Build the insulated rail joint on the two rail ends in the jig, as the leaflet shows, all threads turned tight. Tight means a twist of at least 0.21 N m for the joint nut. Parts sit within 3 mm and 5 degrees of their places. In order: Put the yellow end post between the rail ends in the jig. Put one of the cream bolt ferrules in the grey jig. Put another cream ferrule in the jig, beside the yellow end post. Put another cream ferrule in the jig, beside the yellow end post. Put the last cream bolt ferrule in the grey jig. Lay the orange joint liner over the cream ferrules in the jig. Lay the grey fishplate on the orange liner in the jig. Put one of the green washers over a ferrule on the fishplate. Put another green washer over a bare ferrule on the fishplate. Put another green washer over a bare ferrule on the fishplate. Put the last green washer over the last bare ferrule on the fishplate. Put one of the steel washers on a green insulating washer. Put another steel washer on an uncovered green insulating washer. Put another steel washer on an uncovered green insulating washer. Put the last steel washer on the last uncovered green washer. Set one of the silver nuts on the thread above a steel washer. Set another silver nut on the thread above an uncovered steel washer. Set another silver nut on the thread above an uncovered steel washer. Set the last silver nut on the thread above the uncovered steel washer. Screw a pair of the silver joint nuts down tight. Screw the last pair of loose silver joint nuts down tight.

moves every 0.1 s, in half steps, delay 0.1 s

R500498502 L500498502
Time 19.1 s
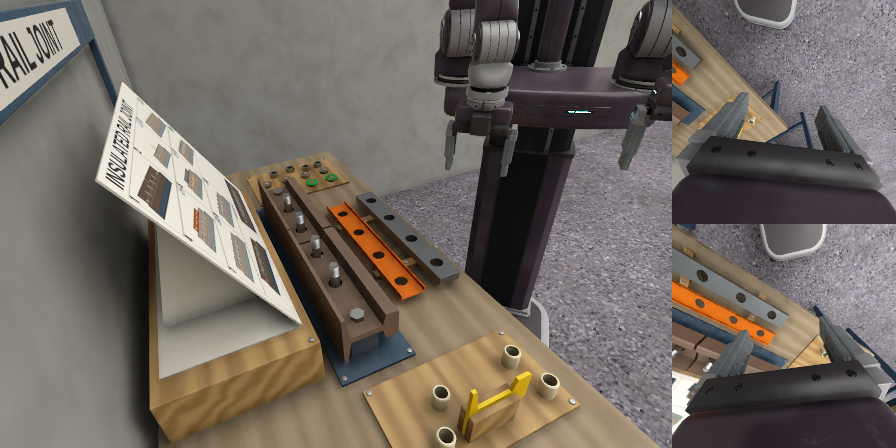C534 R562589422500600500591500459094e567469454 L621574386499600500591501460094e643465426

B501499497
B504498488
B509496476
B514493465
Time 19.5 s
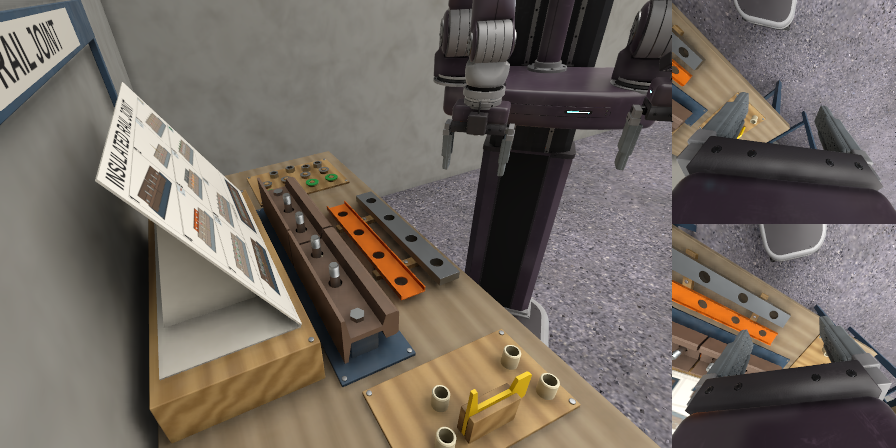C534 R559589423500600500590500456094e564469455 L617574385499600500590501456094e639465424

B518491455
B521489445
B523487437
B525485430
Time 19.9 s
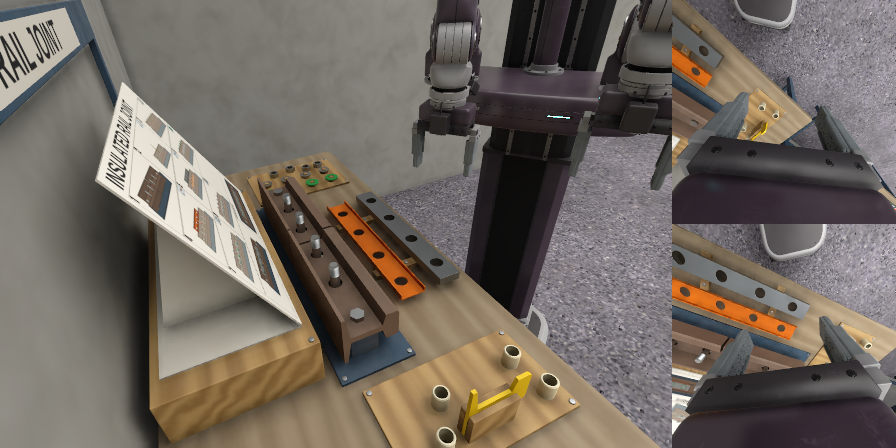C534 R541589428500600500582500442094e551469459 L592574380499600501582501442094e620465416

B527484426
B528484423
B529484422
B528484423
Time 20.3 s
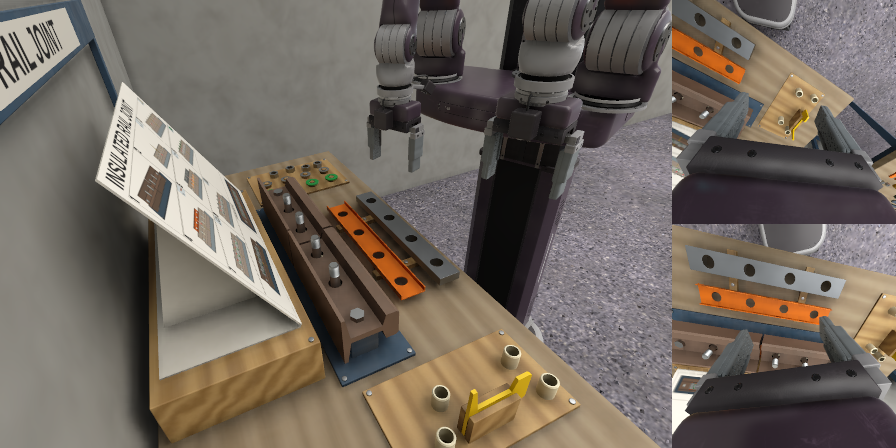C534 R520589438500600500568500427094e539469465 L560574382500600501569501427094e599465411

B527484427
B525486432
B523487438
B520489445
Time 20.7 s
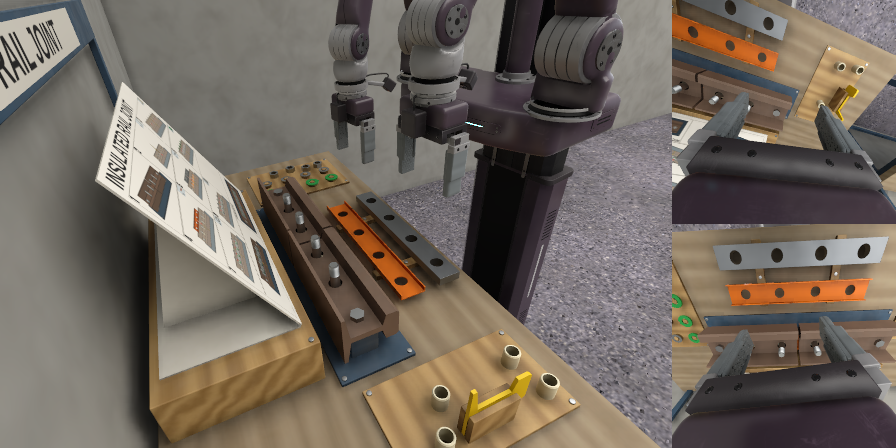C534 R498589456500600500549500413094e522469479 L524574391500600501549501413094e566464411

B517491455
B513494466
B509496477
B504498489
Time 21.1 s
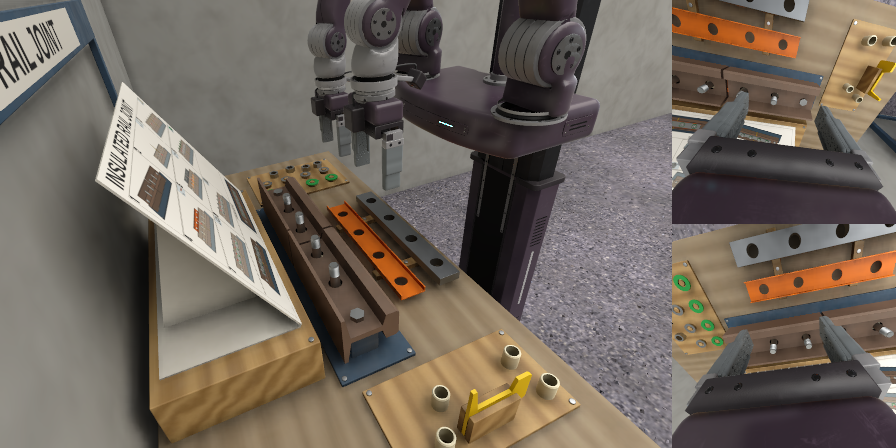C534 R490589465500600500539500408094e516469486 L509574398500600501539501408094e552464413

hold
hold
hold
hold
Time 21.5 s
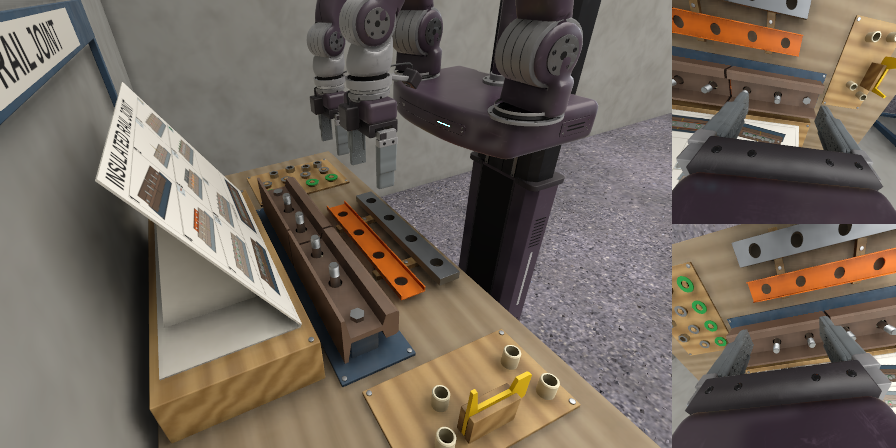C534 R491589466500600500539500408094e516469486 L509574398500600501539501408094e552464413

hold
hold
hold
hold
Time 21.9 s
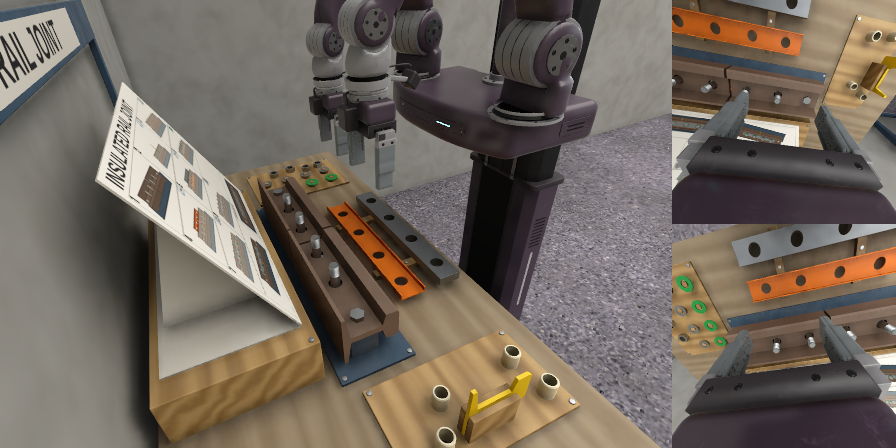C534 R490589465500600500539500408094e516469486 L508574398500600501539501408094e551465413

R488500519500500500460 L513508483500500500460
R470502541500500500460 L522520460500500500460
R452504562500500500466 L532532440500500500460
R442504579 L541538425500500500469
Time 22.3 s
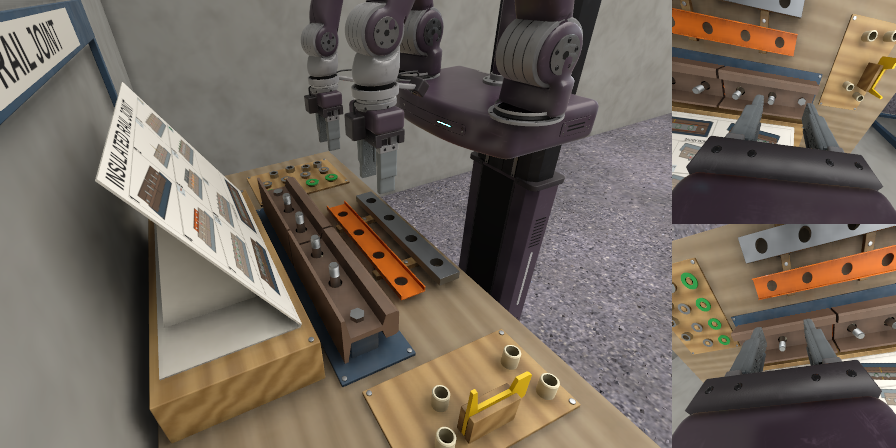C534 R486589471500600500539500408054e513470488 L511577392500600501539501408054e551465411

R437504586 L547542418
R438504588 L549542417
R436504588502498502500 L549542417
R436504588 L547542416496498499500
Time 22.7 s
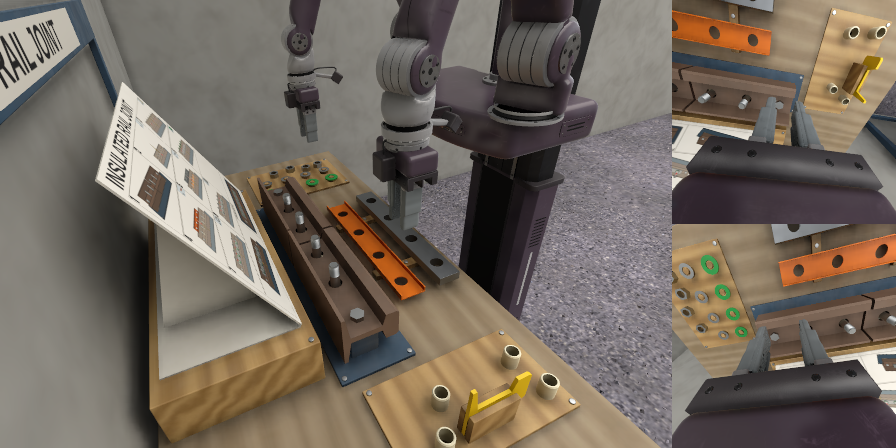C534 R470591491500600499539499408042e503472500 L522588373500600502539502408024e550472395

R436504588 L546542414
R435504586 L547544416
R442504579 L547544416
R450504571 L549544415
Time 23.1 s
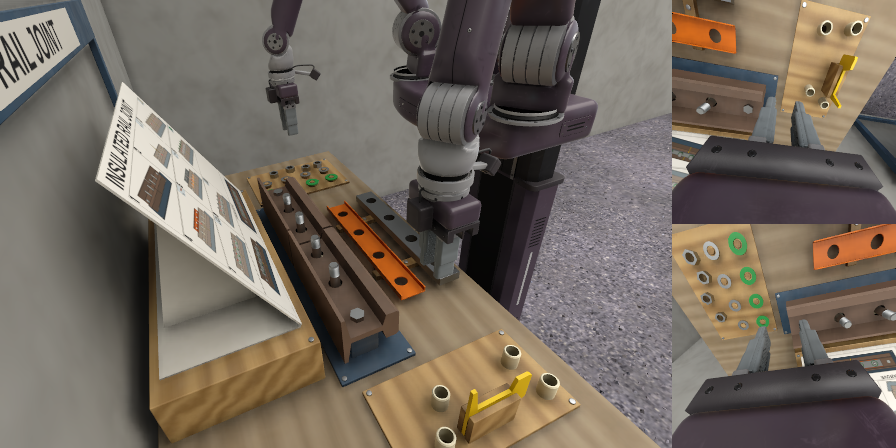C534 R456592509500600499540499408042e495477510 L532597354500600501540501408024e552480381

R462502551 L549544415
R477500534 L547546416498498500500
R491500516 L544552421
L541560427
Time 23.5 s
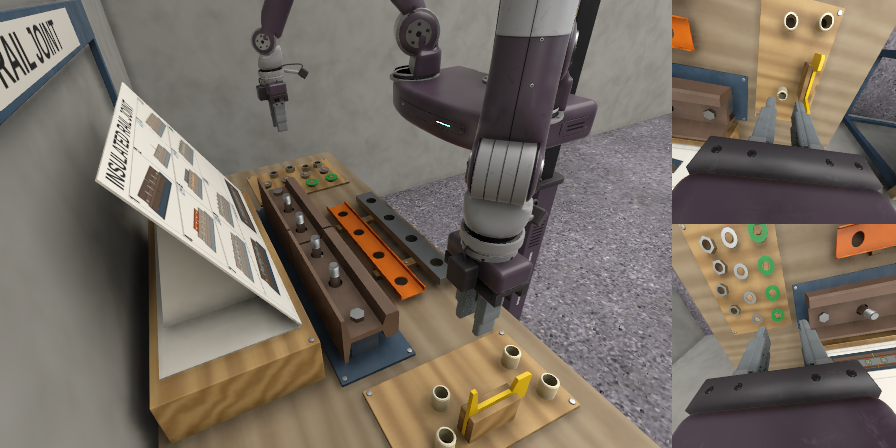C534 R450592517500600500540500408042e492479514 L541608336499600501541501409024e557491367

L531566448
L518566469
L508552488
L503534497
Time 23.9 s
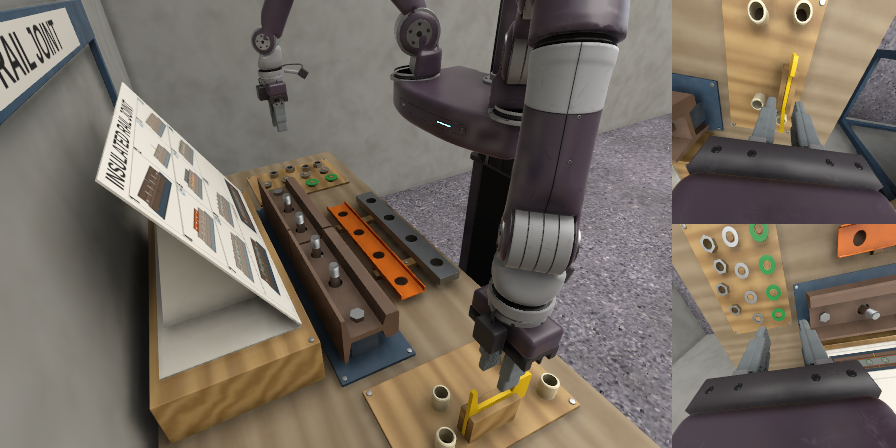C534 R450592517500600500540500408042e492479514 L546622328500600501541501409024e558504359

L500516502
hold
hold
hold
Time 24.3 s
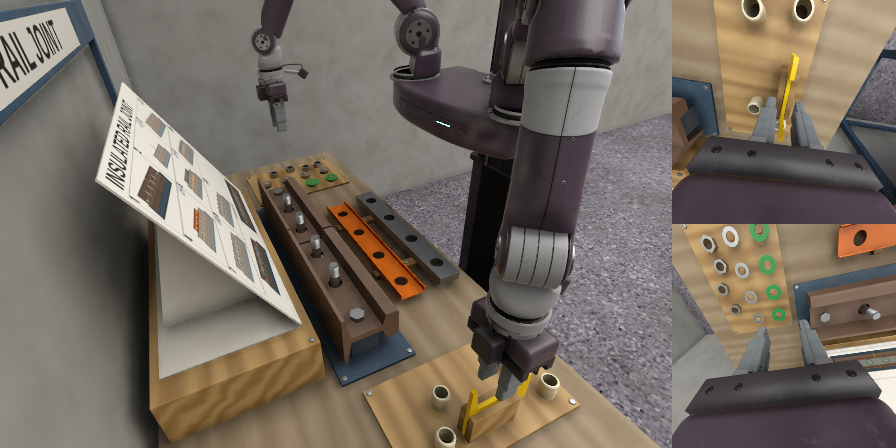C534 R450592517500600500540500408042e492479514 L546624328500600500541500409024e558505359

hold
hold
hold
R503498503 L502496502
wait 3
R500498502 L502510500
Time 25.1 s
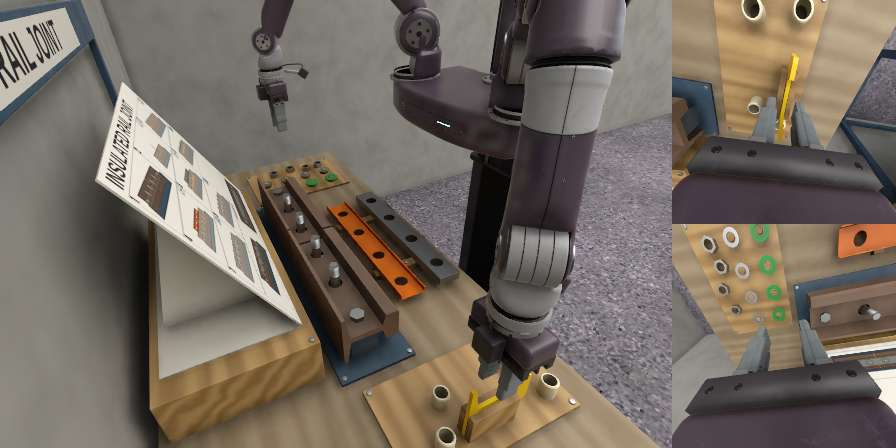C534 R450592517500600500540500408042e492479514 L546624328500600500541500409024e558505359

L502524498
L502530498
L502528500
L502524502
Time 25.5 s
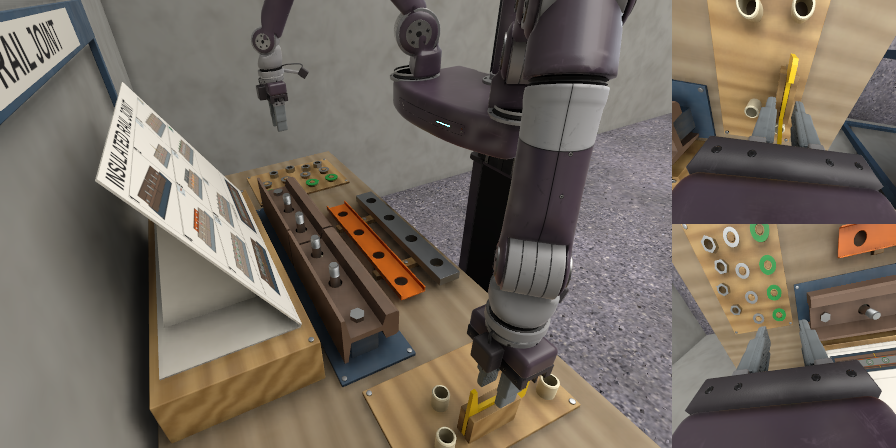C534 R450592517500600500540500408042e492479514 L546629328500600500541500409024e558510357

L500518502
L500508502
hold
hold
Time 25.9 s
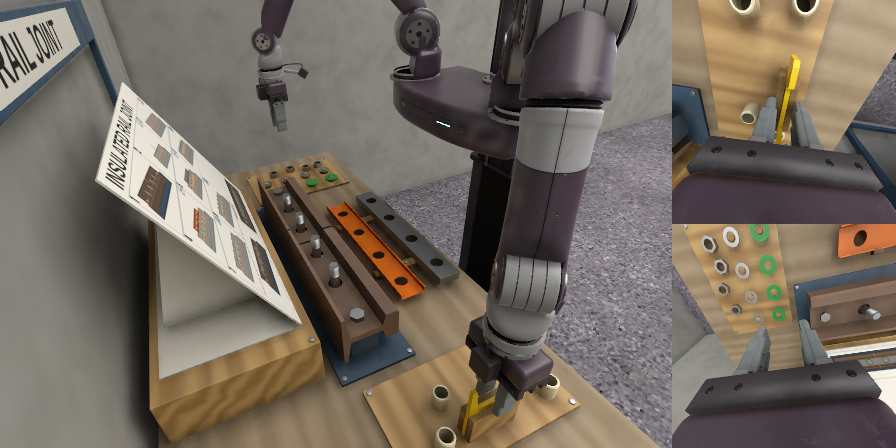C534 R450592517500600500540500408042e492479514 L546632328500600500541500409024e557513356

L502498502500500498476
hold
hold
hold
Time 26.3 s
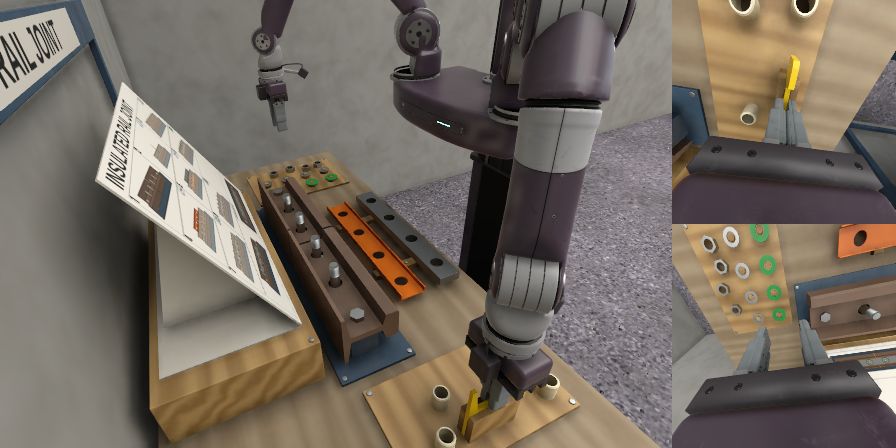C534 R450592517500600500540500408042e492479514 L546632328501600500541500409005e557513356

L500496502
L500482502
L502462502
L502436502
L500414502
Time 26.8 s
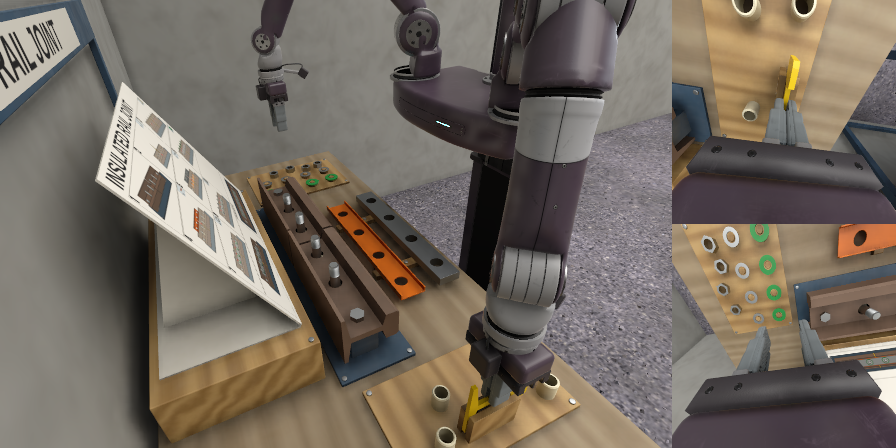C534 R450592517500600500540501408042e492479514 L546627328501600500541500409005e558506358

L497398505
L491394514
L477404534
L463422555
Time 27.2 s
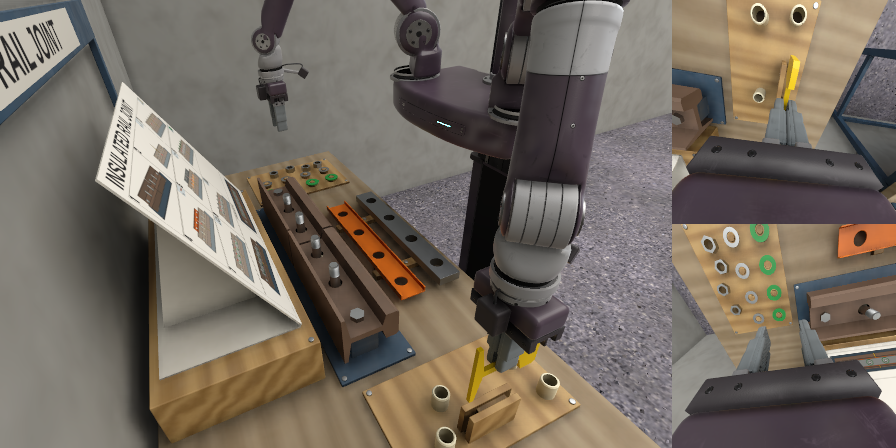C534 R450592517500600500540501408042e492479514 L544606330500600499541499409005e559489368

L449446573
L439468583
L436486588500500502500
L436496590
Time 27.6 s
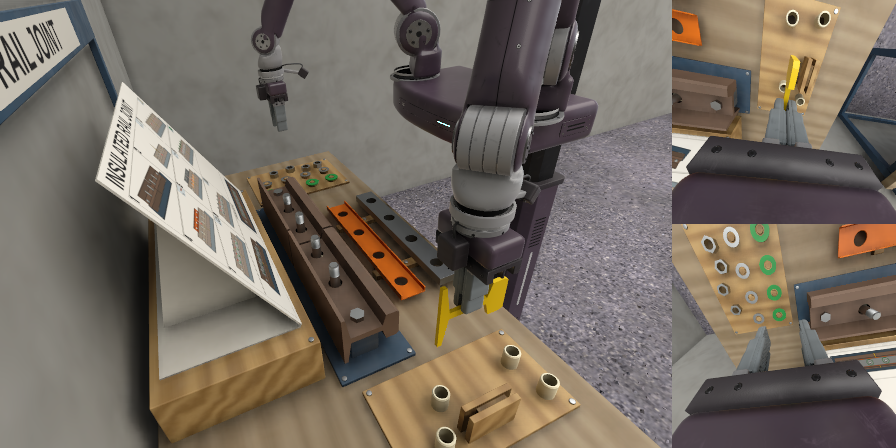C534 R450592517500600500540501408042e492479514 L532596346501600499541499409005e552481380

L438500592
L438500592
L436500590
L436498590
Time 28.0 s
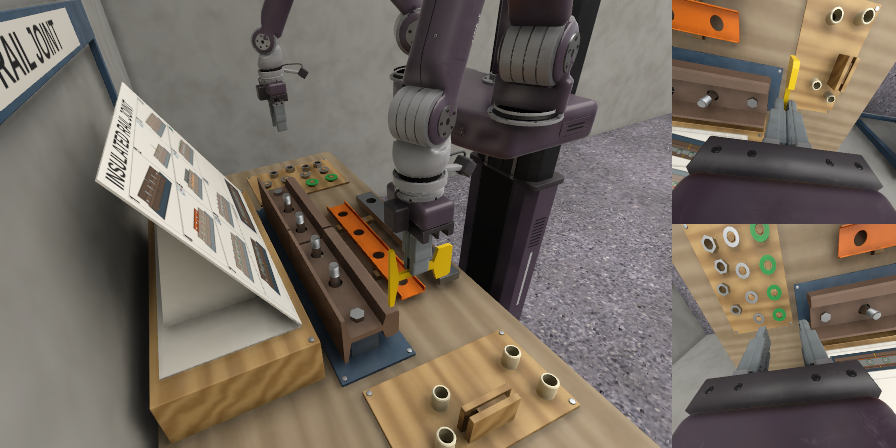C534 R450592517500600500540501408042e492479514 L519596365501600499541499409005e544479390

L436498590
L436500590
L436500590
L436498590
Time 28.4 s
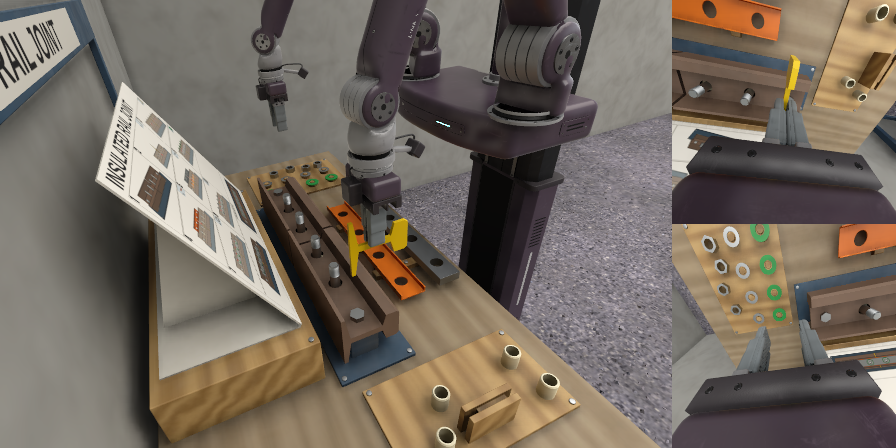C534 R450592517500600500540500408042e492479514 L505596384501600499541499409005e535480402

L436500590
L436500590
L436500590
L436500590
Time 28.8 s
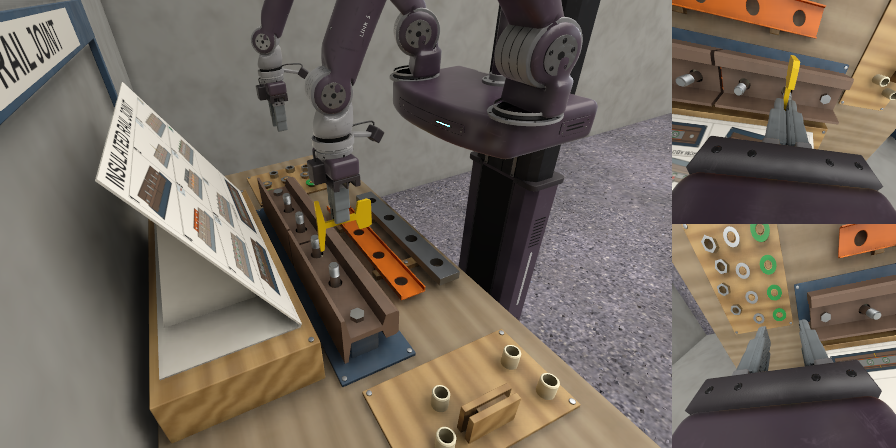C534 R450592517500600500540500408042e492479514 L490596403501600499541499409005e528483413

L438500590
L439502585
L449510575
L458520561
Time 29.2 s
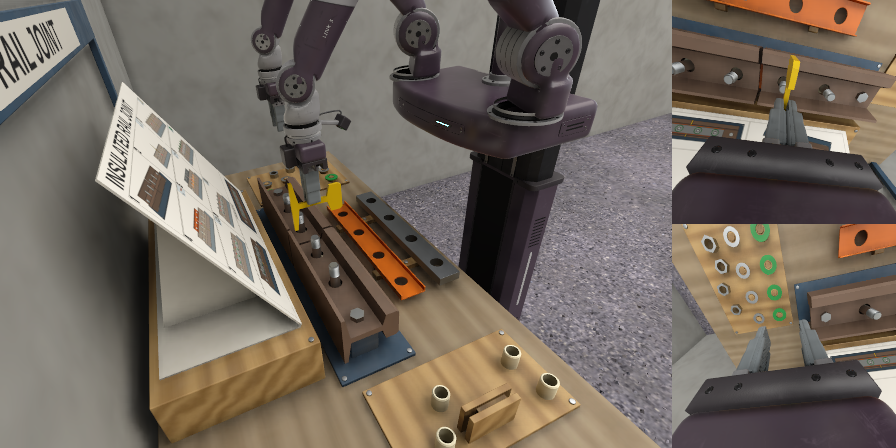C534 R450592517500600500540500408042e492479514 L477597421501600499541499409005e521488423

L475526536
L493526514
L500516502
hold
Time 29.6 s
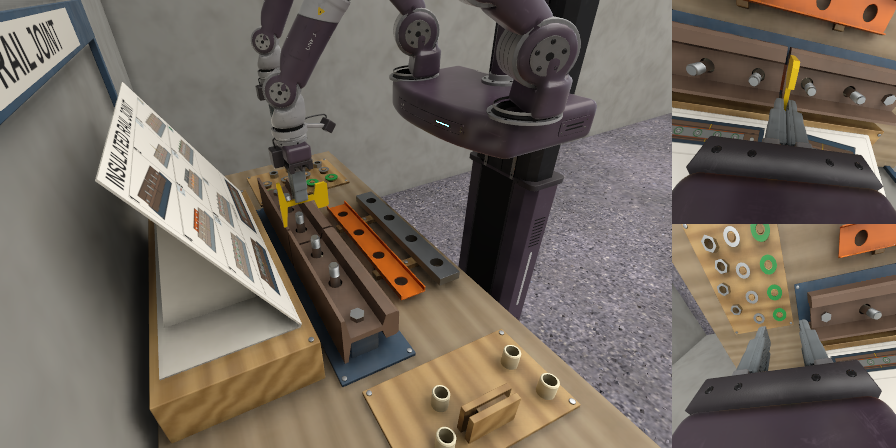C534 R450592517500600500540500408042e492479514 L472601428501600500541500409005e518493426

hold
hold
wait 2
L503498497
L505498497
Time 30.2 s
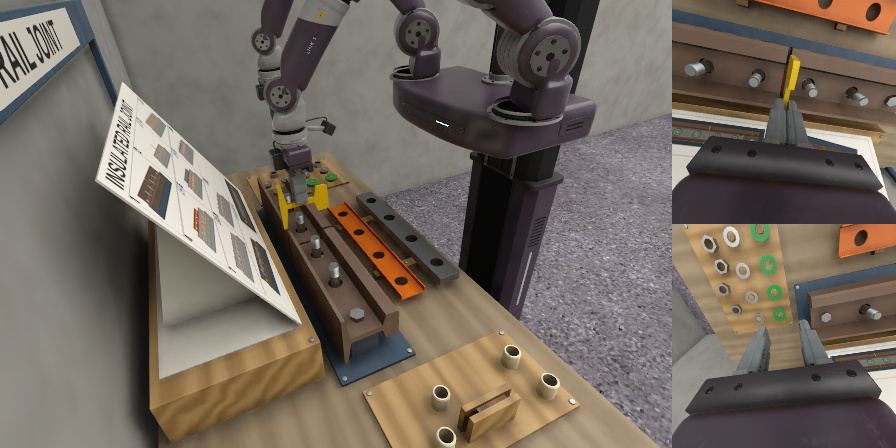C534 R450592517500600500540500408042e492479514 L472602428501600500541500409005e518493426

hold
hold
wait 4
L504504501
L507510505
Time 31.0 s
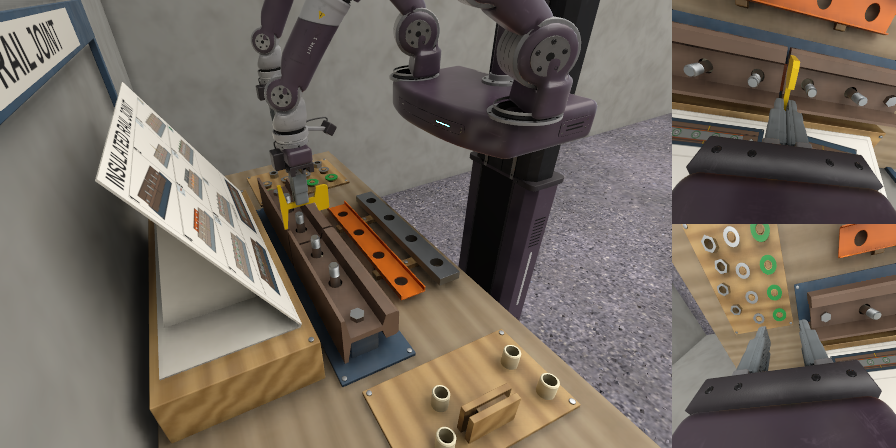C534 R450592517500600500540500408042e492479514 L472602428501600500541500409005e518493426

L507514505
L504516501
L502522500
L502530500
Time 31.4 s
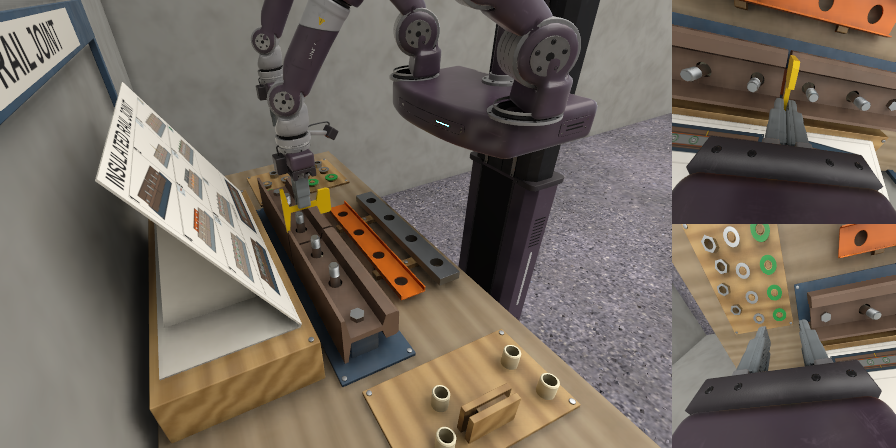C534 R450592517500600500540500408042e492479514 L473606429501600500541500409005e516496426

L504540499
L504542499
L504536499500500502500
L504530499
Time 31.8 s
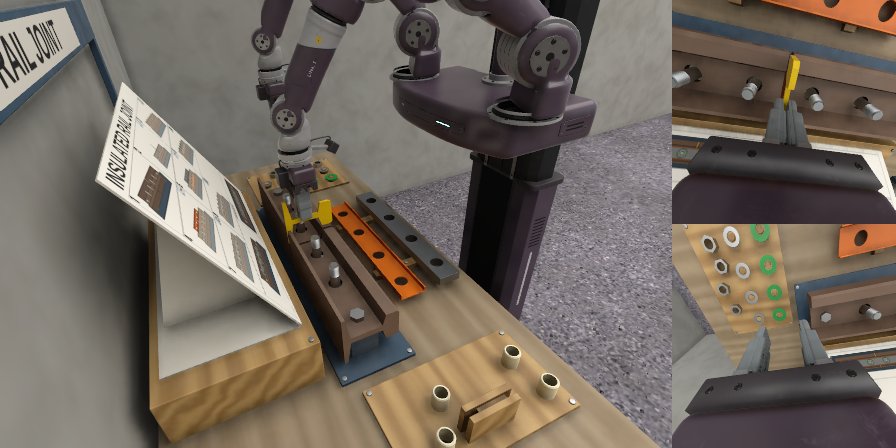C534 R450592517500600500540500408042e492479514 L473615429501600500541500409005e513502427

L502534500
L502542500
L502542500
L502540500
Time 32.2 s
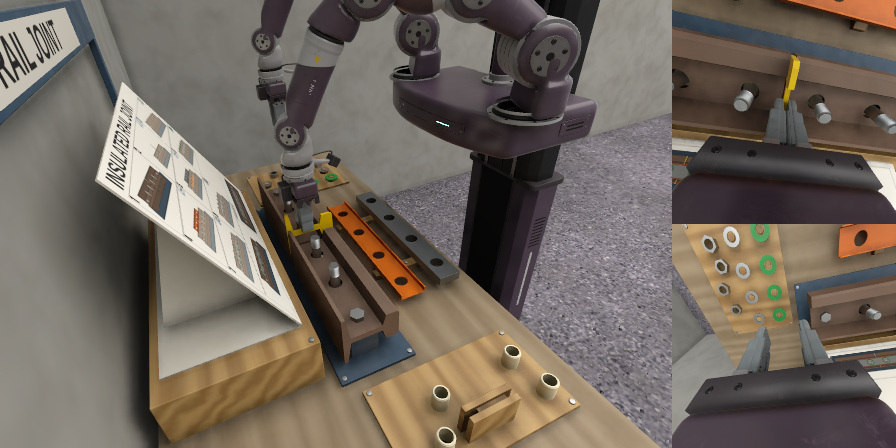C534 R450592517500600500540500408042e492479514 L473623429501600500541500409005e510509427

L504532499
L504520499
L504508499
hold
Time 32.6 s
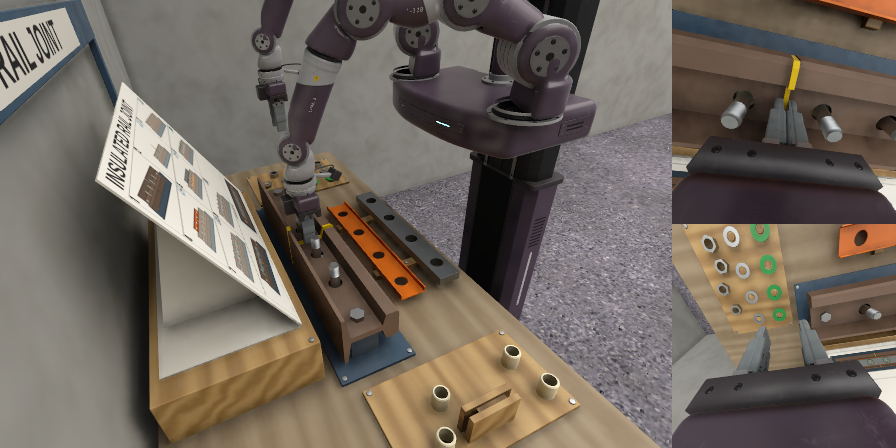C534 R450592517500600500540500408042e492479514 L473630429500600500541500409005e509513427

hold
L502498498500500500510
hold
hold
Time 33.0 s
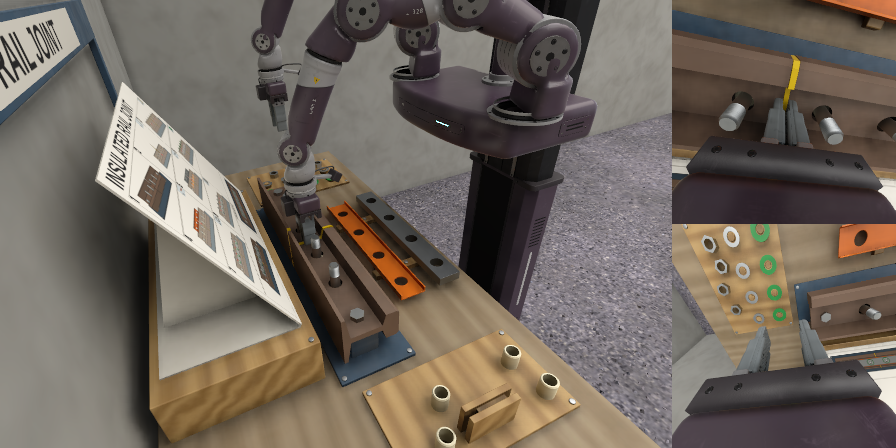C534 R450592517500600500540500408042e492479514 L473630429500600500541500409015e509514427

L502498500
L502494500
L502476500
L502452500
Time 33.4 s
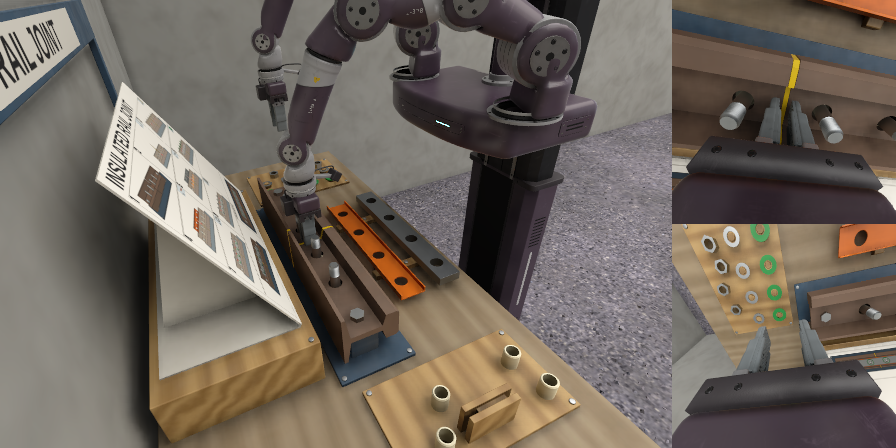C534 R450592517500600500540500408042e492479514 L473628429500600500541500409015e510512427

L505430497
L508420490500502500500
L523432466500506500500
L539452438500510498500
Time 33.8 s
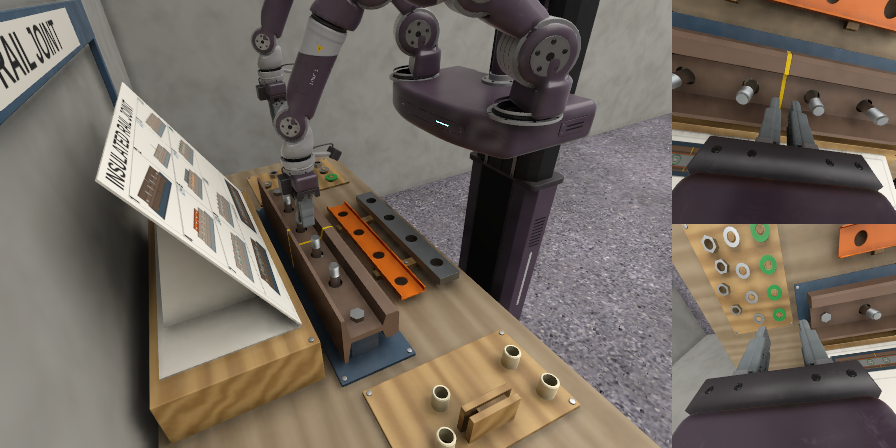C534 R450592518500600500540500408042e492479514 L475613426500600500539500408015e515499425

L550474419500512498500
L556490412500514500529
L558496409500516500500
L558498409500516498500
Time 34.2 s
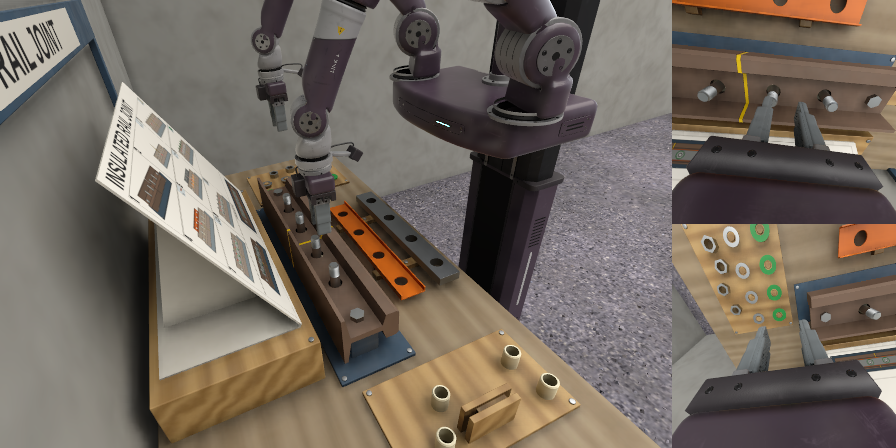C534 R450592517500600500540500408042e492479514 L486610408499600500529501404044e521492413

L560498409500514498500
L560500409500514498500
L559500407500514500500
L559500407498514500500
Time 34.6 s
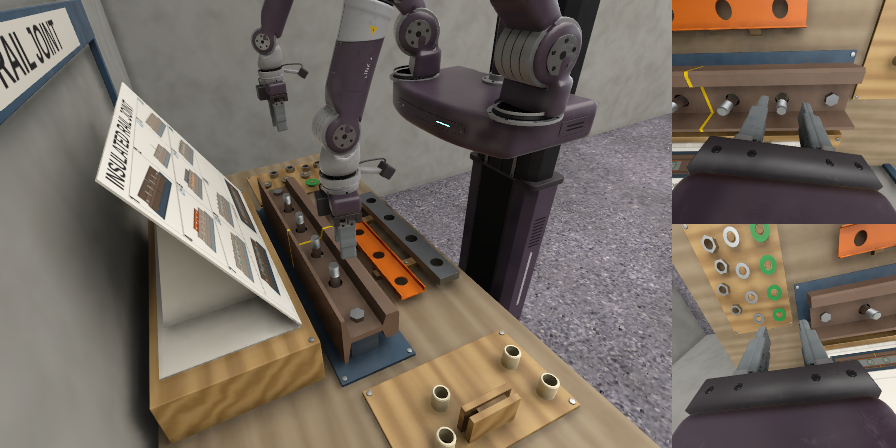C534 R450592517500600500540500408042e492479514 L498609388499600501518501402044e527490400

L560500409498514498500
L558498409498514498500
L557498407498516498500
L557500407498516498500
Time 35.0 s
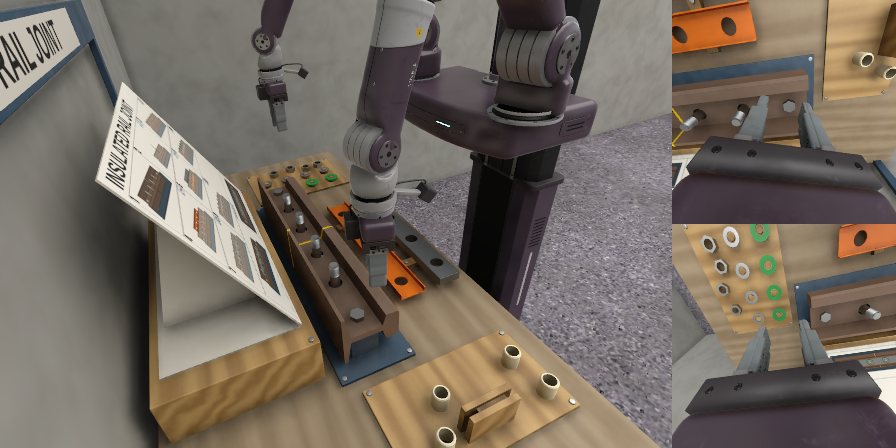C534 R450592517500600500540500408042e492479514 L510609369500600501507501400044e535490387

L560502409500514498500
L560502409500514500500
L558512409498514500500
L555528414498514498500
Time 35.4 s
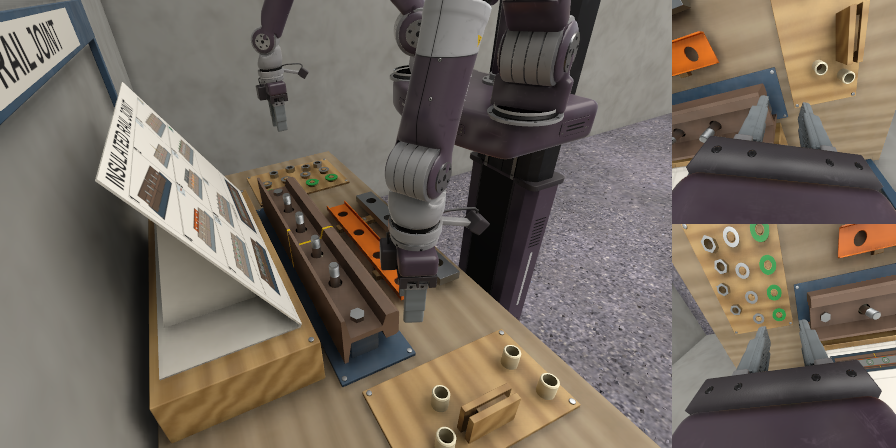C534 R450592517500600500540500408042e492479514 L523611349499600501497501400044e544493375

L546552428498512498500
L537572445498508498500
L524582468498504500500
L511578485498502500500
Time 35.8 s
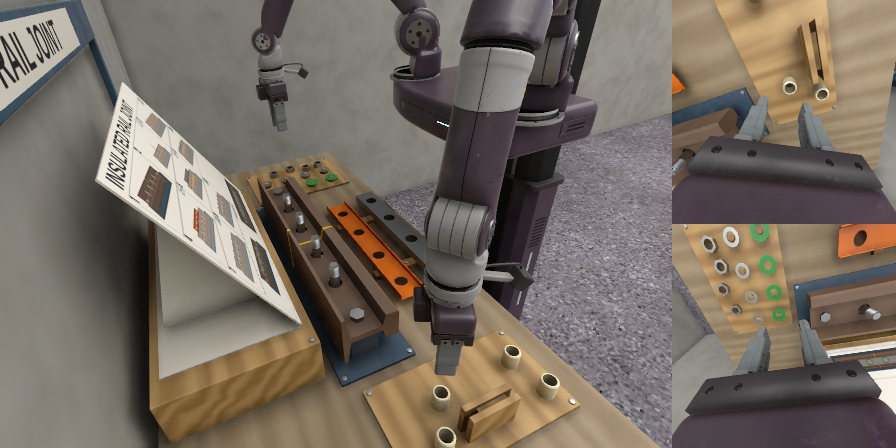C534 R450592517500600500540500408042e492479514 L530622337500600501490501400044e547502366

L505558497
L504536501
L502516502
hold
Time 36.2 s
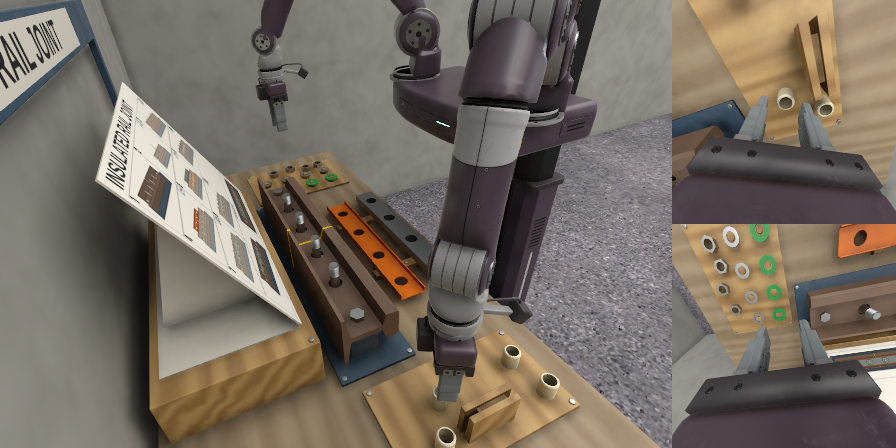C534 R450592517500600500540500408042e492479514 L531634336500600501490501401044e546514362

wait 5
L500498502
hold
hold
hold
L498512498
L495524497
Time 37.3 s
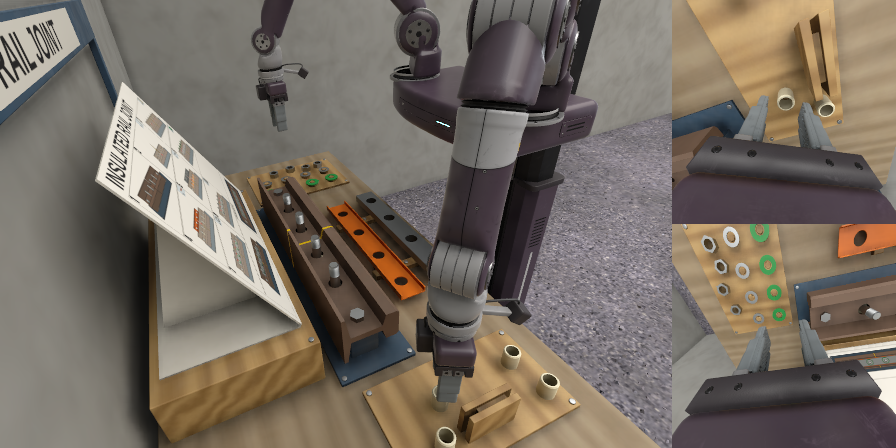C534 R450592517500600500540500408042e492479514 L530634336500600500490500401044e546514362

L495530497
L498528498
L500524500
L500518502
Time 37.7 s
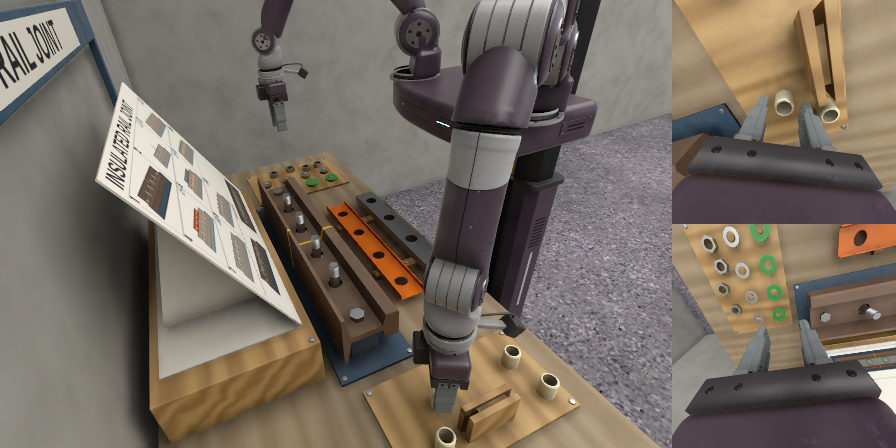C534 R450592517500600500540500408042e492479514 L529640336500600500490500401044e545520361

hold
hold
hold
L502500502500500500460
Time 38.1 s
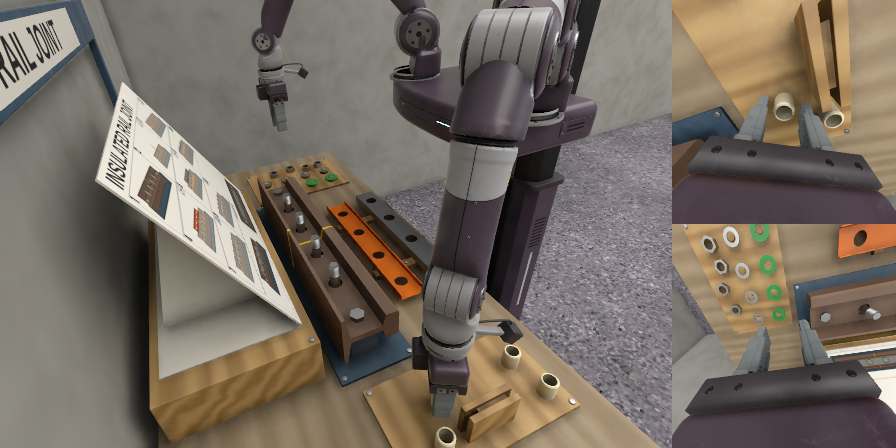C534 R450592517500600500540500408042e492479514 L529643336500600500490500401044e545522360

L502500502500500500460
L502498500500500500468
hold
L500490502
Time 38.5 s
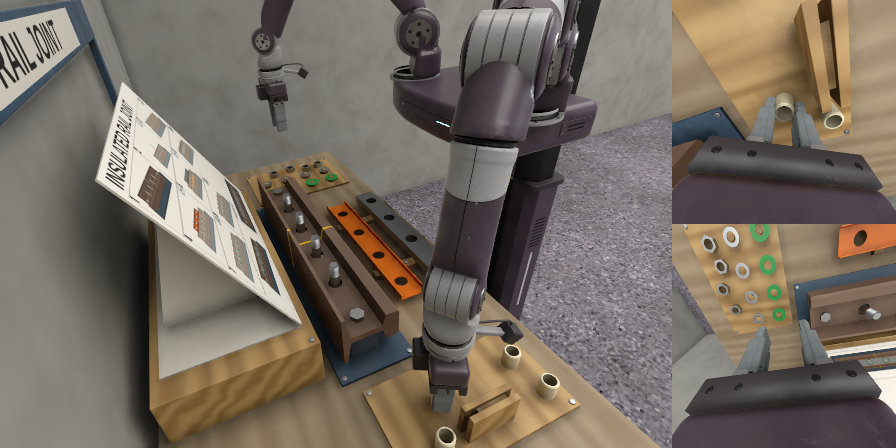C534 R450592517500600500540500408042e492479514 L529643335500600500490500401026e545523360

L500474502
L500450502
L500422502
L498404509
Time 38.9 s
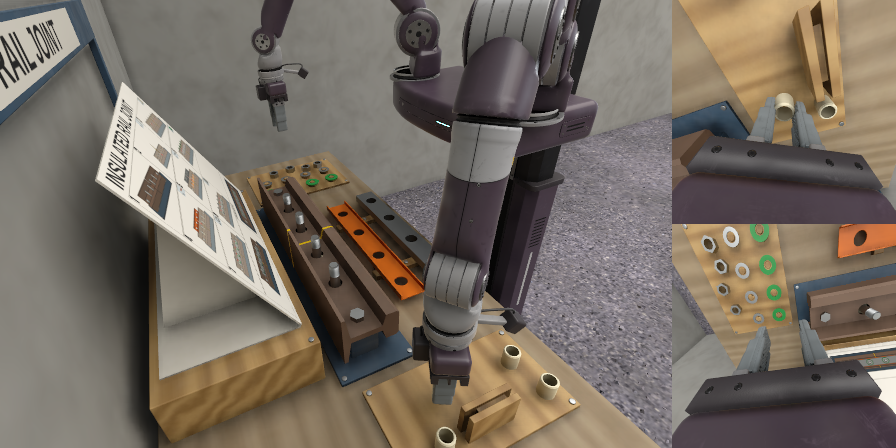C534 R450592517500600500540501408042e492479514 L529633336500600500490500401026e546513362

L491396516
Re500502500 L484400530502496500500e498414535
L476408546502494500500
L465426563502492500500
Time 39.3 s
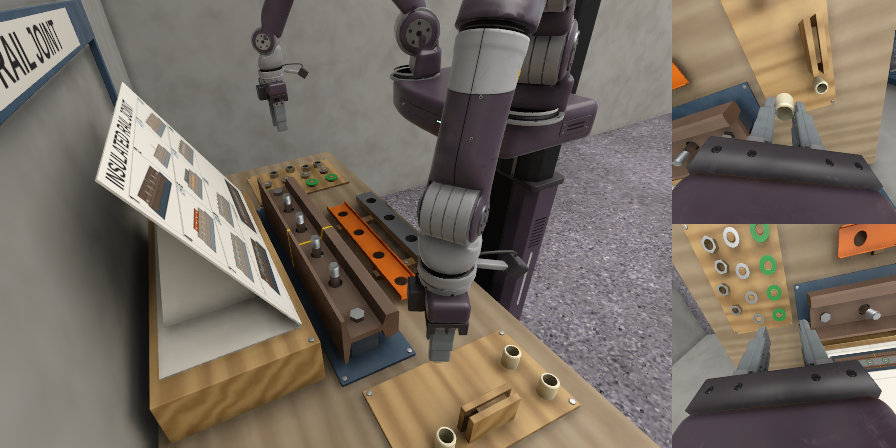C534 R450592517500600500540500408042e492479514 L526611342500600500492500400026e546494371

L457448581502492500500
L453470592502490500500
L450488595502490500500
L448498598502490502500
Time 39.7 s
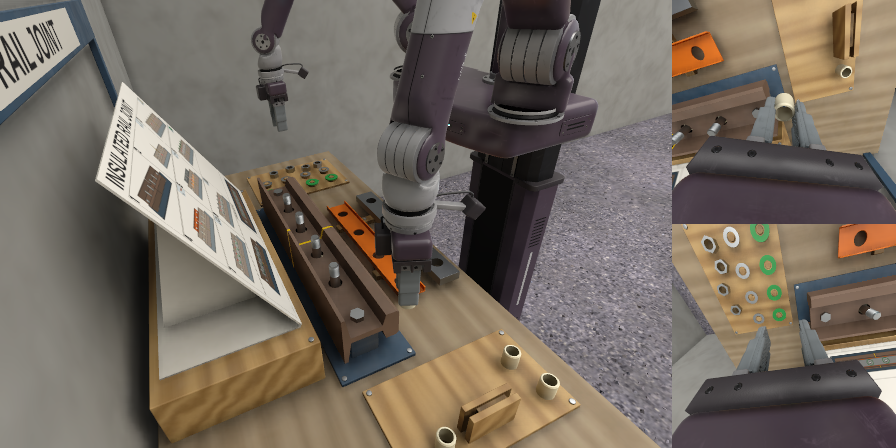C534 R450592517500600500540500408042e492479514 L515604360501600500499500400026e540487383

L448500598500488502500
L448500598500488502500
L446500598502488502500
L446500598502490502500
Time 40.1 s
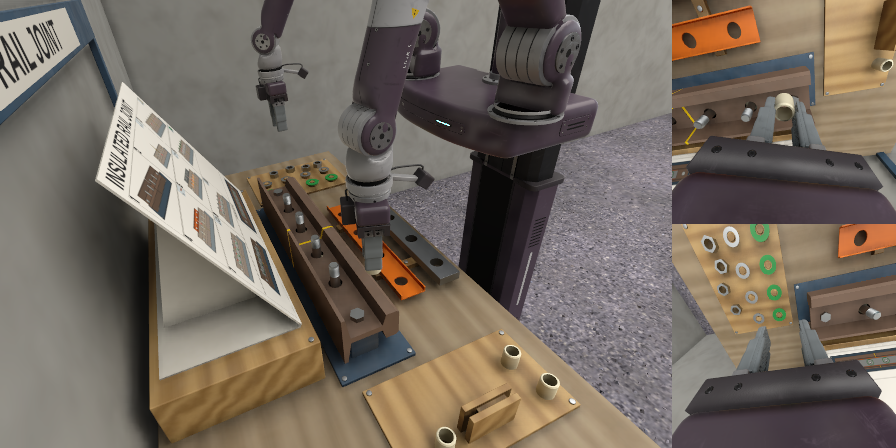C534 R450592517500600500540500408042e492479514 L504604381501600500508500400026e532486396

L448498598502490502500
L448498598502488502500
L448500598502488502500
L448500598500488502500
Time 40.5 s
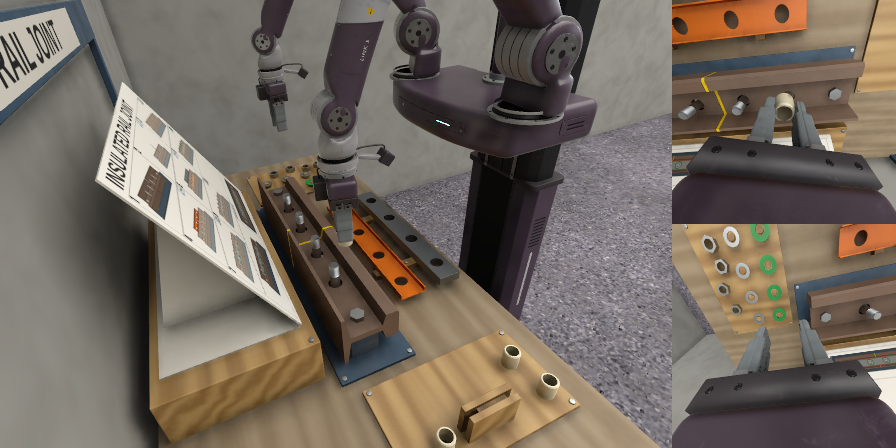C534 R450592517500600500540500408042e492479514 L492604402501600500516500401026e525487410

L448500598500488502500
L448500598502490502500
L448500598502490502500
L448498598502488502500
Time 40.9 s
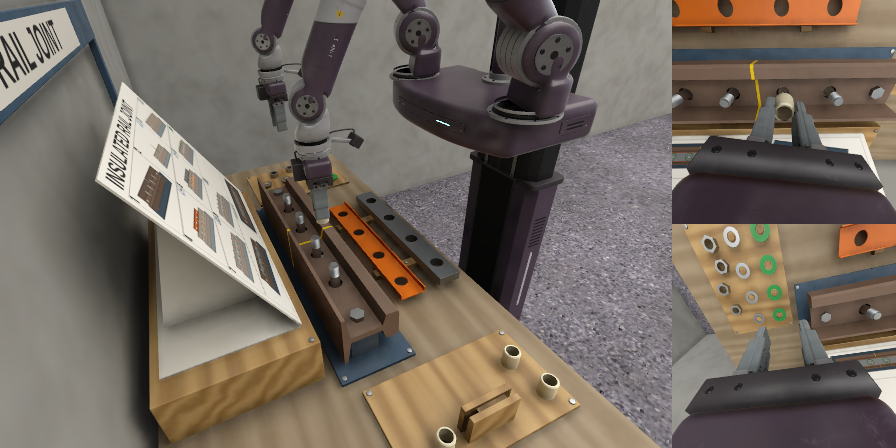C534 R450592517500600500540500408042e492479514 L480604423501600500524499403026e520490423

L448498598502488502500
L448500596502488502500
L448500596500490502500
L450500595500490502500
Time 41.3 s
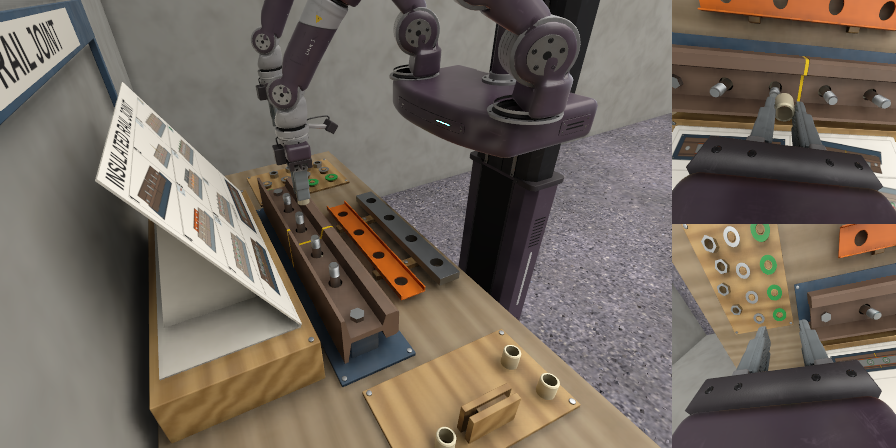C534 R450592517500600500540500408042e493479514 L469604444501600500532499405026e515497435

L450500595502488502500
L454506588502490502500
L461516574502492502500
L474524551500494502500
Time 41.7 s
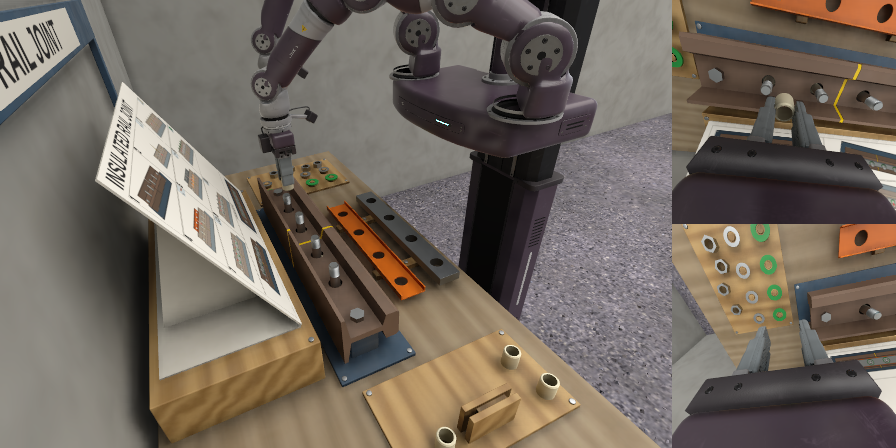C534 R450592517500600500540500408042e493479514 L459605460501600500538500408026e512505443

L487526525
L498522509
L502510502502500502500
hold
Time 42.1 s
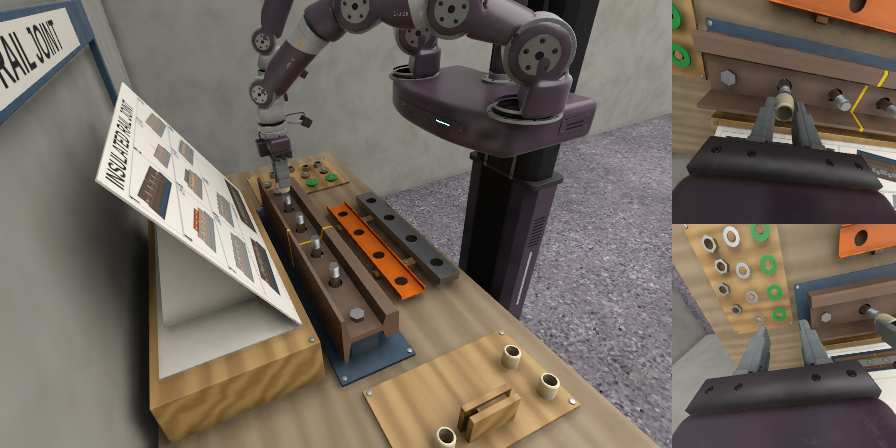C534 R450592517500600500540500408042e493479514 L457611466500600500540500408026e510513447

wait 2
L502498498
hold
L503498497
hold
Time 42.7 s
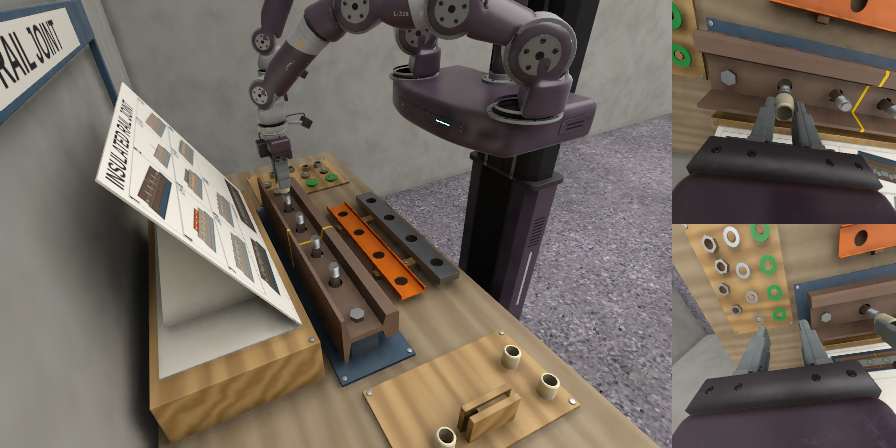C534 R450592517500600500540500408042e493479514 L456610465500600501540501408026e510513447

hold
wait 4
L504506499
L504512501
L504516501
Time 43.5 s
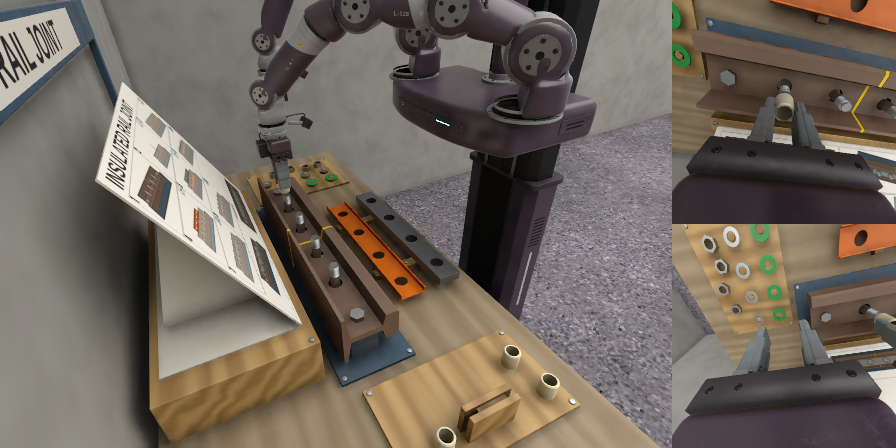C534 R450592517500600500540500408042e493479514 L457612465500600501540500408026e510514447

L504518499
L503530497
L503540497
L502544500
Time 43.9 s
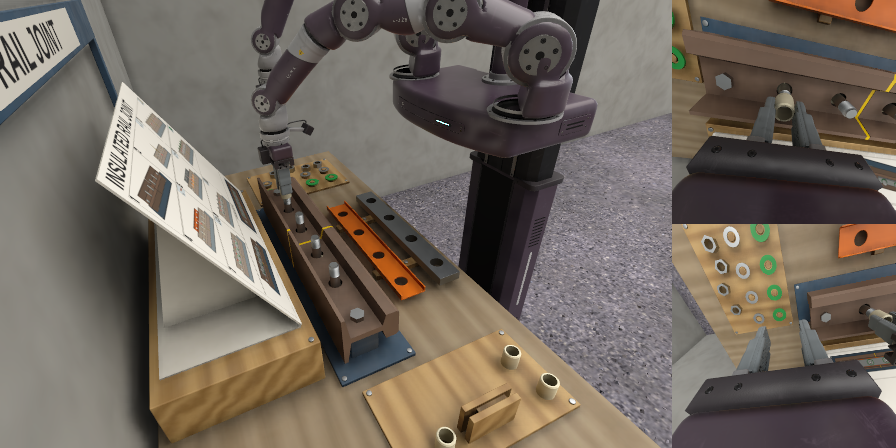C534 R450592517500600500540500408042e493479514 L457617465501600500540500408026e509519448

L502540500
L504530499
L506522499
L506520499
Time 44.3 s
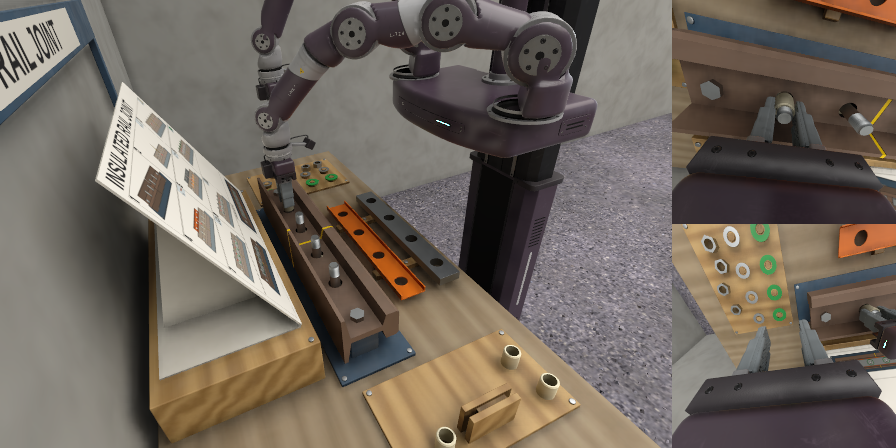C534 R450592517500600500540500408042e493479514 L457626465500600501540500408026e508525448

L505522497
L507528496
L507532496
L507530496
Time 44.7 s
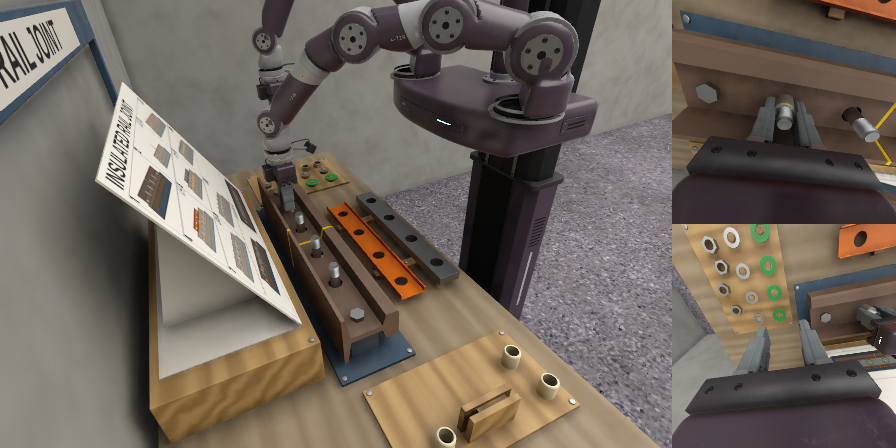C534 R450592517500600500540500408042e492479514 L457627466499600501540501408027e508527448

hold
hold
hold
hold
hold
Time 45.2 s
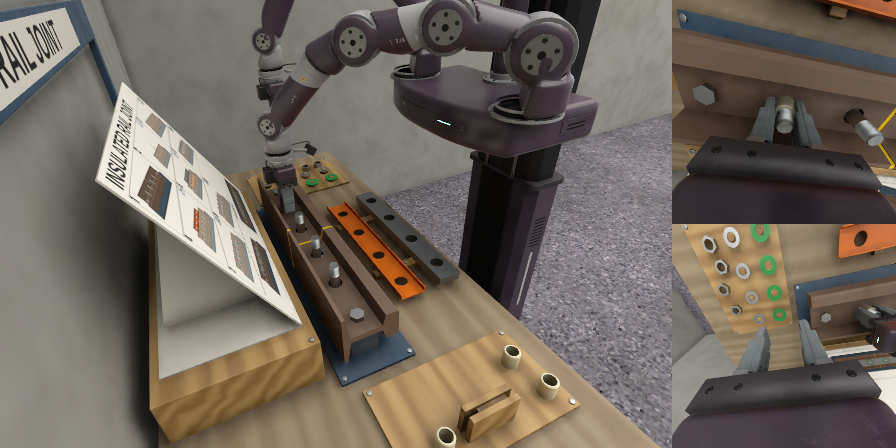C534 R450592517500600500540500408042e492479514 L457628466499600501540501408026e508528448

hold
L509510496
L509500496500500498510
L509498496
L504492499
L504480499
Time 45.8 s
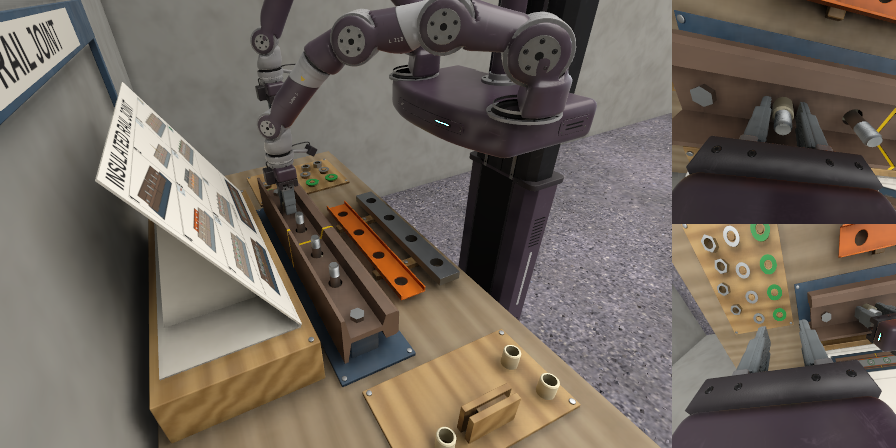C534 R449593517500600500540500408042e492479514 L457629465500600501540500408036e508527448

L500468500
L500466500
L502472500
L502484500
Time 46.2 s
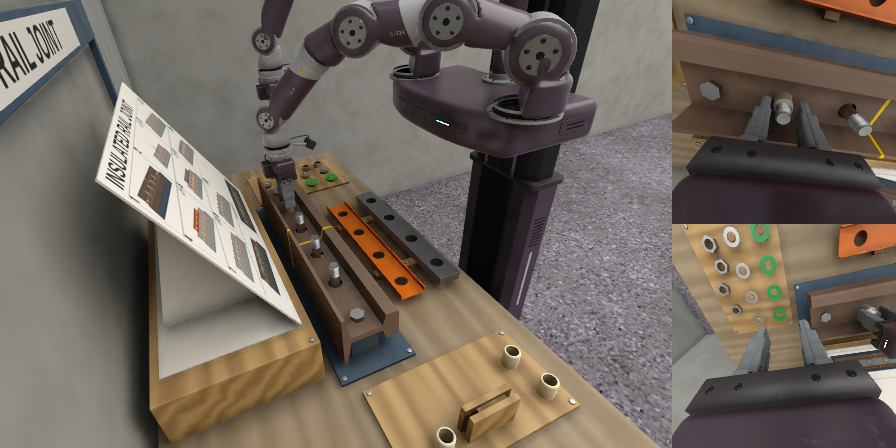C534 R450592517500600500540500408042e493479514 L457623465500600501540500408036e509522448

L502494500
hold
L502498500500500500485
hold
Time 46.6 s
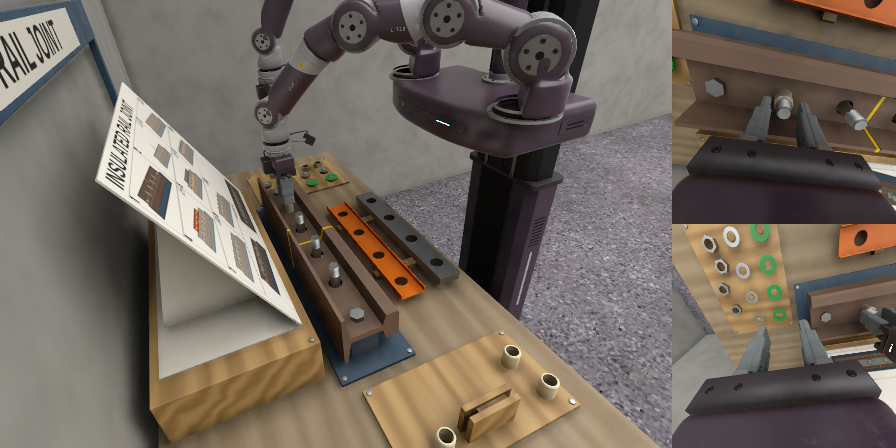C534 R450592517500600500540500408042e493479514 L457622466500600501540500408034e509521448

hold
hold
L504502499
L504510499
L502514500
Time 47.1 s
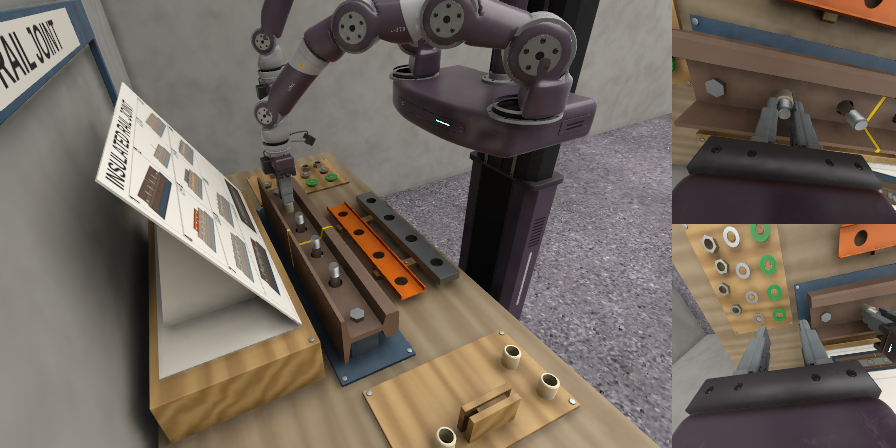C534 R450592517500600500540500408042e493479514 L457622466500600500540500408021e509522448

L502516500
L502516498
L503522497
L503528497
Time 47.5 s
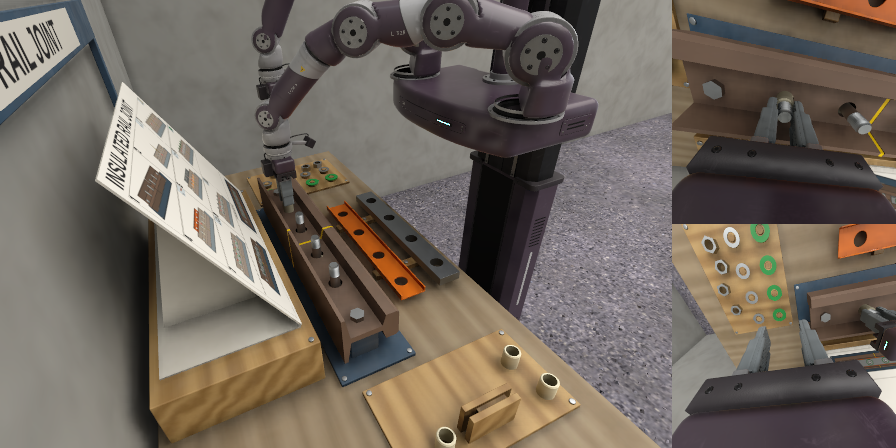C534 R450592517500600500540500408042e492479514 L457624466500600501540500408021e508524448

L503534497
L503536497
hold
hold
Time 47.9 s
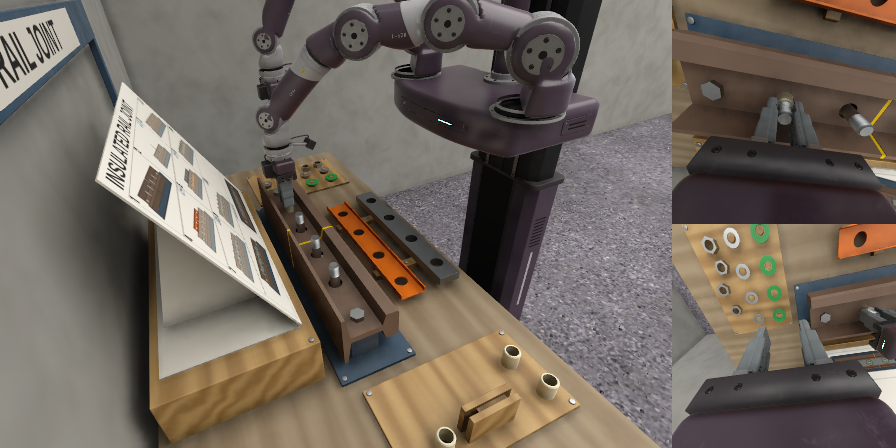C534 R450592517500600500540500408042e492479514 L457624466500600500540500408021e508525448

hold
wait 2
L503520497
L503512497
L503504497
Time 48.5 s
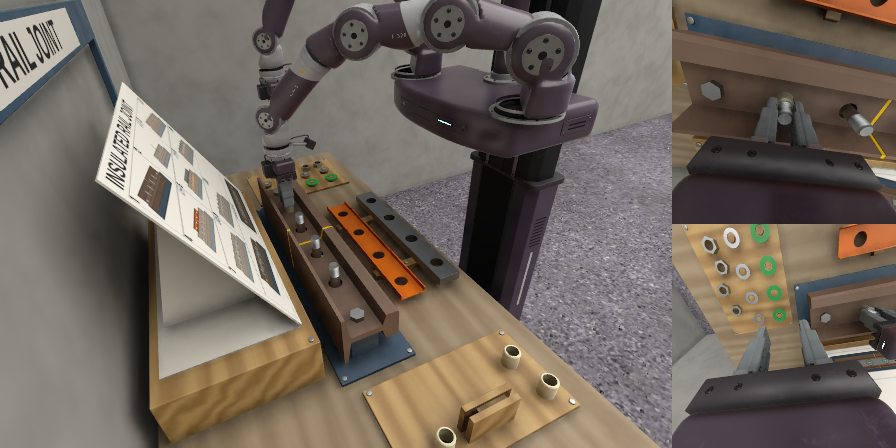C534 R450592517500600500540500408042e492479514 L457624466500600500540500408021e508524448

L504500499500500500514
L504498499
hold
hold
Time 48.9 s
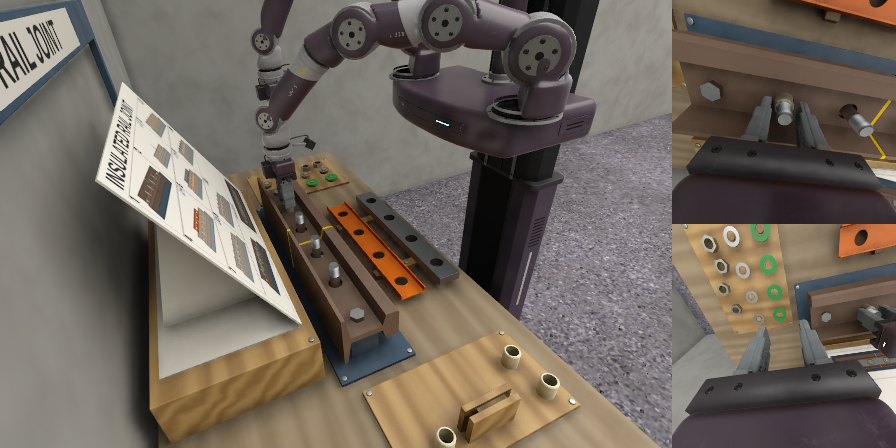C534 R449592517500600500540500408042e493479514 L457625466501600500540500408035e508524448

L502494500
L502474498
L503450495
L515438486
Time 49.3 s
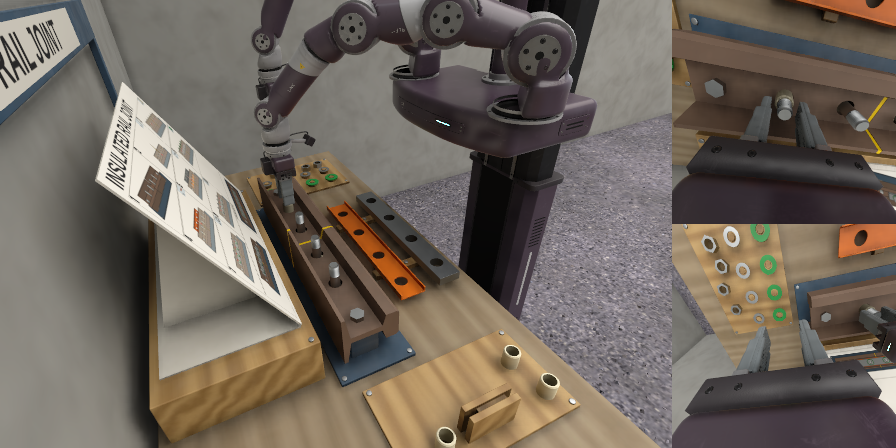C534 R450592517500600500540500408042e493479514 L457621466500600500540500408035e508522448

R504498499 L530438471
L550454448
L568476429500500500508
L579490421
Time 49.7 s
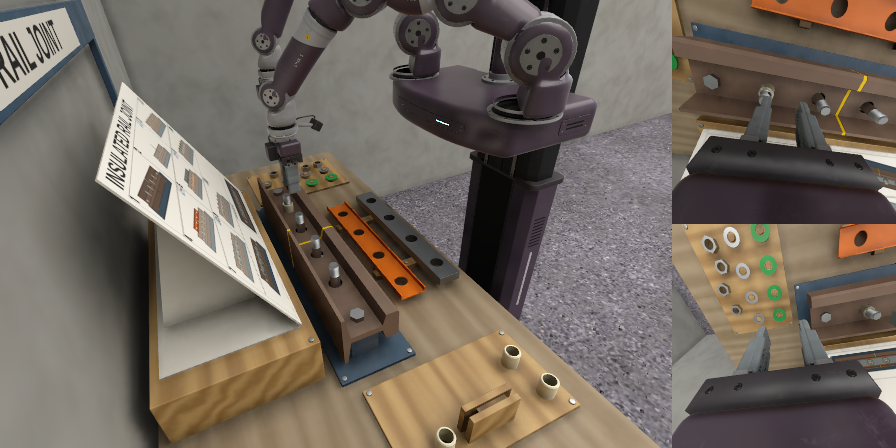C534 R450592517500600500540500408042e493479514 L467610455499600501540501409043e514503442

L581496421500500498500
L579500421
L579500421500500498500
L579500421
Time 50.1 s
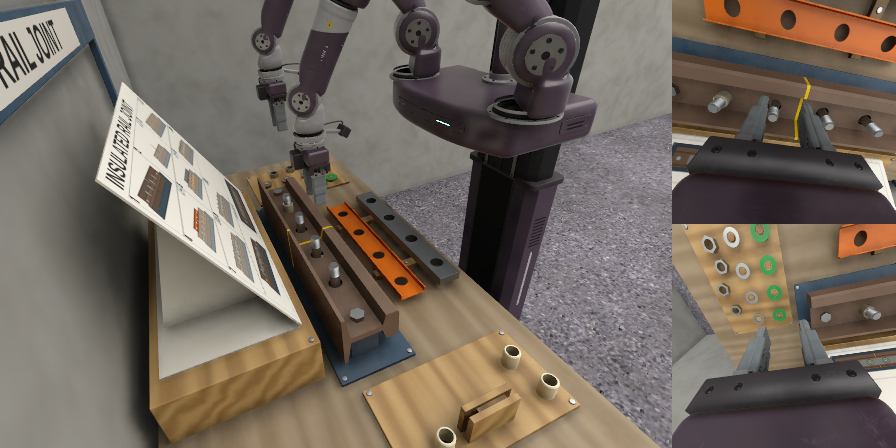C534 R450592517500600500540500408042e493479514 L483609438499600501540501409043e520493433

L579500421
L580500419500500498500
L578498419
Re502500500 L579498421e518480443
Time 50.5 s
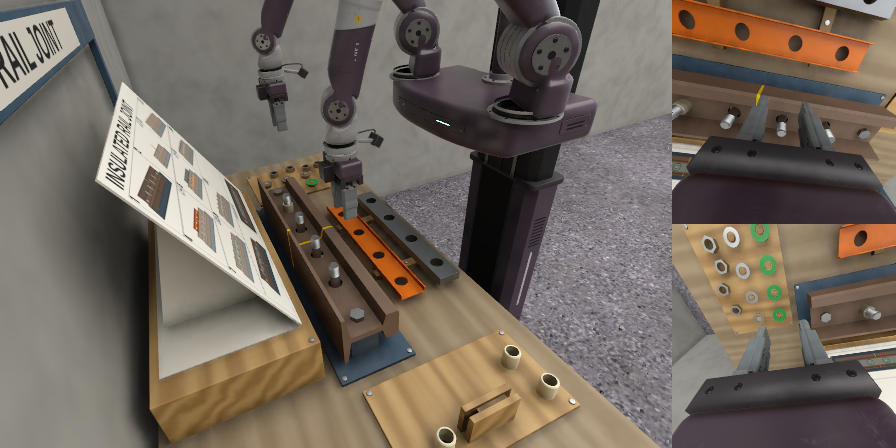C534 R450592517500600500540500408042e492479514 L498609424500600501540501409043e524489424

L579500421
L578500419
L580500419
L581500421
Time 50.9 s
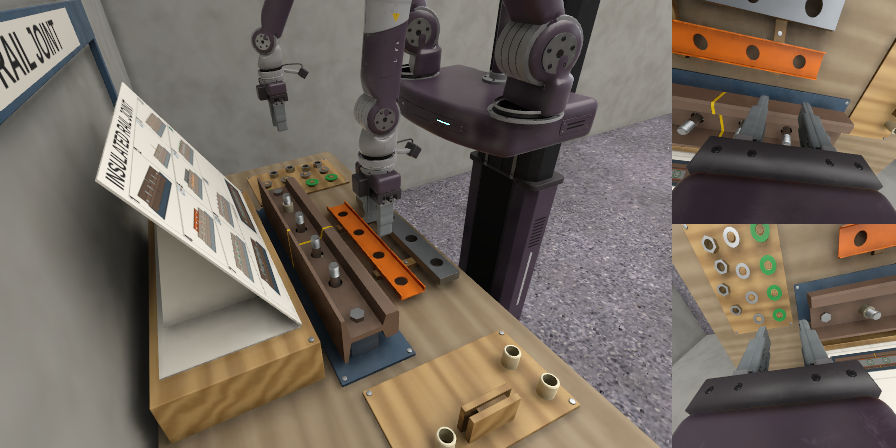C534 R450592517500600500540500408042e493479514 L516609404500600501540501409043e531484408

L579500421
L578500419e550500431
Re498500500 L578500419e566502436
L579500421e569502440
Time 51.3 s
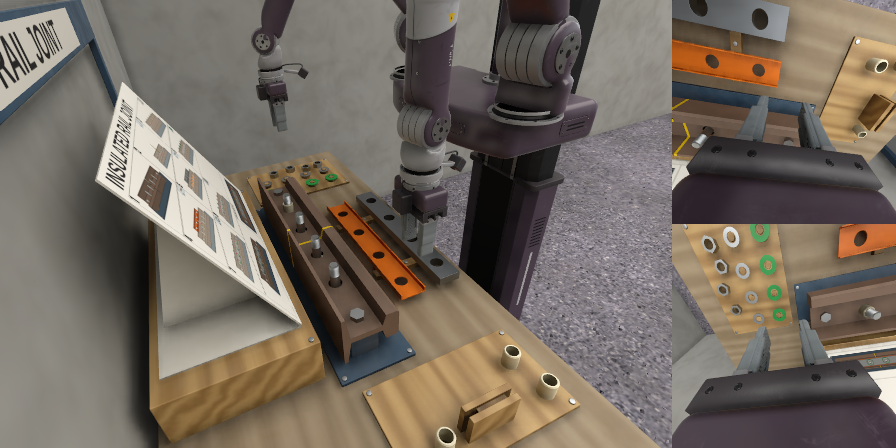C534 R450592517500600500540500408042e493479514 L533610388500600500540500409043e542484394

L576498419e567502440
L576500419e567504444
L576500419e568506448
L579510421e566516448
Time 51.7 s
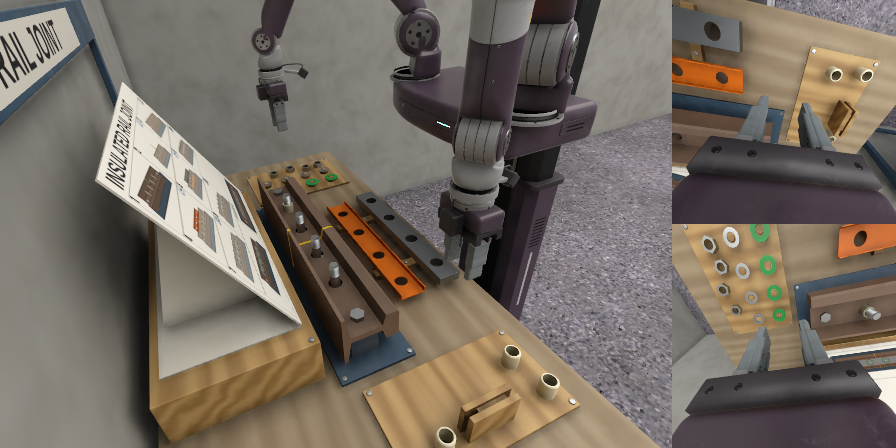C534 R450592517500600500540500408042e493479514 L549610371500600501540501409043e557484381

Re494498501 L575524424e560528448
L565548434
L552570449
Re498502500 L534582470e519580455
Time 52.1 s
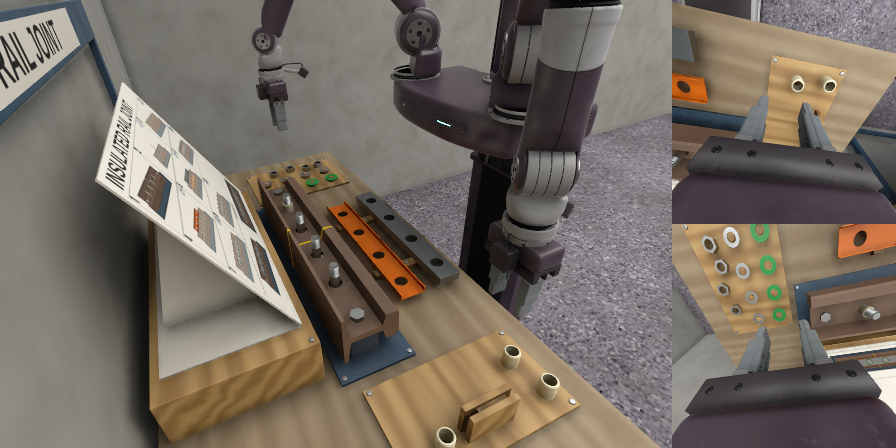C534 R450592517500600500540500408042e492479514 L563620357500600501541501409043e567495368

Re498500500 L517580484e509580477
Re498500500 L507560496e505562493
Re498500500 L504538499e502540502
L502518502e501520504
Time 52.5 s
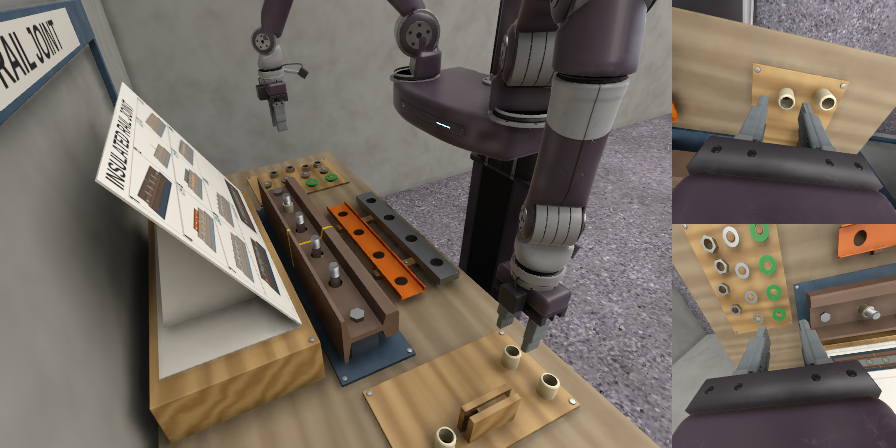C534 R450592517500600500540500408042e492479514 L565633355500600501540501409043e568508365

Re498502500 Le501506504
hold
hold
hold
hold
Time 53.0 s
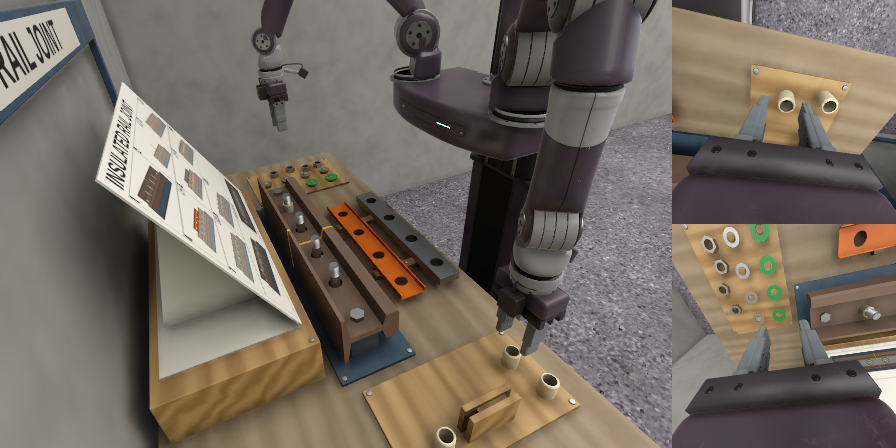C534 R450592517500600500540500408042e492479514 L565634355500600500540500409043e568509366

L499510494
Re498500500 L495522489e498526500
Re496500501 L496528491e498532500
L499528494
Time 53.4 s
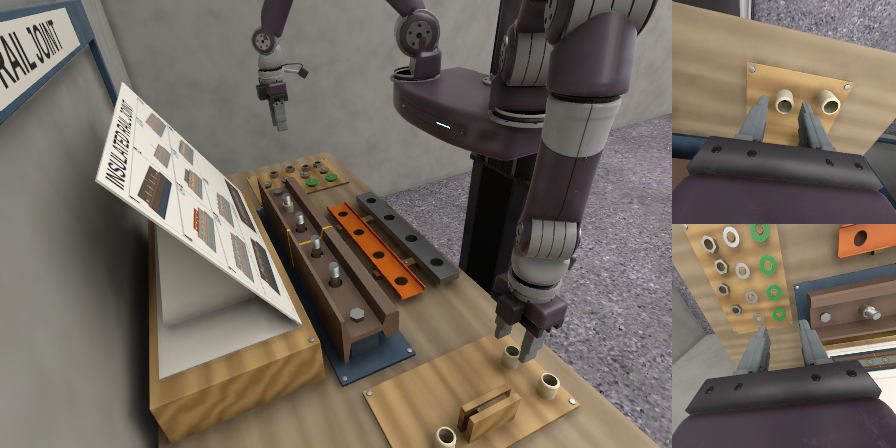C534 R450592517500600500540500408042e492479514 L564638353500600500540500409043e568511366

L500524500
L500518502
L502508502
L502502502
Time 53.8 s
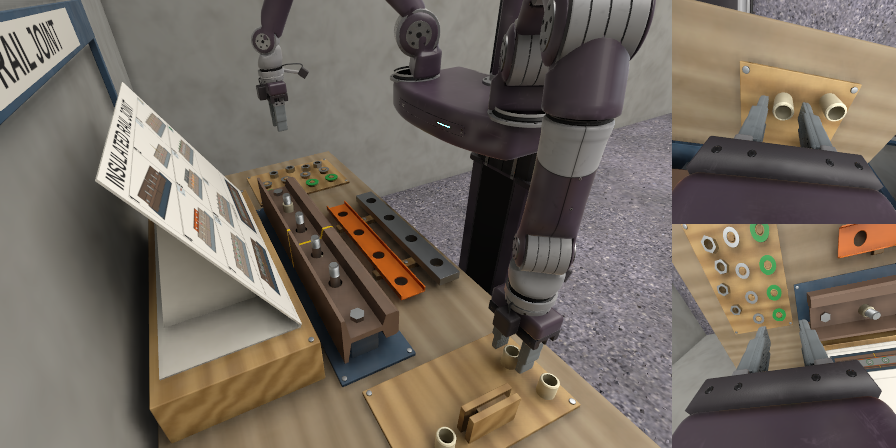C534 R450592517500600500540500408042e492479514 L564643353500600500540500409043e568517364

hold
L500498502500500500460
L500498502500500500460
L502498502500500500462
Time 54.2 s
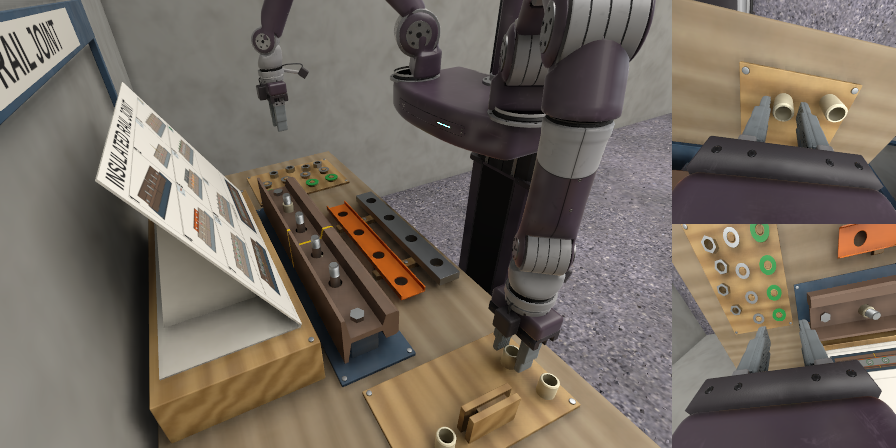C534 R450592517500600500540500408042e492479514 L564643353500600500540500409026e567517364

hold
L500496502
L500484500
L500466500
L500440502
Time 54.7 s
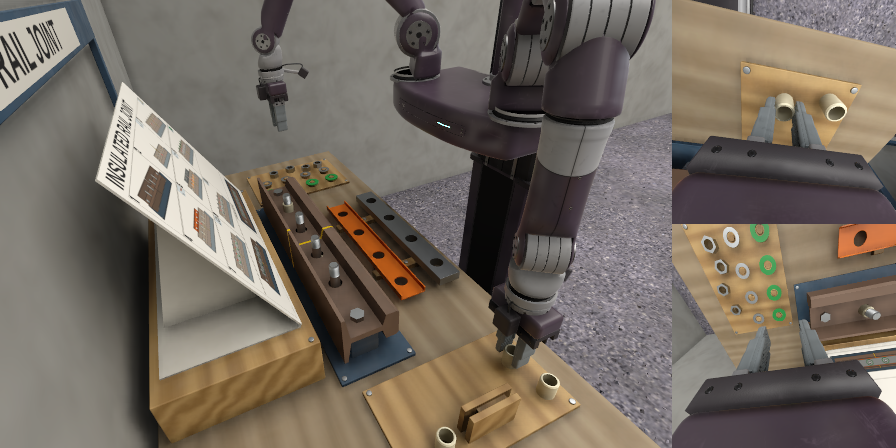C534 R450592517500600500540500408042e492479514 L564640353500600500541500409026e568514365

L499418504
L493404508
L485400516
L473404526
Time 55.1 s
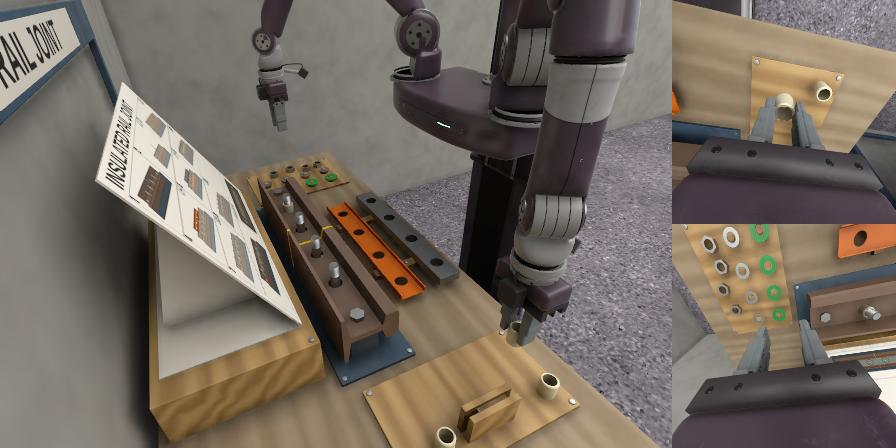C534 R450592517500600500540501408042e491479514 L563622354500600500541500409026e568496374

L462414539
L446434553
L434456564
L427476569
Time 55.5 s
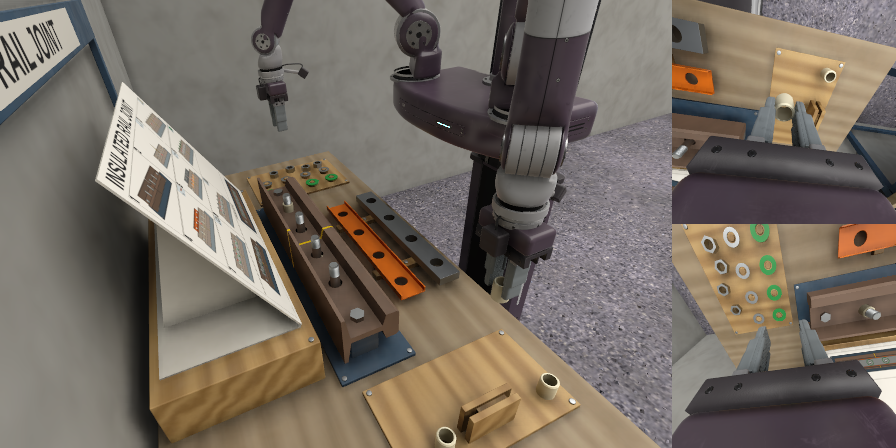C534 R450592517500600500540500408042e491479514 L555607361501600500541499409026e565485384

L424490572
L422498573
L422500575
L422500575
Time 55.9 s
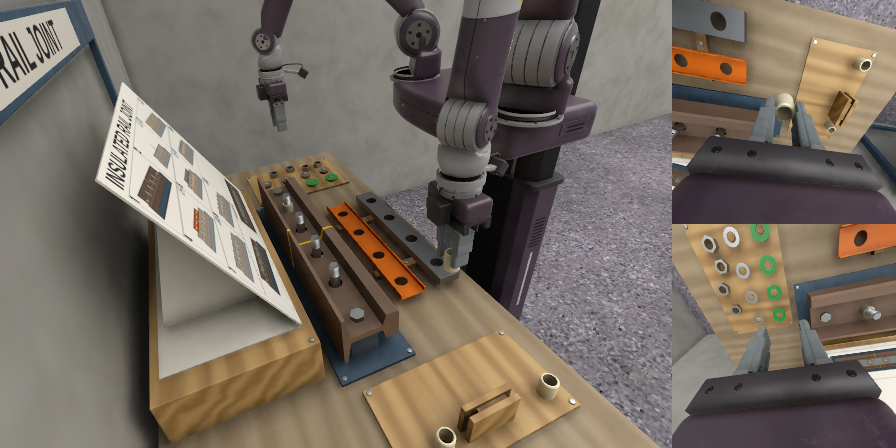C534 R450592517500600500540501408042e492479514 L536604378501600500540499409026e552482397

L422500575
L424500574
L422498575
L422498575
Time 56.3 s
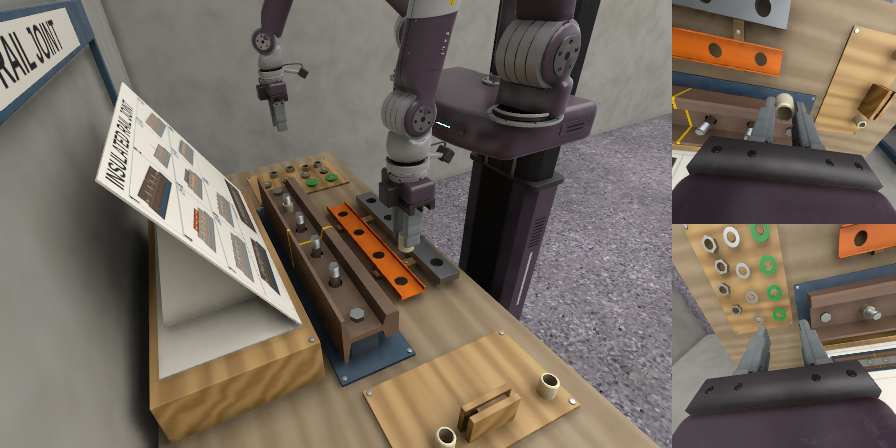C534 R450592517500600500540500408042e492478514 L519604394501600500540499409026e542484407

L422500575
L422500575
L424500574
L422498573
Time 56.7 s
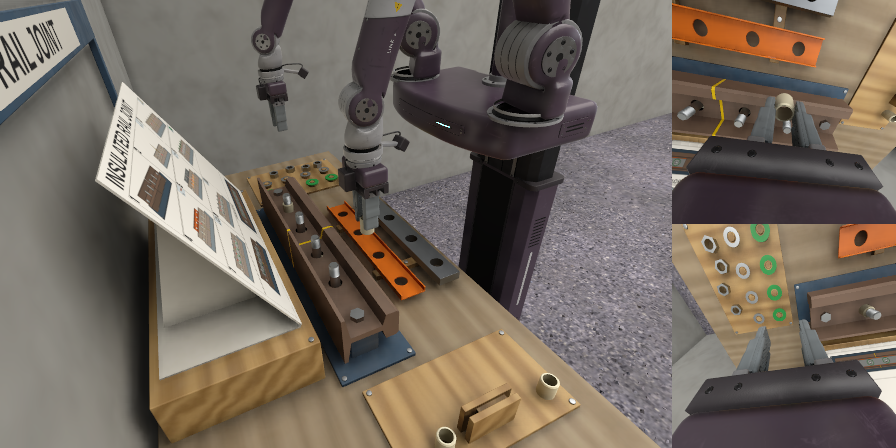C534 R450592517500600500540500408042e492478514 L502604410501600500540500409026e533487416

L422498573
L424500574500500502500
L424500572
L424500572
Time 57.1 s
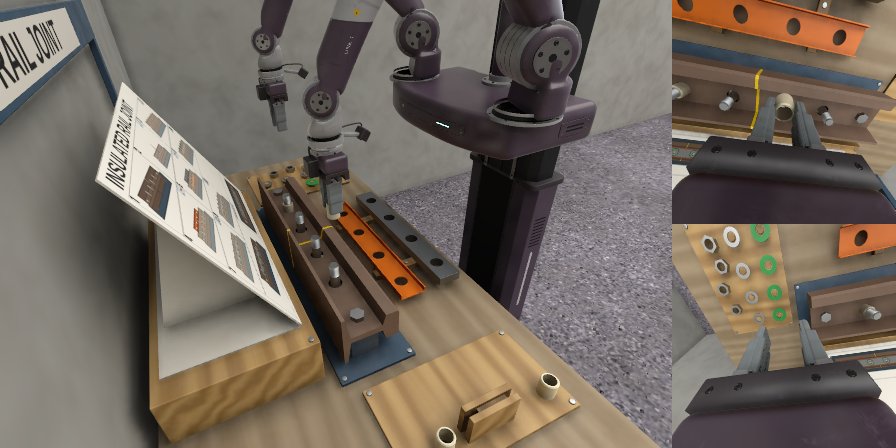C534 R450592517500600500540500408042e492478514 L487604423501600500540500409026e527491423

L427502569
L437510559
L451520548
L472526529
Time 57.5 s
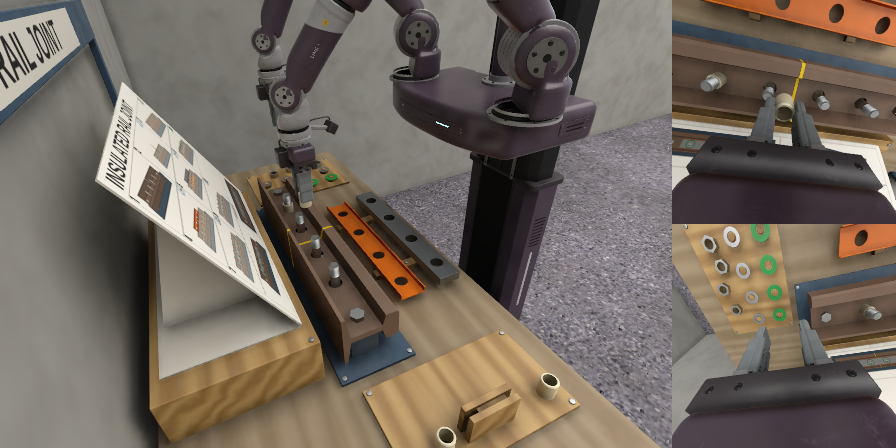C534 R450592517500600500540500408042e492478514 L470606439501600500540500408026e518501433

L490526510
L498516500
L502504500
hold
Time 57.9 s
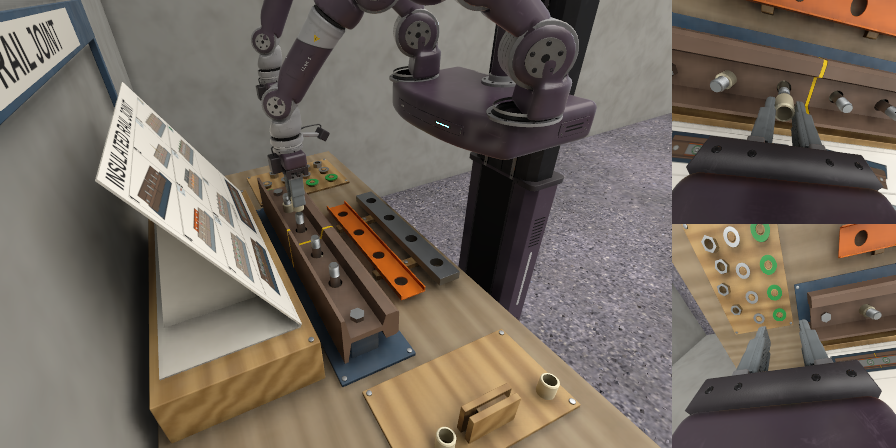C534 R450592517500600500540500408042e492478514 L467610441501600501540500408026e516504434

hold
hold
hold
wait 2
L503506497
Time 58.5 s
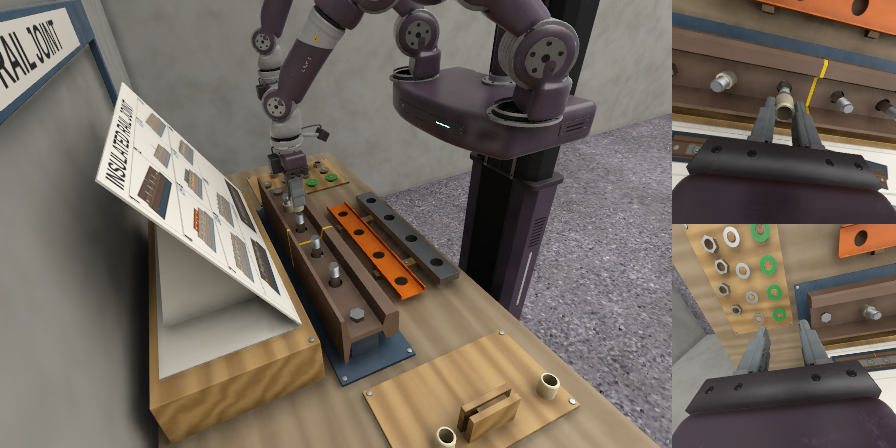C534 R450592517500600500540500408042e492478514 L467610442500600501540500408026e516504434

L502514498
L502516498
L502518498
L502528500
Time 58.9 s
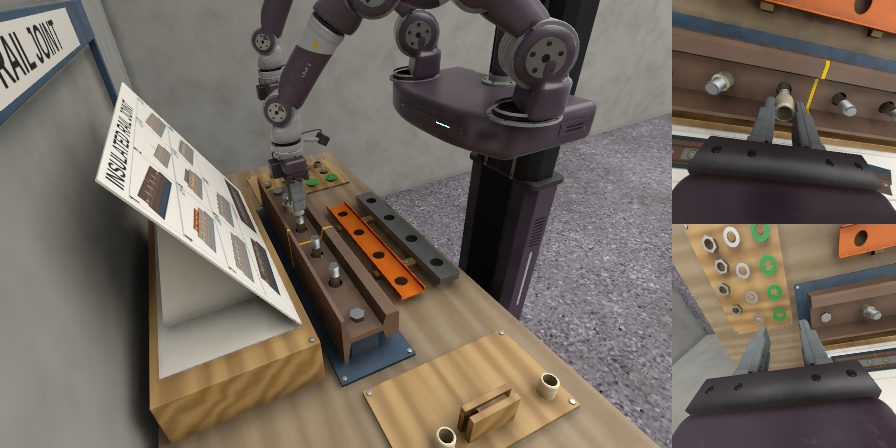C534 R450592517500600500540500408042e492478514 L467614441501600501540500408026e515507434

L504540499
L504544499
L504542499
L504532499
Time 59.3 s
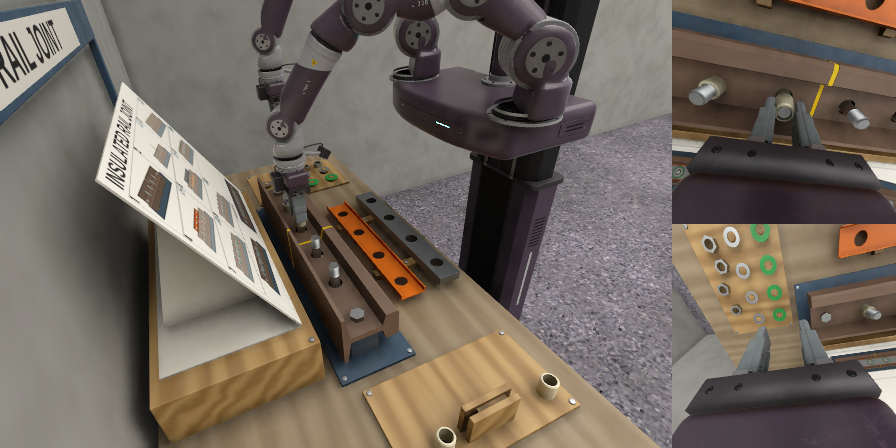C534 R450592517500600500540500408042e492478514 L467623441501600500540500408026e513514434

L504524499
L504520499
L506522499
L507526496
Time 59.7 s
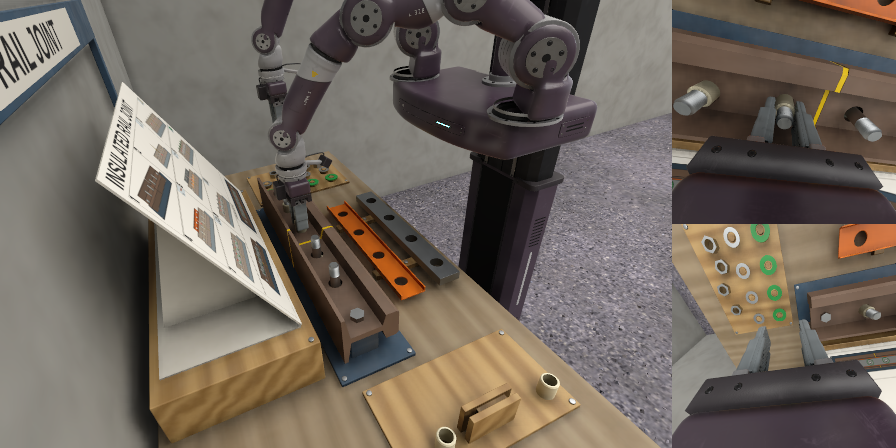C534 R450592517500600500540500408042e492478514 L467627441500600500540501408026e512517434

L507528496
L507524496
hold
hold
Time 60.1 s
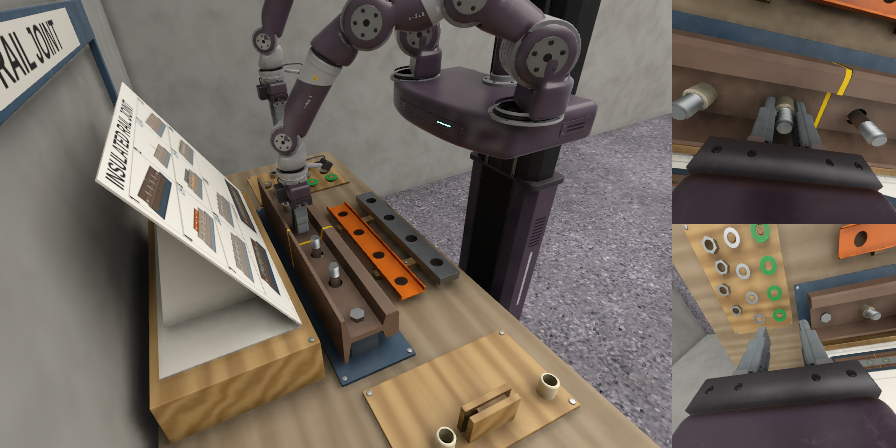C534 R450592518500600500540500408042e491479514 L467629441499600501540501408026e511519434

hold
L508510498
L508500498500498498510
L508498498
L504490499
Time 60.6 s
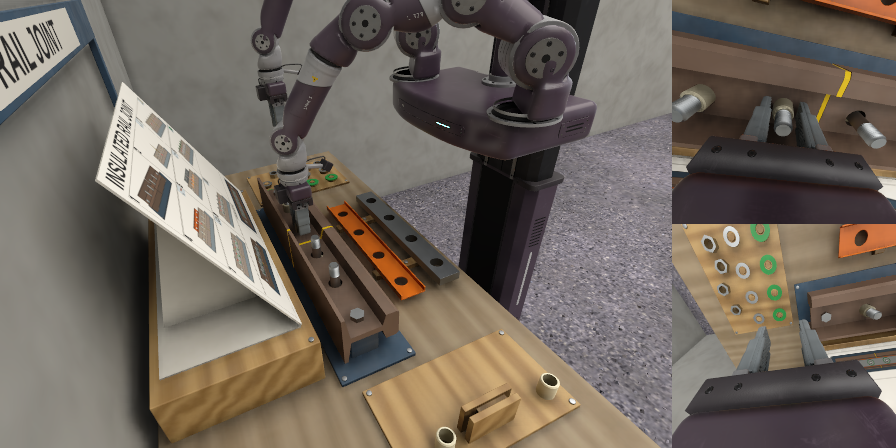C534 R449593517500600500540500408042e491479514 L468629441500600500540500409036e512518434

L504470499
L503448497
L505432493
L509424484
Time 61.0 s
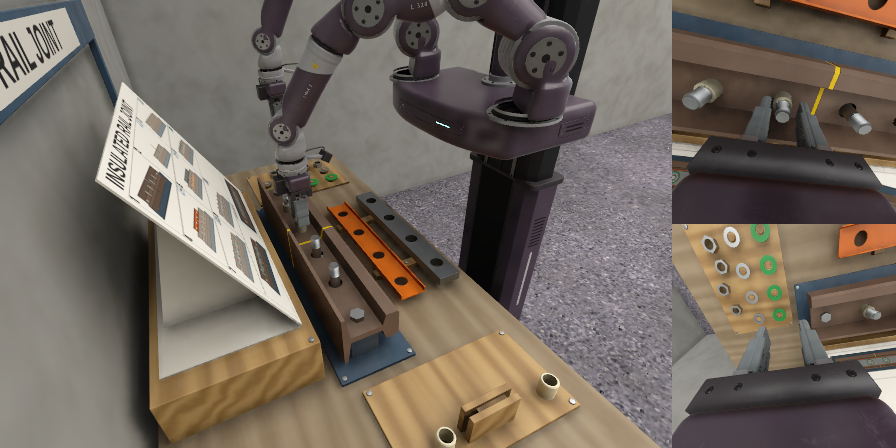C534 R450592517500600500540500408042e492478514 L468619441500600500541500409036e514510433

L521436456
L537458428
L545478410
L548492403500500500508
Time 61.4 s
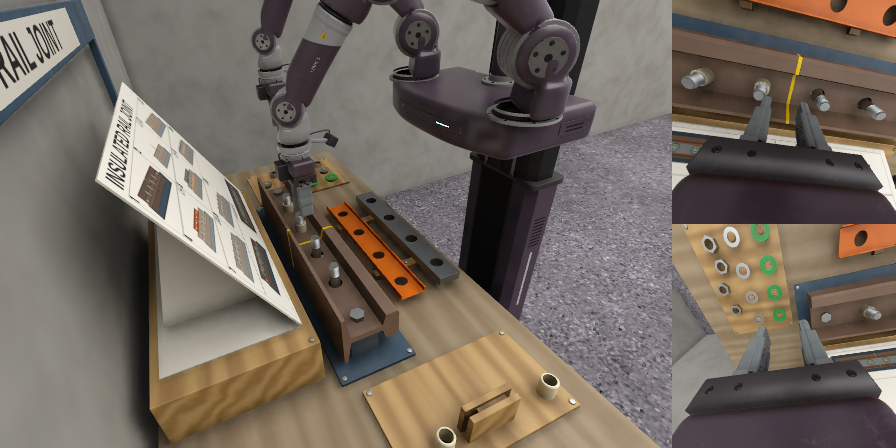C534 R450592517500600500540500408042e492478514 L473610430500600501541501409036e518501428

L550498403
L550500403500500498500
L550500401
L550500401
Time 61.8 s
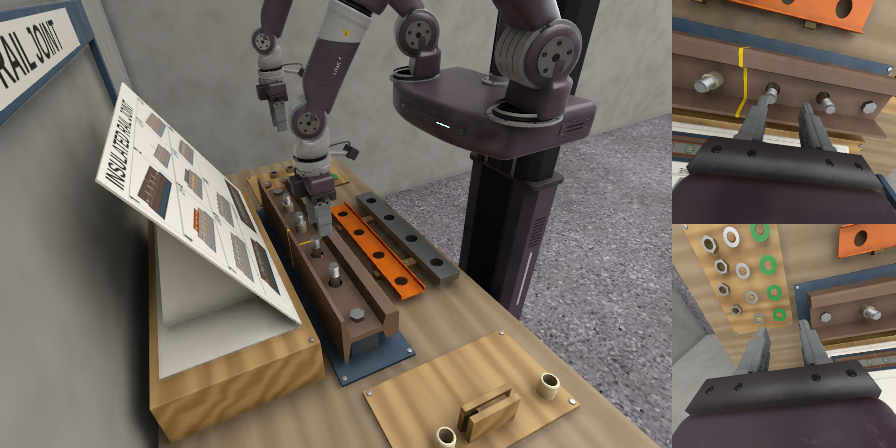C534 R450592517500600500540500408042e492478514 L485609407500600501541501409044e524496413

L550500401
L550500401
L550498401
L550498401
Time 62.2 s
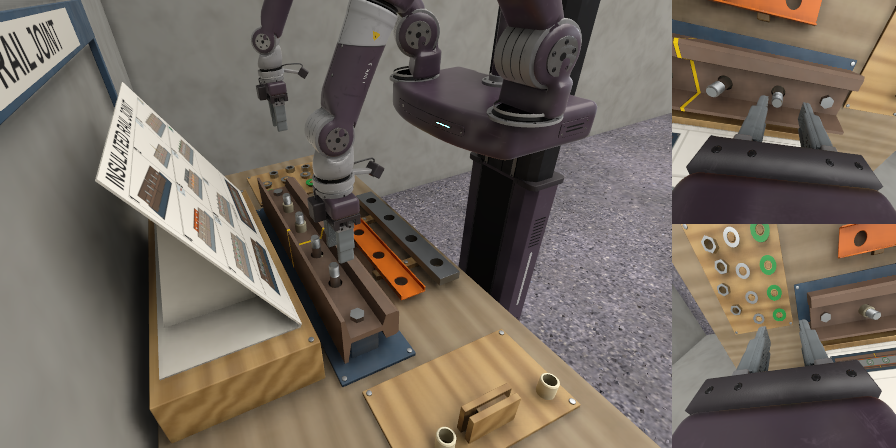C534 R450592517500600500540500408042e492478514 L495609385500600501541501409044e530494400

L550500401
L550500401
L550500401
L550500401
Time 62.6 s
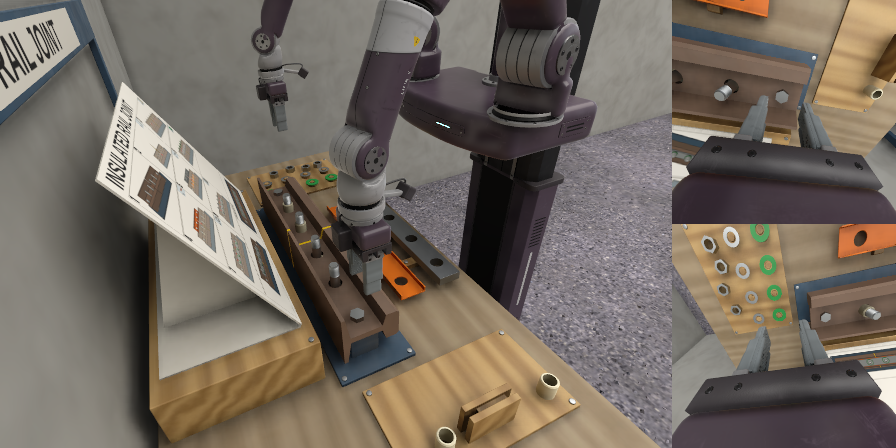C534 R450592517500600500540500408042e492478514 L505609364500600501541501409044e537495388

L550500401
L550498403
L550500403
L548502401
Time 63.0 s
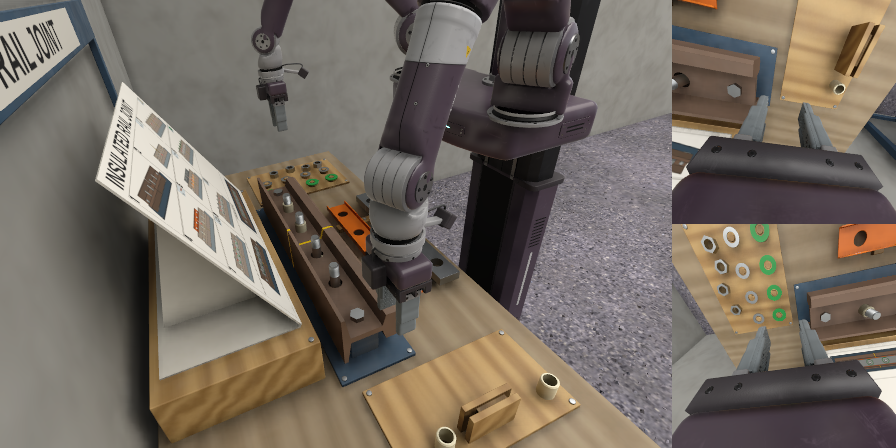C534 R450592517500600500540500408042e492478514 L516610344500600501541501409044e544498376

L548512401
L547526408
L540550421
L532572440
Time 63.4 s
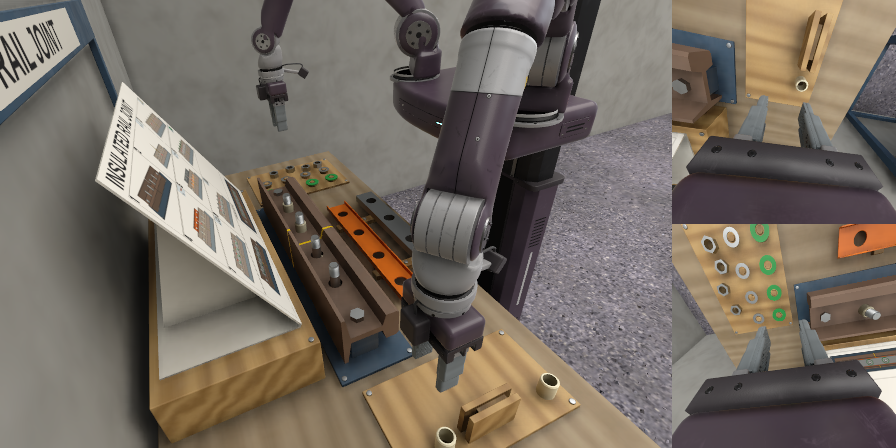C534 R450592517500600500540500408042e492478514 L525616324500600502540502409044e549508364

L520582463
L511578483
L503558495
L502538502
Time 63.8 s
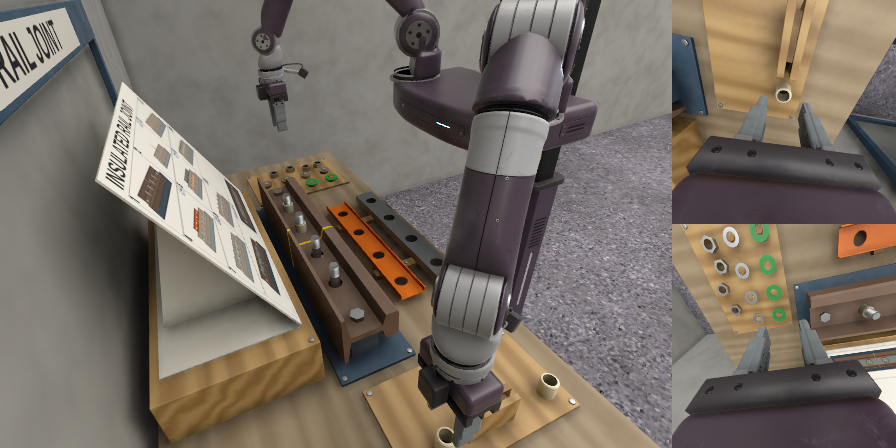C534 R450592517500600500540500408042e492478514 L527632319500600501541501409044e549523359

L502518502
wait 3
L500498502
hold
hold
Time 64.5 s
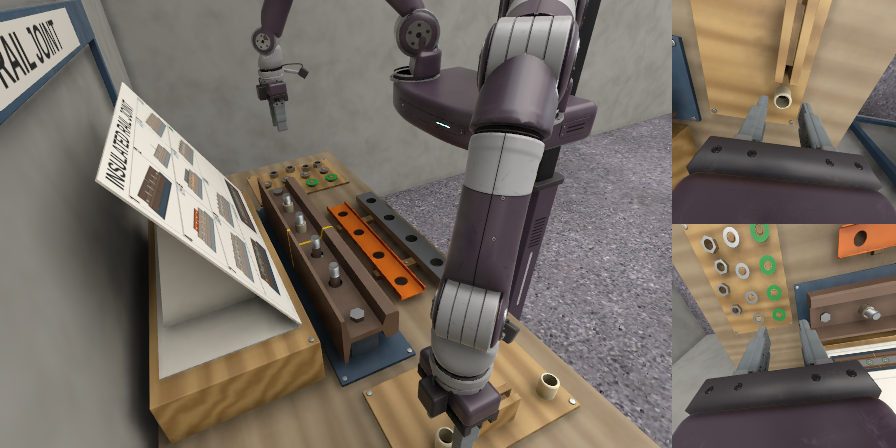C534 R450592517500600500540500408042e492478514 L528634319500600500541500409044e549525359

hold
hold
hold
L501498504
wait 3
L500510502
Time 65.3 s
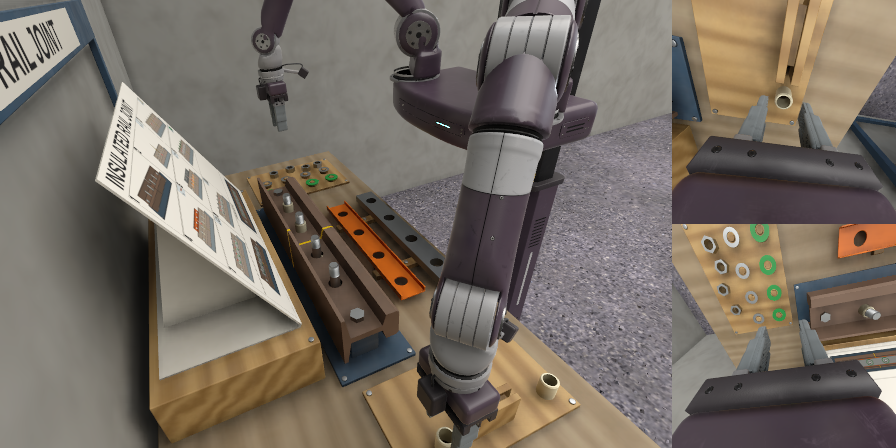C534 R450592517500600500540500408042e492478514 L527634319500600500541500409044e549524359

L498524502
L499530504
L500526502
L502522502
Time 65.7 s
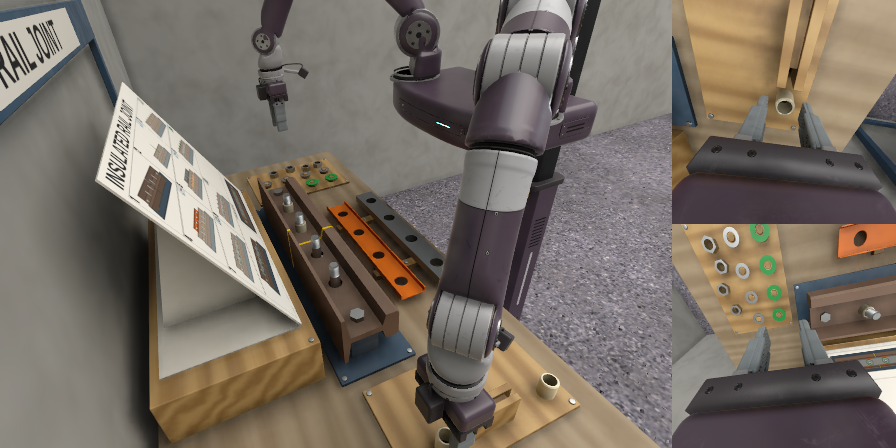C534 R450592517500600500540500408042e492478514 L527640319500600501541501409044e549530358

L502516502
L500508502
hold
hold
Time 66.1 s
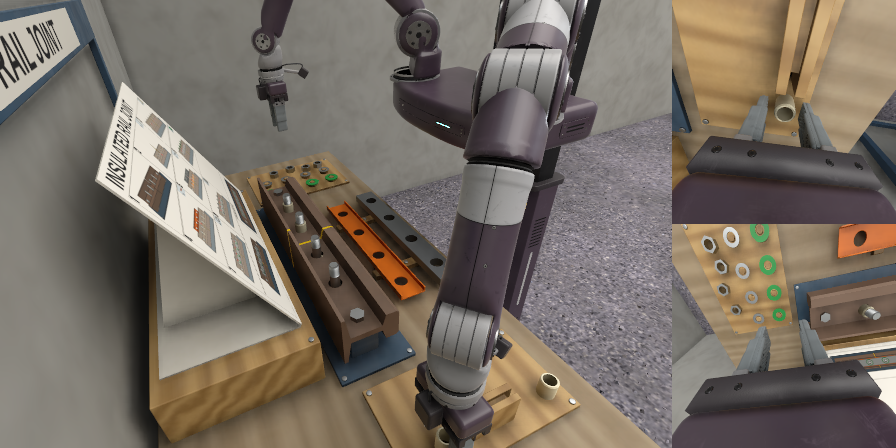C534 R450592517500600500540500408042e492478514 L527643319500600500541500409044e548532358

L502498502500500500460
L502498502500500500460
L500496500500500500467
hold
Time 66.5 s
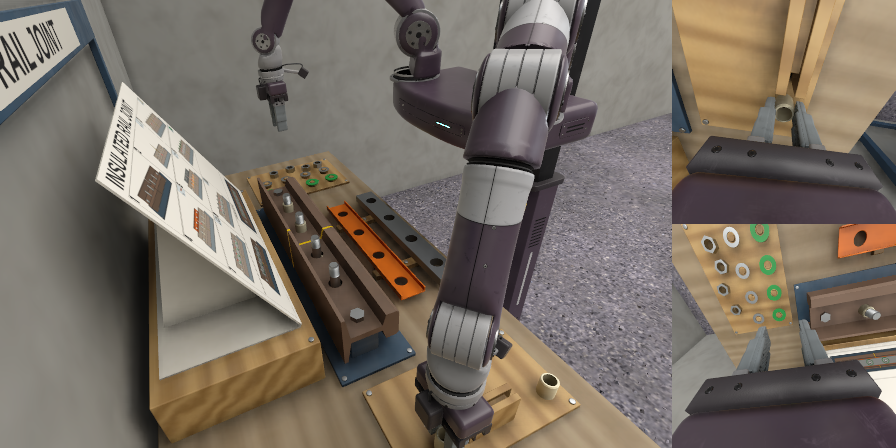C534 R450592517500600500540500408042e492478514 L527643319500600501541501409026e548532358

L500496502
L502484502
L502464502
L500438502
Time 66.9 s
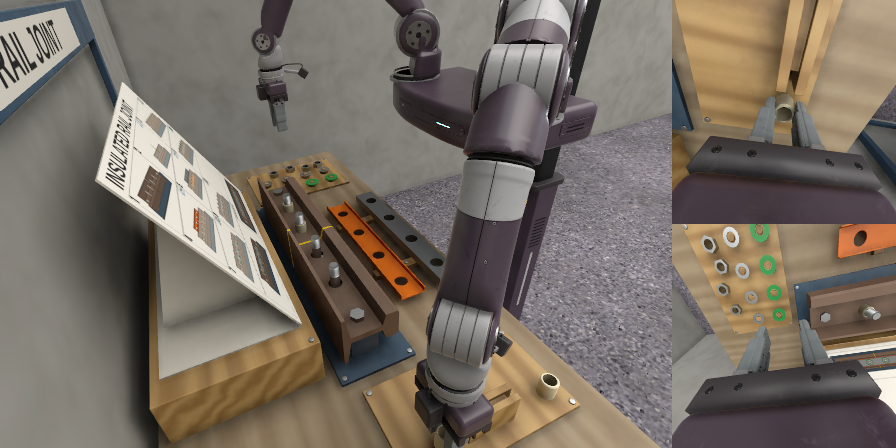C534 R450592517500600500540501408042e492478514 L527639319500600500541500409026e549529358

L499418506
L497404513
L492398520
L484402536
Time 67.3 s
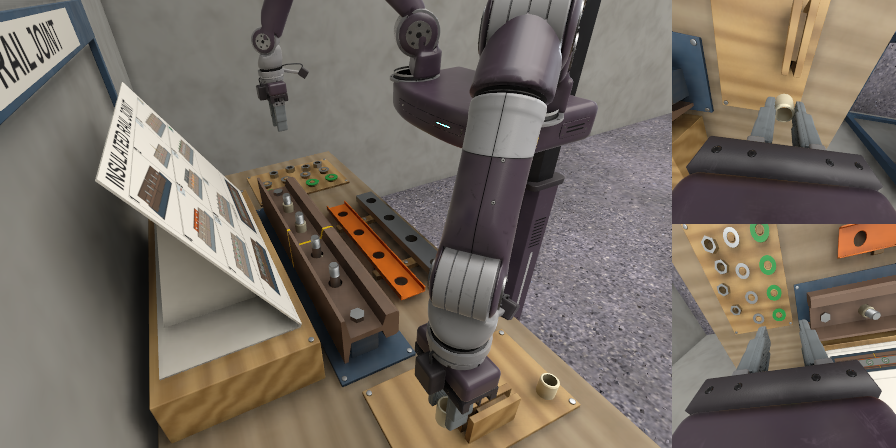C534 R450592517500600500540501408042e492478514 L526620322500600500541500409026e549511363

L477412552
L467432571
L459454585
L455478592
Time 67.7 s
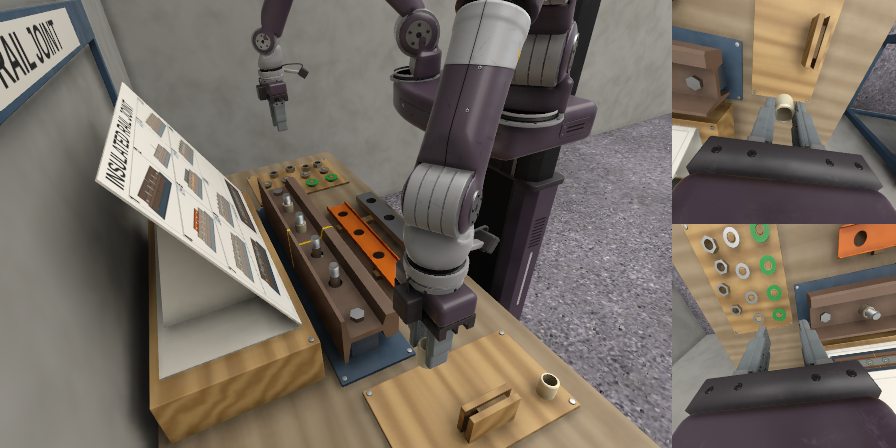C534 R450592517500600500540500408042e492478514 L519605336500600500541500409026e547497374

L453492594
L454498598
Re498500500 L454498598e475492555
L454500598
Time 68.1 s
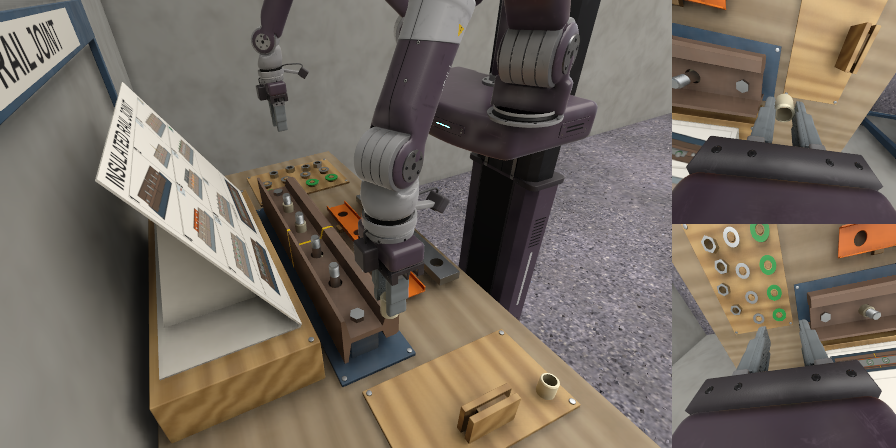C534 R450592517500600500540501408042e492478514 L510604354501600500541500409026e542493382

L454498596
L454498596
L454500598
L454500596
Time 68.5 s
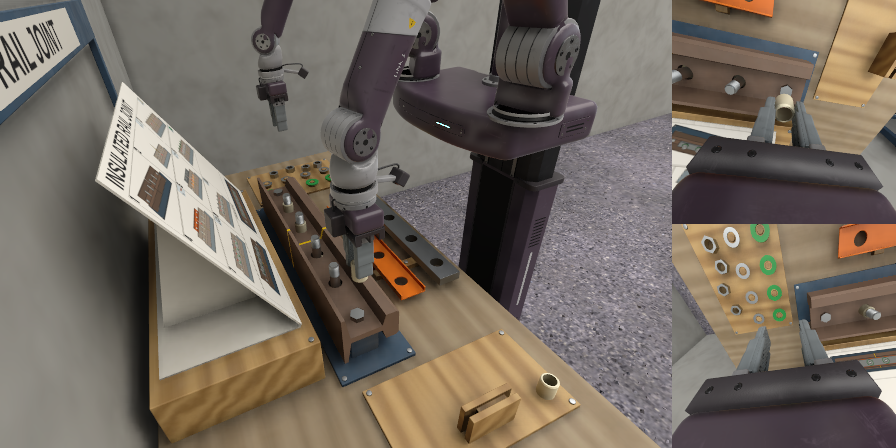C534 R450592517500600500540500408042e491478514 L498604377501600500541500409026e534492397

L454498596
L454498596
L454500596
L454500596
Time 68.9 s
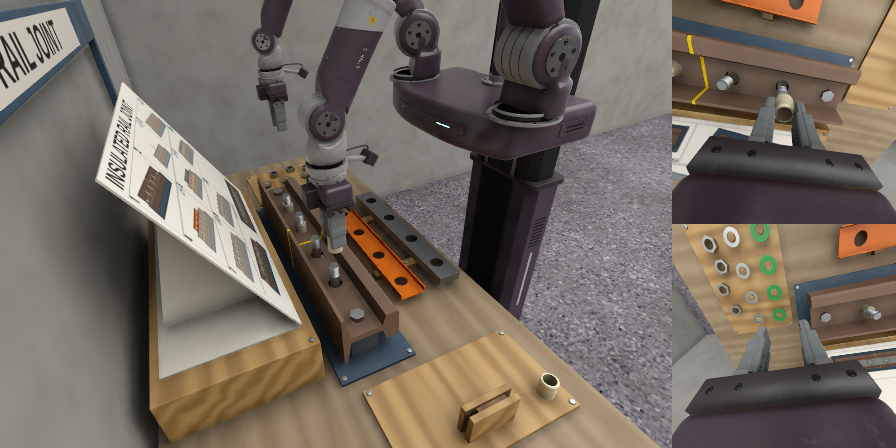C534 R450592517500600500540500408042e491478514 L488604397501600500541500409026e528492409

L455502592
L461510581
L471520564
L484526536
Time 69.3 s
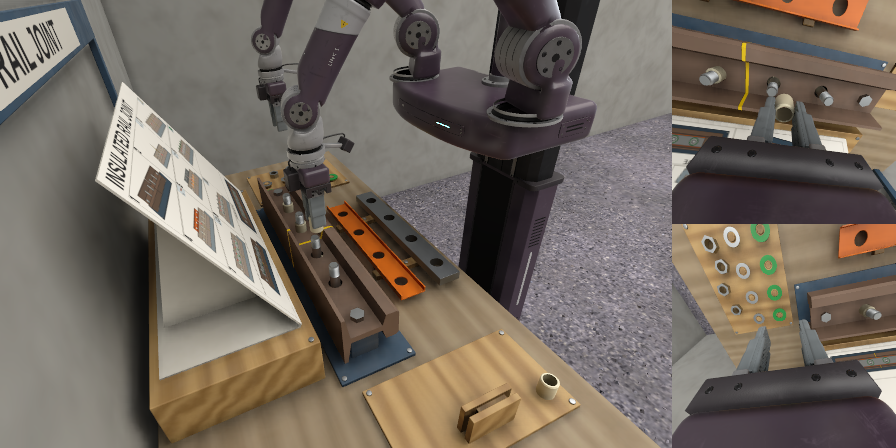C534 R450592517500600500540500408042e492478514 L479607415501600500541500409026e523496418

L495526513
L500516502500500502500
L504504499
hold
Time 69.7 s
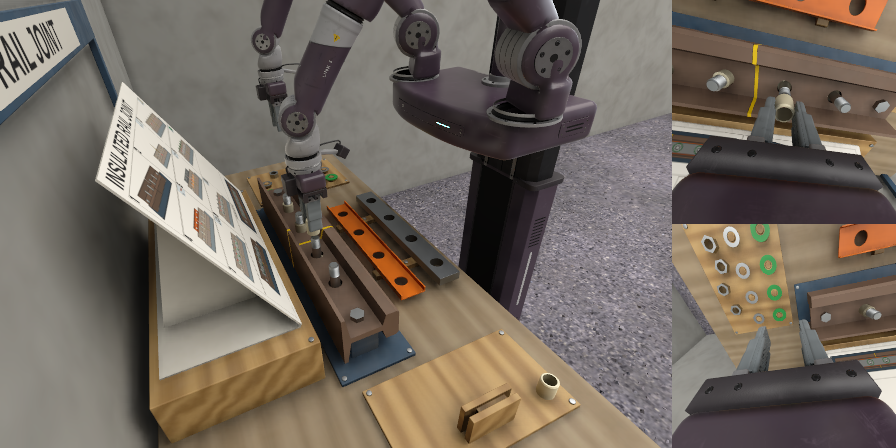C534 R450592517500600500540500408042e492478514 L478610416501600501541500409026e521499419

hold
hold
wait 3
L503498497
hold
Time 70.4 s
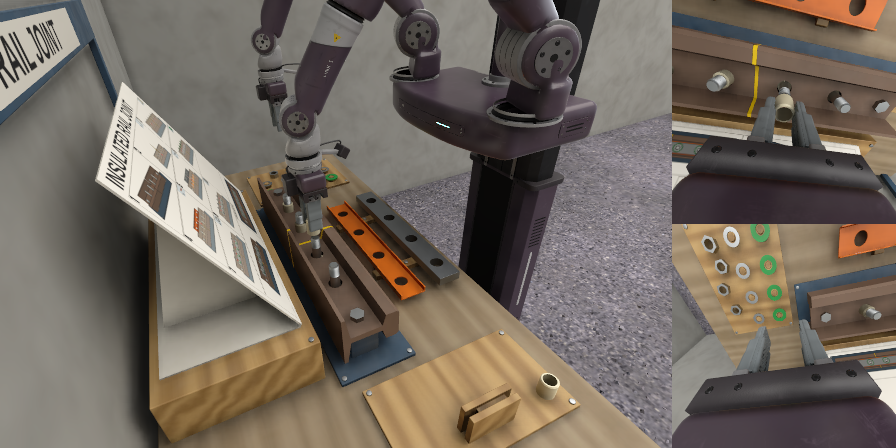C534 R450592517500600500540500408042e491478514 L478610416500600501541500409026e521499419

hold
hold
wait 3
L502506500
L502514500
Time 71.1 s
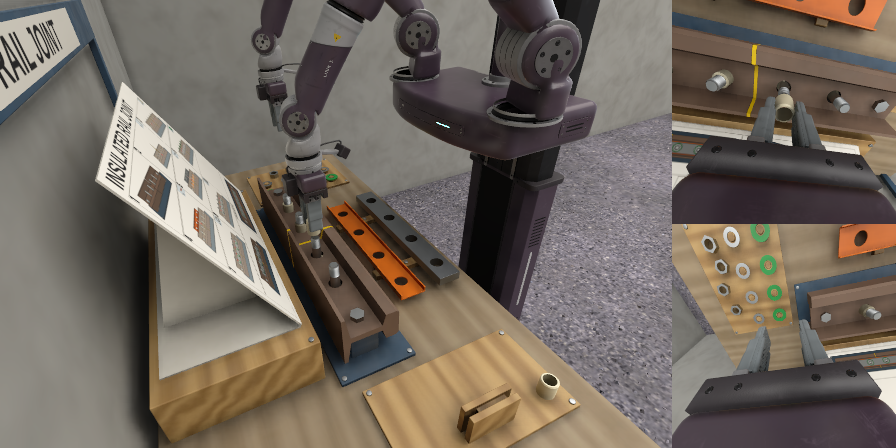C534 R450592517500600500540500408042e491478514 L478611416501600501541500409026e521499419

L504516499
L504518499
L504530499
L502540500
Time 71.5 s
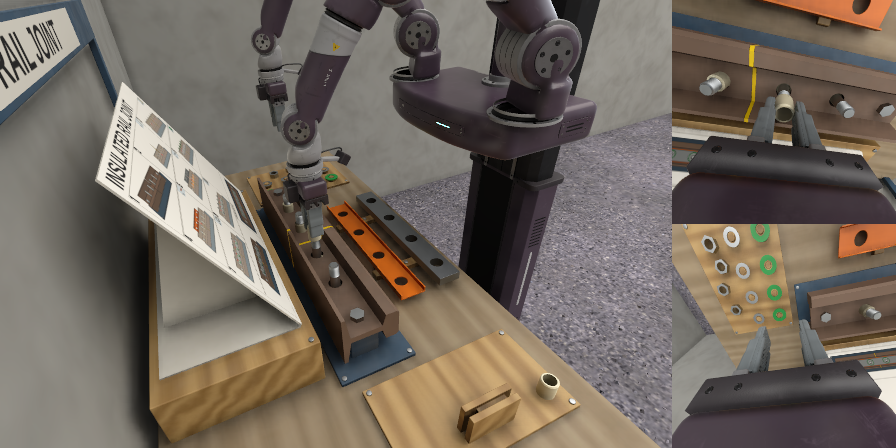C534 R450592517500600500540500408042e491478514 L478616416501600501541500409026e519503419

L502544500
L504542499
L504532499
L504524499
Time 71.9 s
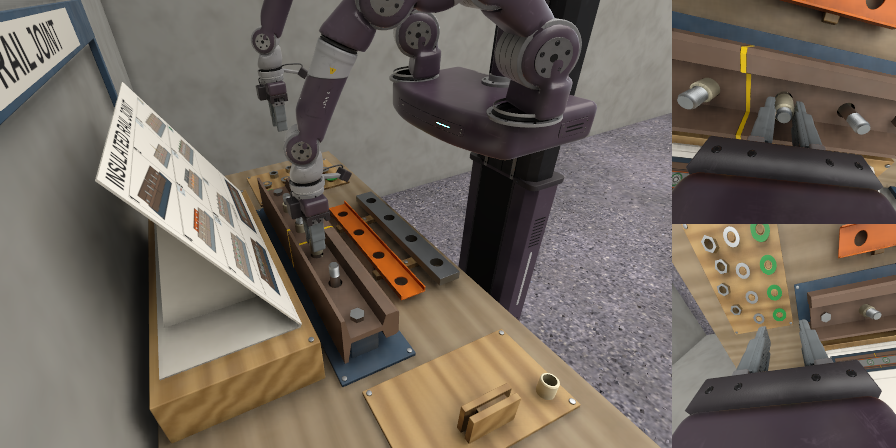C534 R450592517500600500540500408042e491478514 L478625416501600500541500409026e517509418

L504520499
L506522499
L506528499
L506530499
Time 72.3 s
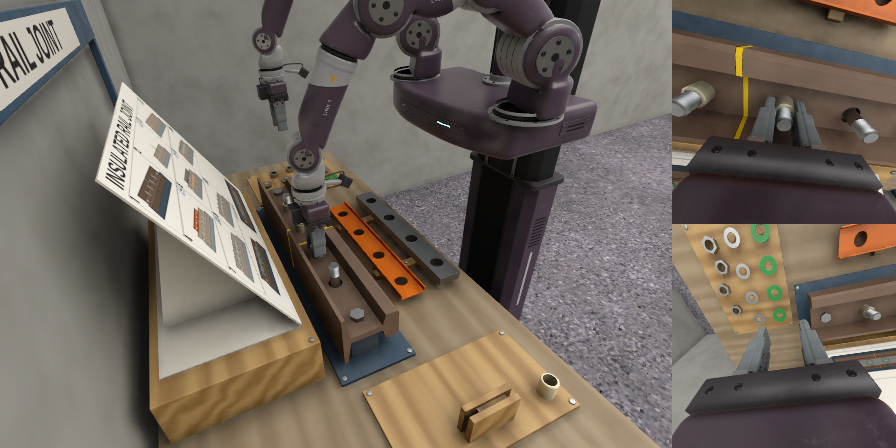C534 R450592518500600500540500408042e491478514 L478628416500600500541500409026e515512418

L508526498
hold
hold
L508508498
L508500498502502498510
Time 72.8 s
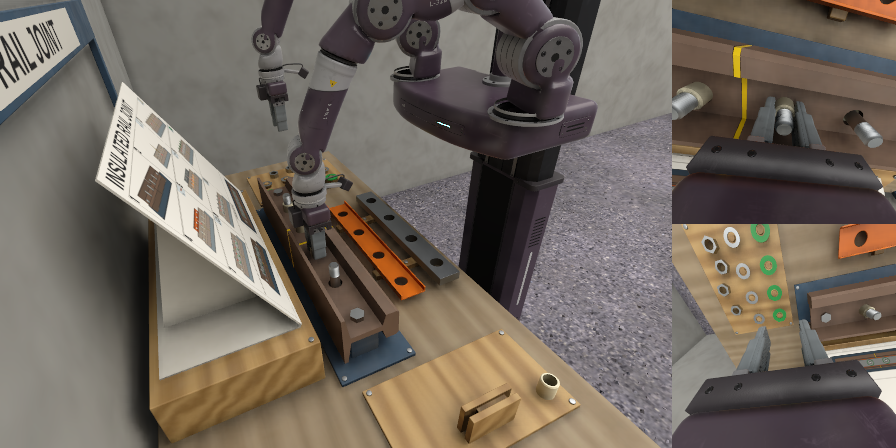C534 R450592518500600500540500408042e491479514 L478629416499600500541501409026e515513418

hold
L506498499500500500500
hold
L502492502
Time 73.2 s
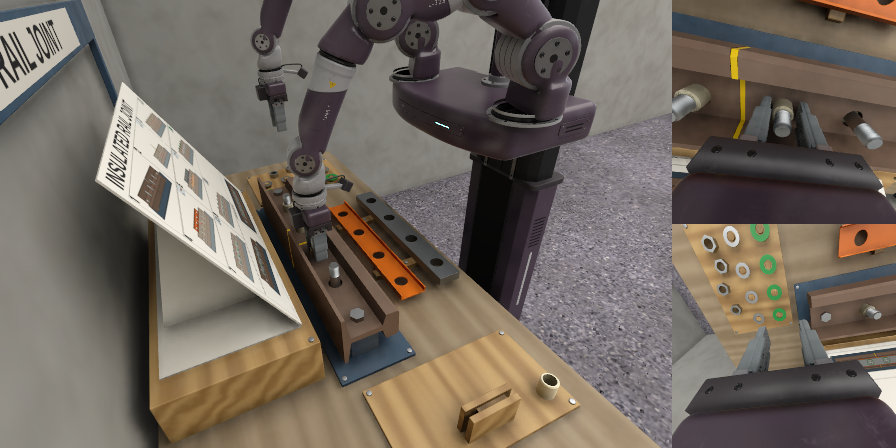C534 R450592517500600500540500408042e492478514 L479629416500600501541501409036e515513418

L502474500
L502452498
L505432497
L514422491
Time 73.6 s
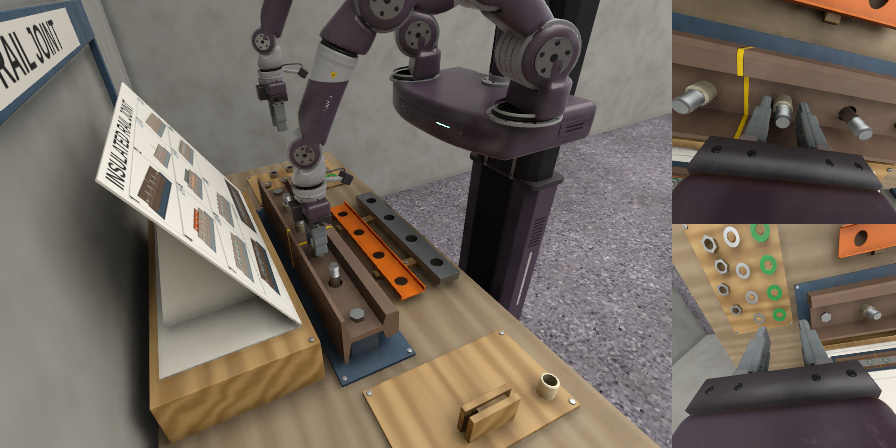C534 R450592517500600500540500408042e492478514 L479622416500600501541501409036e518505418

L537434471
L560456450
L574478436
L581492433500500498508
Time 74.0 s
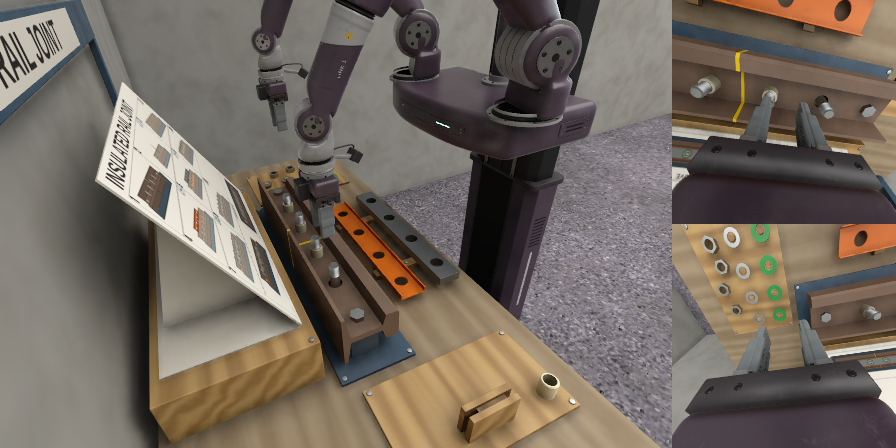C534 R450592517500600500540500408042e491478514 L488610409499600501541501409036e527494413

L585498432
L587500431
L587500429
L585500430500500498500
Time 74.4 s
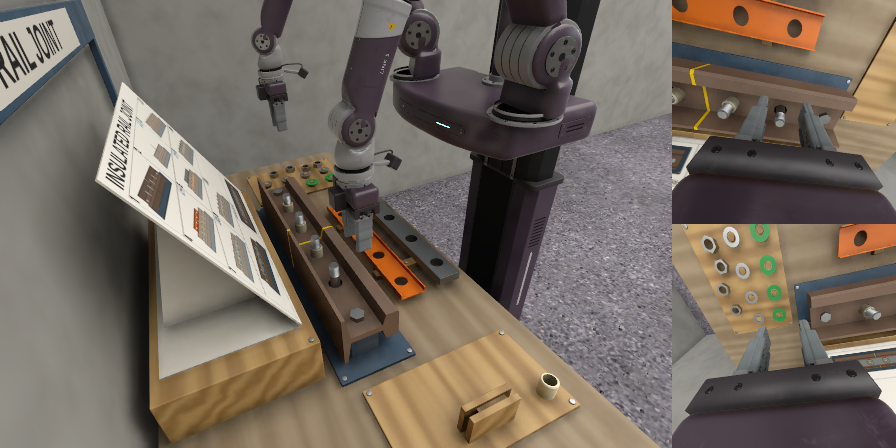C534 R450592517500600500540500408042e491478514 L506609394500600501541501409044e536490403

L585500432
L587500431
L585500430
L585500430
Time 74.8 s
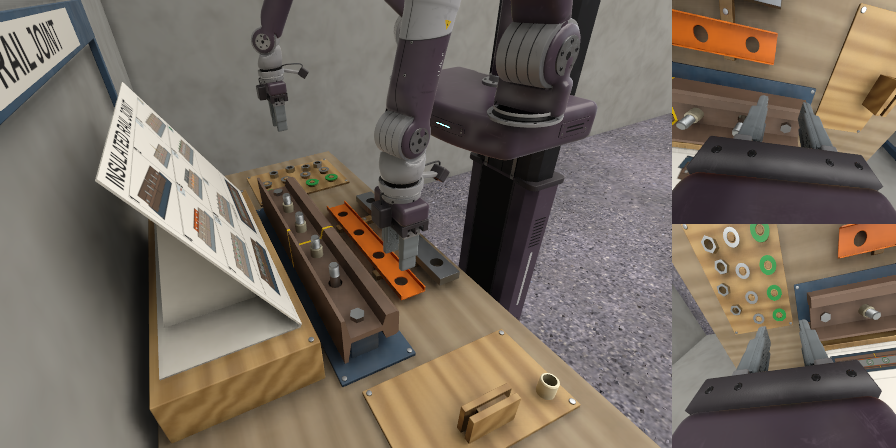C534 R450592517500600500540500408042e491478514 L523609379500600501541501409044e546488393

L585500432
L587500431
L587500431
L585500432
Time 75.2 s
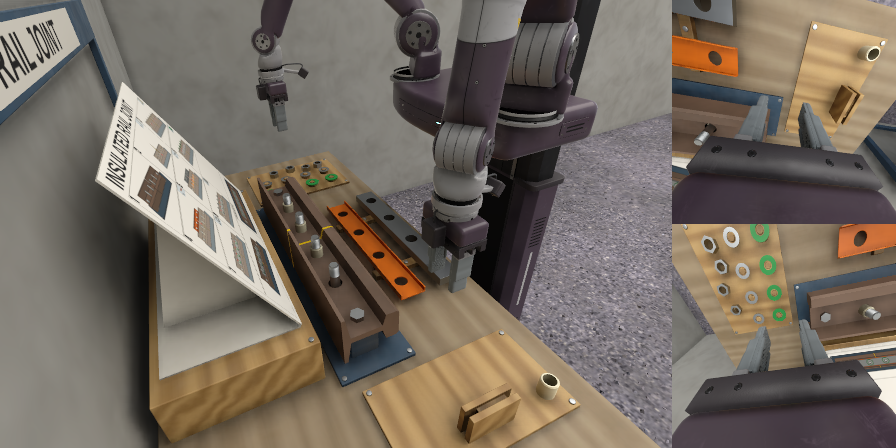C534 R450592517500600500540500408042e491478514 L541609364499600501541501409044e558488383

L585500432
L585504430
L585514432
L580528437
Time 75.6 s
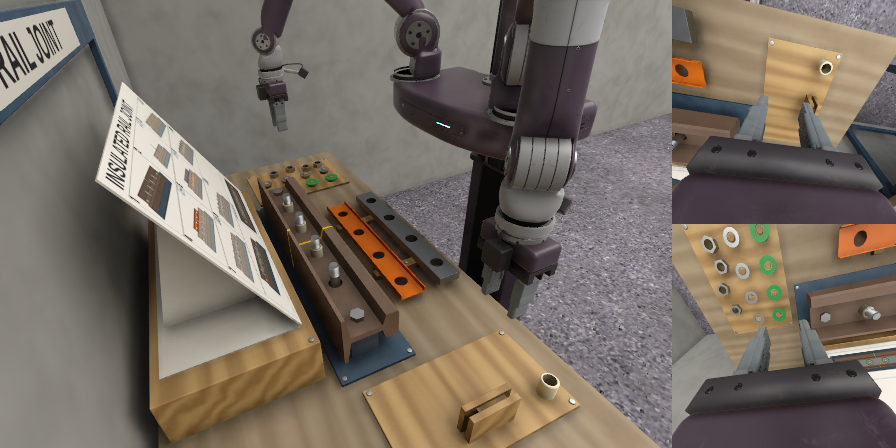C534 R450592517500600500540500408042e491478514 L559610350499600501541501409044e570490374

L568552446
L554572459
L534580476
L516578490
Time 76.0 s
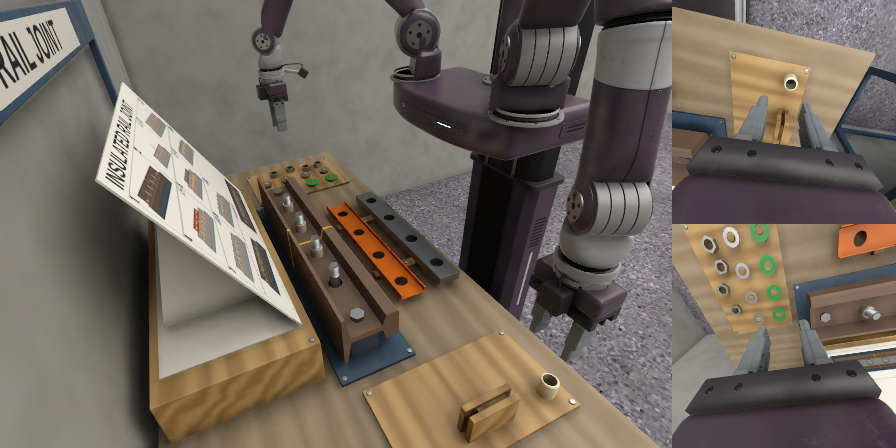C534 R450592517500600500540500408042e491478514 L572623339500600501541501409044e576503364

L508560498
L504536501
L502516502
hold
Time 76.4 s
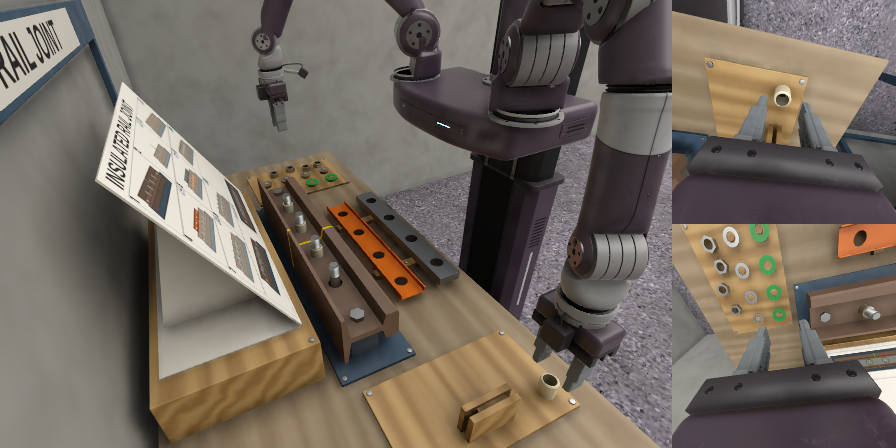C534 R450592517500600500540500408042e491478514 L573634338500600501541500409044e576511361

L500500502
hold
hold
hold
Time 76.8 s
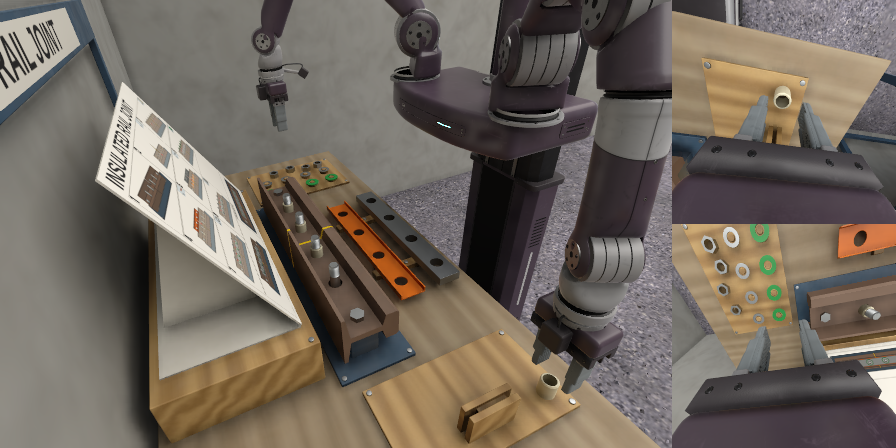C534 R450592517500600500540500408042e491478514 L573634338500600500541500409044e576511361

hold
hold
L501498504
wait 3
L500510502
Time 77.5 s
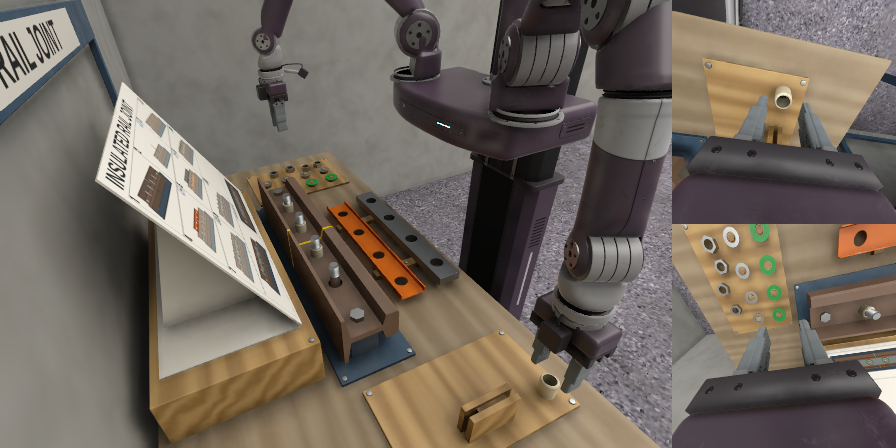C534 R450592517500600500540500408042e491478514 L573634338500600500541500409044e576511361

L499524504
L499528504
L500526502
L502524502
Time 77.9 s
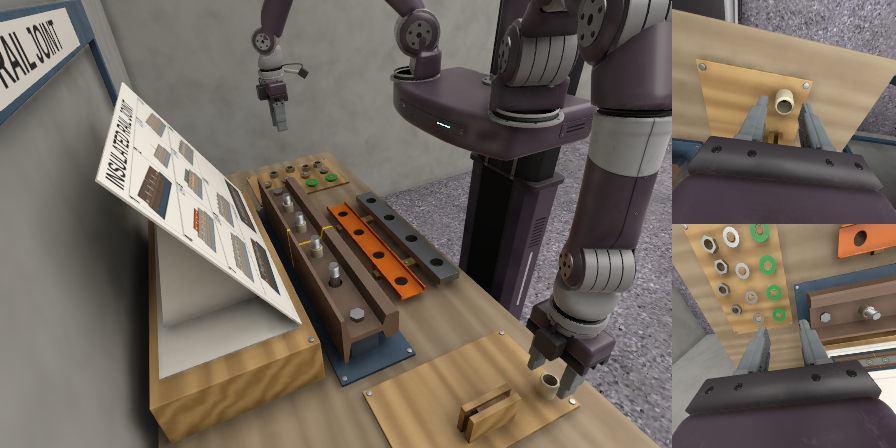C534 R450592517500600500540500408042e491478514 L573640339500600500541500409044e576517359

L502518502
hold
L500500502
L500498502500500500460
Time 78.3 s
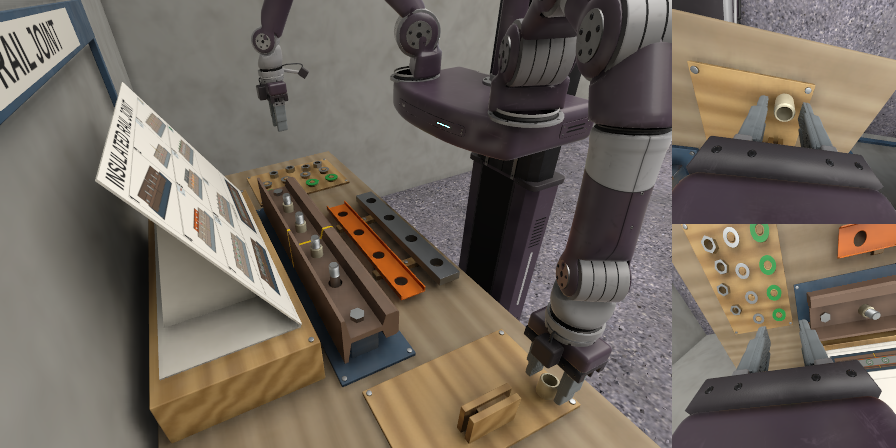C534 R450592517500600500540500408042e491478514 L573643339500600500541500409044e576519359

L500498502500500500460
L502498502500500500473
L502498502
L502496502
L500482502
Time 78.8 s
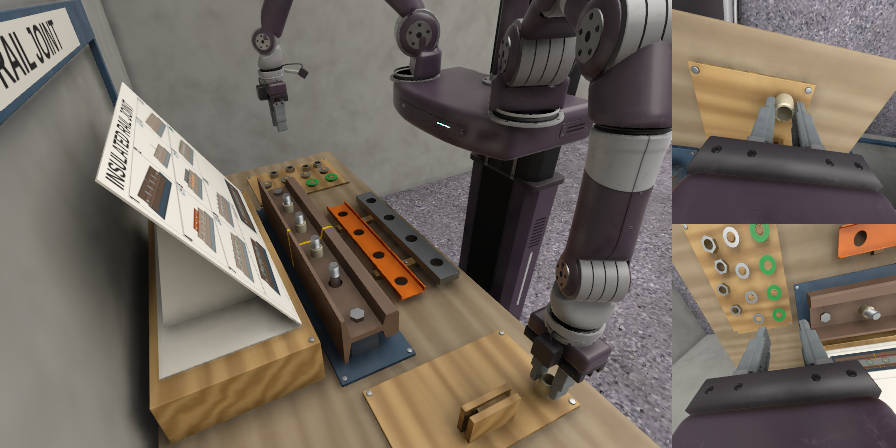C534 R450592517500600500540500408042e491478514 L573642339501600501541500409026e576519359

L500464502
L500438502e503448524
L498416502
L492402508
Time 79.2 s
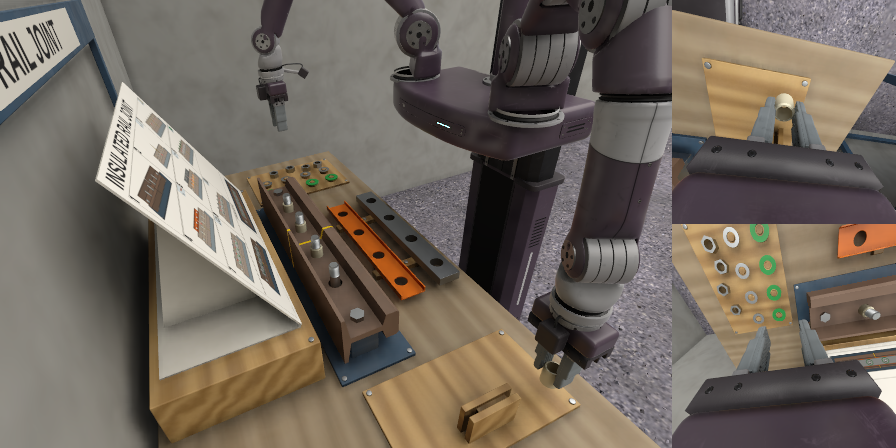C534 R450592517500600501540501408042e491478514 L573630339500600500541500409026e576508363

L481398515
L466402522
L450412534
L434436543
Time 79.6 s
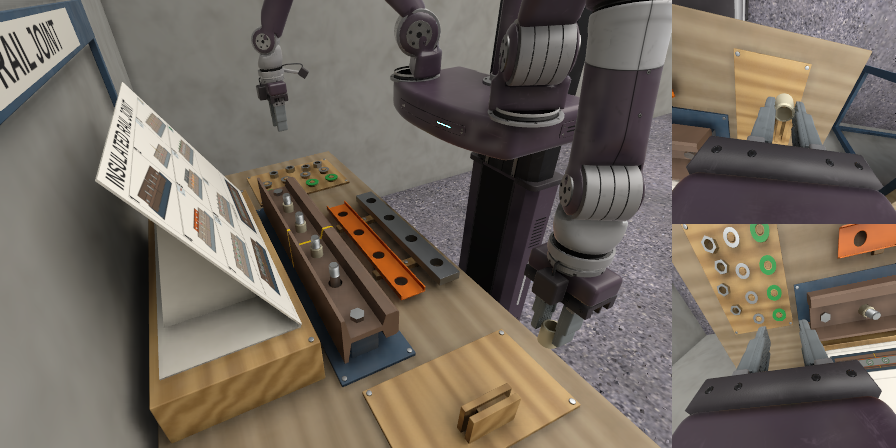C534 R450592517500600500540501408042e491478514 L565610344501600500541499409026e572490374

L420460553
L413480558
L411492559
L409498559
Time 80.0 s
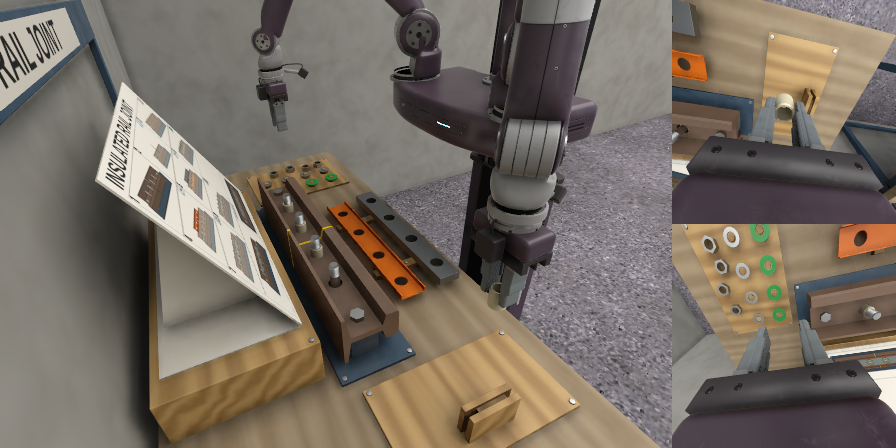C534 R450592517500600500540501408042e491478514 L547604355501600500541499409026e561485383

L409500559
L409500561
L409498561
L409498559
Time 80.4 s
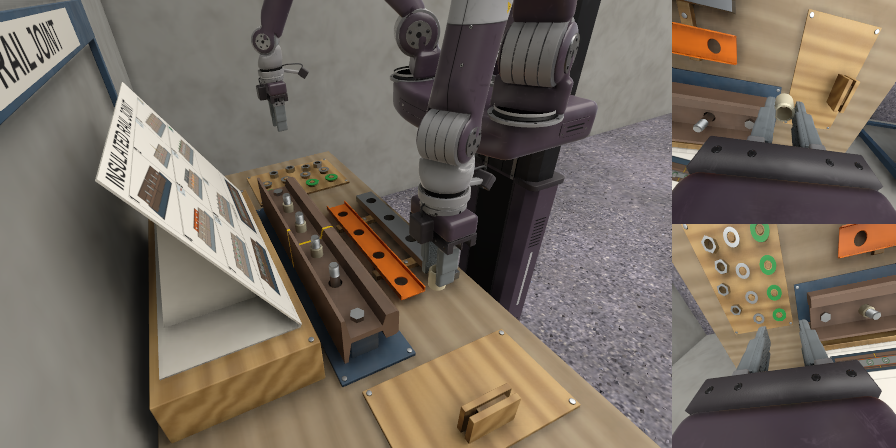C534 R450592517500600500540501408042e491478514 L527604368501600500541500409026e549486390

L409500559
L409500559
L411500561
L411500559
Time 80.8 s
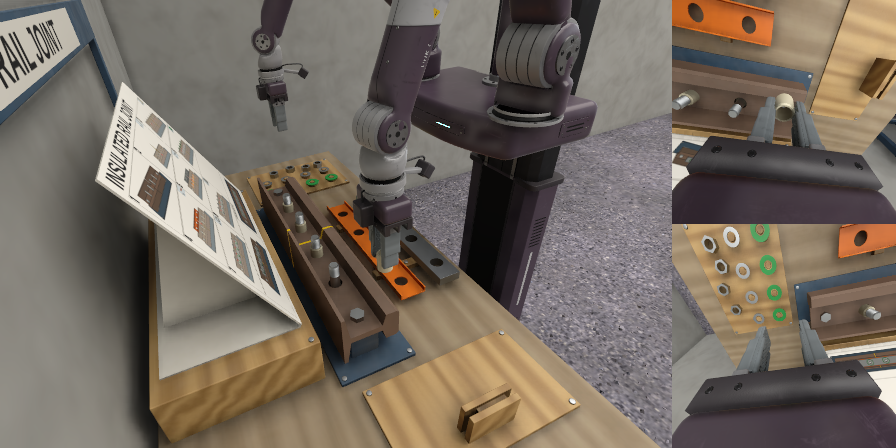C534 R450592517500600500540501408042e491478514 L507604380501600500541500409026e538488398

L413502558
L423510550
L439518540
L466524524
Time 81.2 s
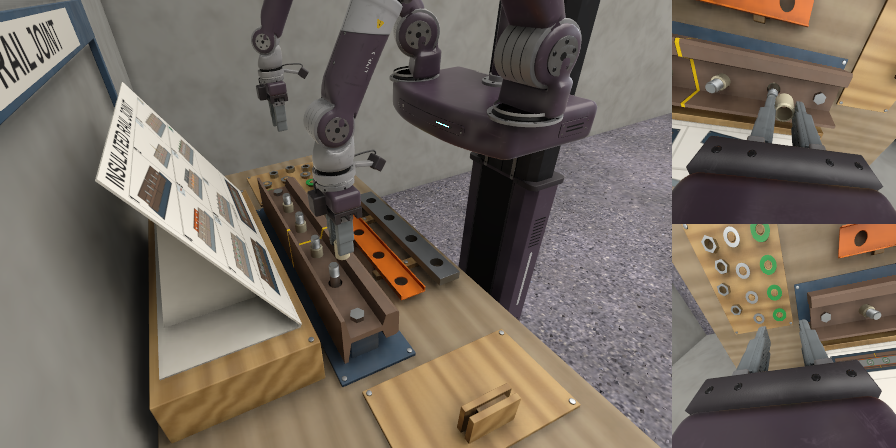C534 R450592517500600500540500408042e491478514 L490607391501600501541500409026e529494404

L488526509
L498516500
hold
hold
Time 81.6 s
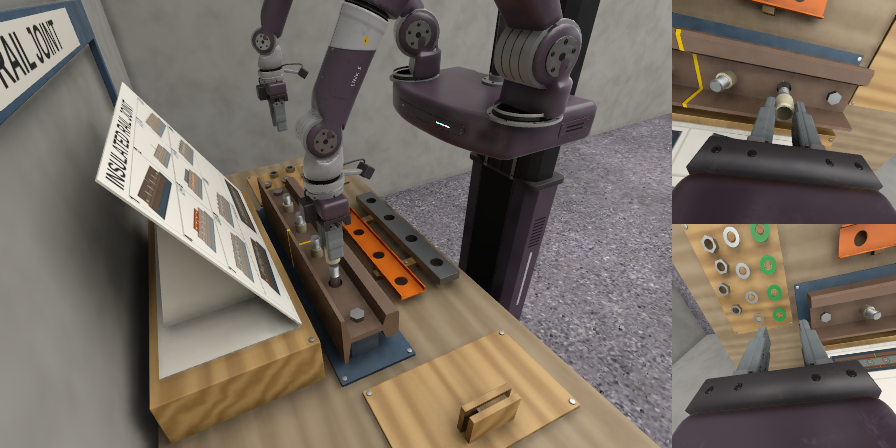C534 R450592517500600500540500408042e491478514 L489610392500600501541501409026e527497404

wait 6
L504500499
hold
hold
hold
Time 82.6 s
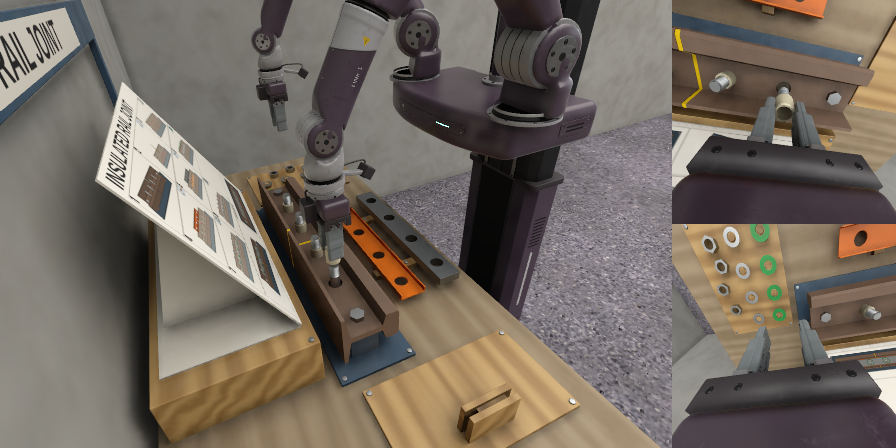C534 R450592517500600500540500408042e491478514 L489610392501600501541501409026e526497404

L502506500
L502512500
L502516500
L502520500
L502530502
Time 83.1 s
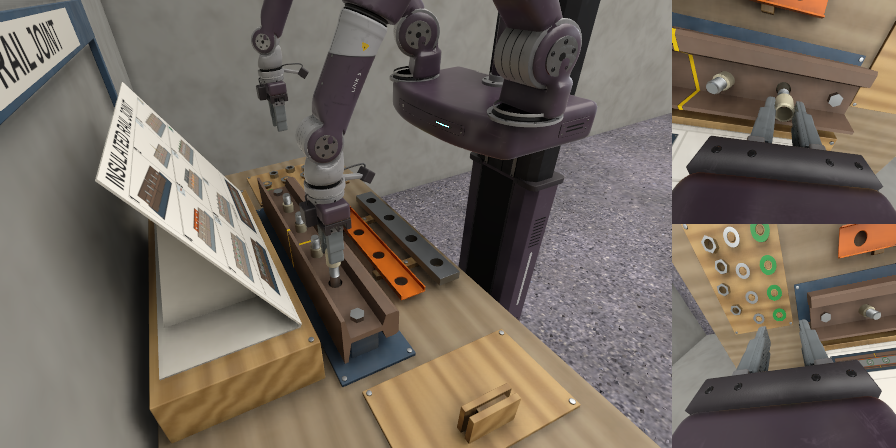C534 R450592517500600500540500408042e491478514 L489613392501600501541501409026e525499404

L504540501
L502542500
L502542500
L502534500
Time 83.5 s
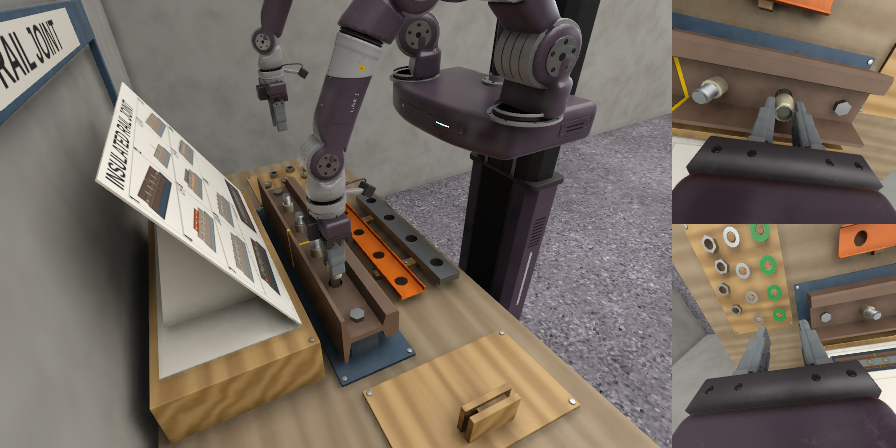C534 R450592517500600500540500408042e491478514 L489621392501600501541501409026e523505403

L504524501
L504520501
L506524501
L506528501500500500500
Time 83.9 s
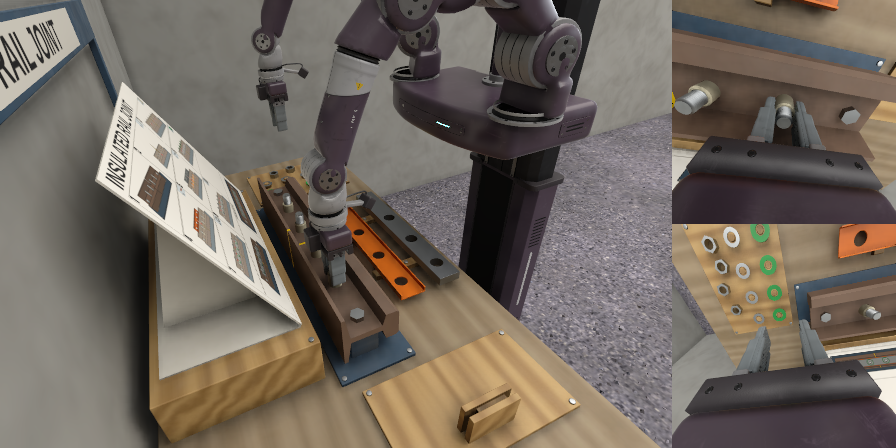C534 R450592518500600500540500408042e491478514 L489627392500600501541501409026e521510402

L506532501
hold
L508522500
hold
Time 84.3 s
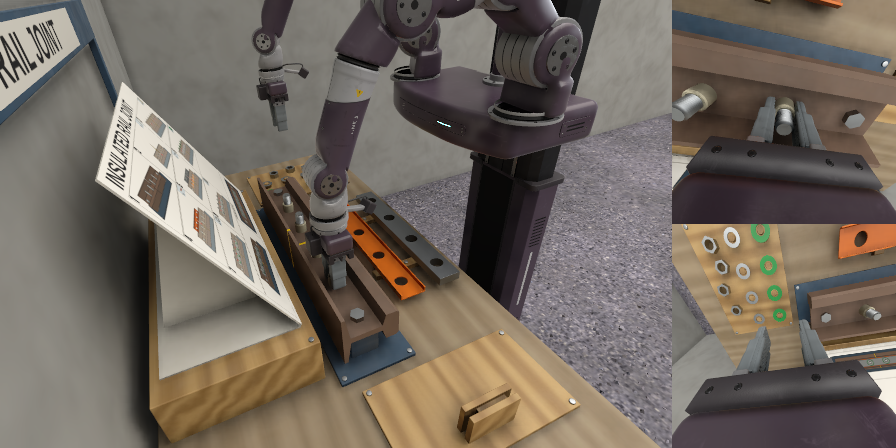C534 R450592518500600500540500408042e491478514 L488629392500600500540500408026e520511402

hold
L508508500
L508500500502498500510
L508498500
L504496499500500500500
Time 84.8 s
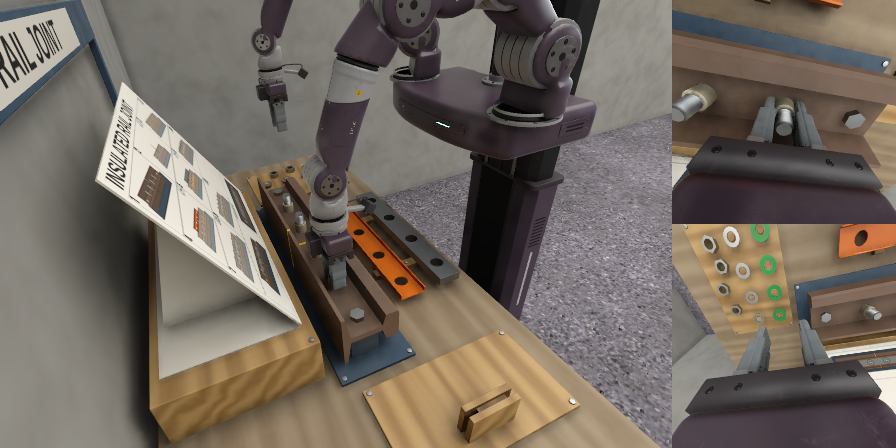C534 R449593517500600500540500408042e491478514 L489629392500600501541501409036e521511402

L504496501
L502494502
L502474500
L502450500
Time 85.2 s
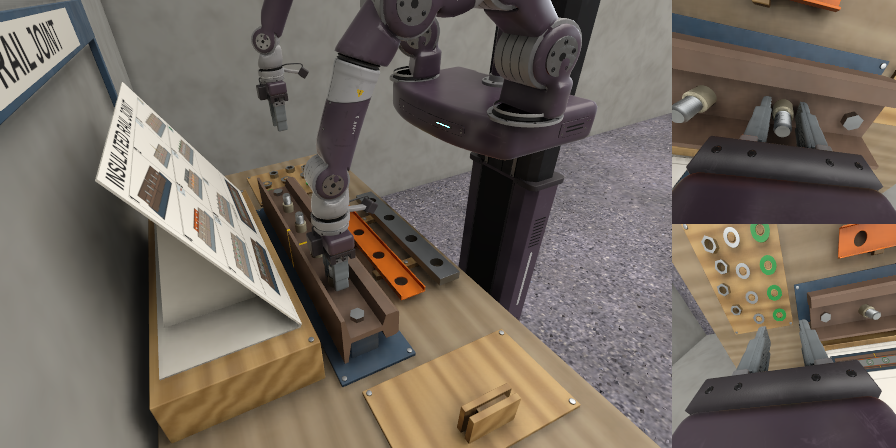C534 R450592517500600500540500408042e491478514 L489628392500600501540501409036e521509402

L503436505500504500500
L507436513500512500500
L512452526500522498500
L514474536500530498500
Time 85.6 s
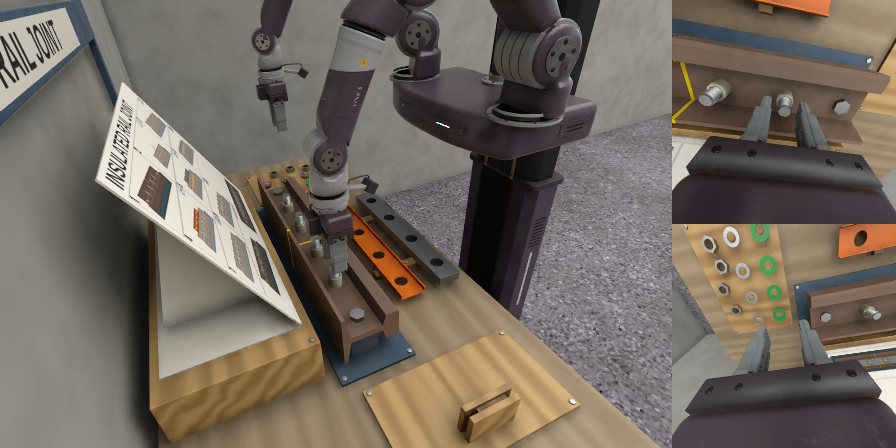C534 R450592517500600500540500408042e491478514 L490615394500600500535501406036e526498406

L517490541502536500500
L518496543502538500488
L518498543500538500500
L518498543500538500500
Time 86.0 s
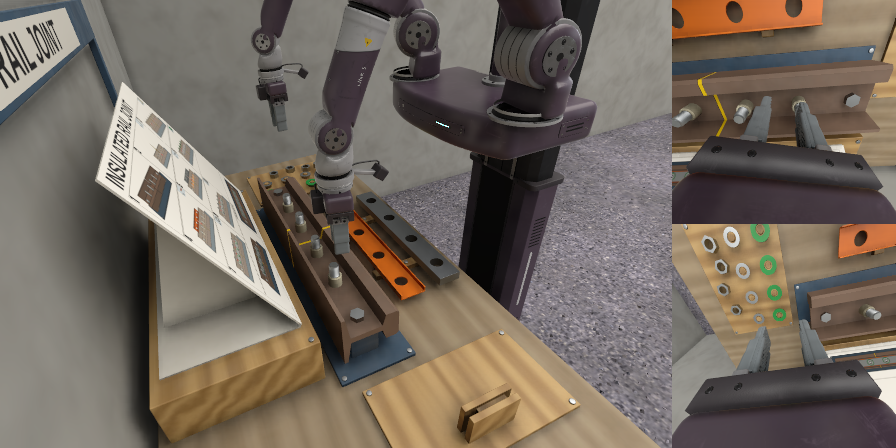C534 R450592517500600500540500408042e491478514 L493613403500600500508500400024e527495411

L520498543502538500500
L520500543502538500500
L518500543500538502500
L518498543500538500500
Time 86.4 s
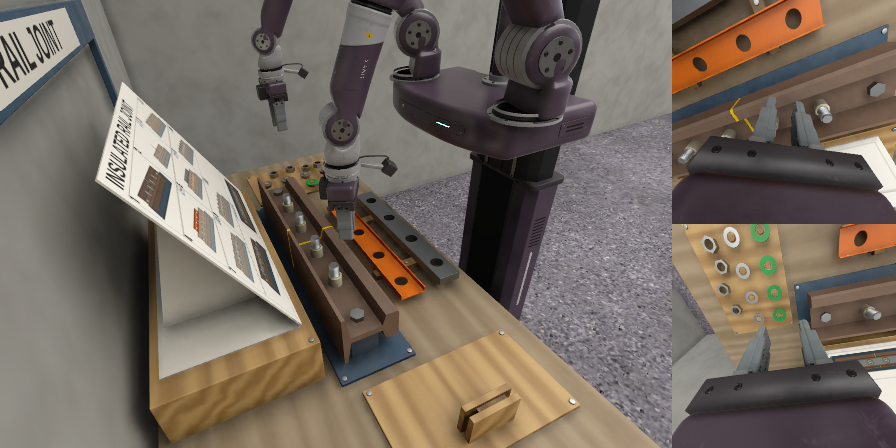C534 R450592517500600500540500408042e491478514 L496613411500600501483501401024e528494416

L518498543500538500500
L518498543502538500500
L520498543502536500500
L520498543502536500500
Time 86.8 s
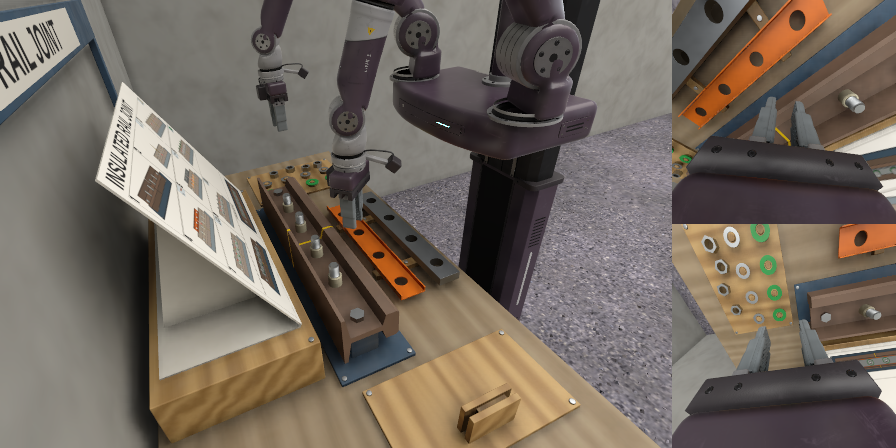C534 R450592517500600500540500408042e491478514 L500613422500600500452500412024e529492423

L520500543500538500500
L518500543500538500500
L518498543502538500500
L518498543502538502500
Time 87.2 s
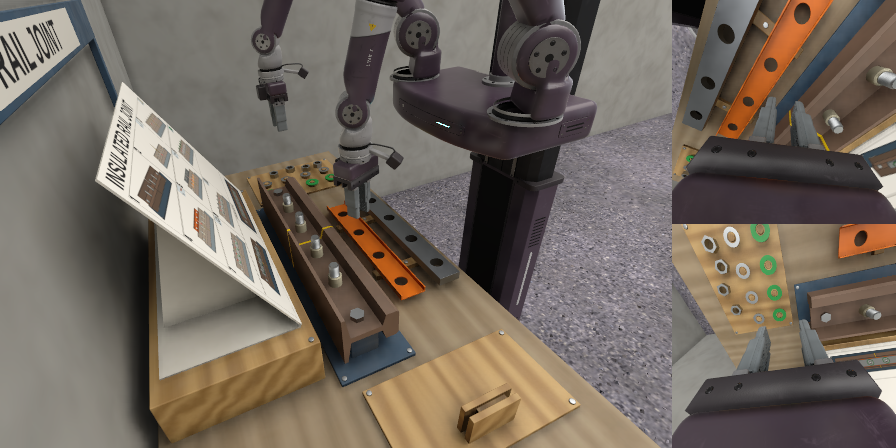C534 R450592517500600500540500408042e491478514 L504613432500600500429500429024e530492430

L517502541500538502500
L519510541500536500500
L518532535502530500500
L514554528502524500500
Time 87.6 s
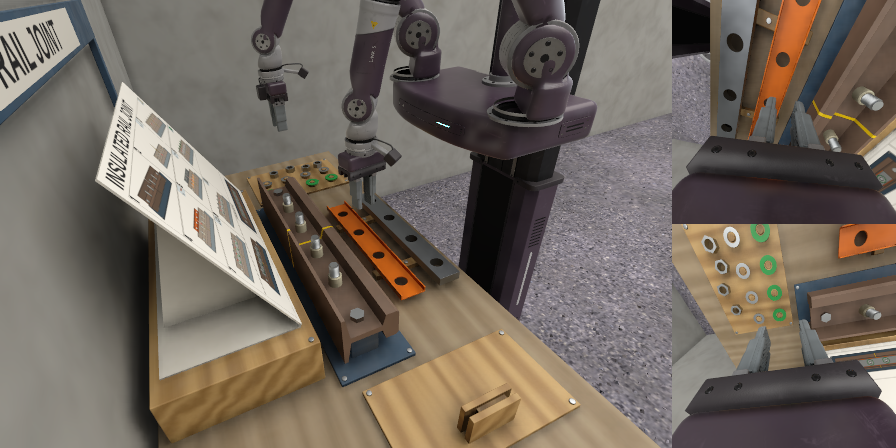C534 R450592517500600500540500408042e491478514 L507615441500600500413500451024e530494436

L507570515502514500500
Re500498500 L505576505e475570510
L504560499
L504538499500500502500
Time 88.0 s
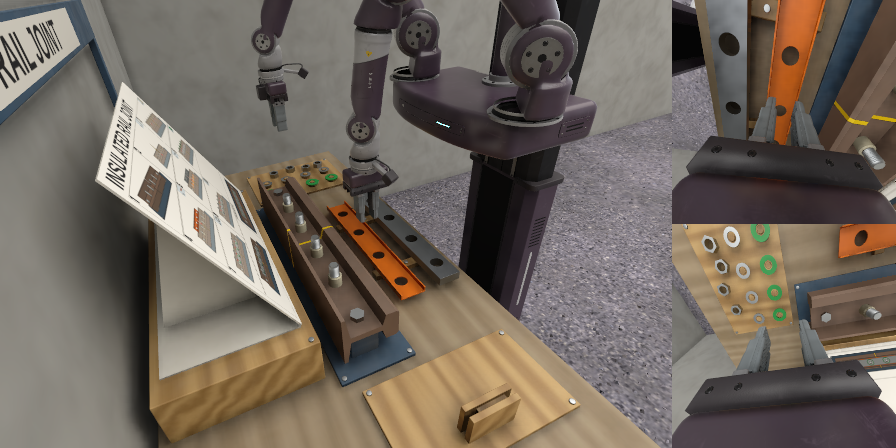C534 R450592517500600500540500408042e491478514 L509630444501600501409501460024e525507439

L502518500
hold
hold
L502498498
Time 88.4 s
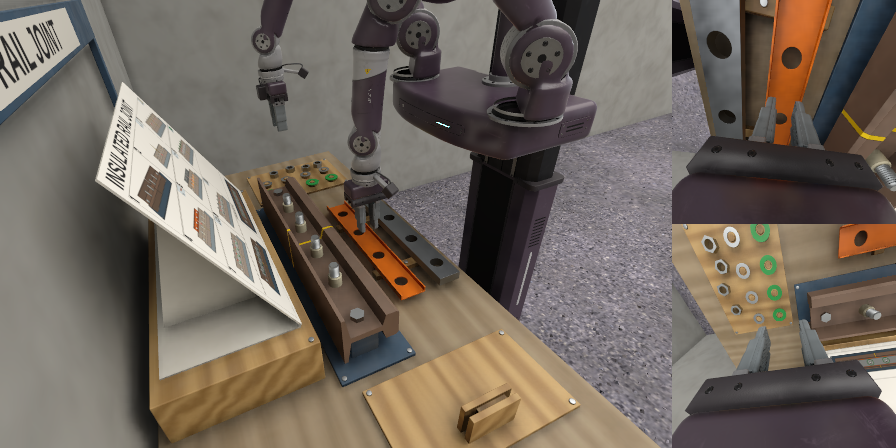C534 R450592517500600500540500408042e491478514 L508634444500600501408500460024e524509439

hold
hold
hold
L502516498
L503534495
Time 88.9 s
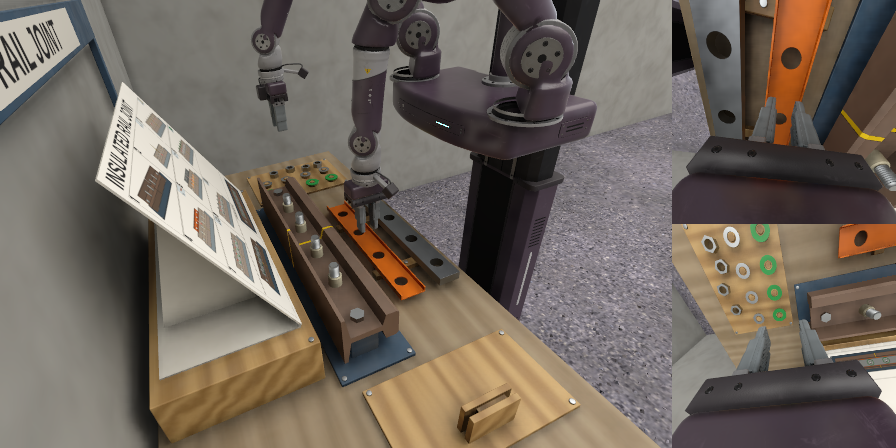C534 R450592517500600500540500408042e491478514 L508634444500600501409500460024e524511439

L503538495
L501534496
L502528498
L504522499
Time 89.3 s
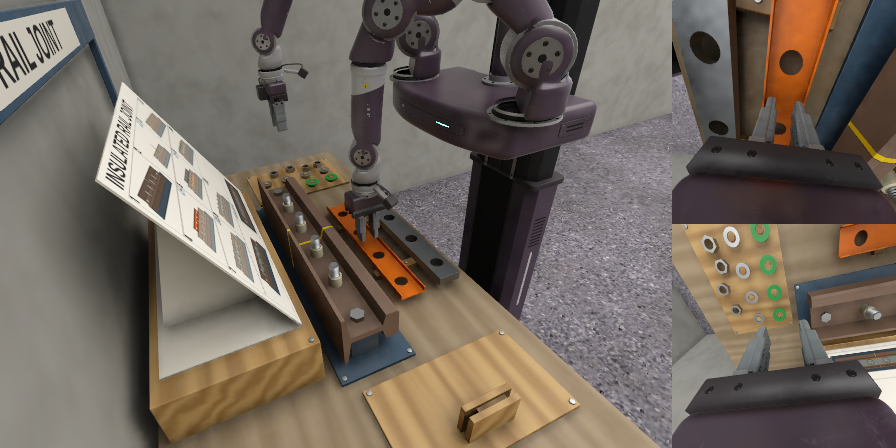C534 R450592517500600500540500408042e491478514 L508642443500600500409500460024e522518439

L504512499
L504504499500500500513
hold
hold
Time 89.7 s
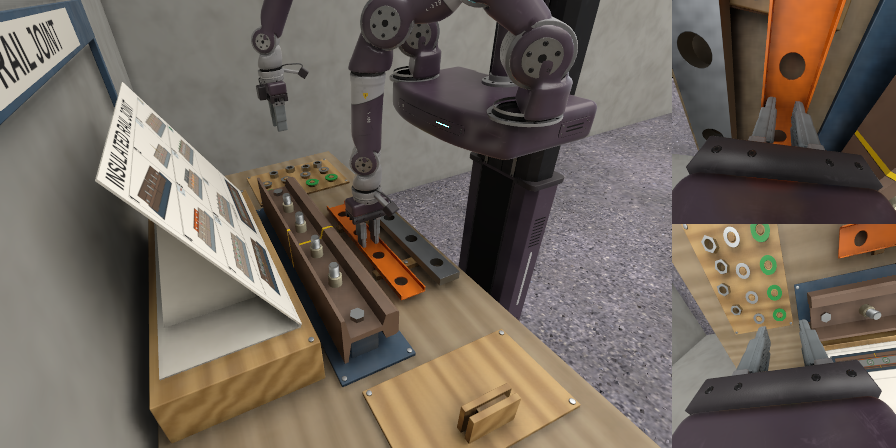C534 R450592517500600500540500408042e491478514 L508645443500600500409500460035e521520439

hold
R501500496500498500460 L502494500
R500508482500498500460 L502482500
R498516464500498500466 L500466500
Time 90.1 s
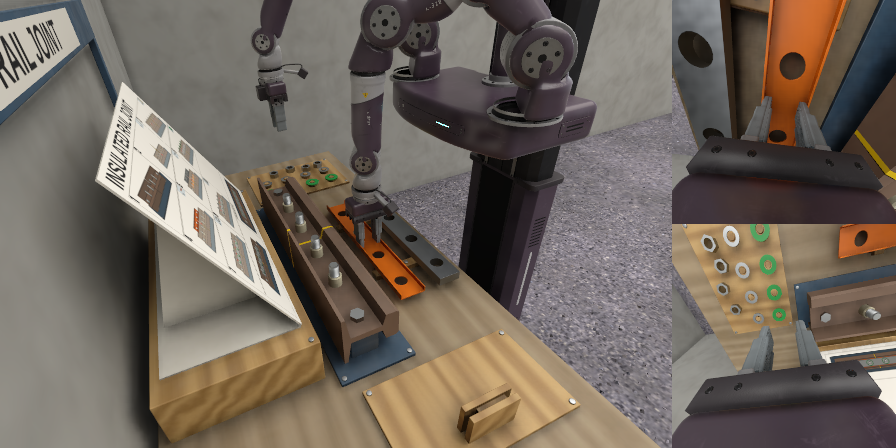C534 R449593516500600500540500409003e491479514 L508643443500600500409500460035e522518439

R495524448500496500500 L502444498
R492528438500494500500 L502424498
R494532436498494500500 L500414498
R492532436498494500500 L498412498
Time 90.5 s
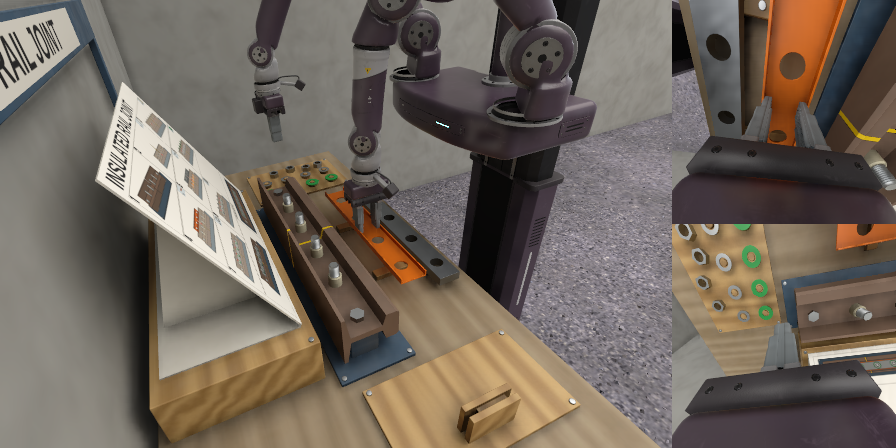C534 R448600503501600500544500410000e486484506 L508629443500600501409500460035e526504438

R492530438 L487416495
R493528442500496502500 L473424488
R496520456498496502500 L454444477
R500512471498496500500 L438466471
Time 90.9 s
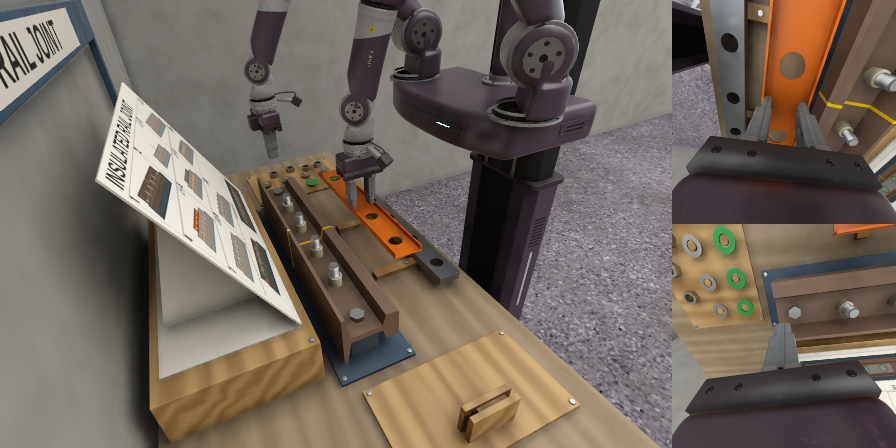C534 R446606492500600500546500411000e483490499 L502613441500600501409500460035e530493434

R501506485 L428482471
L428494471
L428498469
L429498469
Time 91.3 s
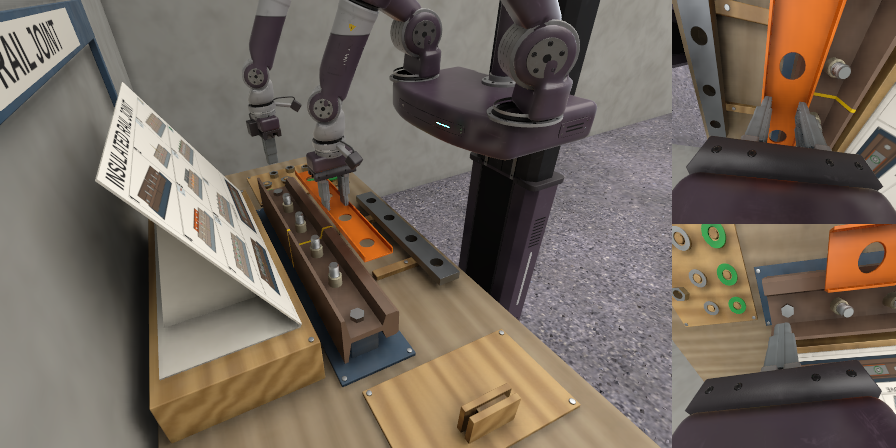C534 R446607490500600500547500412000e483490498 L486611434501600501408501460035e524496429

L436502471
L443506476498498502500
L462512484
L482516492
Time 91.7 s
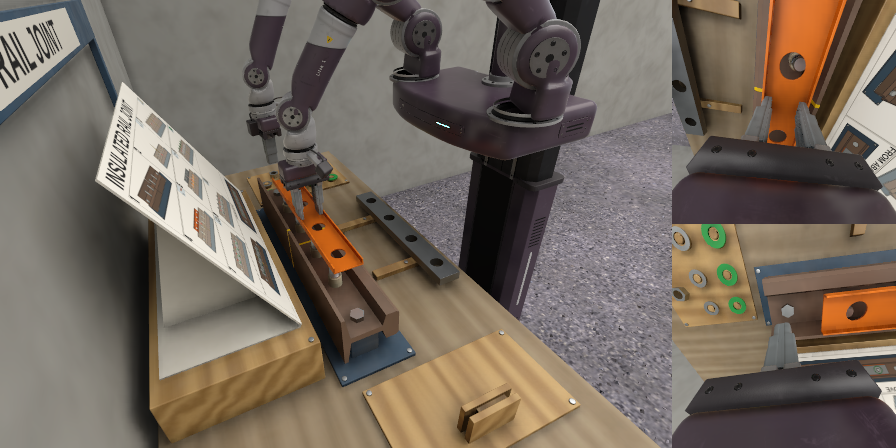C534 R446607490500600500547500412000e483490498 L474612429501600501409501459035e519501427

L495512497
hold
hold
R502498500
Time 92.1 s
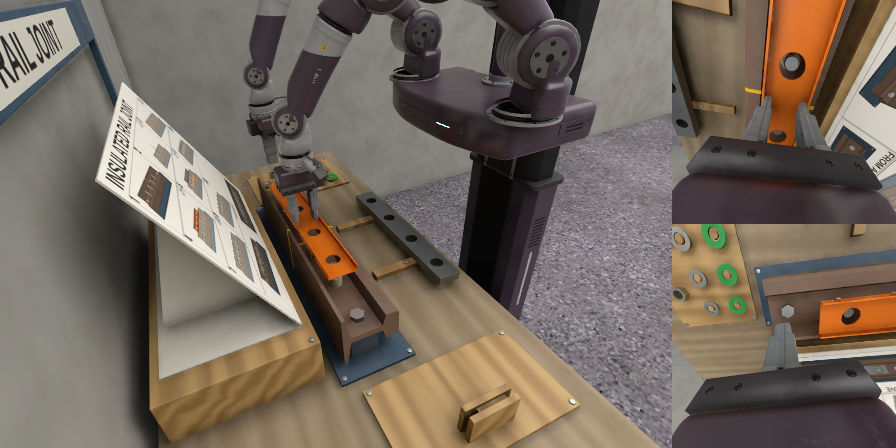C534 R446607490500600500547499412000e483490498 L473615429500600501409500459035e517504426

hold
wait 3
R503496497
hold
hold
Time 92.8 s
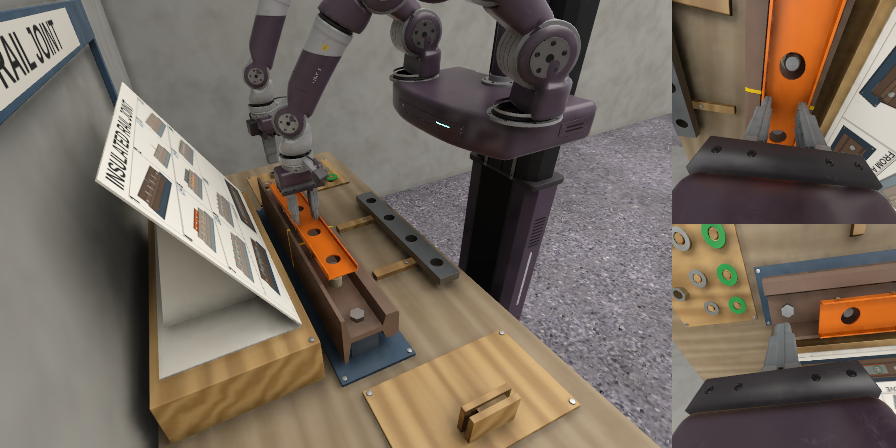C534 R446607490500600500547499412000e483490498 L473615429500600501409500459035e517504426

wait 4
L502504498500502500500
L503512497
L503522497
L502530500
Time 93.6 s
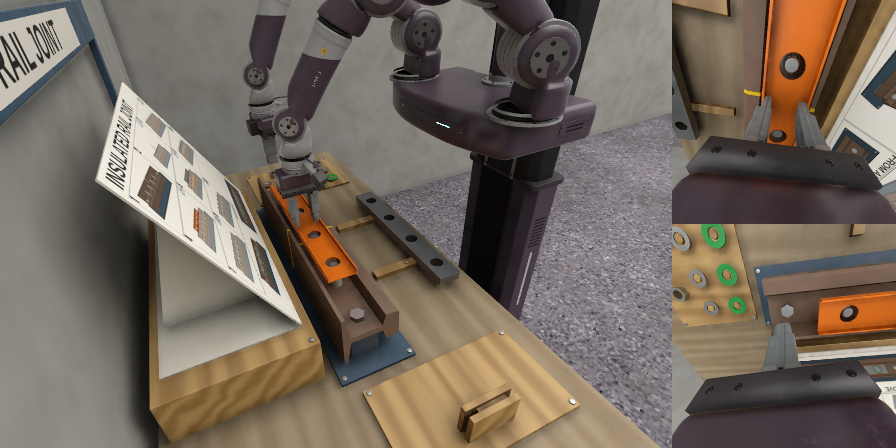C534 R446607490500600500547499412000e483490498 L473618428500600501408501460035e516506426

L502528500
L504522499
L504518499
L502516500
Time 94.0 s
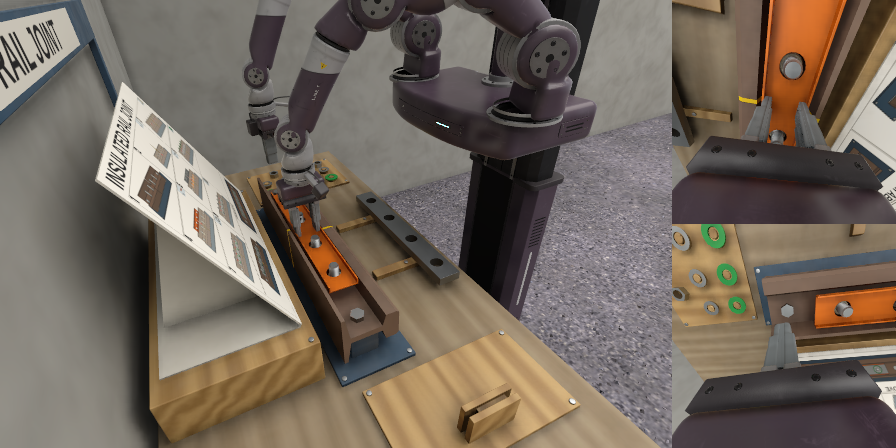C534 R446607490500600500547499412000e483490498 L473623428500600501408501460035e515511426

L502514500
L506516501
L506518501
L504516501
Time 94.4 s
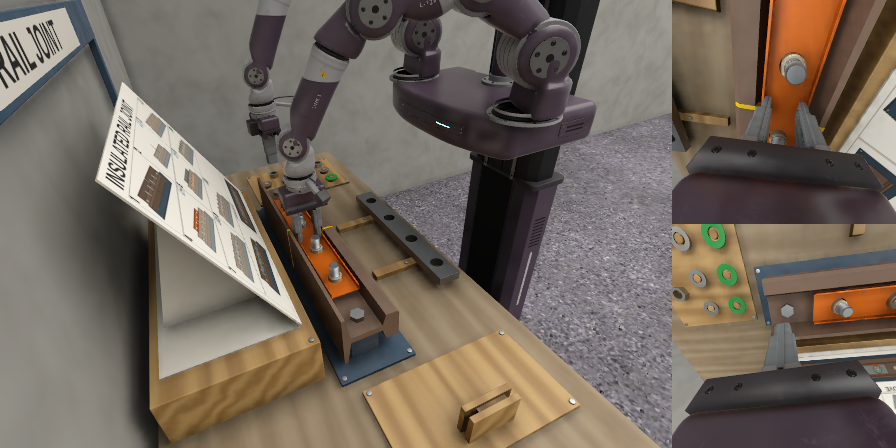C534 R446607490500600500547499412000e483490498 L473628428500600501409500460035e514514426

hold
L504500499
hold
hold
L504498499500500500490
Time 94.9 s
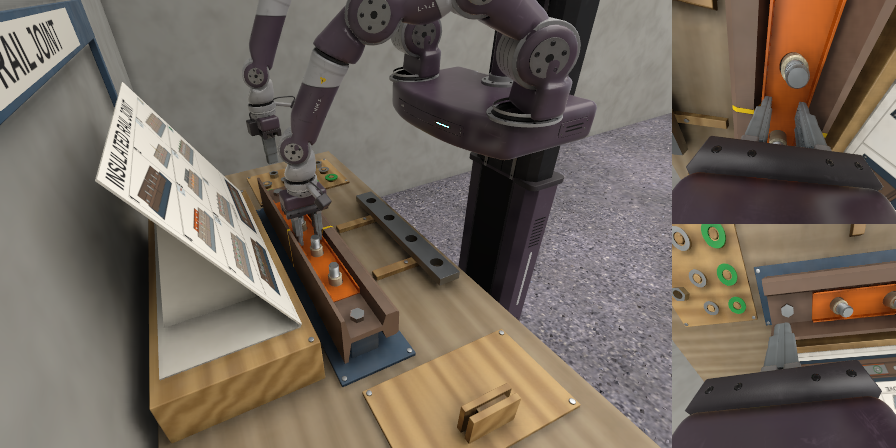C534 R446607490500600500547499412000e483490498 L473629428500600501409500460035e514515426

hold
L502498500500500500497
hold
R505504493 L502484500
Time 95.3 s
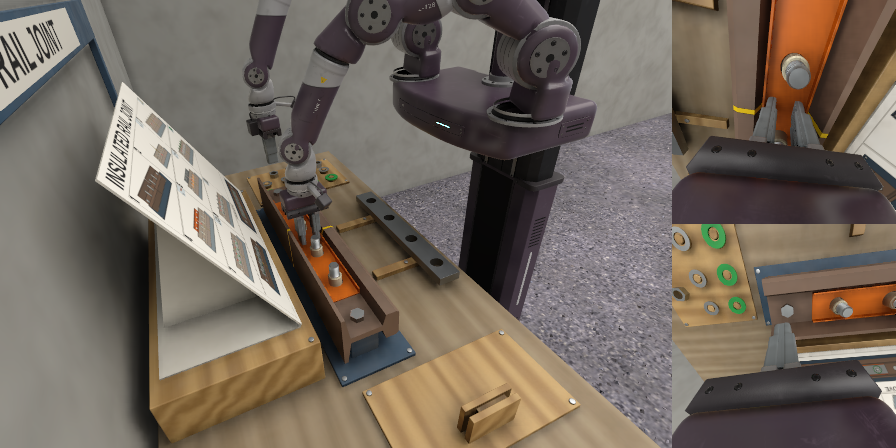C534 R446607490500600500547499412000e483490498 L473629429500600500409500460023e514515426

R512514481 L502462500
R518522469 L503444495500496500500
R520526463 L508438488500490500500
R519524467 L511450477500482500500
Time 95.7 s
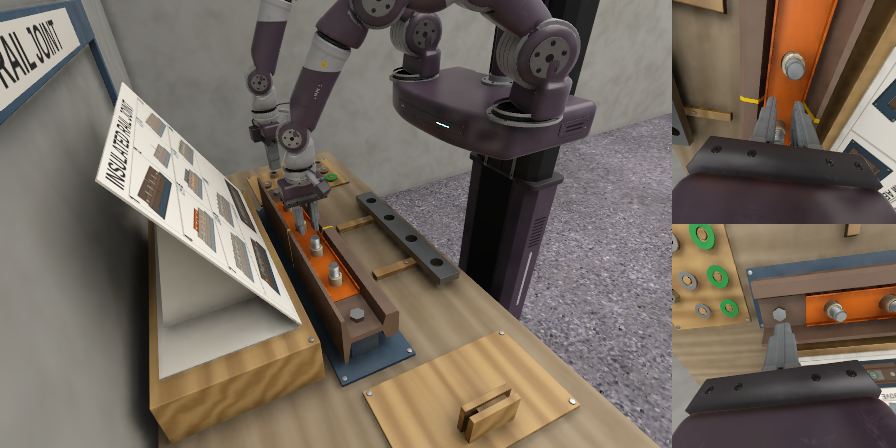C534 R448611485501600500547500412000e482492495 L473620428500600500409500458023e516509426

R515518474 L515470468500472498500
R509510486 L518484461500466498477
L519494459500462500500
R502498500 L519498459500462500500
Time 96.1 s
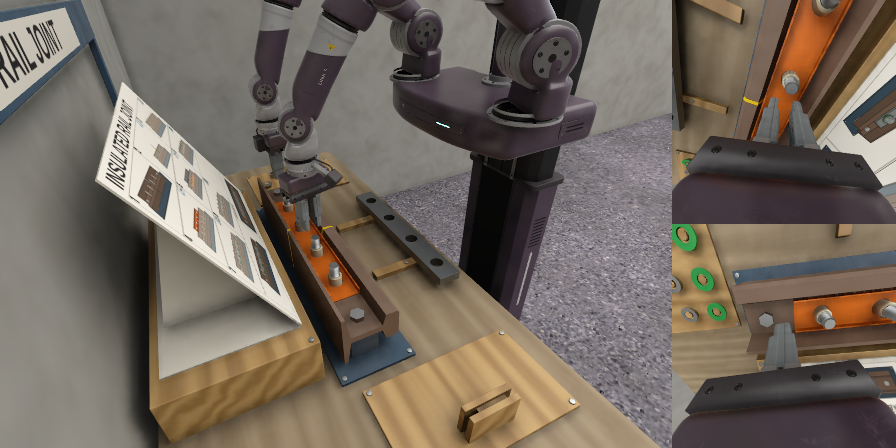C534 R450615481500600500547500412000e482495491 L477614421500600501421500439002e519502422

L521500458500462500500
L519498457500462500500
L521498458500462500500
L521500458500464500500
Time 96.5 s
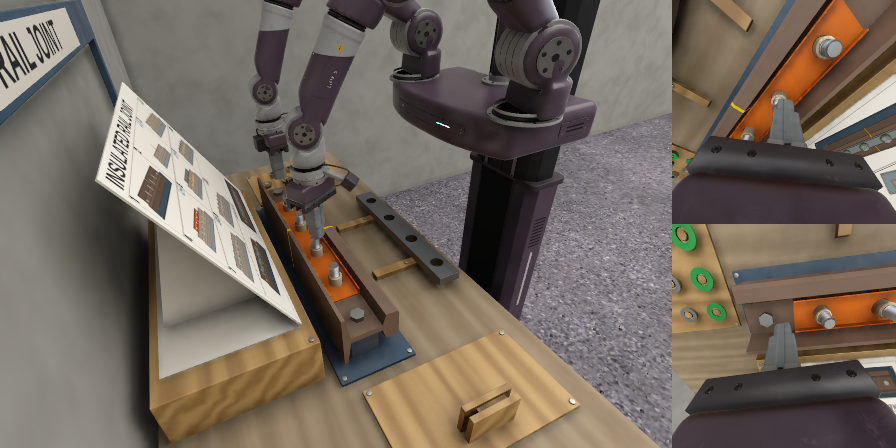C534 R450614481500600500547499412000e482495491 L481614410500600501445501417000e521501415

L519498459500464500500
L519498459500462498500
L519498459498462498500
L519500459498464500500
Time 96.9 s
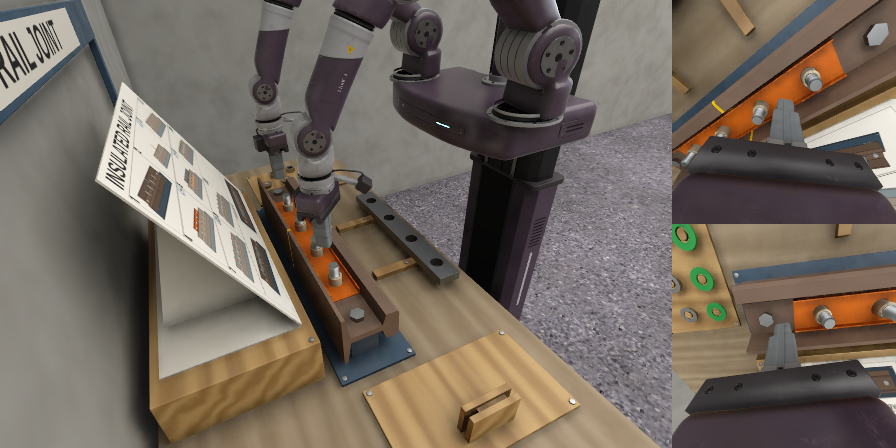C534 R450614481500600500547499412000e482495491 L485614401500600501470501404000e523500410

L519500459500462500500
L521498458500462500500
L519498459500462500500
L519498459498464500500
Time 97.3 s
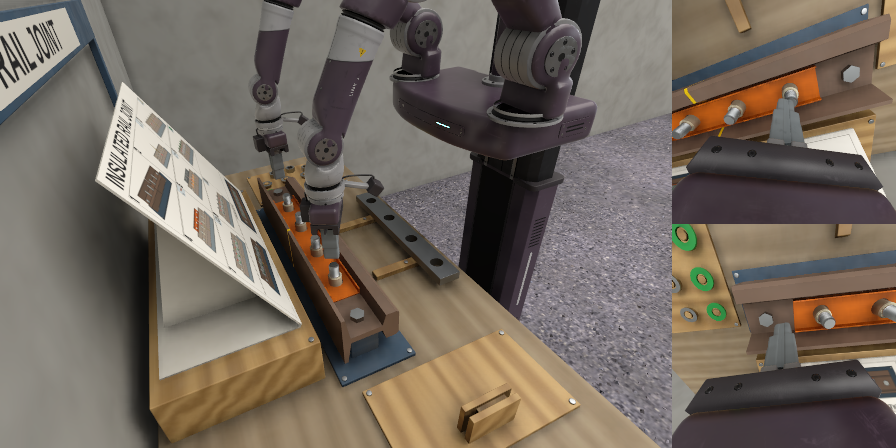C534 R450614481500600500547499412000e482495491 L489615392500600501499501400000e525499404

L519498459498464500500
L519498459500462500500
L519498459500462500500
L518498461498464498500
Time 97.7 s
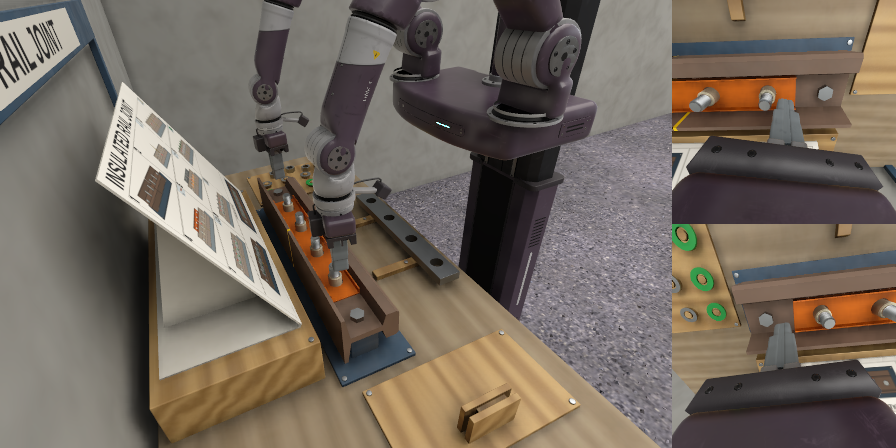C534 R450614481500600500547499412000e482495491 L493615383500600501527501404000e528499398

L516498464498468498500
L512498473500474500500
L510500481500482500500
L508500490
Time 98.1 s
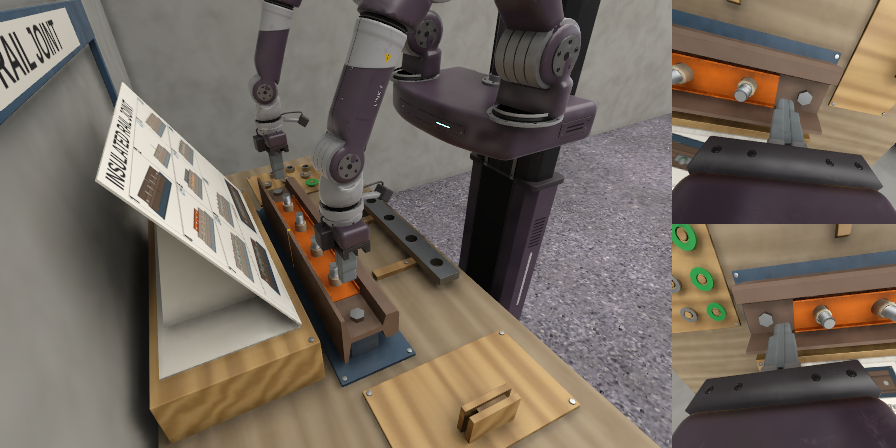C534 R450614481500600500547500412000e482495491 L495615377500600501545501411000e529499395

L503498497500498500500
hold
L502498502
hold
hold
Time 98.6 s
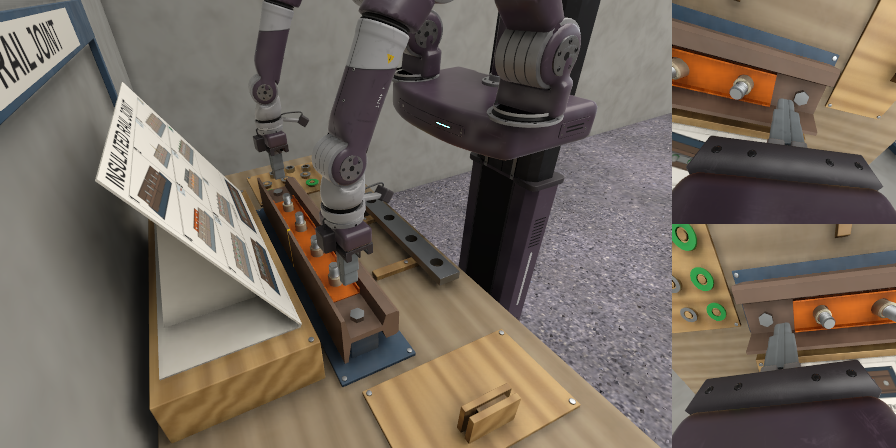C534 R450614481500600500547500412000e482495491 L496615376500600501547501412000e530500394

hold
B497500500
B488500500
B475500500
B463500500
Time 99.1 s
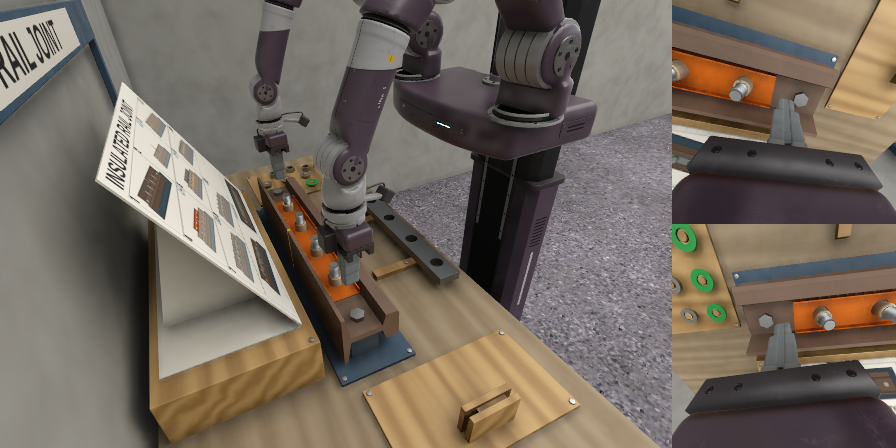C534 R452615481501600500547499412000e484495491 L497615377501600501547501412000e531499395

R511494504500500502500 B452500499
B444500499
B439500499
B438500500
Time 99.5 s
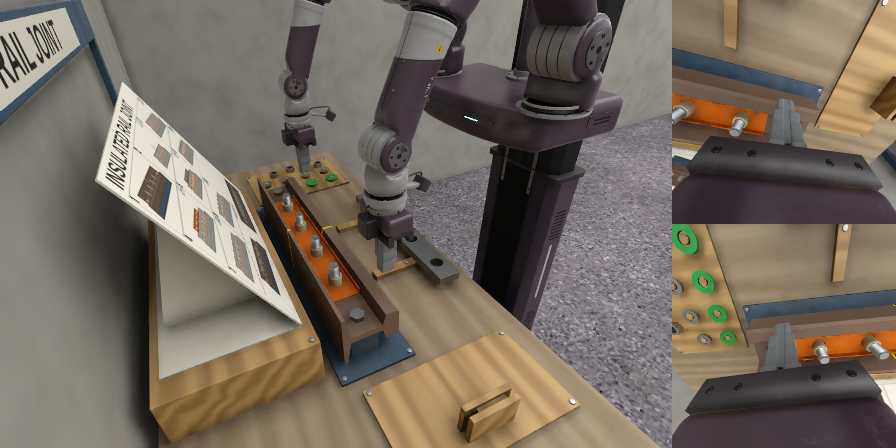C534 R471614489500600500547500412000e502495499 L516615385500600501546501411000e550499403

B438500500
B442500499
B449500499
R500498500 B458500500
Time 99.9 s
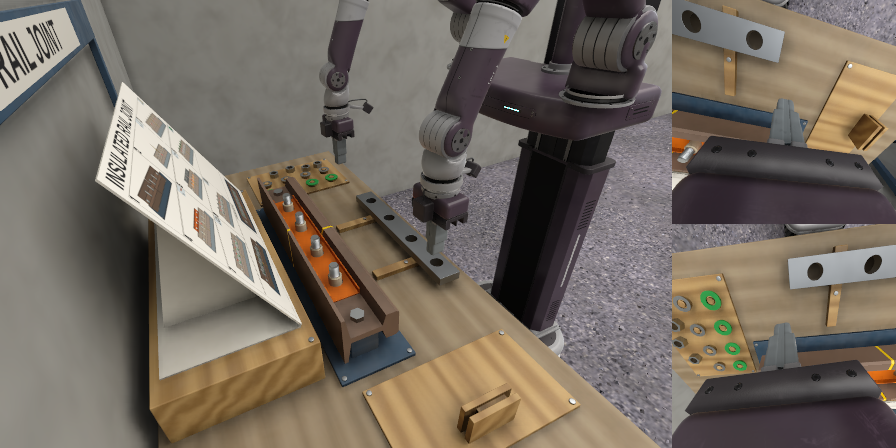C534 R498614501500600500547500412000e532495511 L543614396500600501546501411000e579500415

B468500500
B481500500
hold
hold
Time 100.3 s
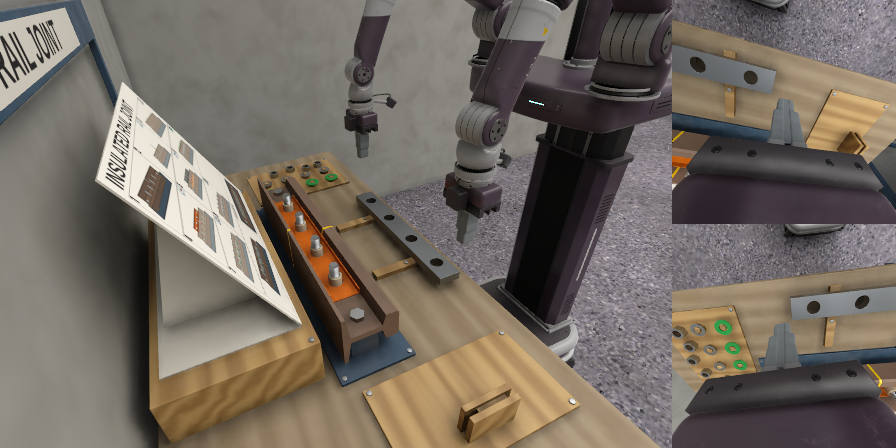C534 R509614506500600500547500412000e540495515 L554614401500600501546501411000e587500418

R493520497 L494520499 B500500500
R496538499 L498536500
R500548502 L503546503
R500554500 L503552503
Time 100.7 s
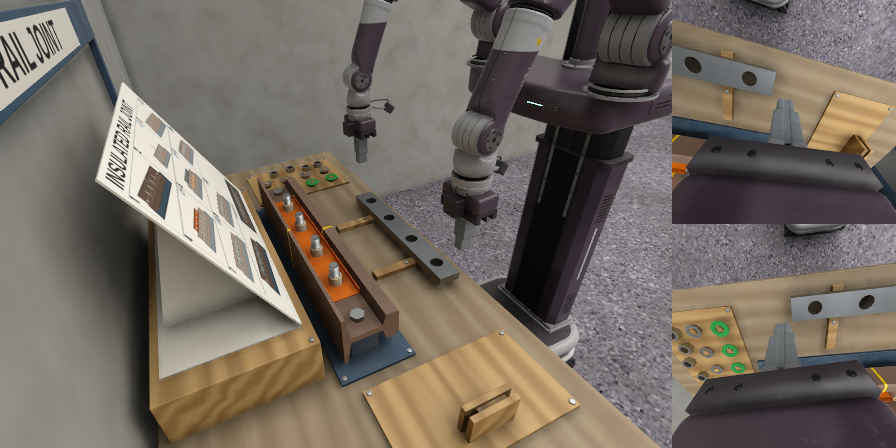C534 R508620505501600500547500412000e537501514 L553620401501600501546501411000e585505417

R496560499 L498556502
R493558497 L498552500
R496542499 L498540500
R498526500 L500524502
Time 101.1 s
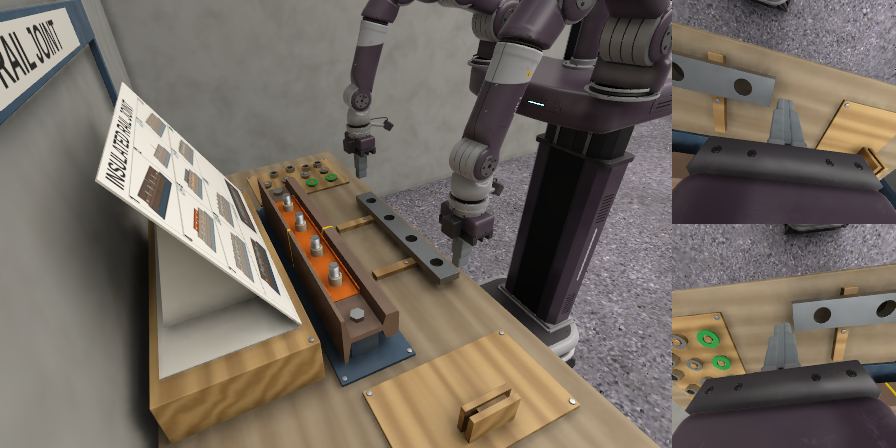C534 R507633505501600500547500412000e534512513 L553632401501600501546501411000e582515416

R500512502 L503510503
hold
hold
hold
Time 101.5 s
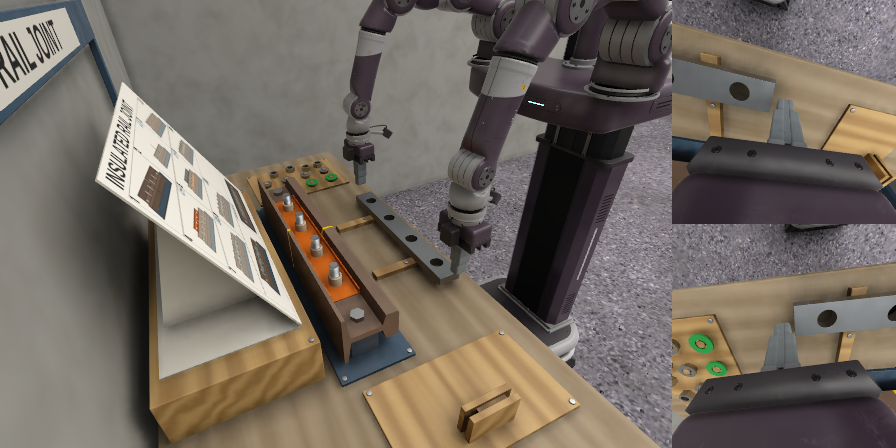C534 R507635505500600500547500412000e533513513 L553635401500600501546501411000e581516416

hold
hold
hold
L502498500
R500498502
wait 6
R504516499 L498516500
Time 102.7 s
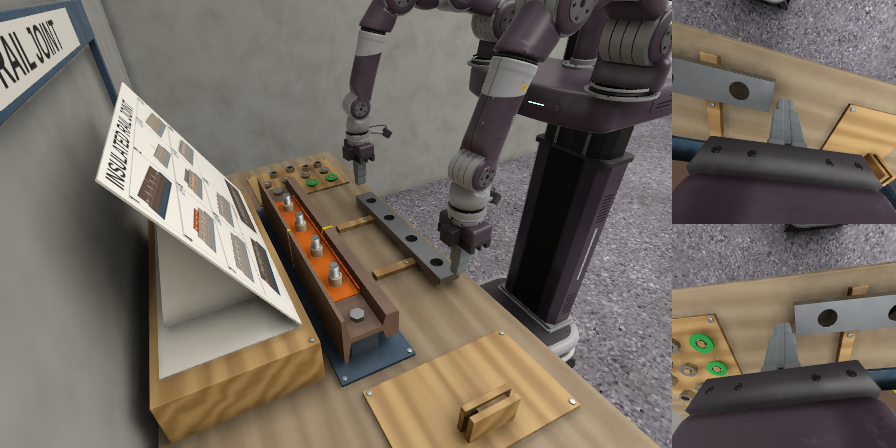C534 R506635505500600500547500412000e533513513 L553635401500600501546501411000e581516416

R504534499500502500500 L494532501
R502540500 L496540501
R502536500 L498536502
R505526495 L500526508
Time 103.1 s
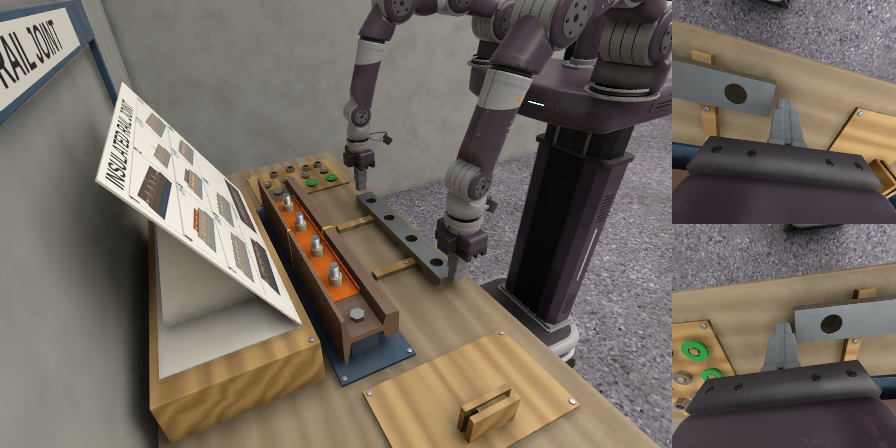C534 R506643505500600500546500411000e532521512 L551642401501600501546501411000e579523415

R506514490 L499514513
R506504490 L498504511
R505500493 L500500510
R506498490 L498498511
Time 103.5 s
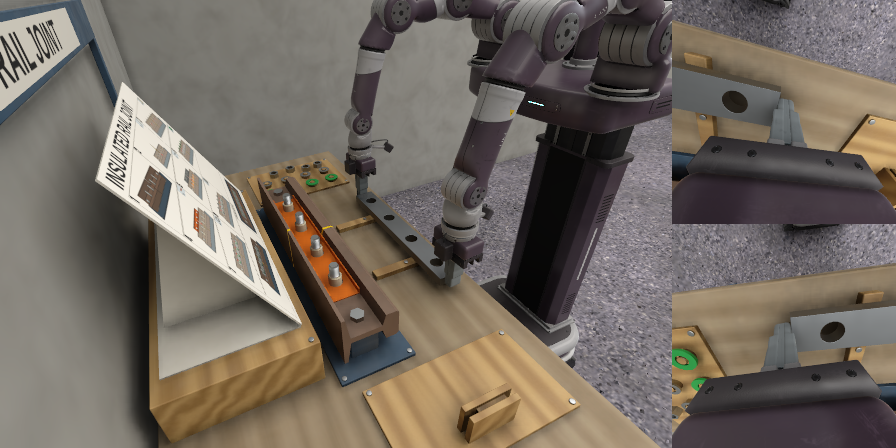C534 R507646503500600500546500411000e532523511 L551645403500600501546500411000e579525416

R506498488 L497498513
R508498488498498500500
hold
hold
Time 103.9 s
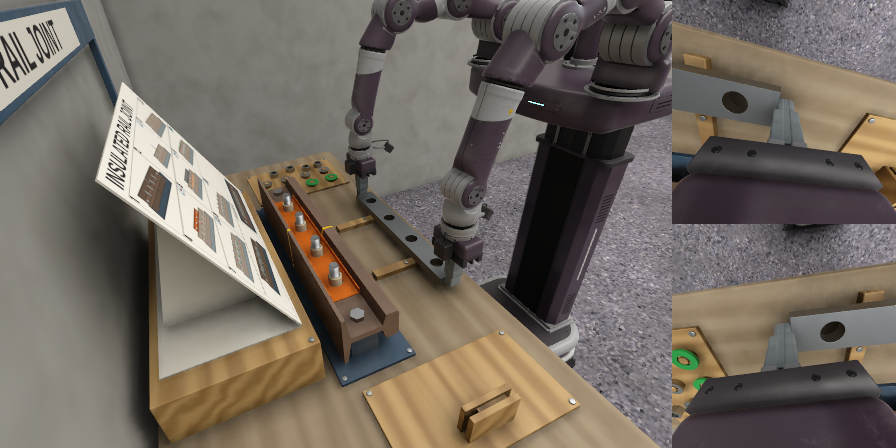C534 R507646503500600501545501411000e532523511 L551645403501600500545499411000e578525417

R508492488 L497492513
R508482488 L497482513
R508466488 L497466513
R510448488 L495448513
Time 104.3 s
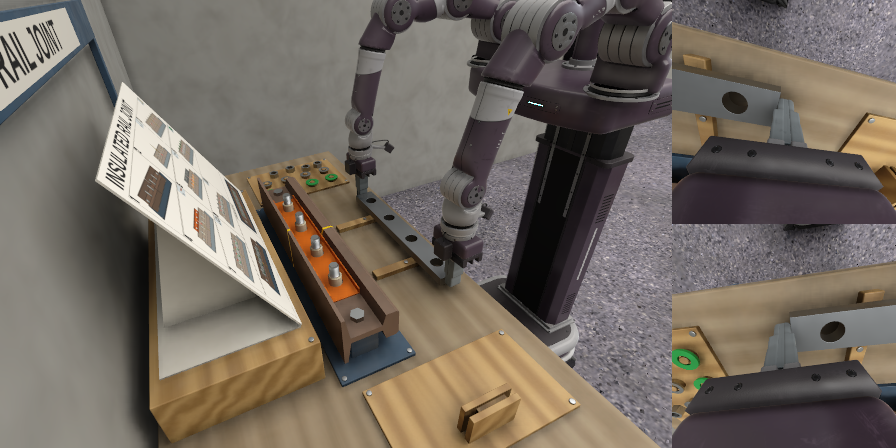C534 R507645503500600502545501411000e532520511 L551644403501600500545499411000e579523417

R512436489 L497436513
R512432489 L497430515
R510432490 L497430513
R510434490 L495432513
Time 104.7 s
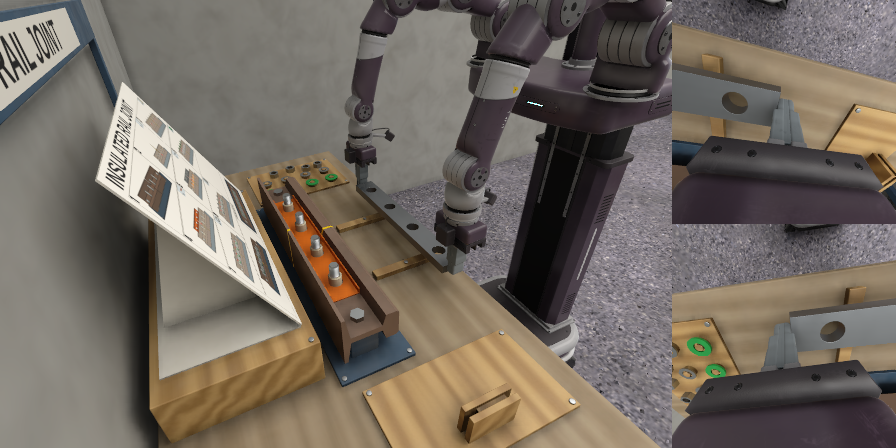C534 R508634503499600502545502411000e535510512 L552633403501600499545499411000e581513418

R510434490 L495432513
R510432490 L497430515
R510432490 L499430515503496503500
R510434490 L499432515
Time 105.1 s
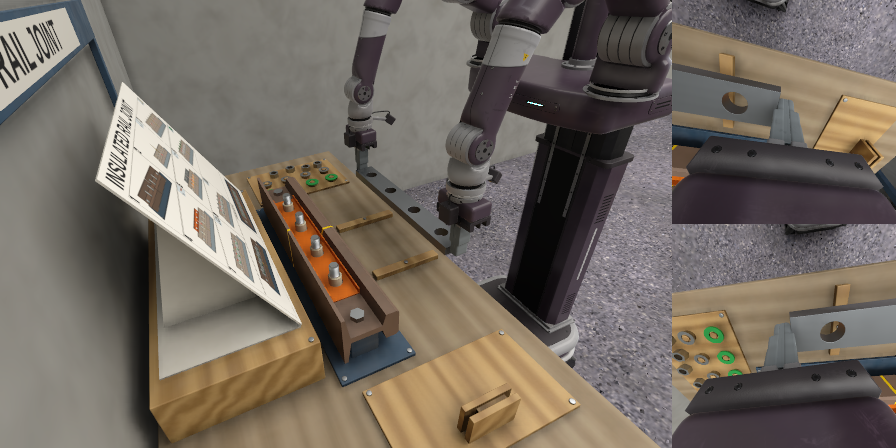C534 R508622504500600502545502411000e539500513 L552621404501600499545499411000e585502420

R512444489 L497444513
R510458490 L495458513504496501500
R508474488496496499500 L495472513
hold
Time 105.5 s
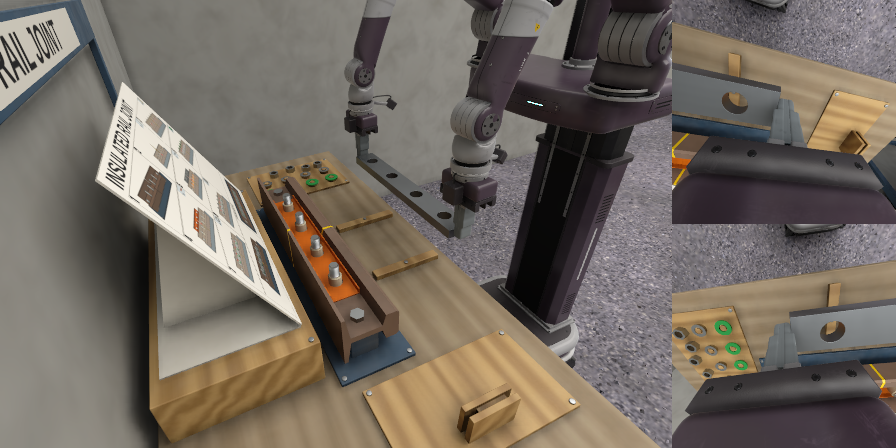C534 R509614504500600502545502411000e541495514 L553613404501600499546499411000e587497421

R508488488
hold
hold
hold
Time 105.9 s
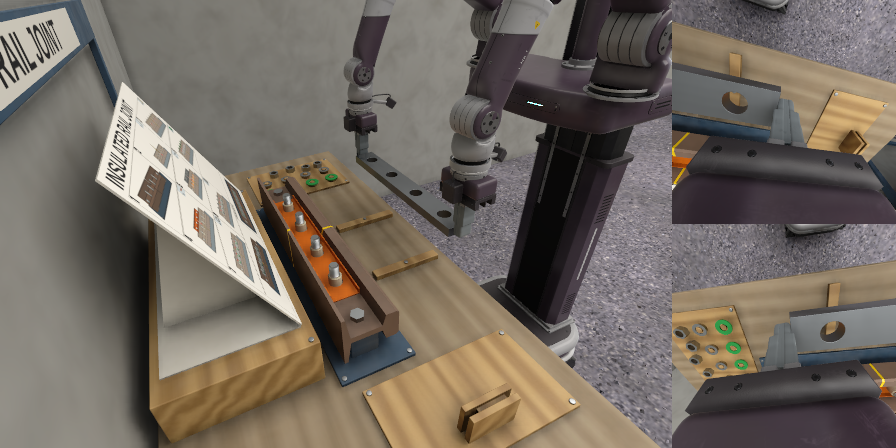C534 R508614504500600502545502411000e542494514 L553613404501600499546499411000e588497422

B506500500
B516500500
B527500500
R498490484 B537500501
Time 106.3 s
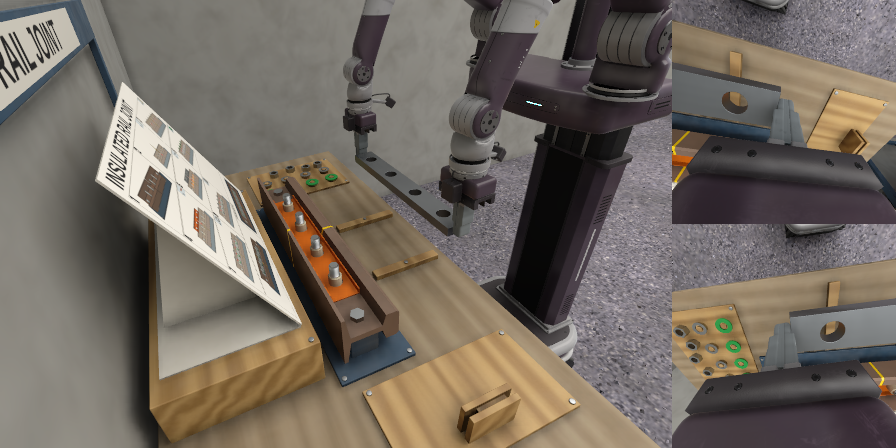C534 R506613503499600502545502411000e536495512 L550612403501600499546499411000e581497419

B545500501
B552500501
B556500501
B557500501
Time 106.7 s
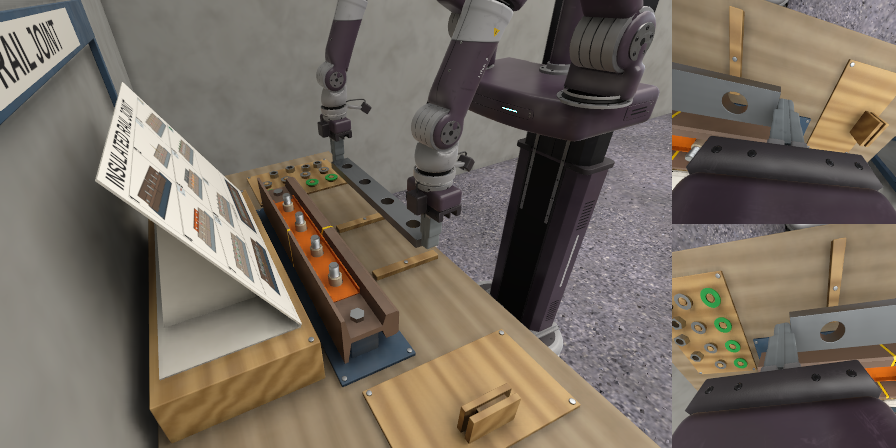C534 R485614494500600502545502411000e516494503 L530613394501600499546499411000e562497411

L497484513 B556500500
B554500500
B549500501
B542500501
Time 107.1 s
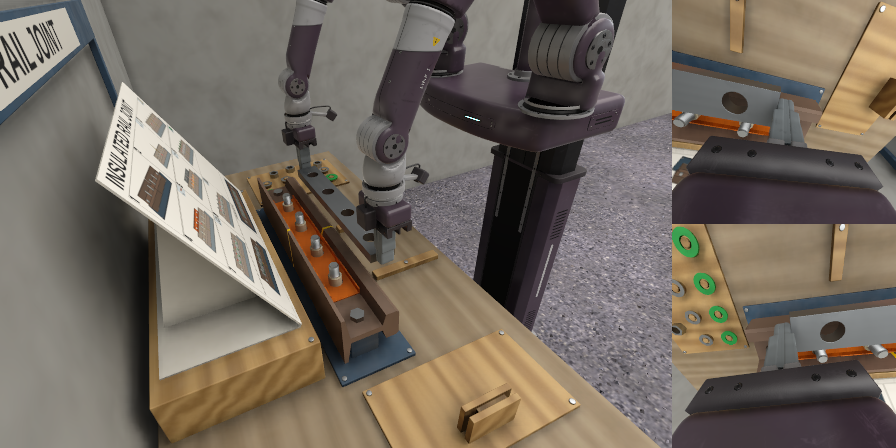C534 R463614485500600502545502411000e494494494 L508613385501600499546499411000e540497401

B533500500
B523500500
B511500500
hold
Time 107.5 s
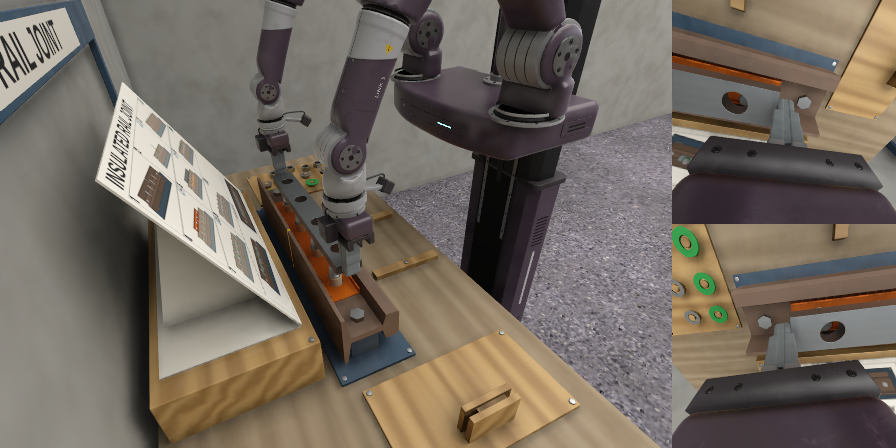C534 R451614479500600502546502411000e485494490 L496613379501600499546499411000e531497397

hold
hold
hold
hold
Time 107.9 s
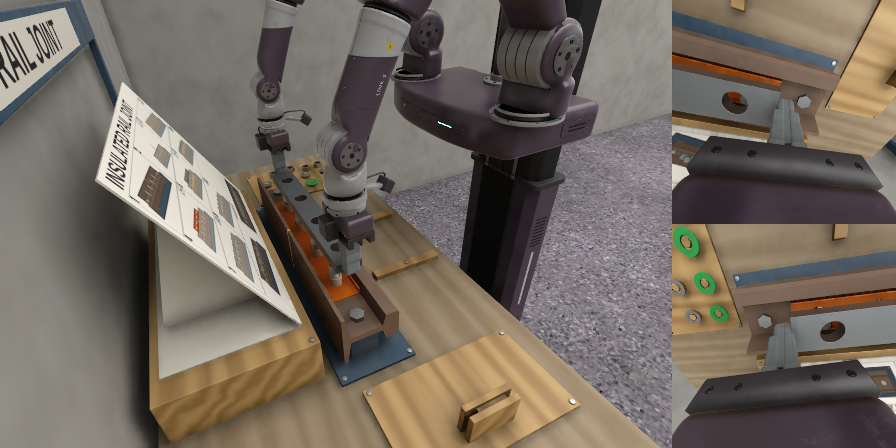C534 R452613480500600502546502411000e485494490 L497612380501600499546499411000e531497397

hold
hold
hold
R507492484 L490488508
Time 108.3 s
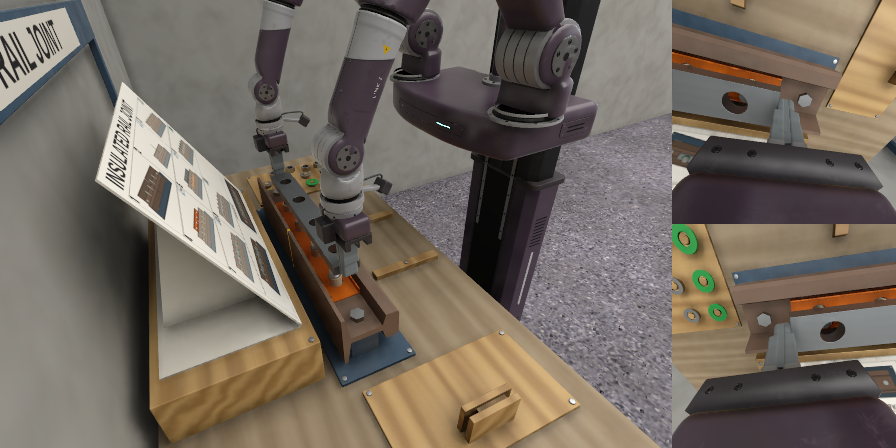C534 R451614479500600502546502411000e484494490 L496613380501600499546499411000e531497397

R500498480 L482494502502498502500
R500502480 L480500502
R502504483494498499500 L485502507
R507508486 L492506512505498503500
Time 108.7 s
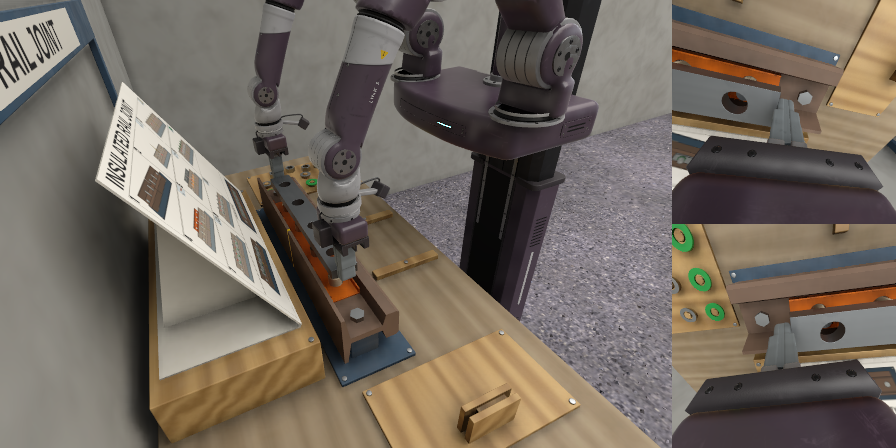C534 R450616478500600502545502411000e483497489 L494615378502600499546498411000e529500396

R508510488 L495508513
R510510488 L495510513
R508508488 L495508513
R507500486 L495500513
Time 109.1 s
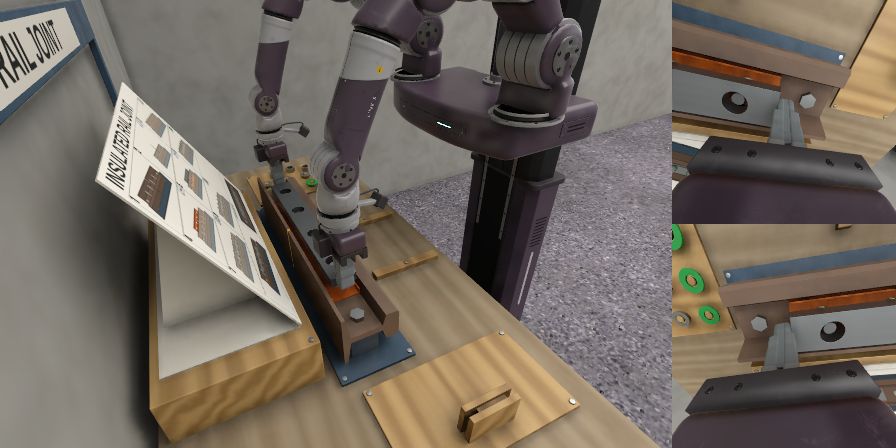C534 R450621478500600501545501411000e481500488 L494619378501600499545498411000e528503395

R508492488
hold
hold
hold
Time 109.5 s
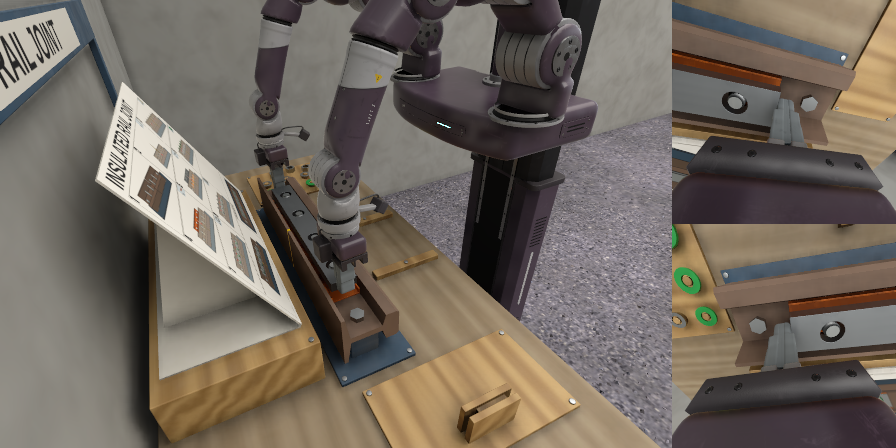C534 R450623478500600501545501411000e481502488 L494621378501600499545498411000e527505395

hold
R508490488 L494490512
R510494488 L495494513
R510498488 L497498513
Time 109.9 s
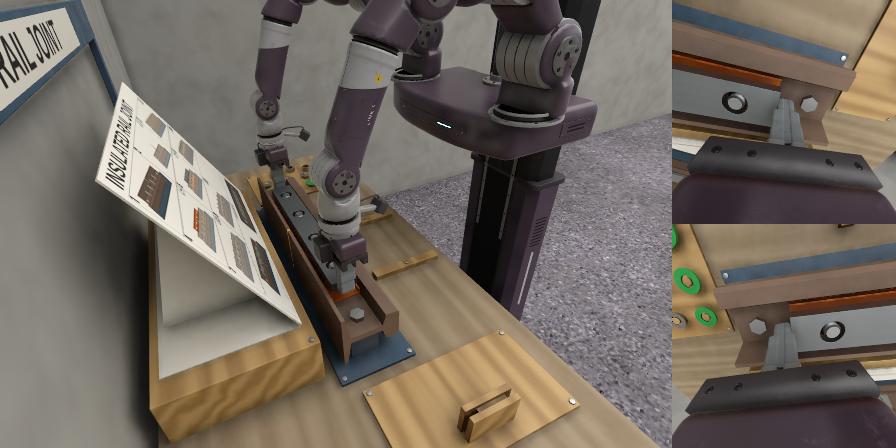C534 R450623478500600501545501411000e481502488 L494622378501600499545498411000e527505395

R510498488 L495498513
R510494488 L495494513
hold
hold
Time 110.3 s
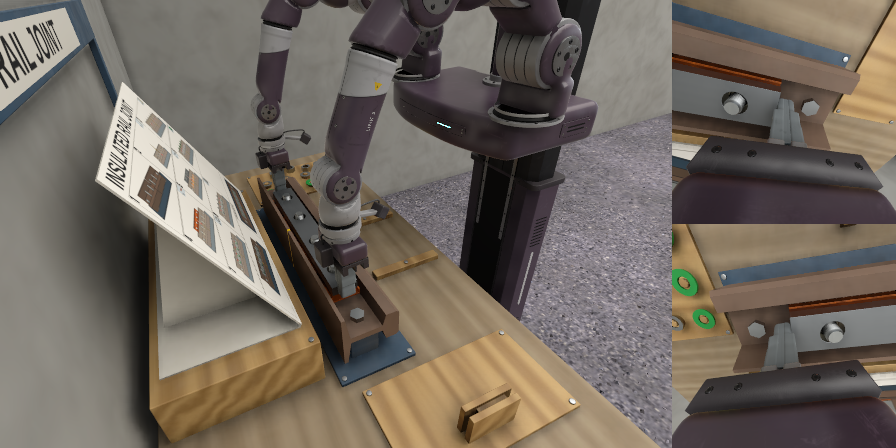C534 R450625478500600501545501411000e480504488 L494624378501600499545498411000e526507395

R510492488 L495488513
R508496488 L495494513
R508502488 L495500513
R508504488 L495502513
R510504488 L495504513
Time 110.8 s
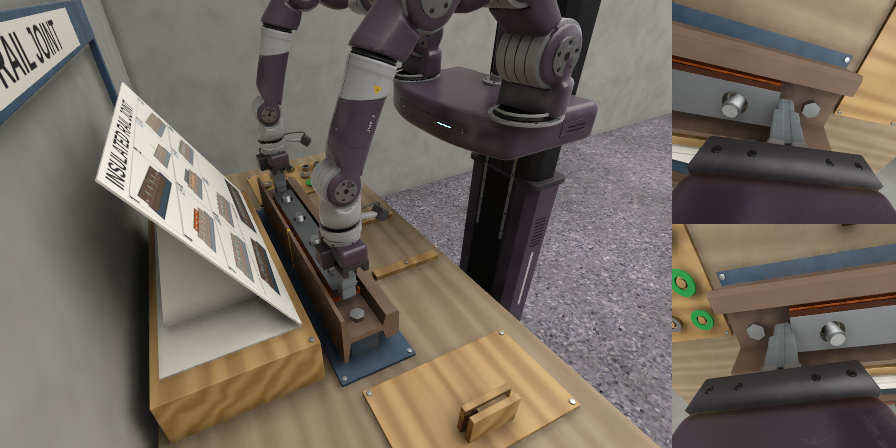C534 R450627478500600501545501411000e479506487 L495626378501600499545498411000e526509394

R510502488 L495500513
L495494513
hold
hold
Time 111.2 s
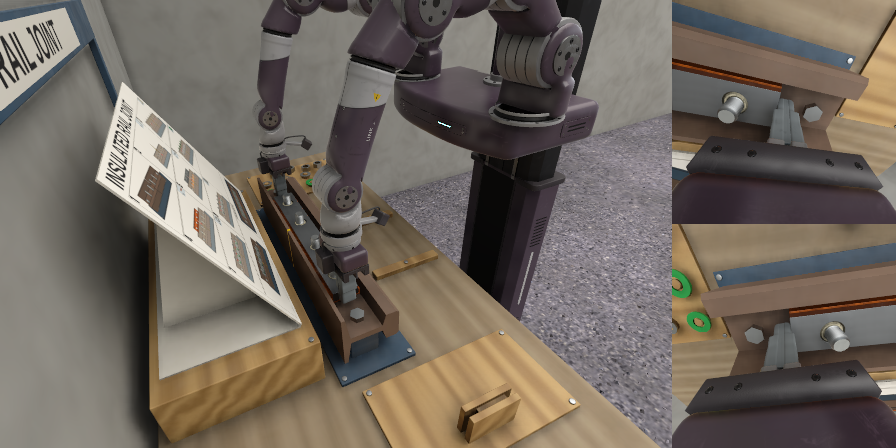C534 R451629478499600501545501411000e479507487 L494628378501600499545499411000e525510394

R503494497 L498494502
R499490506 L503490493
R498474511498498500500 L506472490
R500456510 L508454492
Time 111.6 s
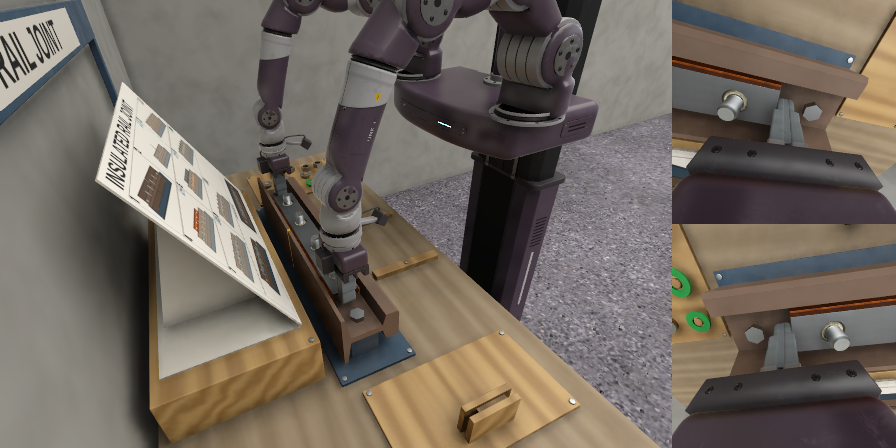C534 R450628479500600500546500411000e479505489 L495626377500600500546500411000e526508393

R500434510 L508434492
R494424518 L517424486500502500500
R484438547500502498500 L542434466
R472458576500504498500 L564454445500504500500
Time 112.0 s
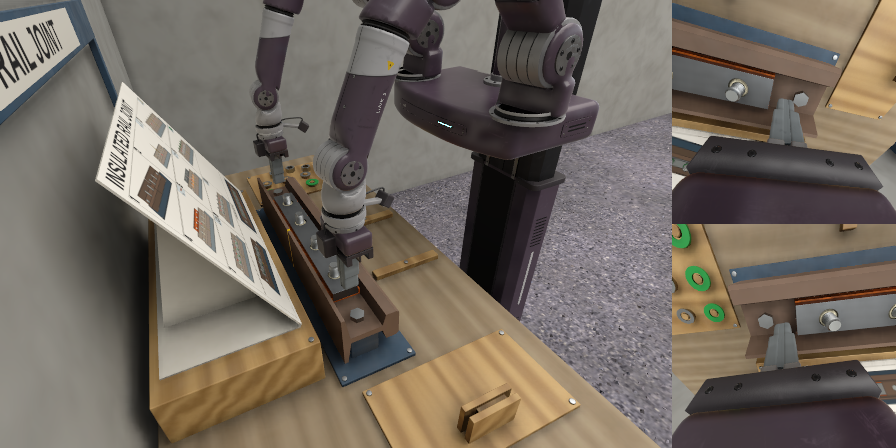C534 R449616481499600500546500411000e482497492 L497615375500600500546500411000e531500394

R463480592500504500500 L577474434
R460498597502504500540 L581486431502504498540
R460520597502504500540 L577492434500506498540
R463540590502504500540 L569494442500506498540
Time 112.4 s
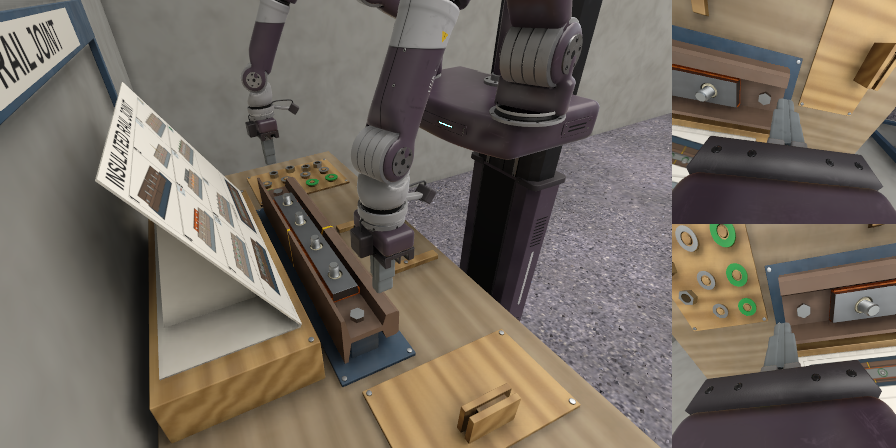C534 R440611502500600499543499410015e479497507 L514608360499600501543501410015e544493385

R471564574502504502527 L550494458500502498511
R481584553 L533496472
R489590531500502502500 L517498486498502498500
R495584515 L507498496
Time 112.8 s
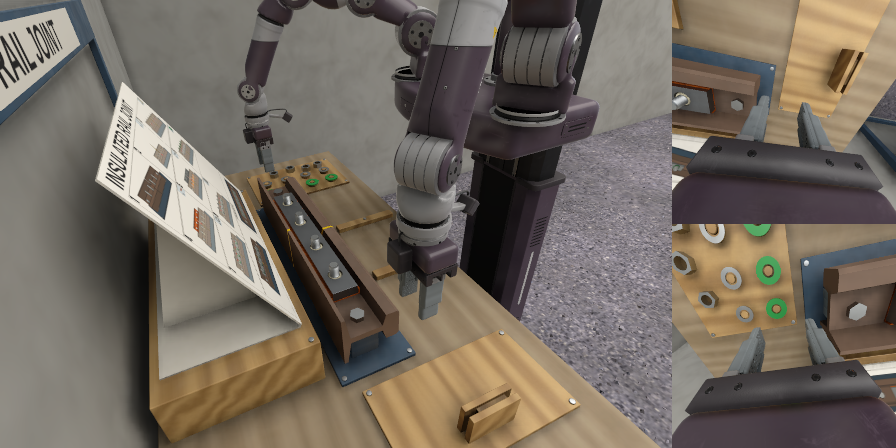C534 R435627516501600499541499409058e472513515 L523607352500600501541501409042e548492381

R499562506
R502540500
R502518500
hold
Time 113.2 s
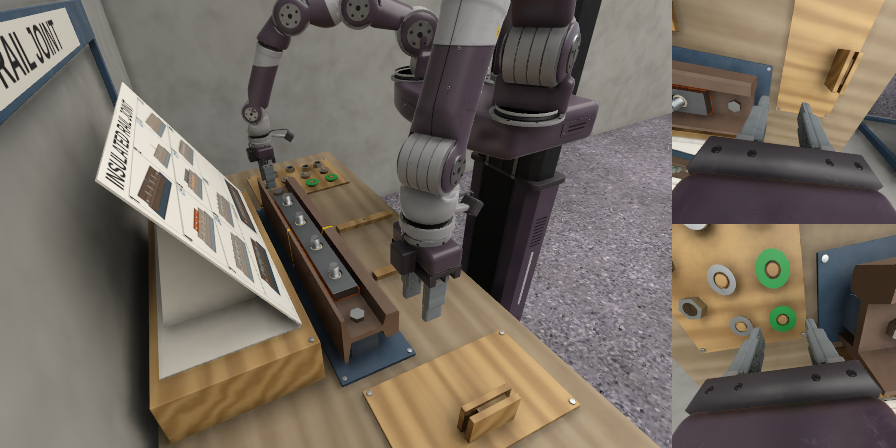C534 R434639517500600499541499409058e470521515 L523607352500600500541500409042e548492381

hold
R502498500
hold
hold
R502510502
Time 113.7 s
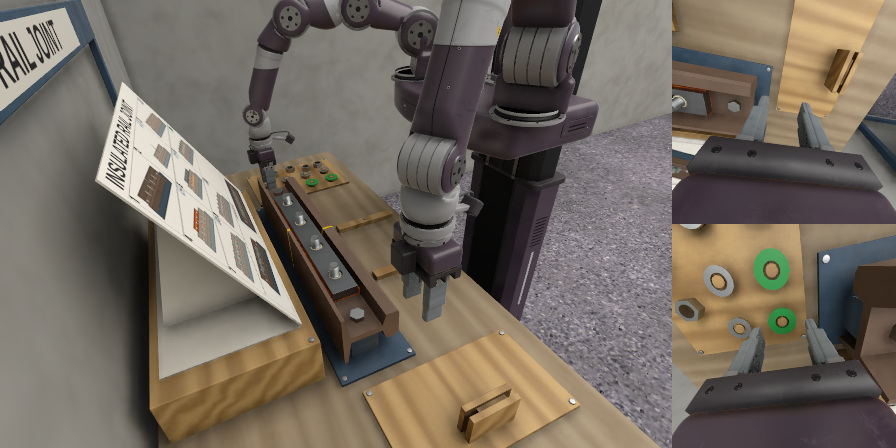C534 R434639517500600500541500409058e470521515 L523607352500600500541500409042e548492381

R503522505
R503526505
R503524503
R502520502
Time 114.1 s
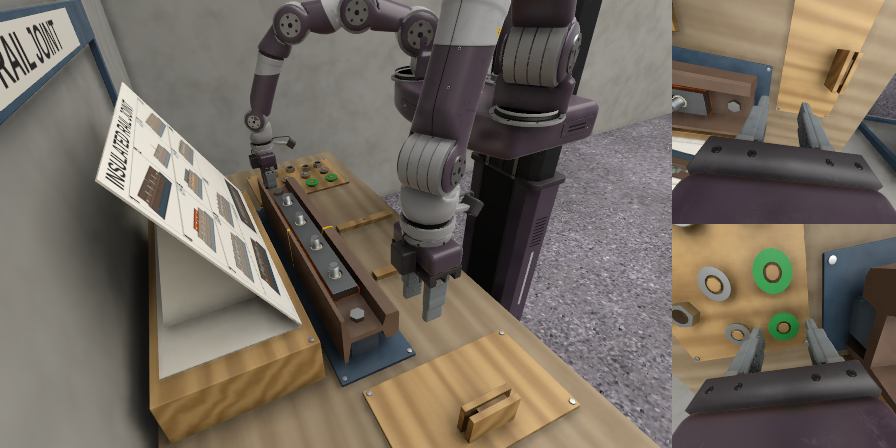C534 R434644518500600500541500409058e469526516 L523607352500600500541500409042e548492381

R502514500
R502508500
hold
hold
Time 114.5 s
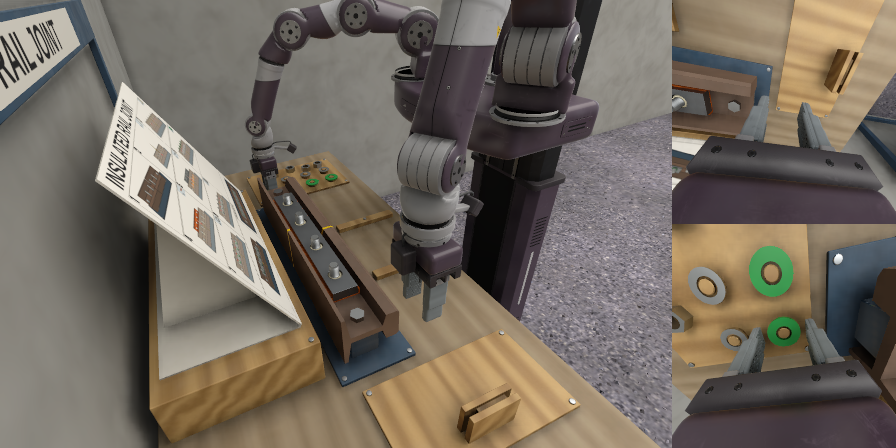C534 R435647518500600500541500409058e469528516 L523607352500600500541500409042e548492381

R502496500500500500481
hold
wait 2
R500496502500500500495
R502482502
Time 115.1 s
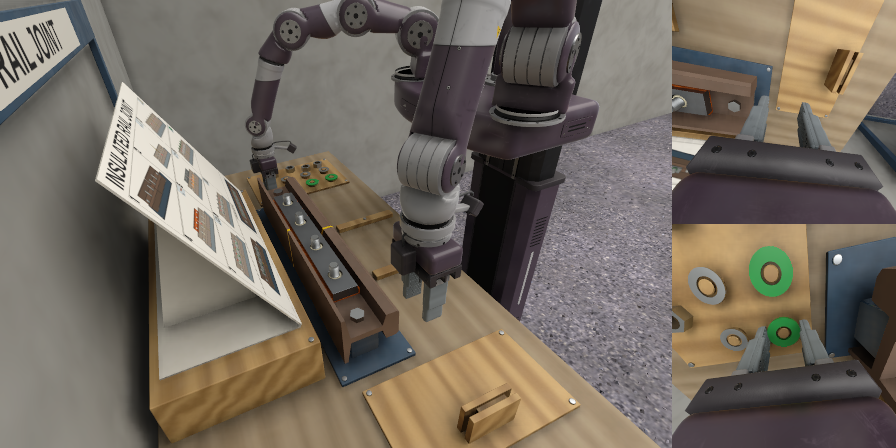C534 R435647518500600500541500409043e469528516 L523607352500600500541500409042e548492381

R502464500
R503438497
R505414495
R509400486
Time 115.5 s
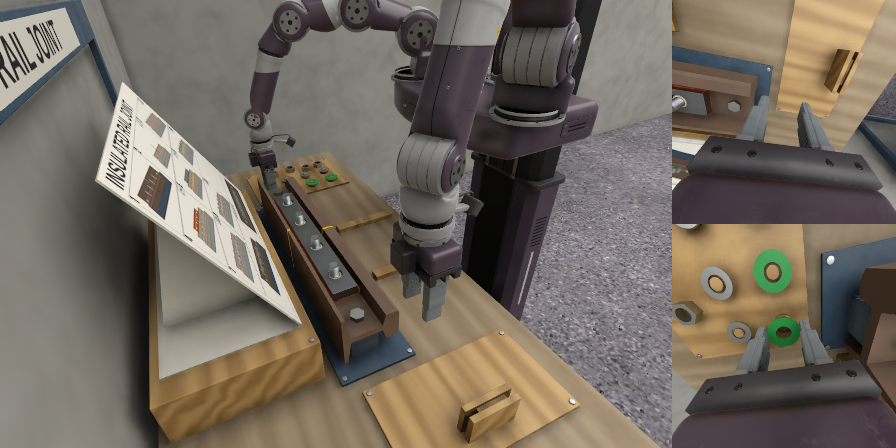C534 R434637517499600500541500409043e471516515 L523607352500600500541500409042e548492381

R515398474
R523406456
R529422438
R536446420
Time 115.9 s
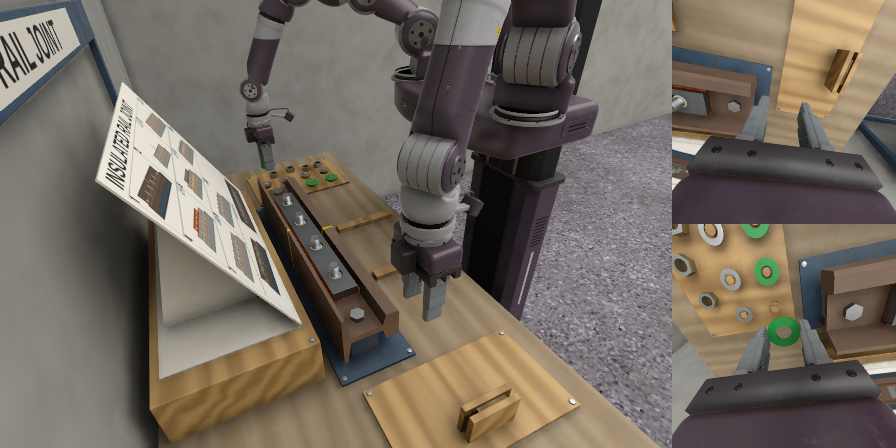C534 R437618512499600500541500409043e476502512 L523607352500600500541500409042e548492381

R541468407
R544486402
R545496400
R545500400
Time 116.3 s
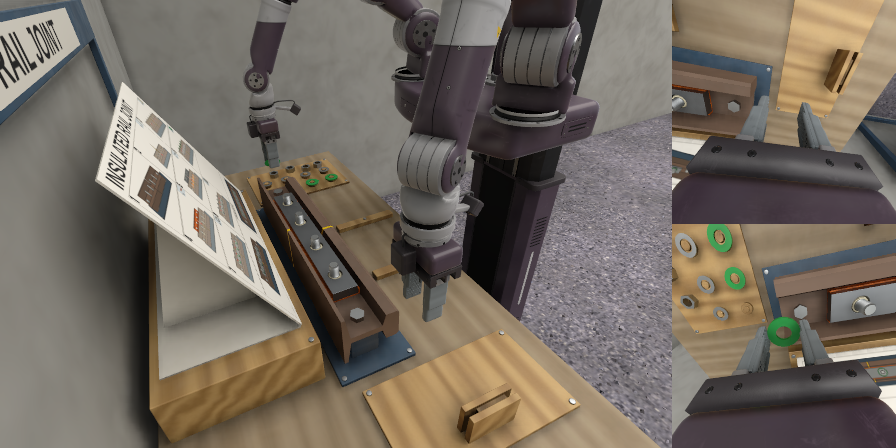C534 R446610490500600500541500409043e484493496 L523607352500600500541500409042e548492381

R545500400
R545498400
R543498400500500500500
R543500400
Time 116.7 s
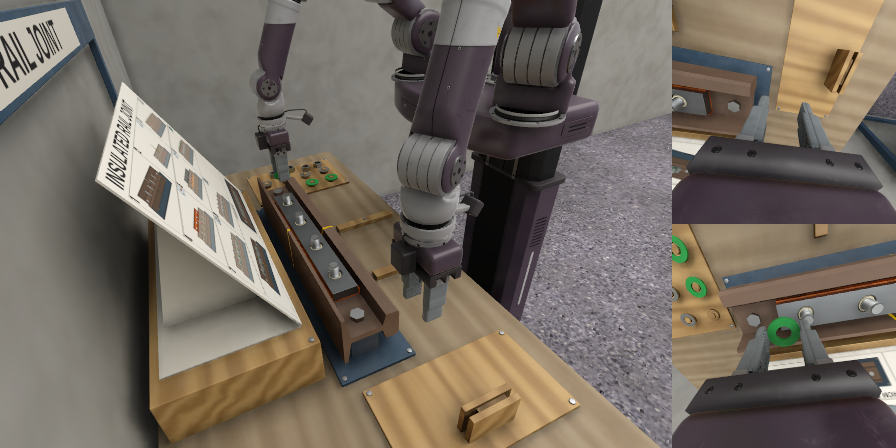C534 R456610469500600500541501409043e490493482 L523607352500600500541500409042e548492381

R545500400
R545500400
R543500400
R543500400
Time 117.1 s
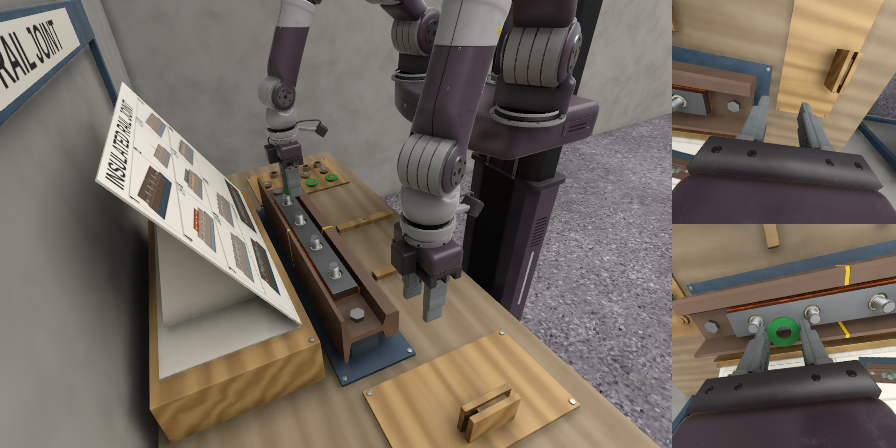C534 R465611447499600501541501409043e497495469 L523607352500600500541500409042e548492381

R543498400
R546500402
R546500402
R543498400
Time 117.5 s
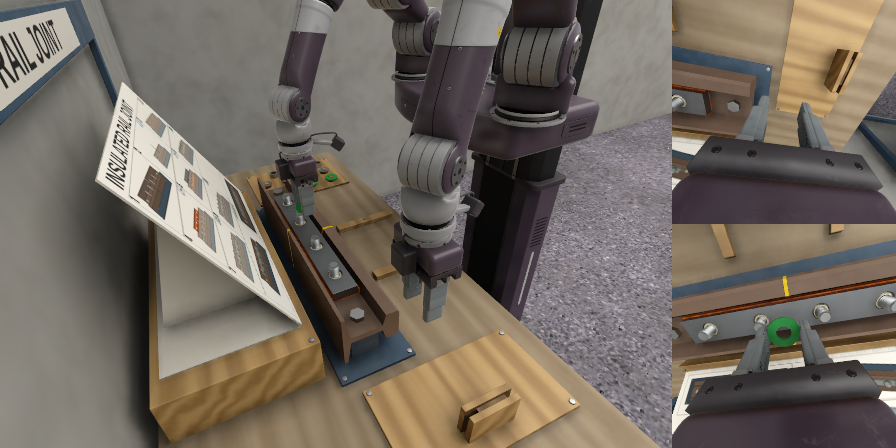C534 R473611428500600501541501409043e502498460 L523607352500600500541500409042e548492381

R543498400
R543500400
R542502405
R537510418
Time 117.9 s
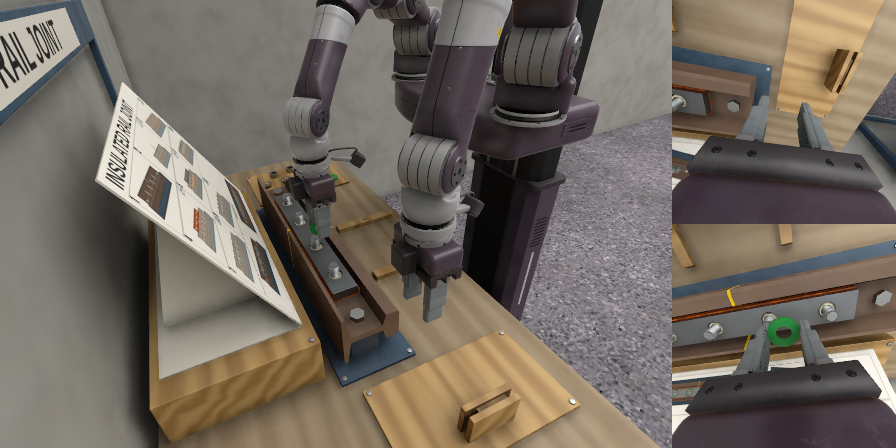C534 R484611403500600501541501409043e511508447 L523607352500600500541500409042e548492381

R530520434
R518526461
R507526486
R502516500
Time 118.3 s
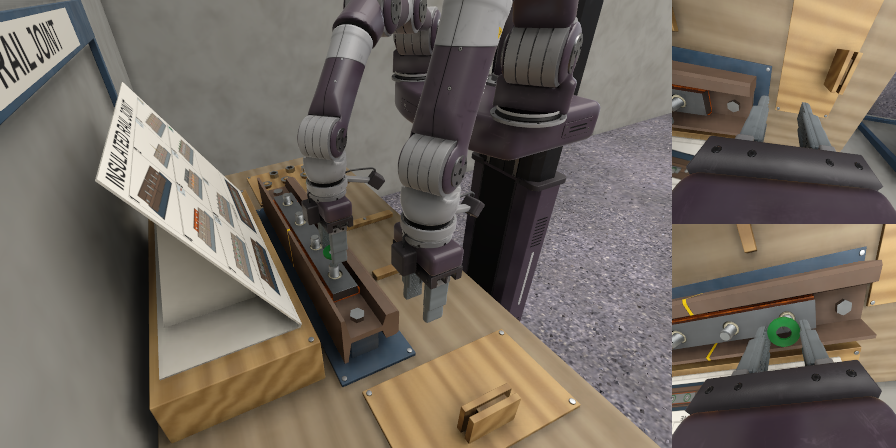C534 R489615392500600501541501409043e514517442 L523607351500600500541500409042e548492381

hold
hold
hold
hold
hold
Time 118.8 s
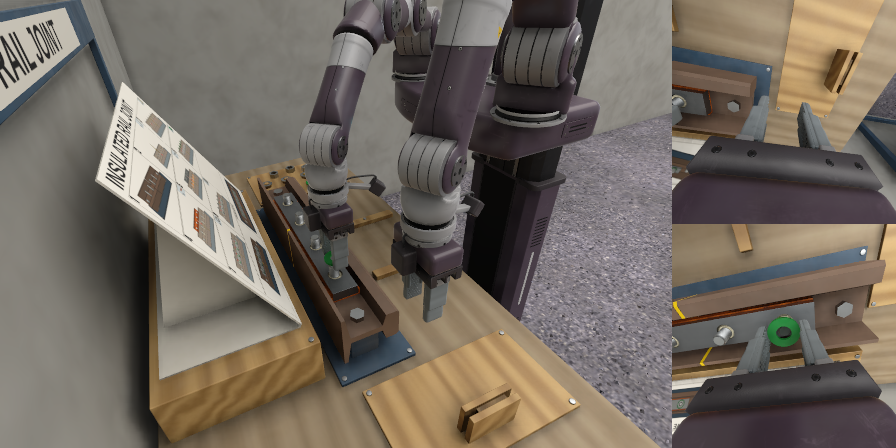C534 R489617391500600500541500409043e514518442 L523607352500600500541500409042e548492381

hold
hold
hold
R501498504
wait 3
R498504500
R496510499
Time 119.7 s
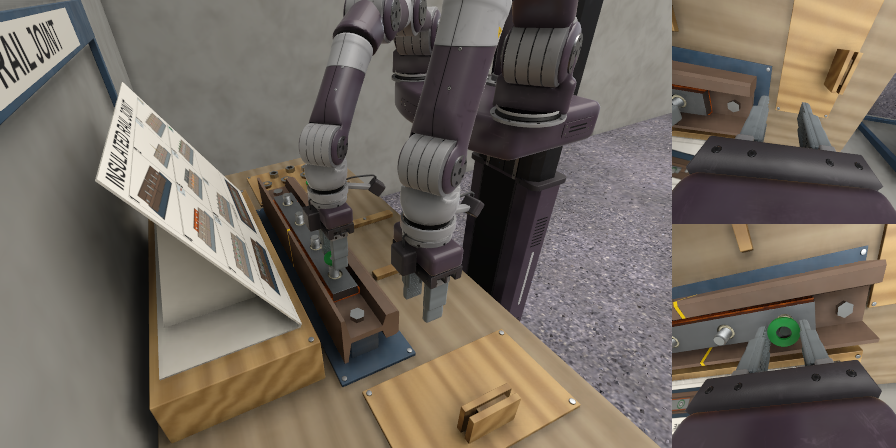C534 R489617391500600500541500409043e514518442 L523607352500600500541500409042e548492381

R496512501498500500500
R498512502
R500514502
R500514502
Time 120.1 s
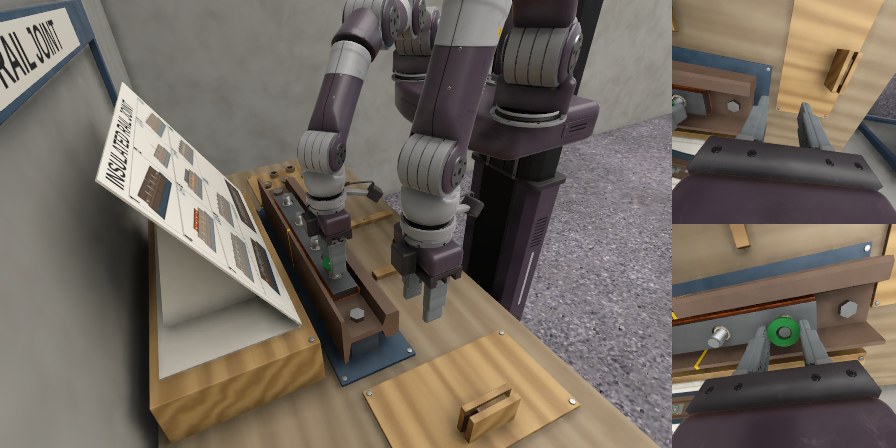C534 R488620391500600499541499409043e513521442 L523607352500600500541500409042e548492381

R503516503
R502518502
R500516502
R501514504
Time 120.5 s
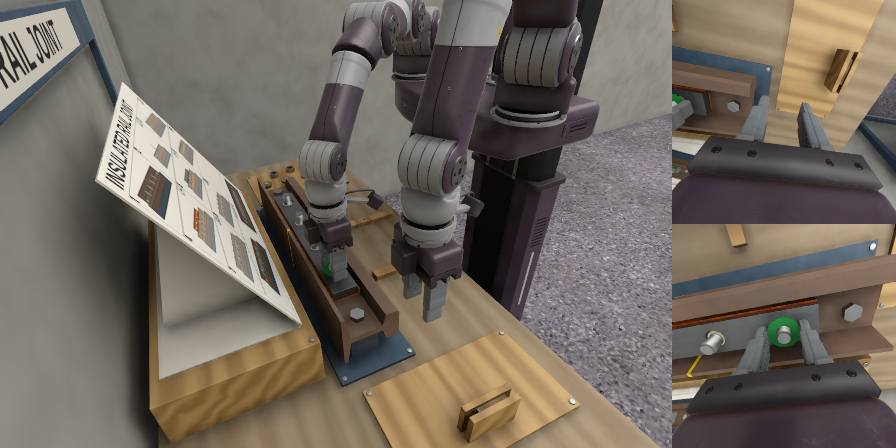C534 R488624391500600500541500409043e513525441 L523607352500600500541500409042e548492381

hold
hold
hold
R500498502500500500510
R500498502500500500509
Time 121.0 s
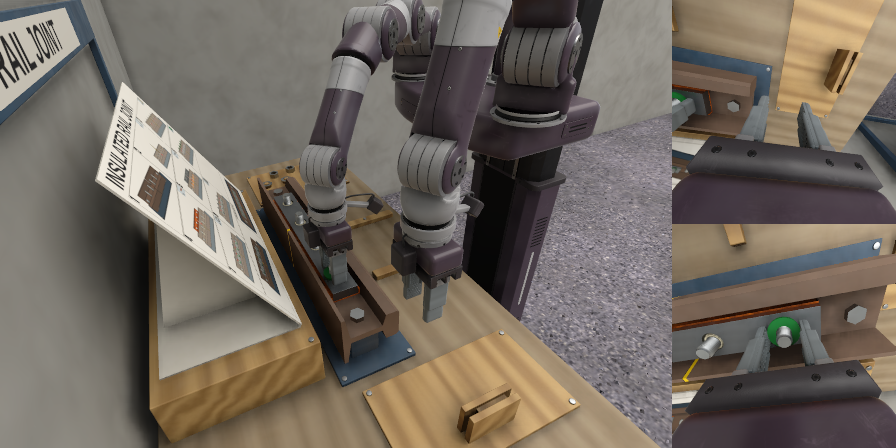C534 R488625391500600499541500409043e513525441 L523607352500600500541500409042e548492381

hold
hold
R503484503
R503462503
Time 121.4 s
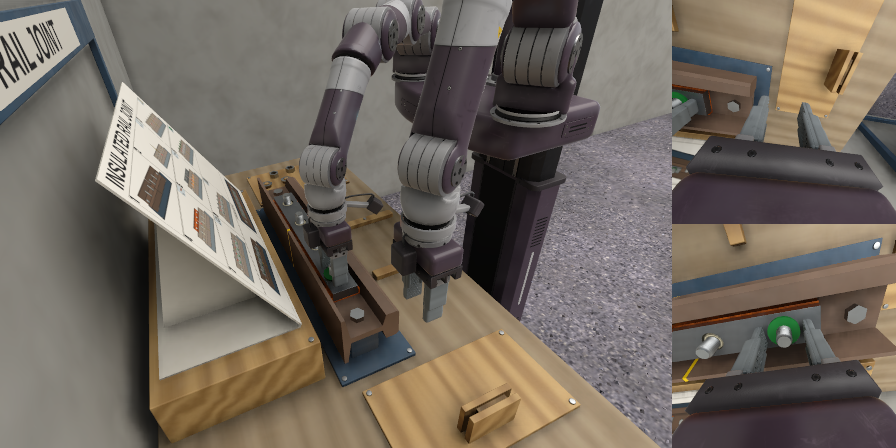C534 R488625391500600500541500409052e513526441 L523607352500600500541500409042e548492381

R499444513
R492436530
R486446558
R480466584
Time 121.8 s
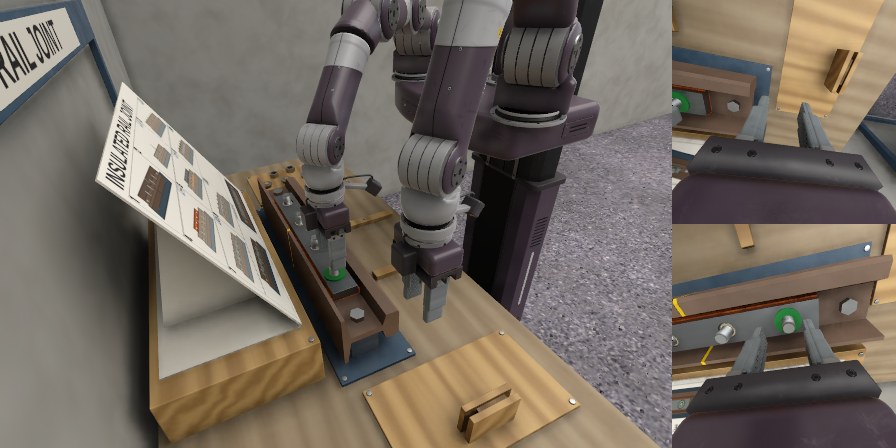C534 R487615394500600499541499409052e513515444 L523607351500600500541500409042e548492381

R474484602502502500506
R473494607
R473498608
R473498608
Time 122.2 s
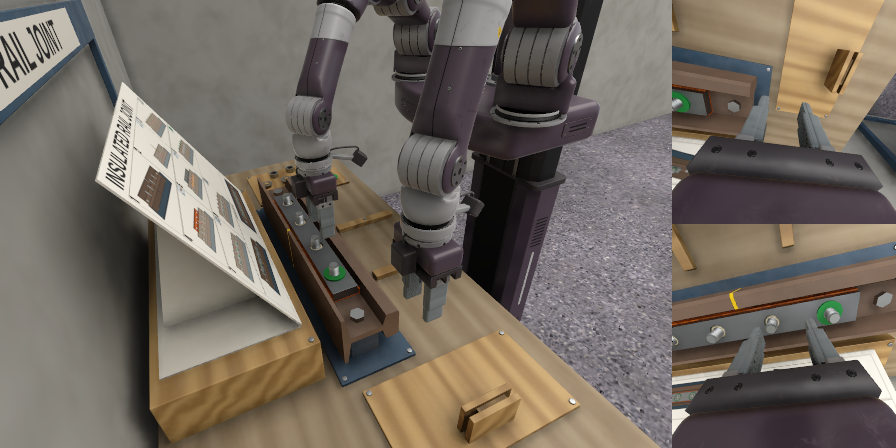C534 R481611416500600499540499408058e507499456 L523607352500600500541500409042e548492381

R473498608
R473500608
R471500609
R471500609
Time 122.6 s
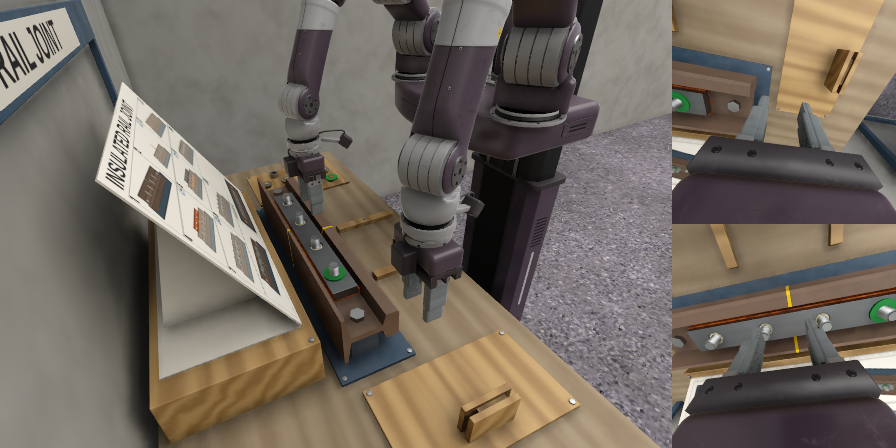C534 R475611439500600499540499408058e501493467 L523607352500600500541500409042e548492381

R473500607
R473500607
R473500608500500500500
R471498609
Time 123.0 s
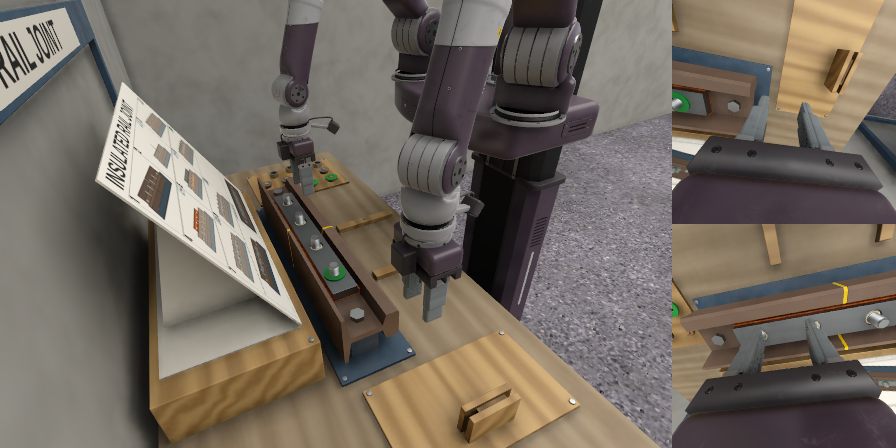C534 R468611461500600499540499408058e494490481 L523607352500600500541500409042e548492381

R473500608
R473500608
R471500607
R471500607
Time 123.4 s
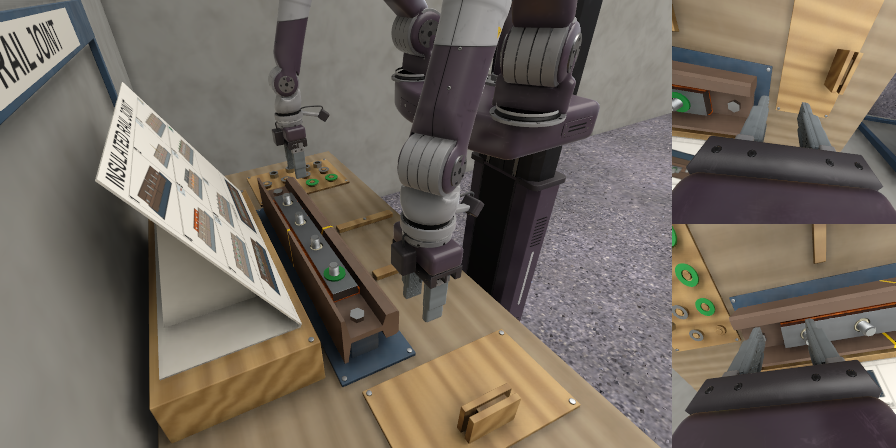C534 R462611484500600499540499408058e489489496 L523607352500600500541500409042e548492381

R473500608
R473502608
R472514605
R473530600
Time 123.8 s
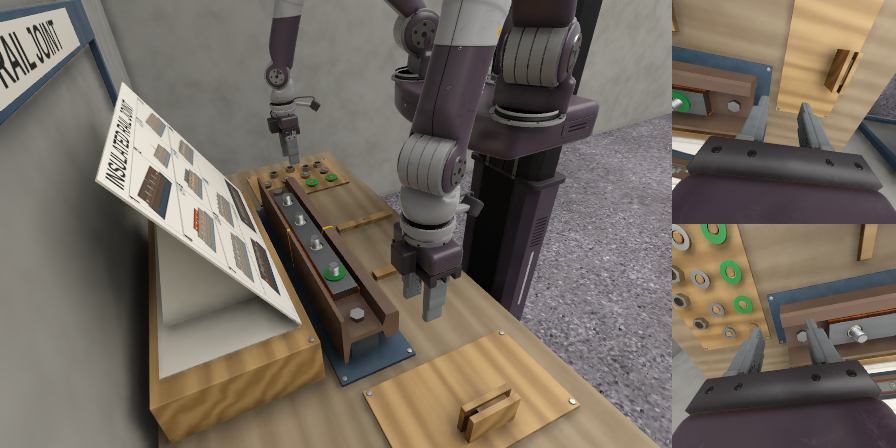C534 R455611507500600499540499408058e485491511 L523607352500600500541500409042e548492381

R476552585
R482576566
R489590543
R495588524
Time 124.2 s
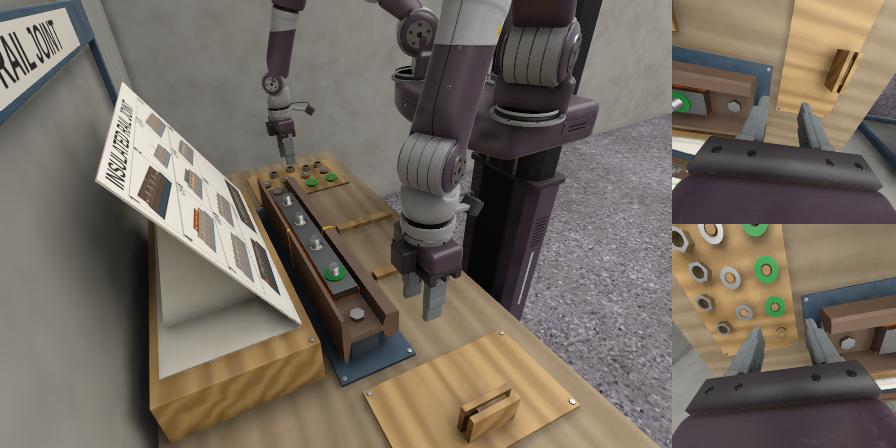C534 R451624523501600499540499408058e478505520 L523607352500600500541500409042e548492381

R500572508
R500550502
R500528502
R502510502
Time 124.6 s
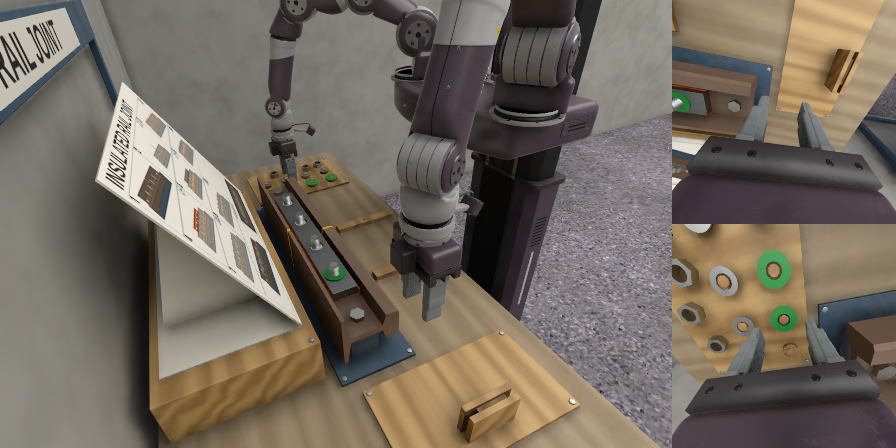C534 R450638525500600499540499408058e475516522 L523607352500600500541500409042e548492381

hold
hold
hold
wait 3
R502500498
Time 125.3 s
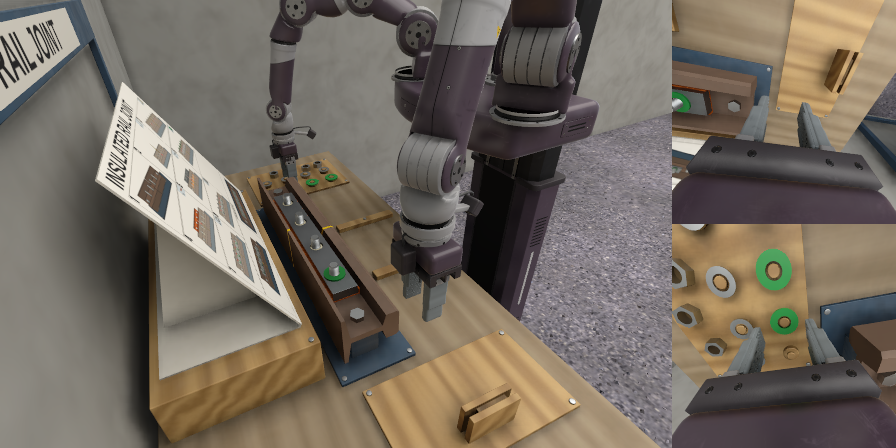C534 R450639525500600500540500408058e475516521 L523607352500600500541500409042e548492381

hold
hold
hold
R502516502
R504532501
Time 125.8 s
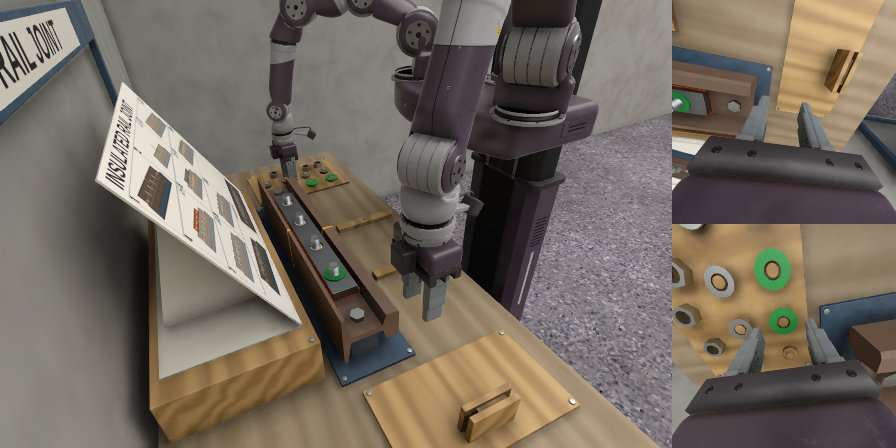C534 R450639524500600500540500408058e475516521 L523607352500600500541500409042e548492381

R504534501
R502526500
R502514500
hold
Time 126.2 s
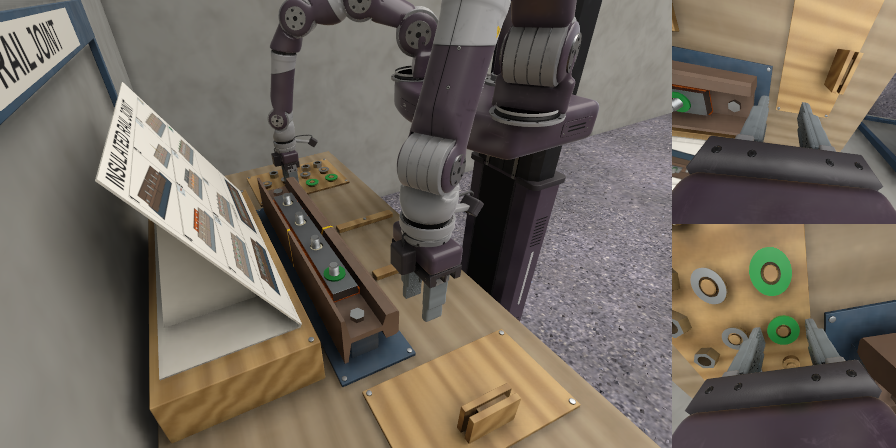C534 R450647525500600500540500408058e473523521 L523607352500600500541500409042e548492381

hold
R502498502500500500481
hold
R502498500
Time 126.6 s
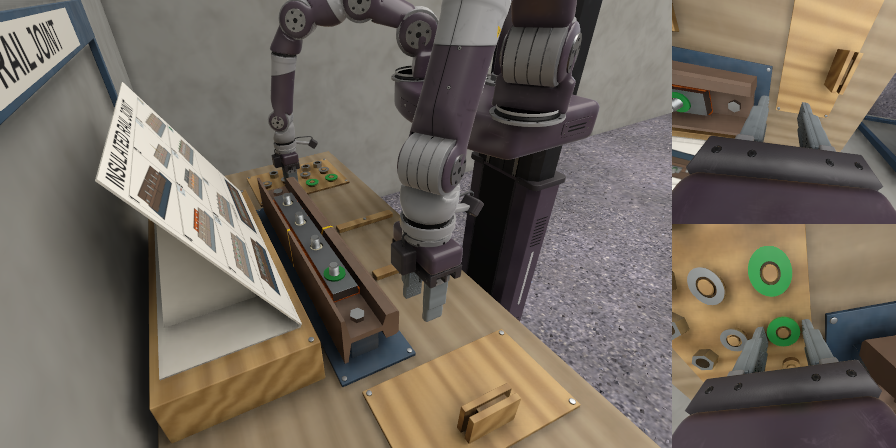C534 R450647525500600500540500408043e473523522 L523607352500600500541500409042e548492381

hold
R502496500
R502482502500500500495
R502464502
R502438498
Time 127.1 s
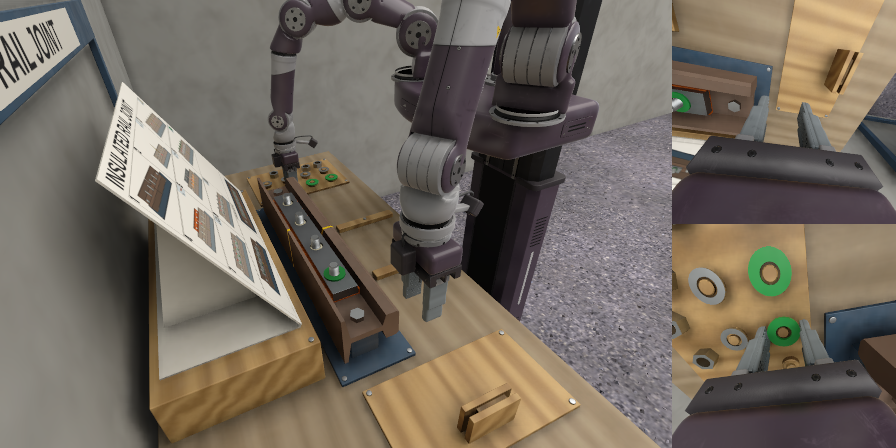C534 R451645525500600500540500408043e473522521 L523607352500600500541500409042e548492381

R503416495
R505402487
R508400474
R514408452
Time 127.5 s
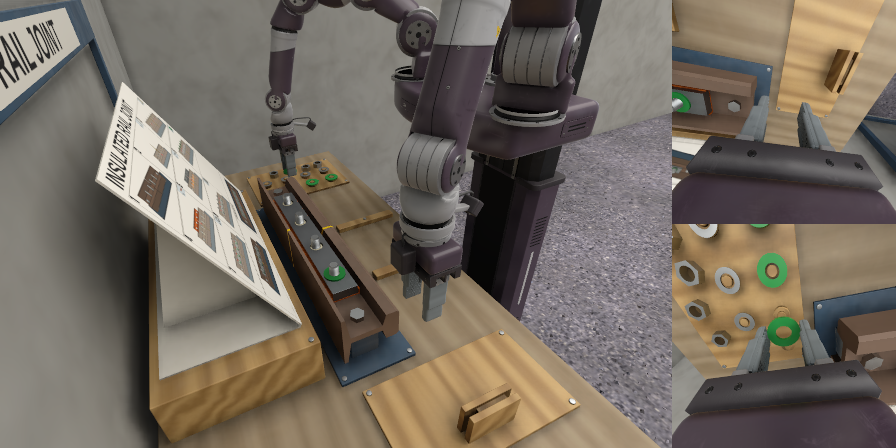C534 R451626522499600500540500408043e480502518 L523607352500600500541500409042e548492381

R518420433
R522444415
R524468405
R526486398
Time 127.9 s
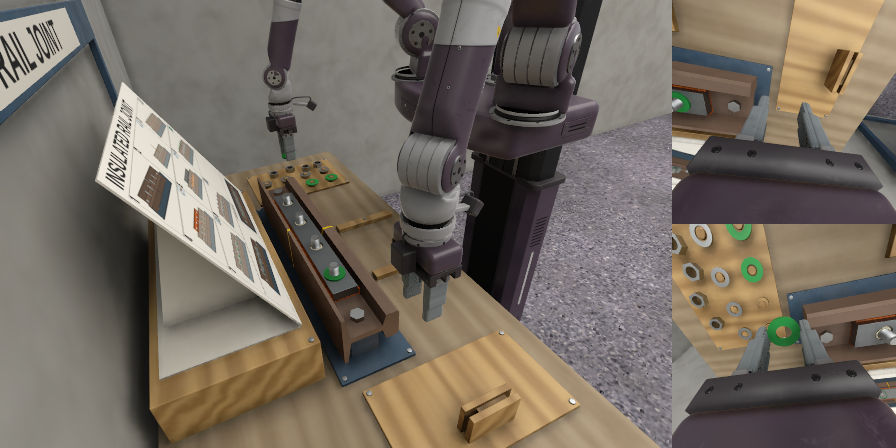C534 R455612507500600500540500408043e486491506 L523607352500600500541500409042e548492381

R526496396
R526500394
R526500394
R527498393
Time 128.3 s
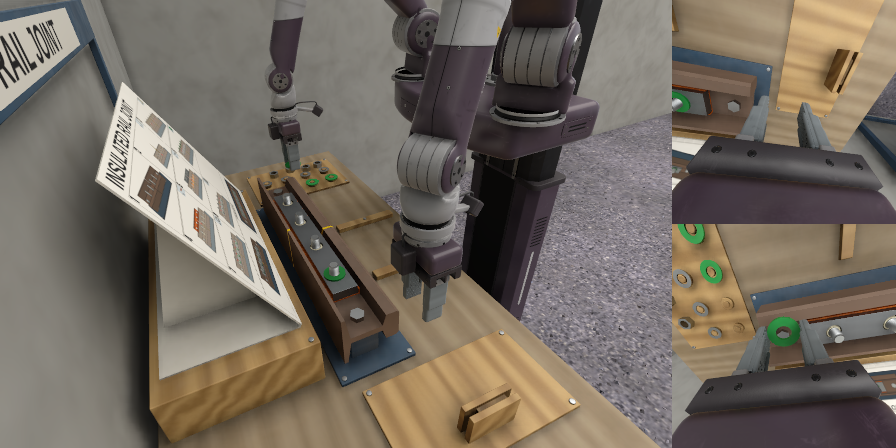C534 R460611485500600500540500408043e490490491 L523607352500600500541500409042e548492381

R527498393
R526500394
R526500394
R526498396
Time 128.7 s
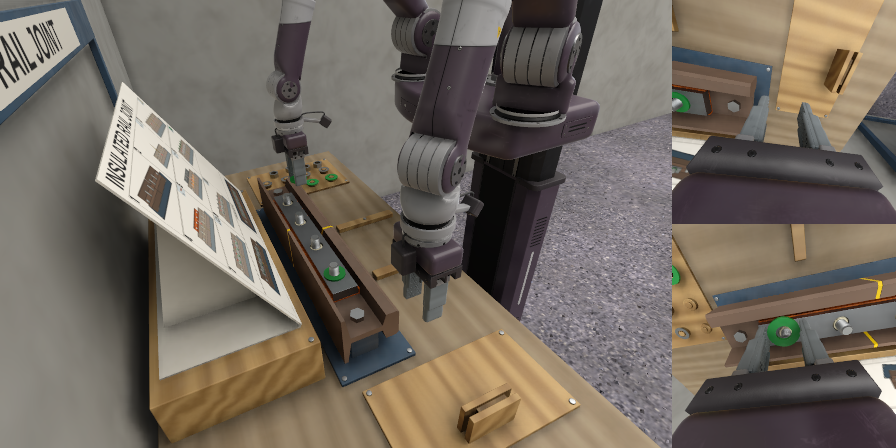C534 R466611462500600500540500408043e495492477 L523607352500600500541500409042e548492381

R526498394
R527500393
R527500393
R526500396
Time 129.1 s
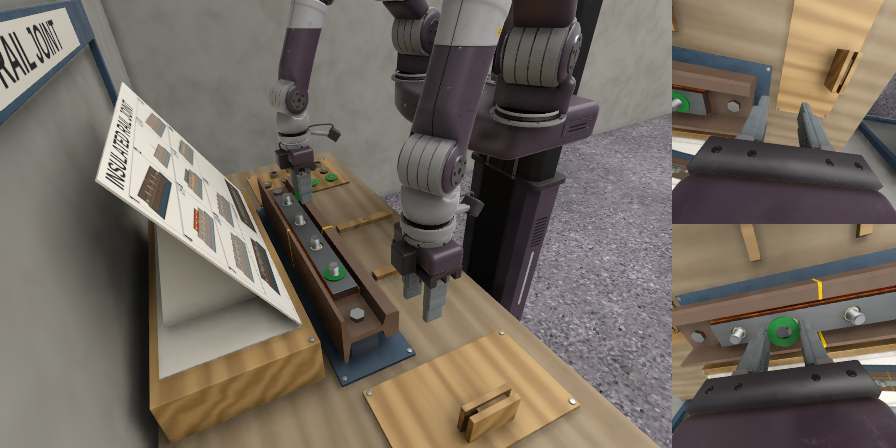C534 R472611439500600500540500408043e501496465 L523607352500600500541500409042e548492381

R525500400
R524510413498500500500
R517520431
R509524459
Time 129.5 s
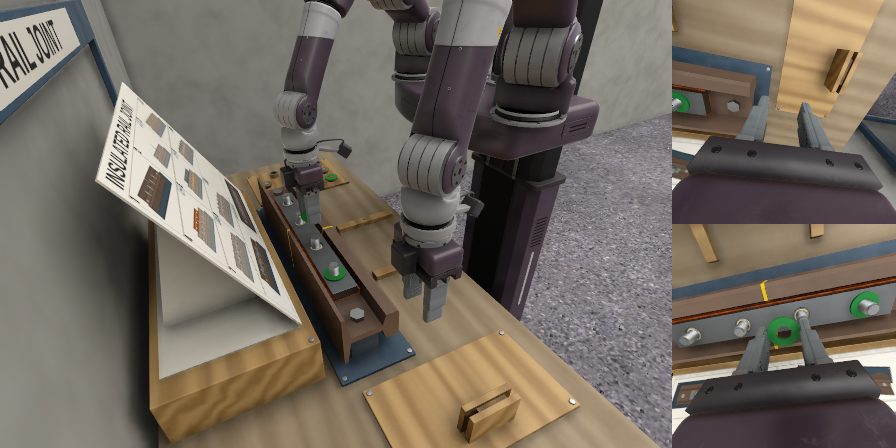C534 R477613419500600500540500408043e505504455 L523607351500600500541500409042e548492381

R505524487
R502516498
hold
hold
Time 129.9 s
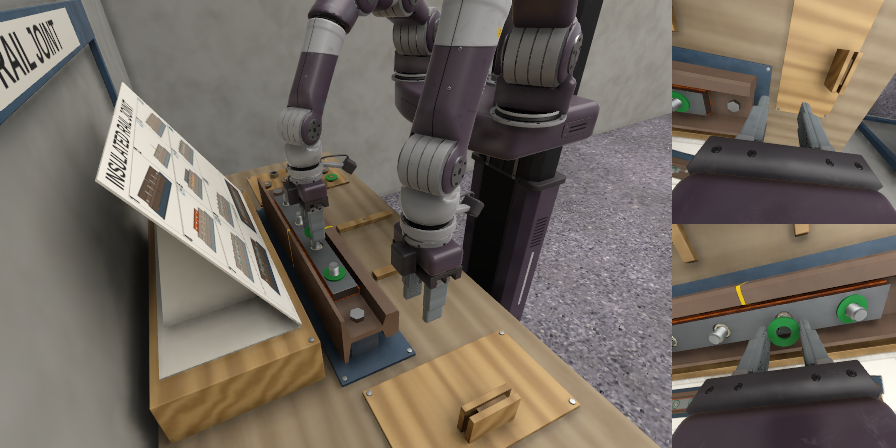C534 R478617415500600500540500408043e505507453 L523607352500600500541500409042e548492381

R502498502
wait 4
R501498504
hold
R501498504
hold
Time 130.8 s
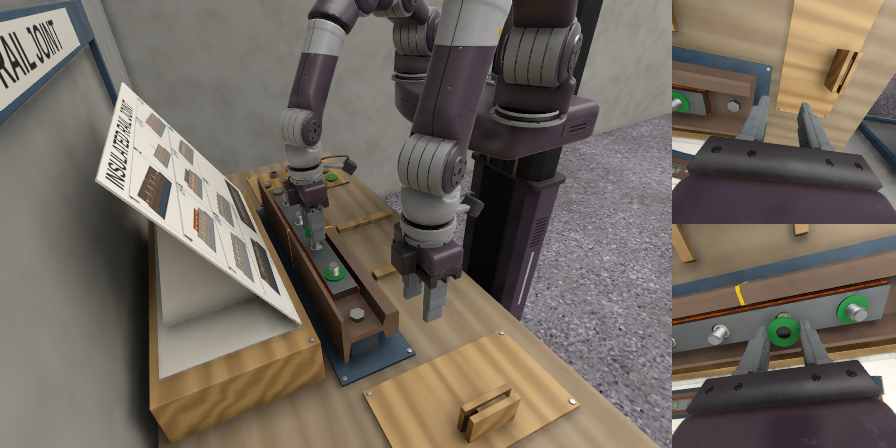C534 R478617415500600500540500408043e505507453 L523607352500600500541500409042e548492381

hold
R500504502
R500512502
R500516502
R500518502
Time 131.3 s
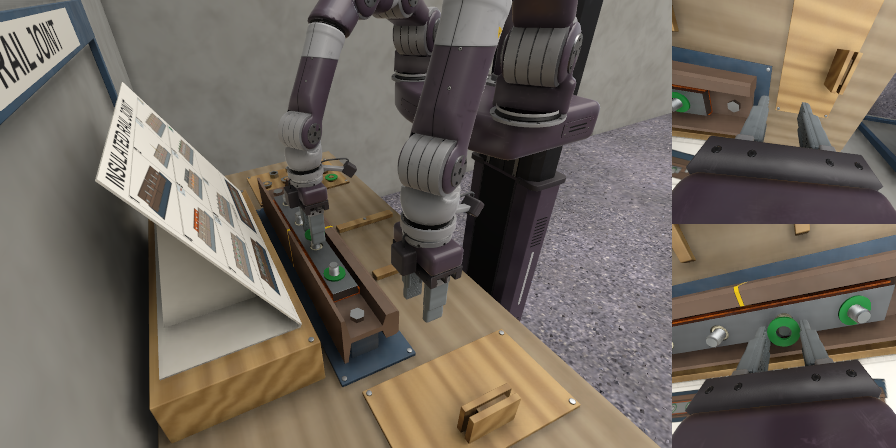C534 R477619415500600500540500408043e505508453 L523607352500600500541500409042e548492381

R500518502
R500518502
R503518503
R503518503
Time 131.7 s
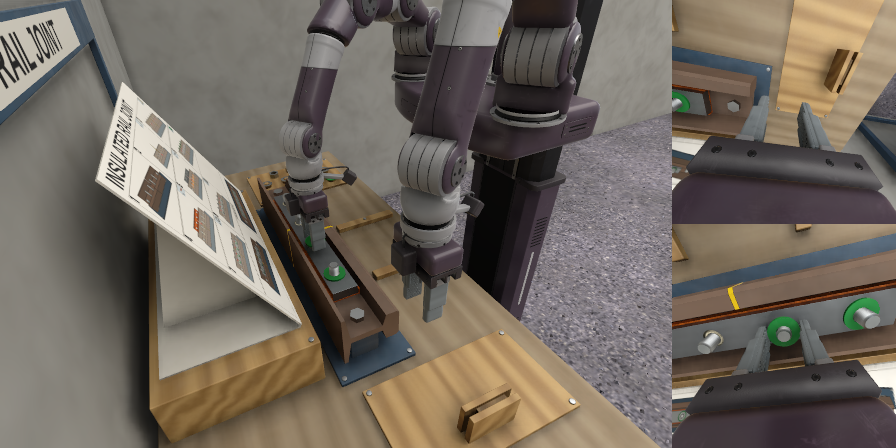C534 R477624415500600500540500408043e504512452 L523607352500600500541500409042e548492381

hold
R500502502
hold
hold
R500498502500500500510
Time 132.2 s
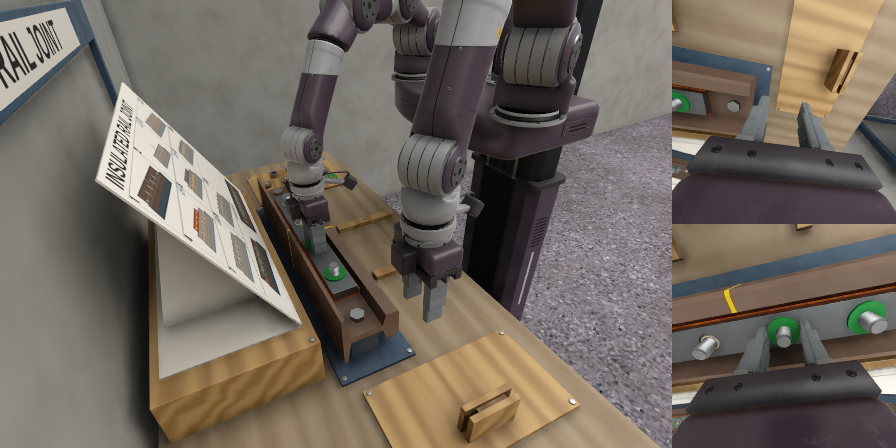C534 R477625415500600500540500408043e504514451 L523607352500600500541500409042e548492381

R500498502500500500509
hold
hold
R503494503
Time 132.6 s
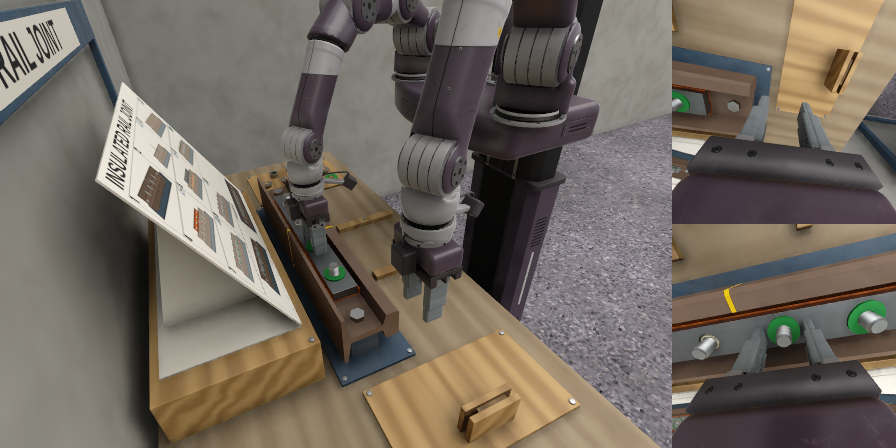C534 R477625415500600500540500408052e504514451 L523607352500600500541500409042e548492381

R503472503
R501450506
R499438523
R498440546
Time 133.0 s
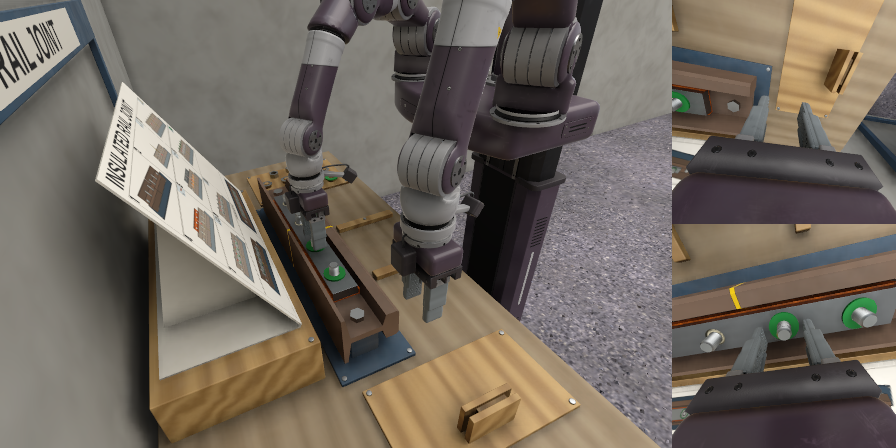C534 R477618416500600499540499408052e505506454 L523607352500600500541500409042e548492381

R495458577
R492478600500500500506
R492492610
R492496612
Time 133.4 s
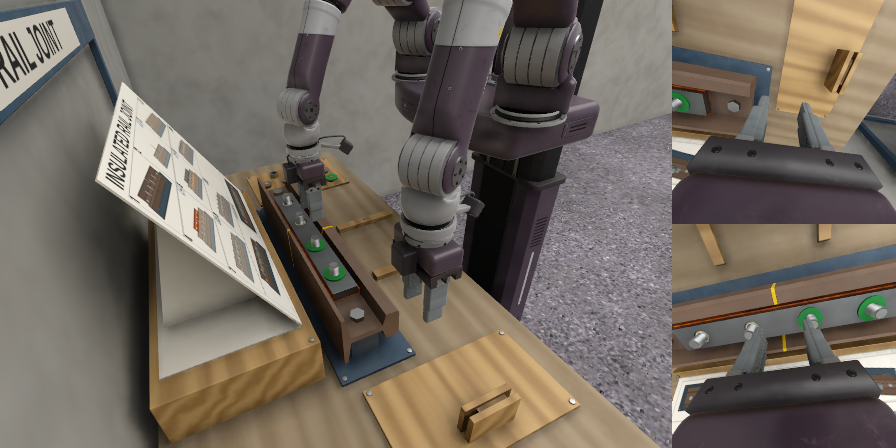C534 R476611430500600499540499408054e504497462 L523607352500600500541500409042e548492381

R492498612
R492500612
R492500612
R490500613502500500500
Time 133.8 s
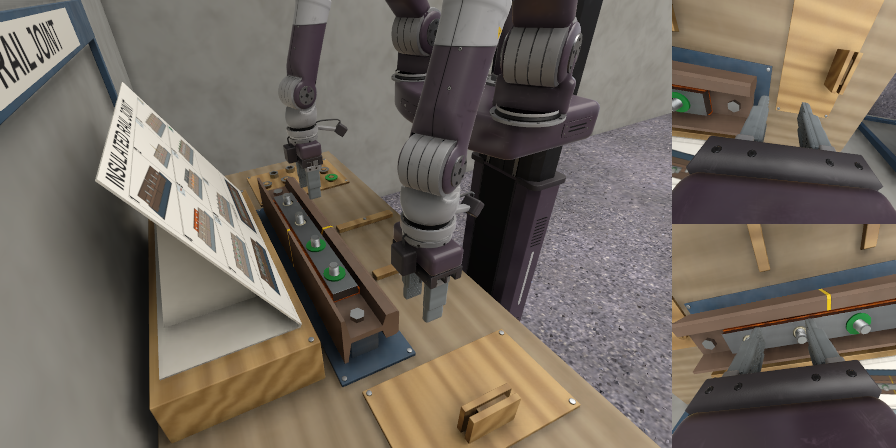C534 R474611453500600499540499408058e500491474 L523607352500600500541500409042e548492381

R490500613
R492500612
R492500612
R492500612
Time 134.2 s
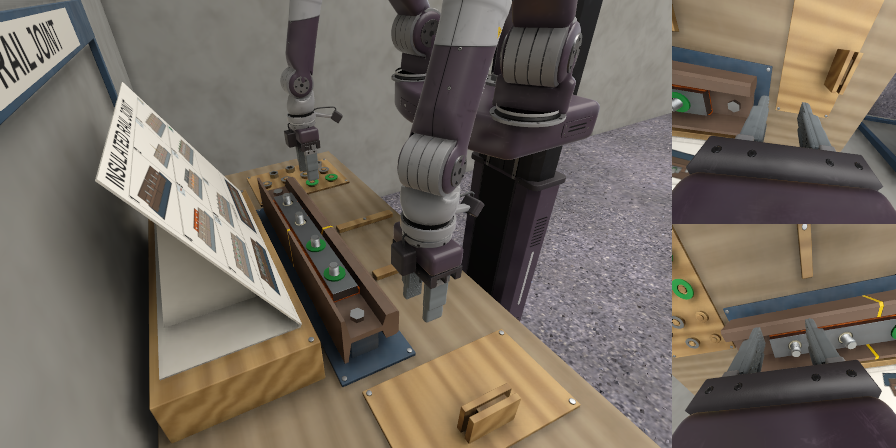C534 R471611477500600499540499408058e495488488 L523607352500600500541500409042e548492381

R492500612
R492500612
R492500612
R492506610
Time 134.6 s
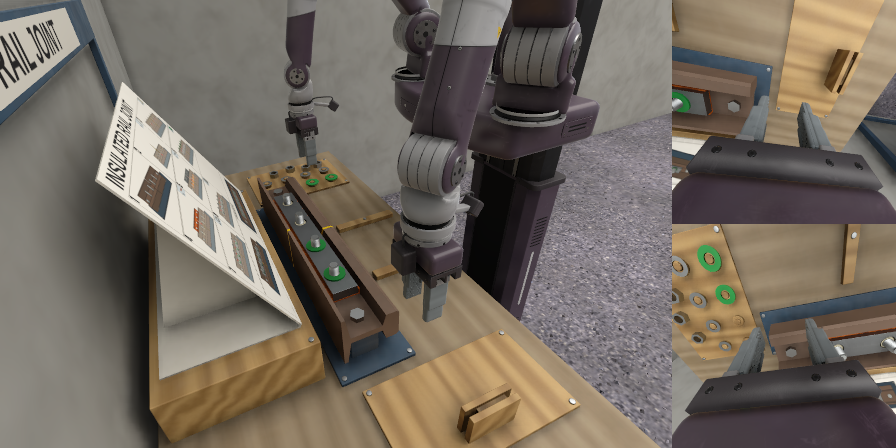C534 R469611504500600499540499408058e491487509 L523607352500600500541500409042e548492381

R491522607
R492540600
R494564581
R497584558
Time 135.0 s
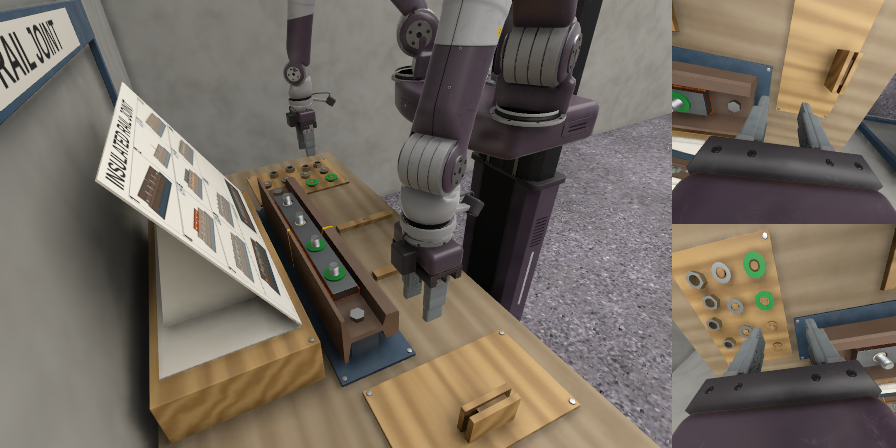C534 R467617526500600499540499408058e487495524 L523607352500600500541500409042e548492381

R498590535
R500584516
R501564506
R502540502
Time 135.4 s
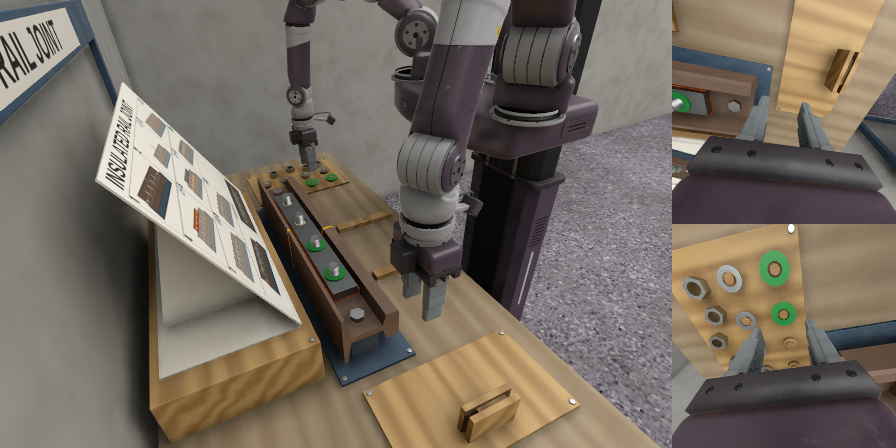C534 R466636532501600500540499408058e480511528 L523607352500600500541500409042e548492381

R502518500
hold
hold
hold
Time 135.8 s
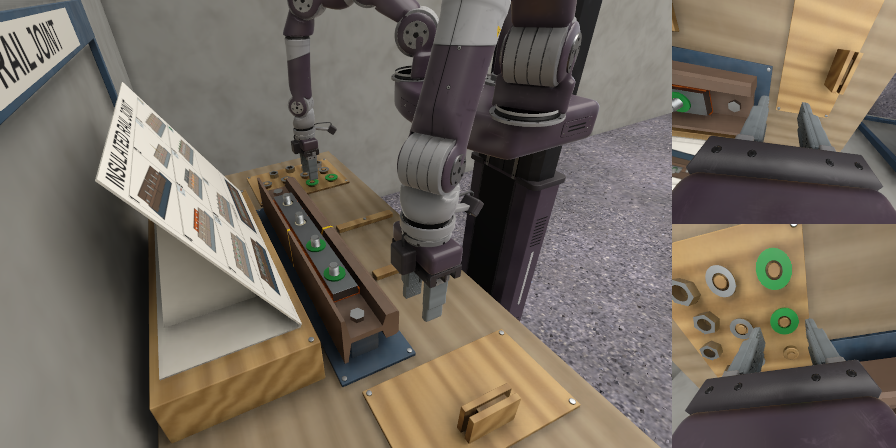C534 R466639532500600500540500408058e480513528 L523607352500600500541500409042e548492381

hold
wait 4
R504516499
R506532501
R504534501
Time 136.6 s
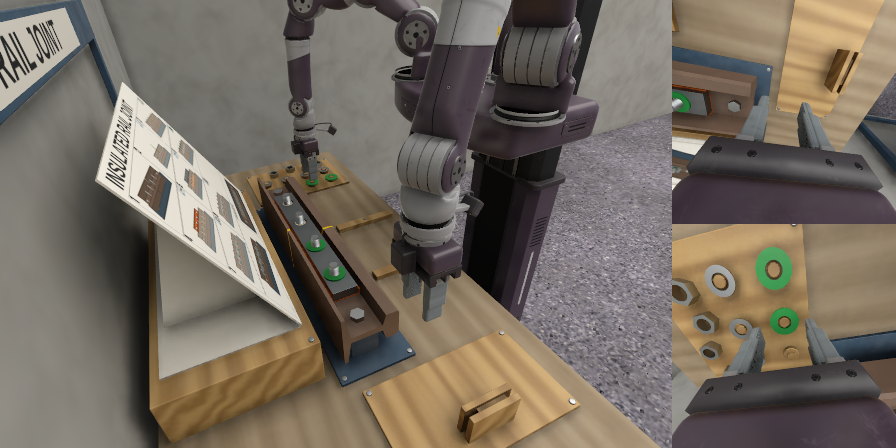C534 R466642532500600500540500408058e479516528 L523607352500600500541500409042e548492381

R502526502
R502514502
hold
hold
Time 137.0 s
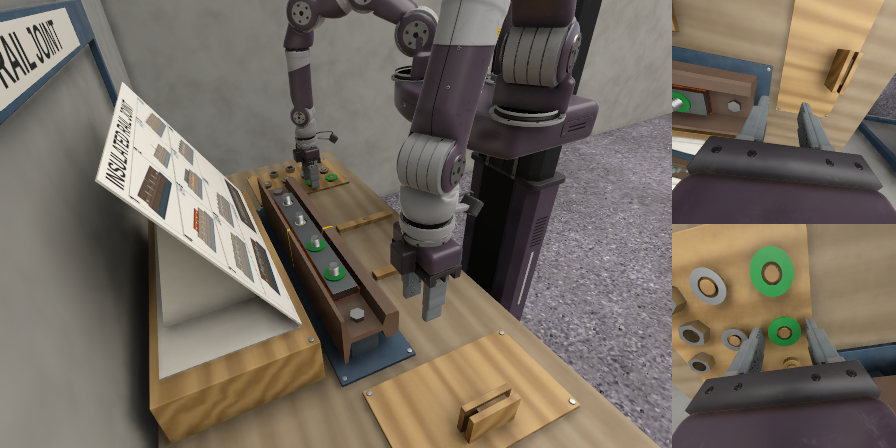C534 R466647532500600500540500408058e478520529 L523607352500600500541500409042e548492381

R502498500500500500481
hold
R502500500
hold
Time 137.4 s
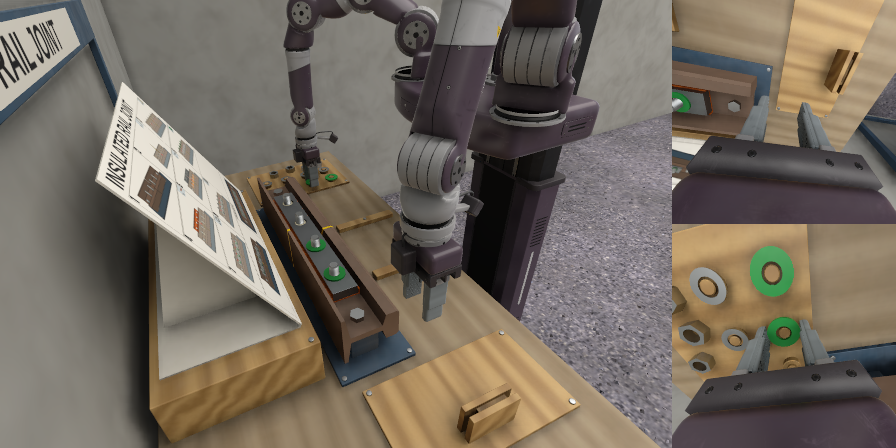C534 R467647532500600500540500408043e478520529 L523607352500600500541500409042e548492381

R502496500
R502482500500500500495
R502464500
R502438500
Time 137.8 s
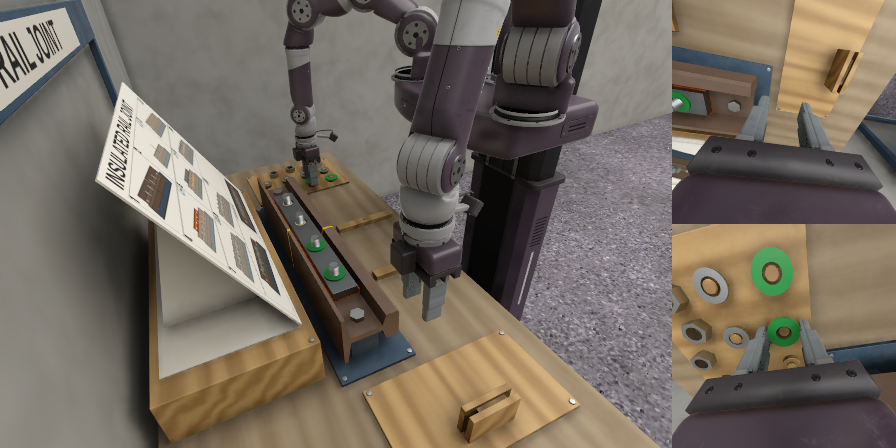C534 R466643532500600500540500408043e479516528 L523607352500600500541500409042e548492381

R503414495
R502400483
R502398471
R501408451
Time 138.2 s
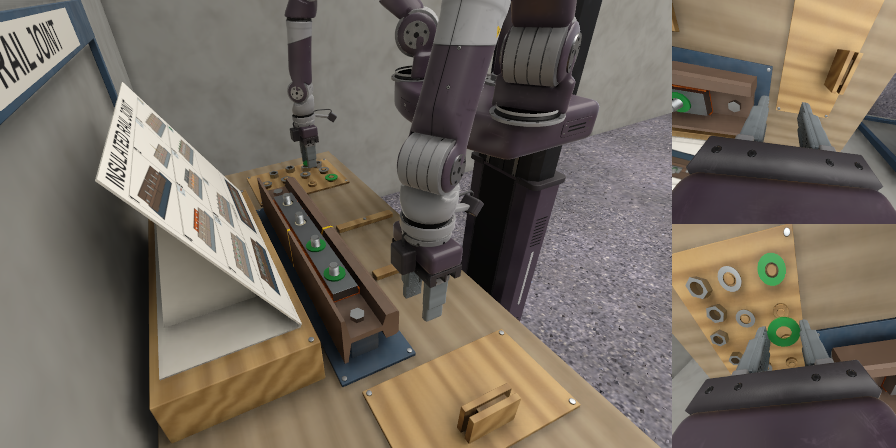C534 R467623528499600500540501408043e485498524 L523607352500600500541500409042e548492381

R500422428
R500448410
R500472398e503476430 Le500500502
R500488391
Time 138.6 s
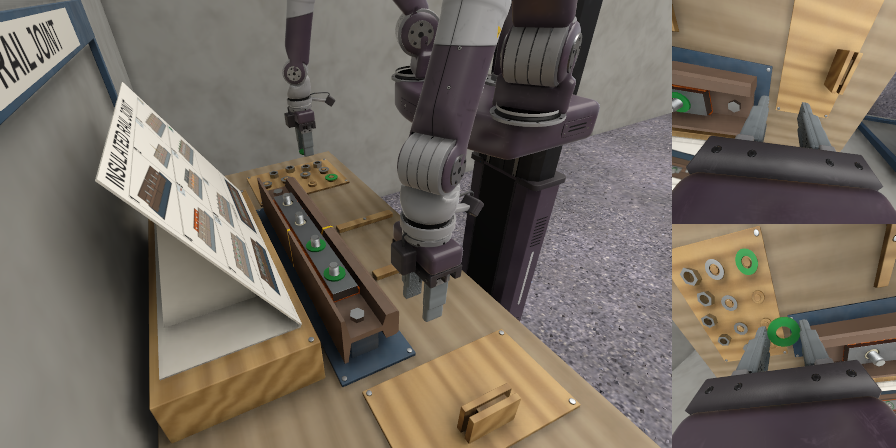C534 R467612513500600501540501408043e490489514 L523607352500600500541500409042e548492381

R500496391
R500500391
R500500389
R502498389
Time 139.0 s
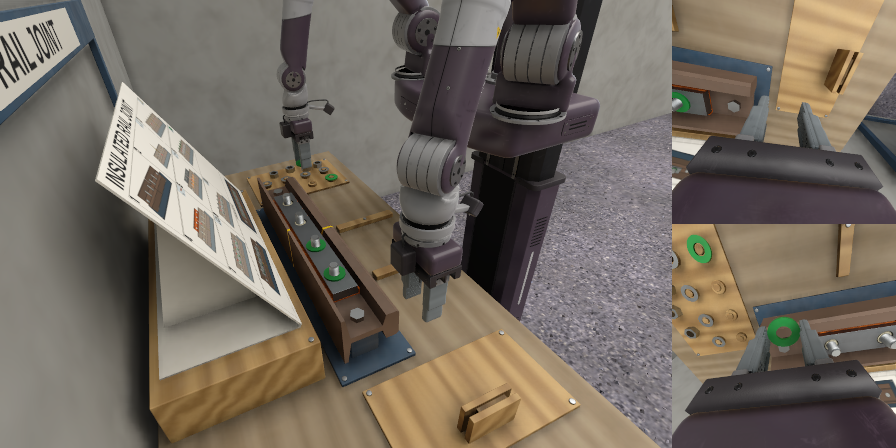C534 R467611486500600501540501408043e491488494 L523607352500600500541500409042e548492381

R500498389
R500498389
R500500389
R500500391
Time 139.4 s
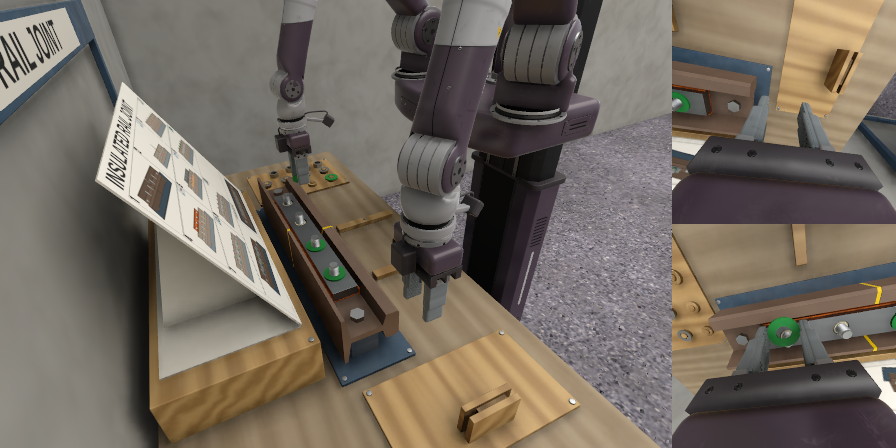C534 R467611462500600501540501408043e495491479 L523607352500600500541500409042e548492381

R499500396
R500508408
R500518424
R501526457
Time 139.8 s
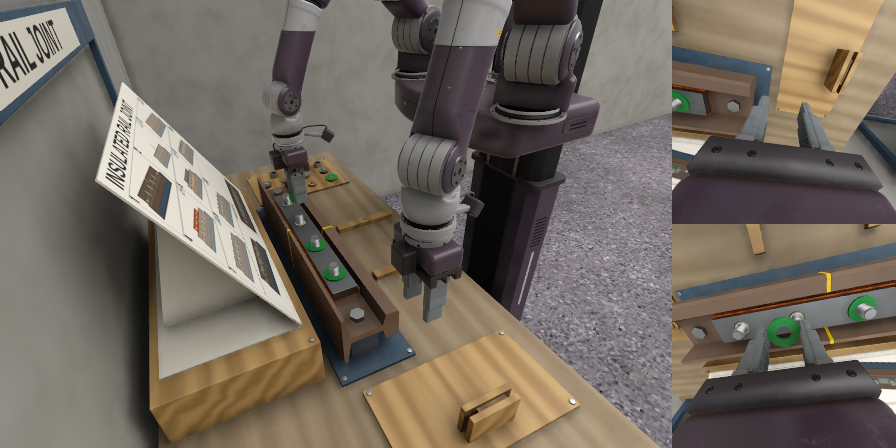C534 R467613442500600501540500408043e497497468 L523607352500600500541500409042e548492381

R500526484
R500516498
R500504502
hold
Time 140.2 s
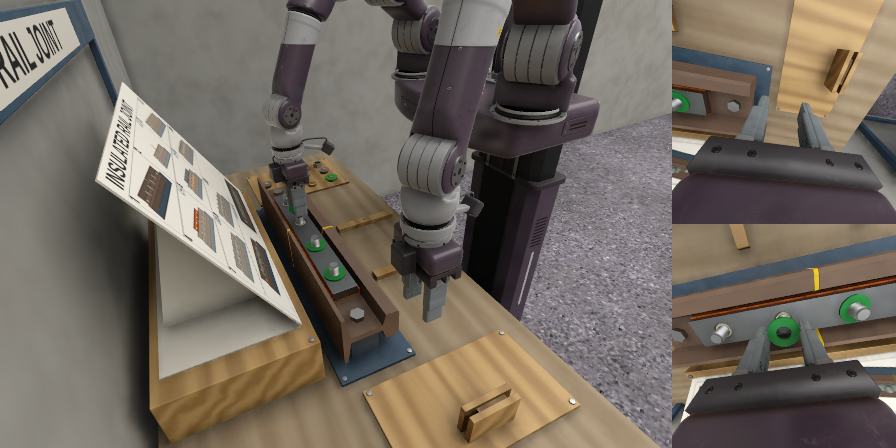C534 R467617440500600500540500408043e496501466 L523607352500600500541500409042e548492381

hold
hold
R500508502
R500514502
R502516502
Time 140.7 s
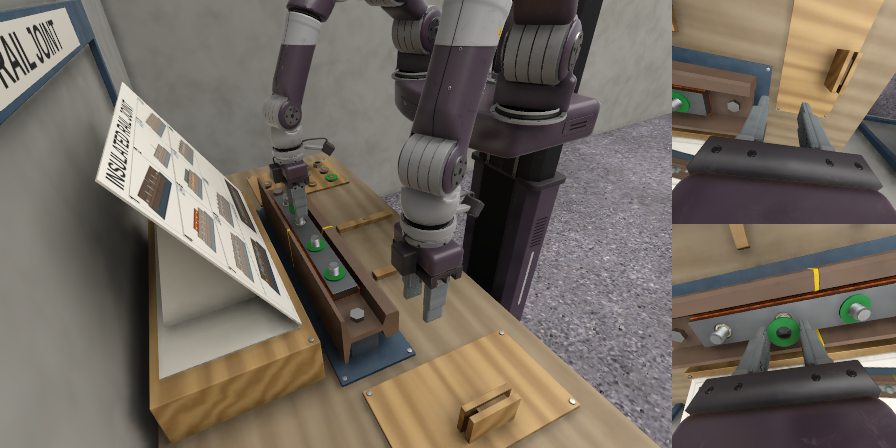C534 R467618440500600500540500408043e495502466 L523607352500600500541500409042e548492381

R500516502
R500518502
R502520502
R500518502
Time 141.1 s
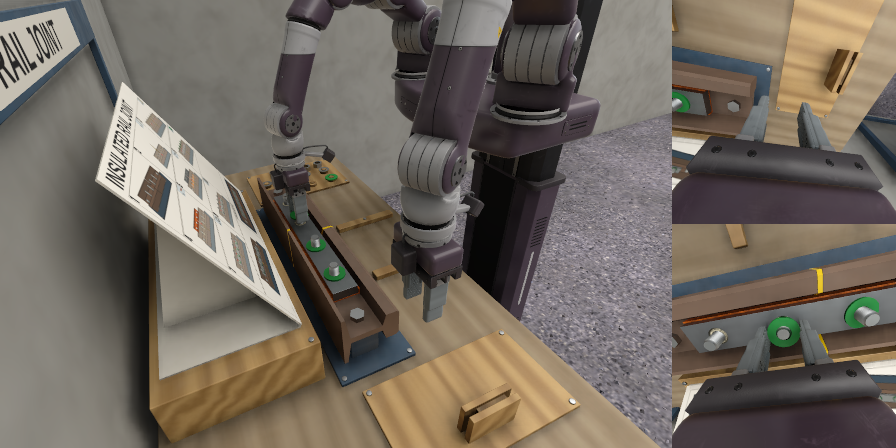C534 R467622440500600500540500408043e495506465 L523607352500600500541500409042e548492381

R500518502
hold
hold
R502498502
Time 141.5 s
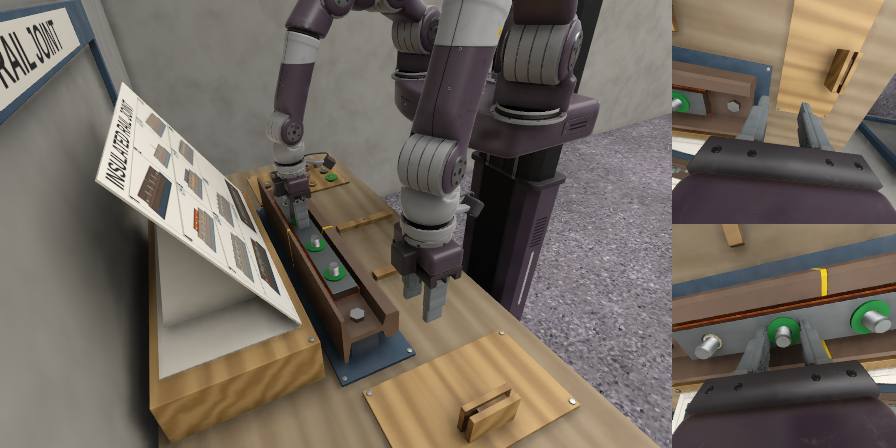C534 R467625440500600500540500408043e494508464 L523607352500600500541500409042e548492381

hold
R502498502500500500510
R502498502500500500509
hold
hold
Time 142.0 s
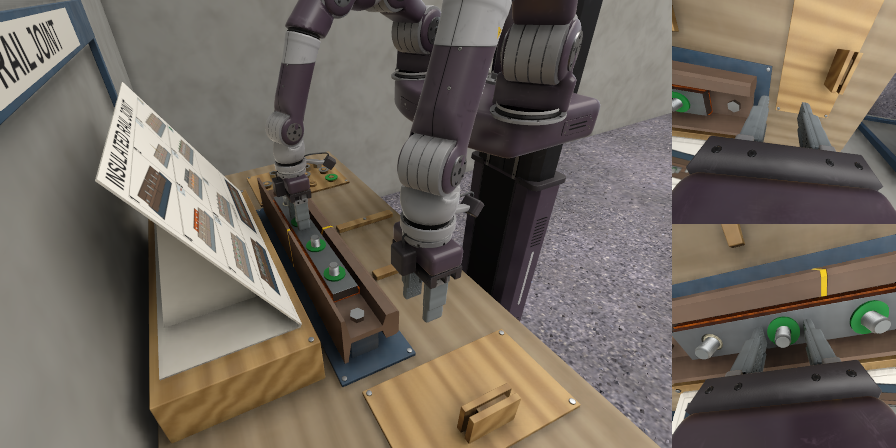C534 R467625440500600500540500408052e494508464 L523607352500600500541500409042e548492381

R501496504
R501476504
R501452506
R504440518
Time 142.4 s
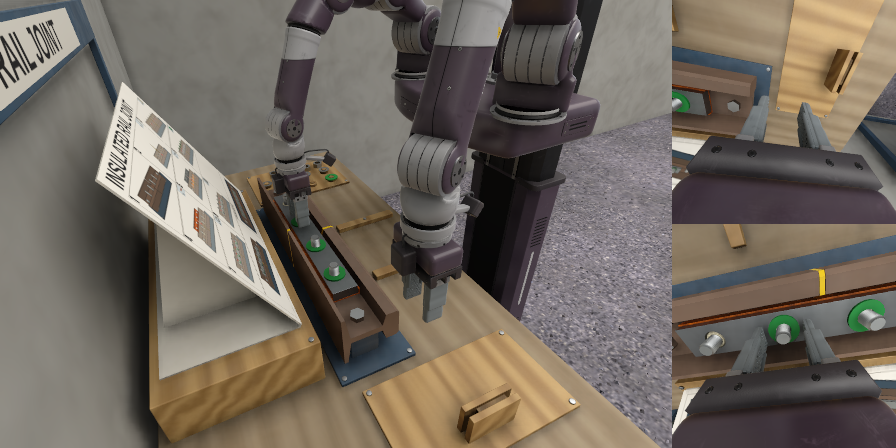C534 R467622440500600500540500408052e495506464 L523607352500600500541500409042e548492381

R507440539
R511456569
R517476593500500500506
R519490604
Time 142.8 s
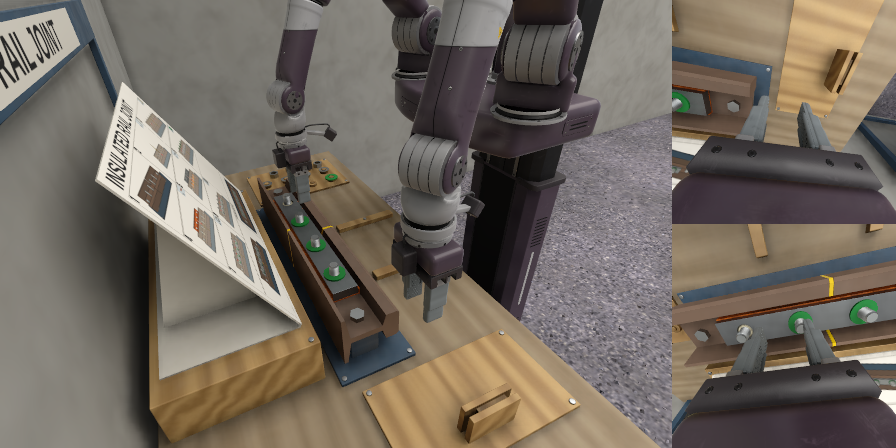C534 R469611453500600499540499408058e497492474 L523607352500600500541500409042e548492381

R518498609
R518500609
R520500606
R520500606
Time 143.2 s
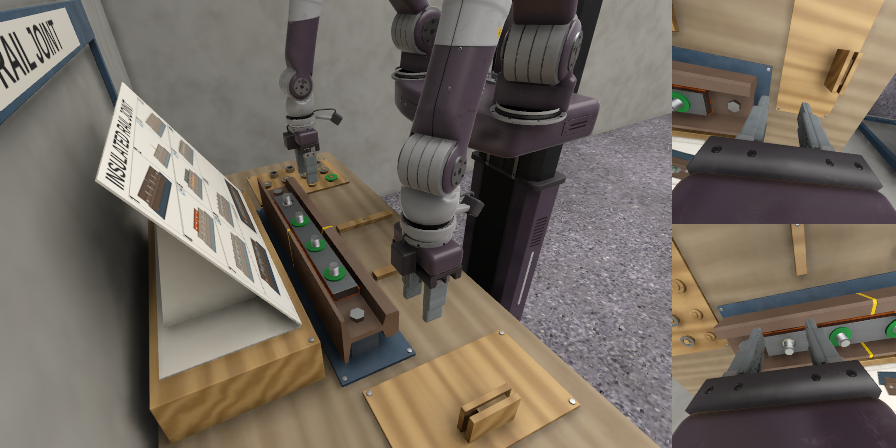C534 R472611476500600499540499408058e495487487 L523607352500600500541500409042e548492381

R520500608
R520500608
R520500606
R520502606
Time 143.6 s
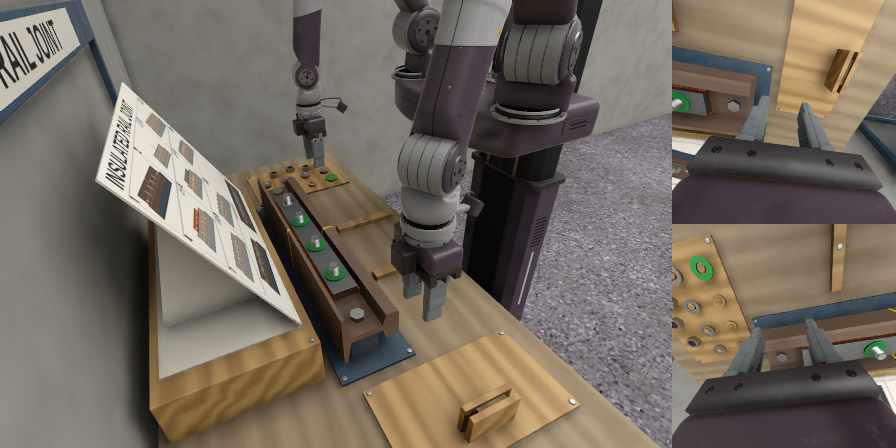C534 R476611499500600499540499408058e494485502 L523607352500600500541500409042e548492381

R518502607
R520504606
R520508606
R519524602
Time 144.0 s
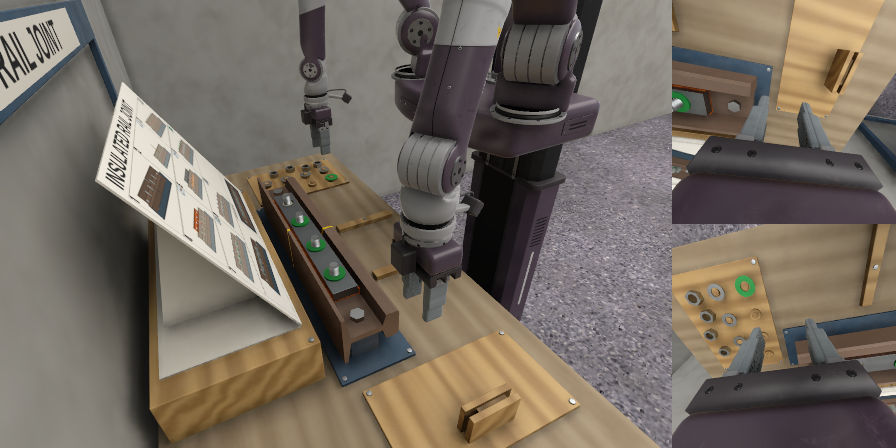C534 R479612521500600499540500409058e494486520 L523607352500600500541500409042e548492381

R517544593
R512568573500500500500e490566564 Le500500498
R507584552
R505586530
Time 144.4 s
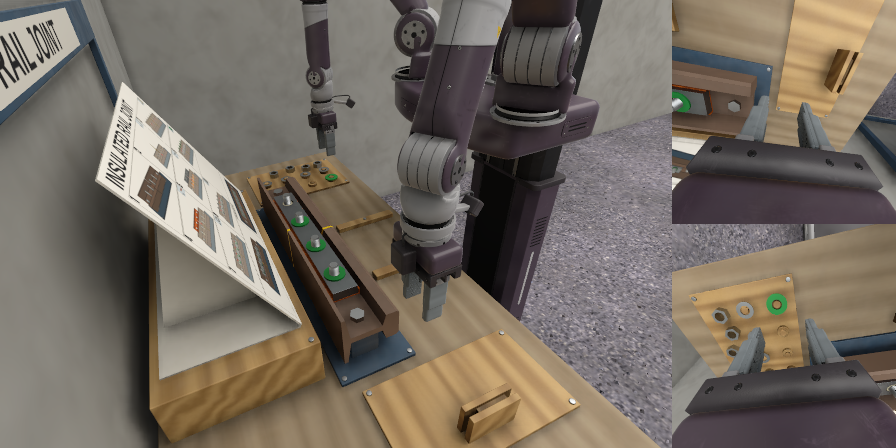C534 R482625537501600500540500408058e491499533 L523607352500600500541500409042e548493381

R505578511
R503560503
R500538502
R500516500e541524481
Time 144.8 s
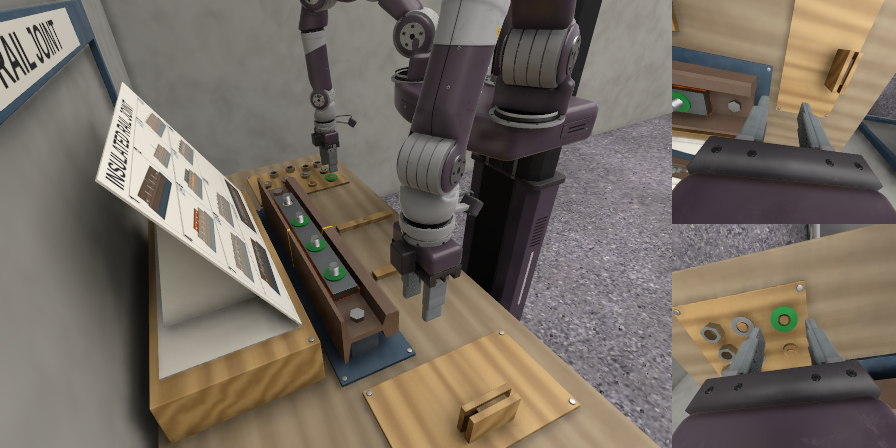C534 R482639539500600499540499408058e486511537 L523607352500600500541500409042e548492381

Re542510478
Re542506478
Re542508478
Re542508478
Re542508478
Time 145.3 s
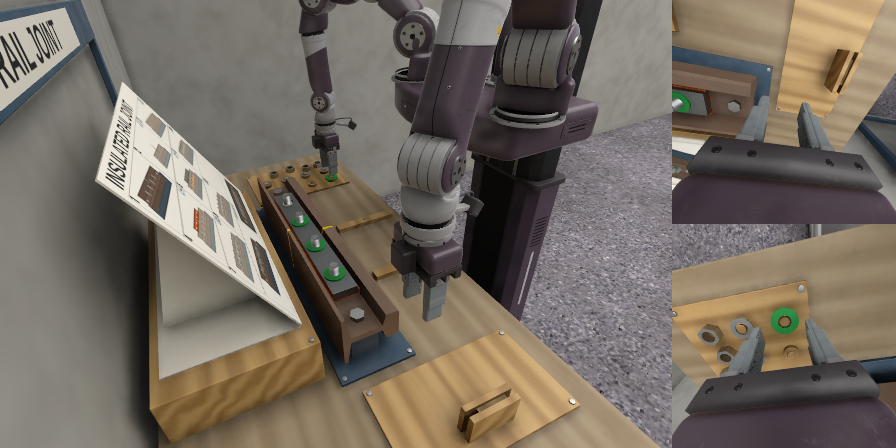C534 R482639539500600500540500408058e486512537 L523607352500600500541500409042e548492381

Re543508480
Re543508480
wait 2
R504518499
R506534501
R504534501
R502526502
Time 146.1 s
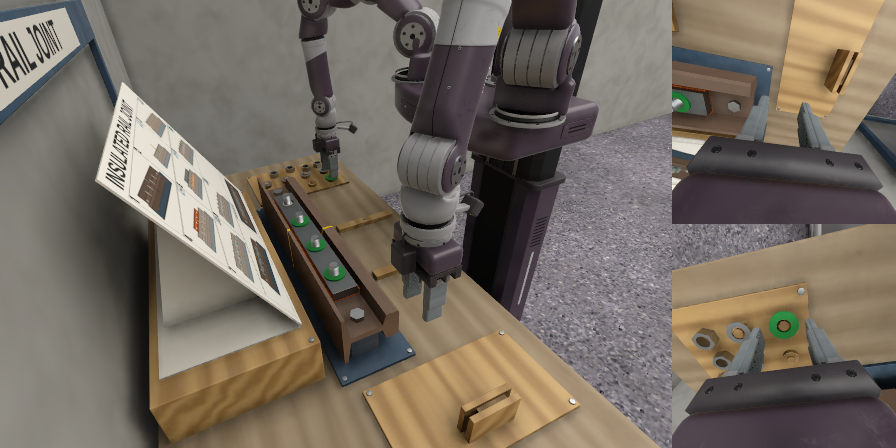C534 R483643539500600499540499408058e485516538 L523607352500600500541500409042e548492381

R502514500
hold
hold
R502498500500500500481
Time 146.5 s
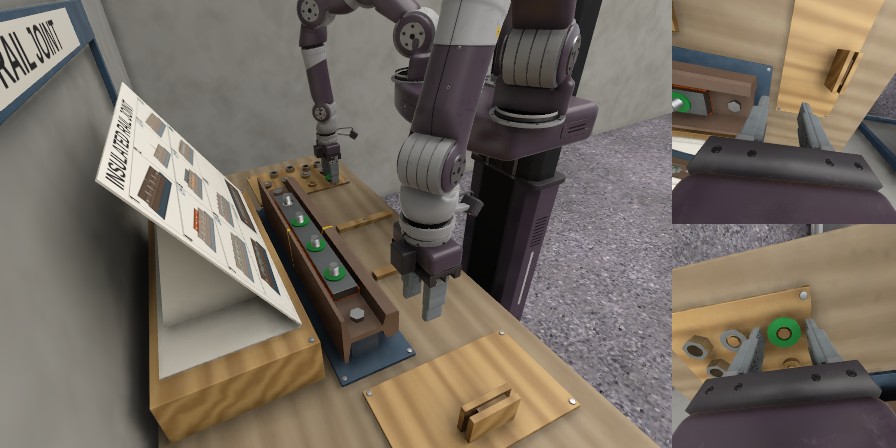C534 R483647539500600500540500408058e484519538 L523607352500600500541500409042e548492381

hold
R500498502
hold
R500498500500500500495
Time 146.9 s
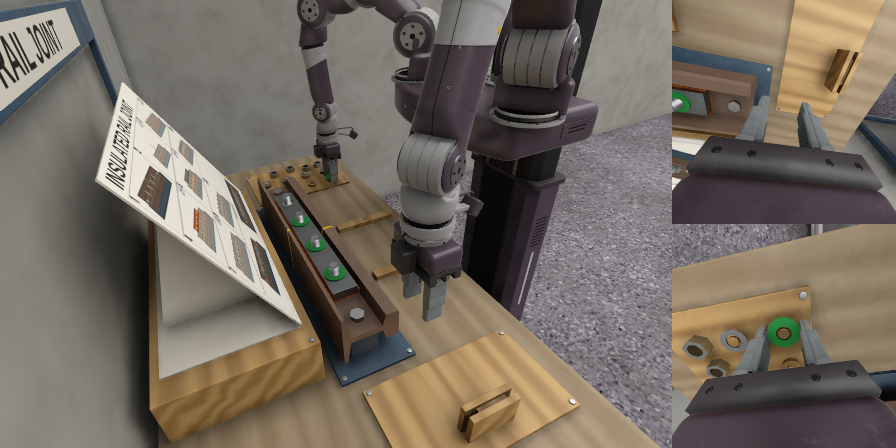C534 R483647539500600500540500408043e484519538 L523607352500600500541500409042e548492381

Re515500493 Le500500498
hold
Re530502489
R502498502
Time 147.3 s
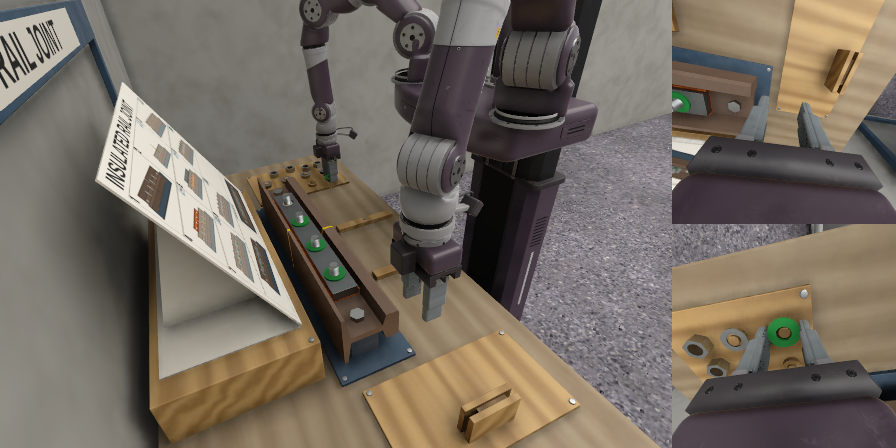C534 R482647539500600500540500408043e486519537 L523607352500600500541500409042e548492381

Re523504491
Re521502491
R502500502
R502500502500500502500
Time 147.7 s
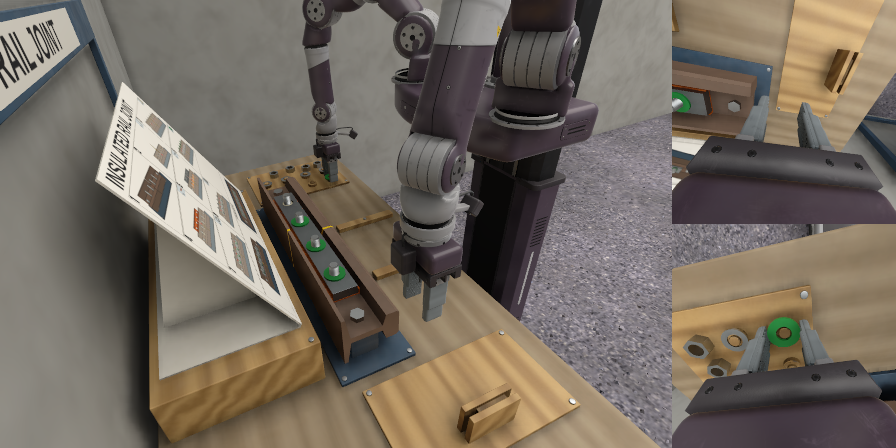C534 R483647539500600500540500408043e488520537 L523607352500600500541500409042e548492381

R502498502
R500498502
Re522504489
Re522504487
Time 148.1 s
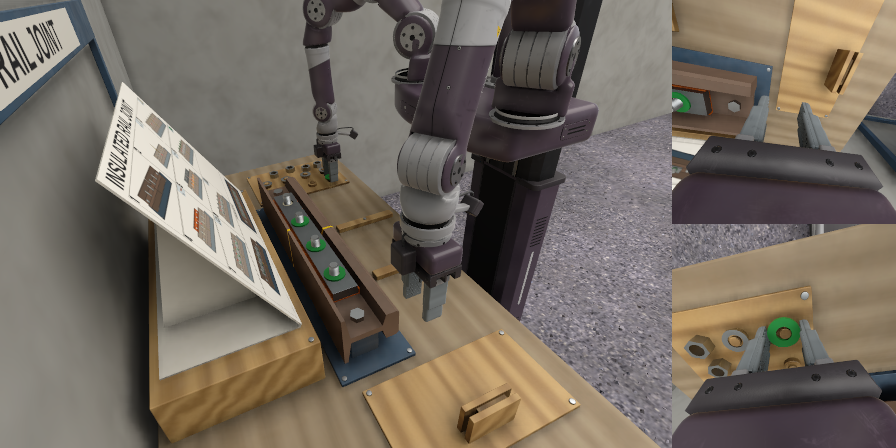C534 R482647539499600500540500408043e489520537 L523607352500600500541500409042e548492381

Re520502489
Re518502490
R500498502
Re520504489
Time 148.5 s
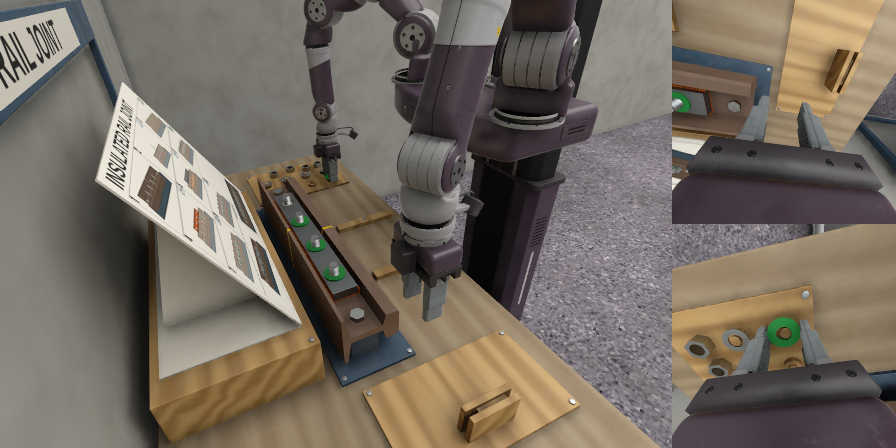C534 R482647539499600500540500408043e489520537 L523607352500600500541500409042e548492381

R500500502502500502500
R500490502e520494487 Le500500498
R500474500e516478488
R500450500
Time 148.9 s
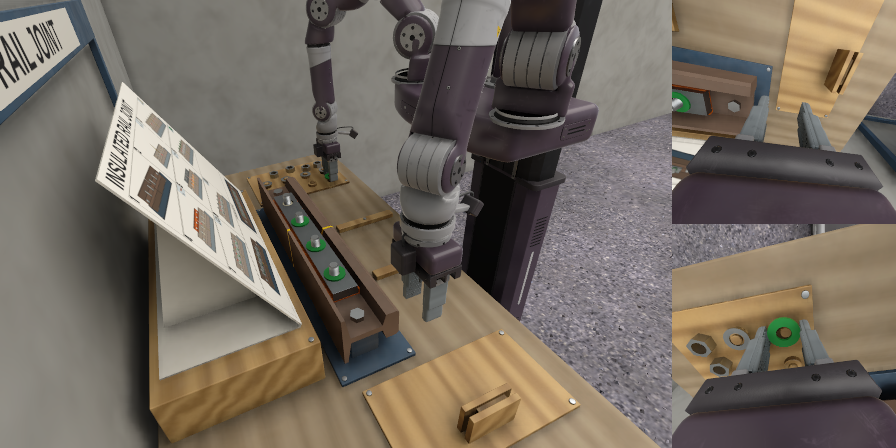C534 R482646539499600501540501408043e490519536 L523607352500600500541500409042e548492381

R502426498
R500408490
R496398480
R490404465
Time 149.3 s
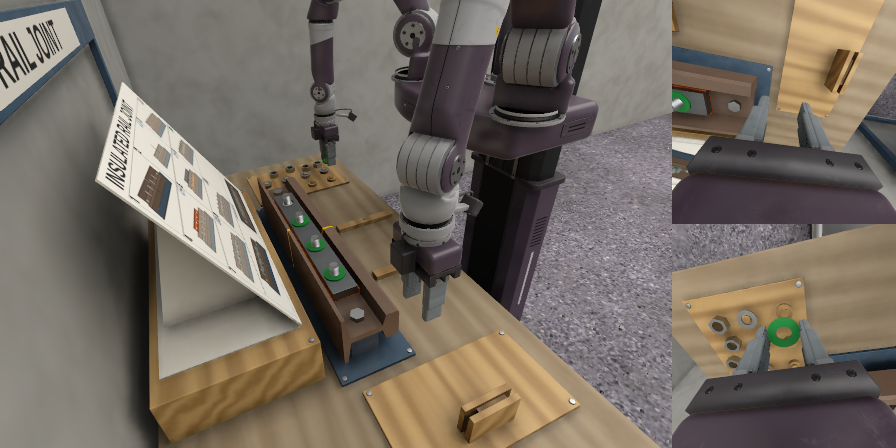C534 R482629538498600501540502408043e496505532 L523607352500600500541500409042e548492380

R484420448498500498500
R481438443
R486464454
R490486465
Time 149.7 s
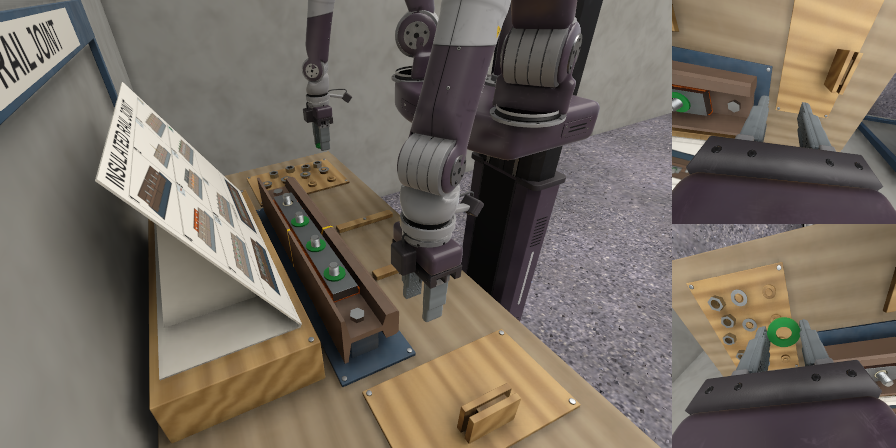C534 R478613528498600501540502408043e501490523 L523607352500600500541500409042e548492380

R490494472
R490494474
R492494471
R492494471
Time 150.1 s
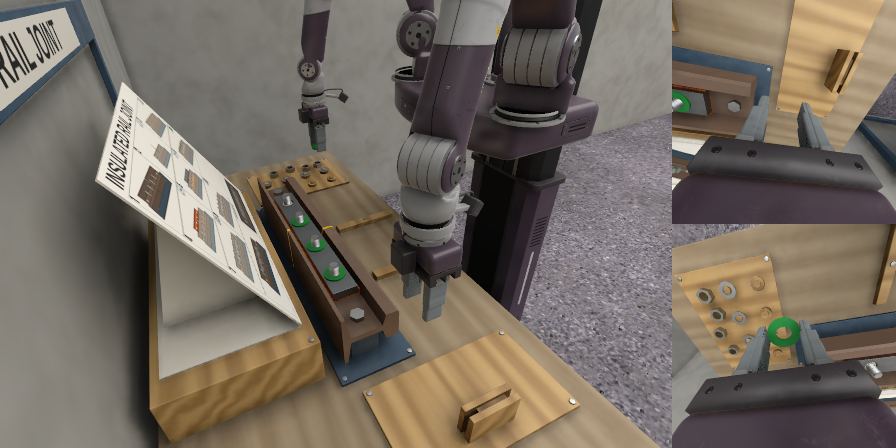C534 R475612520499600501540501408043e501489517 L523607352500600500541500409042e548492380

R494496475498500502500
Re378468503
Re377468507
Re377468509
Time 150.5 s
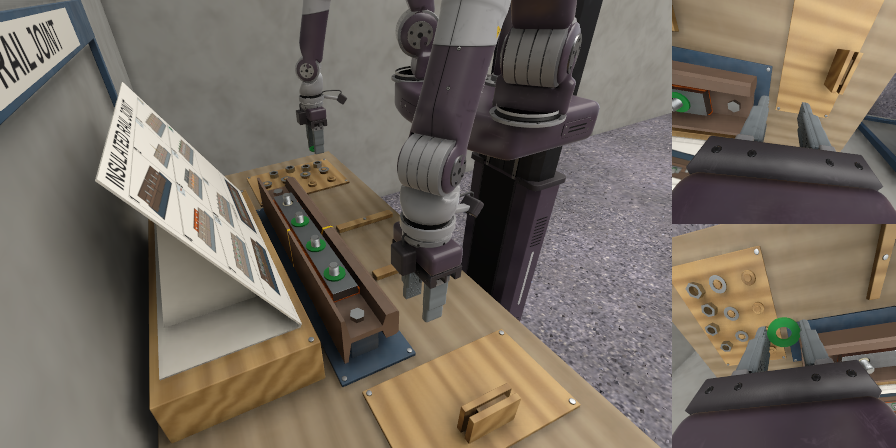C534 R474611517498600500540501408043e501488515 L523607352500600500541500409042e548492380

Re377468509
Re377468509
Re377468509
Re377468509
Re377468509
Re377468509
Re377468509
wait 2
R493498479
R486498456
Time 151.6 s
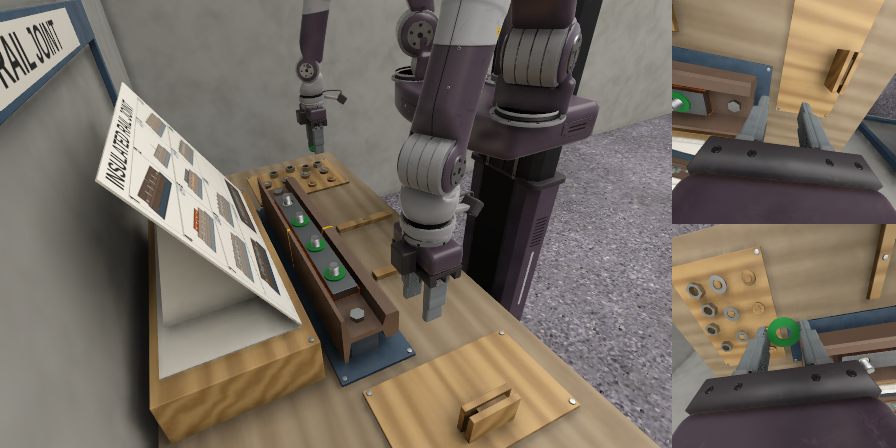C534 R474611516498600500540501408043e501489514 L523607352500600500541500409042e548492380

R477498433
R471498416500500498500
R467498407
R468498405
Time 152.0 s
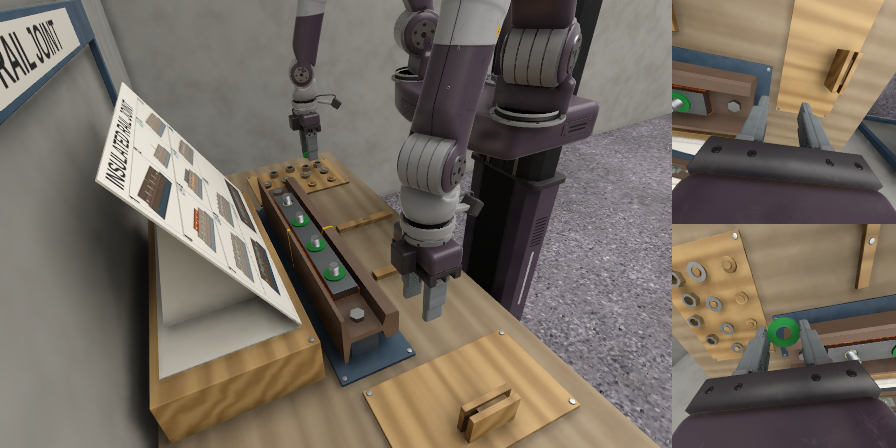C534 R469611501499600501540501408043e498490503 L523607352500600500541500409042e548492380

R468498405
R468498405
R469498407498500498500
R468500411
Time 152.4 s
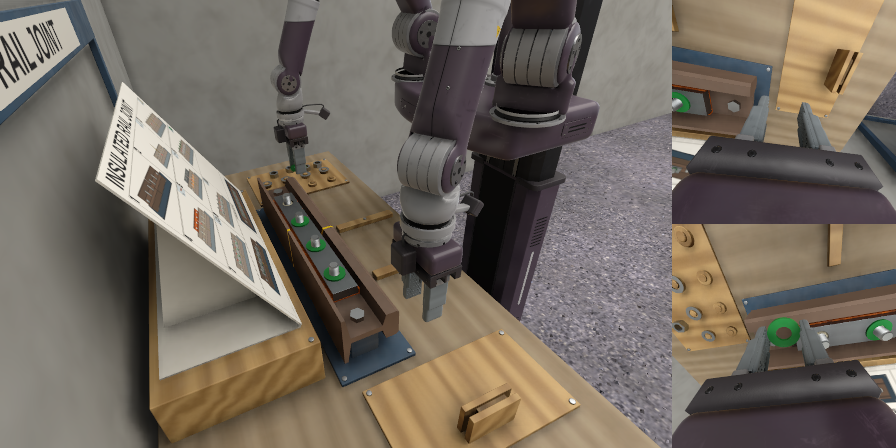C534 R462611480499600501540501408043e496494491 L523607352500600500541500409042e548492381

R473510424
R481520441
R489524468
R496524491
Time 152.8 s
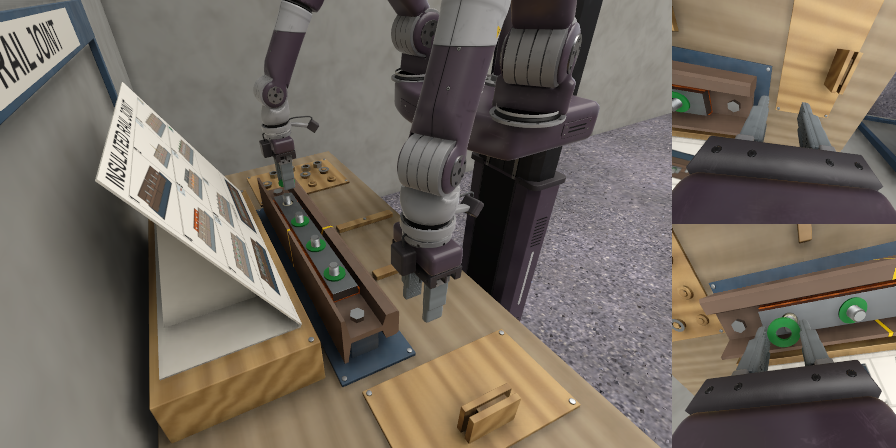C534 R456614465500600501540501408043e493501483 L523607352500600500541500409042e548492381

hold
R502502502
hold
hold
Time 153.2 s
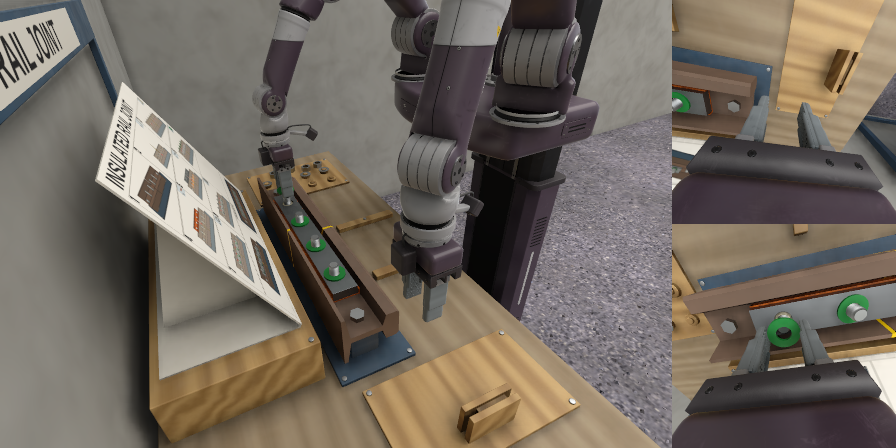C534 R456617464500600500540500408043e492502483 L523607352500600500541500409042e548492380

hold
R500506502
R501514504500500498500
R501518504
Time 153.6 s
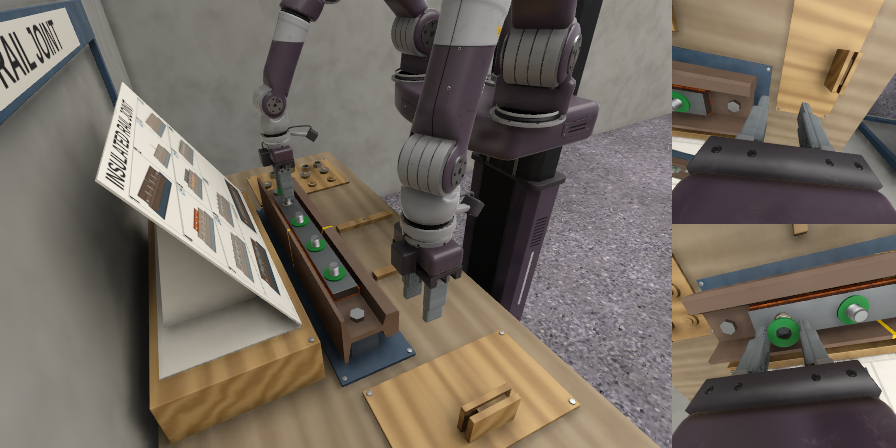C534 R456618464500600500540500408043e492503483 L523607352500600500541500409042e548492380

R502518502
R502518502
R502518502
R500518502
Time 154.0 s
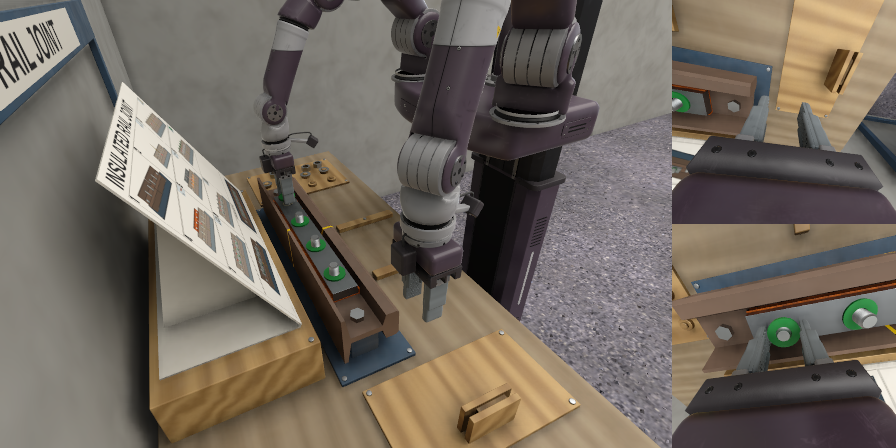C534 R456623464501600500540500408043e490507482 L523607352500600500541500409042e548492380

R500516502
R502510502
hold
hold
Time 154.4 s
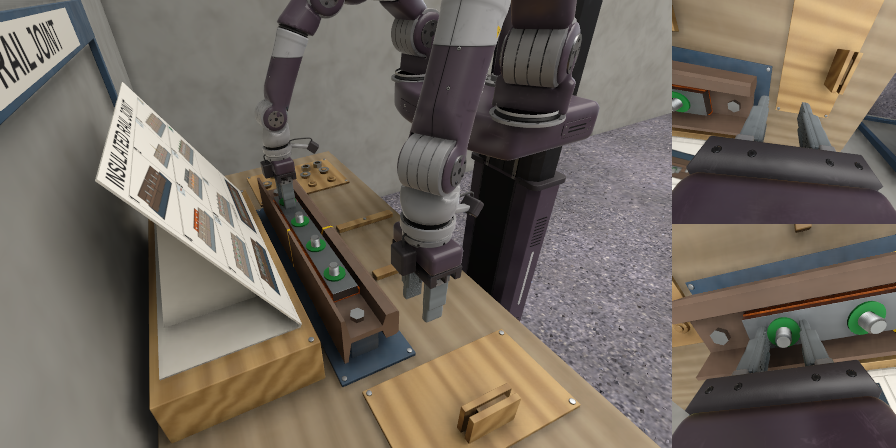C534 R456625464501600500540500408043e490509481 L523607352500600500541500409042e548492380

hold
R500498502500500500510
R500498502500500500509
hold
hold
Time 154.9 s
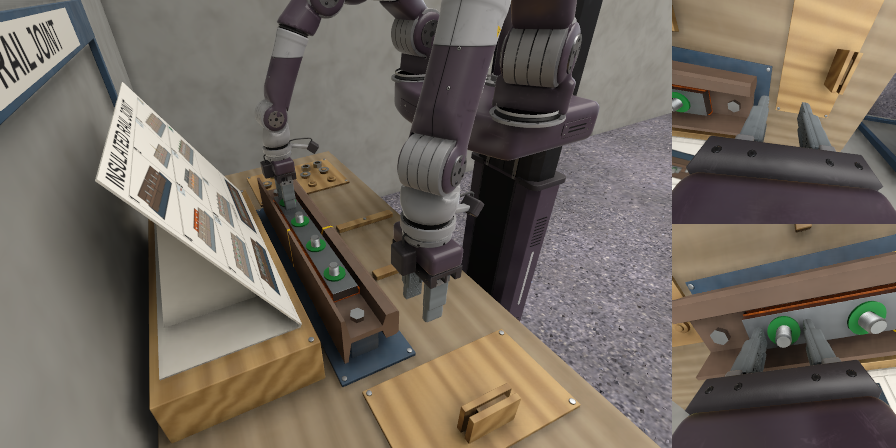C534 R456625464501600500540500408052e490509482 L523607352500600500541500409042e548492380

R502486502
R502464502
R498446511
R493438524
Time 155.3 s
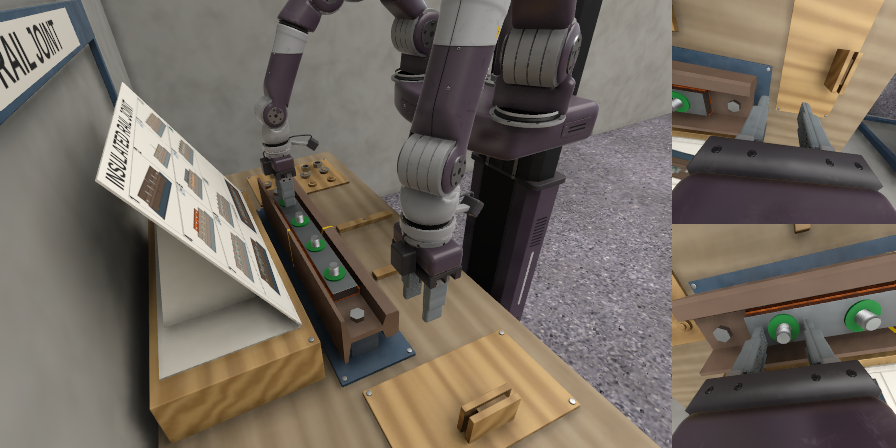C534 R456620464500600500540500408052e491503483 L523607352500600500541500409042e548492380

R484446549
R472466576
R463484592500500500500
R463494599
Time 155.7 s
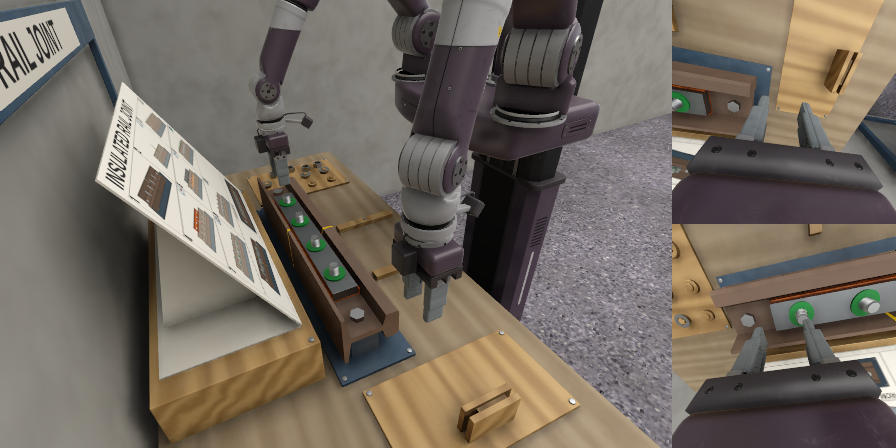C534 R451611476500600500540500408052e490498493 L523607352500600500541500409042e548492380

R461498599
R463500599
R463500600
R463498600
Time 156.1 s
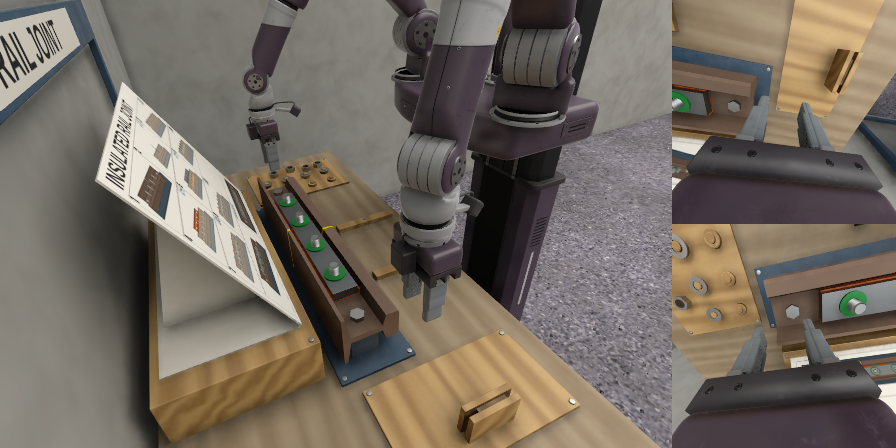C534 R443611497501600499540499408052e486499505 L523607352500600500541500409042e548492380

R463502599
R463506599
R464518596
R465534590500500502500
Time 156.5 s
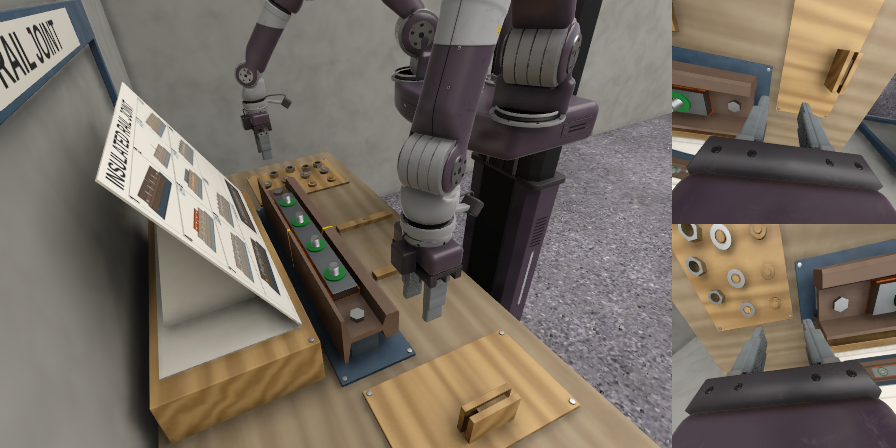C534 R434612518501600499540499408052e481505517 L523607352500600500541500409042e548492380

R472558576
R480580556
R487588536
R494584518
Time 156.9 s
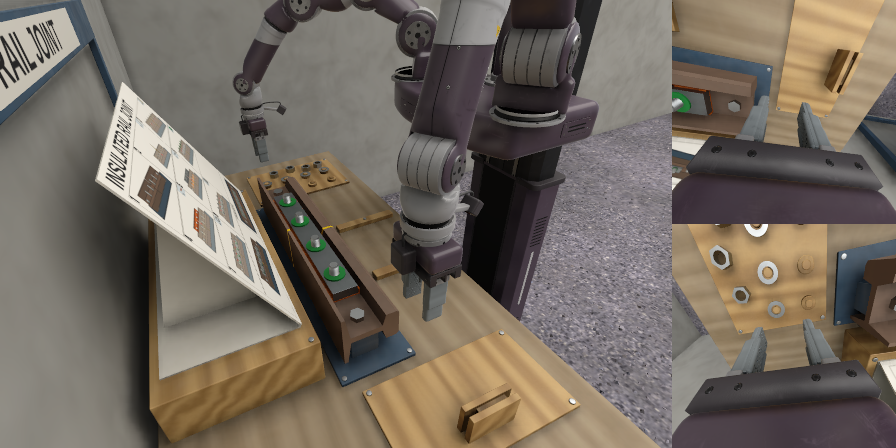C534 R429623532501600499540499408052e477516524 L523607352500600500541500409042e548492380

R499568506
R500546502
R502526500
R502510500
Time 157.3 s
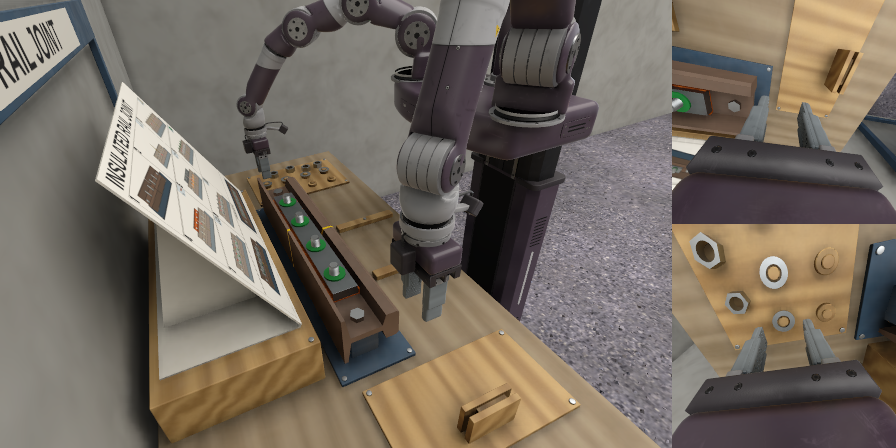C534 R428639534501600499540499408052e474530525 L523607352500600500541500409042e548492380

hold
hold
hold
hold
R502514502
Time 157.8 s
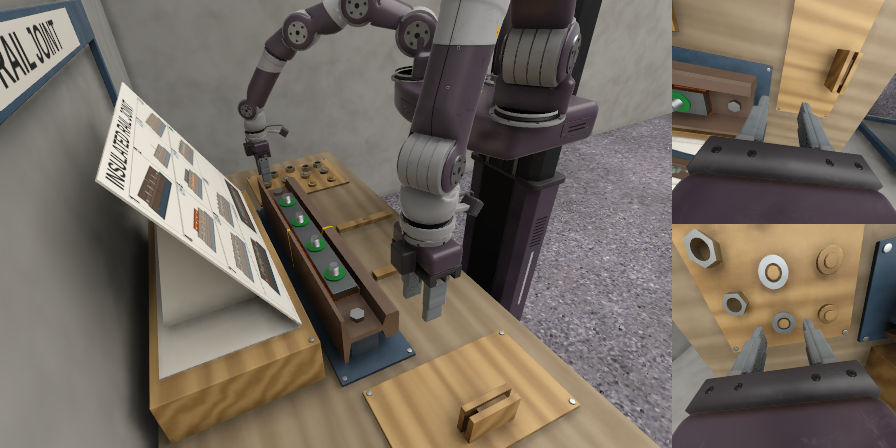C534 R428639534500600500540500408052e474530525 L523607352500600500541500409042e548492380

R502532502
R500534502
R502526502
R502512500
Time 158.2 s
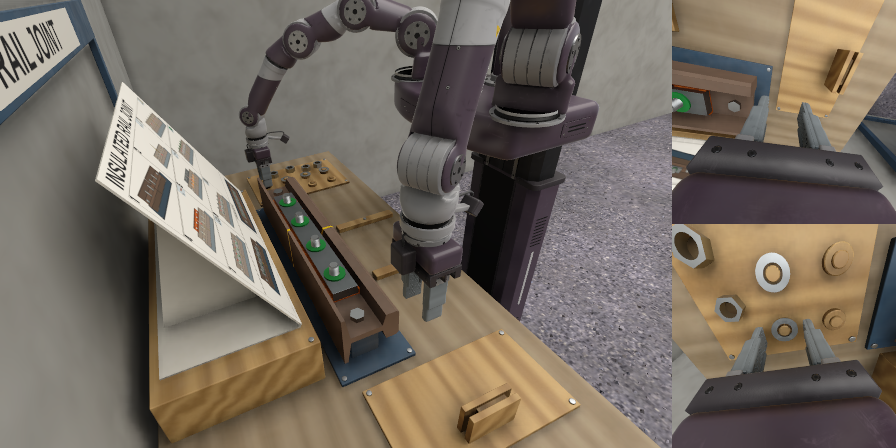C534 R428646534500600500540499408052e473535525 L523607352500600500541500409042e548492380

R502502500
hold
R502498500500500500478
hold
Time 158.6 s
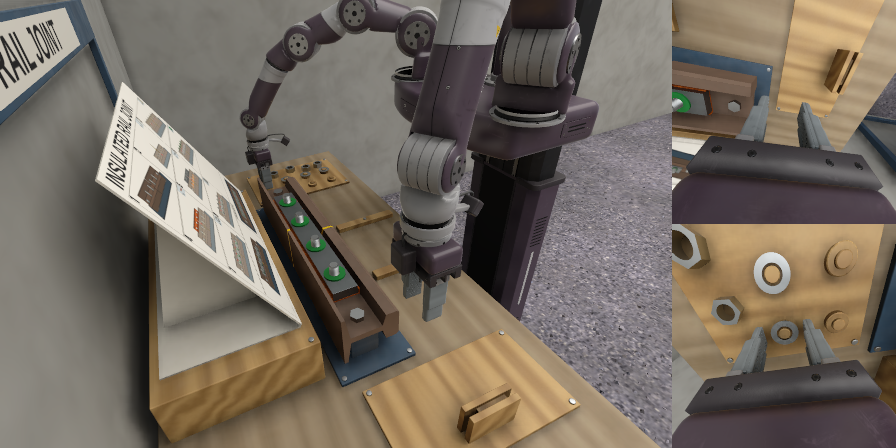C534 R428647534500600500540500408043e473537525 L523607352500600500541500409042e548492380

hold
hold
R502496502
R502482502500500500492
R502464500
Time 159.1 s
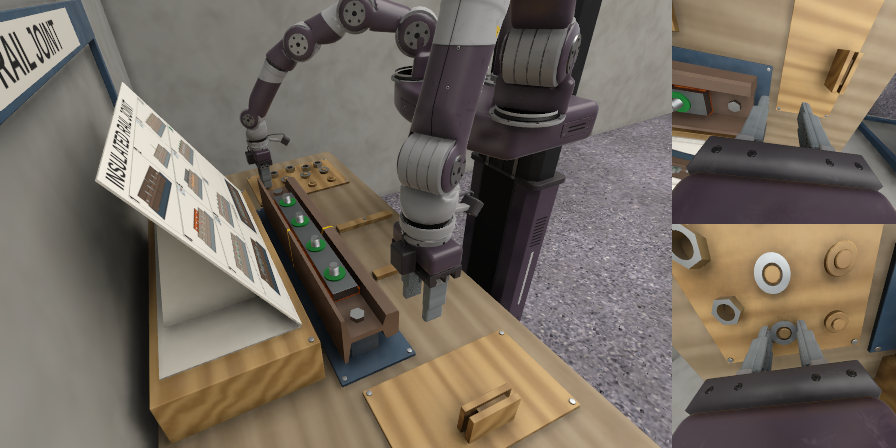C534 R428645534500600500540500408036e473536526 L523607352500600500541500409042e548492380

R503440497
R505418495500500500500
R508404488
R513400477
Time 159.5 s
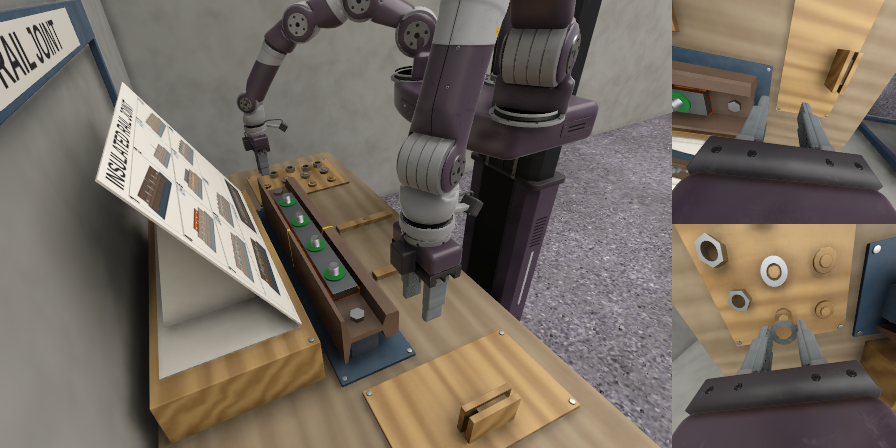C534 R428630533499600500540500408036e476521524 L523607352500600500541500409042e548492380

R519408457
R528420441
R534442423
R540464411
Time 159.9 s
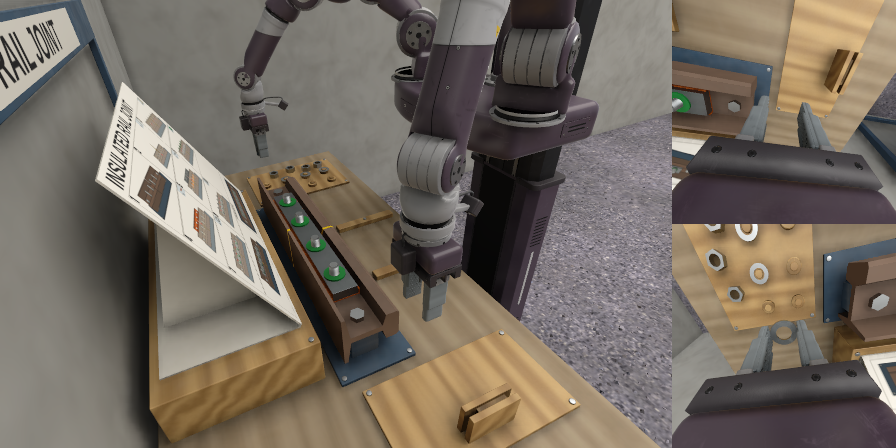C534 R433613521499600500540500408036e481504517 L523607352500600500541500409042e548492380

R540484405
R542494403
R542498403
R543500400
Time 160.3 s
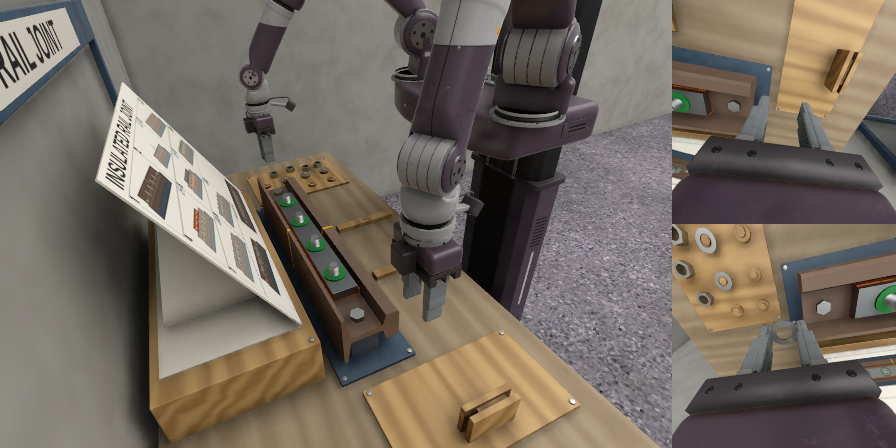C534 R442611500500600500540500408036e486499505 L523607352500600500541500409042e548492380

R543500400
R544500402
R542498403
R542498403e527504445 Le500502498
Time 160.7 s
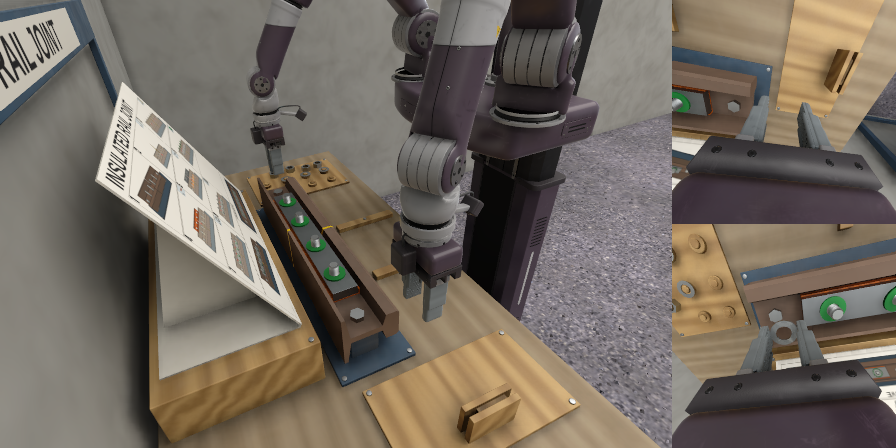C534 R451611479500600500540500408036e491497492 L523607352500600500541500409042e548492381

R544500402
R544500402
R542498403
R542500403
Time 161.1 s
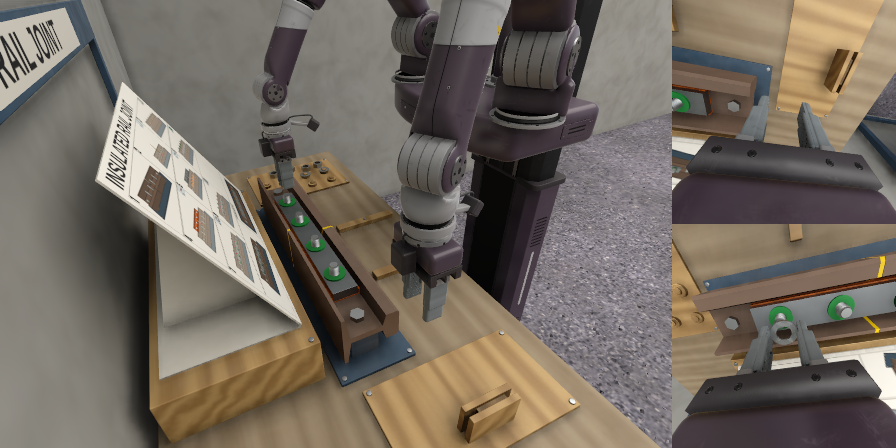C534 R459611460500600500540500408036e495498483 L523607352500600500541500409042e548492381

R542500403
R542498403
R542498403
R542500403
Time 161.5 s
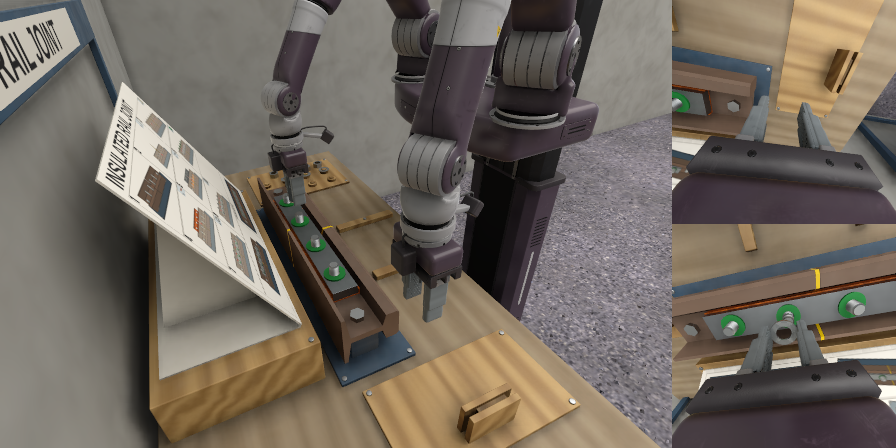C534 R468611439500600500540500408036e501500471 L523607352500600500541500409042e548492381

R542500403
R542498403
R542498403
R542500403
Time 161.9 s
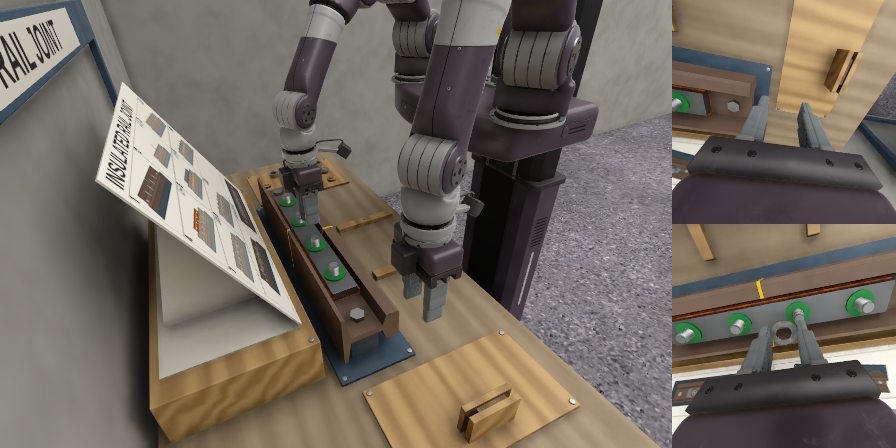C534 R478611415500600500540500408036e508506457 L523607352500600500541500409042e548492381

R542500403
R541502407
R536510420
R527520439498500500500
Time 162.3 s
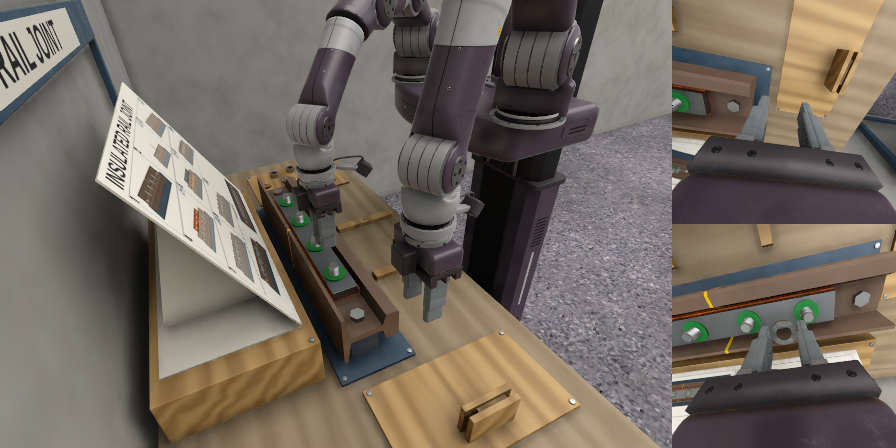C534 R485611398500600500540500408036e512513449 L523607352500600500541500409042e548492381

R516524464
R508524488
R504516499
hold
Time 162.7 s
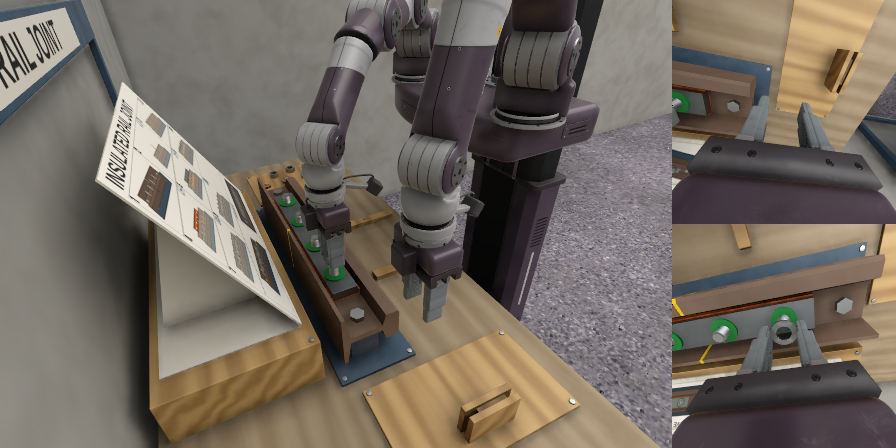C534 R488617391500600500540500408036e514521444 L523607352500600500541500409042e548492381

hold
R500498502
hold
hold
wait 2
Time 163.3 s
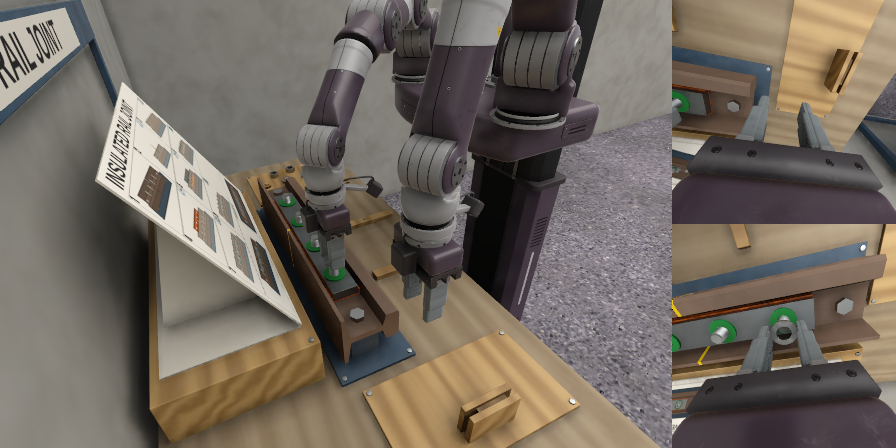C534 R488617391500600499540499408036e514522444 L523607352500600500541500409042e548492381

hold
R501498506
hold
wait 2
R502504502
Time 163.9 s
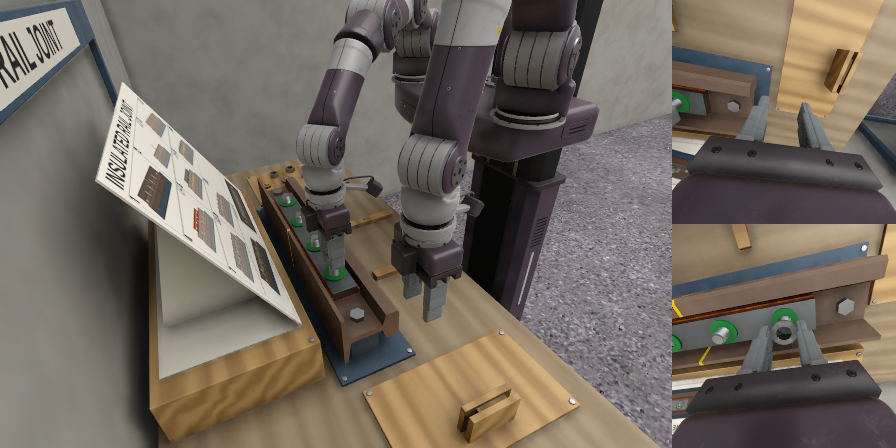C534 R488617391500600499540499408036e514522444 L523607352500600500541500409042e548492381

R502510502
R502514502
R502514502
R500514502
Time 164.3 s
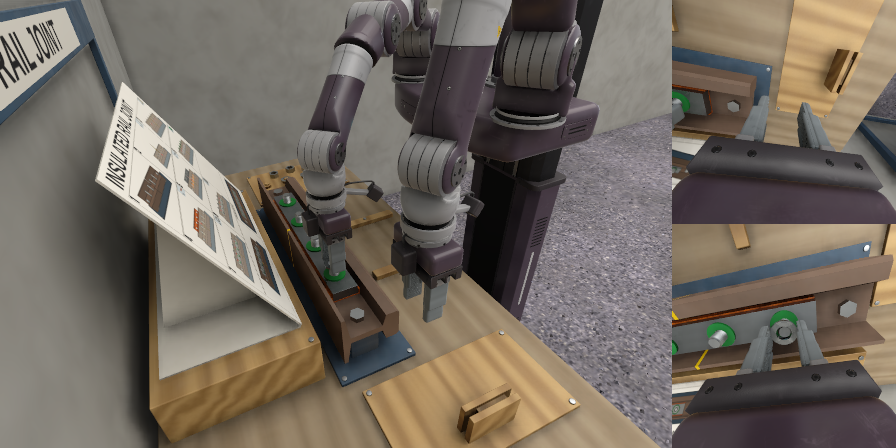C534 R488620391500600500540500408036e514524444 L523607352500600500541500409042e548492381

R500516502
R500516502
R501514504
R501508504
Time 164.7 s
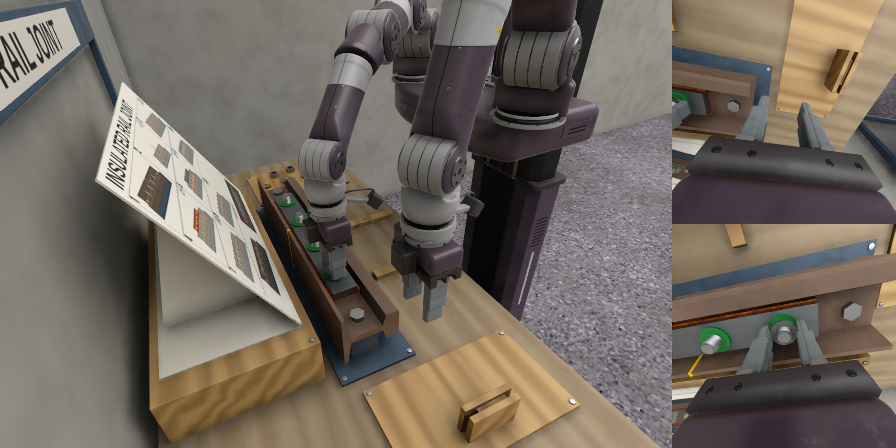C534 R488624391500600499540499408036e514527443 L523607352500600500541500409042e548492381

hold
hold
R503498503500500500510
R503498503500500500509
hold
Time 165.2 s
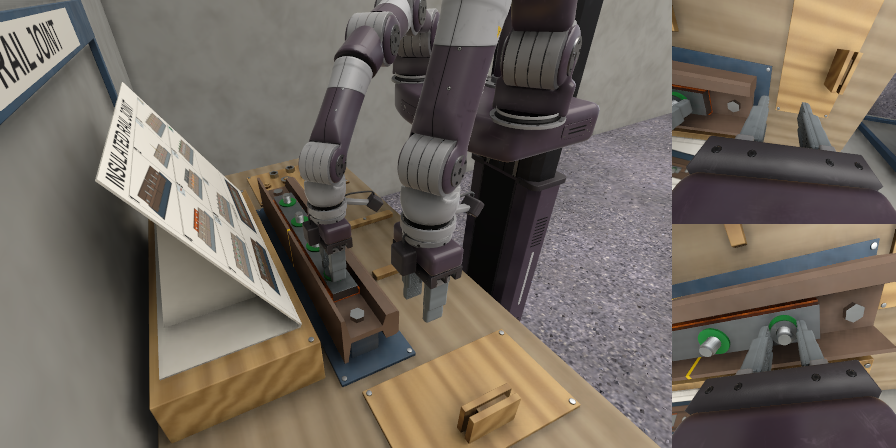C534 R488624391500600499540500408046e514528443 L523607352500600500541500409042e548492381

hold
R500494502
R500476502
R499454506
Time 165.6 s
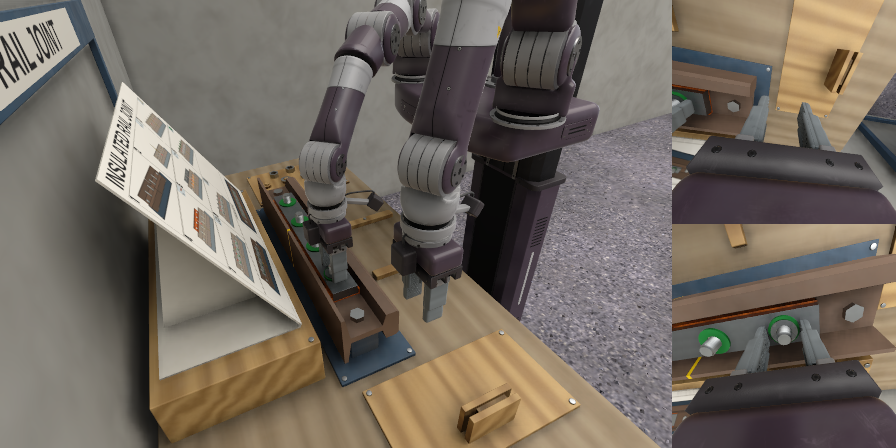C534 R488623391500600499540500408045e514527443 L523607352500600500541500409042e548492381

R495442524e496438511 Le500502500
R490442545
R483460571
R476480594500500500506
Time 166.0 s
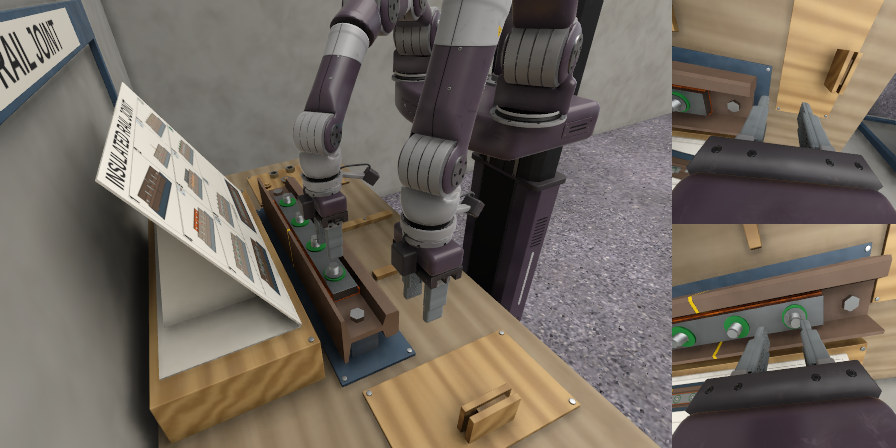C534 R486612400500600499540499408045e513511449 L523607352500600501541500409042e548492381

R472490603
R472496605502500500500
R472500605
R472500605
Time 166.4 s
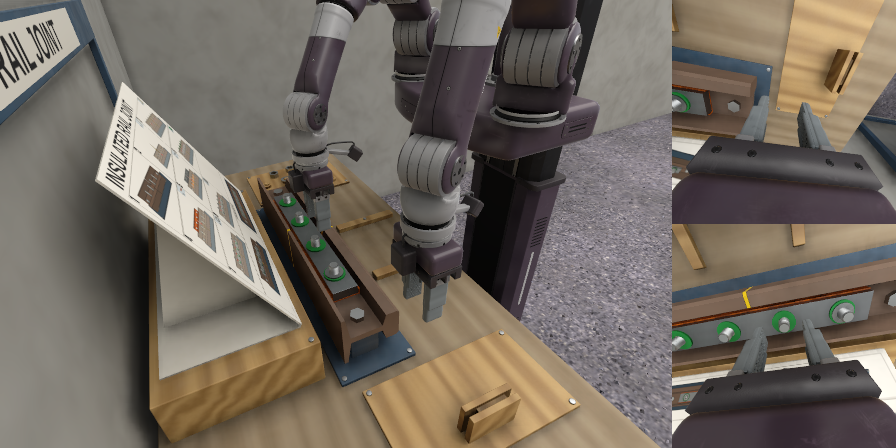C534 R479611421500600499540499408051e508501460 L523607352500600500541500409042e548492381

R472498603
R472498603
R472500605
R474500604
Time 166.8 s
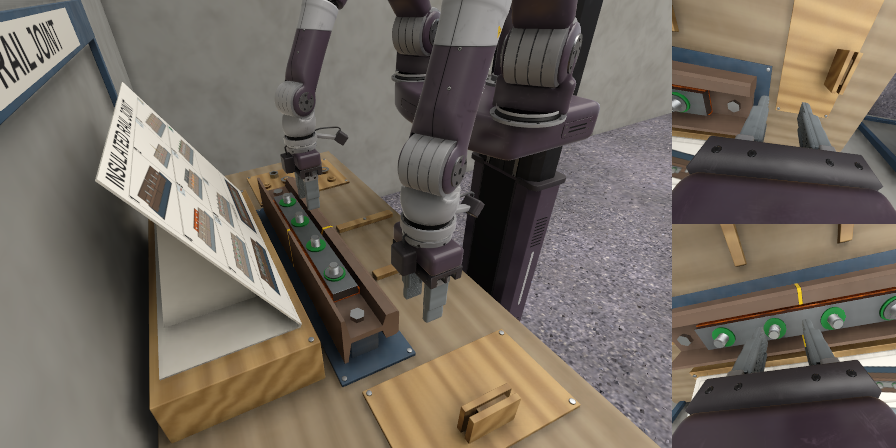C534 R473610443500600499540499408051e503496471 L523607352500600500541500409042e548492381

R472500605
R472500605
R472500605
R472500603
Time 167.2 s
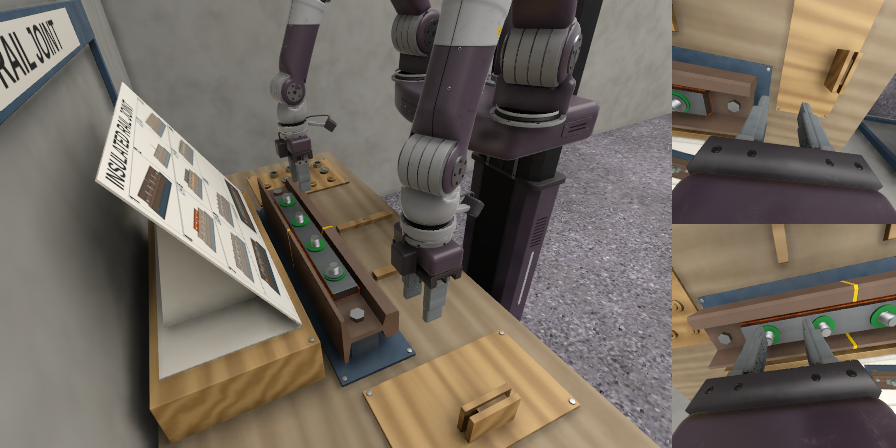C534 R466611465500600499540499408051e498493483 L523607352500600500541500409042e548492381

R472500603
R472500605
R472500605
R472498603
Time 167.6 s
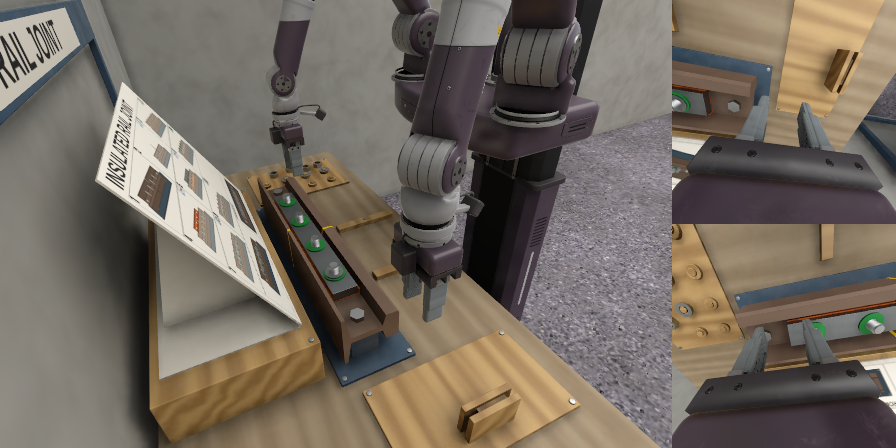C534 R460611487500600499540499408051e493492497 L523607352500600500541500409042e548492381

R472498603
R472500603
R472500603
R472500603
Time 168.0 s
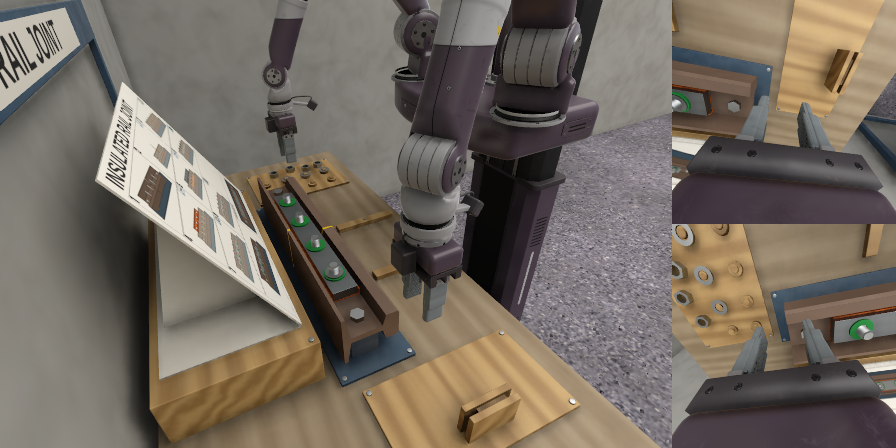C534 R454611506500600499540499408051e490493507 L523607352500600500541500409042e548492381

R472502605
R472508603
R474526596
R474546588
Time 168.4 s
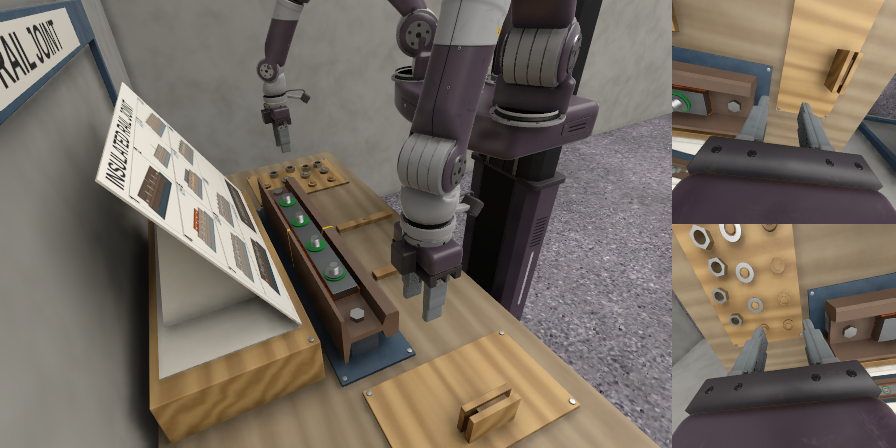C534 R447613530500600499540499408051e486498523 L523607352500600500541500409042e548492381

R481570570
R486584548
R494586526
R499578513
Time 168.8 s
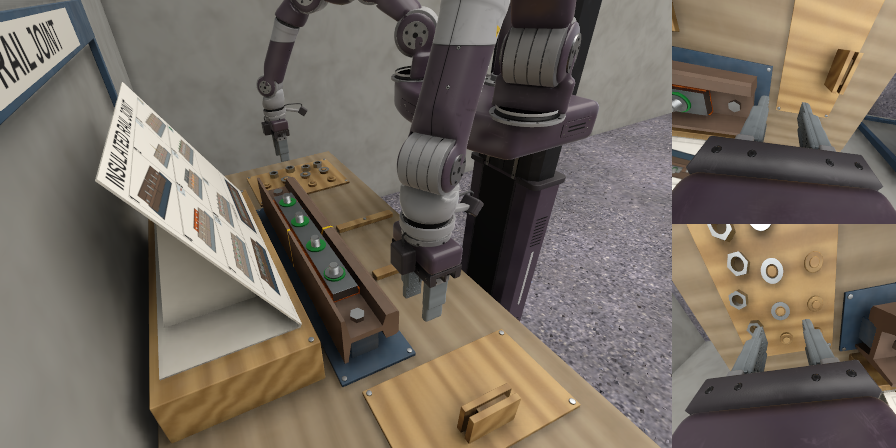C534 R444630541501600499540499408051e480514530 L523607352500600500541500409042e548492381

R501558504
R502536500
R502516500
hold
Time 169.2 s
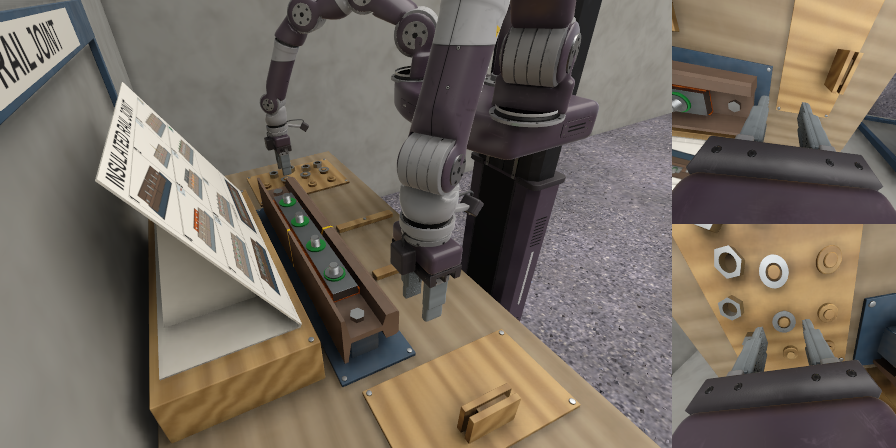C534 R444639541500600500540500408051e478521531 L523607352500600500541500409042e548492381

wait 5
R502498498
hold
hold
hold
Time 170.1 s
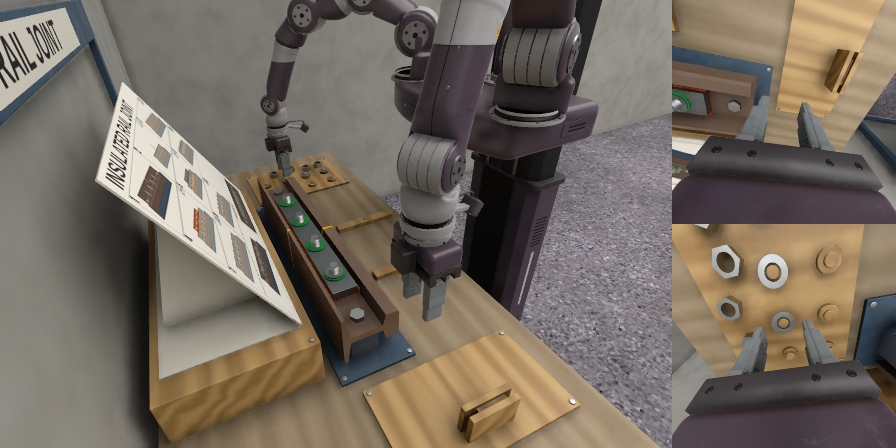C534 R444639541500600500540500408051e478521531 L523607352500600500541500409042e548492381

R502516500
R502532502
R500534502
R500526500
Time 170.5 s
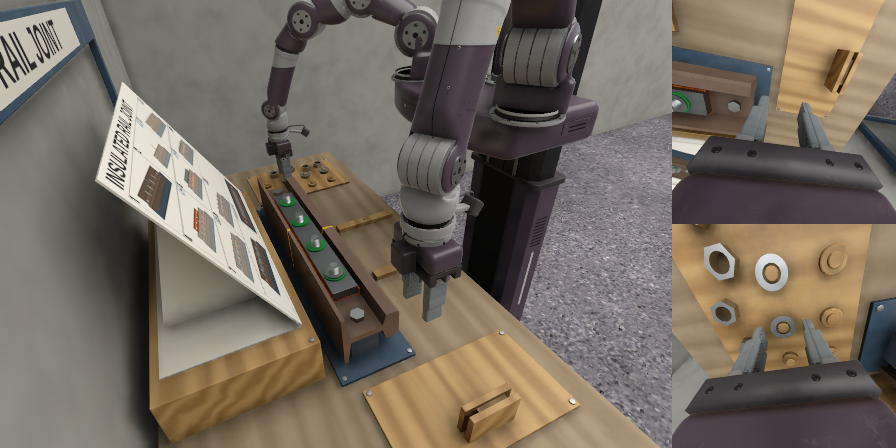C534 R444645541500600500540500408051e477526531 L523607352500600500541500409042e548492381

R502514500
hold
hold
R502498500500500500479
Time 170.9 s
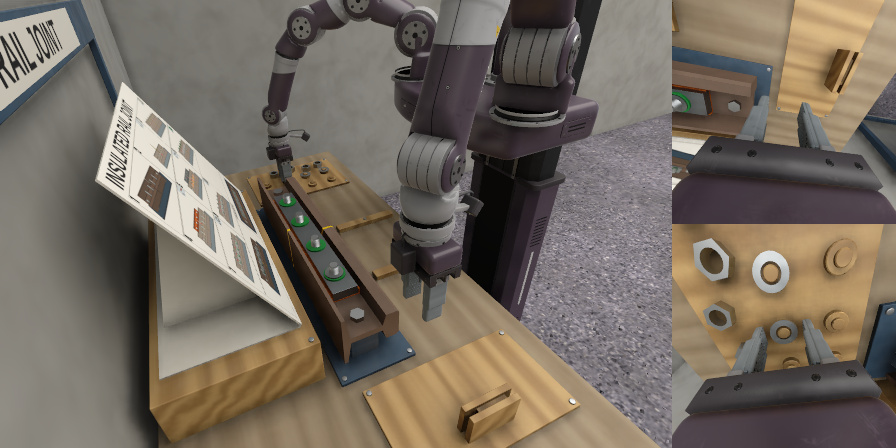C534 R444647541500600500540500408051e477528531 L523607352500600500541500409042e548492381

R502498500
hold
hold
R502496500500500500492
R502482500
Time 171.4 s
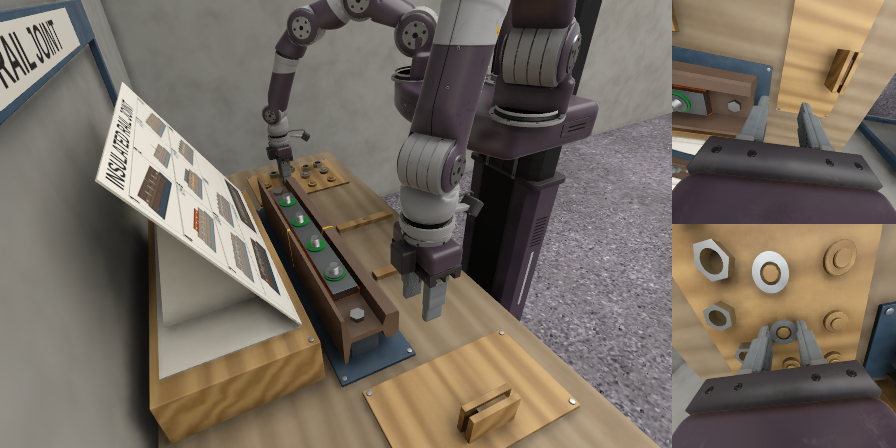C534 R444647541500600500540500408036e477528531 L523607352500600500541500409042e548492381

R502464500
R502440500
R503420497
R506408488
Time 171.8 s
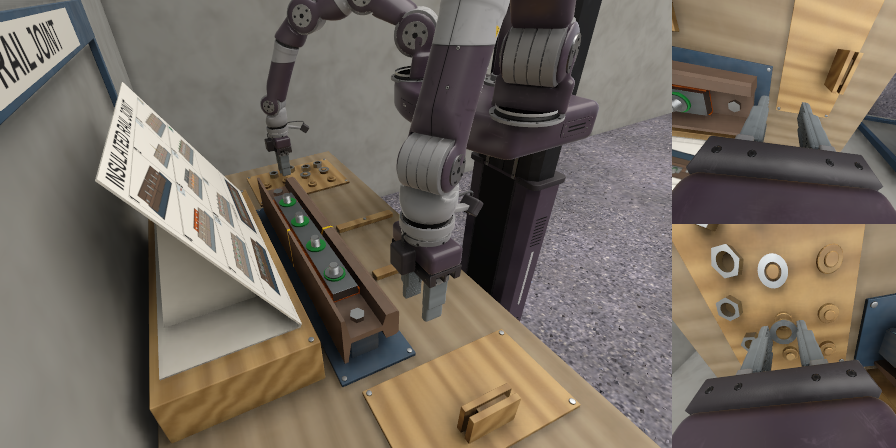C534 R444635540499600500540500408036e479517530 L523607352500600500541500409042e548492381

R509402475
R515408458
R518420441
R521442421
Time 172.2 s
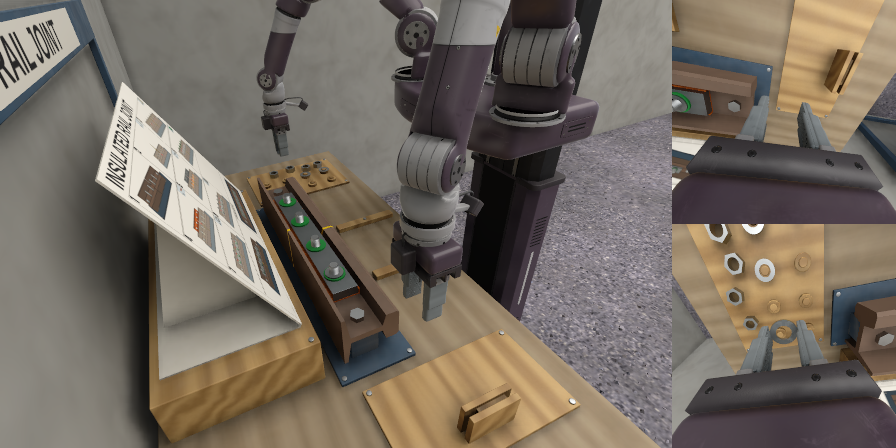C534 R446616532499600500540501408036e485500524 L523607352500600500541500409042e548492381

R527462408
R529482401
R529494399
R527498400
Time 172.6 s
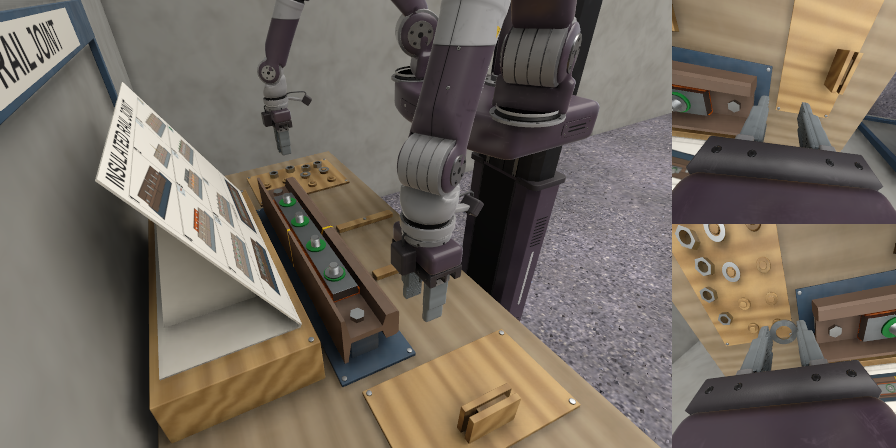C534 R451611514500600501540501408036e488494514 L523607352500600500541500409042e548492381

R529500399
R529500399
R527500400
R529498399
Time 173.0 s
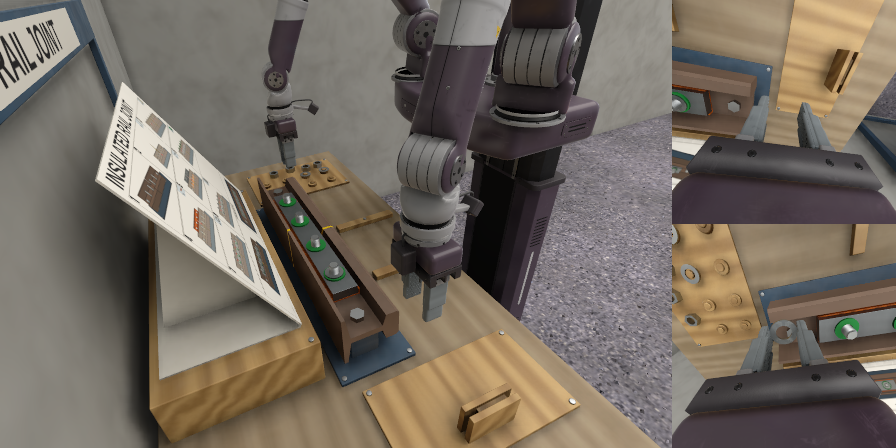C534 R457611492500600501540501408036e491493501 L523607352500600500541500409042e548492381

R529498399
R527498400
R527500400
R529500399
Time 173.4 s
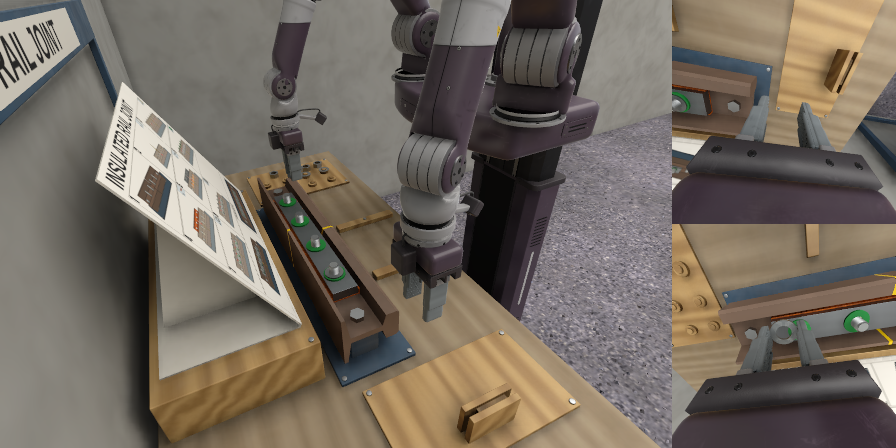C534 R463611468500600500540501408036e496493484 L523607352500600500541500409042e548492381

R529500399
R526498398
R527498400
R529500399
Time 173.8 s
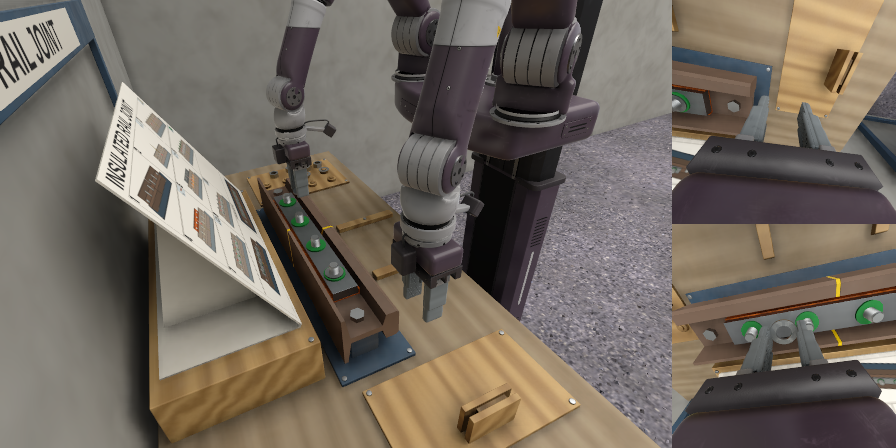C534 R469610446500600500540500408036e501496472 L523607352500600500541500409042e548492381

R529500399
R527500402
R526502406
R523512419
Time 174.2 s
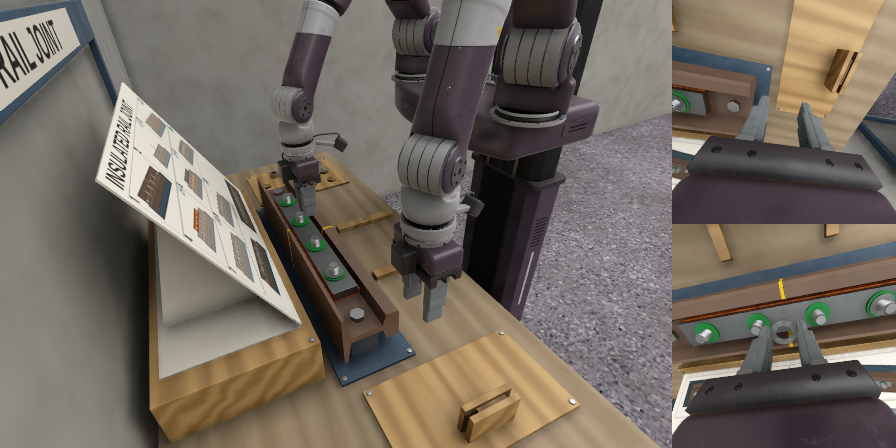C534 R475611424500600500540500408036e505502461 L523607352500600500541500409042e548492381

R519520436
R510524463
R503524487
R502516500
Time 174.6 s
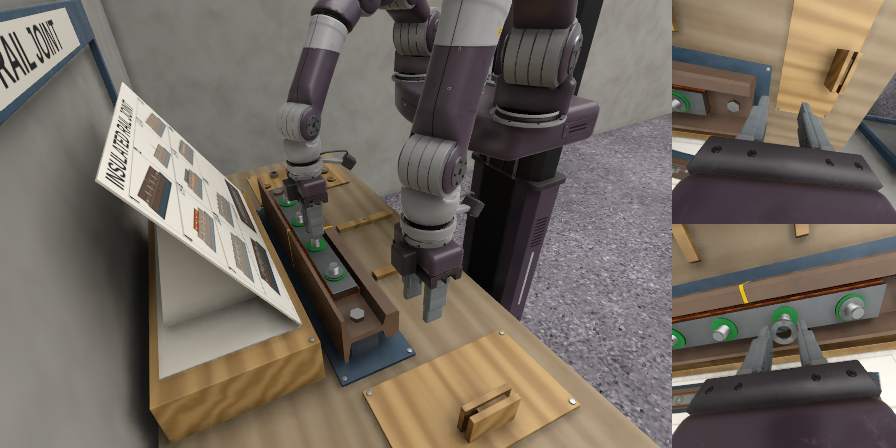C534 R478616415500600500540500408036e506508455 L523607351500600500541500409042e548492381

hold
hold
hold
hold
hold
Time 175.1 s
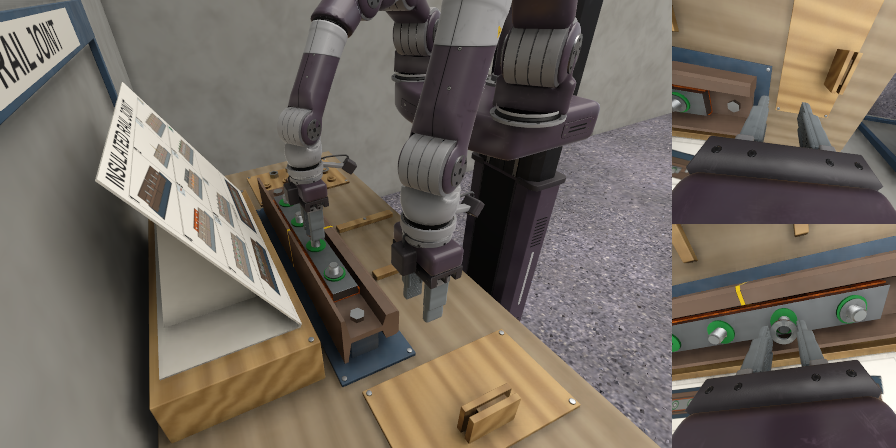C534 R478617415500600500540499408036e506509455 L523607352500600500541500409042e548492381

R501498504
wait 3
R500506502
R498512502
R500514502
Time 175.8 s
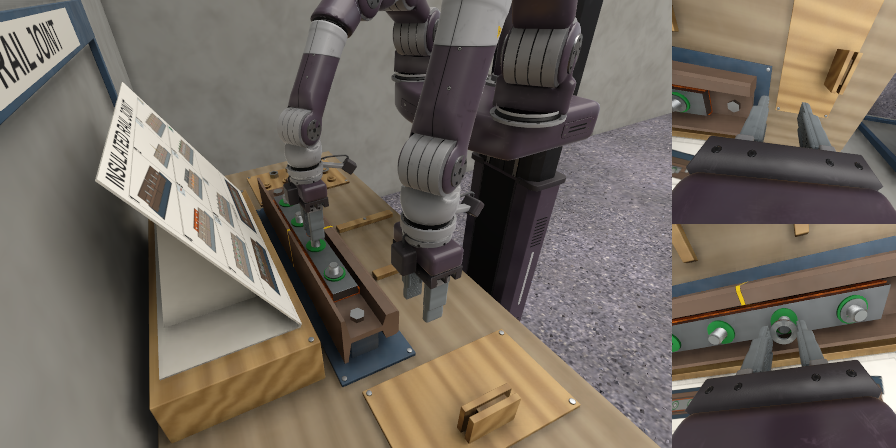C534 R478618415500600500540500408036e506510455 L523607352500600500541500409042e548492381

R500514502
R500516502
R500516502
R500516502
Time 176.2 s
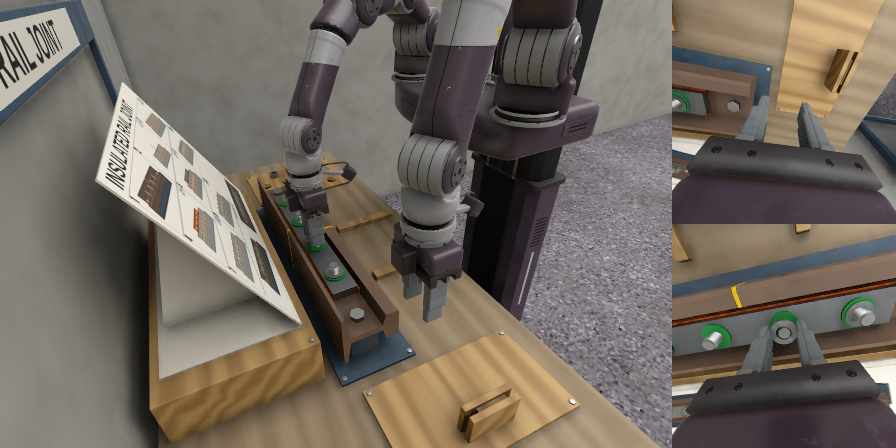C534 R477622415500600500540500408036e505513454 L523607352500600500541500409042e548492381

R502514502
R502508502
hold
R501498504
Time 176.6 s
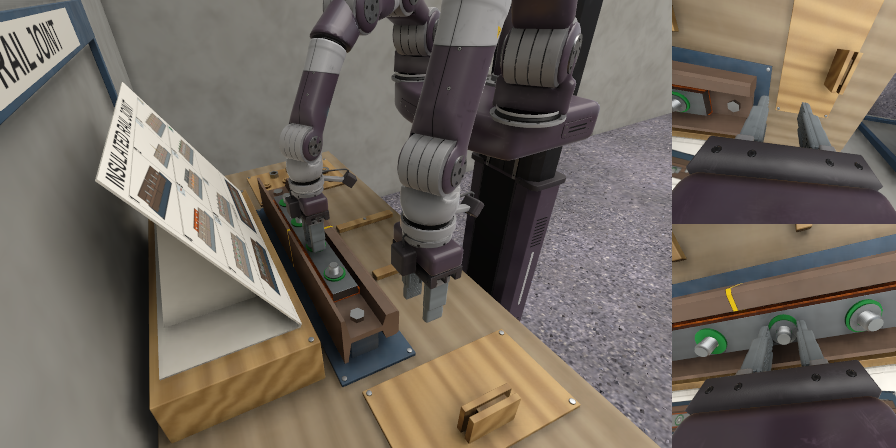C534 R477624415500600500540499408036e505515453 L523607352500600500541500409042e548492381

hold
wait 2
R500498502500500500510
R500498502500500500509
hold
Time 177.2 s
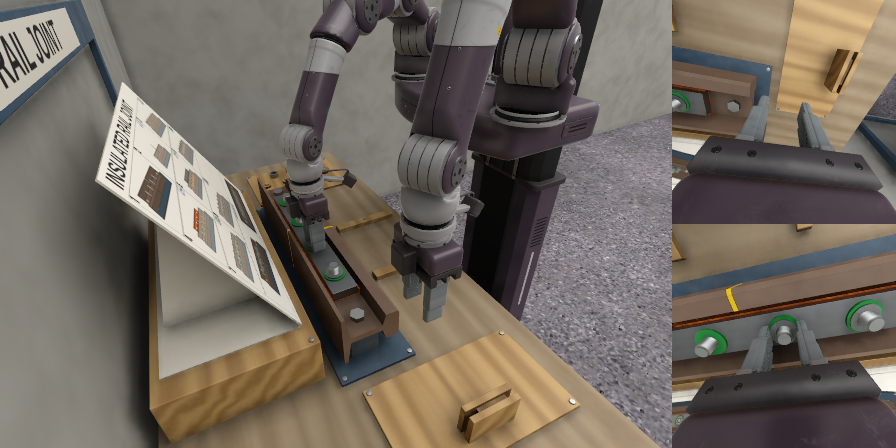C534 R477624415500600500540500408046e505515453 L523607352500600500541500409042e548492381

hold
R503486503
R503464503
R499446515
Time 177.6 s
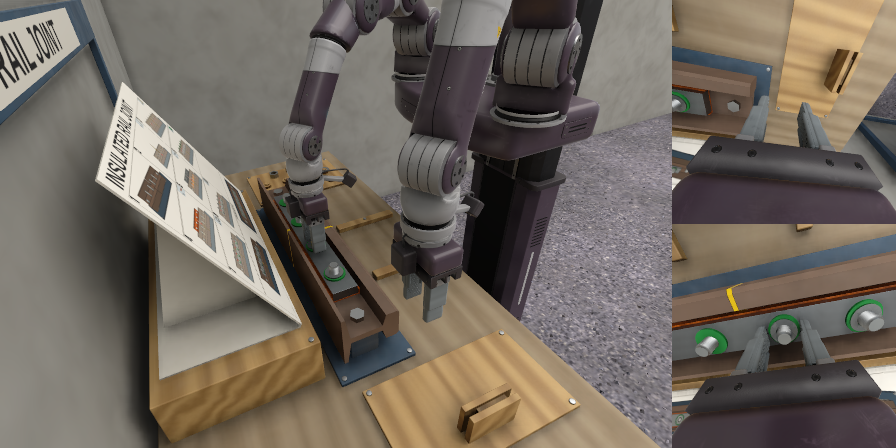C534 R477622415500600500540500408045e506512454 L523607352500600500541500409042e548492381

R497440533500496500500
R495450561500492500500
R491470586500490500500
R488488601500490500506
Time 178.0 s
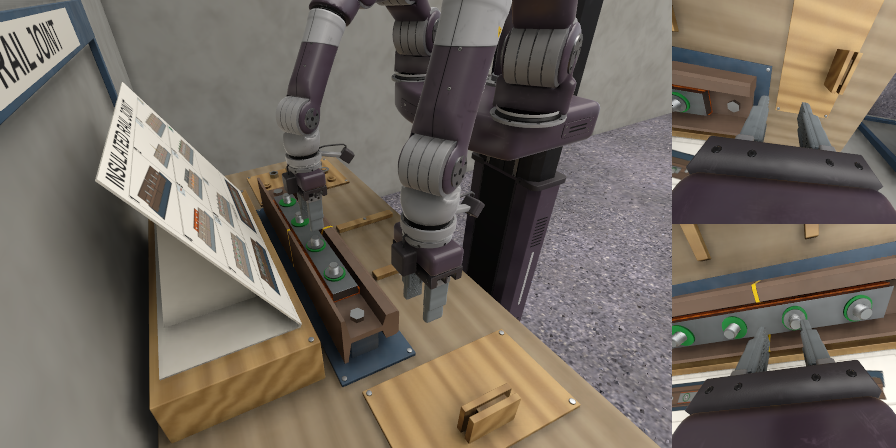C534 R476611424500600499544499410045e506500462 L523607352500600500541500409042e548492381

R487496607502488500500
R489498609502488500500
R489500607502488500500
R489500607502488500500
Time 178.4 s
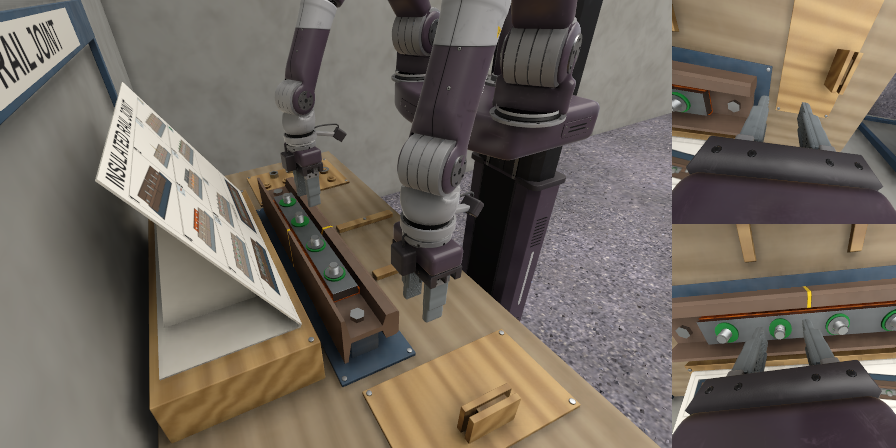C534 R473610446500600499551499414051e502494474 L523607352500600500541500409042e548492381

R489500609502488500500
R489500609502488500500
R489500607500488500500
R489500607500488500500
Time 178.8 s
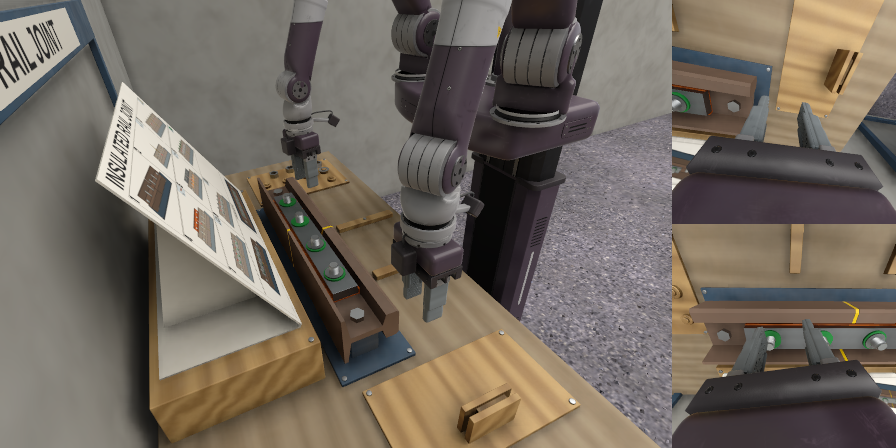C534 R470610469500600499559499419051e498491487 L523607352500600500541500409042e548492381

R487500609502488502500
R489500609502488502500
R489500607502488500500
R489500607502488500500
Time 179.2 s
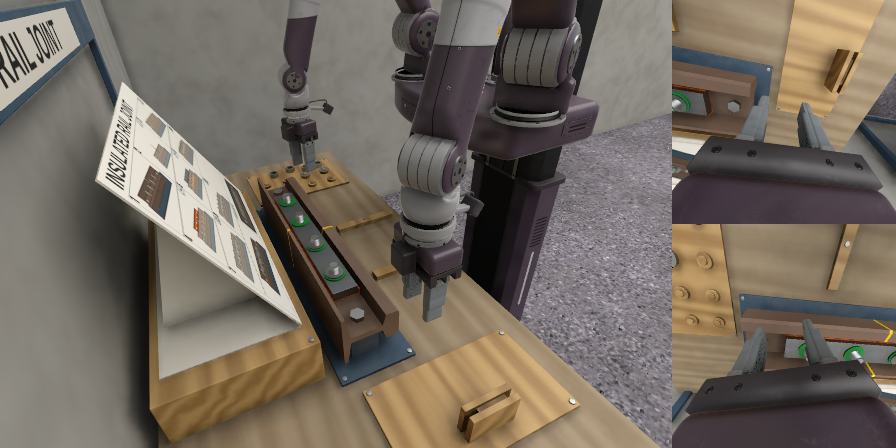C534 R467611492500600498566499425051e495489501 L523607352500600500541500409042e548492381

R487500607502488502500
R487500607502488502500
R489500607502488500500
R489502607502488500500
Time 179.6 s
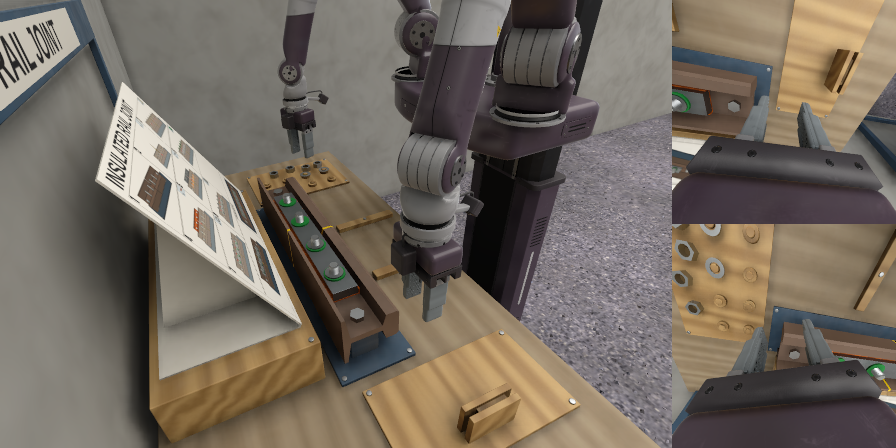C534 R464611514500600499572499431051e493490516 L523607352500600500541500409042e548492381

R489504607502488502500
R488516603502490502500
R489534597502490500500
R492556582502490500500
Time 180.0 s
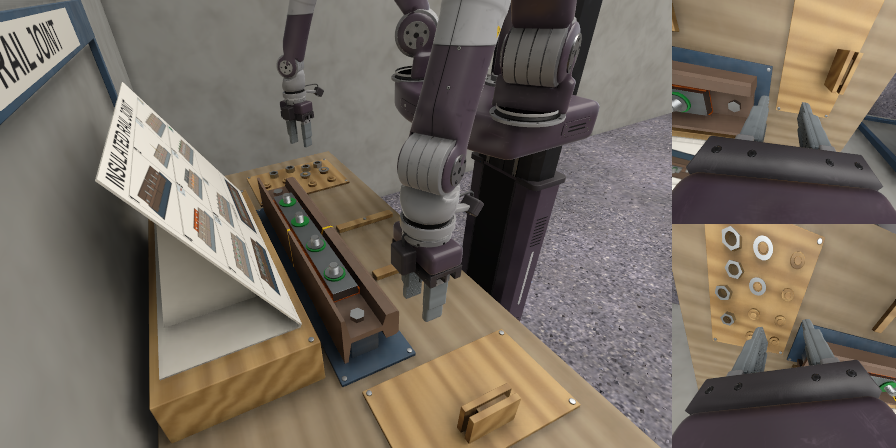C534 R461613536500600499578499437051e491495530 L523607352500600500541500409042e548492381

R493578561502494502500
R497588540502496502500
R500586520
R502570508
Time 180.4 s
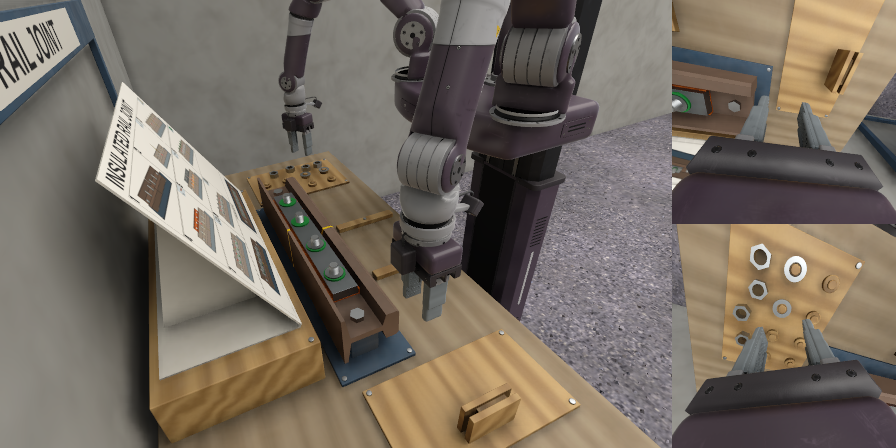C534 R459628547500600499580499441051e487507536 L523607352500600500541500409042e548492381

R502546502
R502526500
hold
hold
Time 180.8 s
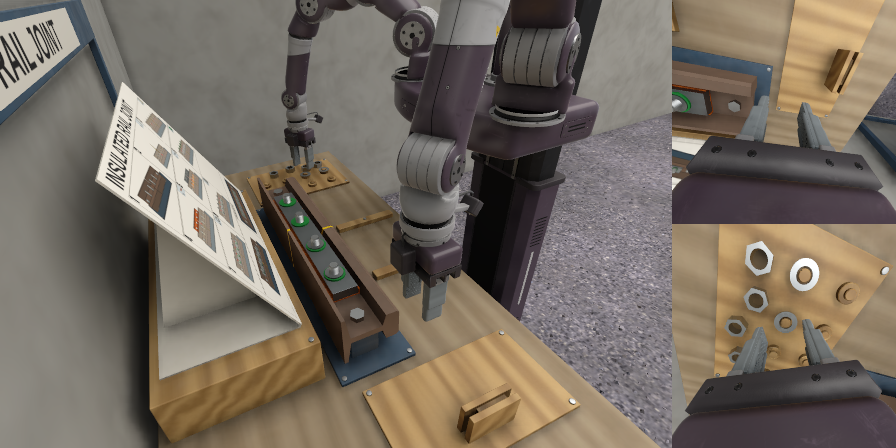C534 R459639548500600499581499441051e484517538 L523607352500600500541500409042e548492381

hold
hold
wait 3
R503498497
hold
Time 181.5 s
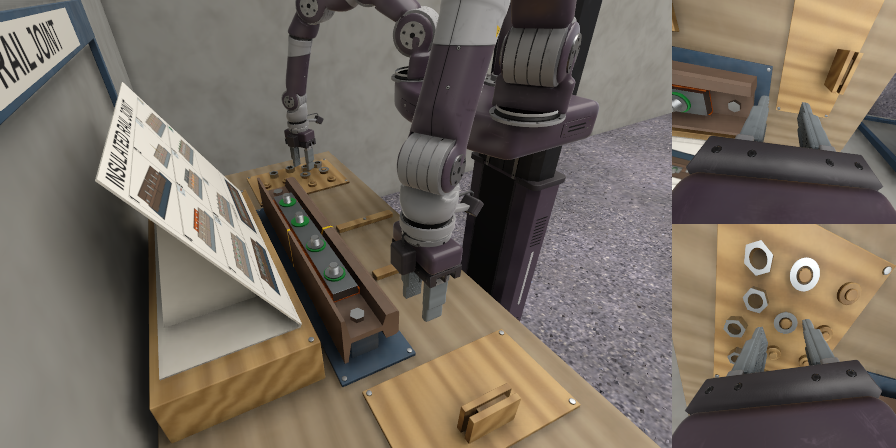C534 R460639548500600500581500441051e484517538 L523607352500600500541500409042e548492381

hold
hold
R502516500
R503532497
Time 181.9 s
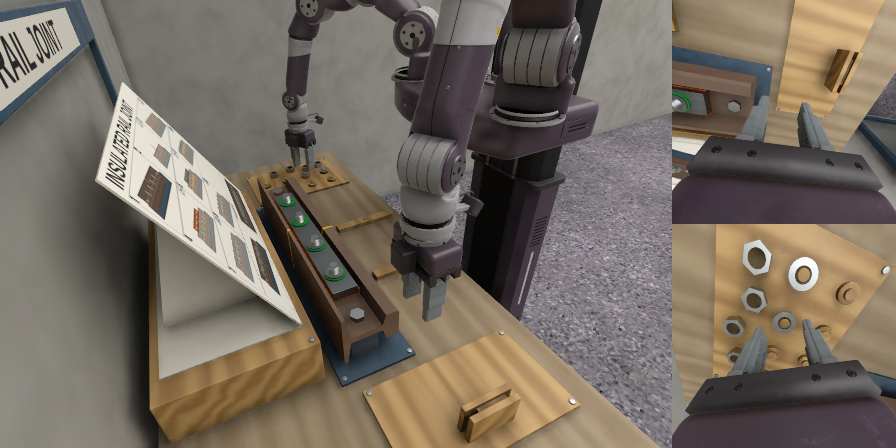C534 R460641548500600500581500441051e483518538 L523607352500600500541500409042e548492381

R503534497
R502526500
R502514502
hold
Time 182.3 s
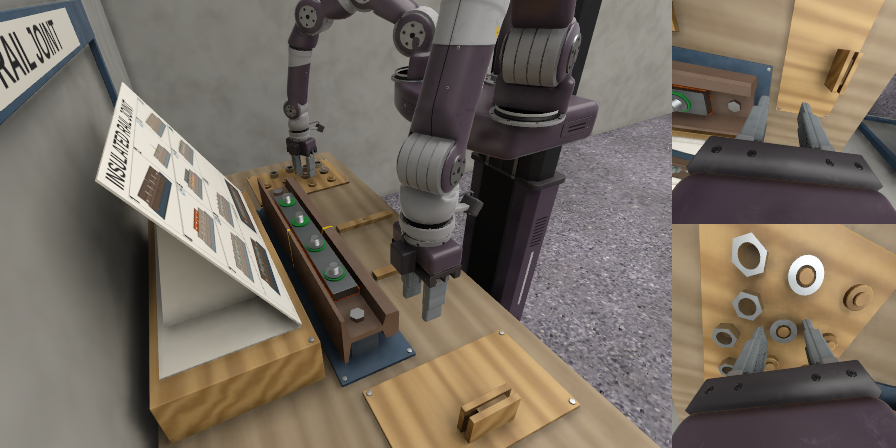C534 R460647548500600500581500441051e482524538 L523607352500600500541500409042e548492381

hold
R502496500500500500479
R502498500
hold
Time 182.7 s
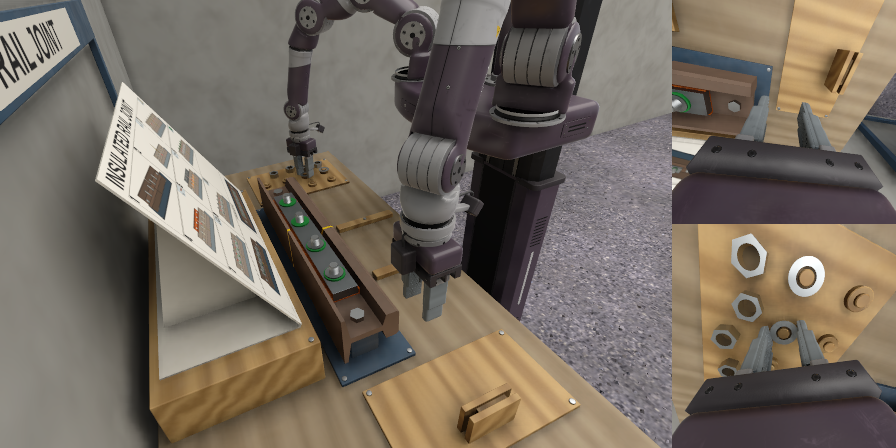C534 R460647548500600500581500441036e482524538 L523607352500600500541500409042e548492381

R502498500
R502496500500500500492
R502484500
R502466500
R502440498
R503420495
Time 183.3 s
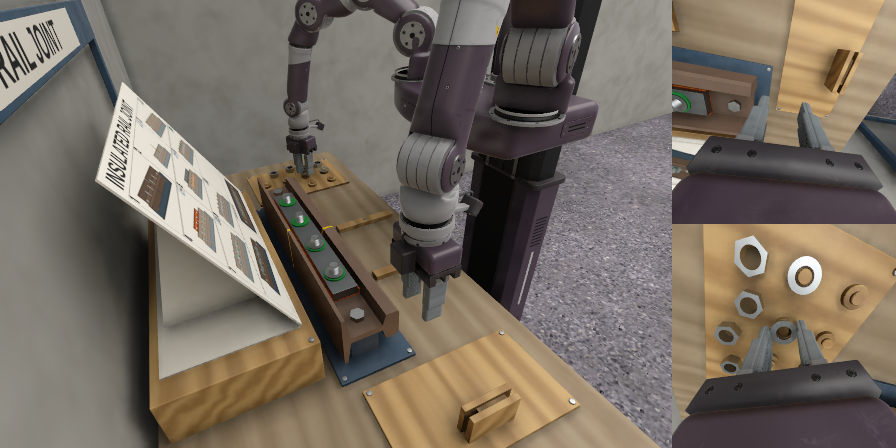C534 R460642548500600500581500441036e484517538 L523607352500600500541500409042e548492381

R503406487500502500500
R503402477500504500500
R505408458500506498500
R505420438500508498500
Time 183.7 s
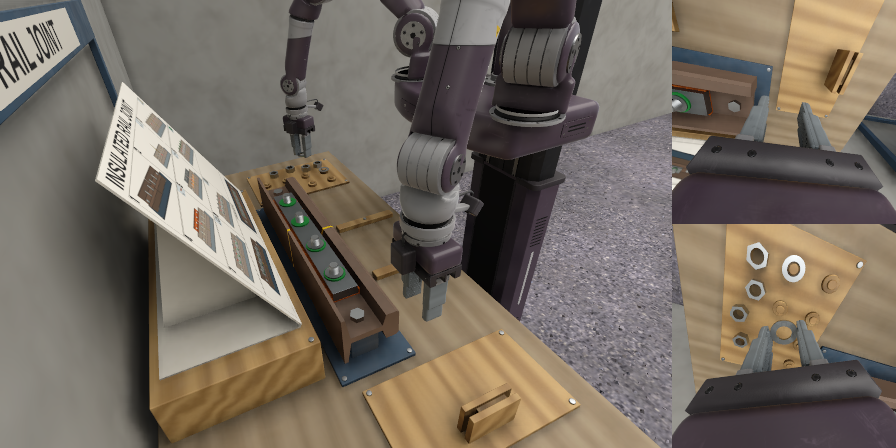C534 R460622544499600500579501439036e489499532 L523607352500600500541500409042e548492381

R506442419498512500500
R508464406498514498500
R506482400498514498500
R506492396498514500500
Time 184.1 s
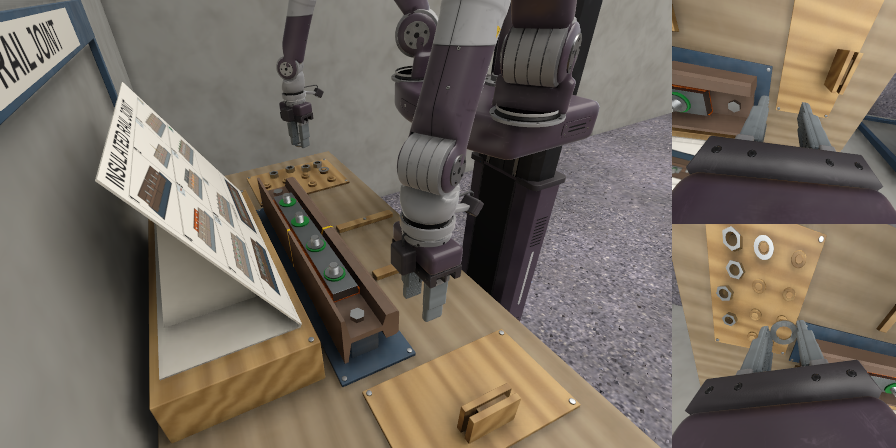C534 R461611526500600500574500433036e493491519 L523607352500600500541500409042e548492381

R508498396498514500500
R508498396498514500500
R508500396498516500500
R507500394498516500500
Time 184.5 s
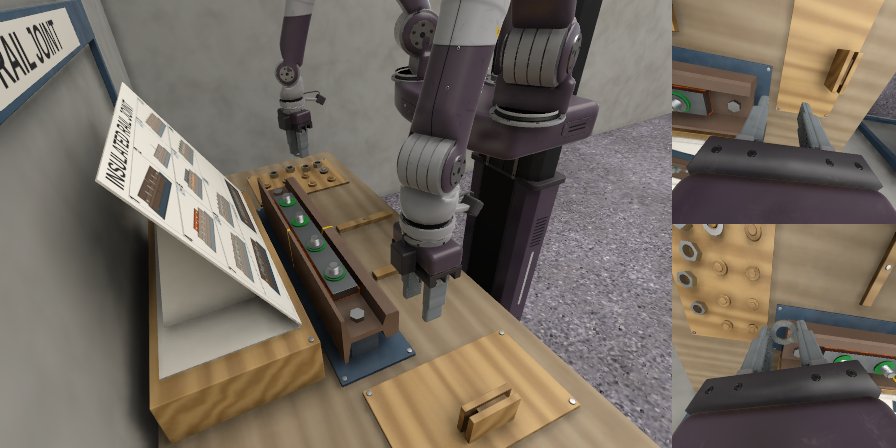C534 R463611503499600501566501425036e493490504 L523607352500600500541500409042e548492381

R507498394498514498500
R505498394498514498500
R508500396498516500500
R508498396498516500500
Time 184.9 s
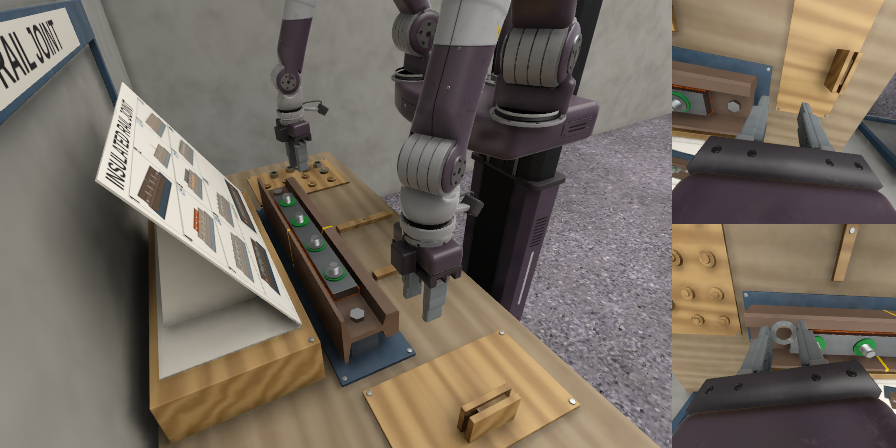C534 R464611480500600501557501418036e495491490 L523607352500600500541500409042e548492381

R508498396498514500500
R506498396496514501500
R506500396496514501500
R506502400498514500500
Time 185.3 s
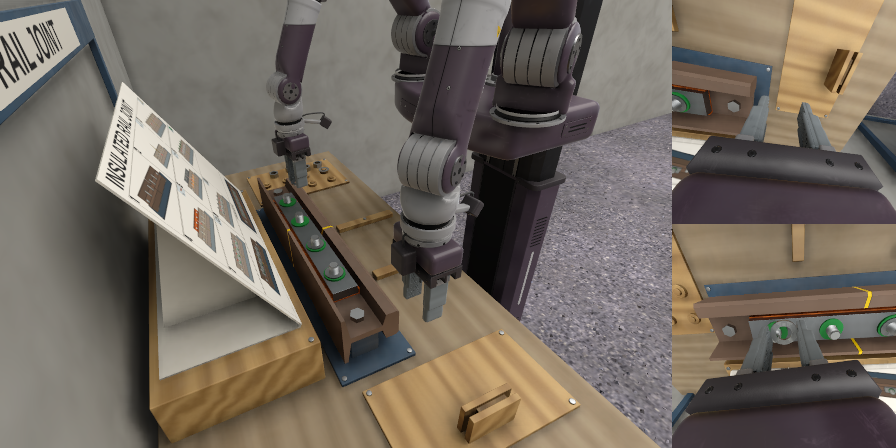C534 R466611458500600500548500412036e498495477 L523607352500600500541500409042e548492381

R506510415498512500500
R504520434498510498500
R502526463
R501526487498502500500
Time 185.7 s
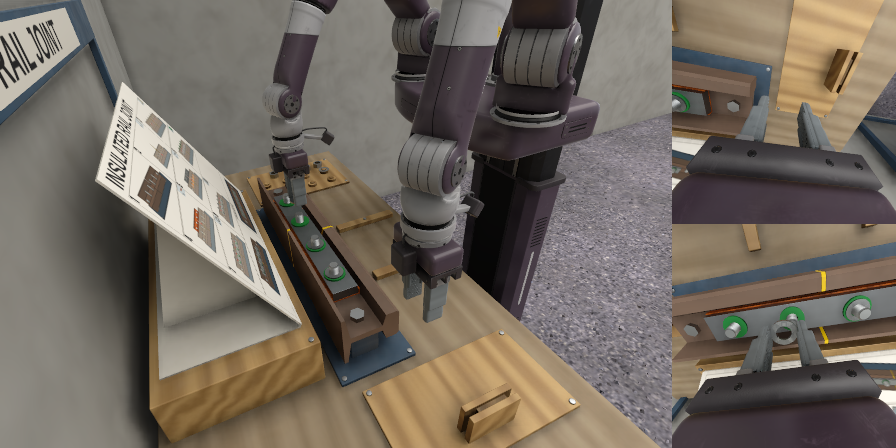C534 R467614441500600500541500409036e499501469 L523607351500600500541500409042e548492381

R502514500
R502504502
hold
hold
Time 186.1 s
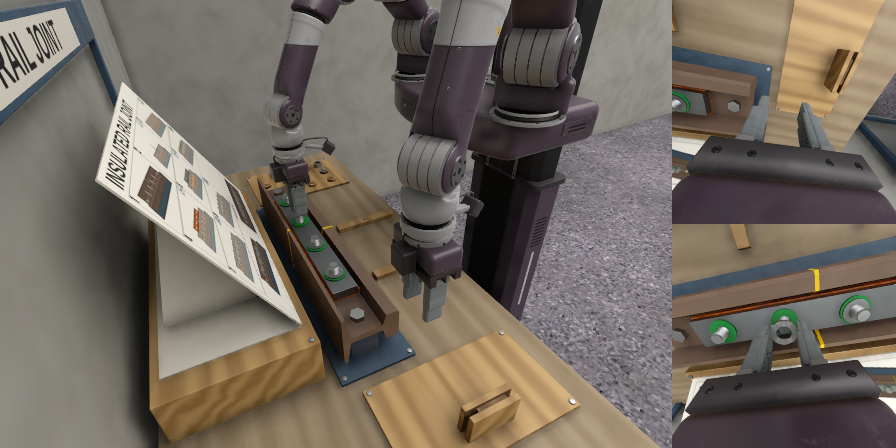C534 R467617440500600500541500409036e498503468 L523607352500600500541500409042e548492381

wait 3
R501498504
hold
R499498504
hold
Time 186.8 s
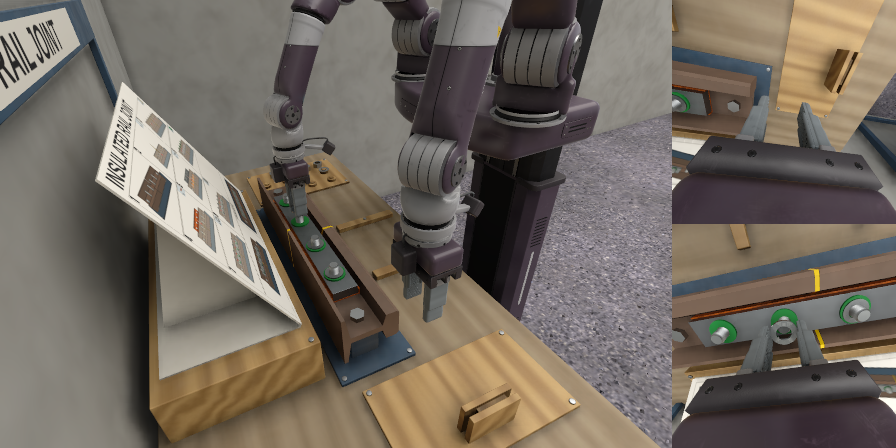C534 R467617440500600499541500409036e498503468 L523607352500600500541500409042e548492381

hold
hold
R502504502
R502512502
R502516502
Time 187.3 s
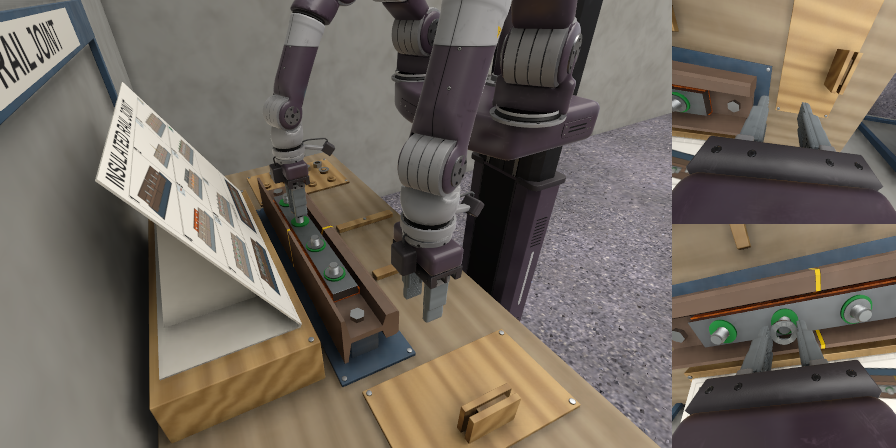C534 R467618440500600500540500409036e498503468 L523607352500600500541500409042e548492381

R500516502
R501516504
R503516503
R502516502
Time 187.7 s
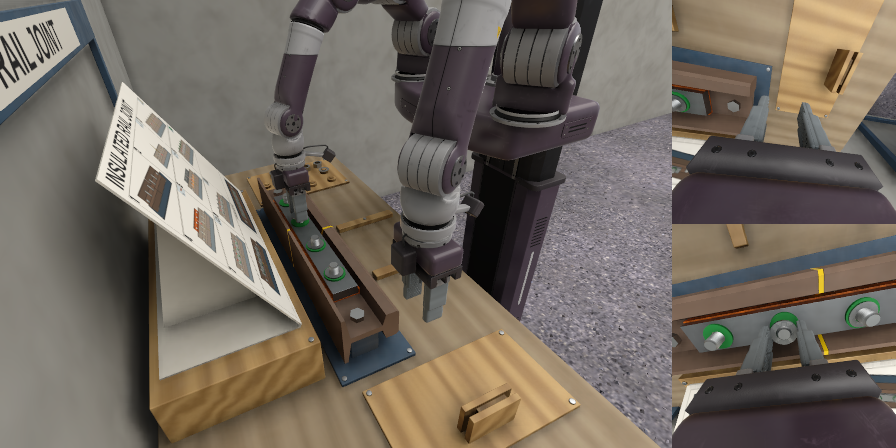C534 R467622440500600500541500409036e497506467 L523607352500600500541500409042e548492381

R500514502
R500508502
hold
hold
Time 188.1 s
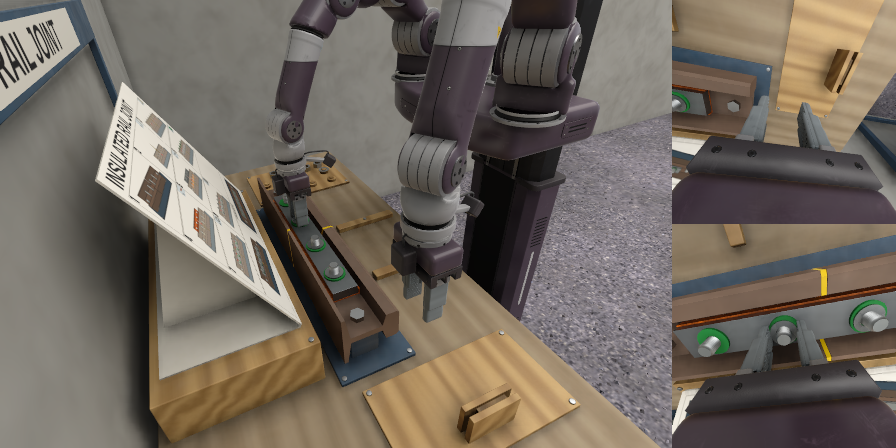C534 R467624440500600499541500409036e496509466 L523607352500600500541500409042e548492381

hold
R501498504500500500510
R500498502500500500509
hold
hold
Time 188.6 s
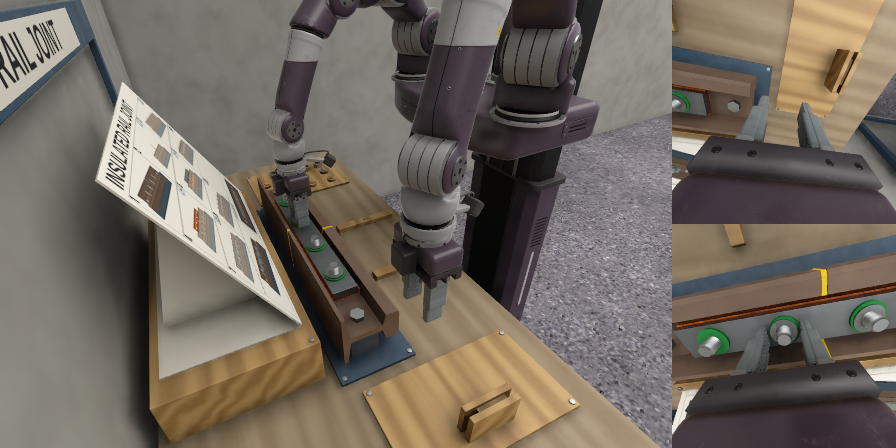C534 R467624440500600500541500409045e496509466 L523607352500600500541500409042e548492381

R503486503
R503462503
R501446514500502500500
R504440536500506500500
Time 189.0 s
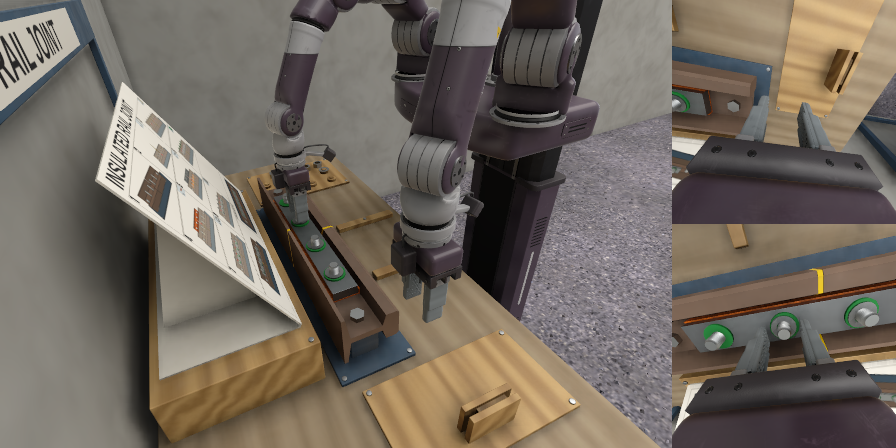C534 R467618441500600499540500408045e498503468 L523607352500600500541500409042e548492381

R506450564500512500500
R510472590500516500500
R509488605500518500506
R510496610502518498500e497482560
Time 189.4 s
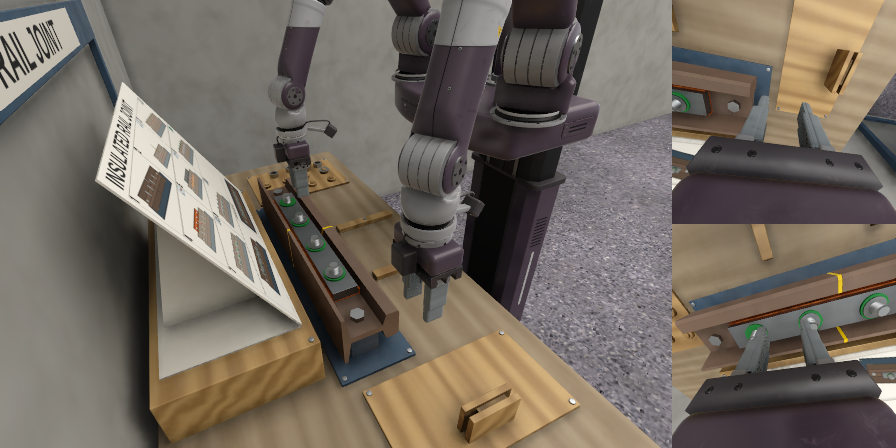C534 R468610458499600499530499405051e499493479 L523607352500600500541500409042e548492381

R510500610502518498500
R512500610502520500500
R512498610502520500500
R512500610502518500500
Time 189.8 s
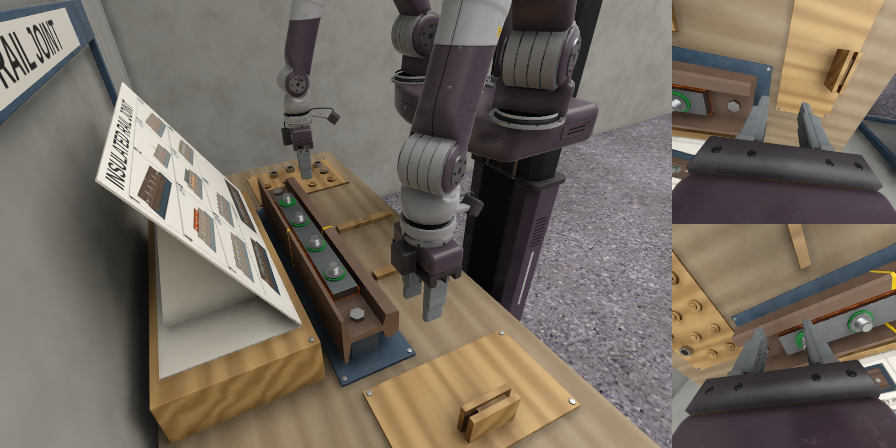C534 R470610482500600499516499401051e498489493 L523607352500600500541500409042e548492381

R510500610502518500500
R510500608502520500500
R512500610502520500500
R512500610502518502500
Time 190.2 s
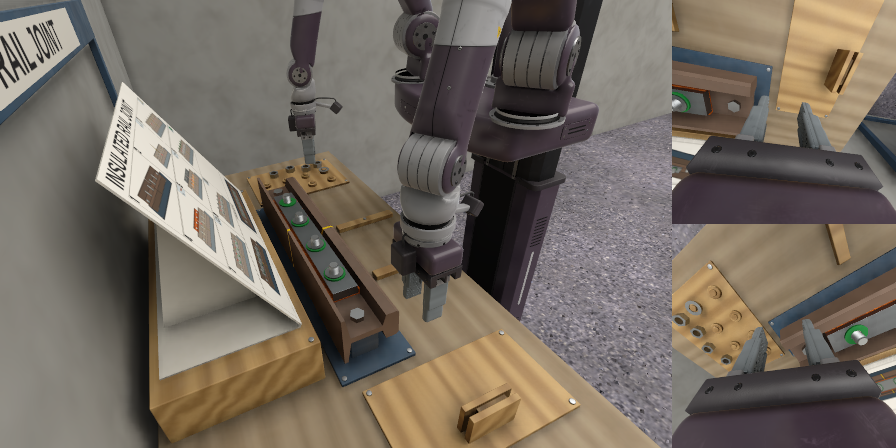C534 R472610505500600499502499400051e497488508 L523607352500600500541500409042e548492381

R510500610502518502500
R510500608502520500500
R510502608502520500500
R512504610502518500500
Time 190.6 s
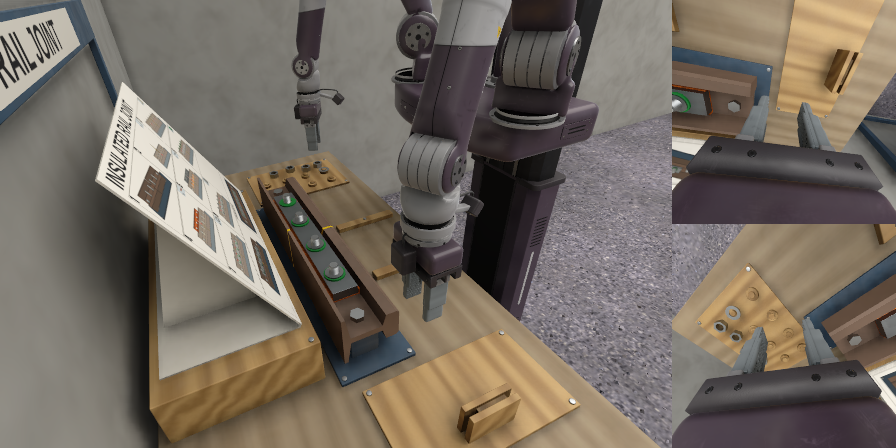C534 R473611528500600499488499401051e498488523 L523607352500600500541500409042e548492381

R511514606502518500500
R509532603502518500500
R507554587502516500500
R507578566502512500500
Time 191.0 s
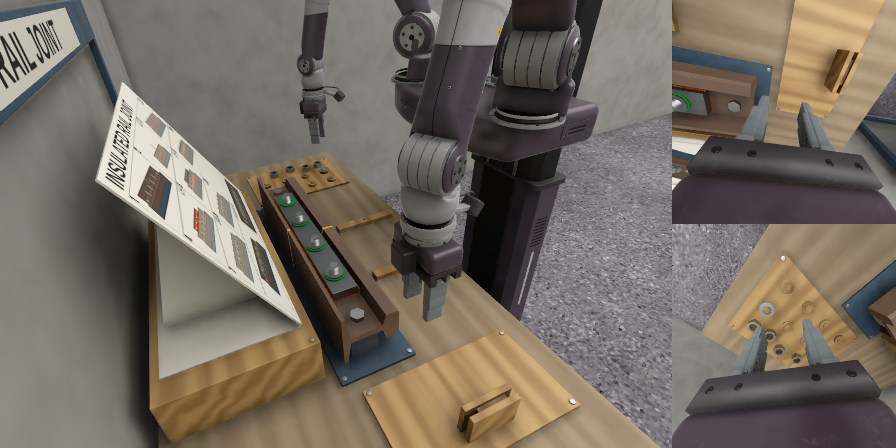C534 R475616547500600498477498403051e498492535 L523607352500600500541500409042e548492381

R505588542
R505586521502502502500
R504570509502502502500
R503550503
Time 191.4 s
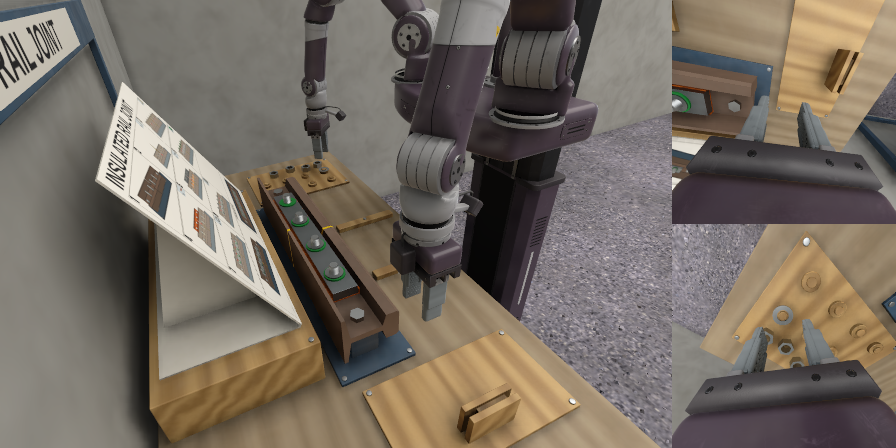C534 R476635555500600499472499404051e492511545 L523607352500600500541500409042e548492381

R502528500
hold
R502500500
hold
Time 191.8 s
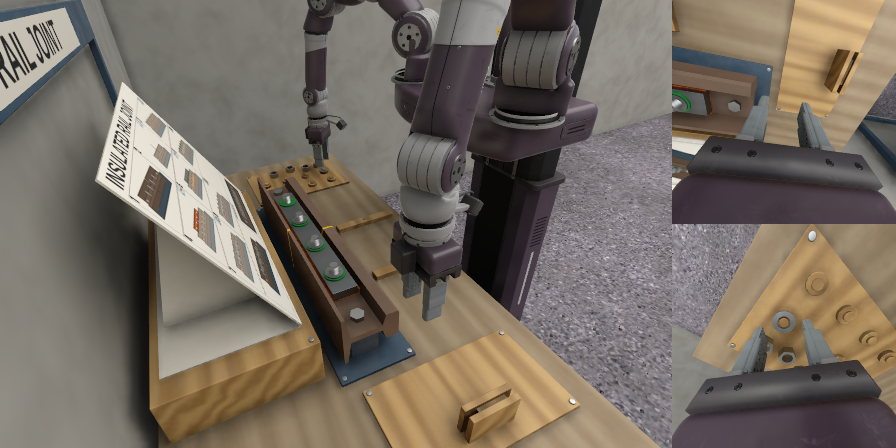C534 R476639555500600499472499404051e491514546 L523607352500600500541500409042e548492381

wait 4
R502498498
hold
hold
hold
R504516499
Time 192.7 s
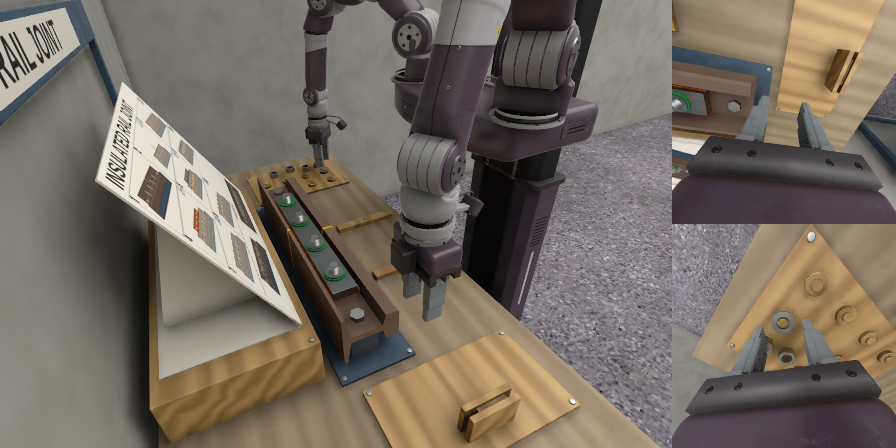C534 R476639555500600499472499404051e491514546 L523607352500600500541500409042e548492381

R504532499
R502534500
R502526500
R502514500
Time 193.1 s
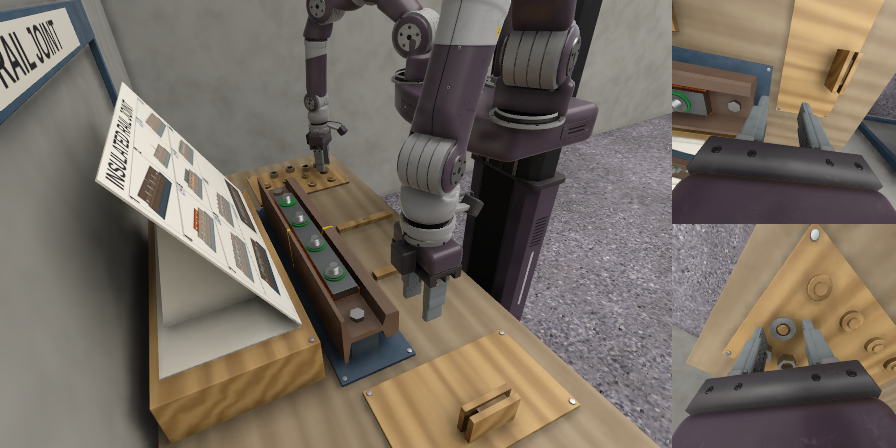C534 R476645555500600499472499404051e490520546 L523607352500600500541500409042e548492381

hold
hold
R502498500500500500479
hold
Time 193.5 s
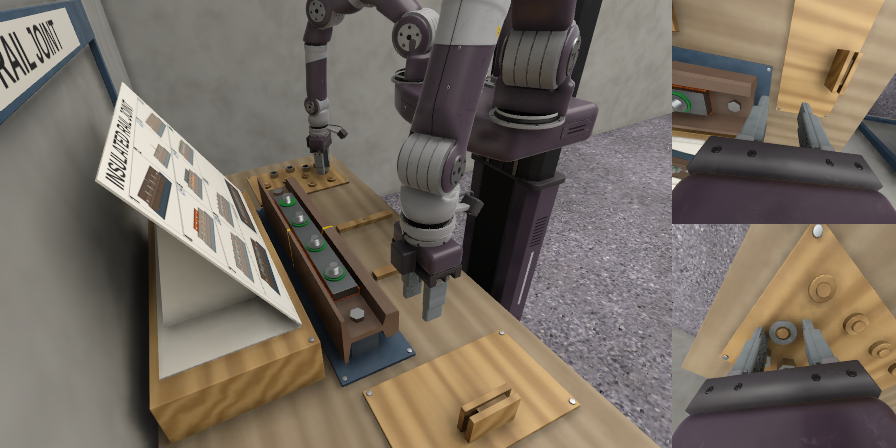C534 R476647555500600499472499404046e489521547 L523607352500600500541500409042e548492381

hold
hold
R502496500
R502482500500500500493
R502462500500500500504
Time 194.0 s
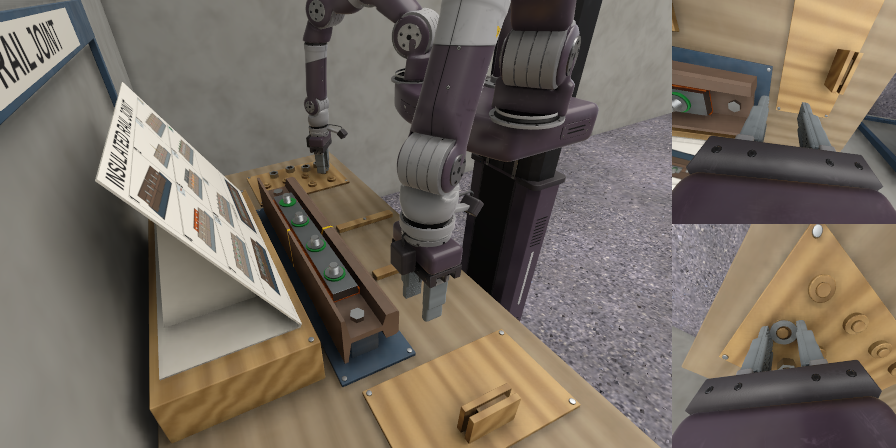C534 R476645555500600499472499404035e490520546 L523607352500600500541500409042e548492381

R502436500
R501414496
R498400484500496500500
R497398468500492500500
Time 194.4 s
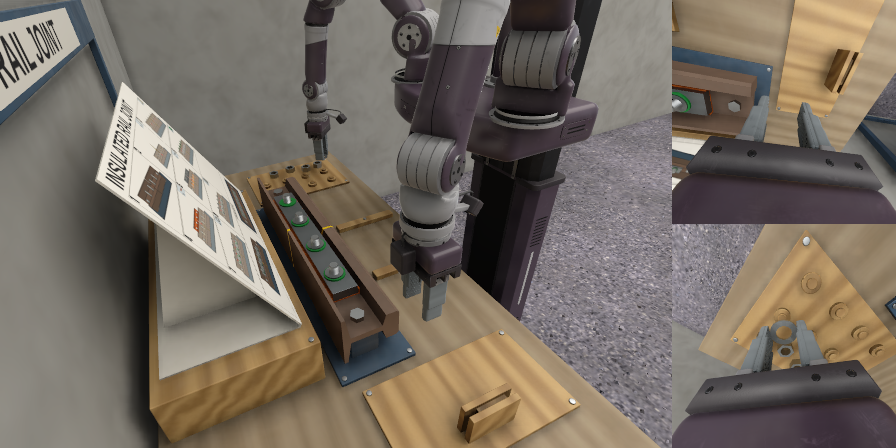C534 R475628553499600500473500404036e494504542 L523607352500600500541500409042e548492381

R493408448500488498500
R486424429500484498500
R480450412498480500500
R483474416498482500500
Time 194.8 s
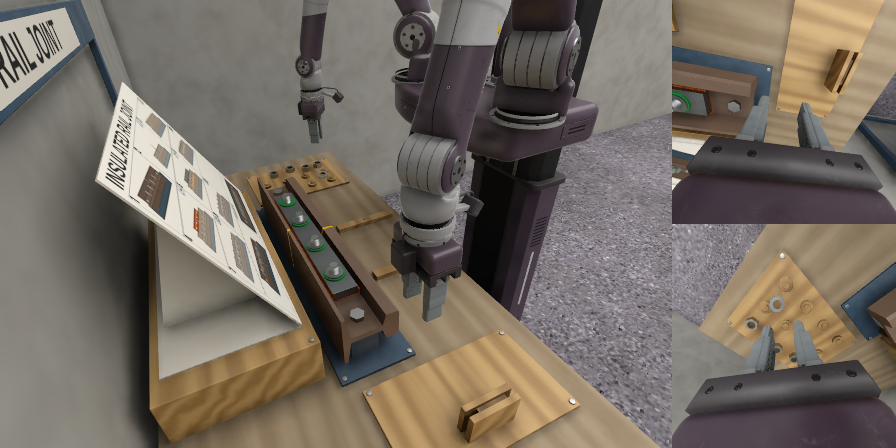C534 R472612539499600500484500401029e498490529 L523607352500600500541500409042e548492381

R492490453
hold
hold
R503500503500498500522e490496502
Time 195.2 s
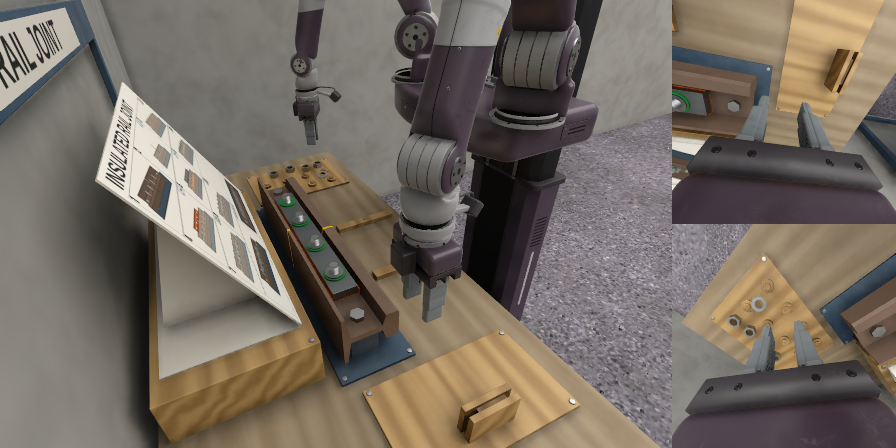C534 R471611533500600500488500401029e497489525 L523607352500600500541500409042e548492381

R503504503500492500500e489498505
R501508504500484500500e491506506
R504514507500476500500e493510508
R502514510500470502500e493512508
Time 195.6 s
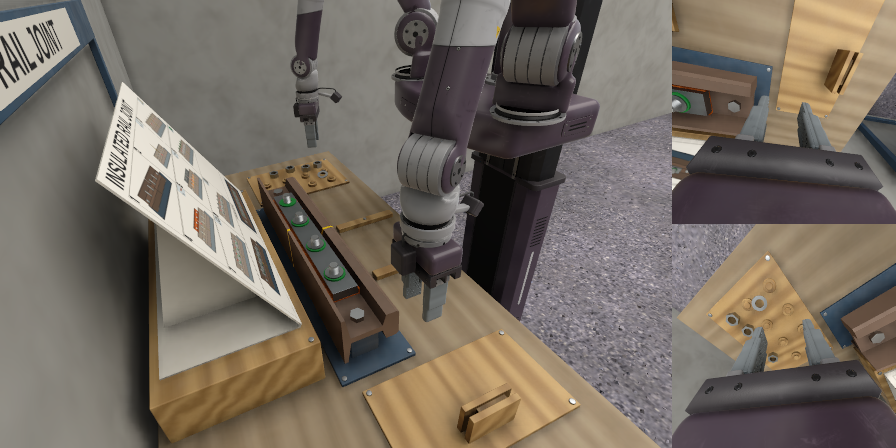C534 R471613534500600500500500400051e495490527 L523607352500600500541500409042e548492380

R505516511500470500500e494512510
R505516511500470500500e496516509 Le500502498
R503516512500468500500
R502516510500468500500
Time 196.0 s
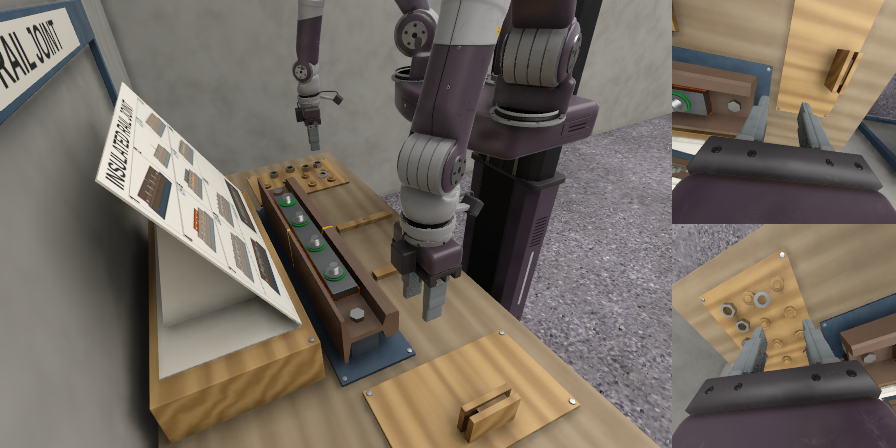C534 R472616536500600500520500402051e494492528 L523607352500600500541500409042e548492380

R504516509500470500500
R505516511500470502500
R505516511500470502500
R504516509500470500500
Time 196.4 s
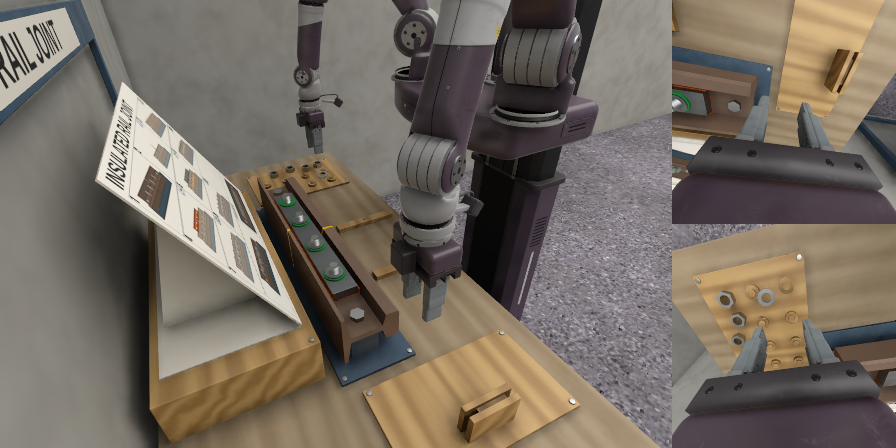C534 R472620538499600500543500409051e493496530 L523607352500600500541500409042e548492380

R504516509500468500500
R505516511500468500500
R503514512500470500500
R504516509500470500500
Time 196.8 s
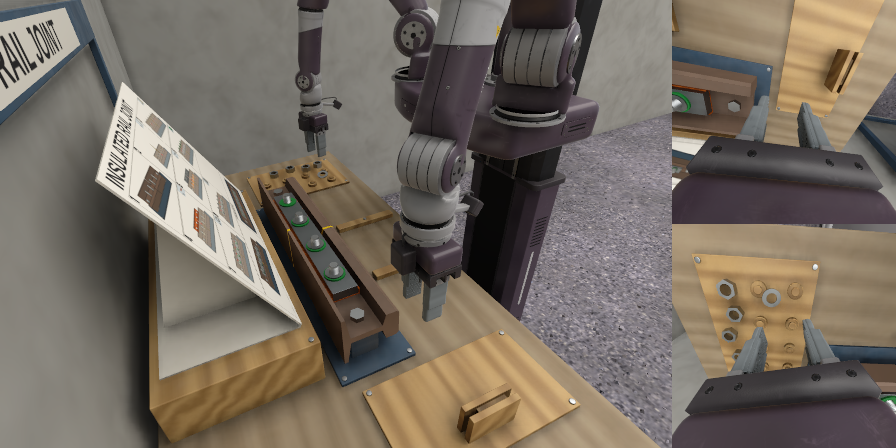C534 R473625540500600500565500424051e491500533 L523607352500600500541500409042e548492380

R504516509500470502500
R505516511500470502500
R505516511500470500500
R504516509500470500500
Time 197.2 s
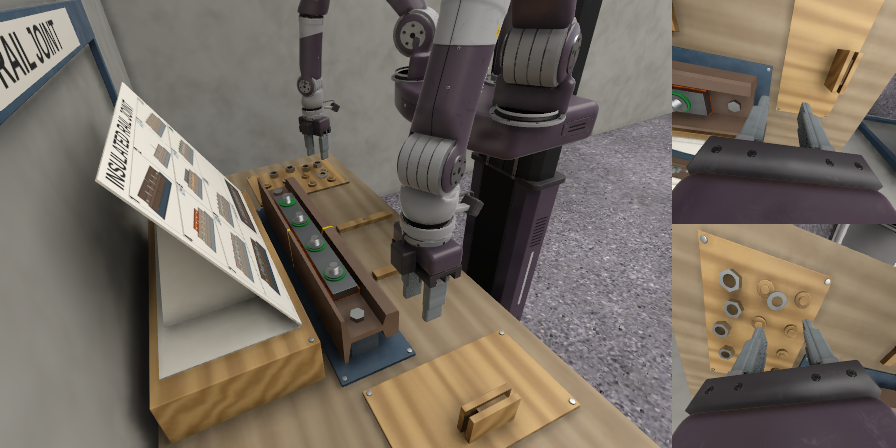C534 R473628543500600500581500441051e490503535 L523607352500600500541500409042e548492380

R504516509500468500500
R505516511500468500500
R503514512500470502500
R504516509500470502500
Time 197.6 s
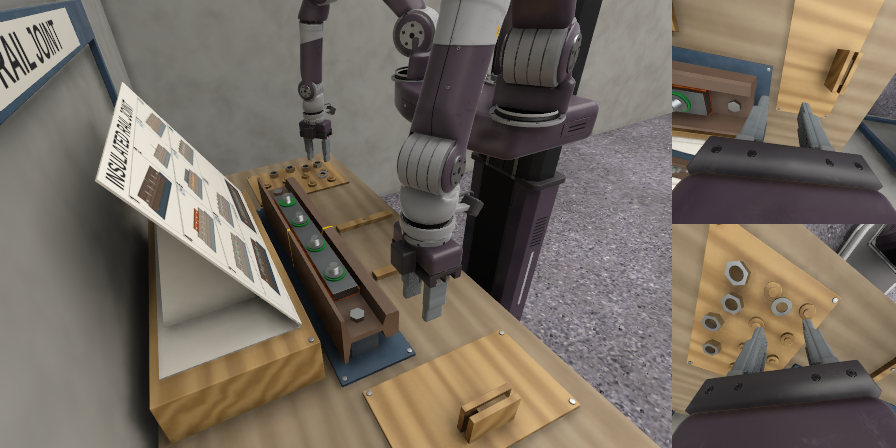C534 R474632545500600500591500459051e490506537 L523607352500600500541500409042e548492380

R502516510500470500500
R503516512500470500500
R504516509500470500500
R504518509500474502500
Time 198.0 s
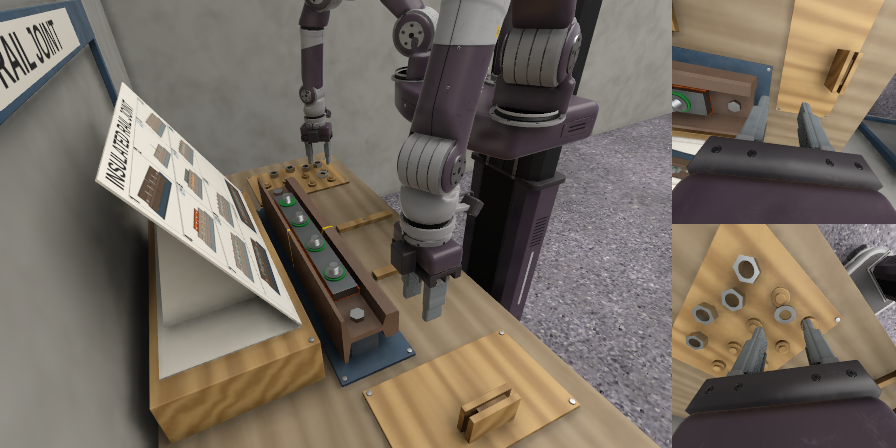C534 R474636547500600499598500481051e489510539 L523607352500600500541500409042e548492380

R503520505500482502500
R503518503500490500500
R502512502500494500500
hold
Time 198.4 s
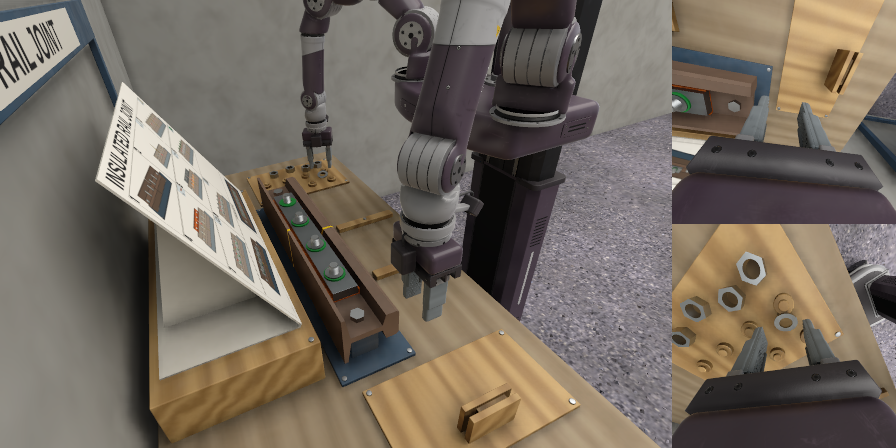C534 R474640548500600499600500494051e489514541 L523607352500600500541500409042e548492380

R502498500
hold
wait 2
R504504501500506500500
R507512503500512500500
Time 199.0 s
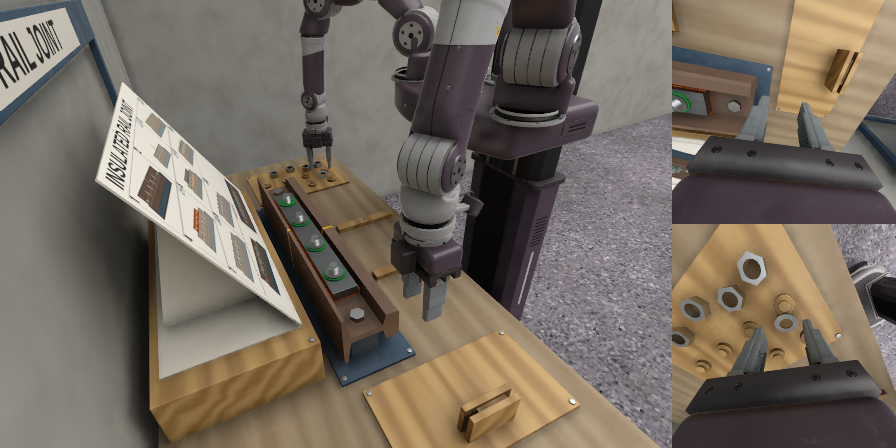C534 R474640548500600500600500494051e489515541 L523607352500600500541500409042e548492380

R507520505500514500500
R505524503500512500500
R504524501
R502522502500502500500
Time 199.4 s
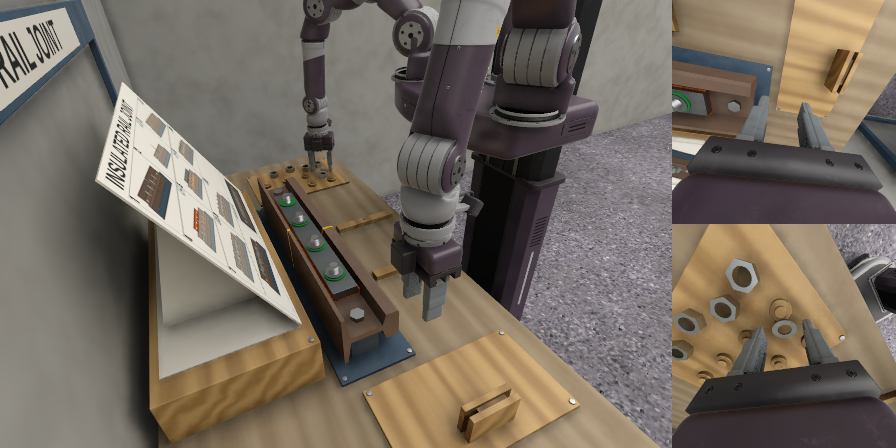C534 R475645548500600499599500485051e488519542 L523607352500600500541500409042e548492380

hold
R502502500
hold
R502498500500500500479
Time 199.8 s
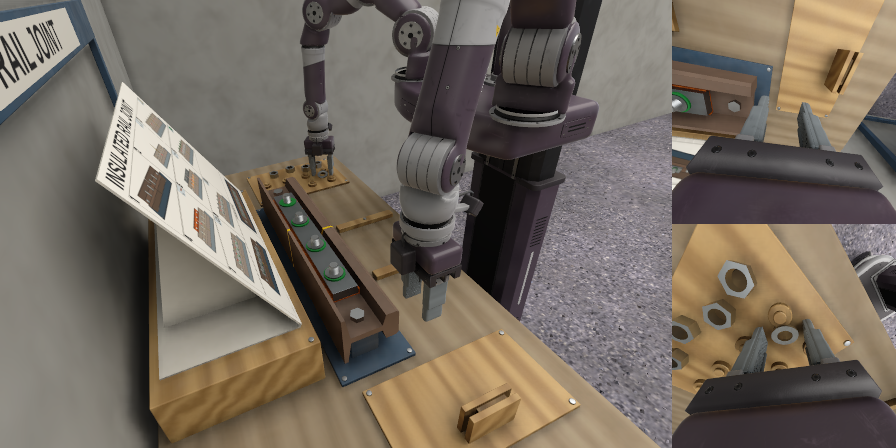C534 R475648549500600499599500484051e487522542 L523607352500600500541500409042e548492380

hold
hold
hold
R502490500500500500493
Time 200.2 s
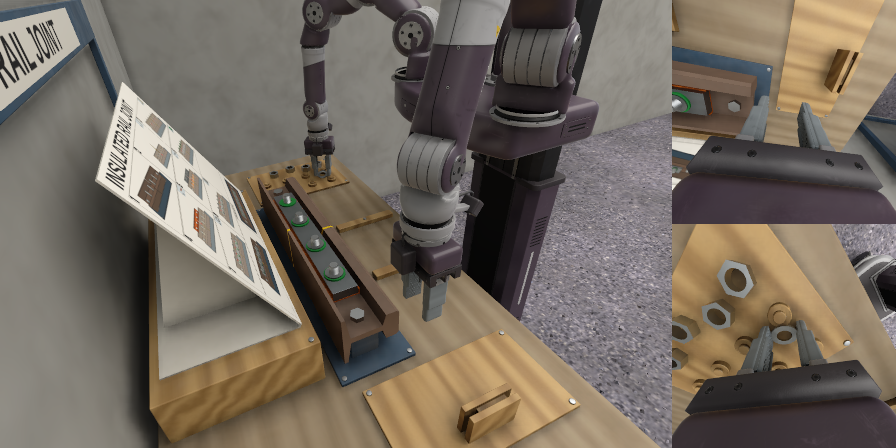C534 R475648549500600499599500484035e487522542 L523607352500600500541500409042e548492380

R502476500500500500504
R502454500
R502428498
R500410492500504500500
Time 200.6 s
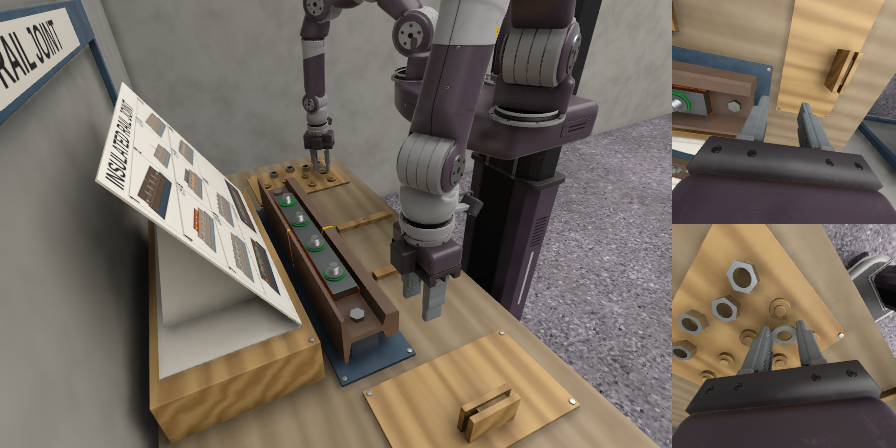C534 R475638548500600500599500484035e490512541 L523607352500600500541500409042e548492380

R500402484500506500500
R497404468500510500500
R491410449500518498500
R484428430500524498500
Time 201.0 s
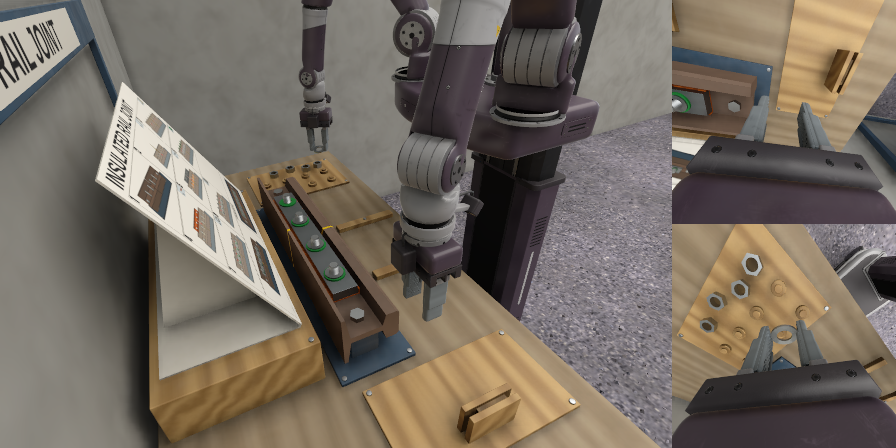C534 R474620543499600500598501478035e494498536 L523607352500600500541500409042e548492380

R481452414498528498500
R479474404498532500500
R479488398498536500500
R479496396498536500500
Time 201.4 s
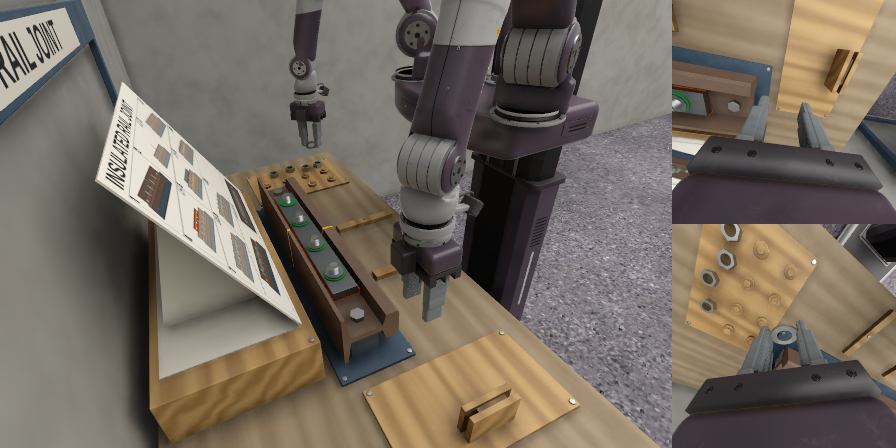C534 R469611522500600501589501454035e495488518 L523607352500600500541500409042e548492380

R477498397498536500500
R477500397498536500500
R479500396496536501500
R476498395496536501500
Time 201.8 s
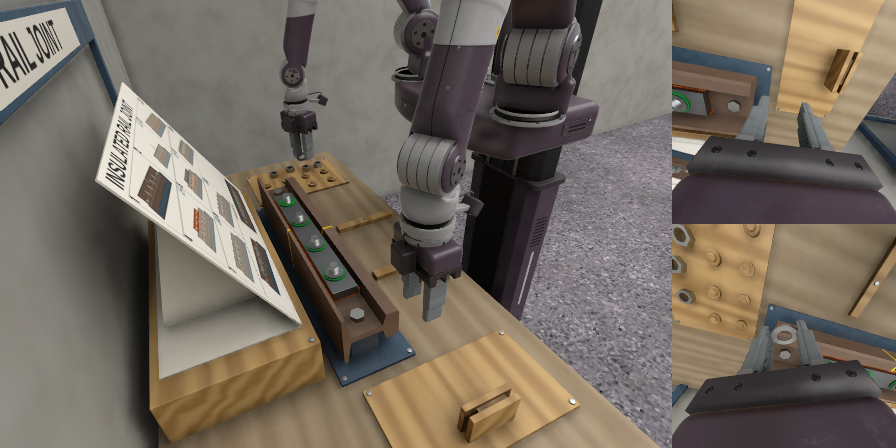C534 R464611499500600501573501432035e494490503 L523607352500600500541500409042e548492380

R477498397498536500500
R477500397498534500500
R477500397498534500500
R479506406498532500500
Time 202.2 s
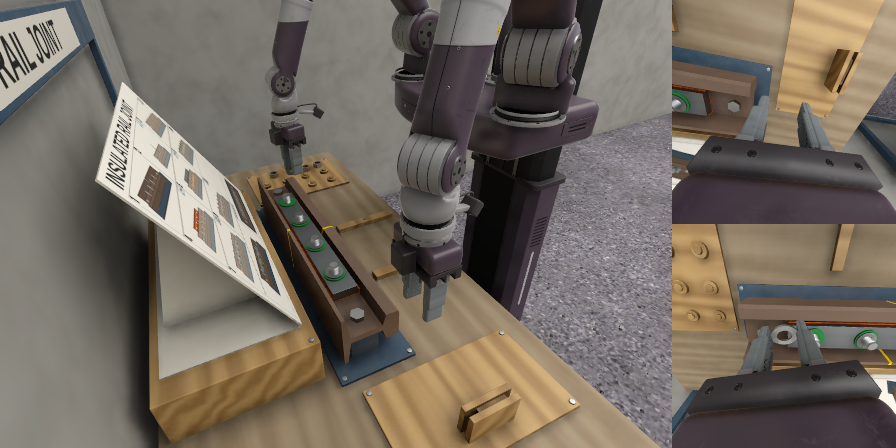C534 R460611477500600501553501415035e493493490 L523607352500600500541500409042e548492380

R483514422498528500500
R490522447496518501500
R497526476498508500500
R499522494
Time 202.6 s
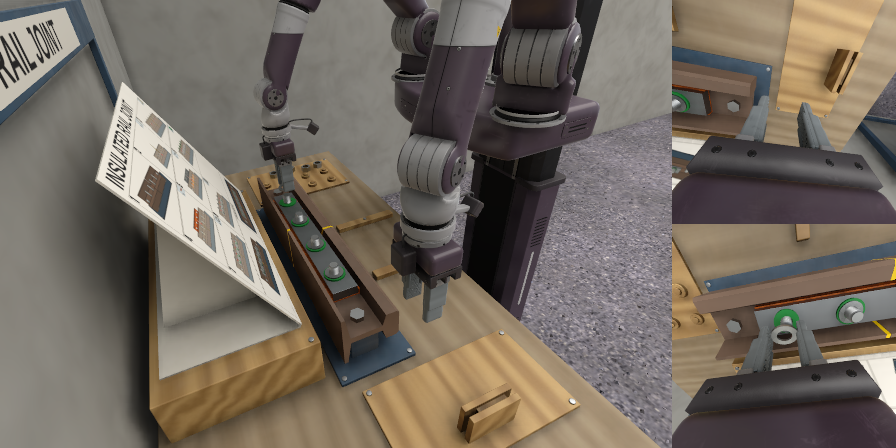C534 R457616465500600500540500408035e491499482 L523607352500600500541500409042e548492380

R500510500
hold
hold
hold
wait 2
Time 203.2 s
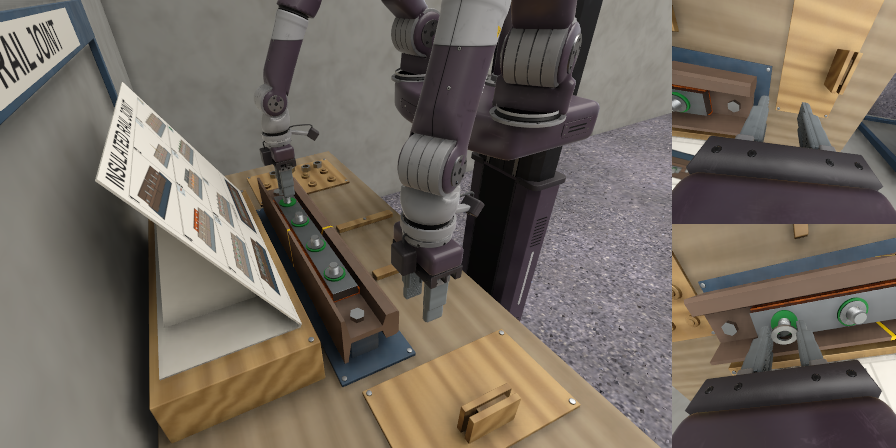C534 R457617465500600500540500408035e491500482 L523607352500600500541500409042e548492380

R501498504
hold
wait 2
R502506502
R504512501
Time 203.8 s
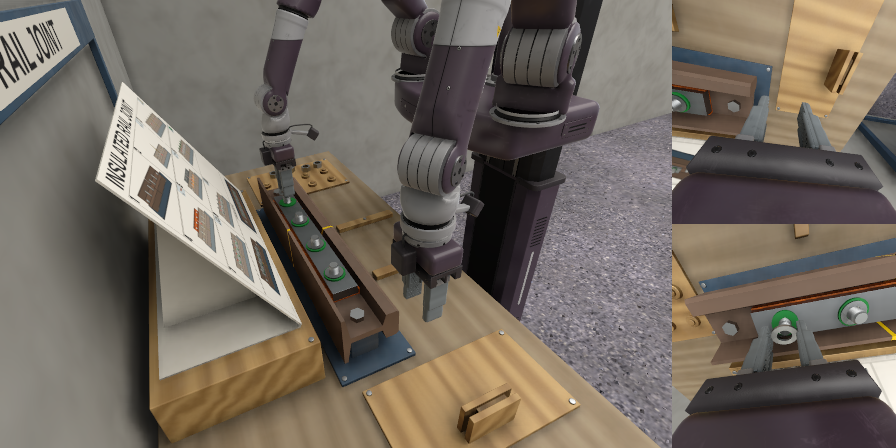C534 R457617465500600500540500408035e491500482 L523607352500600500541500409042e548492380

R502514502
R502514502
R502516502
R502516502
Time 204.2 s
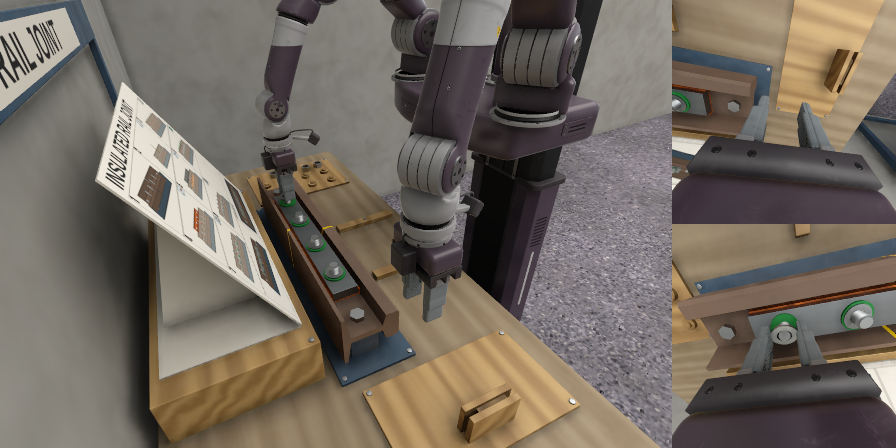C534 R457621465500600500540500408035e490503482 L523607352500600500541500409042e548492380

R502516502
R500518502
hold
hold
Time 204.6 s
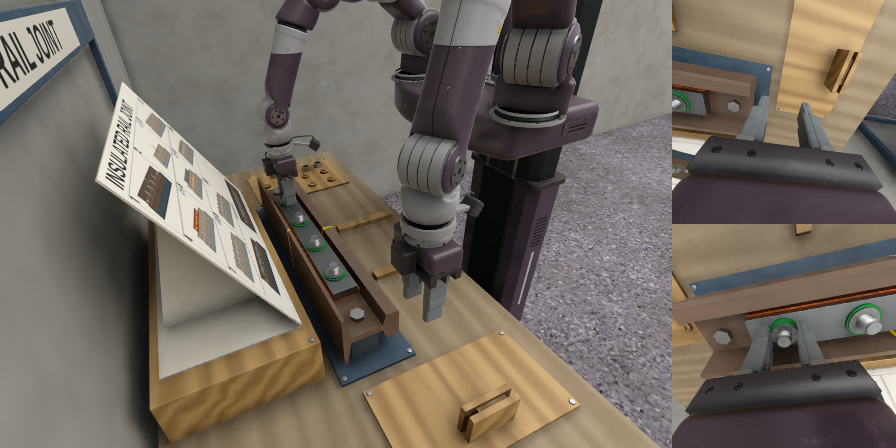C534 R457624465500600500540500408035e489506481 L523607352500600500541500409042e548492380

hold
R503500503500500500510
hold
hold
hold
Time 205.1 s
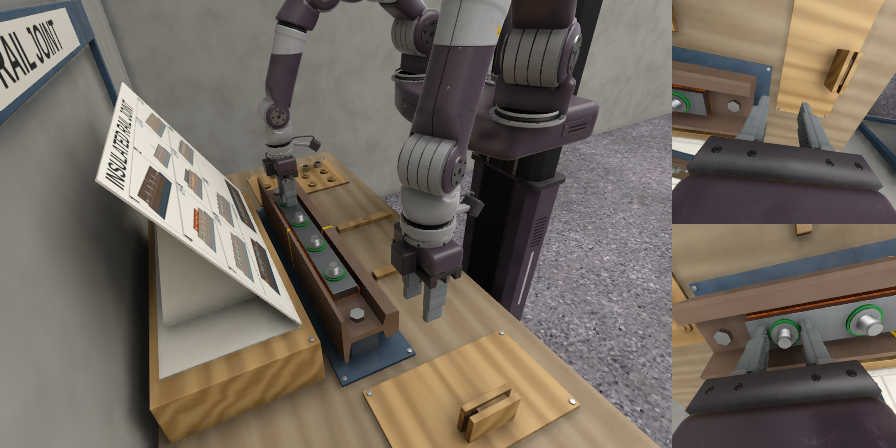C534 R457624465500600500540500408045e488506481 L523607352500600500541500409042e548492380

R500486502
R500462502
R499446513
R493440534498496500500
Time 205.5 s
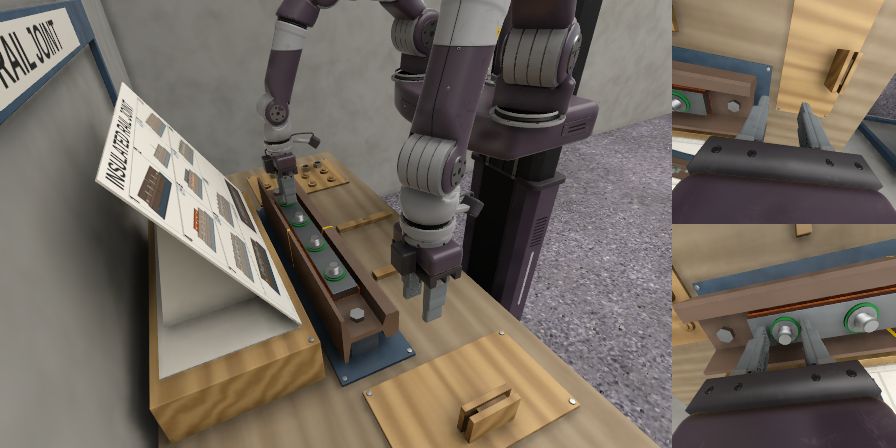C534 R457619465500600500540500408045e490501483 L523607352500600500541500409042e548492380

R485452561500492500500
R476472585500490500500
R471488601500488500503
R470496605502488500500
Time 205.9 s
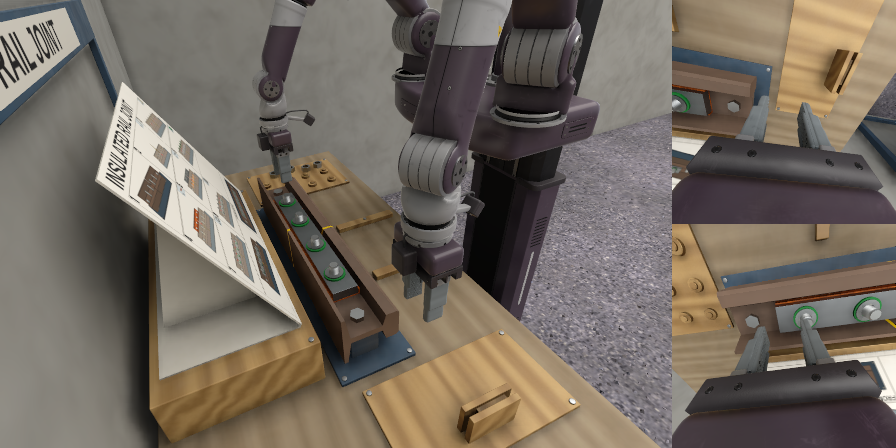C534 R453611479499600499546499411045e489495494 L523607352500600500541500409042e548492380

R472500605502486500500
R472500605502486500500
R472498605500488502500
R472500605500488502500
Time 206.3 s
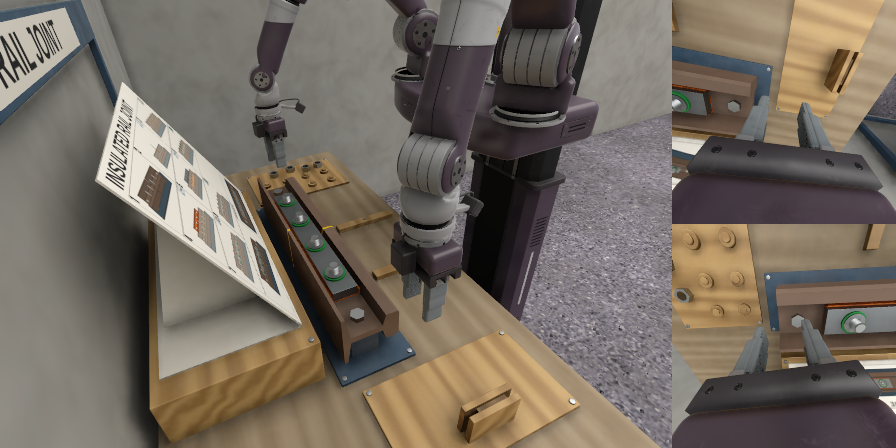C534 R446611502500600499554499416048e486496508 L523607352500600500541500409042e548492380

R470500605502486500500
R470500605502486500500
R470500605502488502500
R472502605502488502500
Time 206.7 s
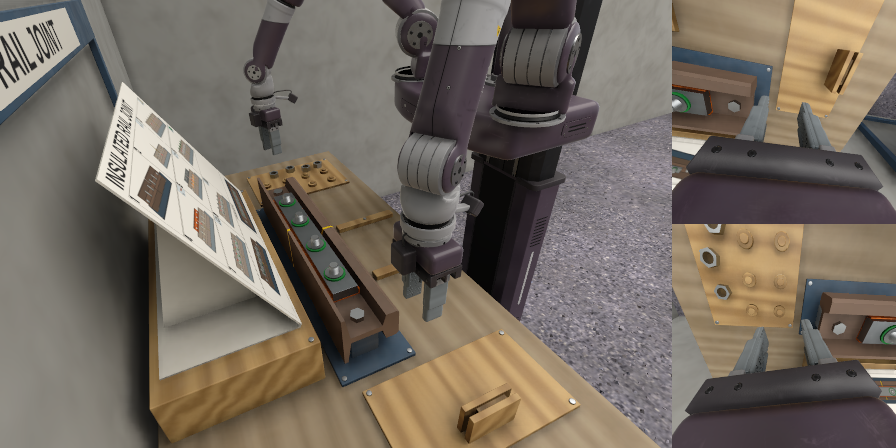C534 R440611521500600499562499421048e483498518 L523607352500600500541500409042e548492380

R474514602502488502500
R474532596502488502500
R478556583502490502500
R481578562502492502500
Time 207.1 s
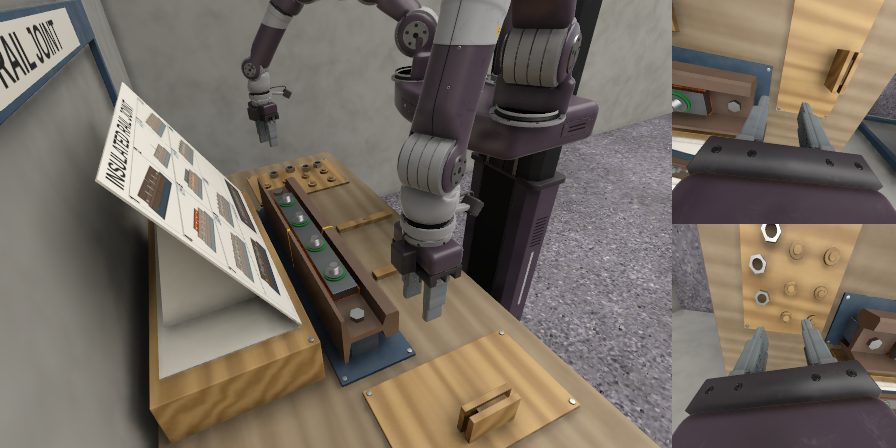C534 R433616545500600499569500428048e479510533 L523607352500600500541500409042e548492380

R488590539
R496588519500498502500
R499570506
R500548502
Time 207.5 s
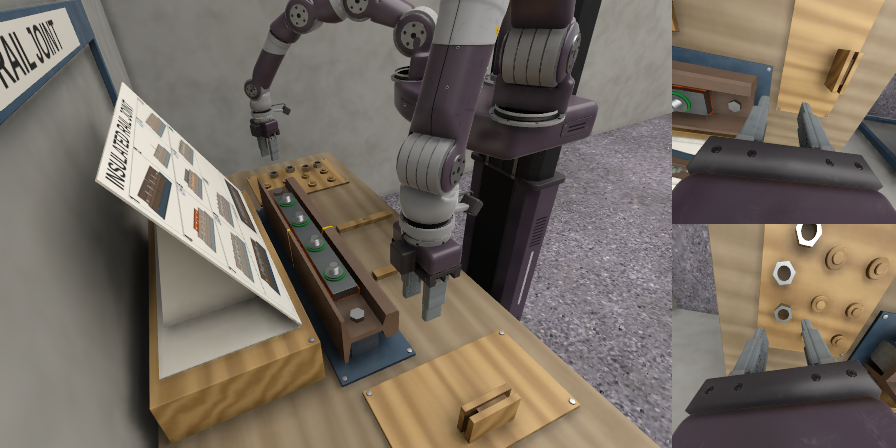C534 R431634552500600499571499430048e476527537 L523607352500600500541500409042e548492380

R502528500
hold
hold
hold
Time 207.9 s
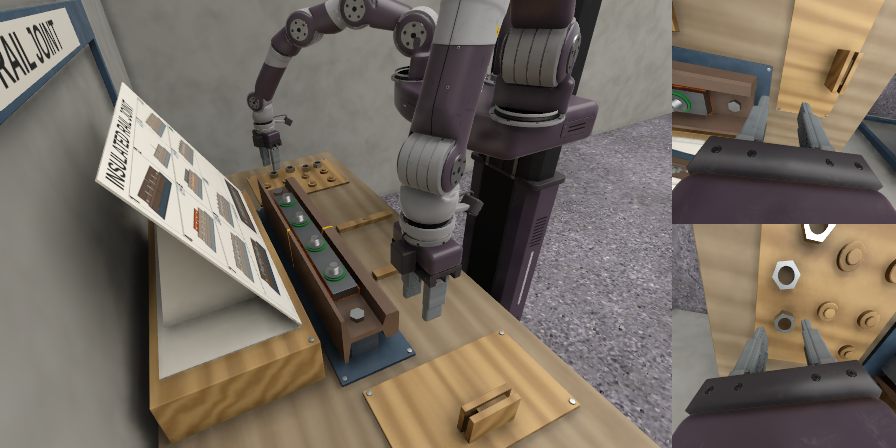C534 R431639552500600499571500430048e475530537 L523607352500600500541500409042e548492380

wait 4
R502498498
hold
hold
hold
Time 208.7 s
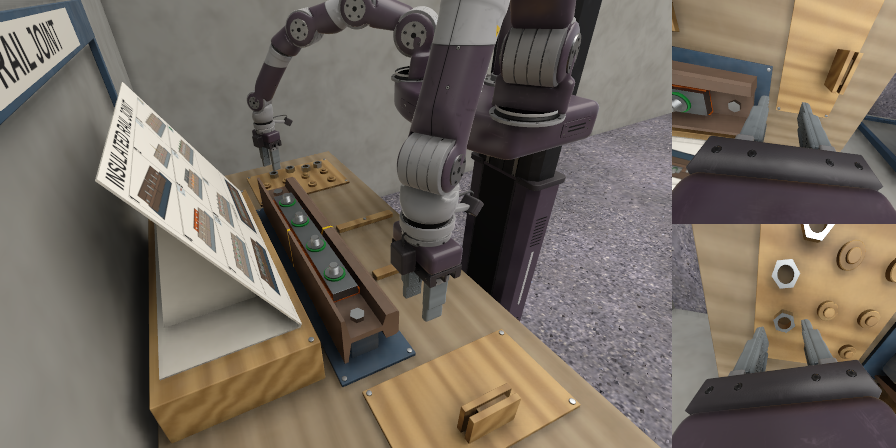C534 R431639552499600500571500430048e475530537 L523607352500600500541500409042e548492380

R504510501
R506522501500498500500
R504528501
R502526502
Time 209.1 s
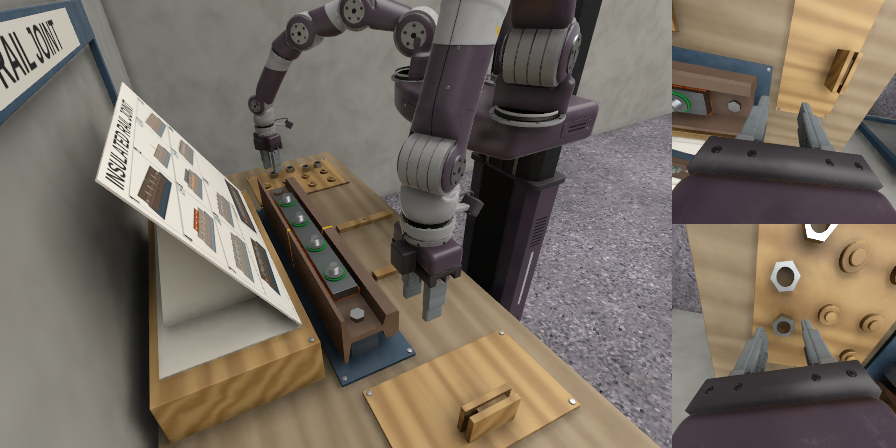C534 R431644552500600499572500431048e475534537 L523607352500600500541500409042e548492380

R502522500
R502516500
R502508500
hold
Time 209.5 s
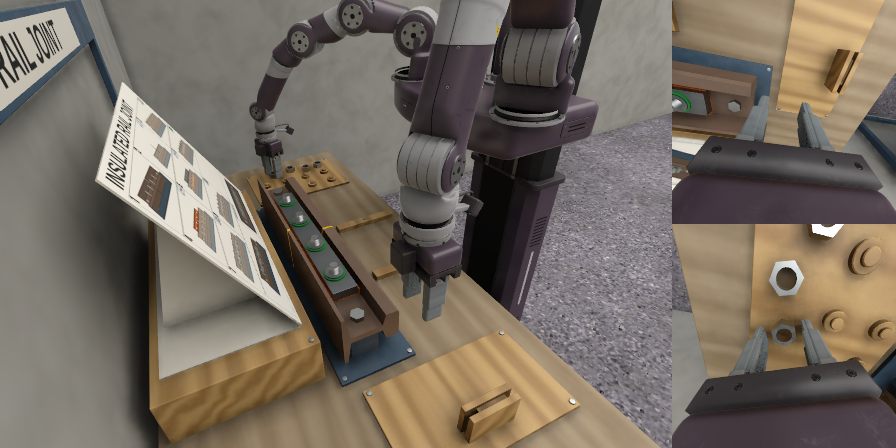C534 R431648552500600499572500431048e475537537 L523607352500600500541500409042e548492380

hold
R502498500500500500460
R502498500500500500460
R502498500500500500464
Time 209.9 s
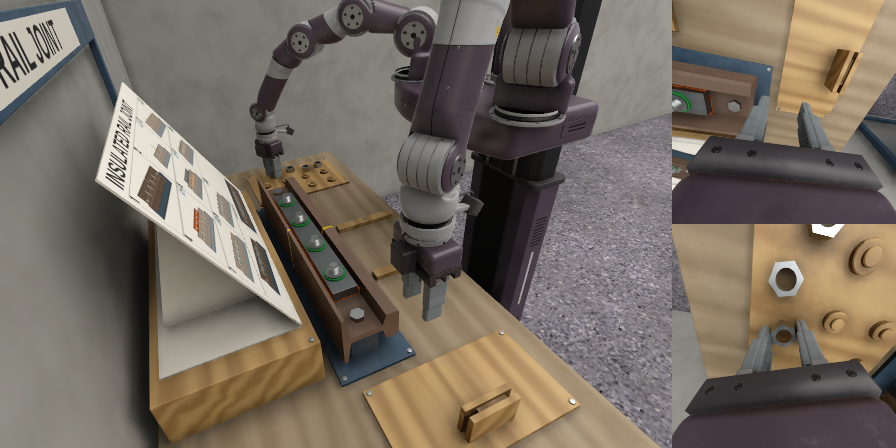C534 R431648552500600499572500431029e475538537 L523607352500600500541500409042e548492380

hold
R502494500
R502482500
R502464500
R502436500
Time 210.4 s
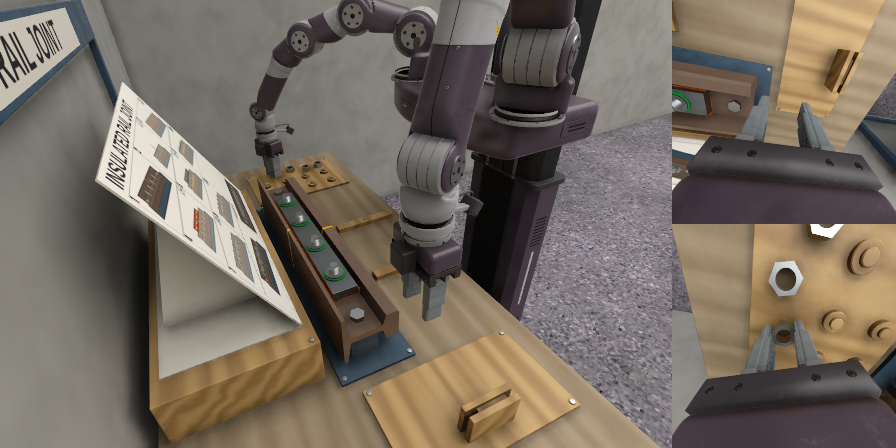C534 R431646552500600499572500431029e475534537 L523607352500600500541500409042e548492380

R503412495
R507400486
R511396477500502498500
R518402459500504498500
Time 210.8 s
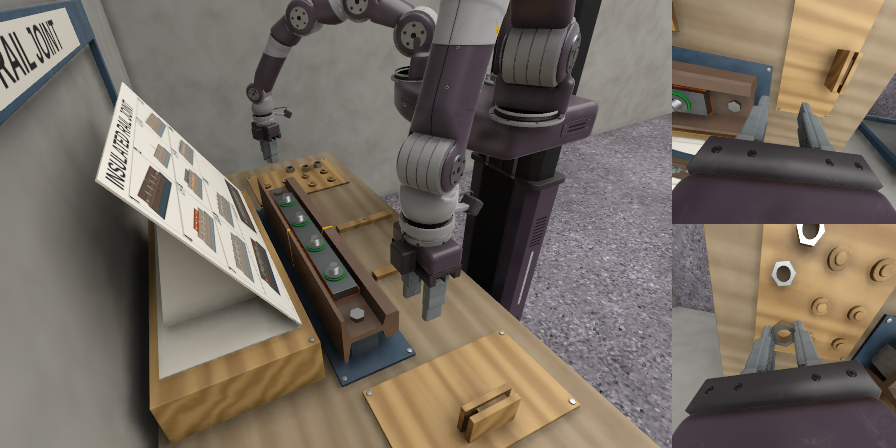C534 R432627551499600500572501430029e478515535 L523607352500600500541500409042e548492380

R524412441500504498500
R530436422500504498500
R535460408500506498500
R537480400500508498500
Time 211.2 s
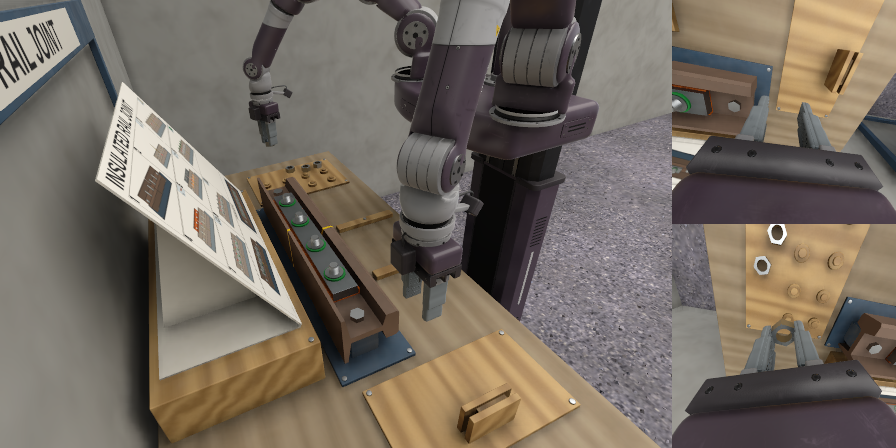C534 R436612539499600500570501428029e482502528 L523607352500600500541500409042e548492380

R536492396498508498500
R537498398498506500500
R539500397498506500500
R539500397498508498500
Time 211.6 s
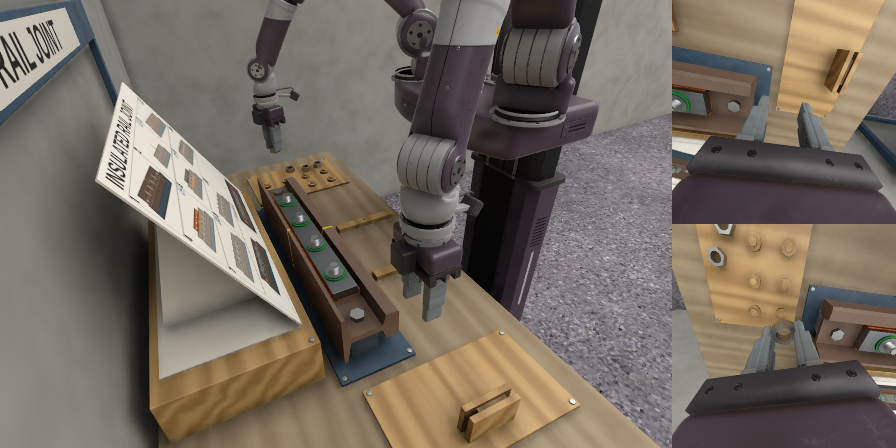C534 R444610517499600501566501425029e486496515 L523607352500600500541500409042e548492380

R539500397498508498500
R538498395498508500500
R538498395498506498500
R537498398498506498500
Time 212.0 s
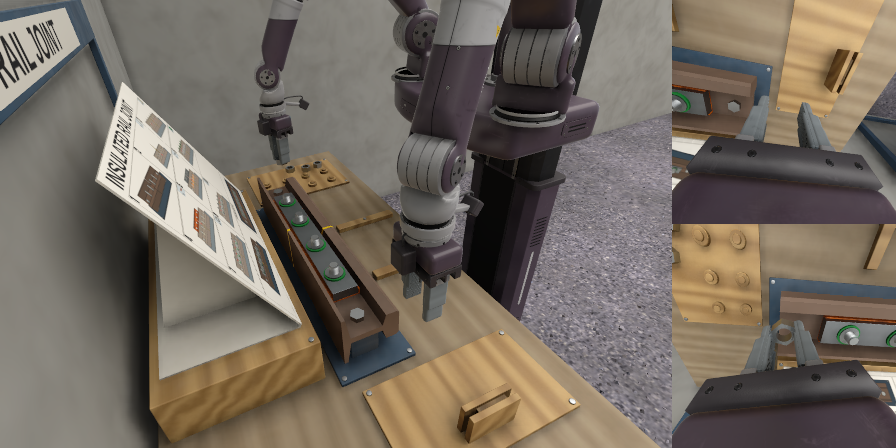C534 R453610492499600500561501421029e490493498 L523607352500600500541500409042e548492380

R537500398500508500500
R537500398500508500500
R539500397498506498500
R539498397498506498500
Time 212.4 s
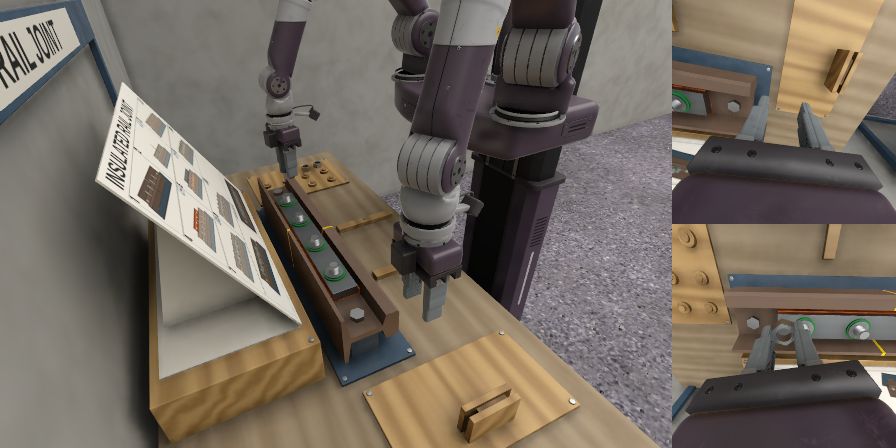C534 R460610470499600501557501418029e495493484 L523607352500600500541500409042e548492380

R537498398498508500500
R537500398498508500500
R537500398498508498500
R536498396498506498500
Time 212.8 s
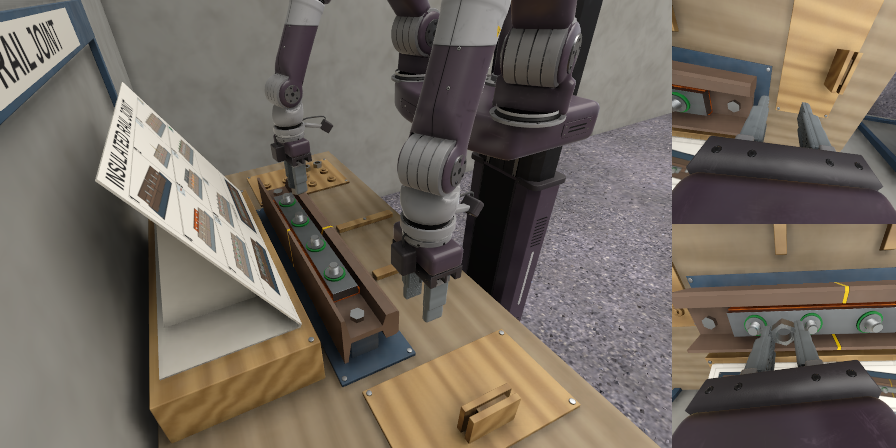C534 R468610448499600501552501415029e501495471 L523607352500600500541500409042e548492380

R537498398498506500500
R537498398498508500500
R537500398498508498500
R537500398498506498500
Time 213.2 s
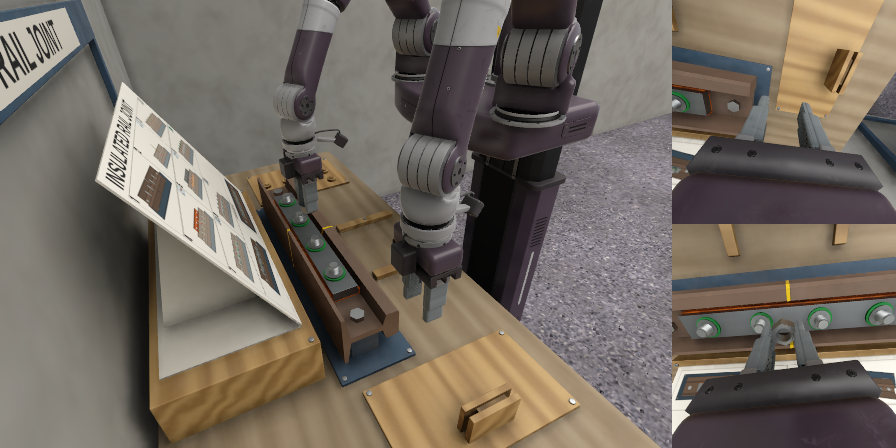C534 R476610425499600501547501412029e507501459 L523607352500600500541500409042e548492380

R537498398498506500500
R537498398498508500500
R536502402498508500500
R530510415498506500500
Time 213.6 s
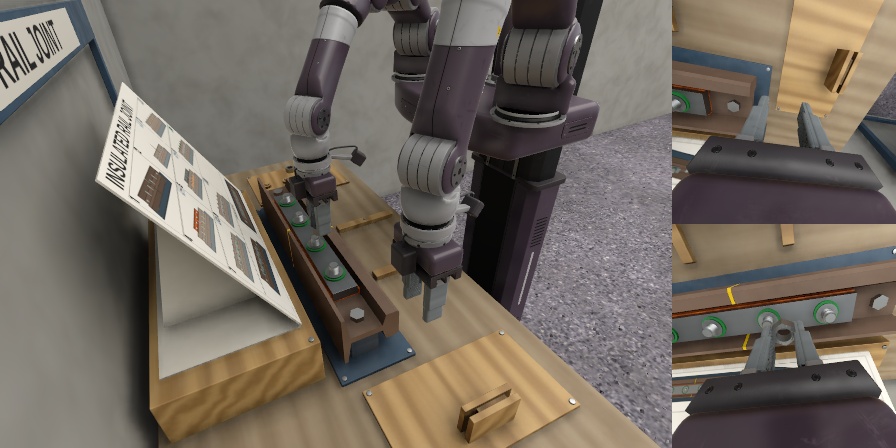C534 R484610403500600501543501410029e512510449 L523607352500600500541500409042e548492381

R524518433
R516526460498502500500
R507526486
R502516500
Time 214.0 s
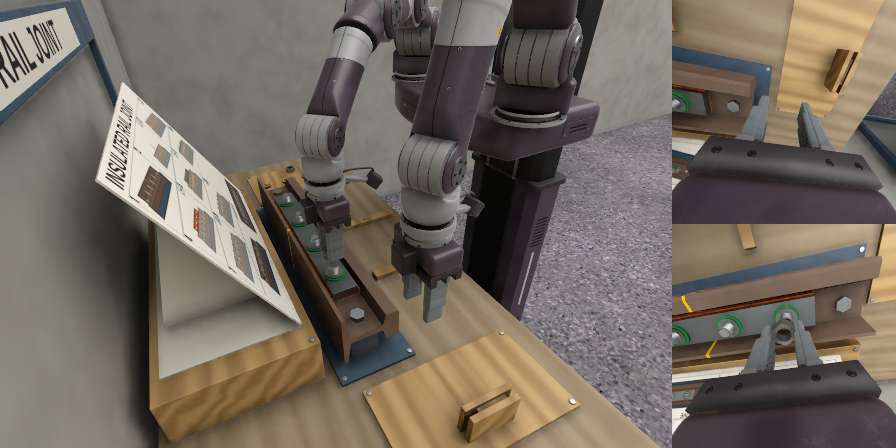C534 R488614391499600501541501409029e514518444 L523607351500600500541500409042e548492381

hold
hold
hold
hold
hold
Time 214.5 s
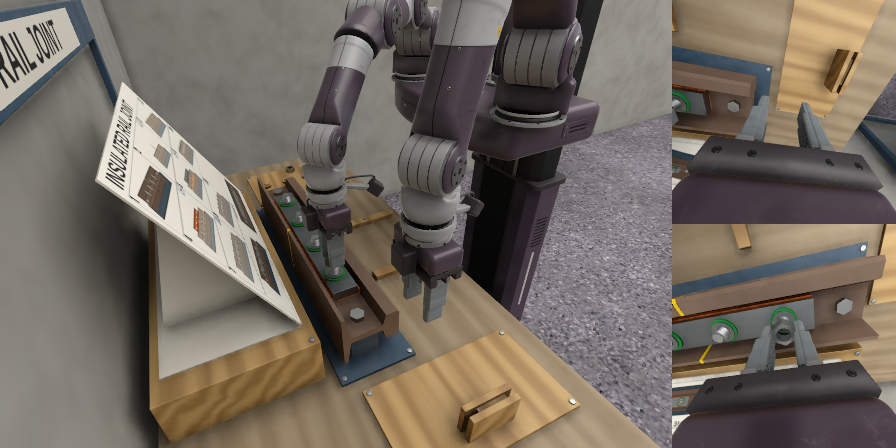C534 R488616391499600500540500408029e514520443 L523607352500600500541500409042e548492381

R501498504
R501498506
hold
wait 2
R498500502498500500500
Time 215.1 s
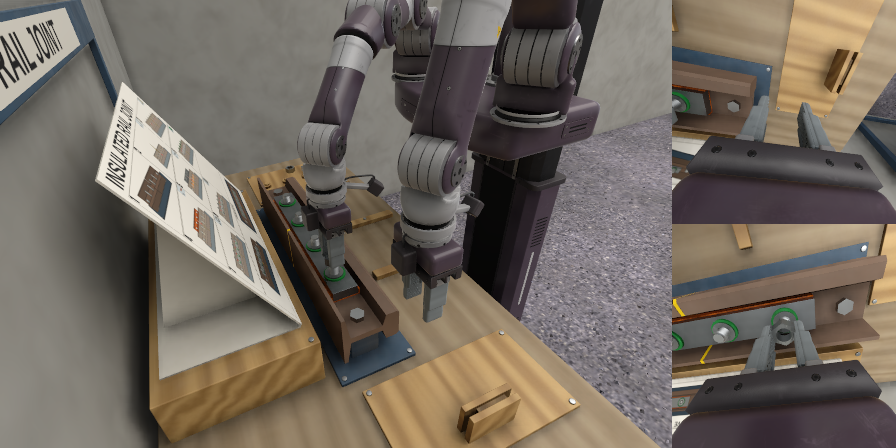C534 R488616391499600500540500408029e514520443 L523607352500600500541500409042e548492381

R498504500498500502500
R500508502
R500512502
R500512502
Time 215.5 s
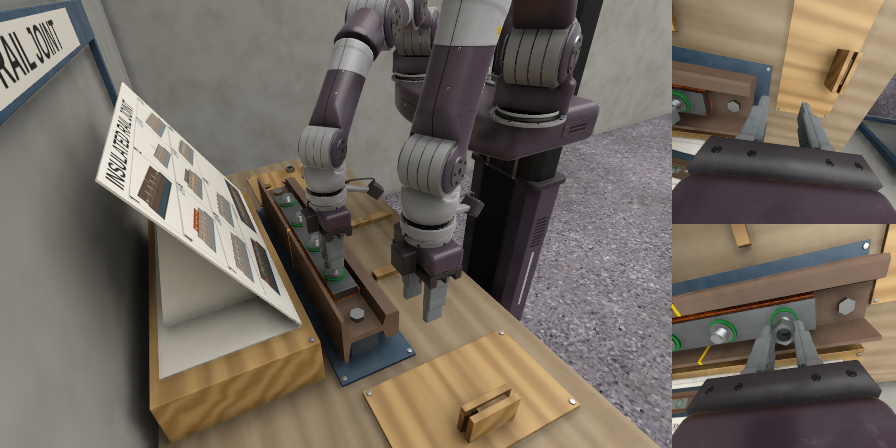C534 R488618391499600500540500408029e514521443 L523607352500600500541500409042e548492381

R499512504
R499506504
hold
hold
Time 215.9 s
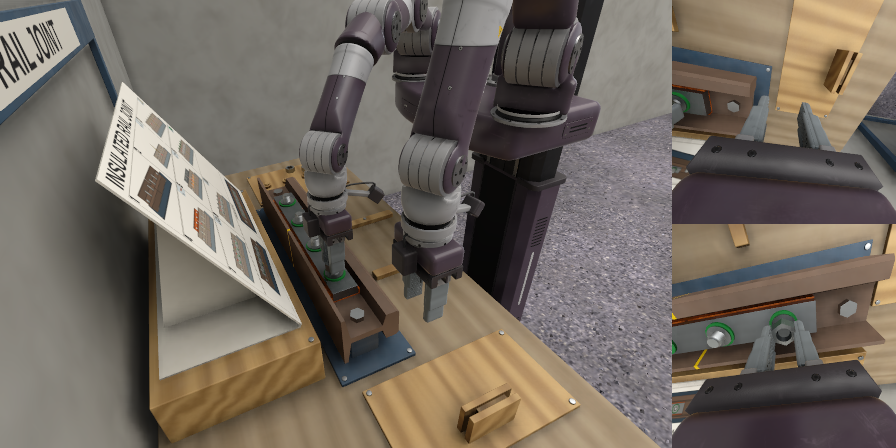C534 R488620391499600499540500408029e514523443 L523607352500600500541500409042e548492381

R499500504
R499500504500500502511
hold
hold
hold
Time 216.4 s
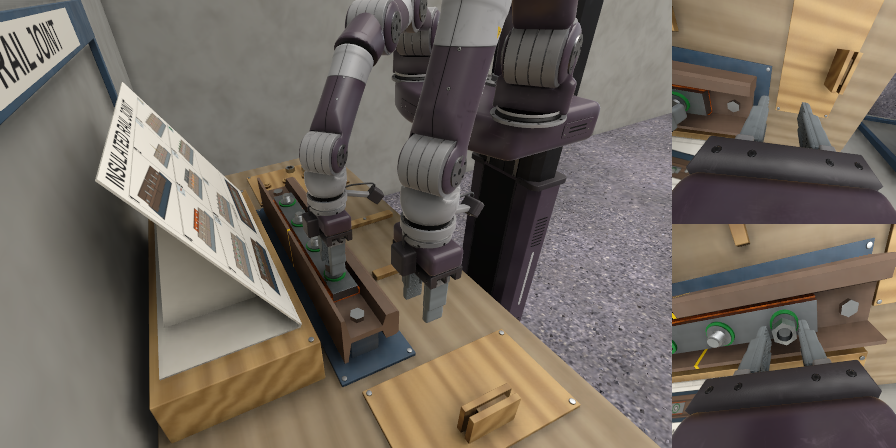C534 R488620391498600500540500408040e514523443 L523607352500600500541500409042e548492381

R503492503
R500474510
R497458521500498500500
R494458555500494500500
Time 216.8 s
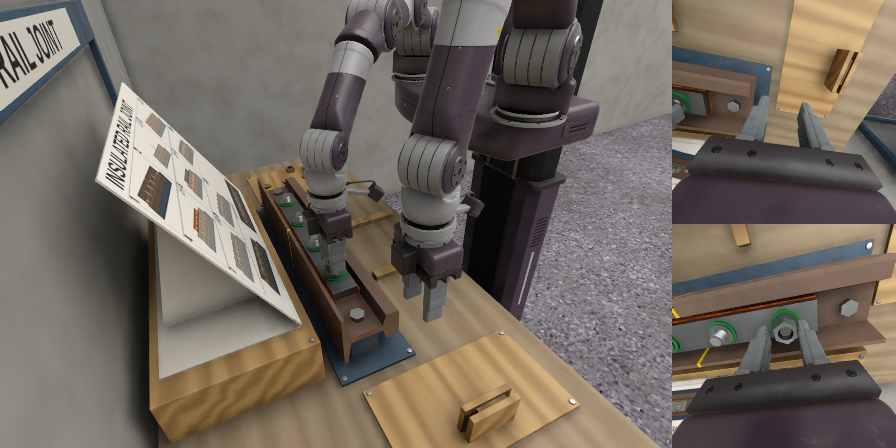C534 R487616392498600499541500409040e514517444 L523607351500600500541500409042e548492381

R489466587500492500500
R486480603500492500500
R486492610502492498507
R484498612502490498500
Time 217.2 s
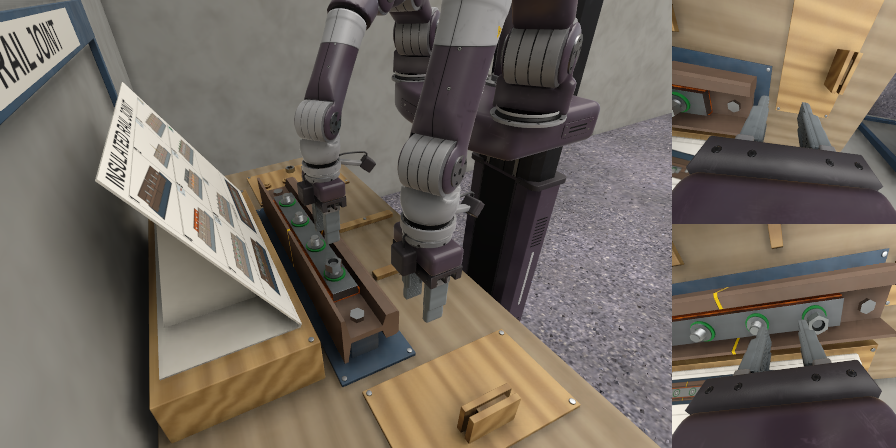C534 R485611410498600499546500411043e511503455 L523607352500600500541500409042e548492381

R484500612502490500500
R486500612502490500500
R484498612502490500500
R484498612502490500500
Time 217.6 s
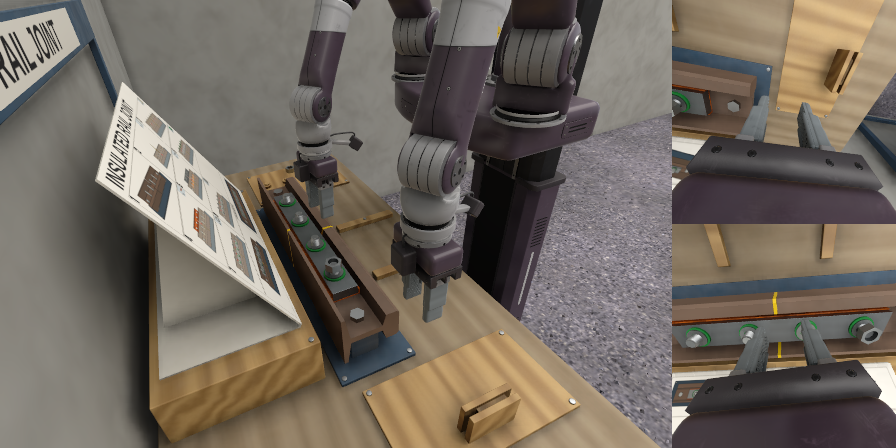C534 R481611434499600499552500415047e507495467 L523607352500600500541500409042e548492380

R484500612502490500500
R484500612502490500500
R484500612502490500500
R484500612502490500500
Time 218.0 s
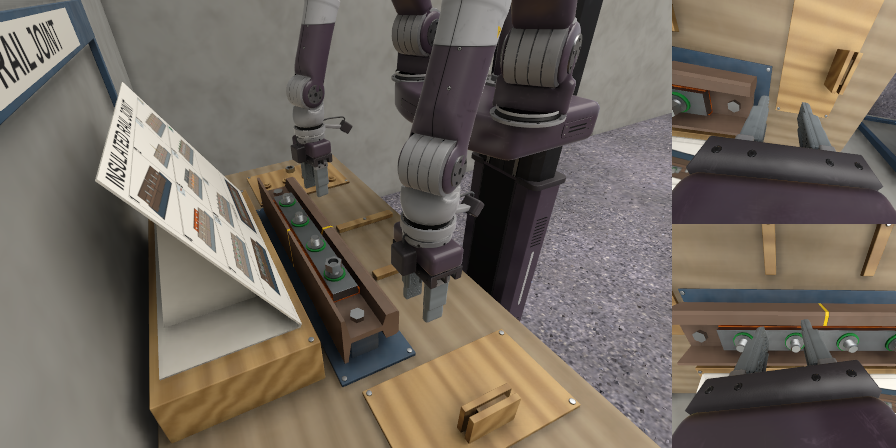C534 R477611457499600499559500419047e502490479 L523607352500600500541500409042e548492380

R484500612502490500500
R486500612502490502500
R484498610502492502500
R484498610502492500500
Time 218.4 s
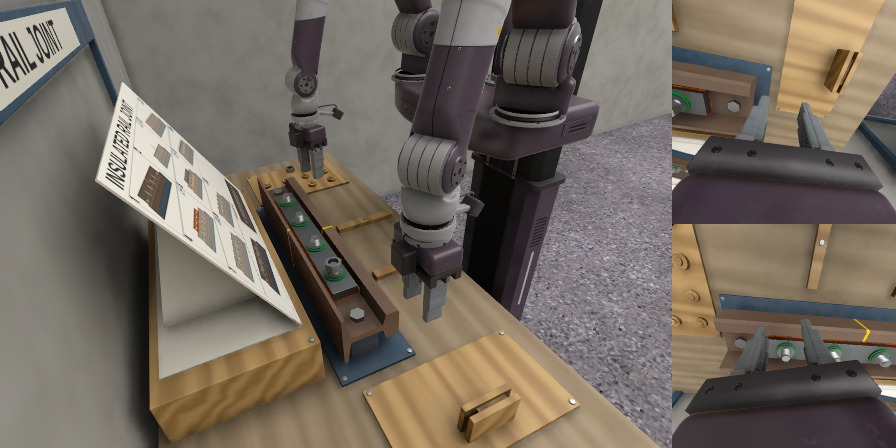C534 R473611481499600499565500424047e498488494 L523607352500600500541500409042e548492380

R484500612502490500500
R484500612502490500500
R484500612502490500500
R484500610502490500500
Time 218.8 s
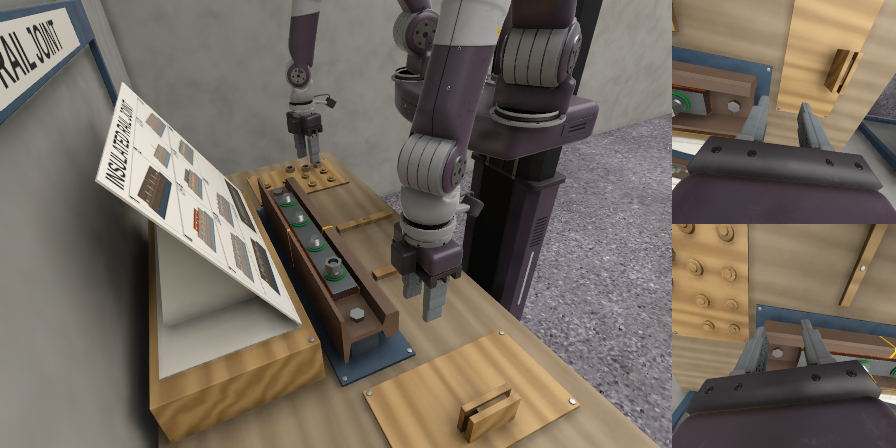C534 R469611504500600499570499429047e495488509 L523607352500600500541500409042e548492380

R484500610502490502500
R484498612502490502500
R484498612502490500500
R484500612502490500500
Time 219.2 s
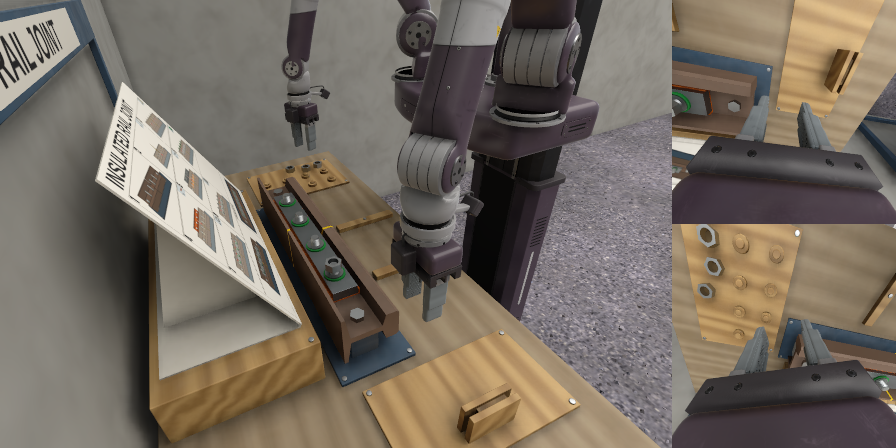C534 R465610528499600499575500434047e494490525 L523607352500600500541500409042e548492380

R484506610502490500500
R483520606502490502500
R485540600502492502500
R487564581504494499500
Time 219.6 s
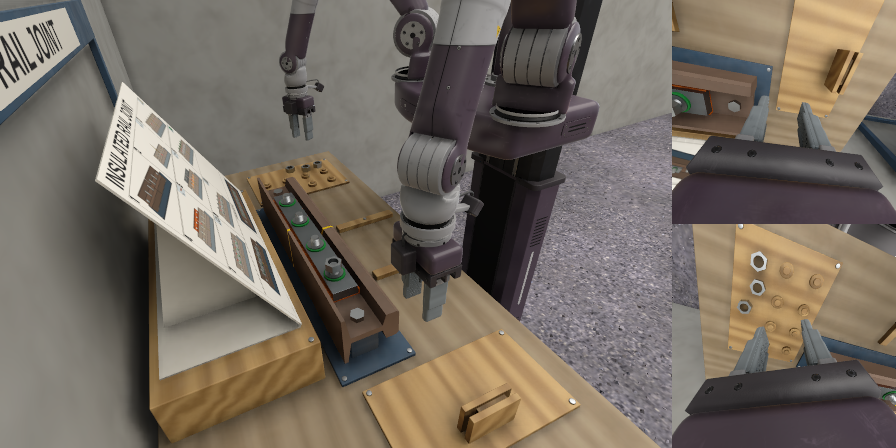C534 R461614551499600499580500440047e492497539 L523607352500600500541500409042e548492380

R492584557504494499500
R495590534
R498584517
R499562506
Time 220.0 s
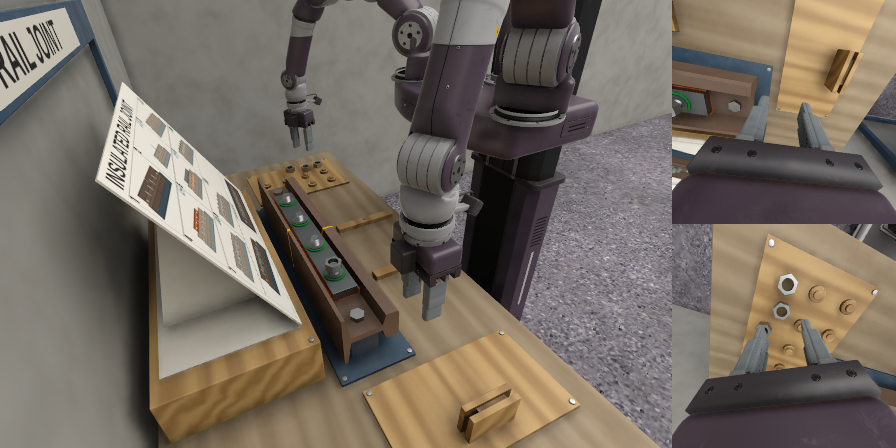C534 R459629561501600499582499443047e488510545 L523607352500600500541500409042e548492380

R502540500500500502500
R502518500
hold
hold
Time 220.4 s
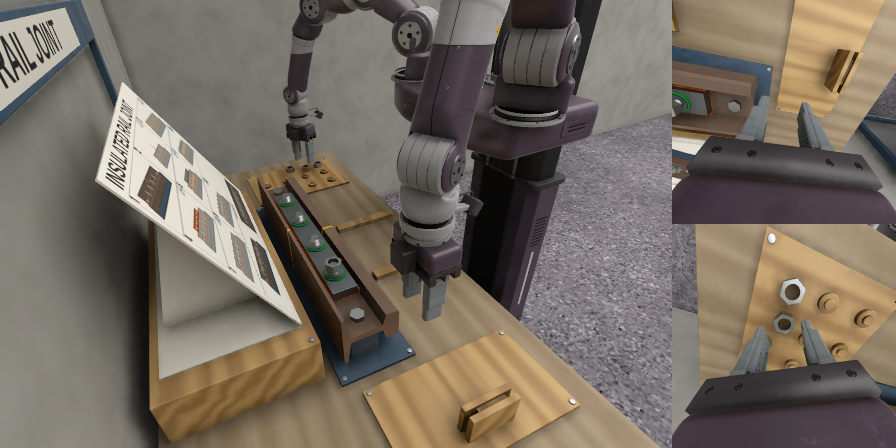C534 R459639562500600500582500443047e486519547 L523607352500600500541500409042e548492380

hold
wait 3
R503500497
hold
R502498498
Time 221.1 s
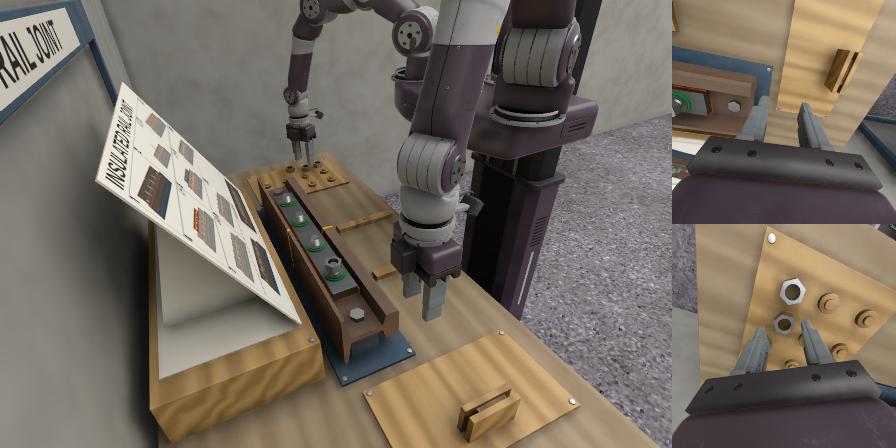C534 R459639562500600500582500443047e486519547 L523607352500600500541500409042e548492380

hold
hold
R502510502
R502524502
R502528500
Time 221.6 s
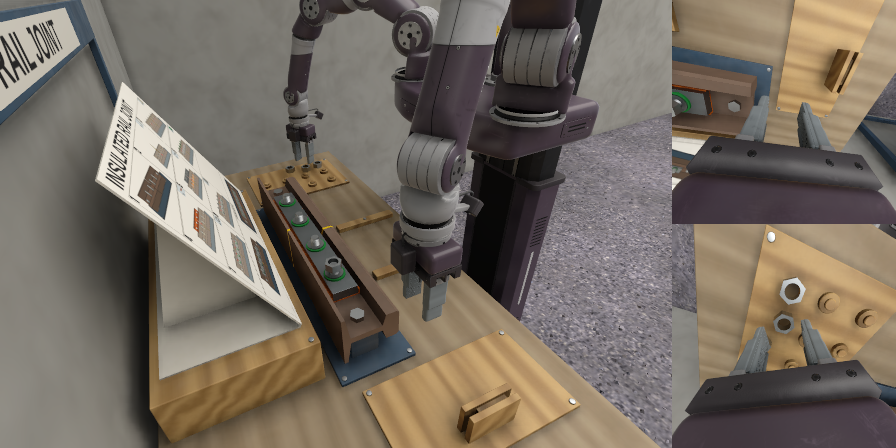C534 R459641562500600500582500443047e485521547 L523607352500600500541500409042e548492380

R502526500
R502522500
R502516500
R502508500
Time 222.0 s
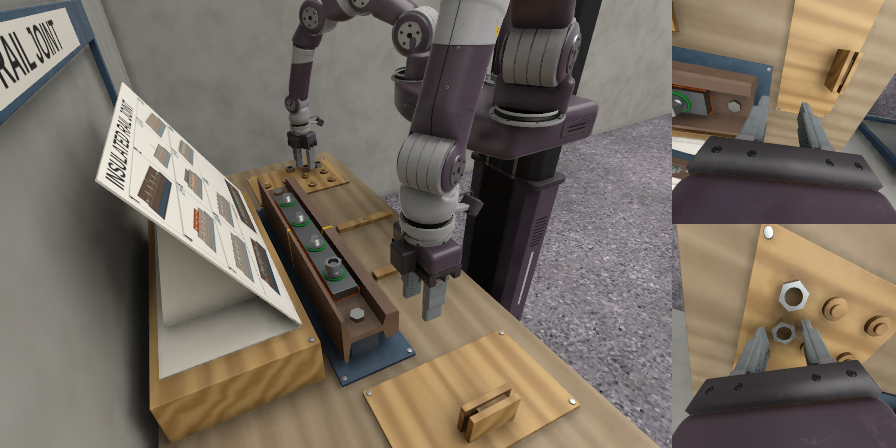C534 R459647562500600500582500443047e484526547 L523607352500600500541500409042e548492380

hold
R502498500
R502496500500500500460
R502498500500500500460
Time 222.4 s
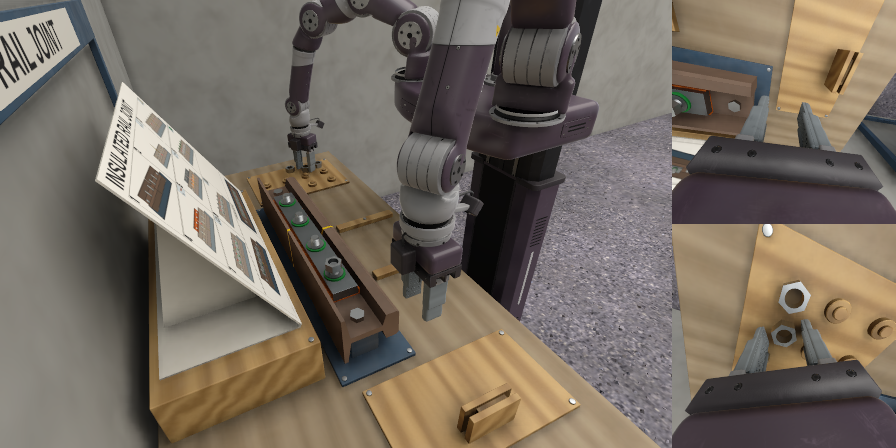C534 R459648561500600500582500443047e484526547 L523607352500600500541500409042e548492380

R502498500500500500460
R502498500500500500490
R502496500500500500490
R502482500500500500490
R502464500
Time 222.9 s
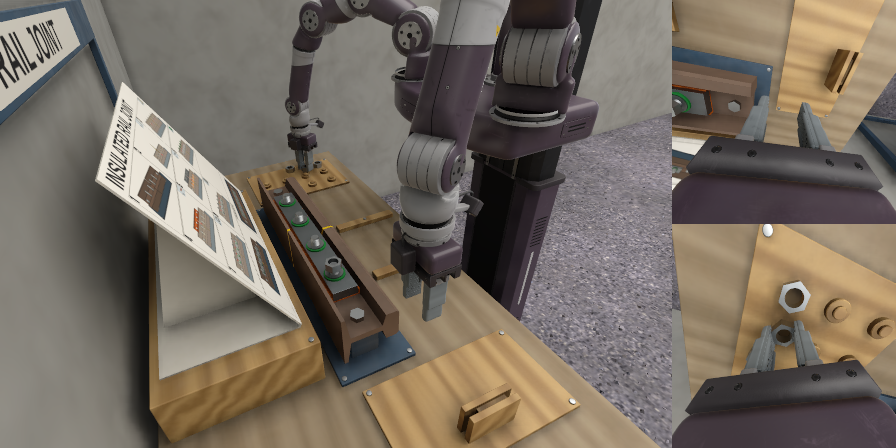C534 R459647561500600500582500443029e484525547 L523607352500600500541500409042e548492380

R502436500
R503414495
R505400487500502500500
R506396474
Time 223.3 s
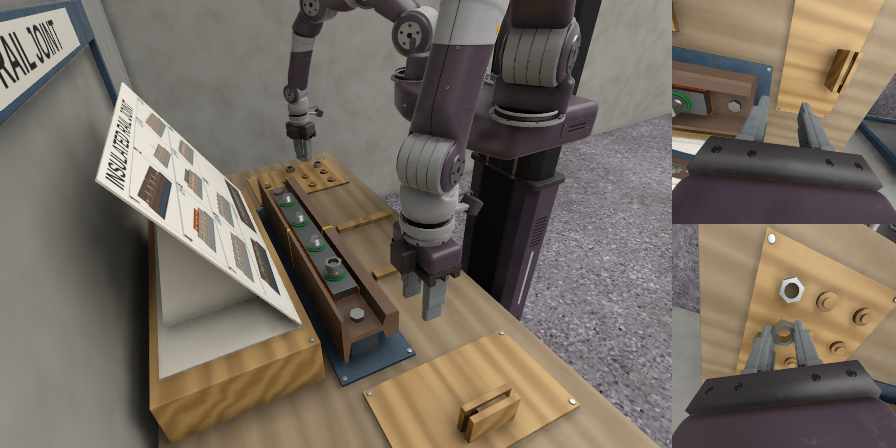C534 R459632561500600500582500442029e488510544 L523607352500600500541500409042e548492380

R507402457500504500500
R509414439500506498500
R512438417498510498500
R513462403498510498500
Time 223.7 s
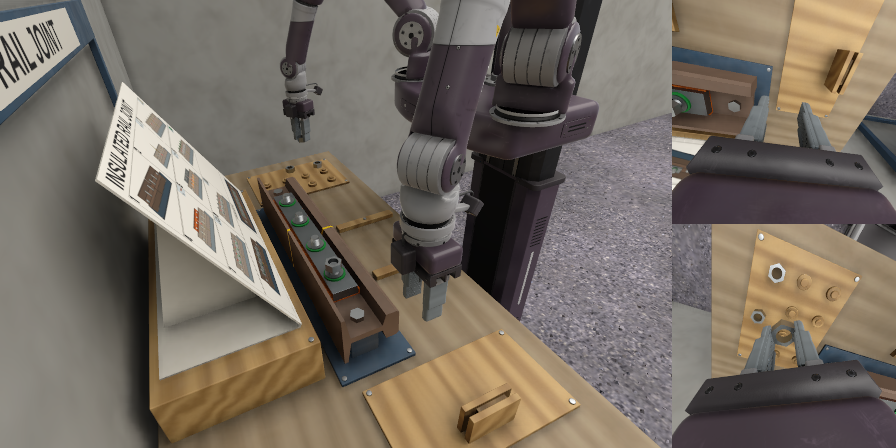C534 R461613550499600501579501439029e493493534 L523607352500600500541500409042e548492380

R514482397498510500500
R513492393498512500500
R514498390498512500500
R515500392498512498500
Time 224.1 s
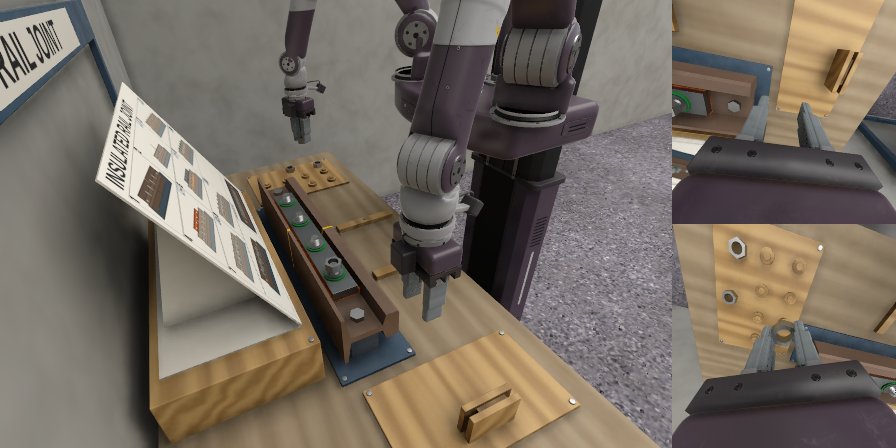C534 R464609527499600501574501433029e494489520 L523607352500600500541500409042e548492380

R515500392498512498500
R514500390498512500500
R513498391498512500500
R513498393498512500500
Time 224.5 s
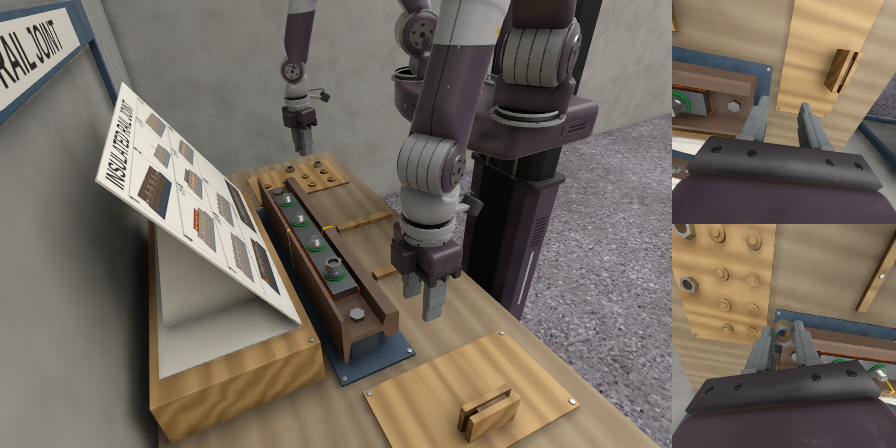C534 R466610507500600501568501427029e495488508 L523607352500600500541500409042e548492380

R513498393498512500500
R514500390498510500500
R514500390498510498500
R513498393496512499500
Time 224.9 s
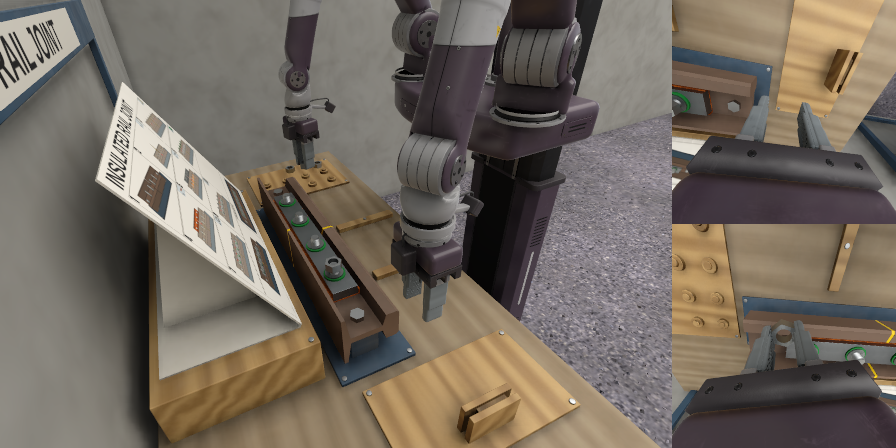C534 R470610481499600501561501421029e498489489 L523607352500600500541500409042e548492380

R513498393496512501500
R515500392498512500500
R513498391498512500500
R513498391498512500500
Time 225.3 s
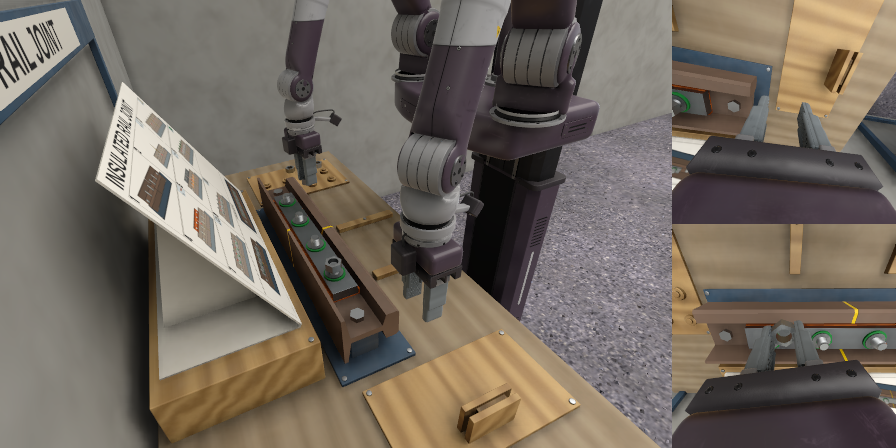C534 R472610457499600501554501416029e502492476 L523607352500600500541500409042e548492380

R513500391498512500500
R513500393498512500500
R513498393496512499500
R514500397496510499500
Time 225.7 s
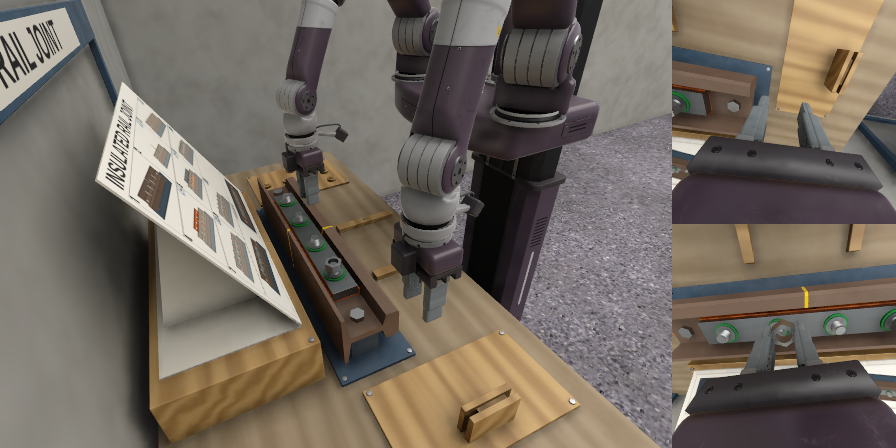C534 R475610434499600501546501411029e505498464 L523607352500600500541500409042e548492380

R511510410498510500500
R509520428498508500500
R505524458
R503524485498502500500
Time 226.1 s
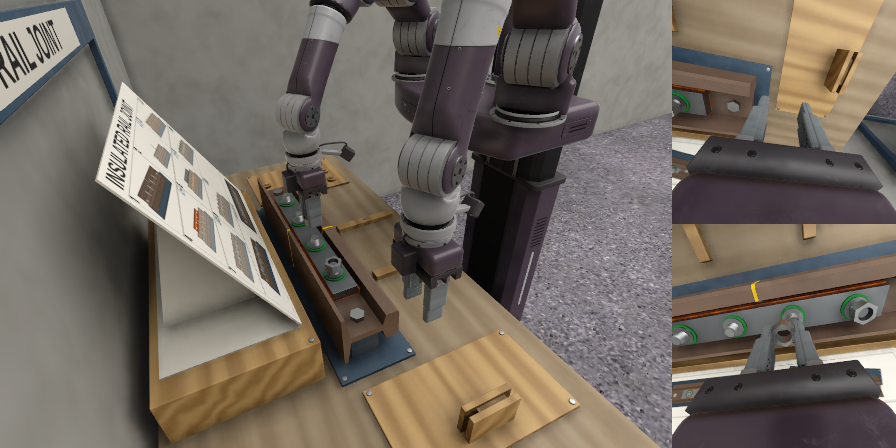C534 R478613416500600500541500409029e507506455 L523607351500600500541500409042e548492381

R502516498
hold
hold
hold
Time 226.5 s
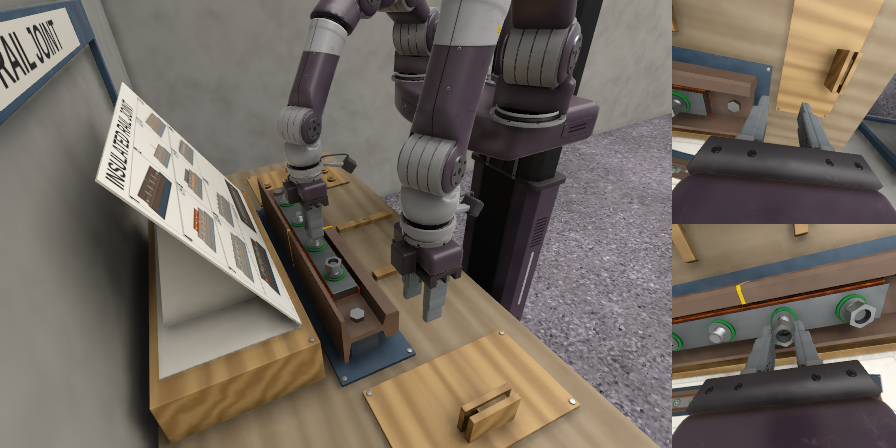C534 R478616415500600500540500408029e506508454 L523607352500600500541500409042e548492381

hold
hold
R501498506
hold
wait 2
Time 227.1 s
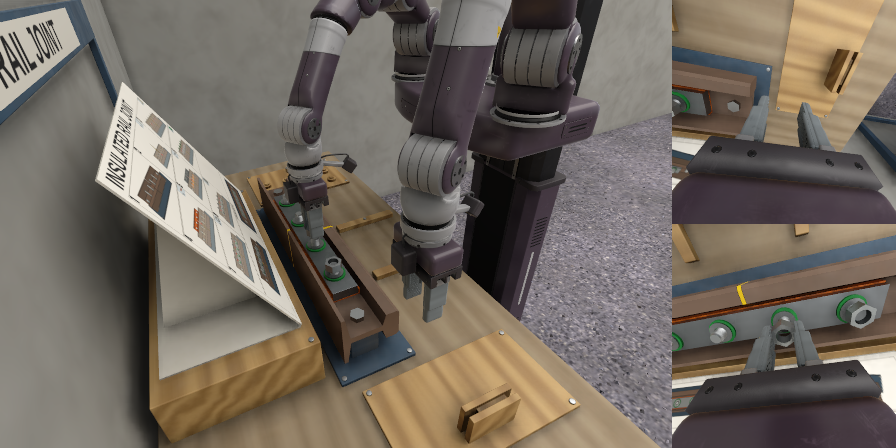C534 R478616415500600500540500408029e506508455 L523607352500600500541500409042e548492381

R500504502
R500510502
R500512502
R500512502
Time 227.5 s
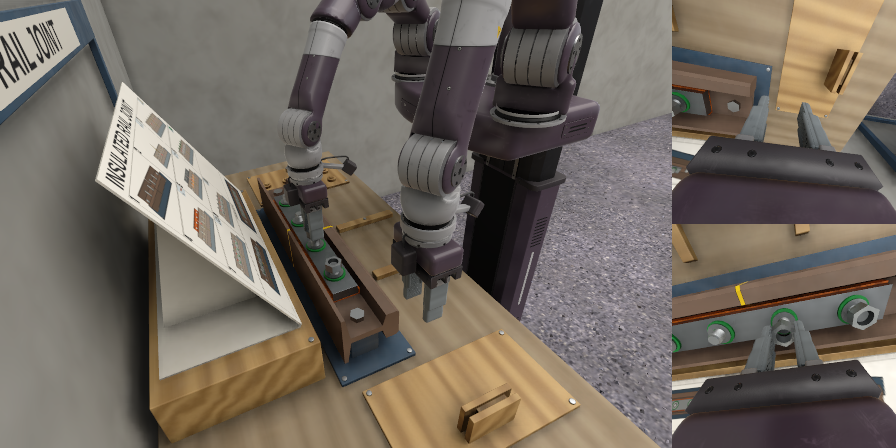C534 R477618415500600500540500408029e506510454 L523607352500600500541500409042e548492381

R500512502498500500500
R501510504
R500506502
R501500504
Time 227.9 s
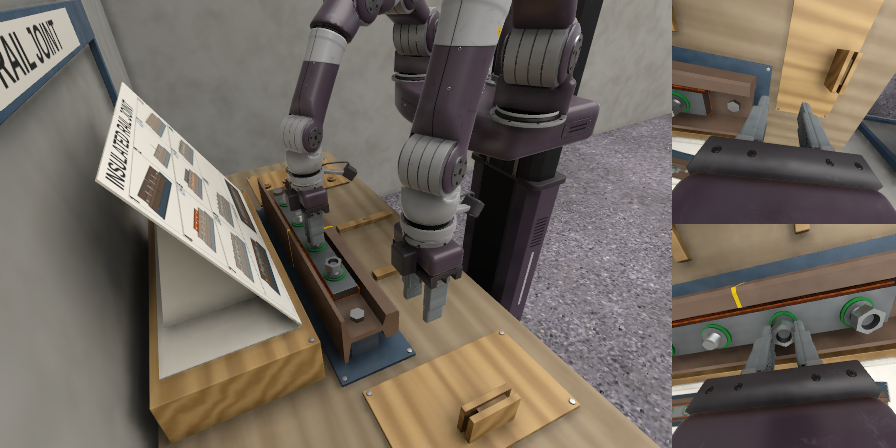C534 R478620415500600499540499408029e506511454 L523607352500600500541500409042e548492381

hold
hold
R501500504500500500511
hold
hold
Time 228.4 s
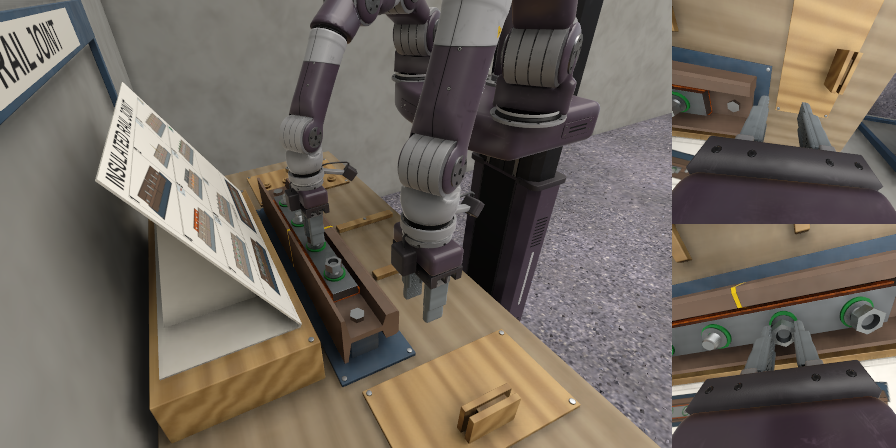C534 R478620415500600499540499408040e506511454 L523607352500600500541500409042e548492381

R500498502
R501486504
R500466508
R496454528
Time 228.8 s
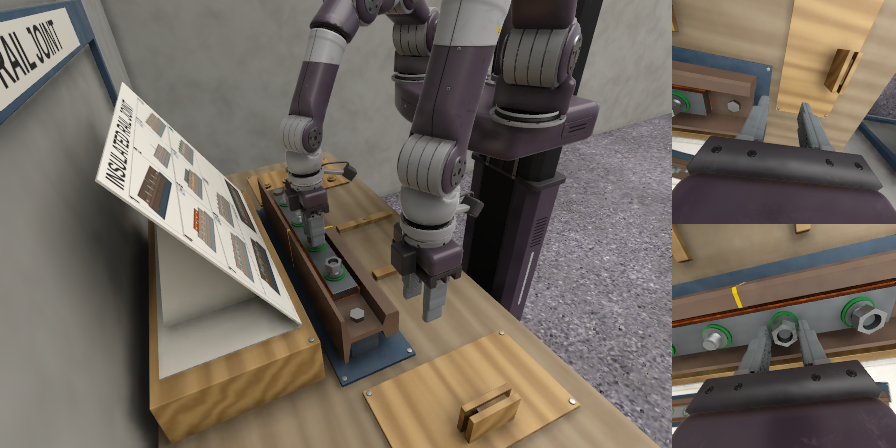C534 R477620415500600499540499408040e506510454 L523607352500600500541500409042e548492380

R490456557500504500500
R484470584
R481484599502504500500
R480494605502506500507
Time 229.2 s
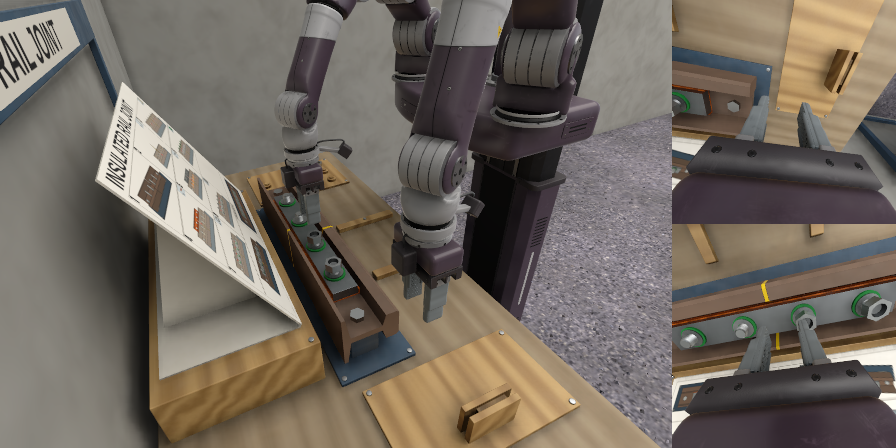C534 R474611429500600499538499408040e504499464 L523607352500600500541500409042e548492380

R478498605
R478500605502504500500
R480500605502506500500
R480500605500506500500
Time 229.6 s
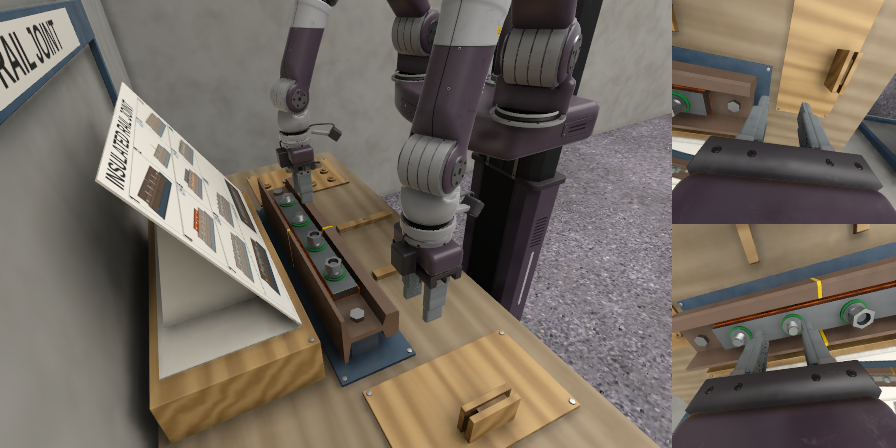C534 R469611451500600499535499406047e499494476 L523607352500600500541500409042e548492380

R478498605500504502500
R478498605502504502500
R480500605502506500500
R480500605502506500500
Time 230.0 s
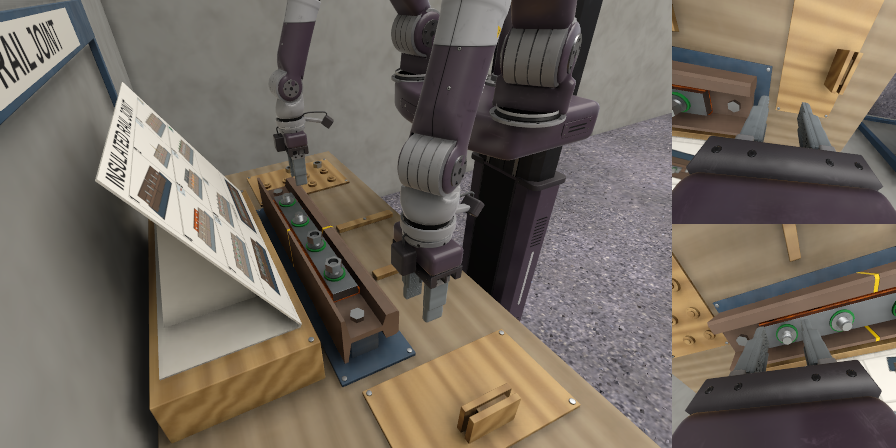C534 R465610470499600499532499405047e496492486 L523607352500600500541500409042e548492380

R478500605502506500500
R478498605
R478498605502504502500
R478500605502506502500
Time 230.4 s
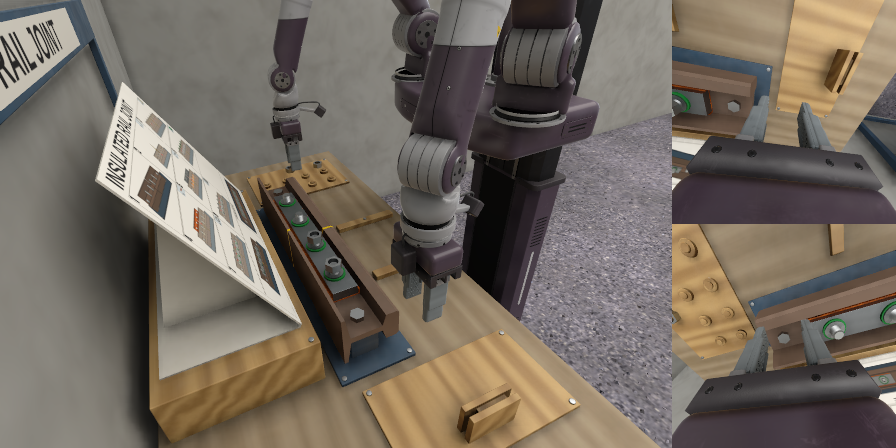C534 R460610495500600499528499404047e491491503 L523607352500600500541500409042e548492380

R478500603502506500500
R478498603502504500500
R480498605502504502500
R480500605502506502500
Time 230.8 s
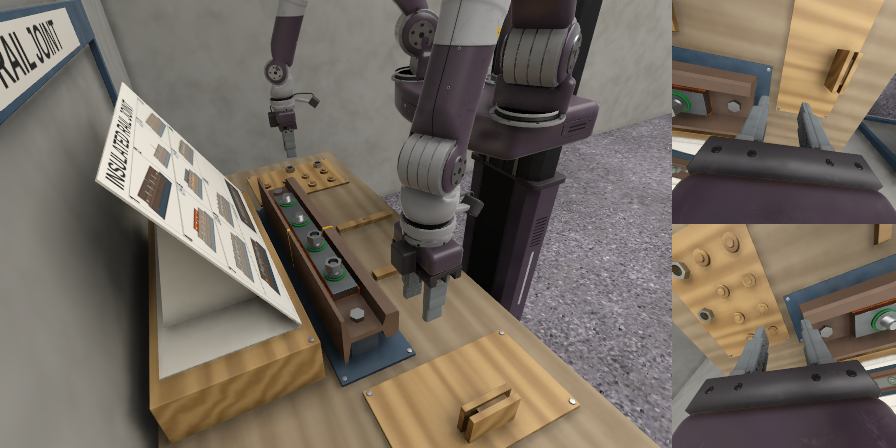C534 R455610514500600499525499403047e489492514 L523607352500600500541500409042e548492380

R478500605502506500500
R478500605502506500500
R478504603
R479518599502504502500
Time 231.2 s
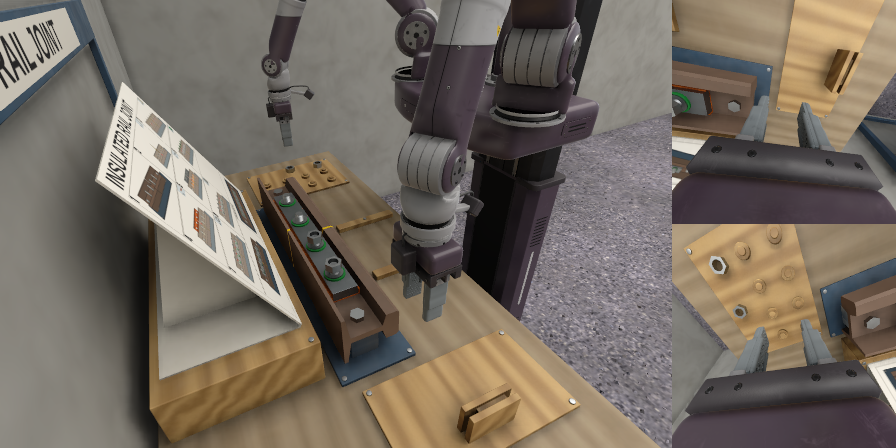C534 R450611540500600499520499402047e487496530 L523607352500600500541500409042e548492380

R480536595502506502500
R485556579
R489578560
R494588538502502502500
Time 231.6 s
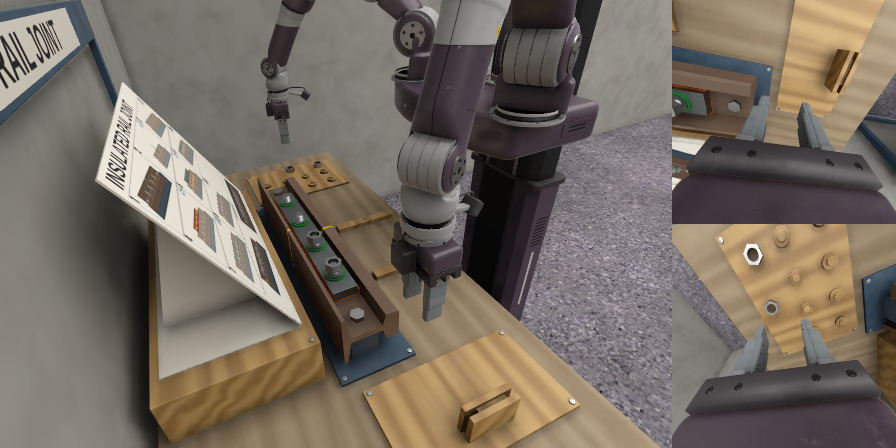C534 R446618556500600499517499402047e485505539 L523607352500600500541500409042e548492380

R496584519
R499568506
R502546500
R502526500
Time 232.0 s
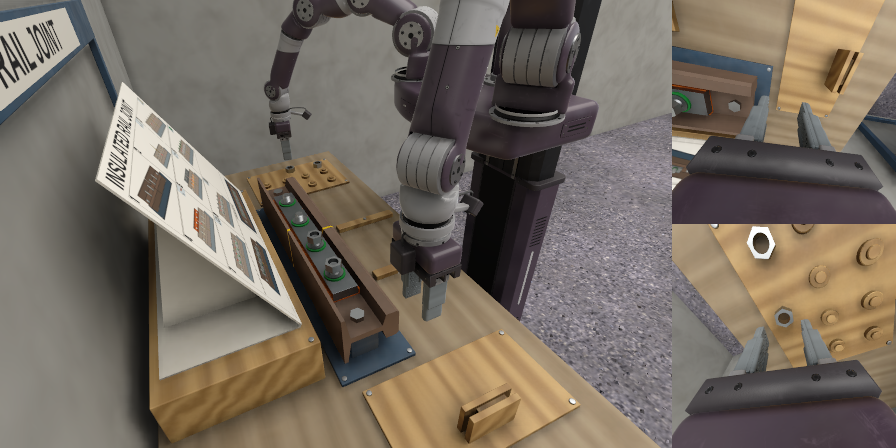C534 R445637561500600500517500401047e481523544 L523607352500600500541500409042e548492380

R502510500500500500500
hold
hold
hold
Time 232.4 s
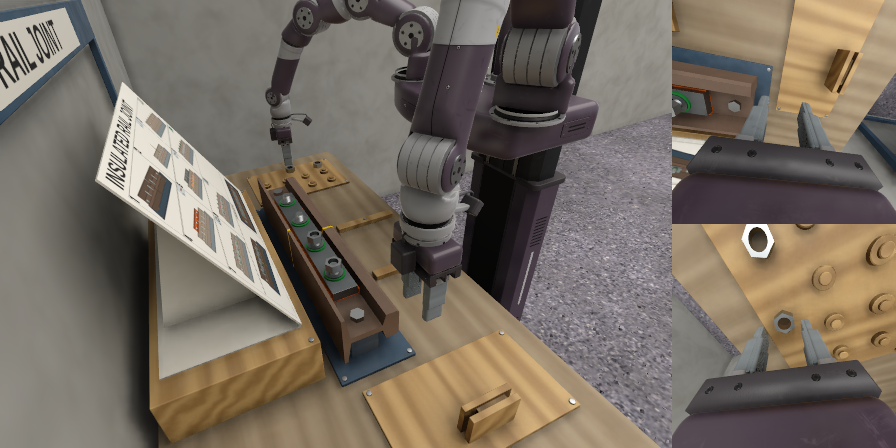C534 R445639561500600500517500401047e480524544 L523607352500600500541500409042e548492380

hold
hold
hold
R503498497
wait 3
R504510501
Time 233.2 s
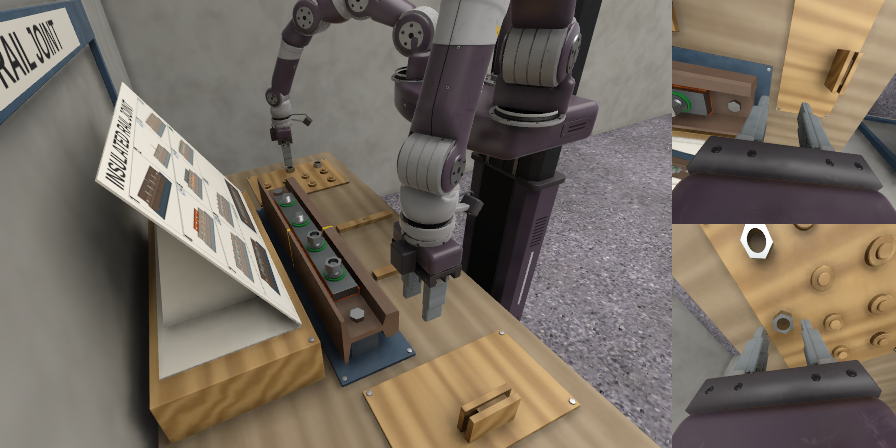C534 R445639561500600500517500401047e480524544 L523607352500600500541500409042e548492380

R504522501
R504528501
R502526500
R502522500e503526497 Le500500498
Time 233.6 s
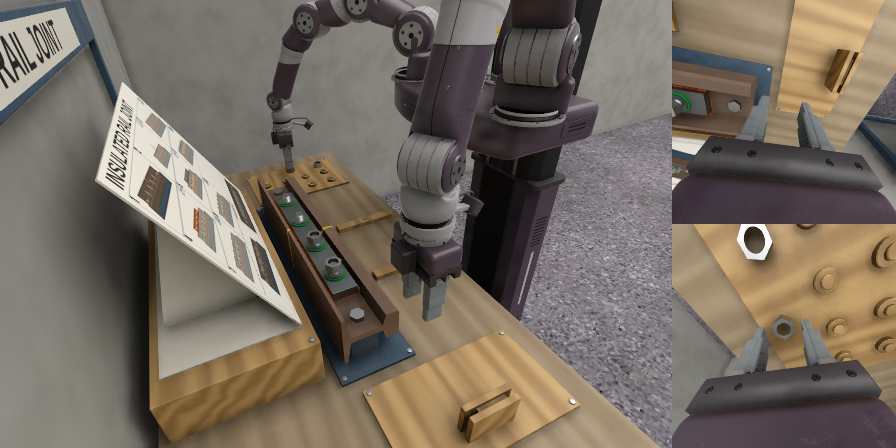C534 R445644561500600500517500401047e480529544 L523607352500600500541500409042e548492380

R502516500
R504508499
R502502500
hold
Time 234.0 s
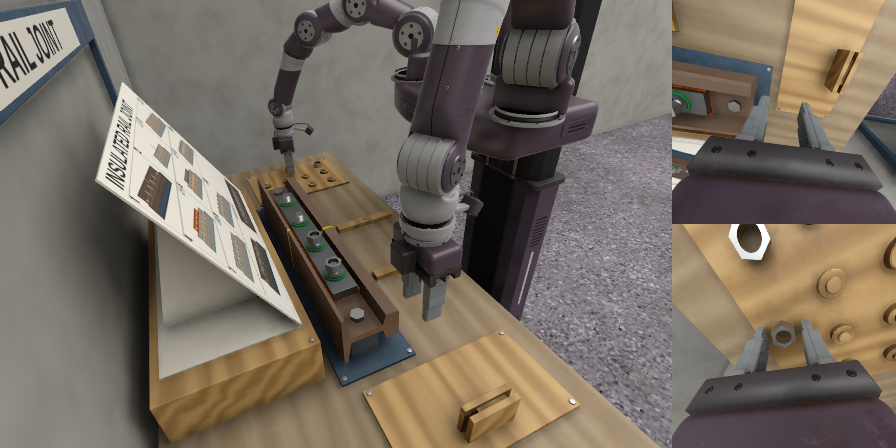C534 R445648561500600500517500401047e480532544 L523607352500600500541500409042e548492380

R502498500500500502460
R502496500500500502460
R502498500500500500460
R502498500500500500490
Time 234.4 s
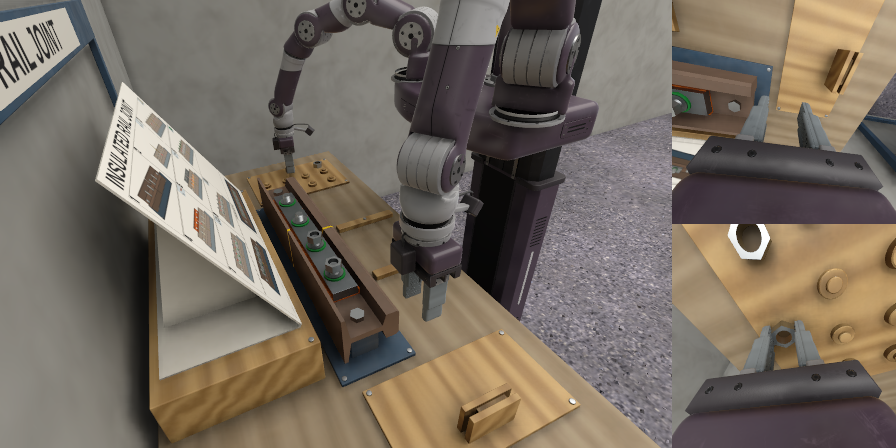C534 R445648561499600500517500401029e480532544 L523607352500600500541500409042e548492380

R502488500500500500490
R502474500500500500490
R502450500
R503424497
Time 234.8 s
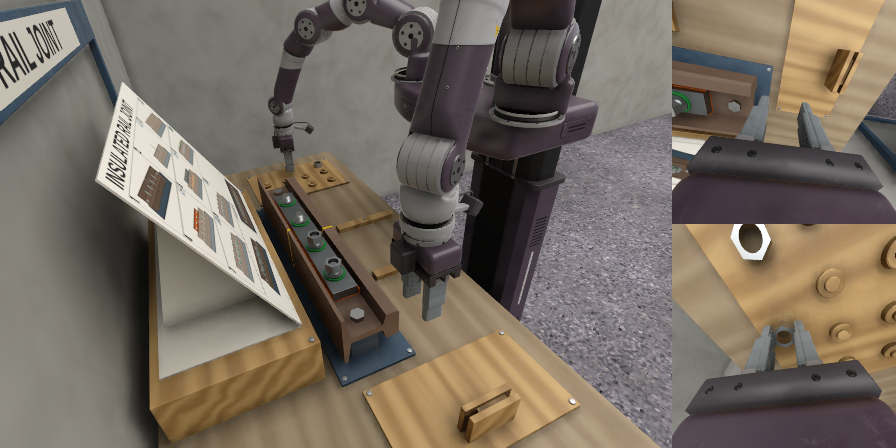C534 R445644561500600500517500401029e481527544 L523607352500600500541500409042e548492380

R504406491
R506398482500498498500
R509398467
R511406448498498498500
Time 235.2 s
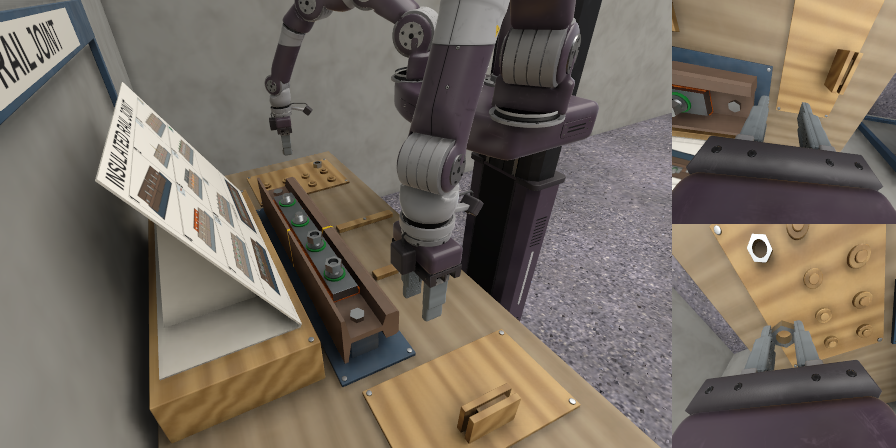C534 R446624559499600501517501402029e485508539 L523607352500600500541500409042e548492380

R515426429498496498500
R517448412500494498500
R519470400500494500500
R519488393498494500500
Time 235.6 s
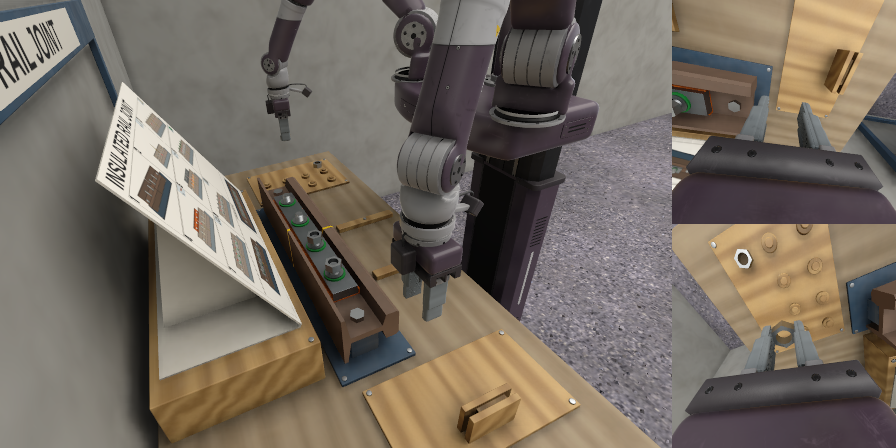C534 R449610542499600501520501402029e489495528 L523607352500600500541500409042e548492380

R519496393498494498500
R521498393498494498500
R521498393498494500500
R521500393498492500500
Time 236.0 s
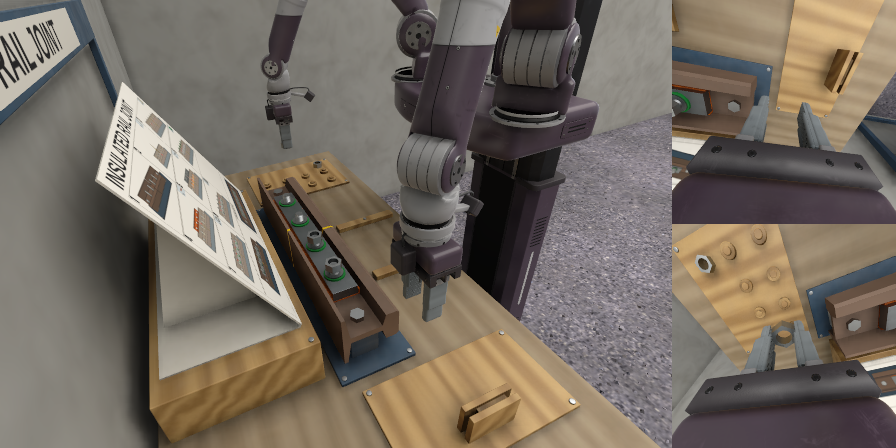C534 R452609522500600501524501403029e490493518 L523607352500600500541500409042e548492380

R519500393498492500500
R519500393498494498500
R519498393498494498500
R519498393498494500500
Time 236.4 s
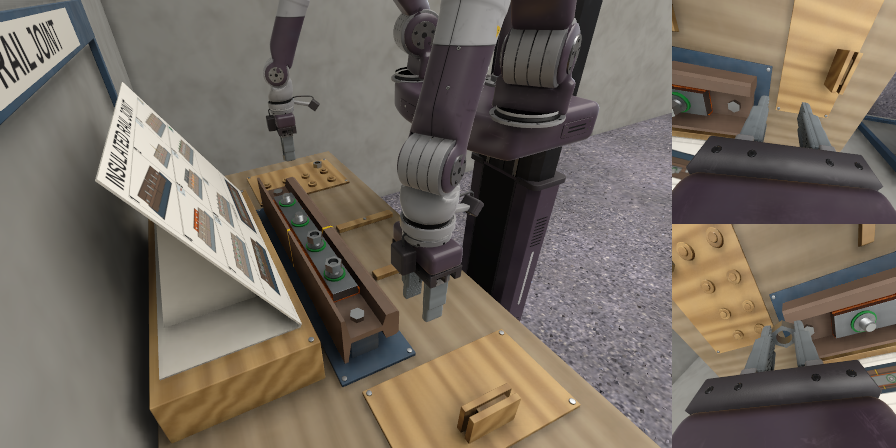C534 R457609496500600500529501404029e492491500 L523607352500600500541500409042e548492380

R519500393498494500500
R519500393498494500500
R519498393498494500500
R519498393498492500500
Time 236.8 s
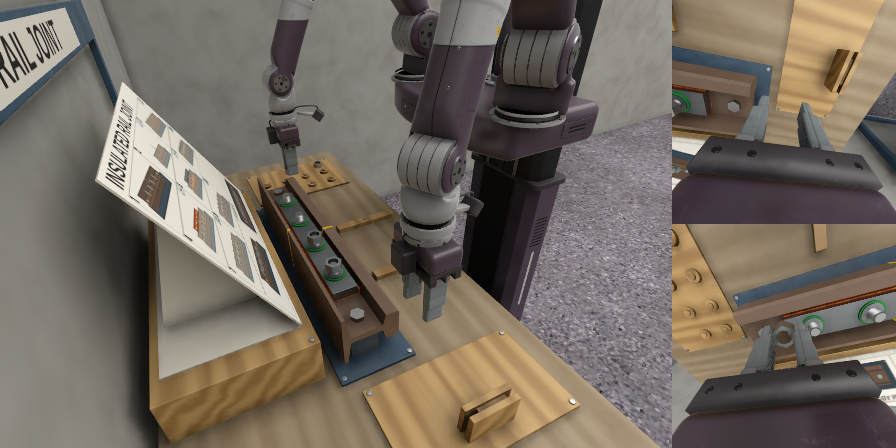C534 R460610476499600501533501406029e495492490 L523607352500600500541500409042e548492380

R522500395498492498500
R520500395498494498500
R518506404498496500500
R515514419498496500500
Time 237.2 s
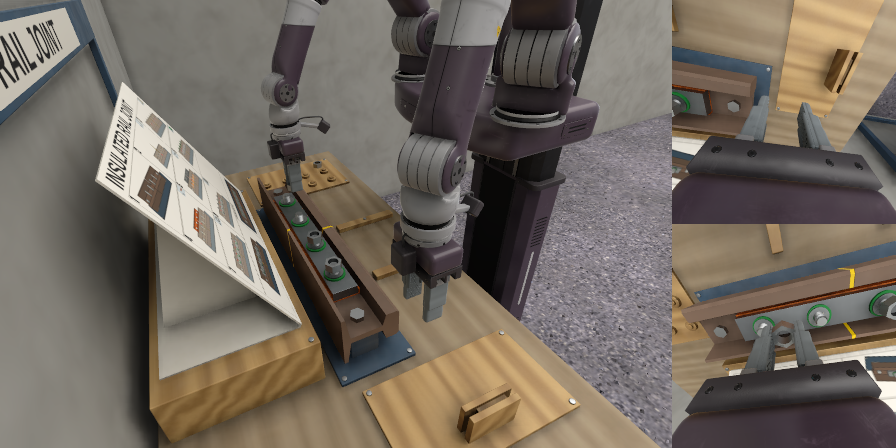C534 R465610450500600500538501408029e499497474 L523607352500600500541500409042e548492380

R510522444498496500500
R505526474
R503522493
R502510502
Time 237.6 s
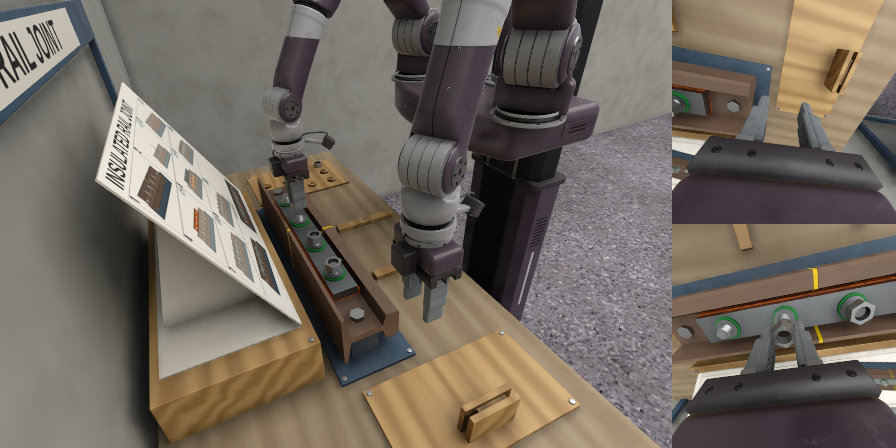C534 R467614440499600500540500408029e499501469 L523607351500600500541500409042e548492380

hold
hold
hold
hold
hold
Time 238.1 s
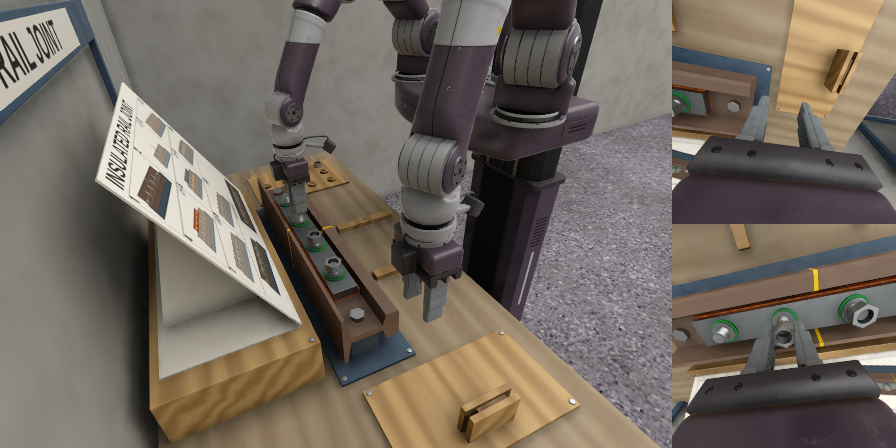C534 R467616440499600500540500408029e499502468 L523607352500600500541500409042e548492380

R499498504
hold
hold
hold
R502506502
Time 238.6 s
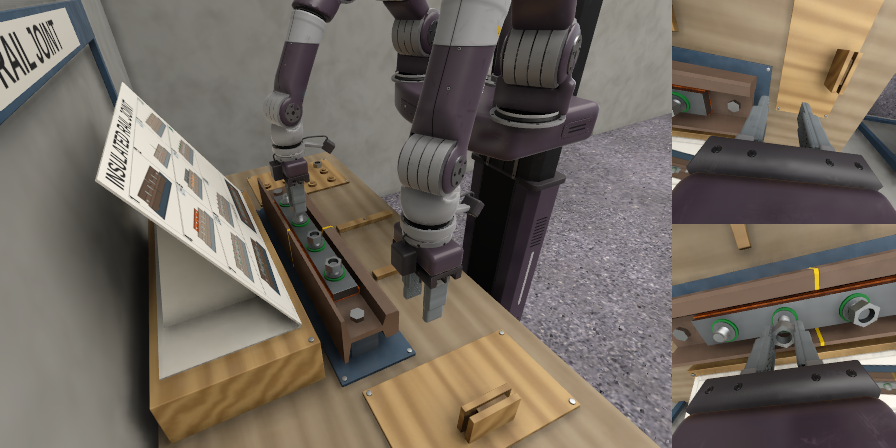C534 R467616440499600500540500408029e499502468 L523607352500600500541500409042e548492380

R503512503
R503514503
R502512502
R502512502
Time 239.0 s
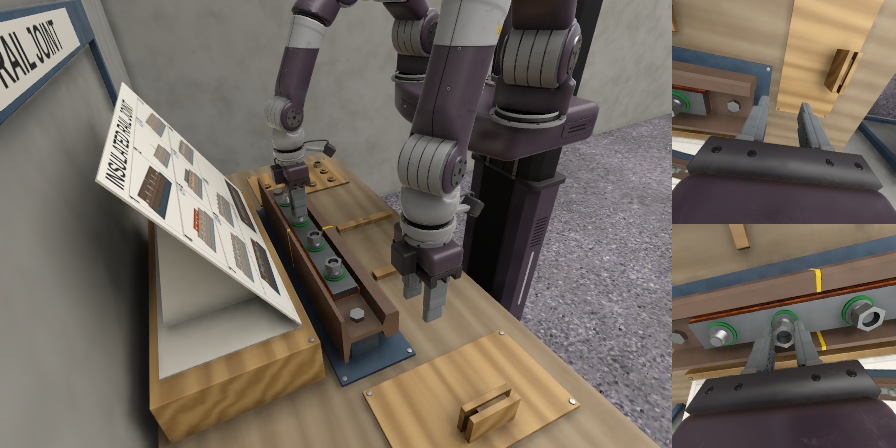C534 R467619440499600500540500408029e498504468 L523607352500600500541500409042e548492380

R500510502498500500500
R500506502
hold
hold
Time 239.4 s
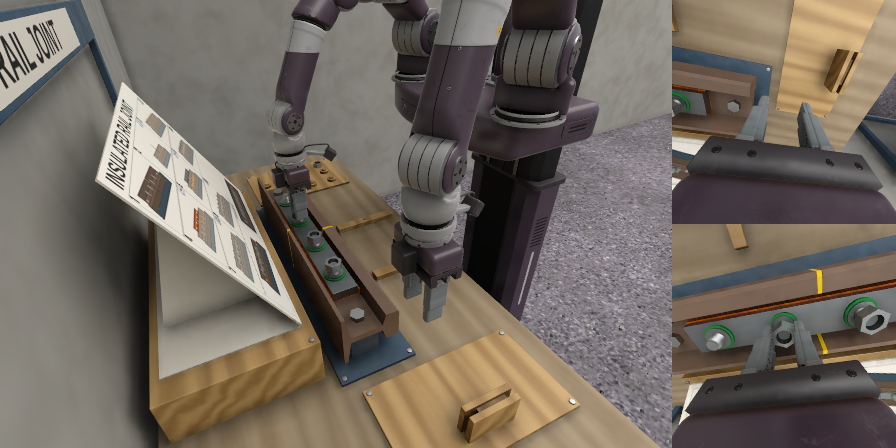C534 R467620440499600499540500408029e498505467 L523607352500600500541500409042e548492380

hold
R500502502500500500511
hold
hold
hold
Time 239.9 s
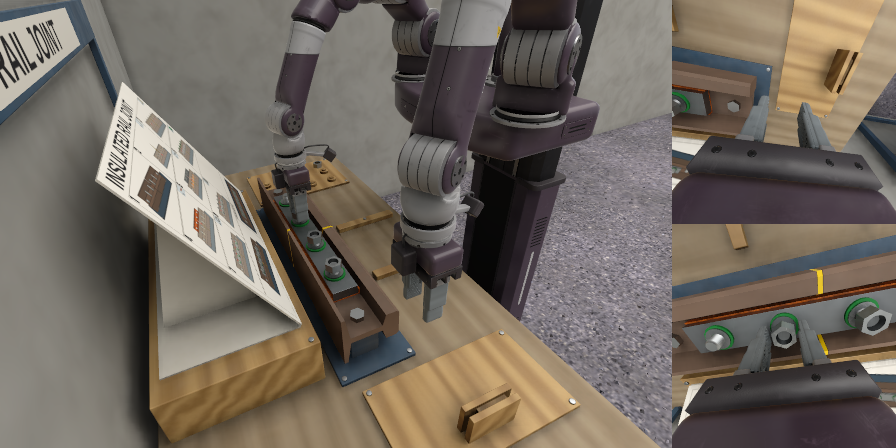C534 R467621440500600500540500408040e498506467 L523607352500600500541500409042e548492380

R501486506
R502466510
R502454528
R503456559
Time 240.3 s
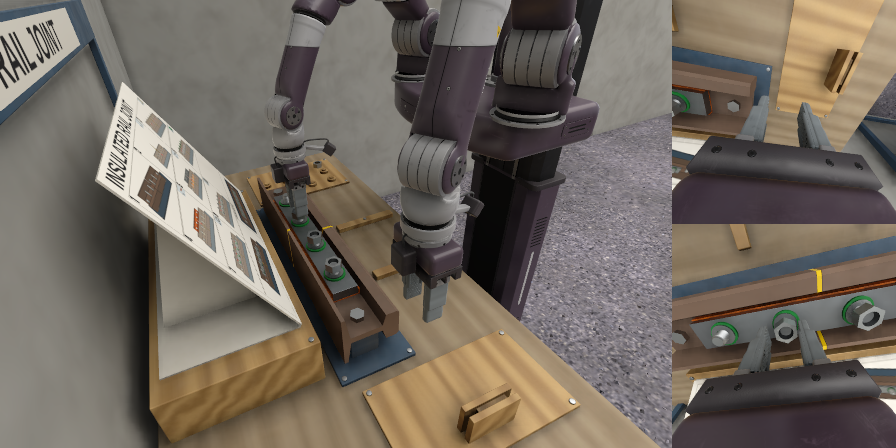C534 R467615443499600499540500408040e499501470 L523607352500600500541500409042e548492380

R505468585
R504484602500498500500
R504494608500498500507
R506500607
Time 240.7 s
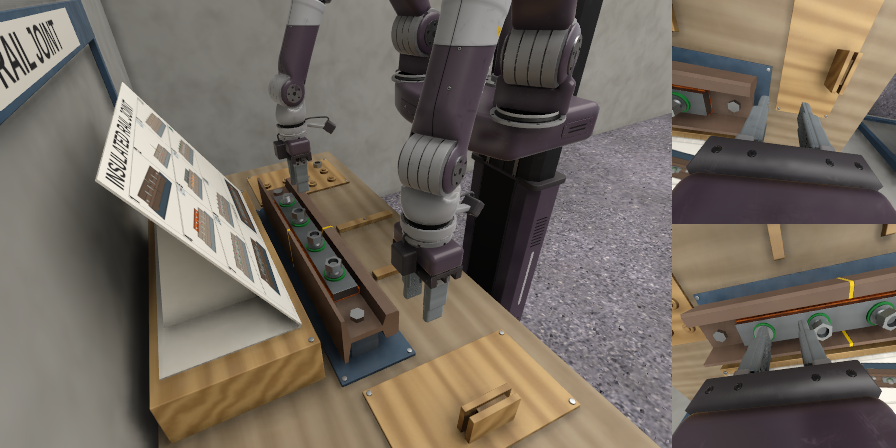C534 R467610463499600498541499409042e498493482 L523607352500600500541500409042e548492380

R506500607
R506500607502498500500
R506500607
R506500609
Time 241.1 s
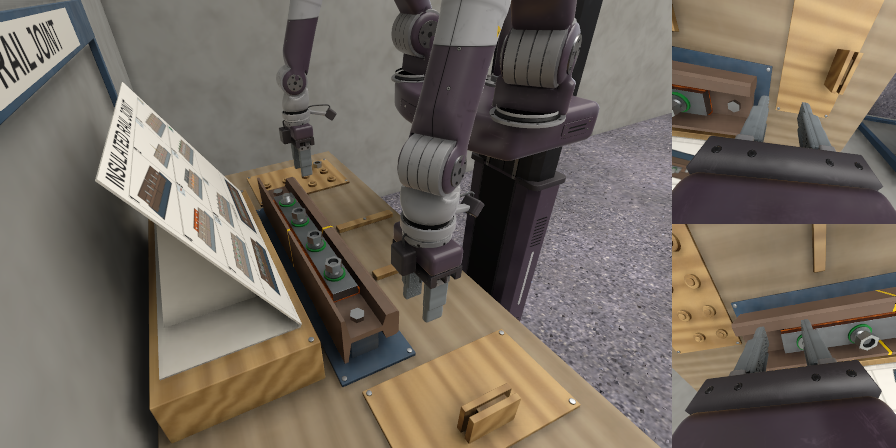C534 R468611485499600498542499409047e497490495 L523607352500600500541500409042e548492380

R506498607502498500500
R506500607
R506500607
R506500607
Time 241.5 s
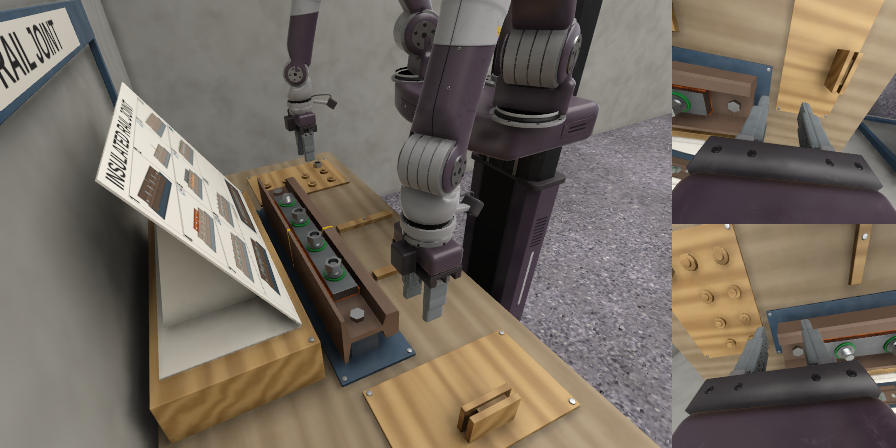C534 R468610508499600498542499409047e496488510 L523607352500600500541500409042e548492380

R506500607504498499500
R506500607
R506500607
R504498608
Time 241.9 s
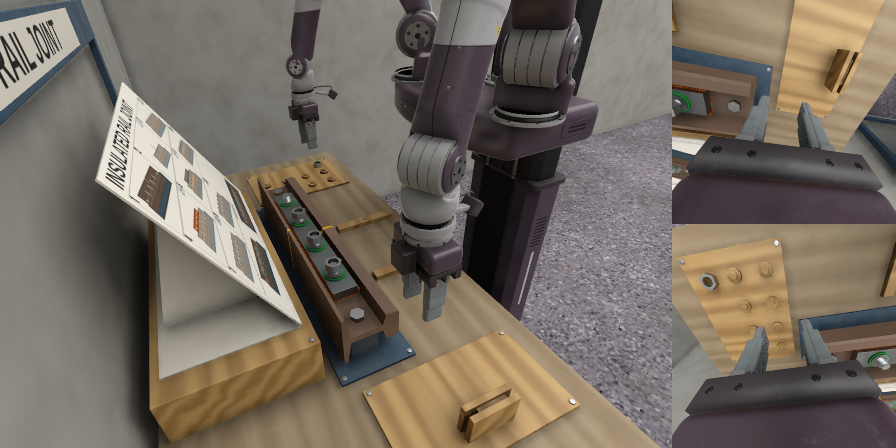C534 R469611531500600499543499410047e496489525 L523607352500600500541500409042e548492380

R504500608502498500500
R506504607
R505516603
R505536597
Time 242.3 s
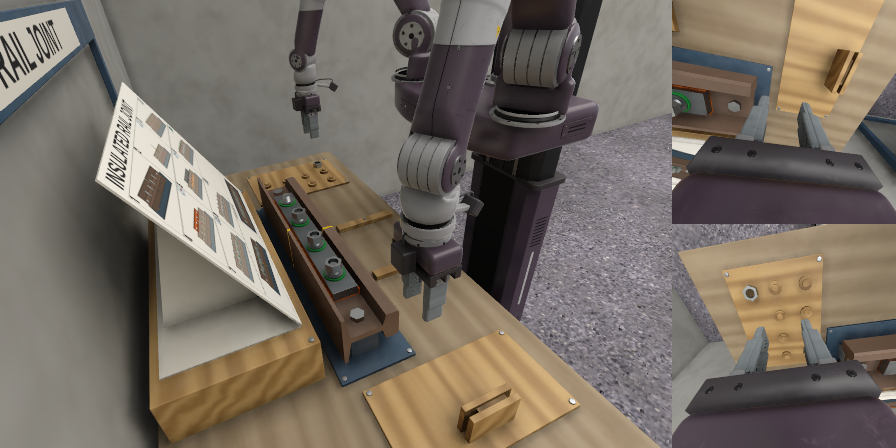C534 R469612554500600499544499410047e497492539 L523607352500600500541500409042e548492380

R504558581502498500500
R503578561
R503586540
R502584520502500502500
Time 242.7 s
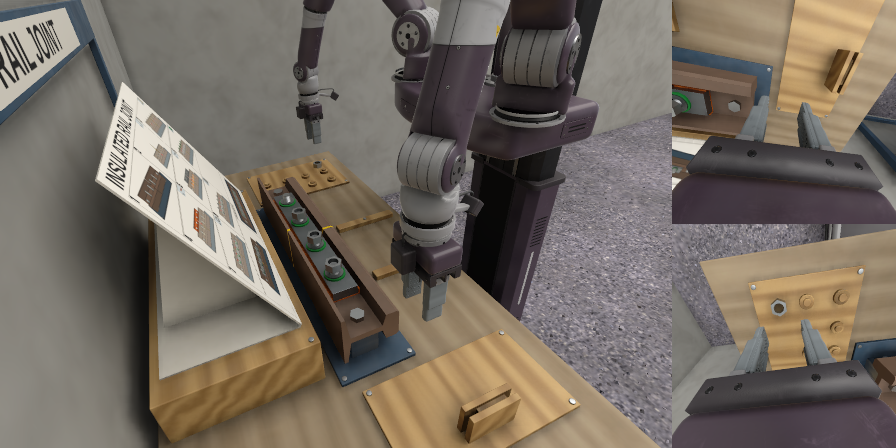C534 R469628567501600499545499411047e494507550 L523607352500600500541500409042e548492380

R502568508
R504548501
R504526499
hold
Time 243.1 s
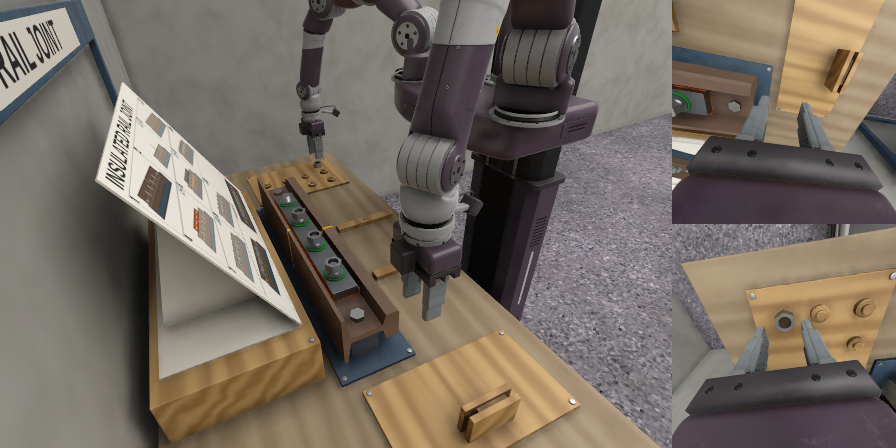C534 R470639568500600500545499411047e491517552 L523607352500600500541500409042e548492380

R502500500
hold
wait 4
R503498497
hold
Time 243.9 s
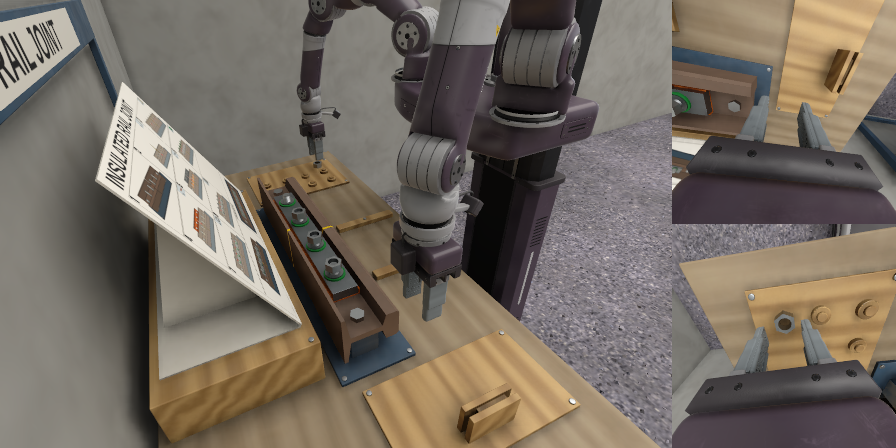C534 R470639568500600500545500411047e491517552 L523607352500600500541500409042e548492380

hold
hold
R502512500
R504524499
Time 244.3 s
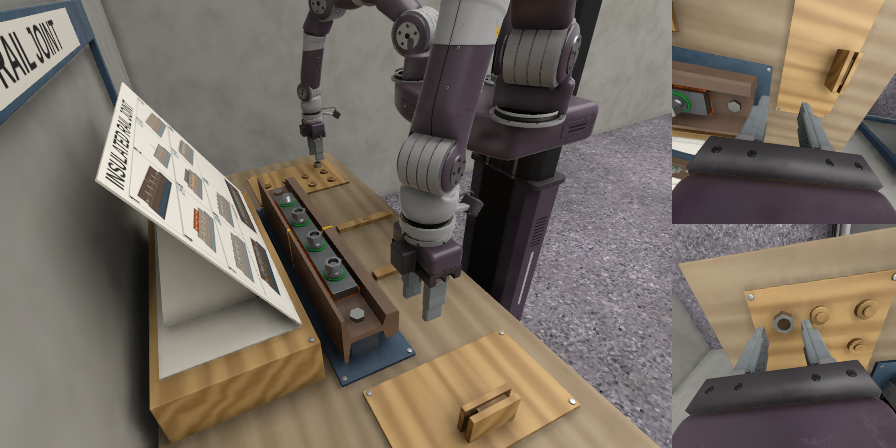C534 R470639568500600500545500411047e491517552 L523607352500600500541500409042e548492380

R504528499
R502528502
R502524500
R502516500
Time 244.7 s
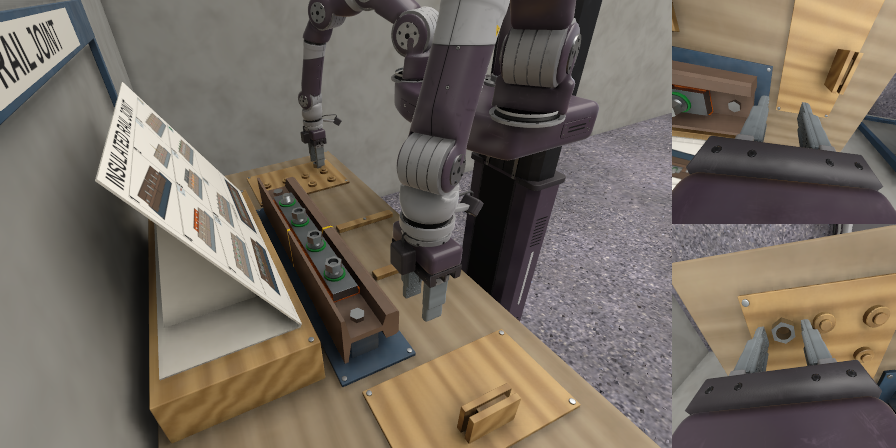C534 R470646568500600500545500411047e490522553 L523607352500600500541500409042e548492380

R502506500
hold
R502498500500500500460
R502498500500500500460
R502498500500500500460
hold
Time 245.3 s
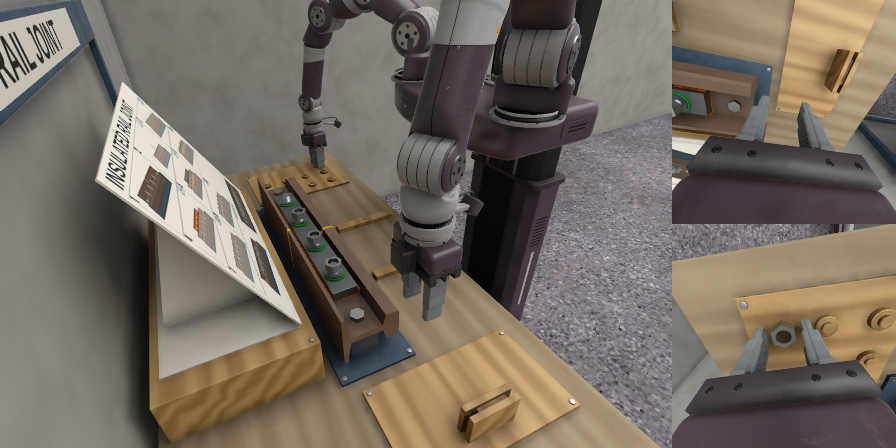C534 R470648568500600500545500411047e490525553 L523607352500600500541500409042e548492380

R502498500500500500460
R502500500500500500490
R502496500500500502490 L500500502
R502484500500500502490 L489500517
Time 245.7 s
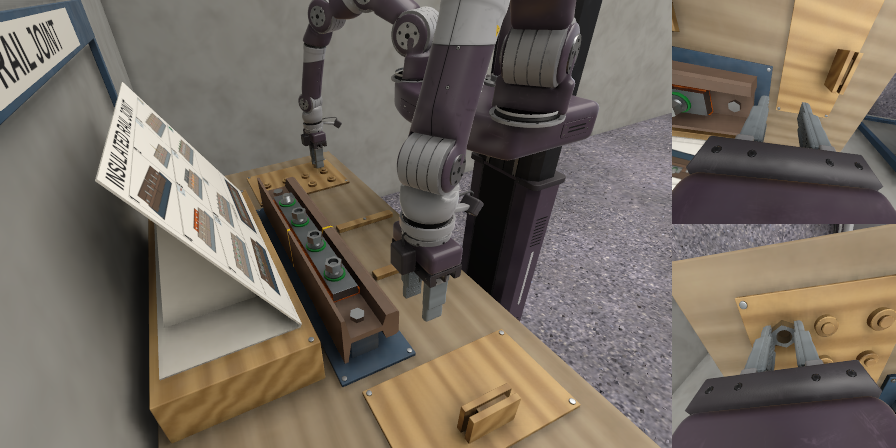C534 R470648568500600500545500411029e490524553 L523607352500600500541500409042e547492380

R502466500 L477500536
R502442500 L464502557
R502420498 L453506572
R500406490 L448506577
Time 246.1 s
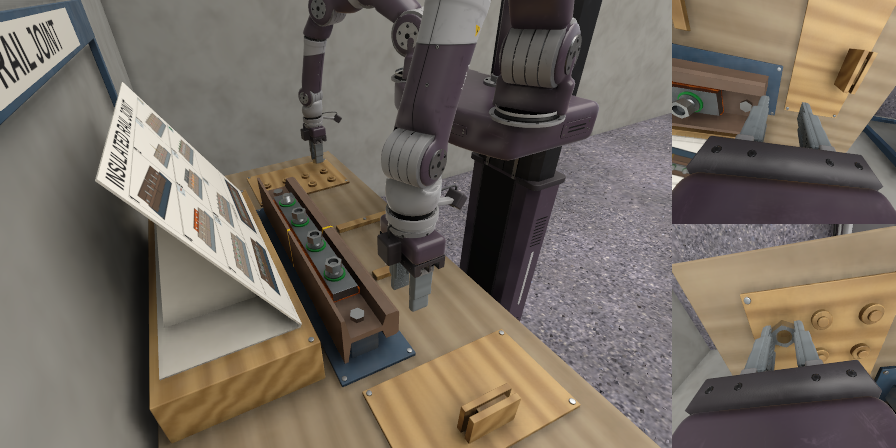C534 R470638568499600500545501411029e492514551 L517608361500600500541500409042e542491387

R500402480 L446506580
R498404464 L446504582
R494412446500502498500 L446504582
R492432428 L446506580
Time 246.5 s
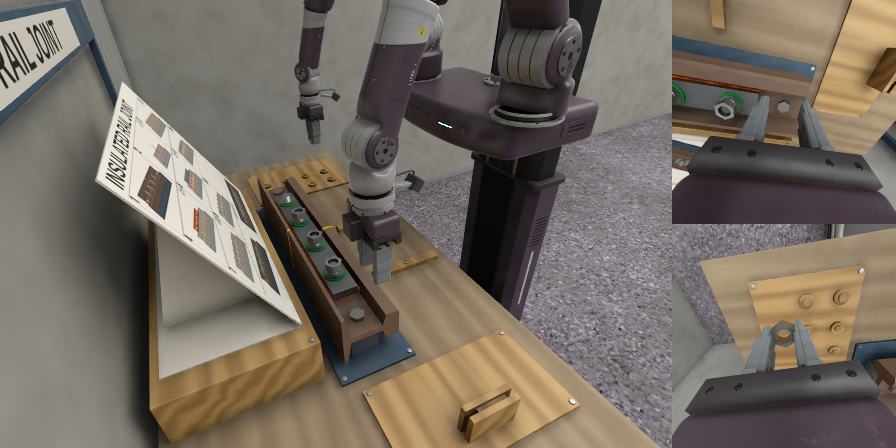C534 R469618562499600501545501411029e497496543 L504609379501600500541499409042e533492397

R491452412 L446506580
R488474402 L446506582
R488488398498502500500 L446506582
R487496396 L444504580
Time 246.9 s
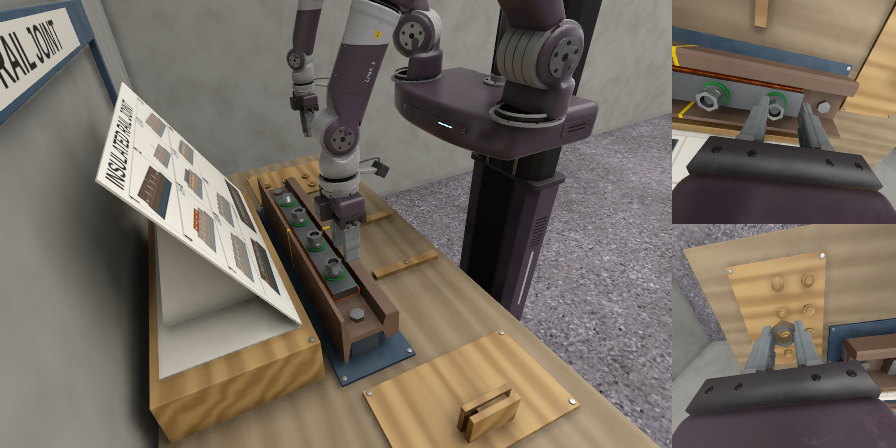C534 R467610543500600501544501410029e496489529 L492611396501600500541499409042e526495408

R487498394 L446504578
R487498394 L454506570
R487498396498502500500 L464508557
R487498396 L476510538
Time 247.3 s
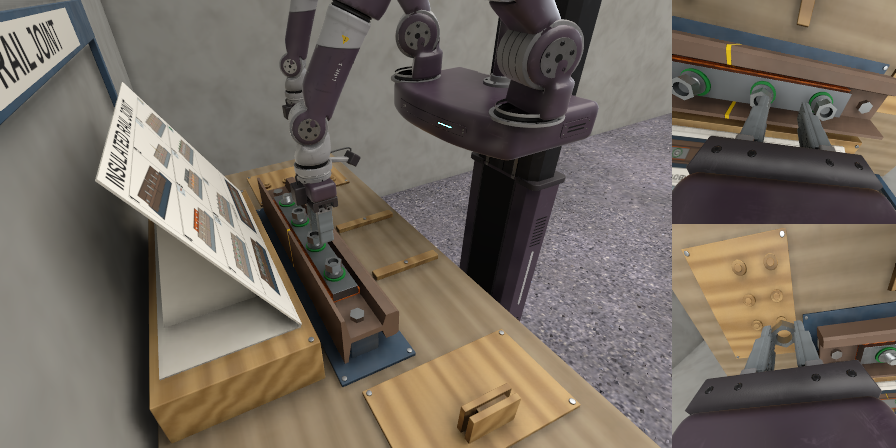C534 R464610521500600501543501410029e494489515 L481612412501600500541499409042e520499417

R489498394 L488510519
R489498394498502500500 L495506507
R487498394
R487498394
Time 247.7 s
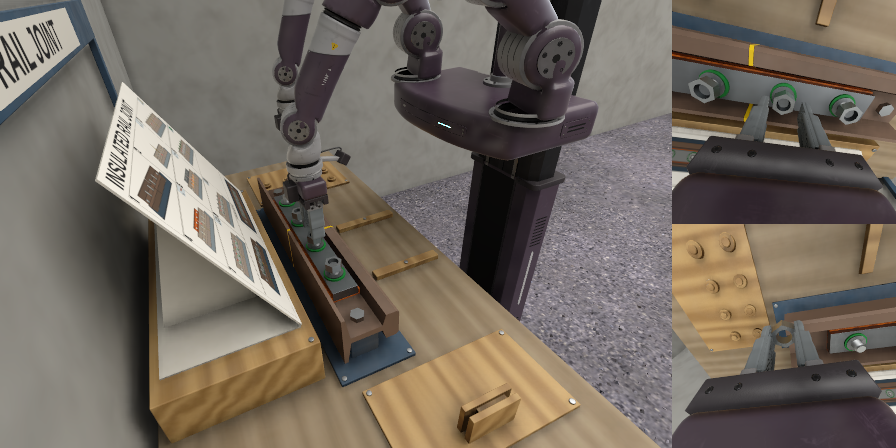C534 R461610499500600501542501409029e493490501 L478614416501600500541500409042e519501419

R487498394498502500500
R487500396
R488502402
R489510414
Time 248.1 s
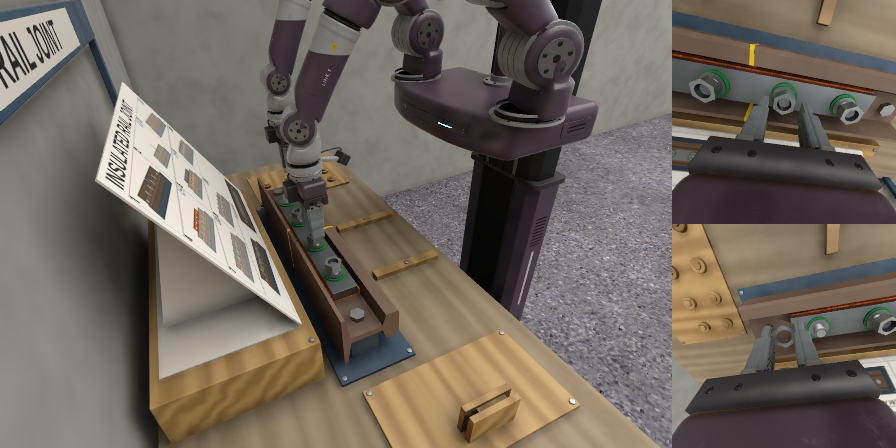C534 R458610479500600501541501409029e493493491 L478614416500600500541500409042e519501419

R493520432498502500500
R496524462
R501524485
R502514498
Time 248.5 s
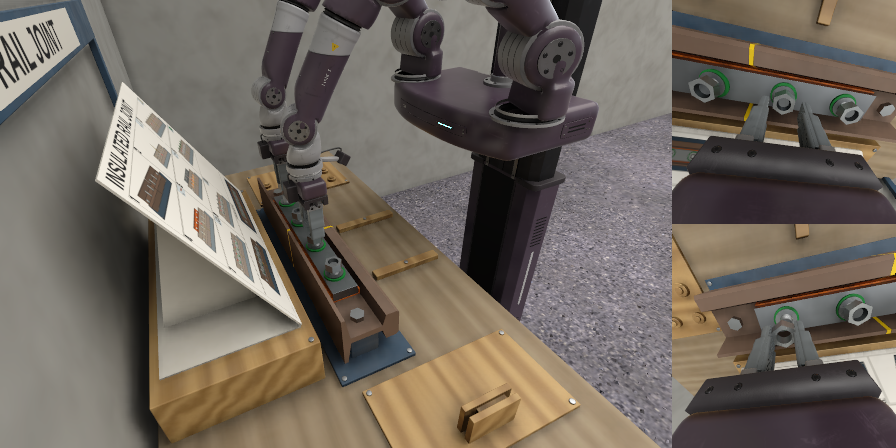C534 R456614465500600501540501408029e491499482 L478614416500600501541500409042e519501419

R502504500
hold
hold
hold
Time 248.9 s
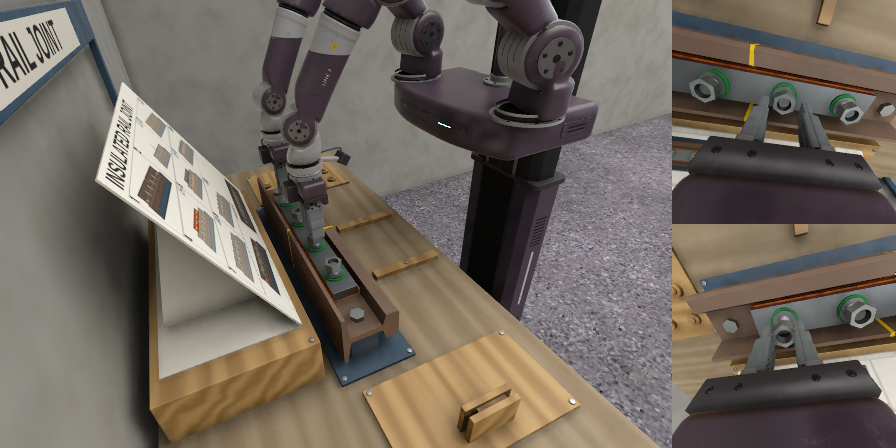C534 R456616464500600500540500408029e491500482 L478614416500600501541500409042e519501419

R502504500 L502510500
R504510501498500500500 L502520500
R504512501 L502524500
R502512500 L504520501
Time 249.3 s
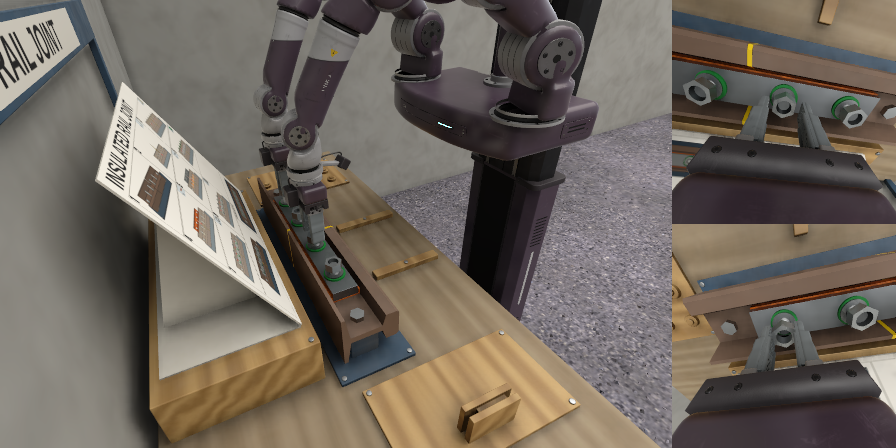C534 R457618465500600499540500408029e491501482 L478618416501600501541500409042e518504419

R500512500 L504510501
R502510500
R502504500
hold
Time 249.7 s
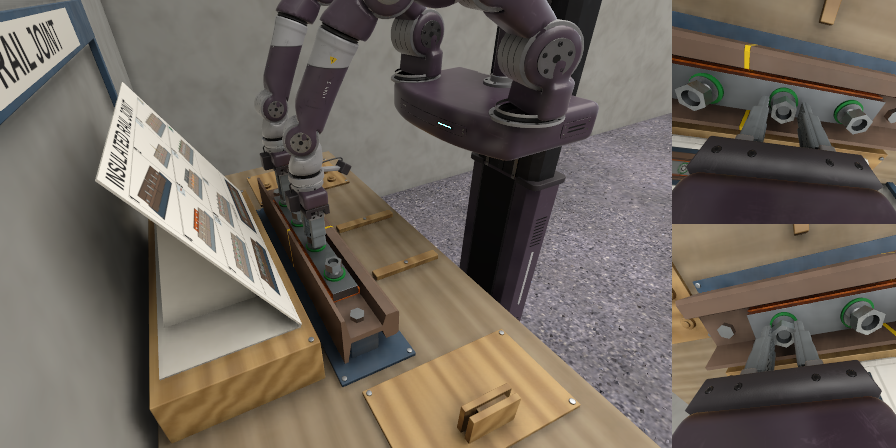C534 R456620464500600499540499408029e490503482 L478619416500600501541500409042e517505419

hold
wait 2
R502500500500502500506 L500498500500502500484
R502500500500510500500 L500498500500510500500
R502500500500546500500 L502498500500546502500
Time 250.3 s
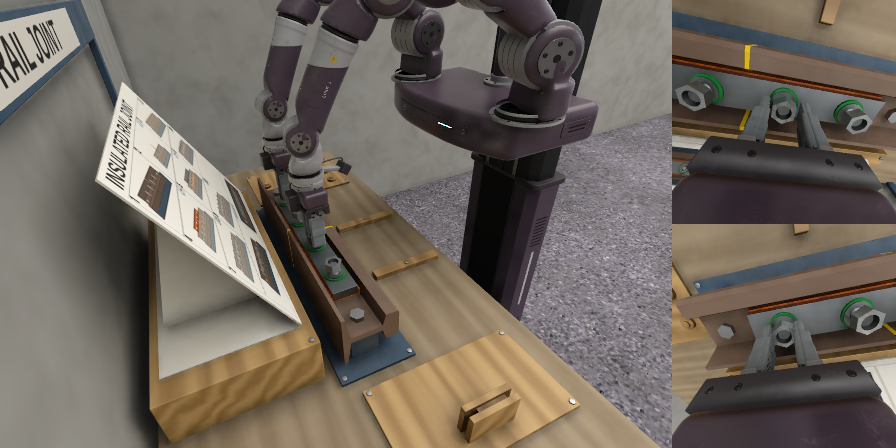C534 R456620464500600499538499408029e490503482 L478619416501600501539500408029e517505419

R502502500500582500500 L502498500500582502500
R502502500500600500500 L502498500500600500496
R502502500500604500500 L502498500500602500500
R502502502500604500500 L502498500500602500500
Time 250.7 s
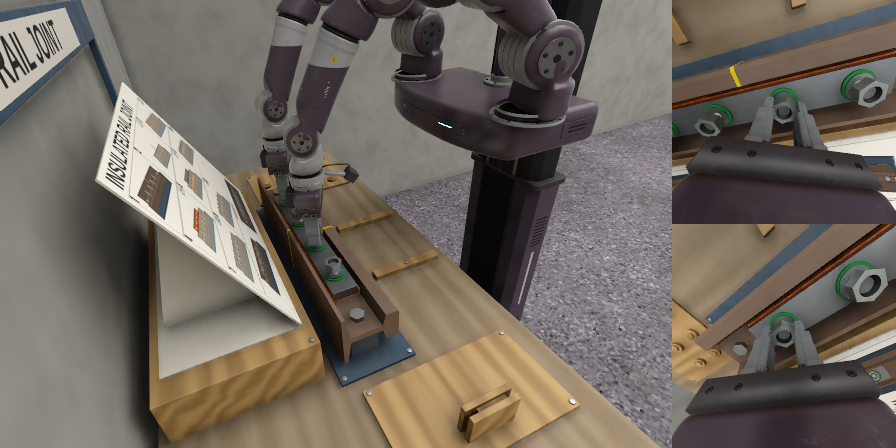C534 R456620464500600499479499402029e490503482 L478619416500600501480501402029e517505419

R502502502500604500500 L502498500500602500500
R502502502500604500500 L502498498500602500500
R502502502500604500500 L502498498500604500500
R502502502500604498500 L502500498500604500500
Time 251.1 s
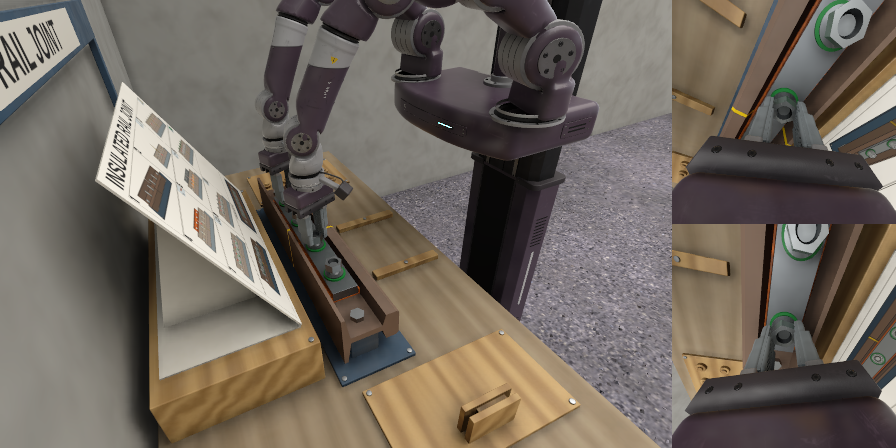C534 R456620464499600499417499445029e490503481 L478619416500600501417501444029e517505418

R502502502500604498500 L502500498498602500500
R502502502500604500500 L502500498498602500500
R502502502502600500500 L502500498500602500500
R502502502502584498500 L502500498500602500500
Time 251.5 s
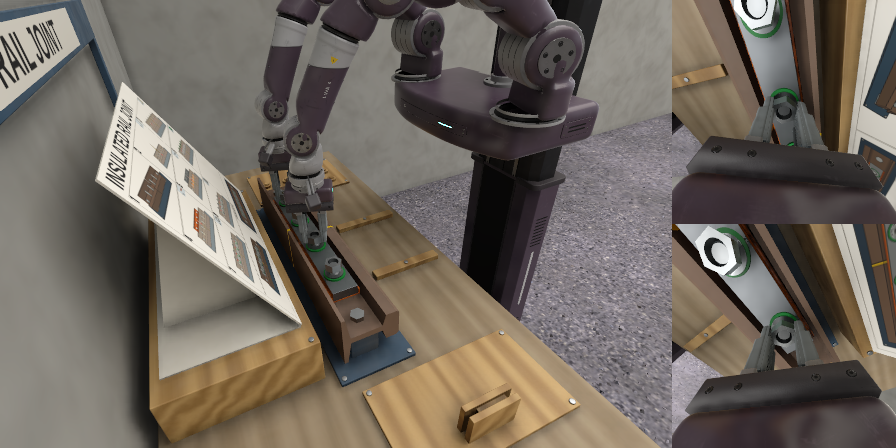C534 R456620464499600499402499518030e490503481 L478620416500600501402500518029e517505419

R502502502500564500500 L502500498500600500500
R502502502500536500500 L502500498500584500500
L502500498500562500500
L502500498500534500500
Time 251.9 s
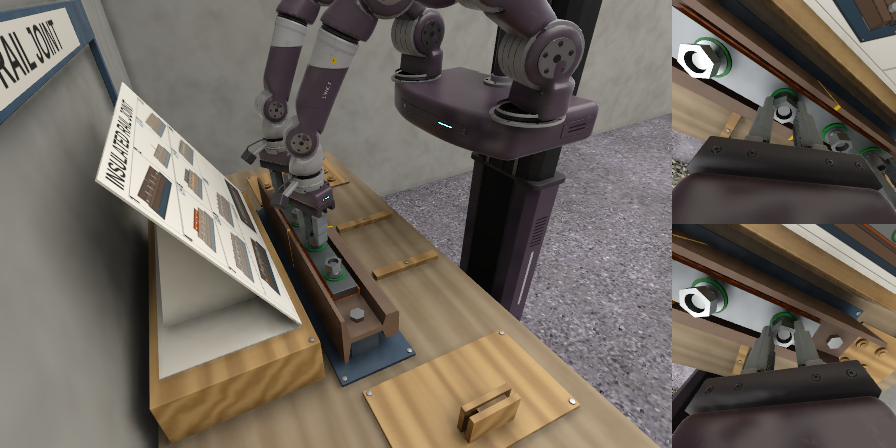C534 R456620464499600499415500553030e489503481 L478620416500600501430500572029e517505419

R504502501500502500500
hold
hold
R502498500 L502498500500500500500
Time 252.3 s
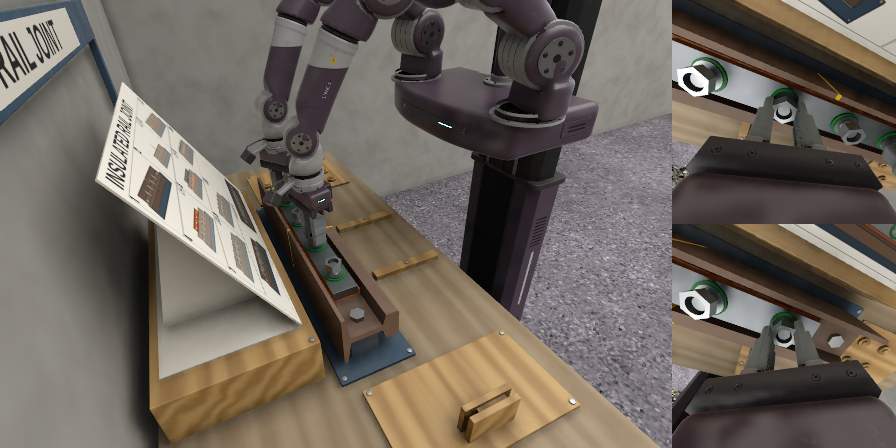C534 R456620464499600499416500555029e490503481 L478620416500600501442500582029e517505419

hold
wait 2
R502500502500498500510 L502498500500498500510
R502502502500488500500 L500498498500488500500
R504502501500452500500 L500498500500450500500
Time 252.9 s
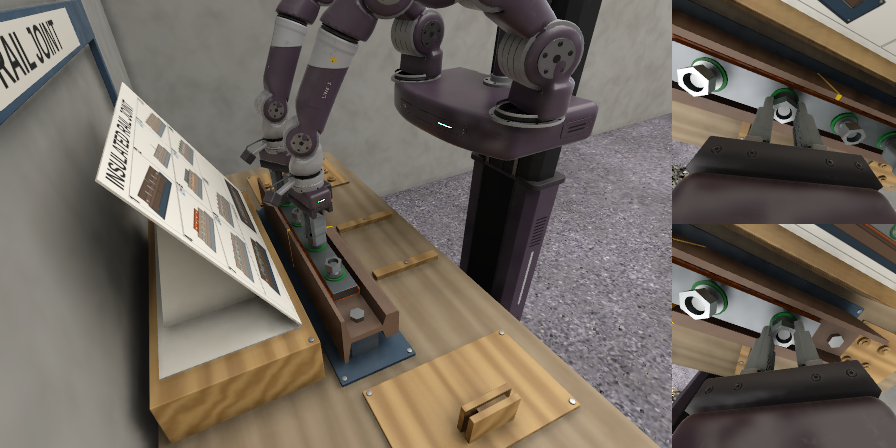C534 R456621464499600499415500553040e489503481 L478620416500600501441500581039e517505418

R502498502500412500500 L502500500500410500500
R502496502500394500500 L504498501498394500500
R502498500500390500500 L504498501498390500500
R502498500500390500500 L502498500500390500500
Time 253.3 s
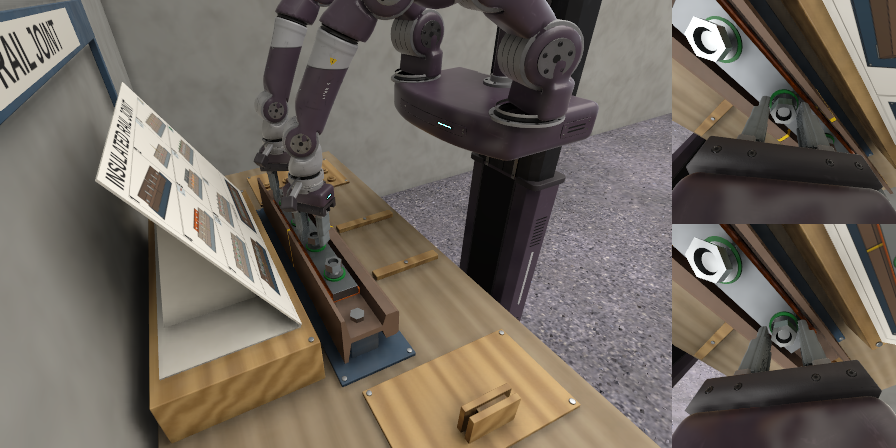C534 R456621465500600499400500491039e489503481 L478620416500600500404500528039e517505419

R502498500500390500500 L502498500500390500500
R502498500500390500500 L502498500500390500500
R502498502500390500500 L502498502500390500500
R502498502500390500500 L502498502500390500500
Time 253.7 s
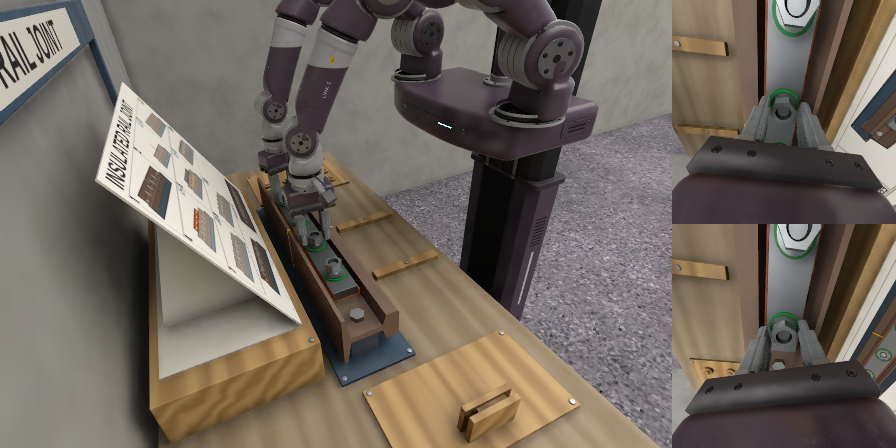C534 R456621464500600500439500420039e489503481 L478620416500600501415501448039e517505419

R502498502500390500500 L502498500500390500500
R502498500500390500500 L502498500500390500500
R502498500498390500500 L502500500500390500500
R502498500498390500500 L502498500500390500500
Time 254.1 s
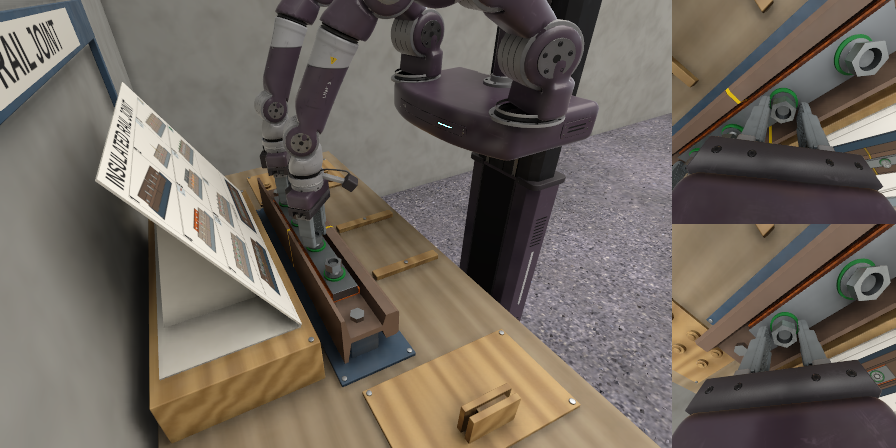C534 R456621464500600500518500402039e489503482 L478619416500600501481501402039e517505418

R502498502500390502500 L502498502498390500500
R502498502500390502500 L502498502498390500500
R502498500500390500500 L502498500500390500500
R502498500500390500500 L502498500500390502500
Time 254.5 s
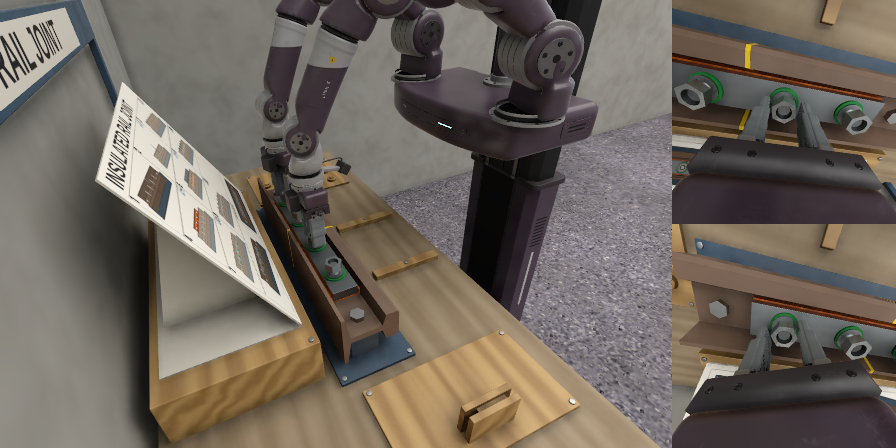C534 R456621465500600499585500447039e489503482 L478619416500600500560500420039e517505419

R502498500500390502500 L502498500500390502500
R502498500500390502500 L502498502500390500500
R502498500500390500500 L502498502500390500500
R502498502500390500500 L502498500500390500500
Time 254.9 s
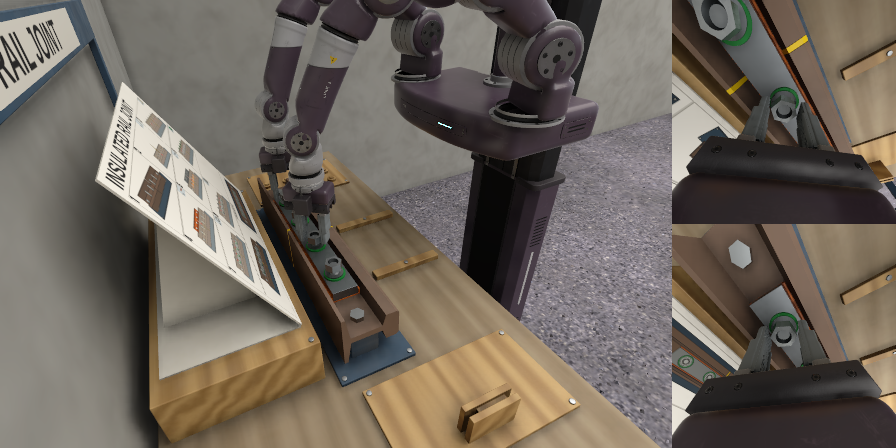C534 R456621464500600499596501527039e490503481 L478619416500600500600500490039e517505419

R502498502500390500500 L502498500500390500500
R502498500500390500500 L502498500500390500500
R502498500500394502500 L502498500500394502500
R502498500500410502500 L502498500498410502500
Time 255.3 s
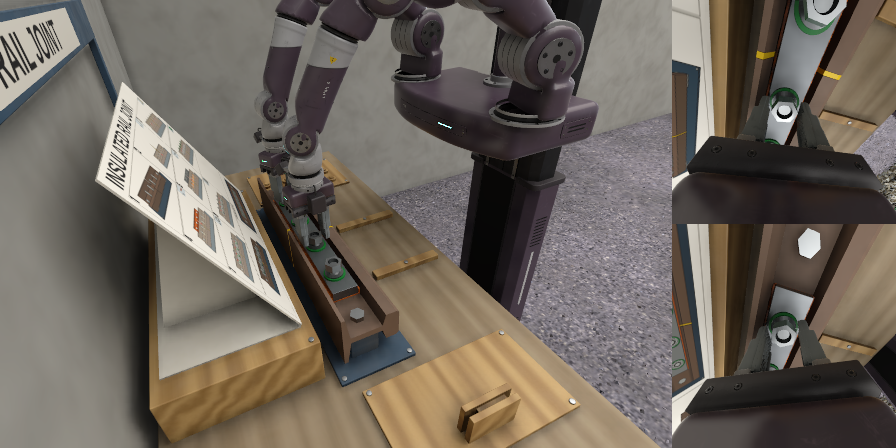C534 R456621464500600500545500589039e490503481 L478619416500600501575499567039e517505418

R502498500500434500487 L502498502498434500486
R502498502500466500500 L502498502500466500500
R502498502498498500500 L502498500500500500500
R502498500500548500500 L500498500500548500500
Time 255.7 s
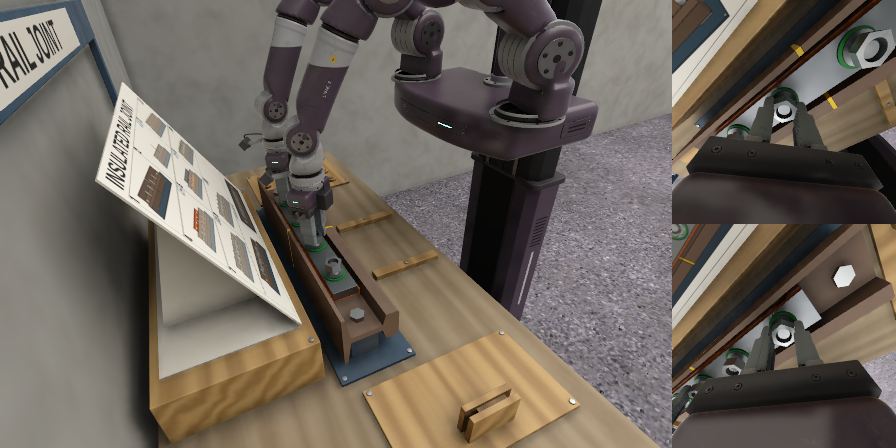C534 R456620464500600500507500600030e490503481 L478619416500600501543500590029e517505419

R502498502500590500500 L500500500500590500500
R502498502500608500495 L500500500500608500495
R502498502500610500500 L500500500500612500500
R502498502500610500500 L500500500500612500500
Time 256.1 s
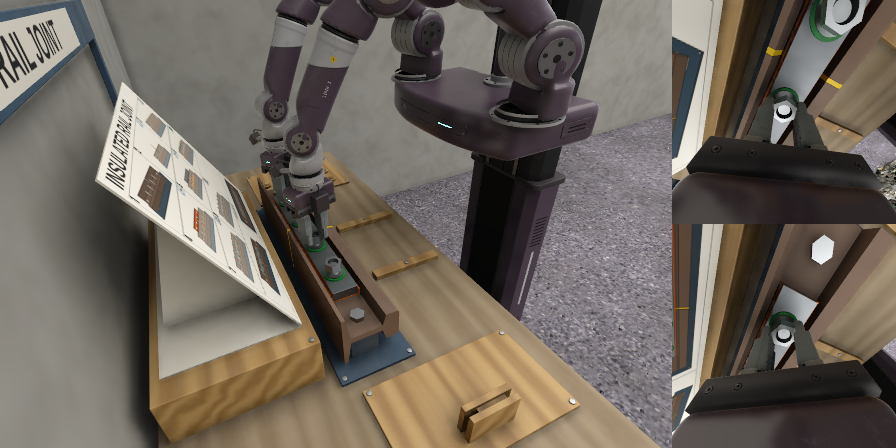C534 R456621464499600499566501575030e490503481 L478619416500600500588500547029e517505419

R502498502500610500500 L500500500500612500500
R502498502500610500500 L500500500500612500500
R502498502500610500500 L502500500500612500500
R502498502500610498500 L502500500500612500500
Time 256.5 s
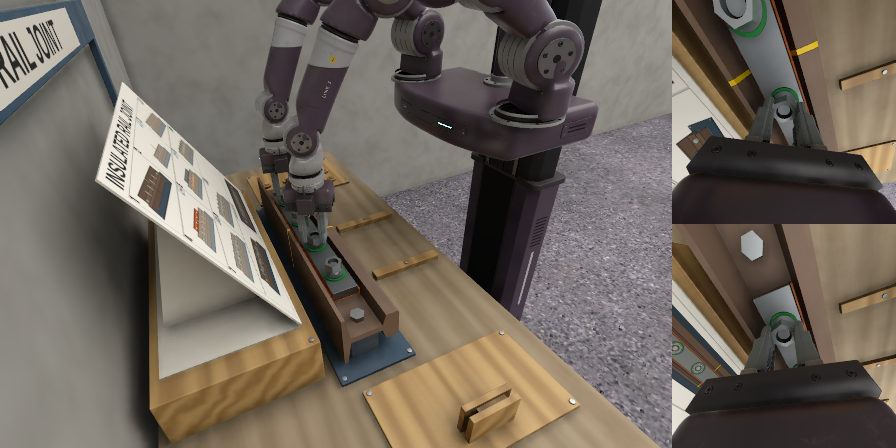C534 R456621464499600500600501502029e490503481 L478619416500600500594500466029e517505419

R502498502500610498500 L502500500500612500500
R502500502500610500500 L502500500500612500500
R502500502500612500500 L502500500500610498500
R504500501500612498500 L502500500500610498500
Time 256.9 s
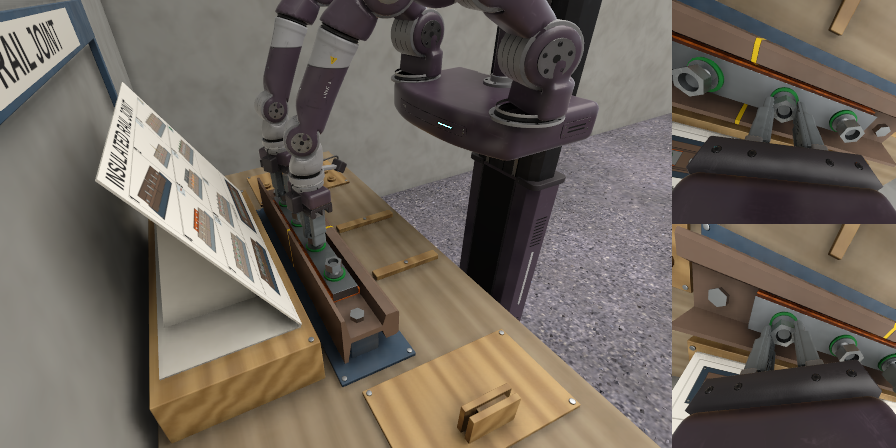C534 R456621464499600500576500435029e489503481 L478619416500600501547501412029e517505419

R504500501500610498500 L502500500500610500500
R504500501500610500500 L502500500500610500500
R504500501500610500500 L502500500500610500500
R504500501500610498500 L502500500500610500500
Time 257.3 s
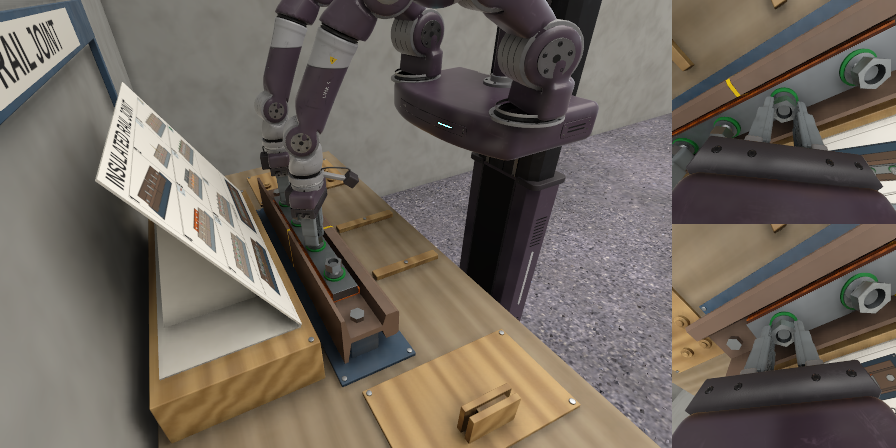C534 R456621464499600500503500400029e489503481 L478620416500600501467501406029e517505419

R504500501500610498500 L502500498500610500500
R504500501500610500500 L502500498500612500500
R504500499500610500500 L502500498500610500500
R504500499500610500500 L502500498500610500500
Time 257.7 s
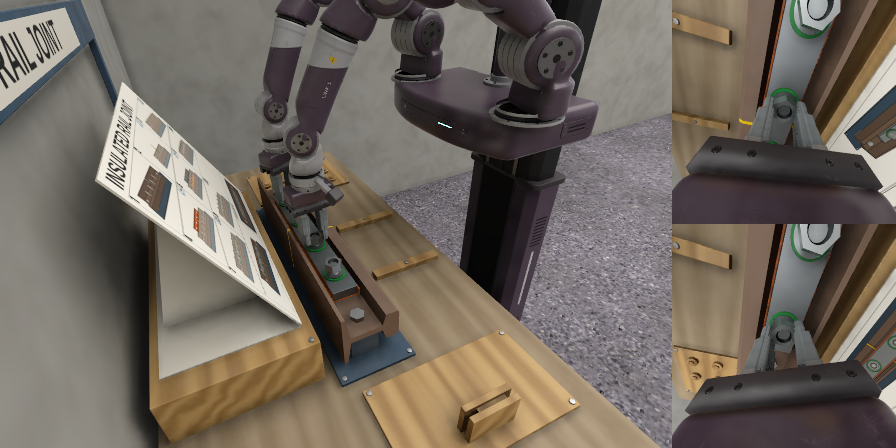C534 R456621465499600500428499430029e489503481 L478620416500600501408500462029e517505419

R504500499500610500500 L502500498500610500500
R504500499500610500500 L502500498500610500500
R502500500500606500500 L502500498500608500500
R502500500500590500500 L500500498500590500500
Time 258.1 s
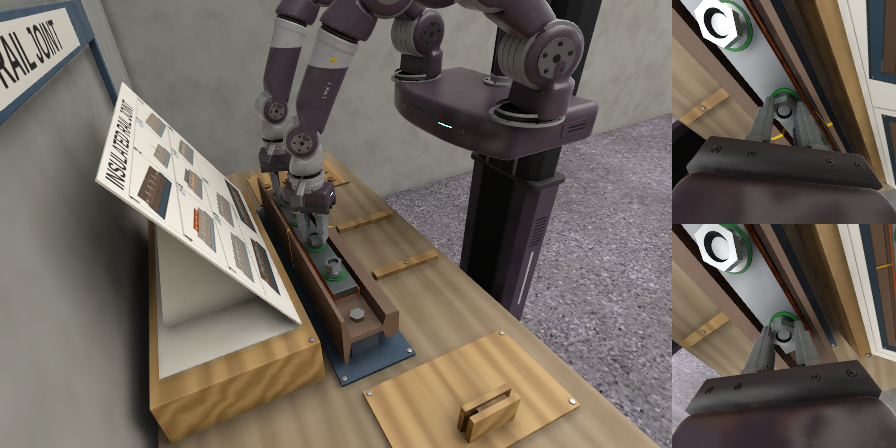C534 R456621465500600500401500516029e489504481 L478620416500600501414500551029e517505419

R502500500500568500500 L500500498500566500500
R502500500500536500500 L500500498500536500500
R502500500500512500500 L500500498500512500500
hold
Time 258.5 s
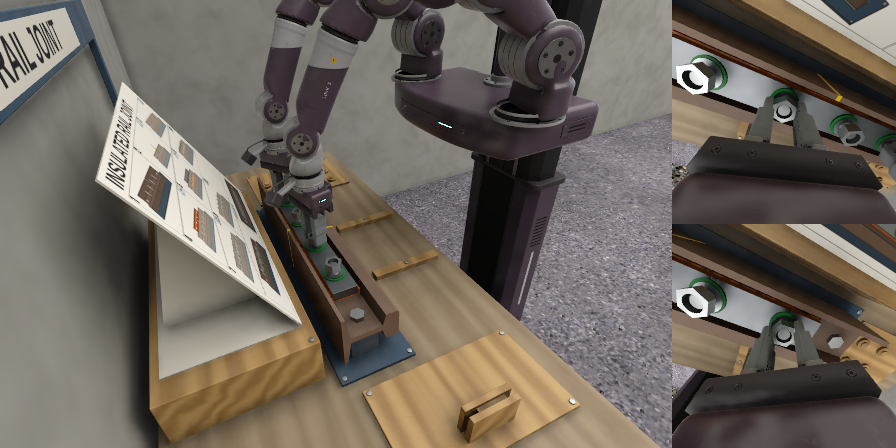C534 R456621465500600500416500554029e489504481 L478620416500600501442500581029e517505419

hold
L502498500500500500500
hold
hold
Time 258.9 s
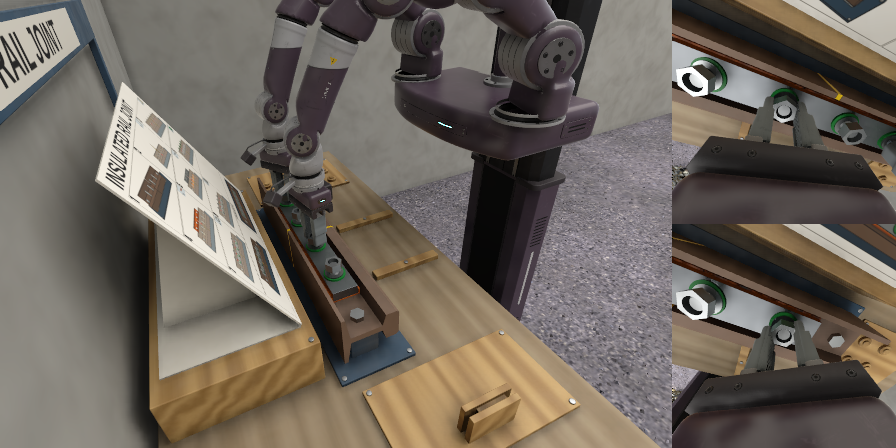C534 R456621465500600500416500555029e489504481 L478620416500600501442500582029e517505419

hold
R502500500500498500510 L500500500500498500510
R502500500500488500500 L500500498500488500500
R502498500500450500500 L502500498500450500500
R502496500498412500500 L502498500500410500500
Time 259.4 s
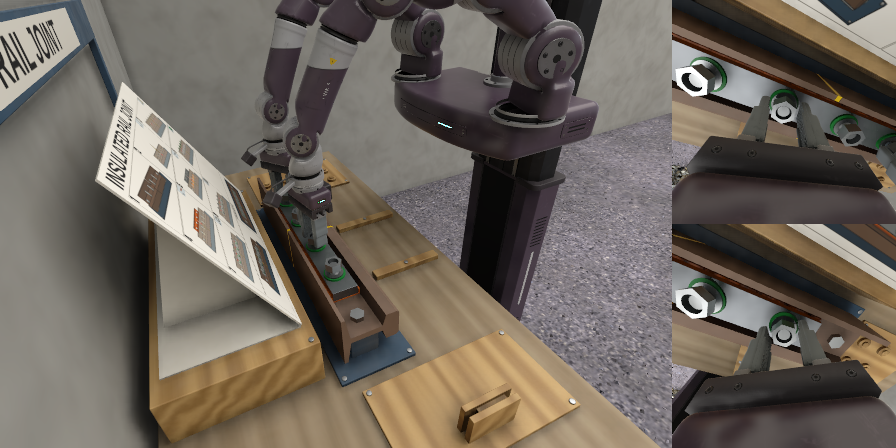C534 R456621464500600500412500547039e489504481 L478620416500600501436500576039e517505418

R502498500498394500500 L502498502500394500500
R502498502500390500500 L502498502498390500500
R502498502500390500500 L502498500498390500500
R500498500500390500500 L502498500500390500500
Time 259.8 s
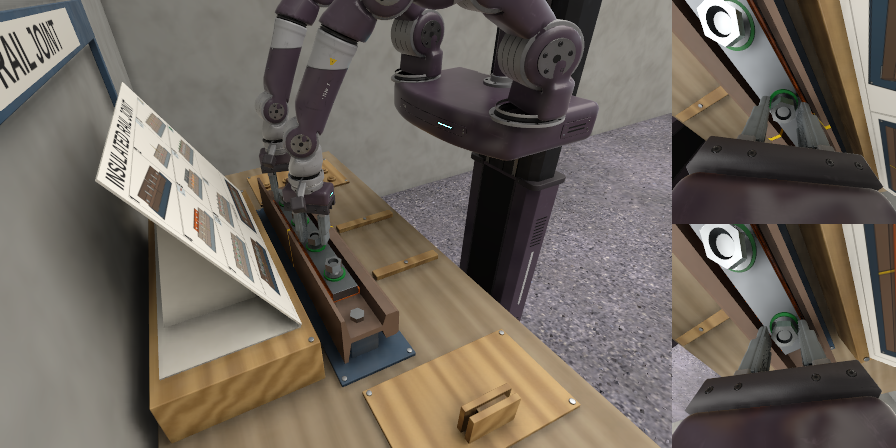C534 R456621465500600500404500471039e489503481 L478620416500600500400500507039e517505419

R502498500500390502500 L502498500500390500500
R502498500500390502500 L502498502500390500500
R502498500500390500500 L502498502500390500500
R502498502500390500500 L502498500500390500500
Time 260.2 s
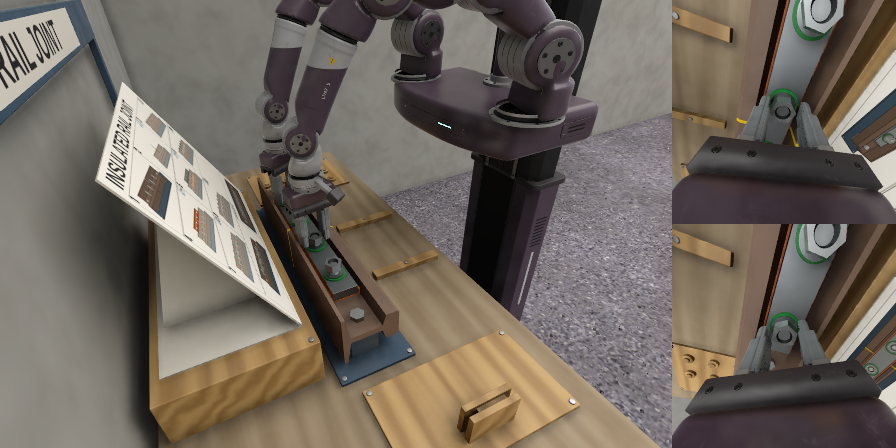C534 R456621464499600500457499410039e489503481 L478620416500600501427500431039e517505419

R502498502500390500500 L502500500500390500500
R502498500500390500500 L502500500500390500500
R502498500500390500500 L502498502500390500500
R502498500500390500500 L502498502500390500500
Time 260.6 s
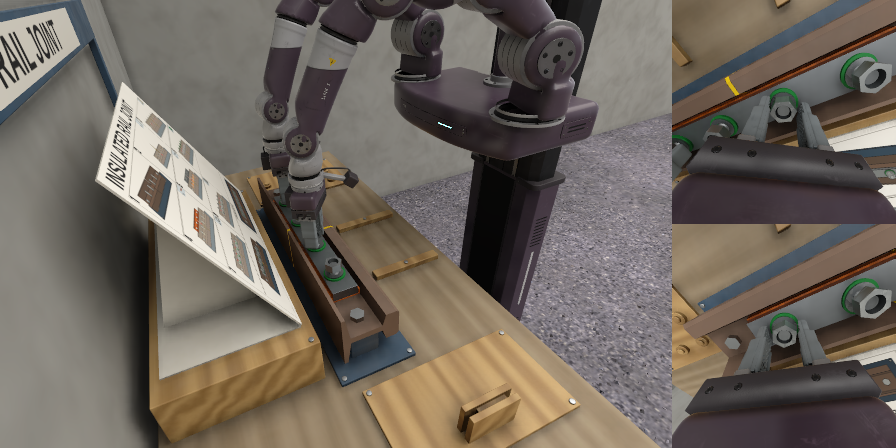C534 R456621465500600499528500404039e489503481 L478620416500600501491501400039e517505419

R502500502500390500500 L502498500500390500500
R502500502500390500500 L502498500500390500500
R502498500500390502500 L502498500498390500500
R502498500500390502500 L502498502498390500500
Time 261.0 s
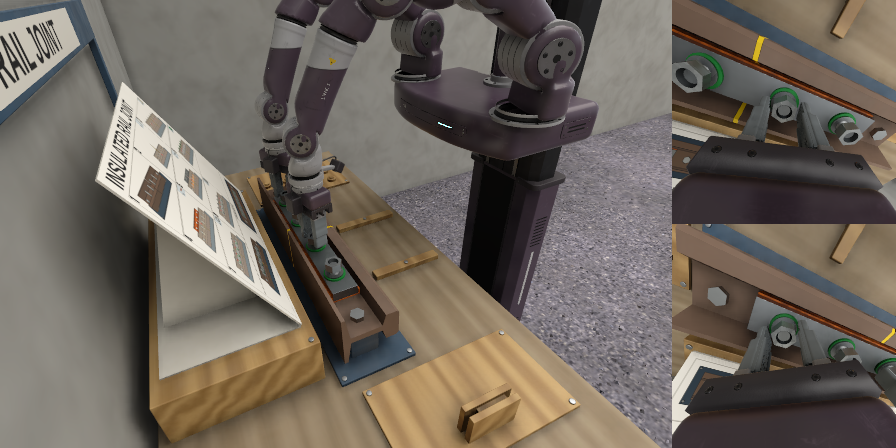C534 R456621465500600499594500465039e489504481 L478620416500600501575500434039e517505419

R502498500500390500500 L502498502500390502500
R502498500500390500500 L502498500500390502500
R502498500500390500500 L502498500500390500500
R502498502500390500500 L502498500500390500500
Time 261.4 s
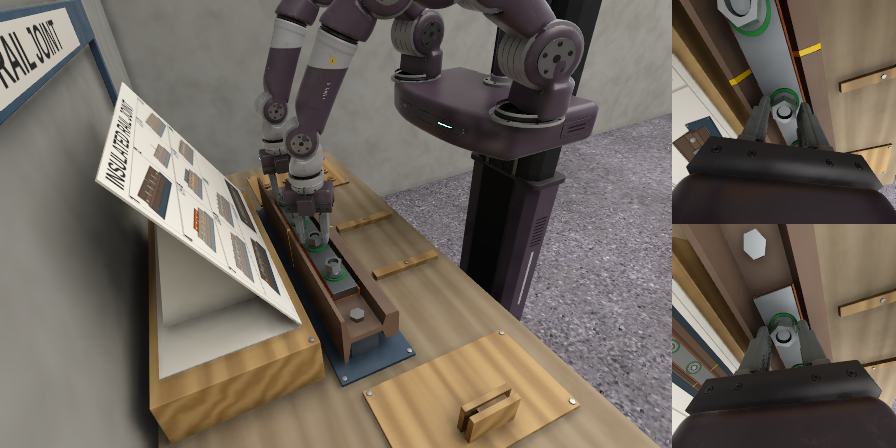C534 R456621464500600500593500537039e489504481 L478620416500600500600500500039e517505419

R502498502500390500500 L502498500500390500500
R502498500500394502500 L502498502500394500500
R502498500498410502500 L502500502500410500500
R502498502498434500487 L502500500498434500487
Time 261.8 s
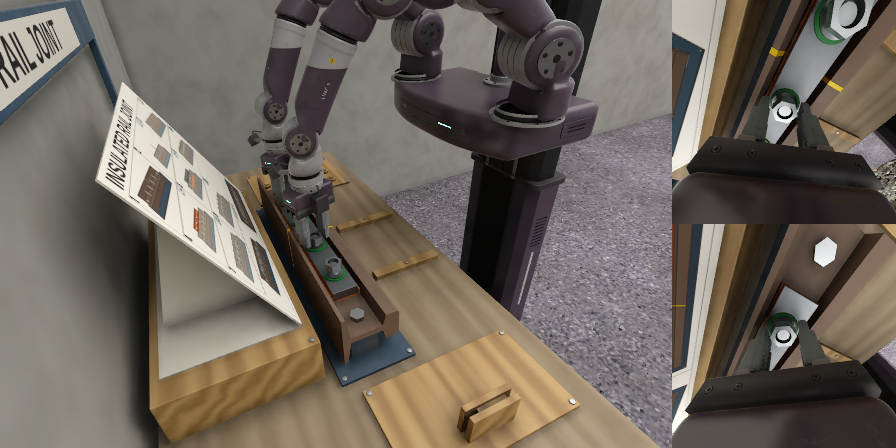C534 R456621464499600500529500596039e489503481 L478620416500600501561499579039e517505418

R502498502500466500500 L502498500498466500500
R500498500500498500500 L500498500500498502500
R502498502500546500500 L500498500500546502500
R502498502500590500500 L500498500500590500495
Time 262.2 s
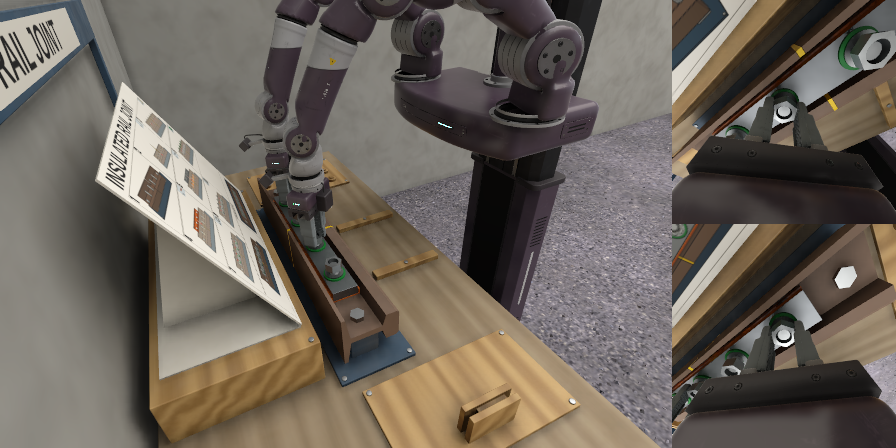C534 R456621464500600499513501599030e489503481 L478620416500600501548499588030e517505419

R502498502500608500495 L500498500500610500500
R502498502500610500500 L500498500500612500500
R502500502500610498500 L500498500500610500500
R502500502500610498500 L500498500500610500500
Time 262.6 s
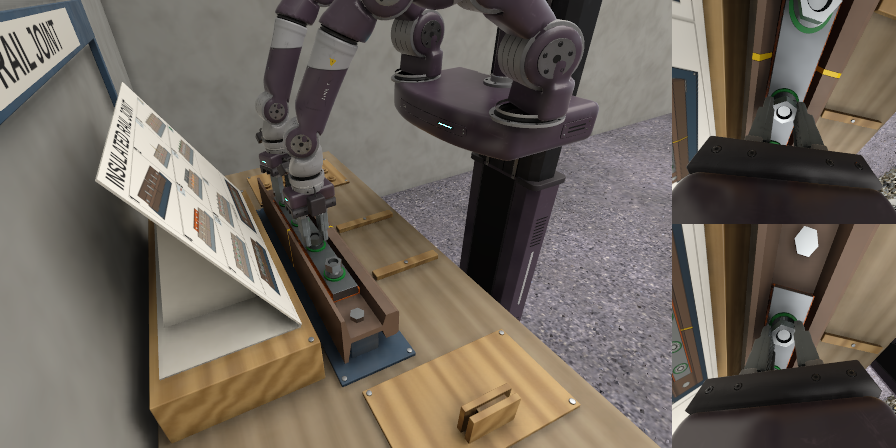C534 R456621464499600499573501568030e489503481 L478620416500600500593499537029e517505419

R502500502500610500500 L500498500500612500500
R502500502502610500500 L500498500500612500500
R502500502500610498500 L502498500500610500500
R502500502500610498500 L502498500500610500500
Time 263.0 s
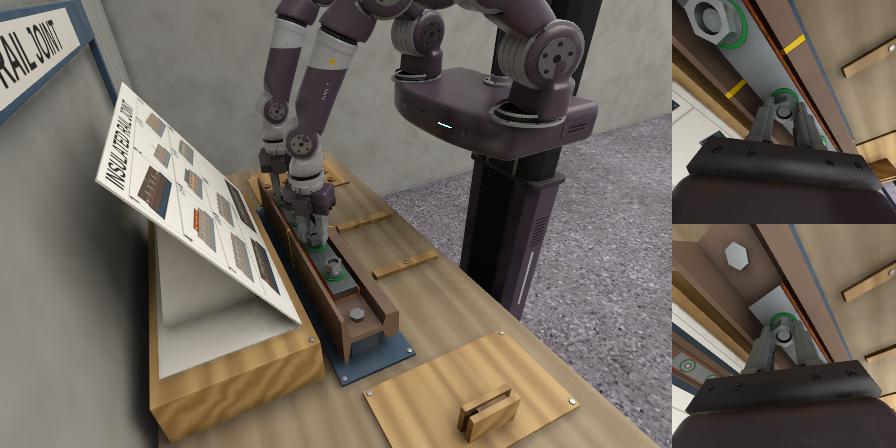C534 R456621464499600500598501481029e489504481 L478620416500600500585500447029e517505419

R502500502500610498500 L502498500500610500500
R502500502500610500500 L502498500500610500500
R502500502500610500500 L502498500500610500500
R502500502500610498500 L502498500500612498500
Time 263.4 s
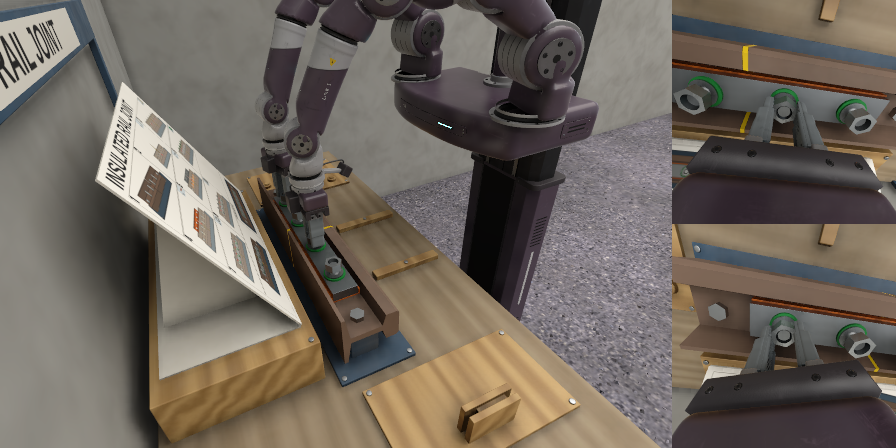C534 R456621464499600499553500415029e489504481 L478620416500600500518500402029e517505419

R502500502500612498500 L502498500500612498500
R502500502500612500500 L502498500500610500500
R502500502500610500500 L502498500500610500500
R502500502500610500500 L502498500500610500500
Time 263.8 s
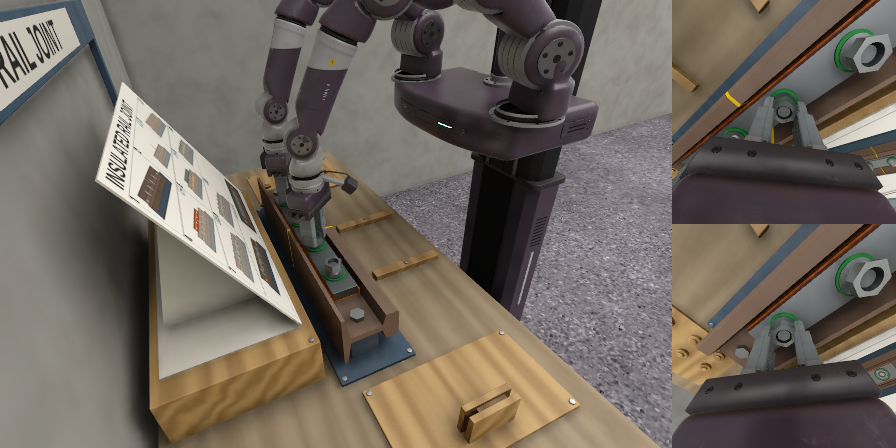C534 R456621464499600500472499404029e489504481 L478620416500600501439500421029e517505419

R502500502500610500500 L502498498500610500500
R502500502500610500500 L502498498500610500500
R502500502500610500500 L502498498500610500500
R502500500500610500500 L502498498500610500500
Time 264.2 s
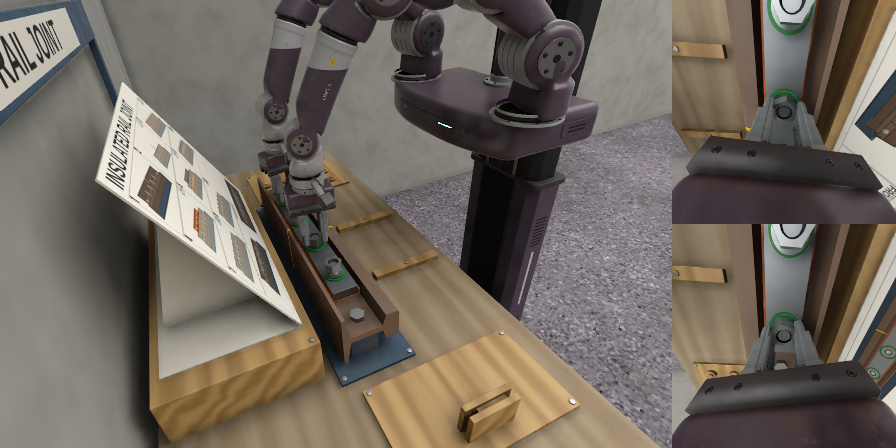C534 R456621464499600500415499447029e489504481 L478620416500600501402500481029e517505419

R502500500500610500500 L502498498500610500500
R502500500500606500500 L502498498500606500500
R502500500500590500500 L500498498500590500500
R502500500500566500500 L500498498500568500500
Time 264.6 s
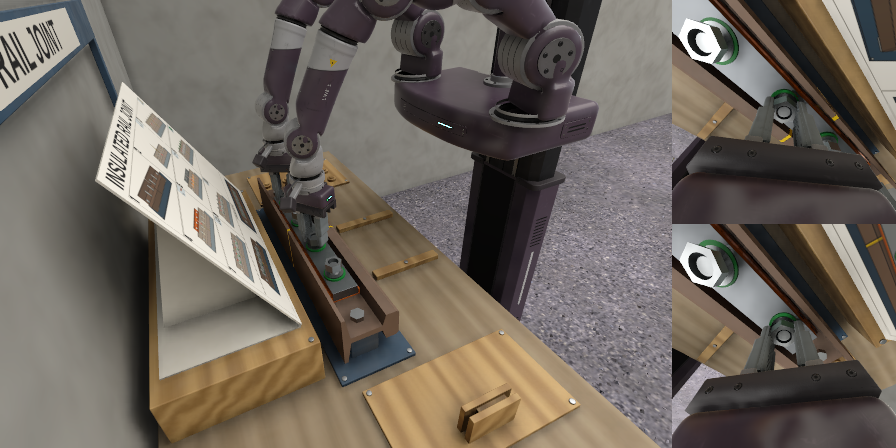C534 R456622464499600500406499534029e489504481 L478621416500600501424500566029e517506419

R502500500500536500500 L500498498500536500500
L500498498500512500500
R502500500500502500500
hold
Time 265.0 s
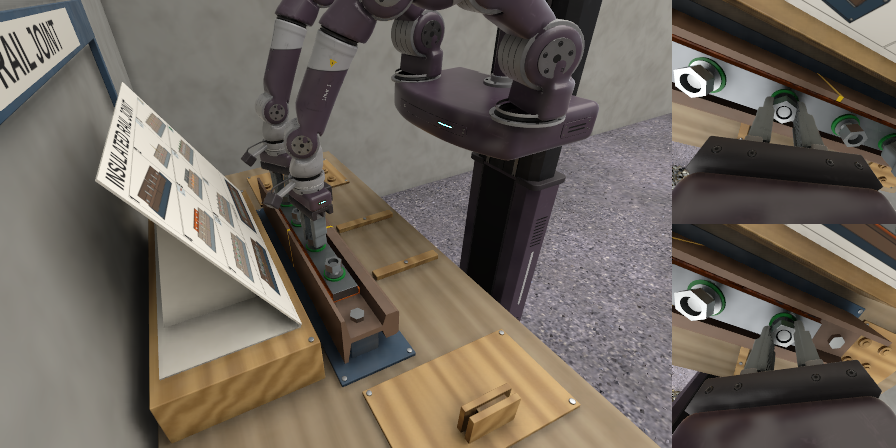C534 R456622464499600500416500555029e489504481 L478621416500600501442499582029e517506418

L502498500500500500500
hold
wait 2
R502500500500498500510 L502498500500496500510
R502500500500488500500 L500498498500486500500
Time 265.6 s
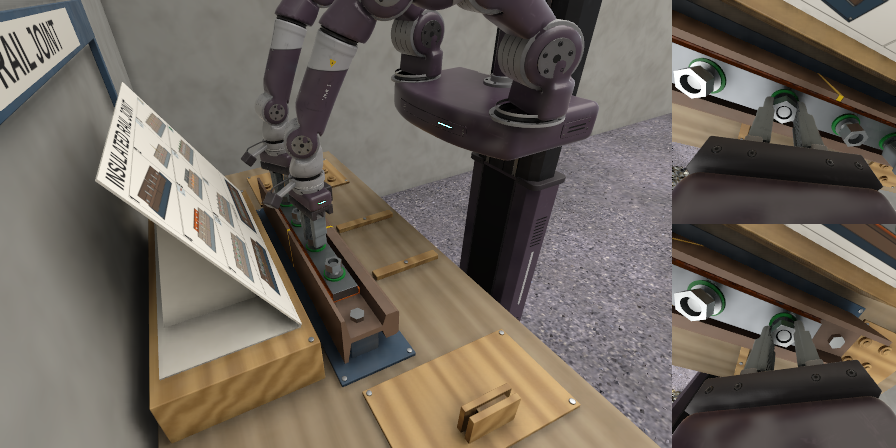C534 R456622464499600500416500555030e489504481 L478621416500600501442499582032e517506418

R502498500498450500500 L500498498500450500500
R502496500498412500500 L502498500500412500500
R502498502500394500500 L504498501498394500500
R502498502500390500500 L504498501498390500500
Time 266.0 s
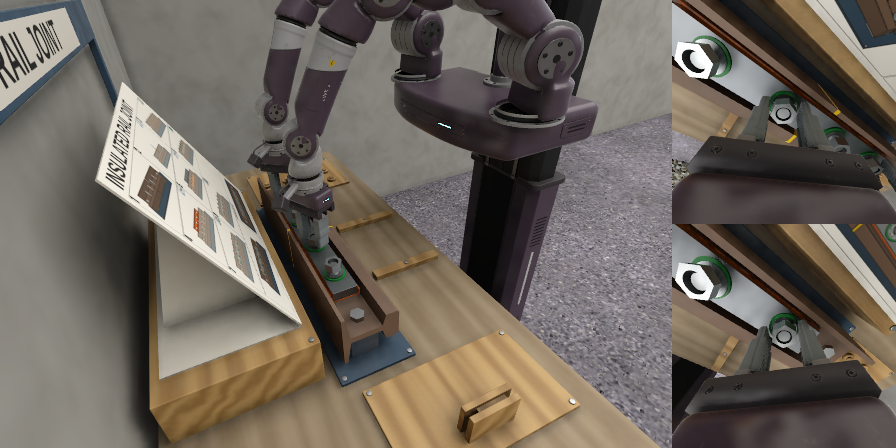C534 R456622464500600499401500512039e489504481 L478621416500600501412500547039e517505418

R502498500500390500500 L502498502500390500500
R502498500500390500500 L500500500500390500500
R502498500500390500500 L502500500500390500500
R502498500500390500500 L502498500500390500500
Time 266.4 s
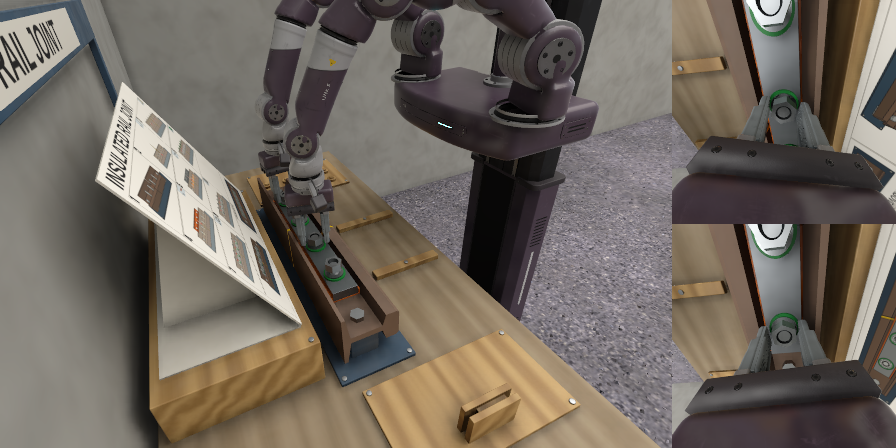C534 R456622464500600500424500435039e489504481 L478621416500600500406500467039e516506419

R502498502500390500500 L502498500500390500500
R502498502500390500500 L502498502500390500500
R502498500500390500500 L502498502500390500500
R502498500498390500500 L502498500500390500500
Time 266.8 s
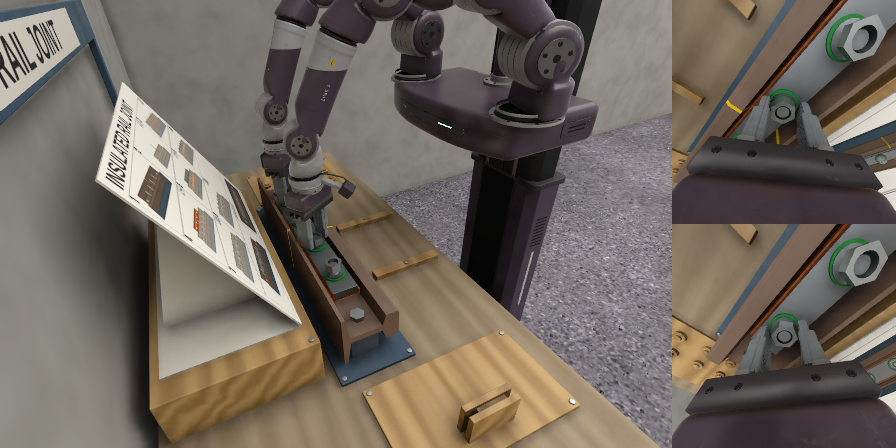C534 R456622465500600500497500400039e489504481 L478621416500600501461501408039e517506419

R502498500498390500500 L502498500500390500500
R502498502500390502500 L502498502500390500500
R502498502500390502500 L502498502500390500500
R502498500500390500500 L502498500500390500500
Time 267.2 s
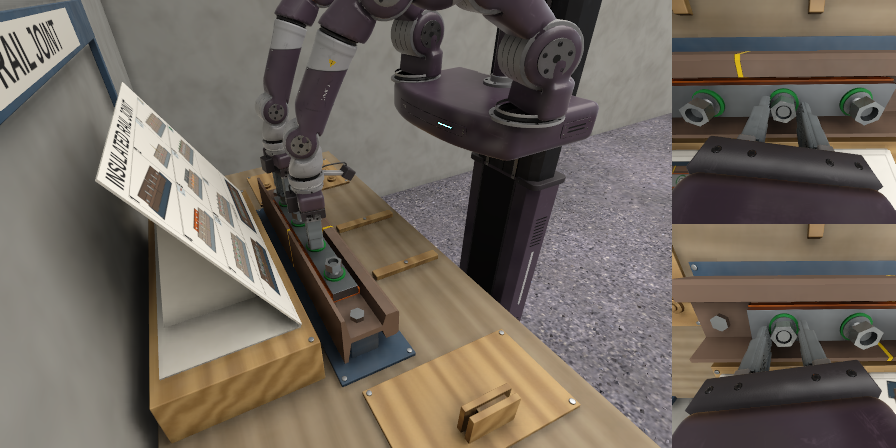C534 R456622465499600499572500430039e489504481 L478621416500600501542501409039e517506419

R500498500500390500500 L502498500498390500500
R500498500500390502500 L502498500498390500500
R502498502500390502500 L502498502500390502500
R504498501500390500500 L502498500500390502500
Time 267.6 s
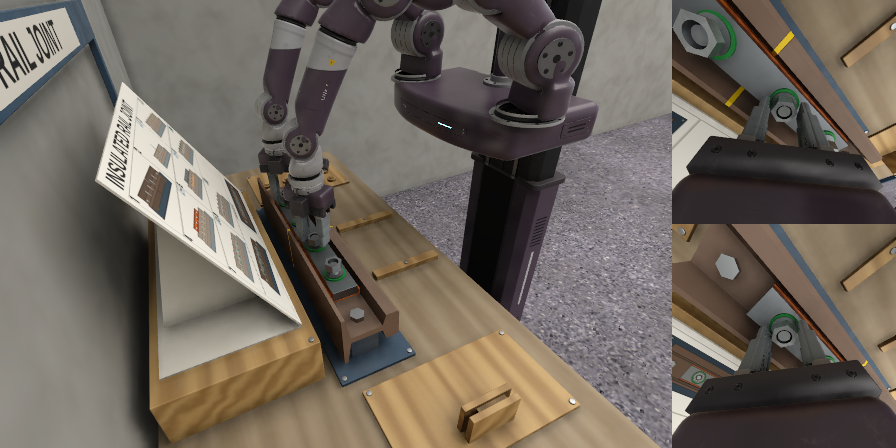C534 R456622464499600499600501506039e489504481 L478621416500600500595500470039e517505419

R502498500500390500500 L502498500500390500500
R502498500500390500500 L502500500500390500500
R502498500500390502500 L502500500500390500500
R502498500500392502500 L502498502500394500500
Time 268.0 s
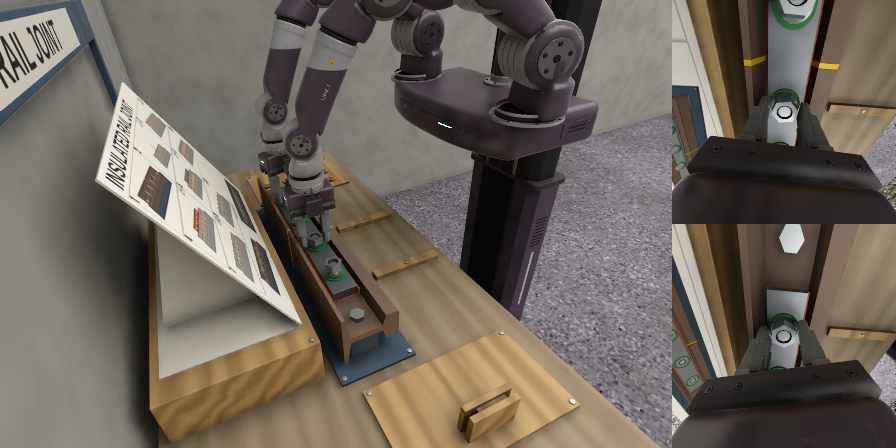C534 R456622464500600500563500578039e489504481 L478621416500600501587499550039e516506418

R502498500500410500500 L502498502500410500500
R502498502500434500487 L502498500498434500487
R502500502500466500500 L502498500498466500500
R502500502500500500500 L500498500500500502500
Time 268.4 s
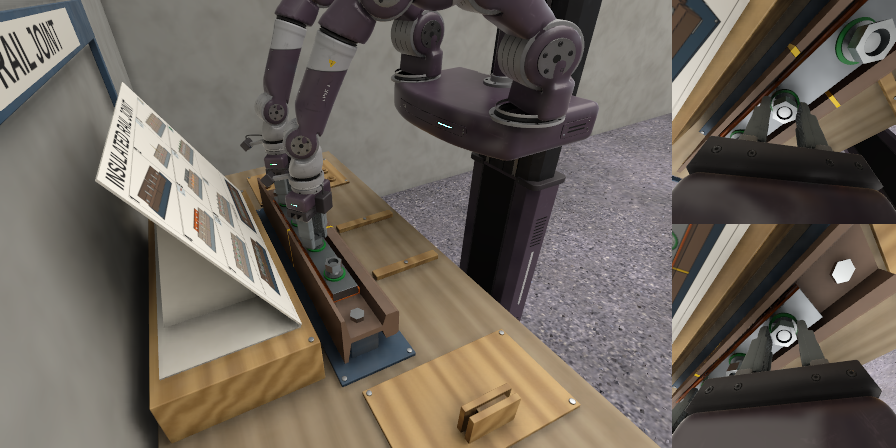C534 R456622464499600500508500600030e489504481 L479621416501600500544499590030e516506419

R502500502500548500500 L500498500500548502500
R502500502500588500495 L500498500500588500495
R502500502500608500500 L500498500500608500500
R502500502500610500500 L500498500500610500500
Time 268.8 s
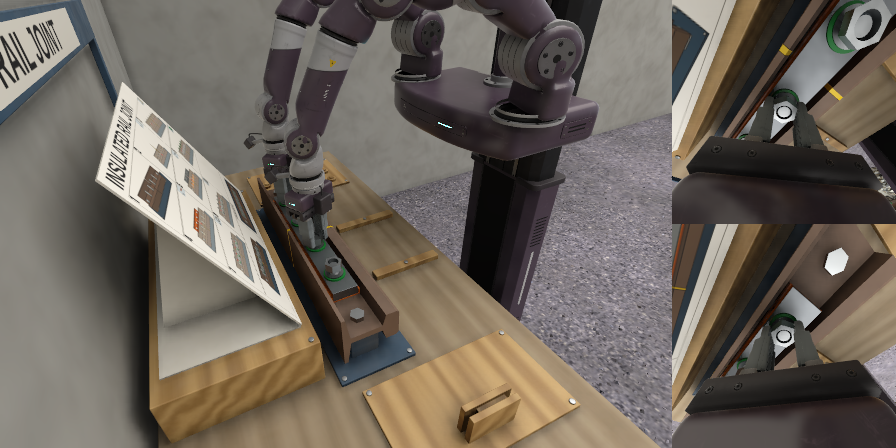C534 R456622464499600500549501587030e489504481 L478621416500600500577499564029e517506419

R502500502500610500500 L500498500500610500500
R502500502500610500500 L500498500500610500500
R502500502500610500500 L500498500500610500500
R502500502500610500500 L500498502500610500500
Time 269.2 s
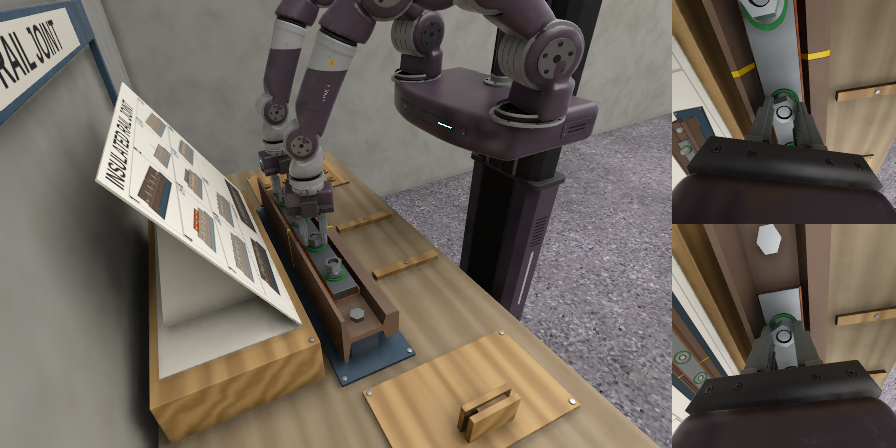C534 R456622464499600500597501522029e489504481 L478621416500600500599500486029e516506419

R502500502500610500500 L502498502500610500500
R502500502500610500500 L502498500502610500500
R502500502500610500500 L502498500500610500500
R502500502500610500500 L502498500500610500500
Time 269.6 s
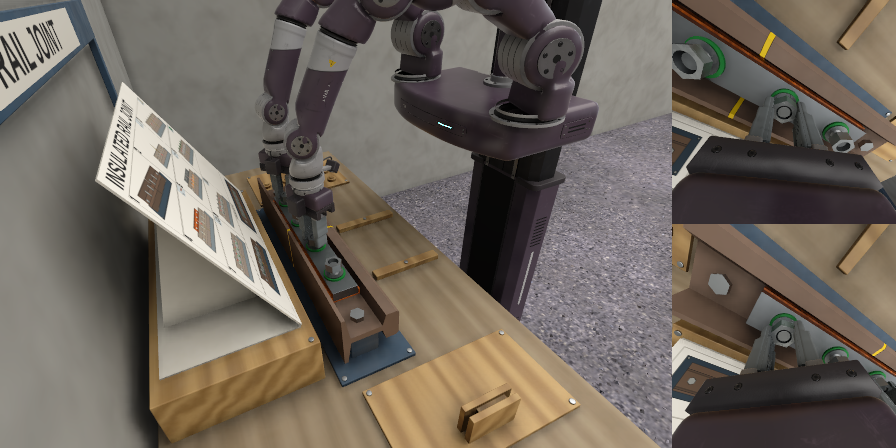C534 R456622464499600500582500443029e489504481 L478621416500600501556501417029e516506419

R502500502500610500500 L502498500500612500500
R502500502500610500500 L502498500500612500500
R502500502500610500500 L502498500500610500500
R502500502500612500500 L502498500500610500500
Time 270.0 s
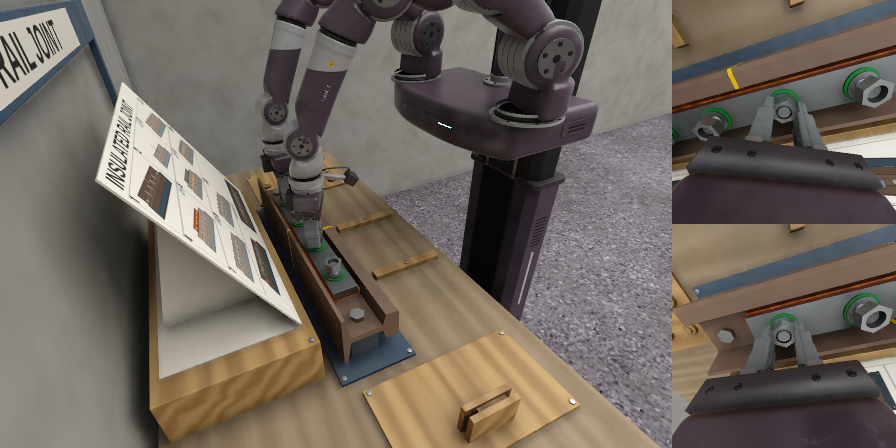C534 R456622464499600500514500401029e489504481 L478621416500600501476501403029e516506419

R502500502500612500500 L502498500500610500500
R502500502500610500500 L502498498500610500500
R502500502500610500500 L502498498500610500500
R502500502500610500500 L502498498500610500500
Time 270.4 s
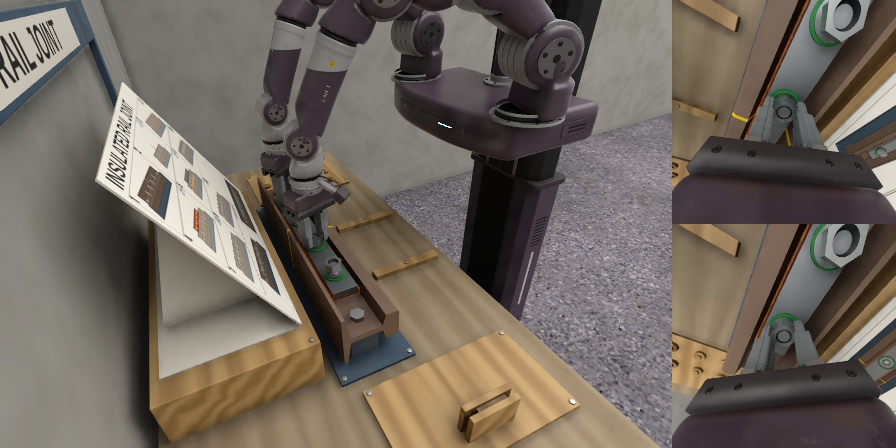C534 R456622464500600500444500417029e489504481 L478621416500600501418501443029e516506419

R502500502500610500500 L502498498500610500500
R502500502500610500500 L502498498500610500500
R502500502500610500500 L502498498500610500500
R502500502500606500500 L502498498500606500500
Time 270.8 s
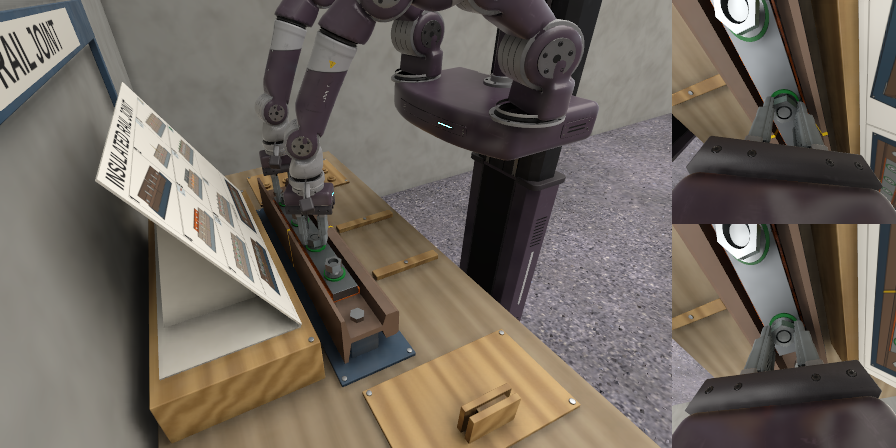C534 R456622464500600500400500496029e489504481 L478621416500600501405500532029e516506419

R502500500500590500500 L500498498500590500500
R502500500500568500500 L500498498500568500500
R502500500500536500500 L500498498500536502500
R502500500500512500500 L500498498500512502500
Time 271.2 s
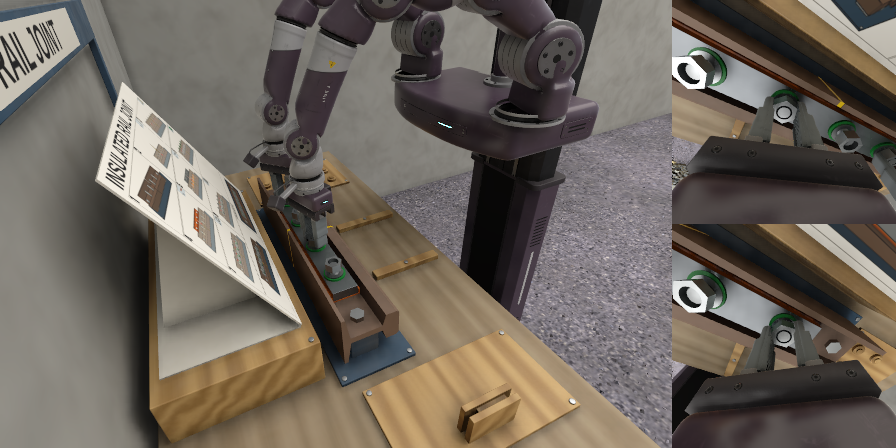C534 R456622464500600500415500553029e489504481 L478621416501600501440500580029e516506419

hold
hold
L502498500500500500500
hold
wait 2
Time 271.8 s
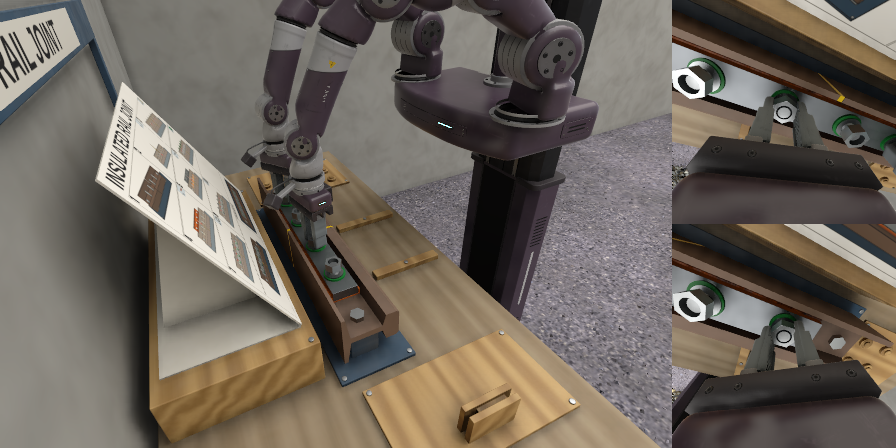C534 R456622464500600500416500555029e489504481 L478621416501600501443500582029e516506419

R502500502500498500510 L500498498500496500510
R502500500500488500500 L500498498500488500500
R502500500500450500500 L500498498500450502500
R502498500500412500500 L502500500500410500500
R502498502500394500500 L502498502500392500500
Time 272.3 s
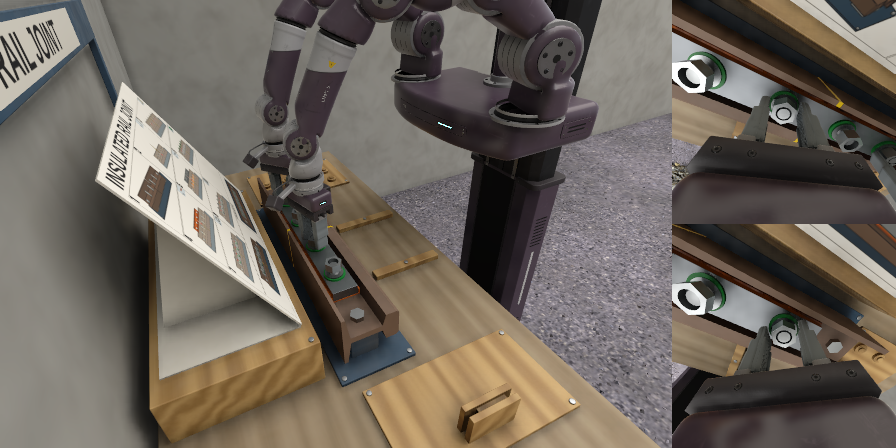C534 R456623464500600500405500532039e489504481 L478621416500600501423499564039e516506418

R502498500498390500500 L502498502498390500500
R502498500498390500500 L502498500498390500500
R502498502500390500500 L502498500500390500500
R502498502500390500500 L502498500500390500500
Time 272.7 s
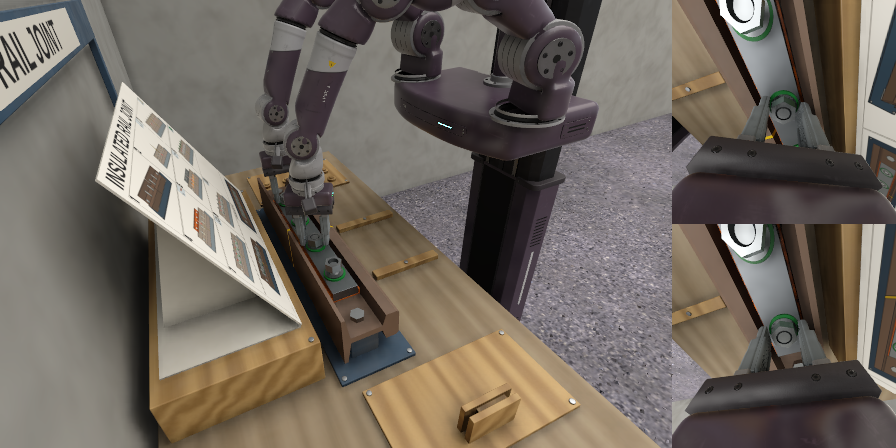C534 R456622464500600499408499461039e489504481 L478621416500600500400500497039e516506419

R502498500500390500500 L502498500500390500500
R502498500500390502500 L502498502500390500500
R502498500500390502500 L502498502500390500500
R502498500500390500500 L502498502500390500500
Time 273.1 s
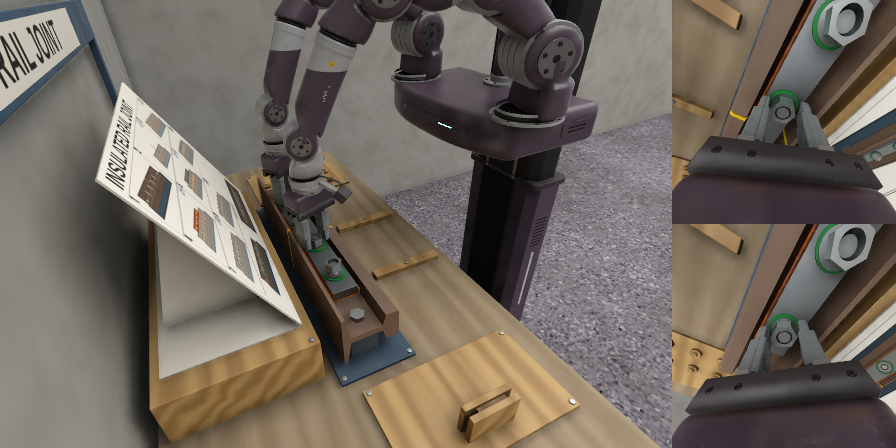C534 R456622464499600500476500403039e489504481 L478621416500600501443501418039e516506419

R502498500500390500500 L502498500500390500500
R502498502500390500500 L502500500500390500500
R502498502500390500500 L502500500500390500500
R502498500500390500500 L502498500500390500500
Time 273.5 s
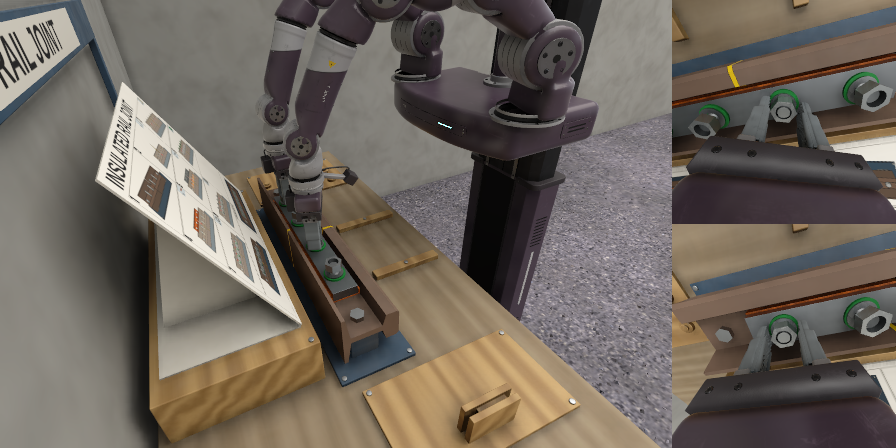C534 R456622465500600499556500417039e489504481 L478621416500600501523501403039e516506418

R502498500500390500500 L502498500500390500500
R502498500500390500500 L502498502500390500500
R500498502500390502500 L502498502498390500500
R502498502500390502500 L502498500498390500500
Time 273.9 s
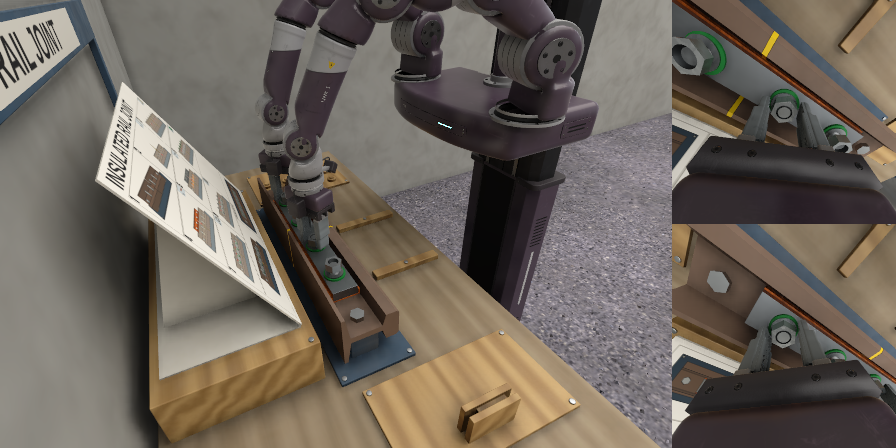C534 R456622464500600499597500475039e489504481 L478621416500600501582500442039e516506418

R502498500500390500500 L502498500500390502500
R502498500500390500500 L502498500500390502500
R502498500500390500500 L502498500500390500500
R502498500500390500500 L502498502500390500500
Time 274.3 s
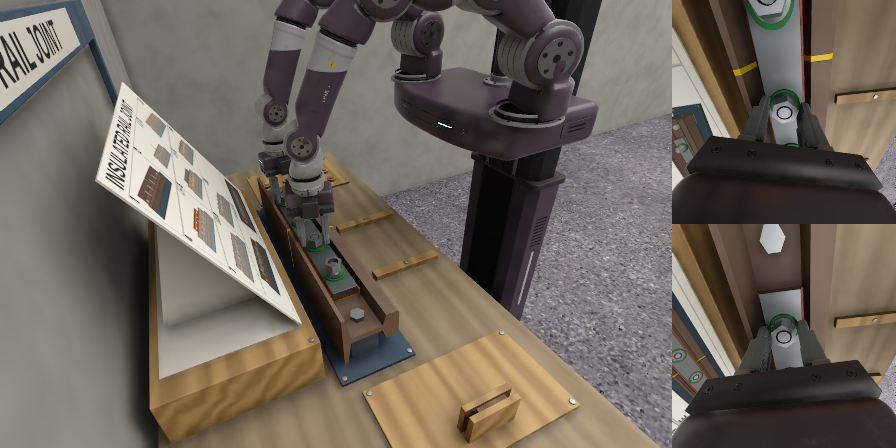C534 R456622464500600500577500563039e489504481 L478621416500600501595500531039e516506418

R502498500500392500500 L502498502500394500500
R502498502498410502500 L502498500500412500500
R502498502498434502487 L502498500498434500487
R502498502500466500500 L502498502498466500500
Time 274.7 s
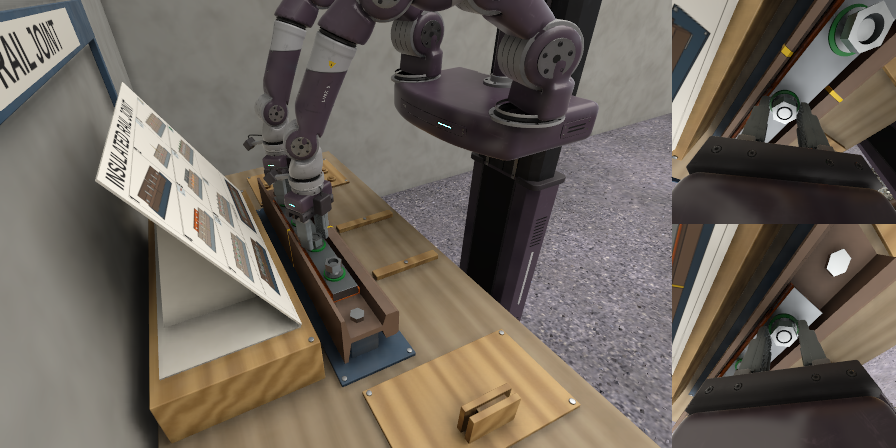C534 R456622464500600499521501598039e489504481 L478621416500600501556499583039e516506418

R502498500500498500500 L500498500500500502500
R502498502500548500500 L500498500500548502500
R502500502500590500500 L500498500500588500495
R502500502500608500495 L500498500500606500500
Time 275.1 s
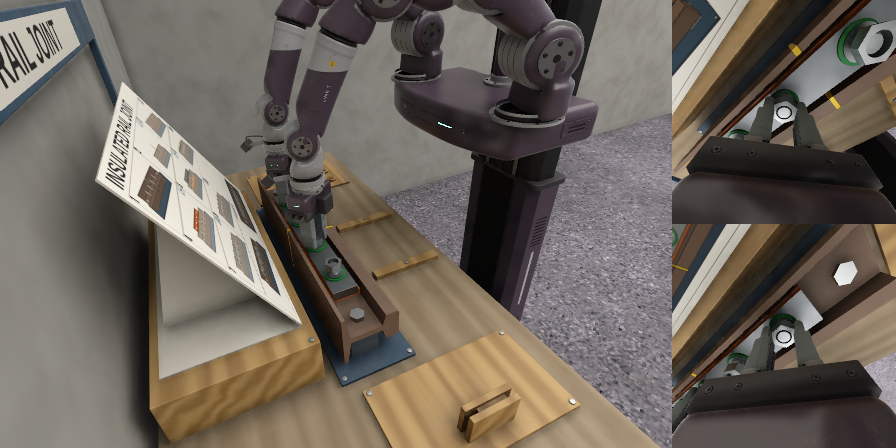C534 R456622464499600499530501595030e489504481 L478621416500600501563500578029e516506419

R502500502500610498500 L500498500500610500500
R502500502500610498500 L500498500500612500500
R502500502500610498500 L500498500500610500500
R502500502500610500500 L500498500500610500500
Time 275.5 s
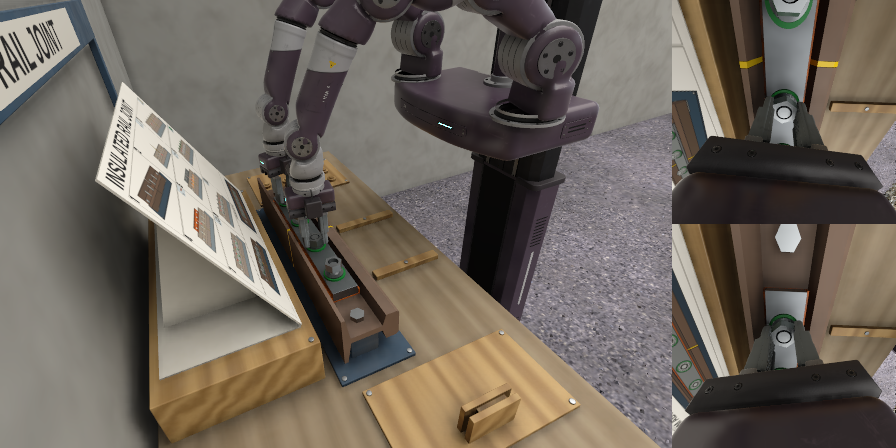C534 R456622464499600499591501542029e489504481 L478621416500600500600500506029e516506419

R502500502500610498500 L500498502500610500500
R502500502500610498500 L502498502500610500500
R502500502500610498500 L502498502500610500500
R502500502500610498500 L502498500500610500500
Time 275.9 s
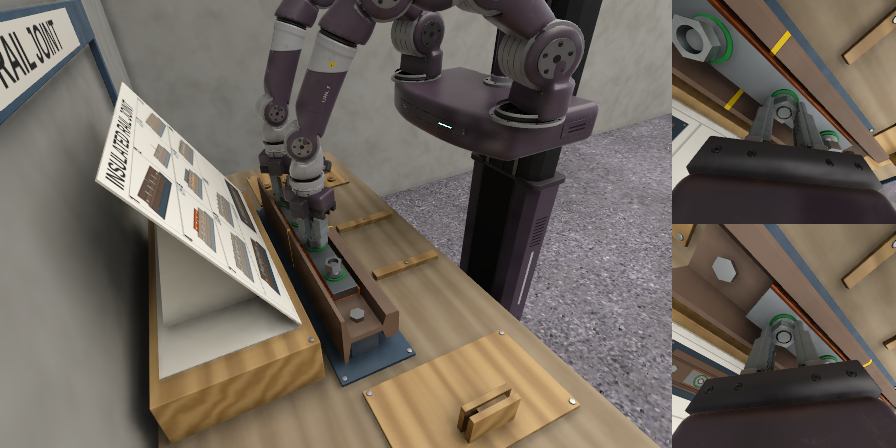C534 R456622464499600499592501461029e489504481 L478621416500600500572500430029e516506419

R502500502500610498500 L502498500500610500500
R502500502500610498500 L502500500500610500500
R502500502500610498500 L502500500500610498500
R502500502500612500500 L502500500500610498500
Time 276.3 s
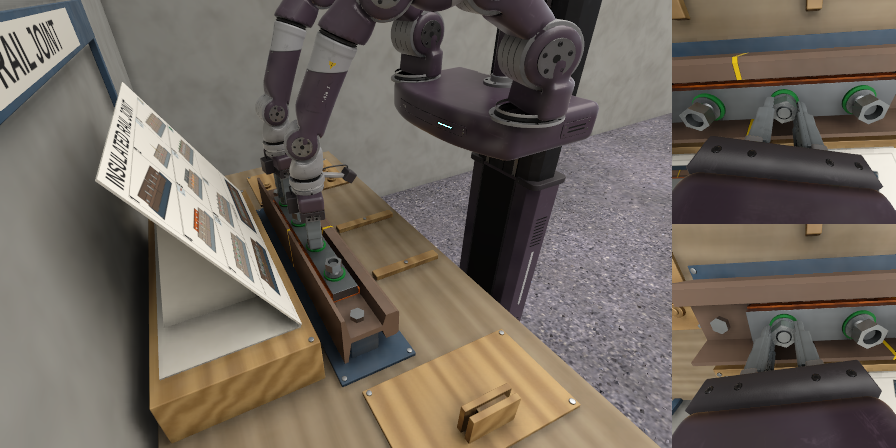C534 R456623464499600499534500406029e488505481 L478621416500600501497501400029e516506419

R502500502500612500500 L504500499500610500500
R502500502500610500500 L504500499500610500500
R502500502500610500500 L502500498500610500500
R502500502500610498500 L502500498500610500500
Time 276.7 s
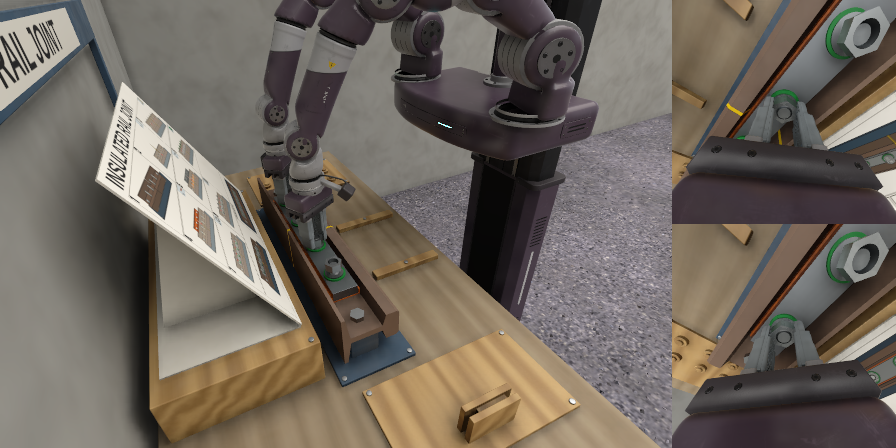C534 R456623464499600500453499412029e488505481 L478622416500600501424500435029e516506419

R502500502500610498500 L502500498500610500500
R502500502500610500500 L502500498500612500500
R502500500500610500500 L502500498500610500500
R502500500500610500500 L502500498500610500500
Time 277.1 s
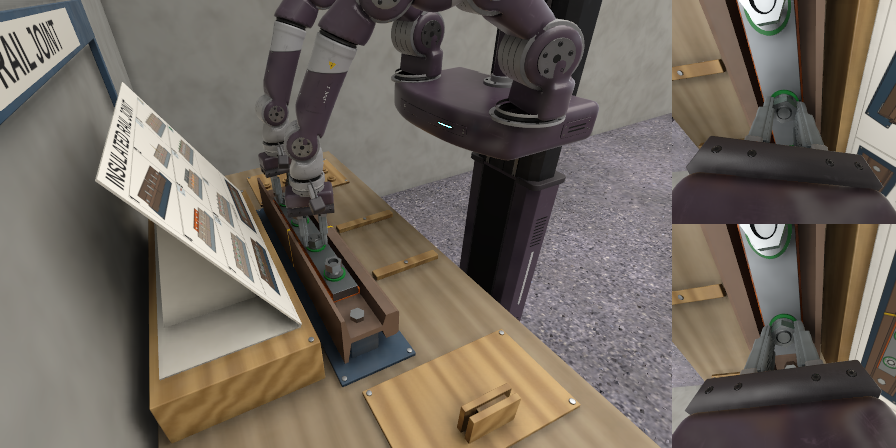C534 R456623464500600499403499475029e488505481 L478622416500600501401500513029e516506419

R502500500500608500500 L502500498500608500500
R502500500500590500500 L500500498500590500500
R502500500500566500500 L500500498500566500500
R502500500500536500500 L500500498500536500500
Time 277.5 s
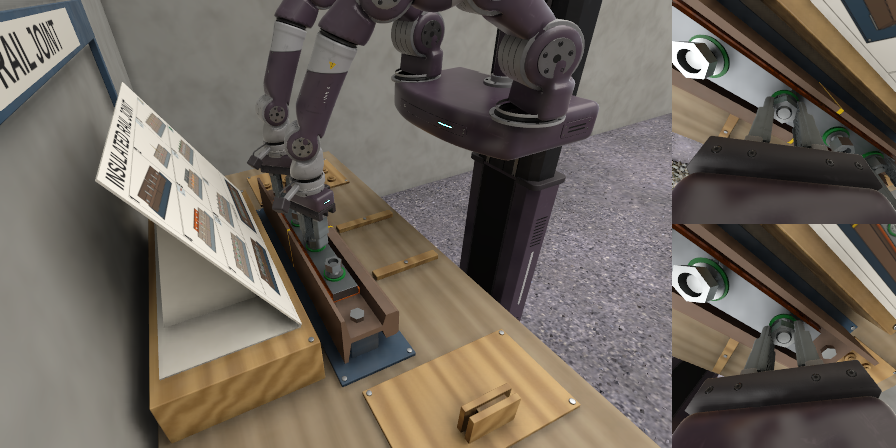C534 R456623464499600499408500540029e488505481 L478622416500600501430500571029e516506419

R502500500500512500500
hold
hold
L502498500500500500500
hold
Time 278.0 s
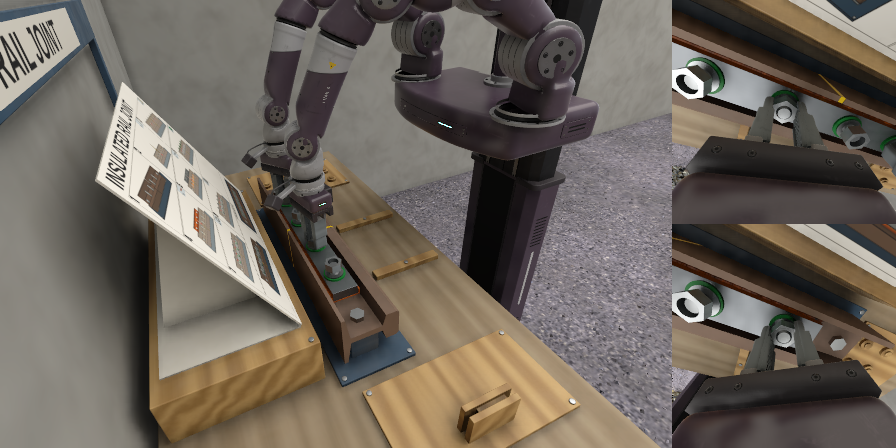C534 R456623464499600499416500555029e488505481 L478622416500600501442500582029e516506419

hold
hold
R502500500500498500510 L500498500500498500510
R502500500500490500500 L500498498500488500500
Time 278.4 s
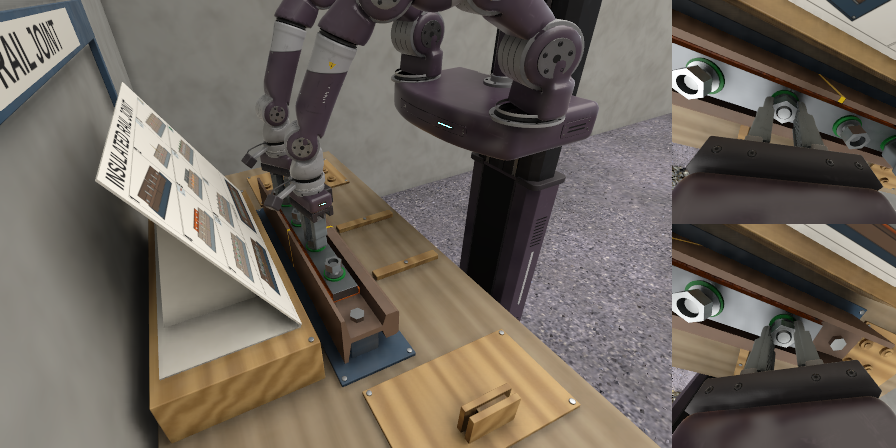C534 R456623464499600499416500554038e488505481 L478622416500600501442500581039e516506419

R502500500500454500500 L502500498500452500500
R502496500500416500500 L502500500500416500500
R502496502500398500500 L502498502500398500500
R502498502500394500500 L502498502498396500500
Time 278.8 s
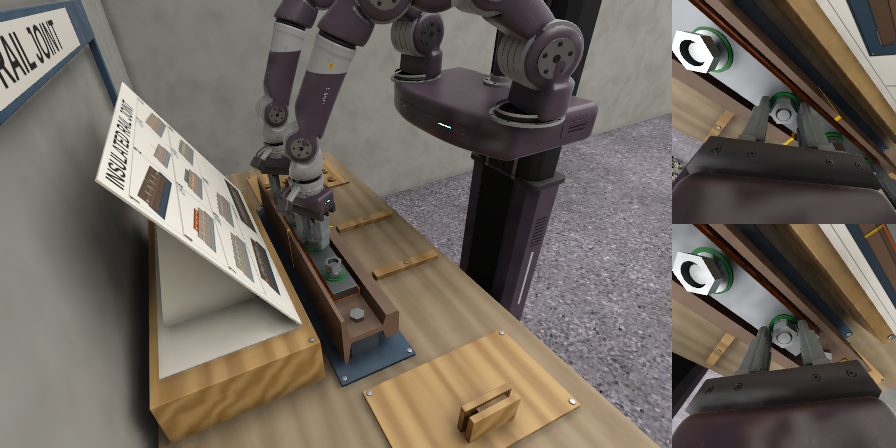C534 R456623464500600500400500504039e488505481 L478622416500600501408500540039e516506418

R502498500500394500500 L504498499498396500500
R500498500500396500500 L502498500500396500500
R500498500500396500500 L502498500500394500500
R502498500500396500500 L502500500500394500500
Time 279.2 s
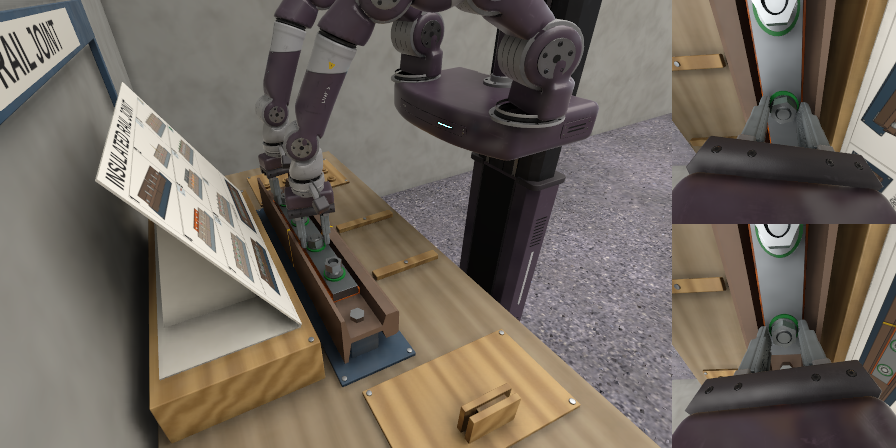C534 R456623465500600500420500439039e488505481 L478622416500600501404500473039e516506418

R502498500498396500500 L502500502500396500500
R502498502498396500500 L502498502500396500500
R502498502500394500500 L502498502500396500500
R502498500500394502500 L502498500500396500500
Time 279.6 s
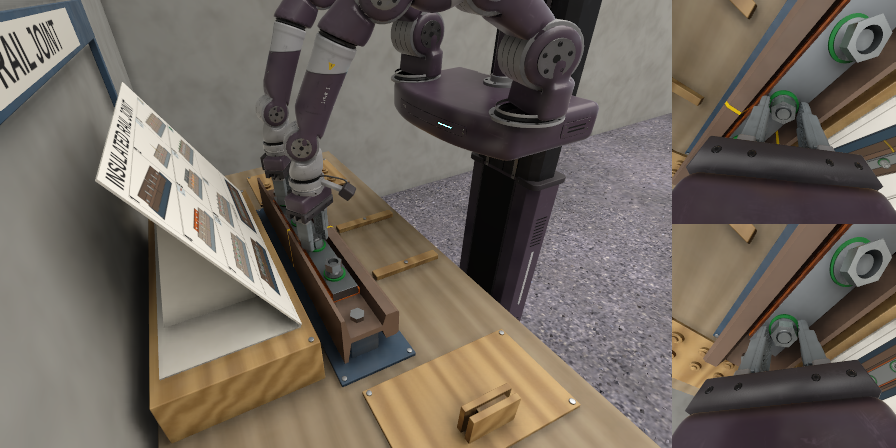C534 R456623465500600499497499400039e488505481 L478622416500600501461501408039e516506418

R502500500500396502500 L502498500500396500500
R502498502500396500500 L502498500500394500500
R502498502500396500500 L502498500498394500500
R502498500500396500500 L502498500498396500500
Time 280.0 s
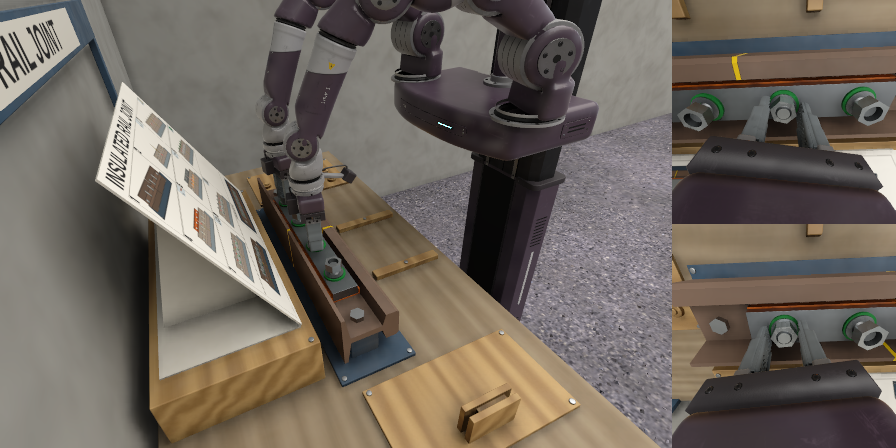C534 R456623465500600499569500427039e488505481 L478622416500600500538500408039e516506419

R502498500500394500500 L502498502500396502500
R502498500500394502500 L502498502500396502500
R502498500500396502500 L502498500500396500500
R502498502500400500500 L502498500500398500500
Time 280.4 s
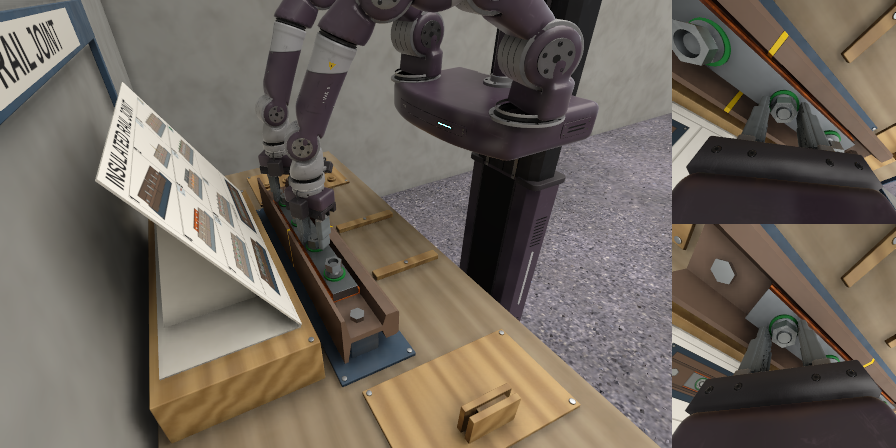C534 R456623464500600499600500498039e488505481 L478622416500600500592500462039e516506419

R502500502500416500500 L502498500500414500500
R502500500500436502461 L502498502500438500461
R502498500500466502500 L500498502500468500500
R502496500500500500500 L502500500500498500500
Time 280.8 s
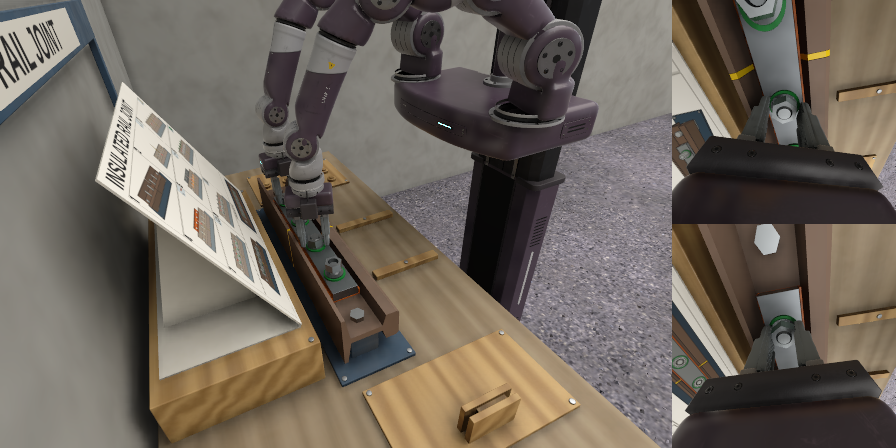C534 R456623464499600500590501544029e488505481 L478622416501600501600499507030e516506418

R502498502500544500500 L500500500500542502500
R502498502500580500500 L500500500500580502500
R502498500500596500500 L502500500500598500500
R502498500500600500500 L502500500500598500500
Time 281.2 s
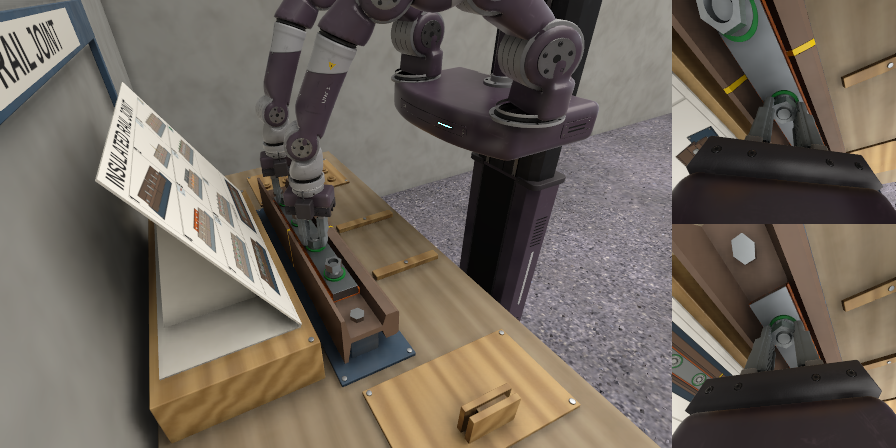C534 R456623464499600500600501496029e488505481 L478622416500600500592500461029e516506419

R502498500500600500500 L502500500500586500500
R502498500500596500500 L502498500500570500500
R502496502500584500500 L502498500500556500500
R502496502500570500500 L502498500500546500500
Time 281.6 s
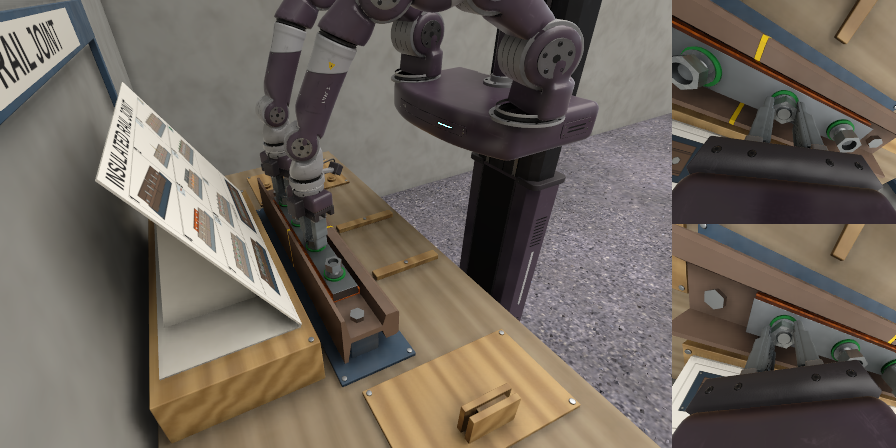C534 R456623464499600500578500438029e488505481 L478622416500600500562500421029e516506419

R502496502500556500500 L502498500500536500500
R502496500500546500500 L502498500500530500500
R502496500500536500500 L502498500500526500500
R502496500500530500500 L502498500500520500500
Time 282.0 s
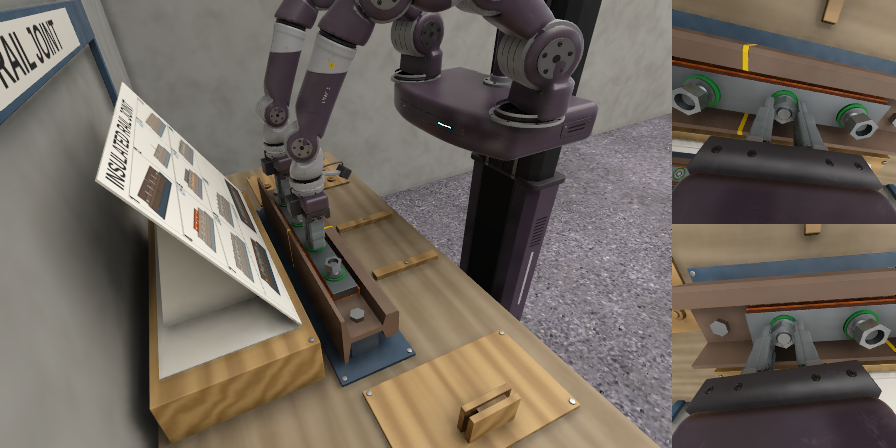C534 R456623464499600500545500411029e488505481 L478622416500600500537500407029e516506419

R502496500500526500500 L502498500500512500500
R502496502500520500500
hold
R502496502500504500500
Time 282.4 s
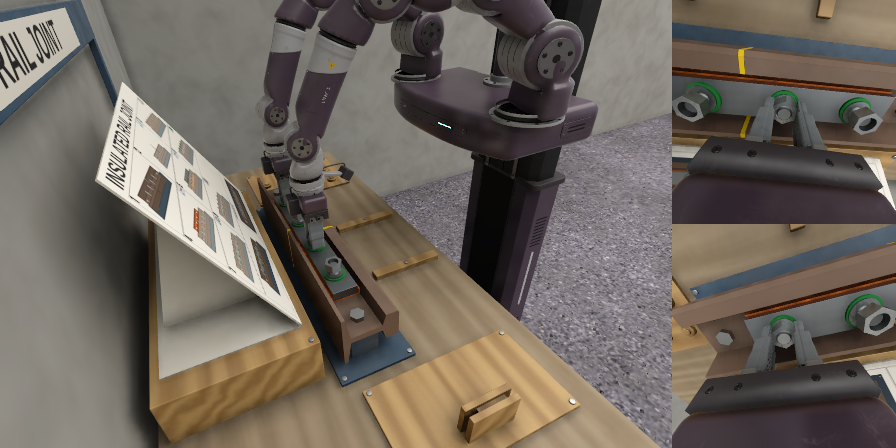C534 R456623464499600500533500406029e488505481 L478622416500600500533500406029e516506419

hold
hold
R502496500500510500500 L502498500500506500500
R502496500500518500500 L502498500500514500500
R502496500500522500500 L502498500500516500500
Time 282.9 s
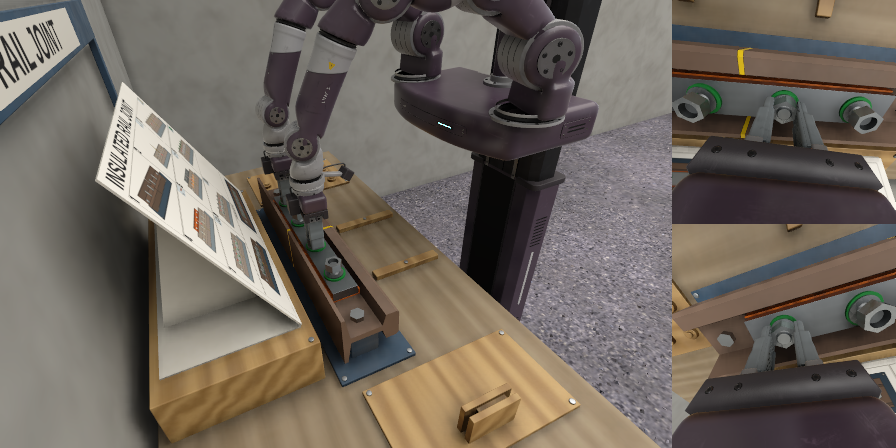C534 R456623464499600500527500404029e488505481 L478622416500600500529500404029e516506419

R502496502500520500500 L502498500500516500500
R502496502500512500500 L502498500500518500500
R502496502500506500500 L502498500500518500500
hold
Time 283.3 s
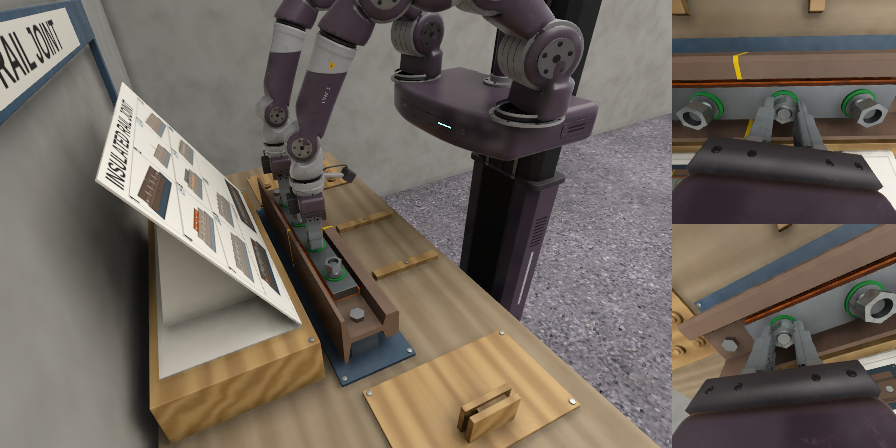C534 R456623464499600500519500402029e488505481 L478622416500600500519500402029e516506419

hold
R502496500500502500513 L502498500500504500513
hold
hold
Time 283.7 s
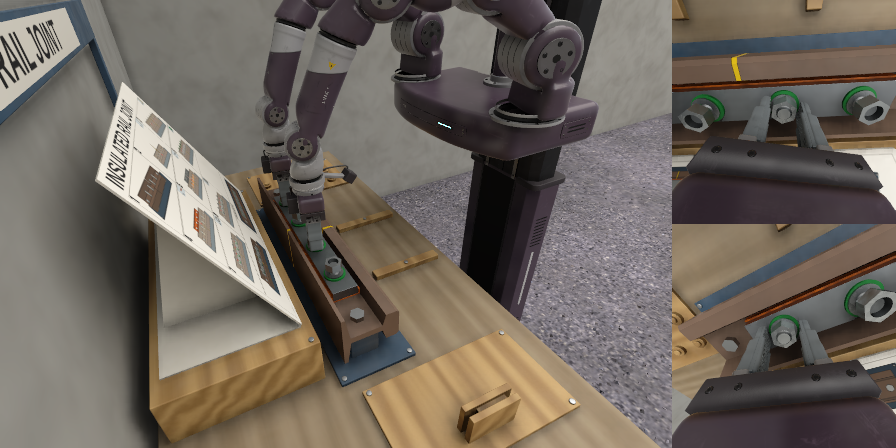C534 R456623464499600500518500402042e488505481 L478622416500600500517500402042e516506419

hold
R502496502 L502496500500502500500
R502480502 L502478500
R504462499 L503460497500500500500
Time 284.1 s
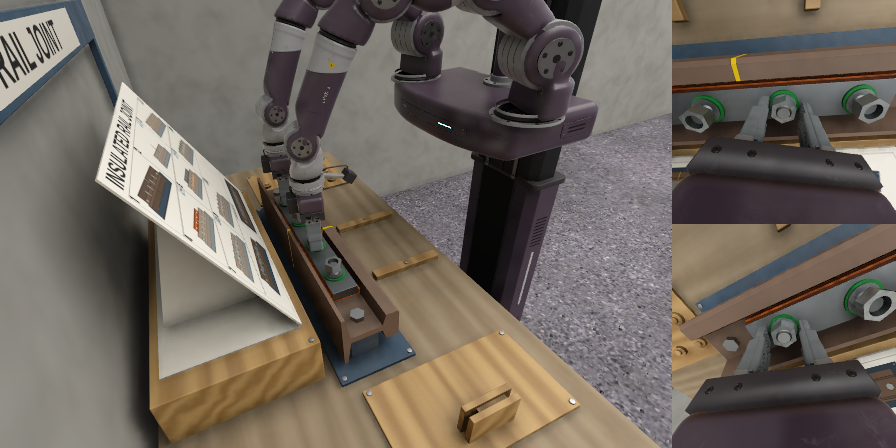C534 R456621465500600500518500402042e489504481 L478620416500600500516500401042e517505419

R509456486500496500500 L510458488500496500500
R514462472500492500500 L516464472500492500500
R519478455500488500500 L521478454500486500500
R524492441500484500500 L524492443500482500500
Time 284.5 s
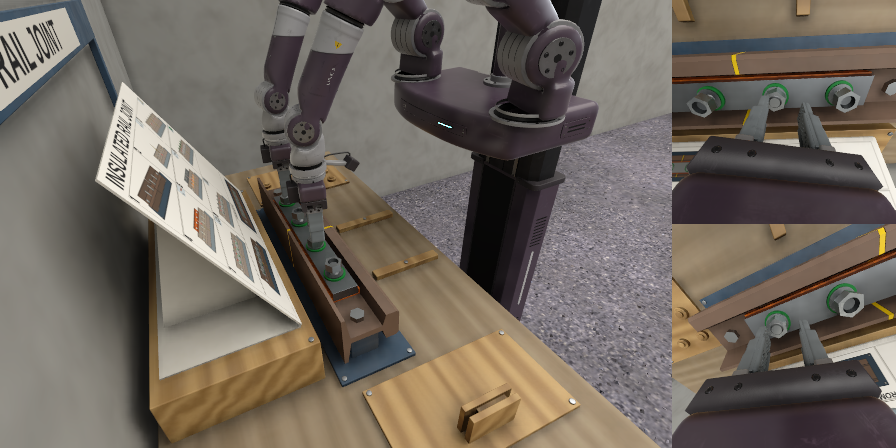C534 R459614459499600500523500403042e493498479 L481613410499600500522500402042e520499415

R527498439500484500500 L527500439500482498500
R527498439500484500500 L527500439500482500500
R526500443500484500500 L526500443500482500500
R524506450498484500500 L526504449500484500500
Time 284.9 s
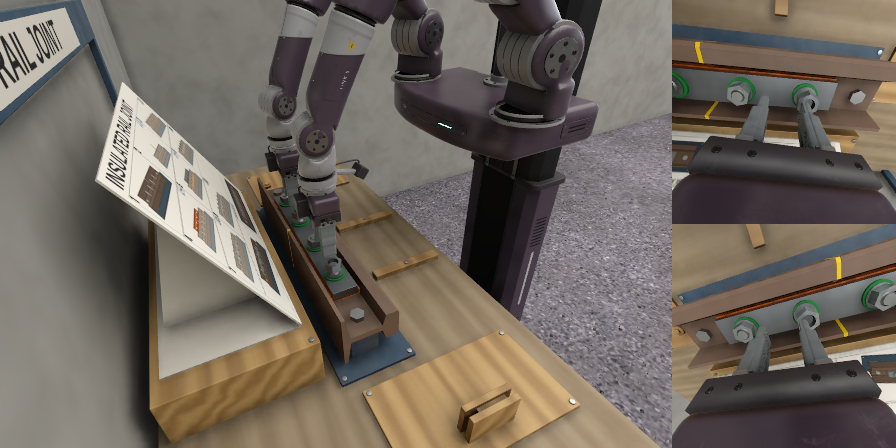C534 R464614445499600500535501406042e497500471 L486613397500600501535501406042e523498407

R517516465498490498500 L517516465500488500500
R509524484500496498500 L509524484
R503526495500498500500 L503526495498498498500
R502522500 L502522500
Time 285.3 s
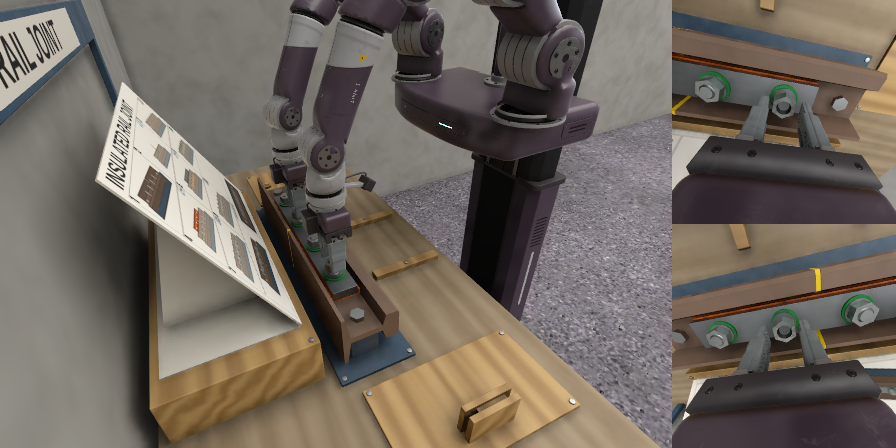C534 R467618440500600500540500408042e497503467 L489617391500600501540501409042e523500403

R502512502 L500510502
R503502503498500500484 L502502502500500502484
R502498502498502500500 L502498502500502500500
R502498502500510500500 L502498502500512500500
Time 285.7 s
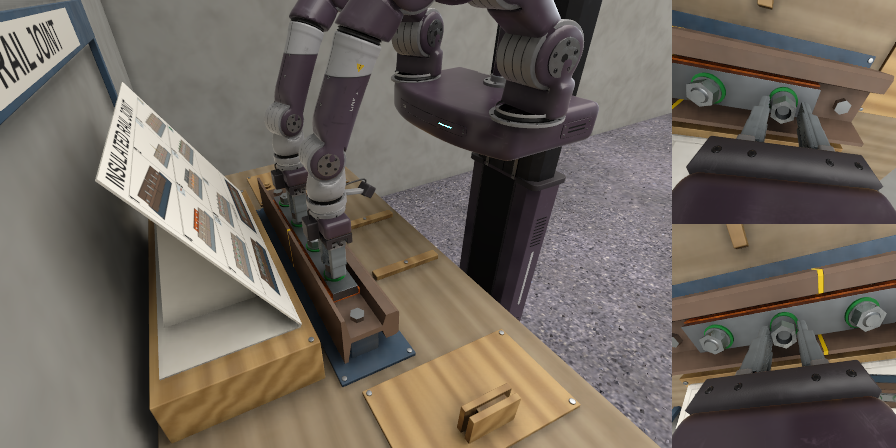C534 R467621440500600499540500408029e497505467 L488620392500600501540501408029e522503403

R500498502500546500500 L502498500500546500500
R500498502500582500500 L502498500500582500500
R500498502500600500495 L502498500500600500495
R500498502500602500500 L502498500500604500500
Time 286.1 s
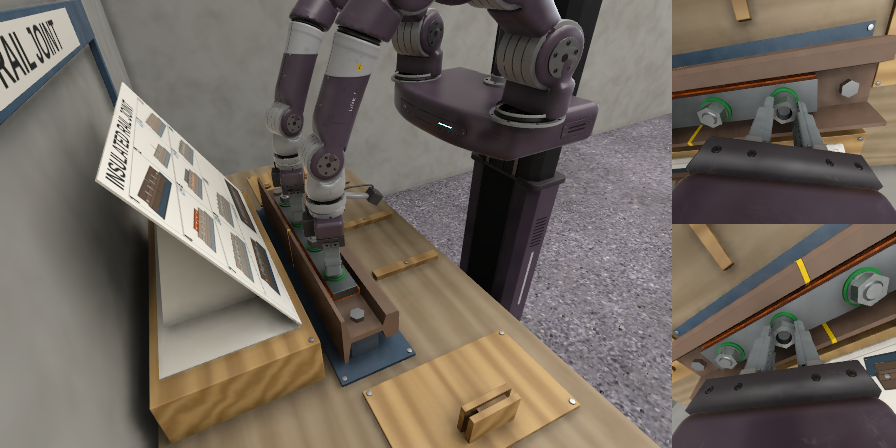C534 R467621440500600500489499401030e497505467 L488620392500600501490501401029e522503403

R500498502500602500500 L502498500500604500500
R500498502500604500500 L502498498500604500500
R500498502500604500500 L502498498500604500500
R500498502500604500500 L502498498500604500500
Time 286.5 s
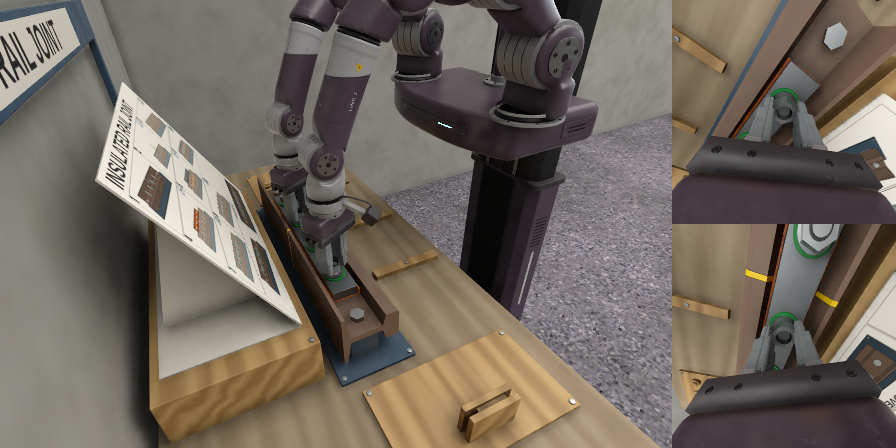C534 R467621440500600499423499436029e497506467 L488620392500600501423501436029e522503403

R500498502500602500500 L502498498500604500500
R500498502500602500500 L502498498500604500500
R500498502500604500500 L502498498500604500500
R500498502500600500500 L502498498500604502500
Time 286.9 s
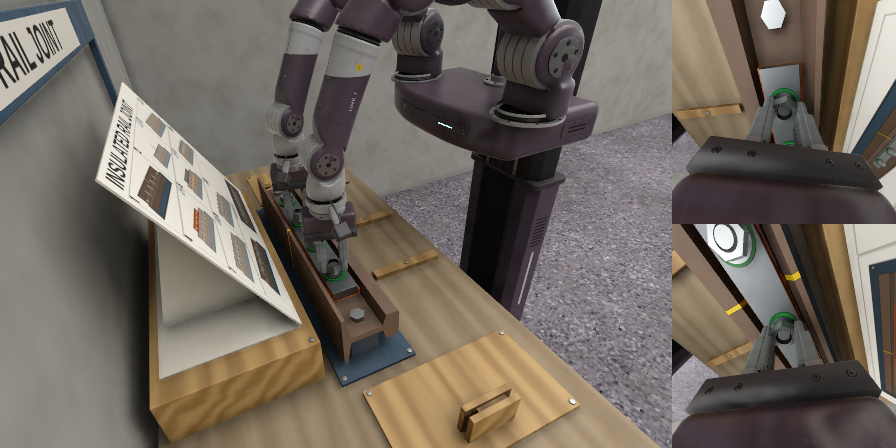C534 R467621440500600499400500508029e497506466 L489620392500600501400500508029e522503403

R500498502500584500500 L502498498500604502500
R502498502500562500500 L500498498500600500500
R502498502500536500500 L500498498500584500500
L500498498500564502500
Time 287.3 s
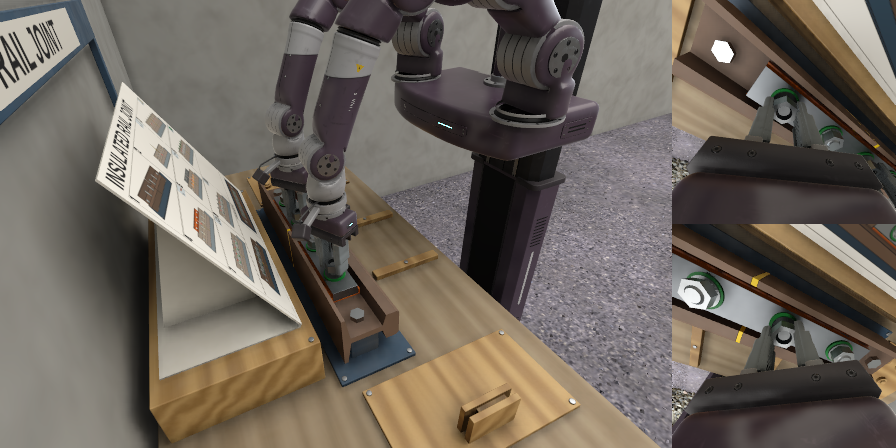C534 R467621440499600499414500551029e497506466 L489620392501600501426500567029e522503403

L500498498498536502500
hold
hold
L502498502500500500500
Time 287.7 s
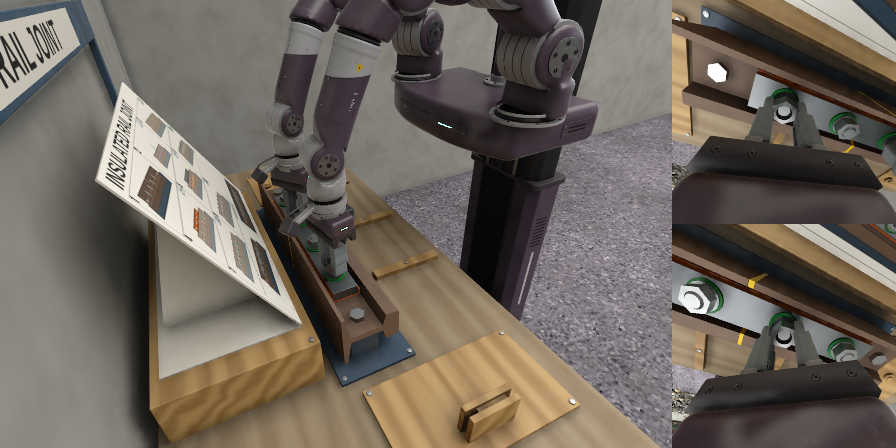C534 R467621440500600500415500553029e497506466 L489620392501600501442500581029e522503403

hold
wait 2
R500498502500498500510 L500498500500498500510
R502498502500488500500 L500498498500490502500
R502498502500450500500 L500498498498452502500
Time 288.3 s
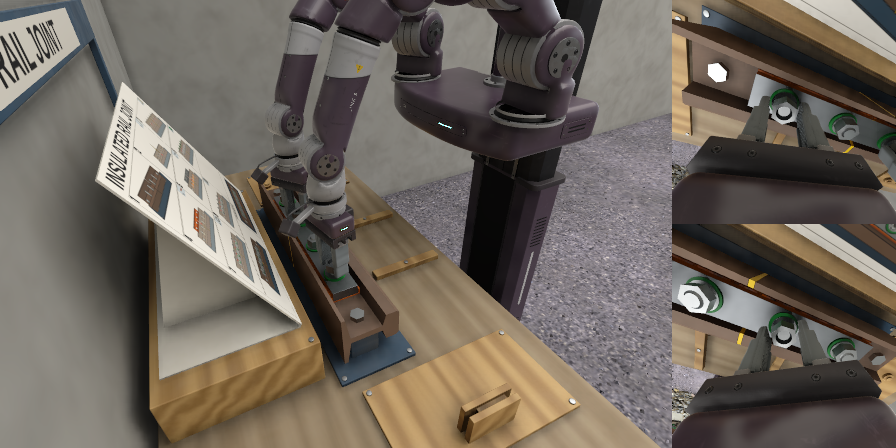C534 R467621440500600500414500552039e497505467 L489620392500600501441500581039e522503403

R502498500500412500500 L502498500498412500500
R500498500500394500500 L502498502500394500500
R500498502500390500500 L500498502500390500500
R500498502500390500500 L500498502500390500500
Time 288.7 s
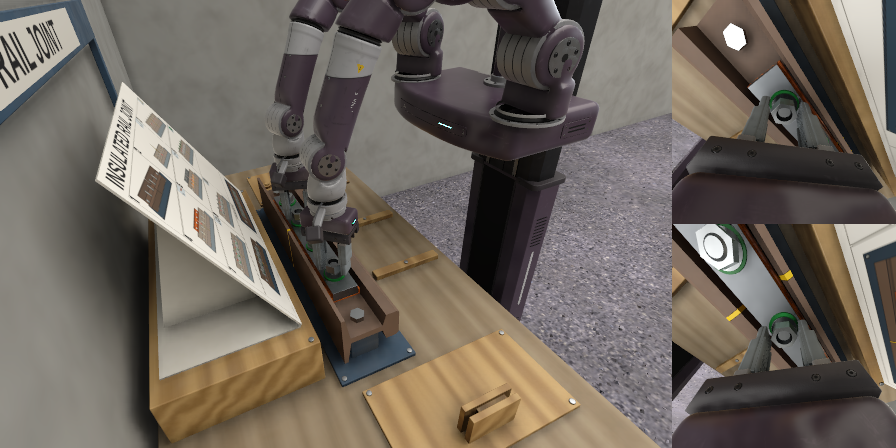C534 R467621440500600500402500479039e497506466 L489620391500600500402500518039e522503403

R502498502500390500500 L500498502500390500500
R502498502500390500500 L502498502500390500500
R502498502500390500500 L502498502500390500500
R500498502500390500500 L502498502500390500500
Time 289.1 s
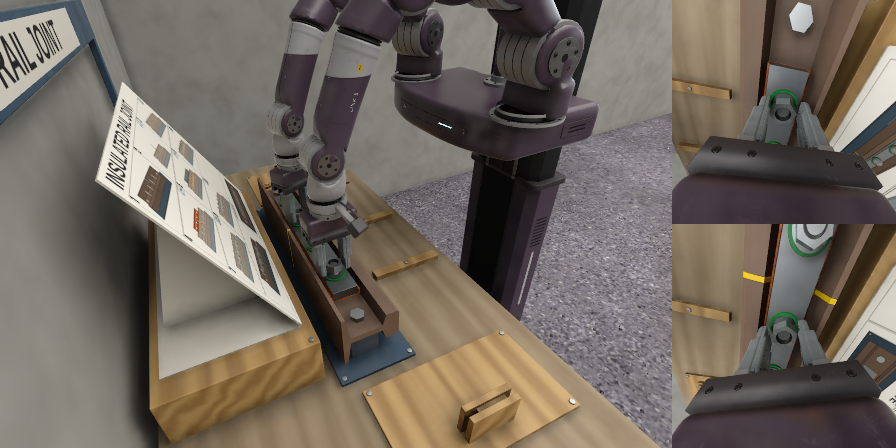C534 R467621440499600500450500414039e497505466 L489620391500600501420500440039e522503403

R500498502500390500500 L502498502500390500500
R500498502500390500500 L500498502500390500500
R502498502500390500500 L500498502500390500500
R502498502500390500500 L502498502500390500500
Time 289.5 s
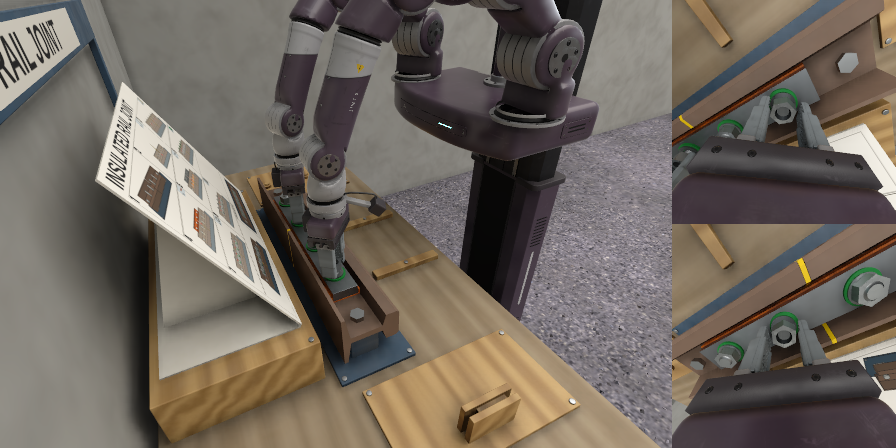C534 R467621440499600500530500405039e497505467 L488620392500600500491500400039e522503403

R502498502500390500500 L502498502500390500500
R502498502500390500500 L502498502500390500500
R500498502500390500500 L500498502500390500500
R500498502500390500500 L500496502500390500500
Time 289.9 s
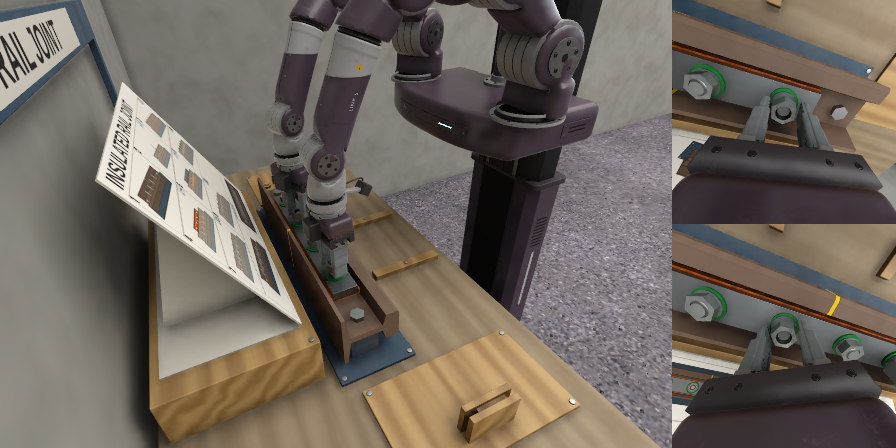C534 R467621440500600499586500449039e497505467 L489620392500600500559500419039e522503403

R502498500500390500500 L502496502500390500500
R502498500500390500500 L502498502500390500500
R502498502500390500500 L502498500500390500500
R500498502500390500500 L500498500500390500500
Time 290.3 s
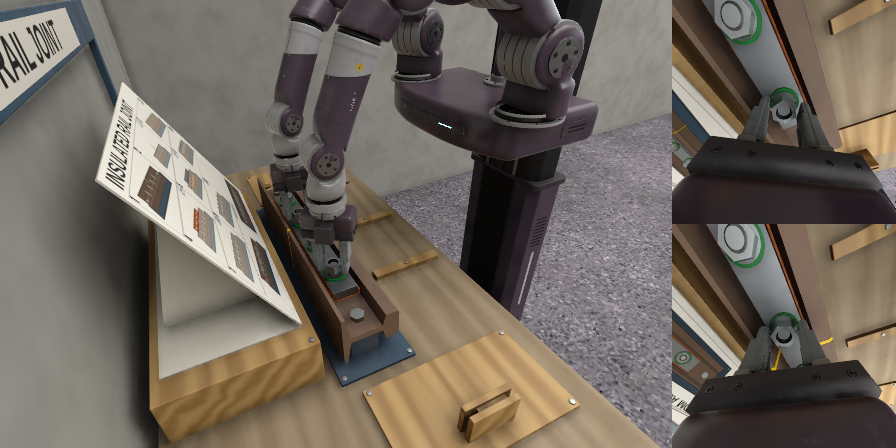C534 R467621440500600500592500539039e497505467 L489620391500600501600500500039e522503403

R500498502500390502500 L500498502500390500500
R502498502500390502500 L502498502498390500500
R502498502500394500500 L502498502498394500500
R502498502500410500500 L502498502500410500500
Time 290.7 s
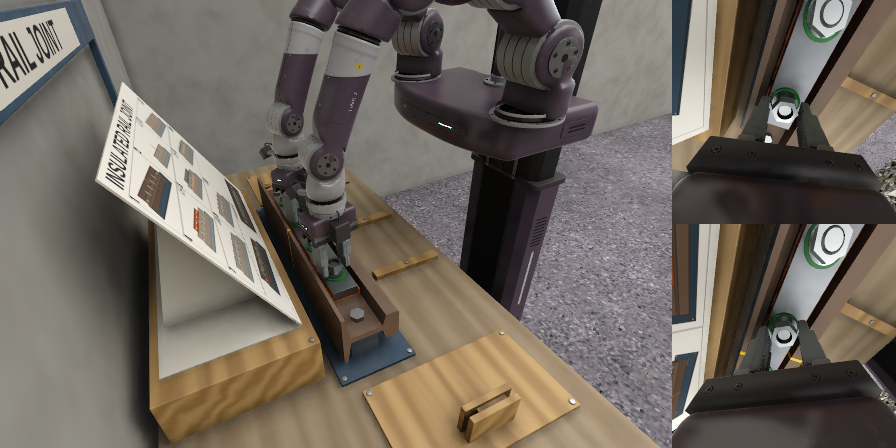C534 R467621440500600500544500590039e497505466 L489620391500600500575500566039e522503403

R500498502500434500487 L500498502500434500487
R500498502500466500500 L500498502500466500500
R500498502498500500500 L498498500498498502500
R500498502498548500500 L498498500500548502500
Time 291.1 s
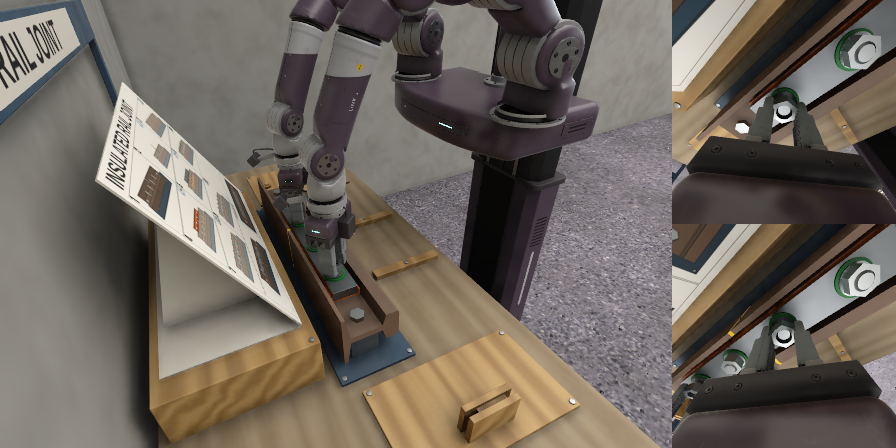C534 R467621440500600500505500600030e497505466 L489620392501600501543499590030e522503403

R502500502500588500495 L498498500500590502495
R502500502500606500500 L500498500500608500500
R502500502500610500500 L500498500500612500500
R502500502500610500500 L500498500500612502500
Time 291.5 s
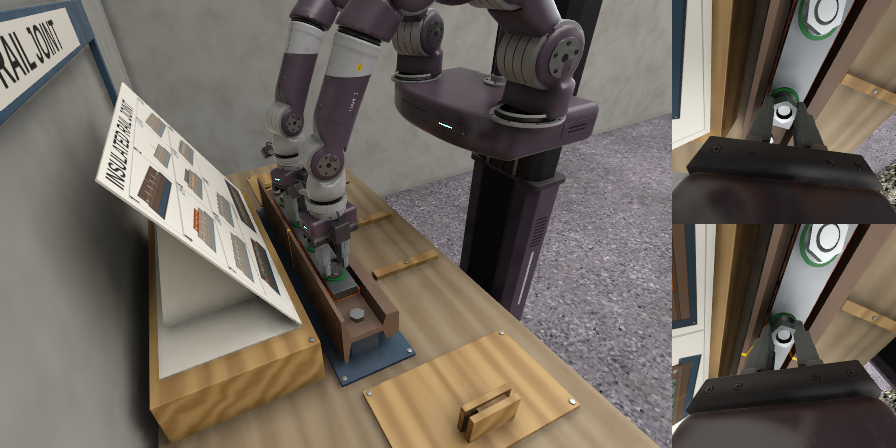C534 R467621440499600500572501569029e497505467 L489620391500600501593499536029e522503403

R502500502500610500500 L500498502500612502500
R502500502500610500500 L500498502500610500500
R502500502500610500500 L500498502500610500500
R500500502500610500500 L502498502500610500500
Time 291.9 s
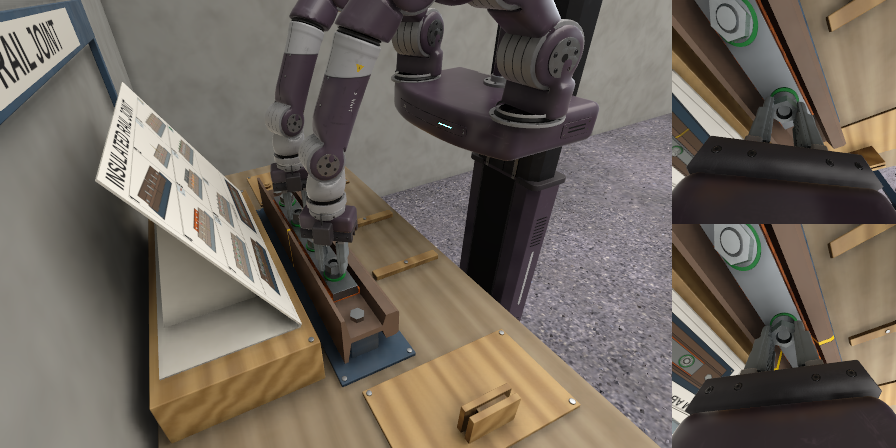C534 R467621440499600500600501493029e497505466 L488620392500600501589500455029e522503403

R500500502500610500500 L502498502500610500500
R500500502500610500500 L502498502500610500500
R500500502500610500500 L502498502500610500500
R500500502500612500500 L502498500500610500500
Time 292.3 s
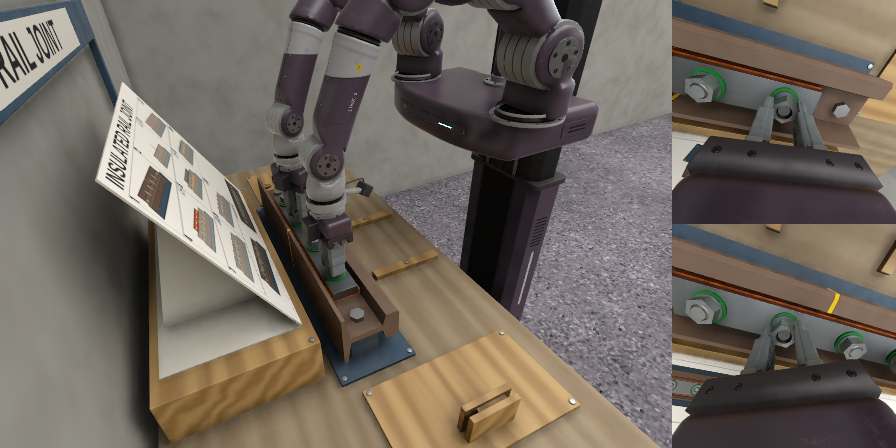C534 R467621440500600500563500422029e497505466 L488620392500600500527500404029e522503403

R500500502500612500500 L504498499500610500500
R500500502500610500500 L504498499500610500500
R500500502500610500500 L504498499500610500500
R500500502500610500500 L504498499500610500500
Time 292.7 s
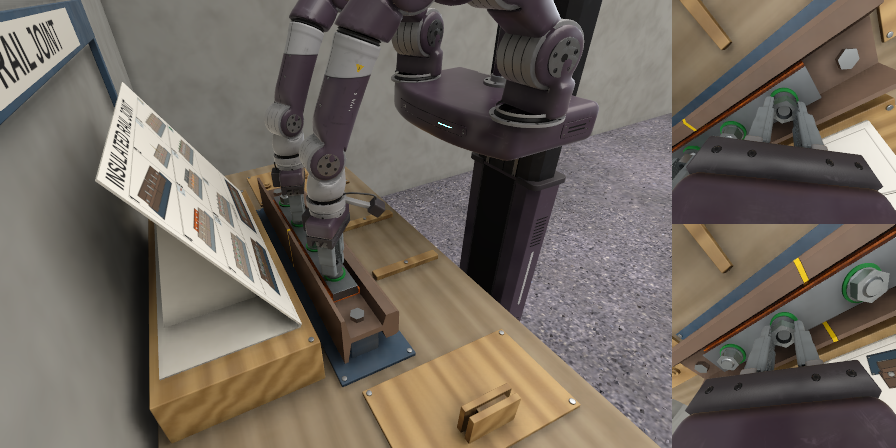C534 R467621440500600500494500400029e497506466 L488620392500600500456500410029e522503403

R500500502500610500500 L503498497500610500500
R500500502500610500500 L503498497500610500500
R500500502500610500500 L502498498500610500500
R500500502500610500500 L502498498500612500500
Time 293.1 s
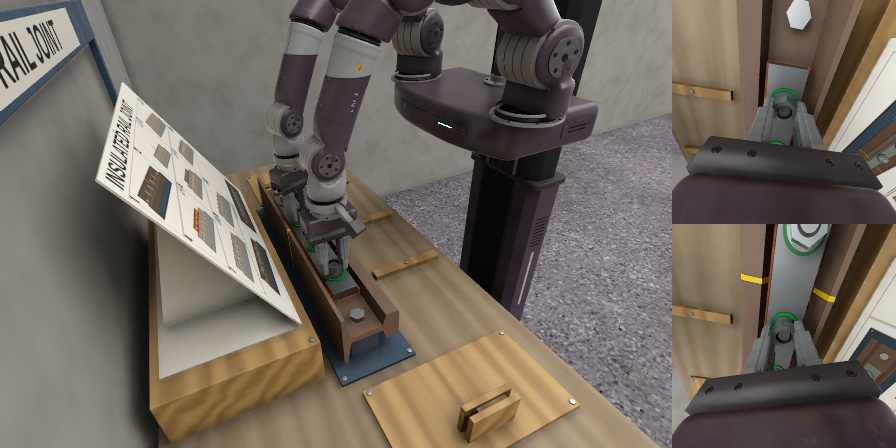C534 R467621440500600500423500437029e497506466 L489620392500600501404500471029e522503403

R500500502500610500500 L502498498498612500500
R500500502500610500500 L501498496498610500500
R502500502500608500500 L501498496500606500500
R502500502500590500500 L499498496498588500500
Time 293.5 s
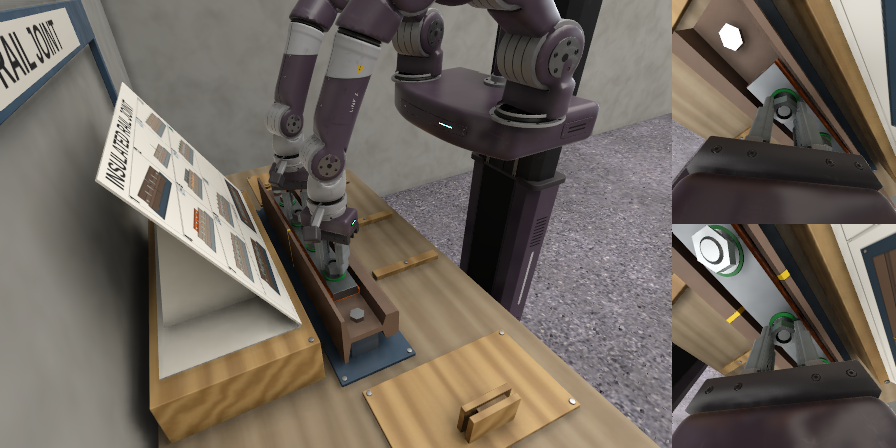C534 R467621440500600499401500514029e497506466 L489620392500600501414500552029e522503403

R502500502500566500500 L500498498498566500500
R502500502500536500500 L500498498500538502500
R502500502500512500500
hold
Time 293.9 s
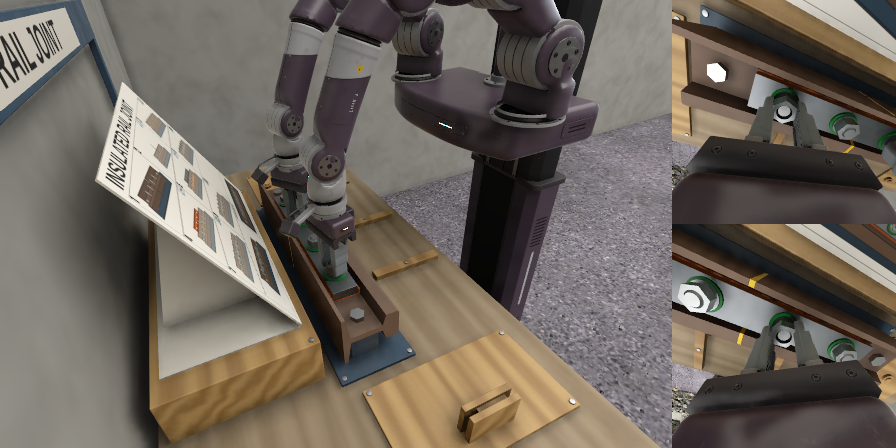C534 R467621440500600499415500553029e497506466 L489620392500600501443499582029e522503403

hold
L502498502500500500500
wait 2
R500500502500500500500
R500500502500500500510 L500498500500498500510
R500500502500498500500 L500498498500496500500
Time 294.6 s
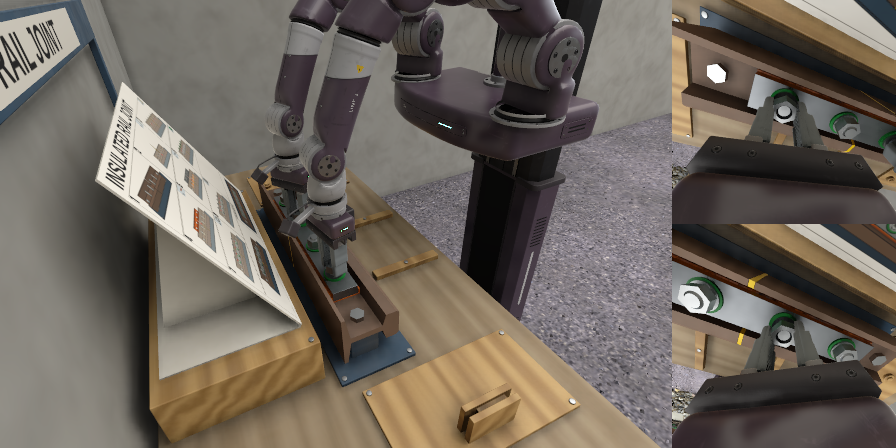C534 R467621440500600499415500553029e497506467 L489620392500600501443499582029e522503403

R500498500500480500500 L500498498498478500500
R502498500500438500500 L500498500498438500500
R502498502500404500500 L500498502500404500500
R502498502500392500500 L502498502500392500500
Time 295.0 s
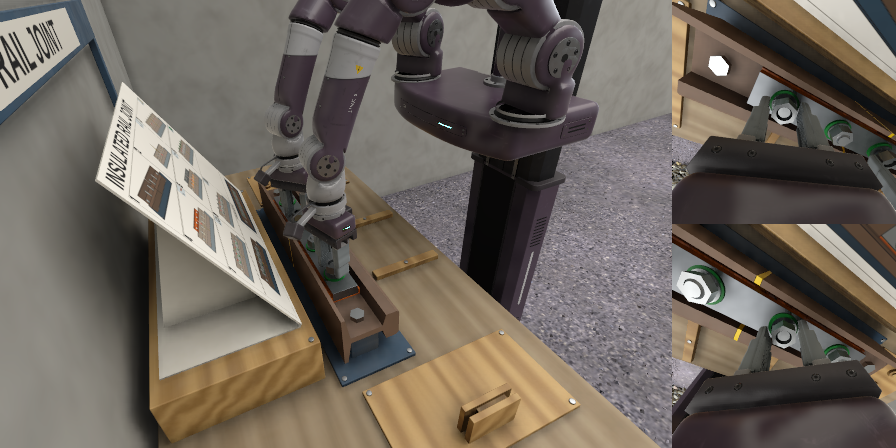C534 R467622440500600500403500524039e497506466 L488620391500600501420500560039e522503403

R500498502500390500500 L502498502500390500500
R500498502498390500500 L502498502500390500500
R502498502498390500500 L502498502500390500500
R502498502500390500500 L500498502498390500500
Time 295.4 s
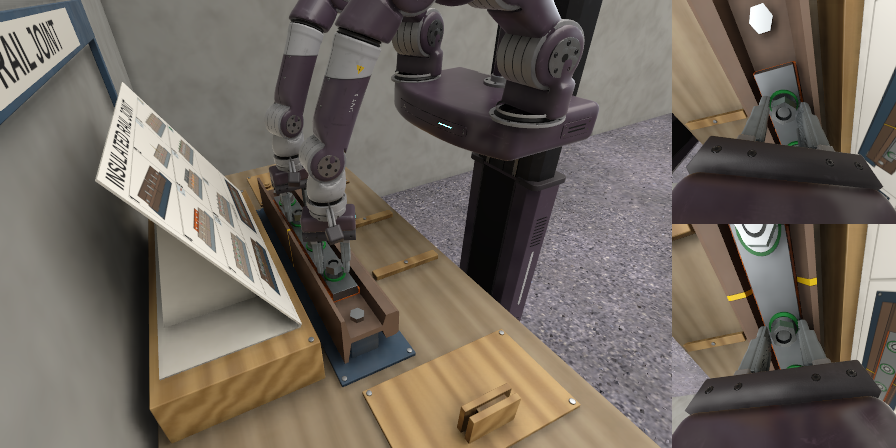C534 R467621440500600499417500445039e497506467 L489620392500600501402500481039e522503402

R500498500500390500500 L500498502498390500500
R500498500500390500500 L502498502500390500500
R502498502500390500500 L502500500500390500500
R502498502500390500500 L502500500500390500500
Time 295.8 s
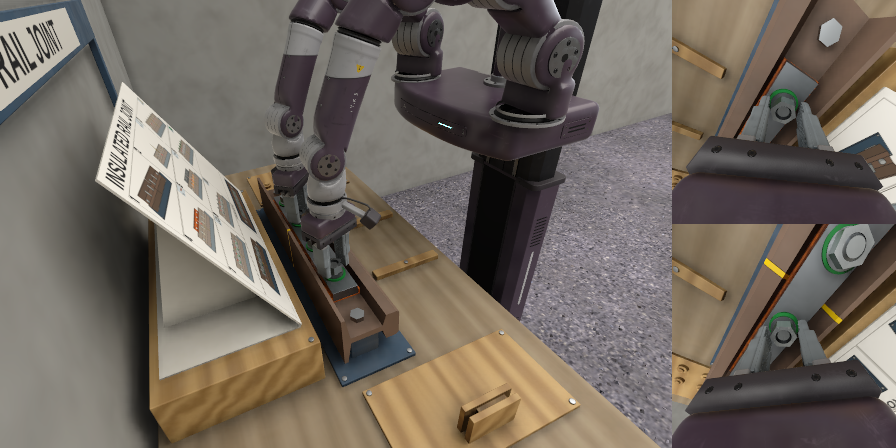C534 R467621440500600500474500403039e497506466 L489620392500600500439500421039e522503403

R502498502500390500500 L500498502500390500500
R500498502500390500500 L500496502500390500500
R500498502500390500500 L502498502500390500500
R502498502500390500500 L502498502500390500500
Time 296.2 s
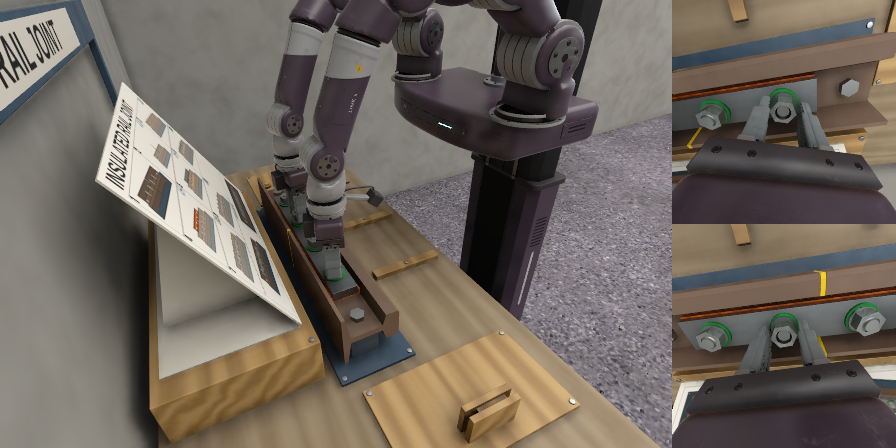C534 R467621440500600500563500422039e497506466 L488620391500600500527500404039e522503403

R502498502500390500500 L502498502500390500500
R502498502500390500500 L500498502500390500500
R500498502500390500500 L500498502500390500500
R500498502500390500500 L502498502500390500500
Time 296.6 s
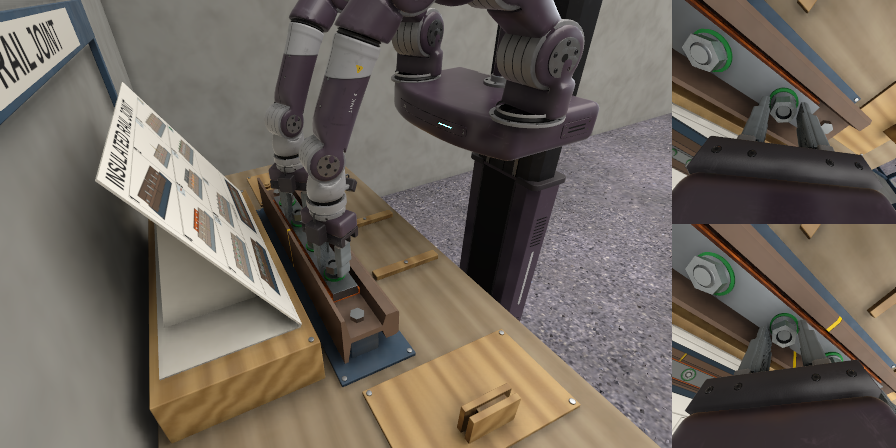C534 R467621440500600500600500494039e497506466 L488620392500600501590500456039e522503403

R502498502498390500500 L502498502500390500500
R502498502498390500500 L502498502500390500500
R502498502500390500500 L500498502498390500500
R500498500500390500500 L500498502498390500500
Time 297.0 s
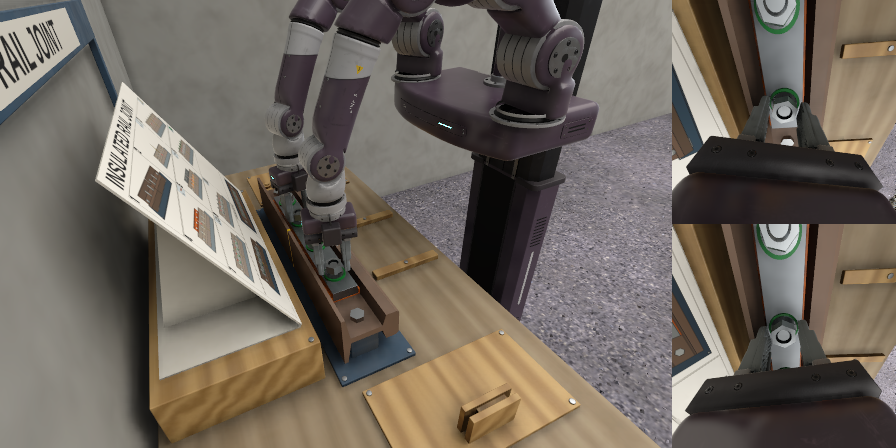C534 R467621440500600499572500569039e497506467 L489620392500600501593499536039e522503403

R500498500500398500500 L502498502500398500500
R502498502500416502500 L502498500500416500500
R502498502500442500487 L502498500498442500487
hold
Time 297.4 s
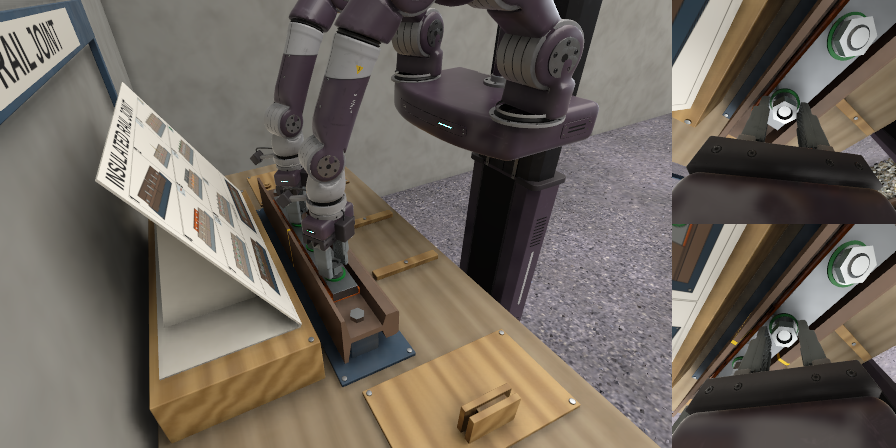C534 R467621440500600500511500599039e497506466 L489620391501600501548499588035e522503403

R500498502498514500500 L498498500500514502500
R500498502500562500500 L498498500500562502500
R500498502500596500495 L498498500500596502495
R500498502500608500500 L498498500500610500500
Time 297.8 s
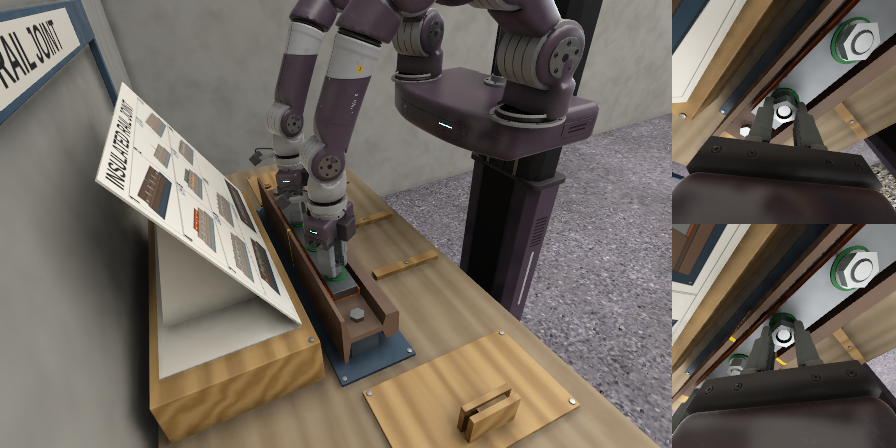C534 R467621440500600500534500594030e497506467 L489620392500600501567499574029e522503402

R500498502500610500500 L498498502500612500500
R500498502500610502500 L500498502500612502500
R500498502500610500500 L500498502500612502500
R500498502500610500500 L500498502500612500500
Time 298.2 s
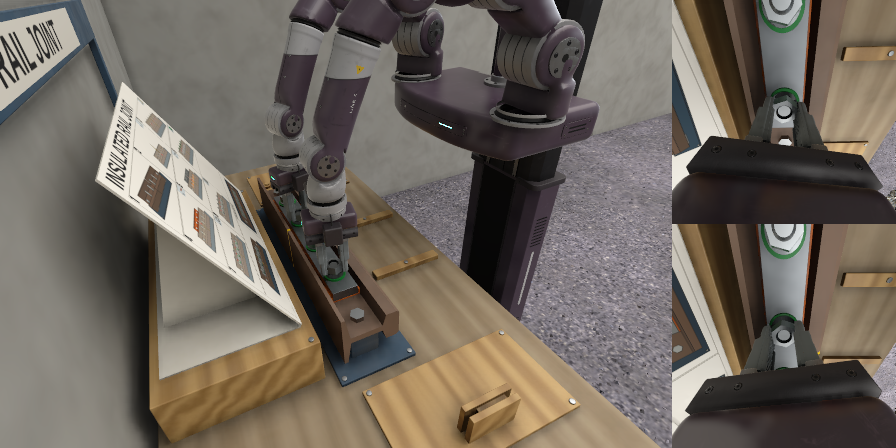C534 R467621440500600500592500538029e497506467 L489620391500600501600500500029e522503403

R500498502500610500500 L500498502500612500500
R500498502500610500500 L502498502500610500500
R500500502500610500500 L502498502500610500500
R500500502500610500500 L502498502500610500500
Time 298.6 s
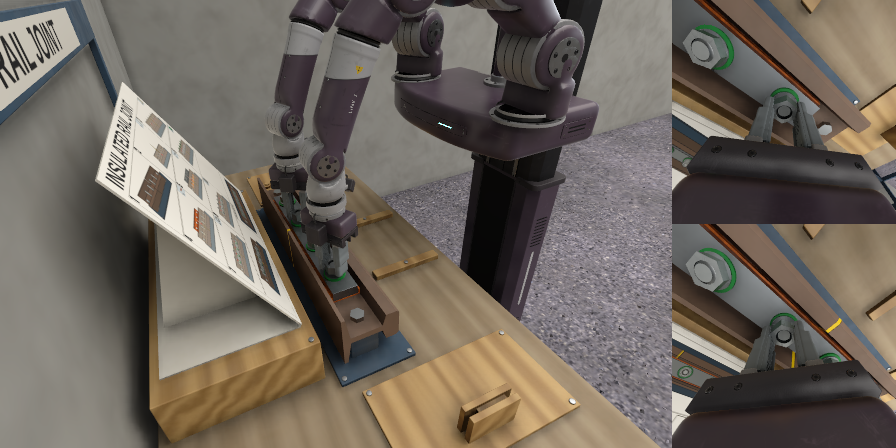C534 R467621440500600499594500467029e497506467 L488621391500600500574500433029e522503403

R500500502500610500500 L502498502500610500500
R500500502500610500500 L504498501500610500500
R500500502500610500500 L504498499500610500500
R502500502500610500500 L504498499500610500500
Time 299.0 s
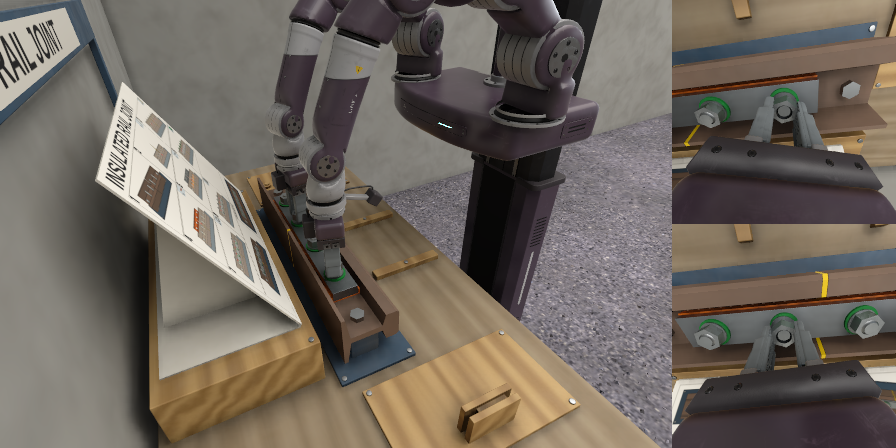C534 R467621440500600499530500404029e497506466 L488621392500600500490500400029e522503403

R502500502500610500500 L504498499500610500500
R502500502500610500500 L503500497500610500500
R502500502500610500500 L503500497500610500500
R502500502500610500500 L503500497500610500500
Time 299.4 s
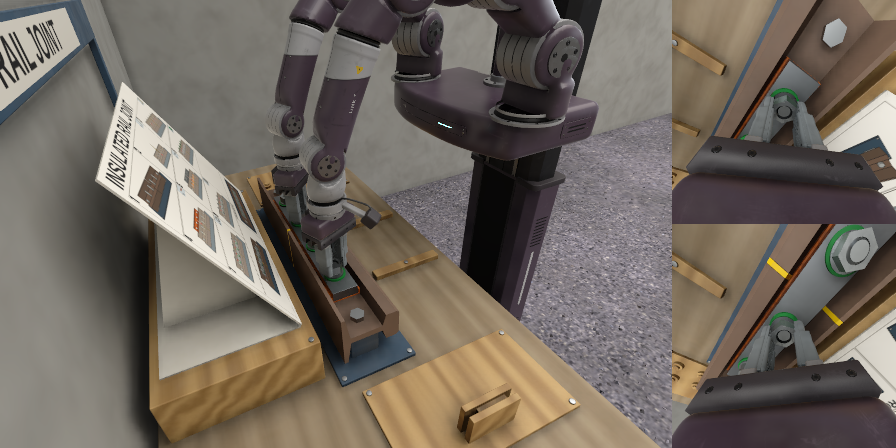C534 R467621440499600500459499409029e497506466 L488621392500600501427500432029e522503403

R502500502500610500500 L503500497500610500500
R502500502500612500500 L501500496498610500500
R502500502500612500500 L501500496498612500500
R502500502500610500500 L501500496498612500500
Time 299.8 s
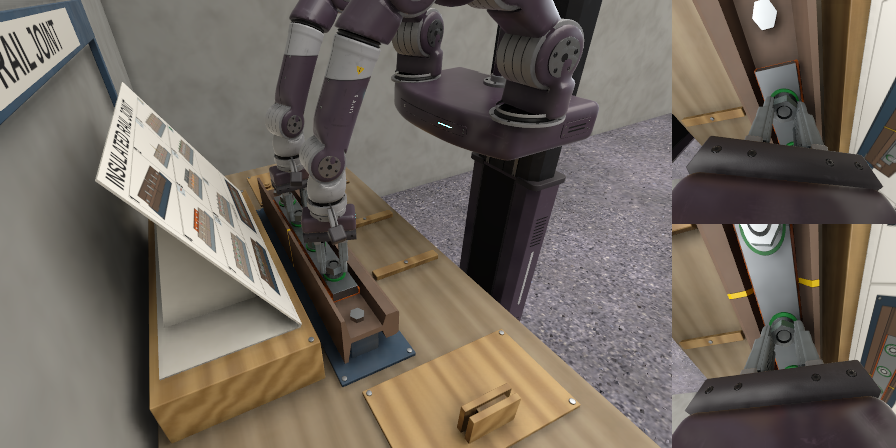C534 R467622440499600500402499480029e497506466 L489621392500600501402500519029e522504403

R502500502500602500500 L499500496498602500500
R502500502500582500500 L499500496500582500500
R502500502500558500500 L499500496500558502500
R500500502500528500500 L499498496498528502500
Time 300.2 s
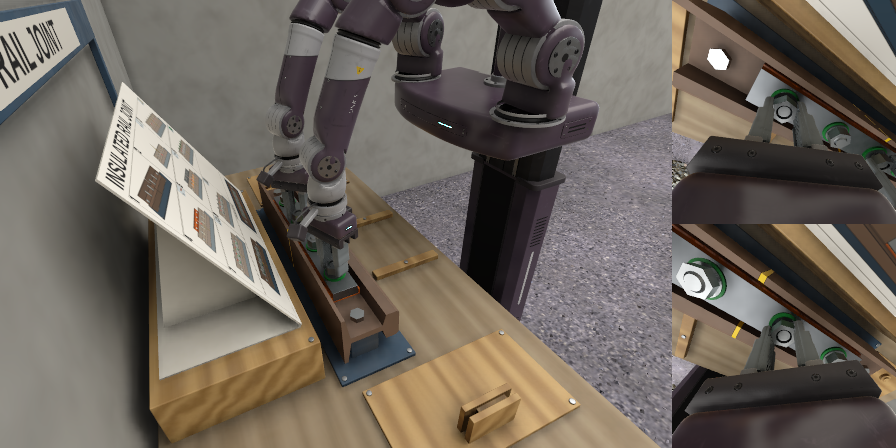C534 R467622440500600500411500546029e497506466 L489621392501600501436499577029e522504402

R500500502500508500500 L499498496498508500500
hold
hold
R500498500500500500500 L500498500500500500500
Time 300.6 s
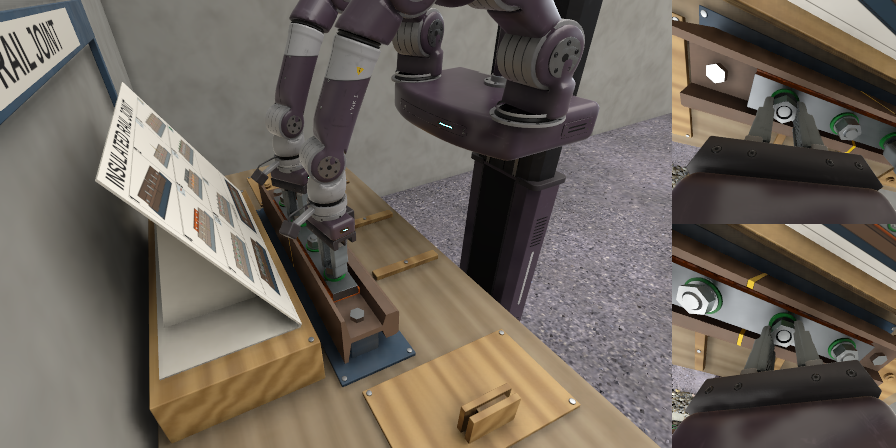C534 R467622440500600500416500554029e497506466 L489621392501600501443499582029e522504402

hold
hold
hold
R500498502 L500498502500500500500
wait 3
R500498502500498500510 L500498500500496500510
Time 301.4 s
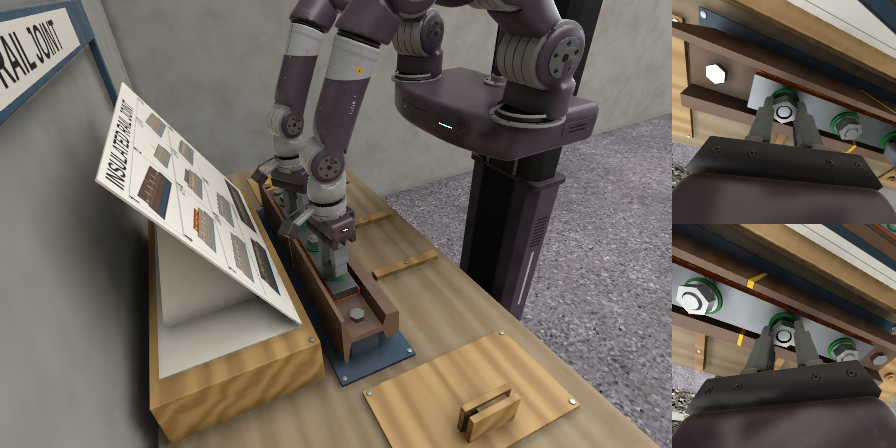C534 R467622440500600500416500554029e497506466 L489621392501600501444499583029e522504403

R500500502500488500500 L500498498498486502500
R502500502500450500500 L500500498498450500500
R502498502500410500500 L502498500500410500500
R502498502500392500500 L502498502500392500500
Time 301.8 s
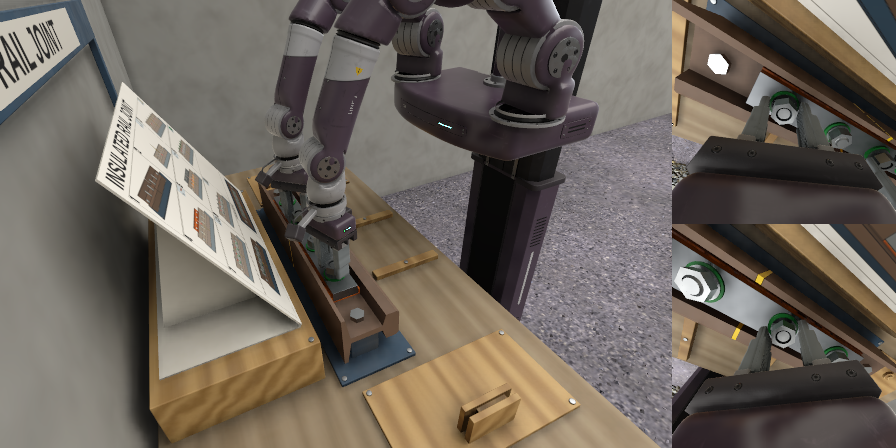C534 R467622440500600500402500520039e497506466 L488621391500600501417500556039e522504402

R502498502500390500500 L502498502500390500500
R502498502500390500500 L500498502500390500500
R502498502500390500500 L500498502500390500500
R502498502500390498500 L502498502500390500500
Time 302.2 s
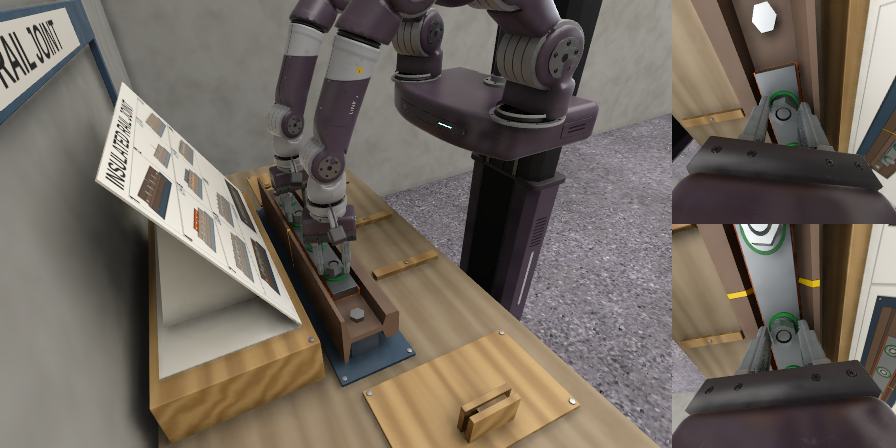C534 R467622440499600500419499441039e497506466 L488621392500600501403500477039e522504402

R500498502500390498500 L502498502500390498500
R500498500500390500500 L502498502500390498500
R502500500500390500500 L500498502500390500500
R502500502500390500500 L502498502500390500500
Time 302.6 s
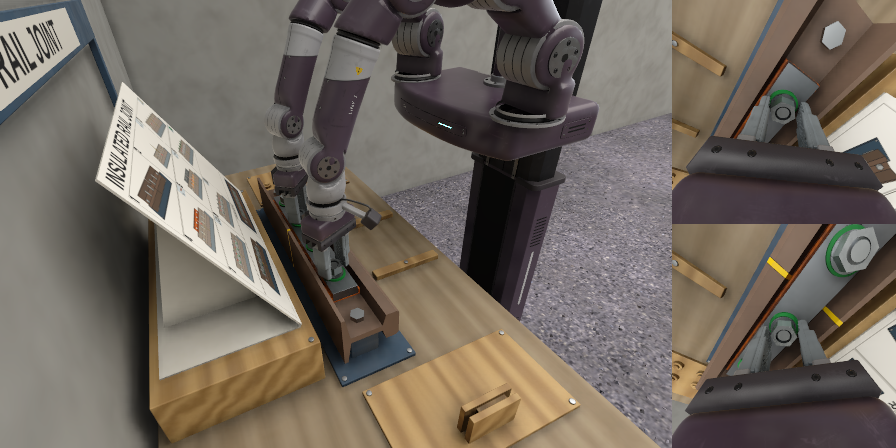C534 R467622440500600500489500401039e497506466 L488621392500600501451501413039e522504402

R502498502498390500500 L502498502500390500500
R502498502500390500500 L502498502498390500500
R500498502500390500500 L500498502500390500500
R500498502500390500500 L500498502500390500500
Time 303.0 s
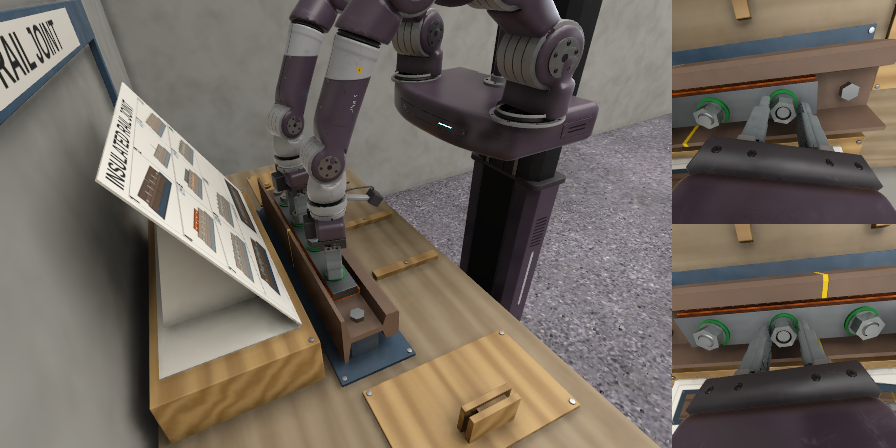C534 R467622440500600500558500419039e497506466 L489621392500600500522500402039e522503403

R500498502500390500500 L502500500500390500500
R502498502500390500500 L502500502500390500500
R502498502500390500500 L502498502500390500500
R502498502500390500500 L500498502500390500500
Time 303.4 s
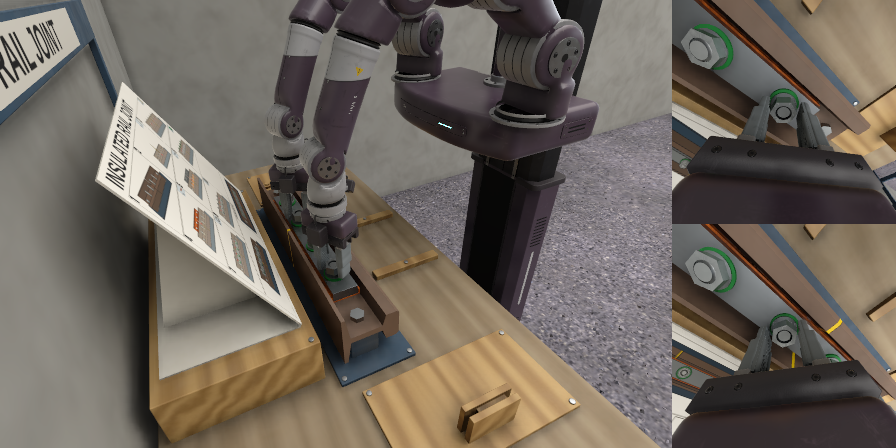C534 R467622440500600500600500498039e497506466 L489621392500600501591500460039e522504402

R502498502500390500500 L500498502500390500500
R500498502500390500500 L502498502500390500500
R500498502500390500500 L502498502500390500500
R502498502498390500500 L502498502500390500500
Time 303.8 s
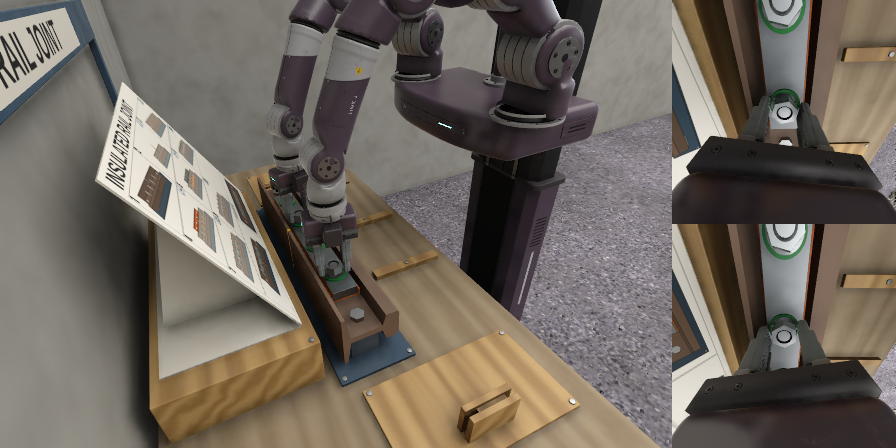C534 R467622440500600500569500573039e496506466 L489621392500600501591500540039e522504402

R502500502498394500500 L502498502498394500500
R500500502500412500500 L502498502498412500500
R500498502500434500487 L500498502500434500487
R502498500500466500500 L500498500500466500500
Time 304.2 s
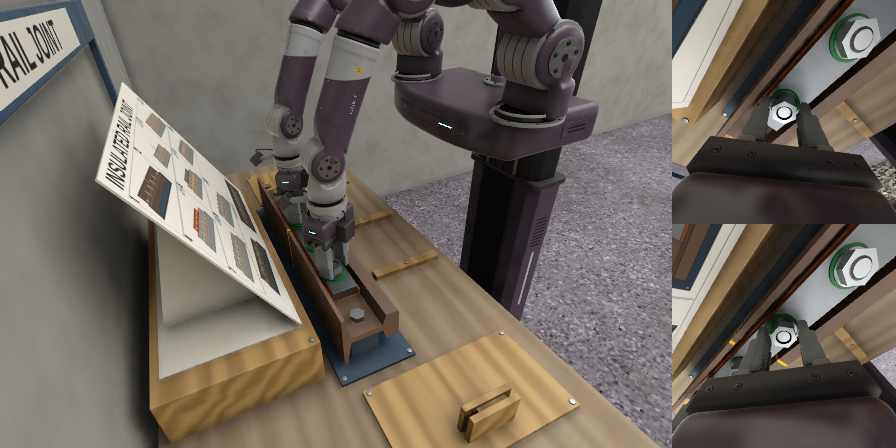C534 R467622440500600500509500600039e496506466 L489621392500600501547499588031e522504402

R502498500500498502500 L500498500500498500500
R502498502500546500500 L500498500500548500500
R502498502500590500500 L500498500500590502500
R502498502500608500495 L500498500500608502495
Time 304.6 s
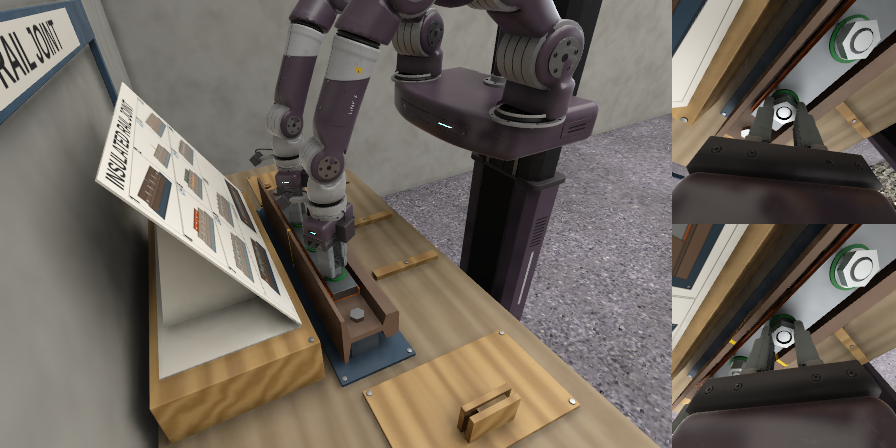C534 R467622440500600500538500593030e497506466 L489621392500600501570499571030e522504402

R502498502500610500500 L500498500500612500500
R502498502500610500500 L500498500500612500500
R502498500500610500500 L500498500500612500500
R502498500500610500500 L500498500500610500500
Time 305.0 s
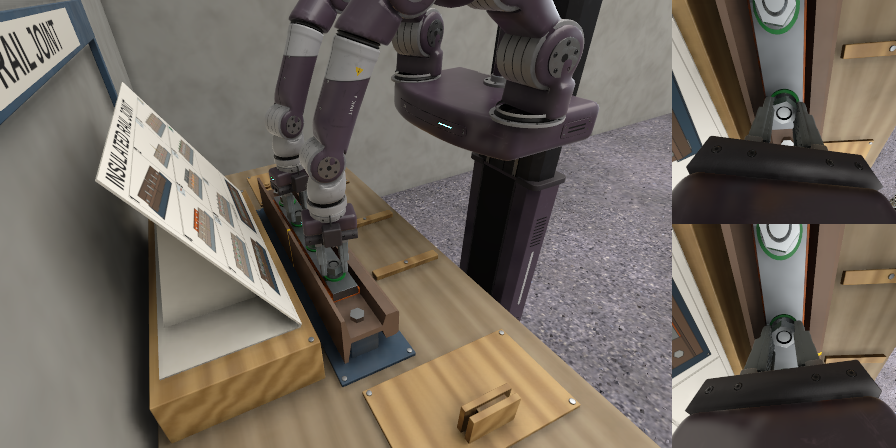C534 R467622440500600500594500534029e496506466 L489621392500600501600500495029e521504403

R502500500500612500500 L500498500500610500500
R502500500500612500500 L502498500500610500500
R500500500500610500500 L502498500500610500500
R500500500500610500500 L502498500500610500500
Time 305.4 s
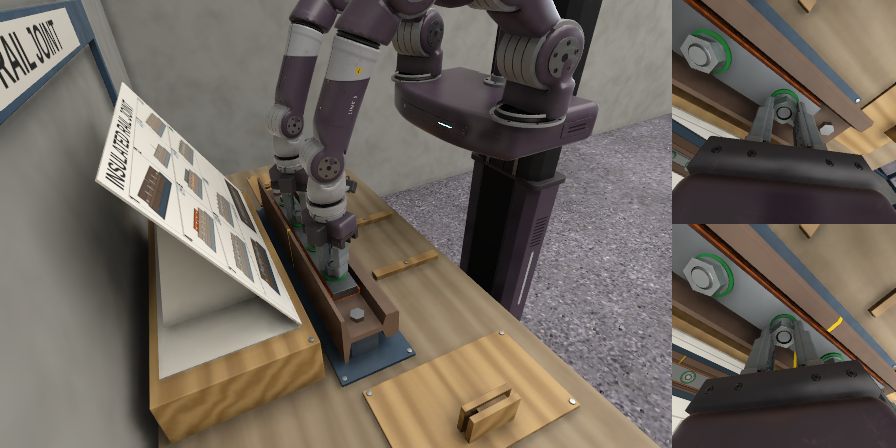C534 R467622440500600499588500453029e496506466 L489621392500600500564500423029e521504403

R500500500500610500500 L502498500500610500500
R500500500500610500500 L502498500500612500500
R500500500500610500500 L502498500500612500500
R500500500500610500500 L502498500500610500500
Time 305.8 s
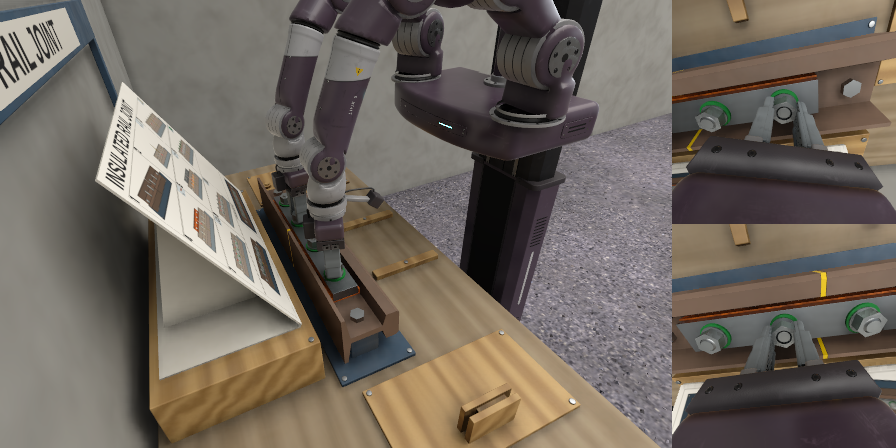C534 R467622440500600499525499403029e497506466 L488621392500600500486500401029e521504403

R500500502500610500500 L502498500500610500500
R500500502500610500500 L502500500500610500500
R500500502500610500500 L502500500500610500500
R500500502500610500500 L502500498500610500500
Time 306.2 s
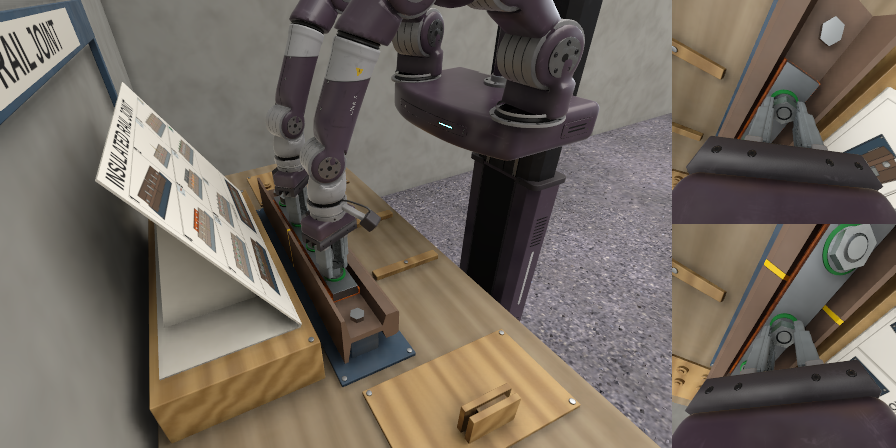C534 R467622440499600499446499416029e497506466 L489621392500600501417500444029e521504403

R500500502500610500500 L502500498500610500500
R500500502500610500500 L502500498500610500500
R500500502500610500500 L502500498500610500500
R500500502500610500500 L502500498500610500500
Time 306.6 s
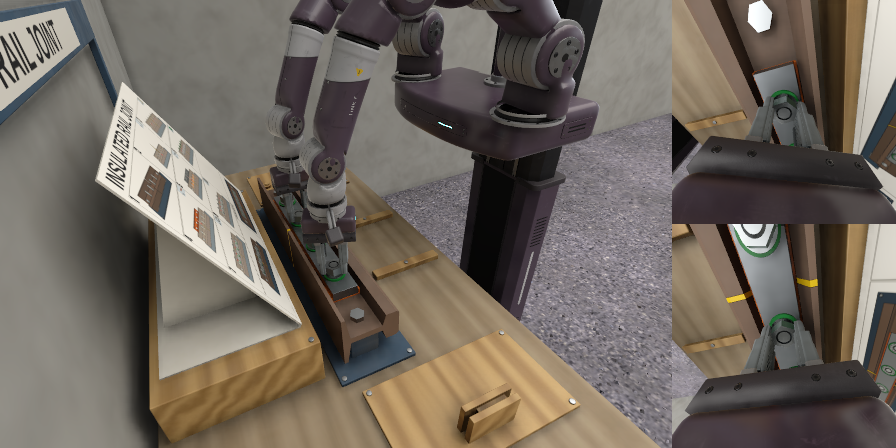C534 R467622440499600500401499484029e497506466 L489621392500600501403500523029e521504402

R500500502500608500500 L502500498498606500500
R500500502500590500500 L500500498500590502500
R500500502500566500500 L500500498500568500500
R502500502500536500500 L500498498500536500500
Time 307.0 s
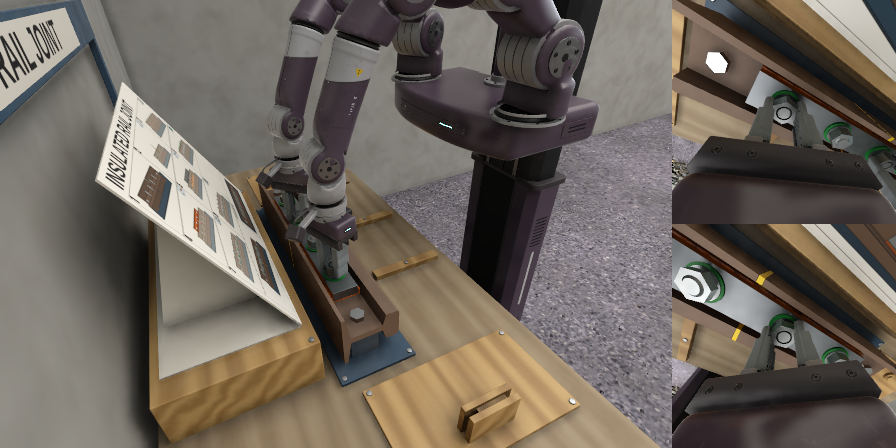C534 R467622440499600500412500548029e496507466 L489621392500600501438500579029e521504402

R502500502500512500500
L500498498498502502500
hold
hold
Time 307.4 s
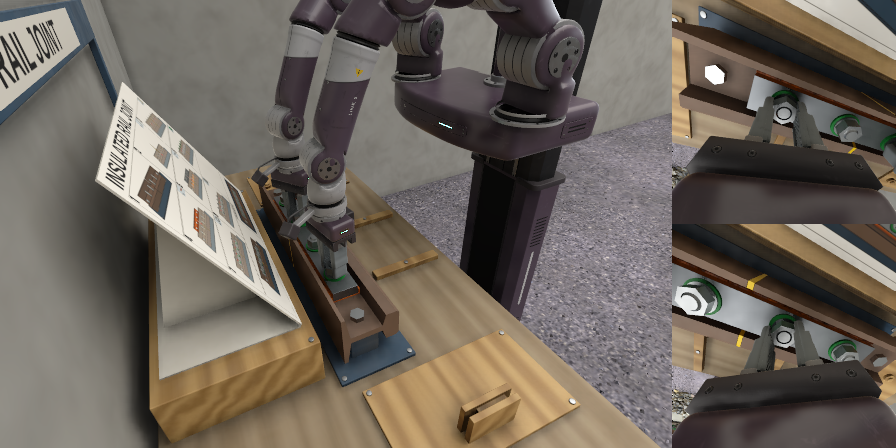C534 R467622440499600500415500553029e497507466 L489622392500600501443499582029e521504402

L502498502500500500500
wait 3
R502500502500498500510 L500498500500496500510
R502500502500490500500 L500498498500486500500
R500498502500452500500 L502500500500450500500
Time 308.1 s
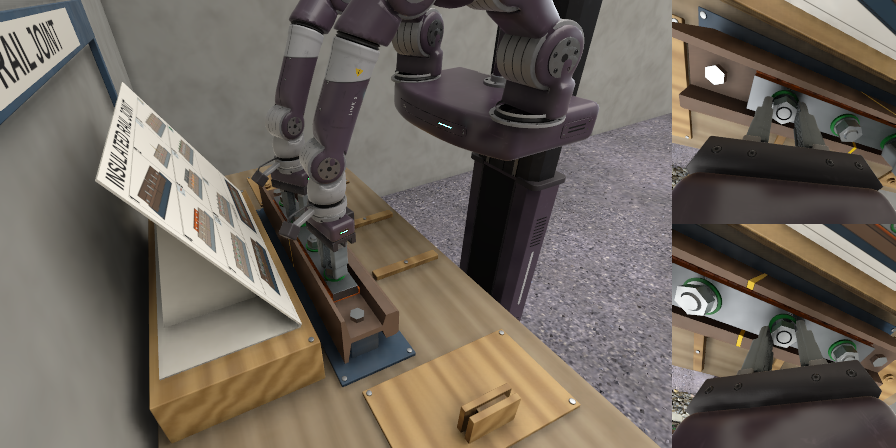C534 R467622440499600500414500552039e497507466 L488621392500600501441499581039e521504402

R500496502500412500500 L502500502500412500500
R500498502500392500500 L502498502498394500500
R502498502500390500500 L502498502498390500500
R502498502500390498500 L502498502500390500500
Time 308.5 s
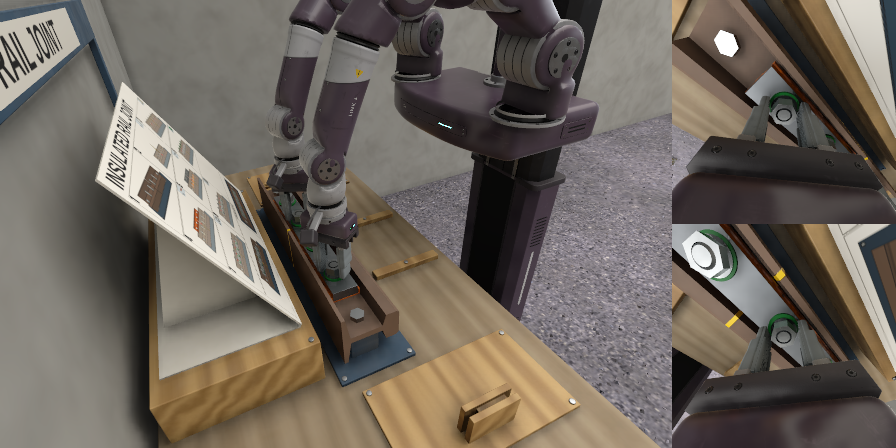C534 R467622440499600500401499489039e497506466 L489622391500600500404500529039e521504402

R502498502500390498500 L500498502500390500500
R500498500498390500500 L500498502500390500500
R500498500498390500500 L502498502500390500500
R502498502500390500500 L502498502500390500500
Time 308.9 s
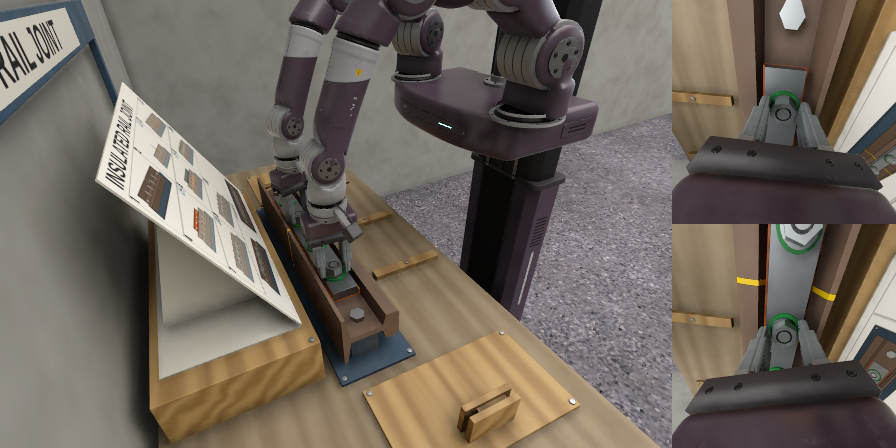C534 R467622440500600499441499419039e496506466 L489622392500600501414500449039e521504402

R502498502500390500500 L500498502500390500500
R502498502500390500500 L500498502500390500500
R500500502500390500500 L502498500500390500500
R500500502500390500500 L502498500500390500500
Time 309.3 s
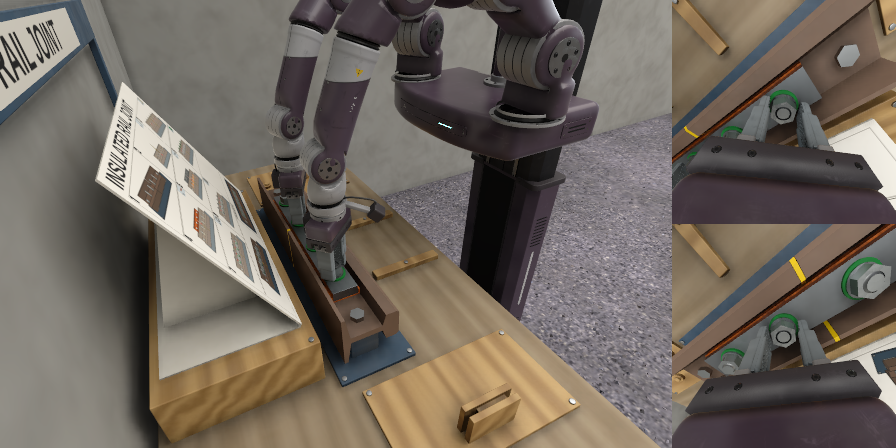C534 R467622440500600499520499402039e496507466 L488622392500600501480501402039e521504402

R502498502500390500500 L502498502500390500500
R502498502500390500500 L500498502500390500500
R502498502500390500500 L500498502500390500500
R500498502500390500500 L502498502500390500500
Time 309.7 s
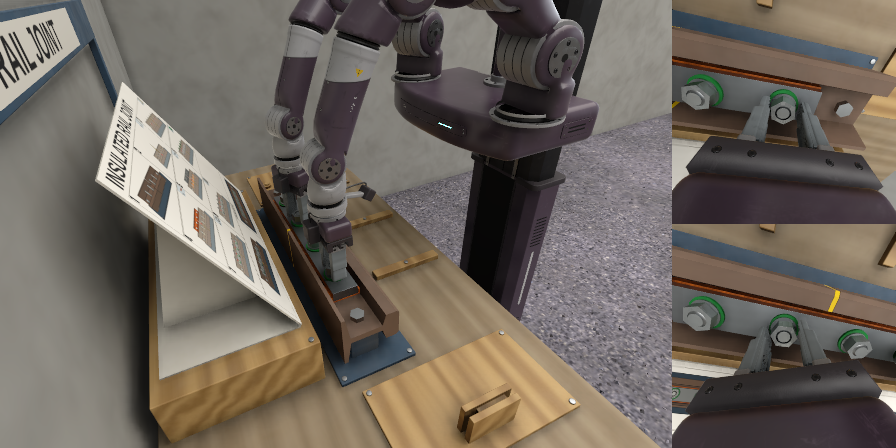C534 R467622440500600500586500449039e496507466 L488622391500600500559501419039e521504402

R500498502500390502500 L502498502500390500500
R502498502498390500500 L502498502500390500500
R502498500500390500500 L502498502500390500500
R500498502500390500500 L502498502500390500500
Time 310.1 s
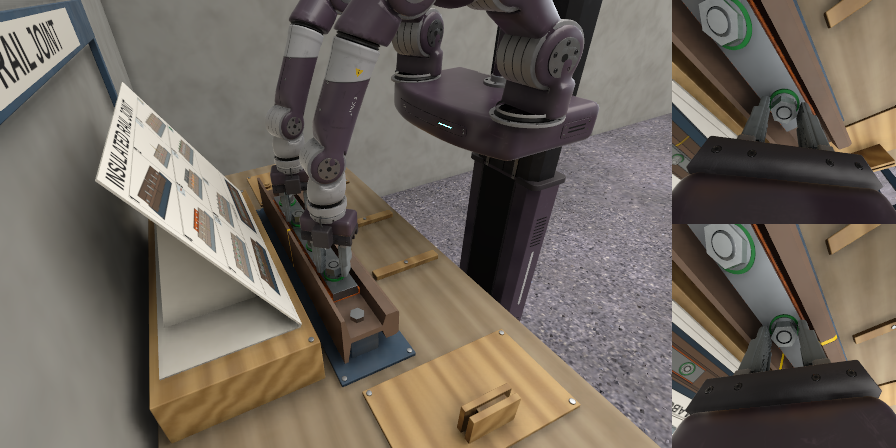C534 R467622440500600499596500529039e496507466 L489622391500600501599500489039e521504402

R502498502500390500500 L500498502500390500500
R502498502500390500500 L500498502500390500500
R502498502498394500500 L502498502500392500500
R500498502498410500500 L502500502498410500500
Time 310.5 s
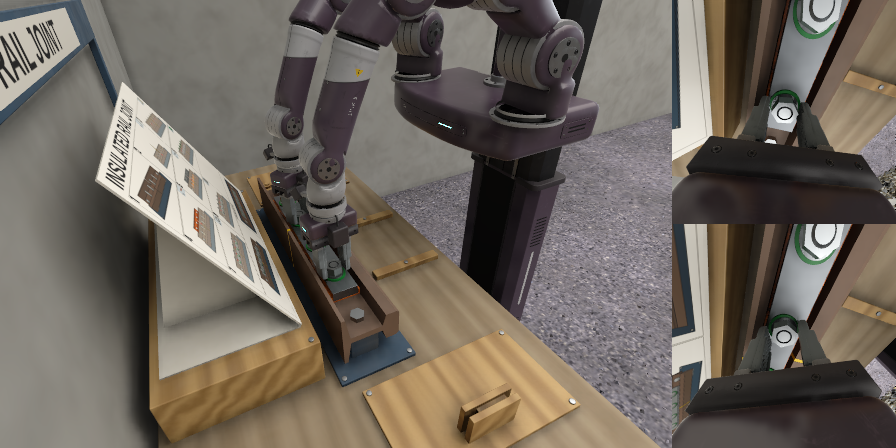C534 R467622440500600500544500590039e496506466 L488621392500600501575499566039e521504402

R500500502500434500487 L502500502498434500487
R502500502500466500500 L500498502500466500500
R502498500500498500500 L500498500500500500500
R502498502500548500500 L500498500500548500500
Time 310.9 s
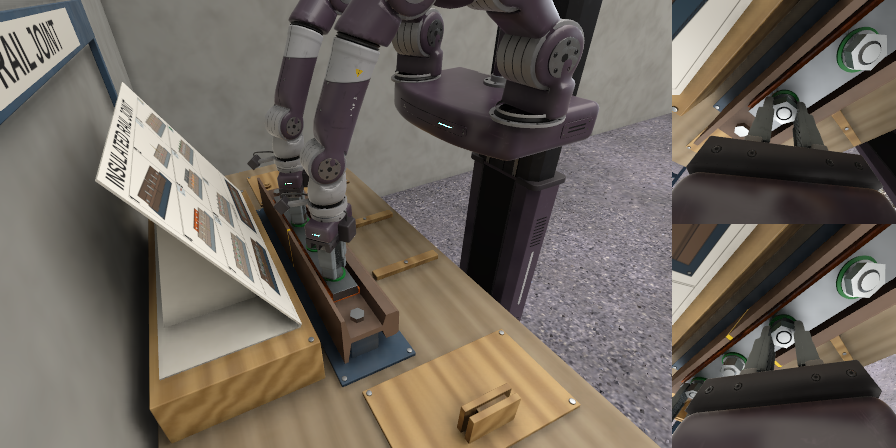C534 R467622440500600500505500600030e496507466 L489622392500600501543499590030e521504402

R502498502500590500500 L500498500500590502495
R502498502500608500495 L500498500500608502500
R502498502500610500500 L500498500500610500500
R502498502500610500500 L500498500500610500500
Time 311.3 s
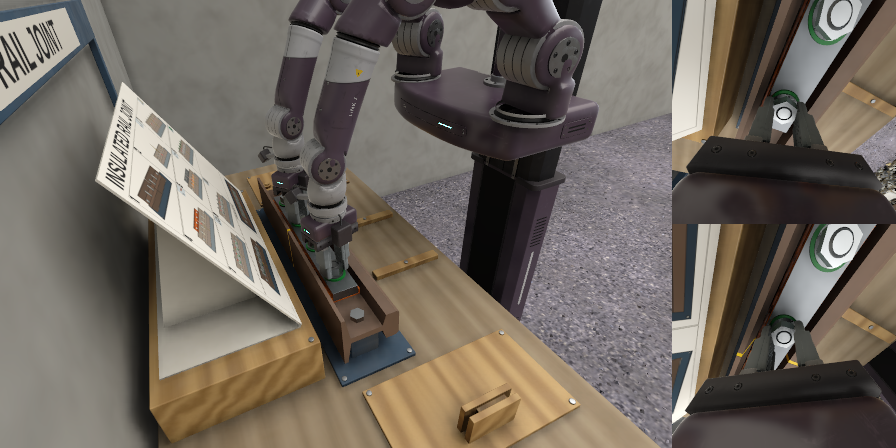C534 R467622440500600499565501576030e496507466 L489622392500600501589500545029e521504402

R502498502500610500500 L500498500500610500500
R502498500500610500500 L500498500500610500500
R502498500500610500500 L500498500500610500500
R502498500500610500500 L502498502500610500500
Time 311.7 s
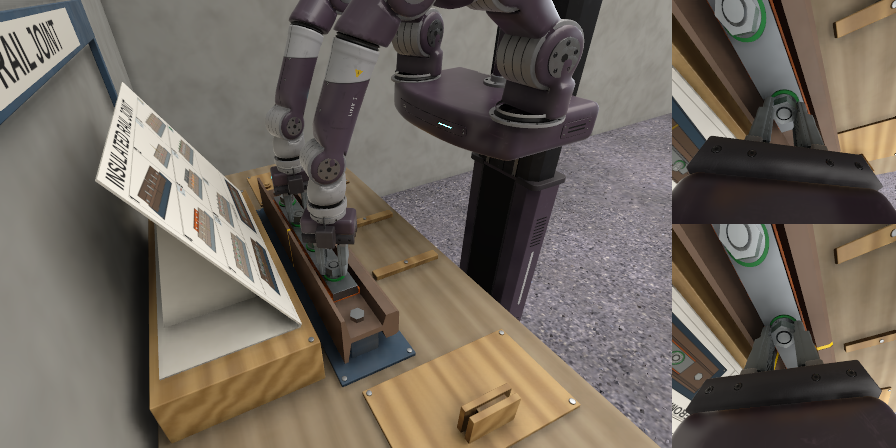C534 R467623440500600499600500504029e496507466 L489622392500600500594500465029e521504402

R502498500500610500500 L502498502500610500500
R500498500500610500500 L502498500502610500500
R500498500500610500500 L502498500502610500500
R500498500500610500500 L502498500500610500500
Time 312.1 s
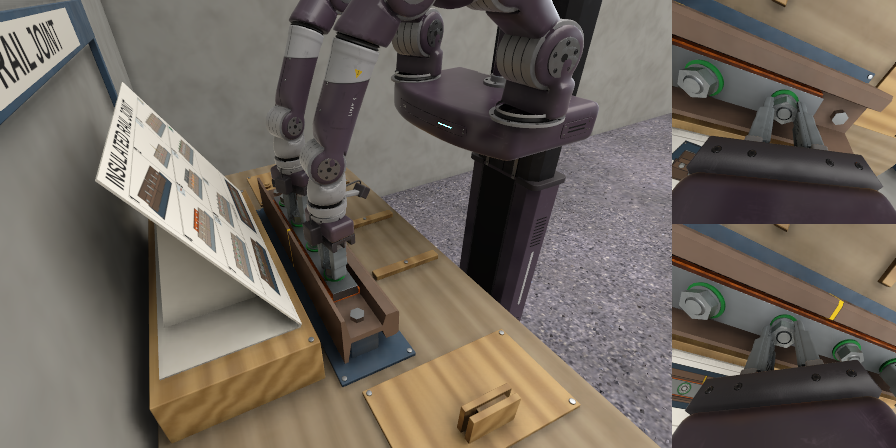C534 R467623440499600499570500429029e496507466 L488622392500600501537501407029e521504402

R500498502500610500500 L502498500500610500500
R500498502500610500500 L502498500500610500500
R500498502500610500500 L502498500500610500500
R500498502500610500500 L502498500500610500500
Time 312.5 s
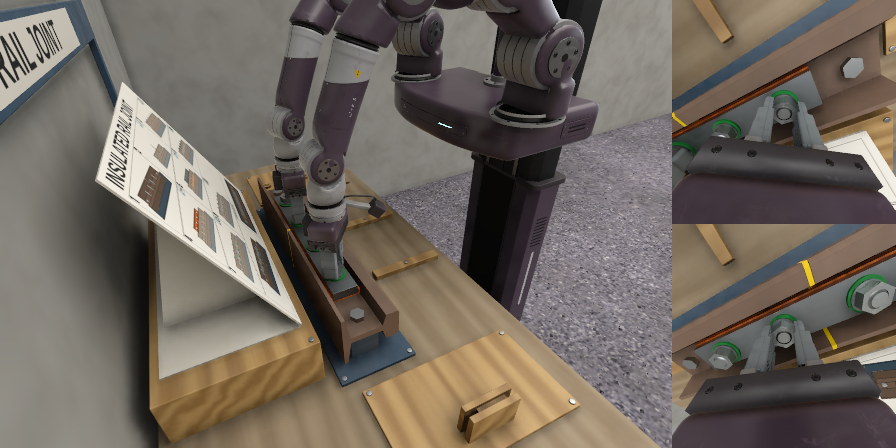C534 R467623440499600500495500400029e497507466 L488622392500600501456501410029e521504403

R500498502500610500500 L502498498500610500500
R500498502500610500500 L502498498500612500500
R500498502500610500500 L502498498500610500500
R500498502500610500500 L502498498500610500500
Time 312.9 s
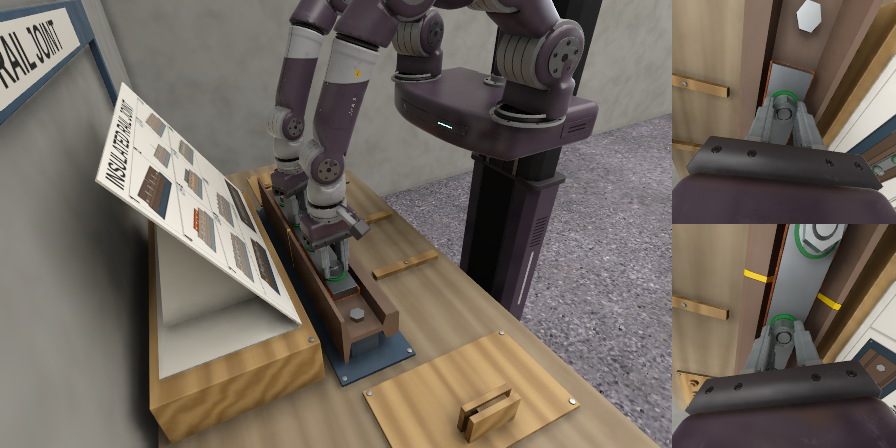C534 R467623440499600500423499437029e496507466 L489622392500600500404500472029e521505403

R500498502500612500500 L502498498500610500500
R500500502500612500500 L502498498500610500500
R500500502500606500500 L502498498500608500500
R500498502500588500500 L500498498500590500500
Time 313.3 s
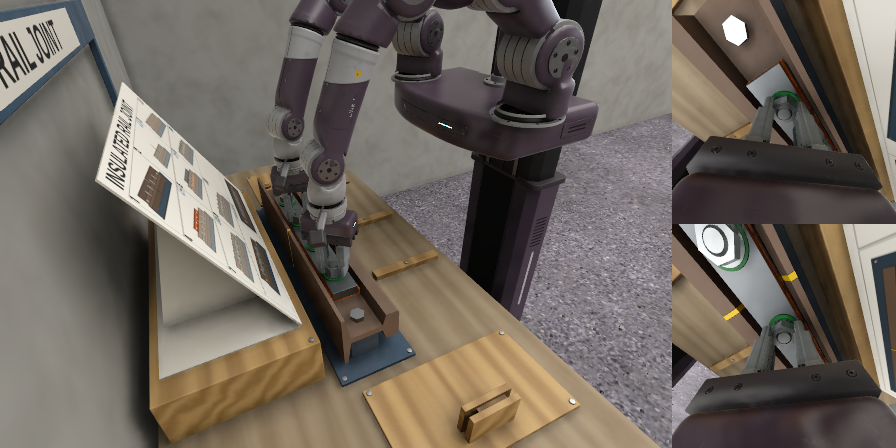C534 R467623440500600500401500515029e496507466 L489622392500600500414500552029e521505403

R500498502500568500500 L500498498500566500500
R502498502500538500500 L500498498500536502500
L500498498500512502500
hold
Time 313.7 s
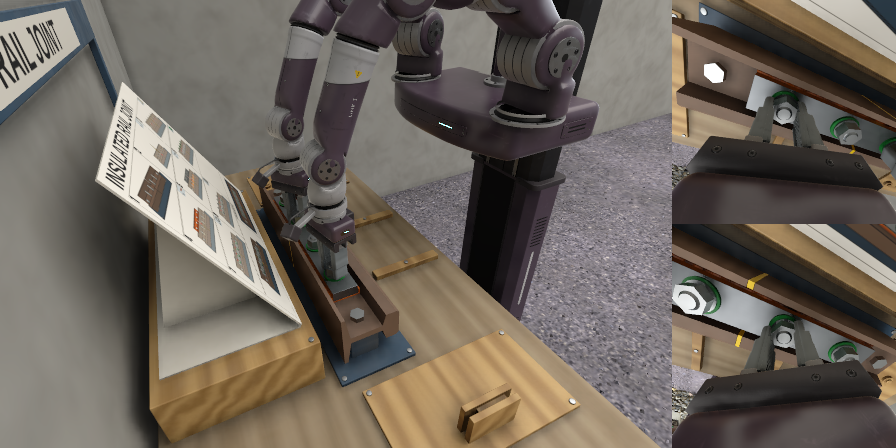C534 R467623440500600500415500553029e496507466 L489622392500600501442500582029e521504402

hold
L502498502500500500500
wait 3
R502498502500498500510 L500498500500496500510
R502498502500490500500 L500498498500488500500
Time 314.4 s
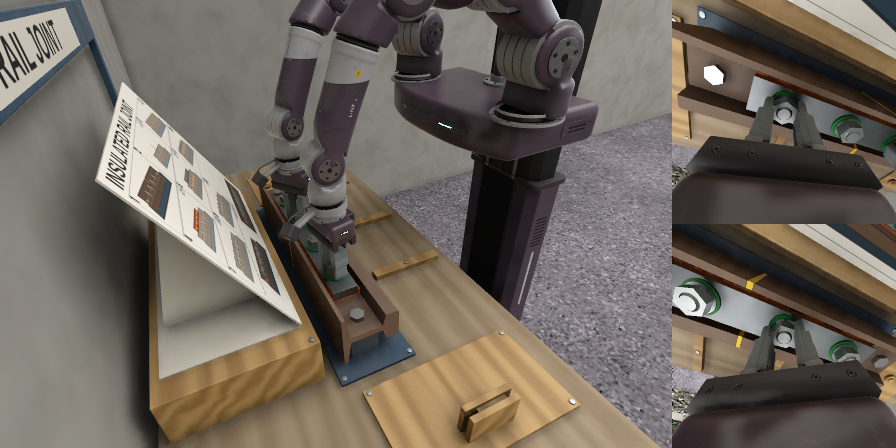C534 R467623440500600500415500553032e496507466 L489622392500600501443500582029e521504402

R500498502500454500500 L500498498500452500500
R500498500498416500500 L502498500500416500500
R500500502498398500500 L502498502500400500500
R502498502500396500500 L502498502498396500500
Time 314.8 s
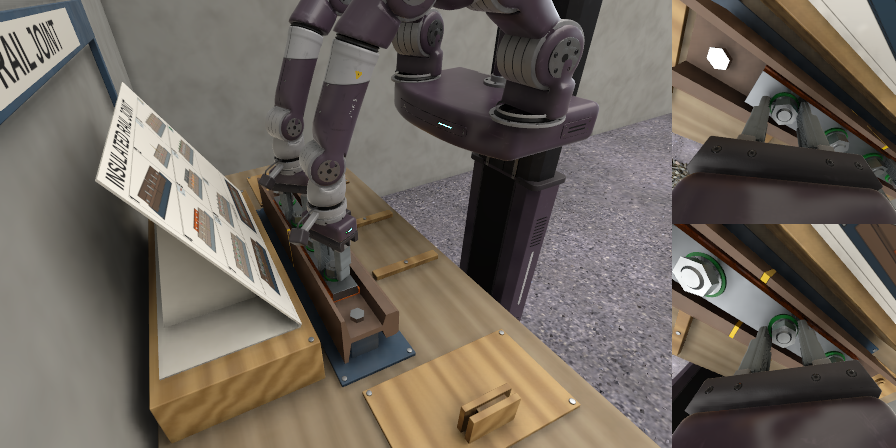C534 R467623440500600499401500512039e496507466 L489622391500600501413500550039e521504402

R502498502500396500500 L500498502498394500500
R502498502500394500500 L500498502500394500500
R500498502500394500500 L502498502500396500500
R500498502500396500500 L502498502500396500500
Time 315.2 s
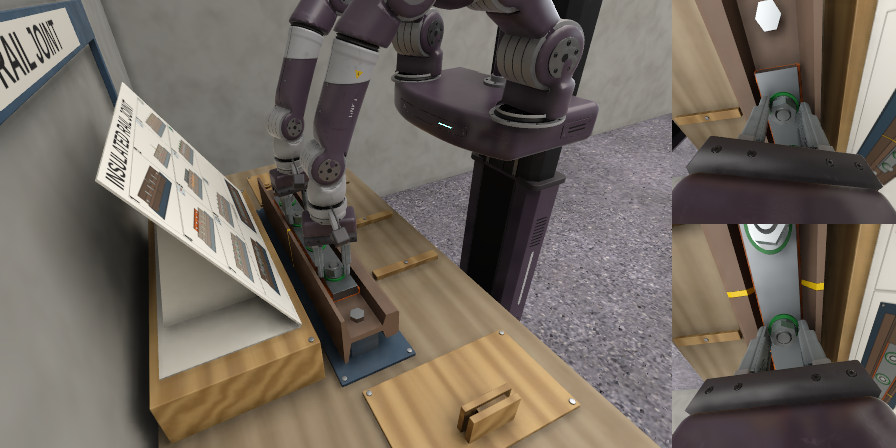C534 R467623440500600500422500438039e496507466 L488622391500600501404500473039e521504402

R502498502500396500500 L502498502500396500500
R502498502500396500500 L500498502500396500500
R502498502500396500500 L500498502500396500500
R500500502500396500500 L502498502500394500500
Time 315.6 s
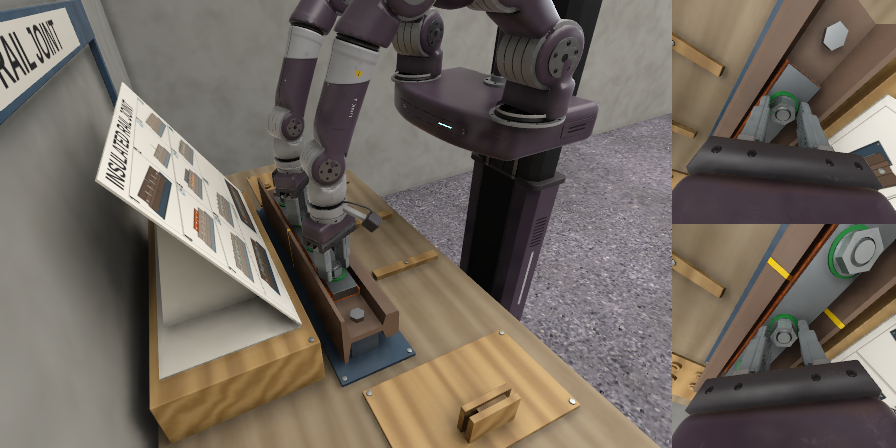C534 R467623440500600500489500401039e496507466 L488622391500600500451500413039e521504402

R500500502500396500500 L502498502500394500500
R502498502500396500500 L502498502500396500500
R502498500500394500500 L500498502500396500500
R502498502500394500500 L500498502500396500500
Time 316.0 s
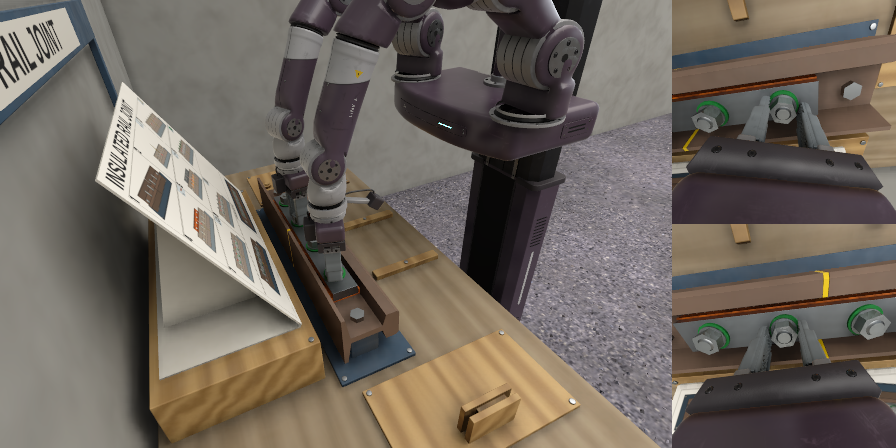C534 R467623440500600500563500422039e496507466 L489622392500600500528500404039e521504402

R500498502500396500500 L502498502500396500500
R500498502500396500500 L502498502500396500500
R502498502500396500500 L502498502500396500500
R502498502500398500500 L500498500500398500500
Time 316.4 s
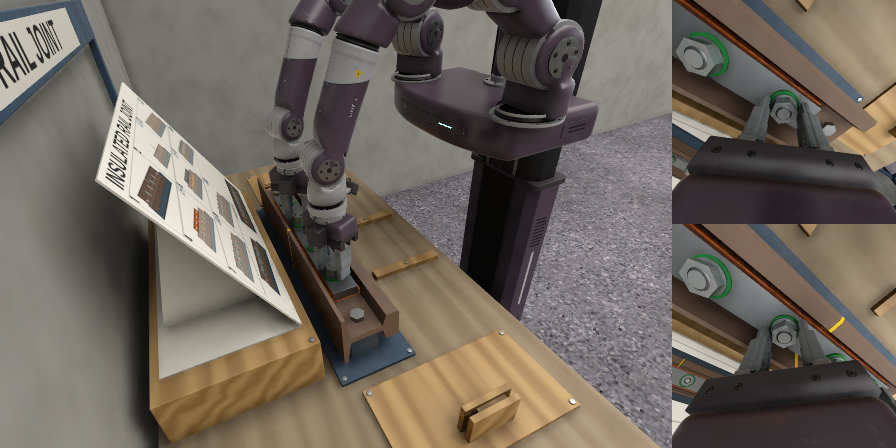C534 R467623440500600500599500490039e496507466 L489622392500600501588500452039e521504402

R502498502500414500500 L500498500500414500500
R500498500500438500461 L502498502500436500461
R500498500500468500500 L502498502500468500500
R502498502498498500500 L502498502500498500500
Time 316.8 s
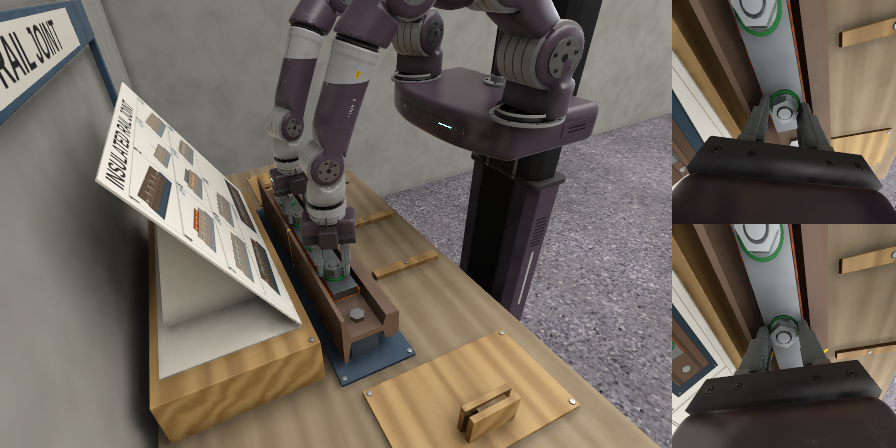C534 R467623440500600500591500542039e496507466 L489622391500600501600500504037e521505402

R500498502498536502500 L500498502500534500500
R500498502500570502500 L500500502500564502500
R500498502500584500500 L500500502500576502500
R500498502500586500500 L502498502500578500500
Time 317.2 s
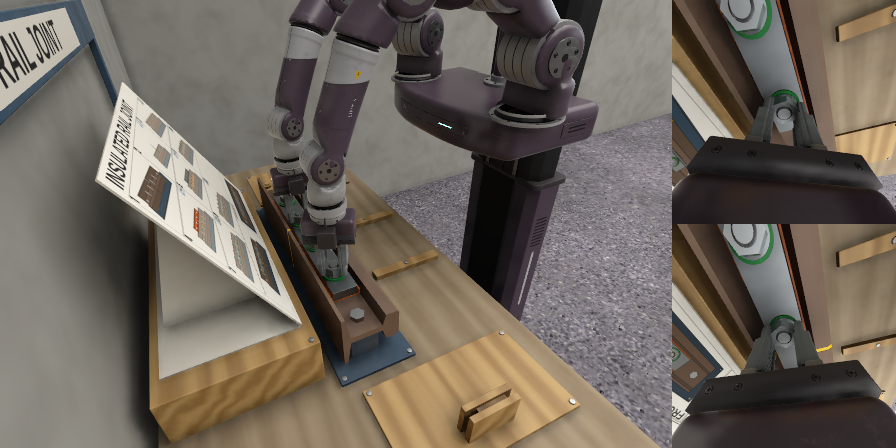C534 R467623440500600500599500513029e496507466 L489622391500600501597500476029e521505402

R500498502500584500500 L502498502500578500500
R500498502500584500500 L502498502500578500500
R500498502500586500500 L502498502500572500500
R500498502500584500500 L502498502500566500500
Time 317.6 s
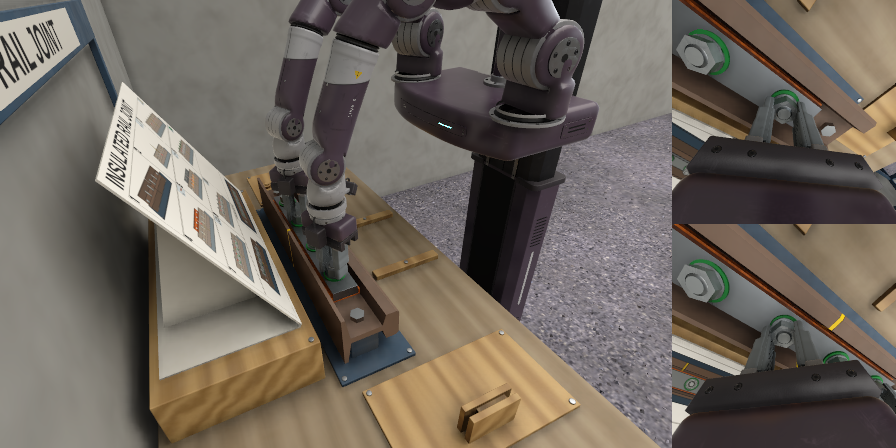C534 R467623440500600500587500451029e496507466 L488622392500600501568500427029e521505402

R500498502500576500500 L502498502500556500500
R500498502500566500500 L502498502500546500500
R500498502500556500500 L502498502500536500500
R500498502500546500500 L504498499500530500500
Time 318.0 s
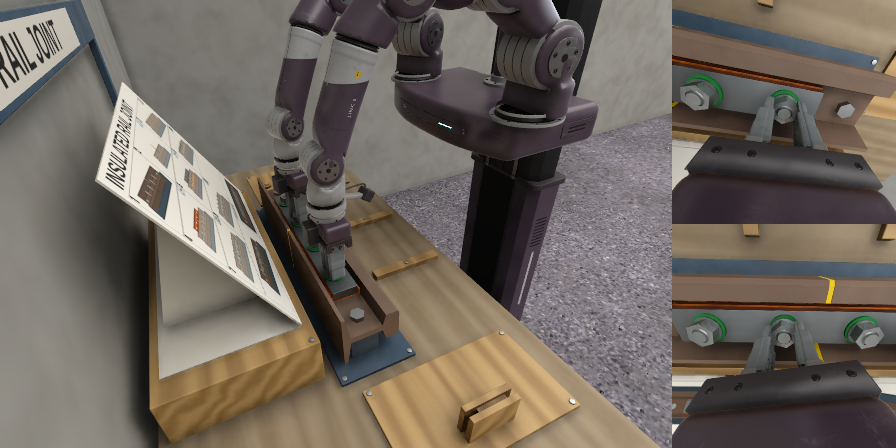C534 R467623440500600499553500415029e496507466 L488622392500600501538500407029e521505402

R500498502500536500500 L504498499500524500500
R500498502500530500500 L504498499500520500500
R500498502500524500500 L504498499500512500500
R500498502500520500500
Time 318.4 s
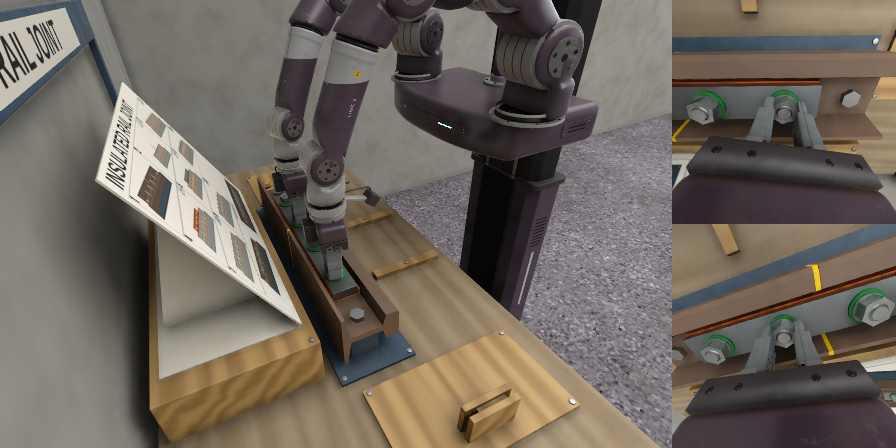C534 R467623440500600499527499404029e496507466 L488622392500600500521500402029e521505402

R500498502500512500500
hold
L504498499500502500500
hold
R500498502500504500500 L504498499500502500500
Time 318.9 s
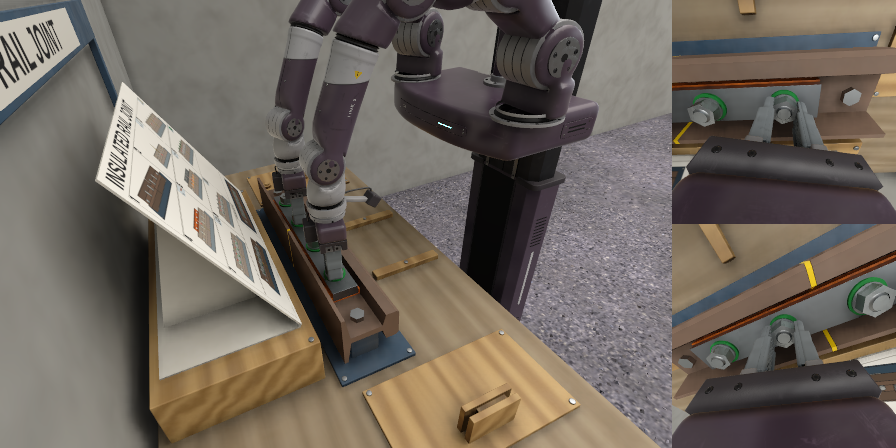C534 R467623440500600499518499402029e496507466 L488622392500600501519501402029e521505402

R500498502500512500500 L504498499500508500500
R500498502500522500500 L504498499500514500500
R500498502500528500500 L504498499500516500500
R500498502500528500500 L504498499500518500500
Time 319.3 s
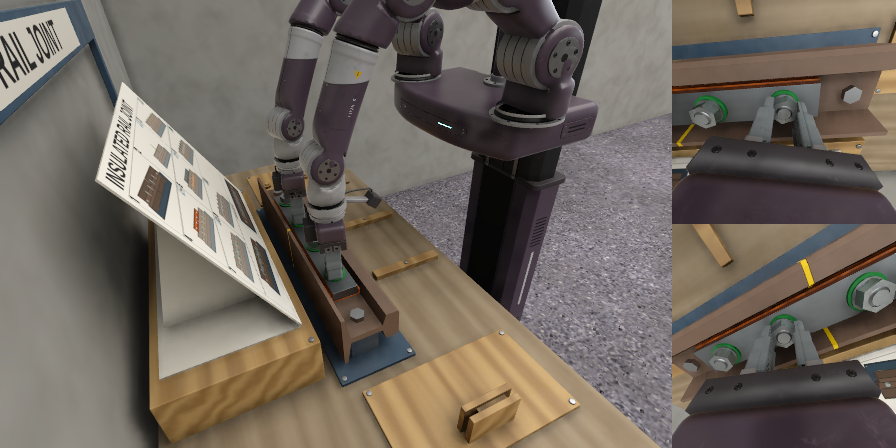C534 R467623440500600499509499400029e496507466 L488622392500600501513501401029e521505402

R500498502500520500500 L504498499500518500500
L504498499500516500500
L504498499500512500500
hold
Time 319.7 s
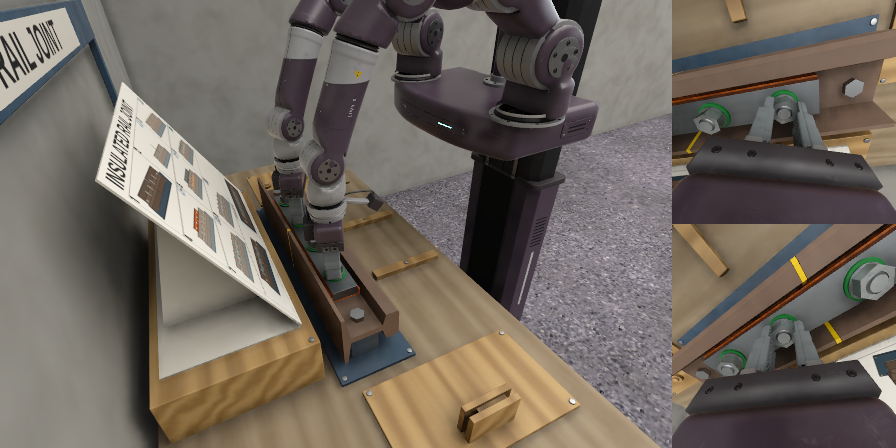C534 R467623440500600499499499400029e496507466 L488622392500600501503501400029e521505402

hold
L502498502500500500500
hold
hold
hold
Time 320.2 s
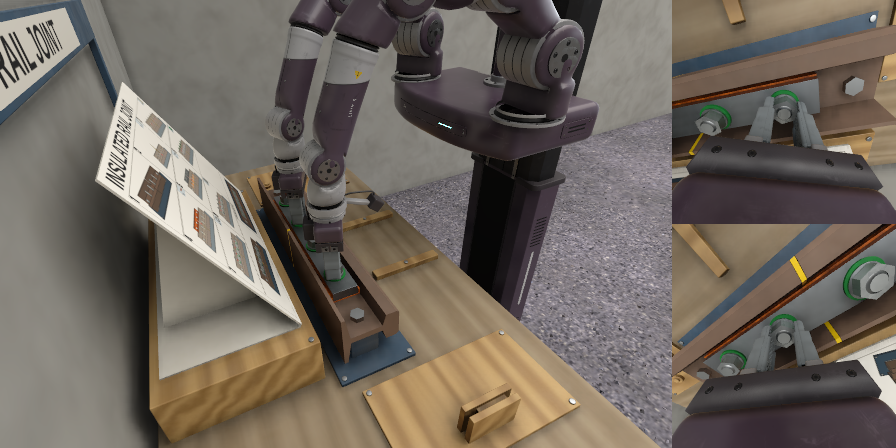C534 R467623440500600499499499400029e496507466 L488622392500600501502501400029e521505402

R502498502500502500515 L502498500500500500515
hold
hold
hold
hold
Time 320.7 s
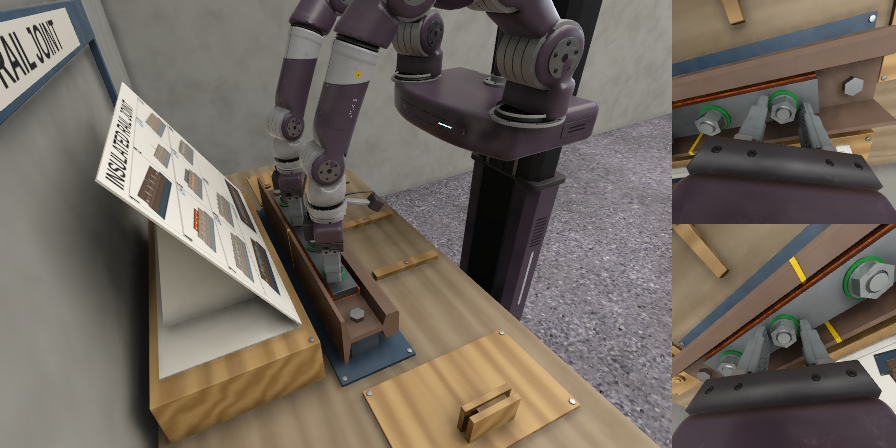C534 R467623440500600499498499400044e496507466 L488622392500600501502501400044e521505402

R500482502 L502482502500502500500
R500460502 L502462502
R503442505 L504444499
R504432507500496500500 L508434498500496500500
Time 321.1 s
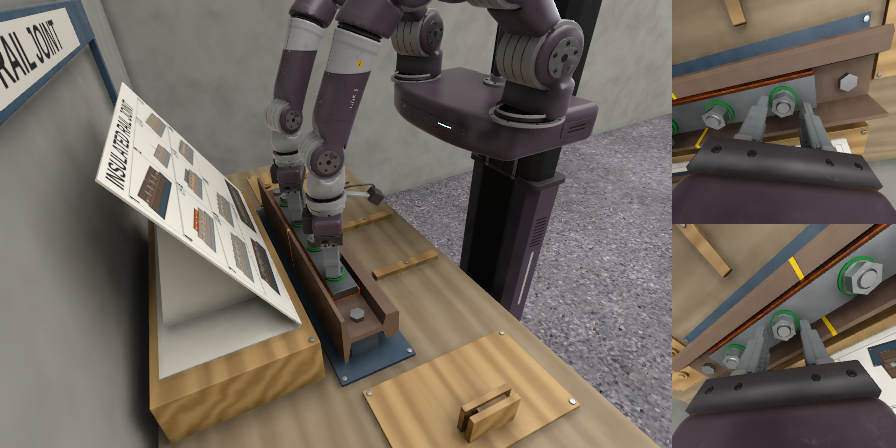C534 R467616441500600499498499400044e498501468 L489615391500600501501501400044e524499403

R504442518500488500500 L515442493500490500500
R502458528502480500500 L521456485500482498500
R502472534502476500500 L524468478500476498500
R502478534500474500500 L526478478500476500500
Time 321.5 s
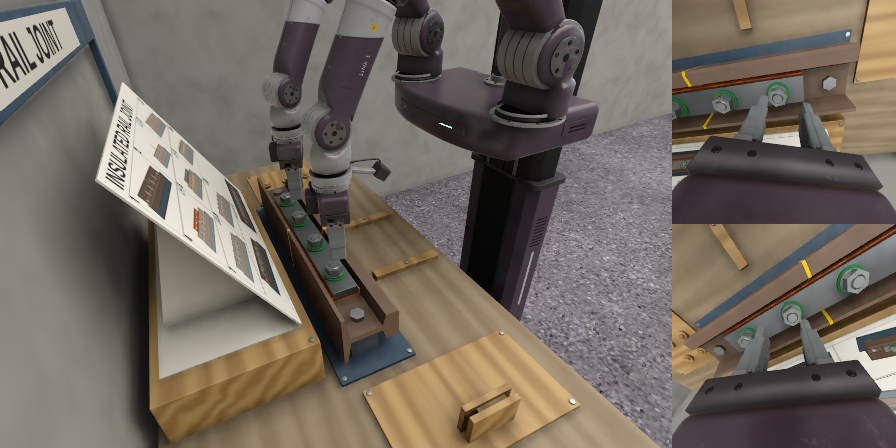C534 R467606446500600500511500401044e500493473 L492605388500600501513501401044e529491402

R503482534500474500500 L530482477500476500500
R506482536500474500500 L528480479500476500500
R506482536500476500500 L528482479500476498500
R503482534502478500500 L526484480500478498500
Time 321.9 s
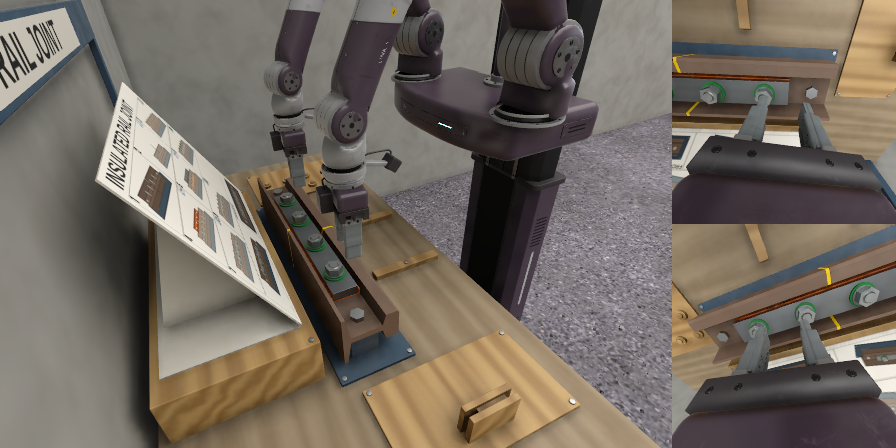C534 R468602453499600499530499405044e502488478 L498602383500600501531501405044e534487400

R502486526502482500500 L519486485498482500500
R502492518500486500500 L514490491498488500500
R502494510 L509494496500494500500
hold
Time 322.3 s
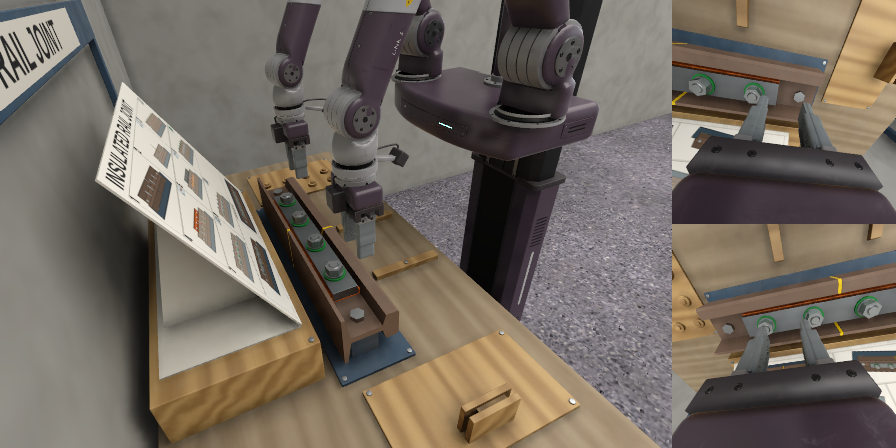C534 R468600457500600499540499408044e502486481 L502600381500600500540501409044e537485399

hold
hold
hold
L500498502
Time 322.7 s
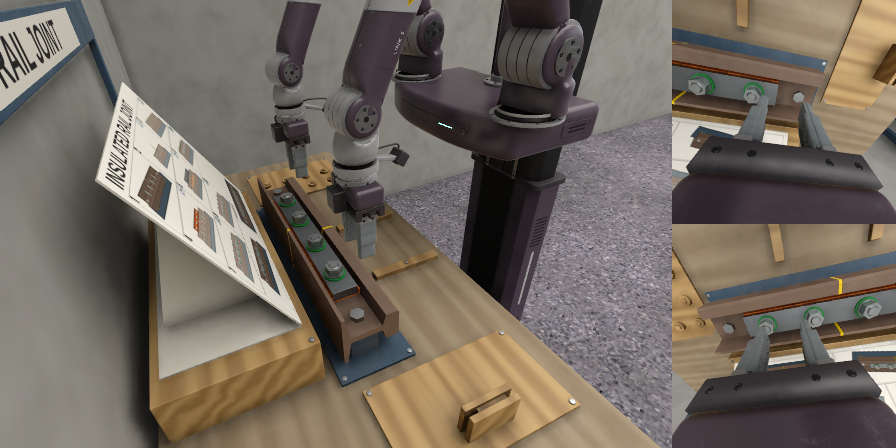C534 R468600457500600499540500408044e502486481 L502600381500600501540501409044e537485399

hold
L500498502
hold
hold
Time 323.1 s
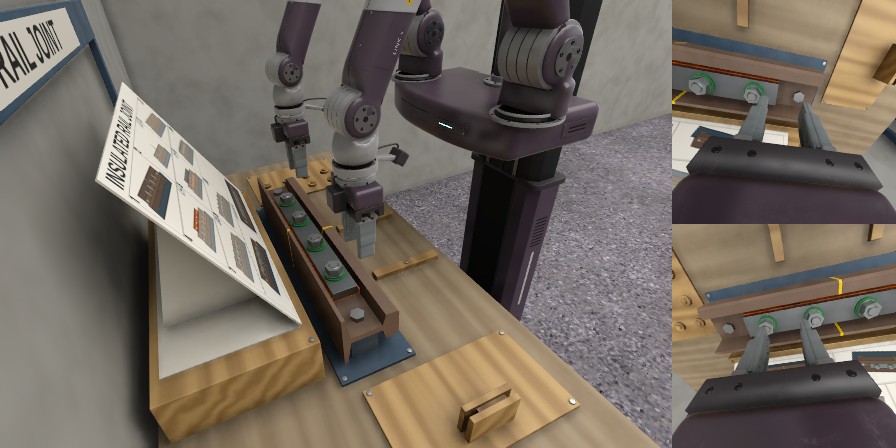C534 R468600457500600499540500408044e502486481 L501600381500600501540501409044e536485399

done
